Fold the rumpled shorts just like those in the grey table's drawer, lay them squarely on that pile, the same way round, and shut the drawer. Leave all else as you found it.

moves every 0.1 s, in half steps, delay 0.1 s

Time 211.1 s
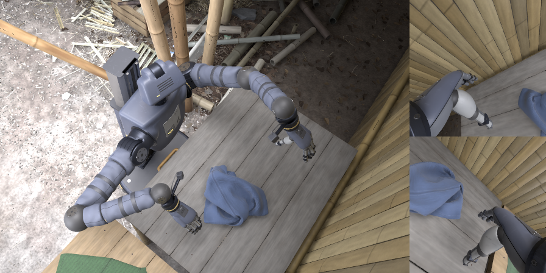C563 R503839332500600500587500450096t515488623i521606624m504606625r487607622l472604602e405808323 L597776380500600500413500550096t515512623i521394624m504394625r487393622l472396602e561773457

hold
B498500500
B493500499
B485500498
B477500497
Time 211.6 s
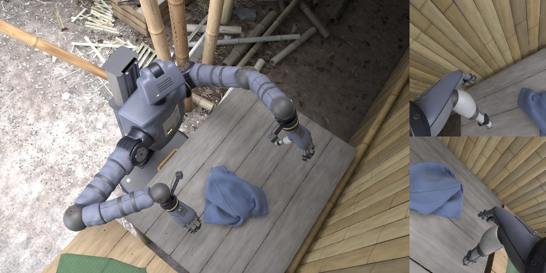C563 R502840333500600501587500450096t515488623i521606624m504606625r487607622l472604602e404808323 L596776380500600500413500550096t515512623i521394624m504394625r487393622l472396602e559773457

L495496503 B470500496
B463500495
B457500494
B452500493
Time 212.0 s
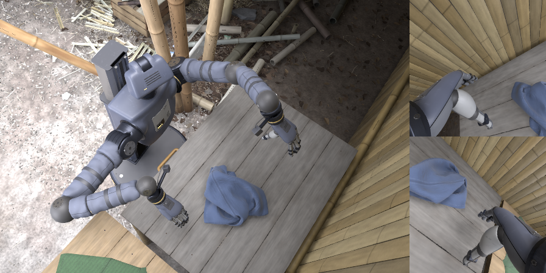C563 R488840339500600501586500449096t515488623i521606624m504606625r487607622l472604602e392808330 L582776386500600500414500551096t515512623i521394624m504394625r487393622l472396602e548773463

B446501492
B441501492
B438501493
B435500493
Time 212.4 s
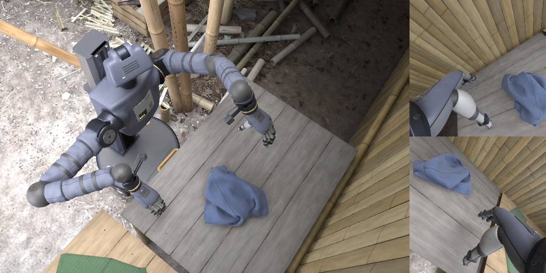C563 R463840351500600500585500447096t515488623i521606624m504606625r487607622l472604602e368808344 L559776395500600500415500553096t515512623i521394624m504394625r487393622l472396602e528773472

B432501490
B431501490
B430501492
B430500493
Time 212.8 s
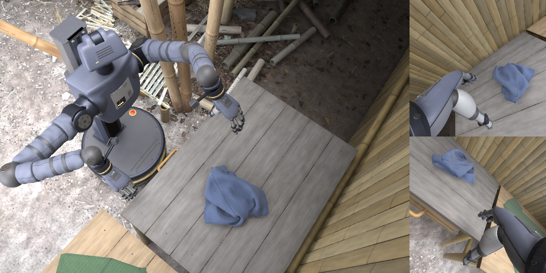C563 R434839367500600500583500444096t515488623i521606624m504606625r487607622l472604602e340808362 L531776408500600500417500556096t515512623i521394624m504394625r487393622l472396602e503773486

B431500492
B433501491
B435501491
B439500493
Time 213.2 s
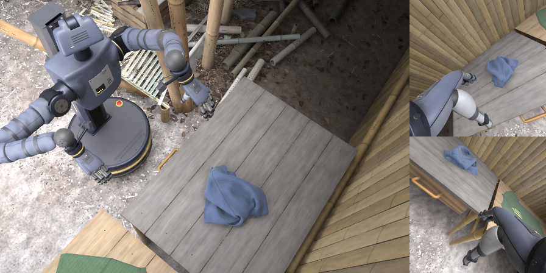C563 R406839383500600500582500442096t515488623i521606624m504606625r487607622l472604602e311808380 L504776422500600500418500558096t515512623i521394624m504394625r487393622l472396602e478773500

B443500494
B447500493
B452500493
B458500494
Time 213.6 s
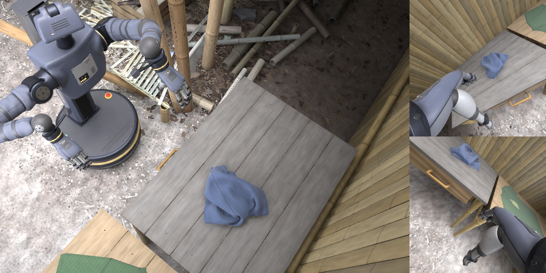C563 R383839397500600500581500441096t515488623i521606624m504606625r487607622l472604602e288808397 L482776434500600500419500559096t515512623i521394624m504394625r487393622l472396602e457773514

B464500495
B472500499
B479500497
B486500497
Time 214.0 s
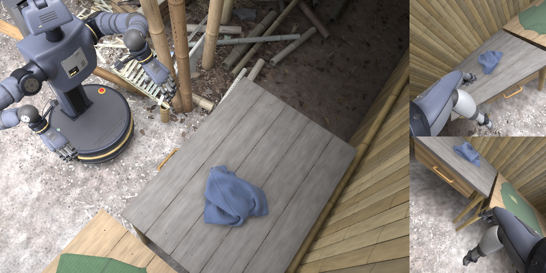C563 R370839405500600500580500440096t515488623i521606624m504606625r487607622l472604602e273808408 L470776441500600500420500560096t515512623i521394624m504394625r487393622l472396602e444773522

B493500498
hold
hold
hold
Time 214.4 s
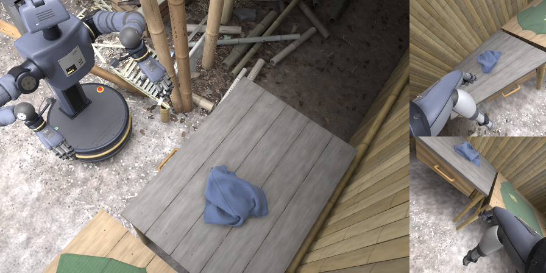C563 R367840407500600500580500439096t515488623i521606624m504606625r487607622l472604602e269808410 L467776442500600500420500561096t515512623i521394624m504394625r487393622l472396602e440773524

hold
hold
E508488
E526462
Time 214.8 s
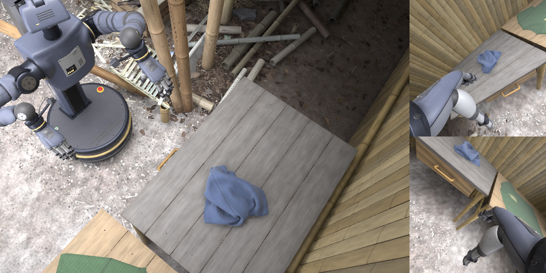C563 R367839407500600500580500439096t515488623i521606624m504606625r487607622l472604602e269808410 L467776442500600500420500561096t515512623i521394624m504394625r487393622l472396602e441773524

E545433
E556416
E552422
E534448
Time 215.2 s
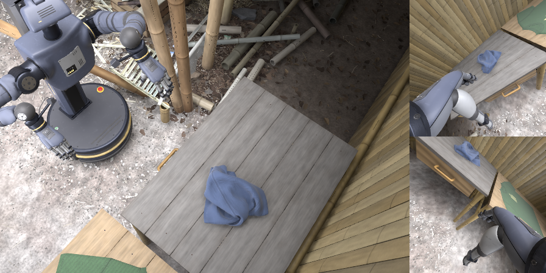C563 R367839407500600500580500439096t515488623i521606624m504606625r487607622l472604602e269808410 L467776442500600500420500561096t515512623i521394624m504394625r487393622l472396602e441773524

hold
hold
hold
hold
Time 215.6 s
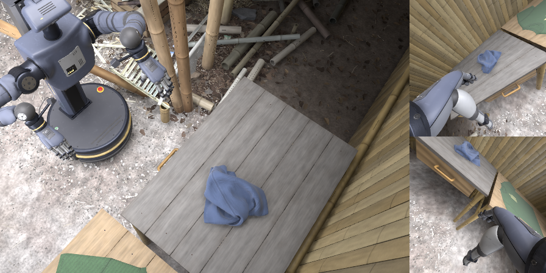C563 R367839407500600500580500439096t515488623i521606624m504606625r487607622l472604602e269808410 L467776442500600500420500561096t515512623i521394624m504394625r487393622l472396602e441773524

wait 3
R500502497
R505504490500504497500
R512510480500506494500
R515516469499508493500e511536488
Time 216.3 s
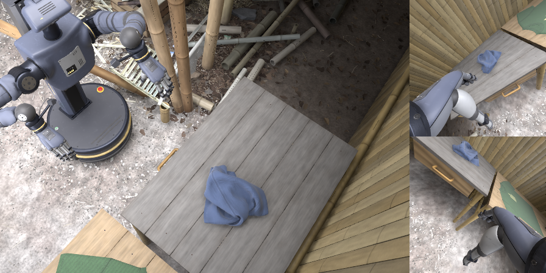C563 R368840405502600500578499438096t515488623i521606624m504606625r487607622l472604602e269809410 L467776442500600500420500561096t515512623i521394624m504394625r487393622l472396602e441773524

R520524459499512490500e515550484
R526532454500516487500e517558486
R532540449497516487500e523562483
R540548448497518487500e535568483
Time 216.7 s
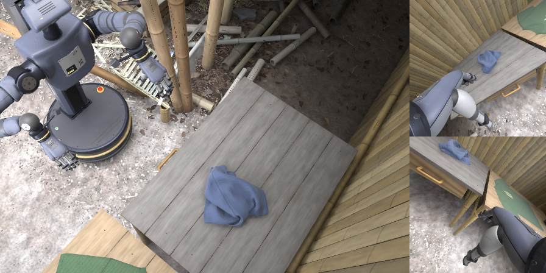C563 R374846396510600500572493431096t515488623i521606624m504606625r487607622l472604602e272819407 L467776442500600500420500561096t515512623i521394624m504394625r487393622l472396602e441773524

R549554450497518487500e538574483
R556564455495516488500e551576486
R565570463492516488500e559580489
R576574475490514488500e566584494
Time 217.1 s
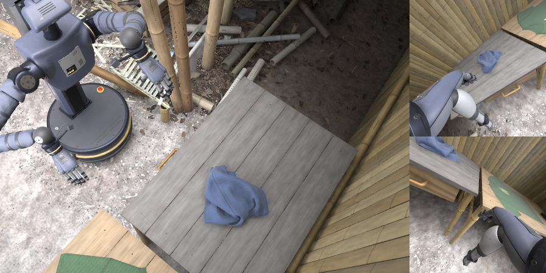C563 R385859385518598495561485422096t515488623i521606624m504606625r487607622l472604602e281835404 L467776442500600500420500561096t515512623i521394624m504394625r487393622l472396602e440773523

R586574490487510490500e578578496
R595568506484506490500e585572501
R603560522481502490500e590568507
R609552538480500488500e594560512
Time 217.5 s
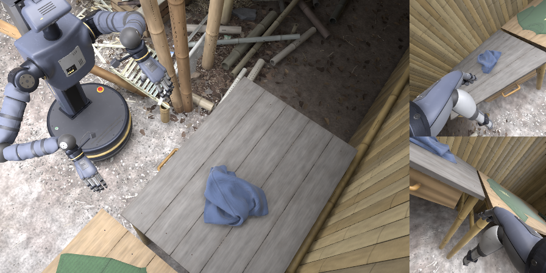C563 R405875383525596484555473421096t515488623i521606624m504606625r487607622l472604602e298852403 L467776442500600500420500561096t515512623i521394624m504394625r487393622l472396602e441773524

R611540556476496487500e596552518
R609526570474492485500e595544522
R607512579473488484500e592536524
R601500587473486484500e587528525
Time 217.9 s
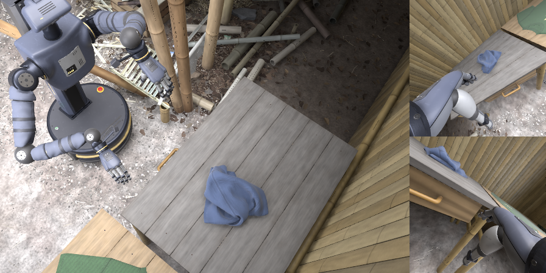C563 R430882396535588469554454430096t515488623i521606624m504606625r487607622l472604602e319864406 L467776442500600500420500561096t515512623i521394624m504394625r487393622l472396602e441773524

R589492592473484484500e582520528
R578484591474484482500e572514528
R567480588477484483500e562510526
R555480580481486484500e552506524
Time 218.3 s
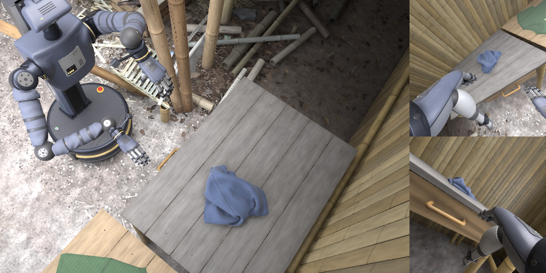C563 R450880416550575457554434448096t515488623i521606624m504606625r487607622l472604602e338869412 L467776442500600500420500561096t515512623i521394624m504394625r487393622l472396602e441773524

R541482567484488487500e541504520
R529486552488490489500e529502515
R517490535494492492500e518500509
R509494516497496497500 L500500500
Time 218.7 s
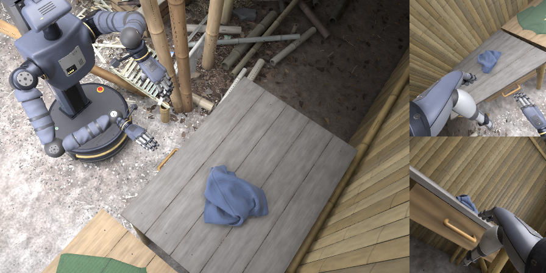C563 R459876429560565454552424460096t515488623i521606624m504606625r487607622l472604602e348870417 L467776442500600500420500561096t515512623i521394624m504394625r487393622l472396602e441773524

hold
hold
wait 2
R502502499t500503501i500497501m500497500r500497500l500498501
R506506495t500511501i500489501m500488500r500488500l500491504
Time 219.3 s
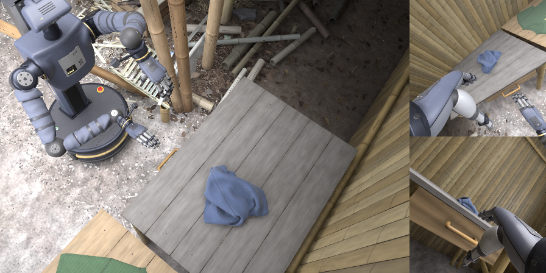C563 R459875430561565454552424461096t515488623i521606624m504606625r487607622l472604602e349870418 L467776442500600500420500561096t515512623i521394624m504394625r487393622l472396602e441773524

R512508492t500512501i500489501m500488500r500488500
R515510490t500512500i500489500m500488500r500489500
R515510490499500498500t500511500i500489500m500488500r500488500l501492503
R515510490t500512500i500489500m500488500r500488500l501486503
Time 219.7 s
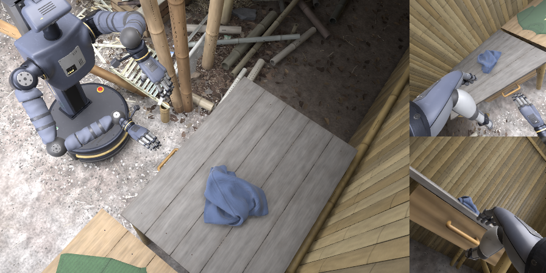C563 R462877428561565454551424461074t515502624i521591626m504591625r488592622l472595606e350870418 L467776442500600500420500561096t515512623i521394624m504394625r487393622l472396602e441773524

R515510490t500513500i500489500m500488500r500488500
R515508490t500511500i500489500m500489500r500490500l500493501
R515510490t500508499i500496499m500498499r500495500l500495500
R517510489t500499500i500497500m500498500r500497500
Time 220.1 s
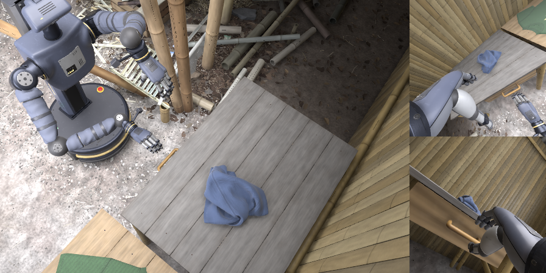C563 R465879426561564454551423461045t515517624i521577626m504576625r488577622l473582609e351870419 L467776442500600500420500561096t515512623i521394624m504394625r487393622l472396602e441773524

R517510489t500503500i500496500m500498500r500498500l500496500
R515510490t501517497i500489498m500493499
R515510490t500505500i500497500m500499500
R515508490t500496500i500503500e510492499
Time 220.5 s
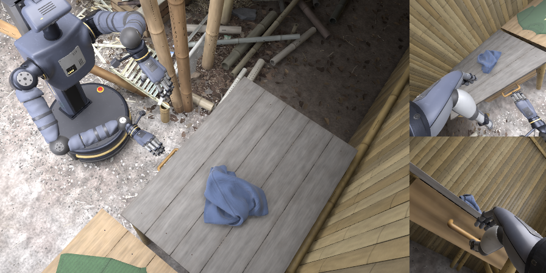C563 R469882423561564454551423461029t516527623i521569624m504573625r488575622l473577609e353870420 L467776442500600500420500561096t515512623i521394624m504394625r487393622l472396602e441773524

R515510490m500502501
R515510490
R512508492
R508504494
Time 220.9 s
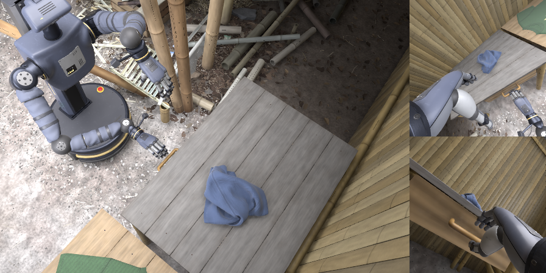C563 R472884421561564454551423461040t515519624i521574625m504575625r488575622l473577609e355869421 L467776442500600500420500561096t515512623i521394624m504394625r487393622l472396602e441773524

R503502497
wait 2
R500500500
R503504497
R507506496
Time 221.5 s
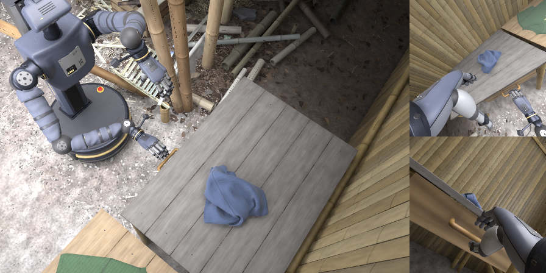C563 R473884421561564454551423461040t515519624i521574625m504575625r488575622l473577609e356869421 L467776442500600500420500561096t515512623i521394624m504394625r487393622l472396602e441773524

R507506496
R506506495
R506506495
R506506495
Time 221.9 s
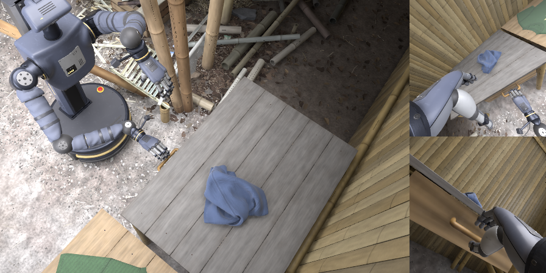C563 R475886420561564454551423461040t515519624i521574625m504575625r488575622l473577609e357869422 L467776442500600500420500561096t515512623i521394624m504394625r487393622l472396602e441773524

R508506494
R507506496
R507506496
R506508495
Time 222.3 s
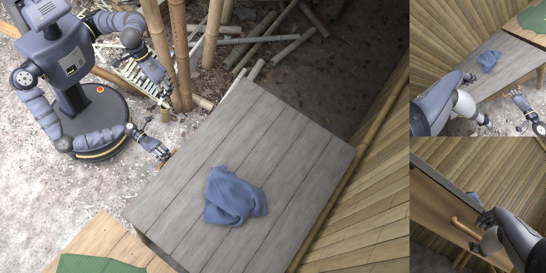C563 R476887418561564454551423461040t515519624i521574625m504575625r488575622l473577609e358869423 L467776442500600500420500561096t515512623i521394624m504394625r487393622l472396602e441773524

R506506495498500501500
R506506495
R507506496
R506508495
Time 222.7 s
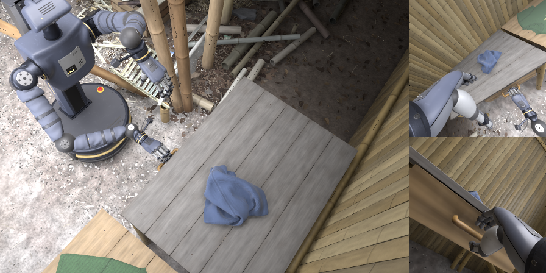C563 R478889417561564453552423462040t515519624i521574625m504575625r488575622l473577609e359869424 L467776442500600500420500561096t515512623i521394624m504394625r487393622l472396602e441773524

R506508495
R507506496
R507504496
hold
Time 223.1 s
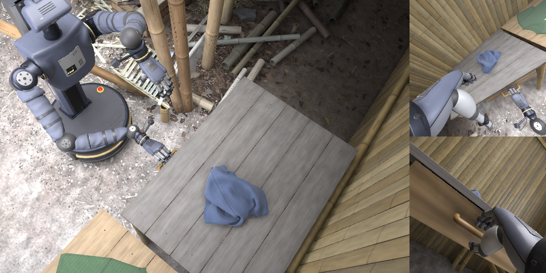C563 R479891416561564453551423462040t515519624i521574625m504575625r488575622l473577609e360869425 L467776442500600500420500561096t515512623i521394624m504394625r487393622l472396602e441773524

hold
hold
Rt500504501i500496501m500495500r500495500l500495500
hold
Rt500504500i500495500m500494500r500495500l500495500
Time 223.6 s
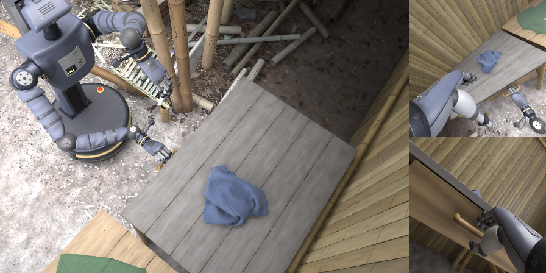C563 R480891416561564453551423462036t515521624i521572626m504572626r488572622l472574609e360869425 L467776442500600500420500561096t515512623i521394624m504394625r487393622l472396602e441773524

Rt500505500i500493500m500495500r500495500l500495500
Rt500505500i500494500m500495500r500495500l500495500
Rt500504500i500494500m500494500r500495500l500495500
Rt500505500i500493500m500494500r500495500l500495500
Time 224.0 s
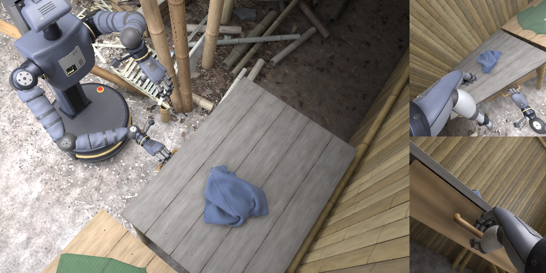C563 R480891416561564453551423462024t515527625i521565626m504565626r488566622l472568609e360869425 L467776442500600500420500561096t515512623i521394624m504394625r487393622l472396602e441773524

Rt500505500i500494500m500494500r500495500l500495500
Rt500505500i500493500m500494500r500494500l500495500
Rt500505500i500493500m500494500r500494500l500495500
Rt500505500i500493500m500494500r500494500l500494500
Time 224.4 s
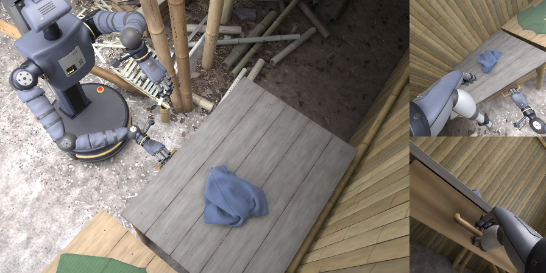C563 R480891416561564453551423462010t515532625i521557626m504558626r488559622l472561609e360869425 L467776442500600500420500561096t515512623i521394624m504394625r487393622l472396602e441773524

Rt499505500m500494500r500494500l500494500
Rt501513496i499491496m500497498r500497499l500492500
Rt503528488i498482492m500495496r501495498
Rt505540478i498477488m501492494r501493497l502496499
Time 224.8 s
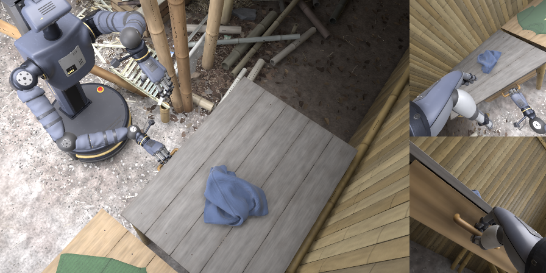C563 R480891416561564453552423462004t515534625i521553626m504553625r487555622l471555610e360869425 L467776442500600500420500561096t515512623i521394624m504394625r487393622l472396602e441773524

Rl503494498
Rt505537480
R497498503l502494498
Ri498480490
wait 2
R494498505
R489498509
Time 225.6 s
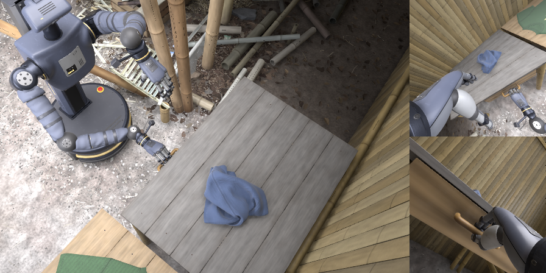C563 R480891416561564453552423463000t516537624i522552625m505552624r487554622l472556610e360869425 L467776442500600500420500561096t515512623i521394624m504394625r487393622l472396602e441773524

R482498516
R473498521
R468498524
R467498526
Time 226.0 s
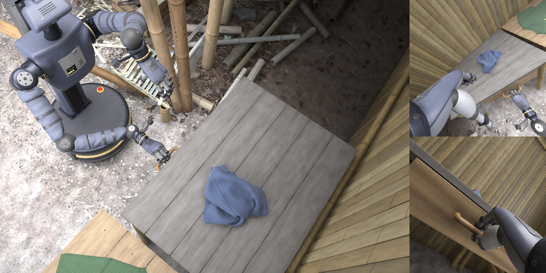C563 R477891418561564453552423463000t516537624i522552625m505552624r487554622l472556610e358870424 L467776442500600500420500561096t515512623i521394624m504394625r487393622l472396602e441773524

R467498526
R467498526
R467496526
R467498526
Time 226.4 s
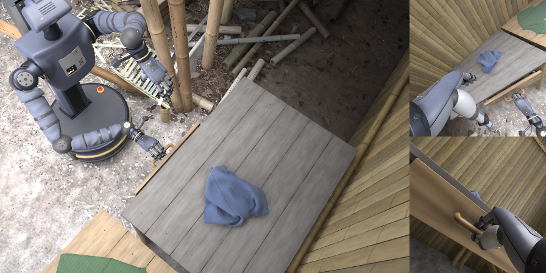C563 R471891422561564453552423463000t516537624i522552625m505552624r487554622l472556610e354873423 L467776442500600500420500561096t515512623i521394624m504394625r487393622l472396602e441773524

R467498526
R467496526
R467496526
R467498526
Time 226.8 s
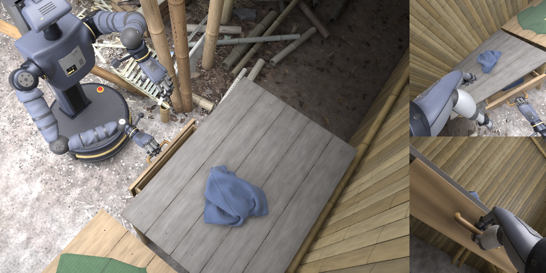C563 R465891427561564453552423463000t516537624i522552625m505552624r487554622l472556610e349875423 L467776442500600500420500561096t515512623i521394624m504394625r487393622l472396602e441773524

R467498526
R464496526
R464496526
R465498524
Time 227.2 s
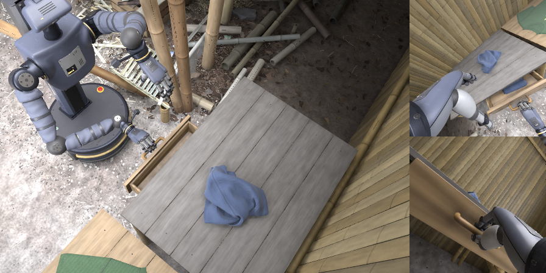C563 R459891432561564453552423463000t516537624i522552625m505552624r487554622l472556610e345878424 L467776442500600500420500561096t515512623i521394624m504394625r487393622l472396602e441773524

R465496524
R465496524
R465496524
R465496524
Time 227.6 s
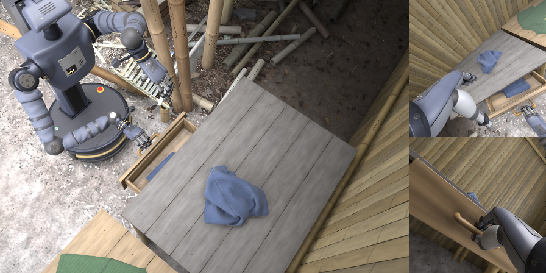C563 R453891436561564453552423463000t517537624i522552625m505552624r487554622l472556610e341880424 L468776442500600500420500561096t515512623i521394624m504394625r487393622l472396602e441773524

R465496524
R465496524
R465496524
R465496524
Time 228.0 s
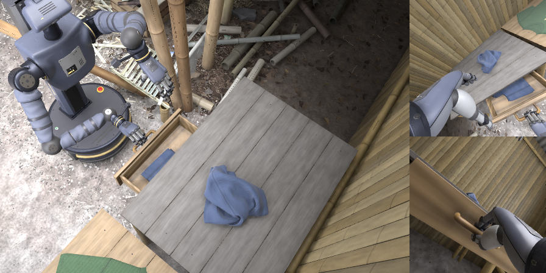C563 R447891441561564453552423463000t517537624i522552625m505552624r487554622l472556610e338882425 L468776442500600500420500561096t515512623i521394624m504394625r487393622l472396602e441773524

R468496522
R473496518
R479496513
hold
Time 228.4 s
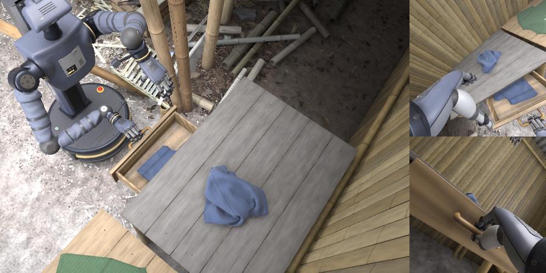C563 R441891445561564453552423463000t517537624i522552625m505552624r487554622l472556610e335884426 L467776442500600500420500561096t515512623i521394624m504394625r487393622l472396602e441773524

hold
hold
R493496504
R488496508
R484496509
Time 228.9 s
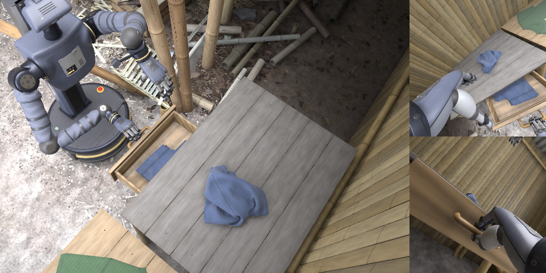C563 R441891446561564453552423463000t517537624i522552625m505552624r487554622l472556610e334884427 L467776442500600500420500561096t515512623i521394624m504394625r487393622l472396602e441773524

R484496509
R484496509
R484496509
R484496509
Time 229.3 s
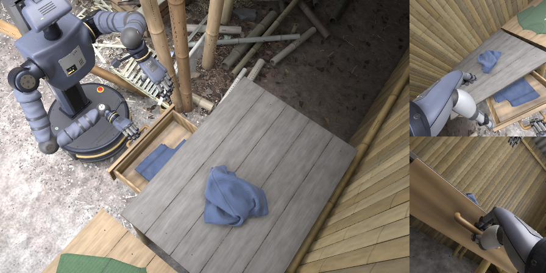C563 R439891447561564453552423463000t517537624i522552625m505552624r487554622l472556610e333885427 L468776442500600500420500561096t515512623i521394624m504394625r487393622l472396602e441773524

R484496509
R484496509
R484496509
R484496509
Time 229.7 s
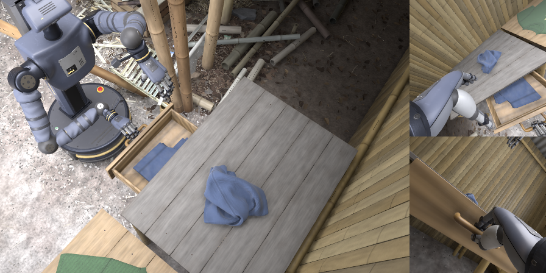C563 R437891449561564453552423463000t517537624i522552625m505552624r487554622l472556610e332885428 L468776442500600500420500561096t515512623i521394624m504394625r487393622l472396602e441773524

R484496509
R484496509
R484496509
R484496509
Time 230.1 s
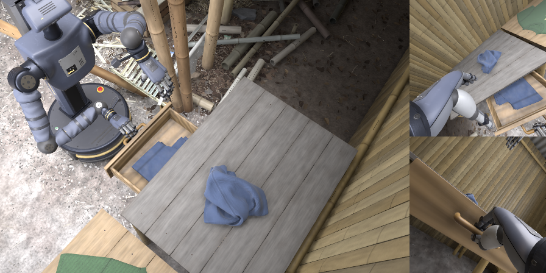C563 R435891450561564453552423463000t517537624i522552625m505552624r487554622l472556610e331886428 L468776442500600500420500561096t515512623i521394624m504394625r487393622l472396602e441773524

R484496509
R482496510
R482496510
R484496509
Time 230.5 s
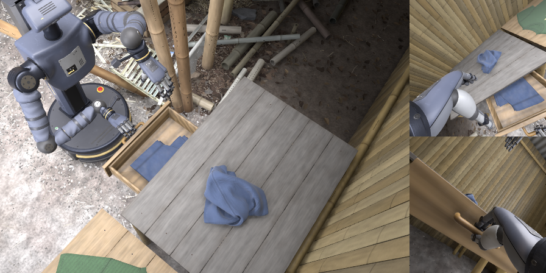C563 R433891452561564453552423463000t517537624i522552625m505552624r487554622l472556610e330887429 L468776442500600500420500561096t515512623i521394624m504394625r487393622l472396602e441773524

R484496509
R484496509
R484496509
R484496509
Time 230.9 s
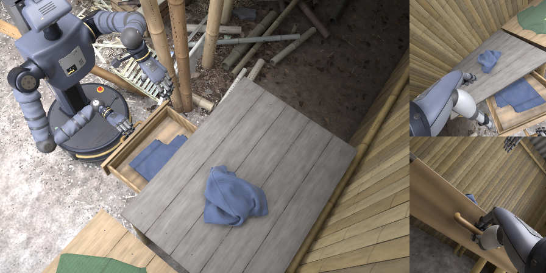C563 R431891453561564453552423463000t517537624i522552625m505552624r487554622l472556610e329887430 L468776442500600500420500561096t515512623i521394624m504394625r487393622l472396602e441773524

R484496509
R484496509
R484496509
R484496509
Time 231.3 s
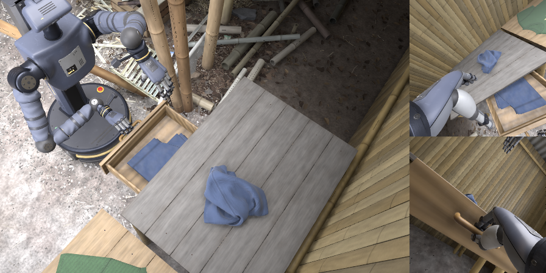C563 R429891455561564453552423463000t517537624i522552625m505552624r487554622l472556610e328888430 L467776442500600500420500561096t515512623i521394624m504394625r487393622l472396602e441773524

R484496509
R484496509
R484496509
R482496510
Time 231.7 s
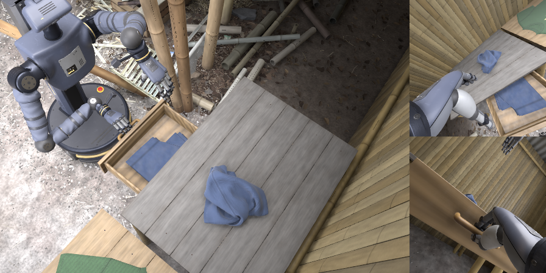C563 R427891456561564453552423463000t517537624i522552625m505552624r487554622l472556610e327888431 L468776442500600500420500561096t515512623i521394624m504394625r487393622l472396602e441773524

R482496510
R484496509
R484496509
R484496509
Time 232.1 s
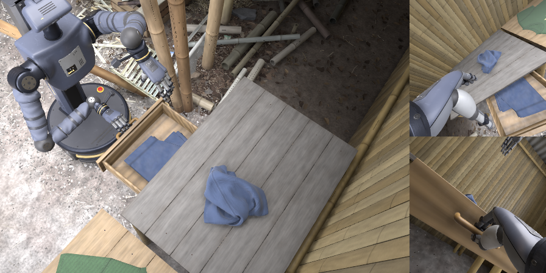C563 R425891458561564453552423463000t517537624i522552625m505552624r487554622l472556610e325889432 L467776442500600500420500561096t515512623i521394624m504394625r487393622l472396602e441773524

R484496509
R484496509
R484496509
R484496509502500499500
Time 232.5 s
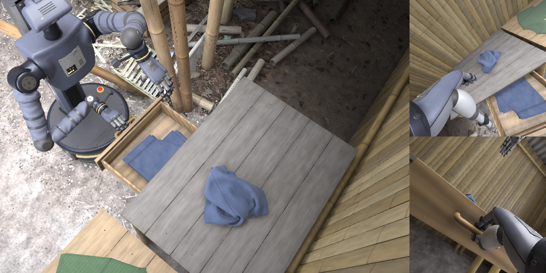C563 R423891459561564453552423463000t517537624i522552625m505552624r487554622l472556610e324890433 L467776442500600500420500561096t515512623i521394624m504394625r487393622l472396602e441773524

R484496509
R484496509
R484496509
R484496509
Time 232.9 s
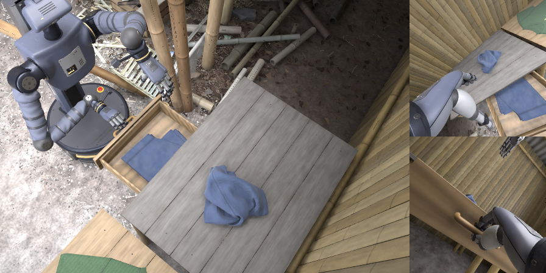C563 R421891461561564453553423463000t517537624i522553625m505552624r487554622l473556610e323890433 L468776442500600500420500561096t515512623i521394624m504394625r487393622l472396602e441773524

R482496510
R482496510
R484496509
R484496509
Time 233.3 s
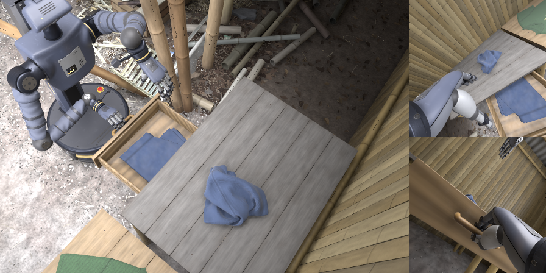C563 R418891463561564453553423464000t517537624i522553625m505552624r487554622l473556610e322891434 L467776442500600500420500561096t515512623i521394624m504394625r487393622l472396602e441773524

R484496509
R484496509
R484496509
R484496509
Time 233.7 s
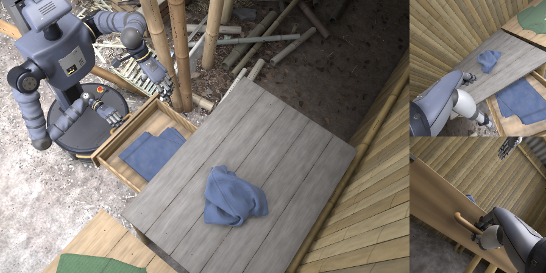C563 R417891464561564453553423464000t517537624i522553625m505552624r487554622l473556610e321891435 L468776442500600500420500561096t515512623i521394624m504394625r487393622l472396602e441773524

R484496509
R484496509
R484496509
R484496509
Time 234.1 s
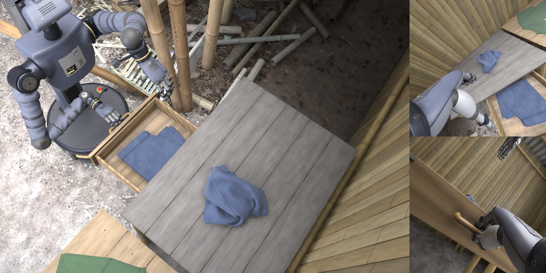C563 R415891466561564453553423464000t517537624i522553625m505552624r487554622l473556610e320892436 L468776442500600500420500561096t515512623i521394624m504394625r487393622l472396602e441773524

R484496509
R482496510
R482496510
R484496509
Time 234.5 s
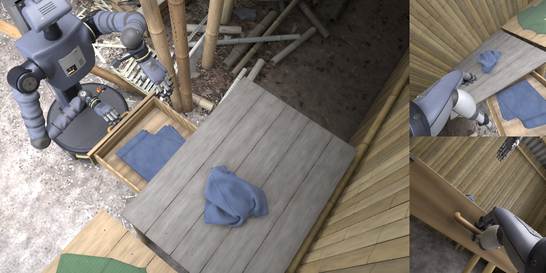C563 R413891467561564453553423464000t517537624i522553625m505552624r487554622l473556610e319892437 L468776442500600500420500561096t515512623i521394624m504394625r487393622l472396602e441773524

R484496509
hold
R490496503
hold
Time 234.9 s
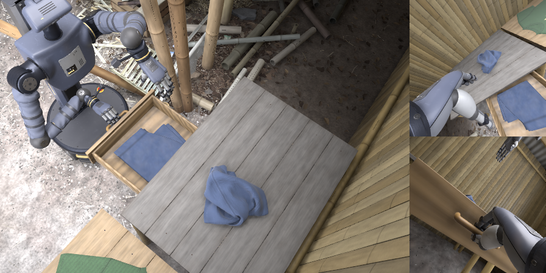C563 R411891469561564453553423464000t517537624i522553625m505552624r487554622l473556610e318893438 L467776442500600500420500561096t515512623i521394624m504394625r487393622l472396602e441773524

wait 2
R491496502
R488496505
R487496506
R485496507
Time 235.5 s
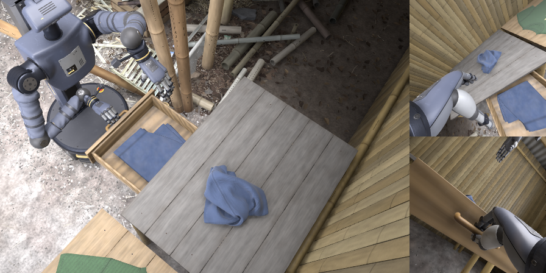C563 R410891469561564453553423464000t517537624i522553625m505552624r487554622l473556610e317893438 L468776442500600500420500561096t515512623i521394624m504394625r487393622l472396602e441773524

R484496509
R484496509
R484496509
R484496509
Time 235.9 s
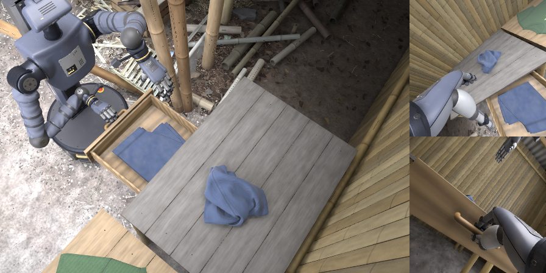C563 R408891470561564453553423464000t517537624i522553625m505552624r487554622l473556610e316893439 L467776442500600500420500561096t515512623i521394624m504394625r487393622l472396602e441773524

R484496509
R484496509
R484496509
R484496509
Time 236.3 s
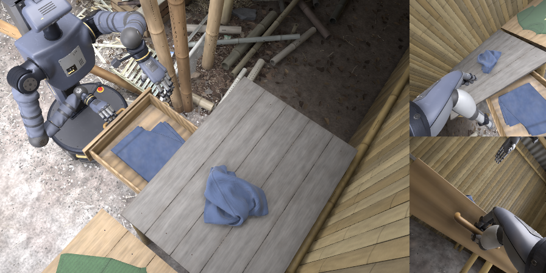C563 R406891472561564453553423464000t517537624i522553625m505552624r487554622l473556610e315894440 L468776442500600500420500561096t515512623i521394624m504394625r487393622l472396602e441773524

R484496509
R484496509
R484496509
R484496509
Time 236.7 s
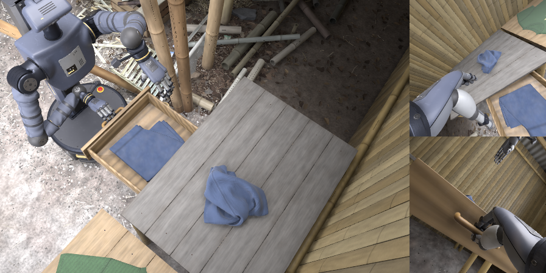C563 R404891473561564453553423464000t517537624i522553625m505552624r487554622l473556610e314894441 L468776442500600500420500561096t515512623i521394624m504394625r487393622l472396602e441773524

R482496510
R482496510
R484496509
R485496507
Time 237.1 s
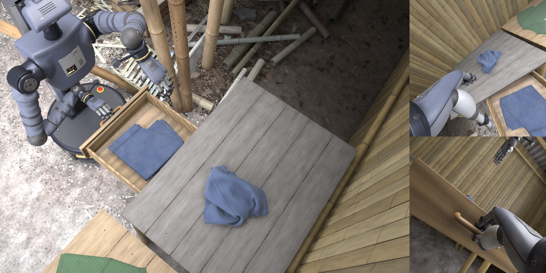C563 R402891475561564453553423464000t517537624i522553625m505552624r487554622l473556610e313895442 L467776442500600500420500561096t515512623i521394624m504394625r487393622l472396602e441773524

R484496509
R484496509
R484496509502500499500
R484496509
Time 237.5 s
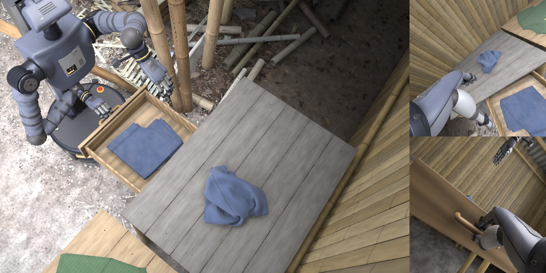C563 R401891476561564453553423464000t517537624i522553626m505552624r487554622l473556610e311895443 L467776442500600500420500561096t515512623i521394624m504394625r487393622l472396602e441773524

R482494510
R481494511
R498498501500500500500
hold
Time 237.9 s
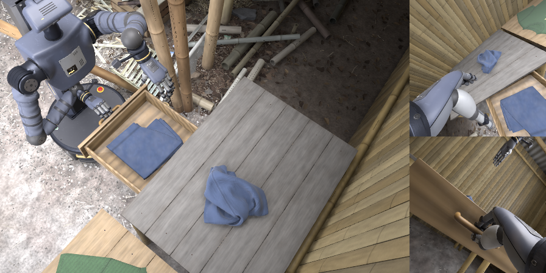C563 R400891476561564453553423465000t517538623i522554626m505553624r487555622l473556610e311895443 L468777442500600500420500561096t515512623i521394624m504394625r487393622l472396602e441773524

hold
hold
R494496502
R496496501
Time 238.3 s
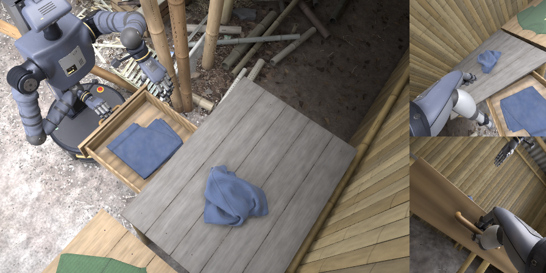C563 R401892476560564452554423465000t517538623i522553625m505552624r487554622l472556610e311895443 L467776442500600500420500561096t515512623i521394624m504394625r487393622l472396602e441773524

R503496495
R515496487
R530496474502502496500
R544492465t503534481r500497499l501496499
R550488460502502496500
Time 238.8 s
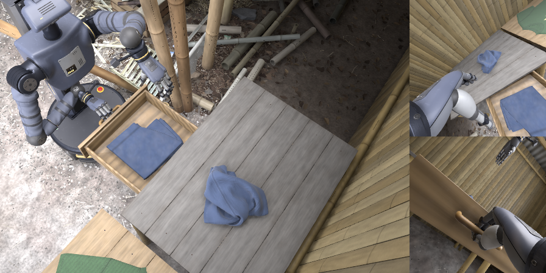C563 R403892474560564453554424465000t516539623i521548624m505546621r488549620l473553609e312895442 L467776442500600500420500561096t515512623i521394624m504394625r487393622l472396602e441773524

R548488461
R546488461r500499500
R547488460
R548486461
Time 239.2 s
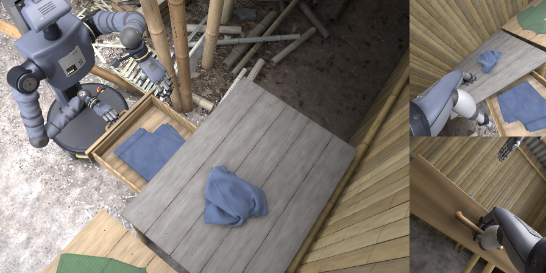C563 R413893467560564453554423464000t516540622i522548624m505546621r488547620l473554610e316893438 L467776442500600500420500561096t515512623i521394624m504394625r487393622l472396602e441773524

R548486461502502496500r500499500
R547486460
R547486460
R548486461r500499500
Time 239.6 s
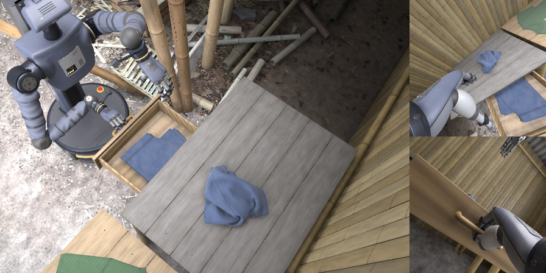C563 R422893460561564453553423464000t516540622i522548624m505546621r488546620l473554610e321892436 L467776442500600500420500561096t515512623i521394624m504394625r487393622l472396602e441773524

R548486461503502497500
R547486460
R546486461r501498500
R547486460
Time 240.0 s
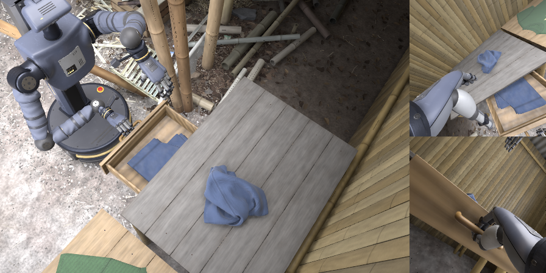C563 R432893452561564453553424463000t516540622i522548624m505546621r488546620l473554610e326890434 L467776442500600500420500561096t515512623i521394624m504394625r487393622l472396602e441773524

R547486460
R547484460
R547484460502502496500
R547484460
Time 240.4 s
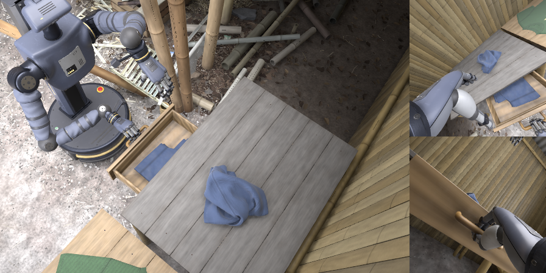C563 R441893445561564454553424463000t516540622i522548624m505546621r489545620l473554610e331889432 L467776442500600500420500561096t515512623i521394624m504394625r487393622l472396602e441773524

R547484460
R547484460
R547484460
R547484460503502497500
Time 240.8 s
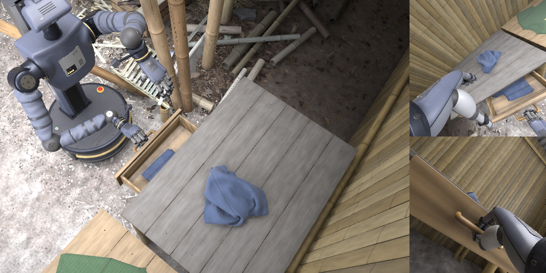C563 R451893438561564454552423463000t516540622i522548624m505546621r489545620l473554610e336887431 L467776442500600500420500561096t515512623i521394624m504394625r487393622l472396602e441773524

R547484460
R547484460
R547482460
R547482460
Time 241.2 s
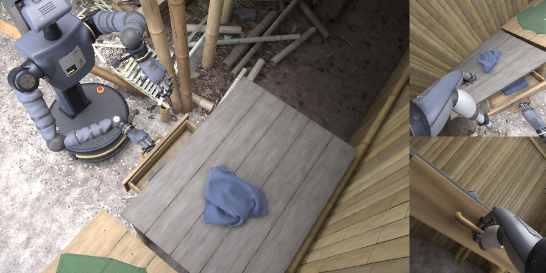C563 R460893431561564454552424462000t516540622i522548624m505546621r489545620l473554610e342885431 L467776442500600500420500561096t515512623i521394624m504394625r487393622l472396602e441773524

R547482460502502496500
R547482460
R544482462
R537482469
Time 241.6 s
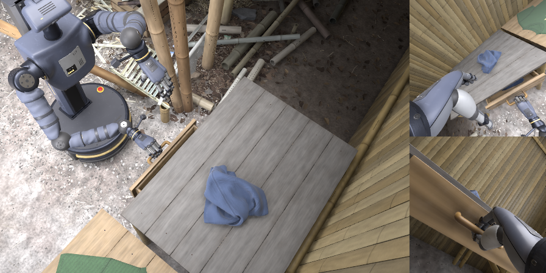C563 R470893423561564454551423461000t516540622i522548624m505546621r489545620l473554610e349882431 L467776442500600500420500561096t515512623i521394624m504394625r487393622l472396602e441773524

R526482475
R515482484
hold
hold
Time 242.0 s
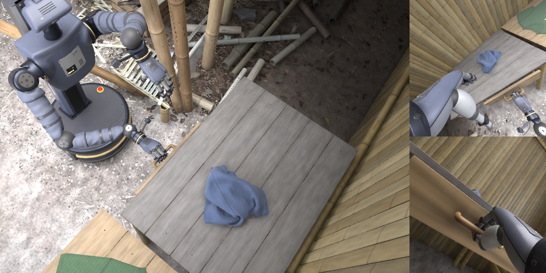C563 R475893419562564454551423461000t516540622i522548624m505546621r489545620l473554610e353880432 L467776442500600500420500561096t515512623i521394624m504394625r487393622l472396602e441773524

hold
R505482493
R506482492
R509480489
R512480487
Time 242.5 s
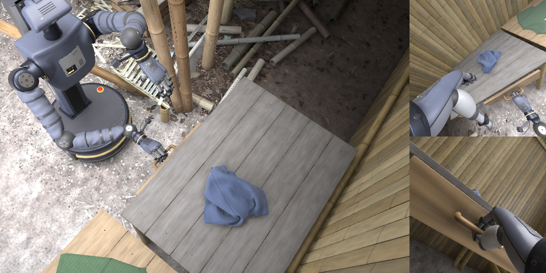C563 R476893419562564454551423461000t516540622i522548624m505546621r489545620l473554610e354880432 L467776442500600500420500561096t515512623i521394624m504394625r487393622l472396602e441773524

R512478487
R512478487
R512478487r499500500
R511476488
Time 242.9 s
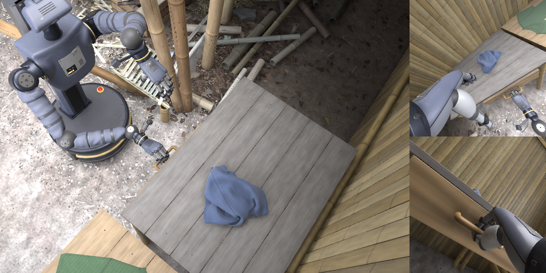C563 R478892417561564454551423461000t516540622i521547624m505546621r489545620l473554610e355879432 L467776442500600500420500561096t515512623i521394624m504394625r487393622l472396602e441773524

R511476488r500501500
R512474487r500502501
R512474487502502499500r500501500
R511474488r500499499
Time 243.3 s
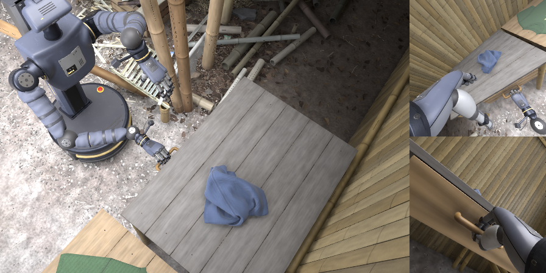C563 R480892416561564454551424461000t516539622i521547623m505546620r488546621l473554610e357878432 L468776442500600500420500561096t515512623i521394624m504394625r487393622l472396602e441773524

R511472488
R509472489r500498499
hold
hold
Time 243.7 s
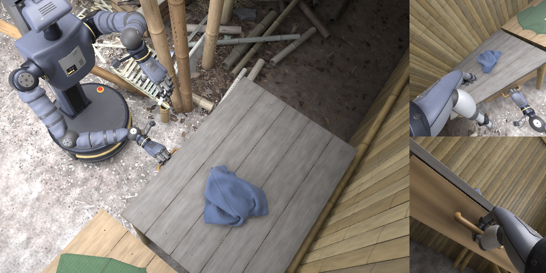C563 R481892415561565455552424461000t515539622i521547623m505546620r488545620l473554610e358877433 L468776442500600500420500561096t515512623i521394624m504394625r487393622l472396602e441773524

Rr501500500
Rr500501500
Rt503521491i498491496l500498499
R502472496t500504499i500498499m500499500r499500500l500499500
R500472497t500499500i501501500m500501500r500501500l500501500
R499474498t500500499i501503500m500504500r500502500l500503500
Rt500503498i501506500m500505500r500504500l500505500
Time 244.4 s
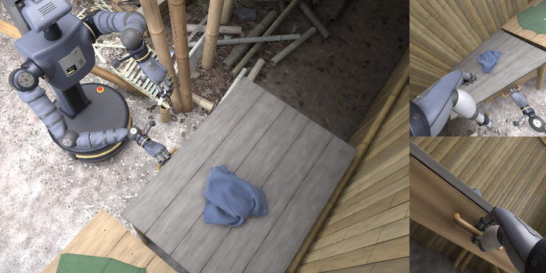C563 R481891415561564454551423461000t516532624i521546623m505545620r488546620l473554610e359877433 L467776442500600500420500561096t515512623i521394624m504394625r487393622l472396602e441773524

R497484503t499503498i501510501m500509502r500508500l501506500
R495488504t499495499i500519502m500518504r499519502l499516500
R495490504500500500500t499493499i500520502r500523502l500516500
R495494504t499494499i499514501m499515502l500512499
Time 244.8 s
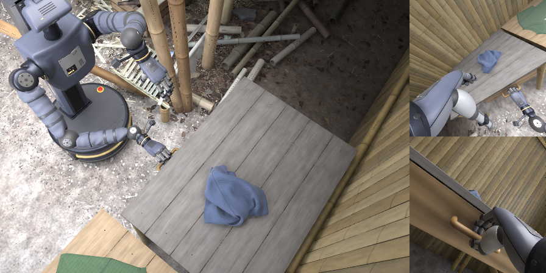C563 R481889414562564454550423461021t515522625i522558624m505557622r487556620l473563610e359877432 L467776442500600500420500561096t515512623i521394624m504394625r487393622l472396602e441773524

R495498504m499509501r500509500l500506499
R495500504500500500500i499502500r500503500
Rt500501500i500501500
Rt501502501m500501501
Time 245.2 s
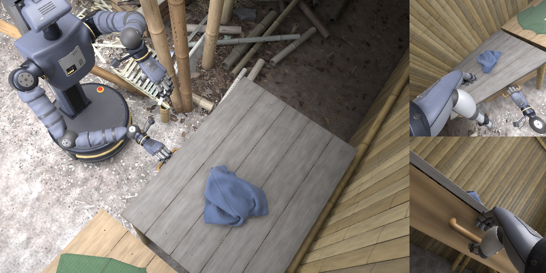C563 R480887415562563454550423461041t514516624i521572625m504572625r487573622l472576609e358877432 L467776442500600500420500561096t515512623i521394624m504394625r487393622l472396602e441773524

R498500501t501504501
hold
Rt500503500
Rt500503500
R495496504t500495500i500507500m500507500r500507500l500506500e498496494
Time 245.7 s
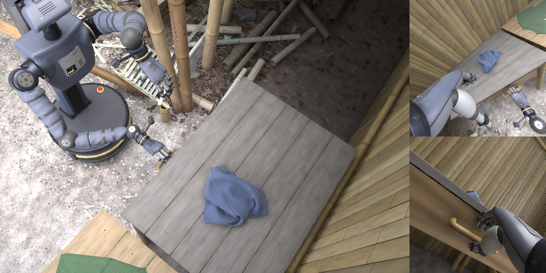C563 R480888415562564454550423461040t515519625i521573625m504573626r487574622l472576609e358877432 L467776442500600500420500561096t515512623i521394624m504394625r487393622l472396602e441773524

R480488514498500501500t500484500i500516500m500516500r500515500l501512500e488500489
R465478524t500483499r500515500l501511500e474506485
R449472533501498504500t500491500
R441464532505494509500t500498500
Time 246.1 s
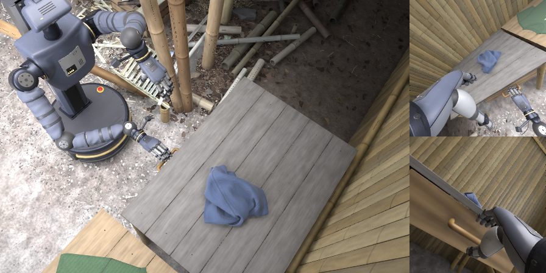C563 R474884419561564454551423461069t515504624i521588625m504588626r487588622l473588609e355878430 L467776442500600500420500561096t515512623i521394624m504394625r487393622l472396602e441773524

R437460522510490518500t500501500l499502499
R434458512512486524500l499503499
R430456502515484524500l500502500e457462440
R430460494516484525500l500501500
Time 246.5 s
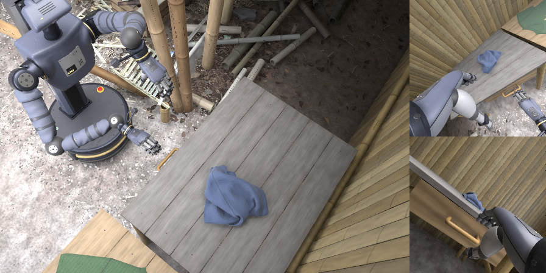C563 R460876424555575464564434461070t515504624i521589625m504589626r487590622l472591608e345876422 L467776442500600500420500561096t515512623i521394624m504394625r487393622l472396602e441773524

R427462489515484527500
R427466489515484527500
R427470491513486528500
R427474494511486528500
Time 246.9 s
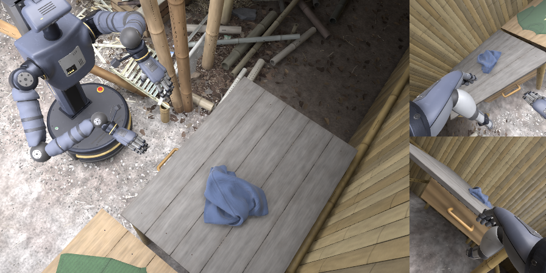C563 R443869423543588479580453463070t515504624i521589625m504589626r487590622l473591609e335866410 L467776442500600500420500561096t515512623i521394624m504394625r487393622l472396602e441773524

R427476494511486528500
R428476493512486529500e460442466
R427478491512486529500
R427482489509488529500
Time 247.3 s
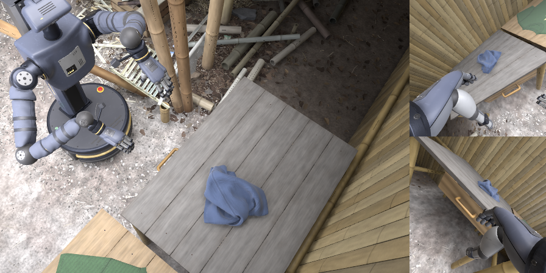C563 R426864422524597490592474469070t515504624i521589625m504589626r487590622l473591609e325855402 L467776442500600500420500561096t515512623i521394624m504394625r487393622l472396602e441773524

R424486488509488529500
R431486487511488528500
R445490491508490522500
R464494494506494513500
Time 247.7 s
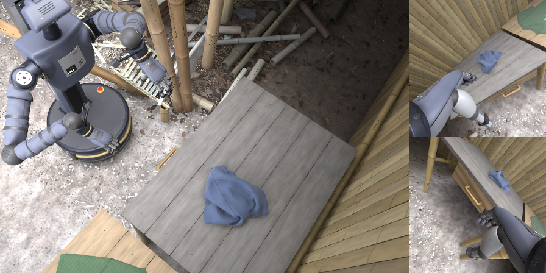C563 R409861420505600498597495477070t515504624i521589625m504589626r487590622l473591609e315846398 L467776442500600500420500561096t515512623i521394624m504394625r487393622l472396602e441773524

R485498497504498507500
hold
hold
R500500500
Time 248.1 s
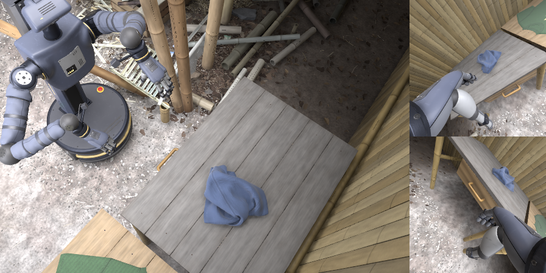C563 R406861419500600500598500479070t515504624i521589625m504589626r487590622l473591609e313844397 L467776442500600500420500561096t515512623i521394624m504394625r487393622l472396602e441773524

R499498498 L500498500
R500490500e497488500 L500488500e500490500
R500476500e500474500 L500474500e501474502
R500462500e500462500 L498462501e501462502
R500452500e502458499 L500452503e496456498
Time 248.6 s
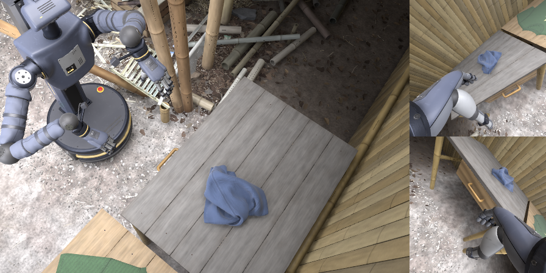C563 R406858419500600500598500479070t515504624i521589625m504589626r487590622l473591609e313841397 L467773442500600500420500561096t515512623i521394624m504394625r487393622l472396602e440770523

R500446500e504456499 L500446500e490452495
R500450500e503456500 L500450500e493454495
R500456500e500456500 L500458500e500458500
R501460502e497458500 L500462500e501460502
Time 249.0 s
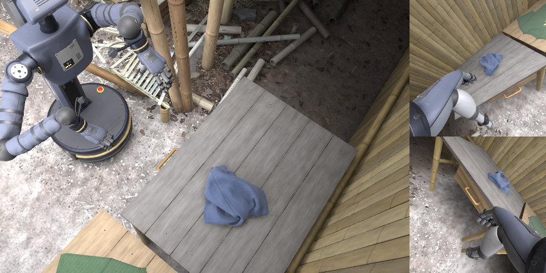C563 R406847419500600500598500479070t515504624i521589625m504589626r487590622l473591609e313831397 L467762442500600500420500561096t515512623i521394624m504394625r487393622l472396602e439760523

R501460502e500460500 L500460500e500460500
R500460500e498460501 L500460500e500460500
R500462500e497460500 L500460500e501460502
R500462500e497460500 L500460500e501460502
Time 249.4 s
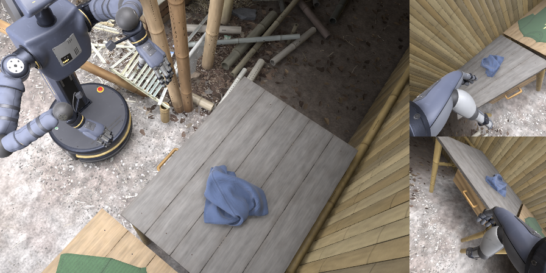C563 R406838419500600500598500479070t515504624i521589625m504589626r487590622l473591609e314822397 L467753442500600500420500561096t515512623i521394624m504394625r487393622l472396602e439751523

R500460500e498460501 L500460500e501460502
R500464500e496462501 L500466500e508464503
R498478501e494470502 L498478501e511474507
R498492501
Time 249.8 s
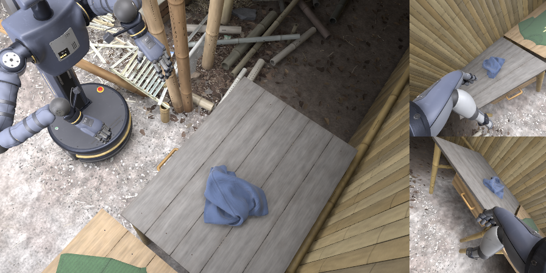C563 R406830419500600500598500479070t515504624i521589625m504589626r487590622l473591609e313813397 L467745442500600500420500561096t515512623i521394624m504394625r487393622l472396602e440742523

hold
hold
L500498500
hold
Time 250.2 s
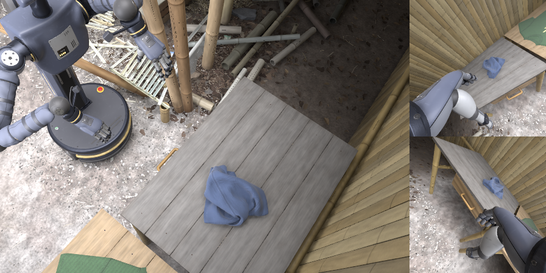C563 R406829419500600500598500479070t515504624i521589625m504589626r487590622l473591609e313811397 L467744442500600500420500561096t515512623i521394624m504394625r487393622l472396602e441740524

B501500500
B505500500
B513500500
B521500500
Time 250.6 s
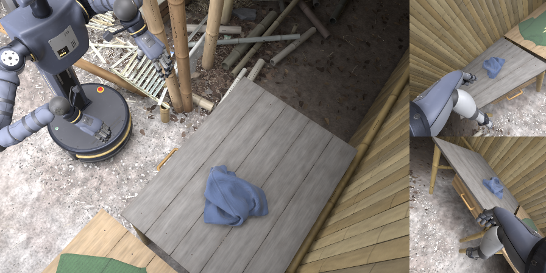C563 R406828419500600500598500479070t515504624i521589625m504589626r487590622l473591609e313811397 L467743442500600500420500561096t515512623i521394624m504394625r487393622l472396602e441740523

B530500501
B537500501
B544500501
B551500502
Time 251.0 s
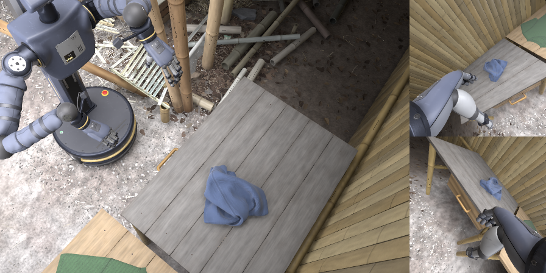C563 R416829411500600500598500479070t515504624i521589625m504589626r487590622l473591609e323811389 L477744434500600500420500561096t515512623i521394624m504394625r487393622l472396602e451740515

B556500502
B560500501
B564500500
B567500500
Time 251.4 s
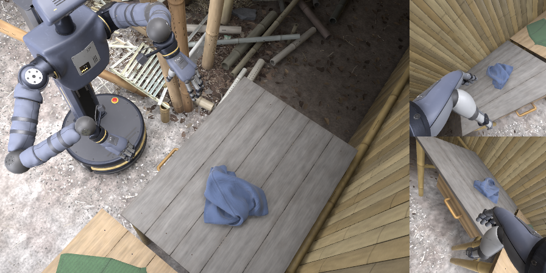C563 R436829397500600500598500479070t515504624i521589625m504589626r487590622l473591609e343811374 L497744420500600500420500560096t515512623i521394624m504394625r487393622l472396602e471740501

R502500499 B569500500
B569500501
B568500501
B567500500
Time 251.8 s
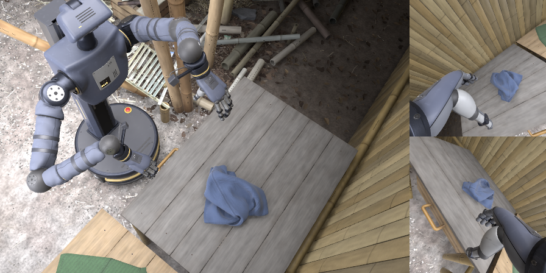C563 R461829378500600500598500479070t515504624i521589625m504589626r487590622l473591609e368811356 L522744401500600500420500560096t515512623i521394624m504394625r487393622l472396602e495740483

B564500500
B560500501
L498498501 B555500501
B550500500
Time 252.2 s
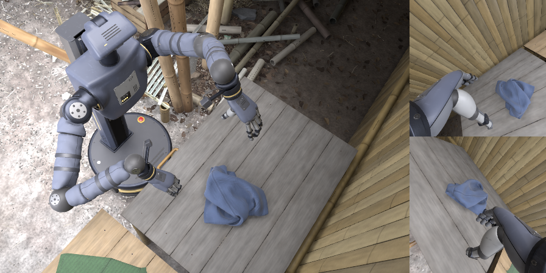C563 R484829361500600500598500479070t515504624i521589625m504589626r487590622l473591609e391811338 L545744384500600500420500560096t515512623i521394624m504394625r487393622l472396602e518740466

B544500500
B537500500
B529500500
B521500500
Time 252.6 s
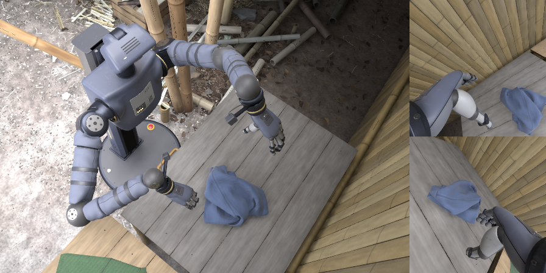C563 R500829349500600500598500479070t515504624i521589625m504589626r487590622l473591609e407811326 L561744372500600500420500560096t515512623i521394624m504394625r487393622l472396602e533740454

B513500500
hold
hold
B500500500
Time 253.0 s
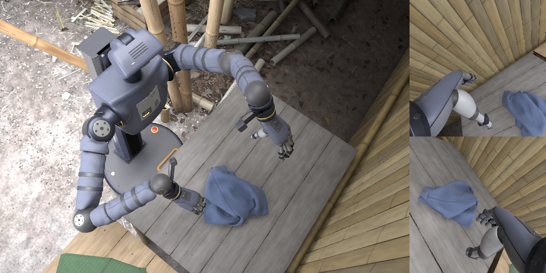C563 R505829345500600500598500480070t515504624i521589625m504589626r487590622l473591609e412811323 L566744369500600500420500560096t515512623i521394624m504394625r487393622l472396602e539740450

E502510
E506533
E510557
E512569
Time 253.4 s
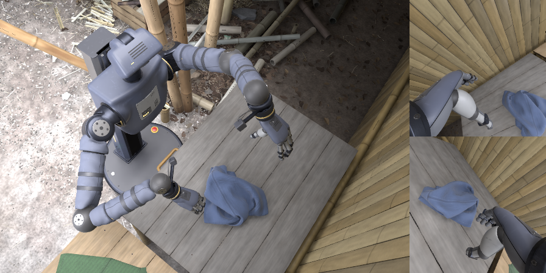C563 R505829345500600500598500480070t515504624i521589625m504589626r487590622l473591609e412811323 L566744369500600500420500560096t515512623i521394624m504394625r487393622l472396602e539740450

E510558
hold
hold
hold
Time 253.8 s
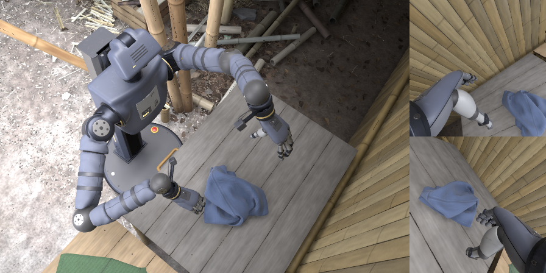C563 R505829345500600500598500479070t515504624i521589625m504589626r487590622l473591609e412811323 L566744369500600500420500560096t515512623i521394624m504394625r487393622l472396602e539740450

hold
hold
hold
hold
R508500511500502500500 L502512513499504498500
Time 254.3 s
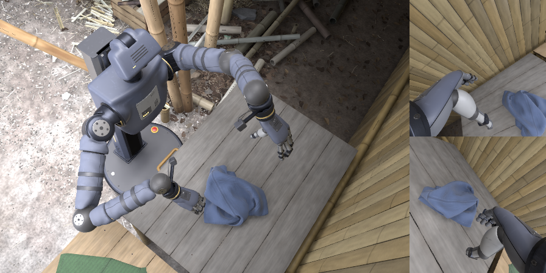C563 R505829345500600500598500479070t515504624i521589625m504589626r487590622l473591609e412811323 L566744369500600500420500560096t515512623i521394624m504394625r487393622l472396602e539740450

R517500522 L504526532497508500500
R526500535500504500500 L510544553496512498500
R532502546500506500500 L512554563495516496500
R533504548500506500500 L510558567493518498500
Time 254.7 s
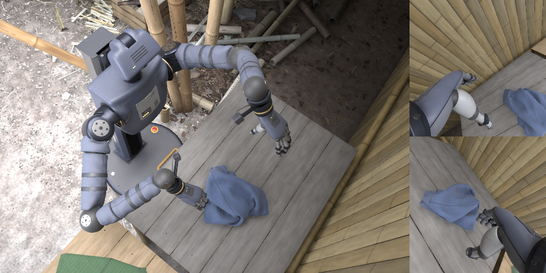C563 R509829351500600500597500477070t515504624i521589625m504589626r487590622l473591609e418813323 L567751377502600498424503565096t515512623i521394624m504394625r487393622l472396602e548745460

R531506544500506500500 L506558565495520496500
R530506543500506500500 L506558565495520496500
R530508543500506500500 L506558565496518498500e533552590
R530508543500506500500 L508558567496518498500e524552592
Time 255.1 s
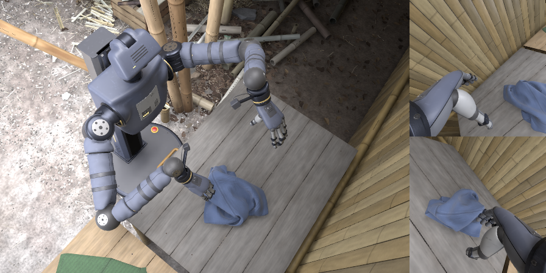C563 R516830361500600500596500473070t515504624i521589625m504589626r487590622l473591609e431816325 L569764391504600492435509575096t515512623i521394624m504394625r487393622l472396602e561758480

R528510541500506500500 L508558567496518498500e517554590
R528512541500506500500 L509558566495518496500e508552591
R527512540500506500500 L509558566495518496500e501554592
R526512538500506500500 L509558566494518499500e493552590
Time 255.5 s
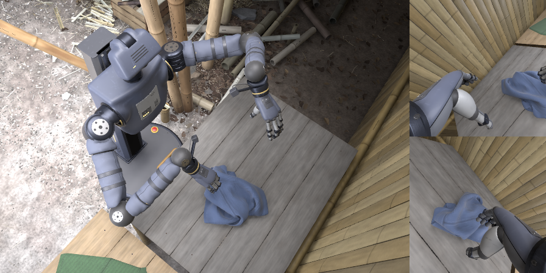C563 R522833370500600500595501468070t515504624i521589625m504589626r487590622l473591609e442818329 L571777406506599487446514583096t515512623i521394624m504394625r487393622l472396602e565769500

R528514537499506498500 L509556566494518499500
R525514536499506498500 L508558567495518496500
R525516536500506500500 L508558567495518496500
R524520535 L509558566495518496500
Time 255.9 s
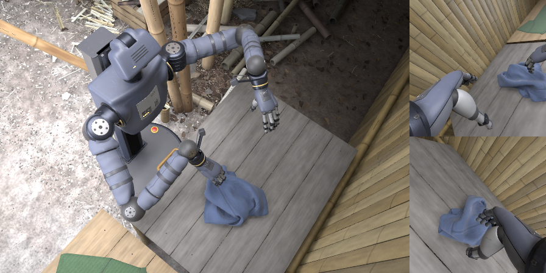C563 R528836378500600500593500464070t515504624i521589625m504589626r487590622l473591609e452820334 L573790420506598482459519589096t515512623i521394624m504394625r487393622l472396602e561781521

R524526535 L509558566495518496500
R522534533 L509558566495518496500
R518536531 L510556563495518496500
R515530524 L508546551496514498500
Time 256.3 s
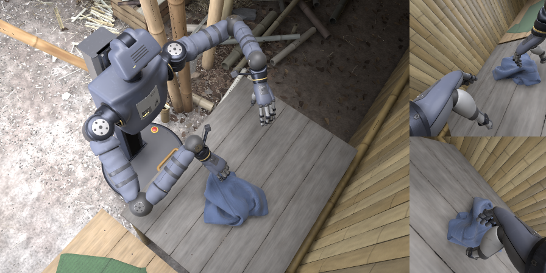C563 R533842386499600500593500463070t515504624i521589625m504589626r487590622l473591609e458823340 L575803435507597477472524593096t515512623i521394624m504394625r487393622l472396602e551787540

R512522516 L505532536497510500500
R505512506 L500516517
R500504503
L499500498500500500500
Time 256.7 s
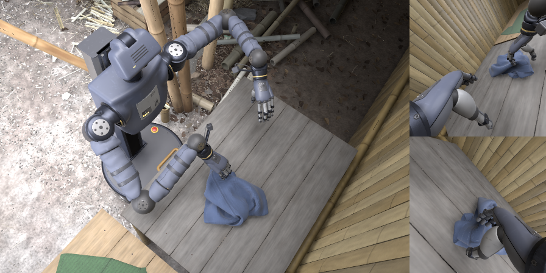C563 R535846389500600500593500463070t515504624i521589625m504589626r487590622l473591609e460826343 L576809441506597475478526594096t515512623i521394624m504394625r487393622l472396602e543787549

hold
hold
hold
R499508498
R499518498
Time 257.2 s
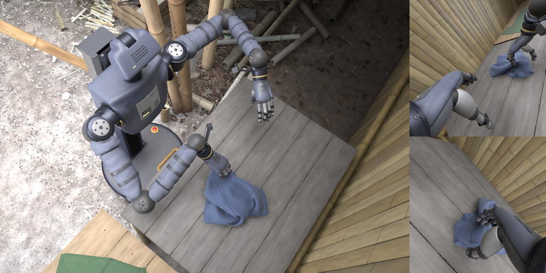C563 R535846389500600500593500463070t515504624i521589625m504589626r487590622l473591609e460826343 L576809441506597475478526594096t515512623i521394624m504394625r487393622l472396602e543787549

R500528500
R502534499e489510498
R502540499e486510498
R500538500
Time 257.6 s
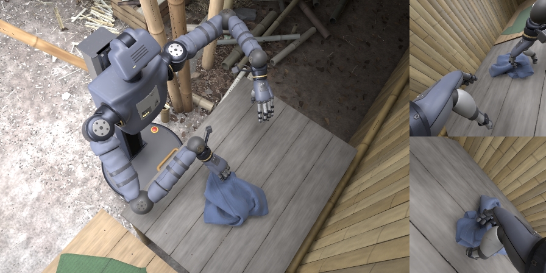C563 R536853389500600500593500463070t515504624i521589625m504589626r487590622l473591609e458828343 L576809441506597475478526594096t515512623i521394624m504394625r487393622l472396602e543787549

R499530498 L500500500
R499522498
R500512500
hold
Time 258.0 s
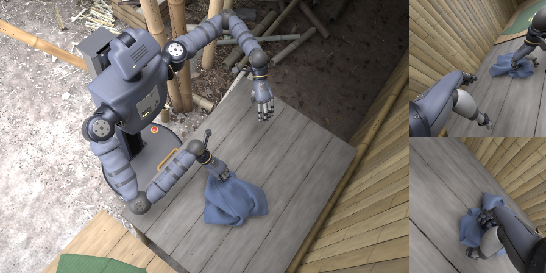C563 R535859389500600500593500463070t515504624i521589625m504589626r487590622l473591609e456831343 L576809441506597475478526594096t515512623i521394624m504394625r487393622l472396602e543787549

hold
hold
hold
Rm500501499r500499500
hold
hold
hold
hold
Rm500500501
hold
hold
hold
hold
hold
Rm500501500
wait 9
Rr500501500
Rr500501500
Rr501500500
Rr500499500
hold
hold
hold
Rm500500499
hold
hold
hold
Rm500500501
hold
hold
hold
hold
hold
hold
Rr500500501
hold
hold
hold
Rm499500500
Rr500500499
hold
hold
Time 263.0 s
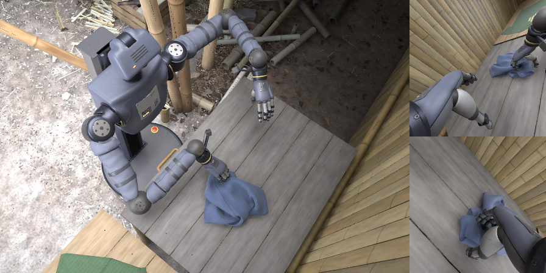C563 R536859389500600500593500463070t515504624i521589625m503589625r488590622l473591609e456831343 L576809441506597475478526594096t515512623i521394624m504394625r487393622l472396602e543787549

hold
hold
Rm501500500
hold
hold
Rr499499500
hold
hold
hold
Rr500500501
Rr501500501
Rm500501500
hold
hold
hold
Rm499500501
Rr500500499
hold
hold
hold
Rm500501499
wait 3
Rr500499501
R500502500
R499504498
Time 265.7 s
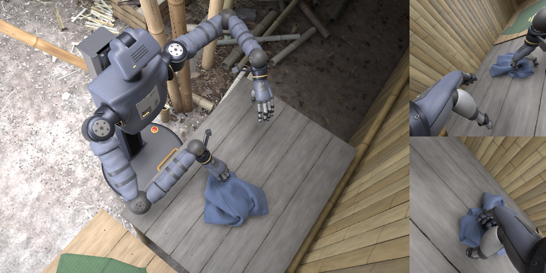C563 R536859389500600500593500463070t515504624i521589625m504590625r488590622l473591609e456831343 L576809441506597475478526594096t515512623i521394624m504394625r487393622l472396602e543787549

R498508497m501500500
R498512497
R496512498
R498510497
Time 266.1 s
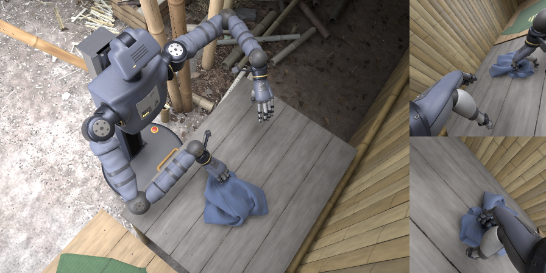C563 R535861389500600500593500463070t515504624i521589625m505590625r488590622l473591609e455831343 L576809441506597475478526594096t515512623i521394624m504394625r487393622l472396602e543787549

R499506498i500501500m499500501r499500500
hold
Ri499501500
hold
Rt500502500i500498500m499498500r500499500l500498500
Rt500505500i500495500m500495500r500495500l500495501
Rt500505500i500495500l500496500
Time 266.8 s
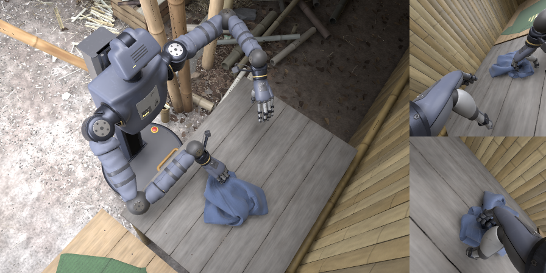C563 R535861389500600500593499463070t515505624i521589625m504589626r487590622l473590609e454832343 L576809441506597475478526594096t515512623i521394624m504394625r487393622l472396602e543787549

Rt500505500i500494500m500495500r500495500l499500499
Rt500505500i500495500m500495500r500495500
Rt500505500i500495500m500495500r500495500l499503498
Rt500504500i500495500m500495500r500495500l499507498
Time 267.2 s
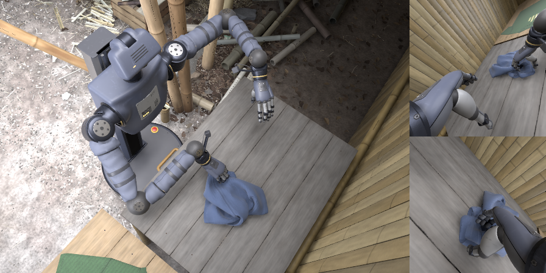C563 R535861388500600500593499463057t515511624i521582625m504585625r487585622l474583611e454832343 L576809441506597475478526594096t515512623i521394624m504394625r487393622l472396602e543787549

Rt500504500i500495500m500495500r500495500l499508498
Rt500504500i500495500m500495500r500495500
Rt500504500i501495500m500495500r500495500
Rt500504500i501495500m500495500r500495500
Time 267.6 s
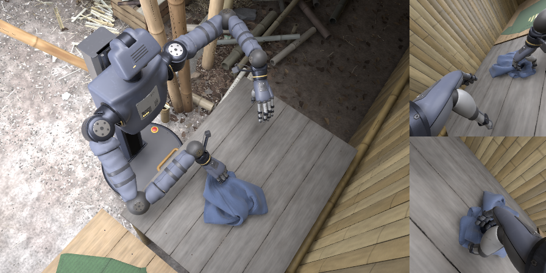C563 R535861388500600500593500463047t515516624i520576625m504580625r487580622l473589609e454832343 L576809441506597475478526594096t515512623i521394624m504394625r487393622l472396602e543787549

Rt500504500i500495500m500495500r500495500
Ri500495500m500495500r500495500
Rt500503500i500495500m500495500r500494500
Rt500503500i500495500m500495500r500494500
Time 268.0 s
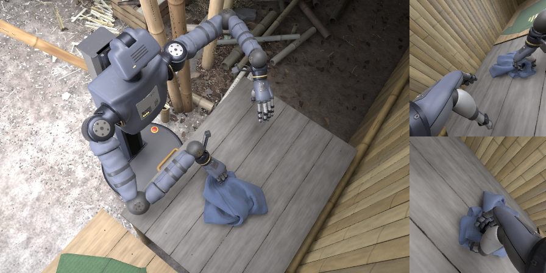C563 R535861388500600500593500463037t515520624i521570625m504574625r487576622l473590609e454832343 L576809441506597475478526594096t515512623i521394624m504394625r487393622l472396602e543787549

Rt500503500i500495500m500495500r500494500
Rt500504500i500495500m500495500r500494500
Rt500504500i500495500m500495500r500494500
Rt500504500i500495500m499495500r500494499
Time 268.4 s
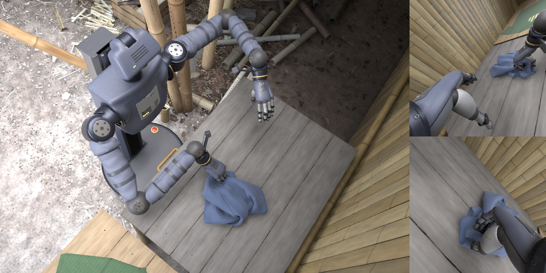C563 R535861388500600500593500463028t515523624i521564625m505568625r487569622l472590609e454832343 L576809441506597475478526594096t515512623i521394624m504394625r487393622l472396602e543787549

Rt500504500i500495500m499495500r500493499
Rt500504500i500494500m500494500r500494499
Rt500505500i500494500m500494500r500495500
Rt500505500i500494500m500494500r500495500
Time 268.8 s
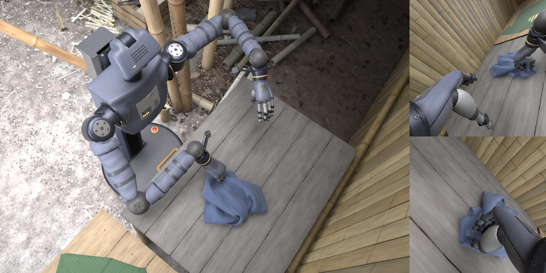C563 R535861388500600500593500463017t515528625i521558626m504562626r487563622l472590609e454832343 L576809441506597475478526594096t515512623i521394624m504394625r487393622l472396602e543787549

Rt500505500i500494500m500494500r500495500
Rt500505500i500493499m500494500r500494500
Rt500506499i500494498m500494499r500494500
Rt500507499m500493499r500494499
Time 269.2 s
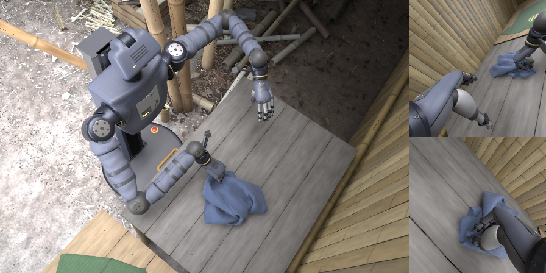C563 R535862388500600500593500463007t515532625i521551626m504555626r487558622l472590609e454832343 L576809441506597475478526594096t515512623i521394624m504394625r487393622l472396602e543787549

Rt500503499m500493499r500493499
Rt500505498i499497499m500498499r500492499
Rt502522493i498490496m501495497l501499500
Rt504537485i497483492m501492495
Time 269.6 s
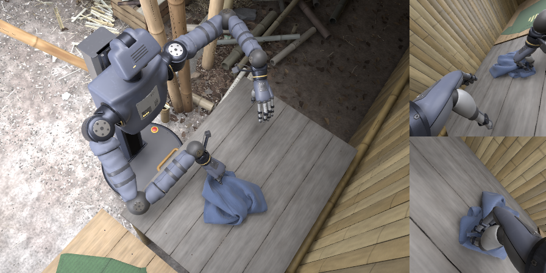C563 R535862388500600500593500463004t515530625i521547625m504550626r487551622l472590609e454832343 L576809441506597475478526594096t515512623i521394624m504394625r487393622l472396602e543787549

Rt506543478i497478488m501489493l501498501
Rl500497501
hold
Rt505541478m503489494l500499500
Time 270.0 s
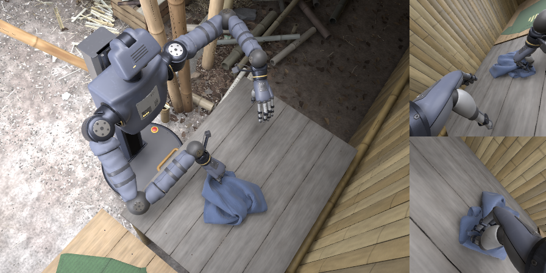C563 R535862388500600500593500463000t515534625i522548625m502550625r487549622l472588609e454832343 L576809441506597475478526594096t515512623i521394624m504394625r487393622l472396602e543787549

Rt505541478l501500500
Rl501500500
hold
hold
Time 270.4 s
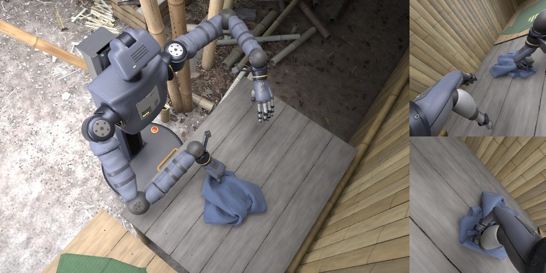C563 R535862388500600500593500463000t516534625i522549625m508550625r487548622l472587610e454832343 L576809441506597475478526594096t515512623i521394624m504394625r487393622l472396602e543787549

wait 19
R500500500
R500492500
R500482500
R500470500502500499500
R500460500
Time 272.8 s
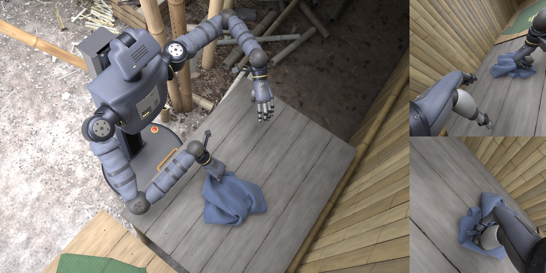C563 R535860388500600500593500463000t516534625i522549625m508550625r487548622l472587610e455831343 L576809441506597475478526594096t515512623i521394624m504394625r487393622l472396602e543787549

R502458499
R500458497
R500458500
R500456500
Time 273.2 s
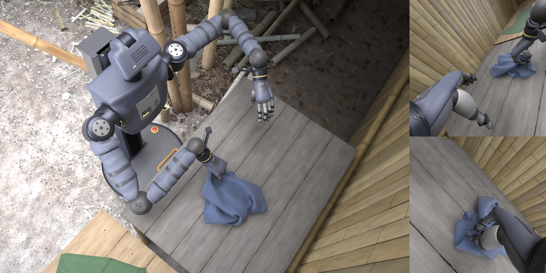C563 R535851388500600501593500463000t516534625i522549625m508550625r487548621l472587610e457828342 L576809441506597475478526594096t515512623i521394624m504394625r487393622l472396602e543787549

R502458499
R500458497e516474495
R499458498e516474495
R500458500500502500500e516476498
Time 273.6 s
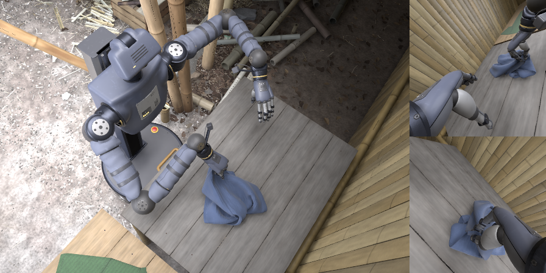C563 R535842388500600501593500463000t516534625i522549625m508550625r487548621l472587610e461823342 L576809441506597475478526594096t515512623i521394624m504394625r487393622l472396602e543787549

R500466500
R502476499
R500488500
R500496500
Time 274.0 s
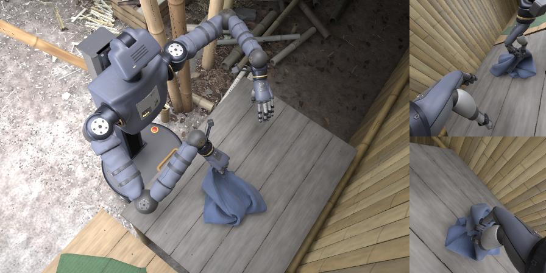C563 R536834388500600501592500462000t516534625i522549625m508550625r487548621l472587610e463819341 L576809441506597475478526594096t515512623i521394624m504394625r487393622l472396602e543787549

hold
hold
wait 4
R500486497499496498500
R502472493498492494500
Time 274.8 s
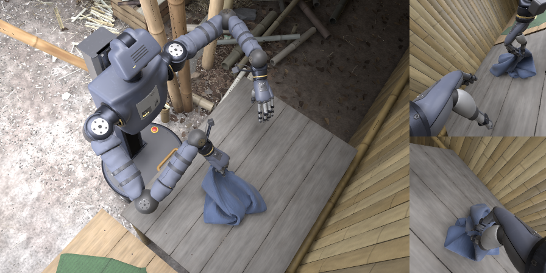C563 R536834388500600500593500462000t516534625i522549625m508550625r487548621l472587610e464819341 L576809441506597475478526594096t515512623i521394624m504394625r487393622l472396602e543787549

R506456488498488491500
R508446484497486490500
R509442486497486490500
R509442486497484490500
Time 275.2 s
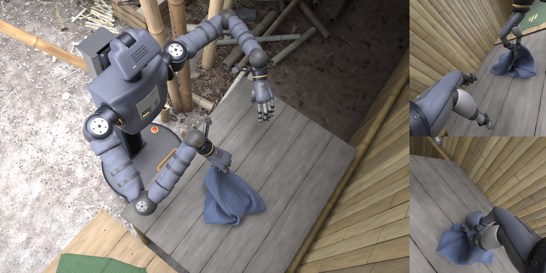C563 R538824385507600499595493471000t516534625i522549625m508550625r487548621l472587610e463815339 L576809441506597475478526594096t515512623i521394624m504394625r487393622l472396602e543787549

R511440484499484488500
R509442486499484488500
R509442486496484488500
R511442484496486488500
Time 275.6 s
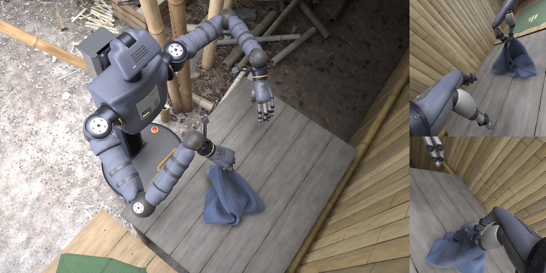C563 R540811382516599499597484483000t516535625i522549625m508550625r487548621l472587610e462810336 L576809441506597475478526594096t515512623i521394624m504394625r487393622l472396602e543787549

R511440484497486490500
R511442484499484488500
R511442484498484487500
R511444484499486488500
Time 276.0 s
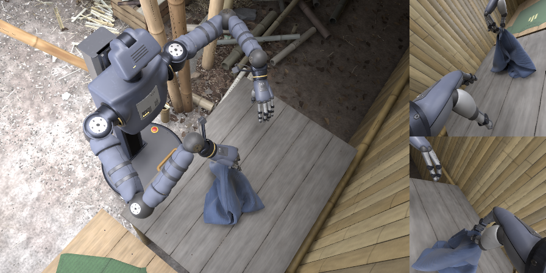C563 R543798378525597499597475495000t516535625i522549625m508550625r487547621l472587610e461805334 L576809441506597475478526594096t515512623i521394624m504394625r487393622l472396602e543787549

R511442484500488487500
R512442483502488486500
R512442483502488486500
R512442483503488488500
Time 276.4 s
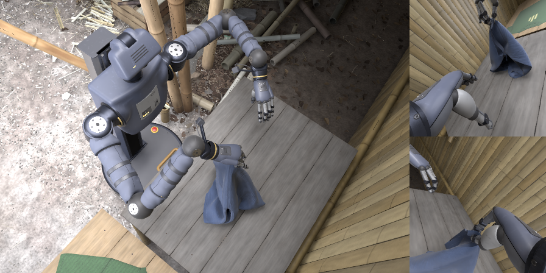C563 R546785375534594503594466504000t516535625i522549625m508550625r487547621l472587610e461801333 L576809441506597475478526594096t515512623i521394624m504394625r487393622l472396602e543787549

R512444483502486489500
R512444483500486487500
R512442483502488486500
R512444483502488486500
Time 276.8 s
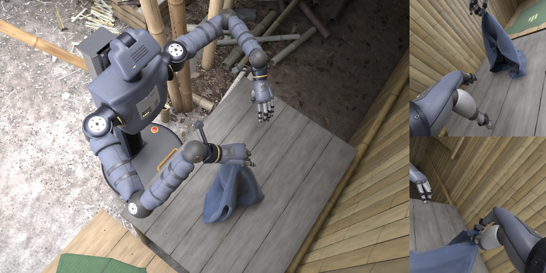C563 R550772371542590508589457513000t516535625i522549625m508550625r487547621l472587610e461797333 L576809441506597475478526594096t515512623i521394624m504394625r487393622l472396602e543787549

R514444485502488486500
R514442485502488486500
R512442483500488487500
R512444483500488487500
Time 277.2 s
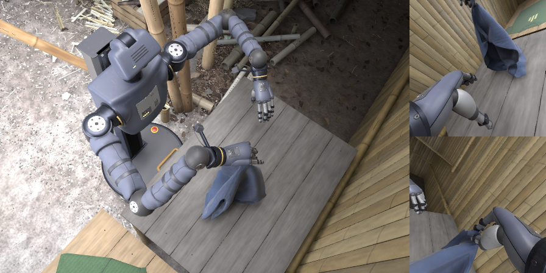C563 R553760368550586513583448520000t516535625i522549625m508550625r487547621l472587610e463794334 L576809441506597475478526594096t515512623i521394624m504394625r487393622l472396602e543787549

R510456487502490489500
R508468491501492492500
R504484495
hold
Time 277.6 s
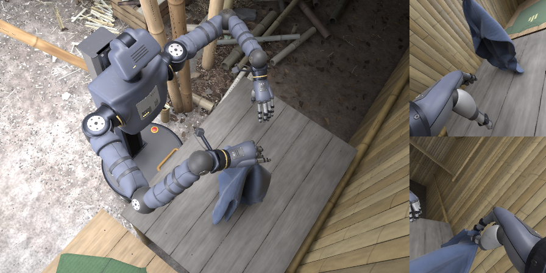C563 R556751365555582518578443526000t516535625i522549625m508550625r487547621l472587610e466790335 L576809441506597475478526594096t515512623i521394624m504394625r487393622l472396602e543787549

hold
R500498500
hold
R498498501
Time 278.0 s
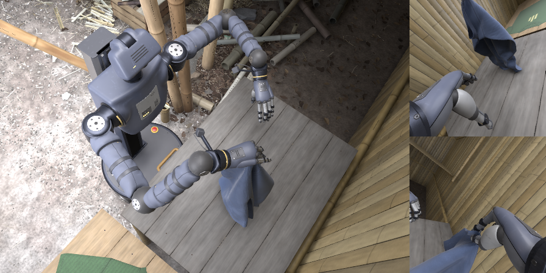C563 R556751365555582518578442526000t516535625i522549625m508550625r487547621l472587610e466789335 L576809441506597475478526594096t515512623i521394624m504394625r487393622l472396602e543787549

hold
hold
hold
hold
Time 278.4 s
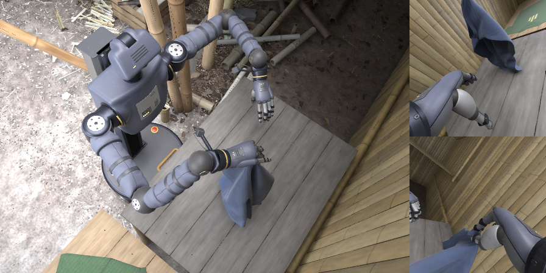C563 R556751365555582518578443526000t516535625i522549625m508550625r487547621l472587610e466789335 L576809441506597475478526594096t515512623i521394624m504394625r487393622l472396602e543787549

hold
hold
hold
hold
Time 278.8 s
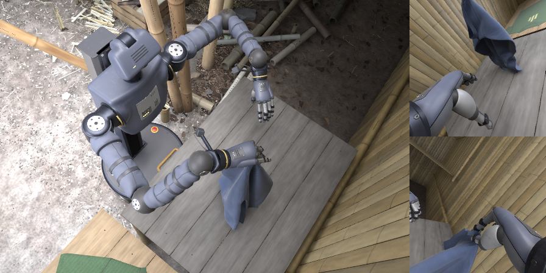C563 R556751365555582518578443526000t516535625i522549625m508550625r487547621l472587610e466789335 L576809441506597475478526594096t515512623i521394624m504394625r487393622l472396602e543787549

hold
hold
hold
hold
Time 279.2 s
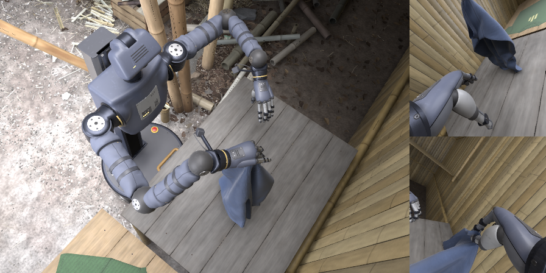C563 R556751365555582518578443526000t516535625i522549625m508550625r487547621l472587610e466789335 L576809441506597475478526594096t515512623i521394624m504394625r487393622l472396602e543787549

hold
hold
hold
hold
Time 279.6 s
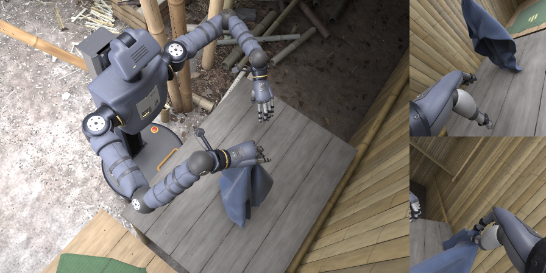C563 R556751365555582518578443526000t516535625i522549625m508550625r487547621l472587610e466789335 L576809441506597475478526594096t515512623i521394624m504394625r487393622l472396602e543787549

hold
hold
hold
hold
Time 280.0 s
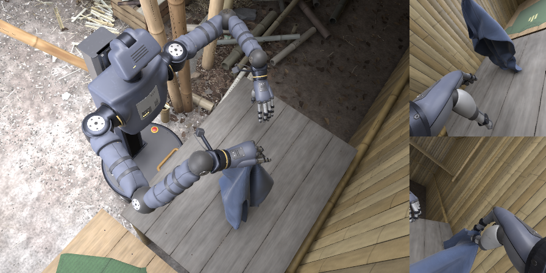C563 R556751365555582518578443526000t516535625i522549625m508550625r487547621l472587610e466789335 L576809441506597475478526594096t515512623i521394624m504394625r487393622l472396602e543787549

hold
hold
hold
hold
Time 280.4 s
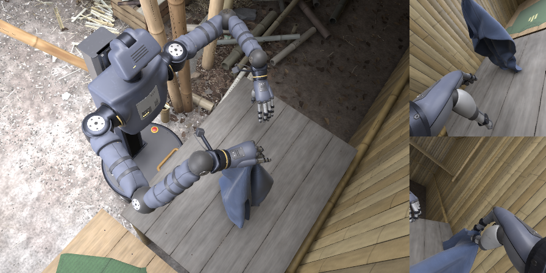C563 R556751365555582518578443526000t516535625i522549625m508550625r487547621l472587610e466789335 L576809441506597475478526594096t515512623i521394624m504394625r487393622l472396602e543787549

hold
hold
hold
hold
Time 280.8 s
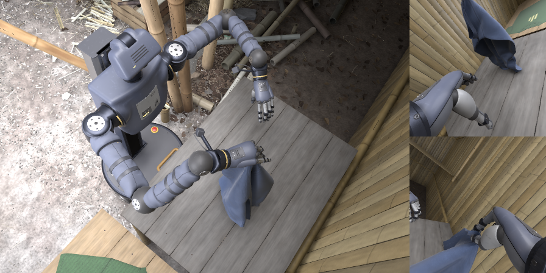C563 R556751365555582518578443526000t516535625i522549625m508550625r487547621l472587610e466789335 L576809441506597475478526594096t515512623i521394624m504394625r487393622l472396602e543787549

hold
E500494
E500474
E500446
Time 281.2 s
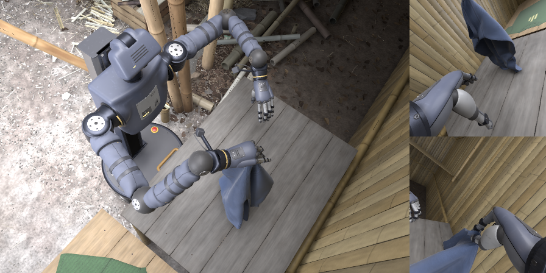C563 R556751365555582518578443526000t516535625i522549625m508550625r487547621l472587610e466789335 L576809441506597475478526594096t515512623i521394624m504394625r487393622l472396602e543787549

E500425
E500422
E500442
hold
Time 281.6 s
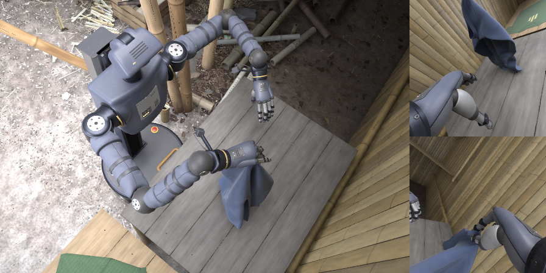C563 R556751365555582518578443526000t516535625i522549625m508550625r487547621l472587610e466789335 L576809441506597475478526594096t515512623i521394624m504394625r487393622l472396602e543787549

hold
hold
hold
hold
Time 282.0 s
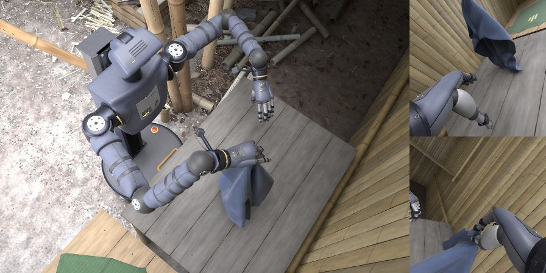C563 R556751365555582518578443526000t516535625i522549625m508550625r487547621l472587610e466789335 L576809441506597475478526594096t515512623i521394624m504394625r487393622l472396602e543787549

hold
hold
hold
hold
hold
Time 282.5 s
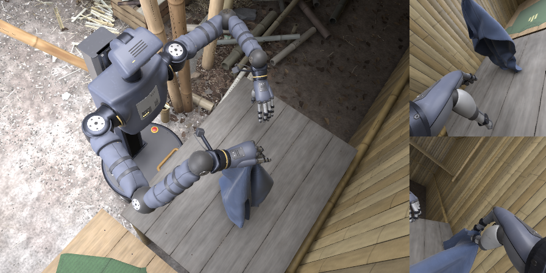C563 R556751365555582518578443526000t516535625i522549625m508550625r487547621l472587610e466789335 L576809441506597475478526594096t515512623i521394624m504394625r487393622l472396602e543787549

hold
hold
hold
hold
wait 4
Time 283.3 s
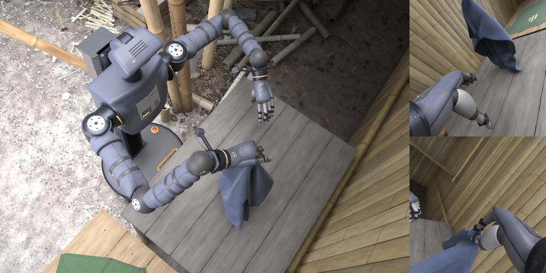C563 R556751365555582518578443526000t516535625i522549625m508550625r487547621l472587610e466789335 L576809441506597475478526594096t515512623i521394624m504394625r487393622l472396602e543787549

hold
hold
hold
hold
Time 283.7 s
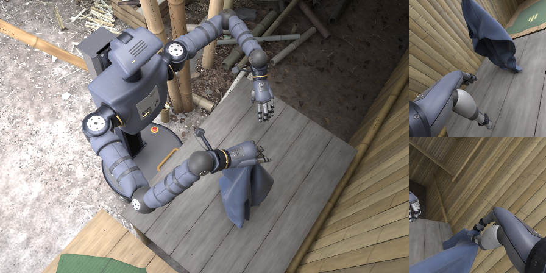C563 R556751365555582518578443526000t516535625i522549625m508550625r487547621l472587610e466789335 L576809441506597475478526594096t515512623i521394624m504394625r487393622l472396602e543787549

hold
hold
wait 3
L500494490498498507500t500496501i500504501m500504500r500504500l500503502
L502486479495494514500t500489501i500512501m500512500r500512500l500509505
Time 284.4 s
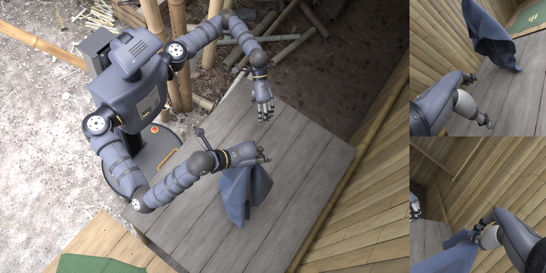C563 R556751365555582518578443526000t516535625i522549625m508550625r487547621l472587610e466789335 L576809441505597475478526594096t515512623i521395624m504394625r487393622l472396602e543787549

L503478468492492519500t500489501i500514501m500512500r500512500
L503472458489490526500t500488500i500511500m500512500r500512500l501509504
L504472455489488528500t500488500i500511500m500512500r500512500l501510503
L502472456489488528500t500496500i500499500m500502500r500506500l500507502
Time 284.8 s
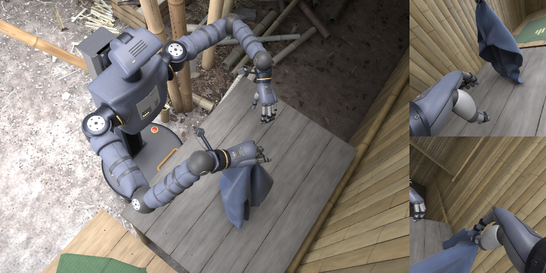C563 R556751365555582518578443526000t516535625i522549625m508550625r487547621l472587610e466789335 L576803433491594468467527590072t515497624i521411626m504409625r488409622l472407608e548788544

L502470456487488530500t500489500i500506500m500503500r500506500l500506501
L502470456487488530500t500497500i500503500m500504500
L504472455489488528500t500497500i500503500l500502500
L504472455489488528500t500495500i500502500m500501500e520494470
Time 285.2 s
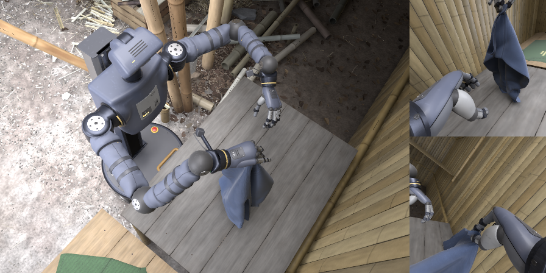C563 R556751365555582518578443526000t516535625i522549625m508550625r487547621l472587610e466789335 L576797423473587458453526584058t515489625i521416626m504415625r488416622l473415609e554789536

Re495496496 L501472454487488530500t501481497i500509499m500504499e517492470
L501472454488488527500t500496500i500502500m500502500e516500471
L502474456488488527500t499507500i500498500m500501500
L502474456487488530500i500496500
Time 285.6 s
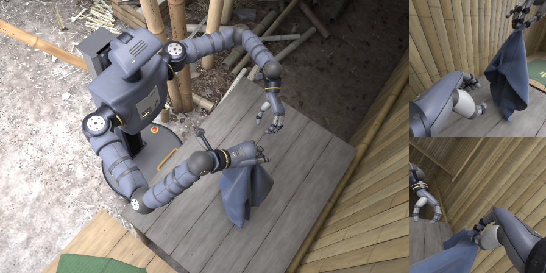C563 R556751365555582518578443526000t516535625i522549625m508550625r487547621l472587610e465789335 L576790412460575448440522577045t516479624i521421626m504418625r488417622l472415609e558788528

L502474456487488530500
L501472454489488528500
L499472456489488528500
L499474456489486528500
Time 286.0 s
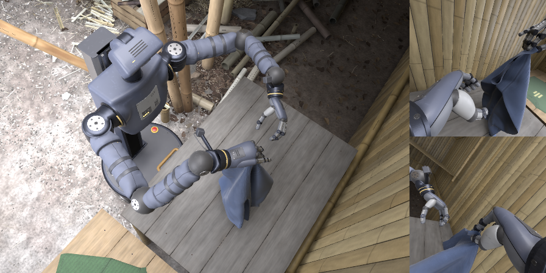C563 R556751365555582518578443526000t516535625i522549625m508550625r487547621l472587610e465789335 L576784401449560438430513570056t514489624i521418625m504418625r488417622l472415609e561789521

L502476456489488528500
L500476457488488527500
L499478466490490523500
L499484476492494516500
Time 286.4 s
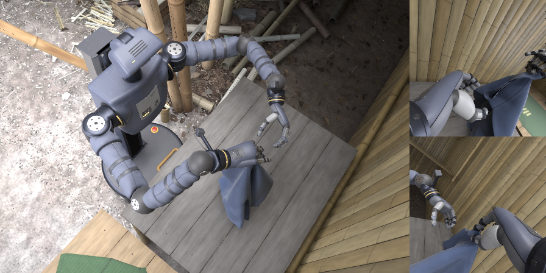C563 R556751365555582518578443526000t516535625i522549625m508550625r487547621l472587610e465789335 L576778391445542428422503562056t514489624i521418625m504418625r488417622l472415609e564789514

L499492488496496508500
hold
L498498501
hold
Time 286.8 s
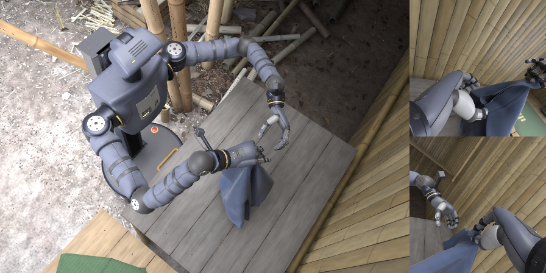C563 R556751365555582518578443526000t516535625i522549625m508550625r487547621l472587610e465789335 L576776389444537426420500560056t514489624i521418625m504418625r488417622l472415609e564789512

hold
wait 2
L495502494
L492506486
L485510476
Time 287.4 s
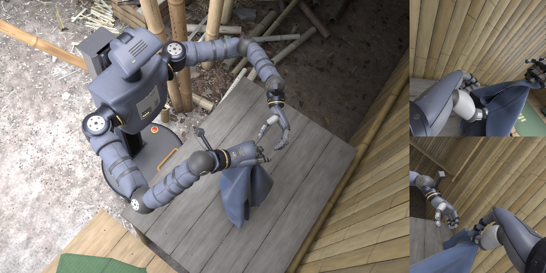C563 R556751365555582518578443526000t516535625i522549625m508550625r487547621l472587610e465789335 L576776388444538426420500560056t514489624i521418625m504418625r488417622l472415609e564789512

L481514472
L480516470e504494485
L478516471
L478514471
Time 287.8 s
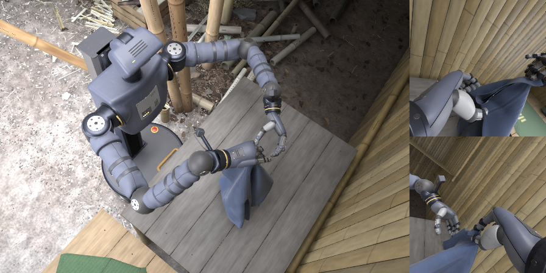C563 R556751365555582518578443526000t516535625i522549625m508550625r487547621l472587610e465789335 L573779382444538426420500560056t514489624i521418625m504418625r488417622l472415609e565788508

L480514470
L484510475
L488508484
L494504492
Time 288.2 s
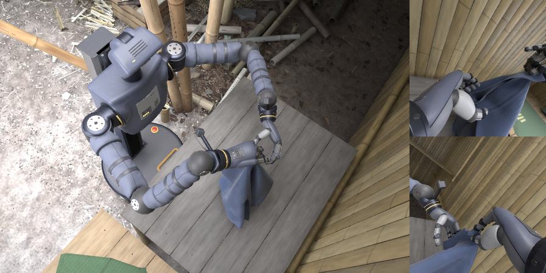C563 R556751365555582518578443526000t516535625i522549625m508550625r487547621l472587610e465789334 L568782376444538426420500560056t514489624i521418625m504418625r488417622l472415609e566788503

hold
hold
hold
hold
hold
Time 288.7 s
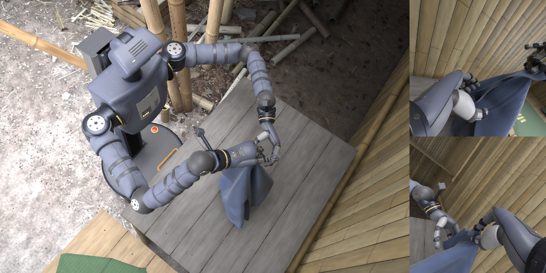C563 R556751365555582518578443526000t516535625i522549625m508550625r487547621l472587610e465789334 L568783375444538426420500560056t514489624i521418625m504418625r488417622l472415609e566788502

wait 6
Lt501498500i500501500m500501500r500501500
Lt501494500i500505500m500505500r500505500l500504500
hold
Lt500495500i500505500m500505500r500505500l500504500
Lt500496500i500505500m500505500r500505500l500504500
Li500505500m500505500r500505500l500504500
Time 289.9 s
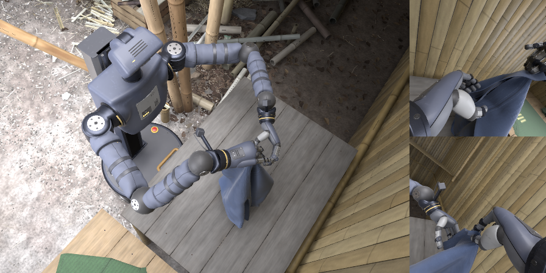C563 R556751365555582518578443526000t516535625i522549625m508550625r487547621l472587610e465789334 L568783375444538426420500560045t515483624i521423625m504423625r488422622l472419609e566788502

L498500501t500497500i500505500m500505500r500505500l500504500
Lt500497500i500505500m500505500r500505500l500504500
Lt500497500i500505500m500505500r500505500l500504500
Lt500496500i500505500m500505500r500505500l500505500
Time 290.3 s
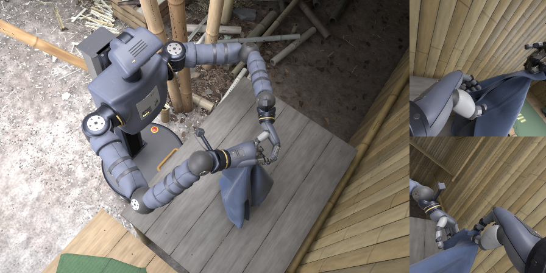C563 R556751365555582518578443526000t516535625i522549625m508550625r487547621l472587610e465789334 L568783375444538426420500560035t515479624i521429625m504429625r488428622l472425609e566788502

Lt500496500i500505500m500505500r500505500l500505500
Lt500496500i500505500m500505500r500505500l500505500
Lt500496500i500505500m500505500r500505500l500505500
Lt499496500i500505500m500505500r500505500l500505500
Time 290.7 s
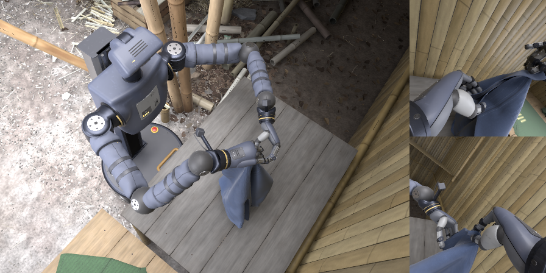C563 R556751365555582518578443526000t516535625i522549625m508550625r487547621l472587610e465789334 L568783375444538426420500560024t516475624i521436625m504436625r488435622l472431609e566788502

Lt499496500i500505500m500505500r500505500l500505500
Lt500496500i500505500m500505500r500505500l500506500
Lt500496500i500505500m500505500r500505500l500506500
Lt500495500i500506500m500505500r500505500l500506500
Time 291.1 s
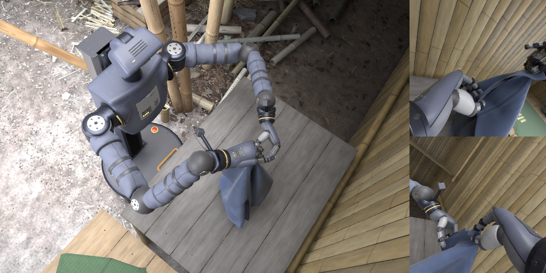C563 R556751365555582518578443526000t516535625i522549625m508550625r487547621l472587610e465789334 L568783375444538426420500560013t515470624i521442626m504442625r488441622l472438609e566788502

Lt500495500i500506500m500505500r500506500l500506500
Lt500495500i500506499m500505500r500506500l501506500
Lt500495500i500507499m500506500r500506500l501506500
Lt500495500m500506500r500505500l500506500
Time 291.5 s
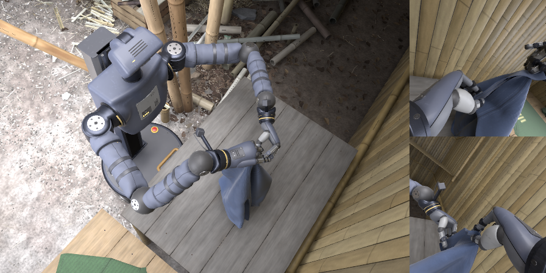C563 R556751365555582518578443526000t516535625i522549625m508550625r487547621l472587610e465789334 L568783375444538426420500560002t515465624i521448626m504448626r488448622l472445610e566788502

Lt500493499
Lt501488497i499507498m500504498
Lt503472489i498515494m501508495
Lt505459479i497522489m501512492
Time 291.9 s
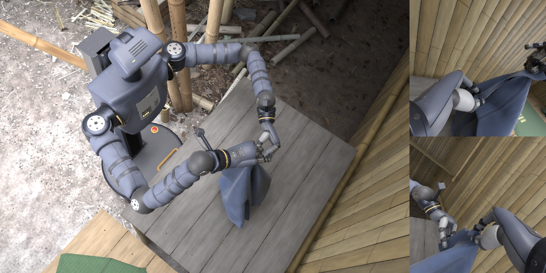C563 R556751365555582518578443526000t516535625i522549625m508550625r487547621l472587610e465789334 L568783375444538426420500560000t515464625i521450626m504451627r488453622l472451610e566788502

Lt506458476i497525487m501513492
hold
Lt506459477
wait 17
L504492509502500496500
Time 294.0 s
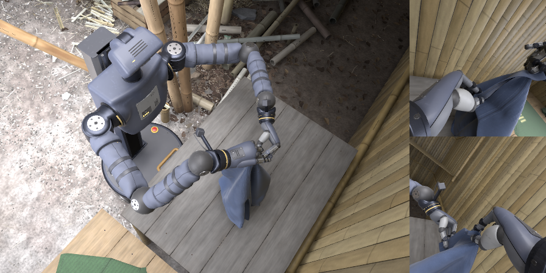C563 R556751365555582518578443526000t516535625i522549625m508550625r487547621l472587610e465789334 L568783375444538426420500560000t515462625i521449626m504451626r488453622l472451610e566788502

R501500502 L510482517506498491500
R500502503 L515472526508498484500
R500502503 L516464531510498480500
R500502503 L517460530512498479500
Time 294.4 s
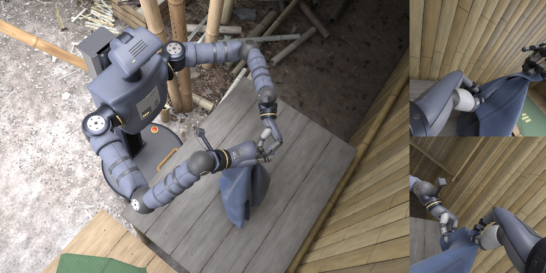C563 R556752365555582518578443526000t516535625i522549625m508550625r487547621l472587610e465789335 L570780379448544427420504560000t515462625i521449626m504451626r488453622l472451610e566786504

R502504503 L516458528512500479500
R502504503 L512458526510500480500
R501502504 L510456523510498480500
R500502503 L508454521507496480500
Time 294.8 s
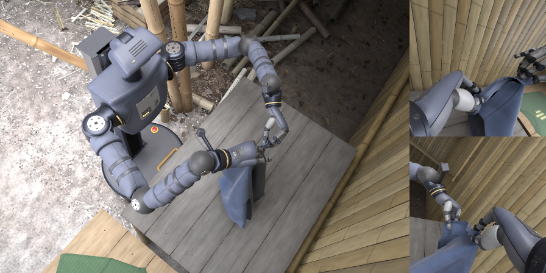C563 R557753366555582518578443526000t516535625i522549625m508550625r487547621l472587610e465790335 L574772385456558431420511560000t515462625i521449626m504451626r488453622l472451610e565780506

R500502503 L506454518506496481500e494464505
R501504502 L506454518506496481500e494466502
R501502502 L505450516506496481500e494470499
R501502502 L504448515506496481500
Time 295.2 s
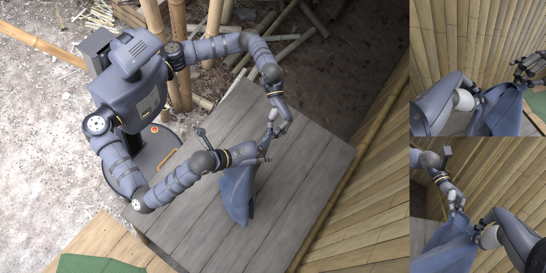C563 R557754366555582518578442526000t516535625i522549625m508550625r487547621l472587610e466790335 L576762389468567433421520558000t515462625i521449626m504451626r488453622l472451610e564773507

R500504503 L502448513506496481500
R500504503 L500446513506496481500
R501504502 L498448511507496482500
R501502502 L499456508506496485500
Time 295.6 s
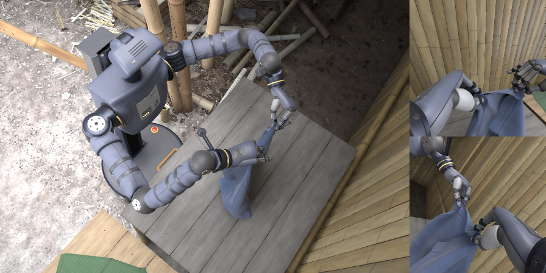C563 R557754367555582518578442526000t516535625i522549625m508551626r487547621l472587610e466791335 L577751392480574436423529557000t515461624i521449626m504451626r488453622l472451610e563766506

R500502500 L499466506502498489500
L501480504501500494500
hold
hold
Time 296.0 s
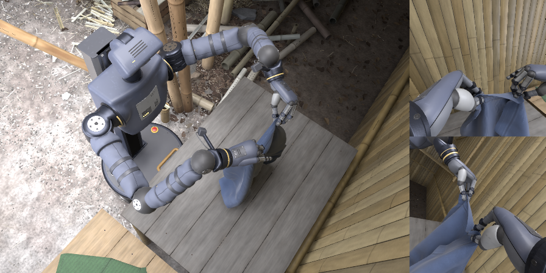C563 R558755368555582518577442526000t516535625i522549625m509552626r487547621l472587610e466791335 L577745393488577438425534557000t515461624i521449626m504451626r488453622l472451610e562762504

hold
hold
hold
hold
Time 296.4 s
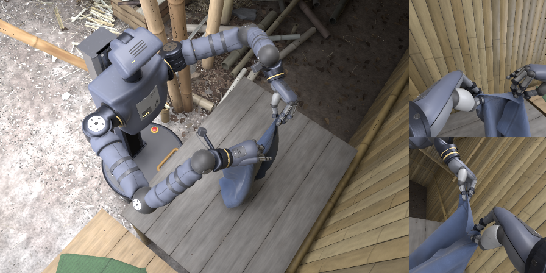C563 R558755368555582518577442526000t516535625i522549625m509552626r487547621l472587610e466791335 L577744393488578438425534557000t515461624i521449626m504451626r488453622l472451610e562762503

hold
hold
hold
hold
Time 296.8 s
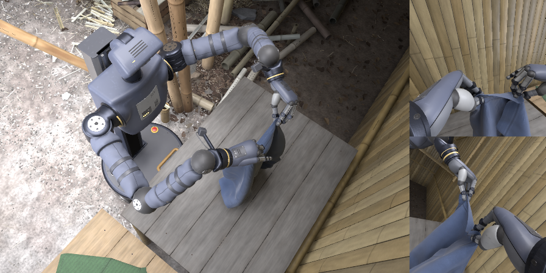C563 R558755368555582518577442526000t516535625i522549625m509552626r487547621l472587610e466791335 L577745393488578438425534557000t515461624i521449626m504451626r488453622l472451610e562762503

hold
hold
hold
hold
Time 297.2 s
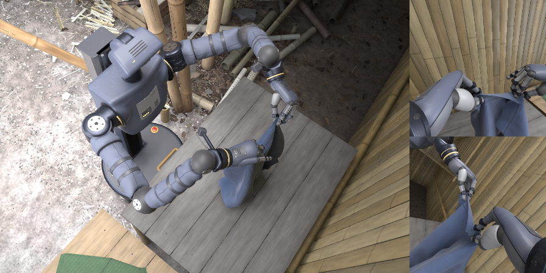C563 R558755368555582518577442526000t516535625i522549625m509552626r487547621l472587610e466791335 L577745393488578438425534557000t515461624i521449626m504451626r488453622l472451610e562762503

hold
hold
hold
hold
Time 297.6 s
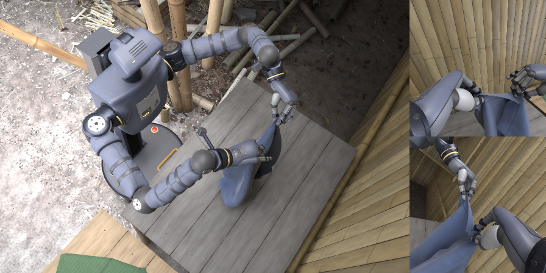C563 R558755368555582518577442526000t516535625i522549625m509552626r487547621l472587610e466791335 L577745393488578438425534557000t515461624i521449626m504451626r488453622l472451610e562762503

hold
hold
hold
hold
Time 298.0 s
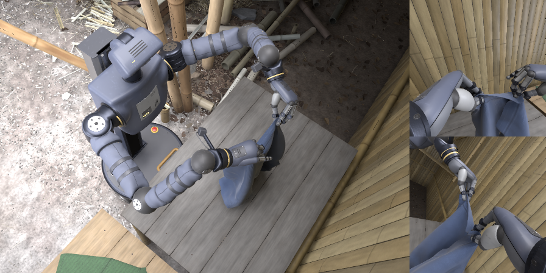C563 R558755368555582518577442526000t516535625i522549625m509552626r487547621l472587610e466791335 L577745393488578438425534557000t515461624i521449626m504451626r488453622l472451610e562762503

hold
hold
hold
hold
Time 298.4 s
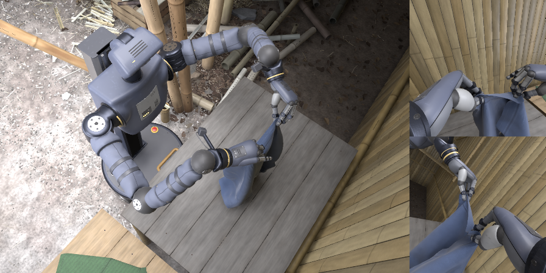C563 R558755368555582518577442526000t516535625i522549625m509552626r487547621l472587610e466791335 L577745393488578438425534557000t515461624i521449626m504451626r488453622l472451610e562762503

hold
hold
hold
hold
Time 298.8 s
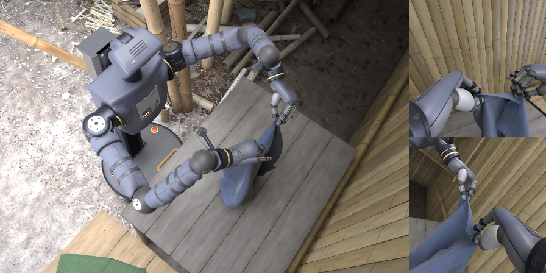C563 R558755368555582518577442526000t516535625i522549625m509552626r487547621l472587610e466791335 L577745393488578438425534557000t515461624i521449626m504451626r488453622l472451610e562762503

hold
hold
hold
hold
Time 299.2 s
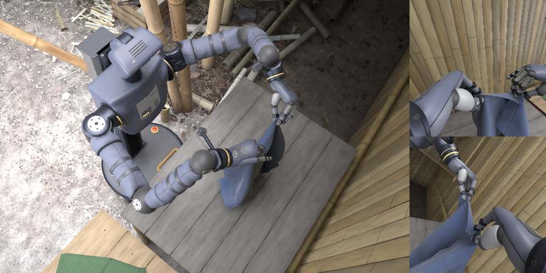C563 R558755368555582518577442526000t516535625i522549625m509552626r487547621l472587610e466791335 L577745393488578438425534557000t515461624i521449626m504451626r488453622l472451610e562762503

hold
hold
hold
hold
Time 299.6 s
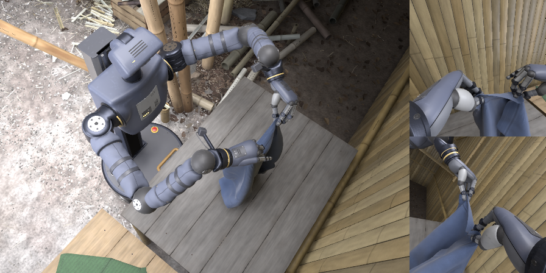C563 R558755368555582518577442526000t516535625i522549625m509552626r487547621l472587610e466791335 L577745393488578438425534557000t515461624i521449626m504451626r488453622l472451610e562762503

hold
hold
hold
hold
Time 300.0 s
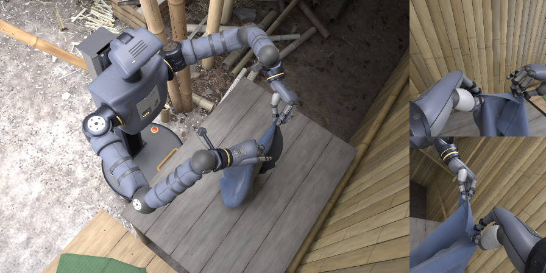C563 R558755368555582518577442526000t516535625i522549625m509552626r487547621l472587610e466791335 L577745393488578438425534557000t515461624i521449626m504451626r488453622l472451610e562762503

hold
hold
hold
hold
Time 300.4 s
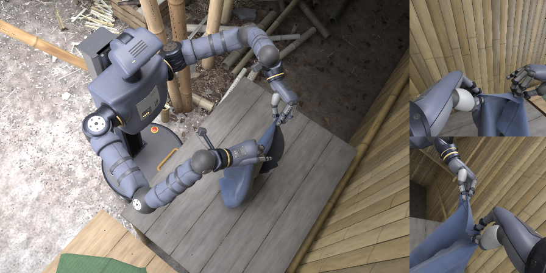C563 R558755368555582518577442526000t516535625i522549625m509552626r487547621l472587610e466791335 L577745393488578438425534557000t515461624i521449626m504451626r488453622l472451610e562762503

hold
hold
hold
hold
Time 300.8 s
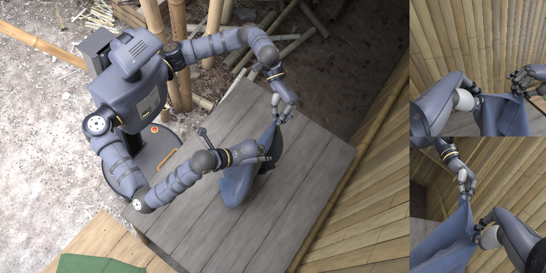C563 R558755368555582518577442526000t516535625i522549625m509552626r487547621l472587610e466791335 L577745393488578438425534557000t515461624i521449626m504451626r488453622l472451610e562762503

hold
hold
hold
hold
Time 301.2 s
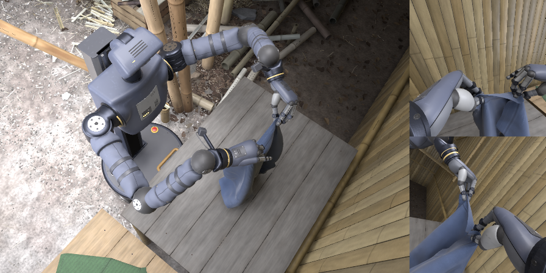C563 R558755368555582518577442526000t516535625i522549625m509552626r487547621l472587610e466791335 L577745393488578438425534557000t515461624i521449626m504451626r488453622l472451610e562762503

hold
hold
hold
hold
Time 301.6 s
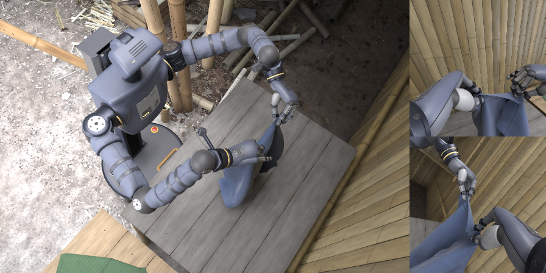C563 R558755368555582518577442526000t516535625i522549625m509552626r487547621l472587610e466791335 L577745393488578438425534557000t515461624i521449626m504451626r488453622l472451610e562762503

hold
hold
hold
R498498501500500500500
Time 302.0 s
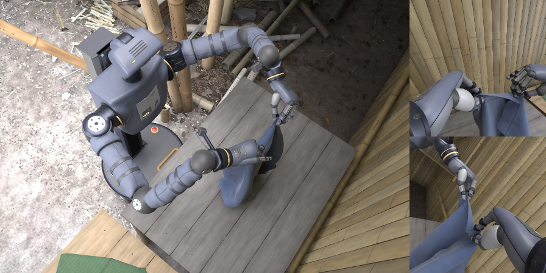C563 R558755368555582518577442526000t516535625i522549625m509552626r487547621l472587610e466791335 L577745393488578438425534557000t515461624i521449626m504451626r488453622l472451610e562762503

hold
hold
hold
hold
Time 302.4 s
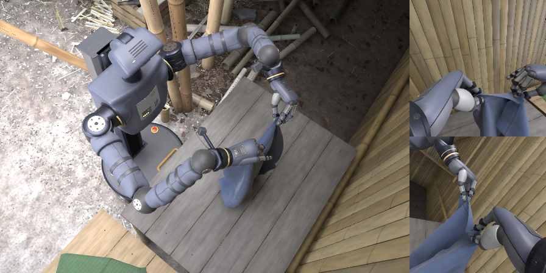C563 R558754368555581519577442526000t516535625i522549625m509552626r487547621l472587610e466791335 L577744393488578438425534557000t515461624i521449626m504451626r488453622l472451610e562762504

R499502496t504536482i497480490m496489494r500502501l500499500
Rt501519492i498496497m496499497r499509502l500494501
Rt500497499i499514500m497512500r499517501l501488500
Rt500489500i500519500m499515499r500518500l501488499
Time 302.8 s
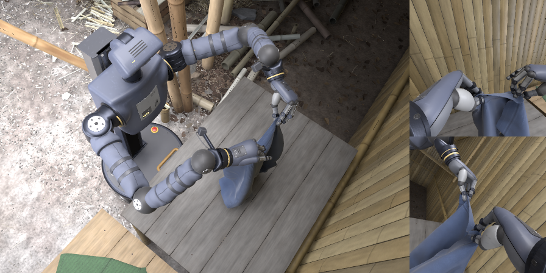C563 R558755368555581519577442526001t515536624i521550626m505554626r487550622l472585610e466792335 L577744393488578438425534557000t515461624i521449626m504451626r488453622l472451610e562762504

Rt500485501i500518499m499515499r500510499l501492499
Ri500510500m500508500r501505499l500497499 L498498501
Rt500496500i500502500m500502500r501504500
Rt499500500
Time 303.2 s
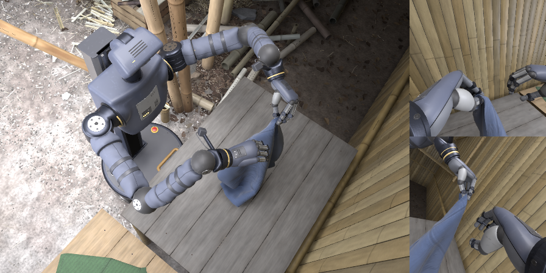C563 R558755368555581518577442526032t515524624i521571625m504570625r487566622l473572609e466792335 L577744393488577438425534557000t515461624i521449626m504451626r488453622l472451610e562762504

Rt500501500r500502500
hold
hold
hold
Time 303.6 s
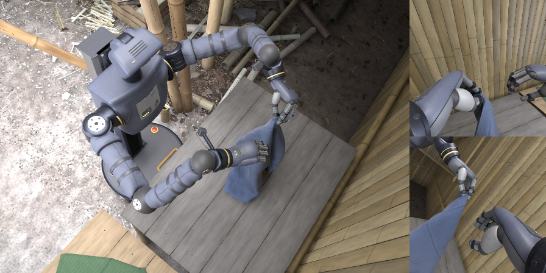C563 R558755368555582518577442526031t515524624i521569625m504570625r487569622l472572609e466792335 L577744393488577438425534557000t515461624i521449626m504451626r488453622l472451610e562762504

hold
hold
hold
hold
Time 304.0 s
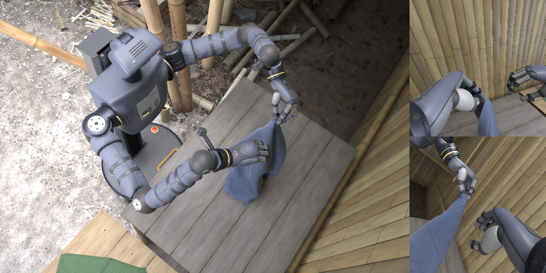C563 R558755368555582518577442526031t515524624i521569625m504570625r487569622l472572609e466791335 L577744393488577438425534557000t515461624i521449626m504451626r488453622l472451610e562762504

R486494488t500491500i500509500m500509500r500509500l500508500
R471488474498502501500t500485500i500515500m500515500r500513500l500515500
R456484461r500513500
R446484455
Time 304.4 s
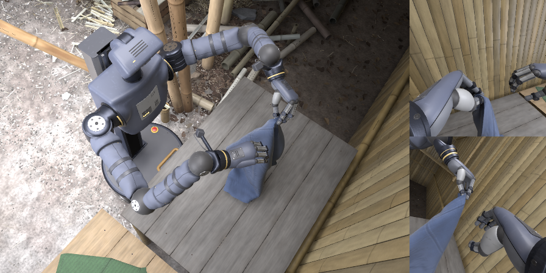C563 R555754365555582517578443526047t515516624i521578625m504578625r487577622l472580609e464791334 L578744394488577438425534557000t515461624i521449626m504451626r488453622l472451610e562762504

R446490455503502500500
R448498457508504501500
R446512458517510502500
R443526458522516503500
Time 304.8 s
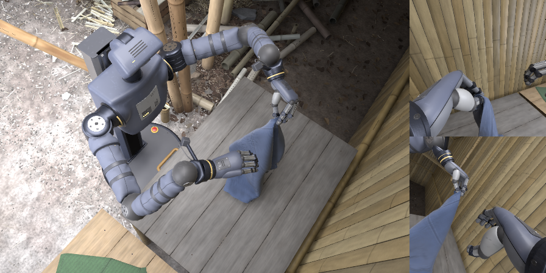C563 R543751355555581519578442523060t515509624i521584625m504585625r487585622l472587609e456792329 L577744393488577438425534557000t515461624i521449626m504451626r488453622l472451610e562762504

R442538459525518504500
R440550460525518504500
R445560464525516504500
R452564469525516504500
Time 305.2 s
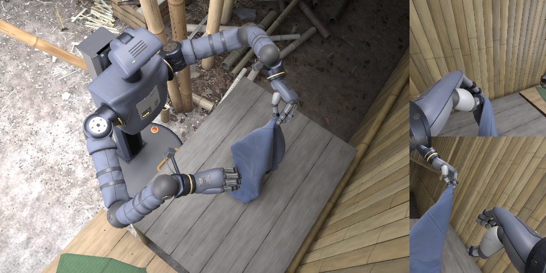C563 R531760346556578526581441501061t515509624i521584625m504585625r487585622l472587609e442803324 L577744393488577438425534557000t515461624i521449626m504451626r488453622l472451610e562762504

R462564476525518504500
R471562482525518504500
R484558489528514507500
R495554494527512510500
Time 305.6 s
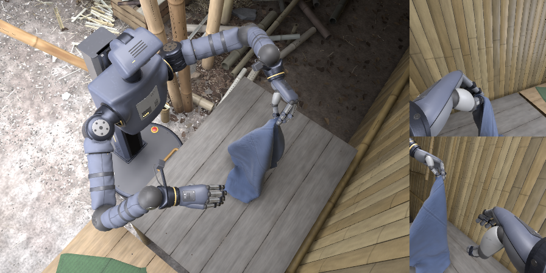C563 R522774341559574534581445479061t515509624i521584625m504585625r487585622l472587609e426816325 L577744393488577438425534557000t515461624i521449626m504451626r488453622l472451610e562762504

R500552497527510510500
R502550499527508510500
R502550499528506511500
R501552502528506511500
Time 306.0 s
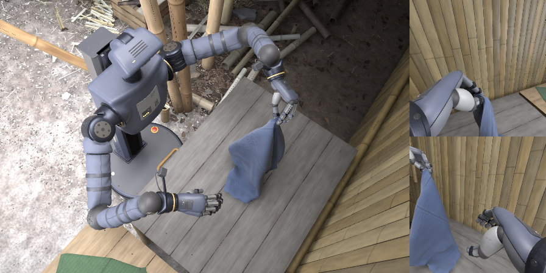C563 R522785340557569544582457462061t515509624i521584625m504585625r487585622l472587609e421823327 L577744393488577438425534557000t515461624i521449626m504451626r488453622l472451610e562762504

R504552505528508511500
R506552505528508511500
R508552507528508511500
R507552510528508511500
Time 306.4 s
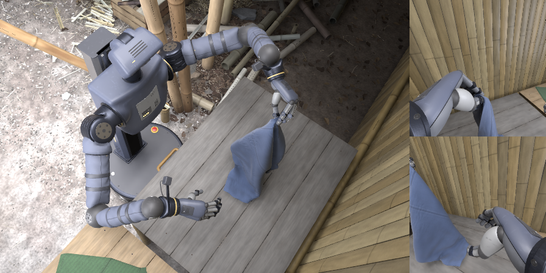C563 R522797341554563556582475449061t515509624i521584625m504585625r487585622l472587609e418829330 L577744393488577438425534557000t515461624i521449626m504451626r488453622l472451610e562762504

R510552513528508511500
R512550516526506511500
R511540514522506509500
R508530511516504505500
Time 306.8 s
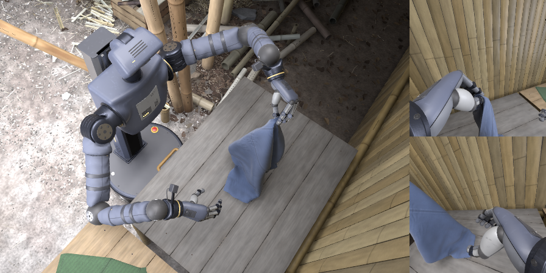C563 R525808344552554566581493441061t515509624i521584625m504585625r487585622l472587609e417835334 L577744393488577438425534557000t515461624i521449626m504451626r488453622l472451610e562762504

R505514506
R501504502501500502500
hold
hold
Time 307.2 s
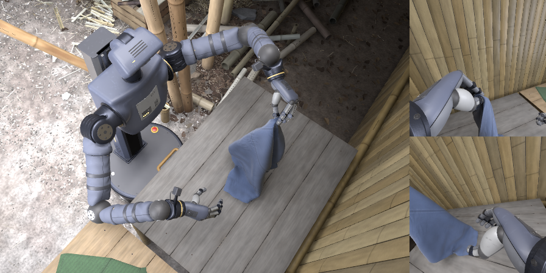C563 R526812346552550569580500440061t515509624i521584625m504585625r487585622l472587609e417837335 L577744393488577438425534557000t515461624i521449626m504451626r488453622l472451610e562762504

hold
hold
hold
hold
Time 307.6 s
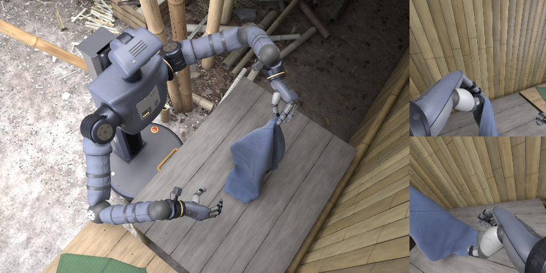C563 R526812346552551569580500440061t515509624i521584625m504585625r487585622l472587609e417837335 L577744393488577438425534557000t515461624i521449626m504451626r488453622l472451610e562762504

hold
hold
hold
hold
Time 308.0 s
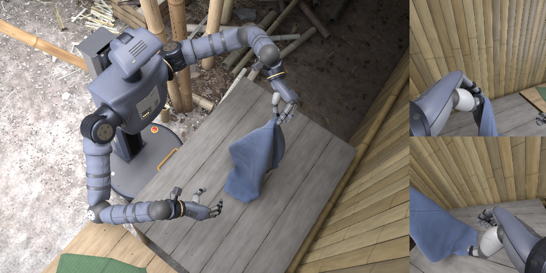C563 R526812346552551569580500440061t515509624i521584625m504585625r487585622l472587609e417837335 L577744393488577438425534557000t515461624i521449626m504451626r488453622l472451610e562762504

hold
hold
hold
hold
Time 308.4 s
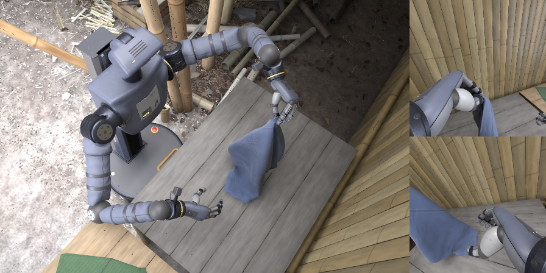C563 R526812346552551569580500440061t515509624i521584625m504585625r487585622l472587609e417837335 L577744393488577438425534557000t515461624i521449626m504451626r488453622l472451610e562762504

hold
hold
hold
hold
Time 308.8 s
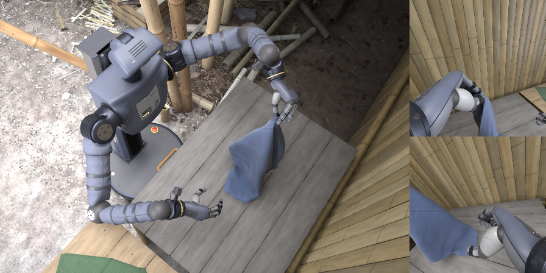C563 R526812346552551569580500440061t515509624i521584625m504585625r487585622l472587609e417837335 L577744393488577438425534557000t515461624i521449626m504451626r488453622l472451610e562762504

hold
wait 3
R498498501 L498496501
R498490501e499488498 L498488501e500490500
R500476500e499476498 L500474500e500476500
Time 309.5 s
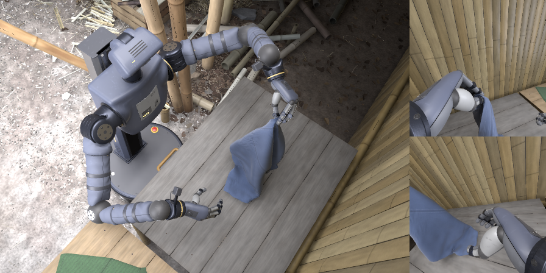C563 R526812346552551569580500440061t515509624i521584625m504585625r487585622l472587609e417837335 L577744393488577438425534557000t515461624i521449626m504451626r488453622l472451610e562762504

R500464500e500466500 L498462501e500464500
R498454501e502458499 L498452501e500458500
R498448501e503454498 L498448501e499454498
R500452500e503456498 L498450501e499456498
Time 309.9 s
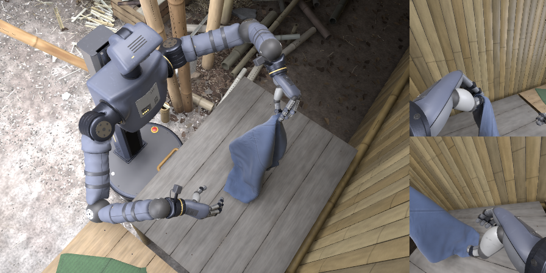C563 R526804346552551569580500440061t515509624i521584625m504585625r487585622l472587609e417830335 L577736393488577438425534557000t515461624i521449626m504451626r488453622l472451610e562755503

R500460500e500460500 L498460501e500462500
R500462500e498462501 L500462500e501462502
R498458501e500460500 L501456502e500458500
R498460501e500460500 L500456503e498460501
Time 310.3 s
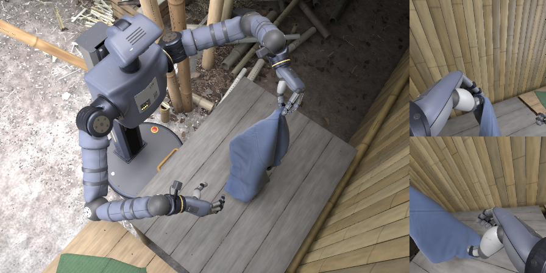C563 R526794346552551569580500440061t515509624i521584625m504585625r487585622l472587609e417820335 L577727393488577438425534557000t515461624i521449626m504451626r488453622l472451610e562745503

R500460500e500462500 L498460501e500462500
R500460500e500460500 L500460500e500462500
R500460500e498460501 L500460500e501460502
R498458501e498458501 L498458501e500458503
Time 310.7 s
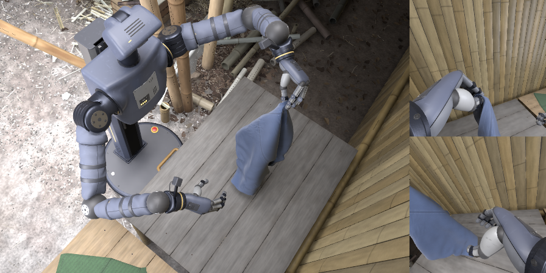C563 R526785346552551569580500440061t515509624i521584625m504585625r487585622l472587609e418811335 L577717393488577438425534557000t515461624i521449626m504451626r488453622l472451610e562736503

R498456501e500458500 L498456501e498458501
R498460501e500460500 L498458501e500460500
R500464500e498462501 L498462501e501462502
R500470500e495464504 L500468500e501464504
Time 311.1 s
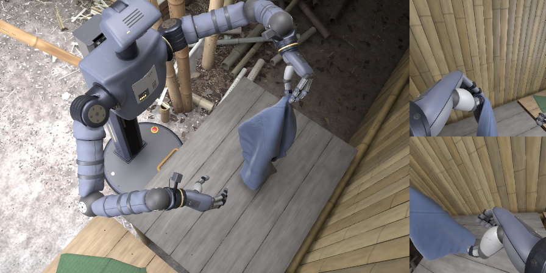C563 R526776346552551569580500440061t515509624i521584625m504585625r487585622l472587609e417802335 L577708394488577438425534557000t515461624i521449626m504451626r488453622l472451610e562727503

R500482500e495476504 L500478500e501474504
L498492501
hold
hold
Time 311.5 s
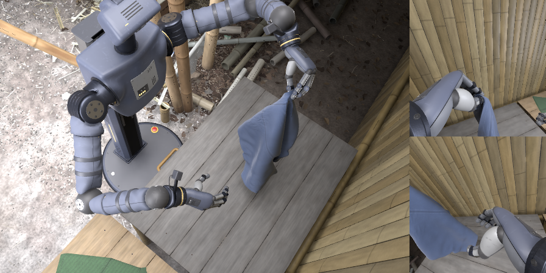C563 R526772346552551569580500440061t515509624i521584625m504585625r487585622l472587609e417797335 L577704394488577438425534557000t515461624i521449626m504451626r488453622l472451610e562722504

hold
hold
hold
R498498501
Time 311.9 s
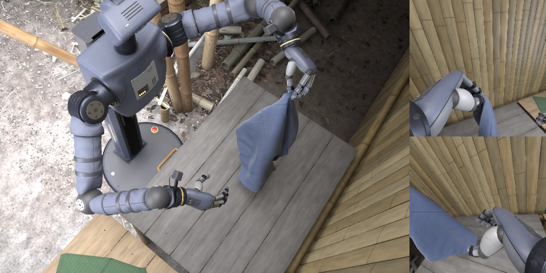C563 R526772346552551569580500440061t515509624i521584625m504585625r487585622l472587609e417797335 L577704393488577438425534557000t515461624i521449626m504451626r488453622l472451610e562722504

hold
hold
hold
hold
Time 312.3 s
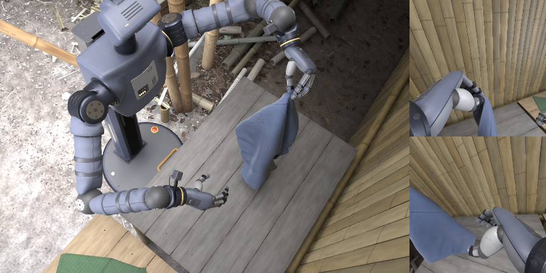C563 R526772346552551569580500440061t515509624i521584625m504585625r487585622l472587609e417797335 L577704393488577438425534557000t515461624i521449626m504451626r488453622l472451610e562722504

hold
hold
hold
hold
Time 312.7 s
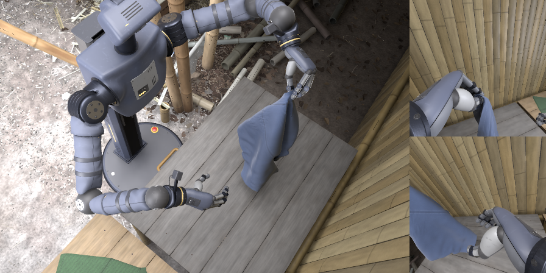C563 R526772346552551569580500440061t515509624i521584625m504585625r487585622l472587609e417797335 L577704393488577438425534557000t515461624i521449626m504451626r488453622l472451610e562722504

hold
hold
hold
hold
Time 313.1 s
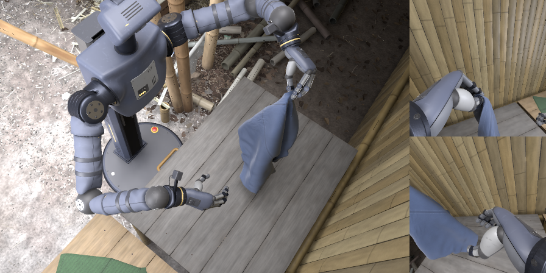C563 R526772346552551569580500440061t515509624i521584625m504585625r487585622l472587609e417797335 L577704393488577438425534557000t515461624i521449626m504451626r488453622l472451610e562722504

hold
hold
hold
hold
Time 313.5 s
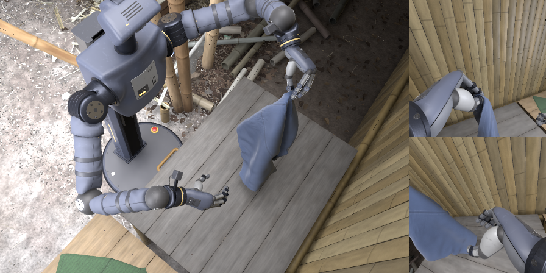C563 R526772346552551569580500440061t515509624i521584625m504585625r487585622l472587609e417797335 L577704393488577438425534557000t515461624i521449626m504451626r488453622l472451610e562722504

hold
hold
hold
hold
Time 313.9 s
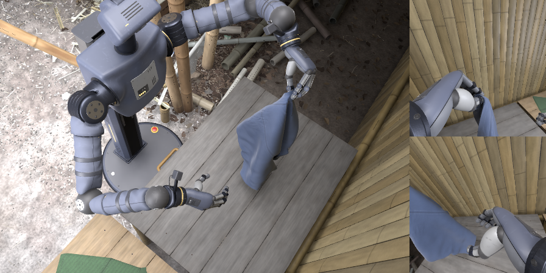C563 R526772346552551569580500440061t515509624i521584625m504585625r487585622l472587609e417797335 L577704393488577438425534557000t515461624i521449626m504451626r488453622l472451610e562722504

hold
hold
hold
hold
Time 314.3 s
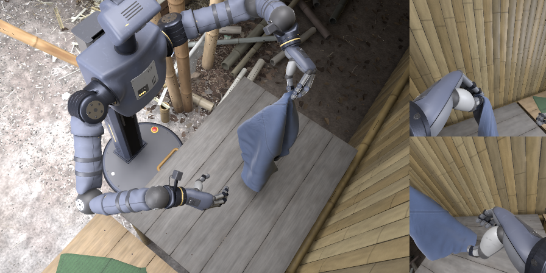C563 R526772346552551569580500440061t515509624i521584625m504585625r487585622l472587609e417797335 L577704393488577438425534557000t515461624i521449626m504451626r488453622l472451610e562722504

hold
hold
hold
hold
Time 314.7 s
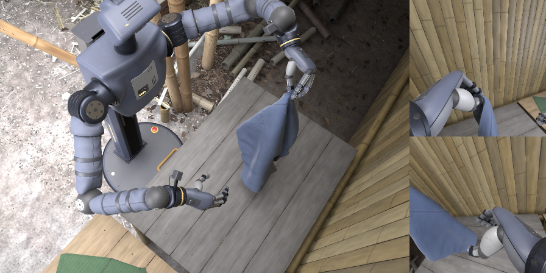C563 R526772346552551569580500440061t515509624i521584625m504585625r487585622l472587609e417797335 L577704393488577438425534557000t515461624i521449626m504451626r488453622l472451610e562722504

hold
hold
hold
hold
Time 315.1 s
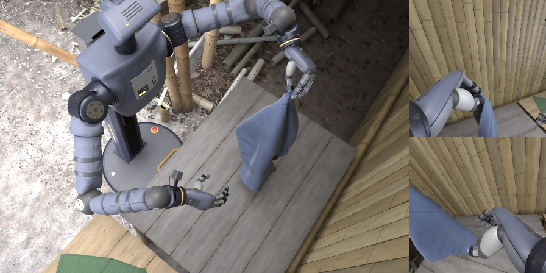C563 R526772346552551569580500440061t515509624i521584625m504585625r487585622l472587609e417797335 L577704393488577438425534557000t515461624i521449626m504451626r488453622l472451610e562722504

hold
hold
hold
hold
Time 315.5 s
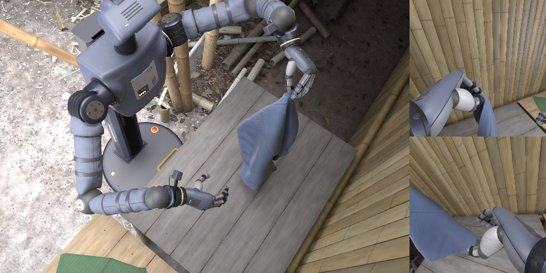C563 R526772346552551569580500440061t515509624i521584625m504585625r487585622l472587609e417797335 L577704393488577438425534557000t515461624i521449626m504451626r488453622l472451610e562722504

hold
hold
hold
hold
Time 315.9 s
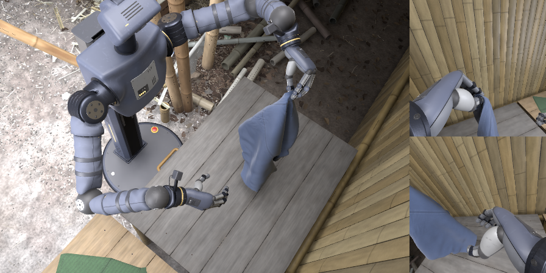C563 R526772346552551569580500440061t515509624i521584625m504585625r487585622l472587609e417797335 L577704393488577438425534557000t515461624i521449626m504451626r488453622l472451610e562722504

hold
hold
hold
hold
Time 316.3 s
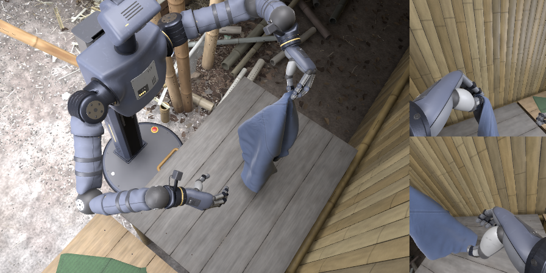C563 R526772346552551569580500440061t515509624i521584625m504585625r487585622l472587609e417797335 L577704393488577438425534557000t515461624i521449626m504451626r488453622l472451610e562722504

hold
hold
L497496502499504498500
L495496504499510496500
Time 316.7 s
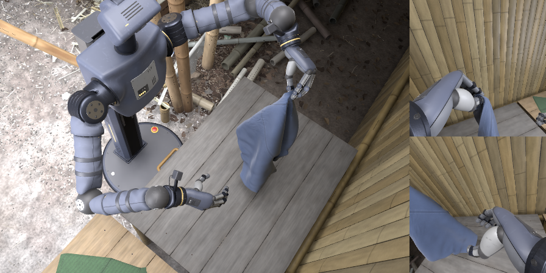C563 R526772346552551569580500440061t515509624i521584625m504585625r487585622l472587609e417797335 L577704393488577438425534557000t515461624i521449626m504451626r488453622l472451610e562722504

L494496505501514494500
L492494503501518494500
L490494503501522494500
L490496503500522493500
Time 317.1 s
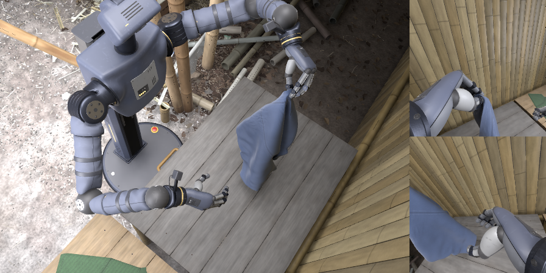C563 R526772346552551569580500440061t515509624i521584625m504585625r487585622l472587609e417797335 L576703394485578439432536564000t515461624i521449626m504451626r488453622l472451610e562723504

L490496503500522493500
L491494504501522494500
L491494504502520493500
L490494503501520492500
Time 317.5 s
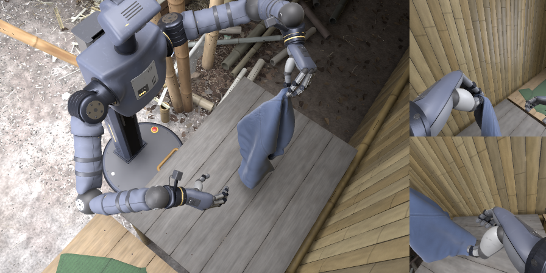C563 R526772346552551569580500440061t515509624i521584625m504585625r487585622l472587609e417797335 L574703395478579443446539575000t515461624i521449626m504451626r488453622l472451610e563725503

L490496503500522493500
L490496503501522494500
L491496502502522493500
L491494502501522492500
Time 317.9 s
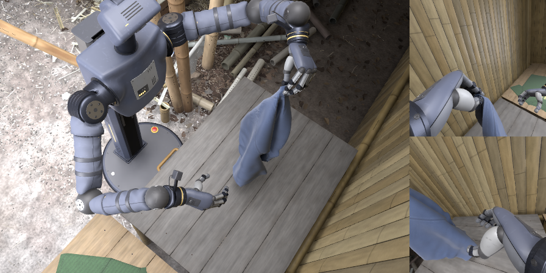C563 R526772346552551569580500440061t515509624i521584625m504585625r487585622l472587609e417797335 L572702396474581447461541583000t514461624i521449626m504451626r488453622l472451610e564727500

L490496503500520493500
L488496501501520494500
L490496503502522493500
L490494503501522492500e498492487
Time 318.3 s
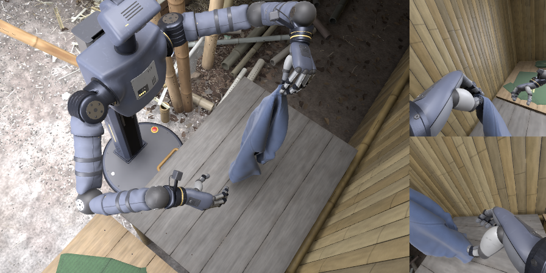C563 R526772346552551569580500440061t515509624i521584625m504585625r487585622l472587609e417797335 L570702396471583452478542588000t514461624i521450626m504451626r488453622l472451610e564727496

L490496503500522493500
L490496503501522494500
L488496501501520494500
L488496501498520494500
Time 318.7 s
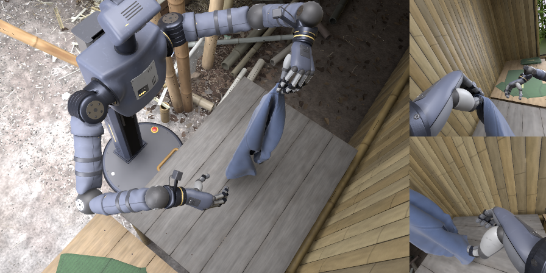C563 R526772346552551569580500440061t515509624i521584625m504585625r487585622l472587609e417797335 L567701397468585458495543590000t514461624i521450626m504451626r488453622l472451610e564726492

L490496503496522495500
L490496503496522495500
L490498503498522494500
L488498501498522494500
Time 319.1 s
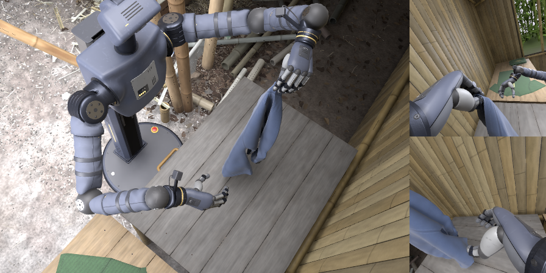C563 R526772346552551569580500440061t515509624i521584625m504585625r487585622l472587609e417797335 L565701397465585462512545589000t514461624i521450626m504451626r488453622l472451610e564726487

L490496500499522496500
L488496501499522496500
L488496501498522494500
L488498501496522495500
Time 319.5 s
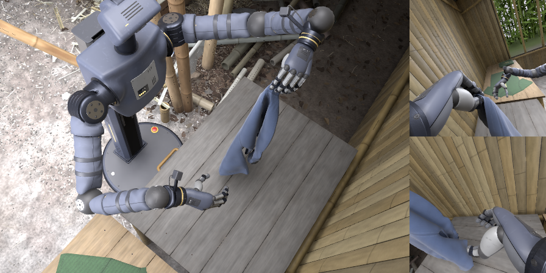C563 R526772346552551569580500440061t515509624i521584625m504585625r487585622l472587609e417797335 L563700397462587467529545585000t514461624i521450626m504451626r488453622l472451610e563725482

L488496501496522495500
L490496503498520494500
L488496501498520494500
L488498501498522494500
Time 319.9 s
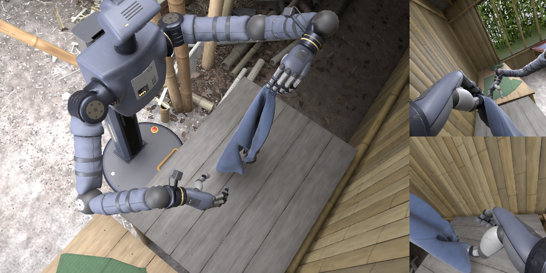C563 R526772346552551569580500440061t515509624i521584625m504585625r487585622l472587609e417797335 L560700398461587471544545578000t514460624i521450626m504451626r488453622l472451610e562724476

L487498500498522494500
L487496500498522494500
L488496501498522494500
L488498501498522494500
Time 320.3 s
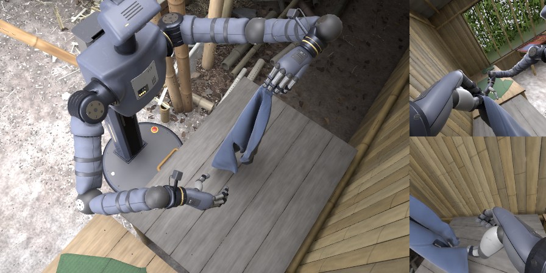C563 R526772346552551569580500440061t515509624i521584625m504585625r487585622l472587609e417797335 L558700398461589476558544568000t514460624i521450626m504451626r488453622l472451610e560721470

L488498501498522494500
L488498501499522496500
L490498500498518497500
L493498500498512497500
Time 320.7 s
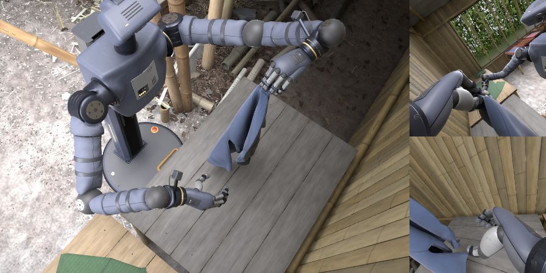C563 R526772346552551569580500440061t515509624i521584625m504585625r487585622l472587609e417797335 L555700398461590481571543557000t514460624i521450626m504451626r488453622l472451610e557718463

Lt507462478
hold
L498498501
hold
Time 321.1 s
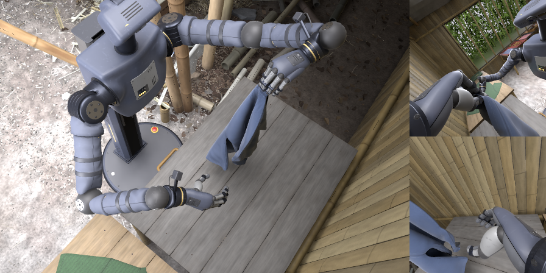C563 R526772346552551569580500440061t515509624i521584625m504585625r487585622l472587609e417797335 L555700398461590482574542552000t514460624i521450626m504451626r488453622l472451610e555717461

hold
hold
hold
hold
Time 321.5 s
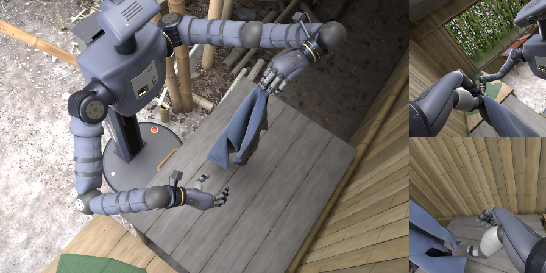C563 R526772346552551569580500440061t515509624i521584625m504585625r487585622l472587609e417797335 L554700398461590482574542552000t514460624i521450626m504451626r488453622l472451610e555717462

hold
hold
hold
hold
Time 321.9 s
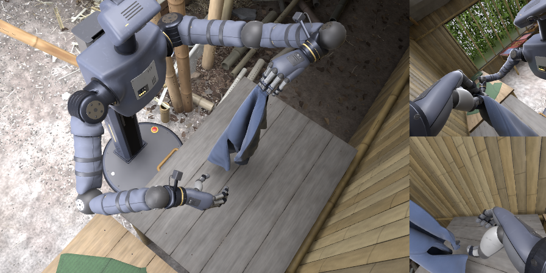C563 R526772346552551569580500440061t515509624i521584625m504585625r487585622l472587609e417797335 L554700398461590482574542552000t514460624i521450626m504451626r488453622l472451610e555717462

hold
hold
hold
hold
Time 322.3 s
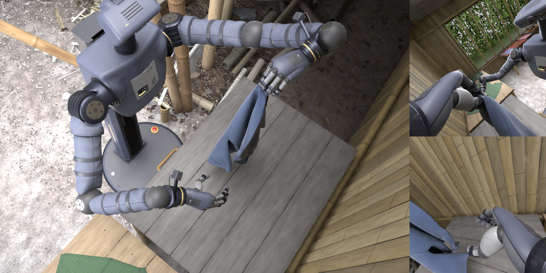C563 R526772346552551569580500440061t515509624i521584625m504585625r487585622l472587609e417797335 L554700398461590482574542552000t514460624i521450626m504451626r488453622l472451610e555717462

hold
hold
hold
hold
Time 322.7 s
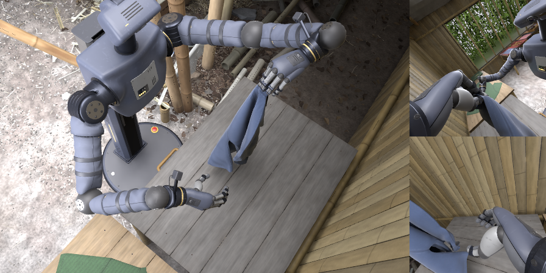C563 R526772346552551569580500440061t515509624i521584625m504585625r487585622l472587609e417797335 L554700398461590482574542552000t514460624i521450626m504451626r488453622l472451610e555717462

hold
hold
hold
R496500501500502500500 L496498501496502498500
R490500500502504499500 L493498500494506495500
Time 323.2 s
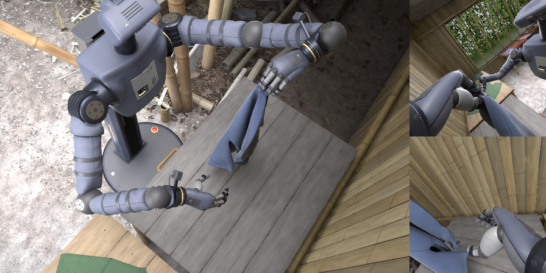C563 R526772346552551569580500440061t515509624i521584625m504585625r487585622l472587609e417797335 L554700398461590482574542552000t514460624i521450626m504451626r488453622l472451610e555717462

R484500499502506499500 L487500500490508493500e504502509
R480502500502508499500 L483500498486510491500
R480504500502508499500 L483500498484510489500
R480502500500508497500 L483500498483510488500
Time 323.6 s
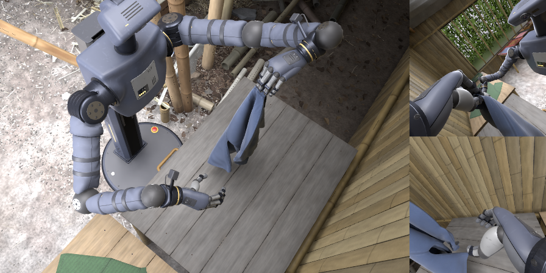C563 R523772346555549567577500436061t515509624i521584625m504585625r487585622l472587609e413798336 L552700397465591477579542545000t514460624i521450626m504451626r488453622l472451610e556718463

R480502497500508497500 L483500498483512488500
R479502498502508499500 L483500498484512489500
R480502500502508499500 L483500498484510489500
R480502500502508499500 L483500498484510489500
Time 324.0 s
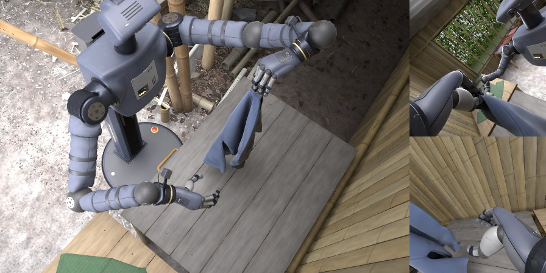C563 R519773345560548564573500431061t515509624i521584625m504585625r487585622l472587609e407799338 L549700396471590469586539532000t514460624i522450626m504451626r488453622l472451610e557720464

R480502500502506499500 L483500498484512489500
R482504499502508499500 L485500496484512489500
R480504497500508500500 L484500495484510489500
R479502498502508499500 L484500495484510489500
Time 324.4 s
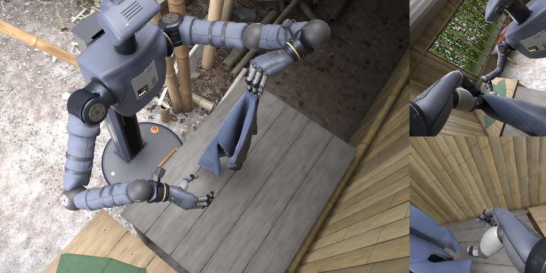C563 R515773345565547560568500427061t515509624i521584625m504585625r487585622l472587609e402800339 L546701395475588460591535520000t514460624i522450626m504451626r488453622l472451610e558722464

R480502500502508499500 L485500496484512492500
R480502500502508499500 L485500496483514498500
R482504499502508499500 L486500495484516499500
R482504499500508497500 L486500495484516499500
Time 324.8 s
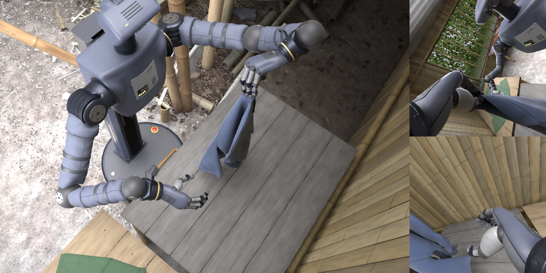C563 R510774344569546557564500423061t515509624i521584625m504585625r487585622l472587609e396801342 L542701394476584451595531508000t514460624i522450626m504451626r488453622l472451610e559725463

R480502500500506497500 L485500494484516499500
R480502500502506499500 L485502494483516500500e501512494
R480502500502508499500 L486500495483514500500e502510496
R480504500502508499500 L486500495484514499500e498512491
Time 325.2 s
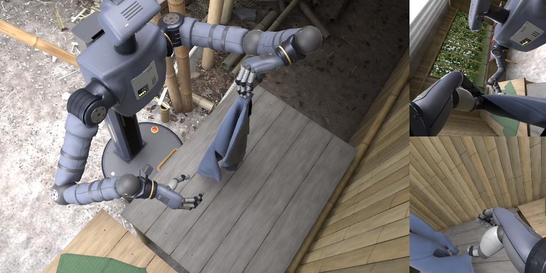C563 R506775343572544553559500419061t515509624i521584625m504585625r487585622l472587609e392802345 L539701392470578445595531492000t514460624i522450626m504451626r488453622l472451610e559727461

R482504499502508499500 L485500494484516499500e496512488
R482502499502508499500 L484502492484516499500
R480502497502508499500 L487500492484516499500
R480504500500508500500 L487500492483516500500
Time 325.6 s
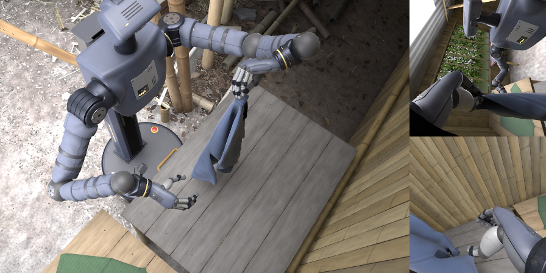C563 R502775343576543549554500416061t515509624i521584625m504585625r487585622l472587609e387803349 L536701390464571439593529478000t514460624i522450626m504451626r488453622l472451610e558730459

R480502500500508500500 L485502494484516502500
R480502500502508499500 L485502494484516499500
R482504499502508499500 L486500491484514499500
R482504499500508497500 L486500491484514499500
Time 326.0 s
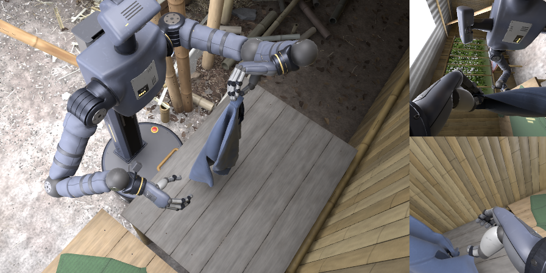C563 R498776343579542544548501412061t515509624i521584625m504585625r487585622l472587609e384805353 L532701388456563436590525463000t514460624i522450626m504451626r488453622l472451610e557732455

R484502499500506497500 L490500493487512500500
R488500501502504499500 L492500496490510500500
hold
hold
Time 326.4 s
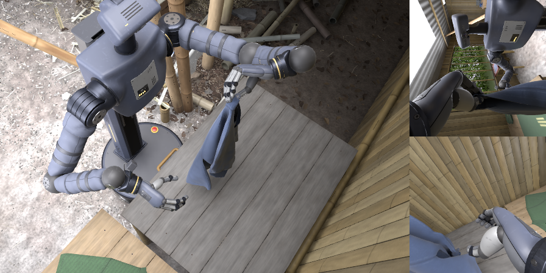C563 R495776342582540541544501410061t515509624i521584625m504585625r487585622l472587609e381807357 L530702386450556434586521453000t514460624i522450626m504451626r488453622l472451610e556734452

hold
hold
hold
hold
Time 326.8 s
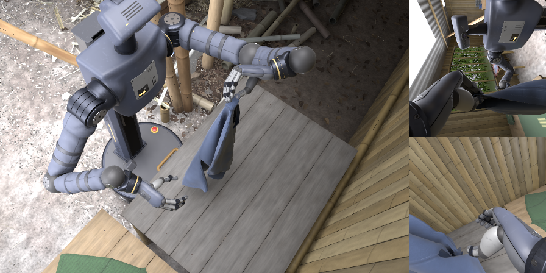C563 R495776342582540540544501410061t515509624i521584625m504585625r487585622l472587609e381807357 L530702386450556434585521452000t514460624i522450626m504451626r488453622l472451610e556734452

hold
hold
hold
hold
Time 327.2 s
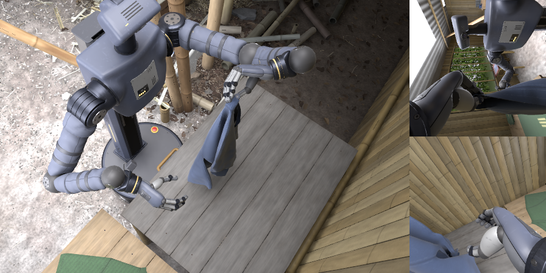C563 R495776342582540540544501410061t515509624i521584625m504585625r487585622l472587609e381807357 L530702386450556434585521453000t514460624i522450626m504451626r488453622l472451610e556734452

hold
hold
hold
hold
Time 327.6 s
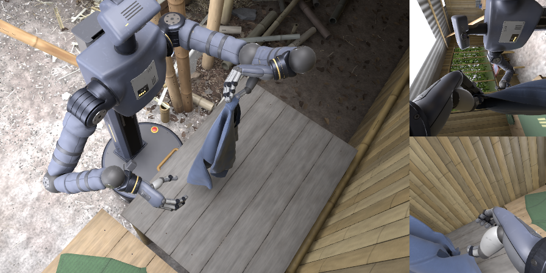C563 R495776342582540540544501410061t515509624i521584625m504585625r487585622l472587609e381807357 L530702386450556434586521453000t514460624i522450626m504451626r488453622l472451610e556734452

hold
hold
hold
hold
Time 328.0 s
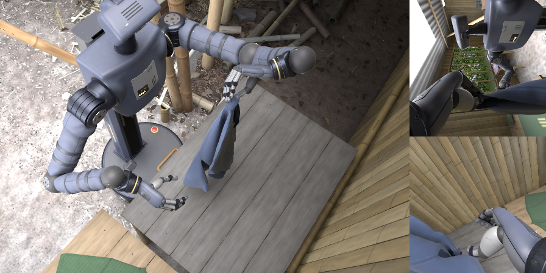C563 R495776342582540540544501410061t515509624i521584625m504585625r487585622l472587609e381807357 L530702386450556434585521453000t514460624i522450626m504451626r488453622l472451610e556734452

hold
hold
hold
hold
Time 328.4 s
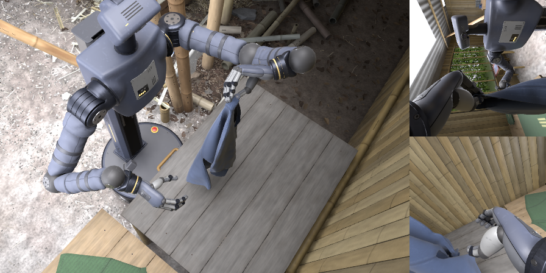C563 R495776342582540540544501410061t515509624i521584625m504585625r487585622l472587609e381807357 L530702386450556434585521453000t514460624i522450626m504451626r488453622l472451610e556734452

hold
hold
hold
hold
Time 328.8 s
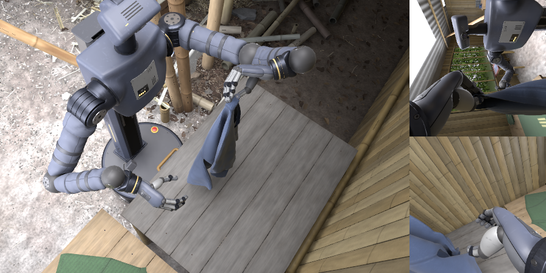C563 R495776342582540540544501410061t515509624i521584625m504585625r487585622l472587609e381807357 L530702386450556434585521453000t514460624i522450626m504451626r488453622l472451610e556734452

hold
hold
hold
hold
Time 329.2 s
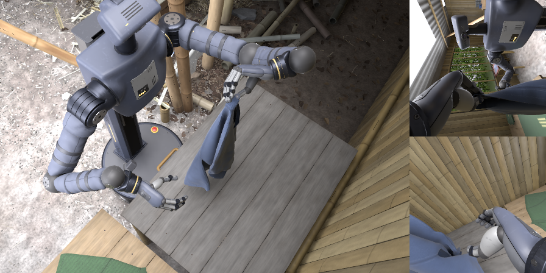C563 R495776342582540540544501410061t515509624i521584625m504585625r487585622l472587609e381807357 L530702386450556434585521453000t514460624i522450626m504451626r488453622l472451610e556734452

hold
hold
hold
hold
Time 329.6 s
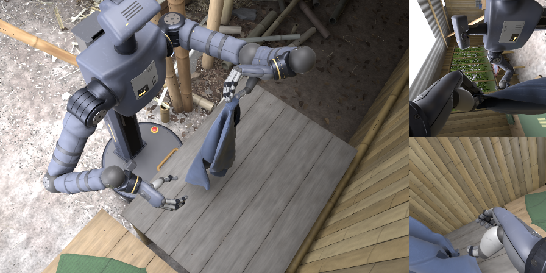C563 R495776342582540540544501410061t515509624i521584625m504585625r487585622l472587609e381807357 L530702386450556434585521453000t514460624i522450626m504451626r488453622l472451610e556734452

hold
hold
hold
hold
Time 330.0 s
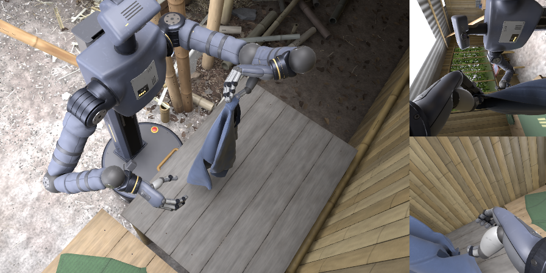C563 R495776342582540540544501410061t515509624i521584625m504585625r487585622l472587609e381807357 L530702386450556434585521453000t514460624i522450626m504451626r488453622l472451610e556734452

hold
hold
hold
hold
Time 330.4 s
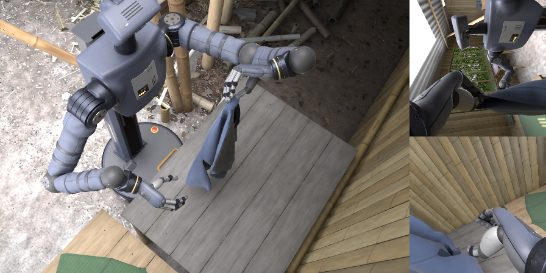C563 R495776342582540540544501410061t515509624i521584625m504585625r487585622l472587609e381807357 L530702386450556434585521453000t514460624i522450626m504451626r488453622l472451610e556734452

hold
hold
hold
hold
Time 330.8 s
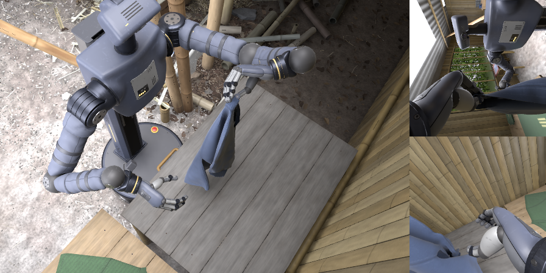C563 R495776342582540540544501410061t515509624i521584625m504585625r487585622l472587609e381807357 L530702386450556434585521453000t514460624i522450626m504451626r488453622l472451610e556734452

hold
hold
hold
hold
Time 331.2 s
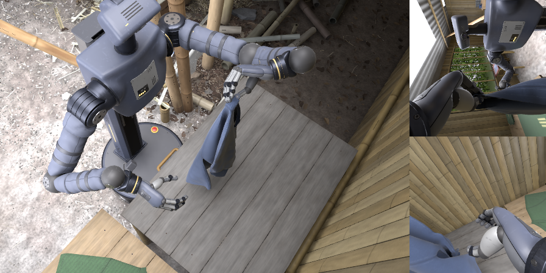C563 R495776342582540540544501410061t515509624i521584625m504585625r487585622l472587609e381807357 L530702386450556434585521453000t514460624i522450626m504451626r488453622l472451610e556734452

hold
hold
hold
hold
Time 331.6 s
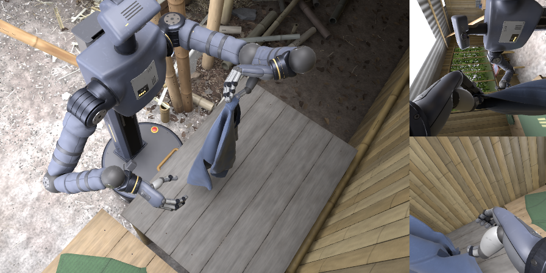C563 R495776342582540540544501410061t515509624i521584625m504585625r487585622l472587609e381807357 L530702386450556434585521453000t514460624i522450626m504451626r488453622l472451610e556734452

hold
hold
hold
hold
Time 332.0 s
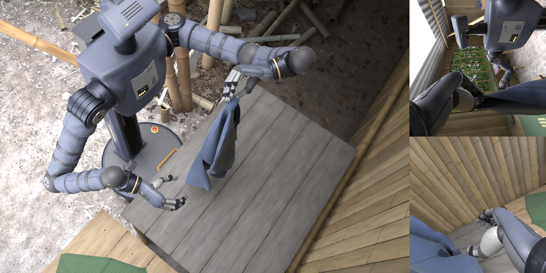C563 R495776342582540540544501410061t515509624i521584625m504585625r487585622l472587609e381807357 L530702386450556434585521453000t514460624i522450626m504451626r488453622l472451610e556734452

hold
hold
hold
hold
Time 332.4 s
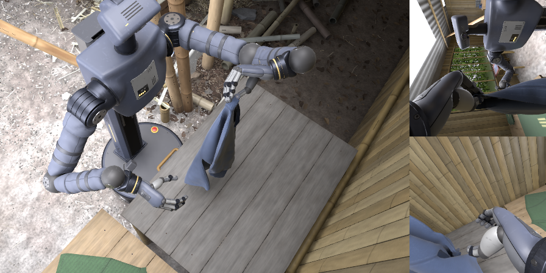C563 R495776342582540540544501410061t515509624i521584625m504585625r487585622l472587609e381807357 L530702386450556434585521453000t514460624i522450626m504451626r488453622l472451610e556734452

hold
hold
hold
hold
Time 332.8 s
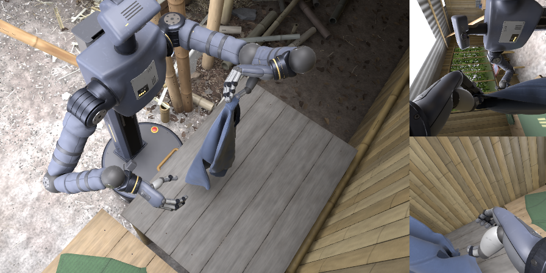C563 R495776342582540540544501410061t515509624i521584625m504585625r487585622l472587609e381807357 L530702386450556434585521453000t514460624i522450626m504451626r488453622l472451610e556734452

hold
hold
hold
hold
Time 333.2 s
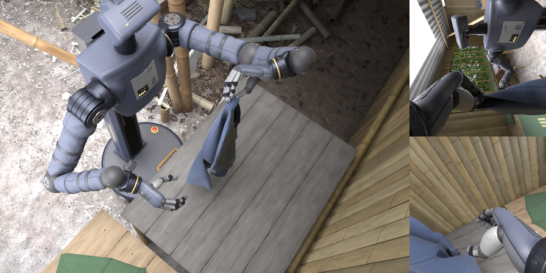C563 R495776342582540540544501410061t515509624i521584625m504585625r487585622l472587609e381807357 L530702386450556434585521453000t514460624i522450626m504451626r488453622l472451610e556734452

hold
hold
hold
hold
hold
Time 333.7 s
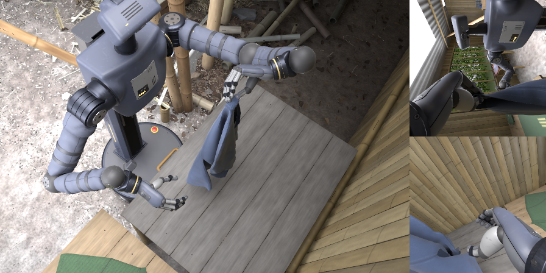C563 R495776342582540540544501410061t515509624i521584625m504585625r487585622l472587609e381807357 L530702386450556434585521453000t514460624i522450626m504451626r488453622l472451610e556734452

hold
hold
hold
hold
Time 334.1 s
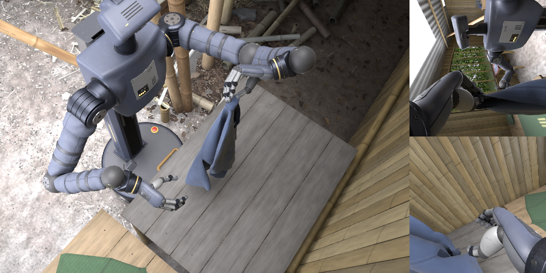C563 R495776342582540540544501410061t515509624i521584625m504585625r487585622l472587609e381807357 L530702386450556434585521453000t514460624i522450626m504451626r488453622l472451610e556734452

hold
hold
hold
hold
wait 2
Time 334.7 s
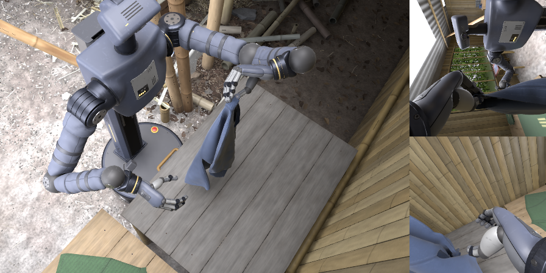C563 R495776342582540540544501410061t515509624i521584625m504585625r487585622l472587609e381807357 L530702386450556434585521453000t514460624i522450626m504451626r488453622l472451610e556734452

hold
hold
hold
hold
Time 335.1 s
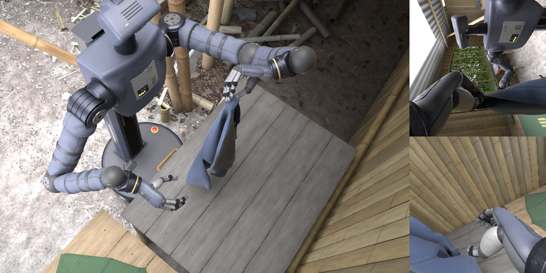C563 R495776342582540540544501410061t515509624i521584625m504585625r487585622l472587609e381807357 L530702386450556434585521453000t514460624i522450626m504451626r488453622l472451610e556734452

hold
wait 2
L501498502500494500500
L504498505501486502500
L509498508503480500500
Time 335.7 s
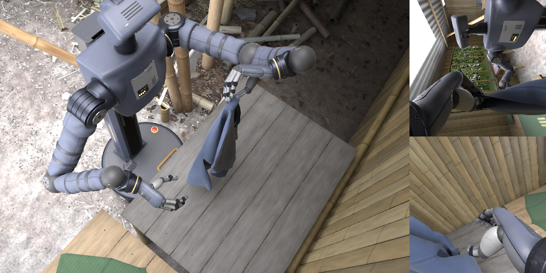C563 R495777342582540541544501410061t515509624i521584625m504585625r487585622l472587609e381807357 L530702386451556433586521454000t514460624i522450626m504451626r488453622l472451610e556734453

L510500510503474500500e520508537
L510498510502472503500e521512544
L512498509502472503500
L510498507503472500500
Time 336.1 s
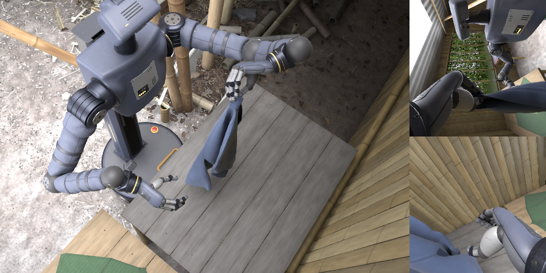C563 R495777342582540541544501410061t515509624i521584625m504585625r487585622l472587609e381807357 L532702387463558427593523471000t514460624i522450626m504450626r488453622l472451610e560737460

L510500507503472500500
L512500509504470502500
L513498508502470503500
L513498508502472503500
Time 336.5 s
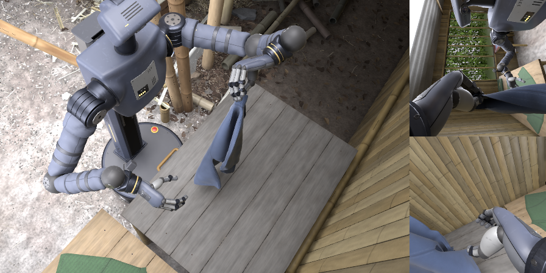C563 R495776342582540541544501410061t515509624i521584625m504585625r487585622l472587609e381807357 L536702388480560422597524493000t514460624i522450626m504450626r488453622l472451610e563739468

L513498508504472502500
L512498506503472500500
L512498506503472500500
L513500508501470502500e506494538
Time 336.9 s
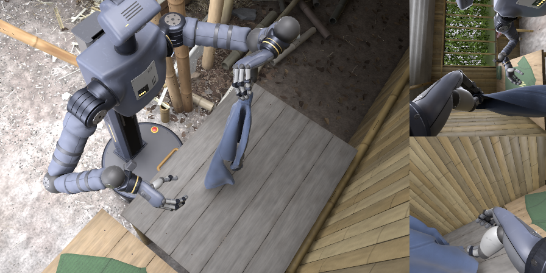C563 R495776342582540541544501410061t515509624i521584625m504585625r487585622l472587609e381807357 L539702390496561421595526515000t514459624i522450626m504450626r488453622l472451610e565739476

L513500508500470503500e505492544
L514498509498472504500
L516498508498472504500
L516498505498472504500
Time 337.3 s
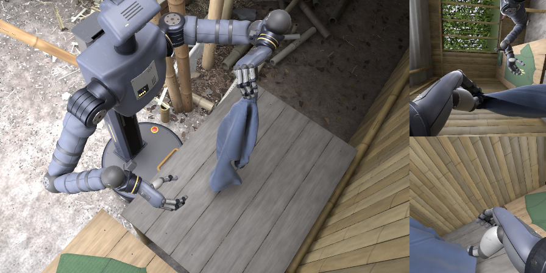C563 R495777342582540541544501410061t515509624i521584625m504585625r487585622l472587609e381807357 L543702391512562422589528536000t514459624i522449626m504450626r488453622l472451610e566738484

L516500505498472504500
L516500505500470503500
L516500505500470503500
L516498505498472504500
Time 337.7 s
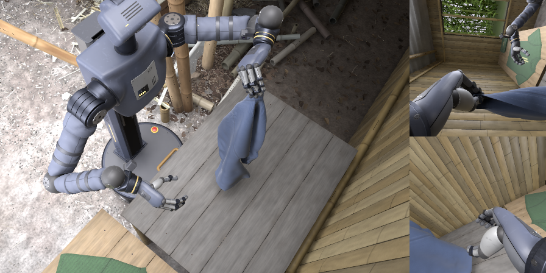C563 R495776342582540541544501410061t515509624i521584625m504585625r487585622l472587609e381807357 L548702392528562426578530555000t514459624i522449626m504450626r488453622l472451610e566736491

L516498505498472504500
L515500504500472503500
L518500504500470503500
L517498502500470503500
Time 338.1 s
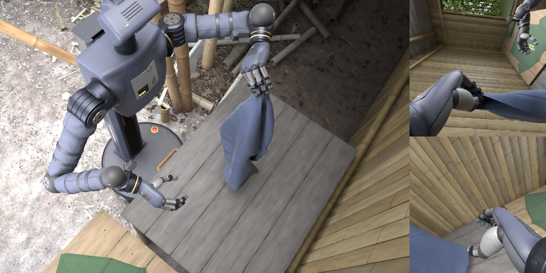C563 R495776342582540540544501410061t515509624i521584625m504585625r487585622l472587609e381807357 L552702393541562433563533570000t514459624i522449626m504450626r488453622l472451610e566734495

L515498504500472503500
L515500504497472502500
L517500502497470502500
L517500502497470502500e495480504
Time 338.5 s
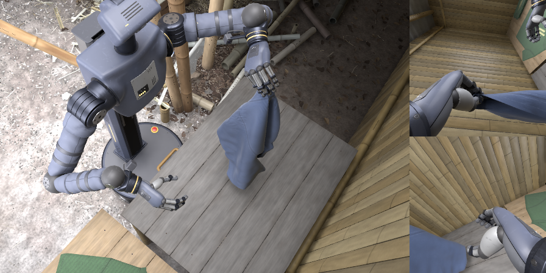C563 R495776342582540540544501410061t515509624i521584625m504585625r487585622l472587609e381807357 L556703394553563443545535582000t515459624i522449626m504450626r488453622l472451610e565731497

L516500501497472502500
L516498501497472502500
L516498501497470502500
L516500501497470502500
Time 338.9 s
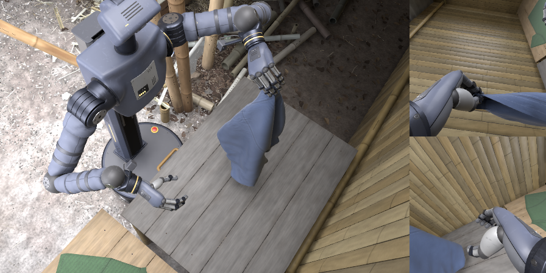C563 R495776342582540540544501410061t515509624i521584625m504585625r487585622l472587609e381807357 L561703395563563455526538589000t515459624i522449626m504450626r488453622l472451610e564727496

L516500501497472502500
L516500501498472501500
L516498501498470501500
L516500498497470502500
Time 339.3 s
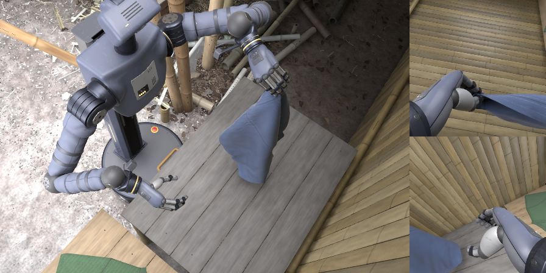C563 R495776342582540540544501410061t515509624i521584625m504585625r487585622l472587609e381807357 L565703395571563468505540591000t515459624i522449626m504451626r488453622l472451610e564724493

L517498500496472501500
L517500500496472501500
L517500500496470501500
L516500498497470500500
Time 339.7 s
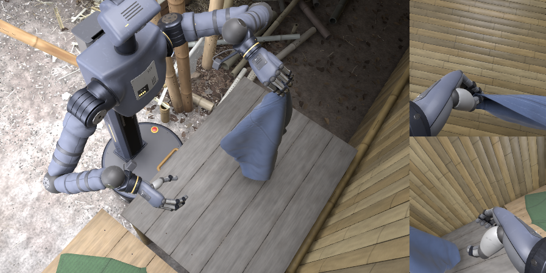C563 R495776342582540540544501410061t515509624i521584625m504585625r487585622l472587609e381807357 L569703396575564483484543589000t515459623i522448626m504451626r488453622l472451610e562721488

L516498498497472500500
L516498498496472501500e491480474
L516500498496470501500i496526487e490480473
L516500498496470498500
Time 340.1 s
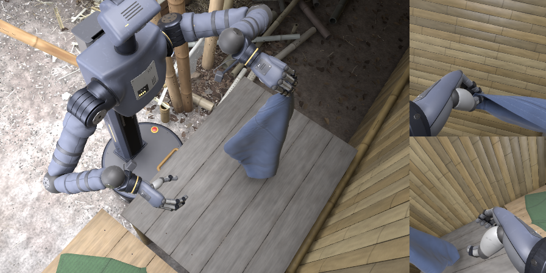C563 R495776342582540540544501410061t515509624i521584625m504585625r487585622l472587609e381807357 L573704396577564498464545582000t515459623i522448626m504451626r488453622l472451610e561717482

L518500497496472498500
L518498497497472500500
L518498497496472501500
L518498497494472499500
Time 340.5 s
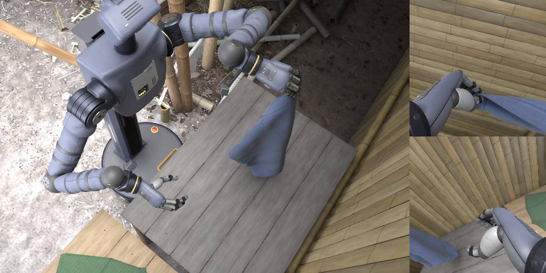C563 R495777342582540540544501410061t515509624i521584625m504585625r487585622l472587609e381807357 L577704396576564513448548571000t515459624i522448626m504451626r488453622l472451610e558714475

L518498497496472498500
L513498498497476500500
L509500498497484500500
L504498499499492498500
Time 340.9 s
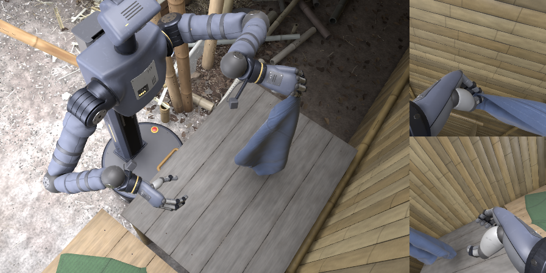C563 R495776342582540540544501410061t515509624i521584625m504585625r487585622l472587609e381807357 L581704396572564526434550557000t516459624i522448626m504451626r488453622l472451610e556712468

hold
hold
hold
hold
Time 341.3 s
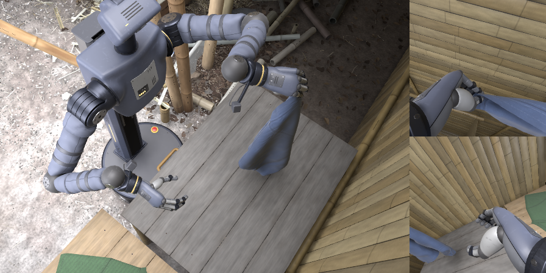C563 R495776342582540540544501410061t515509624i521584625m504585625r487585622l472587609e381807357 L582704395571564529433550554000t516459624i522448626m504451626r488453622l472451610e555712466

hold
hold
hold
hold
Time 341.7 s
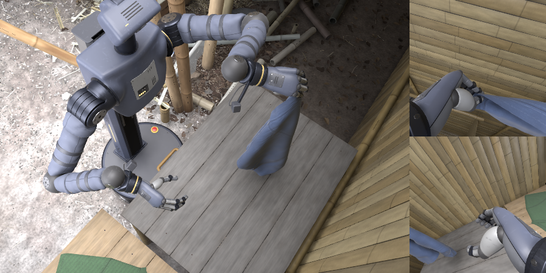C563 R495776342582540540544501410061t515509624i521584625m504585625r487585622l472587609e381807357 L582704395571564529433550554000t516459624i522448626m504451626r488453622l472451610e555712467

hold
hold
hold
hold
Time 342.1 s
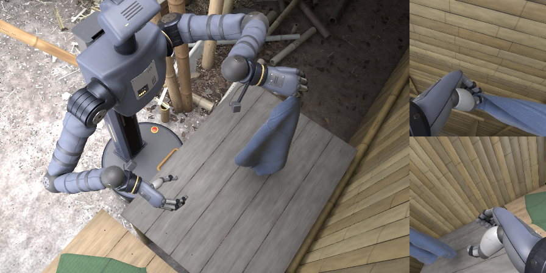C563 R495776342582540540544501410061t515509624i521584625m504585625r487585622l472587609e381807357 L582704395571564529433550554000t516459624i522448626m504451626r488453622l472451610e555712467

hold
hold
hold
hold
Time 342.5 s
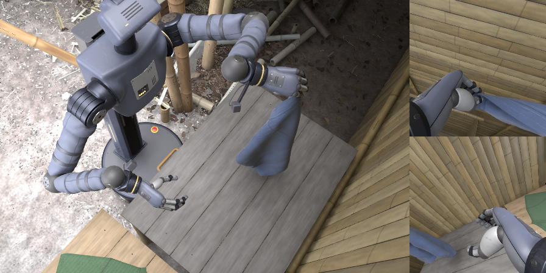C563 R495776342582540540544501410061t515509624i521584625m504585625r487585622l472587609e381807357 L582704395571564529433550554000t516459624i522448626m504451626r488453622l472451610e555712467

hold
hold
hold
hold
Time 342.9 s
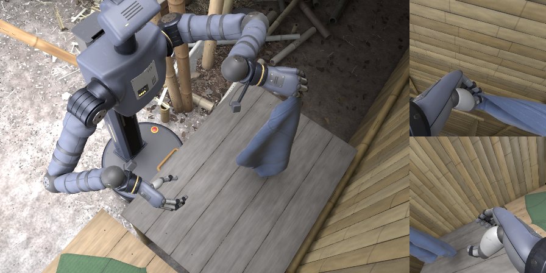C563 R495776342582540540544501410061t515509624i521584625m504585625r487585622l472587609e381807357 L582704395571564529433550554000t516459624i522448626m504451626r488453622l472451610e555712467

hold
hold
hold
hold
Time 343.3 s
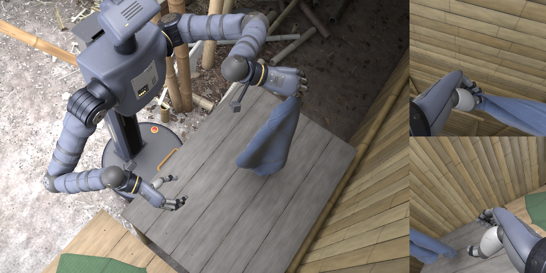C563 R495776342582540540544501410061t515509624i521584625m504585625r487585622l472587609e381807357 L582704395571564529433550554000t516459624i522448626m504451626r488453622l472451610e555712467

hold
hold
hold
hold
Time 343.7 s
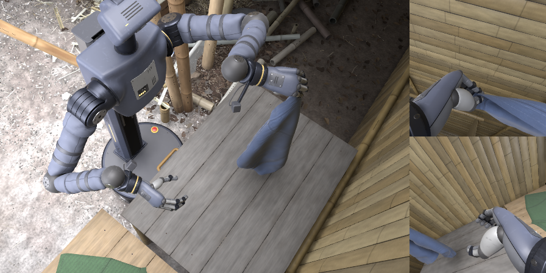C563 R495776342582540540544501410061t515509624i521584625m504585625r487585622l472587609e381807357 L582704395571564529433550554000t516459624i522448626m504451626r488453622l472451610e555712467

hold
hold
hold
hold
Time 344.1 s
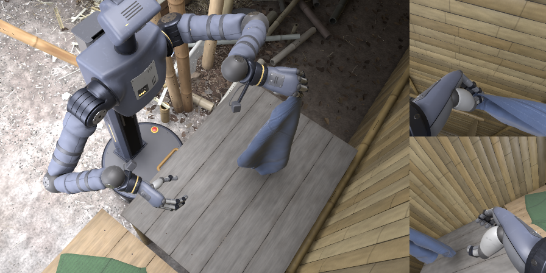C563 R495776342582540540544501410061t515509624i521584625m504585625r487585622l472587609e381807357 L582704395571564529433550554000t516459624i522448626m504451626r488453622l472451610e555712467

hold
hold
hold
hold
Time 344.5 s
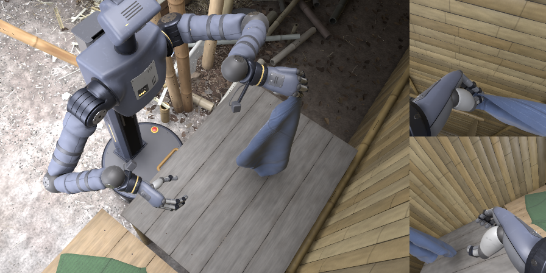C563 R495776342582540540544501410061t515509624i521584625m504585625r487585622l472587609e381807357 L582704395571564529433550554000t516459624i522448626m504451626r488453622l472451610e555712467

hold
hold
hold
hold
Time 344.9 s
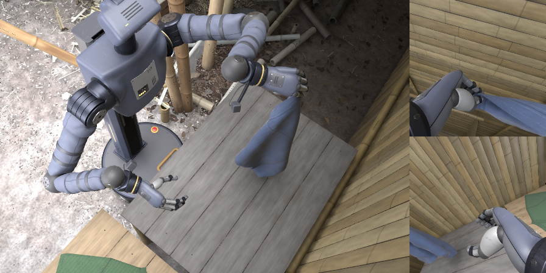C563 R495776342582540540544501410061t515509624i521584625m504585625r487585622l472587609e381807357 L582704395571564529433550554000t516459624i522448626m504451626r488453622l472451610e555712467

hold
hold
hold
hold
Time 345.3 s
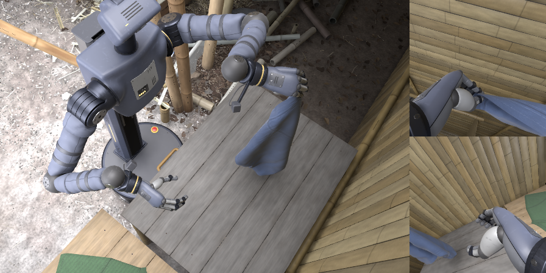C563 R495776342582540540544501410061t515509624i521584625m504585625r487585622l472587609e381807357 L582704395571564529433550554000t516459624i522448626m504451626r488453622l472451610e555712467

hold
hold
hold
hold
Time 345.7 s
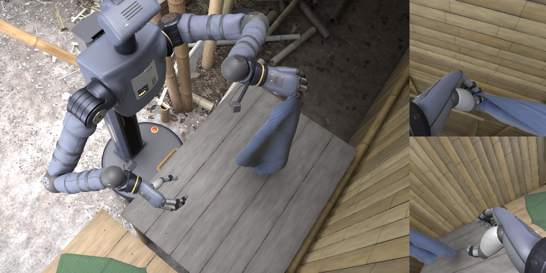C563 R495776342582540540544501410061t515509624i521584625m504585625r487585622l472587609e381807357 L582704395571564529433550554000t516459624i522448626m504451626r488453622l472451610e555712467

hold
hold
hold
hold
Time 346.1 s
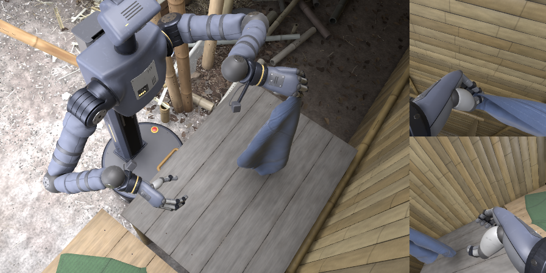C563 R495776342582540540544501410061t515509624i521584625m504585625r487585622l472587609e381807357 L582704395571564529433550554000t516459624i522448626m504451626r488453622l472451610e555712467

hold
hold
R512512509500500497500t500499500i500501500m500501500r500502500l500501500
R528524517502498496500t500498500i500502500m500502500
R544536525504498492500
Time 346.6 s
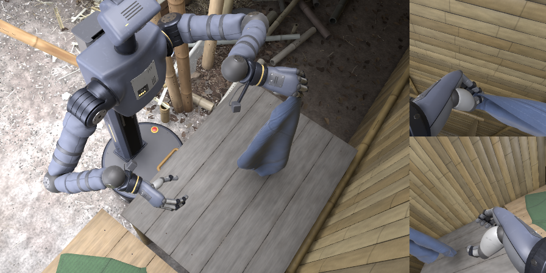C563 R496778343582540541544501410061t515509624i521584625m504585625r487585622l472587609e382808358 L582704395571564529433550554000t516459624i522448626m504451626r488453622l472451610e555712467

R554546532504498489500l500501500
R558552534504496489500
R558552534506496491500
R558550534507498490500
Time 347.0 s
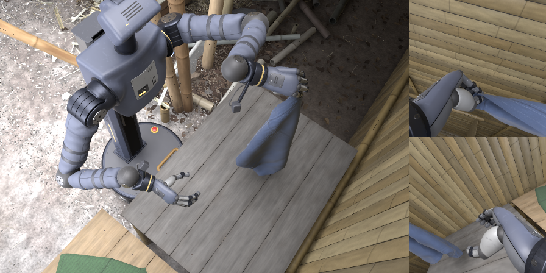C563 R507787349584533544546500411064t515507624i521586625m504586625r487586622l472589609e389816365 L582704395571564529433550554000t516459624i522448626m504451626r488453622l472451610e555712467

R559550536506498488500
R559552536504496489500
R558552534504496489500
R558552534507498490500
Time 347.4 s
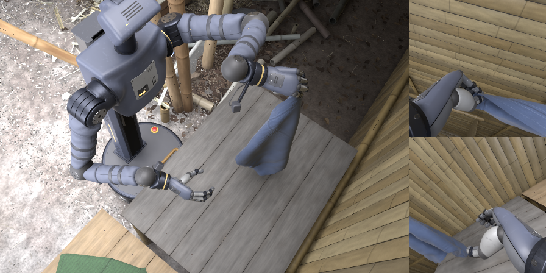C563 R521798357585524547549500413064t515507624i521586625m504586625r487586622l472589609e398823376 L582704395571564529433550554000t516459624i522448626m504451626r488453622l472451610e555712467

R558552534507498490500
R559550536504498489500
R555548534504498489500
R543540528504498492500
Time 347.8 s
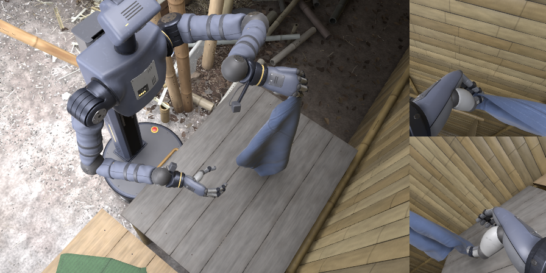C563 R534809365585514550551500414064t515507624i521586625m504586625r487586622l472589609e407827383 L582704395571564529433550554000t516459624i522448626m504451626r488453622l472451610e555712467

R532528519504498495500
R516514508
R502504503
hold
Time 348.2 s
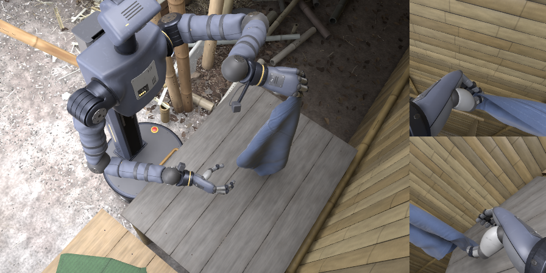C563 R542816370585509552552500414064t515507624i521586625m504586625r487586622l472589609e411828384 L582704395571564529433550554000t516459624i522448626m504451626r488453622l472451610e555712467

hold
hold
hold
R508502504
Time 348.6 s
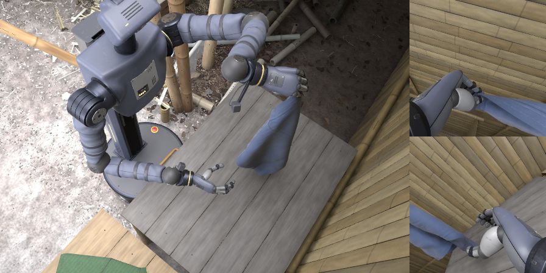C563 R541816370585509551552500414064t515507624i521586625m504586625r487586622l472589609e411828384 L582704396571564529433550554000t516459624i522448626m504451626r488453622l472451610e555712467

R517504510
R526504518
R532506523
R536508525
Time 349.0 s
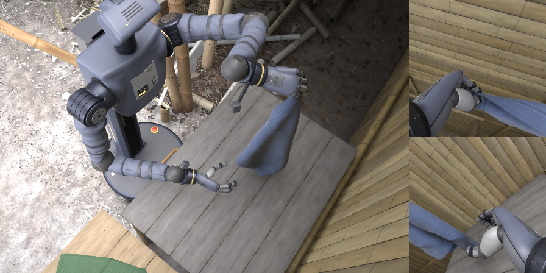C563 R546816372585509552552500414064t515507624i521586625m504586625r487586622l472589609e415828386 L582704395571564529433550554000t516459624i522448626m504451626r488453622l472451610e555712467

R536506525
R535506524
R534508522502500499500
R535508524
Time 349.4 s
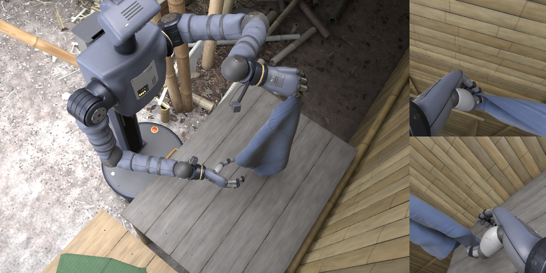C563 R554818378585509552552500414064t515507624i521586625m504586625r487586622l472589609e423829392 L582704395571564529433550554000t516459624i522448626m504451626r488453622l472451610e555712467

R535508524
R529506518
R520504513
hold
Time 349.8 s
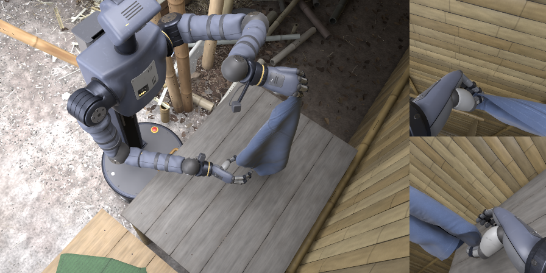C563 R561820382585508552552500415064t515507624i521586625m504586625r487586622l472589609e430828395 L582704396571564529433550554000t516459624i522448626m504451626r488453622l472451610e555712467

R501500502
hold
hold
hold
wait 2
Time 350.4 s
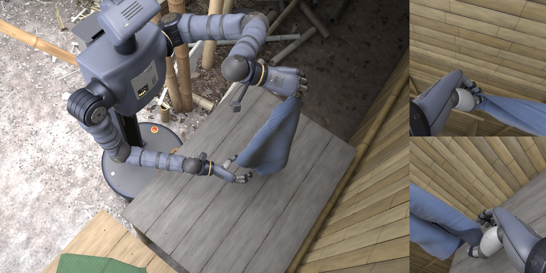C563 R562820383585508552552500414064t515507624i521586625m504586625r487586622l472589609e431828396 L582704395571564529433550554000t516459624i522448626m504451626r488453622l472451610e555712467

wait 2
Rt500503500i500497500m500497500r500498500l500497500
Rt500506500i500495500m500495500r500495500l500494500
Ri500495500m500495500
Rt500505500i500495500m500495500r500495500l500495500
Rt500504500i500495500m500495500r500495500l500495500
Rt500504500i500495500m500495500r500495500l500495500
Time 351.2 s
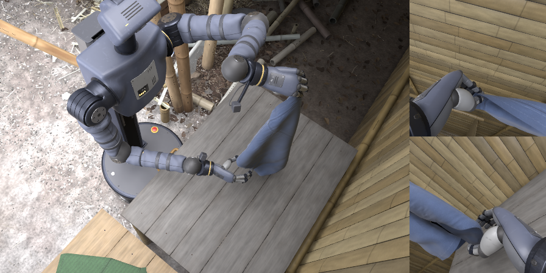C563 R562820383585508552552500414053t515513624i521580625m504581625r487581622l472582609e431828396 L582704395571564529433550554000t516459624i522448626m504451626r488453622l472451610e555712467

Rt500504500i500495500m500495500r500495500l500495500
Rt500504500i500495500m500495500r500495500l500495500
Rt500504500i500495500m500495500r500495500l500495500
Rt500504500i500495500m500495500r500495500l501495500
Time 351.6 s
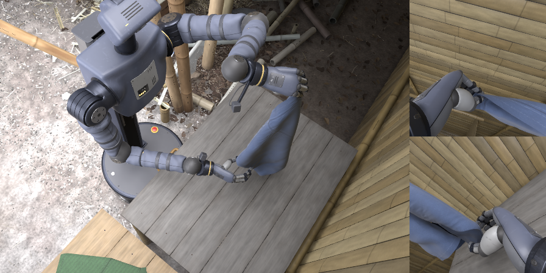C563 R562820383585508552552500414041t515518624i521574625m504574625r487575622l472575609e431828396 L582704395571564529433550554000t516459624i522448626m504451626r488453622l472451610e555712467

Rt500504500i500495500m500495500r500495500l501495500
Rt500504500i500495500m500495500r500495500l500495500
Rt500504500i500495500m500495500r500495500l500495500
Rt500504500i500495500m500495500r500495500l500495500
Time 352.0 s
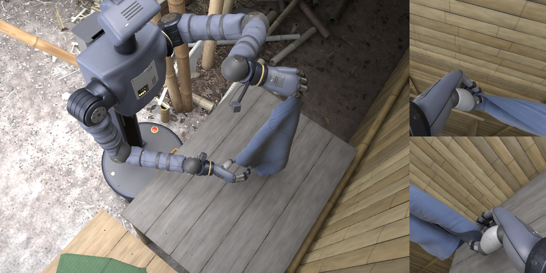C563 R562820383585508552552500414030t515523624i521567625m504568625r487568622l473569609e431828396 L582704395571564529433550554000t516459624i522448626m504451626r488453622l472451610e555712467

Rt500504500i500495500m500495500r500494500l500495500
Rt500504500i500495500m500495500r500494500l500495500
Rt500505500i500495500m500495500r500494500l500495500
Rt500505500i500495500m500495500r500494500l500495500
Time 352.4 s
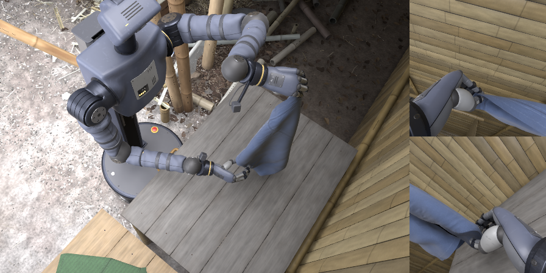C563 R562820383585508552552500414019t515527624i521561625m504561625r487561622l472562609e431828396 L582704395571564529433550554000t516459624i522448626m504451626r488453622l472451610e555712467

Rt500505500i500495500m500495500r500494500l500495500
Rt500505500i500495500m500495500r500494500l500495500
Rt499505500i500495500m500494500r500494500l500495500
Rt499505500i500494500m500494500r500494500l500495500
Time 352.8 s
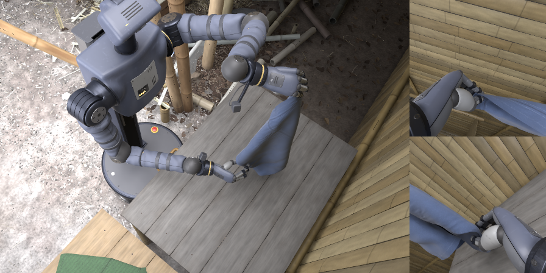C563 R562820383585508552552500414007t516533624i521555626m504555626r487554622l472556609e431828396 L582704395571564529433550554000t516459624i522448626m504451626r488453622l472451610e555712467

Rt500505500i500494499m500494500l501495500
Rt500506500i500494499m500495500r500497499
Rt500508499m500496499
Rt501515495i499491497m500494497l500499500
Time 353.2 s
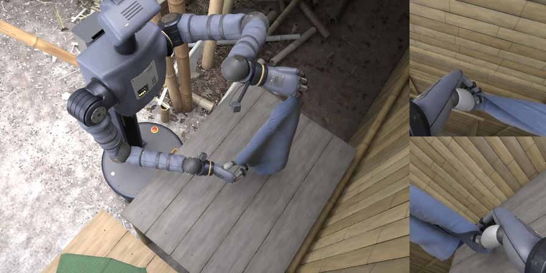C563 R562820383585508552552500414000t515536625i521551626m504550627r487548622l473550609e431828396 L582704395571564529433550554000t516459624i522448626m504451626r488453622l472451610e555712467

Rt503531487i498484493m501490494
Rt506543477i497476488m502486492
Rt506543476m502486492
hold
hold
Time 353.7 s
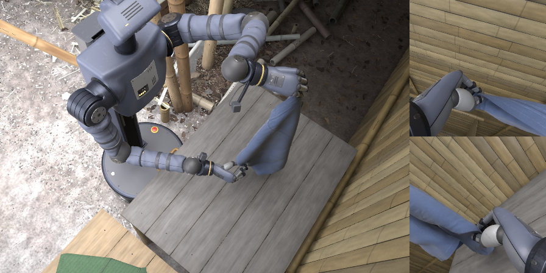C563 R562820383585508552552500414000t515538625i522550626m504548626r487547621l472549609e431828396 L582704395571564529433550554000t516459624i522448626m504451626r488453622l472451610e555712467

Ri496475487
Rt505542476
hold
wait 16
R490496490497500502500 L500504503498500504500
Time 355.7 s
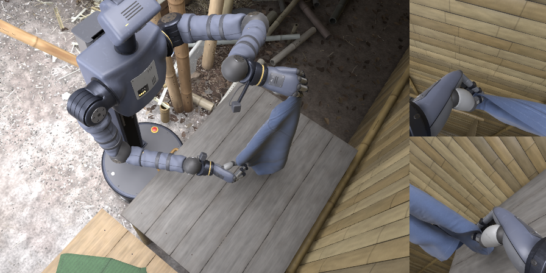C563 R562820383585508552552500414000t516538625i522551626m504548626r487547621l472549609e431828396 L582704395571564529433550554000t516459624i522448626m504451626r488453622l472451610e555712467

R483492478494498505500 L500510507495502506500
R475486466493496508500 L502514513493506510500
R469480458492496509500e475496446 L504518515491506512500
R464478455490496510500 L505520516490506513500
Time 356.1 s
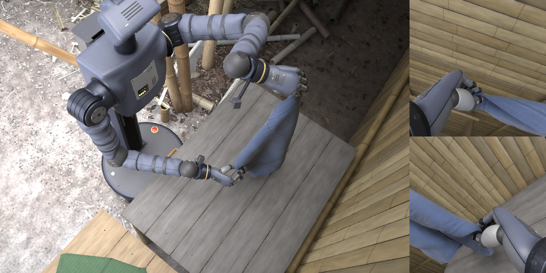C563 R558818377584514553553499415000t516538625i522551626m504548626r487547621l472549609e428828392 L582707397568569524431548554000t516459624i522448626m504451626r488453622l472451610e557714469

R466476455490494510500 L502520516491506514500e514516529
R468474457489494508500e473486430 L502520516491506514500
R468472457489496508500e474482432 L505520516490506513500
R469472458490496510500 L505520516488506514500
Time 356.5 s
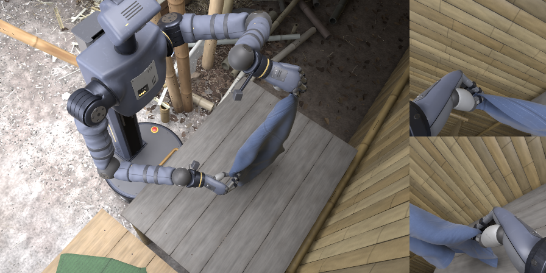C563 R550813367580525554557496418000t516538625i522551626m504548626r487547621l472549609e422826378 L583712400561578515429545554000t516459624i522448626m504451626r488453622l472451610e560718475

R470470460490494510500 L505520516491508514500
R470470463490494510500 L505520516491508514500
R472470463490496510500t505542476 L502522516490506513500
R474468465490496510500 L501520514490506513500
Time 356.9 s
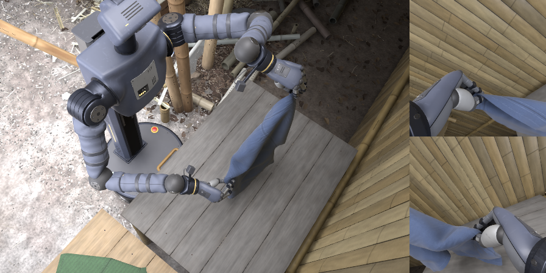C563 R543807358576535554560494420000t516538625i522551626m504548626r487547621l472549609e417821364 L584717404553584505428542555000t515459624i522448626m504451626r488453622l472451610e563724481

R472466466490494510500 L504520515491506514500
R475466466490494510500 L504522515491506514500
R476466468490494510500 L504522515490506513500
R476466468490494510500 L504522515488506514500
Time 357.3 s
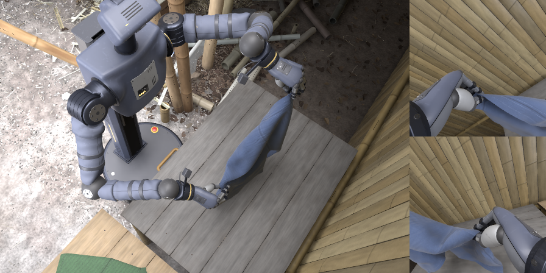C563 R537801351571545554563493423000t516538625i522551626m504548626r487547621l472549609e414814353 L584723406544590497426539555000t515459624i522448626m504451626r488453622l472451610e565730487

R477464470490496510500 L504520515488506514500
R478462474490496510500 L504520515490506513500
R479462476487494510500 L502522513490506513500
R481462474486496508500 L502522513488506514500
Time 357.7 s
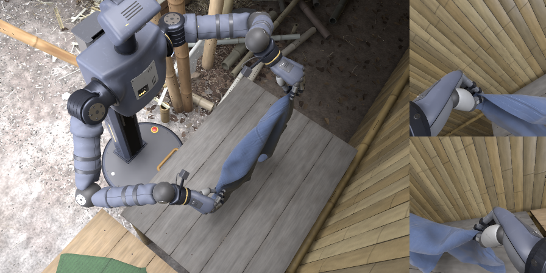C563 R532793344565555552567492426000t516538625i522551626m504548626r487547621l472549609e412806344 L585728409535593487425536556000t515459624i522448626m504451626r488453622l472451610e566736493

R482462476484496509500 L504522515488506514500e499520536
R482460479484496509500 L504522515490506513500
R480456480483498508500 L504522515490506513500
R481454482482498506500 L502522513488506514500
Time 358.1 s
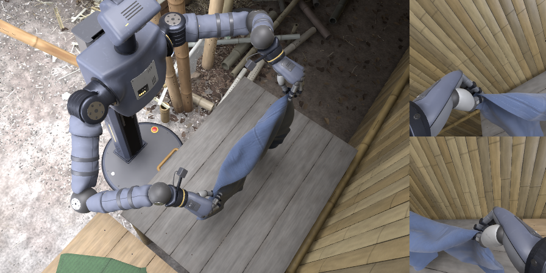C563 R528785339560565547569488429000t516538625i522551626m504548626r487547621l472549609e411798337 L586733411524594478424533556000t515459624i522449626m504451626r488453622l472451610e566741501

R483452480483496508500 L502522513487506512500
R483450480483496508500 L502522513488506511500
R484450482483498508500 L502522513490504513500
R485448484483498508500 L502522513488504514500
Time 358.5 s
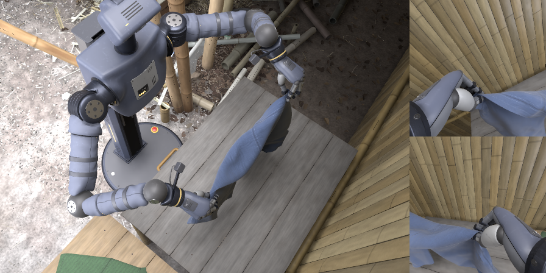C563 R524775334555574539572482433000t516538625i522551626m504548626r487547621l472549609e412790331 L586738414514594468424531557000t515459624i522449626m504451626r488453622l472451610e565747508

R486446485483496508500 L503524510488506514500
R486444485483496508500 L503524510488506514500
R486444488483498508500 L502522513490506513500
R487442490483498508500 L502522513488506511500
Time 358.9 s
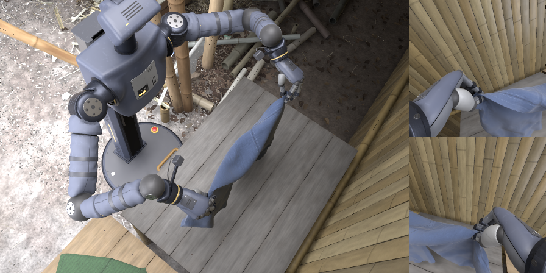C563 R521763330549582530574478437000t516538625i522551626m504548626r487547621l472549609e415781326 L586744416503591460423528557000t515459624i522449626m504451626r488453622l472451610e563752515

R488442491483498508500 L501522512488506511500
R491452492486498505500 L502518509491504512500
R494468495491498504500 L502512506493502508500
R496484498494498502500
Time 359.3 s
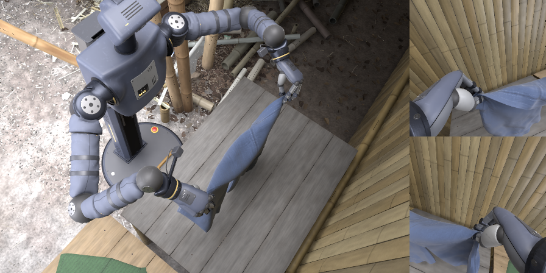C563 R519752328545587521577475441000t516539625i522551626m504548626r487547621l472549609e419773323 L586748418494588453423526558000t515459624i522449626m504451626r488453622l472451610e561756522

L498500501498500501500
R499498498500500500500
hold
hold
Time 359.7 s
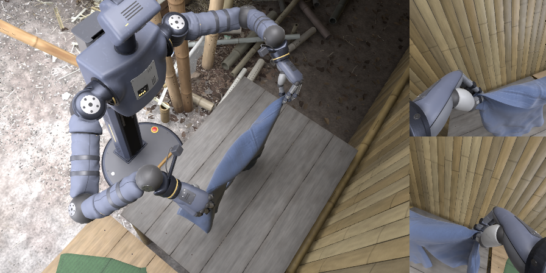C563 R518751328544588519577474442000t516539625i522551626m504548626r487547621l472549609e420771322 L586749418493587452422526558000t515459624i522449626m504451626r488453622l472451610e560756523

hold
hold
hold
hold
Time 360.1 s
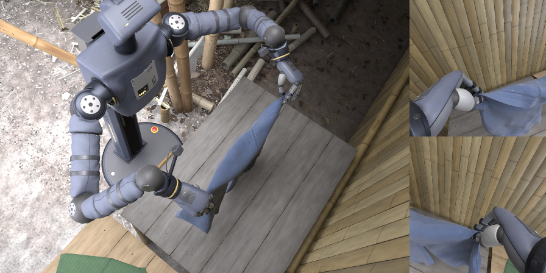C563 R518751328544588519577474442000t516539625i522551626m504548626r487547621l472549609e420771322 L586749418493588452422526558000t515459624i522449626m504451626r488453622l472451610e560756523

hold
hold
hold
hold
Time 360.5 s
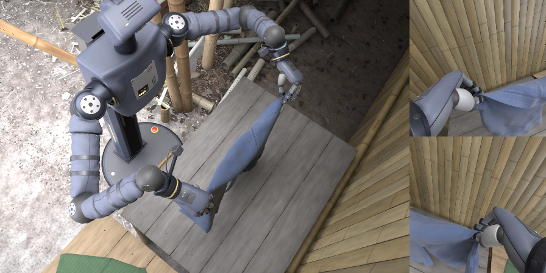C563 R518751328544588519577474442000t516539625i522551626m504548626r487547621l472549609e420771322 L586749418493588452422526558000t515459624i522449626m504451626r488453622l472451610e560756523

hold
hold
hold
hold
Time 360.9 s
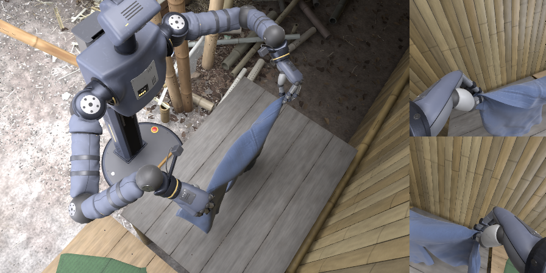C563 R518751328544588519577474442000t516539625i522551626m504548626r487547621l472549609e420771322 L586749418493588452422526558000t515459624i522449626m504451626r488453622l472451610e560756523

hold
hold
hold
hold
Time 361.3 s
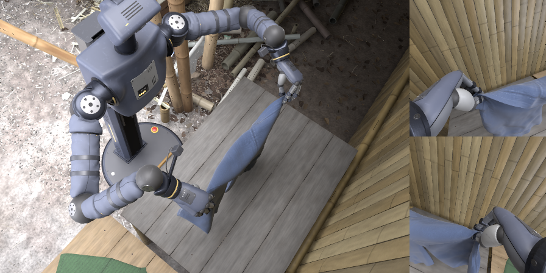C563 R518751328544588519577474442000t516539625i522551626m504548626r487547621l472549609e420771322 L586749418493588452422526558000t515459624i522449626m504451626r488453622l472451610e560756523

hold
hold
hold
hold
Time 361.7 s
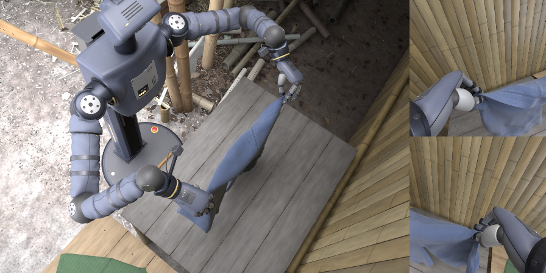C563 R518751328544588519577474442000t516539625i522551626m504548626r487547621l472549609e420771322 L586749418493588452422526558000t515459624i522449626m504451626r488453622l472451610e560756523

hold
hold
hold
hold
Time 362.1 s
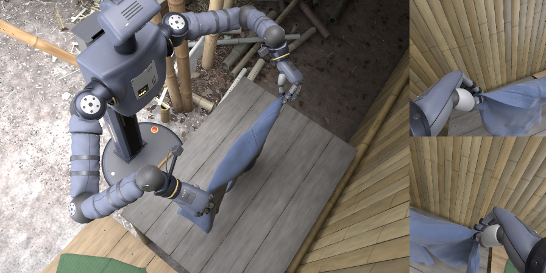C563 R518751328544588519577474442000t516539625i522551626m504548626r487547621l472549609e420771322 L586749418493588452422526558000t515459624i522449626m504451626r488453622l472451610e560756523

hold
hold
hold
hold
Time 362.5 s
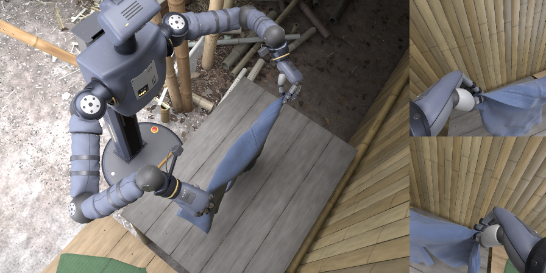C563 R518751328544588519577474442000t516539625i522551626m504548626r487547621l472549609e420771322 L586749418493588452422526558000t515459624i522449626m504451626r488453622l472451610e560756523

hold
hold
R511502492 L511504492
R524506479 L526510481501500502500
R539514468500500503500 L540518470503500500500
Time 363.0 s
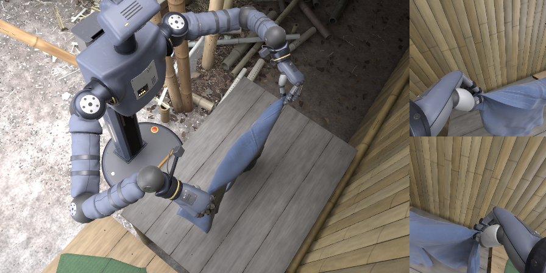C563 R520752327544588519577474442000t516539625i522551626m504548626r487547621l472549609e421771323 L588749417493588452422525558000t515459624i522449626m504451626r488453622l472451610e560757522

R548520461501502504500 L549522466504500499500
R550522463501502504500 L549526466
R544524465498500504500 L546526468503500500500
R536524471 L540528473
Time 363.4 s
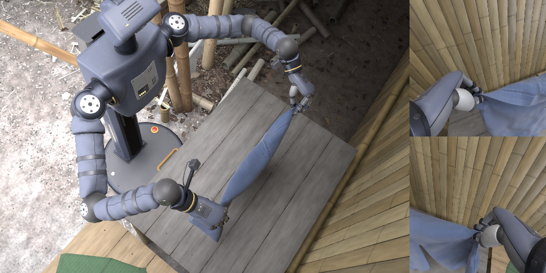C563 R530757318541589520578477441000t516539625i522551626m504548626r487547621l472549609e428771323 L598755409492589455422523559000t515459624i522449626m504451626r488453622l472451610e563759514

R531526474500502503500 L532528476503498500500e505504476
R524528479500502503500 L526530481504498499500
R519528486500500503500 L519530486
R511532492500500503500 L511534492503500500500
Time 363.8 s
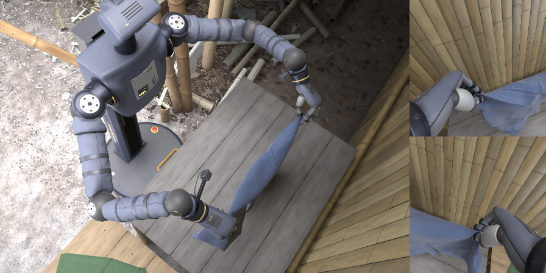C563 R537763313539590519578479441000t516539625i522551626m504548626r487547621l472549609e434772325 L605762404493590457422521559000t515459624i522449626m504451626r488453622l472451610e564760507

R503532498 L508534497
R497536502 L500538500
R492540506 L494540505
R489544508 L490544507
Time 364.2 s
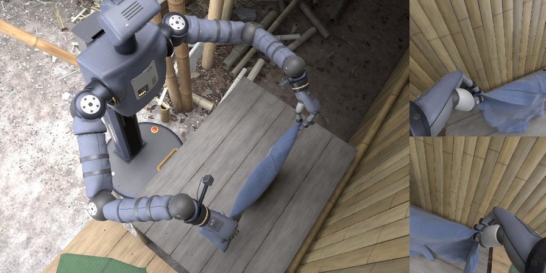C563 R538771313538591519578479441000t516539625i522551626m504548626r487547621l472549609e433776326 L606770403492591458422521559000t515459624i522449626m504451626r488453622l472451610e564763507

R486546508 L490546510
R484548509 L486550511
R484550512 L484552512
R482552513 L484552515
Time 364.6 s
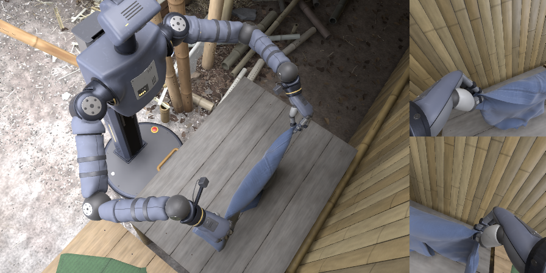C563 R535782315538590519578479441000t516539625i522551626m504548626r487547621l472549609e427781327 L604781405493591458422521559000t515459624i522449626m504451626r488453622l472451610e562768511

R482552513e466518505 L482552516
R481550514 L481552514e488512527
R479550516 L480550513e489506526
R481548514 L481548514e488510524
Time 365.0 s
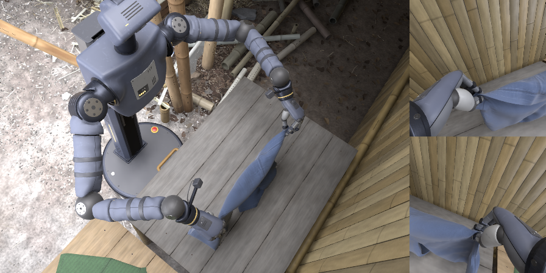C563 R531794318538590519578479441000t516539625i522551626m504548626r487547621l472549609e420786329 L600793408493591458422521559000t515459624i522449626m504451626r488453622l472451610e559771517

R481544514 L481546514
R481542514 L480544517
R481542514 L480542517
R478542517 L478542517
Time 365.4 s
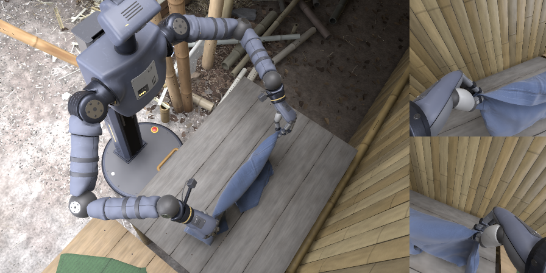C563 R527804321538590519578479441000t516539625i522551626m504548626r487547621l472549609e413790331 L596803412493591458422521559000t515459624i522449626m504451626r488453622l472451610e556774522

R475542516 L476542518
R475540516 L476542518
R476540518 L474542519
R476540521 L474540522
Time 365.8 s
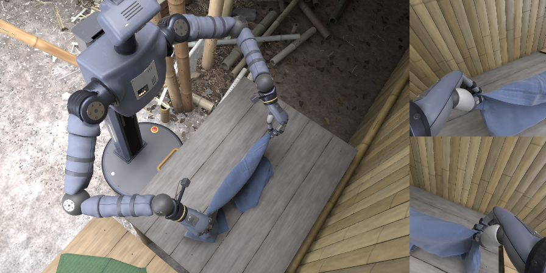C563 R522813325538590519578479441000t516539625i522551626m504548626r487547621l472549609e406793334 L590813415492591458422521559000t515459624i522449626m504451626r488453622l472451610e553776527

R473538520 L474540522
R471538522 L471538522
R470538523 L470538523
R470538523 L470538523
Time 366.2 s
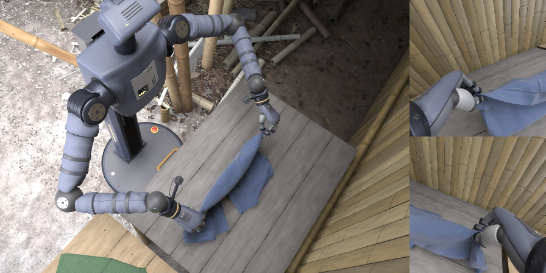C563 R516822329538590519578479441000t516539625i522551626m504548626r487547621l472549609e399795337 L584822420493591458422521559000t515459624i522449626m504451626r488453622l472451610e549778532

R470534523 L470536523
R474528519 L474528519
R482520513 L482520513
R490510507 L490510507
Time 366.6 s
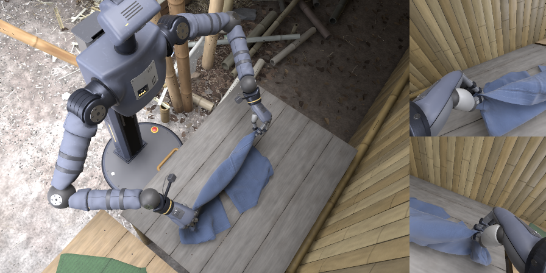C563 R510829334538590519578479441000t516539625i522551626m504548626r487547621l472549609e392796340 L578829425493591458422521559000t515459624i522449626m504451626r488453622l472451610e545779537

R497502502500500503500
R500500500
R500500500500500500500
R500500500
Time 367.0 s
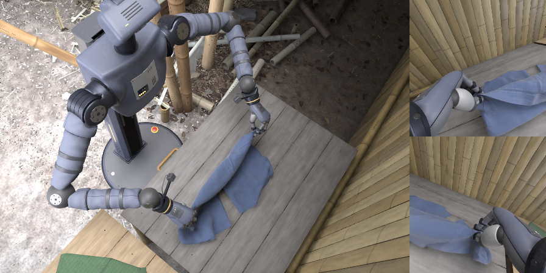C563 R509830334537591519578480441000t516539625i522551626m504548626r487547621l472549609e391797340 L578830425492591458422521559000t515459624i522449626m504451626r488453622l472451610e545779538

hold
hold
hold
E500507
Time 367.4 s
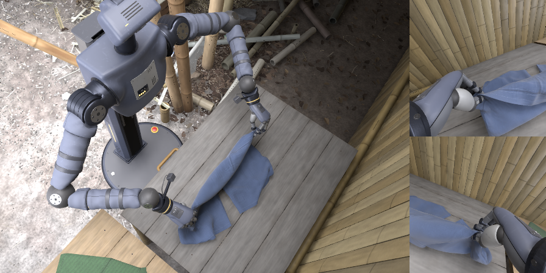C563 R509830334538591519578480441000t516539625i522551626m504548626r487547621l472549609e391797341 L578830425492591458422521559000t515459624i522449626m504451626r488453622l472451610e545779538

E500528
E500555
E500571
E500566
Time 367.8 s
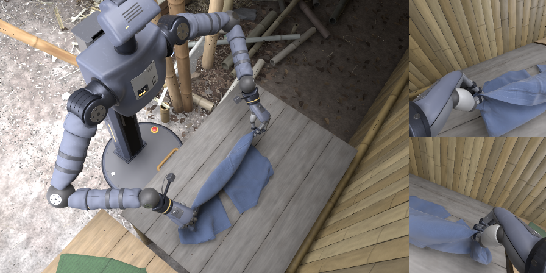C563 R509830334538591519578480441000t516539625i522551626m504548626r487547621l472549609e391797340 L578830425492591458422521559000t515459624i522449626m504451626r488453622l472451610e545779538

hold
hold
hold
hold
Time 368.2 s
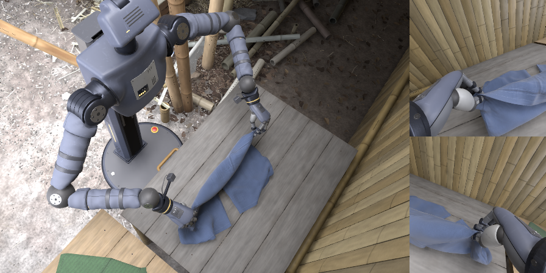C563 R509830334538591519578480441000t516539625i522551626m504548626r487547621l472549609e391797340 L578830425492591458422521559000t515459624i522449626m504451626r488453622l472451610e545779538

hold
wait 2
R489498508 L489498508
R476496518 L476496518502500499500
R464494525498500501500 L465494526503500500500
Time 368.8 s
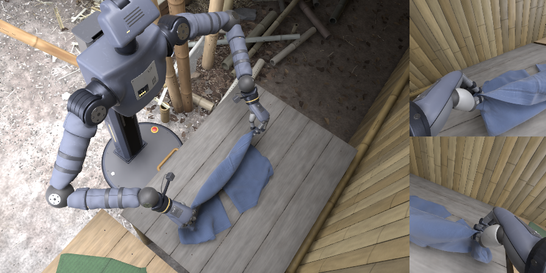C563 R508830336538591519578480441000t516539625i522551626m504548626r487547621l472549609e390796341 L576830426492591459422521559000t515459624i522449626m504451626r488453622l472451610e544779538

R457492530500500503500 L458492531503500500500
R458494531500500503500e464476502 L458494531503498500500
R463496528500500503500 L463496528
R470498523500500503500 L470496523503500500500
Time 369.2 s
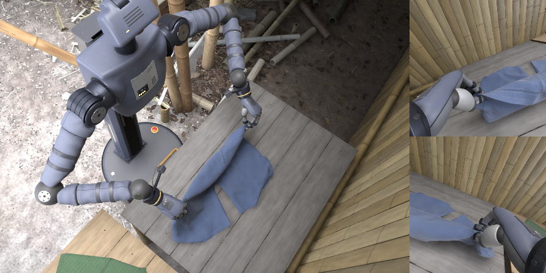C563 R499828342536591518578480441000t516539625i522551626m504548626r487547621l472549609e382793342 L567829433493591460421519559000t515459624i522449626m504451626r488453622l472451610e541774544

R474498519500500503500 L474498519
R479498516500500503500 L481498514503500500500
R486500511500500503500 L486500511
R492502506500500503500 L490500507503500500500
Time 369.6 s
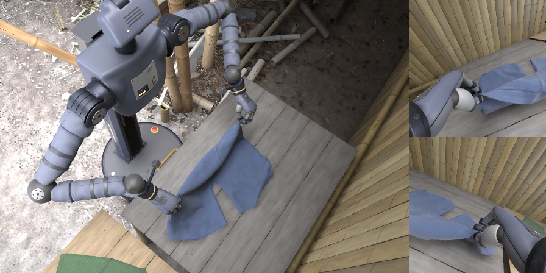C563 R493828346535592517579482441000t516539625i522551626m504548626r487547621l472549609e377790343 L562828437493592462421518559000t515459624i522449626m504451626r488453622l472451610e540771548

R497504502501500504500 L497504502504500502500
R503516498499500506500 L502516496504500502500e506508491
R507528492 L508530494504500502500
R511538492500500503500 L511538492506500501500
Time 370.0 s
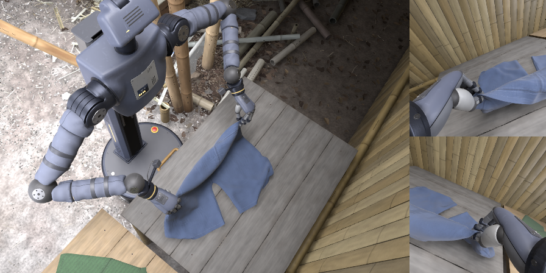C563 R493831346532593517579484441000t516539625i522551626m504548626r487547621l472549609e377790343 L562831437492593465421516559000t515459624i522449626m504451626r488453622l472451610e540771548

R513540490499502506500 L513540490
R514536489499500506500 L514536489503498500500
R514530489501500504500 L514530489506498501500
R516526488501500504500 L516526488507500502500
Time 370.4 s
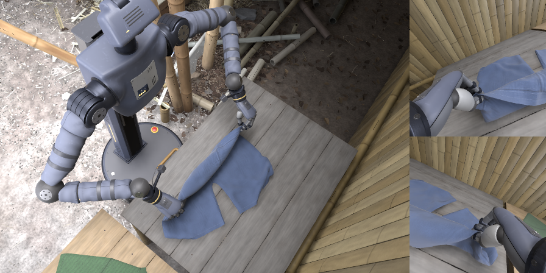C563 R496839344529594517579486441000t516539625i522551626m504548626r487547621l472549609e381795344 L565839435492594467421514559000t515459624i522448626m504451626r488453622l472451610e540777544

R518526487502500506500 L516526488505500504500
R518526487502500506500 L518524487504500502500
R519524486501502504500 L519524486504500502500
R521522484501502504500 L521522484504500502500
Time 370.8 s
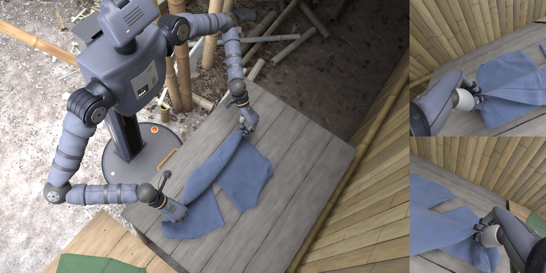C563 R500845341525595518580490440000t516539625i522551626m504548626r487547621l472549609e386799344 L569845432490595471421510560000t515459624i522448626m504451626r488453622l472451610e542782539

R522522483502500506500 L522522483505500504500
R524522482 L524522482
R526520481501500504500 L524520479504500502500
R526518481502500506500 L527518480505498504500
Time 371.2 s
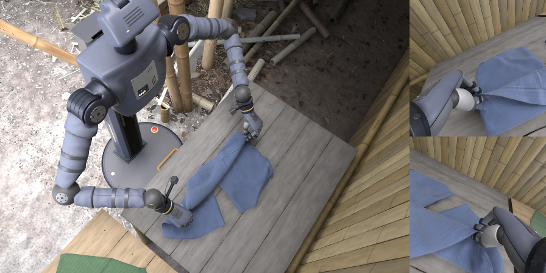C563 R505850337521596519580494440000t516539625i522551626m504548626r487547621l472549609e393802344 L574850428488596474421506560000t515459623i522448626m504451626r488453622l472451610e544786533

R527518480502500506500 L529518478505498504500
R529516478501500504500 L529518478504500502500
R529514478501500504500 L529514478504500502500
R524510482501502504500 L524510482504500502500
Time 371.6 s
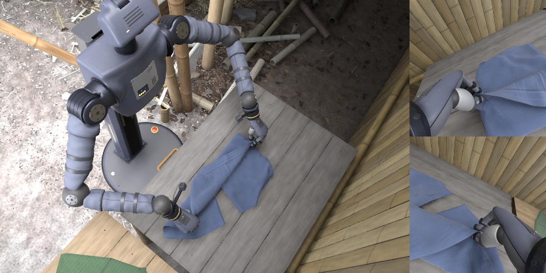C563 R511854333517596520580498440000t516539625i522551626m504548626r487547621l472549609e401804343 L580854423486596478420502560000t515459623i522448626m504451626r488453622l472451610e546790526

R518506487 L516506488e512500479
R508504494 L508502494
L503498498500500500500
hold
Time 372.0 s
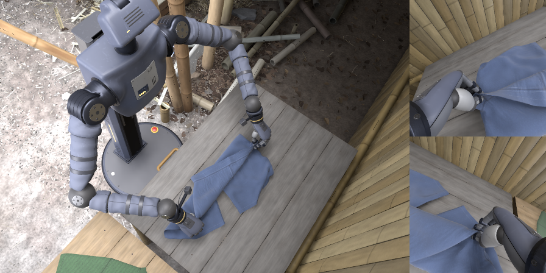C563 R514856330516597521580500440000t516539625i522551626m504548626r487547621l472549609e407805343 L583856421485597479420500560000t515459623i522448626m504451626r488453622l472451610e548790521

hold
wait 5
Rt505541477i496475487
Rt503530485i497484493m500496496r500506501l498505501
Rt500504497i499504499m500510499r499514501l498517501
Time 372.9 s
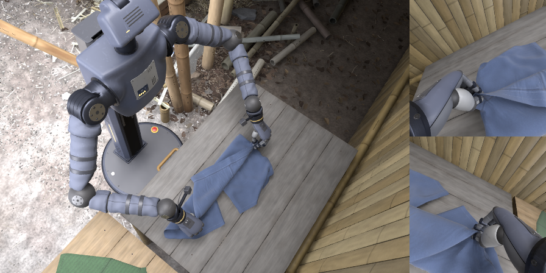C563 R514856330516597520580500440000t516539625i522551626m504548626r487547621l472549609e406805343 L583856421485597479420500560000t515459623i522448626m504451626r488453622l472451610e548790521

Rt499482500i499519500m500521500r498526501l500525500
Rt499476500i497523500m501524500r500520500l502522499
Rt500477501i498520499m501518500r502510499
Rt500491500i499509499m500508500r502506499l501505499
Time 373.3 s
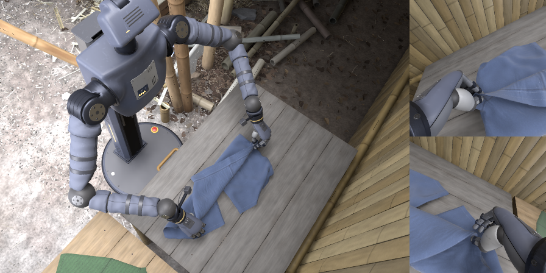C563 R514856330516597520580500440026t515526624i522567626m504567626r486570622l472573610e406805343 L583856421485597479420500560000t515459623i522448626m504451626r488453622l472451610e548790521

Rt500499500i500502499
hold
Ri500499500
hold
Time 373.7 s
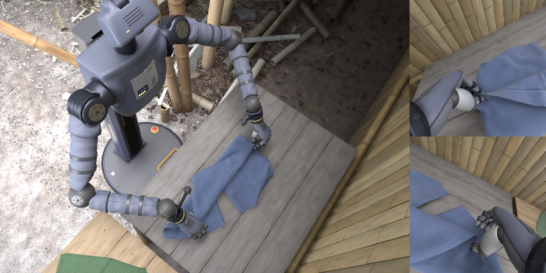C563 R514856330516597520580500440043t515518624i521576625m504575625r488576621l472578609e406805343 L583856421485597479420500560000t515459623i522448626m504451626r488453622l472451610e548790521

hold
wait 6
R500480500498500501500
R501460502497500502500
R501444502495500504500
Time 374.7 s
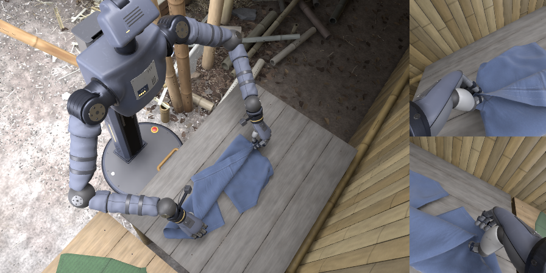C563 R514853330515597520580499440042t515518624i521575625m504575625r488576621l472578609e406804343 L583856421485597479420500560000t515459623i522448626m504451626r488453622l472451610e548790521

R501440504495500506500
R501452514493504508500e513488488
R502472526492508509500
R502484546490512510500
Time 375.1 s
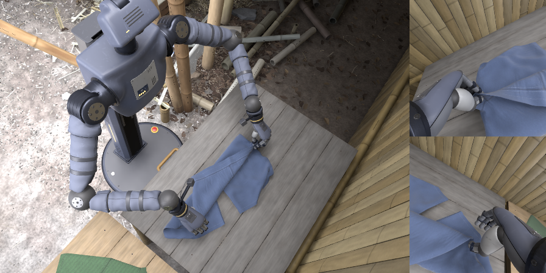C563 R514842332511598515578500438042t515518624i521575625m504575625r488576621l472578609e408802340 L583856421485597479420500560000t515459623i522448626m504451626r488453622l472451610e548790521

R502488566490514510500
R502490579490514510500
R501492584490514510500
R501496584488514511500
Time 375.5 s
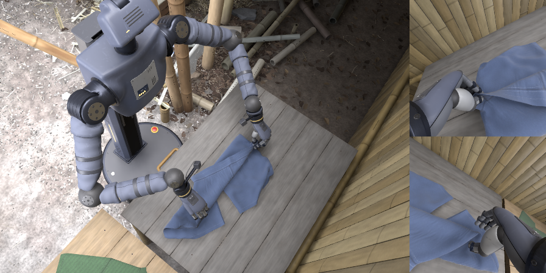C563 R514839347505600506571501430042t515518624i521575625m504575625r488576621l472578609e415807344 L583856421485597479420500560000t515459623i522448626m504451626r488453622l472451610e548790521

R503498580490514510500
R502502573495514506500
R500510567498512501500
R498518564500512500500e522522536
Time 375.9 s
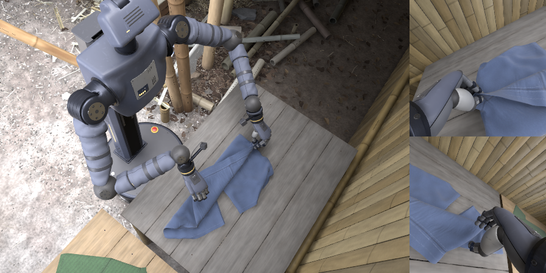C563 R514839364500600500563500422042t515518624i521575625m504575625r488576621l472578609e425813353 L583856421485597479420500560000t515459623i522448626m504451626r488453622l472451610e548790521

R497526562501512502500e520520537
R498534561500512500500e518522544
R500538560500512500500
R499532548500510500500
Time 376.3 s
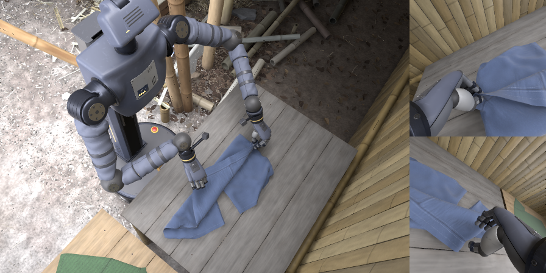C563 R514846377500600500556500417042t515518624i521575625m504575625r488576621l472578609e430818362 L583856421485597479420500560000t515459623i522448626m504451626r488453622l472451610e548790521

R498524534500506500500
R498514517501504502500
hold
R502500499500500500500
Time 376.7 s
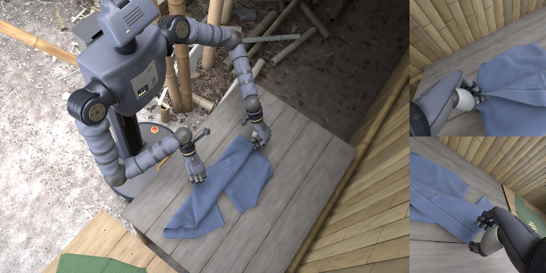C563 R514850384500600500552500414042t515518624i521575625m504575625r488576621l472578609e431821368 L583856421485597479420500560000t515459623i522448626m504451626r488453622l472451610e548790521

hold
R500502500
R498516501
R498530501
R498536501
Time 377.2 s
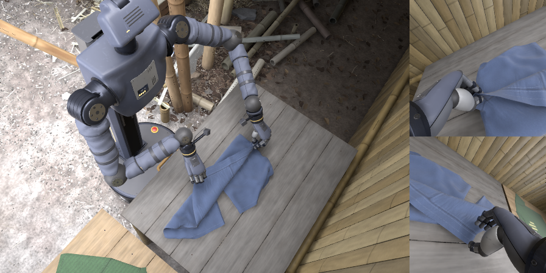C563 R514852384500600500552500414042t515518624i521575625m504575625r488576621l472578609e431822369 L583856421485597479420500560000t515459623i522448626m504451626r488453622l472451610e548790521

R498536501
R500536503
R500534503e493500500
R498520501e496500498
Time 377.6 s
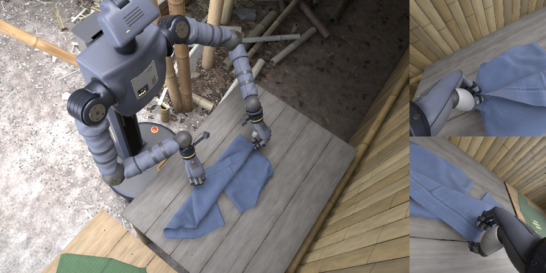C563 R514860384500600500552500414042t515518624i521575625m504575625r488576621l472578609e428823370 L583856421485597479420500560000t515459623i522448626m504451626r488453622l472451610e548790521

Re498500497
R500500500
hold
hold
R500500500
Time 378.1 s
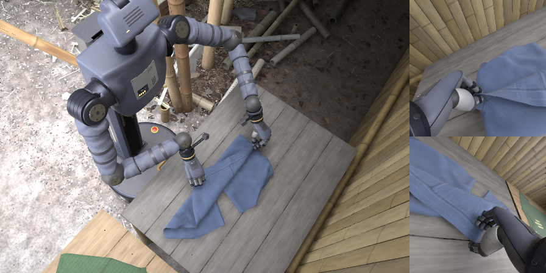C563 R514862384500600500552500414042t515518624i521575625m504575625r488576621l472578609e428823370 L583856421485597479420500560000t515459623i522448626m504451626r488453622l472451610e548790521

R500504500
R500508500
R500510500
R500512500499500498500
R498512501
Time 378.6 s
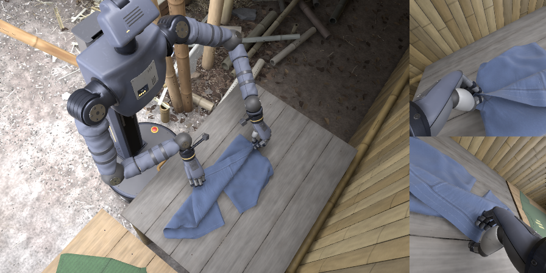C563 R514864384500600500552500414042t515518624i521575625m504575625r488576621l472578609e428823370 L583856421485597479420500560000t515459623i522448626m504451626r488453622l472451610e548790521

R498512501
R500512500
R500500500500500500500i500501501 L500498500
R498500501501500502500
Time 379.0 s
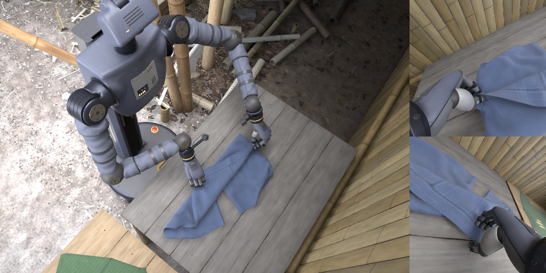C563 R514865384501600499552499414042t515518624i521574625m504575625r488576621l472578609e427823371 L583855421485597479420500560000t515459623i522448626m504451626r488453622l472451610e548790521

hold
hold
hold
hold
R499502498t500502500i500497500m500498500r500499500l500498500
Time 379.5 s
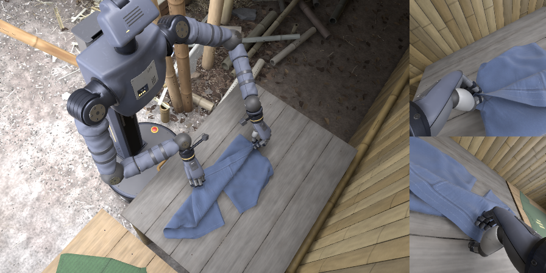C563 R514865385501600499552499414042t515518624i521575626m504575625r488576621l472578609e427823371 L583855421485597479420500560000t515459623i522448626m504451626r488453622l472451610e548790521

Rt500505500i500494500m500495500r500495500l500495500
Ri500494500m500495500l500495500
Rt500504500i500493500m500495500r500495500l500495500
Rt500504500i500493500m500495500r500495500l500495500 L500500500
Rt500504500i500493499m500495500r500495500l500495500
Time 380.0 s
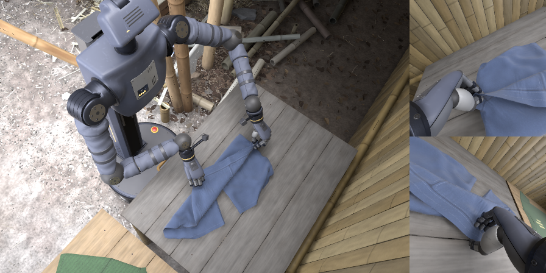C563 R514865384501600499552499414032t515523624i521569626m504570625r488571621l472572609e427823370 L583855421485597479420500560000t515459623i522448626m504451626r488453622l472451610e548790521

R498504501t500504500i500492499m500495500r500495500l500495500
Rt500504500i500493500m500495500r500495500l500495500
Rt499505500m500495500r500495500l500495500
Rt499505500i500493500m500495500r500495500l500495500
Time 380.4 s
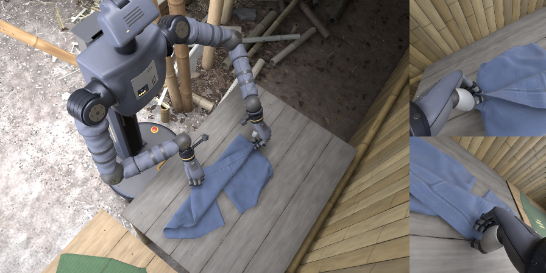C563 R514865384501600499552499414021t516527625i521561626m504563625r488564621l472566609e427823371 L583855421485597479420500560000t515459623i522448626m504451626r488453622l472451610e548790521

Rt500505500i500492499m500495500r500495500l500495500
Rt500506500m500495500r500495500l500495500
Rt500507500i500497499m500495500r500495500l500495500
Rt500503499m500494500r500495500l501495500
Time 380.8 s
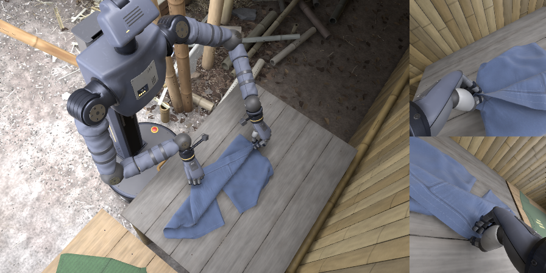C563 R514865384501600499552499414013t515530625i521557627m504558626r488558622l472559609e427823371 L583855421485597479420500560000t515459623i522448626m504451626r488453622l472451610e548790521

Rm500494500r500495500l501495500
R500504500t500506499i500495499m500497499r500494500l500495500
Rt502523493i499488496m501495497
Rt504537485i499481492m501491495
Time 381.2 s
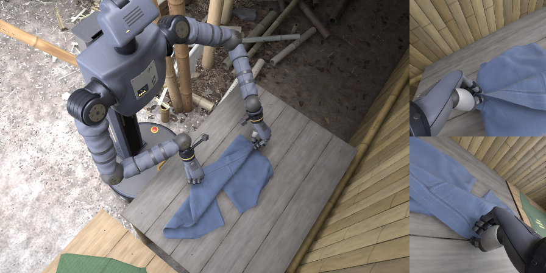C563 R514865384501600499552499414011t515530625i521557626m504555627r488552622l472553609e427823370 L583855421485597479420500560000t515459623i522448626m504451626r488453622l472451610e548790521

R500502503t505543477i498477488m501488493l500499500
Rt503537479i497480490r500499500
R500504500t504533481m500491495l501499500
hold
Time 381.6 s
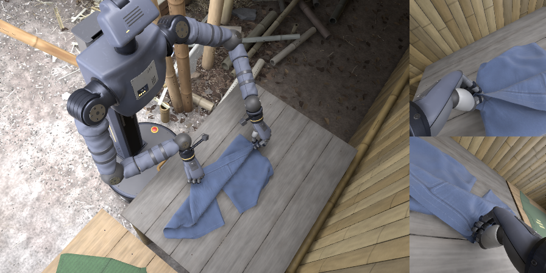C563 R514865384500600499552499414000t516542622i523553625m504552624r488549622l472551609e427823371 L583855421485597479420500560000t515459623i522448626m504451626r488453622l472451610e548790521

Rt505533481i497478489r500499500l500499500
Rt505533481l500499500
hold
Ri498477489r500499500
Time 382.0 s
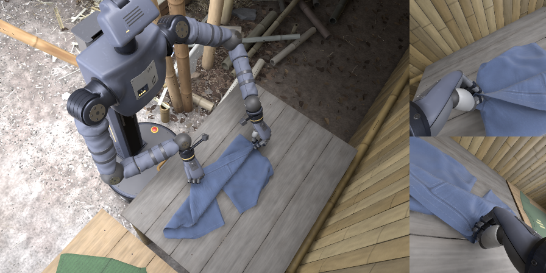C563 R514865385501600499552499414000t514543622i521554625m503552624r488548622l472550609e427823371 L583855421485597479420500560000t515459623i522448626m504451626r488453622l472451610e548790521

hold
Rm502490496
R500502500
Rt506534481
Ri497477489
Rm502490495
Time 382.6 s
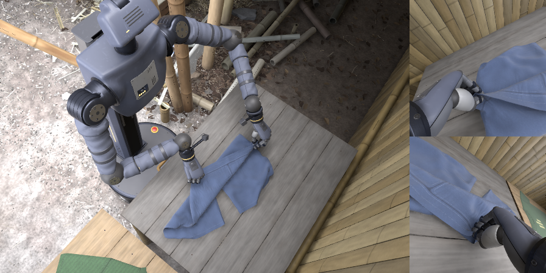C563 R514865385501600499552499414000t515543623i522554626m503551625r488547622l473549609e427823371 L583855421485597479420500560000t515459623i522448626m504451626r488453622l472451610e548790521

hold
Rt506534480
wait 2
R499496496 L497492500
R500486490502498499500 L496484501499500498500
R502472486502494496500i497476488 L491476502499500496500
R502462483499492496500 L488472504
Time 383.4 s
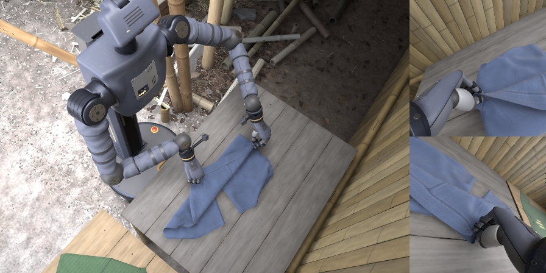C563 R514864384501600500552500415000t515543623i521554626m502551625r488547622l473549609e427823370 L583854421485597479420501560000t515459623i522448626m504451626r488453622l472451610e548789522

R501460482499492496500 L486468505500500497500
R504460482502492496500 L487466502499500496500
R504460482502492496500 L487468502499500496500
R502460483499492496500 L488468504499500496500
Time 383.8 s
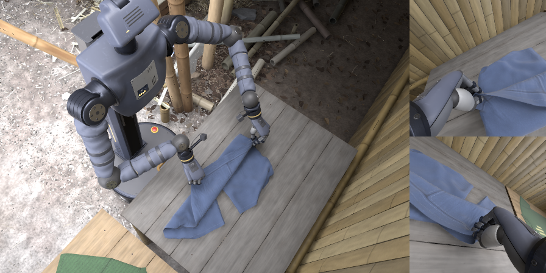C563 R515855380504600501557498418000t515543623i523553626m502551625r488547622l473549609e426821365 L580847422488597479420504560000t515459623i522448626m504451626r488453622l472451610e548787525

R501462482499494496500e498486474 L488468504499500496500
R501462482500494497500 L487466502
R502460483502492496500 L487466502500500497500
R502462483502492496500 L488468504499500496500
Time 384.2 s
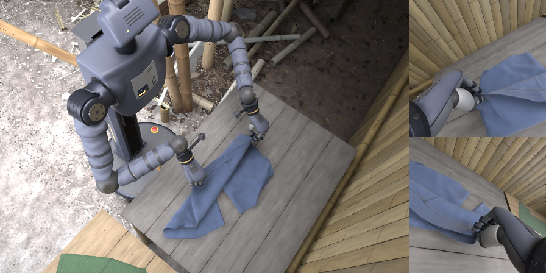C563 R515846376507600501562496421000t515544623i523553626m502551625r488547622l473549609e425818360 L577840423491597478420506560000t515459623i522448626m504451626r488453622l472451610e548785527

R502468486500494497500 L490474503
R503478490500496497500 L494482502500500497500
R501490494 L498490501
hold
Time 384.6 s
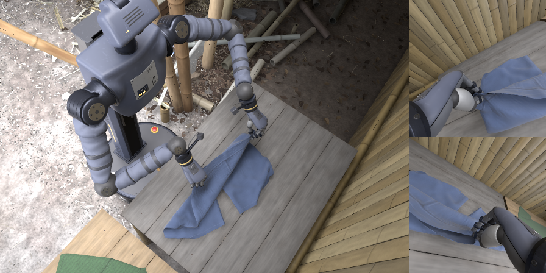C563 R516840373510600502565495424000t515544623i523553626m502551625r488547622l473549609e425816356 L575834423494597478421509560000t515459623i522448626m504451626r488453622l472451610e548783529

L500500500
hold
hold
hold
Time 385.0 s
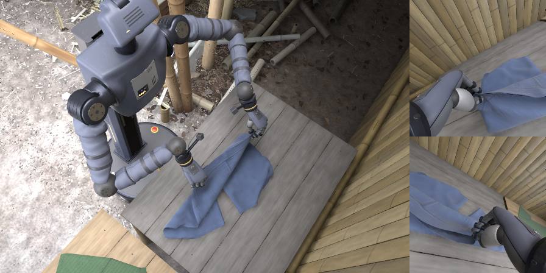C563 R516839373510599502565495424000t515544623i523553626m502551625r488547622l473549609e424816356 L575834423494597478421509560000t515459623i522448626m504451626r488453622l472451610e548783529

R502486496499498498500 L497486500
R506468491498496497500 L494470499499500498500
R506452485499494496500 L492454499
R507440480499494496500e512478473 L490442497499498496500
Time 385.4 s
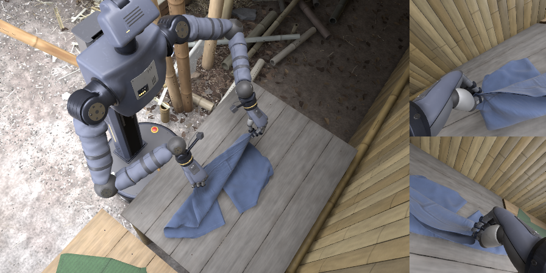C563 R517835372511599502567494426000t515544623i523553626m502551625r488547622l473549609e425815355 L574830423495597478421510560000t515459623i522448626m504451626r488453622l472451610e549782529

R507434480498492494500e514476469 L490436497
R507434480498492494500e514478475 L490438500499500496500
R507434482498492494500e513480478 L490438500
R505434484498492494500e516478478 L490436500498500497500
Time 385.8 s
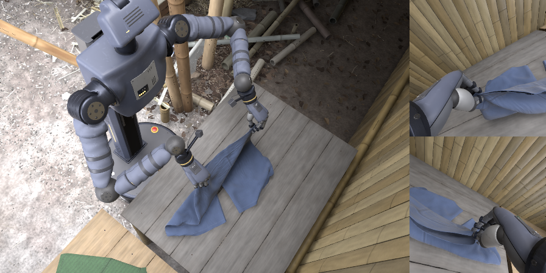C563 R518820367515599502571490430000t515544623i523553626m502551625r488547622l473549609e428810350 L572816423499597477421513559000t515459624i522448626m504451626r488453622l472451610e550779530

R504436485498492494500e516478478 L492436499496500495500
R504434485498494494500e517476480 L492438499
R505434486498494494500 L490438500499500496500
R503434488498492494500 L490438500499500496500
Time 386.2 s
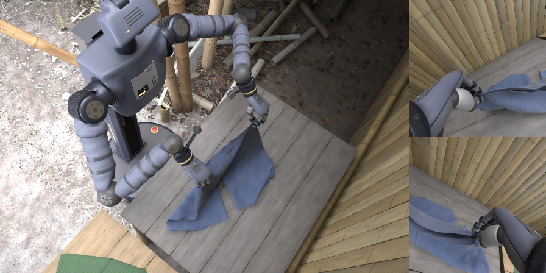C563 R520806364520598501574486434000t515544623i523553626m502551625r488547622l473549609e431805345 L570802422501597475421516559000t515459624i522448626m504451626r488453622l472451610e552775529

R500434490498492494500 L491438502499500496500
R500434493498492494500 L491436502e514476492
R498434494500492493500 L491436502498500497500
R498434494498492494500 L494436502498500497500
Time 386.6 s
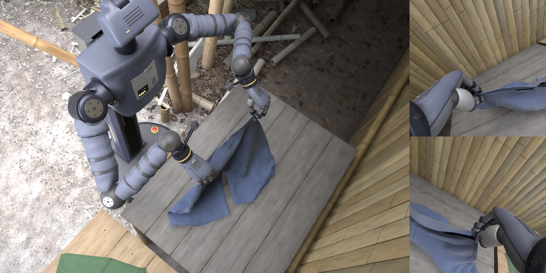C563 R520791362524597501577481439000t515544623i523553626m502551625r488547622l473549609e436800341 L569788423505597474421519559000t515459624i522448626m504451626r488453622l472451610e555771527

R498434497498496494500 L492436503498500497500
R496434498496498495500e530462483 L492438503496500495500
R496432498496500495500e523444470 L492438503496500495500
R496432498496500495500e514428462 L492436503498500497500
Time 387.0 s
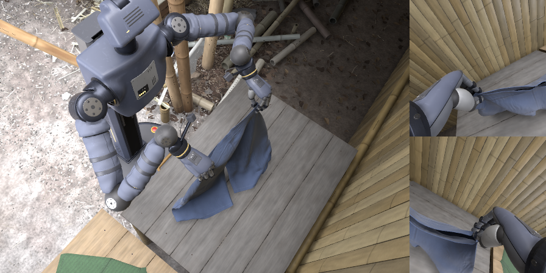C563 R520777361529596500578477442000t515544623i523553626m502551625r488547622l473549609e441793338 L567774423508596472422523558000t515459624i522448626m504451626r488453622l472451610e557766525

R494434499498500497500e506424458 L492436503496500495500
R494434499498500497500e504420462 L492438503496500495500
R493432500496500495500e500418467 L492438503498500497500
R494432502496500495500e498418471 L494436502498500497500
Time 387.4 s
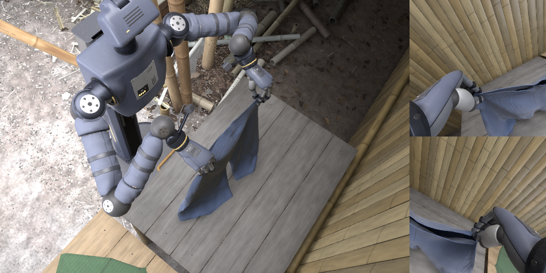C563 R519762360531595497577473442000t515544623i523553626m502551625r488547622l473549609e444777329 L566760424511595470423527558000t515459624i522448626m504451626r488453622l472451610e560762521

R492432503498500494500e495418476 L494436505496500495500
R491432504498500494500e490418480 L494436505496500495500
R489432506496500495500e489416486 L492436503496500495500
R489434506496500495500e483418488 L492440503496500495500
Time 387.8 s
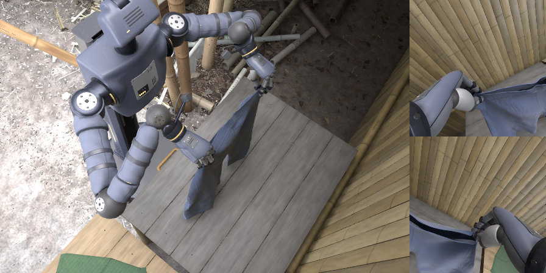C563 R517747361535593495576468443000t515544623i523553626m502551625r488547622l473549609e443758324 L565746424514594468424531557000t515459624i522448626m504451626r488453622l472451610e562756517

R491446504 L495450504
R492462503499498498500e486452498 L495464504499500498500
R497480502e485468496 L498482501
Re494488499
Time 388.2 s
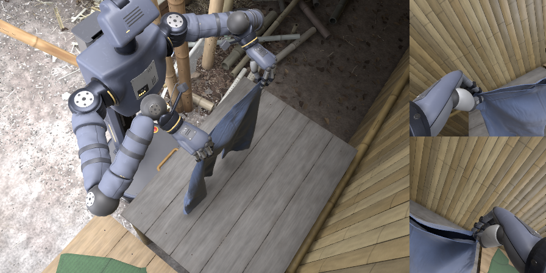C563 R516737362537593493575466444000t515544623i523553626m502551625r488547622l473549609e440744322 L564737425516593466425534556000t515459624i522448626m504451626r488453622l472451610e564751512

L500498500
hold
hold
hold
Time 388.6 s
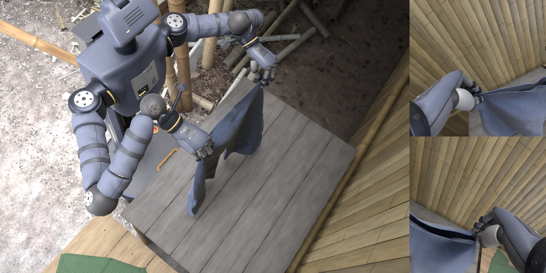C563 R516736362537593494576466444000t515544623i523553626m502551625r488547622l473549609e439742322 L564736425516593466425534556000t515459624i522448626m504451626r488453622l472451610e564751512

hold
hold
E500492
E500475
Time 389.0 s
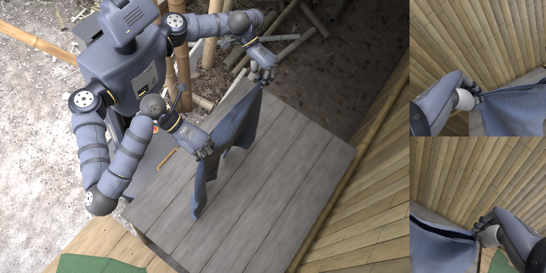C563 R516736362537593494576466444000t515544623i523553626m502551625r488547622l473549609e439743322 L564736425516593466425534556000t515459624i522449626m504451626r488453622l472451610e564751512

E500460
E500461
hold
hold
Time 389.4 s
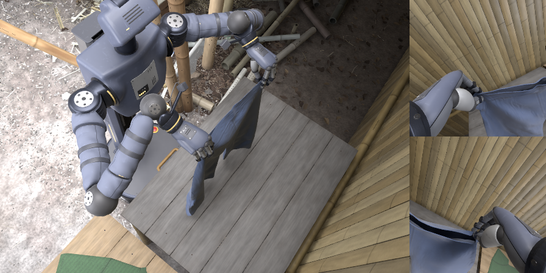C563 R516736362537593494576466444000t515544623i523553626m502551625r488547622l473549609e439743322 L564736425516593466425534556000t515459624i522448626m504451626r488453622l472451610e564751512

hold
hold
hold
hold
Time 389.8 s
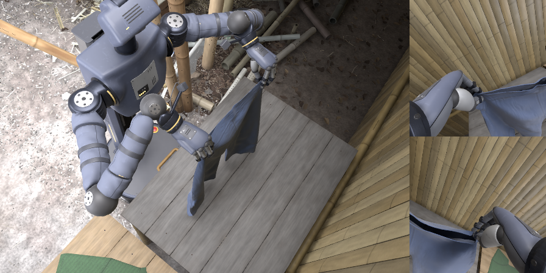C563 R516736362537593494576466444000t515544623i523553626m502551625r488547622l473549609e439743322 L564736425516593466425534556000t515459624i522448626m504451626r488453622l472451610e564751512

hold
hold
hold
hold
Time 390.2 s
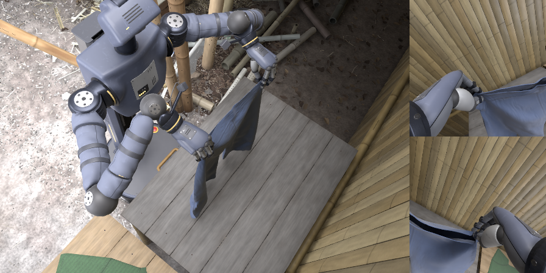C563 R516736362537593494576466444000t515544623i523553626m502551625r488547622l473549609e439743322 L564736425516593466425534556000t515459624i522448626m504451626r488453622l472451610e564751512

hold
hold
hold
hold
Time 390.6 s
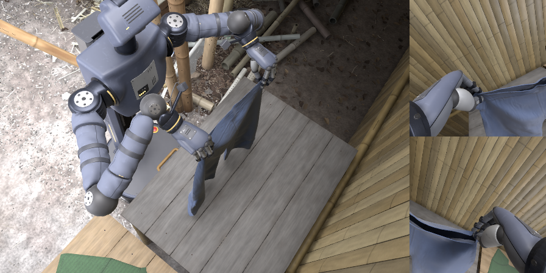C563 R516736362537593494576466444000t515544623i523553626m502551625r488547622l473549609e439743322 L564736425516593466425534556000t515459624i522448626m504451626r488453622l472451610e564751512

hold
hold
hold
hold
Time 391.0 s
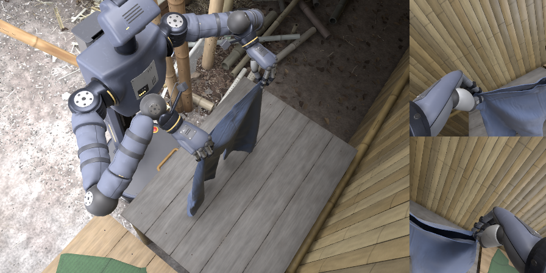C563 R516736362537593494576466444000t515544623i523553626m502551625r488547622l473549609e439743322 L564736425516593466425534556000t515459624i522448626m504451626r488453622l472451610e564751512

hold
hold
hold
hold
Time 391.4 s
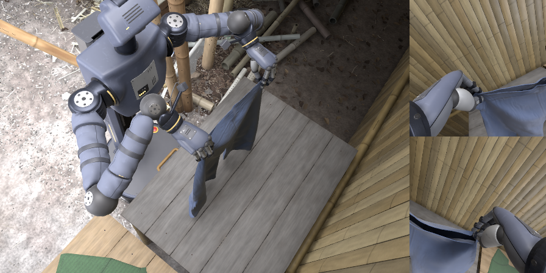C563 R516736362537593494576466444000t515544623i523553626m502551625r488547622l473549609e439743322 L564736425516593466425534556000t515459624i522448626m504451626r488453622l472451610e564751512

hold
hold
hold
hold
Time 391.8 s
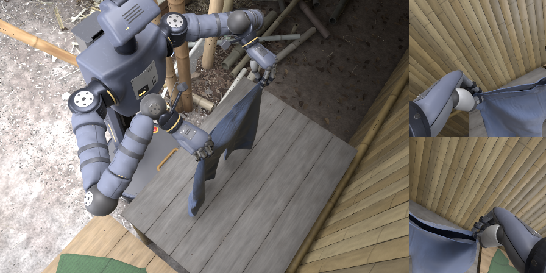C563 R516736362537593494576466444000t515544623i523553626m502551625r488547622l473549609e439743322 L564736425516593466425534556000t515459624i522448626m504451626r488453622l472451610e564751512

hold
hold
hold
hold
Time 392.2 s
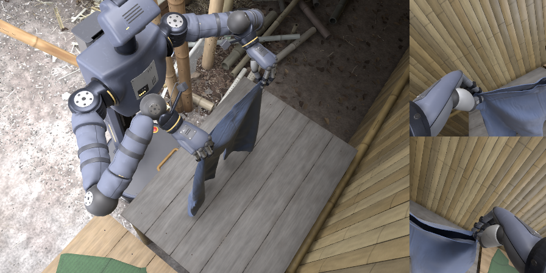C563 R516736362537593494576466444000t515544623i523553626m502551625r488547622l473549609e439743322 L564736425516593466425534556000t515459624i522448626m504451626r488453622l472451610e564751512

hold
hold
hold
hold
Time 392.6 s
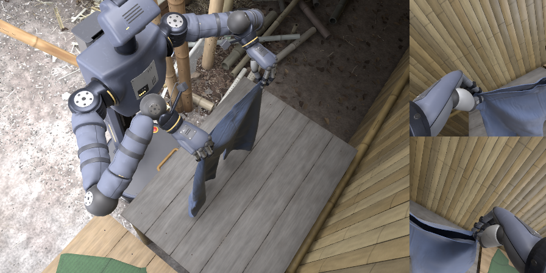C563 R516736362537593494576466444000t515544623i523553626m502551625r488547622l473549609e439743322 L564736425516593466425534556000t515459624i522448626m504451626r488453622l472451610e564751512

hold
hold
hold
hold
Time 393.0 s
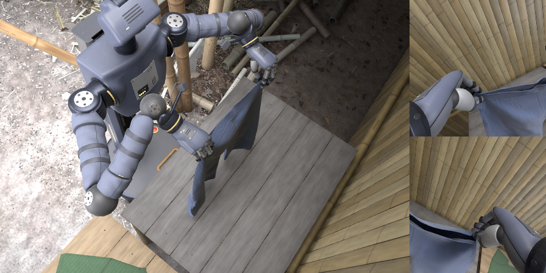C563 R516736362537593494576466444000t515544623i523553626m502551625r488547622l473549609e439743322 L564736425516593466425534556000t515459624i522448626m504451626r488453622l472451610e564751512

hold
hold
hold
hold
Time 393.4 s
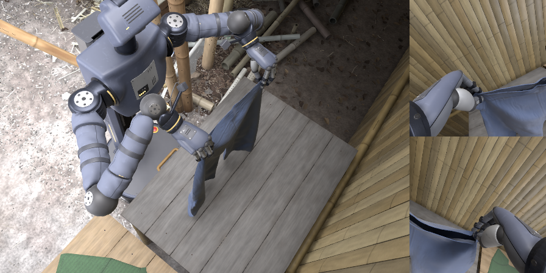C563 R516736362537593494576466444000t515544623i523553626m502551625r488547622l473549609e439743322 L564736425516593466425534556000t515459624i522448626m504451626r488453622l472451610e564751512

hold
hold
hold
hold
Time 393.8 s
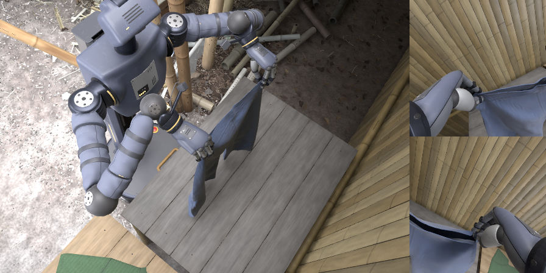C563 R516736362537593494576466444000t515544623i523553626m502551625r488547622l473549609e439743322 L564736425516593466425534556000t515459624i522448626m504451626r488453622l472451610e564751512

hold
hold
R497498500498502501500e496492498 L497498502502500499500
R493498500498502504500e496482501 L494498505504498499500
R488498504496502508500e496474501 L489498506509498498500e504484495
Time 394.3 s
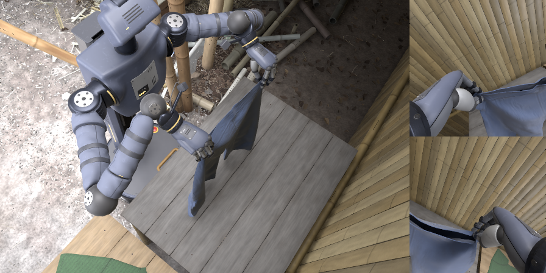C563 R515736362537593493575466444000t515544623i523553626m502551625r488547622l473549609e439742322 L564736425516593467425533557000t515459624i522448626m504451626r488453622l472451610e564750512

R485498504494504509500e498468504 L488498507510498497500e500476497
R485498504494504509500e497470502 L487498510510496497500e498474497
R485498504496504511500e497470502 L488498511513496498500e499474496
R485498504496504511500e498470504 L486498508513498498500e500472493
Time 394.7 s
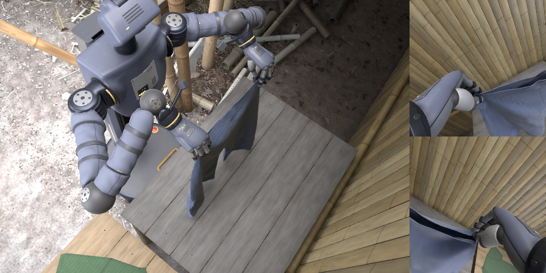C563 R513736362530595489576469443000t515544623i523553626m502551625r488547622l473549609e438736322 L561736427519595474424531557000t515459624i522448626m504451626r488453622l472451610e565746511

R487498502496504511500e498472504 L488498507510498497500e499474496
R488498501497502510500e496476505 L490498507509498498500e499478496
R491498502498502507500e495480504 L494498505507498500500e499482498
Re497488502 L497498502e500488500
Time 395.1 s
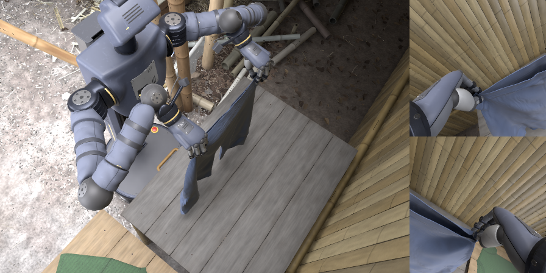C563 R509736363523596485577473442000t515544623i523553626m502551625r488547622l473549609e438730323 L559736429521596482423527558000t515459624i522448626m504451626r488453622l472451610e565740510

hold
hold
hold
hold
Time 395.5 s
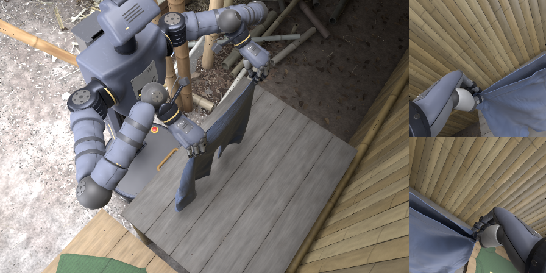C563 R509736363521597485577474442000t515544623i523553626m502551625r488547622l473549609e437728324 L559736429521597484423526558000t515459624i522448626m504451626r488453622l472451610e564739510

hold
hold
hold
B496500500
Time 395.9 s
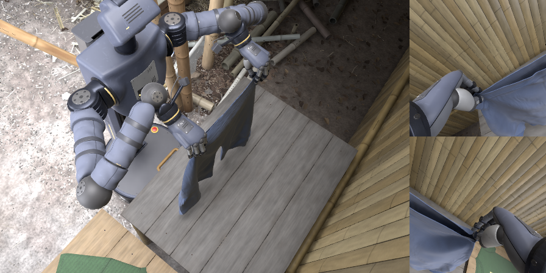C563 R509736363521597485577474442000t515544623i523553626m502551625r488547622l473549609e437728324 L559736429521596484423526558000t515459624i522448626m504451626r488453622l472451610e564739510

B485500500
B472500500
L489494508 B460500500
B451500500
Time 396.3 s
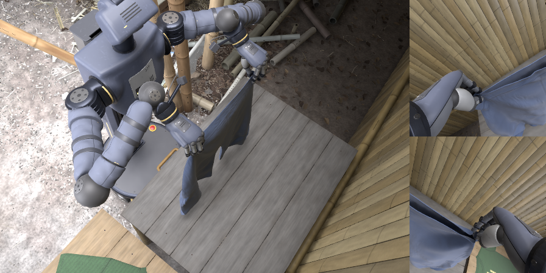C563 R506737365521597485577475441000t515544623i523553626m502551625r488547622l473549609e432728327 L555737431520597484423525558000t515459624i522448626m504451626r488453622l472451610e559739514

B444500499
B440500499
B438500499
B440500500
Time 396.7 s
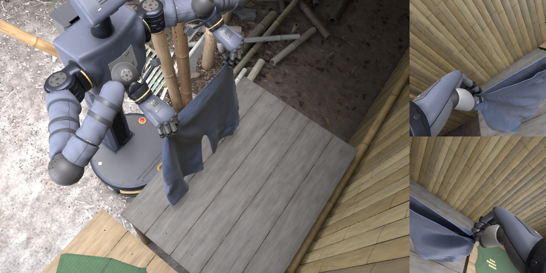C563 R485736381521597485577474442000t515544623i523553626m502551625r488547622l473549609e413728342 L534736447521596484423526558000t515459624i522448626m504451626r488453622l472451610e540739528

B445500500
B453500500
B462500500
B474500500
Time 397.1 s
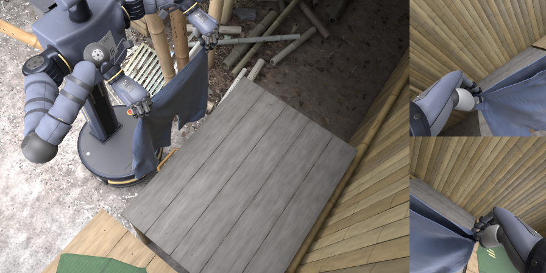C563 R464736396522596484577473442000t515544623i523553626m502551625r488547622l473549609e393728356 L514736462521596484423527558000t515459624i522448626m504451626r488453622l472451610e521739543

B487500500
hold
hold
hold
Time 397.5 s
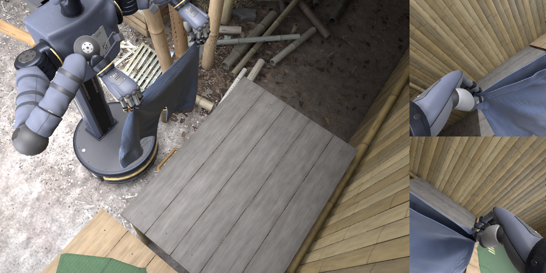C563 R459736400521596484577473441000t515544623i523553626m502551625r488547622l473549609e387728361 L508736466521596484423527558000t515459624i522448626m504451626r488453622l472451610e515739547

hold
hold
hold
R500500500
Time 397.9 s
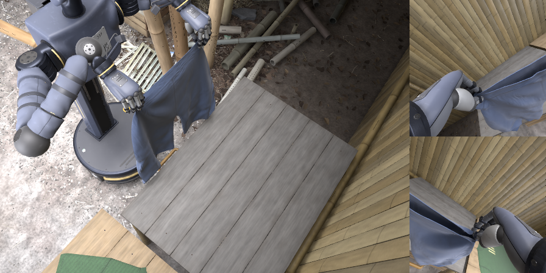C563 R459736400521597485577474441000t515544623i523553626m502551625r488547622l473549609e387728361 L509736466521596484423526558000t515459624i522448626m504451626r488453622l472451610e515739547

hold
hold
L498498501
hold
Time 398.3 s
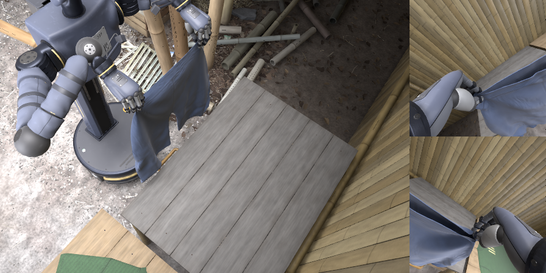C563 R460736400521597485577474441000t515544623i523553626m502551625r488547622l473549609e388728361 L509736466521597484423526558000t515459624i522448626m504451626r488453622l472451610e515739547

hold
hold
hold
hold
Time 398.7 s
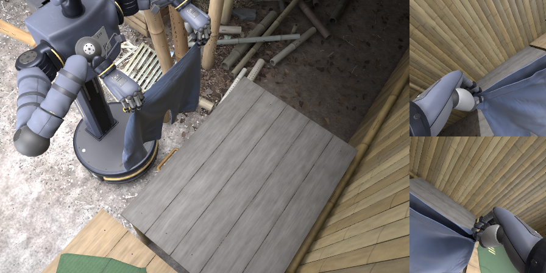C563 R459736400521597485577474441000t515544623i523553626m502551625r488547622l473549609e388728361 L509736466521596484423526558000t515459624i522448626m504451626r488453622l472451610e515739547

hold
hold
hold
hold
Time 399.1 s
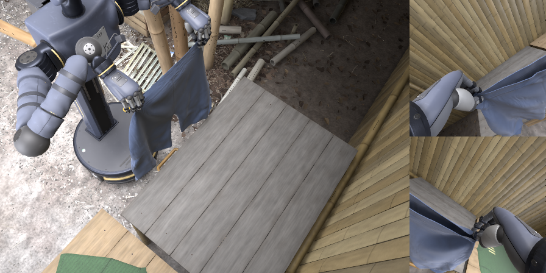C563 R459736400521597485577474441000t515544623i523553626m502551625r488547622l473549609e388728361 L509736466521596484423526558000t515459624i522448626m504451626r488453622l472451610e515739547

hold
hold
hold
hold
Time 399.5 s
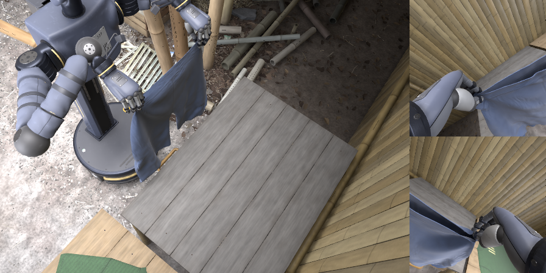C563 R459736400521597485577474441000t515544623i523553626m502551625r488547622l473549609e388728361 L509736466521596484423526558000t515459624i522448626m504451626r488453622l472451610e515739547

hold
hold
hold
hold
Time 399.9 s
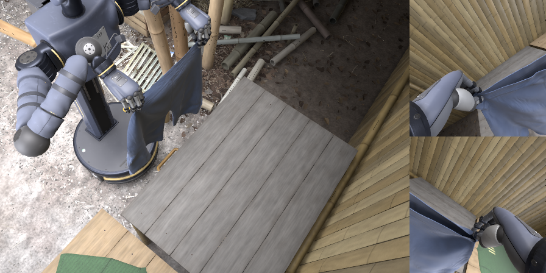C563 R459736400521597485577474441000t515544623i523553626m502551625r488547622l473549609e388728361 L509736466521597484423526558000t515459624i522448626m504451626r488453622l472451610e515739547

hold
hold
hold
hold
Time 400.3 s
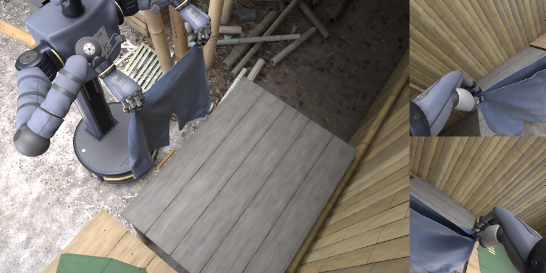C563 R459736400521597485577474441000t515544623i523553626m502551625r488547622l473549609e388728361 L509736466521596484423526558000t515459624i522448626m504451626r488453622l472451610e515739547

hold
hold
hold
hold
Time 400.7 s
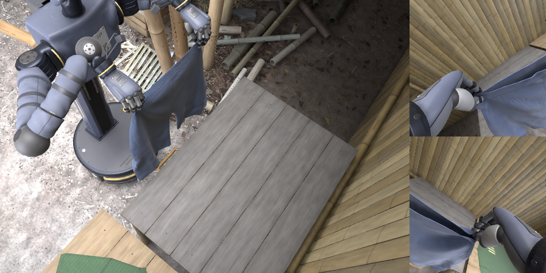C563 R459736400521597485577474441000t515544623i523553626m502551625r488547622l473549609e388728361 L509736466521596484423526558000t515459624i522448626m504451626r488453622l472451610e515739547

hold
hold
hold
hold
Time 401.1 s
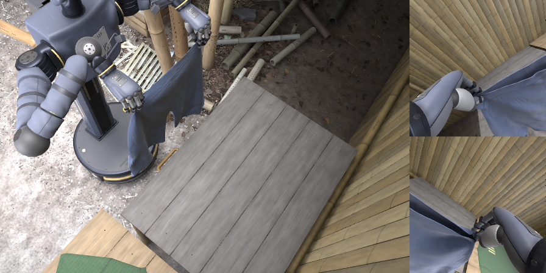C563 R459736400521597485577474441000t515544623i523553626m502551625r488547622l473549609e388728361 L509736466521596484423526558000t515459624i522448626m504451626r488453622l472451610e515739547

hold
hold
hold
hold
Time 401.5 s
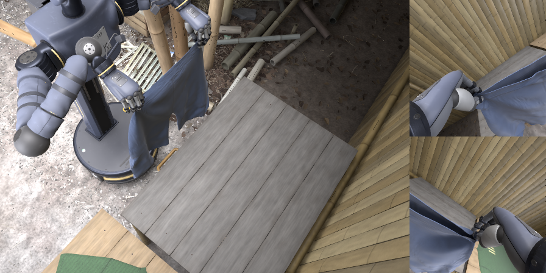C563 R459736400521597485577474441000t515544623i523553626m502551625r488547622l473549609e388728361 L509736466521596484423526558000t515459624i522448626m504451626r488453622l472451610e515739547

hold
hold
hold
hold
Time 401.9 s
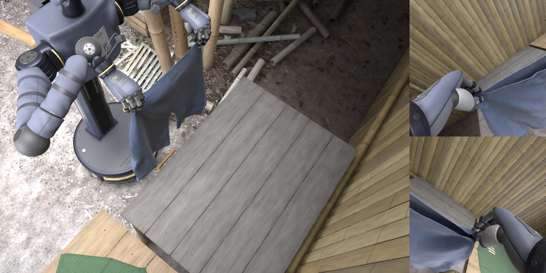C563 R459736400521597485577474441000t515544623i523553626m502551625r488547622l473549609e388728361 L509736466521596484423526558000t515459624i522448626m504451626r488453622l472451610e515739547

hold
hold
hold
hold
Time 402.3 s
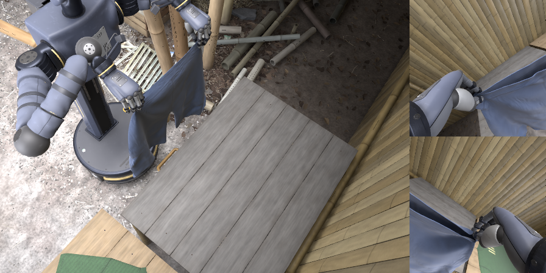C563 R459736400521597485577474441000t515544623i523553626m502551625r488547622l473549609e388728361 L509736466521596484423526558000t515459624i522448626m504451626r488453622l472451610e515739547

hold
hold
hold
hold
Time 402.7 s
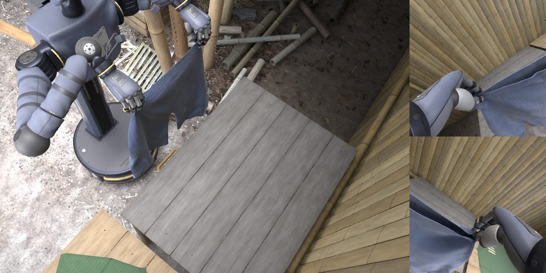C563 R459736400521597485577474441000t515544623i523553626m502551625r488547622l473549609e388728361 L509736466521596484423526558000t515459624i522448626m504451626r488453622l472451610e515739547

hold
hold
hold
hold
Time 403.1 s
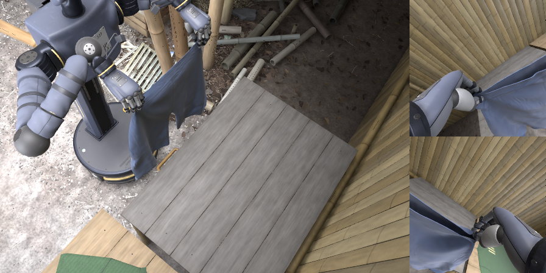C563 R459736400521597485577474441000t515544623i523553626m502551625r488547622l473549609e388728361 L509736466521596484423526558000t515459624i522448626m504451626r488453622l472451610e515739547

hold
hold
hold
hold
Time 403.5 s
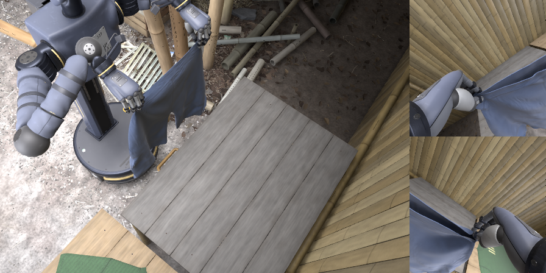C563 R459736400521597485577474441000t515544623i523553626m502551625r488547622l473549609e388728361 L509736466521596484423526558000t515459624i522448626m504451626r488453622l472451610e515739547

hold
hold
hold
hold
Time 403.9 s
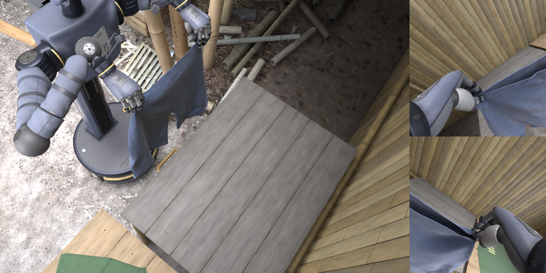C563 R459736400521597485577474441000t515544623i523553626m502551625r488547622l473549609e388728361 L509736466521596484423526558000t515459624i522448626m504451626r488453622l472451610e515739547

hold
hold
hold
hold
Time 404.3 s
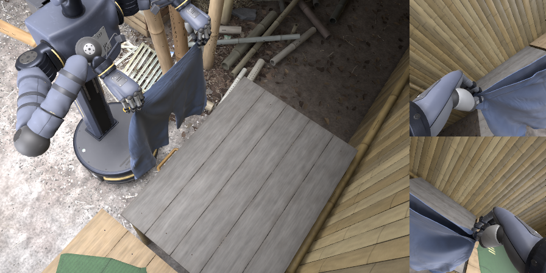C563 R459736400521597485577474441000t515544623i523553626m502551625r488547622l473549609e388728361 L509736466521596484423526558000t515459624i522448626m504451626r488453622l472451610e515739547

hold
hold
hold
hold
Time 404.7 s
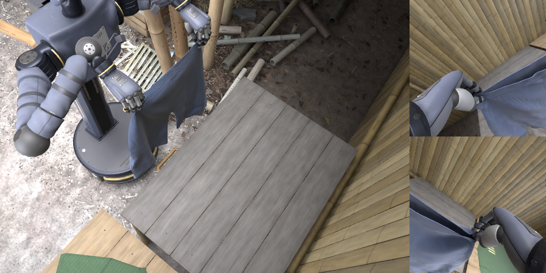C563 R459736400521597485577474441000t515544623i523553626m502551625r488547622l473549609e388728361 L509736466521596484423526558000t515459624i522448626m504451626r488453622l472451610e515739547

hold
hold
hold
hold
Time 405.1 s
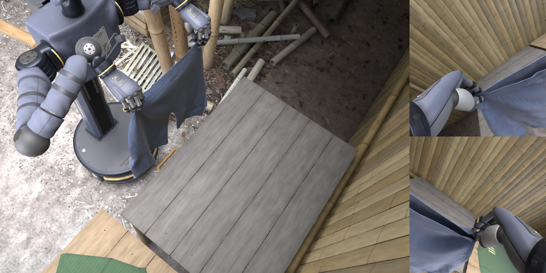C563 R459736400521597485577474441000t515544623i523553626m502551625r488547622l473549609e388728361 L509736466521596484423526558000t515459624i522448626m504451626r488453622l472451610e515739547

hold
hold
hold
hold
hold
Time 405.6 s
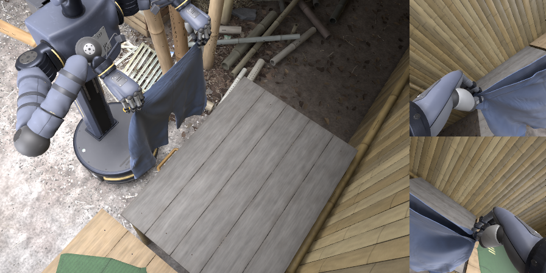C563 R459736400521597485577474441000t515544623i523553626m502551625r488547622l473549609e388728361 L509736466521596484423526558000t515459624i522448626m504451626r488453622l472451610e515739547

hold
hold
hold
hold
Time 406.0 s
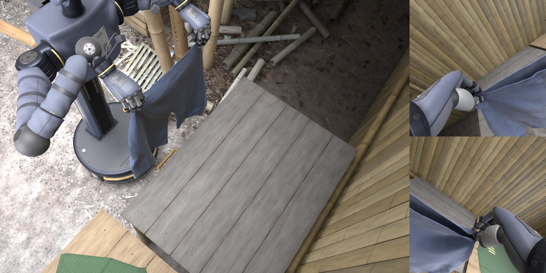C563 R459736400521597485577474441000t515544623i523553626m502551625r488547622l473549609e388728361 L509736466521596484423526558000t515459624i522448626m504451626r488453622l472451610e515739547

hold
R500502500 L498502501
R500508500e500510500 L498508501e500510500
R497518500e500520500 L500518500e500520500
R497526500e500528500 L500526500e500528500
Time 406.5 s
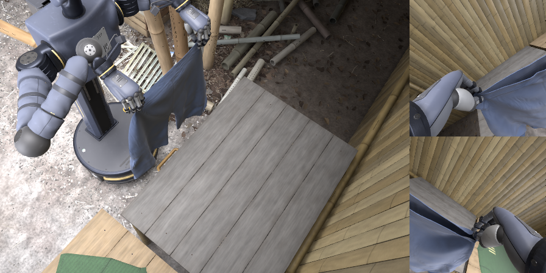C563 R459738400521597485577474441000t515544623i523553626m502551625r488547622l473549609e388729361 L509738466521596484423526558000t515459624i522448626m504451626r488453622l472451610e515740547

R500534500e500534500 L500534500e500534500
R500544500e499542498 L501542502e500542503
R500550500e499546498 L501550502e499546506
R500548500e499544498 L498548501e500546503
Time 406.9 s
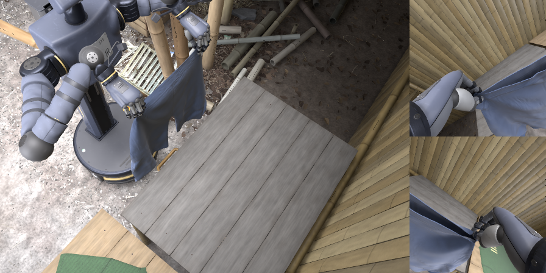C563 R459747400521597485577474441000t515544623i523553626m502551625r488547622l473549609e388737361 L509747466521596484423526558000t515459624i522448626m504451626r488453622l472451610e515748547

R497538500e500538500 L498538501e500540500
R497530500e500534500 L500532500e500534500
R498534501e500534500 L498534501e500534500
R500532500e500534500 L498532501e500534500
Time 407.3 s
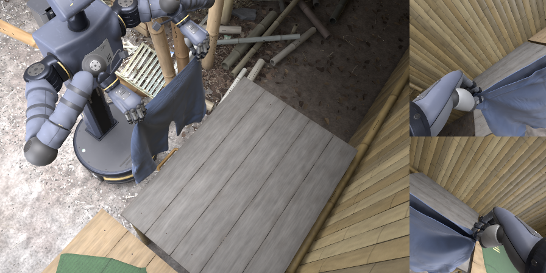C563 R459756400521597485577474441000t515544623i523553626m502551625r488547622l473549609e387746360 L509756466521596484423526558000t515459624i522448626m504451626r488453622l472451610e515757548

R500536500e498536501 L500534500e500536500
R500540500e500540500 L500540500e500540500
R497538500e500540500 L500540500e500540500
R497534500e500538500 L498536501e500538500
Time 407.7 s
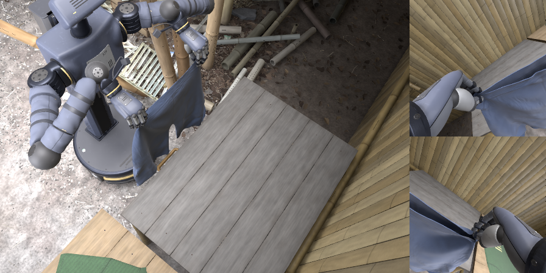C563 R460764400521597485577474441000t515544623i523553626m502551625r488547622l473549609e387755361 L509764466521597484423526558000t515459624i522448626m504451626r488453622l472451610e515765548

R498538501e500538500 L498538501e500540500
R500538500e500538500 L498538501e500540500
R500536500e500538500 L501536502e500538500
R500538500e500538500 L501536502e500538500
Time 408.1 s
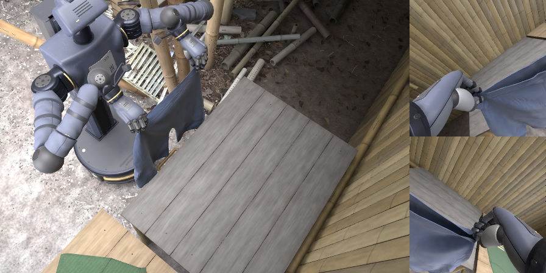C563 R459773400521597485577474441000t515544623i523553626m502551625r488547622l473549609e387763361 L509773466521596484423526558000t515459624i522448626m504451626r488453622l472451610e515774548

R498538501e500538500 L500536500e500536500
R497538500e500538500 L498538501e500538500
R499534498e500536500 L498536501e500536500
R500532500e498534501 L500532500e500534500
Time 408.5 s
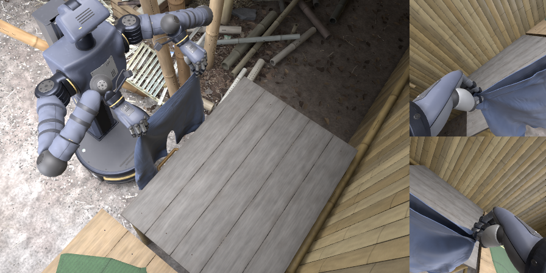C563 R459782400521597485577474441000t515544623i523553626m502551625r488547622l473549609e387772360 L509782466521597484423526558000t515459624i522448626m504451626r488453622l472451610e515782548

R500538500e498538501 L500536500e500538500
R498542501e500544500 L498542501e500542500
R499542498e500544500 L498542501e500544500
R500540500e500542500 L500540500e500542500
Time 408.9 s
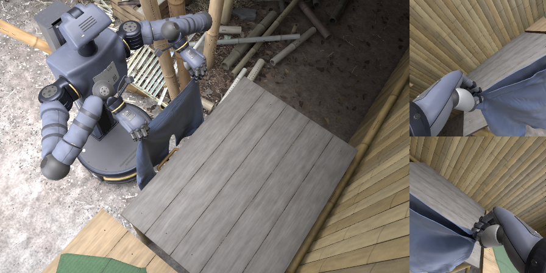C563 R459790400521597485577474441000t515544623i523553626m502551625r488547622l473549609e387781361 L509790466521597484423526558000t515459624i522448626m504451626r488453622l472451610e515791548

R498536501e500540500 L500536500e500540497
R498528501e501534502 L501528502e501536494
R499518498e501524502 L500518503e500524497
R499510498 L498510501
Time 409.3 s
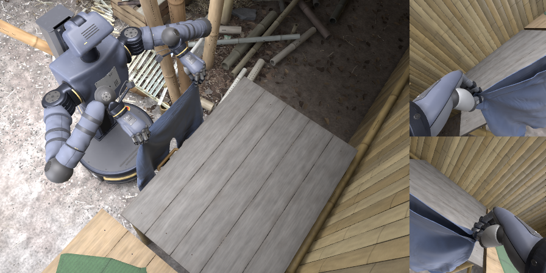C563 R459798400521596485577474441000t515544623i523553626m502551625r488547622l473549609e387789361 L509798466521597484423526558000t515459624i522448626m504451626r488453622l472451610e515800547

R498504501
hold
hold
hold
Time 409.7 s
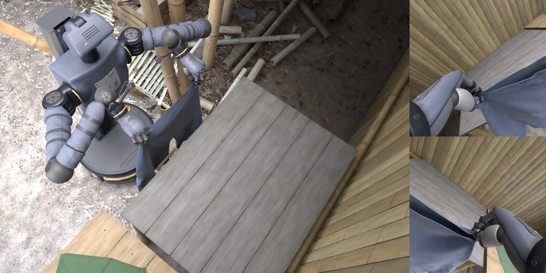C563 R459799400521596485577474441000t515544623i523553626m502551625r488547622l473549609e388791361 L509799466521596484423526558000t515459624i522448626m504451626r488453622l472451610e515801547

hold
hold
hold
hold
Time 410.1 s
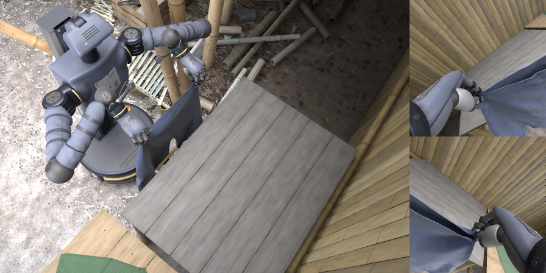C563 R459799400521597485577474441000t515544623i523553626m502551625r488547622l473549609e388791361 L509799466521596484423526558000t515459624i522448626m504451626r488453622l472451610e515801547

hold
hold
hold
hold
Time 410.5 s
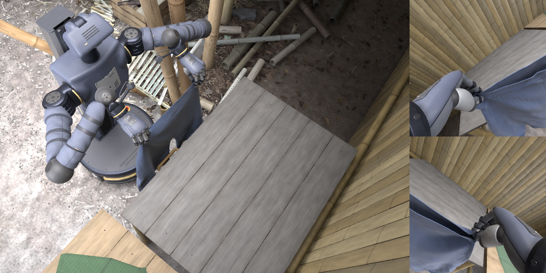C563 R459799400521597485577474441000t515544623i523553626m502551625r488547622l473549609e388791361 L509799466521596484423526558000t515459624i522448626m504451626r488453622l472451610e515801547

hold
R504508495e494502499 L505508496
R508520491501500502500e489502498 L511520492501500502500e498502511
R518530487502500503500e486502495 L519530488502500503500e494500519
R522538483502500503500e492510496 L522536486502500503500e498510514
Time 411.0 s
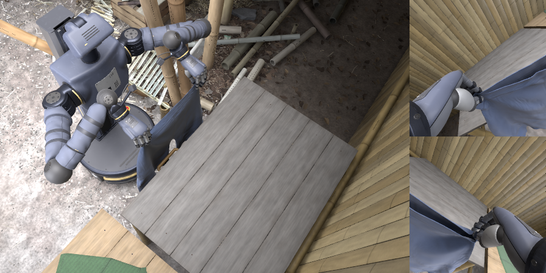C563 R461802399520597485577475441000t515544623i523553626m502551625r488547622l473549609e386791360 L511802465520597485423525559000t515459624i522448626m504451626r488453622l472451610e515802548

R524542482502500503500 L525542484502500503500e500518503
R524542479502500503500 L527542482502500503500
R524540479502500503500 L526540481502500503500
R524538479502500503500 L526538481502498503500
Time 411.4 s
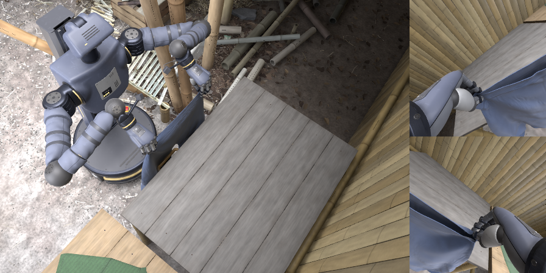C563 R466811395518598487578478441000t515544623i523553626m502551625r488547622l473549609e386795359 L516811461517598487422522559000t515459624i522448626m504451626r488453622l472451610e515805549

R527538480501500504500 L528538481502498503500
R529538478501500504500 L530536480502500503500
R529536478502500503500 L529536478504500505500
R528534477504500505500 L529532478502500503500
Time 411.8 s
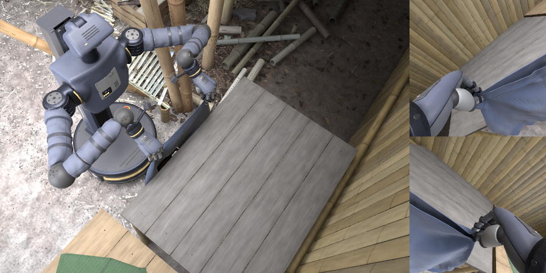C563 R473819390514598489578482441000t515544623i523553626m502551625r488547622l473549609e387800359 L522819456514598489421518559000t515459624i522448626m504451626r488453622l472451610e515809548

R528532477504500505500 L529532478502500503500
R530532477502500503500 L530532477504500505500
R532532476502500503500 L533532478504500505500
R531532474504500505500 L533530478502500503500
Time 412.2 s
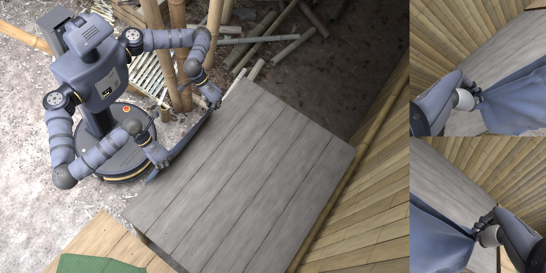C563 R479827385511599492579486440000t515544623i523553626m502551625r488547622l473549609e389804359 L529827451511599492421514560000t515459624i522448626m504451626r488453622l472451610e516813545

R531530474504500505500 L532530476502500503500
R534530475502500503500 L534528475504500505500
R534530475502500503500 L536528475504500505500
R534530472504500505500 L536528475502500503500
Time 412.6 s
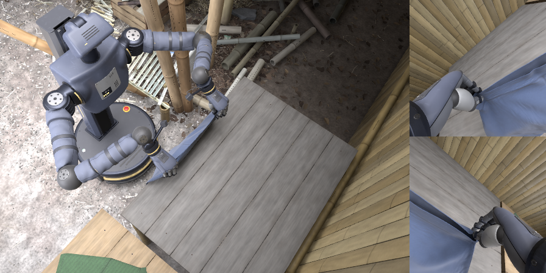C563 R486834380508600494579490440000t515544623i523553626m502551625r488547622l473549609e392808360 L536834446507600494421509560000t515459623i522448626m504451626r488453622l472451610e516816540

R535528474504500505500 L535526474502500503500
R535526474502500503500 L535526474504500505500
R536526471502500503500 L537524472504500505500
R537524470502500503500 L540524473502500503500
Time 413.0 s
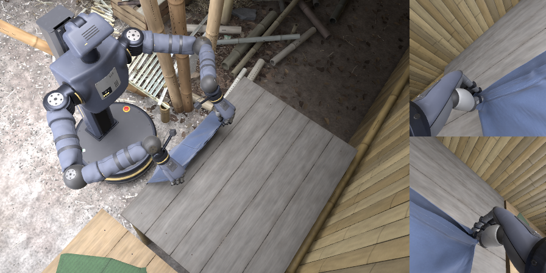C563 R494840374504600497580495440000t515544623i523553626m502551625r488547622l473549609e397811362 L544840440503600497420505560000t515459623i522448626m504451626r488453622l472451610e517818534

R538522471502500503500 L540524473502500503500
R537522472502500503500 L538522474502498503500
R532518476502500503500 L530516477502498503500
R521512482 L522510483
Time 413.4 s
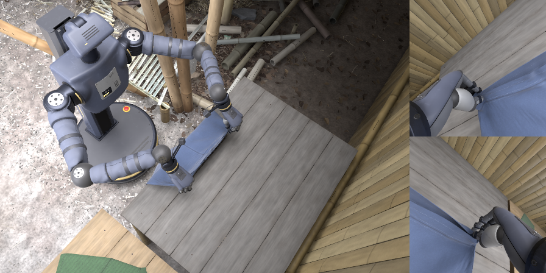C563 R502845368501600499580499440000t515544623i523553626m502551625r488547622l473549609e403813364 L552845434500600499420501560000t515459623i522448626m504451626r488453622l472451610e517819527

R510506490 L511504492
R503500498500500500500
R500498500
hold
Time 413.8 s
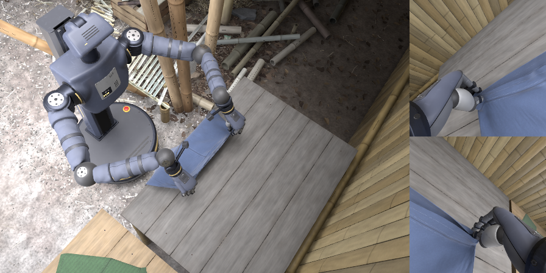C563 R504846366500600500580500440000t515544622i523553626m502551625r488547622l473549609e405813366 L554846432500600500420500560000t515459623i522448626m504451626r488453622l472451610e517820523

hold
hold
hold
hold
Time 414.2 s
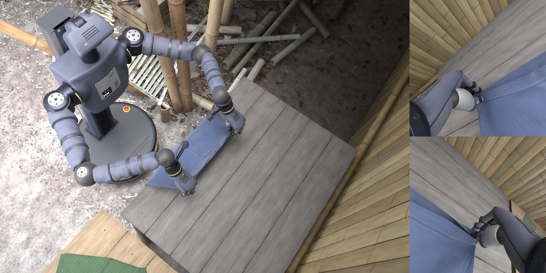C563 R504846366500600500580500440000t515544622i523553626m502551625r488547622l473549609e405813366 L554846432500600499420500560000t515459623i522448626m504451626r488453622l472451610e517820523

hold
hold
hold
hold
hold
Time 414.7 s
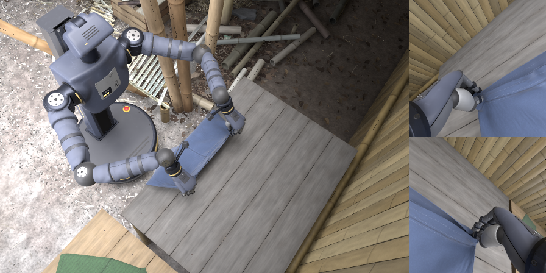C563 R504846366500600500580500440000t515544622i523553626m502551625r488547622l473549609e405813366 L554846432500600499420500560000t515459623i522448626m504451626r488453622l472451610e517820523

B502500500
B510500500
B521500500
L506504498 B532500500
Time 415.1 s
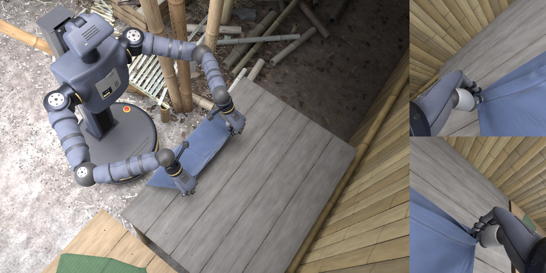C563 R505846366501600500580499440000t515544623i523553626m502551625r488547622l473549609e407813365 L555846432500600499420501560000t515459623i522448626m504451626r488453622l472451610e518820522

B542500500
B550500500
B556500501
B561500501
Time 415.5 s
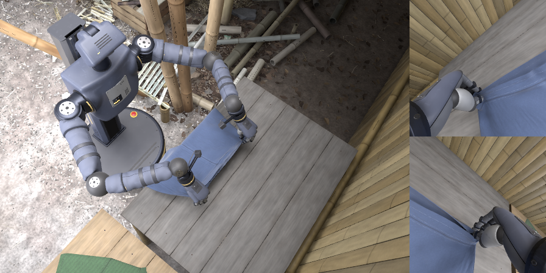C563 R519846355500600500580500440000t515544622i523553626m502551625r488547622l473549609e421813354 L569846421500600499420501560000t515459623i522448626m504451626r488453622l472451610e532820512

B564500501
B565500500
B563500500
B559500500
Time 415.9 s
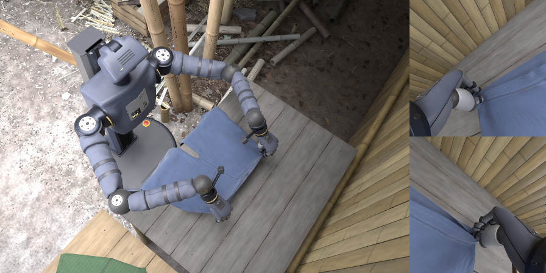C563 R542846338500600500580500440000t515544622i523553626m502551625r488547622l473549609e444813337 L592846404500600499420500560000t515459623i522448626m504451626r488453622l472451610e554820495

B554500500
B547500500
B537500501
B527500501
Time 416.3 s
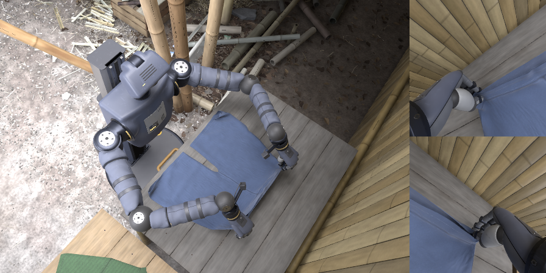C563 R562847323500600500580500440000t515544622i523553626m502551625r488547622l473549609e463813323 L611847390500600500420500560000t515459623i522448626m504451626r488453622l472451610e574820481

B516500500
hold
hold
R497496502 L497494502 B500500500
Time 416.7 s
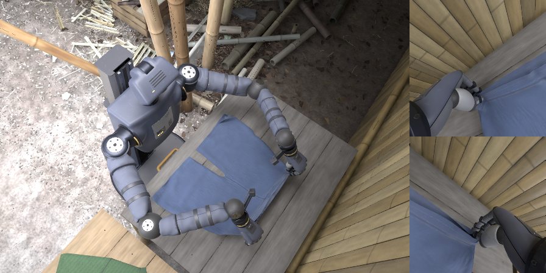C563 R568847319500600500580500440000t515544622i523553626m502551625r488547622l473549609e469813318 L618847385500600500420500560000t515459623i522448626m504451626r488453622l472451610e580820476

hold
hold
E500507
E500524
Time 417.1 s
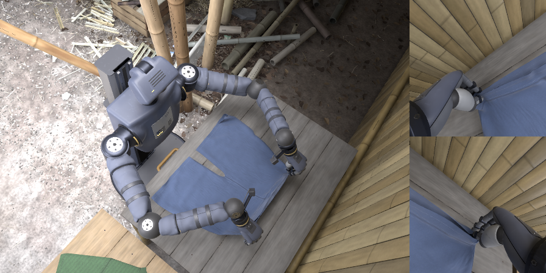C563 R568846319500600500580500440000t515544622i523553626m502551625r488547622l473549609e469813318 L618846385500600500420500560000t515459623i522448626m504451626r488453622l472451610e580820476

E500540
E500540
hold
hold
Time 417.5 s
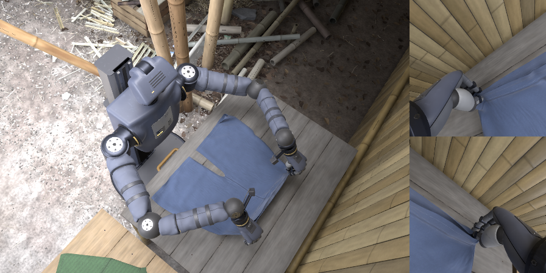C563 R568846319500600500580500440000t515544622i523553626m502551625r488547622l473549609e469813318 L618846385500600499420500560000t515459623i522448626m504451626r488453622l472451610e580820476

hold
hold
hold
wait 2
R500506497502500503500 L502506499502500503500
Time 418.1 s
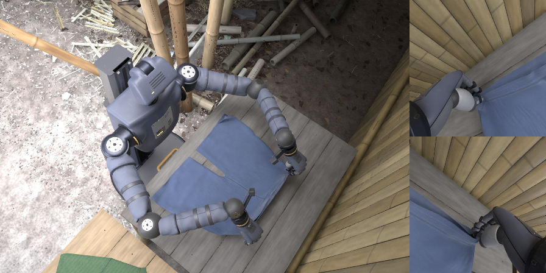C563 R568846319500600500580500440000t515544622i523553626m502551625r488547622l473549609e469813318 L618846385500600499420500560000t515459623i522448626m504451626r488453622l472451610e580820476

R504512495505500506500 L505512496505500506500
R508518494507500510500 L510520493507500510500
R511522492508500511500 L512524493508500511500
R511526492510500513500 L511526492510500513500
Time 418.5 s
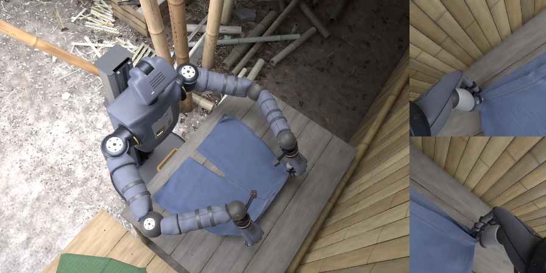C563 R569849318496600504580505440000t515544622i523553626m502551625r488547622l473549609e472814319 L619849384496600503420495560000t515458623i522448626m504451626r488453622l472451610e580820473

R510526490510500513500 L511524492510500513500
R510526490510500513500 L511524492510502513500
R510526493510500513500 L511526492511502512500
R510526493510500513500 L511526492511500512500
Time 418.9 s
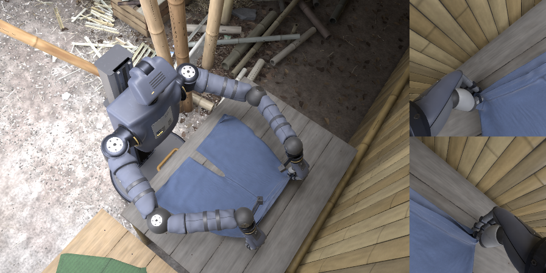C563 R571855316486598511579518441000t515544622i523553626m502551625r488547622l473549609e478815323 L621854383485598510421482559000t515458623i522448626m504451626r488453622l472451610e579820465

R510524490507500512500 L511524494510500513500
R508520491506500511500 L509520496507500510500
R505514494506500508500 L506514495505500506500
L503506498
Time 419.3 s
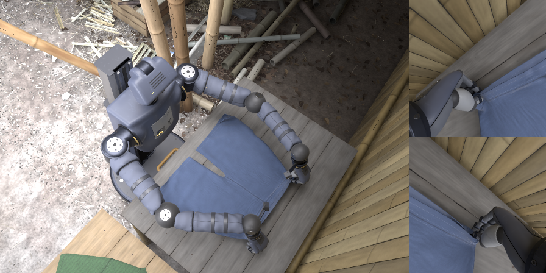C563 R573860315477596517577529443000t515545622i523553626m502551625r488547622l473549609e485815329 L623860381477596517424471558000t515458623i522448626m504451626r488453622l472451610e577819457

R500502500
hold
hold
R499500498
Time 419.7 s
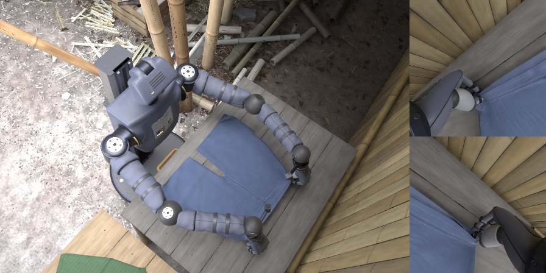C563 R573861315476595519576531443000t515545622i523553626m502551625r488547622l473549609e487815330 L623861381475595518424469557000t515458623i522448626m504451626r488453622l472451610e576819455

Rt505532481i496477489 L500502500t505464479i496525487
Rt504521489i497485493m502496497r499506501l499505501 Lt503475487i497516492m500506495r499494500l499495500
Rt501498499i498502498m502508500r499513501l498513501 Lt501499498i499498499m499490500r499487500l499485501
Rt500482502i499515500m501513500r499521500l500520500 Lt499516501i498485500m500485500r499479500l500479500
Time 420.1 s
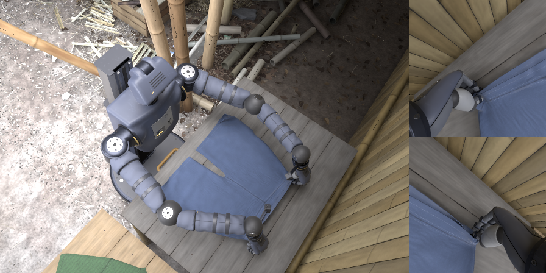C563 R573861315476595519576531443000t515545622i522554626m503552625r487550622l472552610e486815330 L623861381475595518424470557000t516458623i524447626m504449626r487450622l472449610e576819455

Rt501477502i499516499m501515500r500518500l501514499 Lt499520502i498484499m501487499r500483500
Rt500480502m500512500r501510499 Lt499518502i498485499m501488499r501490500
Rt500488501i500504500m500506501l501504499 Lt500507500i499494499m500493499l501496499
Rt499493500l500503500 Lt500501500i499499500m500497500
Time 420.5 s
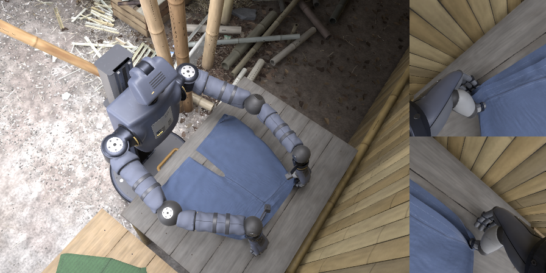C563 R573861315475595519576531443032t516523624i521570625m504569625r487570622l472569609e486815330 L623861381475595518424469557030t515476624i521430625m504432625r487431622l472430610e576819455

Rt499497500i500499500
Ri500499500m500499500 Lt500499500i500501500
Rt499501501
Rt500502500
Rt500503500
Rt500503500
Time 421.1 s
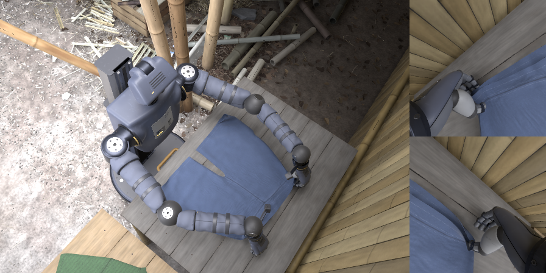C563 R573861315475595519576531443034t515521625i521569625m504569626r488570621l472572609e486815330 L623861381475595518424469557030t515476624i521430625m504431625r487430622l473428609e576819455

hold
Rt499502500
hold
R500498500t500501500
R502492499499500498500 L502492499
R504484495498500497500 L506484498498500497500
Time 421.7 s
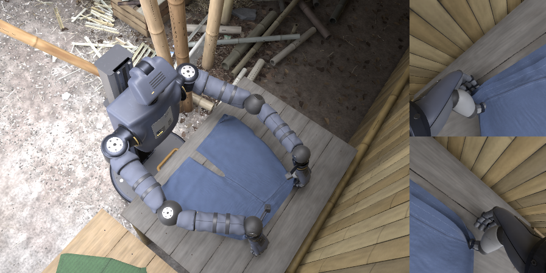C563 R573861315476595519576531443030t515524624i521569625m504569626r488570621l472572609e486815330 L623861381475595518424469557030t515476624i521430625m504431625r487430622l473428609e576819455

R507476492496500495500 L509474496495500494500
R508468491495500494500 L512468496495500494500
R510466490494500492500 L512466493495500494500
R509466488492502493500 L512466493497500492500
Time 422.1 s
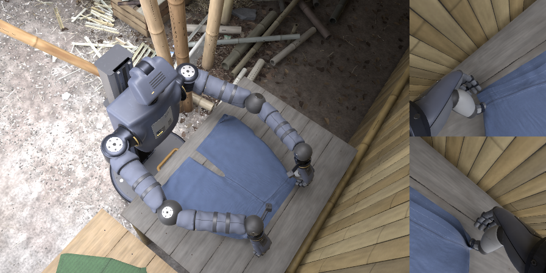C563 R575855313480597516577526442030t515525625i521569625m504569626r488570621l472572609e486813330 L626855380479597515423474558030t515476624i521431625m504431625r487430622l473428609e577817455

R509468488492502493500 L512466493496500491500
R510468490495500494500 L511468494494500492500
R508474494496500495500 L510474497
R506480495496500495500 L508482497498500497500
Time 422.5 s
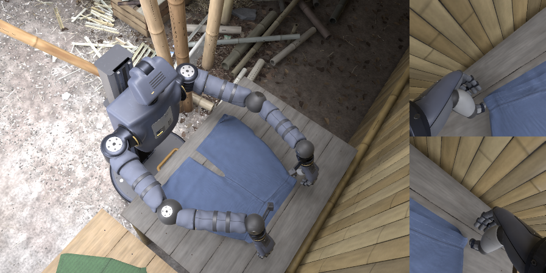C563 R577848310484598512578519441030t515525625i521569625m504569626r488570621l472572609e487810330 L628848378485598512422481559030t515476624i521431625m504431625r487430622l473428609e577814455

L503490498
hold
hold
hold
R480494503499494498500t500495500i500505500m500505500r500505500l500505500 L490498490499504498500t500505500i500495500m500495500r500495500l500495500
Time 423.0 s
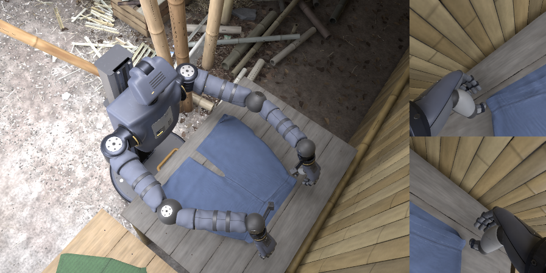C563 R578846310486598510578517440030t515525625i521569625m504569626r488570621l472572609e487809330 L629846378486598511422482559030t515476624i521431625m504431625r487430622l473428609e577812454

R458490504499488496500e448504454 L479496478499510496500
R434486505499482496500e422504443 L465492466501516494500
R416484511498478494500 L457492460501518494500e494498489
R411486514498476494500 L455494456500520493500e496494488
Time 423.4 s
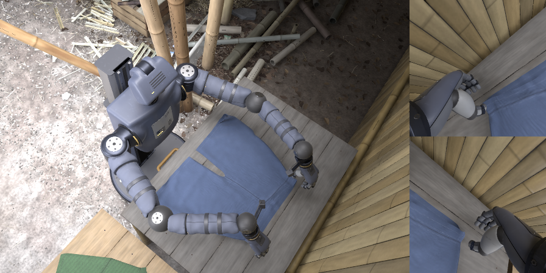C563 R570844310488599508583515447039t515520625i521574626m504574626r488574621l472576609e476809322 L625845374489599512425484565039t515480624i521426625m504426625r487426622l472423609e576813453

R412486516501476494500 L455494456500522493500e494498485
R415488516501476494500 L453496458499522496500
R416490518498474494500 L454498459499522496500
R417494519498474494500 L455498456500522493500
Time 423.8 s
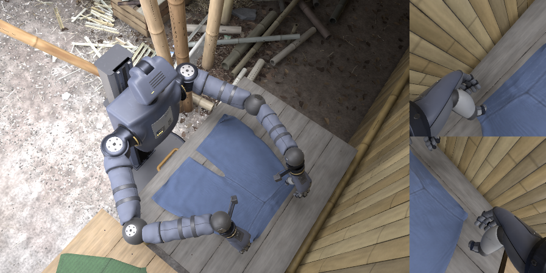C563 R550841314492600505592509463040t515520625i521574626m504574626r488575621l472576609e454812312 L615844364496599513436488576040t515481624i521426625m504426625r487425622l472423609e575812450

R418494521498476494500 L456498458500520493500
R421496524499476496500 L456498458500520493500
R424496529501474494500 L456498458500520493500
R428498531500474493500 L456500458499520496500
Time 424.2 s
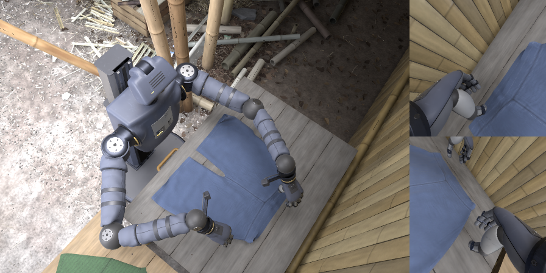C563 R532840318496600501598504480040t515520625i521574626m504574626r488575621l472576609e435814308 L606844355503599513449491585040t515481624i521426625m504426625r487425622l472423609e572813444

R430500533499476496500 L454502459500520497500
R432500536500472497500 L454504459500518497500
R434502539500470497500 L456506458499518496500
R434506539502468496500 L457508460499518496500e484496472
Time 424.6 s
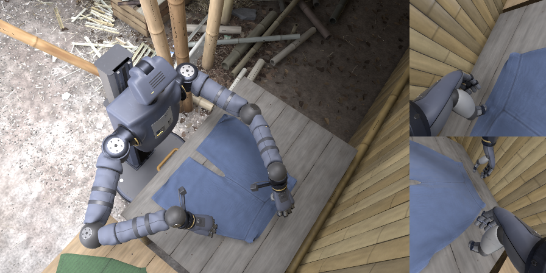C563 R517840326500600500600500501040t515520625i521574626m504574626r488575621l472576609e417815310 L596844345508599512462492592040t515481624i521426625m504426625r487425622l472423609e569813438

R437510540503468498500 L457508460500518497500
R437512540502468499500 L457508460500518497500
R437514540502468499500 L456510458499518496500
R437518540502470499500 L456514458499518496500
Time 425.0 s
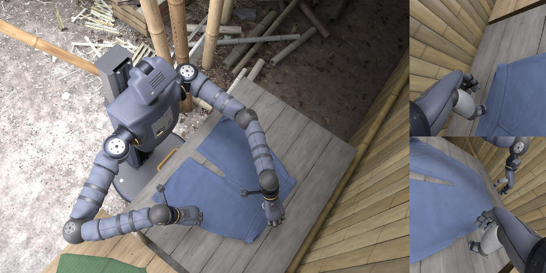C563 R502842334503600501597497525040t515520625i521574626m504574626r488575621l472576609e402814313 L586846336513599511475492597040t515481624i521426625m504426625r487425622l472423609e564813431

R437522540503470498500 L454514459499518496500e477492472
R438524541503468498500 L456516461500518497500e476484475
R438526541502468499500 L458516461500518497500e474482475
R440528543502468499500 L457518460500518497500e470482470
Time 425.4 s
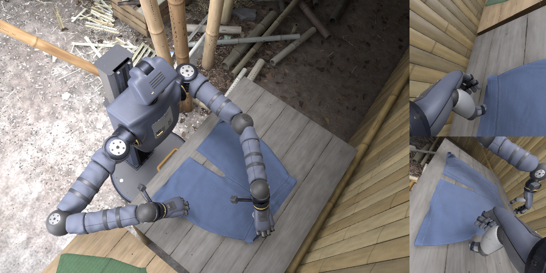C563 R488847343504600503588495547040t515520625i521574626m504574626r488575621l472576609e388810320 L577849327517598509488493599040t515481624i521426625m504426625r487425622l472423609e559812424

R443528540502470499500 L458516461498516497500e470490470
R452524533502476499500 L466514468498514497500
R468516524502482499500 L476510478500510497500
R484508512 L489506488
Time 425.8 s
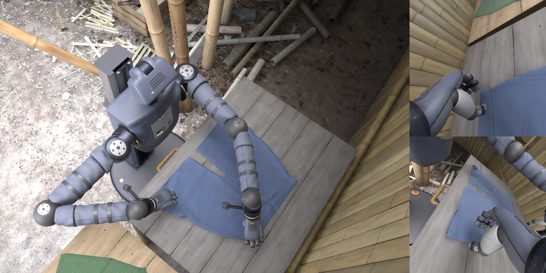C563 R476853352505600504576493565040t515520625i521574626m504574626r488575621l472576609e379805327 L568853318521598506501493600040t515481624i521426625m504426625r487425622l472423609e552810418

R495502504500496500500 L498502497500502500500
L500500500
hold
R500502500
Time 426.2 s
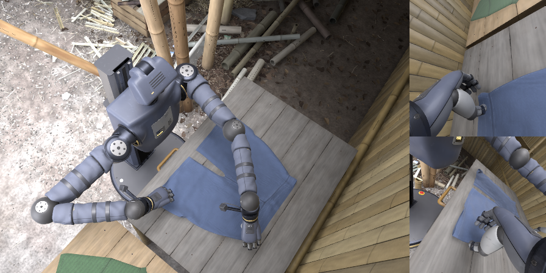C563 R474854354505600505572493569040t515520625i521574626m504574626r488575621l472576609e377804328 L567854317521597506503493600040t515481624i521426625m504426625r487425622l472423609e550810416

R500508500 L498506501
R500514500 L500514503
R501522502 L500524503
R501528502500502500500 L500530503
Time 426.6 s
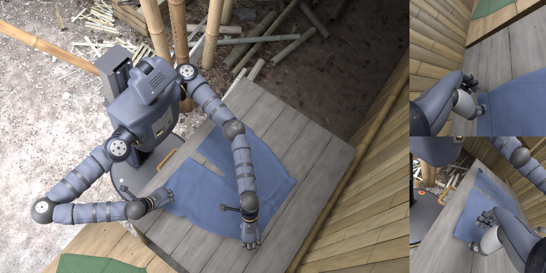C563 R474855354505600505573493568040t515520625i521574626m504574626r488575621l472576609e377804328 L566855317521597506503493600040t515481624i521426625m504426625r487425622l472423609e550811416

R500530500 L498530504
R498530501 L498528504498500501500
R501524502 L500524503
R501516502 L501518502
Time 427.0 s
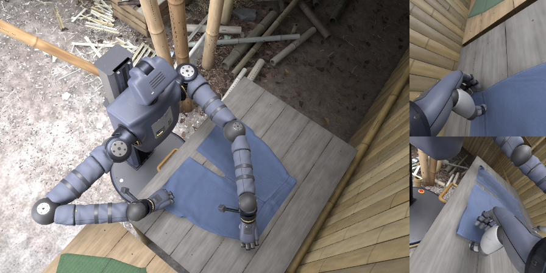C563 R474862354505600505573493568040t515520625i521574626m504574626r488575621l472576609e378805327 L566862317521598506503493600040t515481624i521426625m504426625r487425622l472423609e551815418

R500508500
L498502501
hold
L501500502
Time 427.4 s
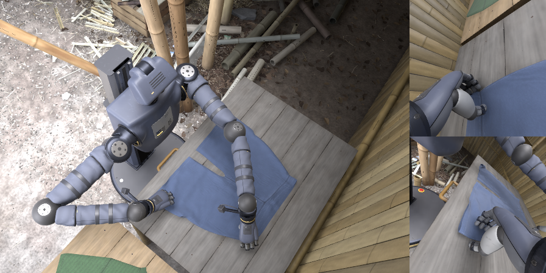C563 R474864354505600505573493568040t515520625i521574626m504574626r488575621l472576609e378805327 L566864317521598506503494600040t515481624i521426625m504426625r487425622l472423609e552816418

hold
hold
R500500500 L500502500
R500502500 L501506502
L501508502
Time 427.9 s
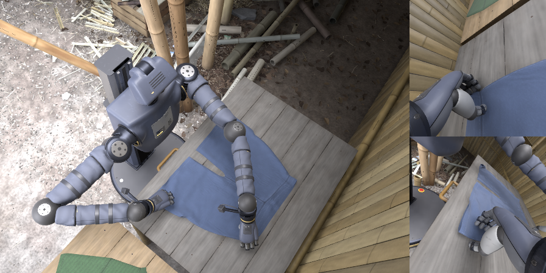C563 R474864354505600505573493568040t515520625i521574626m504574626r488575621l472576609e378805327 L566865318521598506503494600040t515481624i521426625m504426625r487425622l472423609e552816418

R500502500 L503508500
R500504500 L503510500
L504512502i501500501
Li501499501
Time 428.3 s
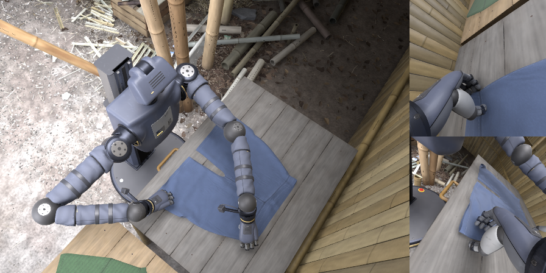C563 R474865354505600505573493568040t515520625i521574626m504574626r488575621l472576609e378805327 L566865317521598505504495600039t515481624i520427625m504426625r487425622l472423609e552817418

R503502500
hold
hold
Li500498501
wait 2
R502502499 Li501497500
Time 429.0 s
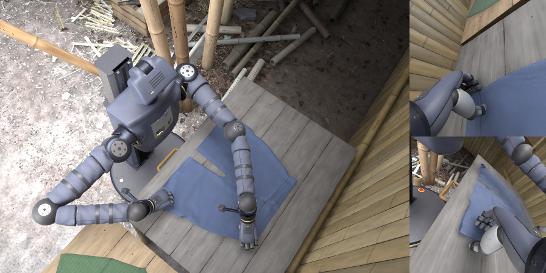C563 R474865354505600505573493568040t515519625i521574626m504574626r488575621l472576609e379805327 L566865317521598504503495600040t515481624i521427625m504426625r487425622l472423609e552817418

hold
R502504499
Li500497501
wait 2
Rt500506500i500495500m500494500r500495500l500495500 Lt500495500i500504500m500505500r500506500l500506500
L503510500i500505500
Rt500506500i500494500m500494500r500495500l500495500 Lm500505500r500506500l500506500
Rt500506500i500494500m500494500r500495500l500495500 L502510503t500496500i500505500m500505500r500506500l500505500
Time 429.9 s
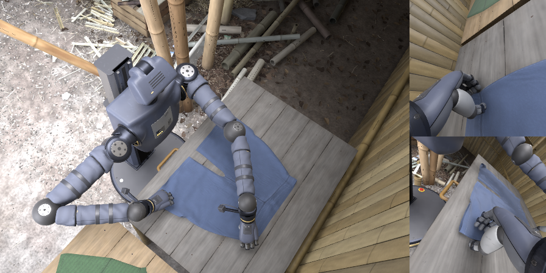C563 R474865354505600504573493568033t515522625i521570626m504569626r488570621l472572609e379805327 L566865317521598504504495600033t515477624i521428625m504430625r487430622l472428609e552817418

Rt500506500i500494500m500494500r500495500l500495500 Li500505500m500505500r500506500l500505500
Rt500506500i500494500m500494500r500495500l501495500 Lt500496500i500506500m500505500r500506500l500505500
Rt500507500i500494500m500494500r500495500l501494500 Lt500496500i500506500m500505500r500506499l500505500
Rt500507499i500494499m500494499r500495500l500495500 Lt500496500i500507499m500505500r500506499l500505500
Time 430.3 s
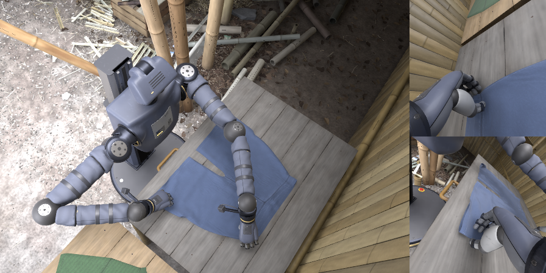C563 R474865354505600504573493568022t515526625i521563626m504562626r488564621l472566609e379805327 L566865317521598504503495600025t515473624i521430626m504436625r487438622l472435609e552817418

Rt500508499i500494499m500494499r500495500l500495500 Lt500496500i500508499m500505500r500506500l500505500
R500502500t500507500i500495500m500494500r500495500l500495500 Lt500496500m500505500r500505500l500505500
R500502500m500495500r500495500l500495500 Lt500496500i501505500m500505500r500505500l500505500
Rt500506500i500496500m500495500r500495500l500495500 Lt500496500i501505500m500505500r500505500l500505500
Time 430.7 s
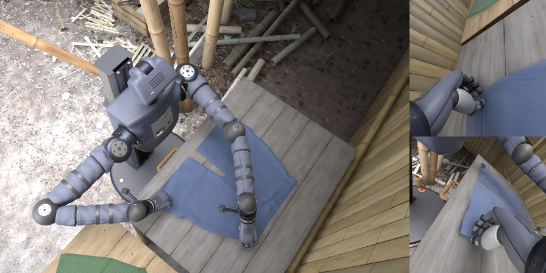C563 R474865354505600505573493568007t515533625i521556625m504555626r488558622l472559609e379805327 L566865317521598504503495600014t515468624i520436625m504442626r487445622l472441609e552817418

R501504502t500507500i500494500m500494500r500495500l500495500 L502510503t500496500i500505500m500506500r500505500l500505500
Rt500508499m500494500r500495500l500494500 L502512503t500496500i500506500m500506500r500505500l501505500
Rt500509499i500493498r500495500l500494500 Lt500495500i500507499m500506499r500505500l501505500
R502504499t500509499r500495500 Lt500495500i500507499m500506499l500504500
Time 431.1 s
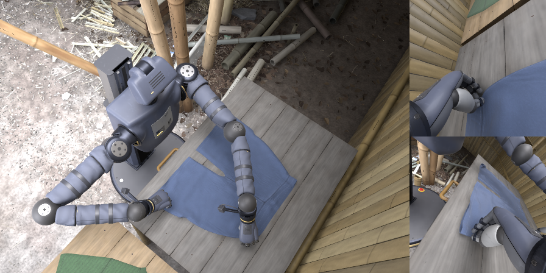C563 R474865354505600505573493568000t515539625i521551626m504549626r488551622l472552610e379805327 L566865317521598504503495600004t515463624i521440626m504448626r487451622l472447609e552817418

Lt500495500i500507499l500503500
Rt501511496i499496498m500496498 L502510503t500494500i500505500
Rt503526489i498486494m501492496 Lt500493499i500505500
Rt506540479i497478489m502489493 Lt500492499i500506499
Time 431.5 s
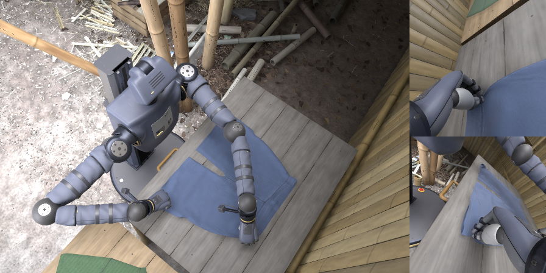C563 R474865354505600505573493568000t514543625i522550625m504547626r488547622l472549609e379805327 L566865317521598504503495600000t515460626i521446626m504451626r487453622l472451609e552817418

R502504499t506540477i495477488m502489493 L502512503t500497499i500507498
Rt506533480i494481490 Lt501489496m500504498
Ri496480489 Lt503473488i499514494m501508496
R502504499t507528482 Lt505461479i498521490m501512494
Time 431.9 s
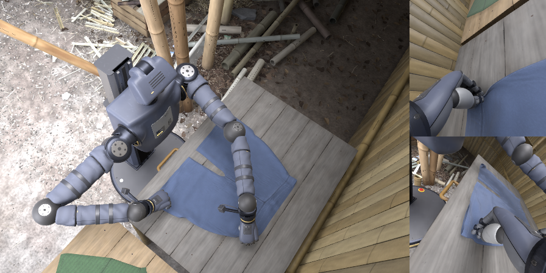C563 R474866354505600505573493568000t513555621i522547625m503546624r488547622l472549609e379805327 L566865317521598505503495600000t515457625i521449626m504452626r487453622l472451609e552817418

Ri496479489 Lt506462477i497522489m501511493
hold
hold
Lt506466479
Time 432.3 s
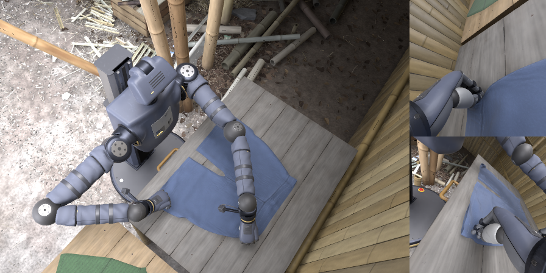C563 R474866354505600505573493568000t513555621i522547625m503546624r488547622l472549609e379805327 L566865317521598505503495600000t514452623i522449626m505454625r487453622l472451609e552817418

R502506499
hold
R499504498
hold
R502504499 L500510503
hold
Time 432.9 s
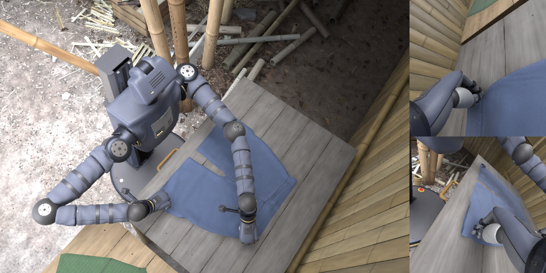C563 R474866354505600505573493568000t513555621i522547625m503546624r488547622l472549609e379805327 L566865318521598505503495600000t514452623i522449626m505453625r487453622l472451609e552817418

hold
hold
R502506499
hold
hold
hold
R500504500
hold
hold
hold
hold
R502506499
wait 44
R500500500 L501504502
R500492500 L502498503
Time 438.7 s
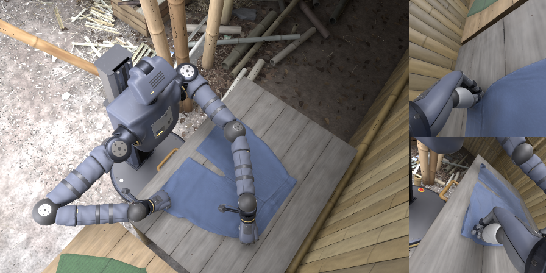C563 R474866354505600505573493568000t513555621i522547624m503546624r488547622l472549609e379805327 L566865318521598505503494600000t514451623i522449626m505453625r487453622l472451609e552817418

R503484500 L502488503
R502476503 L504476505e506482505
R501474504 L501472504e507472502
R501474502 L502474503
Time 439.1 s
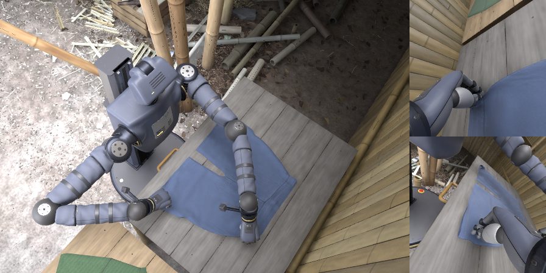C563 R474862354505600505573493568000t513555621i522547625m503546624r488547622l472549609e378805327 L567862318521598505503494600000t514451623i522449626m505453625r487453622l472451609e553815419

R503480500 L504480502
R502486503t502488504i499503501m501505501r500504500l500503500 L502486503
R501492502l500504500 L501492502
Rt501489503r500503500
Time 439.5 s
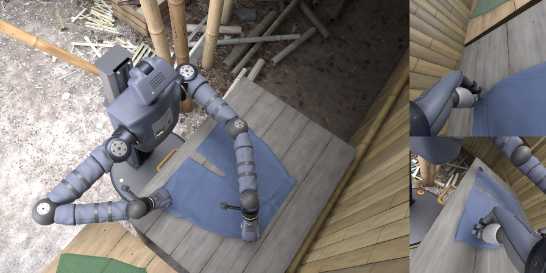C563 R475858355505600505573493568000t514554621i522550626m503547625r488549622l472550609e378805327 L567858319521598505503494600000t514451623i522449626m505453625r487453622l472451609e553811419

Rt500492502i500499500m500502501 Lt501499499i498504498m500498500r500496500l500496500
Rt500494500i500498499 Lt500501499i499502499m499497500
Rt499491501i501501500
Rt499491502m500503502 Lt500494497i500507498m499499500
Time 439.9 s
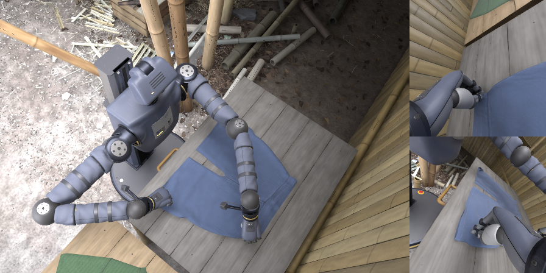C563 R475858355505600505573493568000t514552620i523549625m503547624r488551622l472553609e378805327 L567858319521598506503494600000t515454623i522447626m504452624r487450622l472448609e553811419

Rt498494501i501502501m500503502 Lt500500499i500503499m499498501
Ri502503501m499504502
Rt497494500 Lt500501500
Ri502503501 Lm499498501
R501500502t496490501i502507502m499507502r500503500l500503500 L500500503t500504501i500499501m499495502r500496500l499497501
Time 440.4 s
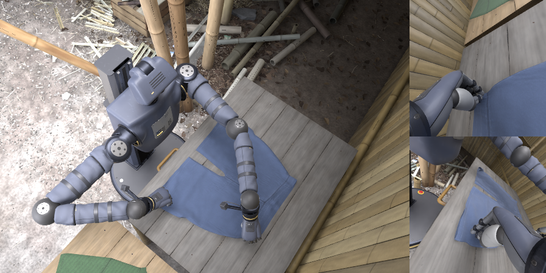C563 R475858355505600505573493568000t514551619i524547625m503546624r488551622l472553609e378805327 L567858319521598506503494600000t514455622i523447626m503452624r487450622l472447609e553811419

R502500503498500501500t496478503i503518504m498518504r500509500l499513501 L499500506500500503500t499517502i501488502m498484503r500488501l498489502
R504500505t495465503i504530505m497528505r500520501l499522501 L499500508t500528502i501476501m500475502r500479501l499479501
R505500506498498501500t496465502i502530503m499525502r499522501l500520500 L497500510498502504500t500527500i500477500m500479500r500477500l500480500
R506500508498498504500t500480500i499519500m501516499r500514500 L496500511498502507500i498482499m502486499r501486499l501487499
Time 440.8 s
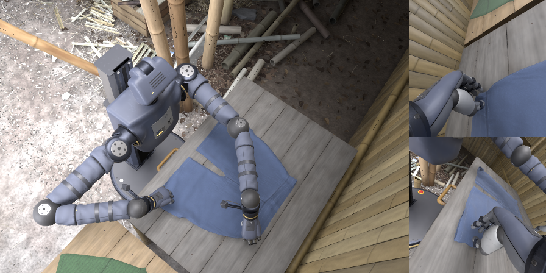C563 R475858355505600504573494568028t510525621i527568629m501568628r487566622l471570611e379805327 L567858320519598505504494600030t514475625i524430628m502431627r487433623l471431611e555812420

R508500507t502492501i499506499m501509499l501509499 L497500512498502507500i498493499m501492499r500491499l502490498
R506500505498498501500t502499501i498504498m502505499r500506499 L497500512498502507500t500502500l501494499
R505500506497498502500t502501501i498504498m501502499 L497500512498502507500i500501499m501498499
R506502508497498502500t502501501i498504497m501500499 L496500511498502507500i500501499
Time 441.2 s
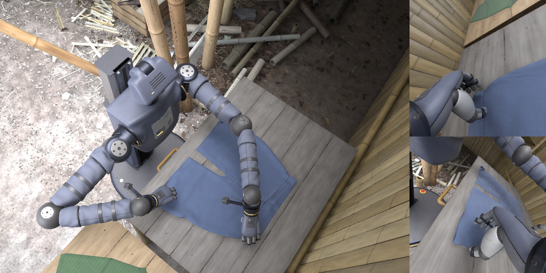C563 R477858357502600503572496569051t512513622i525577629m503580626r487578622l472582610e382807324 L566858323514599503505496600052t514487623i522420627m503420626r487421622l472419609e558813424

R506502508i498502498 L497500512498502507500t501499501i499501499
R505500506498498501500 L497502512498502507500
R505500506497498502500t501501501 L497500512498502507500
R505500506 L498500511498502504500
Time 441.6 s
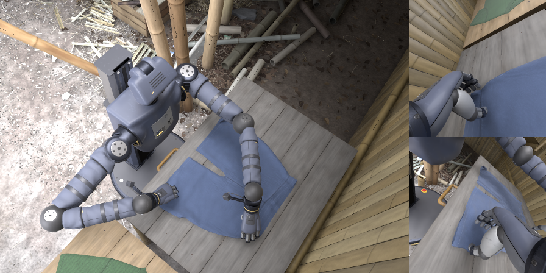C563 R478858358501600501571499570051t513513623i522580626m503580626r487580622l472582610e385809322 L565858325509600501507499600050t515486624i521421625m504420625r487420622l472418609e561815427

R505500506498500501500 L498500507500502503500
R502500503t501500501i499500499 L498500504500502503500
hold
hold
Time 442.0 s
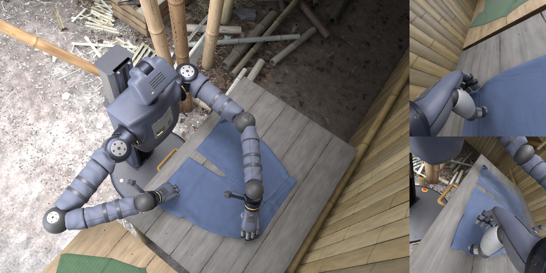C563 R478858359500600500571500570051t514514624i522579626m503580626r487580622l472582610e387810321 L565858326507600500509500600050t515486624i521421625m504420625r487420622l472418609e563816429

R500502500 L500502500
R500508500 L500508500
R500514500500498500500 L500514500
R500518500 L500518500
R500518500 L500518500
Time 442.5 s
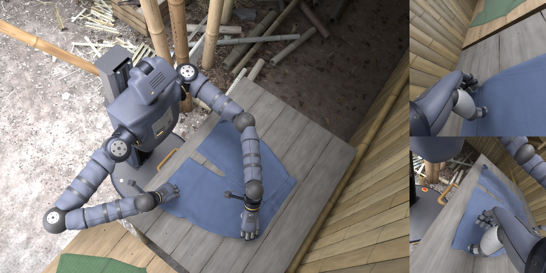C563 R478860359500600500571500571051t515514625i521580625m503580626r487580622l472582610e387810321 L565860326507600500509500600050t515486624i521421625m504420625r487420622l472418609e563817429

R501518502 L500518500
R498516501 L501516502
R498508501501500502500 L501510502
R500502500
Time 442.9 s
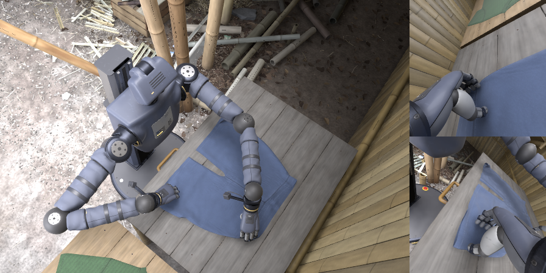C563 R478864359500600500570500571051t515514625i521580625m503580626r487580622l472582610e387811321 L565864326507600500509500600050t515486624i521421625m504420625r487420622l472418609e563819430

hold
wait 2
R501502502 L500502500
R501504502 L500506500
R500504500 L500508500
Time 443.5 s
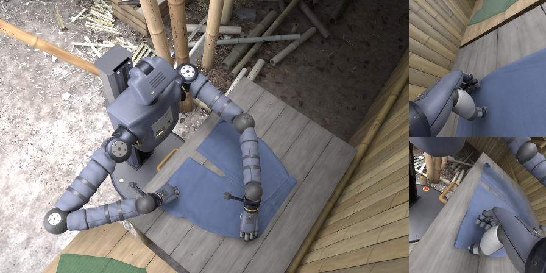C563 R478864359499600500570500571051t515514625i521580625m503580626r487580622l472582610e387811321 L565864326507600500509500600050t515486624i521421625m504420625r487420622l472418609e563819430

R500504500 L500508500
L500508500
R500502500 L501510502
hold
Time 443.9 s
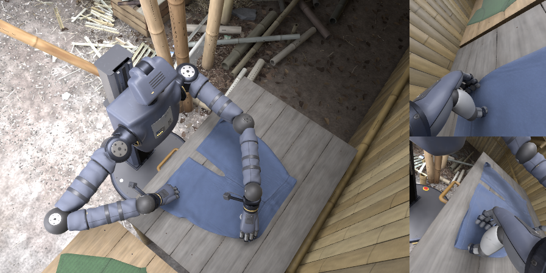C563 R478865359499600500570500571051t515514625i521580625m503580626r487580622l472582610e387811321 L565865326507600499509500600050t515486625i521421625m504420625r487420622l472418609e562820430

R500502500 Li501499500
R500504500
Rm501500499
L500510500
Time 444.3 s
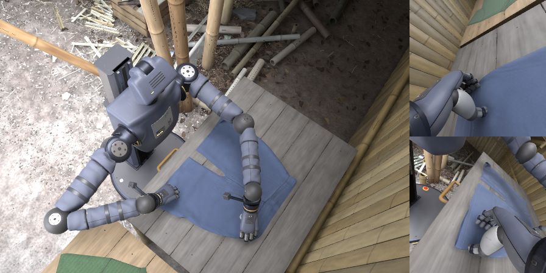C563 R478865359500600500571500571051t515514625i521579625m503579625r487580622l472582610e387811321 L565865326507600499509501600050t515486625i521421625m504420625r487420622l472418609e563820430

hold
Li500499501m500501501
hold
Rm500500501
hold
R502504499
Lm500500499
Lt500499499i501498500
R499506498
Lt500499500i501497500m500499500
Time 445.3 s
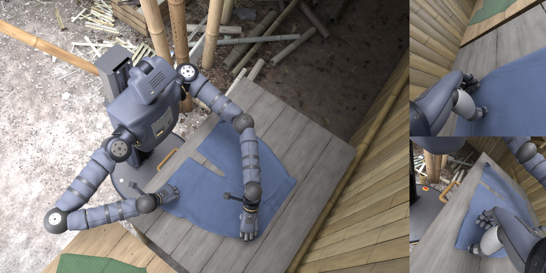C563 R478865359500600500570500571050t515514625i521579625m504579625r487580622l472582610e387812321 L565865326507600499509501600049t515486624i521421626m504421625r487420622l472418609e563820430

hold
Rt501501499
Lt500501500
Rt501501500 Li500498500
hold
Rt500504500i500496500m500496500r501496500l501497500 Lt500496500i500503500m500503500r500504500l500504500
Rt500512500i500488500m500488500r500488500l501489500 Lt500488500i500511500m500511500r500512500l500512500
Rr500488500 Li500512500m500511500r500512500
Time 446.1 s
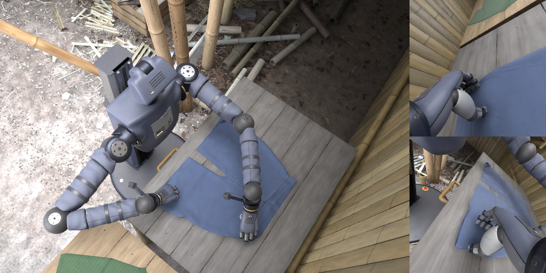C563 R478865359500600501570499571049t515515624i521579625m504579625r487579622l472581610e387811321 L565865326507600499509501600049t515485624i521421625m504421625r487421622l472419609e563820430

Rt500504500i500495500m500496500r500495500l500495500 Lt500490500i500512500m500510500r500506500l500504500
Rt501514497i500492498m500497499r500496500l500495500 L501512502t501487497i500507499m500503499r500503500l500503500
R500504497t502528490i499485495m500492497r500496500l500495500 Lt503472491i500514496m500507498r500504500l500504500
Rt504537484i499479493m500489496 Lt504463483i499520493m500510496r500505500l500506500
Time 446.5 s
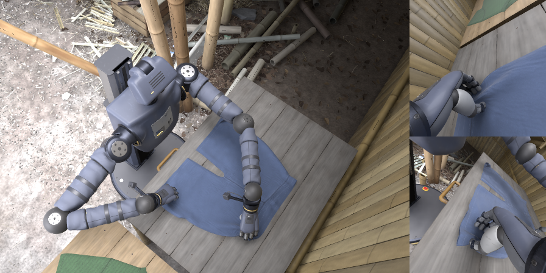C563 R478865359500600501570500571028t516526624i521569625m504570625r487569622l473571610e387811321 L565865326507600499509501600025t515473624i521432625m504433625r487432622l472429609e562820430

R502504499t503527487i500484495m500490497r500496500l500496500 Lt503473488i499516495r500504500
R500504500t502515493i500488497m500494499r500496500l500496500 L501508502t502487495i500510498m500506499r500504500l501504500
Rt501511496i500490498r500496500l500496500 Lt501493498i500507499m500504500l501504500
Rt501507498i500492498m501496500r500496500l500496500 L503510500t500498500i500506499r500504500l500504500
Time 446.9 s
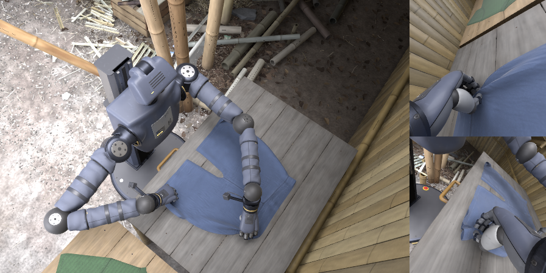C563 R478866359500600500570500571002t517545619i521560623m504562623r487563622l473565610e387812321 L564866326507600499509500600000t516454619i520440623m504438623r487437622l472435609e562820430

Rt500502500i500495499m501497500r500496500l500496500 L501512502t500501501i500504499m500503500r500504500l500504500
R500506500t499498502i500496500m500498501r500496500 Lt499504502i500502500
Rt499496502i500498500 Lt499505502i500501500m500501500r500503500l500502500
R499506498t499495502i500499500r500497499l500499500 Lt499505502i500500501m500500501
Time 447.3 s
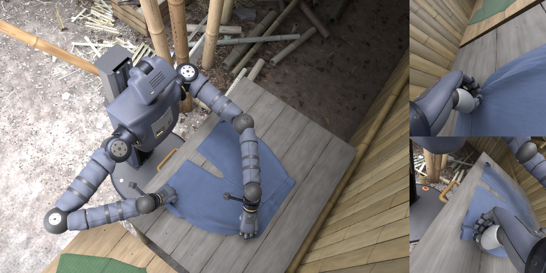C563 R479866359500600500570500571003t517543621i521559624m504561624r487560622l472560610e387812321 L565866326507600499509501600001t516457621i521441624m504440624r487442622l472440609e562820430

Rt499496502i500500501r500497499l500498500 Lt500505502i500499501l500501500
Rt499496502i500501501m500500501 L503514500t500505502i500498501
Rt500497501r501497500 Lr500501499l500501500
Rr501497500l500499500 Ll500501500
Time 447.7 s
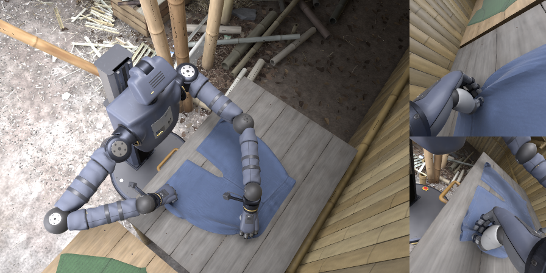C563 R479866359500600500570500571007t515537623i521558624m504560624r487558622l472558610e387812321 L565866326507600499509501600006t515463623i521442624m504441625r487443622l472442609e562820430

Lr500501500
Rt500498501
hold
Rt500501500i500499500m500499500 Lt500499500i500499501m501500500
R500504497t501513495i500494498m500496499 L502512503t501487496i500505499m500503499
Rt503526488i499487495m501492497r500498499l500499500 Lt503474488i500512495m500507497
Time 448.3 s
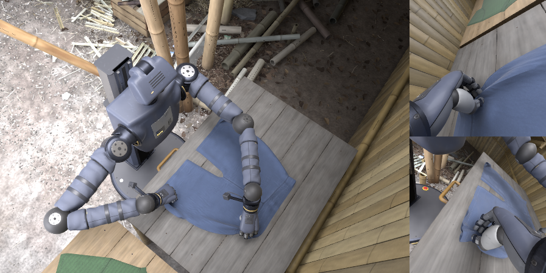C563 R478866359500600500570500571007t515537623i521558624m504559625r488557622l472557610e387812321 L564866326507600499509501600006t515463623i521442624m504441624r487444622l472442609e562820430

Rt505533482i499482492m501490496 Lt505468482i499518492m500510496r500501500l500501500
R499504498
Rr500498500 Lr500501500l500501500
Rt505532482i500481492m500491496l500499500 Lt506470483i502518493m501510496r500502500l500501500
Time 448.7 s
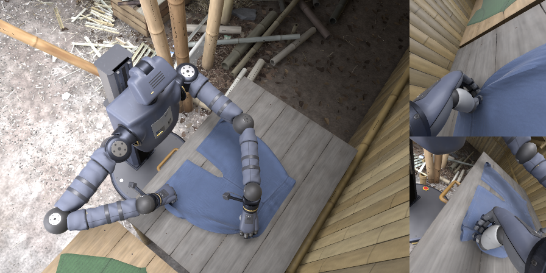C563 R478866359500600500570500571002t515540622i520557624m504557624r488556622l472556610e387812321 L564866326507600499509500600000t514458622i518443624m503443624r487445622l472443609e562820430

Rm500490496r500497500 Li502519493l500502500
Rt505532482i501480492l500498500 Lt505469483i501519492m501511496
Rt506533482r500497499 Li500519492r500502500
Rm501490496 L503512500t505468482i500520491l500501500
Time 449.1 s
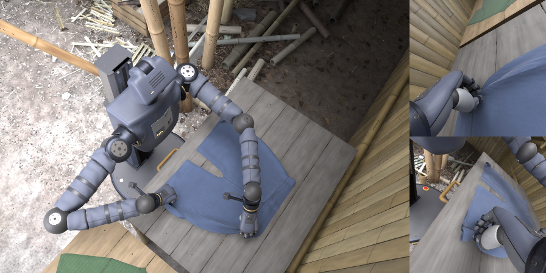C563 R478866359500600500570500571002t515540622i521557625m504557624r487555622l472555610e387812321 L565866326507600499509501600000t516457622i523444624m503443625r487447622l472445609e562820430

Rt505534481i498480491r500497499 Li494519492m501511495r500502500l500502500
Rm501489495l500499500
hold
Rr500498500 Lt504471483
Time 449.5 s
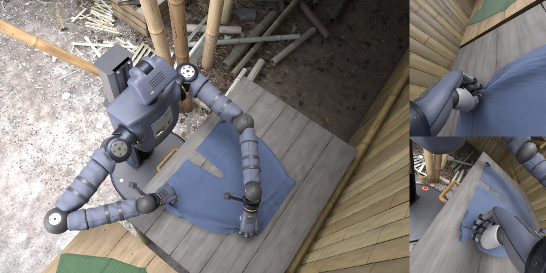C563 R479865359500600500571500571001t518540623i526555625m505556625r487553622l472554610e387812321 L565865326507600499509501600000t516454621i527446624m503445624r487449622l472447609e562820430

Rt502535481i493481492 Lr500501500
Ll500501500
R498504501 Lt504470483m501511495
R501496502t502536480i494480491m500489495r500498499l500499500 L501506502
R504486505 L504498505
R506470508i496478490 L505486506t504470482i492518492r500501499
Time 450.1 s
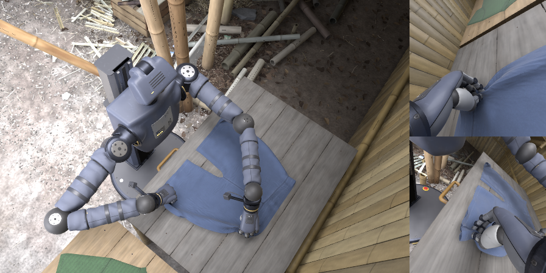C563 R479865359499600500570500571001t517541623i522557626m505556625r487552622l472553610e387812320 L565865326507600499509500600000t516454622i527446625m503445625r487450622l472448609e562820430

R507458510i499477489m500489495r501498500 L507474510
R508454511i500476489 L507466510m502511495l500501500
R507458512 L507468510i491519491
R504466509t504535480l501499500 L505476506m501511495
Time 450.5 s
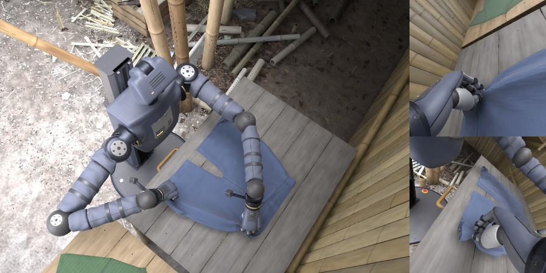C563 R480856362500600500570500571001t517541623i521557626m505556625r488551622l472552610e390812319 L566860328507600500509500600000t517452621i528446625m504446625r487451621l472449609e564818431

R505474506m499488495 L504482505
R502486503500500500500 Li495522490
Li496523489
Rt504536480r500498500 L500500500
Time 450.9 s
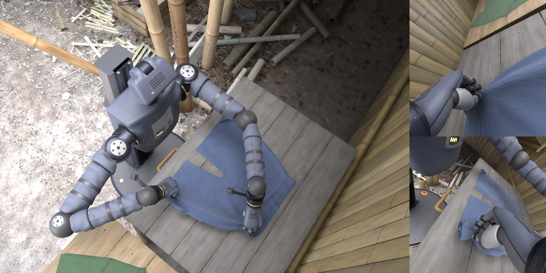C563 R481851363500600500570500571000t516541623i521557626m503555625r488551622l473551610e392812318 L567856329507600500509500600000t515452621i524444626m503446625r487451621l472449609e565816432

Lr500501500
Ri498476489
Rr500499499
R501500502m502488494l500499500
R505494506t504536479 L502496503
R510486513 L506492508
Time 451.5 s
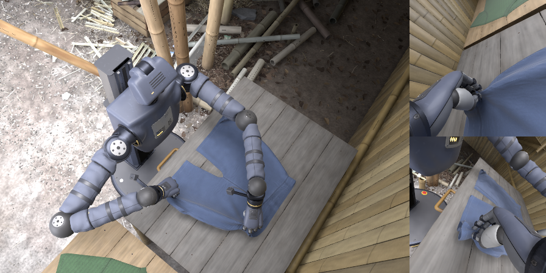C563 R481851363500600500570500571000t517541623i523557626m503555626r488550622l473551610e392812318 L567856329507600500509500600000t515452621i524444626m503446625r487452621l472449609e565816432

R516476521 L510488513
R520470527 L512484516498502501500
R520466527 L515482516
R520466527 L514482515500502500500
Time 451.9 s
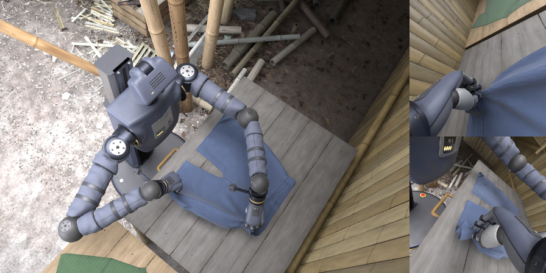C563 R485845368500600500570500571000t517541623i523557626m503555626r488549622l473550610e400815314 L569853332507600499510500600000t515452621i524444626m503446625r487452621l472449609e567815434

R522466526 L512480516500502500500
R521466524 L511480514500502500500
R518464524 L511480514500502500500
R518462524 L511478514500502500500
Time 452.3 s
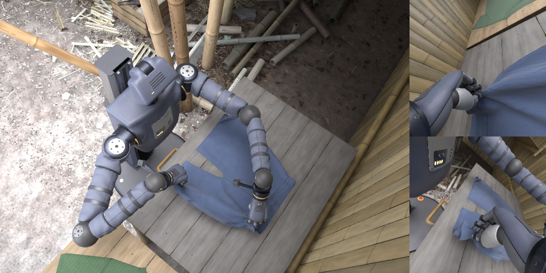C563 R489838373499600500570500571000t517541623i523557626m503555626r488549622l473550610e412816310 L572849335507600499511500599000t515452621i524444626m503446625r487452621l472449609e568814437

R518462524e550480490 L510478513500502500500
R518462524499498498500e548480491 L510480513500504500500
R519466526 L511480514
R520468527 L512480516501502502500
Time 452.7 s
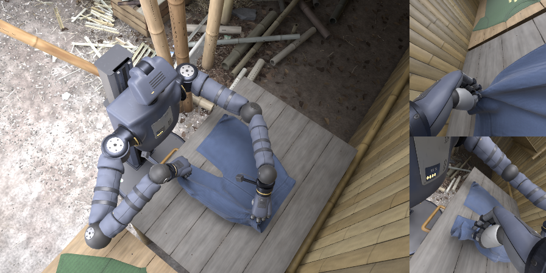C563 R493829378500600500570500572000t517541623i523557626m503555626r488549622l473550610e424812308 L574845338507600499513500599000t515452621i524444626m503446625r487452621l472449609e570812440

R523468528 L513482518
R522470529 L513484518500502500500
R523472530502498499500 L513484518e509488516
R524474532 L514484519500502500500
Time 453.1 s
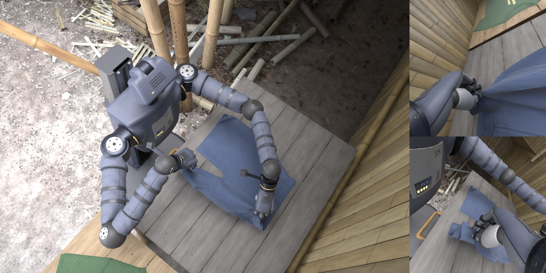C563 R498823385500600500570500572000t517541623i523557626m503555626r488549622l473550610e438808308 L577841342506600499514500599000t515452621i524444626m503446625r487452621l472449609e571810442

R525476534 L514486519500504500500
R525478534 L514490519
R526480535 L514490519500502500500
R526482535 L516490521
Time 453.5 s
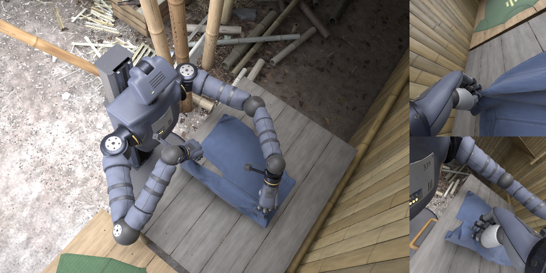C563 R504818392500600500569500572000t517541623i523557626m503555626r488549622l473550610e450803311 L580838346506600499516500599000t515452621i524444626m503446625r487452621l472449609e573809446

R526484535 L516490521500502500500
R528488537 L516492521500504500500
R529490536500498500500 L516494521
R528492537 L516496521500502500500
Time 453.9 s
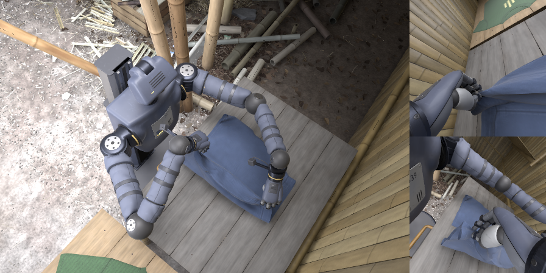C563 R510815400500600500569500573000t517541623i523557626m503555626r488549622l473550610e462799315 L584836351506600498518500598000t515452621i524444626m503446625r487452621l472449609e575809449

R529494538 L516498521
R529498538e538482524 L517500522500502500500
R528500537 L517500522
R526500535 L516500521500502500500
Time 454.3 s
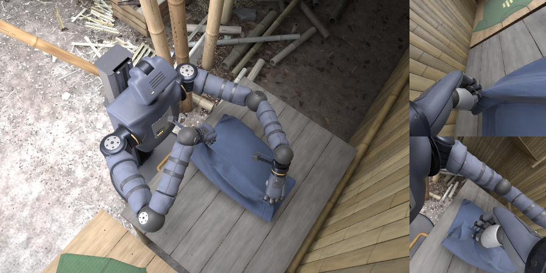C563 R517814408500600500568500573000t517541623i523557626m503555626r488549621l473550610e471795320 L587836355506600498520501598000t515452621i524444626m503446625r487452621l472449609e576809453

R522500529 L512500516498502501500
R516500521 L508500511e506496511
R508500511
L501498502
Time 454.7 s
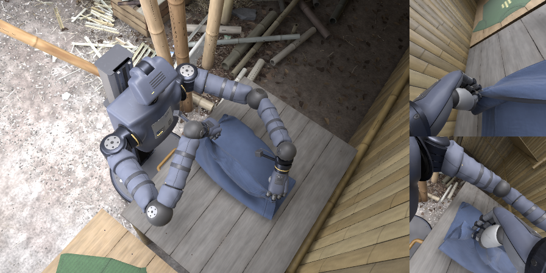C563 R521814414500600500568500573000t517541623i523557626m503555626r488549621l473550610e478793325 L590836359506600497521501598000t515452621i524444626m503446625r487452621l472449609e577810456

hold
hold
hold
hold
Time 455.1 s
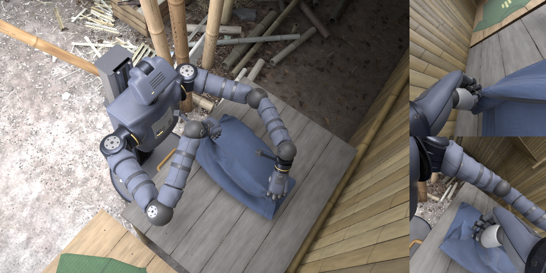C563 R521814414500600500568500573000t517541623i523557626m503555626r488549621l473550610e478793325 L590836359506600497521501598000t515452621i524444626m503446625r487452621l472449609e577809457

hold
hold
Re499496498 Le501498502
R500502500e498494497 L500502500e500494503
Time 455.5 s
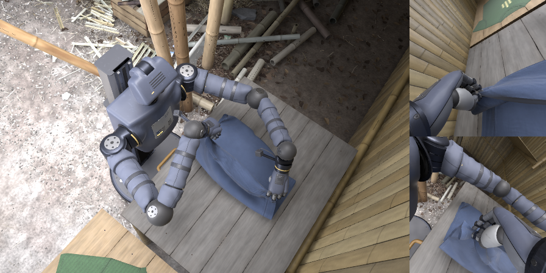C563 R521814414500600500568500573000t517541623i523557626m503555626r488549621l473550610e478793325 L590836359506600497521501598000t515452621i524444626m503446625r487452621l472449609e577809457

Re499492496 Le501492504
Re499490496 Le501490504
Re499488496 Le501486504
Re499488496 Le501486504
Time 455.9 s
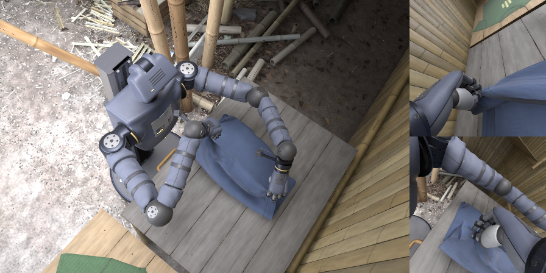C563 R521814414500600500568500573000t517541623i523557626m503555626r488549621l473550610e478791325 L590836359506600497521501598000t515452621i524444626m503446625r487452621l472449609e578808457

Re498486494 Le501484504
Re498486494 Le499482506
Re498482494 Le499480506
Re496482495 Le499478506
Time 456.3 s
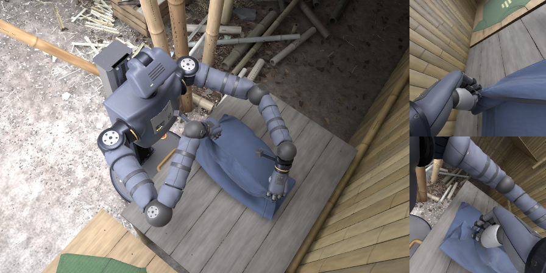C563 R521814414500600500568500573000t517541623i523557626m503555626r488549621l473550610e478788323 L590836359506600498521501598000t515452621i524444626m503446625r487452621l472449609e578804458

Re498486497 Le499482506
Re498488497 Le498486504
Re498486497 L500498500e497484502
Re498484497 Le497478502
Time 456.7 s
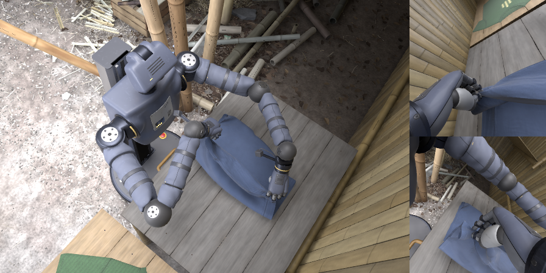C563 R521814414500600500568500573000t517541623i523557626m503555626r488549621l473550610e477784323 L590836359506600497521501598000t515452621i524444626m503446625r487452621l472449609e577800459

R498500501e498482497 Le497476502
Re496486498 Le497482502
R500498500e496490498 Le498486501
Re499492498 Le498490501
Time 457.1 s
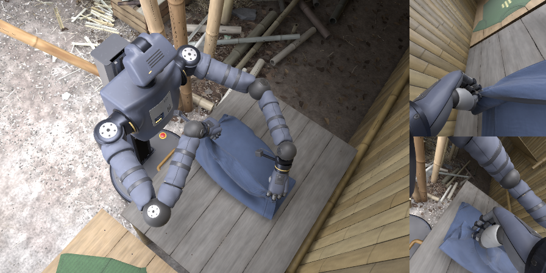C563 R521814414500600500568500573000t517541623i523557626m503555626r488549621l473550610e477781322 L590836359506600497521501598000t515452621i524444626m503446625r487452621l472449609e577795459

L500496500
Re499494498 Le500494500
hold
hold
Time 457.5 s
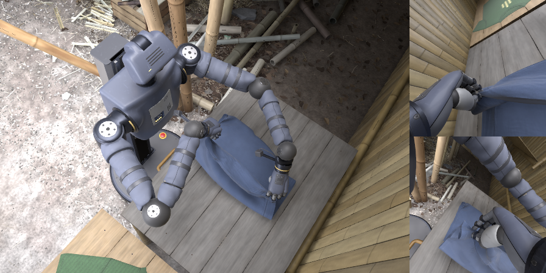C563 R521814414500600500568500573000t517541623i523557626m503555626r488549621l473550610e476780322 L590836359506600497521501598000t515452621i524444626m503446625r487452621l472449609e577794460

hold
hold
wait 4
R504500509 L504500505499502498500
R510500517500498500500 L507500510497502500500
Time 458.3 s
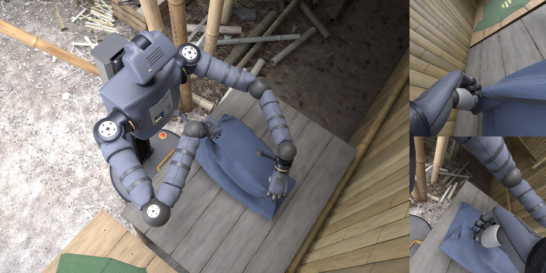C563 R521814414500600500568500573000t517541623i523557626m503555626r488549621l473550610e476779322 L590836359506600497521501598000t515452621i524444626m503446625r487452621l472449609e577793460

R518502524 L510502517497502500500
R523506530 L513502520497502500500
R525508534 L514502519496502501500
R525508534 L514504519496502501500
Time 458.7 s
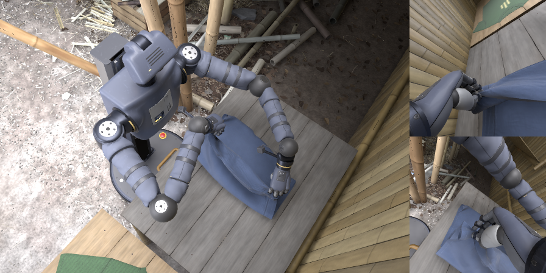C563 R526815420500600500568500574000t517541623i523557626m503555626r488549621l473550610e482780326 L593836362506600495522504597000t515452621i524444626m503446625r487452621l472449609e577794463

R524508532500498500500 L514504519497502500500
R523510530 L514504519497504500500
R523514530 L514506519496504501500
R521516532 L514510519497502502500
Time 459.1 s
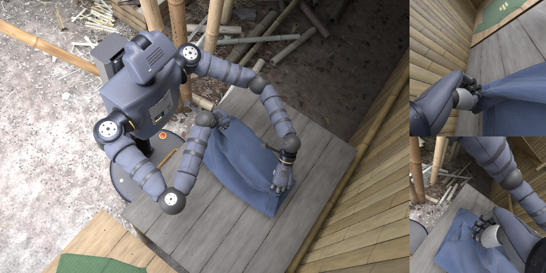C563 R531817427500600500567500574000t517541623i523557626m503555626r488549621l473550610e489781332 L596837366506599492525506597000t515452621i524444626m503446625r487452621l472449609e578796467

R521518532 L514510519497502502500
R522520529 L513510518496502501500
R520520527 L513512518
R520522527 L513512518496502501500
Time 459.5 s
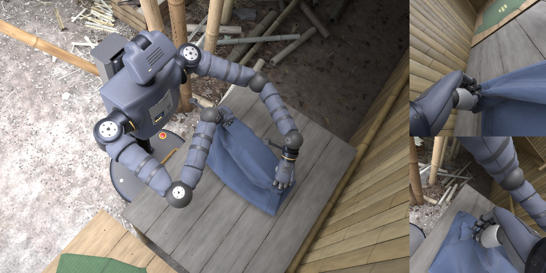C563 R536822434500600500567500574000t517541623i523557626m503555626r488549621l473550610e495783339 L599840370505599489526509596000t515452621i524444626m503446625r487452621l472449609e578798471

R520524527502498499500 L512512516
R519526526 L512514516496502501500
R518528524 L514514515496502501500
R518528524 L512518516497502502500
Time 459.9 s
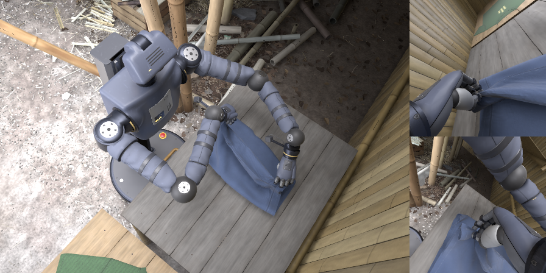C563 R541828439500600500566500575000t517541623i523557626m503555626r488549621l473550610e498786344 L602843374504599486527513595000t515452621i524444626m503446625r487452621l472449609e577801474

R517528522 L511518514497502502500
R516530521 L510518513496502501500e498504511
R514532519500498500500 L508520511496502501500
R513534518 L508520511496502501500
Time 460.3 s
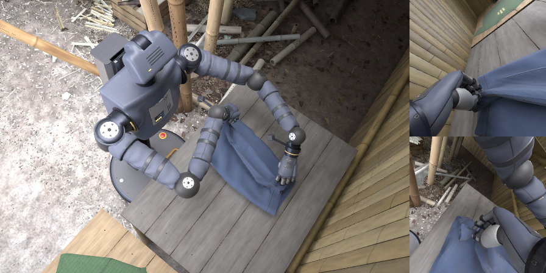C563 R544834444500600500566500575000t517541623i523557626m503555626r488549621l473550610e501790349 L604847377503598483528516595000t515452621i524444626m503446625r487452621l472449609e577803477

R512536516 L508520511496502501500
R512536516 L507520510496502501500
R511536514 L506522508
R510536513 L506522508496502501500
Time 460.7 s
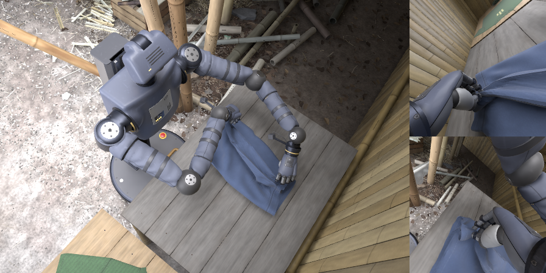C563 R547842448500600500566500575000t517541623i523557626m503555626r488549621l473550610e502795354 L606852379501598480529519594000t515452621i524444626m503446625r487452621l472449609e576806478

R506530508e497532512 L505518506
R505522506e494536512 L502512503498502501500
R502510503e496522508 L500506500
hold
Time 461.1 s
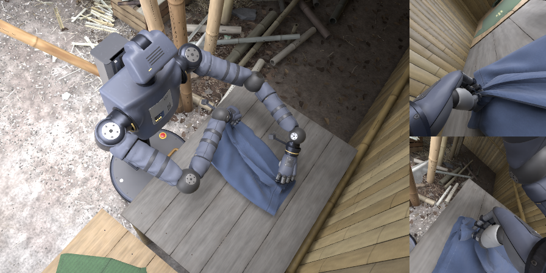C563 R549848450500600500566500575000t517541623i523557626m503555626r488549621l473550610e502801357 L607855380500597478531521593000t515452621i524444626m503446625r487452621l472449609e575808478

hold
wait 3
R501504502 L501500502
R502510503500498497500 L504504505502500499500
R502516506502498496500 L506508508504500499500
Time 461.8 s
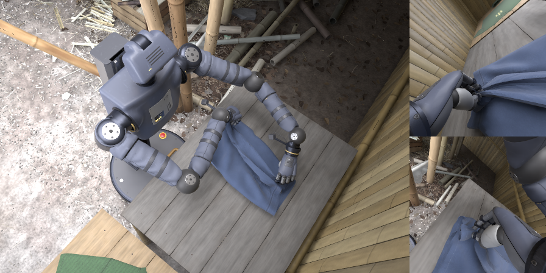C563 R549849450500600500566500575000t517541623i523557626m503555626r488549621l473550610e502802357 L607856380500597478531521593000t515452621i524444626m503446625r487452621l472449609e575808478

R502518506503500498500e491530504 L509510508504502499500
R504520505503500498500e488538507 L508508507504502499500
R504520505503500498500e488534507 L506508508504500499500
R503520508503500498500 L507510510506500498500
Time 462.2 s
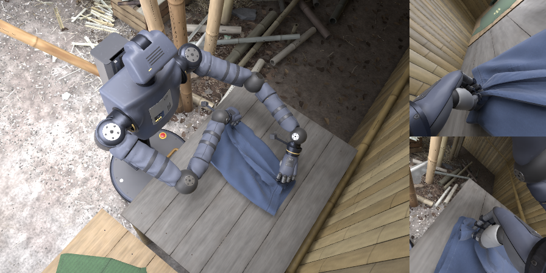C563 R550853451502600502565497576000t517541623i523557626m503555626r488549621l473550610e500808358 L609858382501598481532518593000t515452621i524444626m503446625r487452621l472449609e575808477

R503520508503500498500 L507510510
R504516505502500496500 L506506505503502498500
R502512503 L505506504
R501506502502500499500
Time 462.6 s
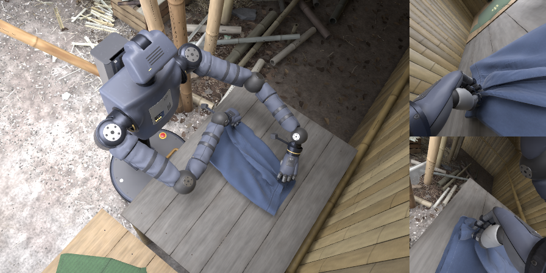C563 R551857453504600504565494576000t517541623i523557626m503555626r488549621l473550610e499812359 L610860384502599484532514594000t515452621i524444626m503446625r487452621l472449609e575808477

hold
hold
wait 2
Rt503531484i497480492m502492496r499503501l499503501 Lt505477487i496518492m502508496r500496501l499497501
Rt500505497i498500499m501509500r499513502l496514503 Lt502502499i497499498m501491500r499483503l497484503
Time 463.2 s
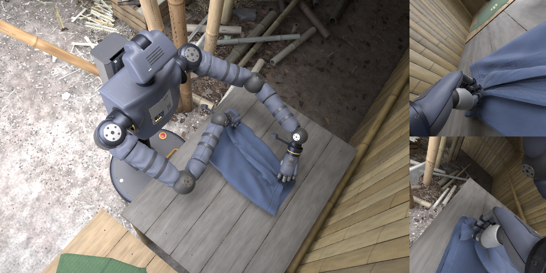C563 R551858453505600505565493576000t517541623i523557626m503555626r488549621l473551610e498813359 L611860384502599484532514594000t515452621i524444626m503446625r487451621l472449609e575808477

Rt498474502i499523500m501524501r499531502l498532501 Lt500533505i498479501m501477501r498465502l499468501
Rt498462501i500528499m500527500r500531500l501534498 Lt500544504i499469500m501472501r499465499l501467498
Rt499463500i500525499r501520499 Lt500541502i499472500m501478500r502477498l503481497
Rt500482499i500514499m500513499r501511498l502511497 Lt500519499m500485499l503491498
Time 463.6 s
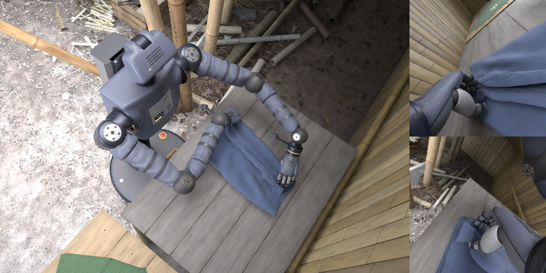C563 R551858453505600505565493576052t515514625i521581626m504580626r487580623l471585611e498813359 L611860384502599484532514594050t515485625i522419627m504421626r486415623l471415610e575808477

Rt500495500i500506500r501508499 Lt500506499i499495499m500493499r501497499l502496499
Ri500502500l501502499 Ll500496499
Rt500501500 Li500501500
Ll500499500
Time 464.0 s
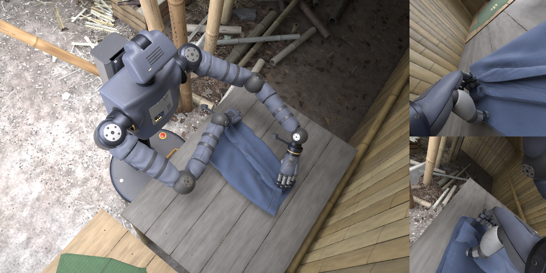C563 R551858453505600505565493576071t515503625i521589626m504589625r488590622l473590609e498813359 L611860384502599484533514594071t515496624i521410625m504411625r487410622l472409609e575808477

hold
Rl499503499
Lt500499500
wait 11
R500488500t500508500i500492500m500492500r500493500l500493500 L500488500503500500500t500494500i500504500m500505500r500505500l500506501
R500474500498502501500t500512500i500489500m500488500r500489500l500490500 L500476500504500499500
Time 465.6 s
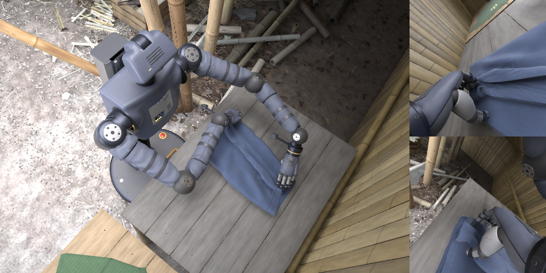C563 R551858453505600505565493576070t515504624i521589626m504589625r488590622l473589609e498813359 L611860384502599484533514594069t515496624i521411626m504411625r487410621l473408608e575808477

R500460500497504502500t500511500i500489500m500489500r500489500 L500466497505500496500m500505500r500505500
R500456497497504502500t500509499i500496499m500498499 L498464494506502495500t500496500m500501500r500506500l500504500
R501464494498504504500t500501500i500497500m500498500 L497472492508502494500t501489500i500505500m500502500l500504500
R503478490498506504500t500506500i500495500m500497500 L494484489508502497500t500497500i500501500m500501500r500504500
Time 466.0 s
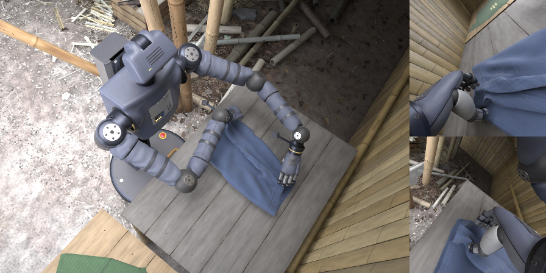C563 R551850453504600503567495574046t515517624i521577625m504578625r488578622l473579609e500809359 L611854384504599488533510594059t515489624i521415626m504416625r487417621l473415609e576804476

R505488484497506502500t501518497i500488499m500492499 L493492480506502498500t500503500r500497500l500497500
R507492472498506501500t500499500i500501500m500499500 L490498473505502496500i500499500l500496500
R507494460498506501500 L485498466506504495500r500497500
R507496452497506502500 L483498460506504495500
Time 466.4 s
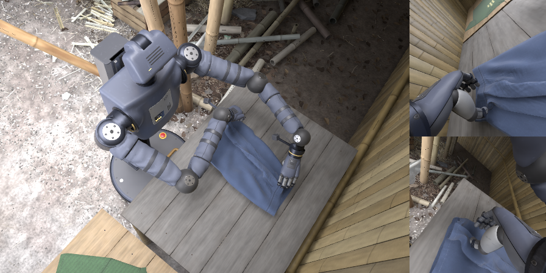C563 R552847449502600501570498571029t516528623i521570625m504573625r488578622l473579609e501806358 L609851380507600493535504594056t515488624i521417626m504417625r487417621l472415609e577802472

R508498457497506502500i500502500 L485498464
R506500468t500499500m500501500 L488500474502502499500
R502500483500502500500 L493500488
hold
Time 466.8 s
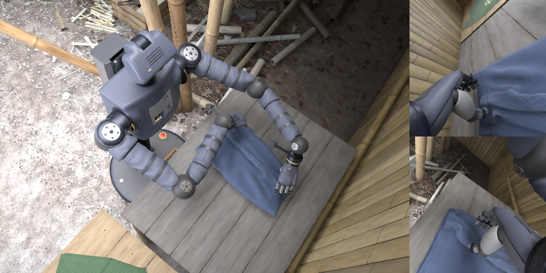C563 R554846440500600500573500569044t515517624i521576625m504576625r488578622l473579609e498805352 L606851373509600496537500593057t515489624i521417626m504417625r487416621l473414609e576801464

R500500500 L500498500
hold
Rt500496500i500504500m500504500r500504500l500504500 L498500501502500499500t500504500i500496500m500496500r500496500l500496500
R501500494503500498500t500487500i500513500m500513500r500512500l500509500 L492500509504504499500t500507500i500494500m500494500r500494500l500494499e503492510
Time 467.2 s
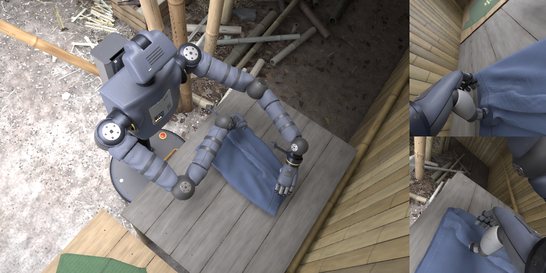C563 R554846439500600500573500568044t515517624i521577625m504577625r488578622l473579609e498805352 L606851372509600496537500593057t515489624i521417626m504417625r487416621l472414609e576801464

R503502488506500495500l500509500 L483500520504510499500e506494518
R503504480508500491500 L472500533507516500500t500503500m500497500e506496525
R503506478510500487500l500502500 L466502541513520500500
R504508479514500485500l500502499 L464500542514520499500
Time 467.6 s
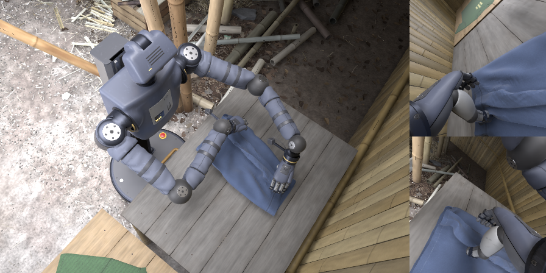C563 R555847436506600505573492568069t515505624i521589625m504589625r488589622l473590609e495807348 L601851378510600501546495589069t515496624i521411626m504411625r487410621l472408608e577800468

R503510480515500486500 L467500540513522500500
R504512482513500488500 L469500538513522500500
R504514485512500486500 L472502536514522499500
R503516488512500486500 L475500534514522499500
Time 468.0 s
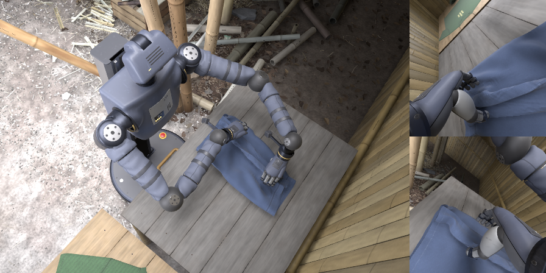C563 R556849432516598515571478566070t515504624i521589625m504589625r488589622l473588609e487813343 L594851387511599509560486579070t515496624i521411626m504411625r487410621l472408608e578799472

R503518490512500486500 L476500531513520500500
R504520492510500490500 L478504527511516502500
R504522495 L482510526508512501500
R504528499502500499500 L484526525
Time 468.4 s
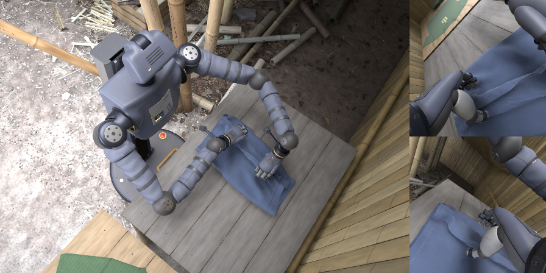C563 R557853430524594523569467564070t515504624i521589625m504589625r488589622l473588609e480819340 L589852394513598516570479568070t515496624i521411626m504411625r487410621l472408608e578798474

R503532500 L484538522e498512521
R503528500 L490538517500500500500e499510516
R503520500 L493528510
R501510502 L496516505
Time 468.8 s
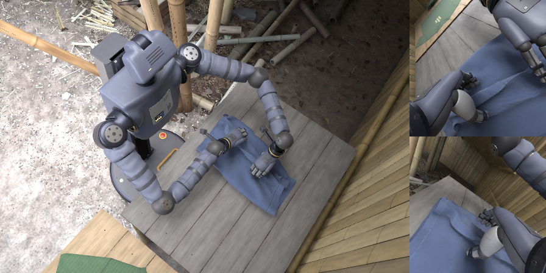C563 R558859430524594523569466564070t515504624i521589625m504589625r488589622l473588609e479822341 L586860398513598517571479567070t515496624i521411626m504411625r487410621l472408608e578800478

hold
L500500500
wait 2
R504500505 L505500504
R508500511500500497500 L510500510
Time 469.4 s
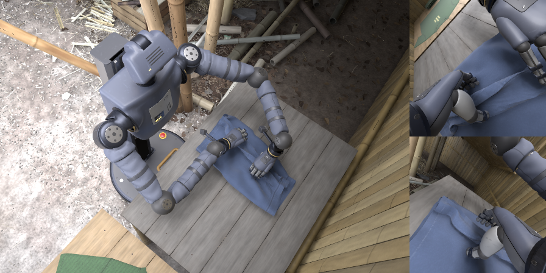C563 R558860431524594523569466564070t515504624i521589625m504589625r488589622l473588609e479823342 L586861399513598517571479567070t515496624i521411626m504411625r487410621l472408608e577801479

R515502516502500496500 L518502517
R519502518504500495500 L522502519501502502500
R520500520 L523502520
R520498523503500498500 L523500520
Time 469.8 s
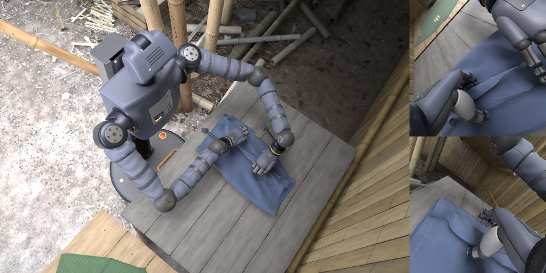C563 R561860434527593525568464564070t515504624i521589625m504589625r488589622l473588609e481824345 L590861402513598517572479567070t515496624i521411626m504411625r487410621l472408608e577801480

R520498523505500496500 L523500520
R520498523504500495500 L523500520
R521498522502500496500e517498520 L524500522
R520500520503500498500e517496520 L524498522
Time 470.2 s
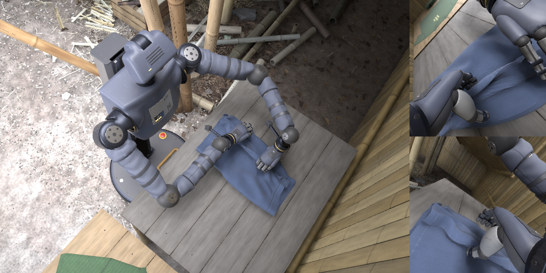C563 R566860439529592527567460563070t515504624i521589625m504589625r488589622l473588609e484825350 L595861406513598517572479566070t515496624i521411626m504411625r487410621l472408608e577801483

R520498523503500498500e513500520 L523498520
R518498521502500496500e511504522 L523500520
R516498518502500496500e510502517 L518500517
R511500512 L511500512
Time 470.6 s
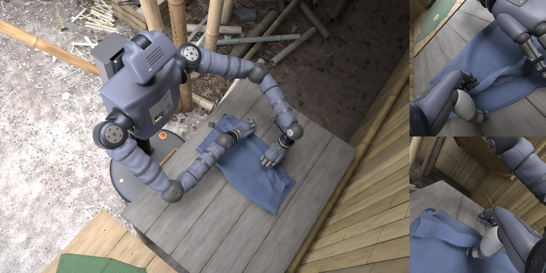C563 R570860444531591529566458562070t515504624i521589625m504589625r488589622l473588609e487825354 L600861411513598517572479566070t515496624i521411626m504410625r487410621l472408608e578800485

R506500505502500499500 L506500505
hold
hold
hold
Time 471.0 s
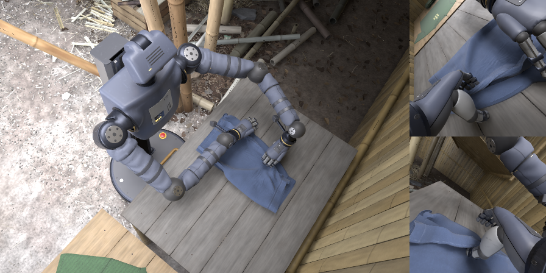C563 R572860446532590530565456562070t515504624i521589625m504589625r488589622l473588609e489825356 L602861413513598517572479566070t515496624i521411626m504410625r487410621l472408608e578800485

R502498503 L504496505
R506494508502502499500 L509494508499500498500
R512492513502502496500 L514494512
R514494519502500496500 L518496517
R517496520503500498500 L522498519
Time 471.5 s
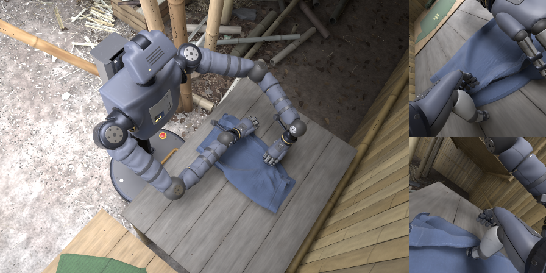C563 R574859447533589530566455561070t515504624i521589625m504589625r488589622l473588609e489825358 L603860414513598517572479566070t515496624i521411626m504410625r487410621l472408608e578800486

R519498518505500496500 L522498519
R517496520 L522498519500498500500
R516498518502500496500 L519498518
R512498516502500496500 L515500514500500500500
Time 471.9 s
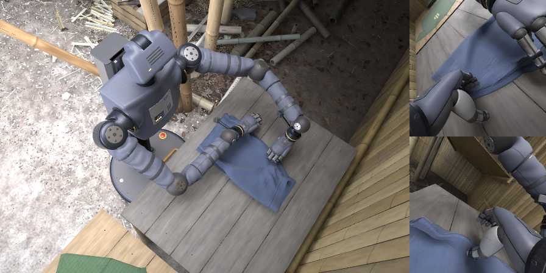C563 R578858452535588533564452560070t515504624i521589625m504589625r488589622l473588609e492825362 L608860418513598517571479567070t515496624i521411626m504410625r487410621l472408608e578799488

R508500511 L512500509
R506498505502500499500 L505500504
hold
hold
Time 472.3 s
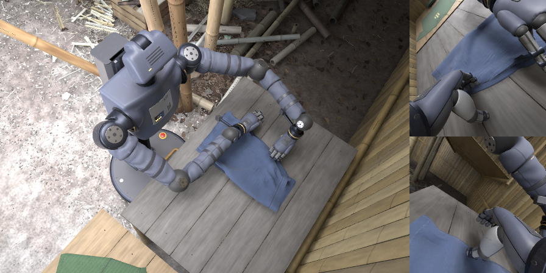C563 R580858454537587534563450559070t515504624i521589625m504589625r488589622l473588609e493825365 L611860421513598516571479567070t515496624i521411626m504410625r487410621l472408608e578799488

hold
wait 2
R508486507502500499500t500502500i500498500m500498500r500499500l499501500 L504498505
R511470512t500511500i500489500m500490500r500491500l499493500 L506494508
R500458497497502502500t500513500i500488500m500488500r500489500l499491500e510480490 L511492512
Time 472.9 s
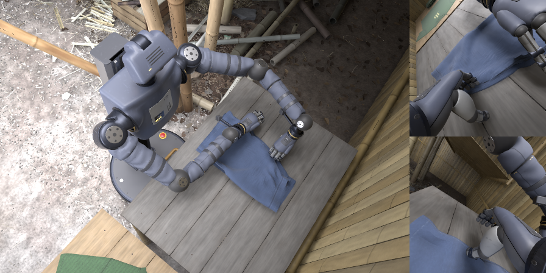C563 R581856455537586534563449559070t515504624i521589625m504589625r488589622l473588610e493824365 L611860421513598517571479567070t515496624i521411626m504410625r487410621l472408608e578799488

R482450473493506508500t500512500i500489500m500489500r500489500l500491499e506470465 L514492515
R464448449493508510500t500509500i500496500m500498500l500497499e491476444 L512490513
R450454433491508512500t499500500i500498500m500497500e476486435 L512490509
R443466428491508512500t500504499i500496499m500497499r500498499l500499500e469488436 L510490503498500501500
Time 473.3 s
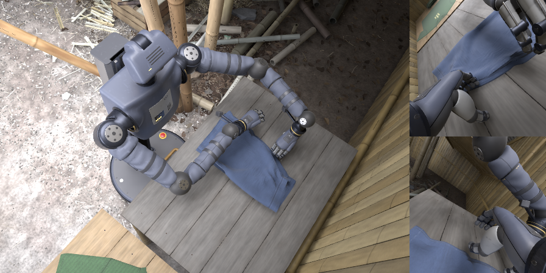C563 R577846449534589530568455558042t515519624i521576625m504577625r488577622l473577609e494820359 L614858424513598516571479567070t515496624i521411626m504410625r487410621l472408608e578798489

R446478428491508512500t502518496i500488498m500493499l500499500e468484437 L506488498498498501500
R450488430493506510500t501504500i500498500m500499500 L506488498498498501500
R454494432493506508500t500494501i500504501 L506490495497498502500
R456496431493506508500 L507490492497498502500
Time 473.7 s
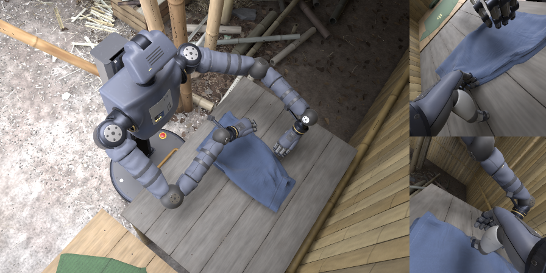C563 R565841433529593522574464556025t516530623i521568624m504572625r488575621l472577609e486817345 L615856424512598516571481568070t515496624i521411626m504410625r487410621l472408608e578797488

R455496429494506509500 L508490491496498501500
R453498428494506509500 L508488491496496501500
R456498428494506509500 L510488490497496502500
R456498428494506509500 L512490489497498502500
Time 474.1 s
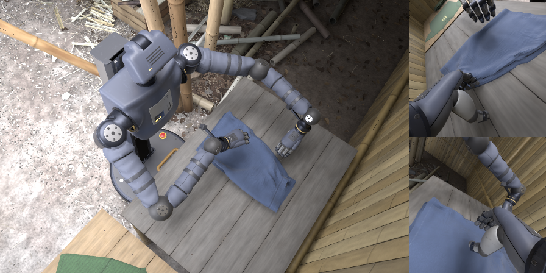C563 R555840417524596517579471554040t515519624i521574625m504574625r488575621l472577609e476814333 L617854422510599513570484570070t515496624i521411626m504410625r487410621l472408608e578796487

R455500426494506509500e447472452 L512490489497498502500
R456500428496508508500e444472455 L512490486497498502500
R457500430496510508500 L512488483496498501500e503486480
R456504428496510508500 L512488483496498501500e503486478
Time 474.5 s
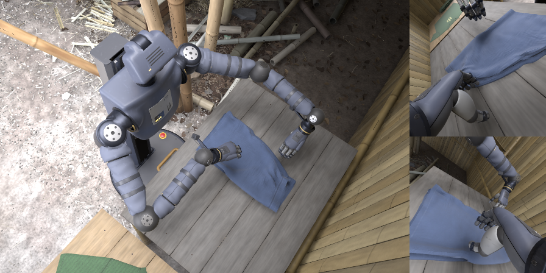C563 R545840401519597512583478550040t515519624i521574625m504574625r488575621l472577609e464809322 L620851419508599510569487571070t515496624i521411626m504410625r487410621l472408608e579796482

R454508429496510505500 L514488482497498502500
R456512431496512505500 L513490480498496501500
R458512431498512507500 L512490479497498500500
R465512444498510507500 L511492482497498502500
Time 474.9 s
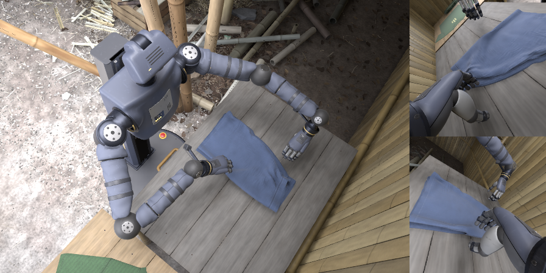C563 R535842385516598508588483543040t515519624i521574625m504574625r488575621l472577609e448805315 L623849415506599508567490573070t515496624i521411626m504410625r487410621l472408608e579793476

R476510461498506504500 L508492487
R488506481
L502500499
hold
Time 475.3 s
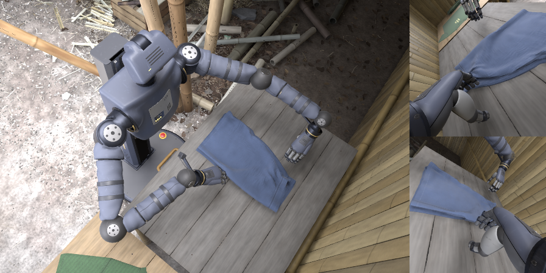C563 R530844376513599506591486539040t515519624i521574625m504574625r488575621l472577609e438803313 L624847412505600507567492574070t515496624i521411626m504410625r487410621l472408608e579792471

hold
L496500491502498499500
L489500478503494498500
L485504466505492496500
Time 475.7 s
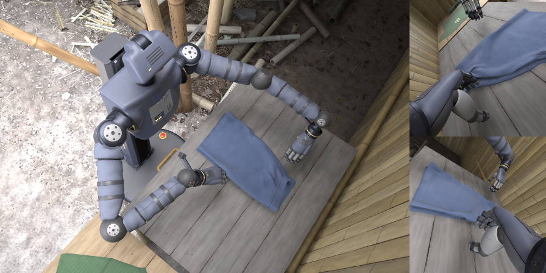C563 R530844376513599506591486539040t515519624i521574625m504574625r488575621l472577609e439803313 L624847411505600507566491574070t515496624i521411626m504410625r487410621l472408608e579792471

L482506459506490498500
L479508456508488497500
L481508454506488495500
L481510454508490497500
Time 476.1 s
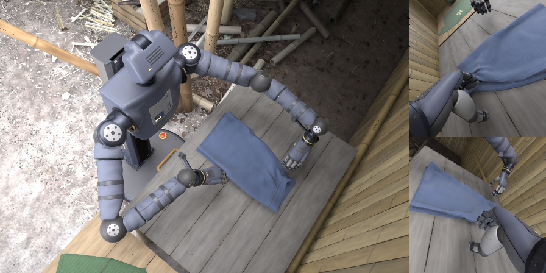C563 R530844376513599506591486539040t515519624i521574625m504574625r488575621l472577609e439803313 L620849403507599512560486579070t515496624i521411626m504410625r487410621l472408608e578793468

L482512456508490497500
L482512456505490496500
L482514456503492498500
L482516453
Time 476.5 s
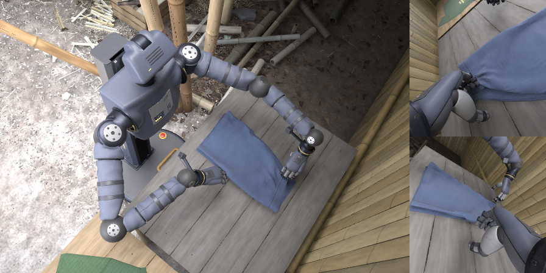C563 R530844376513599506591486539040t515519624i521574625m504574625r488575621l472577609e439803313 L616851393508598518553480582070t515496624i521411626m504410625r487410621l472408608e577794461

L482520453
R499500498500502500500 L488524464
L497528480
L506526495
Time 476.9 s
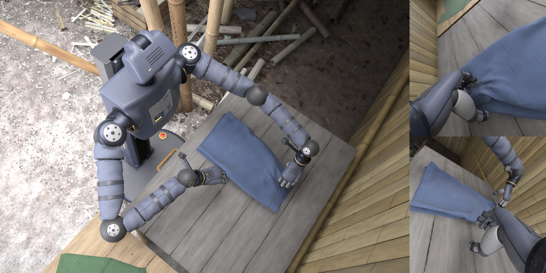C563 R530844375513599506591486539040t515519624i521574625m504574625r488575621l472577609e439803313 L613856384508598519552479583070t515496624i521411626m504410625r487410621l472408608e573795451

L509522506
L505512506
hold
hold
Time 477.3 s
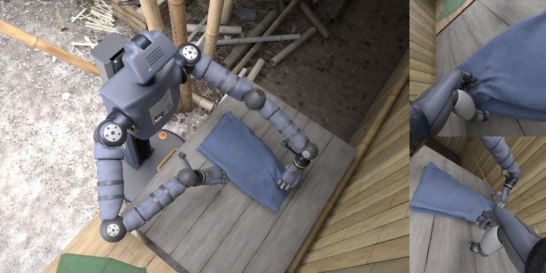C563 R530844376513599506591486538040t515519624i521574625m504574625r488575621l472577609e439803313 L614860384508598519552480583070t515496624i521411626m504410625r487410621l472408608e571796447

hold
L505500506
L510500513
L514498519
L518498524500498500500
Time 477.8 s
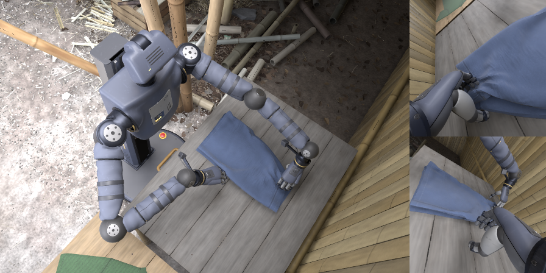C563 R530844375513599506591486538040t515519624i521574625m504574625r488575621l472577609e438803313 L615860385508598519552479583070t515496624i521411626m504410625r487410621l472408608e572796448

L520498527
L520500527
L520500527503500500500
L519500526
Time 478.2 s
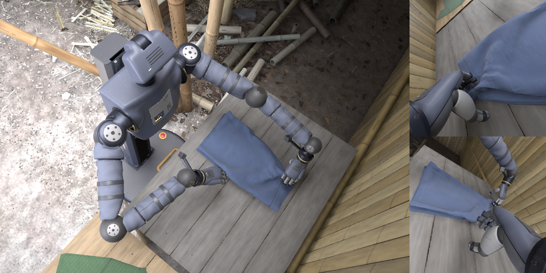C563 R530844376513599506591486538040t515519624i521574625m504574625r488575621l472577609e438803313 L619860391508598519551479583070t515496624i521411626m504410625r487410621l472408608e573796450

L519500526
L520500527
L520500527
L519500526
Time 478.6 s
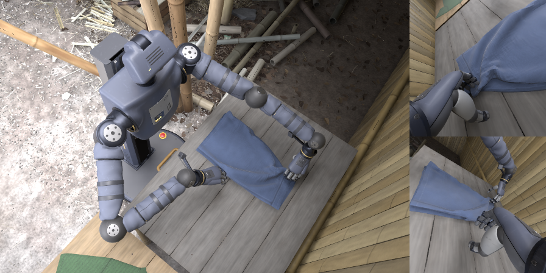C563 R530844375513599506591486538040t515519624i521574625m504574625r488575621l472577609e438803313 L624860397508598520551479583070t515496624i521411626m504410625r487410621l472408608e572794448

L518500527
L514500525499500498500e494492479
L509500516e492492476
hold
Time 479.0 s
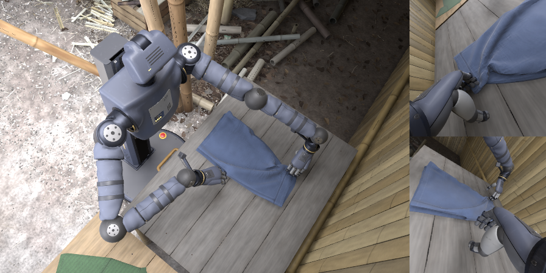C563 R530844376513599506591486538040t515519624i521574625m504574625r488575621l472577609e438803313 L627861403508598520551479583070t515496624i521410626m504410625r487410621l472408608e571792444

hold
hold
L498500501
hold
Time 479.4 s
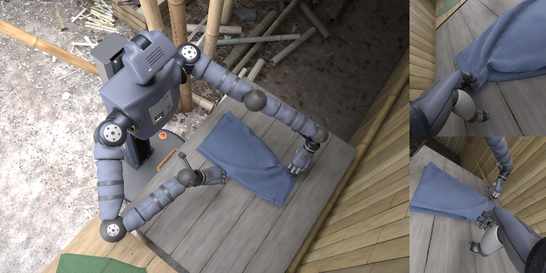C563 R530844376513599506591486538040t515519624i521574625m504574625r488575621l472577609e439803313 L628860403509598519551479583070t515496624i521410626m504410625r487410621l472408608e570792443

hold
hold
L503492500e524510555
L498482501e538514591
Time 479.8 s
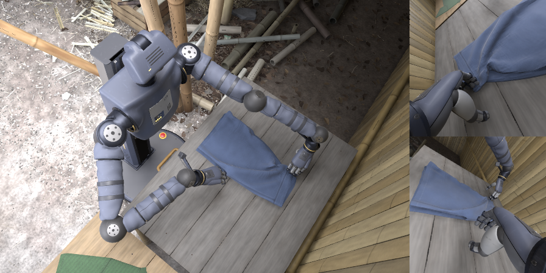C563 R530844375513599506591486538040t515519624i521574625m504574625r488575621l472577609e439803313 L628860403508598520551479583070t515496624i521410626m504410625r487410621l472408608e570792442

L495478506
L489478498
L485474486498496501500
L478476474497494502500
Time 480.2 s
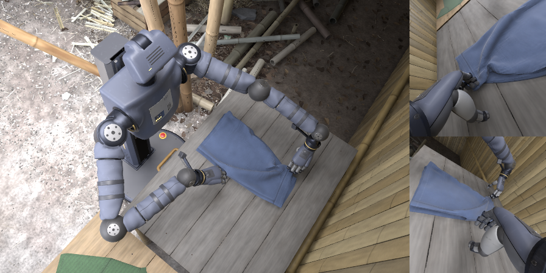C563 R530844376513599505591486538040t515519624i521574625m504574625r488575621l472577609e439803313 L627856403509598520551479583070t515496624i521411626m504410625r487410621l472408608e576793457

L470482460497494502500
L462490449495494504500
L456492441495492504500
L458496441497492502500
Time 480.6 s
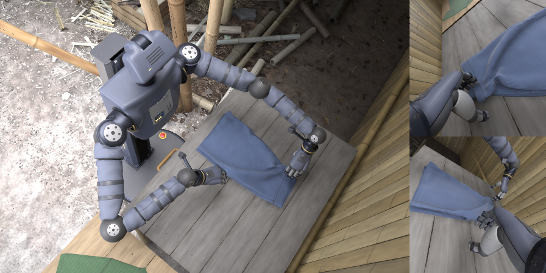C563 R530844376513599506591486538040t515519624i521574625m504574625r488575621l472577609e439803313 L620852395506598517548482586070t515496624i521411626m504410625r487410621l472408608e576794459

L462500446497494502500
L464504449495494504500e494502482
L466508451494492502500
L467514450496492501500
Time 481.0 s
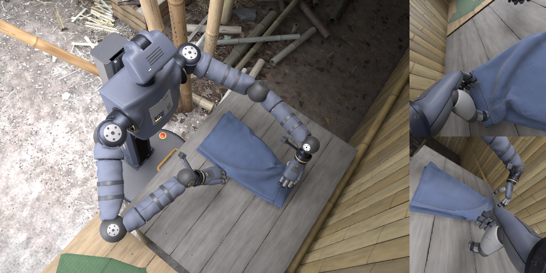C563 R530844375513599506591486538040t515519624i521574625m504574625r488575621l472577609e439803313 L612852382503599515543485589070t515496624i521411626m504410625r487410621l472408608e575795456

L468520451497494502500
L472518456497494502500
L479516466496494501500
L487512480
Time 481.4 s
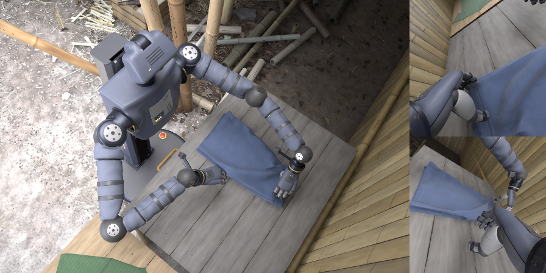C563 R530844375513599506591486538040t515519624i521574625m504574625r488575621l472577609e439803313 L605856371501599513538488592070t515496624i521411626m504410625r487410621l472408608e573797451

hold
L499500498
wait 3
L500502500
L499506498
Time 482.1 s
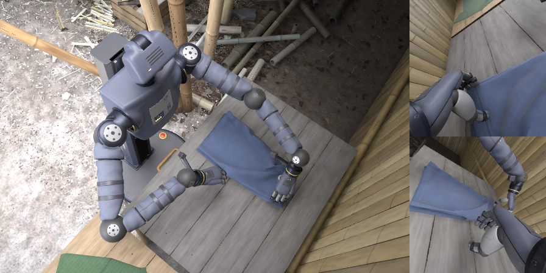C563 R530844376513599506591486538040t515519624i521574625m504574625r488575621l472577609e439803313 L603857369501599511537489592070t515496624i521411626m504410625r487410621l472408608e572798449

L496510495
L496512495
L498514497
L498514497
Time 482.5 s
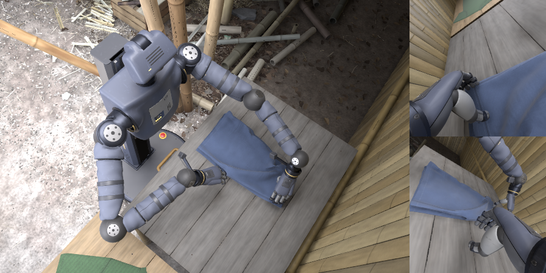C563 R530844375513599506591486538040t515519624i521574625m504574625r488575621l472577609e439803313 L602859368501599511537489592070t515496624i521411626m504410625r487410621l472408608e571799448

L496514498
L497514500
L500512500
L500508500
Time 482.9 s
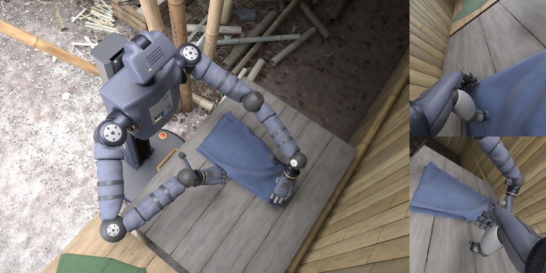C563 R530844375513599506591486538040t515519624i521574625m504574625r488575621l472577609e439803313 L602862367501599511537489592070t515496624i521411626m504410625r487410621l472408608e570801447

L500504500
hold
hold
L498502497
L495502494
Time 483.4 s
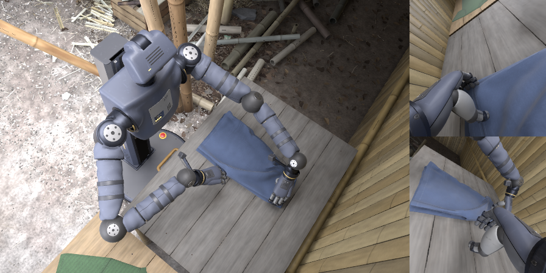C563 R529844376513599506591486538040t515519624i521574625m504574625r488575621l472577609e439803313 L602863367501599511537490592070t515496624i521411626m504411625r487410621l472408608e570801447

L491502492
L490502490
L489502486
L489502486
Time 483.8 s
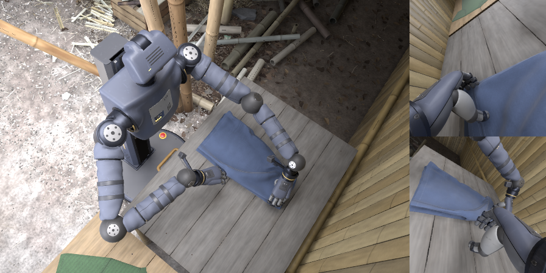C563 R530844376513599506591486538040t515519624i521574625m504574625r488575621l472577609e439803313 L600864365501599511537490592070t515496624i521411626m504411625r487410621l472408608e569801446

L489500486
L490500487m499498500
L492500489
L494500492m500499500
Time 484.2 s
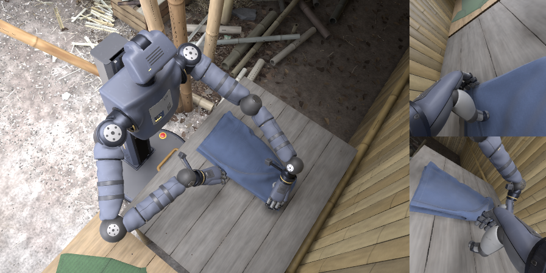C563 R530844376513599506591486538040t515519624i521574625m504574625r488575621l472577609e439803313 L598864362501599511537489592070t515496624i521411626m504411625r487410621l472408608e568801443

Lm501501500
L499500498
hold
hold
hold
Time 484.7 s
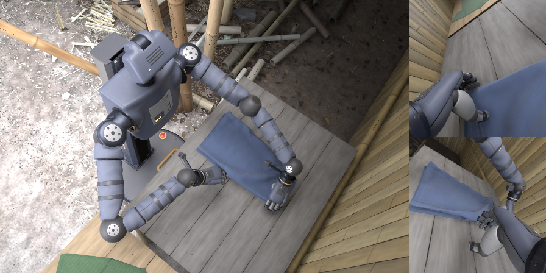C563 R530844376513599506591486538040t515519624i521574625m504574625r488575621l472577609e439803313 L597864361501599511537489592070t515496624i521411626m504411625r487410621l472408608e567801442

L496480501t500508500i500492500m500492500r500492500l500493497
L494460502t500516499i500487500m500483500r500487500l500489495e517480520
L490448510497496500500t500515499i500488499r500485500l500489495
L487446522493490500500i500492499
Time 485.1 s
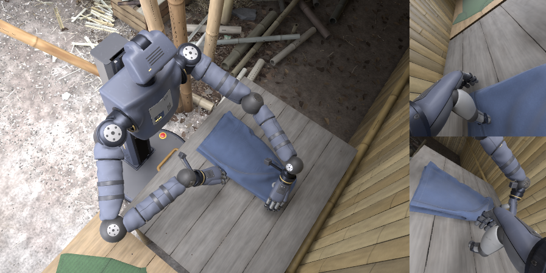C563 R530844375513599506591486538040t515519624i521574625m504574625r488575621l472577609e439803313 L596858361501599511537490592094t515508624i521400626m504398626r487400622l472400605e569799444

L486448545488486501500
L486454565487484502500l499498499
L486458581487482502500
L486464588487482502500
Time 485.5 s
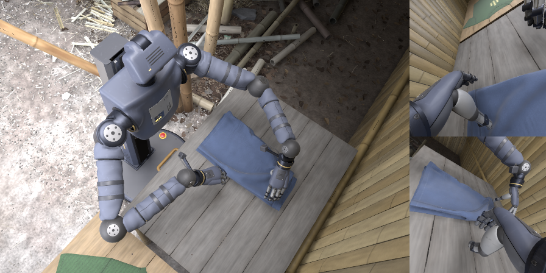C563 R530844376513599506591486538040t515519624i521574625m504574625r488575621l472577609e439803313 L593847372500600502526498597096t515512623i521396625m504394625r487393622l472397603e577798465

L485472591487484502500e503492625
L484476589488484501500e494486619
L485484586491484502500e486488608
L485488581492482503500e480488600
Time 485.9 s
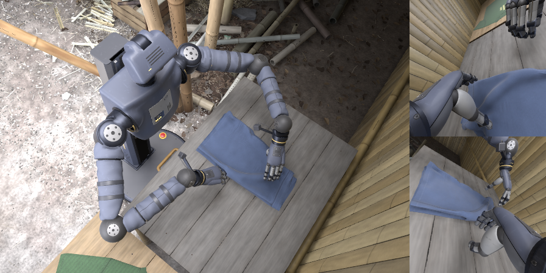C563 R530844376513599506591486538040t515519624i521574625m504574625r488575621l472577609e439803313 L590841392500600492513508599096t515512623i521396625m504394625r487393622l472396602e578796493

L487492580494480502500
L487494580496480501500
R500498500 L487494580496480501500
L488494581496478501500
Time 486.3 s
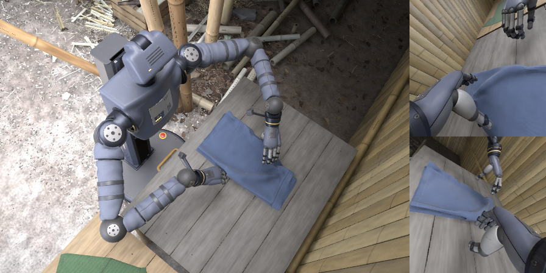C563 R530844376513599506591486538040t515519624i521574625m504574625r488575621l472577609e439804313 L587840410501599487497513599096t515512623i521396625m504394625r487393622l472396602e572793515

L489496583496478501500
L488498581494480499500
L490498567497484500500
L493500548498490501500
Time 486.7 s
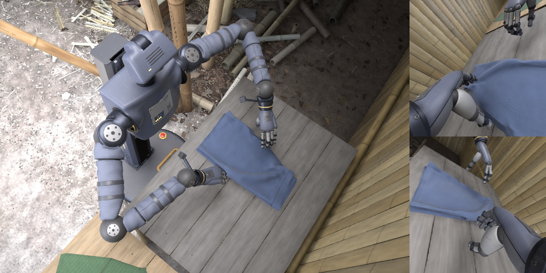C563 R530844376513599506591486538040t515519624i521574625m504574625r488575621l472577609e439804313 L585839428504599484481517597096t515512623i521396625m504394625r487393622l472396602e561786533

L497500522498496501500
L501500504500498500500
hold
hold
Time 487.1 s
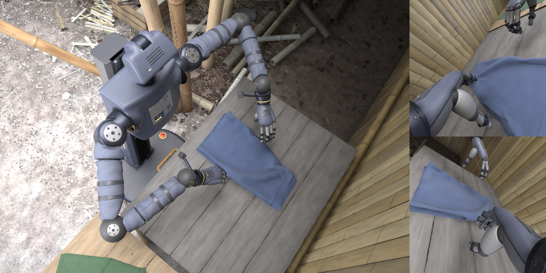C563 R530844375513599506591486538040t515519624i521574625m504574625r488575621l472577609e439804313 L585839432504598483478517596096t515512623i521396625m504394625r487393622l472396602e557782539

hold
hold
hold
hold
hold
hold
hold
hold
hold
L498500501
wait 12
E504499
E520495
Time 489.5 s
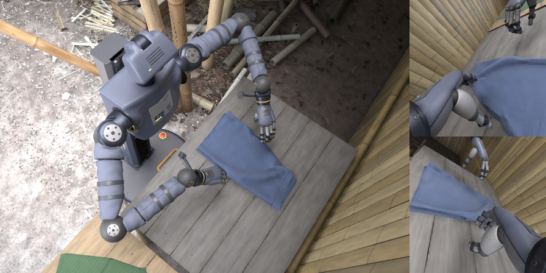C563 R530844376513599506591486538040t515519624i521574625m504574625r488575621l472577609e439804313 L584839432504599483478517596096t515512623i521396625m504394625r487393622l472396602e557782539

E546489
E577482
E607475
E631469
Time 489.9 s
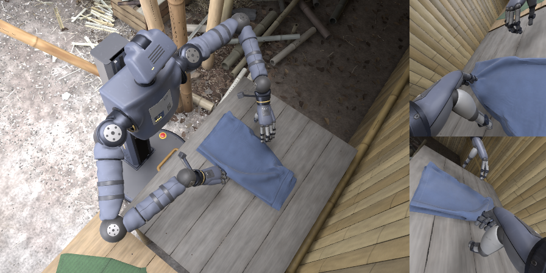C563 R530844376513599506591486538040t515519624i521574625m504574625r488575621l472577609e439804313 L584839432504599483478517596096t515512623i521396625m504394625r487393622l472396602e557782539

E648465
E656464
E655464
E644466
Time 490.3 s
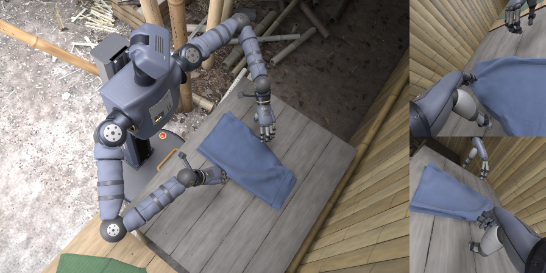C563 R530844376513599506591486538040t515519624i521574625m504574625r488575621l472577609e439804313 L584839432504599483478517596096t515512623i521396625m504394625r487393622l472396602e557782539

E625470
E599477
E567484
hold
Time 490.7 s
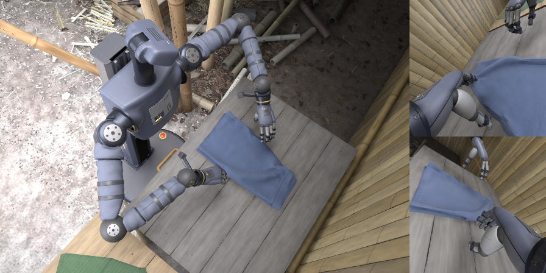C563 R530844376513599506591486538040t515519624i521574625m504574625r488575621l472577609e439804313 L584839432504599483478517596096t515512623i521396625m504394625r487393622l472396602e557782539

hold
hold
hold
hold
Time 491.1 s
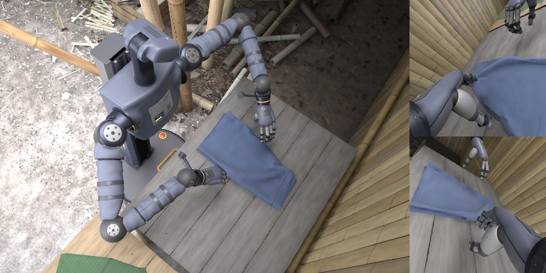C563 R530844376513599506591486538040t515519624i521574625m504574625r488575621l472577609e439804313 L584839432504599483478517596096t515512623i521396625m504394625r487393622l472396602e557782539

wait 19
E498501
E489501
E473502
E452504
E430506
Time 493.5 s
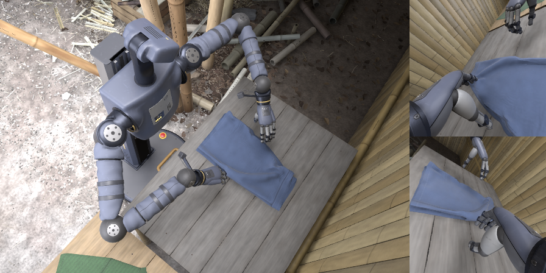C563 R530844376513599506591486538040t515519624i521574625m504574625r488575621l472577609e439804313 L584839432504599483478517596096t515512623i521396625m504394625r487393622l472396602e557782539

E407507
E387508
E368510
E352511
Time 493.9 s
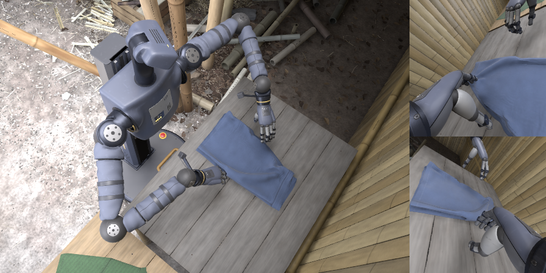C563 R530844376513599506591486538040t515519624i521574625m504574625r488575621l472577609e439804313 L584839432504599483478517596096t515512623i521396625m504394625r487393622l472396602e557782539

E339512
E329513
E322514
E319514
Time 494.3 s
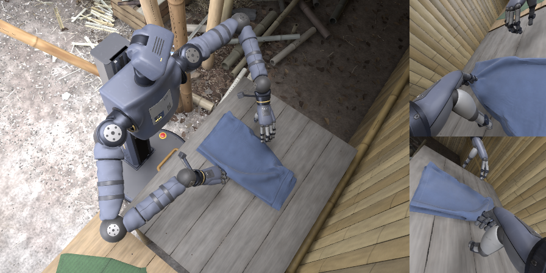C563 R530844376513599506591486538040t515519624i521574625m504574625r488575621l472577609e439804313 L584839432504599483478517596096t515512623i521396625m504394625r487393622l472396602e557782539

E319514
E322514
E329513
E339512
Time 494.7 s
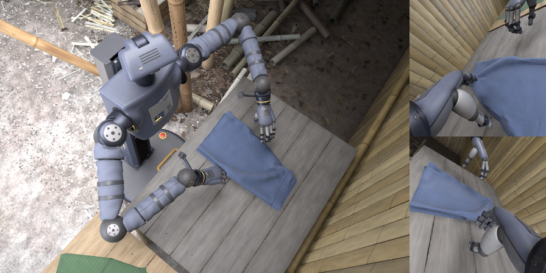C563 R530844376513599506591486538040t515519624i521574625m504574625r488575621l472577609e439804313 L584839432504599483478517596096t515512623i521396625m504394625r487393622l472396602e557782539

E352511
E367510
E386509
E406507
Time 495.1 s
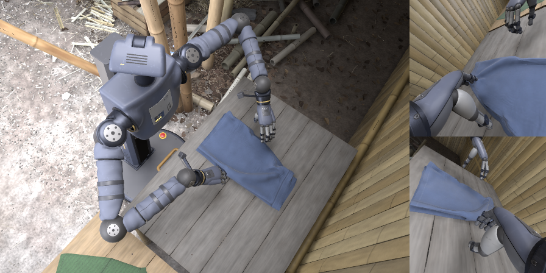C563 R530844376513599506591486538040t515519624i521574625m504574625r488575621l472577609e439804313 L584839432504599483478517596096t515512623i521396625m504394625r487393622l472396602e557782539

E429506
E452504
hold
hold
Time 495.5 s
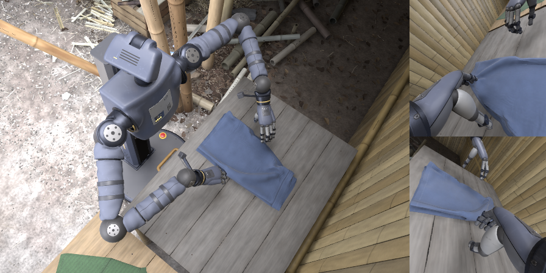C563 R530844376513599506591486538040t515519624i521574625m504574625r488575621l472577609e439804313 L584839432504599483478517596096t515512623i521396625m504394625r487393622l472396602e557782539

hold
hold
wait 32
E504500
E520502
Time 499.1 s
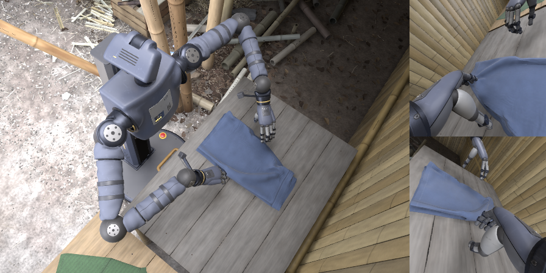C563 R530844376513599506591486538040t515519624i521574625m504574625r488575621l472577609e439804313 L584839432504599483478517596096t515512623i521396625m504394625r487393622l472396602e557782539

E547504
E578506
E607509
E631511
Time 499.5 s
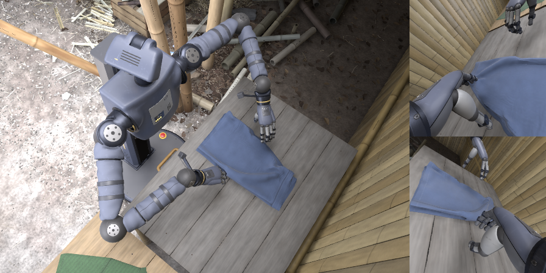C563 R530844376513599506591486538040t515519624i521574625m504574625r488575621l472577609e439804313 L584839432504599483478517596096t515512623i521396625m504394625r487393622l472396602e557782539

E648512
E656513
E654513
E644512
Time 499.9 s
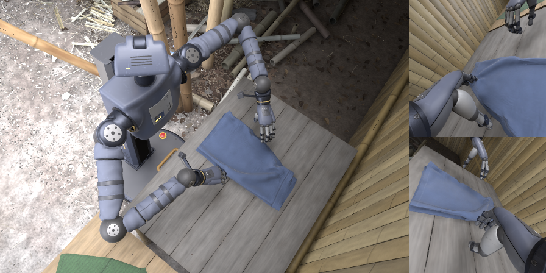C563 R530844376513599506591486538040t515519624i521574625m504574625r488575621l472577609e439804313 L584839432504599483478517596096t515512623i521396625m504394625r487393622l472396602e557782539

E625510
E599508
E567505
hold
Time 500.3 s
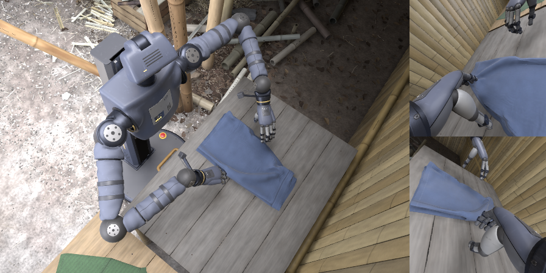C563 R530844376513599506591486538040t515519624i521574625m504574625r488575621l472577609e439804313 L584839432504599483478517596096t515512623i521396625m504394625r487393622l472396602e557782539

hold
hold
hold
hold
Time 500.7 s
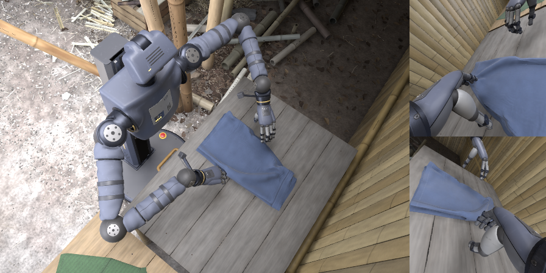C563 R530844376513599506591486538040t515519624i521574625m504574625r488575621l472577609e439804313 L584839432504599483478517596096t515512623i521396625m504394625r487393622l472396602e557782539

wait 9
L500500497
L503498490500504497500
L504494479501506494500
L505490466500508490500
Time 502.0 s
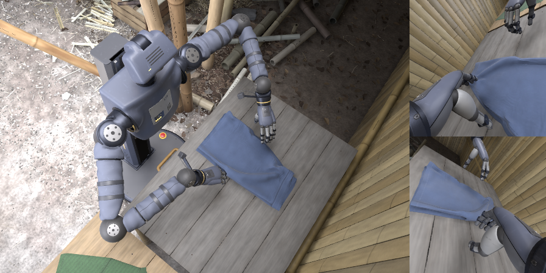C563 R530844376513599506591486538040t515519624i521574625m504574625r488575621l472577609e439804313 L585838430505598483480517596096t515512623i521396625m504394625r487393622l472396602e558783538

L507486452499510488500e525530466
L510482443499512486500e529538458
L510478437498512484500e528548451
L512470429494510482500e527556442
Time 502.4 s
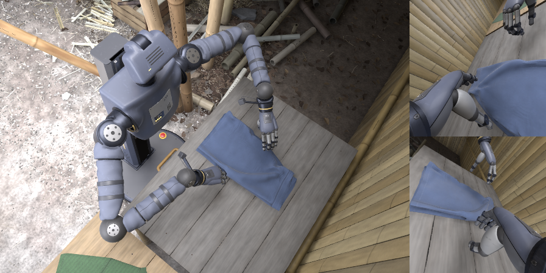C563 R530844376513599505591486538040t515519624i521574625m504574625r488575621l472577609e439803313 L587835419513597482490519598096t515512623i521396625m504394625r487393622l472396602e563789531

L514468425492508483500e524562435
L518464427491504484500e517568430
L521462432490498487500e509576426
L524464442488492491500e498582424
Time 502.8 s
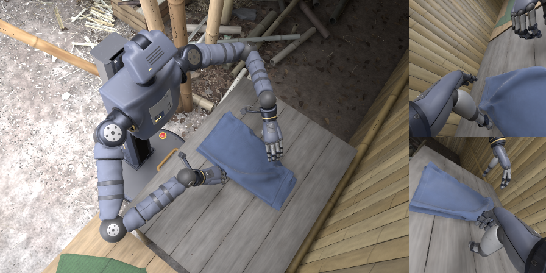C563 R530844375513599506591486538040t515519624i521574625m504574625r488575621l472577609e439803313 L591827403524594476497526597096t515512623i521396625m504394625r487393622l472396602e568803517

L530470453486488495500e488584424
L535480466488482501500e477584422
L536492481490478507500e465582424
L536508495492476513500e456578431
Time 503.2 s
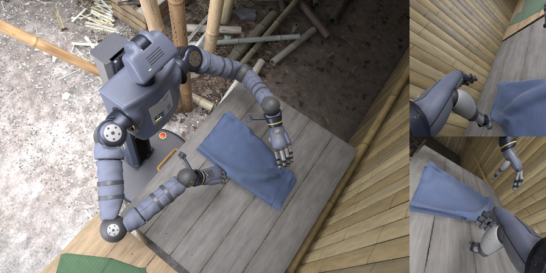C563 R530844376513599506591486538040t515519624i521574625m504574625r488575621l472577609e439804313 L598821393527592470486534593096t515512623i521396625m504394625r487393622l472396602e566821500

L536526508493474518500e449572436
L532540519496474521500e446566441
L524550525501476524500e444556445
L516556525502476526500e446546451
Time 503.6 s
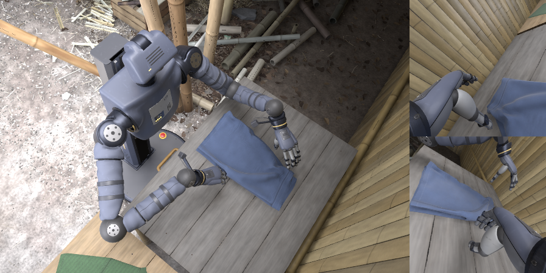C563 R530844376513599506591486538040t515519624i521574625m504574625r488575621l472577609e439803313 L605828396519594471464534587096t515512623i521396625m504394625r487393622l472396602e555837485

L509558526502480523500e450538460
L502556526503484520500e456530468
L498546521503488518500e464522475
L496534515502492513500e476514481
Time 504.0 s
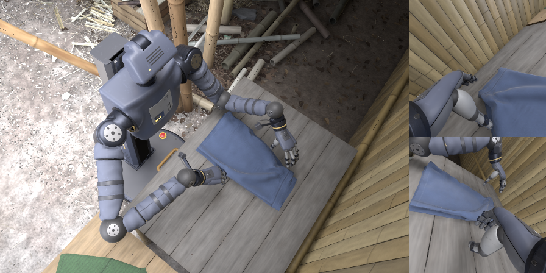C563 R530844376513599506591486538040t515519624i521574625m504574625r488575621l472577609e439803313 L606841402505596474446525581096t515512623i521396625m504394625r487393622l472396602e544846476

L496520508502494509500e487508490
hold
L500500500
hold
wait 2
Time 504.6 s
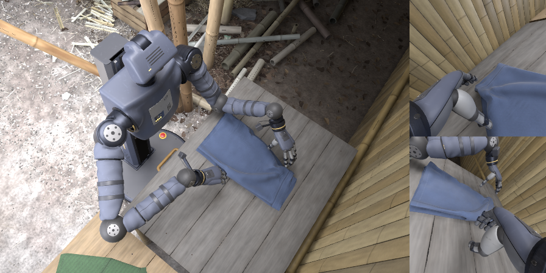C563 R530844376513599506591486538040t515519624i521574625m504574625r488575621l472577609e439803313 L606845403501597475442521579096t515512623i521396625m504394625r487393622l472396602e540848473

hold
Rt500499500i500501500m500501500r500501500l500501500
R504500499500506500500t500491500i500509500m500510500r500509500l500509500
R510500497502514499500t500483500i500517500m500518500r500517501l500517498
R518500497503522498500t500476500i500523500m500522500r500522501l500521495
R519500496502528496500t500478499i500522499m500522500r500522500l500518493
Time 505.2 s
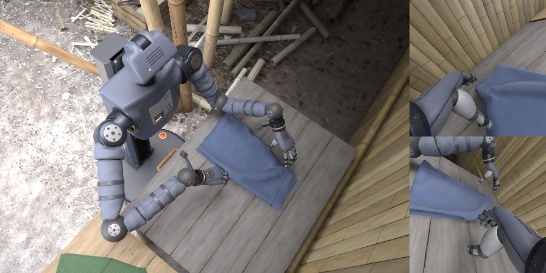C563 R531844375514599505594485532066t515507625i521588626m504588625r488588622l472590608e439804313 L606845403501597475442521579096t515512623i521396625m504394625r487393622l472396602e540848473

R521500494502530496500t500485498m500515500
R522500496503530498500r500508499
R524500495503532498500
R522502496503532498500r500501500
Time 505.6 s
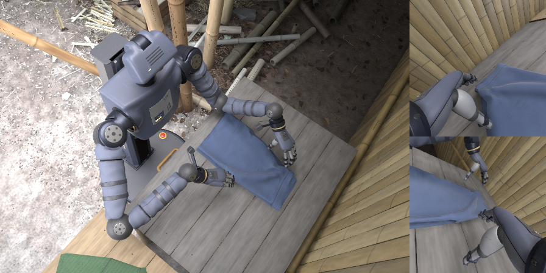C563 R536844374517598504598483509096t515488623i521605624m504606625r488606622l472604602e443810316 L606845403501597475442521579096t515512623i521396625m504394625r487393622l472396602e540848473

R521502494502530496500
R522500493500530497500e529516516
R524500495502530499500e535514516
R522500496503530498500
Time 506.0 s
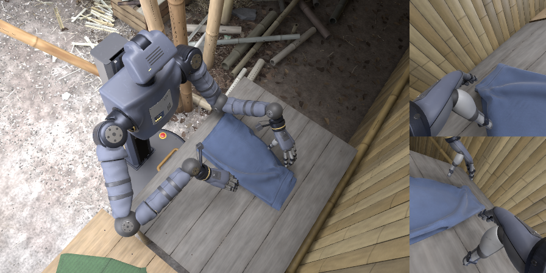C563 R541844372520598502597481485096t515488623i521605624m504606625r488607622l472604602e448815319 L606845403501597475442521579096t515512623i521396625m504394625r487393622l472396602e540848473

R522500496502530496500
R521500494502532496500
R522502496503532498500
R524502495502530499500
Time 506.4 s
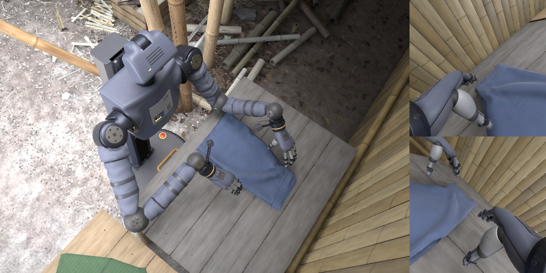C563 R546844371522598499590479462096t515488623i521605624m504606625r488607622l472604602e456819324 L606845403501597475442521579096t515512623i521396625m504394625r487393622l472396602e540848473

R524500495500530497500
R522500496502530496500
R522502496503530498500e536508525
R521502494503530498500
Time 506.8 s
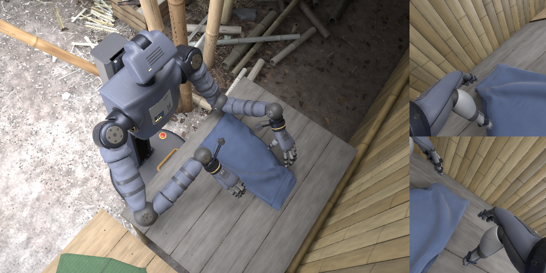C563 R552844370523597496578479442096t515488623i521605624m504606625r488607622l472604602e463823330 L606845403501597475442521579096t515512623i521396625m504394625r487393622l472396602e540848473

R522500493503530498500
R522500496502530499500
R518500497500524497500
R513500498500518497500
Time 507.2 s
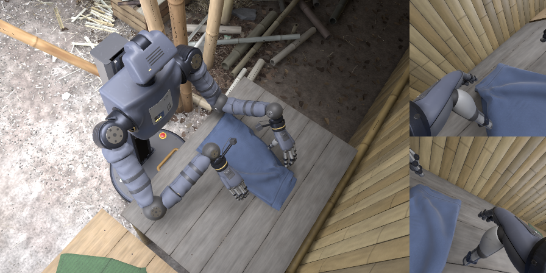C563 R556845369523597493563479425096t515488623i521605624m504606625r488607622l472604602e471825337 L606845403501597475442521579096t515512623i521396625m504394625r487393622l472396602e540848473

hold
R500500500500502500500
hold
hold
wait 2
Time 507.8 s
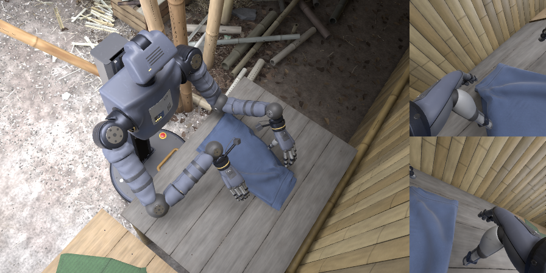C563 R558845368524597491558479421096t515488623i521605624m504606625r488607622l472604602e474825339 L606845403501597475442521579096t515512623i521396625m504394625r487393622l472396602e540848473

hold
R500500500 B499500504
B496500515
B492500531
R501498504 L499498506 B489500547
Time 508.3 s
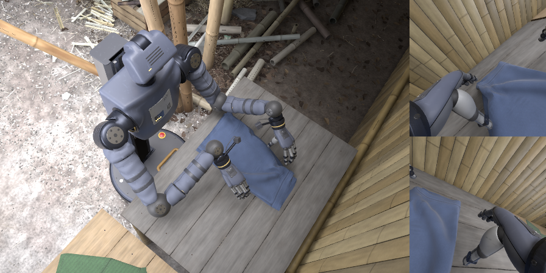C563 R559845372524597492560479423096t515488623i521605624m504606625r488607622l472604602e475825340 L606845408502597475440521577096t515512623i521396625m504394625r487393622l472396602e539848475

L500498507 B486499558
R500498504 B484499566
B483499568
B484499566
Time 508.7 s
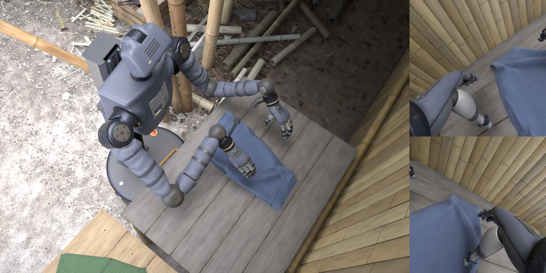C563 R566845397525597497573479435096t515488623i521605624m504606625r488607622l472604602e488825349 L605845442506597476427521565096t515512623i521396625m504394625r487393622l472396602e528848493

B485499561
B487499552
B490499540
B494500524
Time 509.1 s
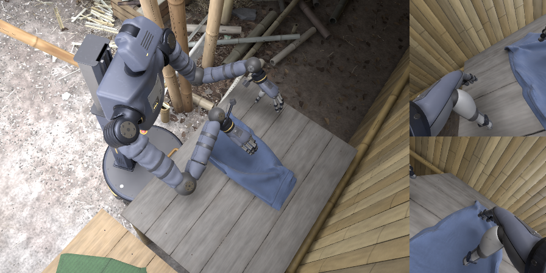C563 R567844422525597501584478450096t515488623i521605624m504606625r488607622l472604602e500825362 L598845473511597477416521551096t515512623i521396625m504394625r487393622l472396602e512848511

R501502496 L501500496 B496500508
R501502494 L503502493 B491500498
L501500496 B480500492
B466500488
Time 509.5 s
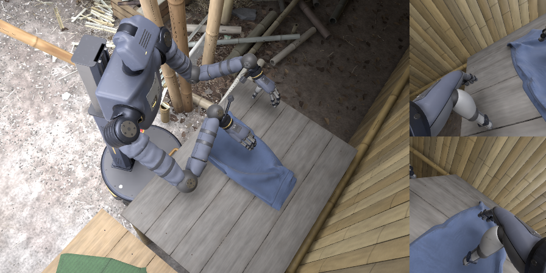C563 R565845425525597502585479451096t515488623i521605624m504606625r488607622l472604602e500825365 L595846476511597478415520549096t515512623i521396625m504394625r487393622l472396602e506848514

B454501484
B446501482
B441501481
B440501482
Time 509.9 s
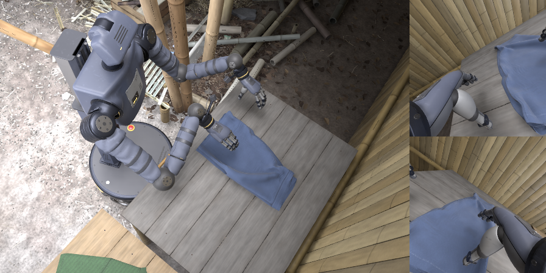C563 R542845424525597501582479447096t515488623i521605624m504606625r488607622l472604602e478825366 L574845474510597477418521553096t515512623i521396625m504394625r487393622l472396602e491848515

B442501484
B447500485
B456500486
B468500488
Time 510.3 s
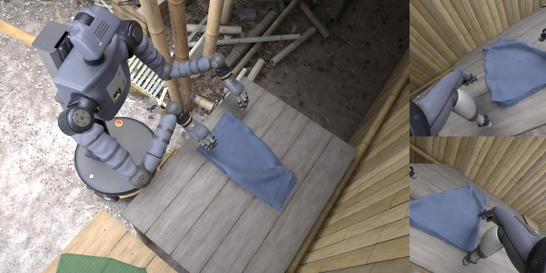C563 R517844425526597499580479443096t515488623i521605624m504606625r488607622l472604602e449826371 L552845474509597477420521557096t515512623i521396625m504394625r487393622l472396602e468849520

B481500492
hold
hold
hold
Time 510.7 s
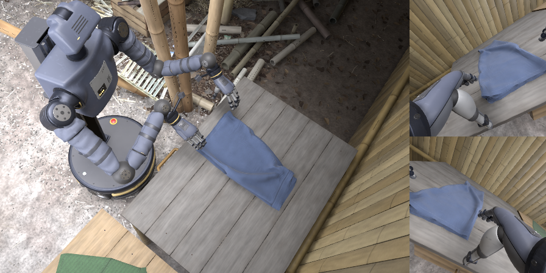C563 R511846424525597499578479442096t515488623i521605624m504606625r488607622l472604602e437825373 L547846472508597477422520559096t515512623i521396625m504394625r487393622l472396602e462848520

hold
hold
hold
hold
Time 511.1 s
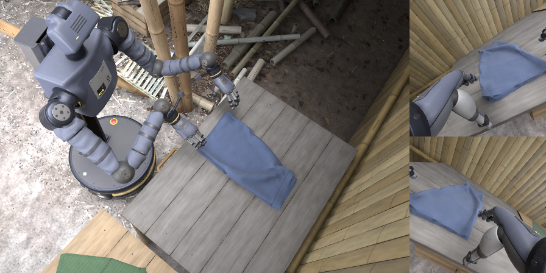C563 R509844425526597499578478442096t515488623i521605624m504606625r488607622l472604602e438825373 L545844473509597476422521558096t515512623i521396625m504394625r487393622l472396602e462848520

hold
hold
hold
hold
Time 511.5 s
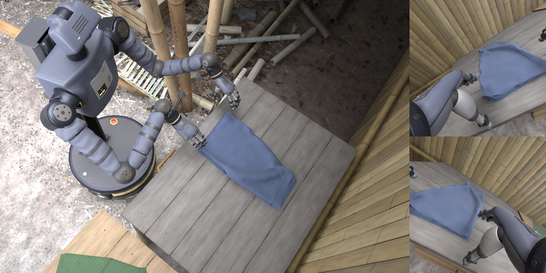C563 R510844425526597499579478442096t515488623i521605624m504606625r488607622l472604602e438825373 L545845473508597476422521558096t515512623i521396625m504394625r487393622l472396602e462848520

hold
hold
hold
hold
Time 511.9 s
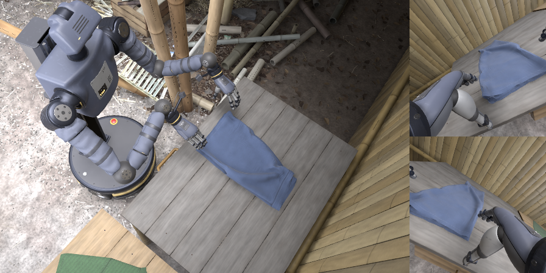C563 R510845425525597499579479442096t515488623i521605624m504606625r488607622l472604602e438825373 L546845473508597476422521558096t515512623i521396625m504394625r487393622l472396602e462848520

hold
hold
hold
hold
L500500500
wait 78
R500502500 L500502500
R500508500 L497508499
R500518500 L497518497
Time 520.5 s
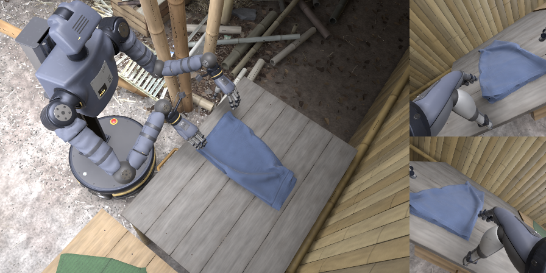C563 R510845425525597499579479442096t515488623i521605624m504606625r488607622l472604602e438825373 L546845473508597476422521558096t515512623i521396625m504394625r487393622l472396602e462848520

R499528498 L497528497
R499536498 L495538498
R500540500 L497540497
R500540500 L497540497
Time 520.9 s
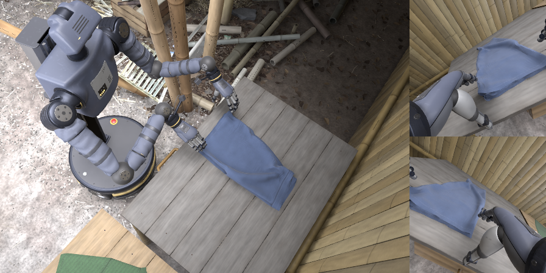C563 R510852425525597499579479442096t515488623i521605624m504606625r488607622l472604602e436828373 L545852472508597477422521558096t515512623i521396625m504394625r487393622l472396602e459850520

R499540498 L497540497e484506514
R499540498 L497540499e489504527
R500540500 L498540501e488504521
R500540500 L500538500
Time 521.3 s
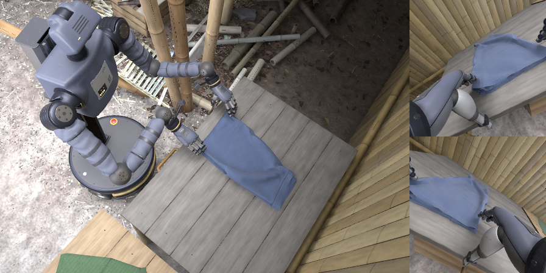C563 R510861425525597499578479442096t515488623i521605624m504606625r488607622l472604602e433831373 L544861471508597477422521558096t515512623i521396625m504394625r487393622l472396602e455851524

R500532500 L499532498
R500522500e497502499 L499522498
L500510500
R499502498
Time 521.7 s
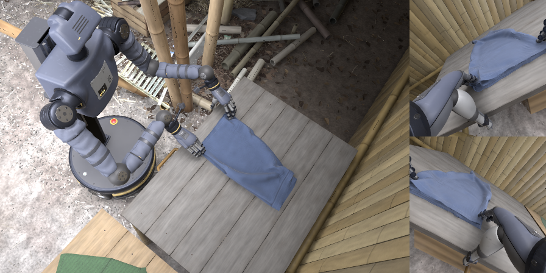C563 R510867425525597499579479442096t515488623i521605624m504606625r488607622l472604602e431833373 L544867471508597476422521558096t515512623i521396625m504394625r487393622l472396602e453852524

hold
L498500501
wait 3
R500502500 L500502500
L501504497
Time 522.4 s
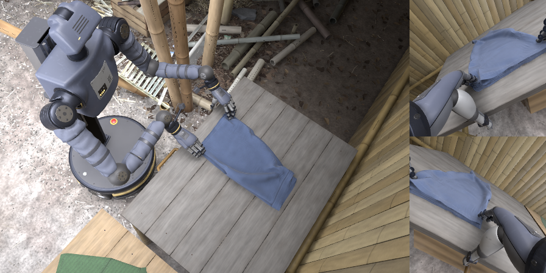C563 R510867425525597499579479442096t515488623i521605624m504606625r488607622l472604602e431833373 L544867471508597476422521558096t515512623i521396625m504394625r487393622l472396602e453852525

R501502502 L501506497
R501502502 L499506498
R500504500 L499506498
L499508498i500498499
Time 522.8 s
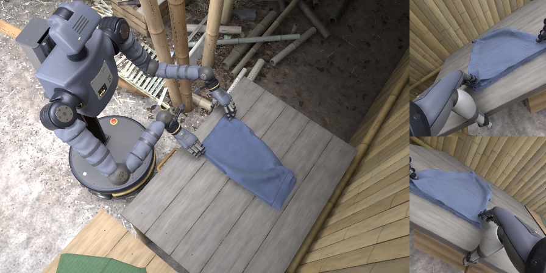C563 R510868425525597499579479442096t515488623i521605624m504606625r488607622l472604602e431833373 L544868471508597476422521558096t515512623i521396625m504394625r487393622l472396602e453852524

L499510498
R502502499
Li501497499m499500501
R502504499 Li501496499
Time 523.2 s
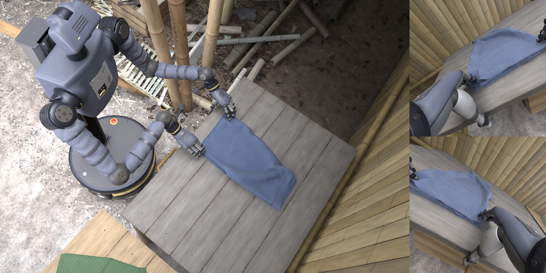C563 R510868425526597499579479442096t515488623i521605624m504606625r488607622l472604602e431833373 L544869471509597476422522558096t515512623i521396625m504393625r487393622l472396602e452853524

Lm499501501
L502508499
hold
Ri500501500 Li500501500
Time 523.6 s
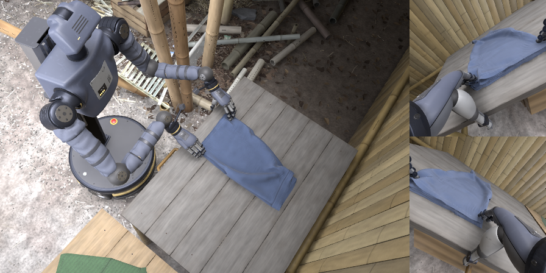C563 R510868425526597499579478442096t515488623i521605624m504606625r488607622l472604602e431833373 L544869471510597476422523558096t515512623i521393624m504392625r487393622l472396602e452853524

Lm500502501
hold
Li500501501m500503501
hold
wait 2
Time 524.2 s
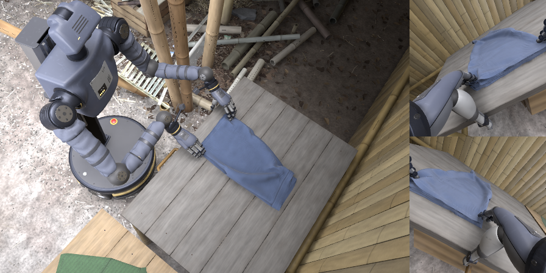C563 R510868425526597499578478442096t515488623i521605624m504606625r488607622l472604602e431833373 L545869471510596476422523558096t515513623i521394624m504393625r487393622l472396602e452853524

hold
hold
Lm499503501
Li499500500
hold
hold
hold
Lm500504501
Ri500502499
hold
Li501501500
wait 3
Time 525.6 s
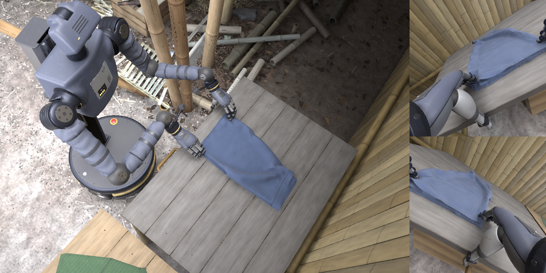C563 R510868425526597499578478442096t515488623i521604625m504606625r488607622l472604602e431833373 L545869471510596476422523558096t515513623i521395624m504393625r487393622l472396602e452853524

Ri500504499
R503502501
R503504501
Ri500499500 L500510500
R498504501 L498510501i500501500
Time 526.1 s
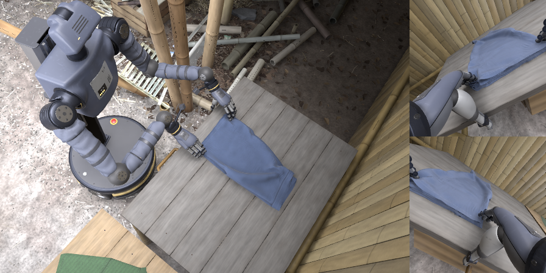C563 R510869425526597499578478442096t515488623i521608623m504607625r488607622l472604602e431833374 L545869471510596476422523558096t515513623i521395624m504393625r487393622l472396602e452853524

R495504504m501499500 L493510505i499503500
R492504507 L488510508i499504501m499505502
R491506510 L486510509i499505502
R489506510i500499501m500497501 L486510509i500506502
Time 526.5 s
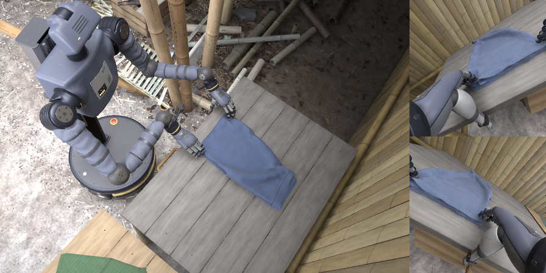C563 R509869425526597498578478442096t515487623i521607623m504609625r488607622l472604602e431834374 L544869471510596475422523558096t515513623i521396624m504391625r487393622l472396602e451853525

R489504510i500498501m500496501 L487512511i500507502m500507502
R489506510m500494501 L487512511i500508502m500508501
R489506510i500497501m499494501 L487514511i500508502
R490506508m499493501 L489514510i500508502m500508501
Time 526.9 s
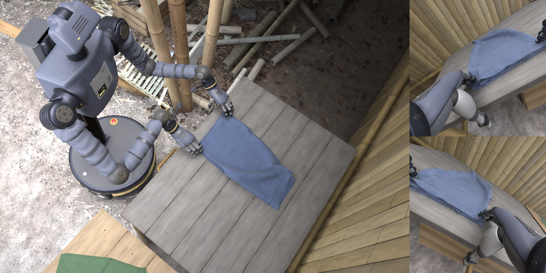C563 R507869427526596498578478442096t515487623i521607624m505610624r488607622l472604602e430835375 L541869473510596475422523558096t515513623i521398625m504392625r487393622l472396602e449854527

Li500508502
Rm499493501 Li500508502
R499508503i499497500m500493502 Li500508502
Rm500492502
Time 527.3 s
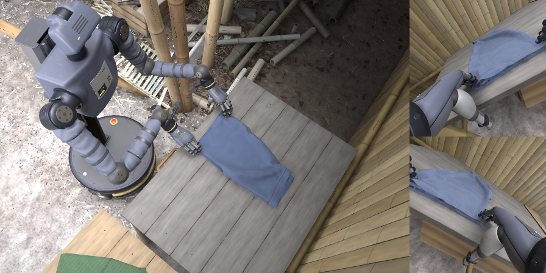C563 R506869428527596498578477442096t515487623i521606624m504608624r488607622l472604602e430835375 L540869474511596475422524558096t515513623i521400626m504394625r487393622l472396602e447854528

Ri500497501 Li500509501
Ri500496502
Ri500494502m499491502
Ri500493502 Li499508502
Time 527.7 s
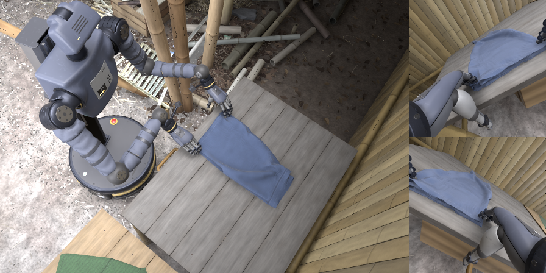C563 R506869428527596498578477442096t515488623i521605624m504608625r488607622l472604602e430835375 L540869474511596475422524558096t515513623i521401626m504395625r487393622l472396602e447854528

Ri500493502
Ri500493501 Lm499505502
Ri500493501
Lm499504501
Ri500493502m500493501 Li500507501
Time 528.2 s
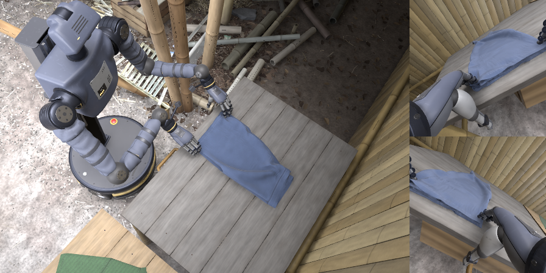C563 R506869428527596498578477442096t515488623i521600625m504606625r488607622l472604602e430835375 L540869474511596475422524558096t515513623i521402626m504395626r487393622l472396602e447854528

Ri499492502
Ri499491502 Lm499503500
R499510503
hold
Rm500495501 Lm499502501
hold
Rm500496501
Ri500492502 Lm499502501
hold
Rm500497500
hold
Lm499501501
Rm500498500
Rm500499500
Ri500493501 Lm499501500
Rm500500501
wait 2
Ri499492502m499500500
hold
Rm500501500 Lm499500501
hold
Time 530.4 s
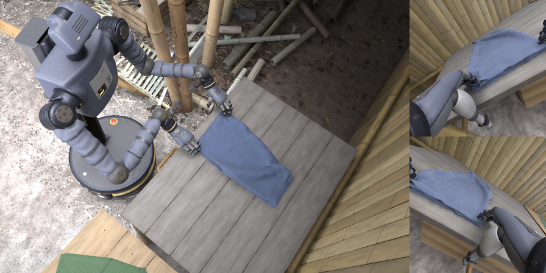C563 R506869428527596498578477442096t515488623i521600626m504605626r488607622l472604602e430835375 L540869474511596475422524558096t515513623i521401626m504394625r487393622l472396602e447854528

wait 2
Rm500501499
L499514503m498500500
R494510506 L492514507
R487508511i500492501 L485512512
R482508515 L482512515
R482508515 L482512515m499502500
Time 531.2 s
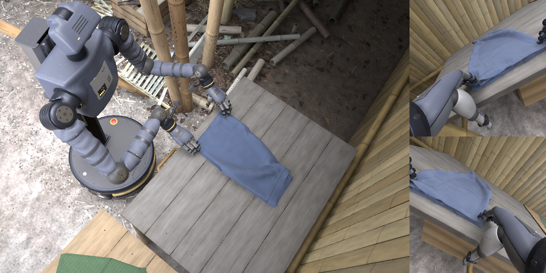C563 R504869429527596498578477442096t515488623i521601626m504607625r488607622l472604602e430836375 L538869475510596475422523558096t515513623i520400625m504393625r487393622l472396602e446854529

R482510515 L482514515
R482510515i500491502 L482514515
R482510515 L482514515
R482510515 L482514515
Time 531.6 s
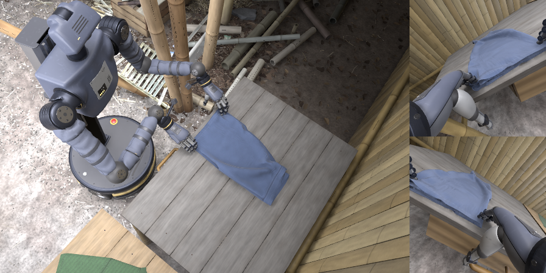C563 R501869432527596498578477442096t515488623i521601625m504607625r488607622l472604602e429837377 L535869478510596475422523558096t515513623i520400625m504393625r487393622l472396602e443855531

R482510515m500499501 L482514515m499503501
R482510515 L480516516
R482510515 L480516516
R482510515i499490502 L482516515
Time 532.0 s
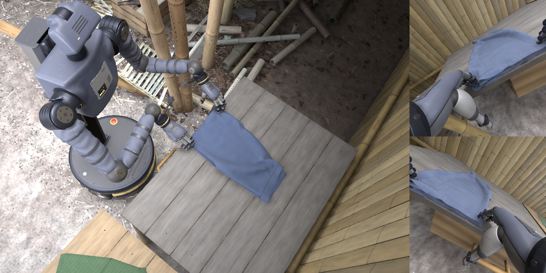C563 R497869435527596498578477442096t515488623i521602625m504608625r488607622l472604602e428839378 L531869480511596475422524558096t515513623i521399625m504392625r487393622l472396602e439855534

R482510515 L482516515m500504501
R482510515m500497500 L480514516
R482510515 L480516516
R482510515m500497501 L482516515
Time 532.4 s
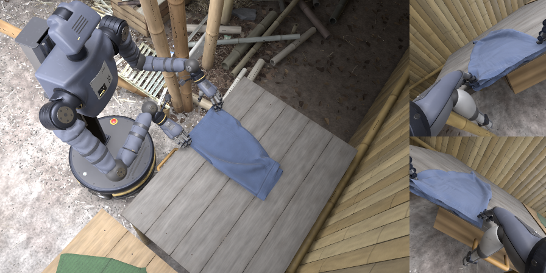C563 R493869437527596498578477442096t515488623i521601625m504607625r488607622l472604602e427840380 L527869483511596475422524558096t515513623i521399625m504392625r487393622l472396602e435856536

R489510510 L487514511m499505502
hold
hold
Lm499506501
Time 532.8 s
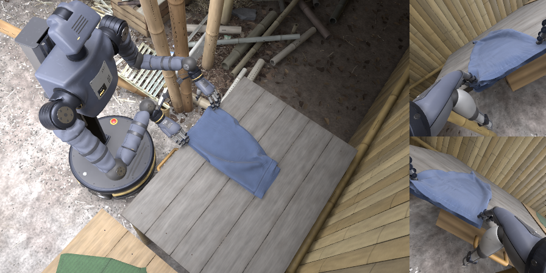C563 R491869439527596498578477442096t515488623i521601625m504607625r488607622l472604602e426841381 L525869485511596475422524558096t515513623i521400625m504392625r487393622l472396602e433855538

L499516503
hold
Rm500497500 Lm499506501
hold
hold
Rm500497501
Lm499506502
hold
Lm499507502
Ri499491502 Li501508502
hold
Lm499507501
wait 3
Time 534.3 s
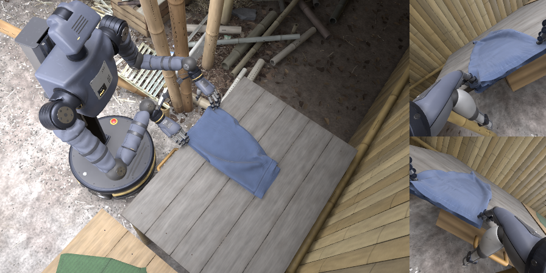C563 R491869439527596498578476442096t515488623i521601625m504606625r488607622l472604602e427841381 L525869485511596475422524558096t515513623i521401626m504394625r487393622l472396602e433855538

hold
hold
hold
Li500508501
Lm499506501
hold
Li500507502
hold
Lm499505501
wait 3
Li499506501
Rm500497500 Lm499504501
hold
Li500505501
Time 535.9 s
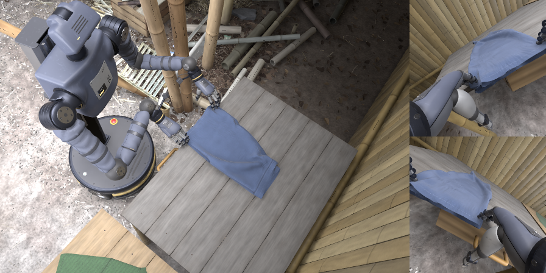C563 R491869439527596498578477442096t515488623i521601625m504606625r488607622l472604602e427841381 L525869485511596475422524558096t515513623i521401626m504394625r487393622l472396602e433855538

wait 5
Rm499498501 Li500506501
hold
Ri500491502
hold
Rm500498500
Li500507502m499504502
hold
hold
Rm500499501 Li500507501
Lm499504501
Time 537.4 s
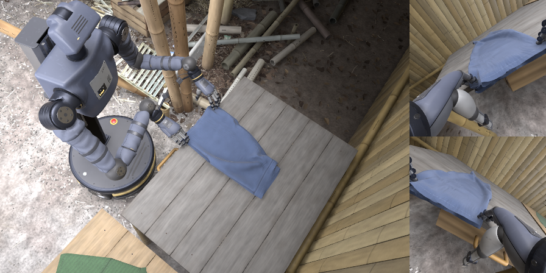C563 R491869439527596498578477442096t515488623i521601626m504606625r488607622l472604602e427841381 L525869485511596475422524558096t515513623i521401626m504394626r487393622l472396602e433855538

Li500506501
hold
hold
Lm499503500
hold
Rm499499500
hold
hold
hold
Li500507501m500503501
Rm500499500
hold
Li500508502
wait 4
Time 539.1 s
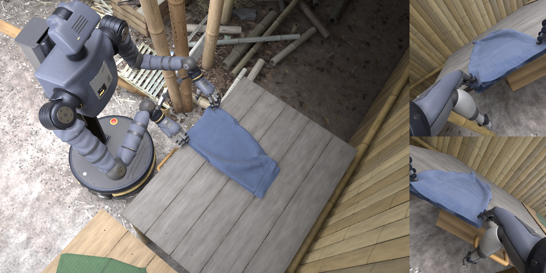C563 R491869439527596498578477442096t515488623i521601626m504606625r488607622l472604602e427841381 L525869485511596475422524558096t515513623i521401626m504394626r487393622l472396602e433855538

hold
hold
hold
Lm499504502
Ri499491502
hold
hold
hold
Li499507501
hold
hold
Rm500500501 Lm499503500
Ri500491502
hold
Rm500499500
Li500508502
hold
hold
Rm500499500 Lm499503501
Li500507501
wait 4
Li501507502m499504502
Li501508502
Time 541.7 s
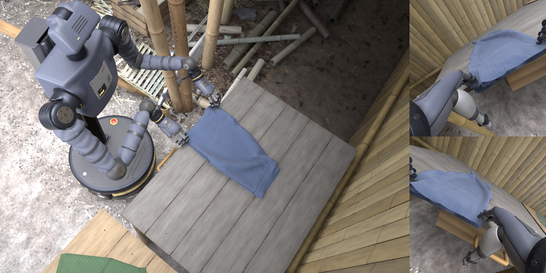C563 R491869439527596498578477442096t515488623i521601626m504607625r488607622l472604602e426841381 L525869485511596475422524558096t515513623i521401626m504394625r487393622l472396602e433855538

hold
Li500507501
Lm499503501
hold
Ri499491502
Lm499503500
hold
hold
hold
hold
Rm500498500
hold
Lm499503501
hold
Rm500499500
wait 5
Rm500500501 Lm499503502
hold
hold
Ri500492502
hold
hold
Lm498504500
Ri500492501m499500499
Ri500493501
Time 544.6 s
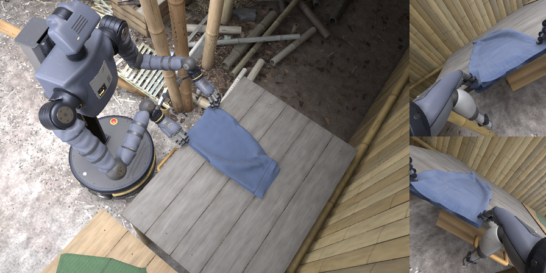C563 R491869439528596498578476442096t515488623i521601626m504606626r488607622l472604602e426841381 L525869485511596475422524558096t515513623i521401626m504394626r487393622l472396602e433855538

hold
Lm499503501
Ri500492502
R499510503i500491502m500499501 L499514503
R495508504i500490502 L496512506
R493508505 L494512506
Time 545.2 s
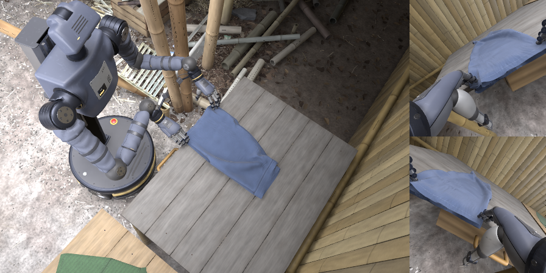C563 R491869439527596498578477442096t515488623i521601625m504607625r488607622l472604602e426841381 L525869485511596475422524558096t515513623i521401626m504393625r487393622l472396602e433855538

R494508506 L494512506
R496508506 L494512506
R497508503i499491502
hold
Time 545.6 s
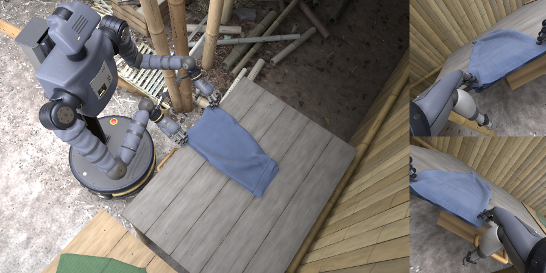C563 R490869440527596498578477442096t515488623i521599626m504607625r488607622l472604602e426841382 L524869486510596475422523558096t515513623i521403626m504393625r487393622l472396602e432855539

Lm499505502
hold
Rm500498500
hold
Rt500509501i500493501m500495500r500496500l500497502 L501510502t500496501i500504501m500508500r500504500l500503502
R502498499t500517502i500490500m500488501r500488500l500491505 L501502502t500488501i500507499m500514500r500512500l501509505
R502488499i500492499m500487500r500489500 L502492499t500488501i500505499m500513500r500512500
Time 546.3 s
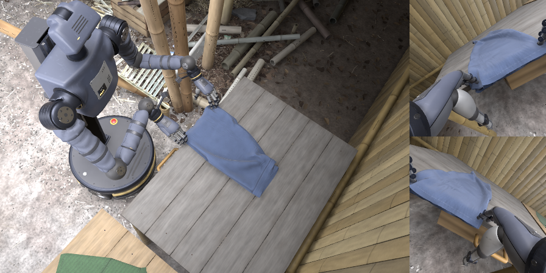C563 R490869440527596498578477442096t515490623i521597626m504605625r488606622l472604602e426842382 L523869486510596475422523558096t515511623i521406627m504393625r487394622l472397603e431855539

R503482501500500500500t500506500i500501499m500488500r500489500l500491504 L502482499500500500500t500489500i500498498m500511500r500511500l501509504
R501480502496500495500t500502500i500501499m500495500r500496500l500496502 L500480500497500497500t500489501i500499500m500503500r500507500
R500490500492500490500t500502500m500500501r500493500l500494502 L499490498493500492500t500497500i500500499m500503500r500502500l499500500
R504502499489500487500t500510500i500493500m500499500r500494500l501495501 L502500495488500485500t500491500i500505500m500503500r500505500l500504501
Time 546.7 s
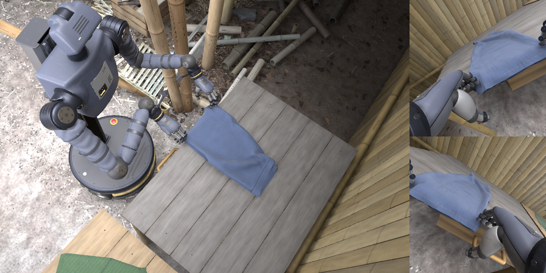C563 R490865440528596497578476442073t515503624i521592626m504591625r488592622l472593608e427841382 L524866486510596475422523558072t515496624i521409626m504408625r487409622l473408608e433855539

R509508497488500483500t500502500i500499500r500496500 L505508490488500483500t501480499i500511500m500506500l500504501
R513510495488500483500t500498500m500498500r500502500l500504499 L506510487488500483500t500503500i500499500m500501500r500499500l500499500
R515512495488500483500m500499500e507494502 L507512485488500483500r500497500
R515512495488500483500e509494501 L509512484488500483500
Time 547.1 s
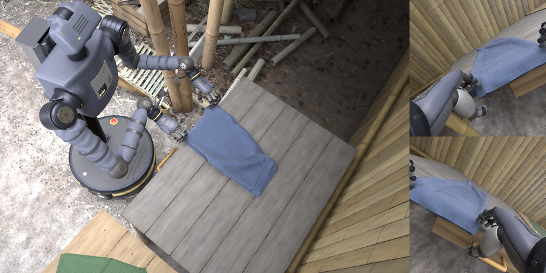C563 R492866439538592489574462445067t515507625i521588625m504590625r488588622l474586610e428841383 L525867484521592467426537556053t515483625i521417626m504413625r487413622l473414610e427856538

R516510492488500483500 L510512481488500483500
R516510492488500483500 L510512481487500481500
R516510492488500483500e493508509 L511510483487500481500
R516508492488500483500e485514512 L511508483486500484500
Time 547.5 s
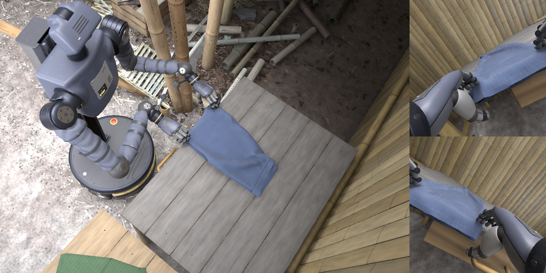C563 R496868438550584480568447449069t515505625i521589625m504590625r488590622l473591609e429840383 L528869480533584458432552551070t515496625i521411625m504411625r487410622l473409609e423857536

R516508490488500483500 L511508483486500484500
R519506489488500483500 L514508485488500483500e501502496
R521506488487500481500 L517506483488500483500e506502492
R521506488488500483500e496506508 L517506481488500483500
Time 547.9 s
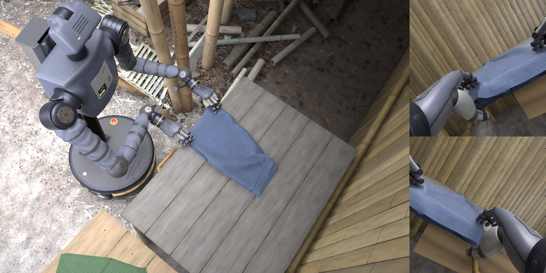C563 R501870435560575472561434455070t515505625i521589625m504590625r488590622l473591609e427842384 L531870476543575450439565545070t515496625i521411625m504411625r487410622l473409609e422857536

R517504489489500487500e488510508 L514506486491500486500
R510504492492500490500e489510506 L511502490493500492500
R505502496e494504502 L506500494496500495500
hold
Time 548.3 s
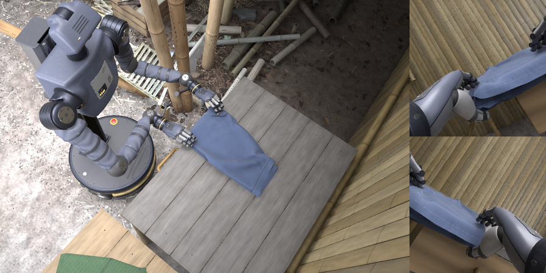C563 R505870433568565466553425461070t515505625i521589625m504590625r488590622l473591609e426843386 L534871472550566444446574540070t515496625i521411625m504411625r487410622l473409609e423858533

hold
hold
hold
R503500497 L503498497
R505498496 L505494496
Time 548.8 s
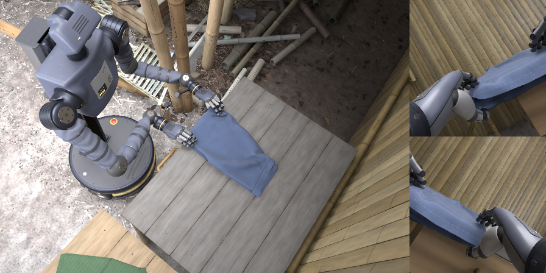C563 R505870433568565466553424461070t515505625i521589625m504590625r488590622l473591609e426843386 L535871472551565444447575540070t515496625i521411625m504411625r487410622l473409609e423858532

R503498497
hold
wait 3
R498498501t500501500i500497500m500498500r500498500l500498501 L500498500t500499500i500503500m500503500r500502500l500502500
R497494503t500504500i500495500m500495500r500495500l500495501 L498494501t500496500i500505500m500505500r500505500l500505500
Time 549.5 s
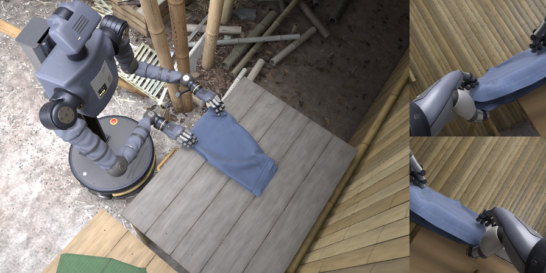C563 R506870432568565466553424461070t515505625i521589625m504590625r488590622l473591609e426843386 L535870472551565444447575540070t515496625i521411625m504411625r487410622l473409609e424858532

R497492503i500495500 L496492501i500505500m500505500l500504500
R497492503t500504500i500495500m500495500r500495500l500496500 L494492502t500496500i500505500m500505500r500505500l499500499
R496492501t500503500i500495500m500495500r500495500l500497499 L496492501t500496500i500505500m500505500r500505500l499497498
R496492501t500503500i500495500m500495500r500495500l500497500 L497492503i500505500m500505500r500505500
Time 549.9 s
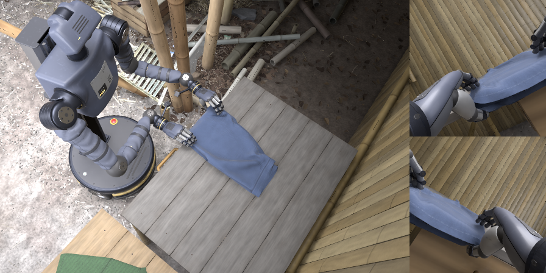C563 R505869433568565466553424461061t515508625i521583625m504585625r488585622l473585610e426843386 L535869472551565444447575540061t515492625i521417625m504417625r487415622l474418611e424858533

R497492503t500504500i500495500m500495500r500495500l500496500 L497492503t500496500i500505500m500505500r500505500l499492498
R497494503t500504500i500495500m500495500r500495500l500495500 L496492501t500496500i500505500m500505500r500505500
R497494503t500504500i500495500m500495500r500495500 L496492501t500496500i500505500m500505500r500505500
R496492501t500504500i500495500m500495500r500495500l500496500 L496492501t500496500i500505500m500505500r500505500
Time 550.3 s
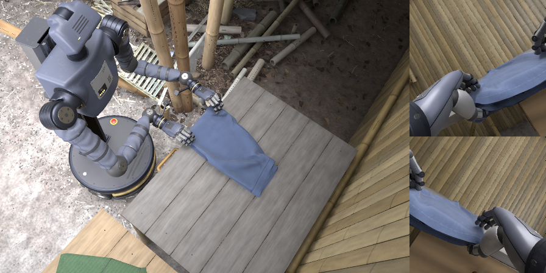C563 R504867433568565466553424461050t515512625i521577625m504578625r488578622l473580609e426843386 L534867473551566444447575540050t515488625i521423625m504423625r487422622l473412610e423857534

R496492501t500504500i500495500m500495500r500495500l500496500 L497492503t500496500i500505500m500505500r500505500
R496492501t500505500i500495500m500495500r500495500l500496500e492506503 L497494503t500495500i500505500m500505500r500505500
R497492503t500505500i500495500m500495500r500494500l500496500e487512505 L496494501t500495500i500505500m500505500r500505500
R497494503t500505500i500495500m500495500r500495500l500496500e487510507 L496492501t500495500i500505500m500505500r500505500
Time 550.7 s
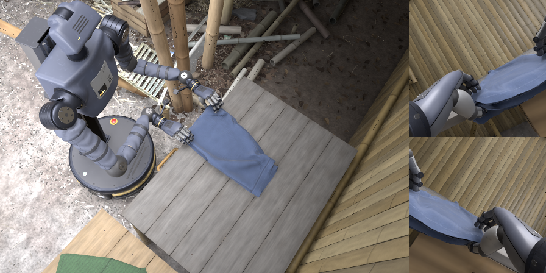C563 R503865434568565466553424461039t515517625i521570625m504572625r488572622l473574609e425843386 L533865473551566444447575540039t515483625i521429625m504429625r487428622l472410609e423857535

R497494503t500505500i500495500m500495500r500494500l500496500e493506505 L495492504t500495500i500505500m500505500r500505500
R497492503t500506500i500495500m500495500r500494500l500495500 L497494503t500495500i500505500m500505500r500505500
Rt500506500i500495500m500495500r500494500l500495500 L498496501t500495500i500505500m500505500r500505500
Rt500506500i500495500m500495500r500494500l500495500 Lt500495500i500505500m500505500r500505500
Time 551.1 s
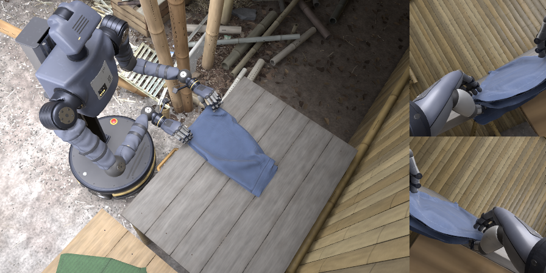C563 R503864434568565466553425461027t515523625i521564625m504565626r488564622l473569609e424845387 L532864474551566444447575540027t515477625i521436625m504436625r487435622l472410609e422857536

Rt500506500i500495500m500494500r500494500l500495500 Lt500495500i500505500m500505500r500506500
Rt500506500i500494500m500494500r500494500l500495500 Lt500494500i500505500m500505500r500506500
Rt500507500i500494500m500494500r500494500l500495500 Lt499495500i500506500m500505500r500506500
Rt500507500i500494500m500494500r500494500l500495500 Lt499495500i500506500m500505500r500506500
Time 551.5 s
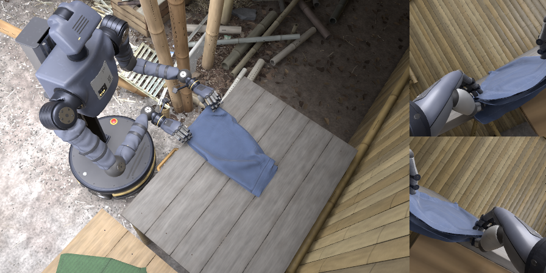C563 R503864434568565466553424461013t515530625i521557626m504558626r488557622l473563609e424845387 L532864474551566444447575540014t516471625i521442626m504442626r488442622l472410609e422857536

Rt500507499i500494499m500494499r500494499l500495500 Lt500494500i500506500m500506500r500506500
Rt500508499i500493498m500494499r500494499l500495500 Lt500494500i500506499m500506500r500506500
Rt500504499i500493498m500493499l500495500 Lt500494499i500506498m500506499r500506499
Rl500494500 Lt500492499m500505499
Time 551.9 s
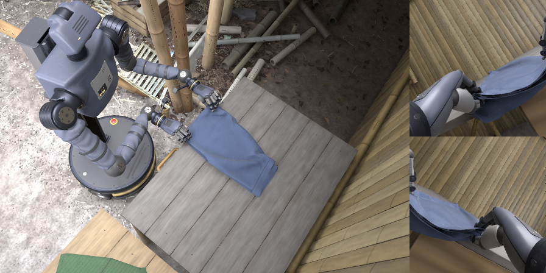C563 R503864435568565466553424461005t515534625i521553626m504553626r488549621l472556609e424845387 L532864474551566444447575540003t515466625i521448626m504448626r488449622l472410609e422857536

Rt501520494i499490497m500494497l500494500 Lt501489497i499506498m500504498
Rt503535485i498483492m501491494 Lt502474490i498514495m501508496r500501500l500501500
Rt506546476i497477488m501488492 Lt505461480i497522490m502512493
Lt506458477i498525488m502514492l500502501
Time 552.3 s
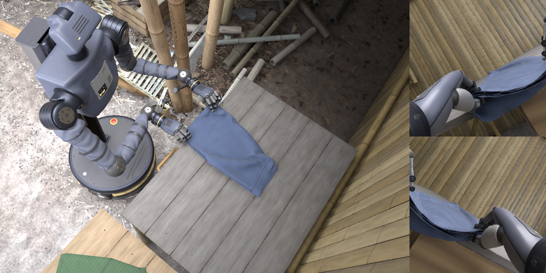C563 R503864435568565466553424461002t515535625i521551626m504551626r488547621l472549610e424845387 L532864474551565444447575540001t515465625i520449626m503449627r488453621l472410609e422857536

Ri498476488 Ll500503501
hold
Lt505457476l501501500
Li497524488
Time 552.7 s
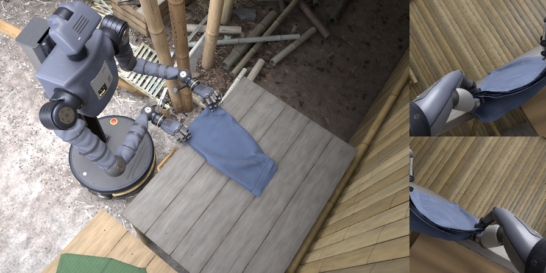C563 R503864434568565466553424461001t515537625i521552626m505553627r488547621l472549609e424845386 L532864474551565444447575540000t515464625i521450626m502450626r488453621l472413610e422857536

Rt506543476i497475487m500485492
hold
Ri497475488 Ll500501500
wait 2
Rm500484492
hold
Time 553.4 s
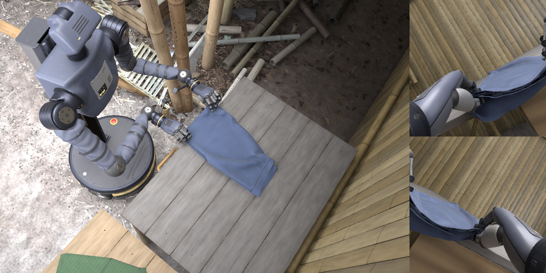C563 R503864435568565466553424461001t514537625i522552626m505553627r488547621l472549609e424845387 L532864474551566444447575540000t515464625i521450626m502450626r488453621l473414610e422857536

hold
Rt507544476i497475487
Ri497474487m504484492
hold
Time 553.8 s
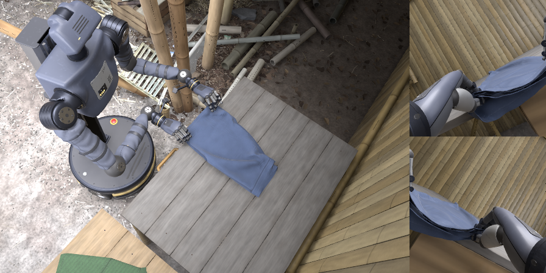C563 R503864434568565466553424461001t513537625i521552626m501552627r488547621l472549609e424845387 L532864474551566444447575540000t515464625i521450626m502450626r488453621l473414610e422857536

hold
hold
hold
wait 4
R498492501 L499492503
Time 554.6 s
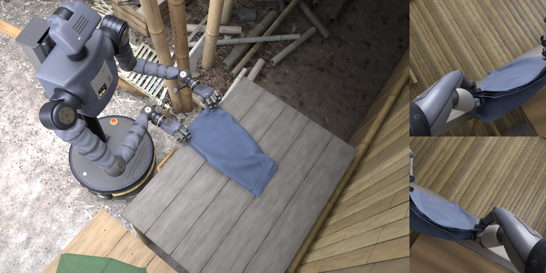C563 R503864434568565466553424461000t514537625i521551626m505553628r488547621l472549609e424845387 L532864474551565444447575540000t515464625i521450626m502450626r488453621l473414610e422857536

R496484501 L498482505
R492474503e492504501 L494474506
R491466503e485510505 L494466506499500498500
R492462503 L494462506
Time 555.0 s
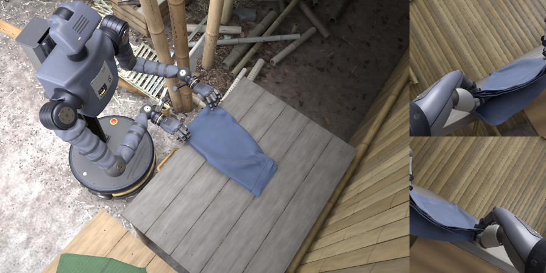C563 R502860435568565466553424461000t514537625i521551626m505553628r488547621l472549609e423845386 L532860474551566444447575540000t515464625i521450626m502450626r488453621l473414610e422857537

R494462502502500499500 L493462505
R494462502503500501500 L495464504503500501500
R497462503e498504507 L497462503503500503500
R497460503503500501500e490510514 L497460503
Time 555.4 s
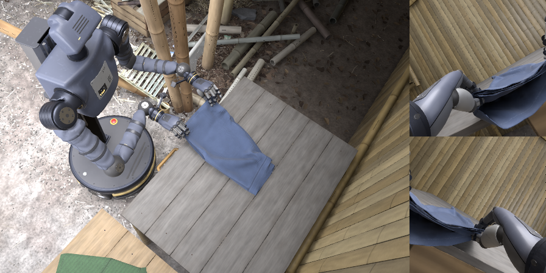C563 R500852435568566467553425460000t514537625i521551626m505553628r488547621l472549609e423845387 L530852476551566445447575540000t515464625i521450626m502450626r488453621l473414610e422856538

R496462501503500503500 L496462501501500504500
R496462501 L498462501
R498462501501500502500 L498462501503500501500
R498470501 L498470501503500501500
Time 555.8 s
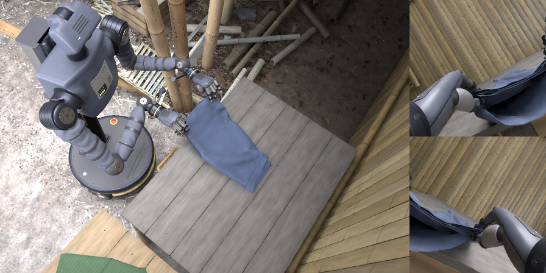C563 R500844436566567468554427459000t514537625i521551626m505553628r488547621l472549609e422846389 L530844476549568445445573541000t515464625i521450626m502450626r488453621l473414610e424857537

R498478501501502502500 L498478501
L500488500501500502500
hold
R500500500
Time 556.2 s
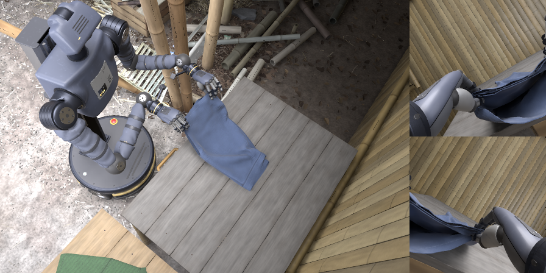C563 R500839436565568468555428458000t514537625i521551626m505553628r488547621l472549609e424846390 L530839476549569446444572542000t515464625i521450626m502450626r488453621l473414610e426857536

hold
L498500501
hold
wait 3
R500490500503498501500 L500490500
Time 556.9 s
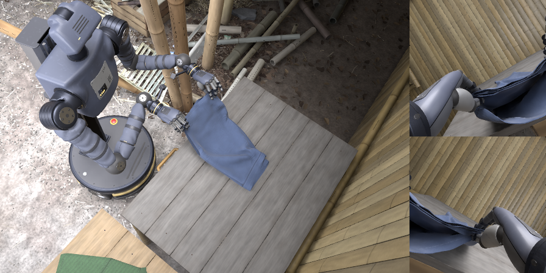C563 R500839436565568468555428458000t514537625i521551626m505553628r488547621l472549609e424846390 L530839476549569446444572542000t515464625i521450626m502450626r488453621l473414610e426857536

R500480500 L500480500501500502500
R500470500501500504500e502500512 L500470500503500503500
R500464500e497506522 L500462500
R498460501503500503500 L498460501503500503500
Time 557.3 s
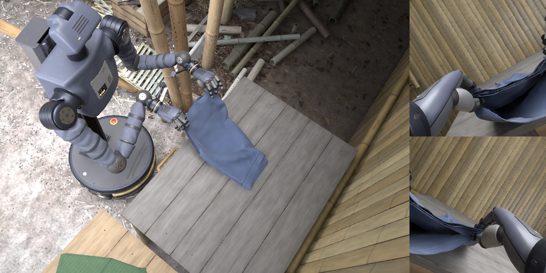C563 R500834436564570469557429458000t514537625i521551626m505553628r488547621l472549609e424846391 L530834476548570447443570543000t515464625i521449626m502450626r488453621l473414610e429856536

R497460499503500503500 L498460501
R499458498503500503500 L500460500501500504500
R500460500503500503500 L500460500501500504500
R500458500503500503500 L500458500503500503500
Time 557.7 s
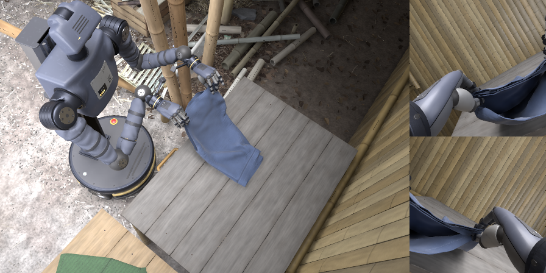C563 R500825436563572471558432456000t514537625i521551626m505553628r488547621l472549609e426845394 L530826476546572448441568544000t515464625i521449626m502450626r488453621l473414610e435856535

R500458500503500503500 L500458500503502503500e540492494
R500460500503500503500 L500460500503502503500
R499460498502500506500 L499460498503500503500
R499460498502500506500e537472502 L499460498503500503500
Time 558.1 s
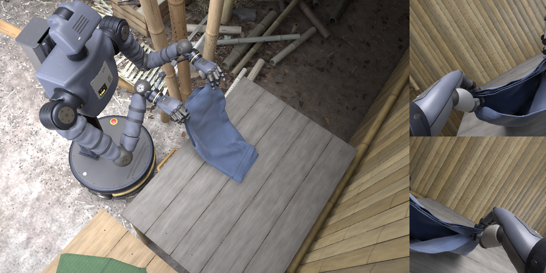C563 R500817436560575473560435454000t514537625i521551626m505553628r488547621l472549609e431843397 L530817476544575450440566546000t515464625i521449626m502450626r488453621l473414610e443854535

R500460500503500503500e545460490 L500460500501500504500
R500460500503500503500e540464498 L500458500503500503500
R500460500503500503500e523482517 L498460501503500503500
R498468501501500504500e509494524 L498468501501500504500
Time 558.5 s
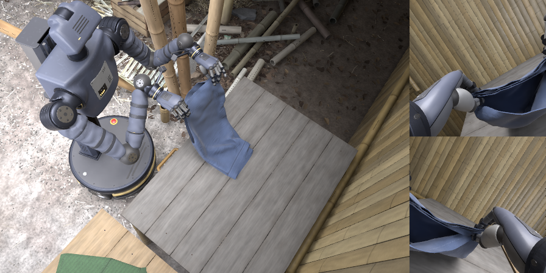C563 R500808436558577474562437453000t514537625i521551626m505553628r488547621l472549609e439836397 L530808476542577452438563547000t515464625i521449626m502450626r488453621l473414610e453850535

R498478501e504500522 L500476500
R499488498 L500488500
hold
R500498500502500499500
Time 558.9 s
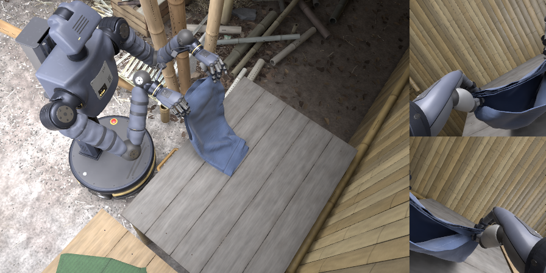C563 R500804436557578475563439453000t514537625i521551626m505553628r488547621l472549609e440835402 L530804476541578452437562547000t515464625i521449626m502450626r488453621l473414610e458848534

hold
hold
hold
hold
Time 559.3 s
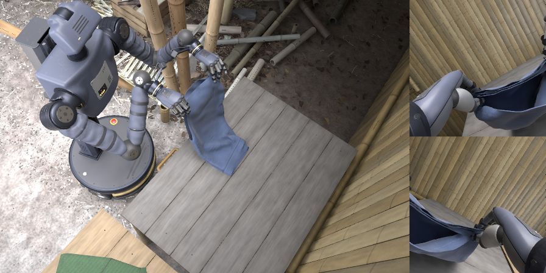C563 R500804436557578475563439452000t514537625i521551626m505553628r488547621l472549609e440835402 L530804476541578452437562547000t515464625i521449626m502450626r488453621l473414610e458848534

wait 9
R498484501497500497500 L498484501499500498500
R496470501494500494500e509490507 L498470501496500495500
R494462502492500490500e512488509 L497462503494500489500
R493462505492500488500e513486506 L495460504492500488500
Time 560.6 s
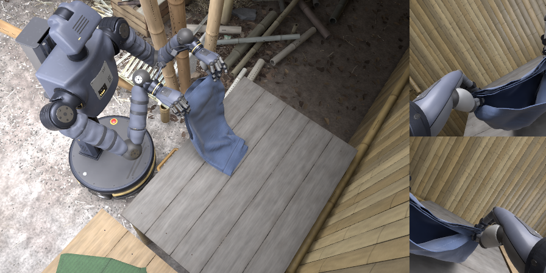C563 R500801436559576473562436454000t514537625i521551626m505553628r488547621l472549609e441834402 L530801476542576451438564546000t515464625i521449626m502450626r488453621l473414610e460847534

R493472505492500490500 L493472505492500490500
R493488505493500492500 L492488503495500493500
R491510505497502497500 L493510505
R491526505501502502500 L491526505501500502500
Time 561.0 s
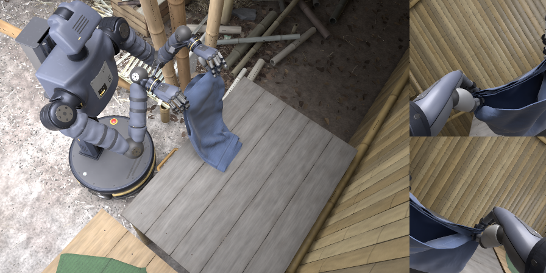C563 R498795437565570469557429458000t514537625i521551626m505553628r488547621l472549609e443832403 L529795477547570447443570543000t515464625i521449626m502450626r488453621l473414610e460847534

R490538508504500505500 L490536508501500504500
R490544508504500505500e480518492 L490544508504500505500
R493548505504500505500e482514485 L493548505504500505500
R496546501504500505500e484514485 L494546502504500505500
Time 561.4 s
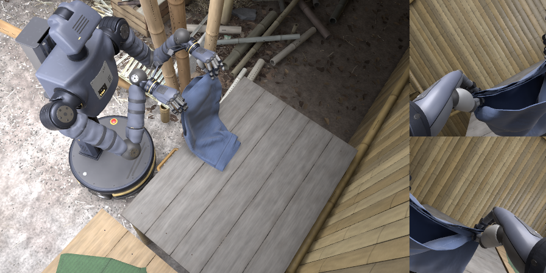C563 R496803438563572470558431456000t514537625i521551626m505553628r488547621l472549609e439836402 L527803478546572448442568544000t515464625i521449626m502450626r488453621l473414610e452850535

R498544501505500507500e485514488 L498544501506500506500
R500540500506500511500e487512492 L500540500507500508500
R500538500508500510500e487510494 L500538500508500510500
R499536498508500510500e488508491 L500536500508500510500
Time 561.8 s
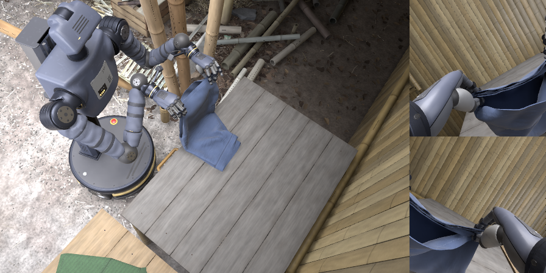C563 R496813439559576473561436454000t514537625i521551626m505553628r488547621l472549609e436839400 L526813479542576451438564547000t515464625i521449626m502450626r488453621l473414610e446852537

R499530498505500509500e491506493 L502530499507500508500
R500520500505500507500e494504496 L500520500504500505500t505458477
R500510500e497502497 L500510500
R500502500e499502498 L500502500501500502500
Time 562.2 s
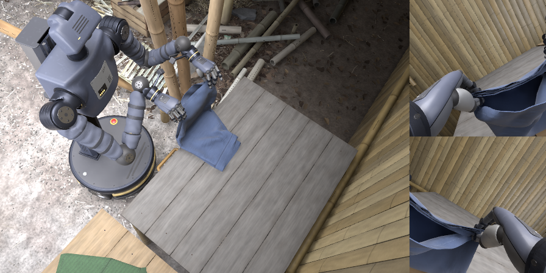C563 R496820439554581476565442451000t514537625i521551626m505553628r488547621l472549609e434840398 L526820479537581455435558549000t515463625i521449626m502450626r488453621l473414610e445852537

hold
hold
hold
hold
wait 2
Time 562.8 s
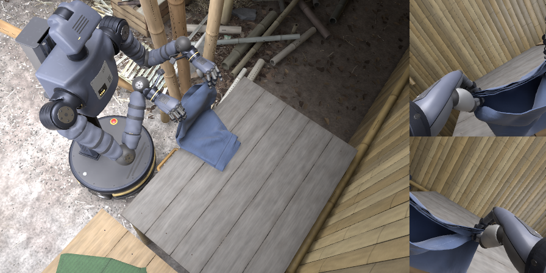C563 R496820439554581476565443451000t514537625i521551626m505553628r488547621l472549609e434840398 L526820479537581455434557549000t515463625i521449626m502450626r488453621l473414610e445852537

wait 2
R505506496503500503500 L505504496503500503500
R511512490506500506500 L512512492505500507500
R517520483508500512500 L519518487508500510500
R523524481509498514500 L524524483510500511500
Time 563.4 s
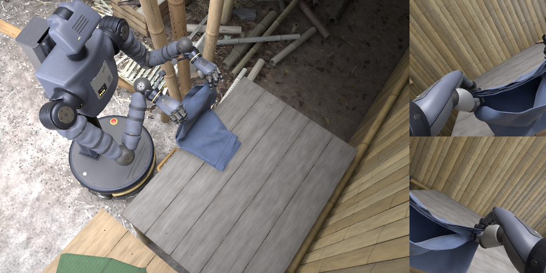C563 R497822437551584479567446449000t514537625i521551626m505553628r488547621l472549609e433841398 L528822478534584457432553551000t516463625i521449626m502450626r488453621l473414610e447852537

R527526480512498515500 L527524482511500513500
R526526478512500515500 L527524480510500516500
R526524478512500515500 L527524480512500515500
R527524480512500515500 L527524480511500513500
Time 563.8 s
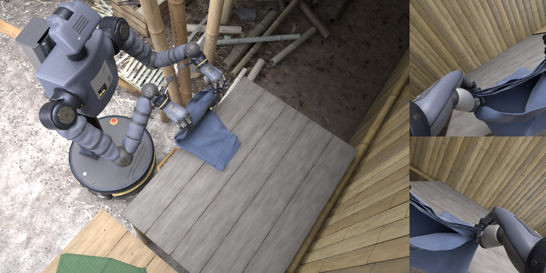C563 R503828433541590487573459445001t513537625i521551626m505554628r488547621l472549609e431842397 L533828473524590464427541555000t516463625i522449626m502450626r488453621l473414610e455849535

R529522479511500513500 L529522479511500513500
R528522477511500513500e506496494 L529522479512500515500e537486474
R528522477512500515500e508494493 L529522479512500515500
R528522477512500515500 L528522477512500515500
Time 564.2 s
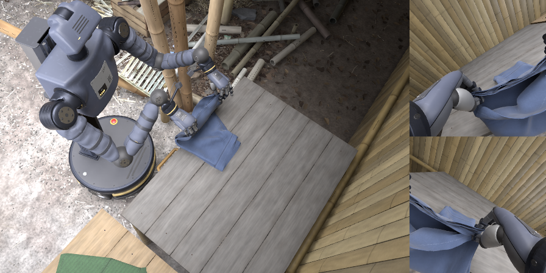C563 R509834429530595495577472442001t513537625i521551626m505553628r488547621l472549609e431842396 L539833469514595473423528558000t515461625i522448626m502451626r488453621l473414610e463846530

R527522480512500515500 L528522477512500515500
R527524480510500516500 L527522480509500514500
R527526480510500516500 L527524480511500513500
R527526480512500515500 L527526480512500515500
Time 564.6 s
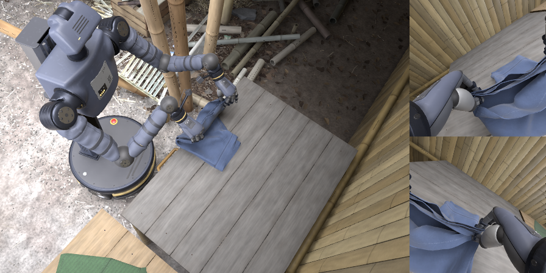C563 R515839424518598503579487441001t513537625i521551626m505553628r488547621l472549609e433841396 L545839465503598481421514560000t515461625i522448626m502451626r488453621l473414610e471842525

R527526480512500515500 L527526480512500515500
R527526480511500513500e514484485 L527526480512500515500
R525528480511500513500e517478471 L525526480512500515500
R524528479512500515500e519476470 L525528480512500515500
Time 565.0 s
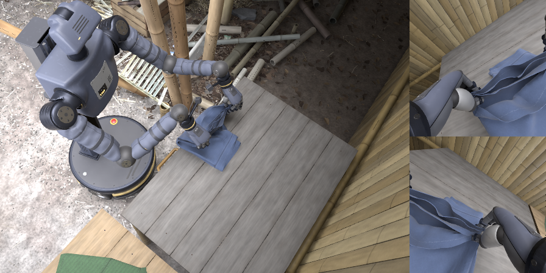C563 R520845420507599512580501440001t513537625i521551626m505553628r488547621l472549609e436839395 L551845461490599490420498560000t515461625i522448626m502451626r488453621l473414610e478836519

R523528481512500517500e518474474 L525530480512500515500
R523530481512500517500e518472474 L526530482512500515500
R523532481512500515500e517472477 L524530483512500515500
R522530484512500515500e517474481 L522530484512500515500
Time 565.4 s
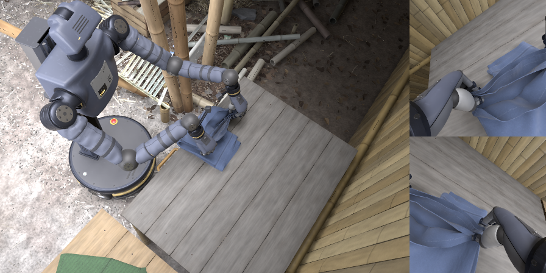C563 R525852416494598521579517441000t513537625i521551626m505553628r488547621l472549609e440833389 L556852457478598499422483560000t515461625i522448626m502451626r488453621l473414610e484829512

R517526488510500511500e514478486 L516524486510500511500
R511518490507500508500e509486490 L509518490507500508500
R504508494504500505500e504492494 L505510496
hold
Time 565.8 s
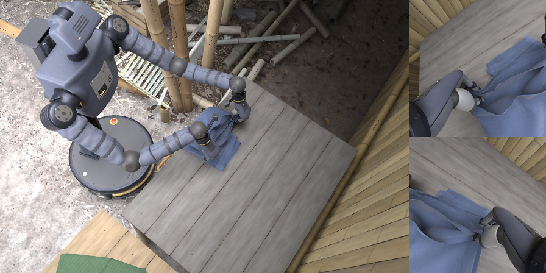C563 R528857414486595528577528443001t513537625i521551626m505553628r488547621l472549609e443828386 L559857454470595506424472558000t515461625i522448626m502451626r488453621l473414610e488823505

hold
hold
hold
hold
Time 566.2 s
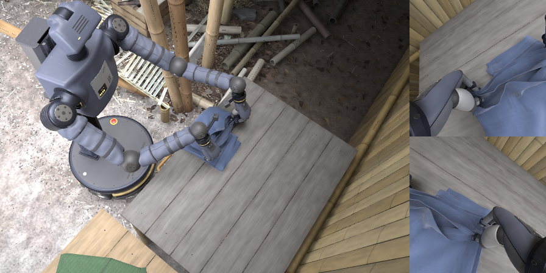C563 R528857414486595528577528443001t513537625i521551626m505553628r488547621l472549609e443828386 L559857454470595505423473558000t515461625i522448626m502451626r488453621l473414610e488822505

hold
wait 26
R500500500
R500504500504500505500 L502504499504498505500
R501510497507502508500 L502510499508498510500
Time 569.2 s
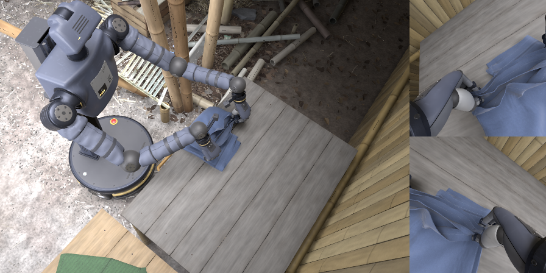C563 R528857414486595528577528443001t513537625i521551626m505554628r488547621l472549609e443828386 L559857455470595506423472558000t515461625i522448626m502451626r488453621l473414610e488822505

R503512497508502510500 L502512499508500512500
R501512497508500510500 L502512499508500510500
hold
R498500501501500502500
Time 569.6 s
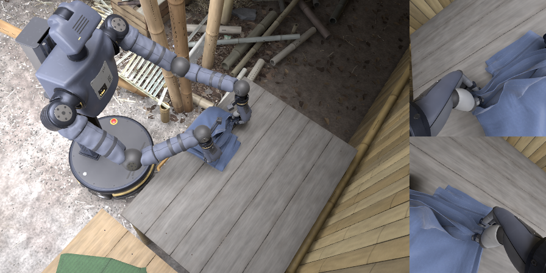C563 R528860414479592534574537444001t513537625i521551626m505554628r488547621l472549609e445826387 L559860454462592511426463556000t515461625i522448626m502451626r488453621l473414610e491817501

L501500502500500500500
R500500500 L501500502
hold
hold
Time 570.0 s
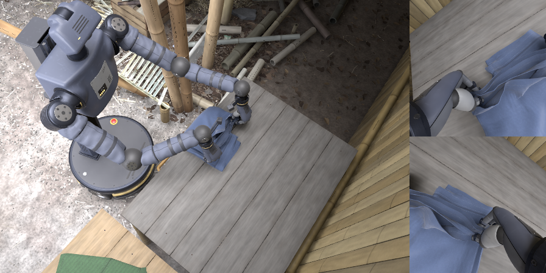C563 R528860414479592533574537444001t513537625i521551626m505554628r488547621l472549609e445826387 L559860455462592511426463556000t515461625i522448626m502451626r488453621l473414610e491817501

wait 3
Rt507543477i497476488m500484491r500501501l500501500 Lt505462478m503512493r500499500l500501500
Rt505528488i499489495m499494495r499509502l499506501 Lt503476488i498512495m502502497r499491502l500502500
Rt502499498i500510500m499512499r499520502l498520501 Lt501503498i499491500m501488499r499481502l499502500
Rt501480500i499522500m500520498r499527500l500526500 Lt500521500i499478500m500477501r500471501l499502500
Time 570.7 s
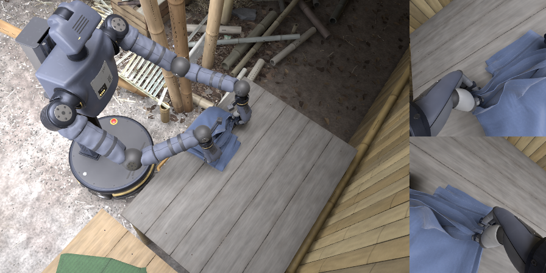C563 R528860414479592533574537444002t513538625i522553626m504555627r487552623l471553610e445826387 L559860455462592511426463555000t515460624i522447626m503448626r487448623l473416610e491817501

Rt502476500i499521499m501518498r501520499 Lt500525501i499478499m501480500r500482499
Rt501480500i499517499m501513499l501510499 Lt499520501i500482498m501484499r501492498l500503500
Rt500493500i500507499m500506500r501504499l501505499 Lt499507500i500493499r501496499
Rt500499500i500502500 Lt500501500i500499500m500497500l501502499
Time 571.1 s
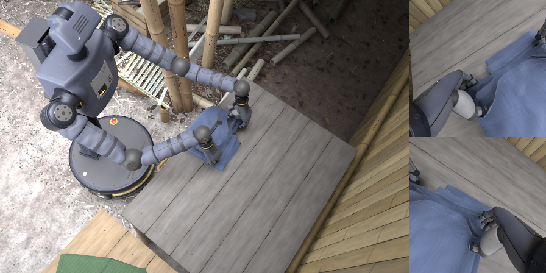C563 R528860414479592533574537444046t515516624i521577625m504576625r488576622l472577610e445826387 L559860455462592511426463555045t515484624i521423625m504425625r487426622l472419610e491817501

Rt500501500 Lr500497500
hold
Rt500501500l500501500
hold
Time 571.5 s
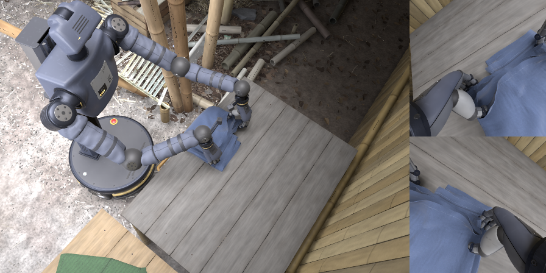C563 R528860414479592533574537444046t515517624i521577626m504577625r488577622l472579609e445826387 L559860455462592511426463555045t515483624i521423625m504423625r488423622l473420609e491817501

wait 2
R504498494499500496500 L505498496497500497500
R513496489495500491500 L512498492495500493500
R519496482490500489500 L518496485492500488500
R524494479488500485500 L525494480488502483500
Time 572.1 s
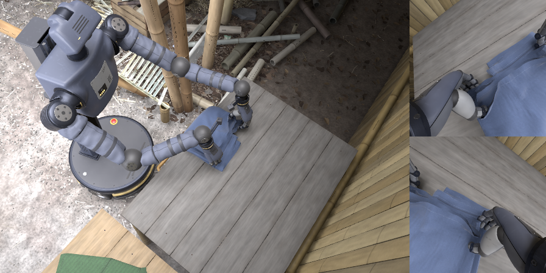C563 R530859412483594531575532443046t515517624i521577626m504577625r488577622l472579609e445826387 L561859453466594508424467556045t515483624i521423625m504423625r488423622l473420609e491817501

R526494478488500483500 L529494479488502483500
R528494477488500483500 L529494479488500483500
R527494480488500483500 L527492480487500481500
R524492483488500483500 L524494483488500483500
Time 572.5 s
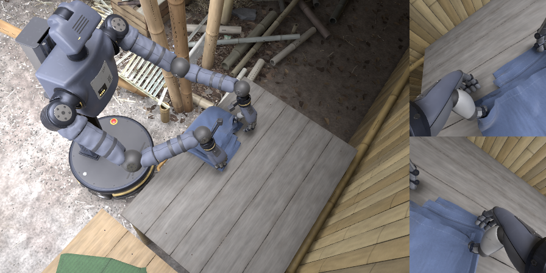C563 R537858407495597522579518441046t515517624i521577626m504577625r488577622l472580609e445825385 L568858448478598499422483560045t515483624i521423625m504423625r488423622l473420609e491817500

R516488490488500483500 L515490488488500485500
R507484495489500487500 L504486494489500487500
R501478497492500488500 L500476500492500488500
R500468500492500490500 L501468502492500490500
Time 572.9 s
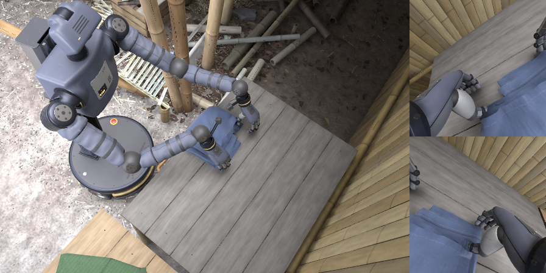C563 R540855405505599513580504440046t515517624i521577626m504577625r488577622l472580609e444826384 L571855446489599491420497561045t515483624i521423625m504423625r488423622l473420609e489820501

R498460501492500490500 L500460500492500490500
R500456500492500490500 L500456500492500490500e500506519
R500462500495500491500 L498462501493500492500e504500522
R498470501496500495500 L498472501496500495500e504498518
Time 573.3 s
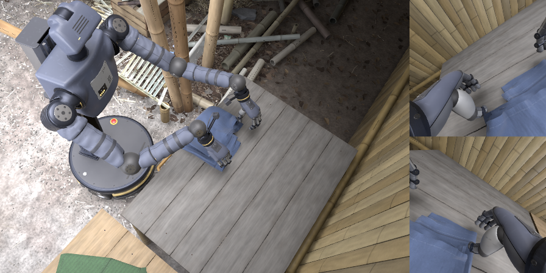C563 R540847404513599507580494440046t515517624i521577626m504577625r488577622l472580609e444825382 L571847446497599485421506560045t515483624i521423625m504423625r488423622l473420609e488823505

R498484501 L500484500e503496509
L500494500
hold
R500500500
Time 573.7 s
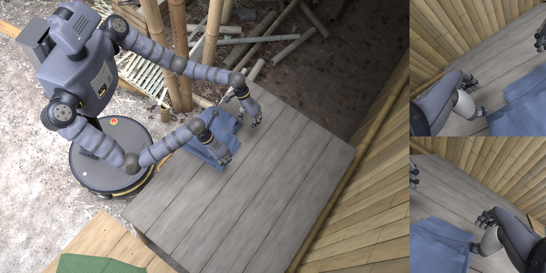C563 R540844404515599506580492440046t515517624i521577626m504577625r488577622l472580609e444824382 L571844446498599484421508560045t515483624i521423625m504423625r488423622l473420609e489822507

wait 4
L500502500
hold
hold
hold
B499500497
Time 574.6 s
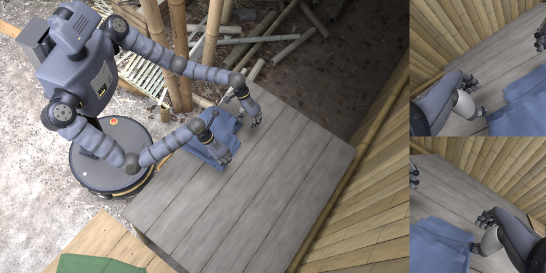C563 R540844404515599506580492440046t515517624i521577626m504577625r488577622l472580609e444824382 L571844446498599484421508560045t515483624i521423625m504423625r488423622l473420609e489822507

B497500487
B494500471
R497498497 L499498496 B490500456
R496498495 L497498493 B487501445
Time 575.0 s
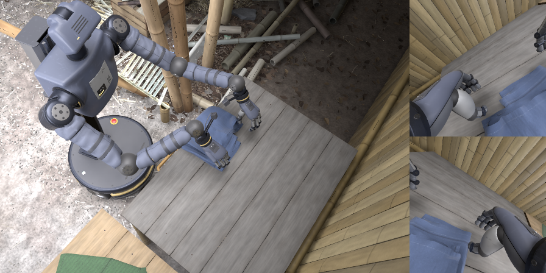C563 R537844399515599505577492437046t515517624i521577626m504577625r488577622l472580609e440824380 L569844439497599484423508563045t515483624i521423625m504423625r488423622l473420609e489822504

R496498495 B485501436
B484501431
L500498500 B483501428
B483501428
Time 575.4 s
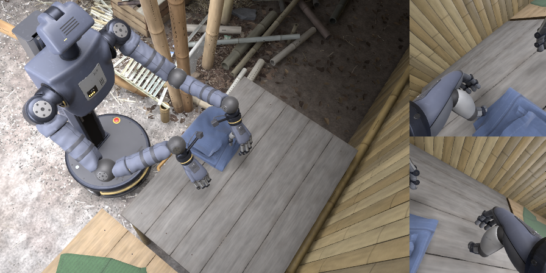C563 R515844374516599503564492424046t515517624i521577626m504577625r488577622l472580609e416824374 L554844407495599485436508577045t515483624i521423625m504423625r488423622l473420609e488822486

B484501432
B485501439
B487501448
B491501460
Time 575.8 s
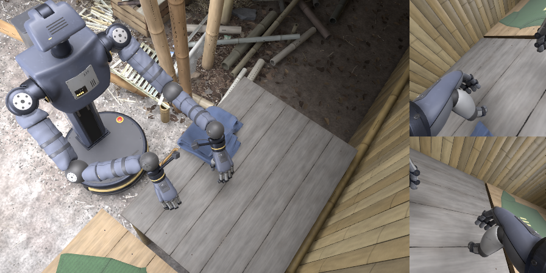C563 R486844352516599500547492412046t515517624i521577626m504577625r488577622l472580609e390824372 L532844376492599487453508588045t515483624i521423625m504423625r488423622l473420609e483822467

R503500503 L503500503 B494500475
B497500490
R505502504 L506502505 B498500500
R503500503 B497500504
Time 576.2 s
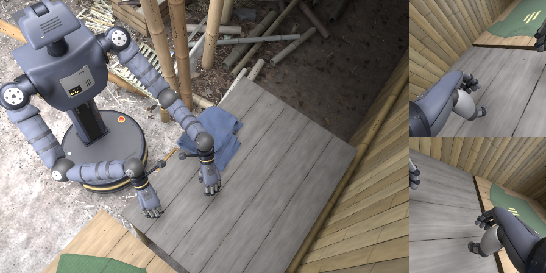C563 R473844345516599498539492408046t515517624i521577626m504577625r488577622l472580609e379824373 L521844365491599488461508592045t515483624i521423625m504423625r488423622l473420609e480822460

B495500505
R499498502498500499500 B493500506
B492500507
B491500507
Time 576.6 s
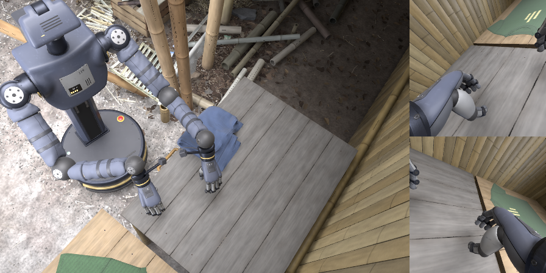C563 R474844348516599498540491409046t515517624i521577626m504577625r488577622l472580609e379825375 L521844369491599487460508591045t515483624i521423625m504423625r488423622l473420609e479822463

R500500500 B491500507
B491500506
B492500505
B494500504
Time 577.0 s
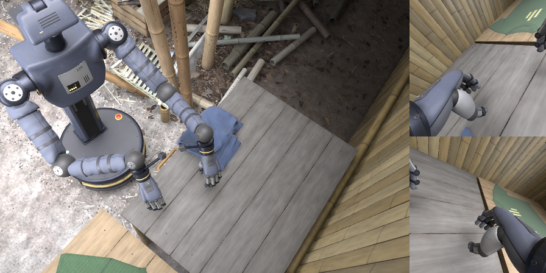C563 R474844353516599498542491410046t515517624i521577626m504577625r488577622l472580609e378825379 L521844375491599487458508590045t515483624i521423625m504423625r488423622l473420609e477822468

B497500503
hold
hold
hold
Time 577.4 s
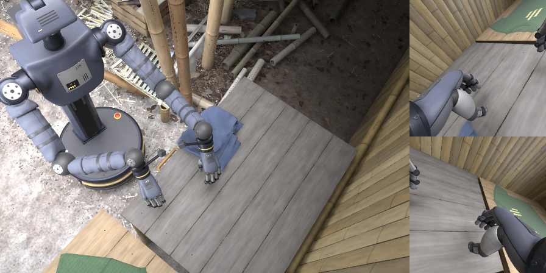C563 R474844356516599498543491410046t515517624i521577626m504577625r488577622l472580609e378825380 L521844378491599487457508590045t515483624i521423625m504423625r488423622l473420609e476822471

hold
hold
hold
hold
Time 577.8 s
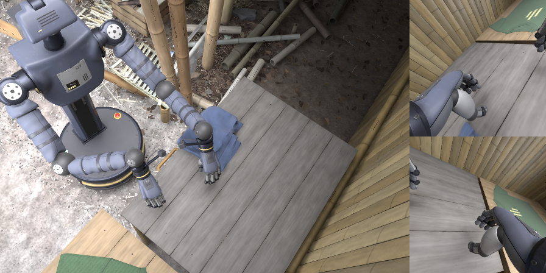C563 R474844356516599498543491410046t515517624i521577626m504577625r488577622l472580609e378825380 L521844378491599487457508590045t515483624i521423625m504423625r488423622l473420609e476822471

hold
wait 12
Re494480478
Re487460458
R499498499e488450454
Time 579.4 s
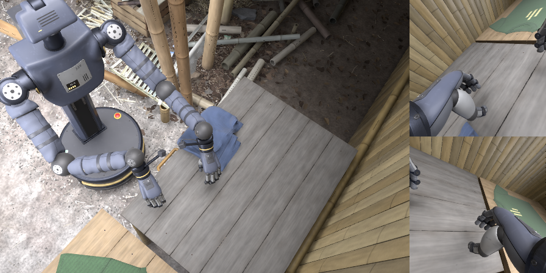C563 R474844356516599498543491410046t515517624i521577626m504577625r488577622l472580609e378823378 L521844378491599487457508590045t515483624i521423625m504423625r488423622l473420609e476822471

R500498500e490446458
Re492444462
Re496442466
Re498440470
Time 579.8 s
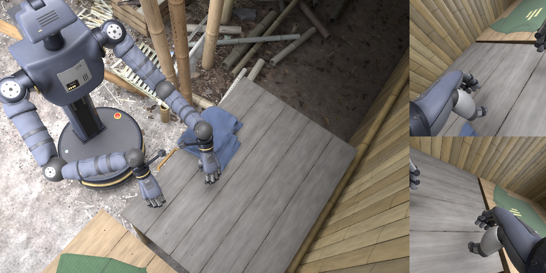C563 R474844356516599498543491410046t515517624i521577626m504577625r488577622l472580609e375811369 L521844378491599487457508590045t515483624i521423625m504423625r488423622l473420609e476822471

Re499438475
Re501436479
Re505434483
Re504434487
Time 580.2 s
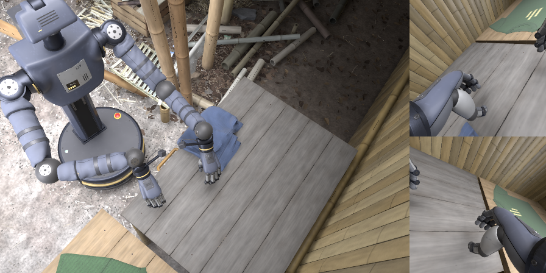C563 R474844355516599498543491410046t515517624i521577626m504577625r488577622l472580609e375798363 L521844378491599487457508590045t515483624i521423625m504423625r488423622l473420609e476822471

Re511436494
R501498501e514436499
Re516430504
Re516432507 Le500502500
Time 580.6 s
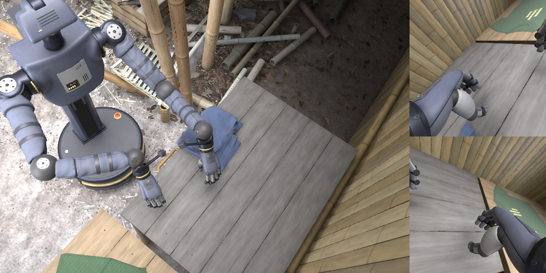C563 R474844355516599498543491410046t515517624i521577626m504577625r488577622l472580609e377783361 L521844378491599487457508590045t515483624i521423625m504423625r488423622l473420609e476822471

R496498502500504500500e512450508
R490496505501510501500e510476507
R485494508500520503500e510492507
R476494511500530503500e512494508
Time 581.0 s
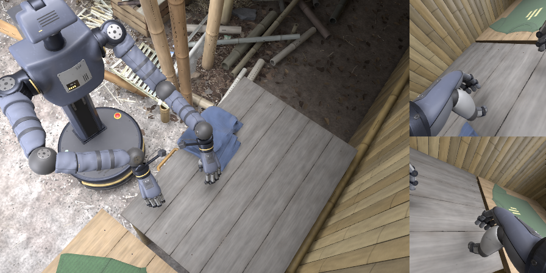C563 R473843356516599498540492409046t515517624i521577626m504577625r488577622l472580609e380773363 L521844378491599487457508590045t515483624i521423625m504423625r488423622l473420609e476822470

R474494514502534504500e513494509
R474494514502534504500e519496512
R474494514500534506500
R474492514500536506500
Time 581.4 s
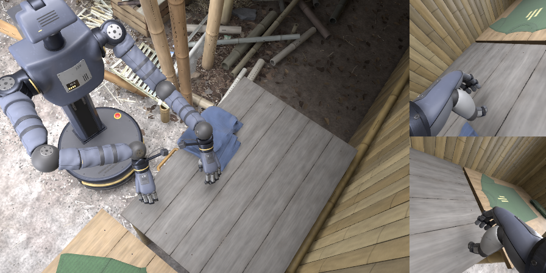C563 R468842358513599495516493402046t515517624i521577626m504577625r488577622l472580609e383771365 L521844378491599487457508590045t515483624i521423625m504423625r488423622l473420609e476822470

R474492514502536504500
R472494512502534504500
R474494511502534504500
R475492512502536504500
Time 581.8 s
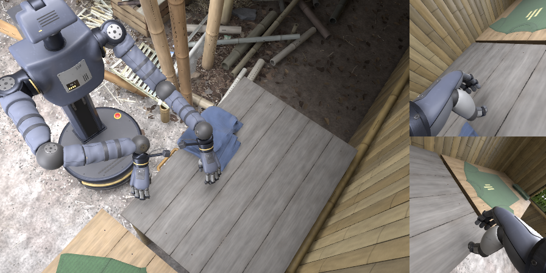C563 R461841361508599493489494401046t515517624i521577626m504577625r488577622l472580609e386772367 L521844378491599487457508590045t515483624i521423625m504423625r488423622l473420609e476822470

R475492512500536506500e513498512
R475494512500534506500e513496512
R474494511502534504500
R472494512502536504500
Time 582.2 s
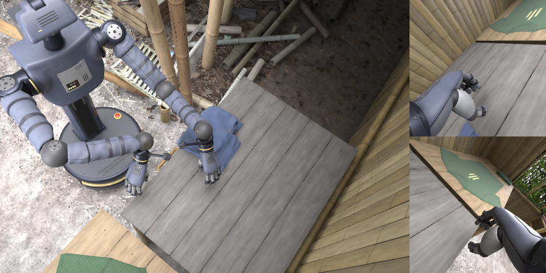C563 R455839364503600492463494407046t515517624i521577626m504577625r488577622l472580609e389772369 L521844378491599487457508590045t515483624i521423625m504423625r488423622l473420609e476822471

R472492512502536504500e512504508
R474492514502534504500e510488510
R475494512502534504500e513482512
R474494511500536506500e509484511
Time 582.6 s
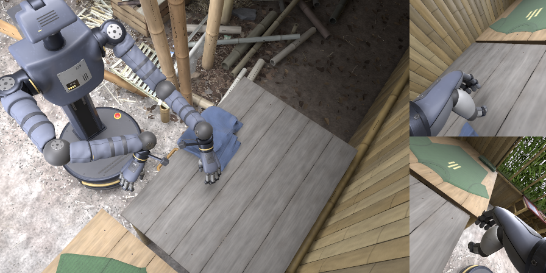C563 R449838367498600493440493421046t515517624i521577626m504577625r488577622l472580609e391772371 L521844378491599487457508590045t515483624i521423625m504423625r488423622l473420609e476822471

R476494508500532503500e509486508
R482494508500522503500e502488504
R487496505500514503500e504494504
Re503496503
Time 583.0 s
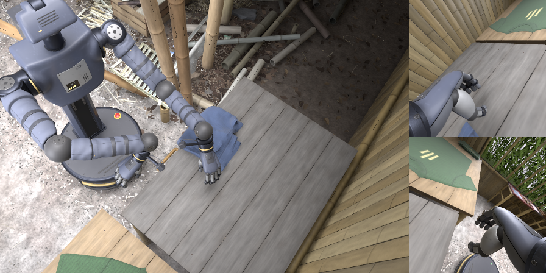C563 R444836369494600494423491436046t515517624i521577626m504577625r488577622l472580609e392768373 L521844378491599487457508590045t515483624i521423625m504423625r488423622l473420609e476822470

hold
hold
hold
B500500501
B499500505
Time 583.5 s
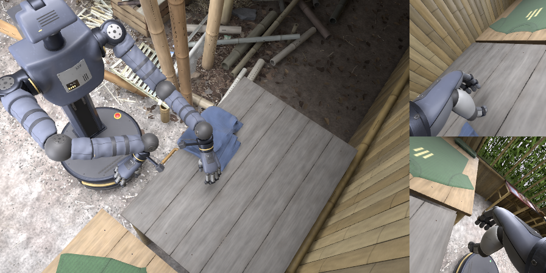C563 R443836369493600494422491439046t515517624i521577626m504577625r488577622l472580609e393768373 L521844378491599487457508590045t515483624i521423625m504423625r488423622l473420609e476822471

B499500507
hold
hold
hold
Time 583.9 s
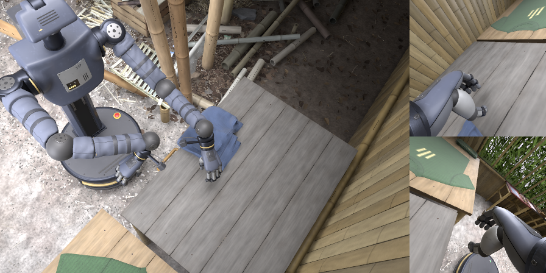C563 R445836370493600494423491437046t515517624i521577626m504577625r488577622l472580609e394768374 L522844380491599487456508589045t515483624i521423625m504423625r488423622l473420609e476822472

hold
hold
hold
hold
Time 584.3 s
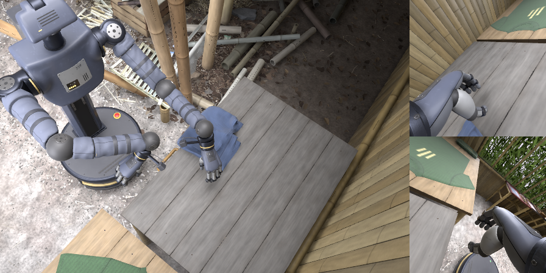C563 R445836370493600494423491437046t515517624i521577626m504577625r488577622l472580609e394768374 L522844380491599487456508589045t515483624i521423625m504423625r488423622l473420609e476822472

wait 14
E506498
E524492
E552482
E584471
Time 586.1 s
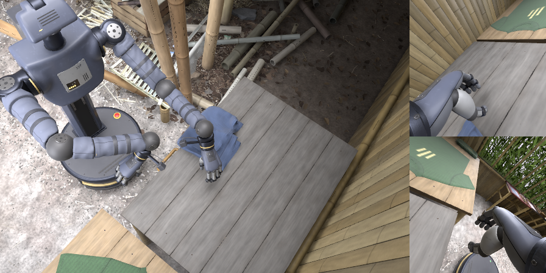C563 R445836370493600494422491437046t515517624i521577626m504577625r488577622l472580609e394768374 L522844380491599487456508590045t515483624i521423625m504423625r488423622l473420609e476822472

E613461
E635453
E650447
E657445
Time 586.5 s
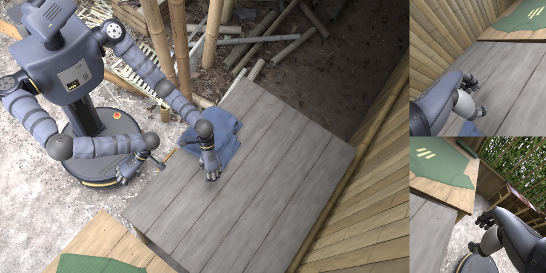C563 R445836370493600494422491437046t515517624i521577626m504577625r488577622l472580609e394768374 L522844380491599487456508590045t515483624i521423625m504423625r488423622l473420609e476822472

E654446
E643450
E623457
E596467
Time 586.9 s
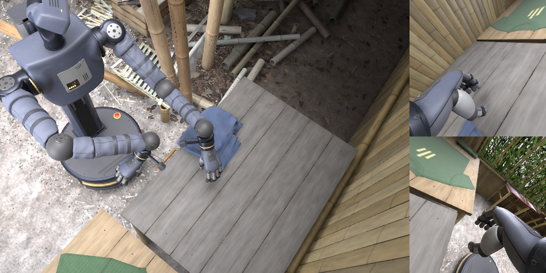C563 R445836370493600494422491437046t515517624i521577626m504577625r488577622l472580609e394768374 L522844380491599487456508590045t515483624i521423625m504423625r488423622l473420609e476822472

E563478
hold
hold
hold
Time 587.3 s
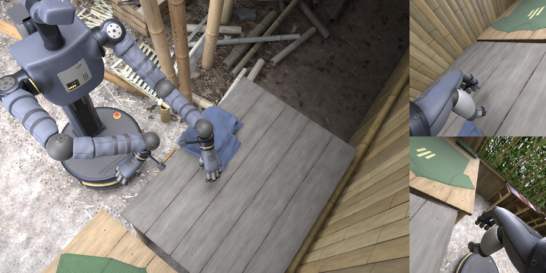C563 R445836370493600494422491437046t515517624i521577626m504577625r488577622l472580609e394768374 L522844380491599487456508590045t515483624i521423625m504423625r488423622l473420609e476822472

hold
hold
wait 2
E494502
E475507
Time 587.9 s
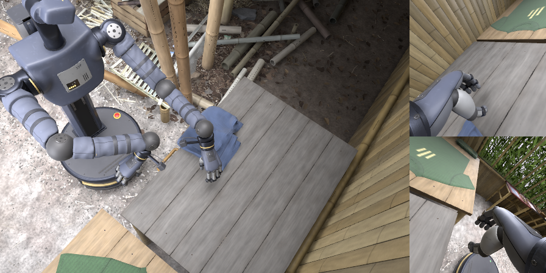C563 R445836370493600494422491437046t515517624i521577626m504577625r488577622l472580609e394768374 L522844380491599487456508590045t515483624i521423625m504423625r488423622l473420609e476822472

E447515
E416525
E388533
E365540
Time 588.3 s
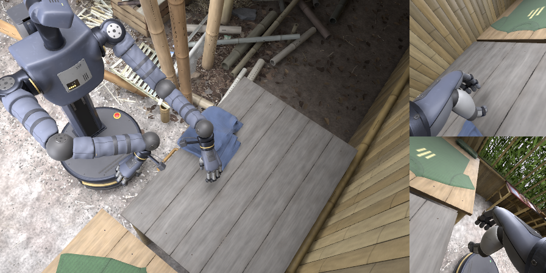C563 R445836370493600494422491437046t515517624i521577626m504577625r488577622l472580609e394768374 L522844380491599487456508590045t515483624i521423625m504423625r488423622l473420609e476822472

E350544
E343545
E346545
E357541
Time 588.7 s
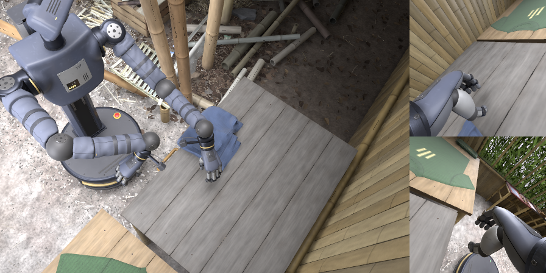C563 R445836370493600494422491437046t515517624i521577626m504577625r488577622l472580609e394768374 L522844380491599487456508590045t515483624i521423625m504423625r488423622l473420609e476822472

E377536
E404528
E437518
hold
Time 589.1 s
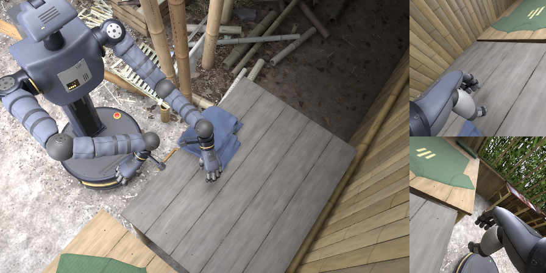C563 R445836370493600494422491437046t515517624i521577626m504577625r488577622l472580609e394768374 L522844380491599487456508590045t515483624i521423625m504423625r488423622l473420609e476822472

hold
hold
hold
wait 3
R499500501501500501500
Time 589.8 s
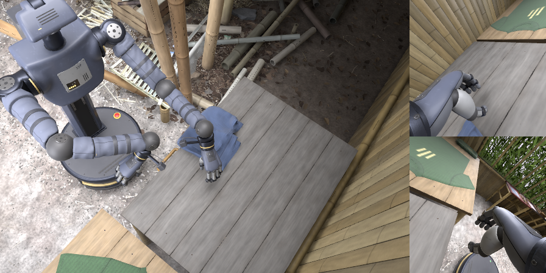C563 R445836370493600494422491437046t515517624i521577626m504577625r488577622l472580609e394768374 L522844380491599487456508590045t515483624i521423625m504423625r488423622l473420609e476822472

R496502510507498504500
R491508527521492509500e500500500
R483510544537488516500e500498500
R476508563550482520500e499498499
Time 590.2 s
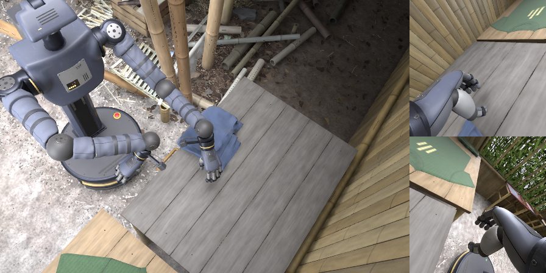C563 R444837373489599502425493435046t515517624i521577626m504577625r488577622l472580609e394768374 L522844380491599487456508590045t515483624i521423625m504423625r488423622l473420609e476822472

R472504578563478524500e500502500
R471496591574474524500e500504500
R471484600585472521500e500502500
R471468603592472516500e499498499
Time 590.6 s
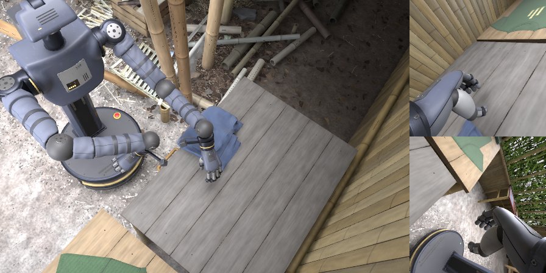C563 R437837392470586542436514425046t515517624i521577626m504577625r488577622l472580609e394768374 L522844380491599487456508590045t515483624i521423625m504423625r488423622l473420609e476822472

R474454600595472513500e501500501
R480444594595474508500e501506501
R485438582591478501500e499506499
R490434568585484495500e499498499
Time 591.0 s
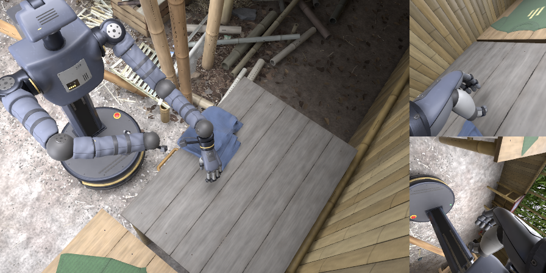C563 R431826415450537578448559439046t515517624i521577626m504577625r488577622l472580609e394768374 L522844380491599487456508590045t515483624i521423625m504423625r488423622l473420609e476822472

R494438552575488494500e500500500
R497448538559492493500e499502499
R498460526544494495500e499504499
R499476513525498497500e499500499
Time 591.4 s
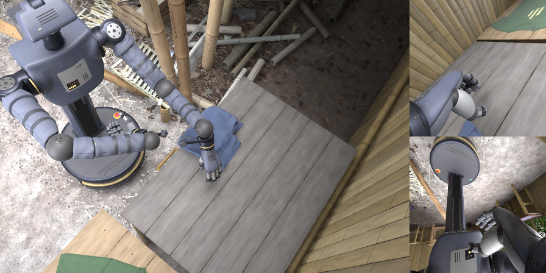C563 R429811428442494581456586475046t515517624i521577626m504577625r488577622l472580609e394768373 L522844380491599487456508590045t515483624i521423625m504423625r488423622l473420609e476822472

R502490504510500498500
hold
hold
hold
B500500502
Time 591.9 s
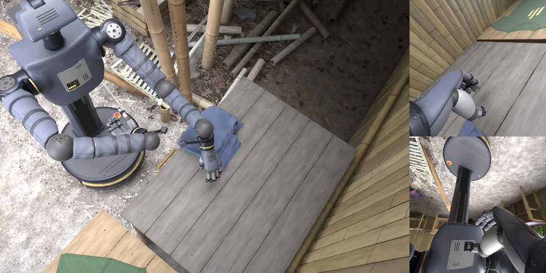C563 R429808429441485579457589485046t515517624i521577626m504577625r488577622l472580609e394768373 L522844380491599487456508590045t515483624i521423625m504423625r488423622l473420609e476822472

B500500506
B500500508
R499500501
hold
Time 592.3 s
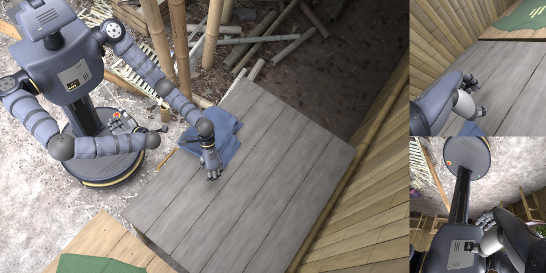C563 R429808430440485579458589484046t515517624i521577626m504577625r488577622l472580609e395768374 L523844382492599487455508589045t515483624i521423625m504423625r488423622l473420609e476822474

R499500499
hold
hold
hold
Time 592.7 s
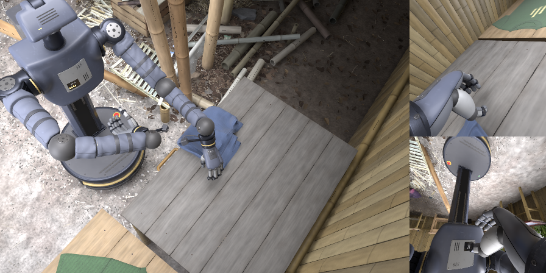C563 R429808430440485578458589484046t515517624i521577626m504577625r488577622l472580609e395768374 L523844383492599487455508589045t515483624i521423625m504423625r488423622l473420609e476822474

hold
hold
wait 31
R497504500501498499500
R494508503501496496500
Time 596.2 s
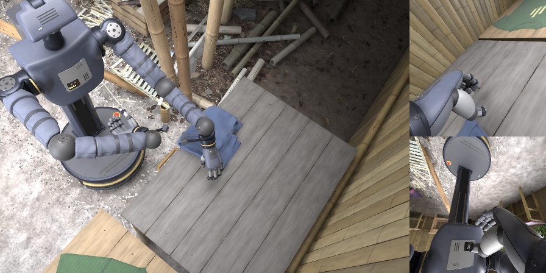C563 R429808430440485578458589484046t515517624i521577626m504577625r488577622l472580609e395768374 L523844382492599487455508589045t515483624i521423625m504423625r488423622l473420609e476822474

R490514504500492494500e497510497
R487520504501490493500e499522496
R483526506503488489500e496524493
R480530506504484484500e494532492
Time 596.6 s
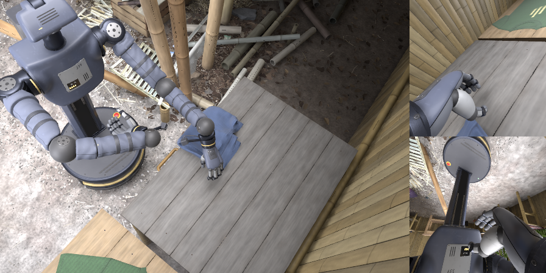C563 R427812431434488574463591483046t515517624i521577626m504577625r488577622l472580609e395771373 L523844383492599487455508589045t515483624i521423625m504423625r488423622l473420609e476822474

R479534507504480482500e493534490
R477540509504480479500e491538492 Le501500501
R477544509505478474500e487540490
R480546509507476470500e486550492
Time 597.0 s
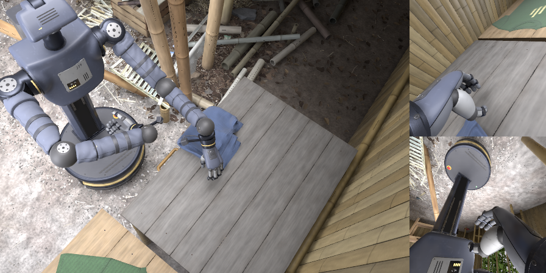C563 R422821432422496563480596482046t515517624i521577626m504577625r488577622l472580609e393779371 L523844383491599487455508589045t515483624i521423625m504423625r488423622l473420609e476822474

R483546509508474466500e484552493
R489546509508476460500e482554493
R494546509507476456500e480554495
R500546508507476453500e476560496
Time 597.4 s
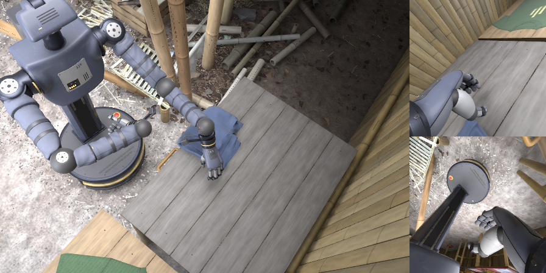C563 R418832433414516548511598487046t515517624i521577626m504577625r488577622l472580609e390790370 L523844383492599487455508589045t515483624i521423625m504423625r488423622l473420609e476822474

R510542507505478449500e472564497
R518536504504482445500e469564500
R525530500504484442500e465564502
R534524494501486439500e462564505
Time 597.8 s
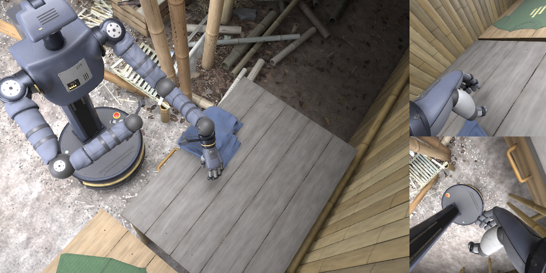C563 R422842434420549535551586496046t515517624i521577626m504577625r488577622l472580609e384804370 L523844382492599487455508589045t515483624i521423625m504423625r488423622l473420609e476822474

R539514488497490438500e459564507
R542506477491496438500e455562509
R545502463485504441500e455554509
R543500450477510446500e456546507
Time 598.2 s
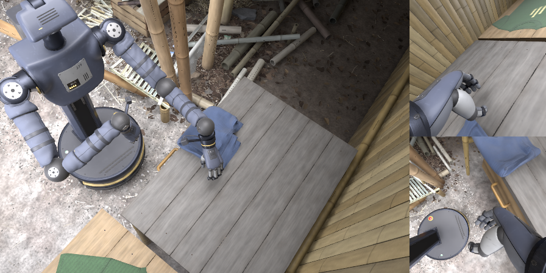C563 R432846430449582528584553497046t515517624i521577626m504577625r488577622l472580609e375818371 L523844383491599487455508589045t515483624i521423625m504423625r488423622l473420609e476822474

R539498443473516451500e459538507
R533496437470520456500e460532506
R526498436467524462500e465524502
R519502438469528466500e467516499
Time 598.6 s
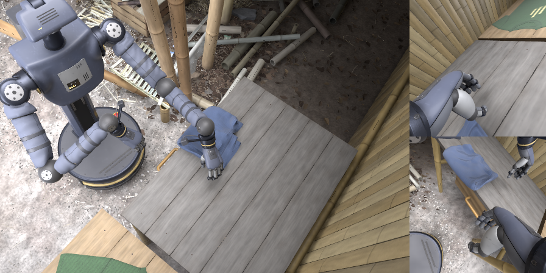C563 R442845416485598513596518477046t515517624i521577626m504577625r488577622l472580609e366826372 L523844382491599487455508589045t515483624i521423625m504423625r488423622l473420609e476822474

R512502442470530471500
R508498446470530471500
R504496453473528471500
R501492459476526471500e476502493
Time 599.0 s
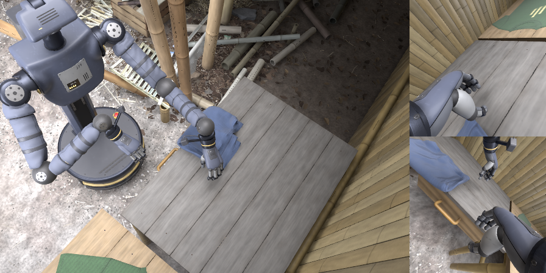C563 R445845403509599491589488456046t515517624i521577626m504577625r488577622l472580609e359829372 L523844382491599487455508589045t515483624i521423625m504423625r488423622l473420609e476822474

R498488465479522470500e477498492
R498484470480518472500e479500493
R496480476481514473500e480502495
R494478483484510473500e482502496
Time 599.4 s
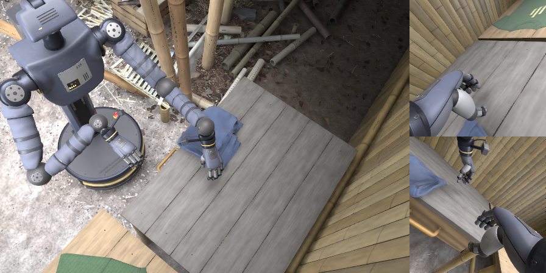C563 R445842395527592472576462447046t515517624i521577626m504577625r488577622l472580609e354829371 L523844382492599487455508589045t515483624i521423625m504423625r488423622l473420609e476822474

R493480487487508476500e483500497
R493480490489508480500e486500497
R493482493490506482500e489500497
R493484496491504483500e489500497
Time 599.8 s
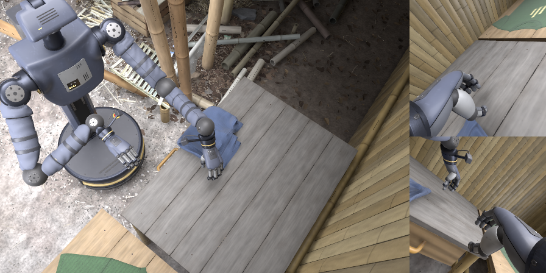C563 R444837392541583462564444447046t515517624i521577626m504577625r488577622l472580609e350830370 L523844382492599487455508589045t515483624i521423625m504423625r488423622l473420609e476822474

R496486496493502487500
R496490499496502490500
R497494500
R500496500499500499500
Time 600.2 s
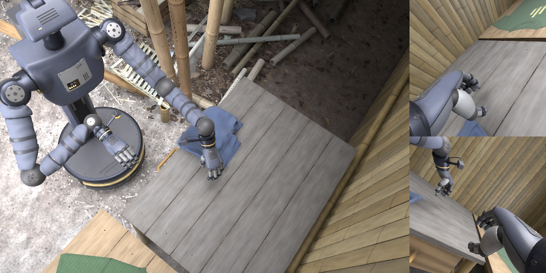C563 R444834391547577457557436448046t515517624i521577626m504577625r488577622l472580609e348830370 L523844382492599487455508589045t515483624i521423625m504423625r488423622l473420609e476822474

R500498500499500499500
hold
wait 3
L500498500
R500498500e507506496 Le500508497
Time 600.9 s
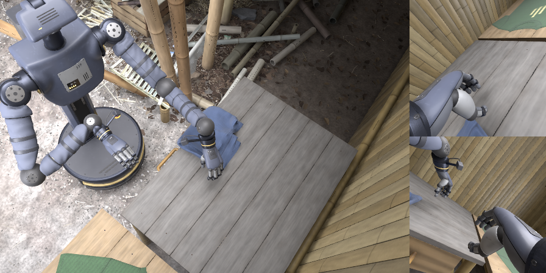C563 R444834391548576457557436449046t515517624i521577626m504577625r488577622l472580609e348830370 L523844382492599487455508589045t515483624i521423625m504423625r488423622l473420609e476822474

Re511512494 Le503514497
Re511516494 Le506516497
Re513518496 Le507516496
Re514522494 Le506518494
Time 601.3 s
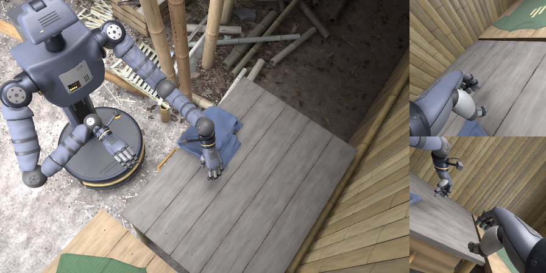C563 R444834391548577457557436449046t515517624i521577626m504577625r488577622l472580609e350832369 L523844382492599487455508589045t515483624i521423625m504423625r488423622l473420609e477824473

Re516524496 Le506520494
Re518524496 Le507520493
Re520526494 Le508520494
Re521526496 Le508522494
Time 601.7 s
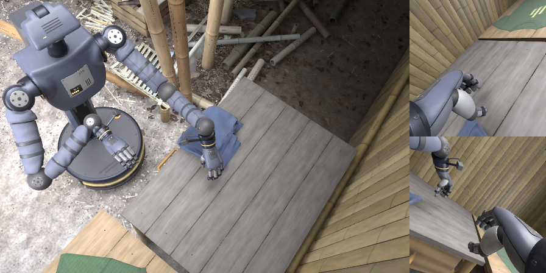C563 R444834391548577457557436449046t515517624i521577626m504577625r488577622l472580609e353837368 L523844382492599487455508589045t515483624i521423625m504423625r488423622l473420609e478829472

Re521526496 Le507520493
Re521524496 Le506520491
Re521522496 Le506518491
Re521522496 Le507518493
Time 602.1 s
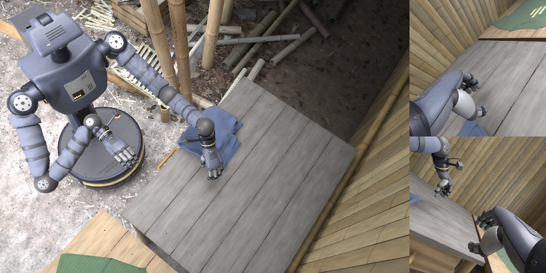C563 R444834391548577457557436449046t515517624i521577626m504577625r488577622l472580609e357843367 L523844383492599487455508589045t515483624i521423625m504423625r488423622l473420609e480834471

R500500500e523522497 Le507518493
Re521520496 Le507516493
Re517516497 L500500500e506512494
Re513512498 Le503510494
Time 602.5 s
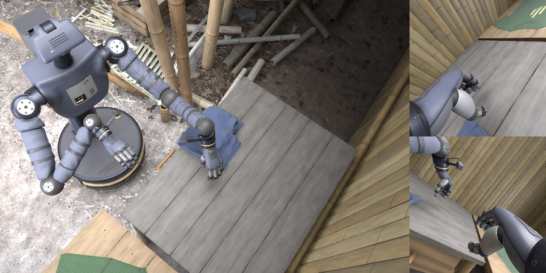C563 R444834391548577457557436449046t515517624i521577626m504577625r488577622l472580609e362848366 L523844382492599487455508589045t515483624i521423625m504423625r488423622l473420609e481838469

hold
R500502500e506506500 Le501506499
hold
hold
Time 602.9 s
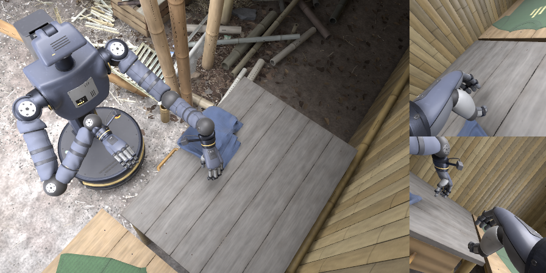C563 R444834391548576457557436449046t515517624i521577626m504577625r488577622l472580609e364850365 L523844382492599487455508589045t515483624i521423625m504423625r488423622l473420609e481839468

hold
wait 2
L500502500
hold
hold
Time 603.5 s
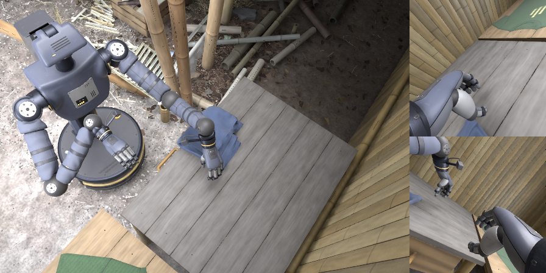C563 R444834391548577457557436449046t515517624i521577626m504577625r488577622l472580609e364850365 L523844382492599487455508589045t515483624i521423625m504423625r488423622l473420609e482839468

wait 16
B505500492
B514500477
L500502494 B521499464
R501504493 B521499463
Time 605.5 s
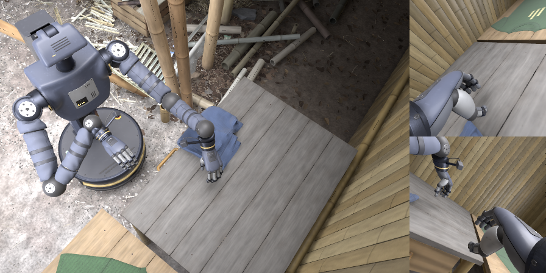C563 R442833387547576455555435448046t515517624i521577626m504577625r488577622l472580609e363850363 L522843377491599486457509590045t515483624i521423625m504423625r488423622l473420609e483839463

B514500475
B505500489
L501494511 B500500487
B499500473
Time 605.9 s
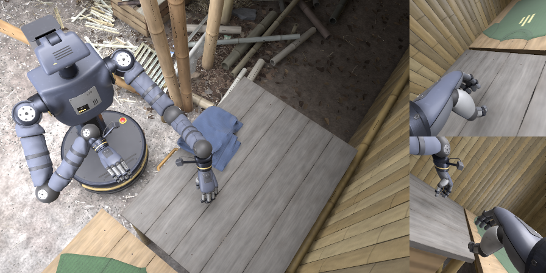C563 R439834375543577452551436443046t515517624i521577626m504577625r488577622l472580609e357850359 L517844358490599488465508593045t515483624i521423625m504423625r488423622l473420609e485839448

L496502495 B500500456
R496502495 B500500443
R497500498 L495500497 B500500435
L497498501 B500500432
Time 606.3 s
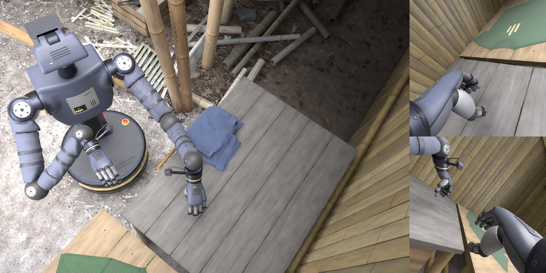C563 R426834368537577447544436437046t515517624i521577626m504577625r488577622l472580609e343850362 L502844342488599489476508597045t515483624i521423625m504423625r488423622l473420609e481839435

B500500432
B500500435
B500500443
B500500455
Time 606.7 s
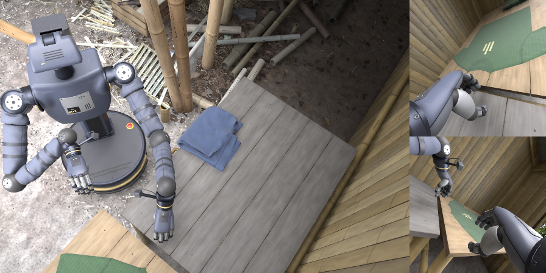C563 R402834359525577441530436429046t515517624i521577626m504577625r488577622l472580609e319850370 L470844317487599492497508600045t515483624i521423625m504423625r488423622l473420609e469839413

B500500469
L504500501 B500500484
R504500501 L505500503 B494500496
B481500501
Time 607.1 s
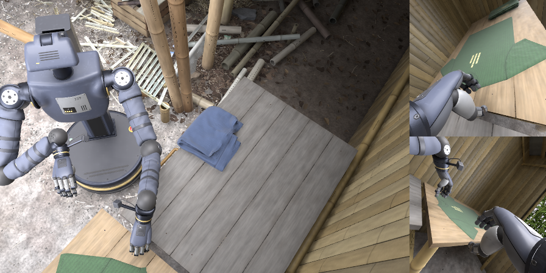C563 R389834357519576438522436427046t515517624i521577626m504577625r488577622l472580609e308850376 L453844308486599493507508599045t515483624i521423625m504423625r488423622l473420609e462839403

B468500501
B462500500
B465500500
R500500498 B478500500
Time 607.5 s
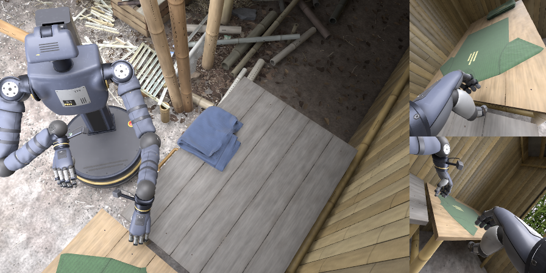C563 R387834369519576438522436427046t515517624i521577626m504577625r488577622l472580609e306850388 L451844320486599493507508599045t515483624i521423625m504423625r488423622l473420609e460839415

hold
hold
hold
hold
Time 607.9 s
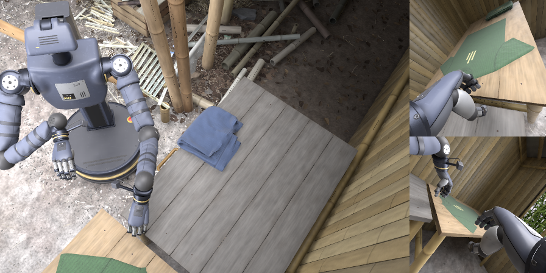C563 R386834374519577438522436427046t515517624i521577626m504577625r488577622l472580609e305850393 L450844325486599493507508599045t515483624i521423625m504423625r488423622l473420609e459839421

hold
hold
hold
hold
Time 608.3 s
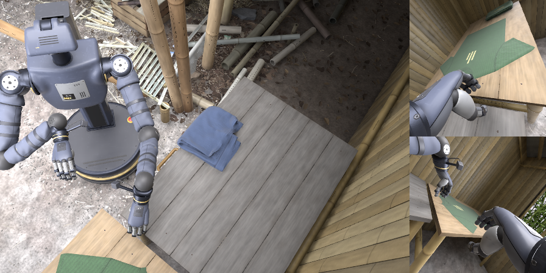C563 R386834374519576438522436427046t515517624i521577626m504577625r488577622l472580609e305850393 L450844326486599493507508599045t515483624i521423625m504423625r488423622l473420609e459839421

hold
B500500501
B498500508
B493500521
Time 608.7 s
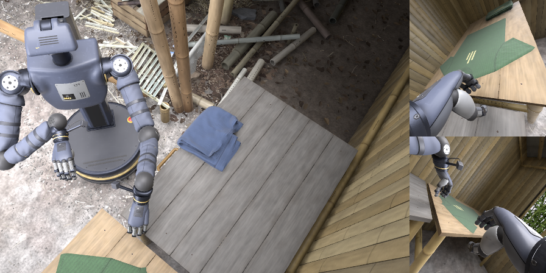C563 R386834374519576438522436427046t515517624i521577626m504577625r488577622l472580609e305850393 L450844326486599493507508599045t515483624i521423625m504423625r488423622l473420609e459839421

L503498503 B489500537
R503498505 B485499550
R503498503 L505498504 B482499560
B480499566
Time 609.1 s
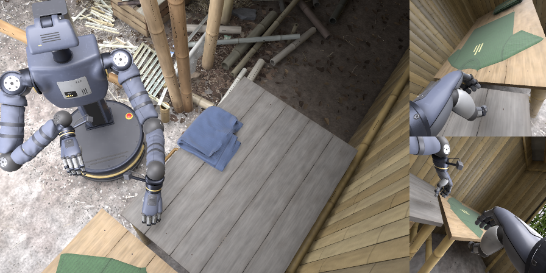C563 R397834380525577441530436429046t515517624i521577626m504577625r488577622l472580609e315850392 L466844339487599492497508600045t515483624i521423625m504423625r488423622l473420609e464839435

B479499570
B478499570
R502500501 L499500502 B479499566
B482499560
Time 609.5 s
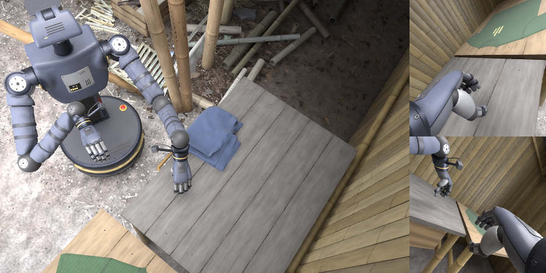C563 R417834398537577447544436437046t515517624i521577626m504577625r488577622l472580609e334850392 L493844372489599489476508597045t515483624i521423625m504423625r488423622l473420609e472839465

R498500499 B485499550
L498500496 B489499537
B493500522
B496500509
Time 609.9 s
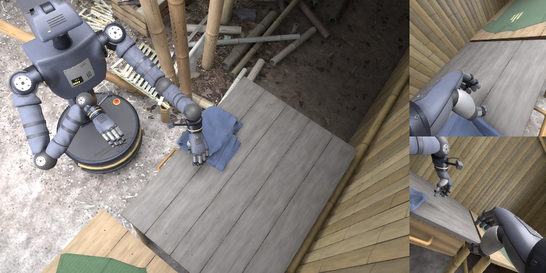C563 R430834414545576453553436445046t515517624i521577626m504577625r488577622l472580609e349850394 L509844401490599487461508592045t515483624i521423625m504423625r488423622l473420609e473840489

R498502496 L497502495 B490500512
R497500497 L498500496 B477499529
R497496506 L500494508 B465498546
B459498554
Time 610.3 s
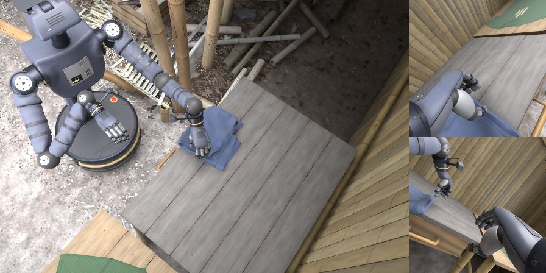C563 R432835421547577457556436447046t515517624i521577626m504577625r488577622l472580609e351850398 L511845411491599488456507590045t515483624i521423625m504423625r488423622l473420609e470839499

R498496507 B460498551
B467498542
B481499524
R502502496 L501504494
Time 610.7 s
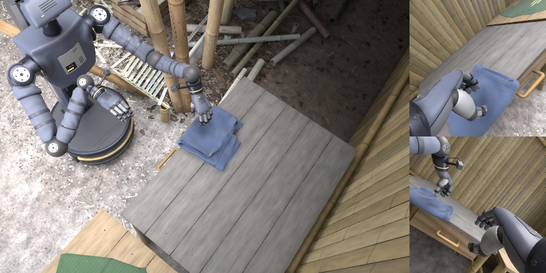C563 R432834447554576464563435458046t515517624i521577626m504577625r488577622l472580609e358850411 L512843451494599485443508582045t515483624i521423625m504423625r488423622l473420609e459839529

R501502494
hold
hold
R498498504
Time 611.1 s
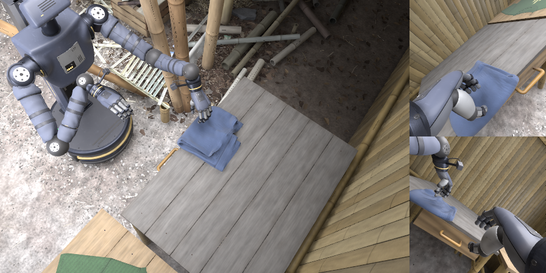C563 R432834448554577465564436458046t515517624i521577626m504577625r488577622l472580609e358850411 L512844451493599486442508581045t515483624i521423625m504423625r488423622l473420609e458839531

L500500500
hold
hold
hold
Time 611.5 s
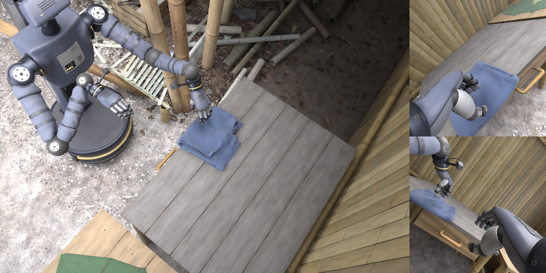C563 R432834448554577465564436458046t515517624i521577626m504577625r488577622l472580609e358850412 L512844452494599486442508581045t515483624i521423625m504423625r488423622l473420609e458839531

R505512496499500498500t500503500i500497500m500497500r500498500l500497500
R513528490t500507499i500496499m500498499
R520546487498502497500t500502500i500498500m500498500
R525554484496502495500
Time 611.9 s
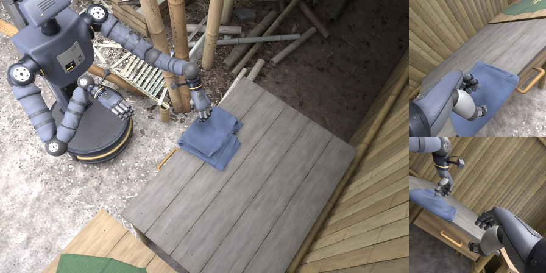C563 R434837447554576464564435458040t515520624i521575625m504575625r488576622l472577609e355852411 L512844452494599486442508581045t515483624i521423625m504423625r488423622l473420609e458839531

R528558481495502494500e470518497
R532558479495502494500e476514498
R532556479498502494500e481516504
R533552478498502494500e485514506
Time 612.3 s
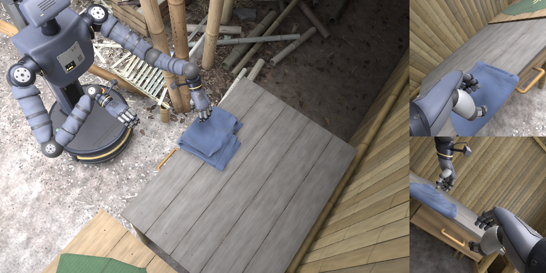C563 R440849443557572461560431459040t515520624i521575626m504575625r488575622l472577609e350856411 L512844452494599486442508581045t515483624i521423625m504423625r488423622l473420609e458839531

R534552479495502494500e490512507
R535550476495502494500e496512508
R536548478496502495500e499512508
R538546477496502495500e503510510
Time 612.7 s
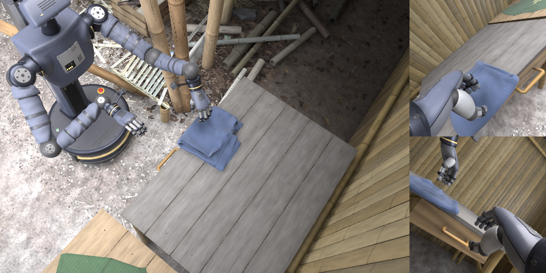C563 R448861438559569458556427460040t515520624i521575626m504575625r488575622l472577609e347859413 L512844452494599486442508581045t515483624i521423625m504423625r488423622l473420609e458839531

R538546474498502494500e506510511
R538544474498502494500e508510511
R541542474496502495500e514506512
R542538473
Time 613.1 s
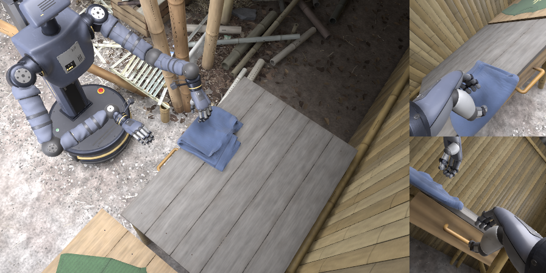C563 R457871432561565455553424461040t515520624i521575626m504575625r488575622l472577609e348861415 L512844452494599486442508581045t515483624i521423625m504423625r488423622l473420609e458840531

R543536470
R544534469
R546534468
R547534470e531494514
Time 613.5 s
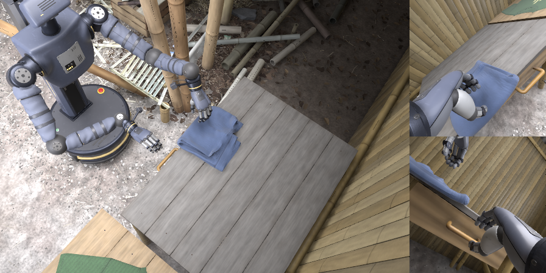C563 R466879426561564454552423462040t515520624i521575626m504575625r488575622l472577609e353862418 L512844452494599486442508581045t515483624i521423625m504423625r488423622l473420609e458839531

R544536469
R540538470
R530534477
R521522484
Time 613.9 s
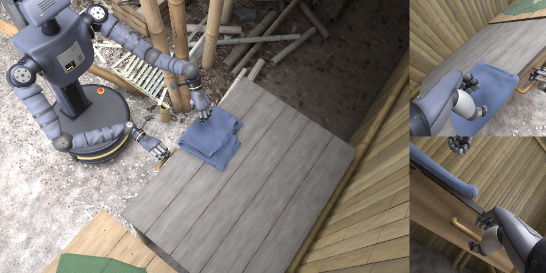C563 R476888419561564454552423462040t515520624i521575626m504575625r488575622l472577609e359861422 L512844452494599486442508581045t515483624i521423625m504423625r488423622l473420609e458839531

R508510491
R502504499
R500500500
hold
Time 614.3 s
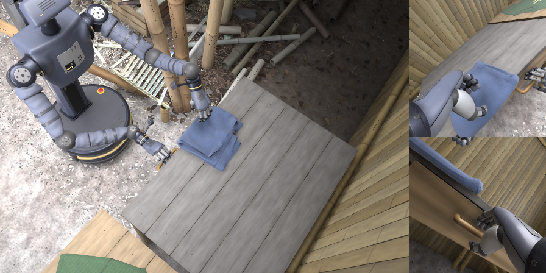C563 R479891416561564454551423462040t515520624i521575626m504575625r488575622l472577609e361862424 L512844452494599486442508581045t515483624i521423625m504423625r488423622l473420609e458839531

hold
Rt500504500i500494500m500495500r500495500l500495500
hold
Rt500504500i500494500m500495500r500495500l500495500
Rt500504500i500494500m500495500r500495500l500495500
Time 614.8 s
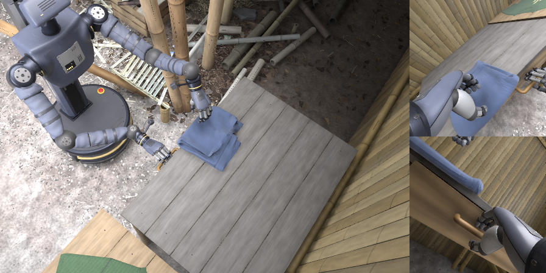C563 R479891417561564454552423462033t515522624i521570626m504571625r488572622l472573609e361862424 L512844452494599486442508581045t515483624i521423625m504423625r488423622l473420609e458839531

Rt500504500i500494500m500495500r500495500l501495500
Rt500504500i500494500m500495500r500495500l501495500
Rt500504500i500494500m500495500r500495500l500495500
Rt499505500i500494500m500495500r500495500l500495500
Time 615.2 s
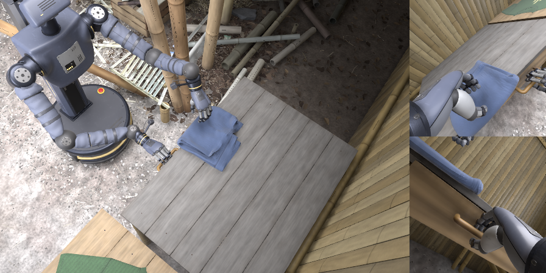C563 R479891417561564454552423462022t516527624i521563626m504565625r488566622l473567609e361862424 L512844452494599486442508581045t515483624i521423625m504423625r488423622l473420609e458839531

Rt499505500i500494500m500495500r500495500l500495500
Rt500505500i500494500m500495500r500495500l500495500
Rt500505500i500493500m500494500r500495500l500495500
Rt500505500m500494500r500495500l500495500
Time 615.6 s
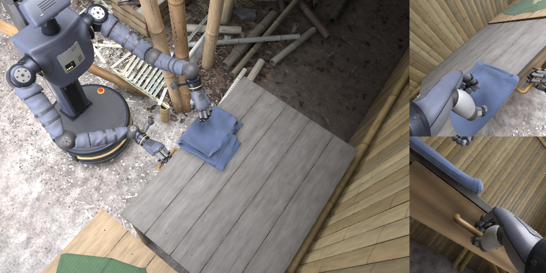C563 R479891417561564454552423462010t515532625i521556626m504559626r488559622l472560609e361862424 L512844452494599486442508581045t515483624i521423625m504423625r488423622l473420609e458839531

Rt500500499i500498499m500494500r500495500l500495500
Rt501509497i500491497m500498499r500499499l500492500
Rt503525490i499483493m500496497r500497499l501497500
Rt505539481i498477489m501494495r500496498l501497499
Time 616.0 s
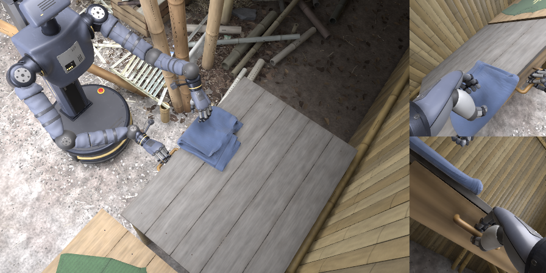C563 R480890416561564454551423462006t515532625i521554627m504553626r488555622l472554610e362861424 L512844452494599486442508581045t515483624i521423625m504423625r488423622l473420609e458839531

Rt505542478i497476488m501493495l501496499
Rm501494496r500496498l501497499
Rt505539480i498478489l502495498
hold
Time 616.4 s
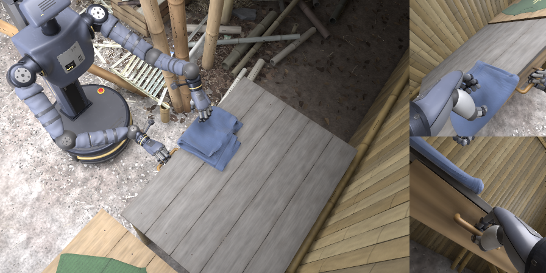C563 R480891416561564453552423462002t515535624i521552626m505552624r487554621l472555610e362862424 L512844452494599486442508581045t515483624i521423625m504423625r488423622l473420609e458839531

hold
R492500506i498477488m500492496r501495498l501496499
R484500512
R471500522
R460498533
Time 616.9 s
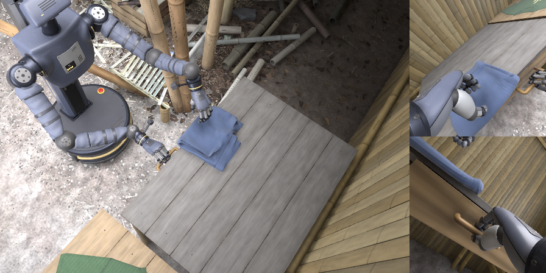C563 R478891417561564453552423463002t515536624i521552626m505552624r487555622l472556610e361862423 L512844452493599486442508581045t515483624i521423625m504423625r488423622l473420609e458839531

R452498539
R450498537
R450498537
R450498537
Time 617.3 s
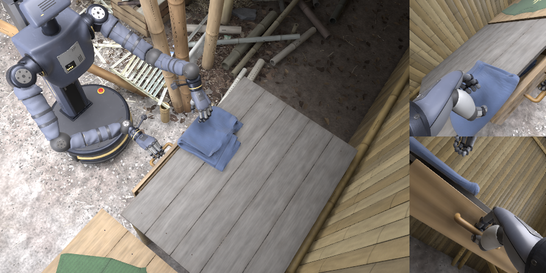C563 R469891424561564453552423463001t516536624i521552626m505552624r487555622l472556610e354865422 L512844452493599486442508581045t515483624i521423625m504423625r488423622l473420609e458839531

R450498537
R450498537
R450498537
R450498537
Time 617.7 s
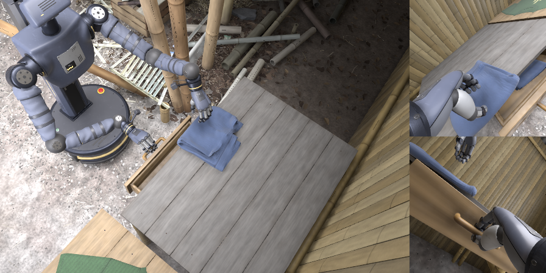C563 R459891432561564453552423463001t516536624i521552626m505552624r487555622l472556610e348869422 L512844452493599486442508581045t515483624i521423625m504423625r488423622l473420609e458839531

R450498537
R450498537
R450498537
R449498536
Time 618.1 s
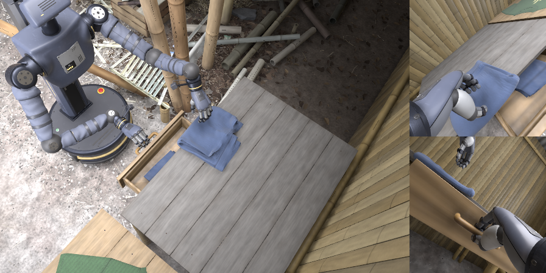C563 R450891439561564453552423463001t516536624i521552626m505552624r487555622l472556610e342872423 L512844452493599486442508581045t515483624i521423625m504423625r488423622l473420609e458839531

R449498536
R450500537
R449500536
R448498537
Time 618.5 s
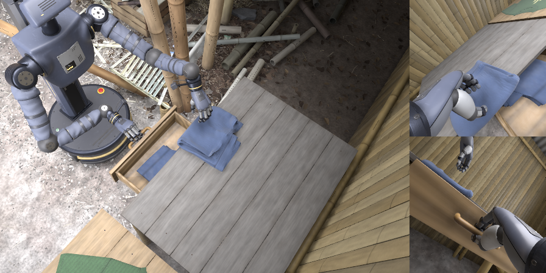C563 R441891446561564453552423463001t516536624i521552626m505552624r487555622l472556610e336875425 L512844452493599486442508581045t515483624i521423625m504423625r488423622l473420609e458839531

R449498536
R449500536
R449500536
R449498536
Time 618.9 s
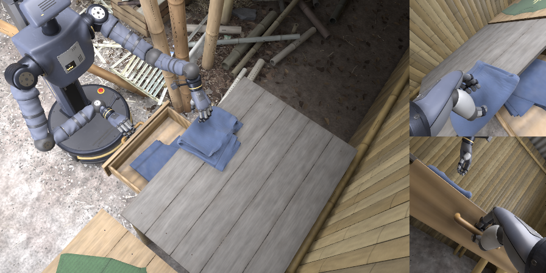C563 R431891453561564453552423463001t516536624i521552626m505552624r487555622l472556610e330878428 L512844452493599486442508581045t515483624i521423625m504423625r488423622l473420609e458839531

R449498536
R449500536
R449500536
R449500536
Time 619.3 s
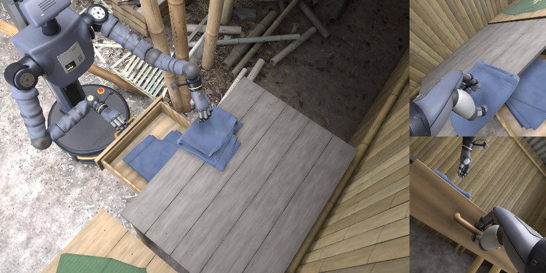C563 R422891461561564453552423463001t516536624i521552626m505552624r487555622l472556610e325880431 L512844452493599486442508581045t515483624i521423625m504423625r488423622l473420609e458839531

R449500536
R449500536
R448500534
R448500534
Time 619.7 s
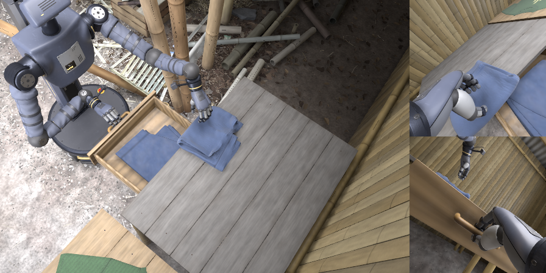C563 R412891468561564453552423463001t516536624i521552626m505552624r487555622l472556610e320883435 L512844452493599486442508581045t515483624i521423625m504423625r488423622l473420609e458839531

R453500530
R461500524
R474500515
R485498506
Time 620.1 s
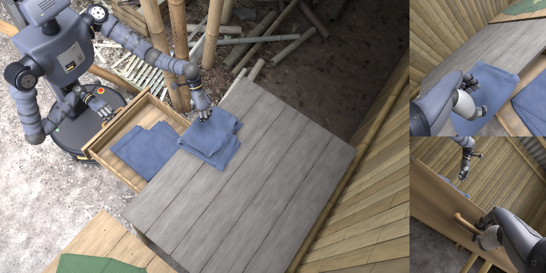C563 R404891474561564453552423463001t516536624i521552626m505552624r487555622l472556610e315884439 L512844452493599486442508581045t515483624i521423625m504423625r488423622l473420609e458839531

hold
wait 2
R491500502
R488500504
R485498506
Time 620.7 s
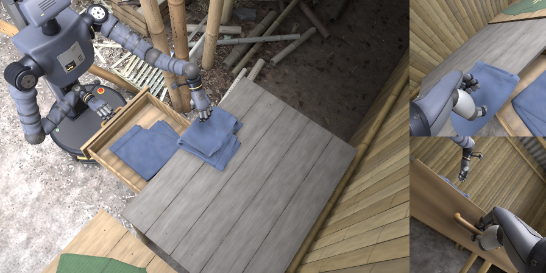C563 R404891474561564453552423463001t516536624i521552626m505552624r487555622l472556610e314885440 L512844452493599486442508581045t515483624i521423625m504423625r488423622l473420609e458839531

R483498508
R483498508
R483498508
R485498506
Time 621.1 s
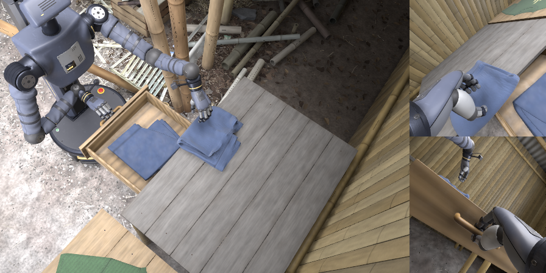C563 R402891475561564453552423463001t516536624i521552626m505552624r487555622l472556610e313885440 L512844452493599486442508581045t515483624i521423625m504423625r488423622l473420609e458839531

R485498506
R485498506
R483498508
R483498508
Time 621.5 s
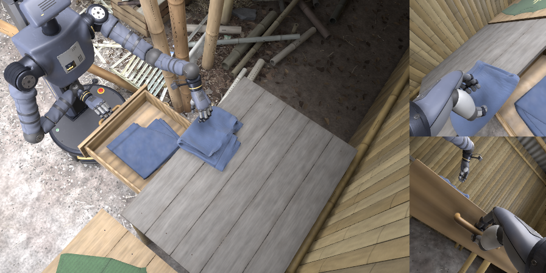C563 R401891477561564453552423463001t516536624i521553626m505552624r487555622l472556610e312885441 L512844452493599486442508581045t515483624i521423625m504423625r488423622l473420609e458839531

R497498500500500500500
R499498498502500499500
hold
hold
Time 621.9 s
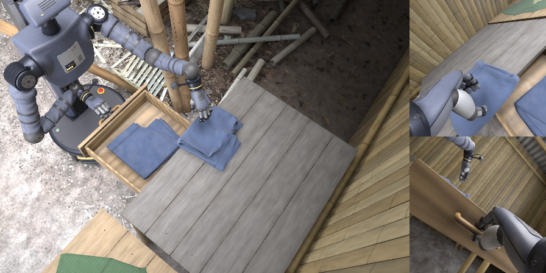C563 R401891477561564453553423463001t516536624i521553626m505552624r487555622l472556610e312885441 L512844452494599486442508581045t515483624i521423625m504423625r488423622l473420609e458839531

R494498499
hold
R500500500500500500500
hold
hold
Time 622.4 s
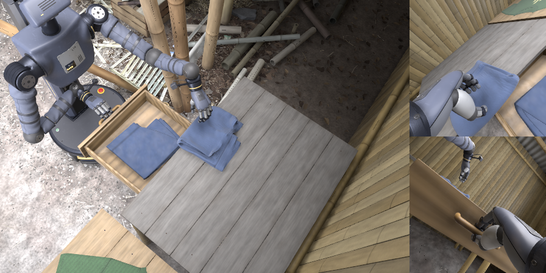C563 R401891477561564453553423464000t516537624i521552626m505551624r487554622l472555610e312885441 L512844452494599486442508581045t515483624i521423625m504423625r488423622l473420609e458839531

hold
Rt503533484i498480491m499494497r501496499l501496499
Rt501514495i499491497m500498499r500498499l500498500
Rt500499500i500501500m501500500r500501500l500501500
Rt500498500i500501500m501502500r500502500l500502500
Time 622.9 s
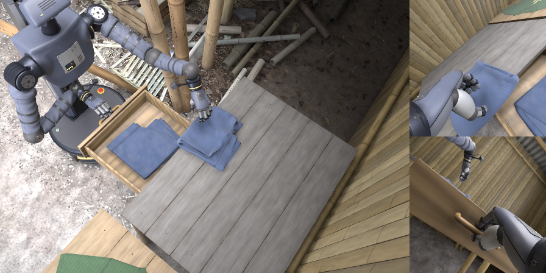C563 R401891477561564453553423464002t516536624i521554626m505552625r487555622l472556611e312885441 L512844452494599486442508581045t515483624i521423625m504423625r488423622l473420609e458839531

Rt500498500i500502500m500503500r500503500l500502500
Rt500497500i500503500m500504500r500504500l501503500
Rt500490500i500514500m500511500r500509500l500510499
Rt499483500i500514499m500517500r500513500l500518499
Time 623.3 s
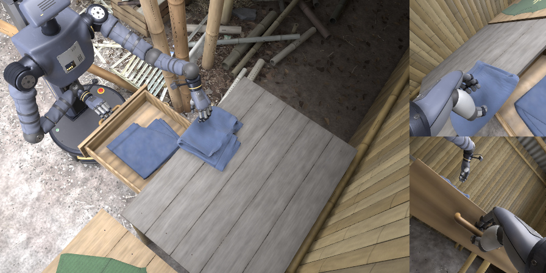C563 R401891477561564453553423463010t516532624i521557626m506556625r487559622l473559610e312885441 L512844452494599486442508581045t515483624i521423625m504423625r488423622l473420609e458839531

Rt499483500i500518499m499520500r500516500l498519499
Rt499490500i500514499m499515500l500514499
Ri500509500m499508501r500509500
hold
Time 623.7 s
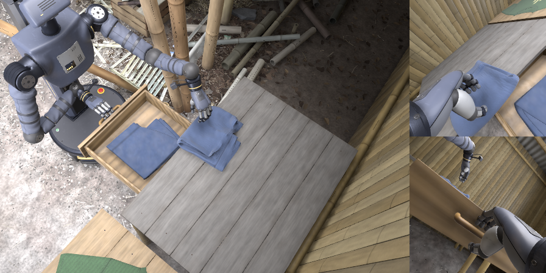C563 R401891477561564453553423463048t515515624i521578625m505578625r487576622l472580609e312885441 L512844452494599486442508581045t515483624i521423625m504423625r488423622l473420609e458839531

hold
hold
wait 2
R492490503502502499500
R486484505503502498500
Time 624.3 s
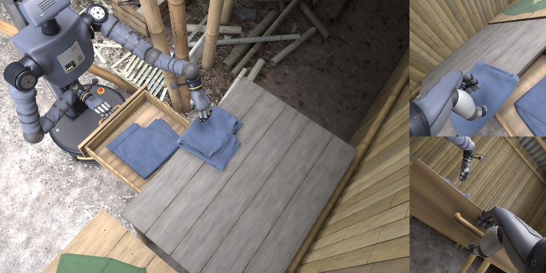C563 R401891477561564453552423463050t515514624i521579625m504579626r487579622l473582609e312885441 L512844452494599486442508581045t515483624i521423625m504423625r488423622l473420609e458839531

R490490503
R497496500502500499500
hold
hold
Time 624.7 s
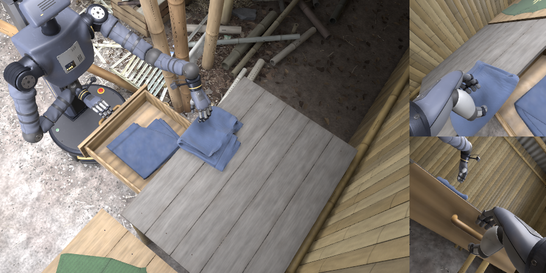C563 R399889477561564454551423461050t515514624i521579625m504579626r487579622l473582609e311885442 L512844452494599486442508581045t515483624i521423625m504423625r488423622l473420609e458839531

hold
R500492500e502492499 L500492500e500492500
R500480500e502480499 L500480500e500480500
R500468500e500466500 L500466500e500468500
R498458501e500460500 L498456501e500458500
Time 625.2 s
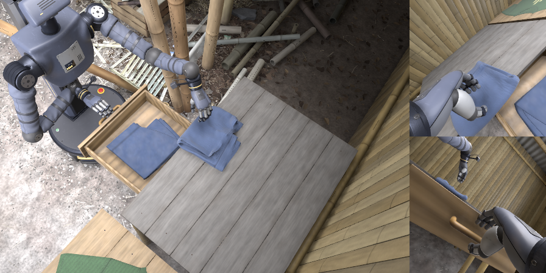C563 R399887477561564454551423461050t515514624i521579625m504579626r487579622l473582609e311883442 L512842452494599486442508581045t515483624i521423625m504423625r488423622l473420609e458837531

R498448501e501458502 L500446500e502452499
R500448500e501460502 L500450500e502454499
R502456499e500460500 L500458500e500458500
R500462500e500460500 L500462500e500460500
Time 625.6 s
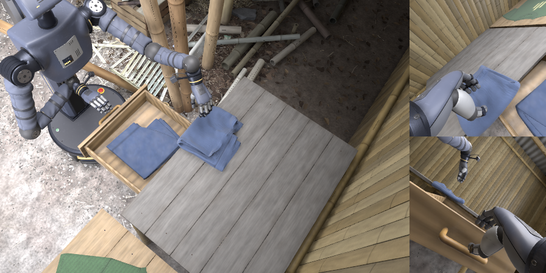C563 R399876477561564454551423461050t515514624i521579625m504579626r487579622l473582609e311874442 L512831452494599486442508581045t515483624i521423625m504423625r488423622l473420609e458827530

R500462500e500460500 L500460500e500460500
R500462500e500460500 L500460500e500462500
R500462500e500460500 L500462500e500462500
R500462500e500460500 L500462500e500462500
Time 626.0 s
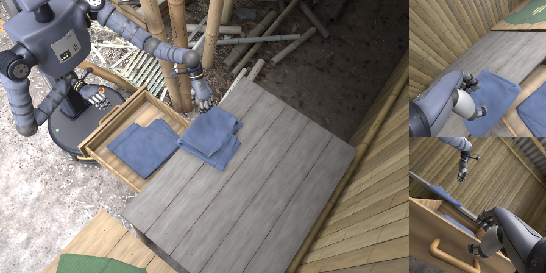C563 R399867477561564454551423461050t515514624i521579625m504579626r487579622l473582609e311865442 L512822452494599486442508581045t515483624i521423625m504423625r488423622l473420609e458818530

R500460500e500460500 L500460500e500462500
R500460500e500460500 L500460500e500462500
R500466500e500460500 L500466500e498464501
R500476500e499462498 L500476500e498470504
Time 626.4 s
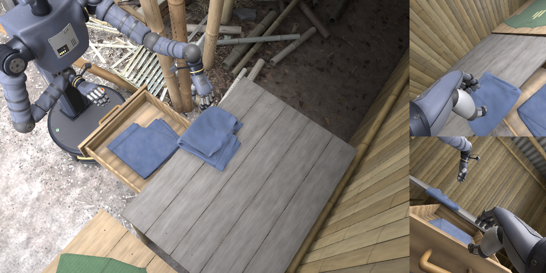C563 R399858477561564454551423461050t515514624i521579625m504579626r487579622l473582609e311857442 L512813452494599486442508581045t515483624i521423625m504423625r488423622l473420609e458809530

R500488500e499478498 L498488501
hold
hold
hold
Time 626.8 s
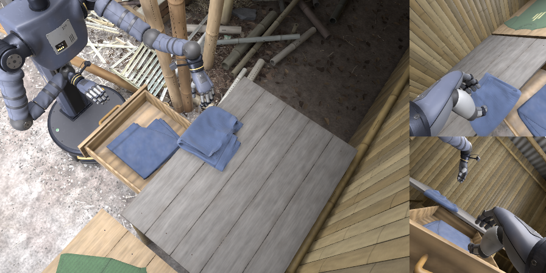C563 R399855477561564454551423461050t515514624i521579625m504579626r487579622l473582609e311851442 L512810452494599486442508581045t515483624i521423625m504423625r488423622l473420609e458806531

hold
hold
L499502498
L499510496497502500500
L497522492492504499500
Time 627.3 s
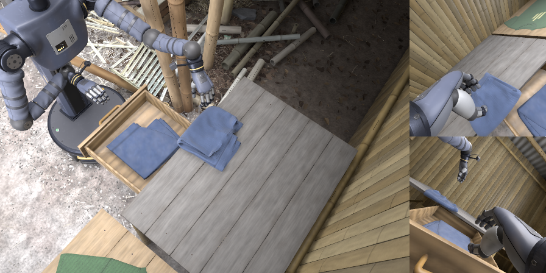C563 R399855477561564454551423461050t515514624i521579625m504579626r487579622l473582609e311852442 L512810452494599486442508581045t515483624i521423625m504423625r488423622l473420609e458806531

L493532490486504495500
L491544492484504495500e474556509
L490552493480504493500e466566511
L489558496476502491500e459574518
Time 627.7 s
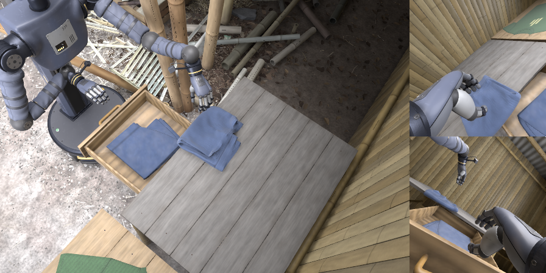C563 R399855477561564454551423461050t515514624i521579625m504579626r487579622l473582609e311852442 L511817450496597477445517582045t515483624i521423625m504423625r488423622l473420609e455814533

L489562506474500489500e451578524
R498500501 L490564517474496489500e444580529
L493564530475492486500e436578535
L495562544476488485500e430576540
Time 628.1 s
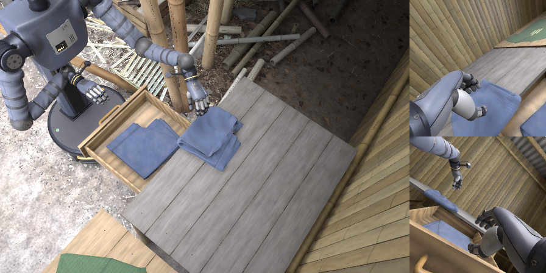C563 R399855477561564454551423461050t515514624i521579625m504579626r487579622l473582609e311852442 L509831450503591459447536576045t515483624i521423625m504423625r488423622l473420609e444831538

L496558555476484485500e425570544
L498556567480480483500e420562547
L498550577484478482500e420552547
L497544582488478484500e425544546
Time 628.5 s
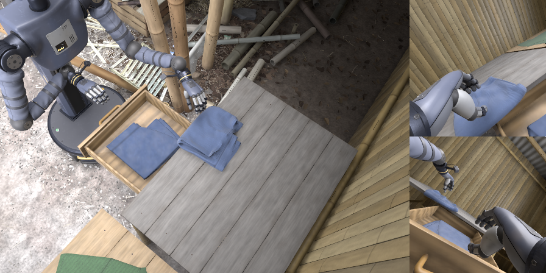C563 R399855477561564454551423461050t515514624i521579625m504579626r487579622l473582609e311851442 L509843462520581445444555562045t515483624i521423625m504423625r488423622l473420609e427847548

L497538582492478486500e431534542
L496530578496480485500e438526537
L496522568498482487500e448518531
L495516554498486491500e459512526
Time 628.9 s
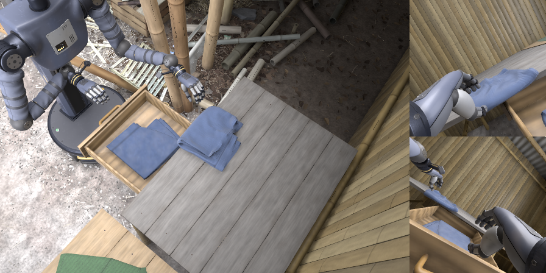C563 R399855477561564454551423461050t515514624i521579625m504579626r487579622l473582609e311851442 L509851480538574445442566548045t515483624i521423625m504423625r488423622l473420609e412855557

L496510538501490494500e472506516
L497506520e486504508
Le496502501
L500500500500500500500
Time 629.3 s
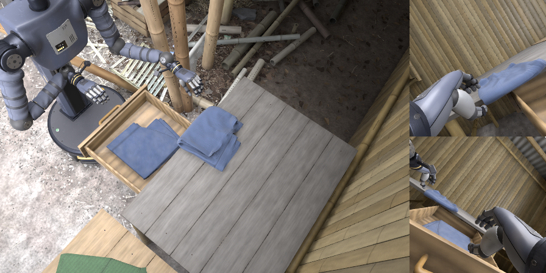C563 R399855477561564454551423461050t515514624i521579625m504579626r487579622l473582609e311851442 L508854489546571448442569543045t515483624i521423625m504423625r488423622l473420609e405856561

hold
hold
R514496492t500495500i500505500m500505500r500506500l500505500 L503502498t500506500i500494500m500494500r500494500l500497500
R531490482503498500500t500486500i500514500m500514500r500514500l500512499 L506504495t500514500i500486500m500486500r500486500l500489500e512496513
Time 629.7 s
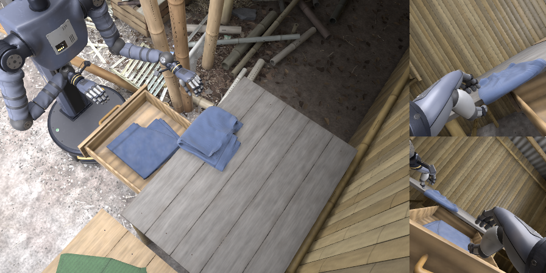C563 R399855477561564454551423461051t515514624i521580626m504579626r487580622l473582609e311852442 L508854489546571448442569543045t515484624i521423625m504423625r488422622l473420609e405856561

R550486473t500485500i500515500m500515500r500515500l500512498 L508506494498502501500t500521500i500479500m500479500r500482500l500483497e519496518
R562486469503496500500l500507498 L510510493r500485500e520496517
R568486467504496499500l500503499 L510510493500502503500r500491500l500492497e521494514
R566488465503496498500 L511508494e521494514
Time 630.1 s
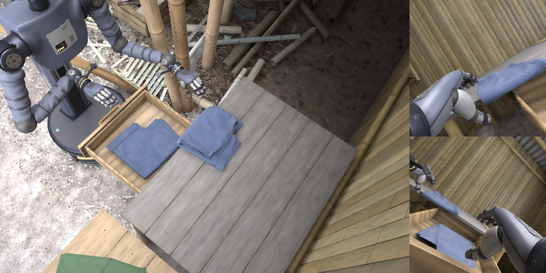C563 R411852471562565457552424461081t515499624i521595626m504595626r487595622l473595607e317851438 L510856488545571447442569543087t515504624i521402626m504402626r487403622l473405607e409856564

R566492465503496498500 L511508494m500499500e521494512
R568496467504496499500 L511508492498502501500e521494512
R568498467 L511508492e520492507
R568500467502498499500 L510510493500502503500e517494502
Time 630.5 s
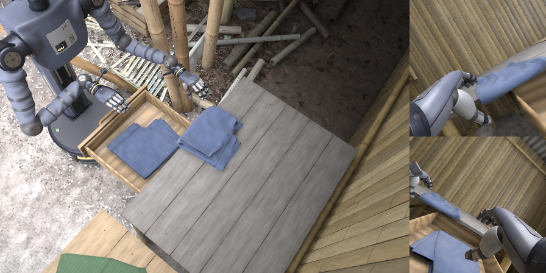C563 R426851463564566460553425460082t515498624i521595626m504595626r487596622l473596607e326848434 L513857486544572446442569544090t515506624i521401626m504401625r487400622l472401605e413854567

R567502470502498499500 L510510493500502503500
R567504470503498500500 L510508493500502503500
R567504470503498500500e541486492 L511508494
R567506470502498499500e543484490 L512510493498502501500
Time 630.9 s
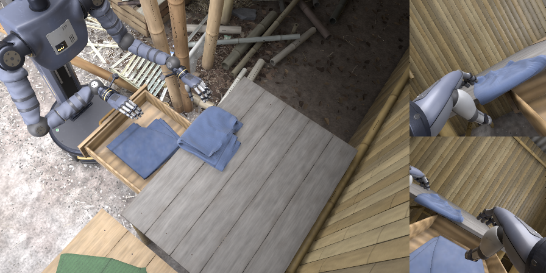C563 R442852457564567462553426460082t515498624i521595626m504595626r487596622l473596607e334846432 L515860484542572445441568544090t515506624i521401626m504401625r487400622l472400605e417853567

R570508470502498499500e541486494 L511508492498502501500
R570510470503498500500e542486499 L510508493500502503500
R568512471503498500500 L510508493
R567514472502498499500 L510510493500502503500
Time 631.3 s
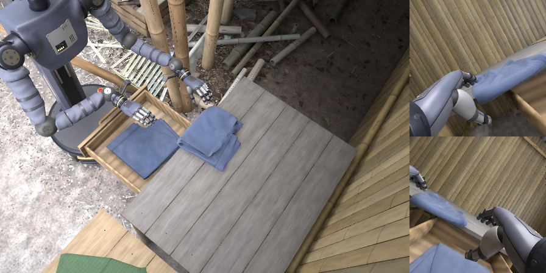C563 R457854450565567464554426459082t515498624i521595626m504595626r487596622l473596607e344843431 L517862483540573444441567545090t515506624i521401626m504401625r487400622l472400605e420852567

R568516471502498499500 L510508490
R568518471503498500500e545482506 L511508492498502501500
R570522473e549480508 L511510494
R566524475502498499500 L511508494500502503500
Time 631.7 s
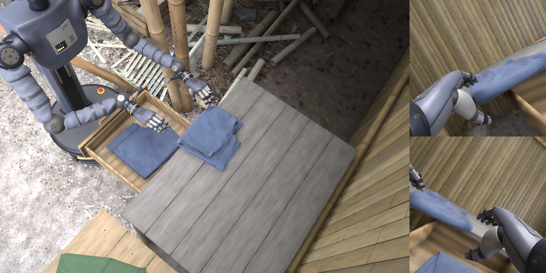C563 R473858443565568466554427459082t515498624i521595626m504595626r487596622l473596607e354840433 L520864481538573443440566545090t515506624i521401626m504401625r487400622l472400605e424850567

R553520480 L508506494
R538514484500498500500 L505504496
R520506493
hold
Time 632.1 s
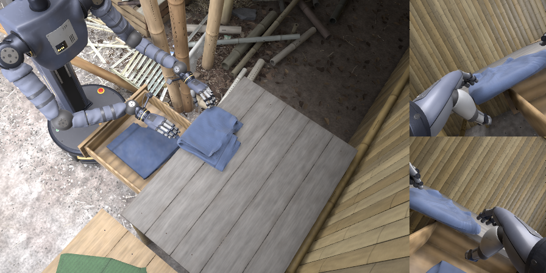C563 R484862439566568467555427459082t515498624i521595626m504595626r487596622l473596607e363837436 L521865480537573443440566545090t515506624i521401626m504401625r487400622l472400605e427849567

R498500501 L500500500
hold
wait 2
Le495502494
Le488506481
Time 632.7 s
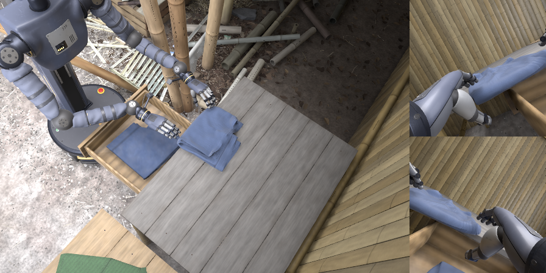C563 R484862439566568467555427459082t515498624i521595626m504595626r487596622l473596607e363836437 L521865480537573443440566546090t515506624i521401626m504401625r487400622l472400605e427848567

Le484510475
L499500498
hold
hold
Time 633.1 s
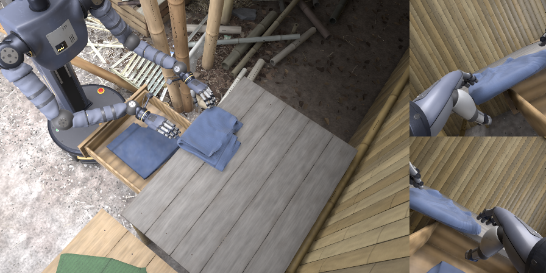C563 R484862439566568467555427459082t515498624i521595626m504595626r487596622l473596607e363837437 L521865480537573443440566546090t515506624i521401626m504401625r487400622l472400605e425850564

hold
L502498499e494502489
L504494499e488504474
L507490500499498498500e482506456
L506492501e474506442
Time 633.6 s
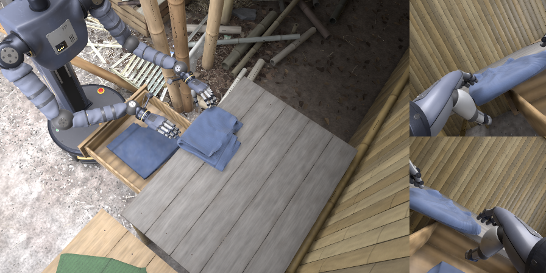C563 R484862439566568467555427459082t515498624i521595626m504595626r487596622l473596607e363836437 L522864480537573442440566545090t515506624i521401626m504401625r487400622l472400605e424850561

L500500500502500499500e471504434
L494508499e473502438
L493510500501500502500e477500452
L494508499e488500474
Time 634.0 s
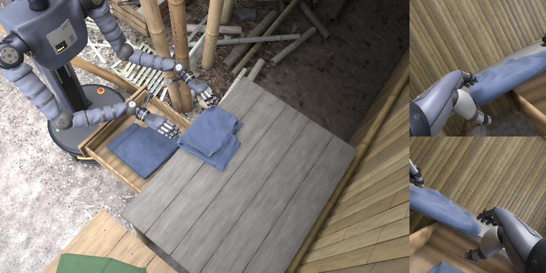C563 R484862439566568467555427459082t515498624i521595626m504595626r487596622l473596607e363836437 L522865480537573443440566545090t515506624i521401626m504401625r487400622l472400605e418851548

Le497500490
hold
hold
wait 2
R505504496 L503502498
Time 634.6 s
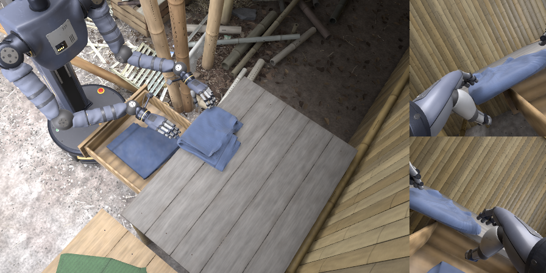C563 R484862439566568467555427459082t515498624i521595626m504595626r487596622l473596607e363836437 L521865479537573443440566545090t515506624i521401626m504401625r487400622l472400605e416851544

R512510493 L510504493500502500500e516496511
R520514487 L516508488e527494520
R526518485 L519510486e532490519
R528516484 L520510483498500501500e532488516
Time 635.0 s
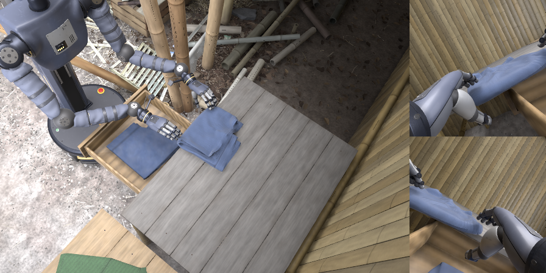C563 R486864438566568467555427459082t515498624i521595626m504595626r487596622l473596607e365836438 L523866478537573443440566546090t515506624i521401626m504401625r487400622l472400605e419850546

R525514484 L520508483e534486515
R526512481 L521504484e533486508
R527508482 L521502484e530484500
R528506481e532476509 L521502482e532482499
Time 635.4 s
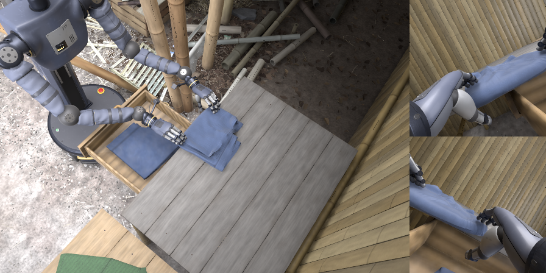C563 R492867434566568467555427459082t515498624i521595626m504595626r487596622l473596607e371833441 L528868474536573442440566546090t515506624i521401626m504401625r487400622l472400605e426847549

R528504481e536468508 L521502482e534480502
R530502483e538466511 L521500482e534478502
R528502481e539468518 L520500483e530478497
R524500485e531474522 L516500485e521482492
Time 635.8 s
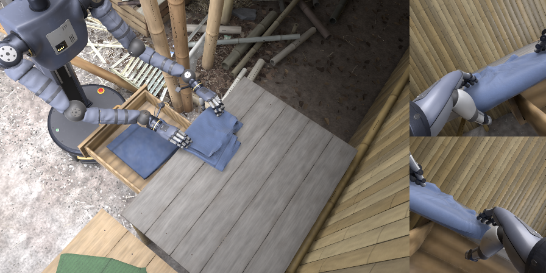C563 R499869430566568468555427459082t515498624i521595626m504595626r487596622l473596607e379826444 L533869470536573442440566546090t515506624i521401626m504401625r487400622l472400605e434843549

R517498490 L512498489
R508498494
hold
L500500500
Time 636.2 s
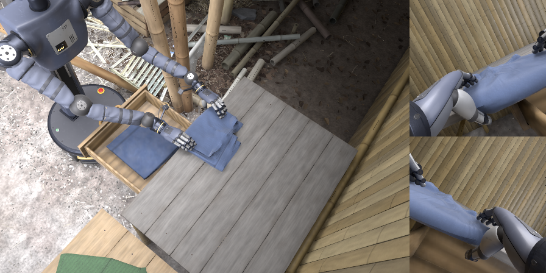C563 R503868427566568467555427459082t515498624i521595626m504595626r487596622l473596607e384822448 L535869468536573442440566546090t515506624i521401626m504401625r487400622l472400605e437840547

hold
hold
hold
R497498500t500510501i500492500m500492500r500492500l500493503 L498496501t500491500i500508500m500508500r500507499l500503502
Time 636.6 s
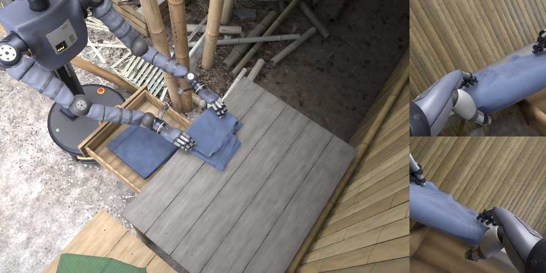C563 R503869427566568467555427459082t515498624i521595626m504595626r487596622l473596607e384822448 L535869468536573442440566546090t515506624i521401626m504401625r487400622l472400605e437840547

R496496501t500513501i500489500m500489500r500489500l500489503 L498494501t500487500i500511500m500512500r500510499l500506503
R497494502t500512500i500489500m500488500r500489500l500489502 L497494502t500488500i500511500m500512500r500511500l500508504
R497494502t500509500i500490500m500490500r500490500l500495500 L495492504t500488500i500511500m500512500r500513500l500511503
R497492502502500499500t500501500i500496500m500495500r500495500l500497500e496496485 L495492504t500498500i501500500m500501500r500507500
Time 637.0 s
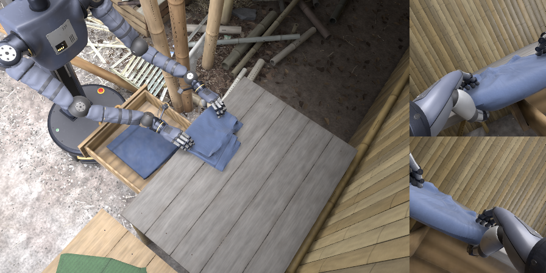C563 R502868428566568467555427459058t515511625i521584626m504583626r487584622l473584610e383823446 L535868468536573442440566545065t515493624i521413626m504413625r488412622l472408608e437841548

R497492502t500498500i500500499m500499500r500495500l500496500e499492486 L497494502t501483499i500507500m500504500r500505500l500507500
R498494501t501507499i500497499m500497499r500494500l500493500 L497492502t502468494i500516498m500508498r500504500l500505500
R496494501t501509499i500495500 L497492502t503459488i499523496m500513497
R497492502t501510499i500494500m500496499 L498490501t502466490i500517497m500512498r500508500l500507500
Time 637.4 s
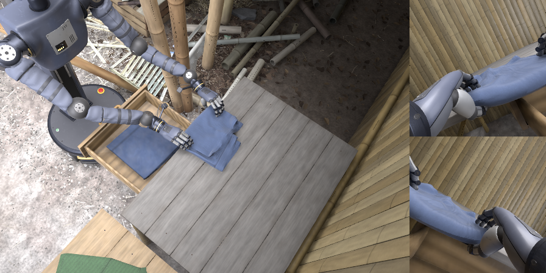C563 R501866428566568468554427459049t515515624i521579625m504579625r487576622l473578609e382822444 L534867469536574443440565546039t516478624i521427625m504422624r488420622l472418609e436841550

R497494502t500509499i500494500m500495500r500496500l500496500 L502484499t501476493i500508498m500508499r500510500l500510500
R498496501t500509499i500493500m500494500r500495500l500495500 L503482498t500486497i500501501m500504501r500510500l500510500
R497496500t500508499i500494500m500494500r500495500l500495500 L505482496t499492499i500498501r500508500l500508500
R499492498t500503500i500497500r500495500l500495500 L503484498t499497500i500496501
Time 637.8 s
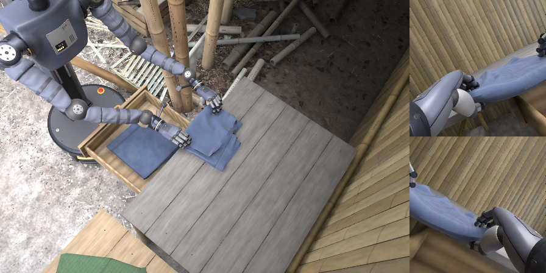C563 R501865429566568468554427459033t516524624i521571625m504572625r487571622l473573609e381822442 L533866470535574443439565546022t516471623i521436624m504432624r488431622l472429609e435842551

R500490497t500503500i500497500m500496500r500495500l500495500 L502486499m500501501r500504500l500503500
R502488499t500503500r500496500l500496500 L500490500t499497500i500498501m500500501
R502490499t500501500r500497500l500497500 L500490500t500498500i500499501
Rt499502500m500498500r500497500l500497500 Lt500499500l500501500
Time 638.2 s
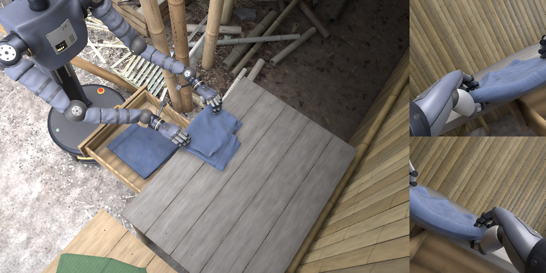C563 R501863429566568468554427458028t516525624i521567625m504568625r487565622l473567609e380822440 L533863470536573442440566546024t516472624i521433625m504432625r488435622l472433609e435843551

Lr500501500l500502500
R500498500t500502500r500498500l500498500
Lr500501500
Rt500505499i500498500m500498500r500499500l500499500 Lt500499500m500501500
Rt500508498i500496499r500499500l500499500 Lt500493499i500503500m500502500
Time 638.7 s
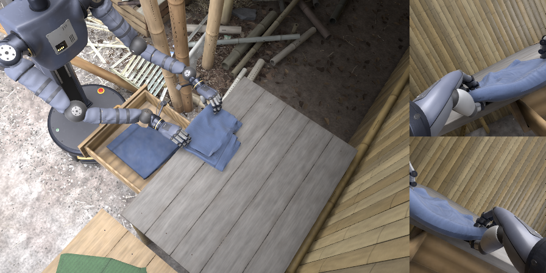C563 R501862429566568468554427459026t516525624i521567625m504566625r487562622l473564609e380822440 L533863470536573442440566545024t516472624i521433625m504432625r488436622l472435609e435843551

Rt500508498i500496499m500497499r500499500 Lt501488497i500506499m500504499
Rt500507498i500496499m500497499r500498500l499498500 Lt501487496i500507498m500504499r500502500l501501500
Rt500506499i500497500 Lt500489497i500507498m500504499r500503500l501502500
Rt500505499i500497500m500497500 Lt500491497m500503499
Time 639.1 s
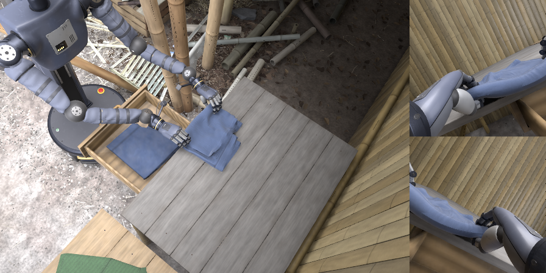C563 R501862429566567468554427459014t516534622i521562624m504563624r487560622l472563609e380822440 L533863470536573442440566545011t516463622i521437624m504436624r488437622l472436609e435843551

Rt500506499i500496499m500497500r500499500l500499500 Lt501490497i500506498m500503499l500502500
Rt500507499i499495499m500496500r500498500l500498500 Li500507499r500501500
Rt500508498i499495499m500496499r500497500l500497500 Lt501490497m500503500r500501500
Rt500508498i500494499m500496499 Lr500502500l500501500
Rt501510497i500492498m500495499r500497500l500497500 Lt501489496i499508497m500504499l500502500
Lm500504499r500503500
Rt500511496i499491497m500495498r500497499l500498500 Lt501488496i500508498
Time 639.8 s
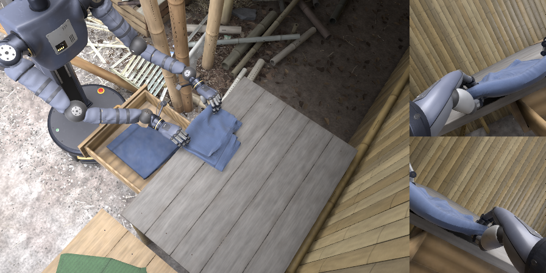C563 R501862429566568468554427459006t517539622i521559625m504559625r487556622l472558609e380822440 L533863470536573442440566545008t516462622i521438624m504439624r487441622l473439609e435843551

Rt500512496m500495498l500498500 Li500508498l500501500
Rm500495498
Li499509498m500504499l500501500
Ri500490497m500495498r501498500 Lr500502499
Lt501487495i500509497l500501500
Rl500499500 Li500510497m500504498l500501500
Rt500513495m500494498 Lr500502500
hold
Lm500504499
Ri500490497r500498499
Lt501486495
Ri500489496l500499500
Rr500498500 Ll500501500
hold
Rt500514495
hold
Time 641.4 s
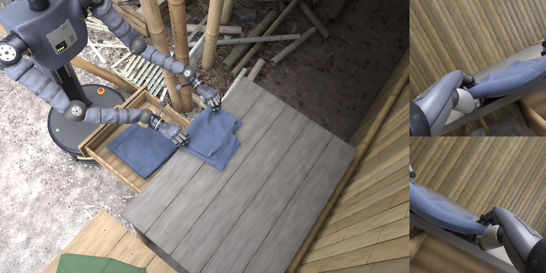C563 R501862429566568468554427459005t517538623i522558625m504557625r487553622l472554609e380822440 L533863470536573442440566545007t515462623i521439625m504440625r487443622l472443609e435843551

Rm501494498
hold
R500496500 L499494498
R499488498501500502500r500498499 L497486500501500502500
R497478500502500503500 L498478501
R497468500502500503500 L498470501501500502500
R498464501502500503500 L498464501502500503500
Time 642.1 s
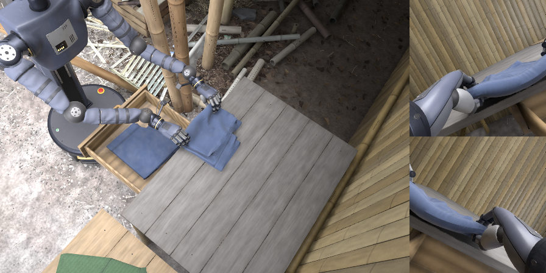C563 R501860428566569468555428458005t517538623i522558625m504557625r487553622l472554609e380821438 L533860470536574443439565546007t516462623i521439625m504440625r487443622l472443609e435843551

R497464500502500506500 L498464501
R497464500504500505500 L498462501502500503500
R497464500502500503500 L498462501e509496508
R497464500502500503500 L498462501501500502500e512494513
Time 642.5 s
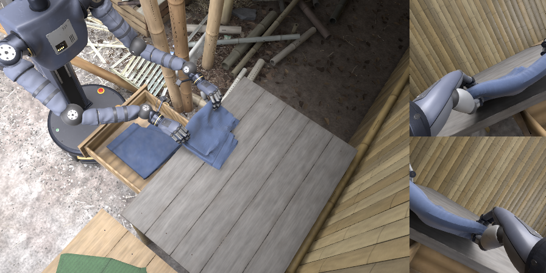C563 R500852429563571470558431456004t517538623i522558625m504557625r487552622l472554609e378819433 L532852470534575444438563547007t516462623i521439625m504440625r487443622l472443609e435842550

R497464502504500505500 L497464502502500503500e508494504
R498462501504500505500 L496464501502500503500
R497462500502500503500e502478483 L497464500
R497464500502500503500 L497462500501500502500
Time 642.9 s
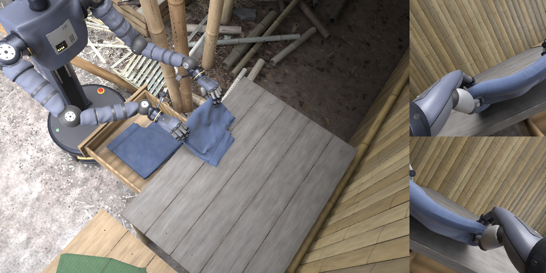C563 R500844429561574472560434455004t517538623i522558625m504556625r487552622l472554609e378816430 L532845470533577445437561548007t516462623i521439625m504440625r487443622l472443609e437841551

R498464501504500505500 L498462501502500503500
R498468501 L498466501
R497474500501500504500 L498474501501500502500
R497484500 L498484501
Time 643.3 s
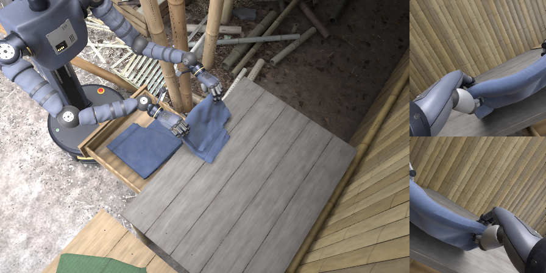C563 R499837429559576473561436454004t517538623i522558625m504556625r487552622l472554609e379812427 L531837470531578446436559548007t516462623i521439625m504440625r487443622l472443609e438840549

hold
hold
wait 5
R500496500 L498496501
R500486500501500502500 L498484501501500502500
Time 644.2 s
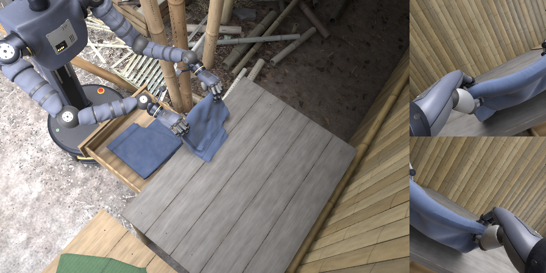C563 R499835429558577473563437454004t517538623i522558625m504556625r487552622l472554609e379811426 L531835470531578446436559549007t516462623i521439625m504440625r487443622l472443609e439839549

R497472500504500502500 L498472501502500503500
R494456499505500504500 L497456500504500505500t502483494i500511496m500505498
R493446500505500506500e505468484 L493446500504500505500t501485495i500510497
R490444503505500506500e503464480 L491444502504500505500t501483493i499511496
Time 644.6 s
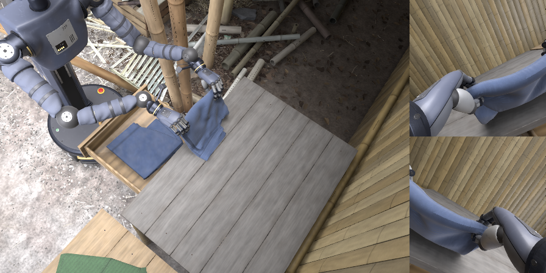C563 R499830429556579475564440452004t517538623i522558625m504556625r487552622l472554609e379808425 L531830470529580447434557550007t516462623i521439625m504441625r487443622l472443609e441837548

R487446502505500506500t500517494i499488496m500494497 L490448503505500506500t501485495i499510497r500502500
R486448501505500506500t500515495i499489497m500495498 L488450501505500506500
R486452501505500506500l500499500 L486452501504500505500
R483456500506500508500m500494498r500498500 L483456500504500505500t501484494l500501500
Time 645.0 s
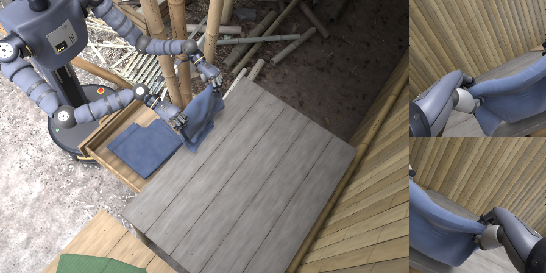C563 R496818429552582478567445450004t517538623i522558626m504556625r487552622l472554609e379802421 L529818471526583450432552551007t516462624i521439625m503441625r487444622l472443609e445833546

R482460499506500508500t500516494i499488496l500499500 L483458500505500506500
R479462498505500506500l500499500 L482464499506500505500
R476466498505500506500t500517494 L479464498506500505500t502482493i499512496m501506498
R469466496505500506500l500499500e486476478 L472466496505500506500t501483493i499511496m501505498
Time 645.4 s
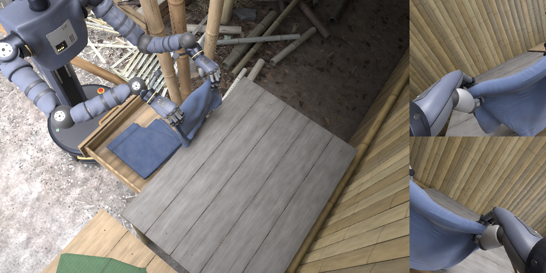C563 R492810429548586482569451448004t517537624i522558626m504556626r487551622l473553609e379797418 L525810471523585453430547553007t516462624i521439625m503441625r487444622l472444609e448830544

R464468492506500508500m500494498r501498499 L466466491505500506500t502482493i500512496m501505498
R457470490506500508500t500519493i499487495m501493497 L459472488505500506500t501483493i500511496
R453474488506500508500t501524490i498485494m501492496l500499500 L455474486505500506500t502482493i500512496r500501499
R453480488506500508500t500518493i499488495m501494497 L455478486505500506500t501483493i499511496e503494490
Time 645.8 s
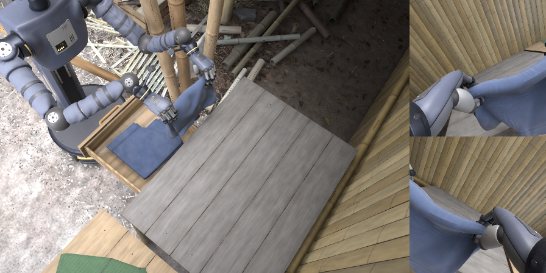C563 R484803428543589485572457446004t517537624i522558626m504555626r487551622l473552609e375793413 L517803469518588457427542554007t516462624i521439625m504441625r487445622l472444609e449827541

R454486489505500506500t501522491i499485494m500493496 L453484488505500506500t502480492i499513496m500506498e507494502
R454492489505500506500t500518493i500487495m500494497 L454492489505500506500t501482493i499512496m500505498e502498503
R452498489505500506500 L456496488504502505500t502478491i499514495m500506498
R452500489504500505500 L455500486504502505500t502479491r501502500l500501500
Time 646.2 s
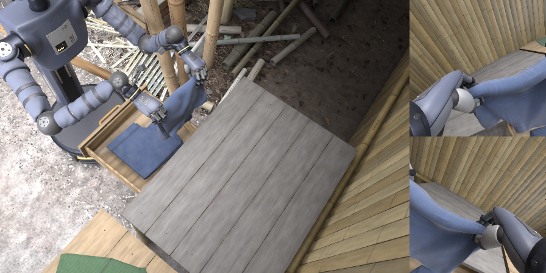C563 R474800425538592489574463444004t517537624i521558626m504555625r488550622l473551609e369792408 L507800466514590460425537556006t516462624i521440625m504442625r487445622l472444609e449826540

R452500486504500505500 L452500486502500506500t501484494i500511497m500505499e499502498
R452500486504500505500 L450500487504500505500m500505498e507496510
R452500489504500505500t500520492m500493497 L452500489504500505500t502479491i500514495m500506497e502498503
R451500492504500505500t500518493m500494497 L452500489504500505500t502475489i499516494m501508497l500501500e496500491
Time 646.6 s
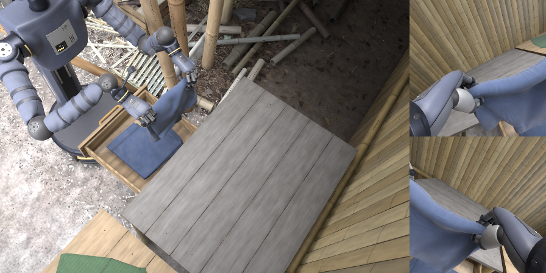C563 R463800422535593492575467443004t517537624i522557626m504555625r488550622l473551609e361793403 L497800463511592462424533557007t516462624i521440626m504442625r488446622l472444609e449826540

R450502490505500506500t500520492m500493497 L452500489505500506500t502476490i499515494m501507497e500498497
R450502490505500506500t500518493m501494497 L453500490505500506500t501483493i499511496m500505498e508492504
R452502493504500505500t501522491i498486495m501493497 L454502492504500505500t502479491i499513495m500506497e504496502
R453502498502500506500t500518493i499488495m501494497 L455502496504502505500t502474489i499515494m500507497
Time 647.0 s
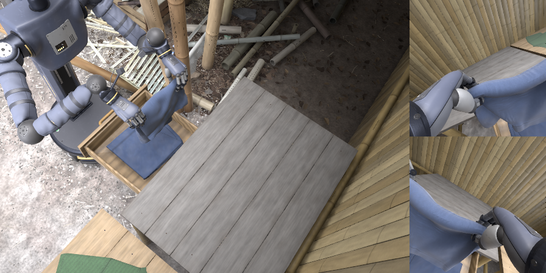C563 R452801420531595495576472442004t517537624i522557626m504555625r488550622l473551609e353793399 L486801461507593465423528557006t516462624i521440626m504442625r488446622l472445609e449826539

R454502499502500506500 L454500499504502505500t503471486i499517493m501508496
R456504501504500505500t500520492i499486495m500493497 L457502502504500505500t504467484i499519492m501509496e502500499
R458506504504500505500t500518494i499488496m500494498 L458508504504500505500t503469484r500502499e508496511
R458510507505500506500t500518493 L459512506505500506500t504468484e503500510
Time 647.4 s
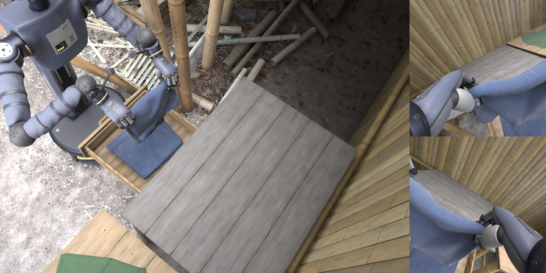C563 R442802420528596497577475442004t517537624i521558626m504555625r488550622l473551609e345794396 L476802461504594467422524558005t516462624i522441625m505443625r488446622l472445609e449826539

R457514510505500506500i499487495m501494497r500498500 L459514508505500506500t504464481i497521491m500511495
R457520510504500505500m501493497 L456518508504500505500t504463479i497522490r500502500
R457522510504500505500 L457522510504500505500t504466481i500521491
R457524512505500506500e467502492 L458524511504500505500t503473488i502517494m500508497
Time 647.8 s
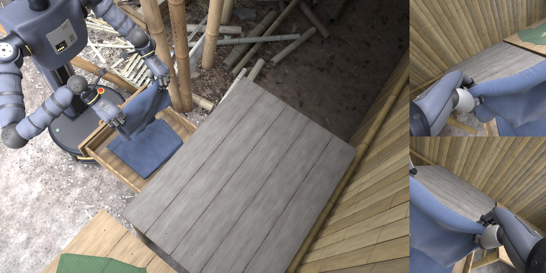C563 R432805422524597500578480441004t517537624i520558626m504555626r487550622l473551609e338795395 L466805462501595470421519559004t515461624i518440625m504443625r488446622l472445609e448828540

R460524513504500505500t501521492i500486495 L461522514504500505500t501475489i498516494m500507497
R467518512502500503500t500519493i500487495 L467518512504500505500t500482493i497512496m500506498r500502499l500501500
R476514511502500503500 L477514510t501478491i498515495m500507497
L489508506501502502500t500482493i499513496m500506498
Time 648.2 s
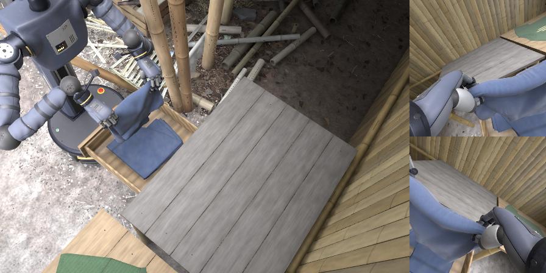C563 R423811425521598502579484440004t517537624i521557626m504554626r487549622l473551609e332796394 L458810465498596472421515559006t517462624i522440626m504442625r487447622l472446609e445832541

hold
hold
L500498500
R498498501
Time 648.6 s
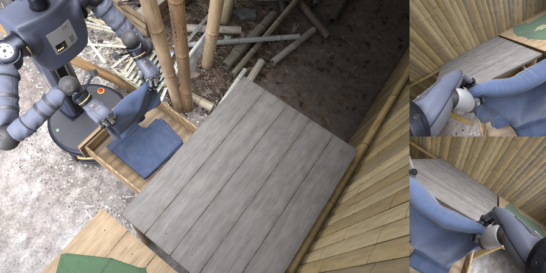C563 R422812425520598503579485440004t517537624i521557626m504554626r487549622l473551609e331796394 L457811465497596473421514560006t517462624i522440626m504443626r487447622l472446609e444833541

hold
hold
hold
hold
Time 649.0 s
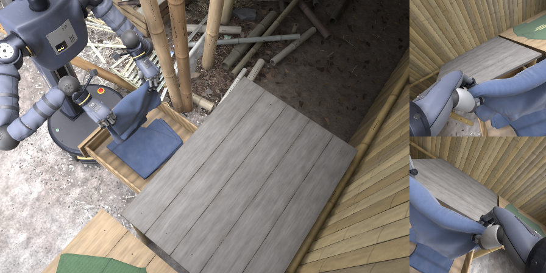C563 R422812425520598503579485440004t517537624i521557626m504554626r487549622l473551609e331796394 L456811465497596473421514560006t517462624i522440626m504443626r487447622l472446609e444833541

hold
L498498501
hold
hold
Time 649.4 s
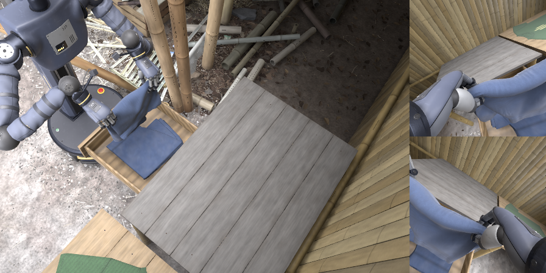C563 R422812425520598503579485440004t517537624i521557626m504554626r487549622l473551609e331796394 L456811465497596473421514560006t517462624i522440626m504443626r487447622l472446609e444833541

hold
hold
hold
hold
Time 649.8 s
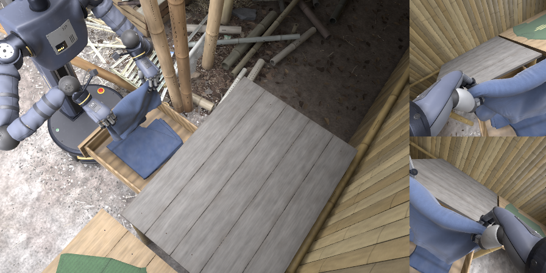C563 R422812425520598503579485440004t517537624i521557626m504554626r487549622l473551609e331796394 L456811465497596473421514560006t517462624i522440626m504443626r487447622l472446609e444833541

hold
hold
hold
hold
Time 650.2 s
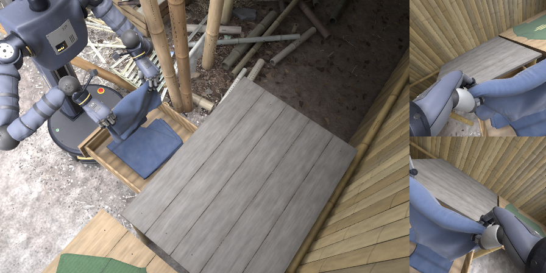C563 R422812425520598503579485440004t517537624i521557626m504554626r487549622l473551609e331796394 L456811465497596473421514560006t517462624i522440626m504443626r487447622l472446609e444833541

hold
hold
hold
hold
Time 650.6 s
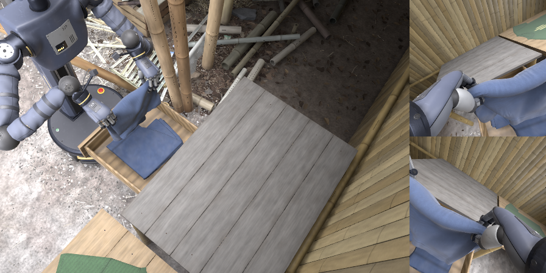C563 R422812425520598503579485440004t517537624i521557626m504554626r487549622l473551609e331796394 L456811465497596473421514560006t517462624i522440626m504443626r487447622l472446609e444833541

hold
hold
hold
hold
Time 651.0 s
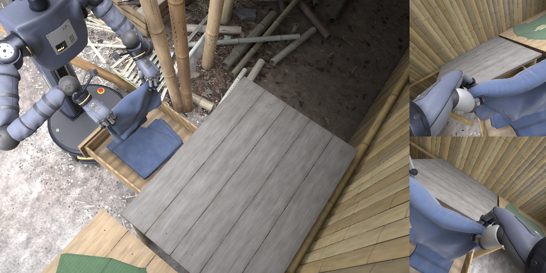C563 R422812425520598503579485440004t517537624i521557626m504554626r487549622l473551609e331796394 L456811465497596473421514560006t517462624i522440626m504443626r487447622l472446609e444833541

hold
hold
hold
hold
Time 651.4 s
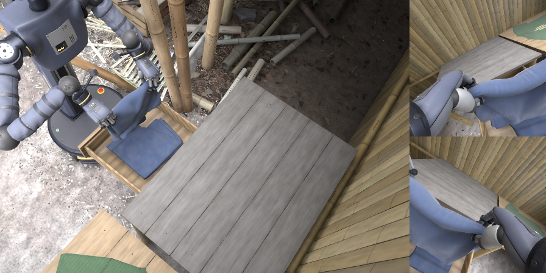C563 R422812425520598503579485440004t517537624i521557626m504554626r487549622l473551609e331796394 L456811465497596473421514560006t517462624i522440626m504443626r487447622l472446609e444833541

hold
hold
hold
hold
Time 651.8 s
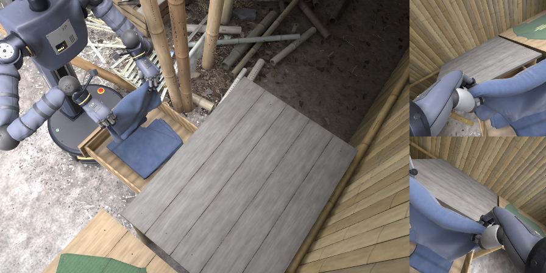C563 R422812425520598503579485440004t517537624i521557626m504554626r487549622l473551609e331796394 L456811465497596473421514560006t517462624i522440626m504443626r487447622l472446609e444833541

hold
hold
hold
hold
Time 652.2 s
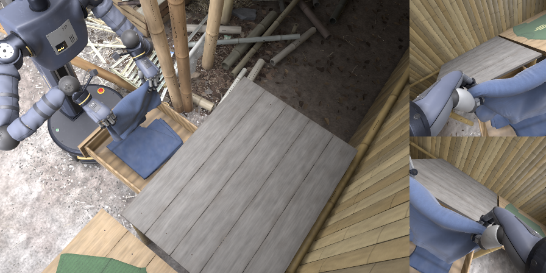C563 R422812425520598503579485440004t517537624i521557626m504554626r487549622l473551609e331796394 L456811465497596473421514560006t517462624i522440626m504443626r487447622l472446609e444833541

hold
hold
hold
hold
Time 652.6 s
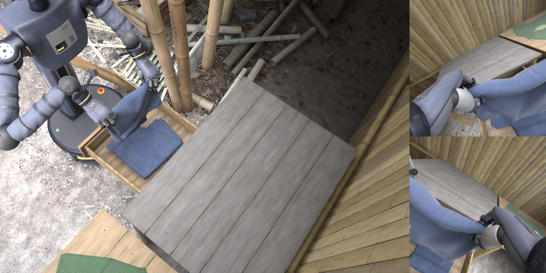C563 R422812425520598503579485440004t517537624i521557626m504554626r487549622l473551609e331796394 L456811465497596473421514560006t517462624i522440626m504443626r487447622l472446609e444833541

hold
hold
hold
hold
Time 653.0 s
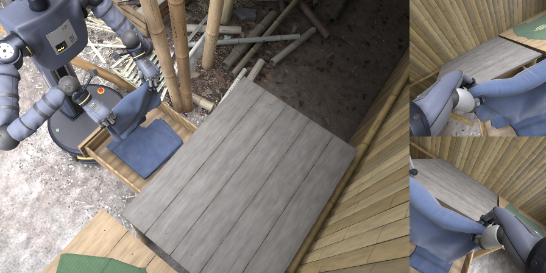C563 R422812425520598503579485440004t517537624i521557626m504554626r487549622l473551609e331796394 L456811465497596473421514560006t517462624i522440626m504443626r487447622l472446609e444833541

hold
hold
R498500501
R494502502501500502500 L495502504501500502500
R488506504 L488506507
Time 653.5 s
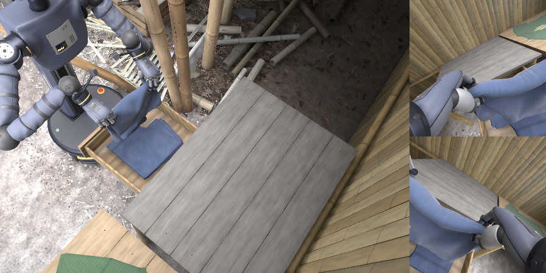C563 R422812426520598503579486440004t517537624i521557626m504554626r487549622l473551609e331796394 L456811466497596473421514560006t517462624i522440626m504443626r487447622l472446609e444833541

R482508509500500503500 L482508509500500503500
R476512511501500504500 L477512510501500504500
R476514511504500505500 L476514511504500505500
R477514510 L477516510
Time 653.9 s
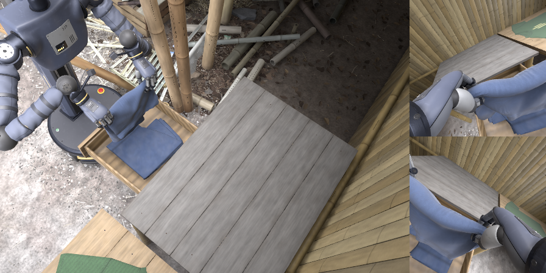C563 R417814427518598504579488440004t517537624i521557626m504554626r487549622l473551609e329797394 L452814467494596474421511560006t517463624i522440626m504443626r487447622l472446609e442835542

R478516511502500503500 L478518511502500503500
R478518511504500505500 L480518510502500503500
R480516510 L482518509502500503500
R482518509501498504500 L482518509504500505500
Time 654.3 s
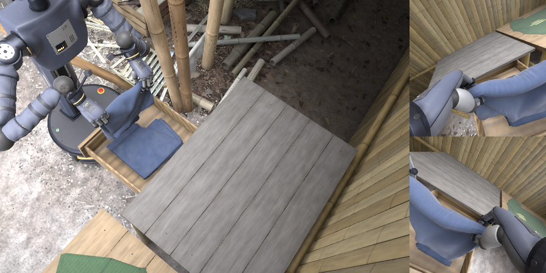C563 R413818430515599506579492440004t517537624i521557626m504554626r487549622l473551609e325798394 L447818470492597476420509560006t517463624i522440626m504443626r487447622l472446609e440837544

R483520508502498506500 L483518508
R485520506 L484520509502500503500
R485520506502500503500 L486522508502500503500
R485520506502500503500 L486522508502500503500
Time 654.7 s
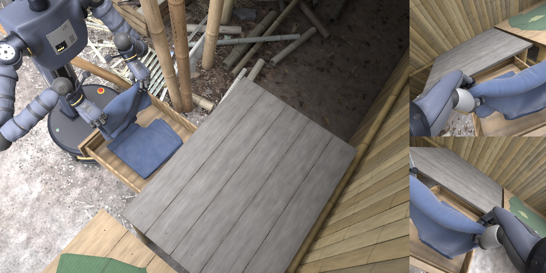C563 R409823431512599508580495440004t517537624i521557626m504554626r487549622l473551609e322800394 L444822471489597478420505560006t517463624i522440626m504443626r487447622l472446609e437840546

R486522505502500503500 L488522507502500503500
R489526506502500503500 L488524504502500503500
R489526506502500503500 L488526504502500503500
R489524506502500503500 L489526506502500503500
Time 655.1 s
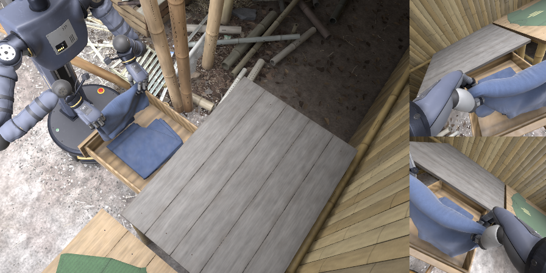C563 R406828433510599510580498440004t517537624i521557626m504554626r487549622l473551609e319802395 L441828472487597479420502560006t517463624i522440626m504443626r487447622l472446609e434843549

R491520504502500503500 L494520505502500503500
R494516502 L497514502
R498508501 L498508501
hold
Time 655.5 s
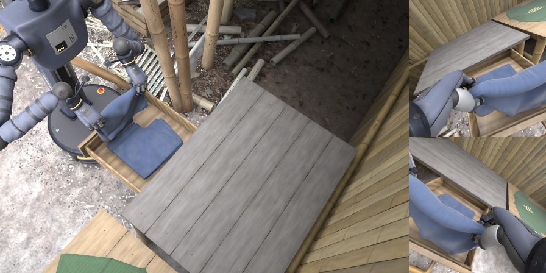C563 R404833433508599511580500440004t517537624i521557626m504554626r487549622l473551609e317803395 L439832473485597480420500560006t517463624i522440626m504443626r487447622l472446609e432845551

hold
hold
hold
hold
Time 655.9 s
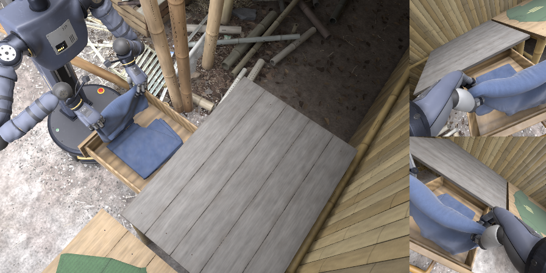C563 R405833433508599511580500440004t517537624i521557626m504554626r487549622l473551609e317803395 L439832473485597480420500560006t517463624i522440626m504443626r487447622l472446609e432845552

hold
hold
hold
R498498501
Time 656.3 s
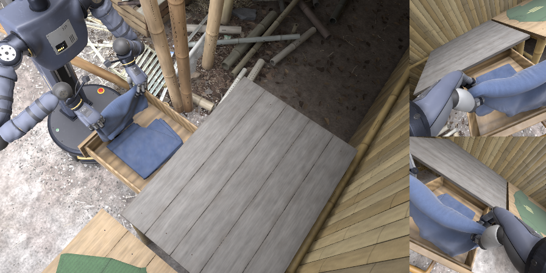C563 R405832433508599511580500440004t517537624i521557626m504554626r487549622l473551609e317803395 L439832473485597480420500560006t517463624i522440626m504443626r487447622l472446609e432845552

hold
hold
hold
hold
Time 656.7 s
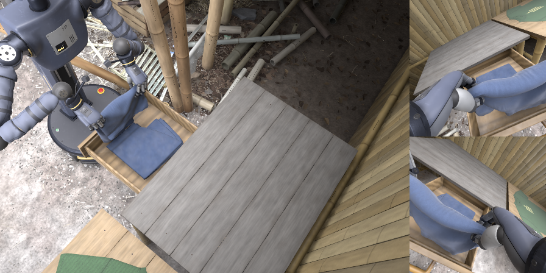C563 R404832434508599511580500440004t517537624i521557626m504554626r487549622l473551609e317803395 L439832473485597480420500560006t517463624i522440626m504443626r487447622l472446609e432845552

hold
hold
hold
hold
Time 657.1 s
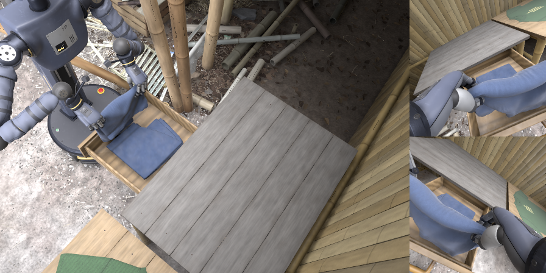C563 R404832434508599511580500440004t517537624i521557626m504554626r487549622l473551609e317803395 L439832473485597480420500560006t517463624i522440626m504443626r487447622l472446609e432845552

hold
hold
hold
hold
hold
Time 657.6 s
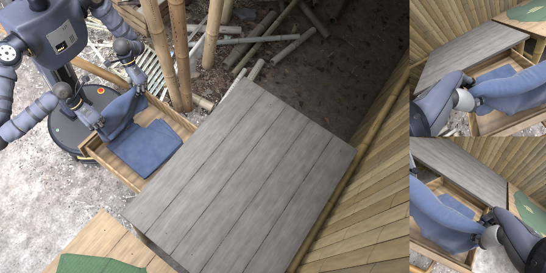C563 R404832434508599511580500440004t517537624i521557626m504554626r487549622l473551609e317803395 L439832473485597480420500560006t517463624i522440626m504443626r487447622l472446609e432845552

hold
hold
hold
hold
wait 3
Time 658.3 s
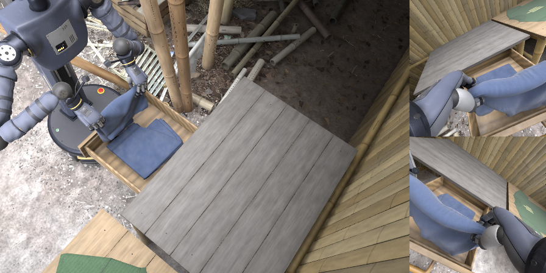C563 R404832434508599511580500440004t517537624i521557626m504554626r487549622l473551609e317803395 L439832473485597480420500560006t517463624i522440626m504443626r487447622l472446609e432845552

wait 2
R504502499 L504502499
R510508497 L510508497
R517514492e508500501 L516514495
R520516490500502500500 L521516494
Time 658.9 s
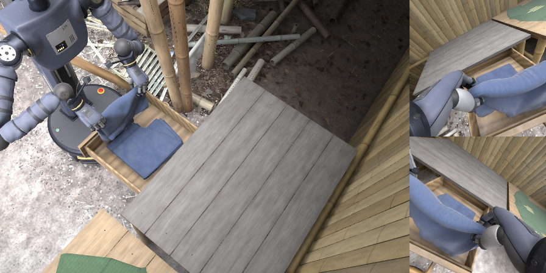C563 R406834433508599511580500440004t517537624i521557626m504554626r487549622l473551609e318804395 L441834473485597481420500560006t517463624i522440626m504443626r487447622l472446609e432845552

R518518491t500521492i499486495 L520520493
R517520490501500502500t500520492i499487495 L517520490501500502500
R516522488t500519493 L516520488
R514524489501500502500l500499500 L516522488501500502500t501477491i499515495m501507497
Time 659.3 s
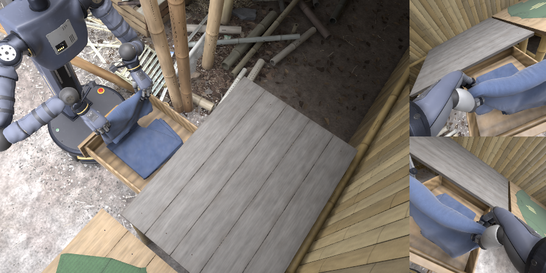C563 R410838431508599512580501440004t517537624i520557626m504554626r487549622l473551609e319805396 L445838471484597481420499560006t517463624i522440626m504443626r487447622l472446609e431845554

R513524490502500503500 L514524489501500502500t501481493i499512496m501506498
R513524490 L514524492501500502500r500502500
R513524490501502502500 L514524492501500502500t500480492i498512495m500506497
R514524489501502502500 L513524490501500502500l500501500
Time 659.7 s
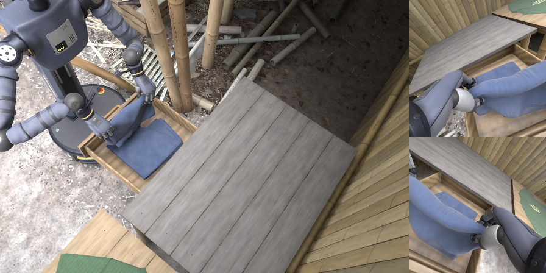C563 R413844428506599513580503440004t517537624i520557626m504554626r487549622l473550609e320807397 L448844468483597482420497560006t517463625i522441626m504443626r487447622l472446609e431846555

R514524489501500502500 L513524490502500503500
R513524490 L514524489
R514524489501500502500 L514524489501500502500
R514522489502500503500 L514524489
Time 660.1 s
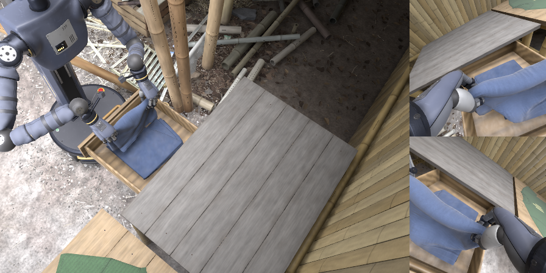C563 R417849426505599514580505440004t517537624i520557626m504554626r487549622l473550609e322809398 L451849466481597484420495560006t516463624i520441626m504443625r487448622l472447609e430846555

R514522489 L514522489501498502500
R514522489501500502500 L514522489502498503500
R515522486502500503500 L516520488
R515522486 L516520488501500502500
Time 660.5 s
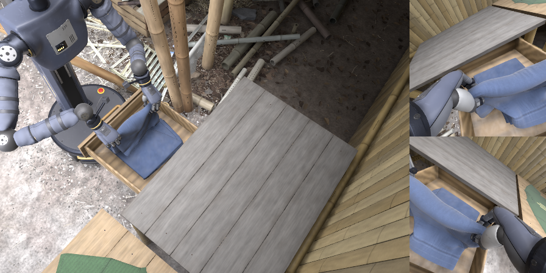C563 R420854423503599515580507440004t517537624i520557626m504554626r487549622l473550609e324811398 L455855463480597485420492560006t516463625i520441626m504443625r487448622l472447609e430846555

R516522488501500502500 L516522488502500503500
R516522488501500502500 L516522488
R516522488501500502500 L516520488501500502500
R516522488502500503500 L516520488501500502500
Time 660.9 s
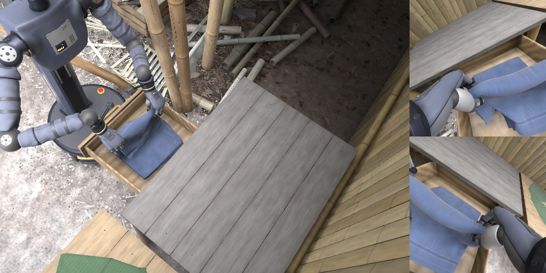C563 R423860421501599517579510440004t517537624i520557626m504554626r487549622l473550609e326813399 L458860461478597486420490560006t516463625i520441626m504443625r487448622l472447609e431846553

R516520488i500487496e516500501 L518522487501500502500
R516520488501500502500 L517520490501500502500
R514516489 L514516492501500502500
R510510493501500502500i499487495 L510510493501500502500
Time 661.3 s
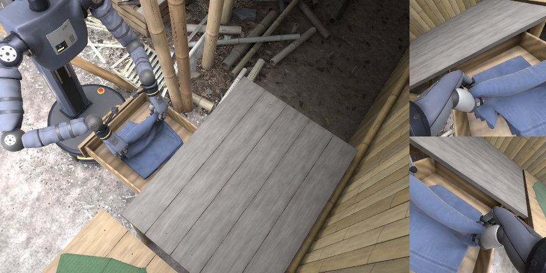C563 R427864418499598518579512440004t517536625i521557626m504554626r487549622l473550609e329813400 L462864458476596487421488560006t516463625i520441626m504443625r487448622l472447609e431845551

Rt500520492 L505504496
R502500499
hold
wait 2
R503504498 L503504498
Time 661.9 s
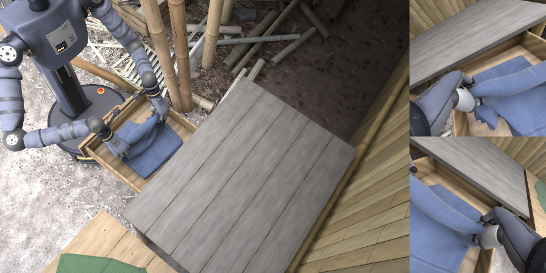C563 R428865417498598519579513440004t517536624i521556626m504554626r487549622l473550609e331814400 L463865457476596488421488560006t516463625i520441626m504443625r487448622l472447609e432845550

R506508495 L506508495501500502500
R511512492501500502500 L511512492
R514514489502500503500 L514514489502500503500
R516514488502500503500 L516516488
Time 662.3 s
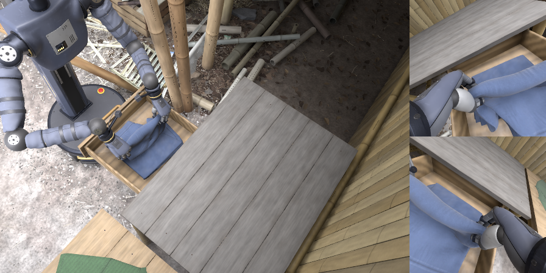C563 R430867416498598519579514440004t517536624i521556626m504554626r487549622l473550609e332815401 L465868456475596489421486560006t516463625i520441626m504443625r487448622l472447609e432844549

R514514489 L516514488502500503500e511488492
R514514489501500502500 L516514488e515486494
R517516490502502503500 L517516490501500502500e517486492
R516516488 L517516490502500503500e517486492
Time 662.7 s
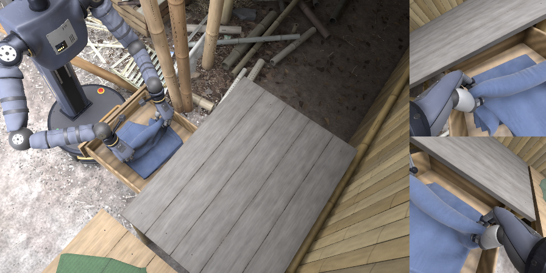C563 R433871413496598521579516441004t517536624i521556626m504554626r487549622l473550609e335815402 L468871453473596490421484559006t516463625i520441626m504444625r487448622l472447609e434842546

R516514488502500503500 L517514490e516486491
R516514488 L516512488501500502500e512488489
R516514488501500502500 L516514488502500503500
R517514490502500503500 L518512487
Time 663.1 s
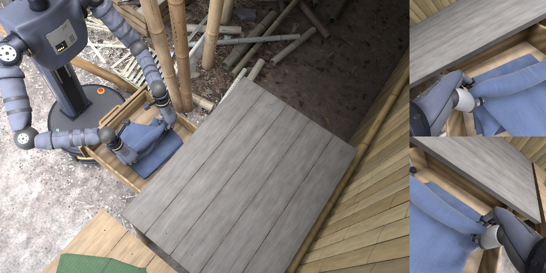C563 R437874411494597522578519441004t517536624i521556626m504554626r487549622l473550609e340816403 L472874451471595492422481559006t516463625i520441626m504444625r487448622l472447609e438839544

R518512487 L517514490502498503500
R519512488501500502500 L516514488502500503500
R516514488502500503500 L518512487502500503500
R516514488502500503500 L519512488
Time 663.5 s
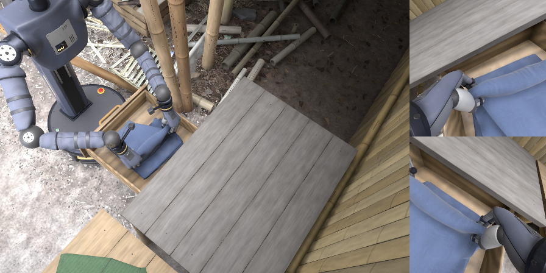C563 R441877408492597524578521441004t517536624i521556626m504554626r487549622l473550609e344816405 L475878448468595494422478559006t516463625i520441626m504444625r487448622l472447609e439837539

R518512487 L519512488502500503500
R517512490502500503500 L518512487
R516512488 L518512487501500502500t501478491i500513495
R518512487502500503500 L518512487502500503500t501480492i500512496
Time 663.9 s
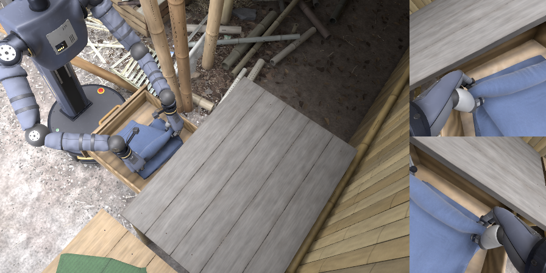C563 R444880405489596526577525441004t517536624i521556626m504554626r487549622l473550609e350817407 L479881445466594495423475558006t516463625i520441626m504444625r487448622l472447609e440833534

R518512487 L518510487502500503500
R516510491501500502500 L516510491
R511506494 L510506493501500502500
R505502496
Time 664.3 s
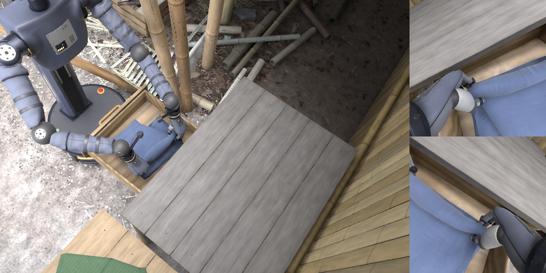C563 R448883403487595527577527442004t517536624i521556626m504554626r487549622l473550609e355816410 L483883443464593497423473558006t516463624i521441626m504443625r487448622l472447609e441829529

L503500500
hold
hold
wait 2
R500500500501500502500
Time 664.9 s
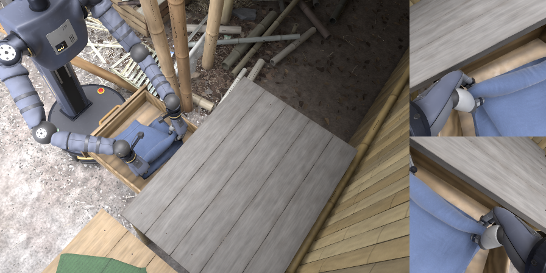C563 R448883402488595527577527442004t517536624i521556626m504554626r487549622l473550609e356816410 L483883443464593497423472558006t516463624i521441626m504443625r487448622l472447609e441828528

hold
hold
hold
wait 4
R500504500 L497502500
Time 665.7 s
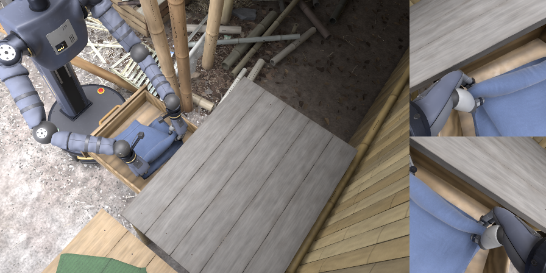C563 R448883402487595528577527442004t517536624i521556626m504554626r487549622l473550609e356816411 L483883443464593497423472558006t516463624i521441626m504443625r487448622l472447609e441828528

R500508500 L497506500
R498508501 L497508500
R498508501 L497508500
R500508500500500503500 L497508500
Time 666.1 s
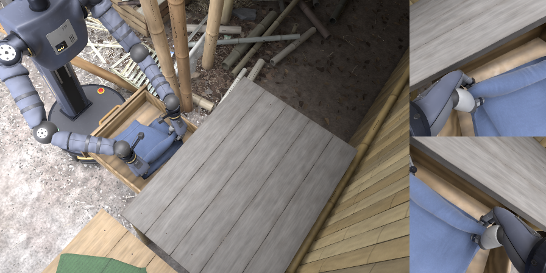C563 R448884402487595528577527442004t517536624i521556626m504554626r487549622l473550609e356817411 L483885443464593497423472558006t516463624i521441626m504443625r487448622l472447609e441829528

R500508500 L497506500
R500506500 L498504501
hold
hold
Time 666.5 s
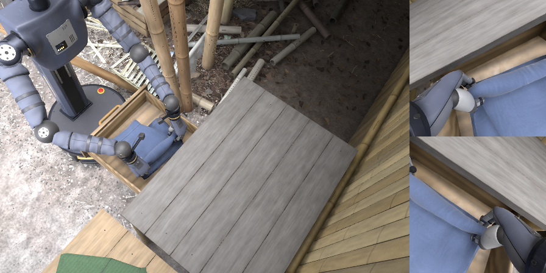C563 R448886403486595528576528442004t517536624i521556626m504554626r487549622l473550609e357817412 L483886443464593497423472558006t516463624i521441626m504443625r487448622l472447609e440829528

Rt501524490i499485494m500492496
Rt501526490 Lt501481493l500499500
Rt500514495i499495497m500502499r499508501l497508502 Lt500491497i500503499m500497500r500493501l499492502
Rt498490500i500514500m500513500r499521502l497524502 Lt499512500i500487500m500482501r500482501l498478502
Rt498474500i500527500m500525500r499531501l499529501 Lt499527500i500479500m500478500r500472500l501475501
Rt498469500i500526499m501522499r501522499l502526498 Lt499530500i500476499m500483500r501479499l501479499
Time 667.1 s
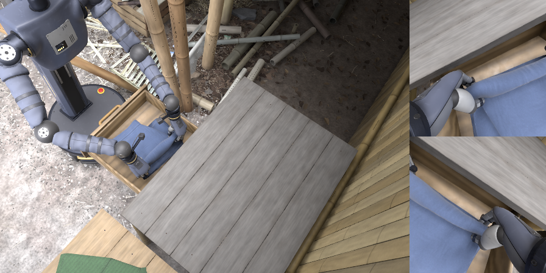C563 R448886402486595528576528442015t516533624i521564626m504563626r486564624l470566612e357817412 L483886443464593497423472558020t516468624i521433626m504432626r487436623l470432612e440829528

Rt499479500i500516499m500517500 Lt499519499i500485499m500487499r501489499l501486498
Rt500492499i500505499m500509499r501508498l502508498 Lt499507499i500494499r500492499l501491498
Rt500499500m500505500 L499498498499498498500t500501500
Rm500502500 Li500501500
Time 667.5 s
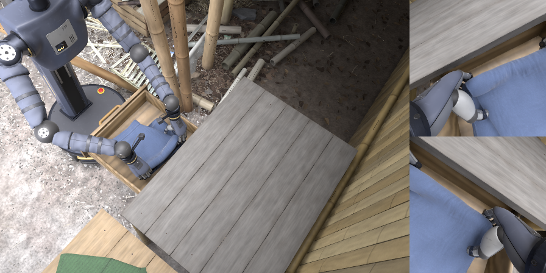C563 R448886402486595527576528442062t515508624i521586625m504585625r487583622l472587609e357817412 L483886443464593497423472558062t515492624i521414625m504416625r488417622l472413610e440829528

L498500501500500500500
hold
hold
L500500500
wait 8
R502498499498500497500 L503498500498500497500
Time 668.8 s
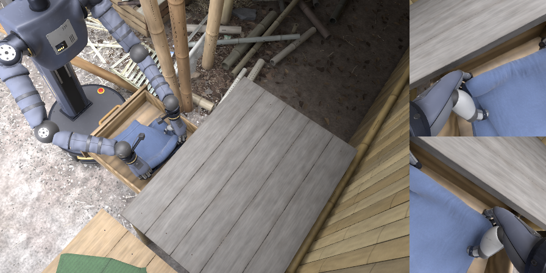C563 R448886402486595527576528442063t515508624i521585625m504586625r487586622l473588609e357817412 L482886442464593496423473558062t515492624i521415625m504415625r487414622l472412609e440829528

R503496498497498492500 L503498500495500494500
R505496494494500489500 L504496499493500490500
R506494491490500487500 L504494499490502487500
R505492494489500486500 L506492501489502486500
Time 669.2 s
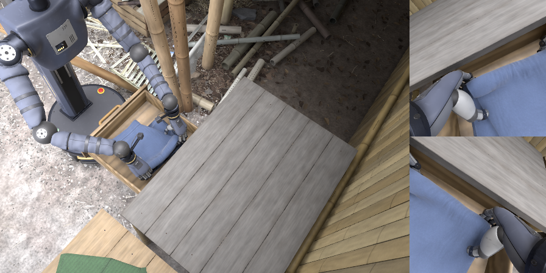C563 R449885401492597524578521441063t515508624i521585625m504586625r487586622l473588609e355818411 L483885442470595493422480559062t515492624i521415625m504415625r487414622l472412609e440831530

R504492495489500486500e477500490 L504492499489500486500
R502490496489500486500 L503492500489500486500
R502490496489500486500 L503490500489500486500
R500490497491500484500 L503488500490500487500
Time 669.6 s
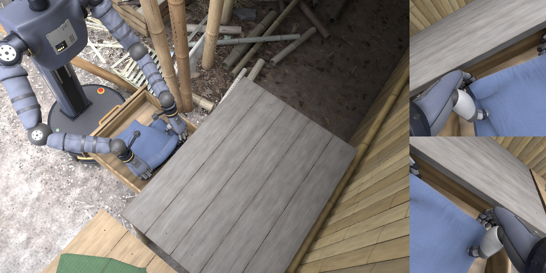C563 R451883400502599516580508440063t515508624i521585625m504586625r487586622l473588609e351818409 L485883442480597485421493560062t515492624i521415625m504415625r487414622l472412609e438835535

R499488498491500484500 L501488502489500488500
R499486498489500486500 L500484503489500486500
R498482501490500487500 L500480503489500486500
R496476501490500487500 L500476503490500487500
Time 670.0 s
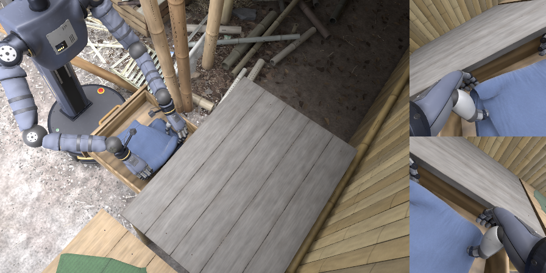C563 R451880399513599508580494440063t515508624i521585625m504586625r488586622l473588609e345820408 L485880442491597477421507560062t515492624i521415625m504415625r487414622l472412609e437838540

R496472501490500487500 L498474504490500487500
R498472501490500487500 L498472504490500490500
R498472501492500489500 L498474504491500492500
R497474502495500494500 L500474503495500494500
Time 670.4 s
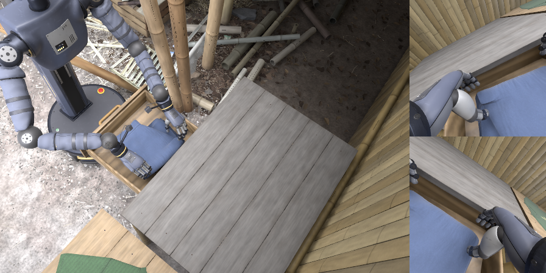C563 R451874399523597501579482441063t515508624i521585625m504586625r488586622l473588609e340821407 L485874442499595470422518559062t515492624i521415625m504415625r487414622l472412609e435841545

R497476502496500495500e491490492 L498476504496500495500
R497476502 L496476505
R495474504498500497500 L495476506498500497500e506500511
R492474506498500497500 L494474505496500495500e506500511
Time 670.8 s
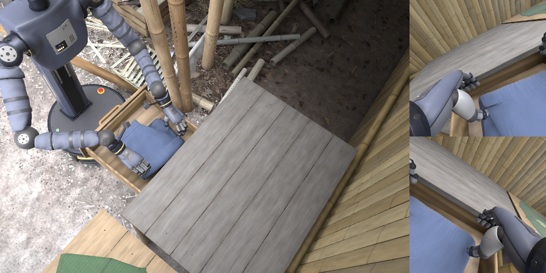C563 R450869399526596498578477442063t515508624i521585625m504586625r488586622l473588609e338820405 L485869443502594467422522559062t515492624i521415625m504415625r487414622l472412609e435842547

R492476506498500497500 L492474506
R492476506496500495500 L492476509498500497500
R490476507 L492478509498500497500
R492480506499500498500 L492482506498500497500
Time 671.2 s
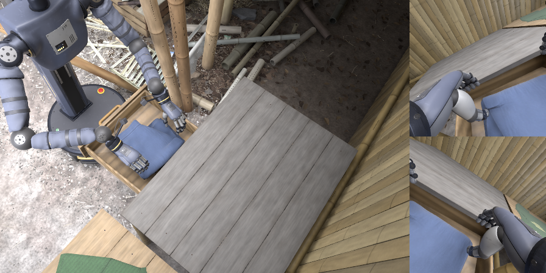C563 R448863401530595496577474442063t515508624i521585625m504586625r488586622l473588609e335819404 L483863445505594465423526558062t515492624i521415625m504415625r487414622l472412609e435842550

R494486505499500498500 L494486505
R497494502499500498500
hold
L500500500
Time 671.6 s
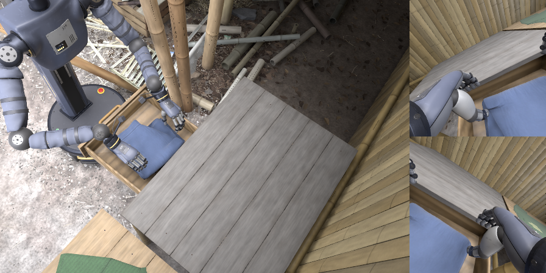C563 R447860401531595495577472442063t515508624i521585625m504586625r488586622l473588609e333819404 L482861445507593464423527558062t515492624i521415625m504415625r487414622l472412609e435842551

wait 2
R491492512499500498500t500505500i500494500m500495500r500495500l500495500 L502492499
R481484524496500495500 L502484496
R472476539494502495500t500505500m500495500r500495500l500496500 L501474494
R466470548492502493500t501509499i500496500 L501468494503500500500
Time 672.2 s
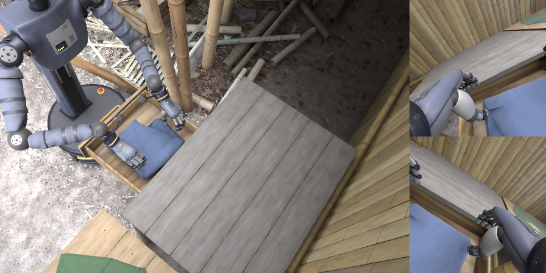C563 R445859404532594494576470443055t515512624i521581625m504582625r488582622l473583609e331819404 L483859445506593464423527558062t515492624i521415625m504415625r487414622l472412609e436842550

R462470553491500492500t500502500i500499500 L502464493
R462474556490500493500t500507500i500496500m500497500e478506501 L502466493
R465478556491502494500t500497500i500501500m500499500 L504466492
R465484556492502493500t500497500 L505466494503498500500
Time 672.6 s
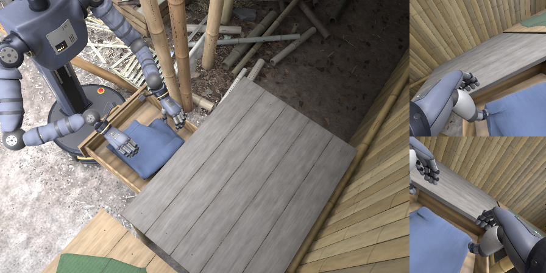C563 R438852415538592487574462444046t515517624i521578625m504579625r488580622l473582609e326821404 L483852444506594466423527558062t515492624i521415625m504415625r487414622l472412609e438840547

R463494558491500492500m500501500 L505466494
R463500558490500493500 L504466495501500502500
R464500559488502491500 L504466495501500502500
R466500561490502490500e494528525 L504466492
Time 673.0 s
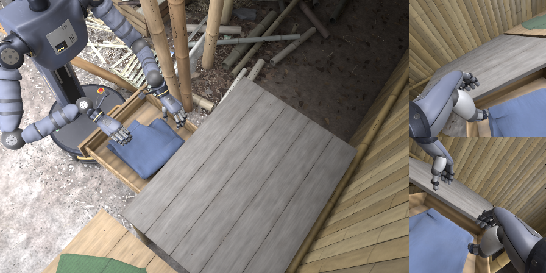C563 R430850427543588480571454447049t515515624i521579625m504579625r488580622l473582609e322826408 L484844442506594467423525558062t515492624i521415625m504415625r487414622l472412609e441837544

R467502562490502490500e496528525 L504468492503500500500
R467502562488502491500e497532530 L505468494
R465504564488502491500e496536535 L505466494
R465502564488502491500e496536538 L505466494501500502500
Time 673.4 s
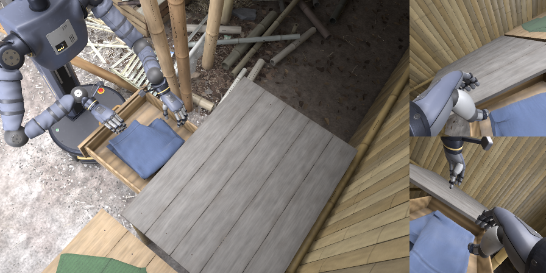C563 R422850441549583472566444450050t515515624i521579625m504579625r488580622l473582609e321833414 L485837441505595468422524558062t515492624i521415625m504415625r487414622l472412609e443833540

R465502564488502491500e496534538 L505466494e524470492
R466502561490502490500e496532538 L505466494e532464499
R464504559490502490500e494532539 L507466492503500500500e525468494
R464506559491502492500e494530539 L507468492
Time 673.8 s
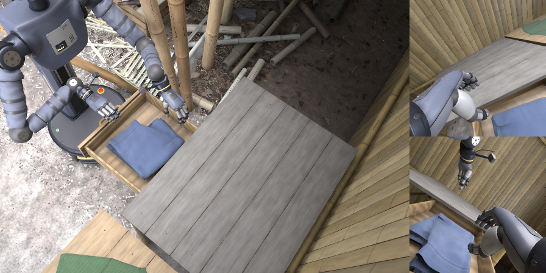C563 R414850454554576464561435454050t515515624i521579625m504579625r488580622l473582609e320841422 L486829439505595469422523559062t515492624i521415625m504415625r487414622l472412609e448827538

R463510558491502492500e493528540 L507468492
R462514556490502493500e488526541 L507466492
R460518557491502494500e487524542 L505466494501500502500
R464520555492502493500e488520541 L505466494
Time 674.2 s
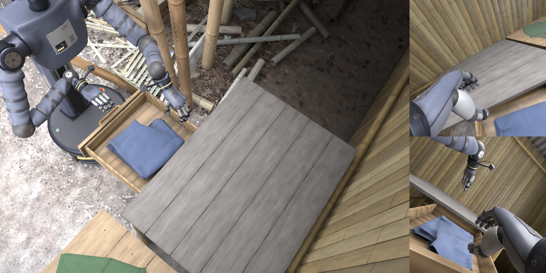C563 R406852467559569458555428458050t515515624i521579625m504579625r488580622l473582609e318847432 L488822437505595470422522559062t515492624i521415625m504415625r487414622l472412609e451822535

R470518543495502494500 L505474494
R477512530496500495500e482512529 L505482496e512480496
R489506516e483508518 Le511484502
hold
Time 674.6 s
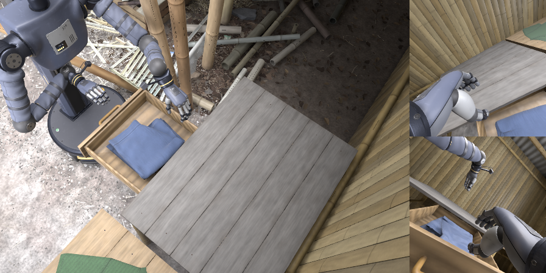C563 R399855477561565454551424461050t515515624i521579625m504579625r488580622l473582609e315851439 L489816436504596471422521559062t515492624i521415625m504415625r487414622l472412609e453817533

L500500500
R500500500 L500500500502500499500
hold
hold
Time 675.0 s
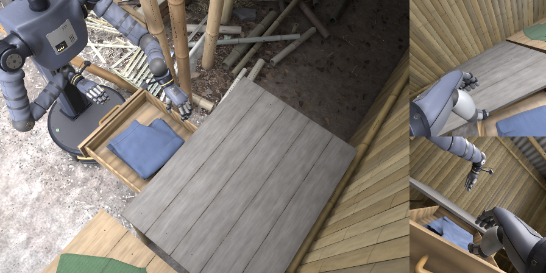C563 R399855477561564454551423461050t515515624i521579625m504579625r488580622l473582609e314851440 L489816436504596471422521559062t515492624i521415625m504415625r487414622l472412609e453817533

hold
R500508500e501508502 L499506498e500506500
R500520500e501520502 L499518498e500518500
R500532500e501534502 L500532500e500532500
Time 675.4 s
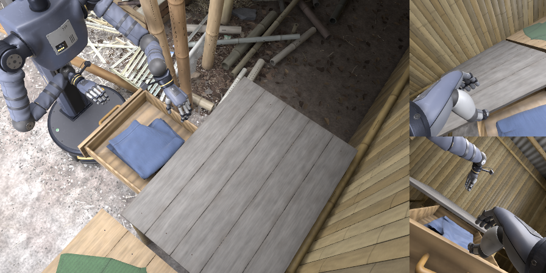C563 R399857477561564454551424461050t515515624i521579625m504579625r488580622l473582609e314852440 L489817436504596471422521559062t515492624i521415625m504415625r487414622l472412609e453817533

R500544500e500540500 L501544502e498542501
R500552500e498542501 L501554502e497548502
R500550500e498542501 L500550500e498546501
R500542500e500542500 L500544500e500542500
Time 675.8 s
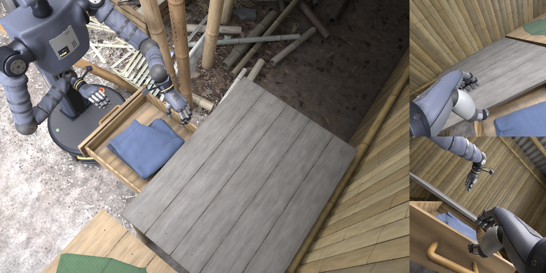C563 R399867477561564454551424461050t515515624i521579625m504579625r488580622l473582609e313860440 L489828436504596471422521559062t515492624i521415625m504415625r487414622l472412609e453826533

R500538500e500542500 L500538500e500540500
R500542500e500542500 L500540500e500540500
R500542500e500542500 L499540498e500540500
R500540500e500542500 L500540500e500540500
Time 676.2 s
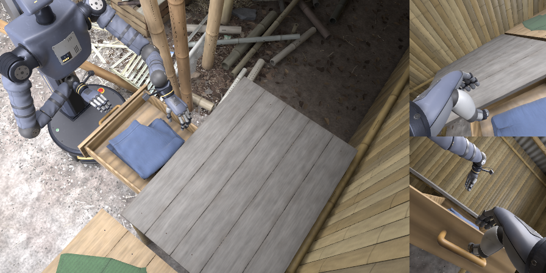C563 R399877477561564454551424461050t515515624i521579625m504579625r488580622l473582609e313869440 L489837436504596471422521559062t515492624i521415625m504415625r487414622l472412609e453835533

R500538500e500542500 L500540500e500540500
R500540500e500542500 L498542501e500542500
R500540500e500542500 L500540500e500542500
R500534500e503542500 L500532500e500536497
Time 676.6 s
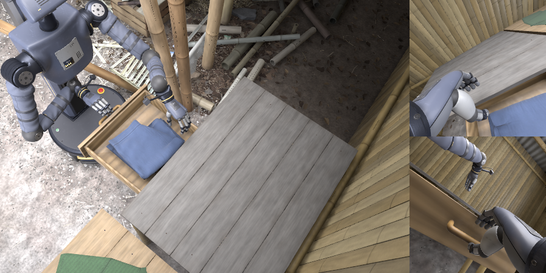C563 R399886477561564454551424461050t515515624i521579625m504579625r488580622l473582609e313879440 L489846436504596471422521559062t515492624i521415625m504415625r487414622l472412609e453845533

R500520500e503532500 L500518500e502526496
hold
hold
hold
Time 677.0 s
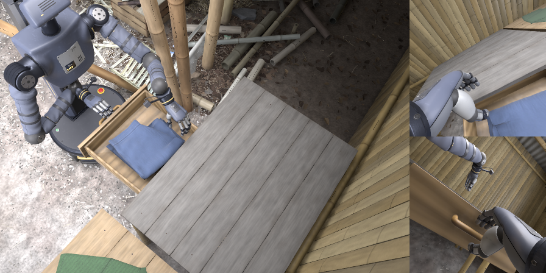C563 R399889477561564454551424461050t515515624i521579625m504579625r488580622l473582609e314885440 L489850436504596471422521559062t515492624i521415625m504415625r487414622l472412609e453850533

hold
hold
R502504499t500505500i500495500m500495500r500495500l499495500
R505508496498500501500
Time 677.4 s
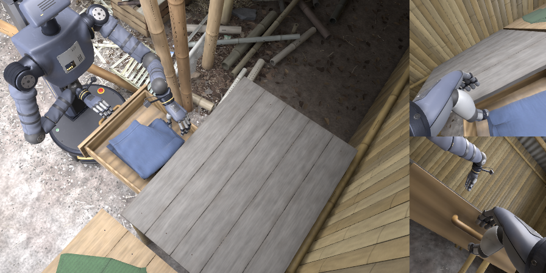C563 R399889477561564454551424461049t515515624i521579625m504579625r488580622l473582609e314885440 L489850436504596471422521559062t515492624i521415625m504415625r487414622l472412609e453850533

R506510495t500505500i500495500m500495500r500495500l500495500
R506508495t500504500i500496500m500495500r500495500l500495500
R503504498t500504500i500496500m500495500r500495500l500495500
Rt500504500i500496500m500495500r500495500l500495500
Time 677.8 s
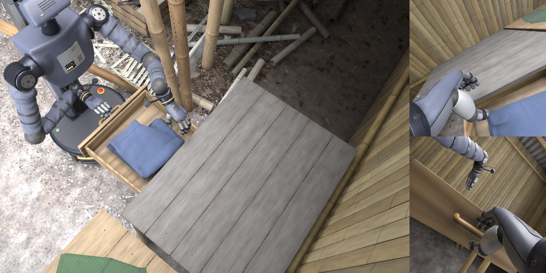C563 R401891476561565454552424462036t515521624i521572625m504572625r488573622l472575609e314885440 L489850436504596471422521559062t515492624i521415625m504415625r487414622l472412609e453850533

Rt500504500i500496500m500495500r500495500l500495500
Rt500504500i500496500m500495500r500495500l500495500
Rt500504500i500496500m500495500r500495500l500495500
Rt500504500i500496500m500495500r500495500l500495500
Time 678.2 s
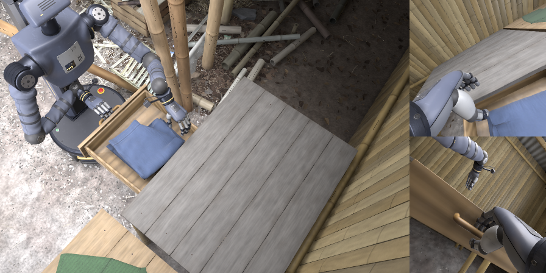C563 R401891476561564454552424462026t515525624i521567625m504565625r488566622l472568609e314885440 L489850436504596471422521559062t515492624i521415625m504415625r487414622l472412609e453850533

Rt500504500i500496500m500495500r500495500l500495500
Rt500504500i500496500m500495500r500495500l500495500
Rt500504500i500496500m500495500r500495500l500495500
Rt500504500i500496500m500495500r500495500l500495500
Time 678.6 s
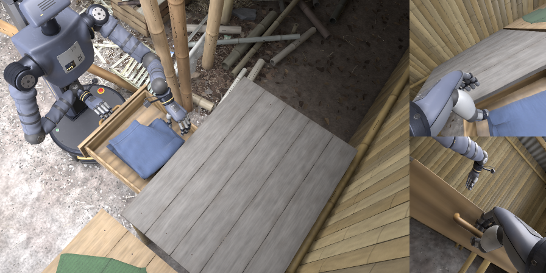C563 R400891476561564454552424462016t515530624i521562625m504559626r488560622l473562609e314885440 L489850436504596471422521559062t515492624i521415625m504415625r487414622l472412609e453850533

Rt500505500i500495500m500494500r500495500l500495500
Rt499505500i500495500m500494500r500495500l500495500
Rt499501500i500495500r500499500l500495500
Ri500495500l500500499
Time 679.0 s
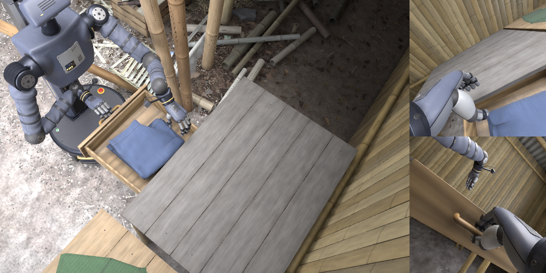C563 R401891476561564454552424462006t515534625i521556625m504552626r487555622l472557610e314885440 L489850436504596471422521559062t515492624i521415625m504415625r487414622l472412609e453850533

R500502500t500500499i500495500m500499499r500500499l501501499
Rt501511497i500497498m500497498r500498499l501498500
Rt503526491i499490495m500493497r500496498l500499500
Rt505537482i498483490m501490494r501495498l500498499
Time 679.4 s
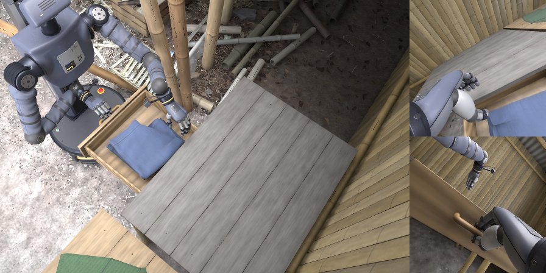C563 R401891476561565454552424462002t515535624i521553625m504551625r487555622l472557610e314885440 L489850436504596471422521559062t515492624i521415625m504415625r487414622l472412609e453850533

R500498500t505538479i499482490m501489494r501495498l501497499
R505496496i497483491l500497499
R511494494t504535481
R518490487500502497500r500497499
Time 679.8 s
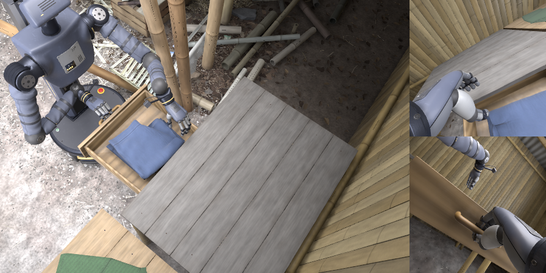C563 R401892476560565454553424462000t515541622i519550623m503545623r488552620l472558609e314885440 L489850436504596471422521559062t515492624i521415625m504415625r487414622l472412609e453850533

R526488478m502495497
R531488474t506535481i501485493
R534488475r500499500 L500502500
R532488476m500495497
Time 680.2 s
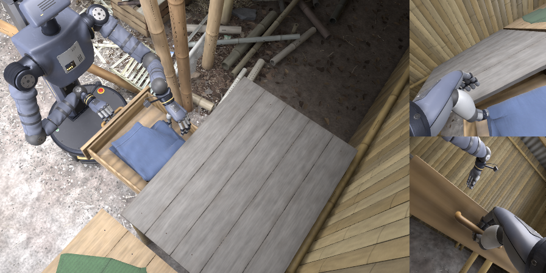C563 R406893472560565454552424462000t515540623i519549623m505544622r488550620l472557609e316884438 L489850436504596471422521559062t515492624i521415625m504415625r487414622l472412609e453850533

R532488476r501498500
R532488476
R532488476
R532488476r500498499
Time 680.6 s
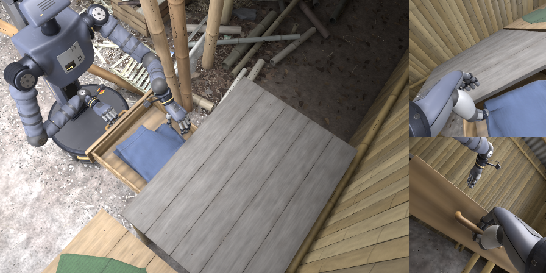C563 R412892468561565454552424462000t515540623i519549623m506544622r488549620l472557609e318883436 L489850436504596471422521559062t515492624i521415625m504415625r487414622l472412609e453850533

R532488476
R532488476
R532488476
R532488476
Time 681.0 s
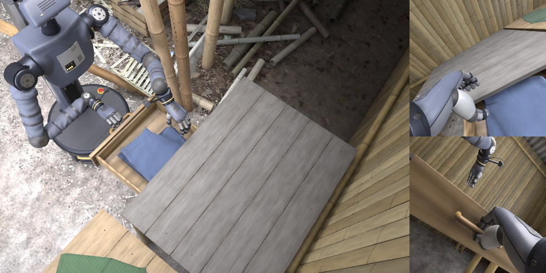C563 R418892463561565454552424462000t515540623i519549623m506544622r488548620l472557609e321882434 L489850436504596471422521559062t515492624i521415625m504415625r487414622l472412609e453850533

R532488476
R532488476
R532488476
R532488476
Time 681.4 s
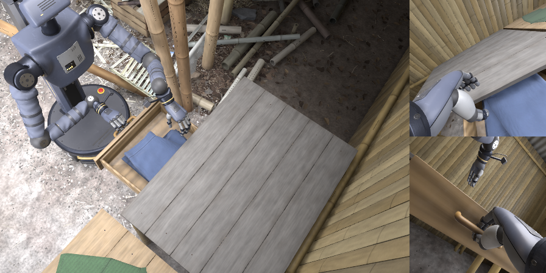C563 R423892459561565454552424462000t515540623i519549623m506544622r488548620l472557609e323881433 L489850436504596471422521559062t515492624i521415625m504415625r487414622l472412609e453850533

R532488476
R533488478
R535488476
R532486476
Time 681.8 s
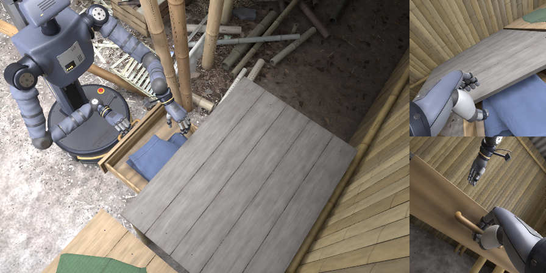C563 R429893454561565454552424462000t515540623i519549623m506544622r488548620l472557609e326880431 L489850436504596471422521559062t515492624i521415625m504415625r487414622l472412609e453850533

R532486476
R533486478
R533486478
R532486476
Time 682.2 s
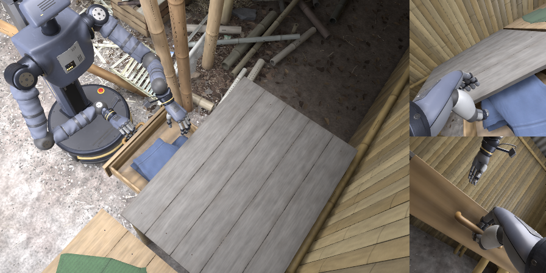C563 R435893450560565454552424462000t515540623i519549623m506544622r488548620l472557609e329880430 L489850436504596471422521559062t515492624i521415625m504415625r487414622l472412609e453850533

R533486478
R533486478
R533486478
R533486478
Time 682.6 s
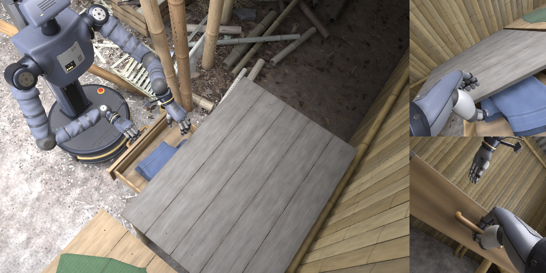C563 R441893445561565454552424462000t515540623i519549623m506544622r488548620l472557609e332879430 L489850436504596471422521559062t515492624i521415625m504415625r487414622l472412609e453850533

R533486478
R533486478
R533486478
R533486478
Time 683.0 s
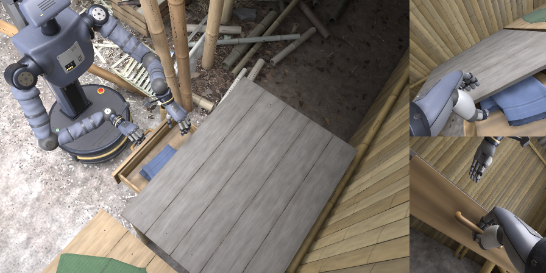C563 R447893441560565454552424462000t515540623i519549623m506544622r488548620l472557609e335878429 L489850436504596471422521559062t515492624i521415625m504415625r487414622l472412609e453850533

R533486478
R533486478
R533486478
R533486478
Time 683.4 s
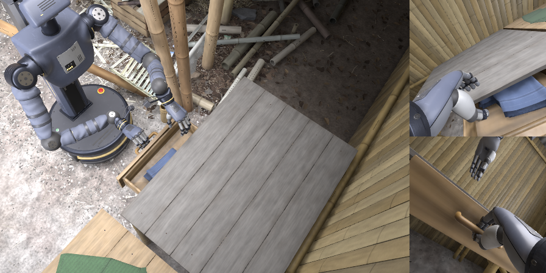C563 R453893437561565454552424462000t515540623i519549623m506544622r488548620l472557609e339876429 L489850436504596471422521559062t515492624i521415625m504415625r487414622l472412609e453850533

R532484479
R532484479
R533484478
R533484478
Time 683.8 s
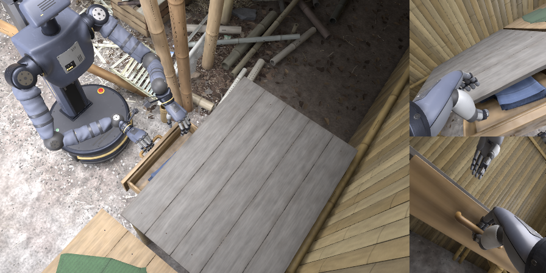C563 R458893432560565454552424462000t515540623i519549623m506544622r488548620l472557609e342875428 L489850436504596471422521559062t515492624i521415625m504415625r487414622l472412609e453850533

R533484478
R533484478
R533484478
R533484478
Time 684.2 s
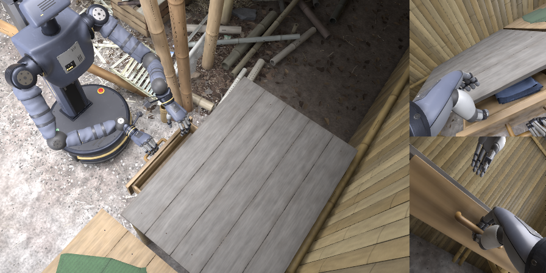C563 R464893428561565454552424462000t515540623i519549623m506544622r488548620l472557609e346874428 L489850436504596471422521559062t515492624i521415625m504415625r487414622l472412609e453850533

R533484478
R533484480
R533484480
R527484482
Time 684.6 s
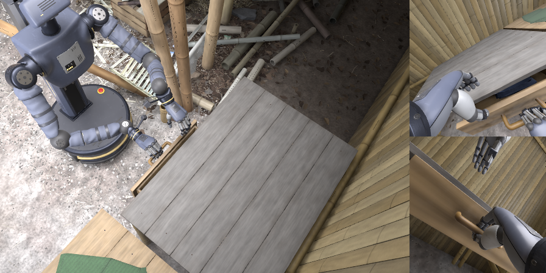C563 R470893423560565454552424462000t515540623i519549623m506544622r488548620l472557609e351872429 L489850436504596471422521559062t515492624i521415625m504415625r487414622l472412609e453850533

R520484487
R514484495
hold
hold
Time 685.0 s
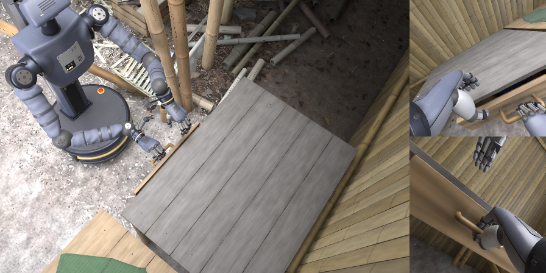C563 R473893421561565454552424462000t515540623i519549623m506544622r488548620l472557609e353871429 L489850436504596471422521559062t515492624i521415625m504415625r487414622l472412609e453850533

R507484500
R509484496
R511484494
R514484495
R514484492
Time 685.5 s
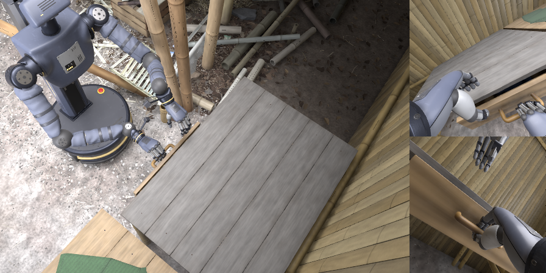C563 R474893420561565454552424462000t515540623i519549623m506544622r488548620l472557609e354871429 L489850436504596471422521559062t515492624i521415625m504415625r487414622l472412609e453850533

R514484492
R512484493
R512484493
R512484493
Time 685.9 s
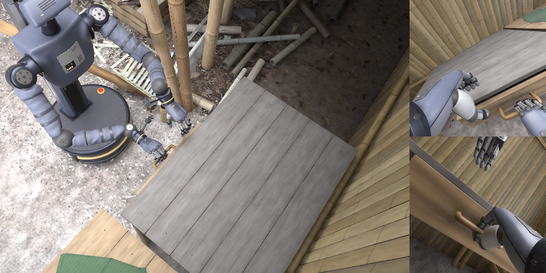C563 R475893419561565454552424462000t515540623i519549623m506544622r488548620l472557609e355870429 L489850436504596471422521559062t515492624i521415625m504415625r487414622l472412609e453850533

R512484493
R512484493
R512484493
R512484493
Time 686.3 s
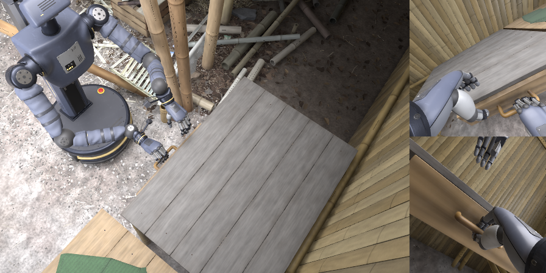C563 R477893418561565454552424462000t515540623i519549623m506544622r488548620l472557609e356870430 L489850436504596471422521559062t515492624i521415625m504415625r487414622l472412609e453850533

R514484492
R514484492
R512484493
R512484493
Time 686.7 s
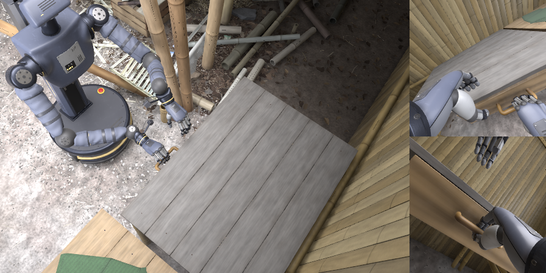C563 R478893417561565454552424462000t515540623i519549623m506544622r488548620l472557609e358869430 L489850436504596471422521559062t515492624i521415625m504415625r487414622l472412609e453850533

R512484493
R512484493
R512484493
R512484493
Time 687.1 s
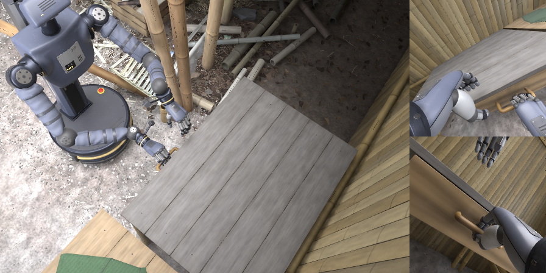C563 R480893416561565454552424462000t515540623i519549623m506544622r488548620l472557609e359869430 L489850436504596471422521559062t515492624i521415625m504415625r487414622l472412609e453850533

R512484493
R512484493
R512484493
R512484493
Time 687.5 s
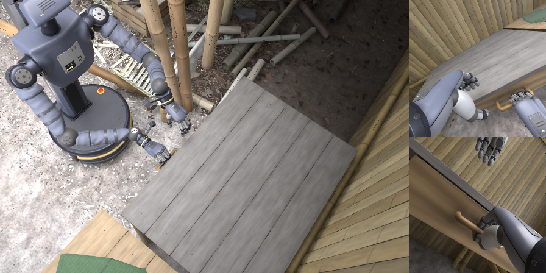C563 R481893414561565454552424462000t515540623i519549623m506544622r488548620l472557609e360868431 L489850436504596471422521559062t515492624i521415625m504415625r487414622l472412609e453850533

R514484492
R516484488
R500500500500500500500
hold
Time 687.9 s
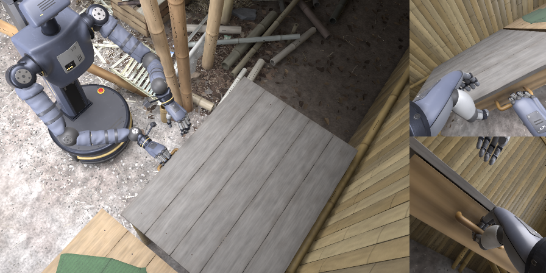C563 R482893414561565454552424462000t515540623i519548623m506544622r488547619l472555609e361868431 L489850436504596471422521559062t515492624i521415625m504415625r487414622l472412609e453850533

Rt505534481
Ri500484492
hold
hold
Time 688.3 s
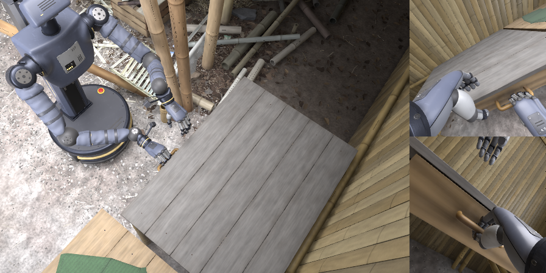C563 R482893414561565454552424462000t516542622i521550624m506545623r488547619l472557609e361868431 L489850436504596471422521559062t515492624i521415625m504415625r487414622l472412609e453850533

Rt504530484i498485492
R501492502t501514494i499493497m499497499l500499500
Rt500499500i499500500m500501500l500501500
R501490502t500498500i500502500m500502500r500502500l500502500
Rt500498500i500503500m501503500r500504500l500502500
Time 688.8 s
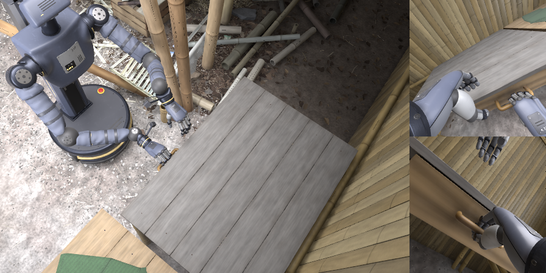C563 R482893414561565454552424462000t516539623i521550624m506545623r488547619l472557609e361868431 L489850436504596471422521559062t515492624i521415625m504415625r487414622l472412609e453850533

R498496501t500498499i500504500m501505500r500505500l500504500
R498496501t499491500i500511501m501511501r500514501l500508500
Rt499481500i500519501m500521502r500518502l500514500
R497498500t499481501m499517502l499513500
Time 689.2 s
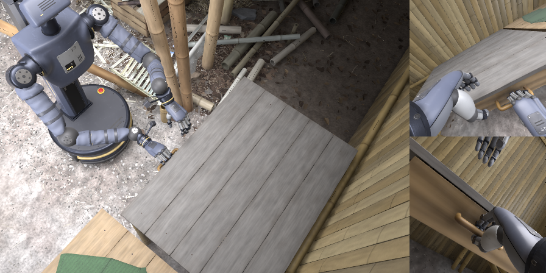C563 R482892415561565454552424462010t515532623i521559624m507554623r488558620l472564609e361868431 L489850436504596471422521559062t515492624i521415625m504415625r487414622l472412609e453850533

R497498500t500491501i500510501m498514502r499512501l500509500
Rt500499501m498507501
hold
R500500500m499504500
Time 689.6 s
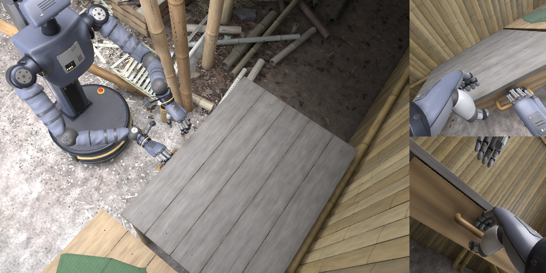C563 R481892415561565454552424462037t515519624i522573626m505571625r487573621l472576609e360868431 L489850436504596471422521559062t515492624i521415625m504415625r487414622l472412609e453850533

Rt500501500i499501500
hold
Rm499504501
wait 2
R494494502t500492500i500508500m500513500r500508500l500508500
R488488507t500489500i500511500m500518500r500511500l500511500
R481482514m500517499
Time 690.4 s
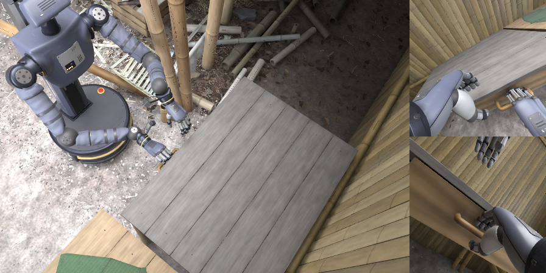C563 R481891415561565454552424462042t515519625i521575626m503576625r487576622l472578609e360868430 L489850436504596471422521559062t515492624i521415625m504415625r487414622l472412609e453850533

R476476521m500508500
R472476519m500497500
R472476519m500494501
R472476516m500494500e478500484
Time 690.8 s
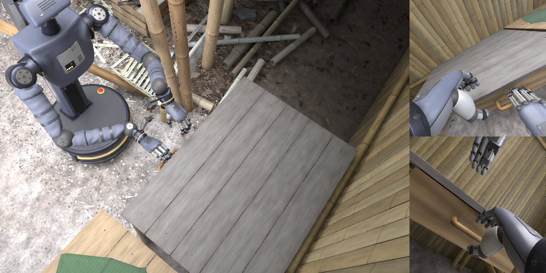C563 R476886419561565454552424462063t515510624i521584626m504590625r487584621l472587609e355870429 L489850436504596471422521559062t515492624i521415625m504415625r487414622l472412609e453850533

R470476513
R467474510
R467476510
R466476508
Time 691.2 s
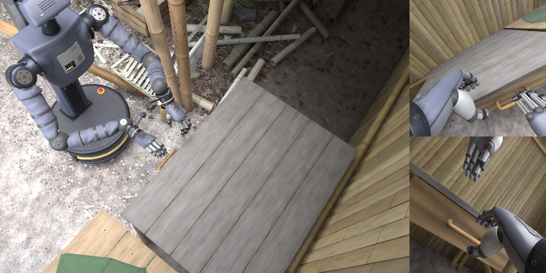C563 R469881422561565454552424462060t515509624i521584626m504584625r487584621l472587609e350870426 L489850436504596471422521559062t515492624i521415625m504415625r487414622l472412609e453850533

R464478509
R463480508
R463480508e475496484
R463482508
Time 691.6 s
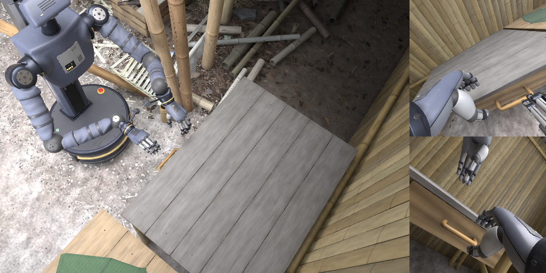C563 R461876424561565454552424462060t515509624i521584626m504584625r487584621l472587609e344871423 L489850436504596471422521559062t515492624i521415625m504415625r487414622l472412609e453850533

R464484509
R466484511
R463484510
R463484510
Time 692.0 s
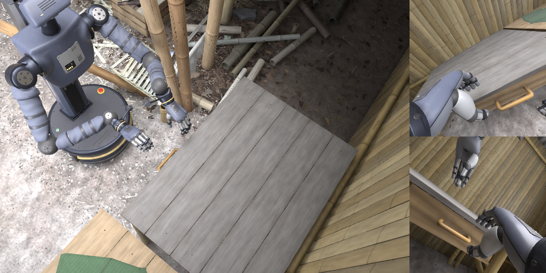C563 R453872426561565454552424462060t515509624i521584626m504584625r487584621l472587609e338871421 L489850436504596471422521559062t515492624i521415625m504415625r487414622l472412609e453850533

R463488508
R470490507
R478492504
R490496503
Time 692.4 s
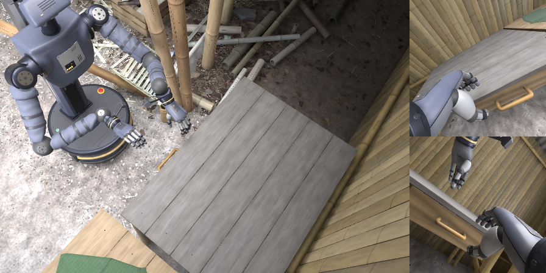C563 R445869428561565454552424462060t515509624i521584626m504584625r487584621l472587609e333871419 L489850436504596471422521559062t515492624i521415625m504415625r487414622l472412609e453850533

hold
R500500500
hold
hold
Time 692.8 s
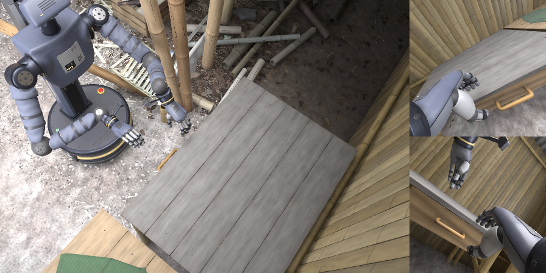C563 R444869428561565454552424462060t515509624i521584626m504584625r487584621l472587609e332871419 L489850436504596471422521559062t515492624i521415625m504415625r487414622l472412609e453850533

hold
hold
hold
hold
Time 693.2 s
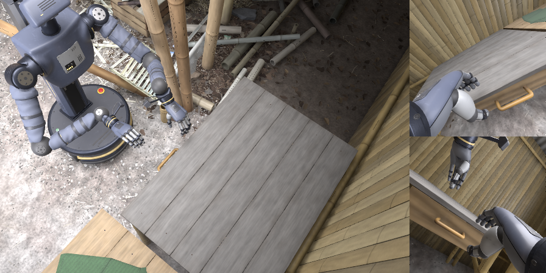C563 R444869428561565454552424462060t515509624i521584626m504584625r487584621l472587609e332871419 L489850436504596471422521559062t515492624i521415625m504415625r487414622l472412609e453850533

hold
hold
hold
hold
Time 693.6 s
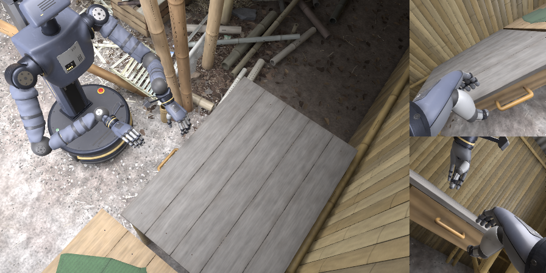C563 R444869428561565454552424462060t515509624i521584626m504584625r487584621l472587609e332871419 L489850436504596471422521559062t515492624i521415625m504415625r487414622l472412609e453850533

done
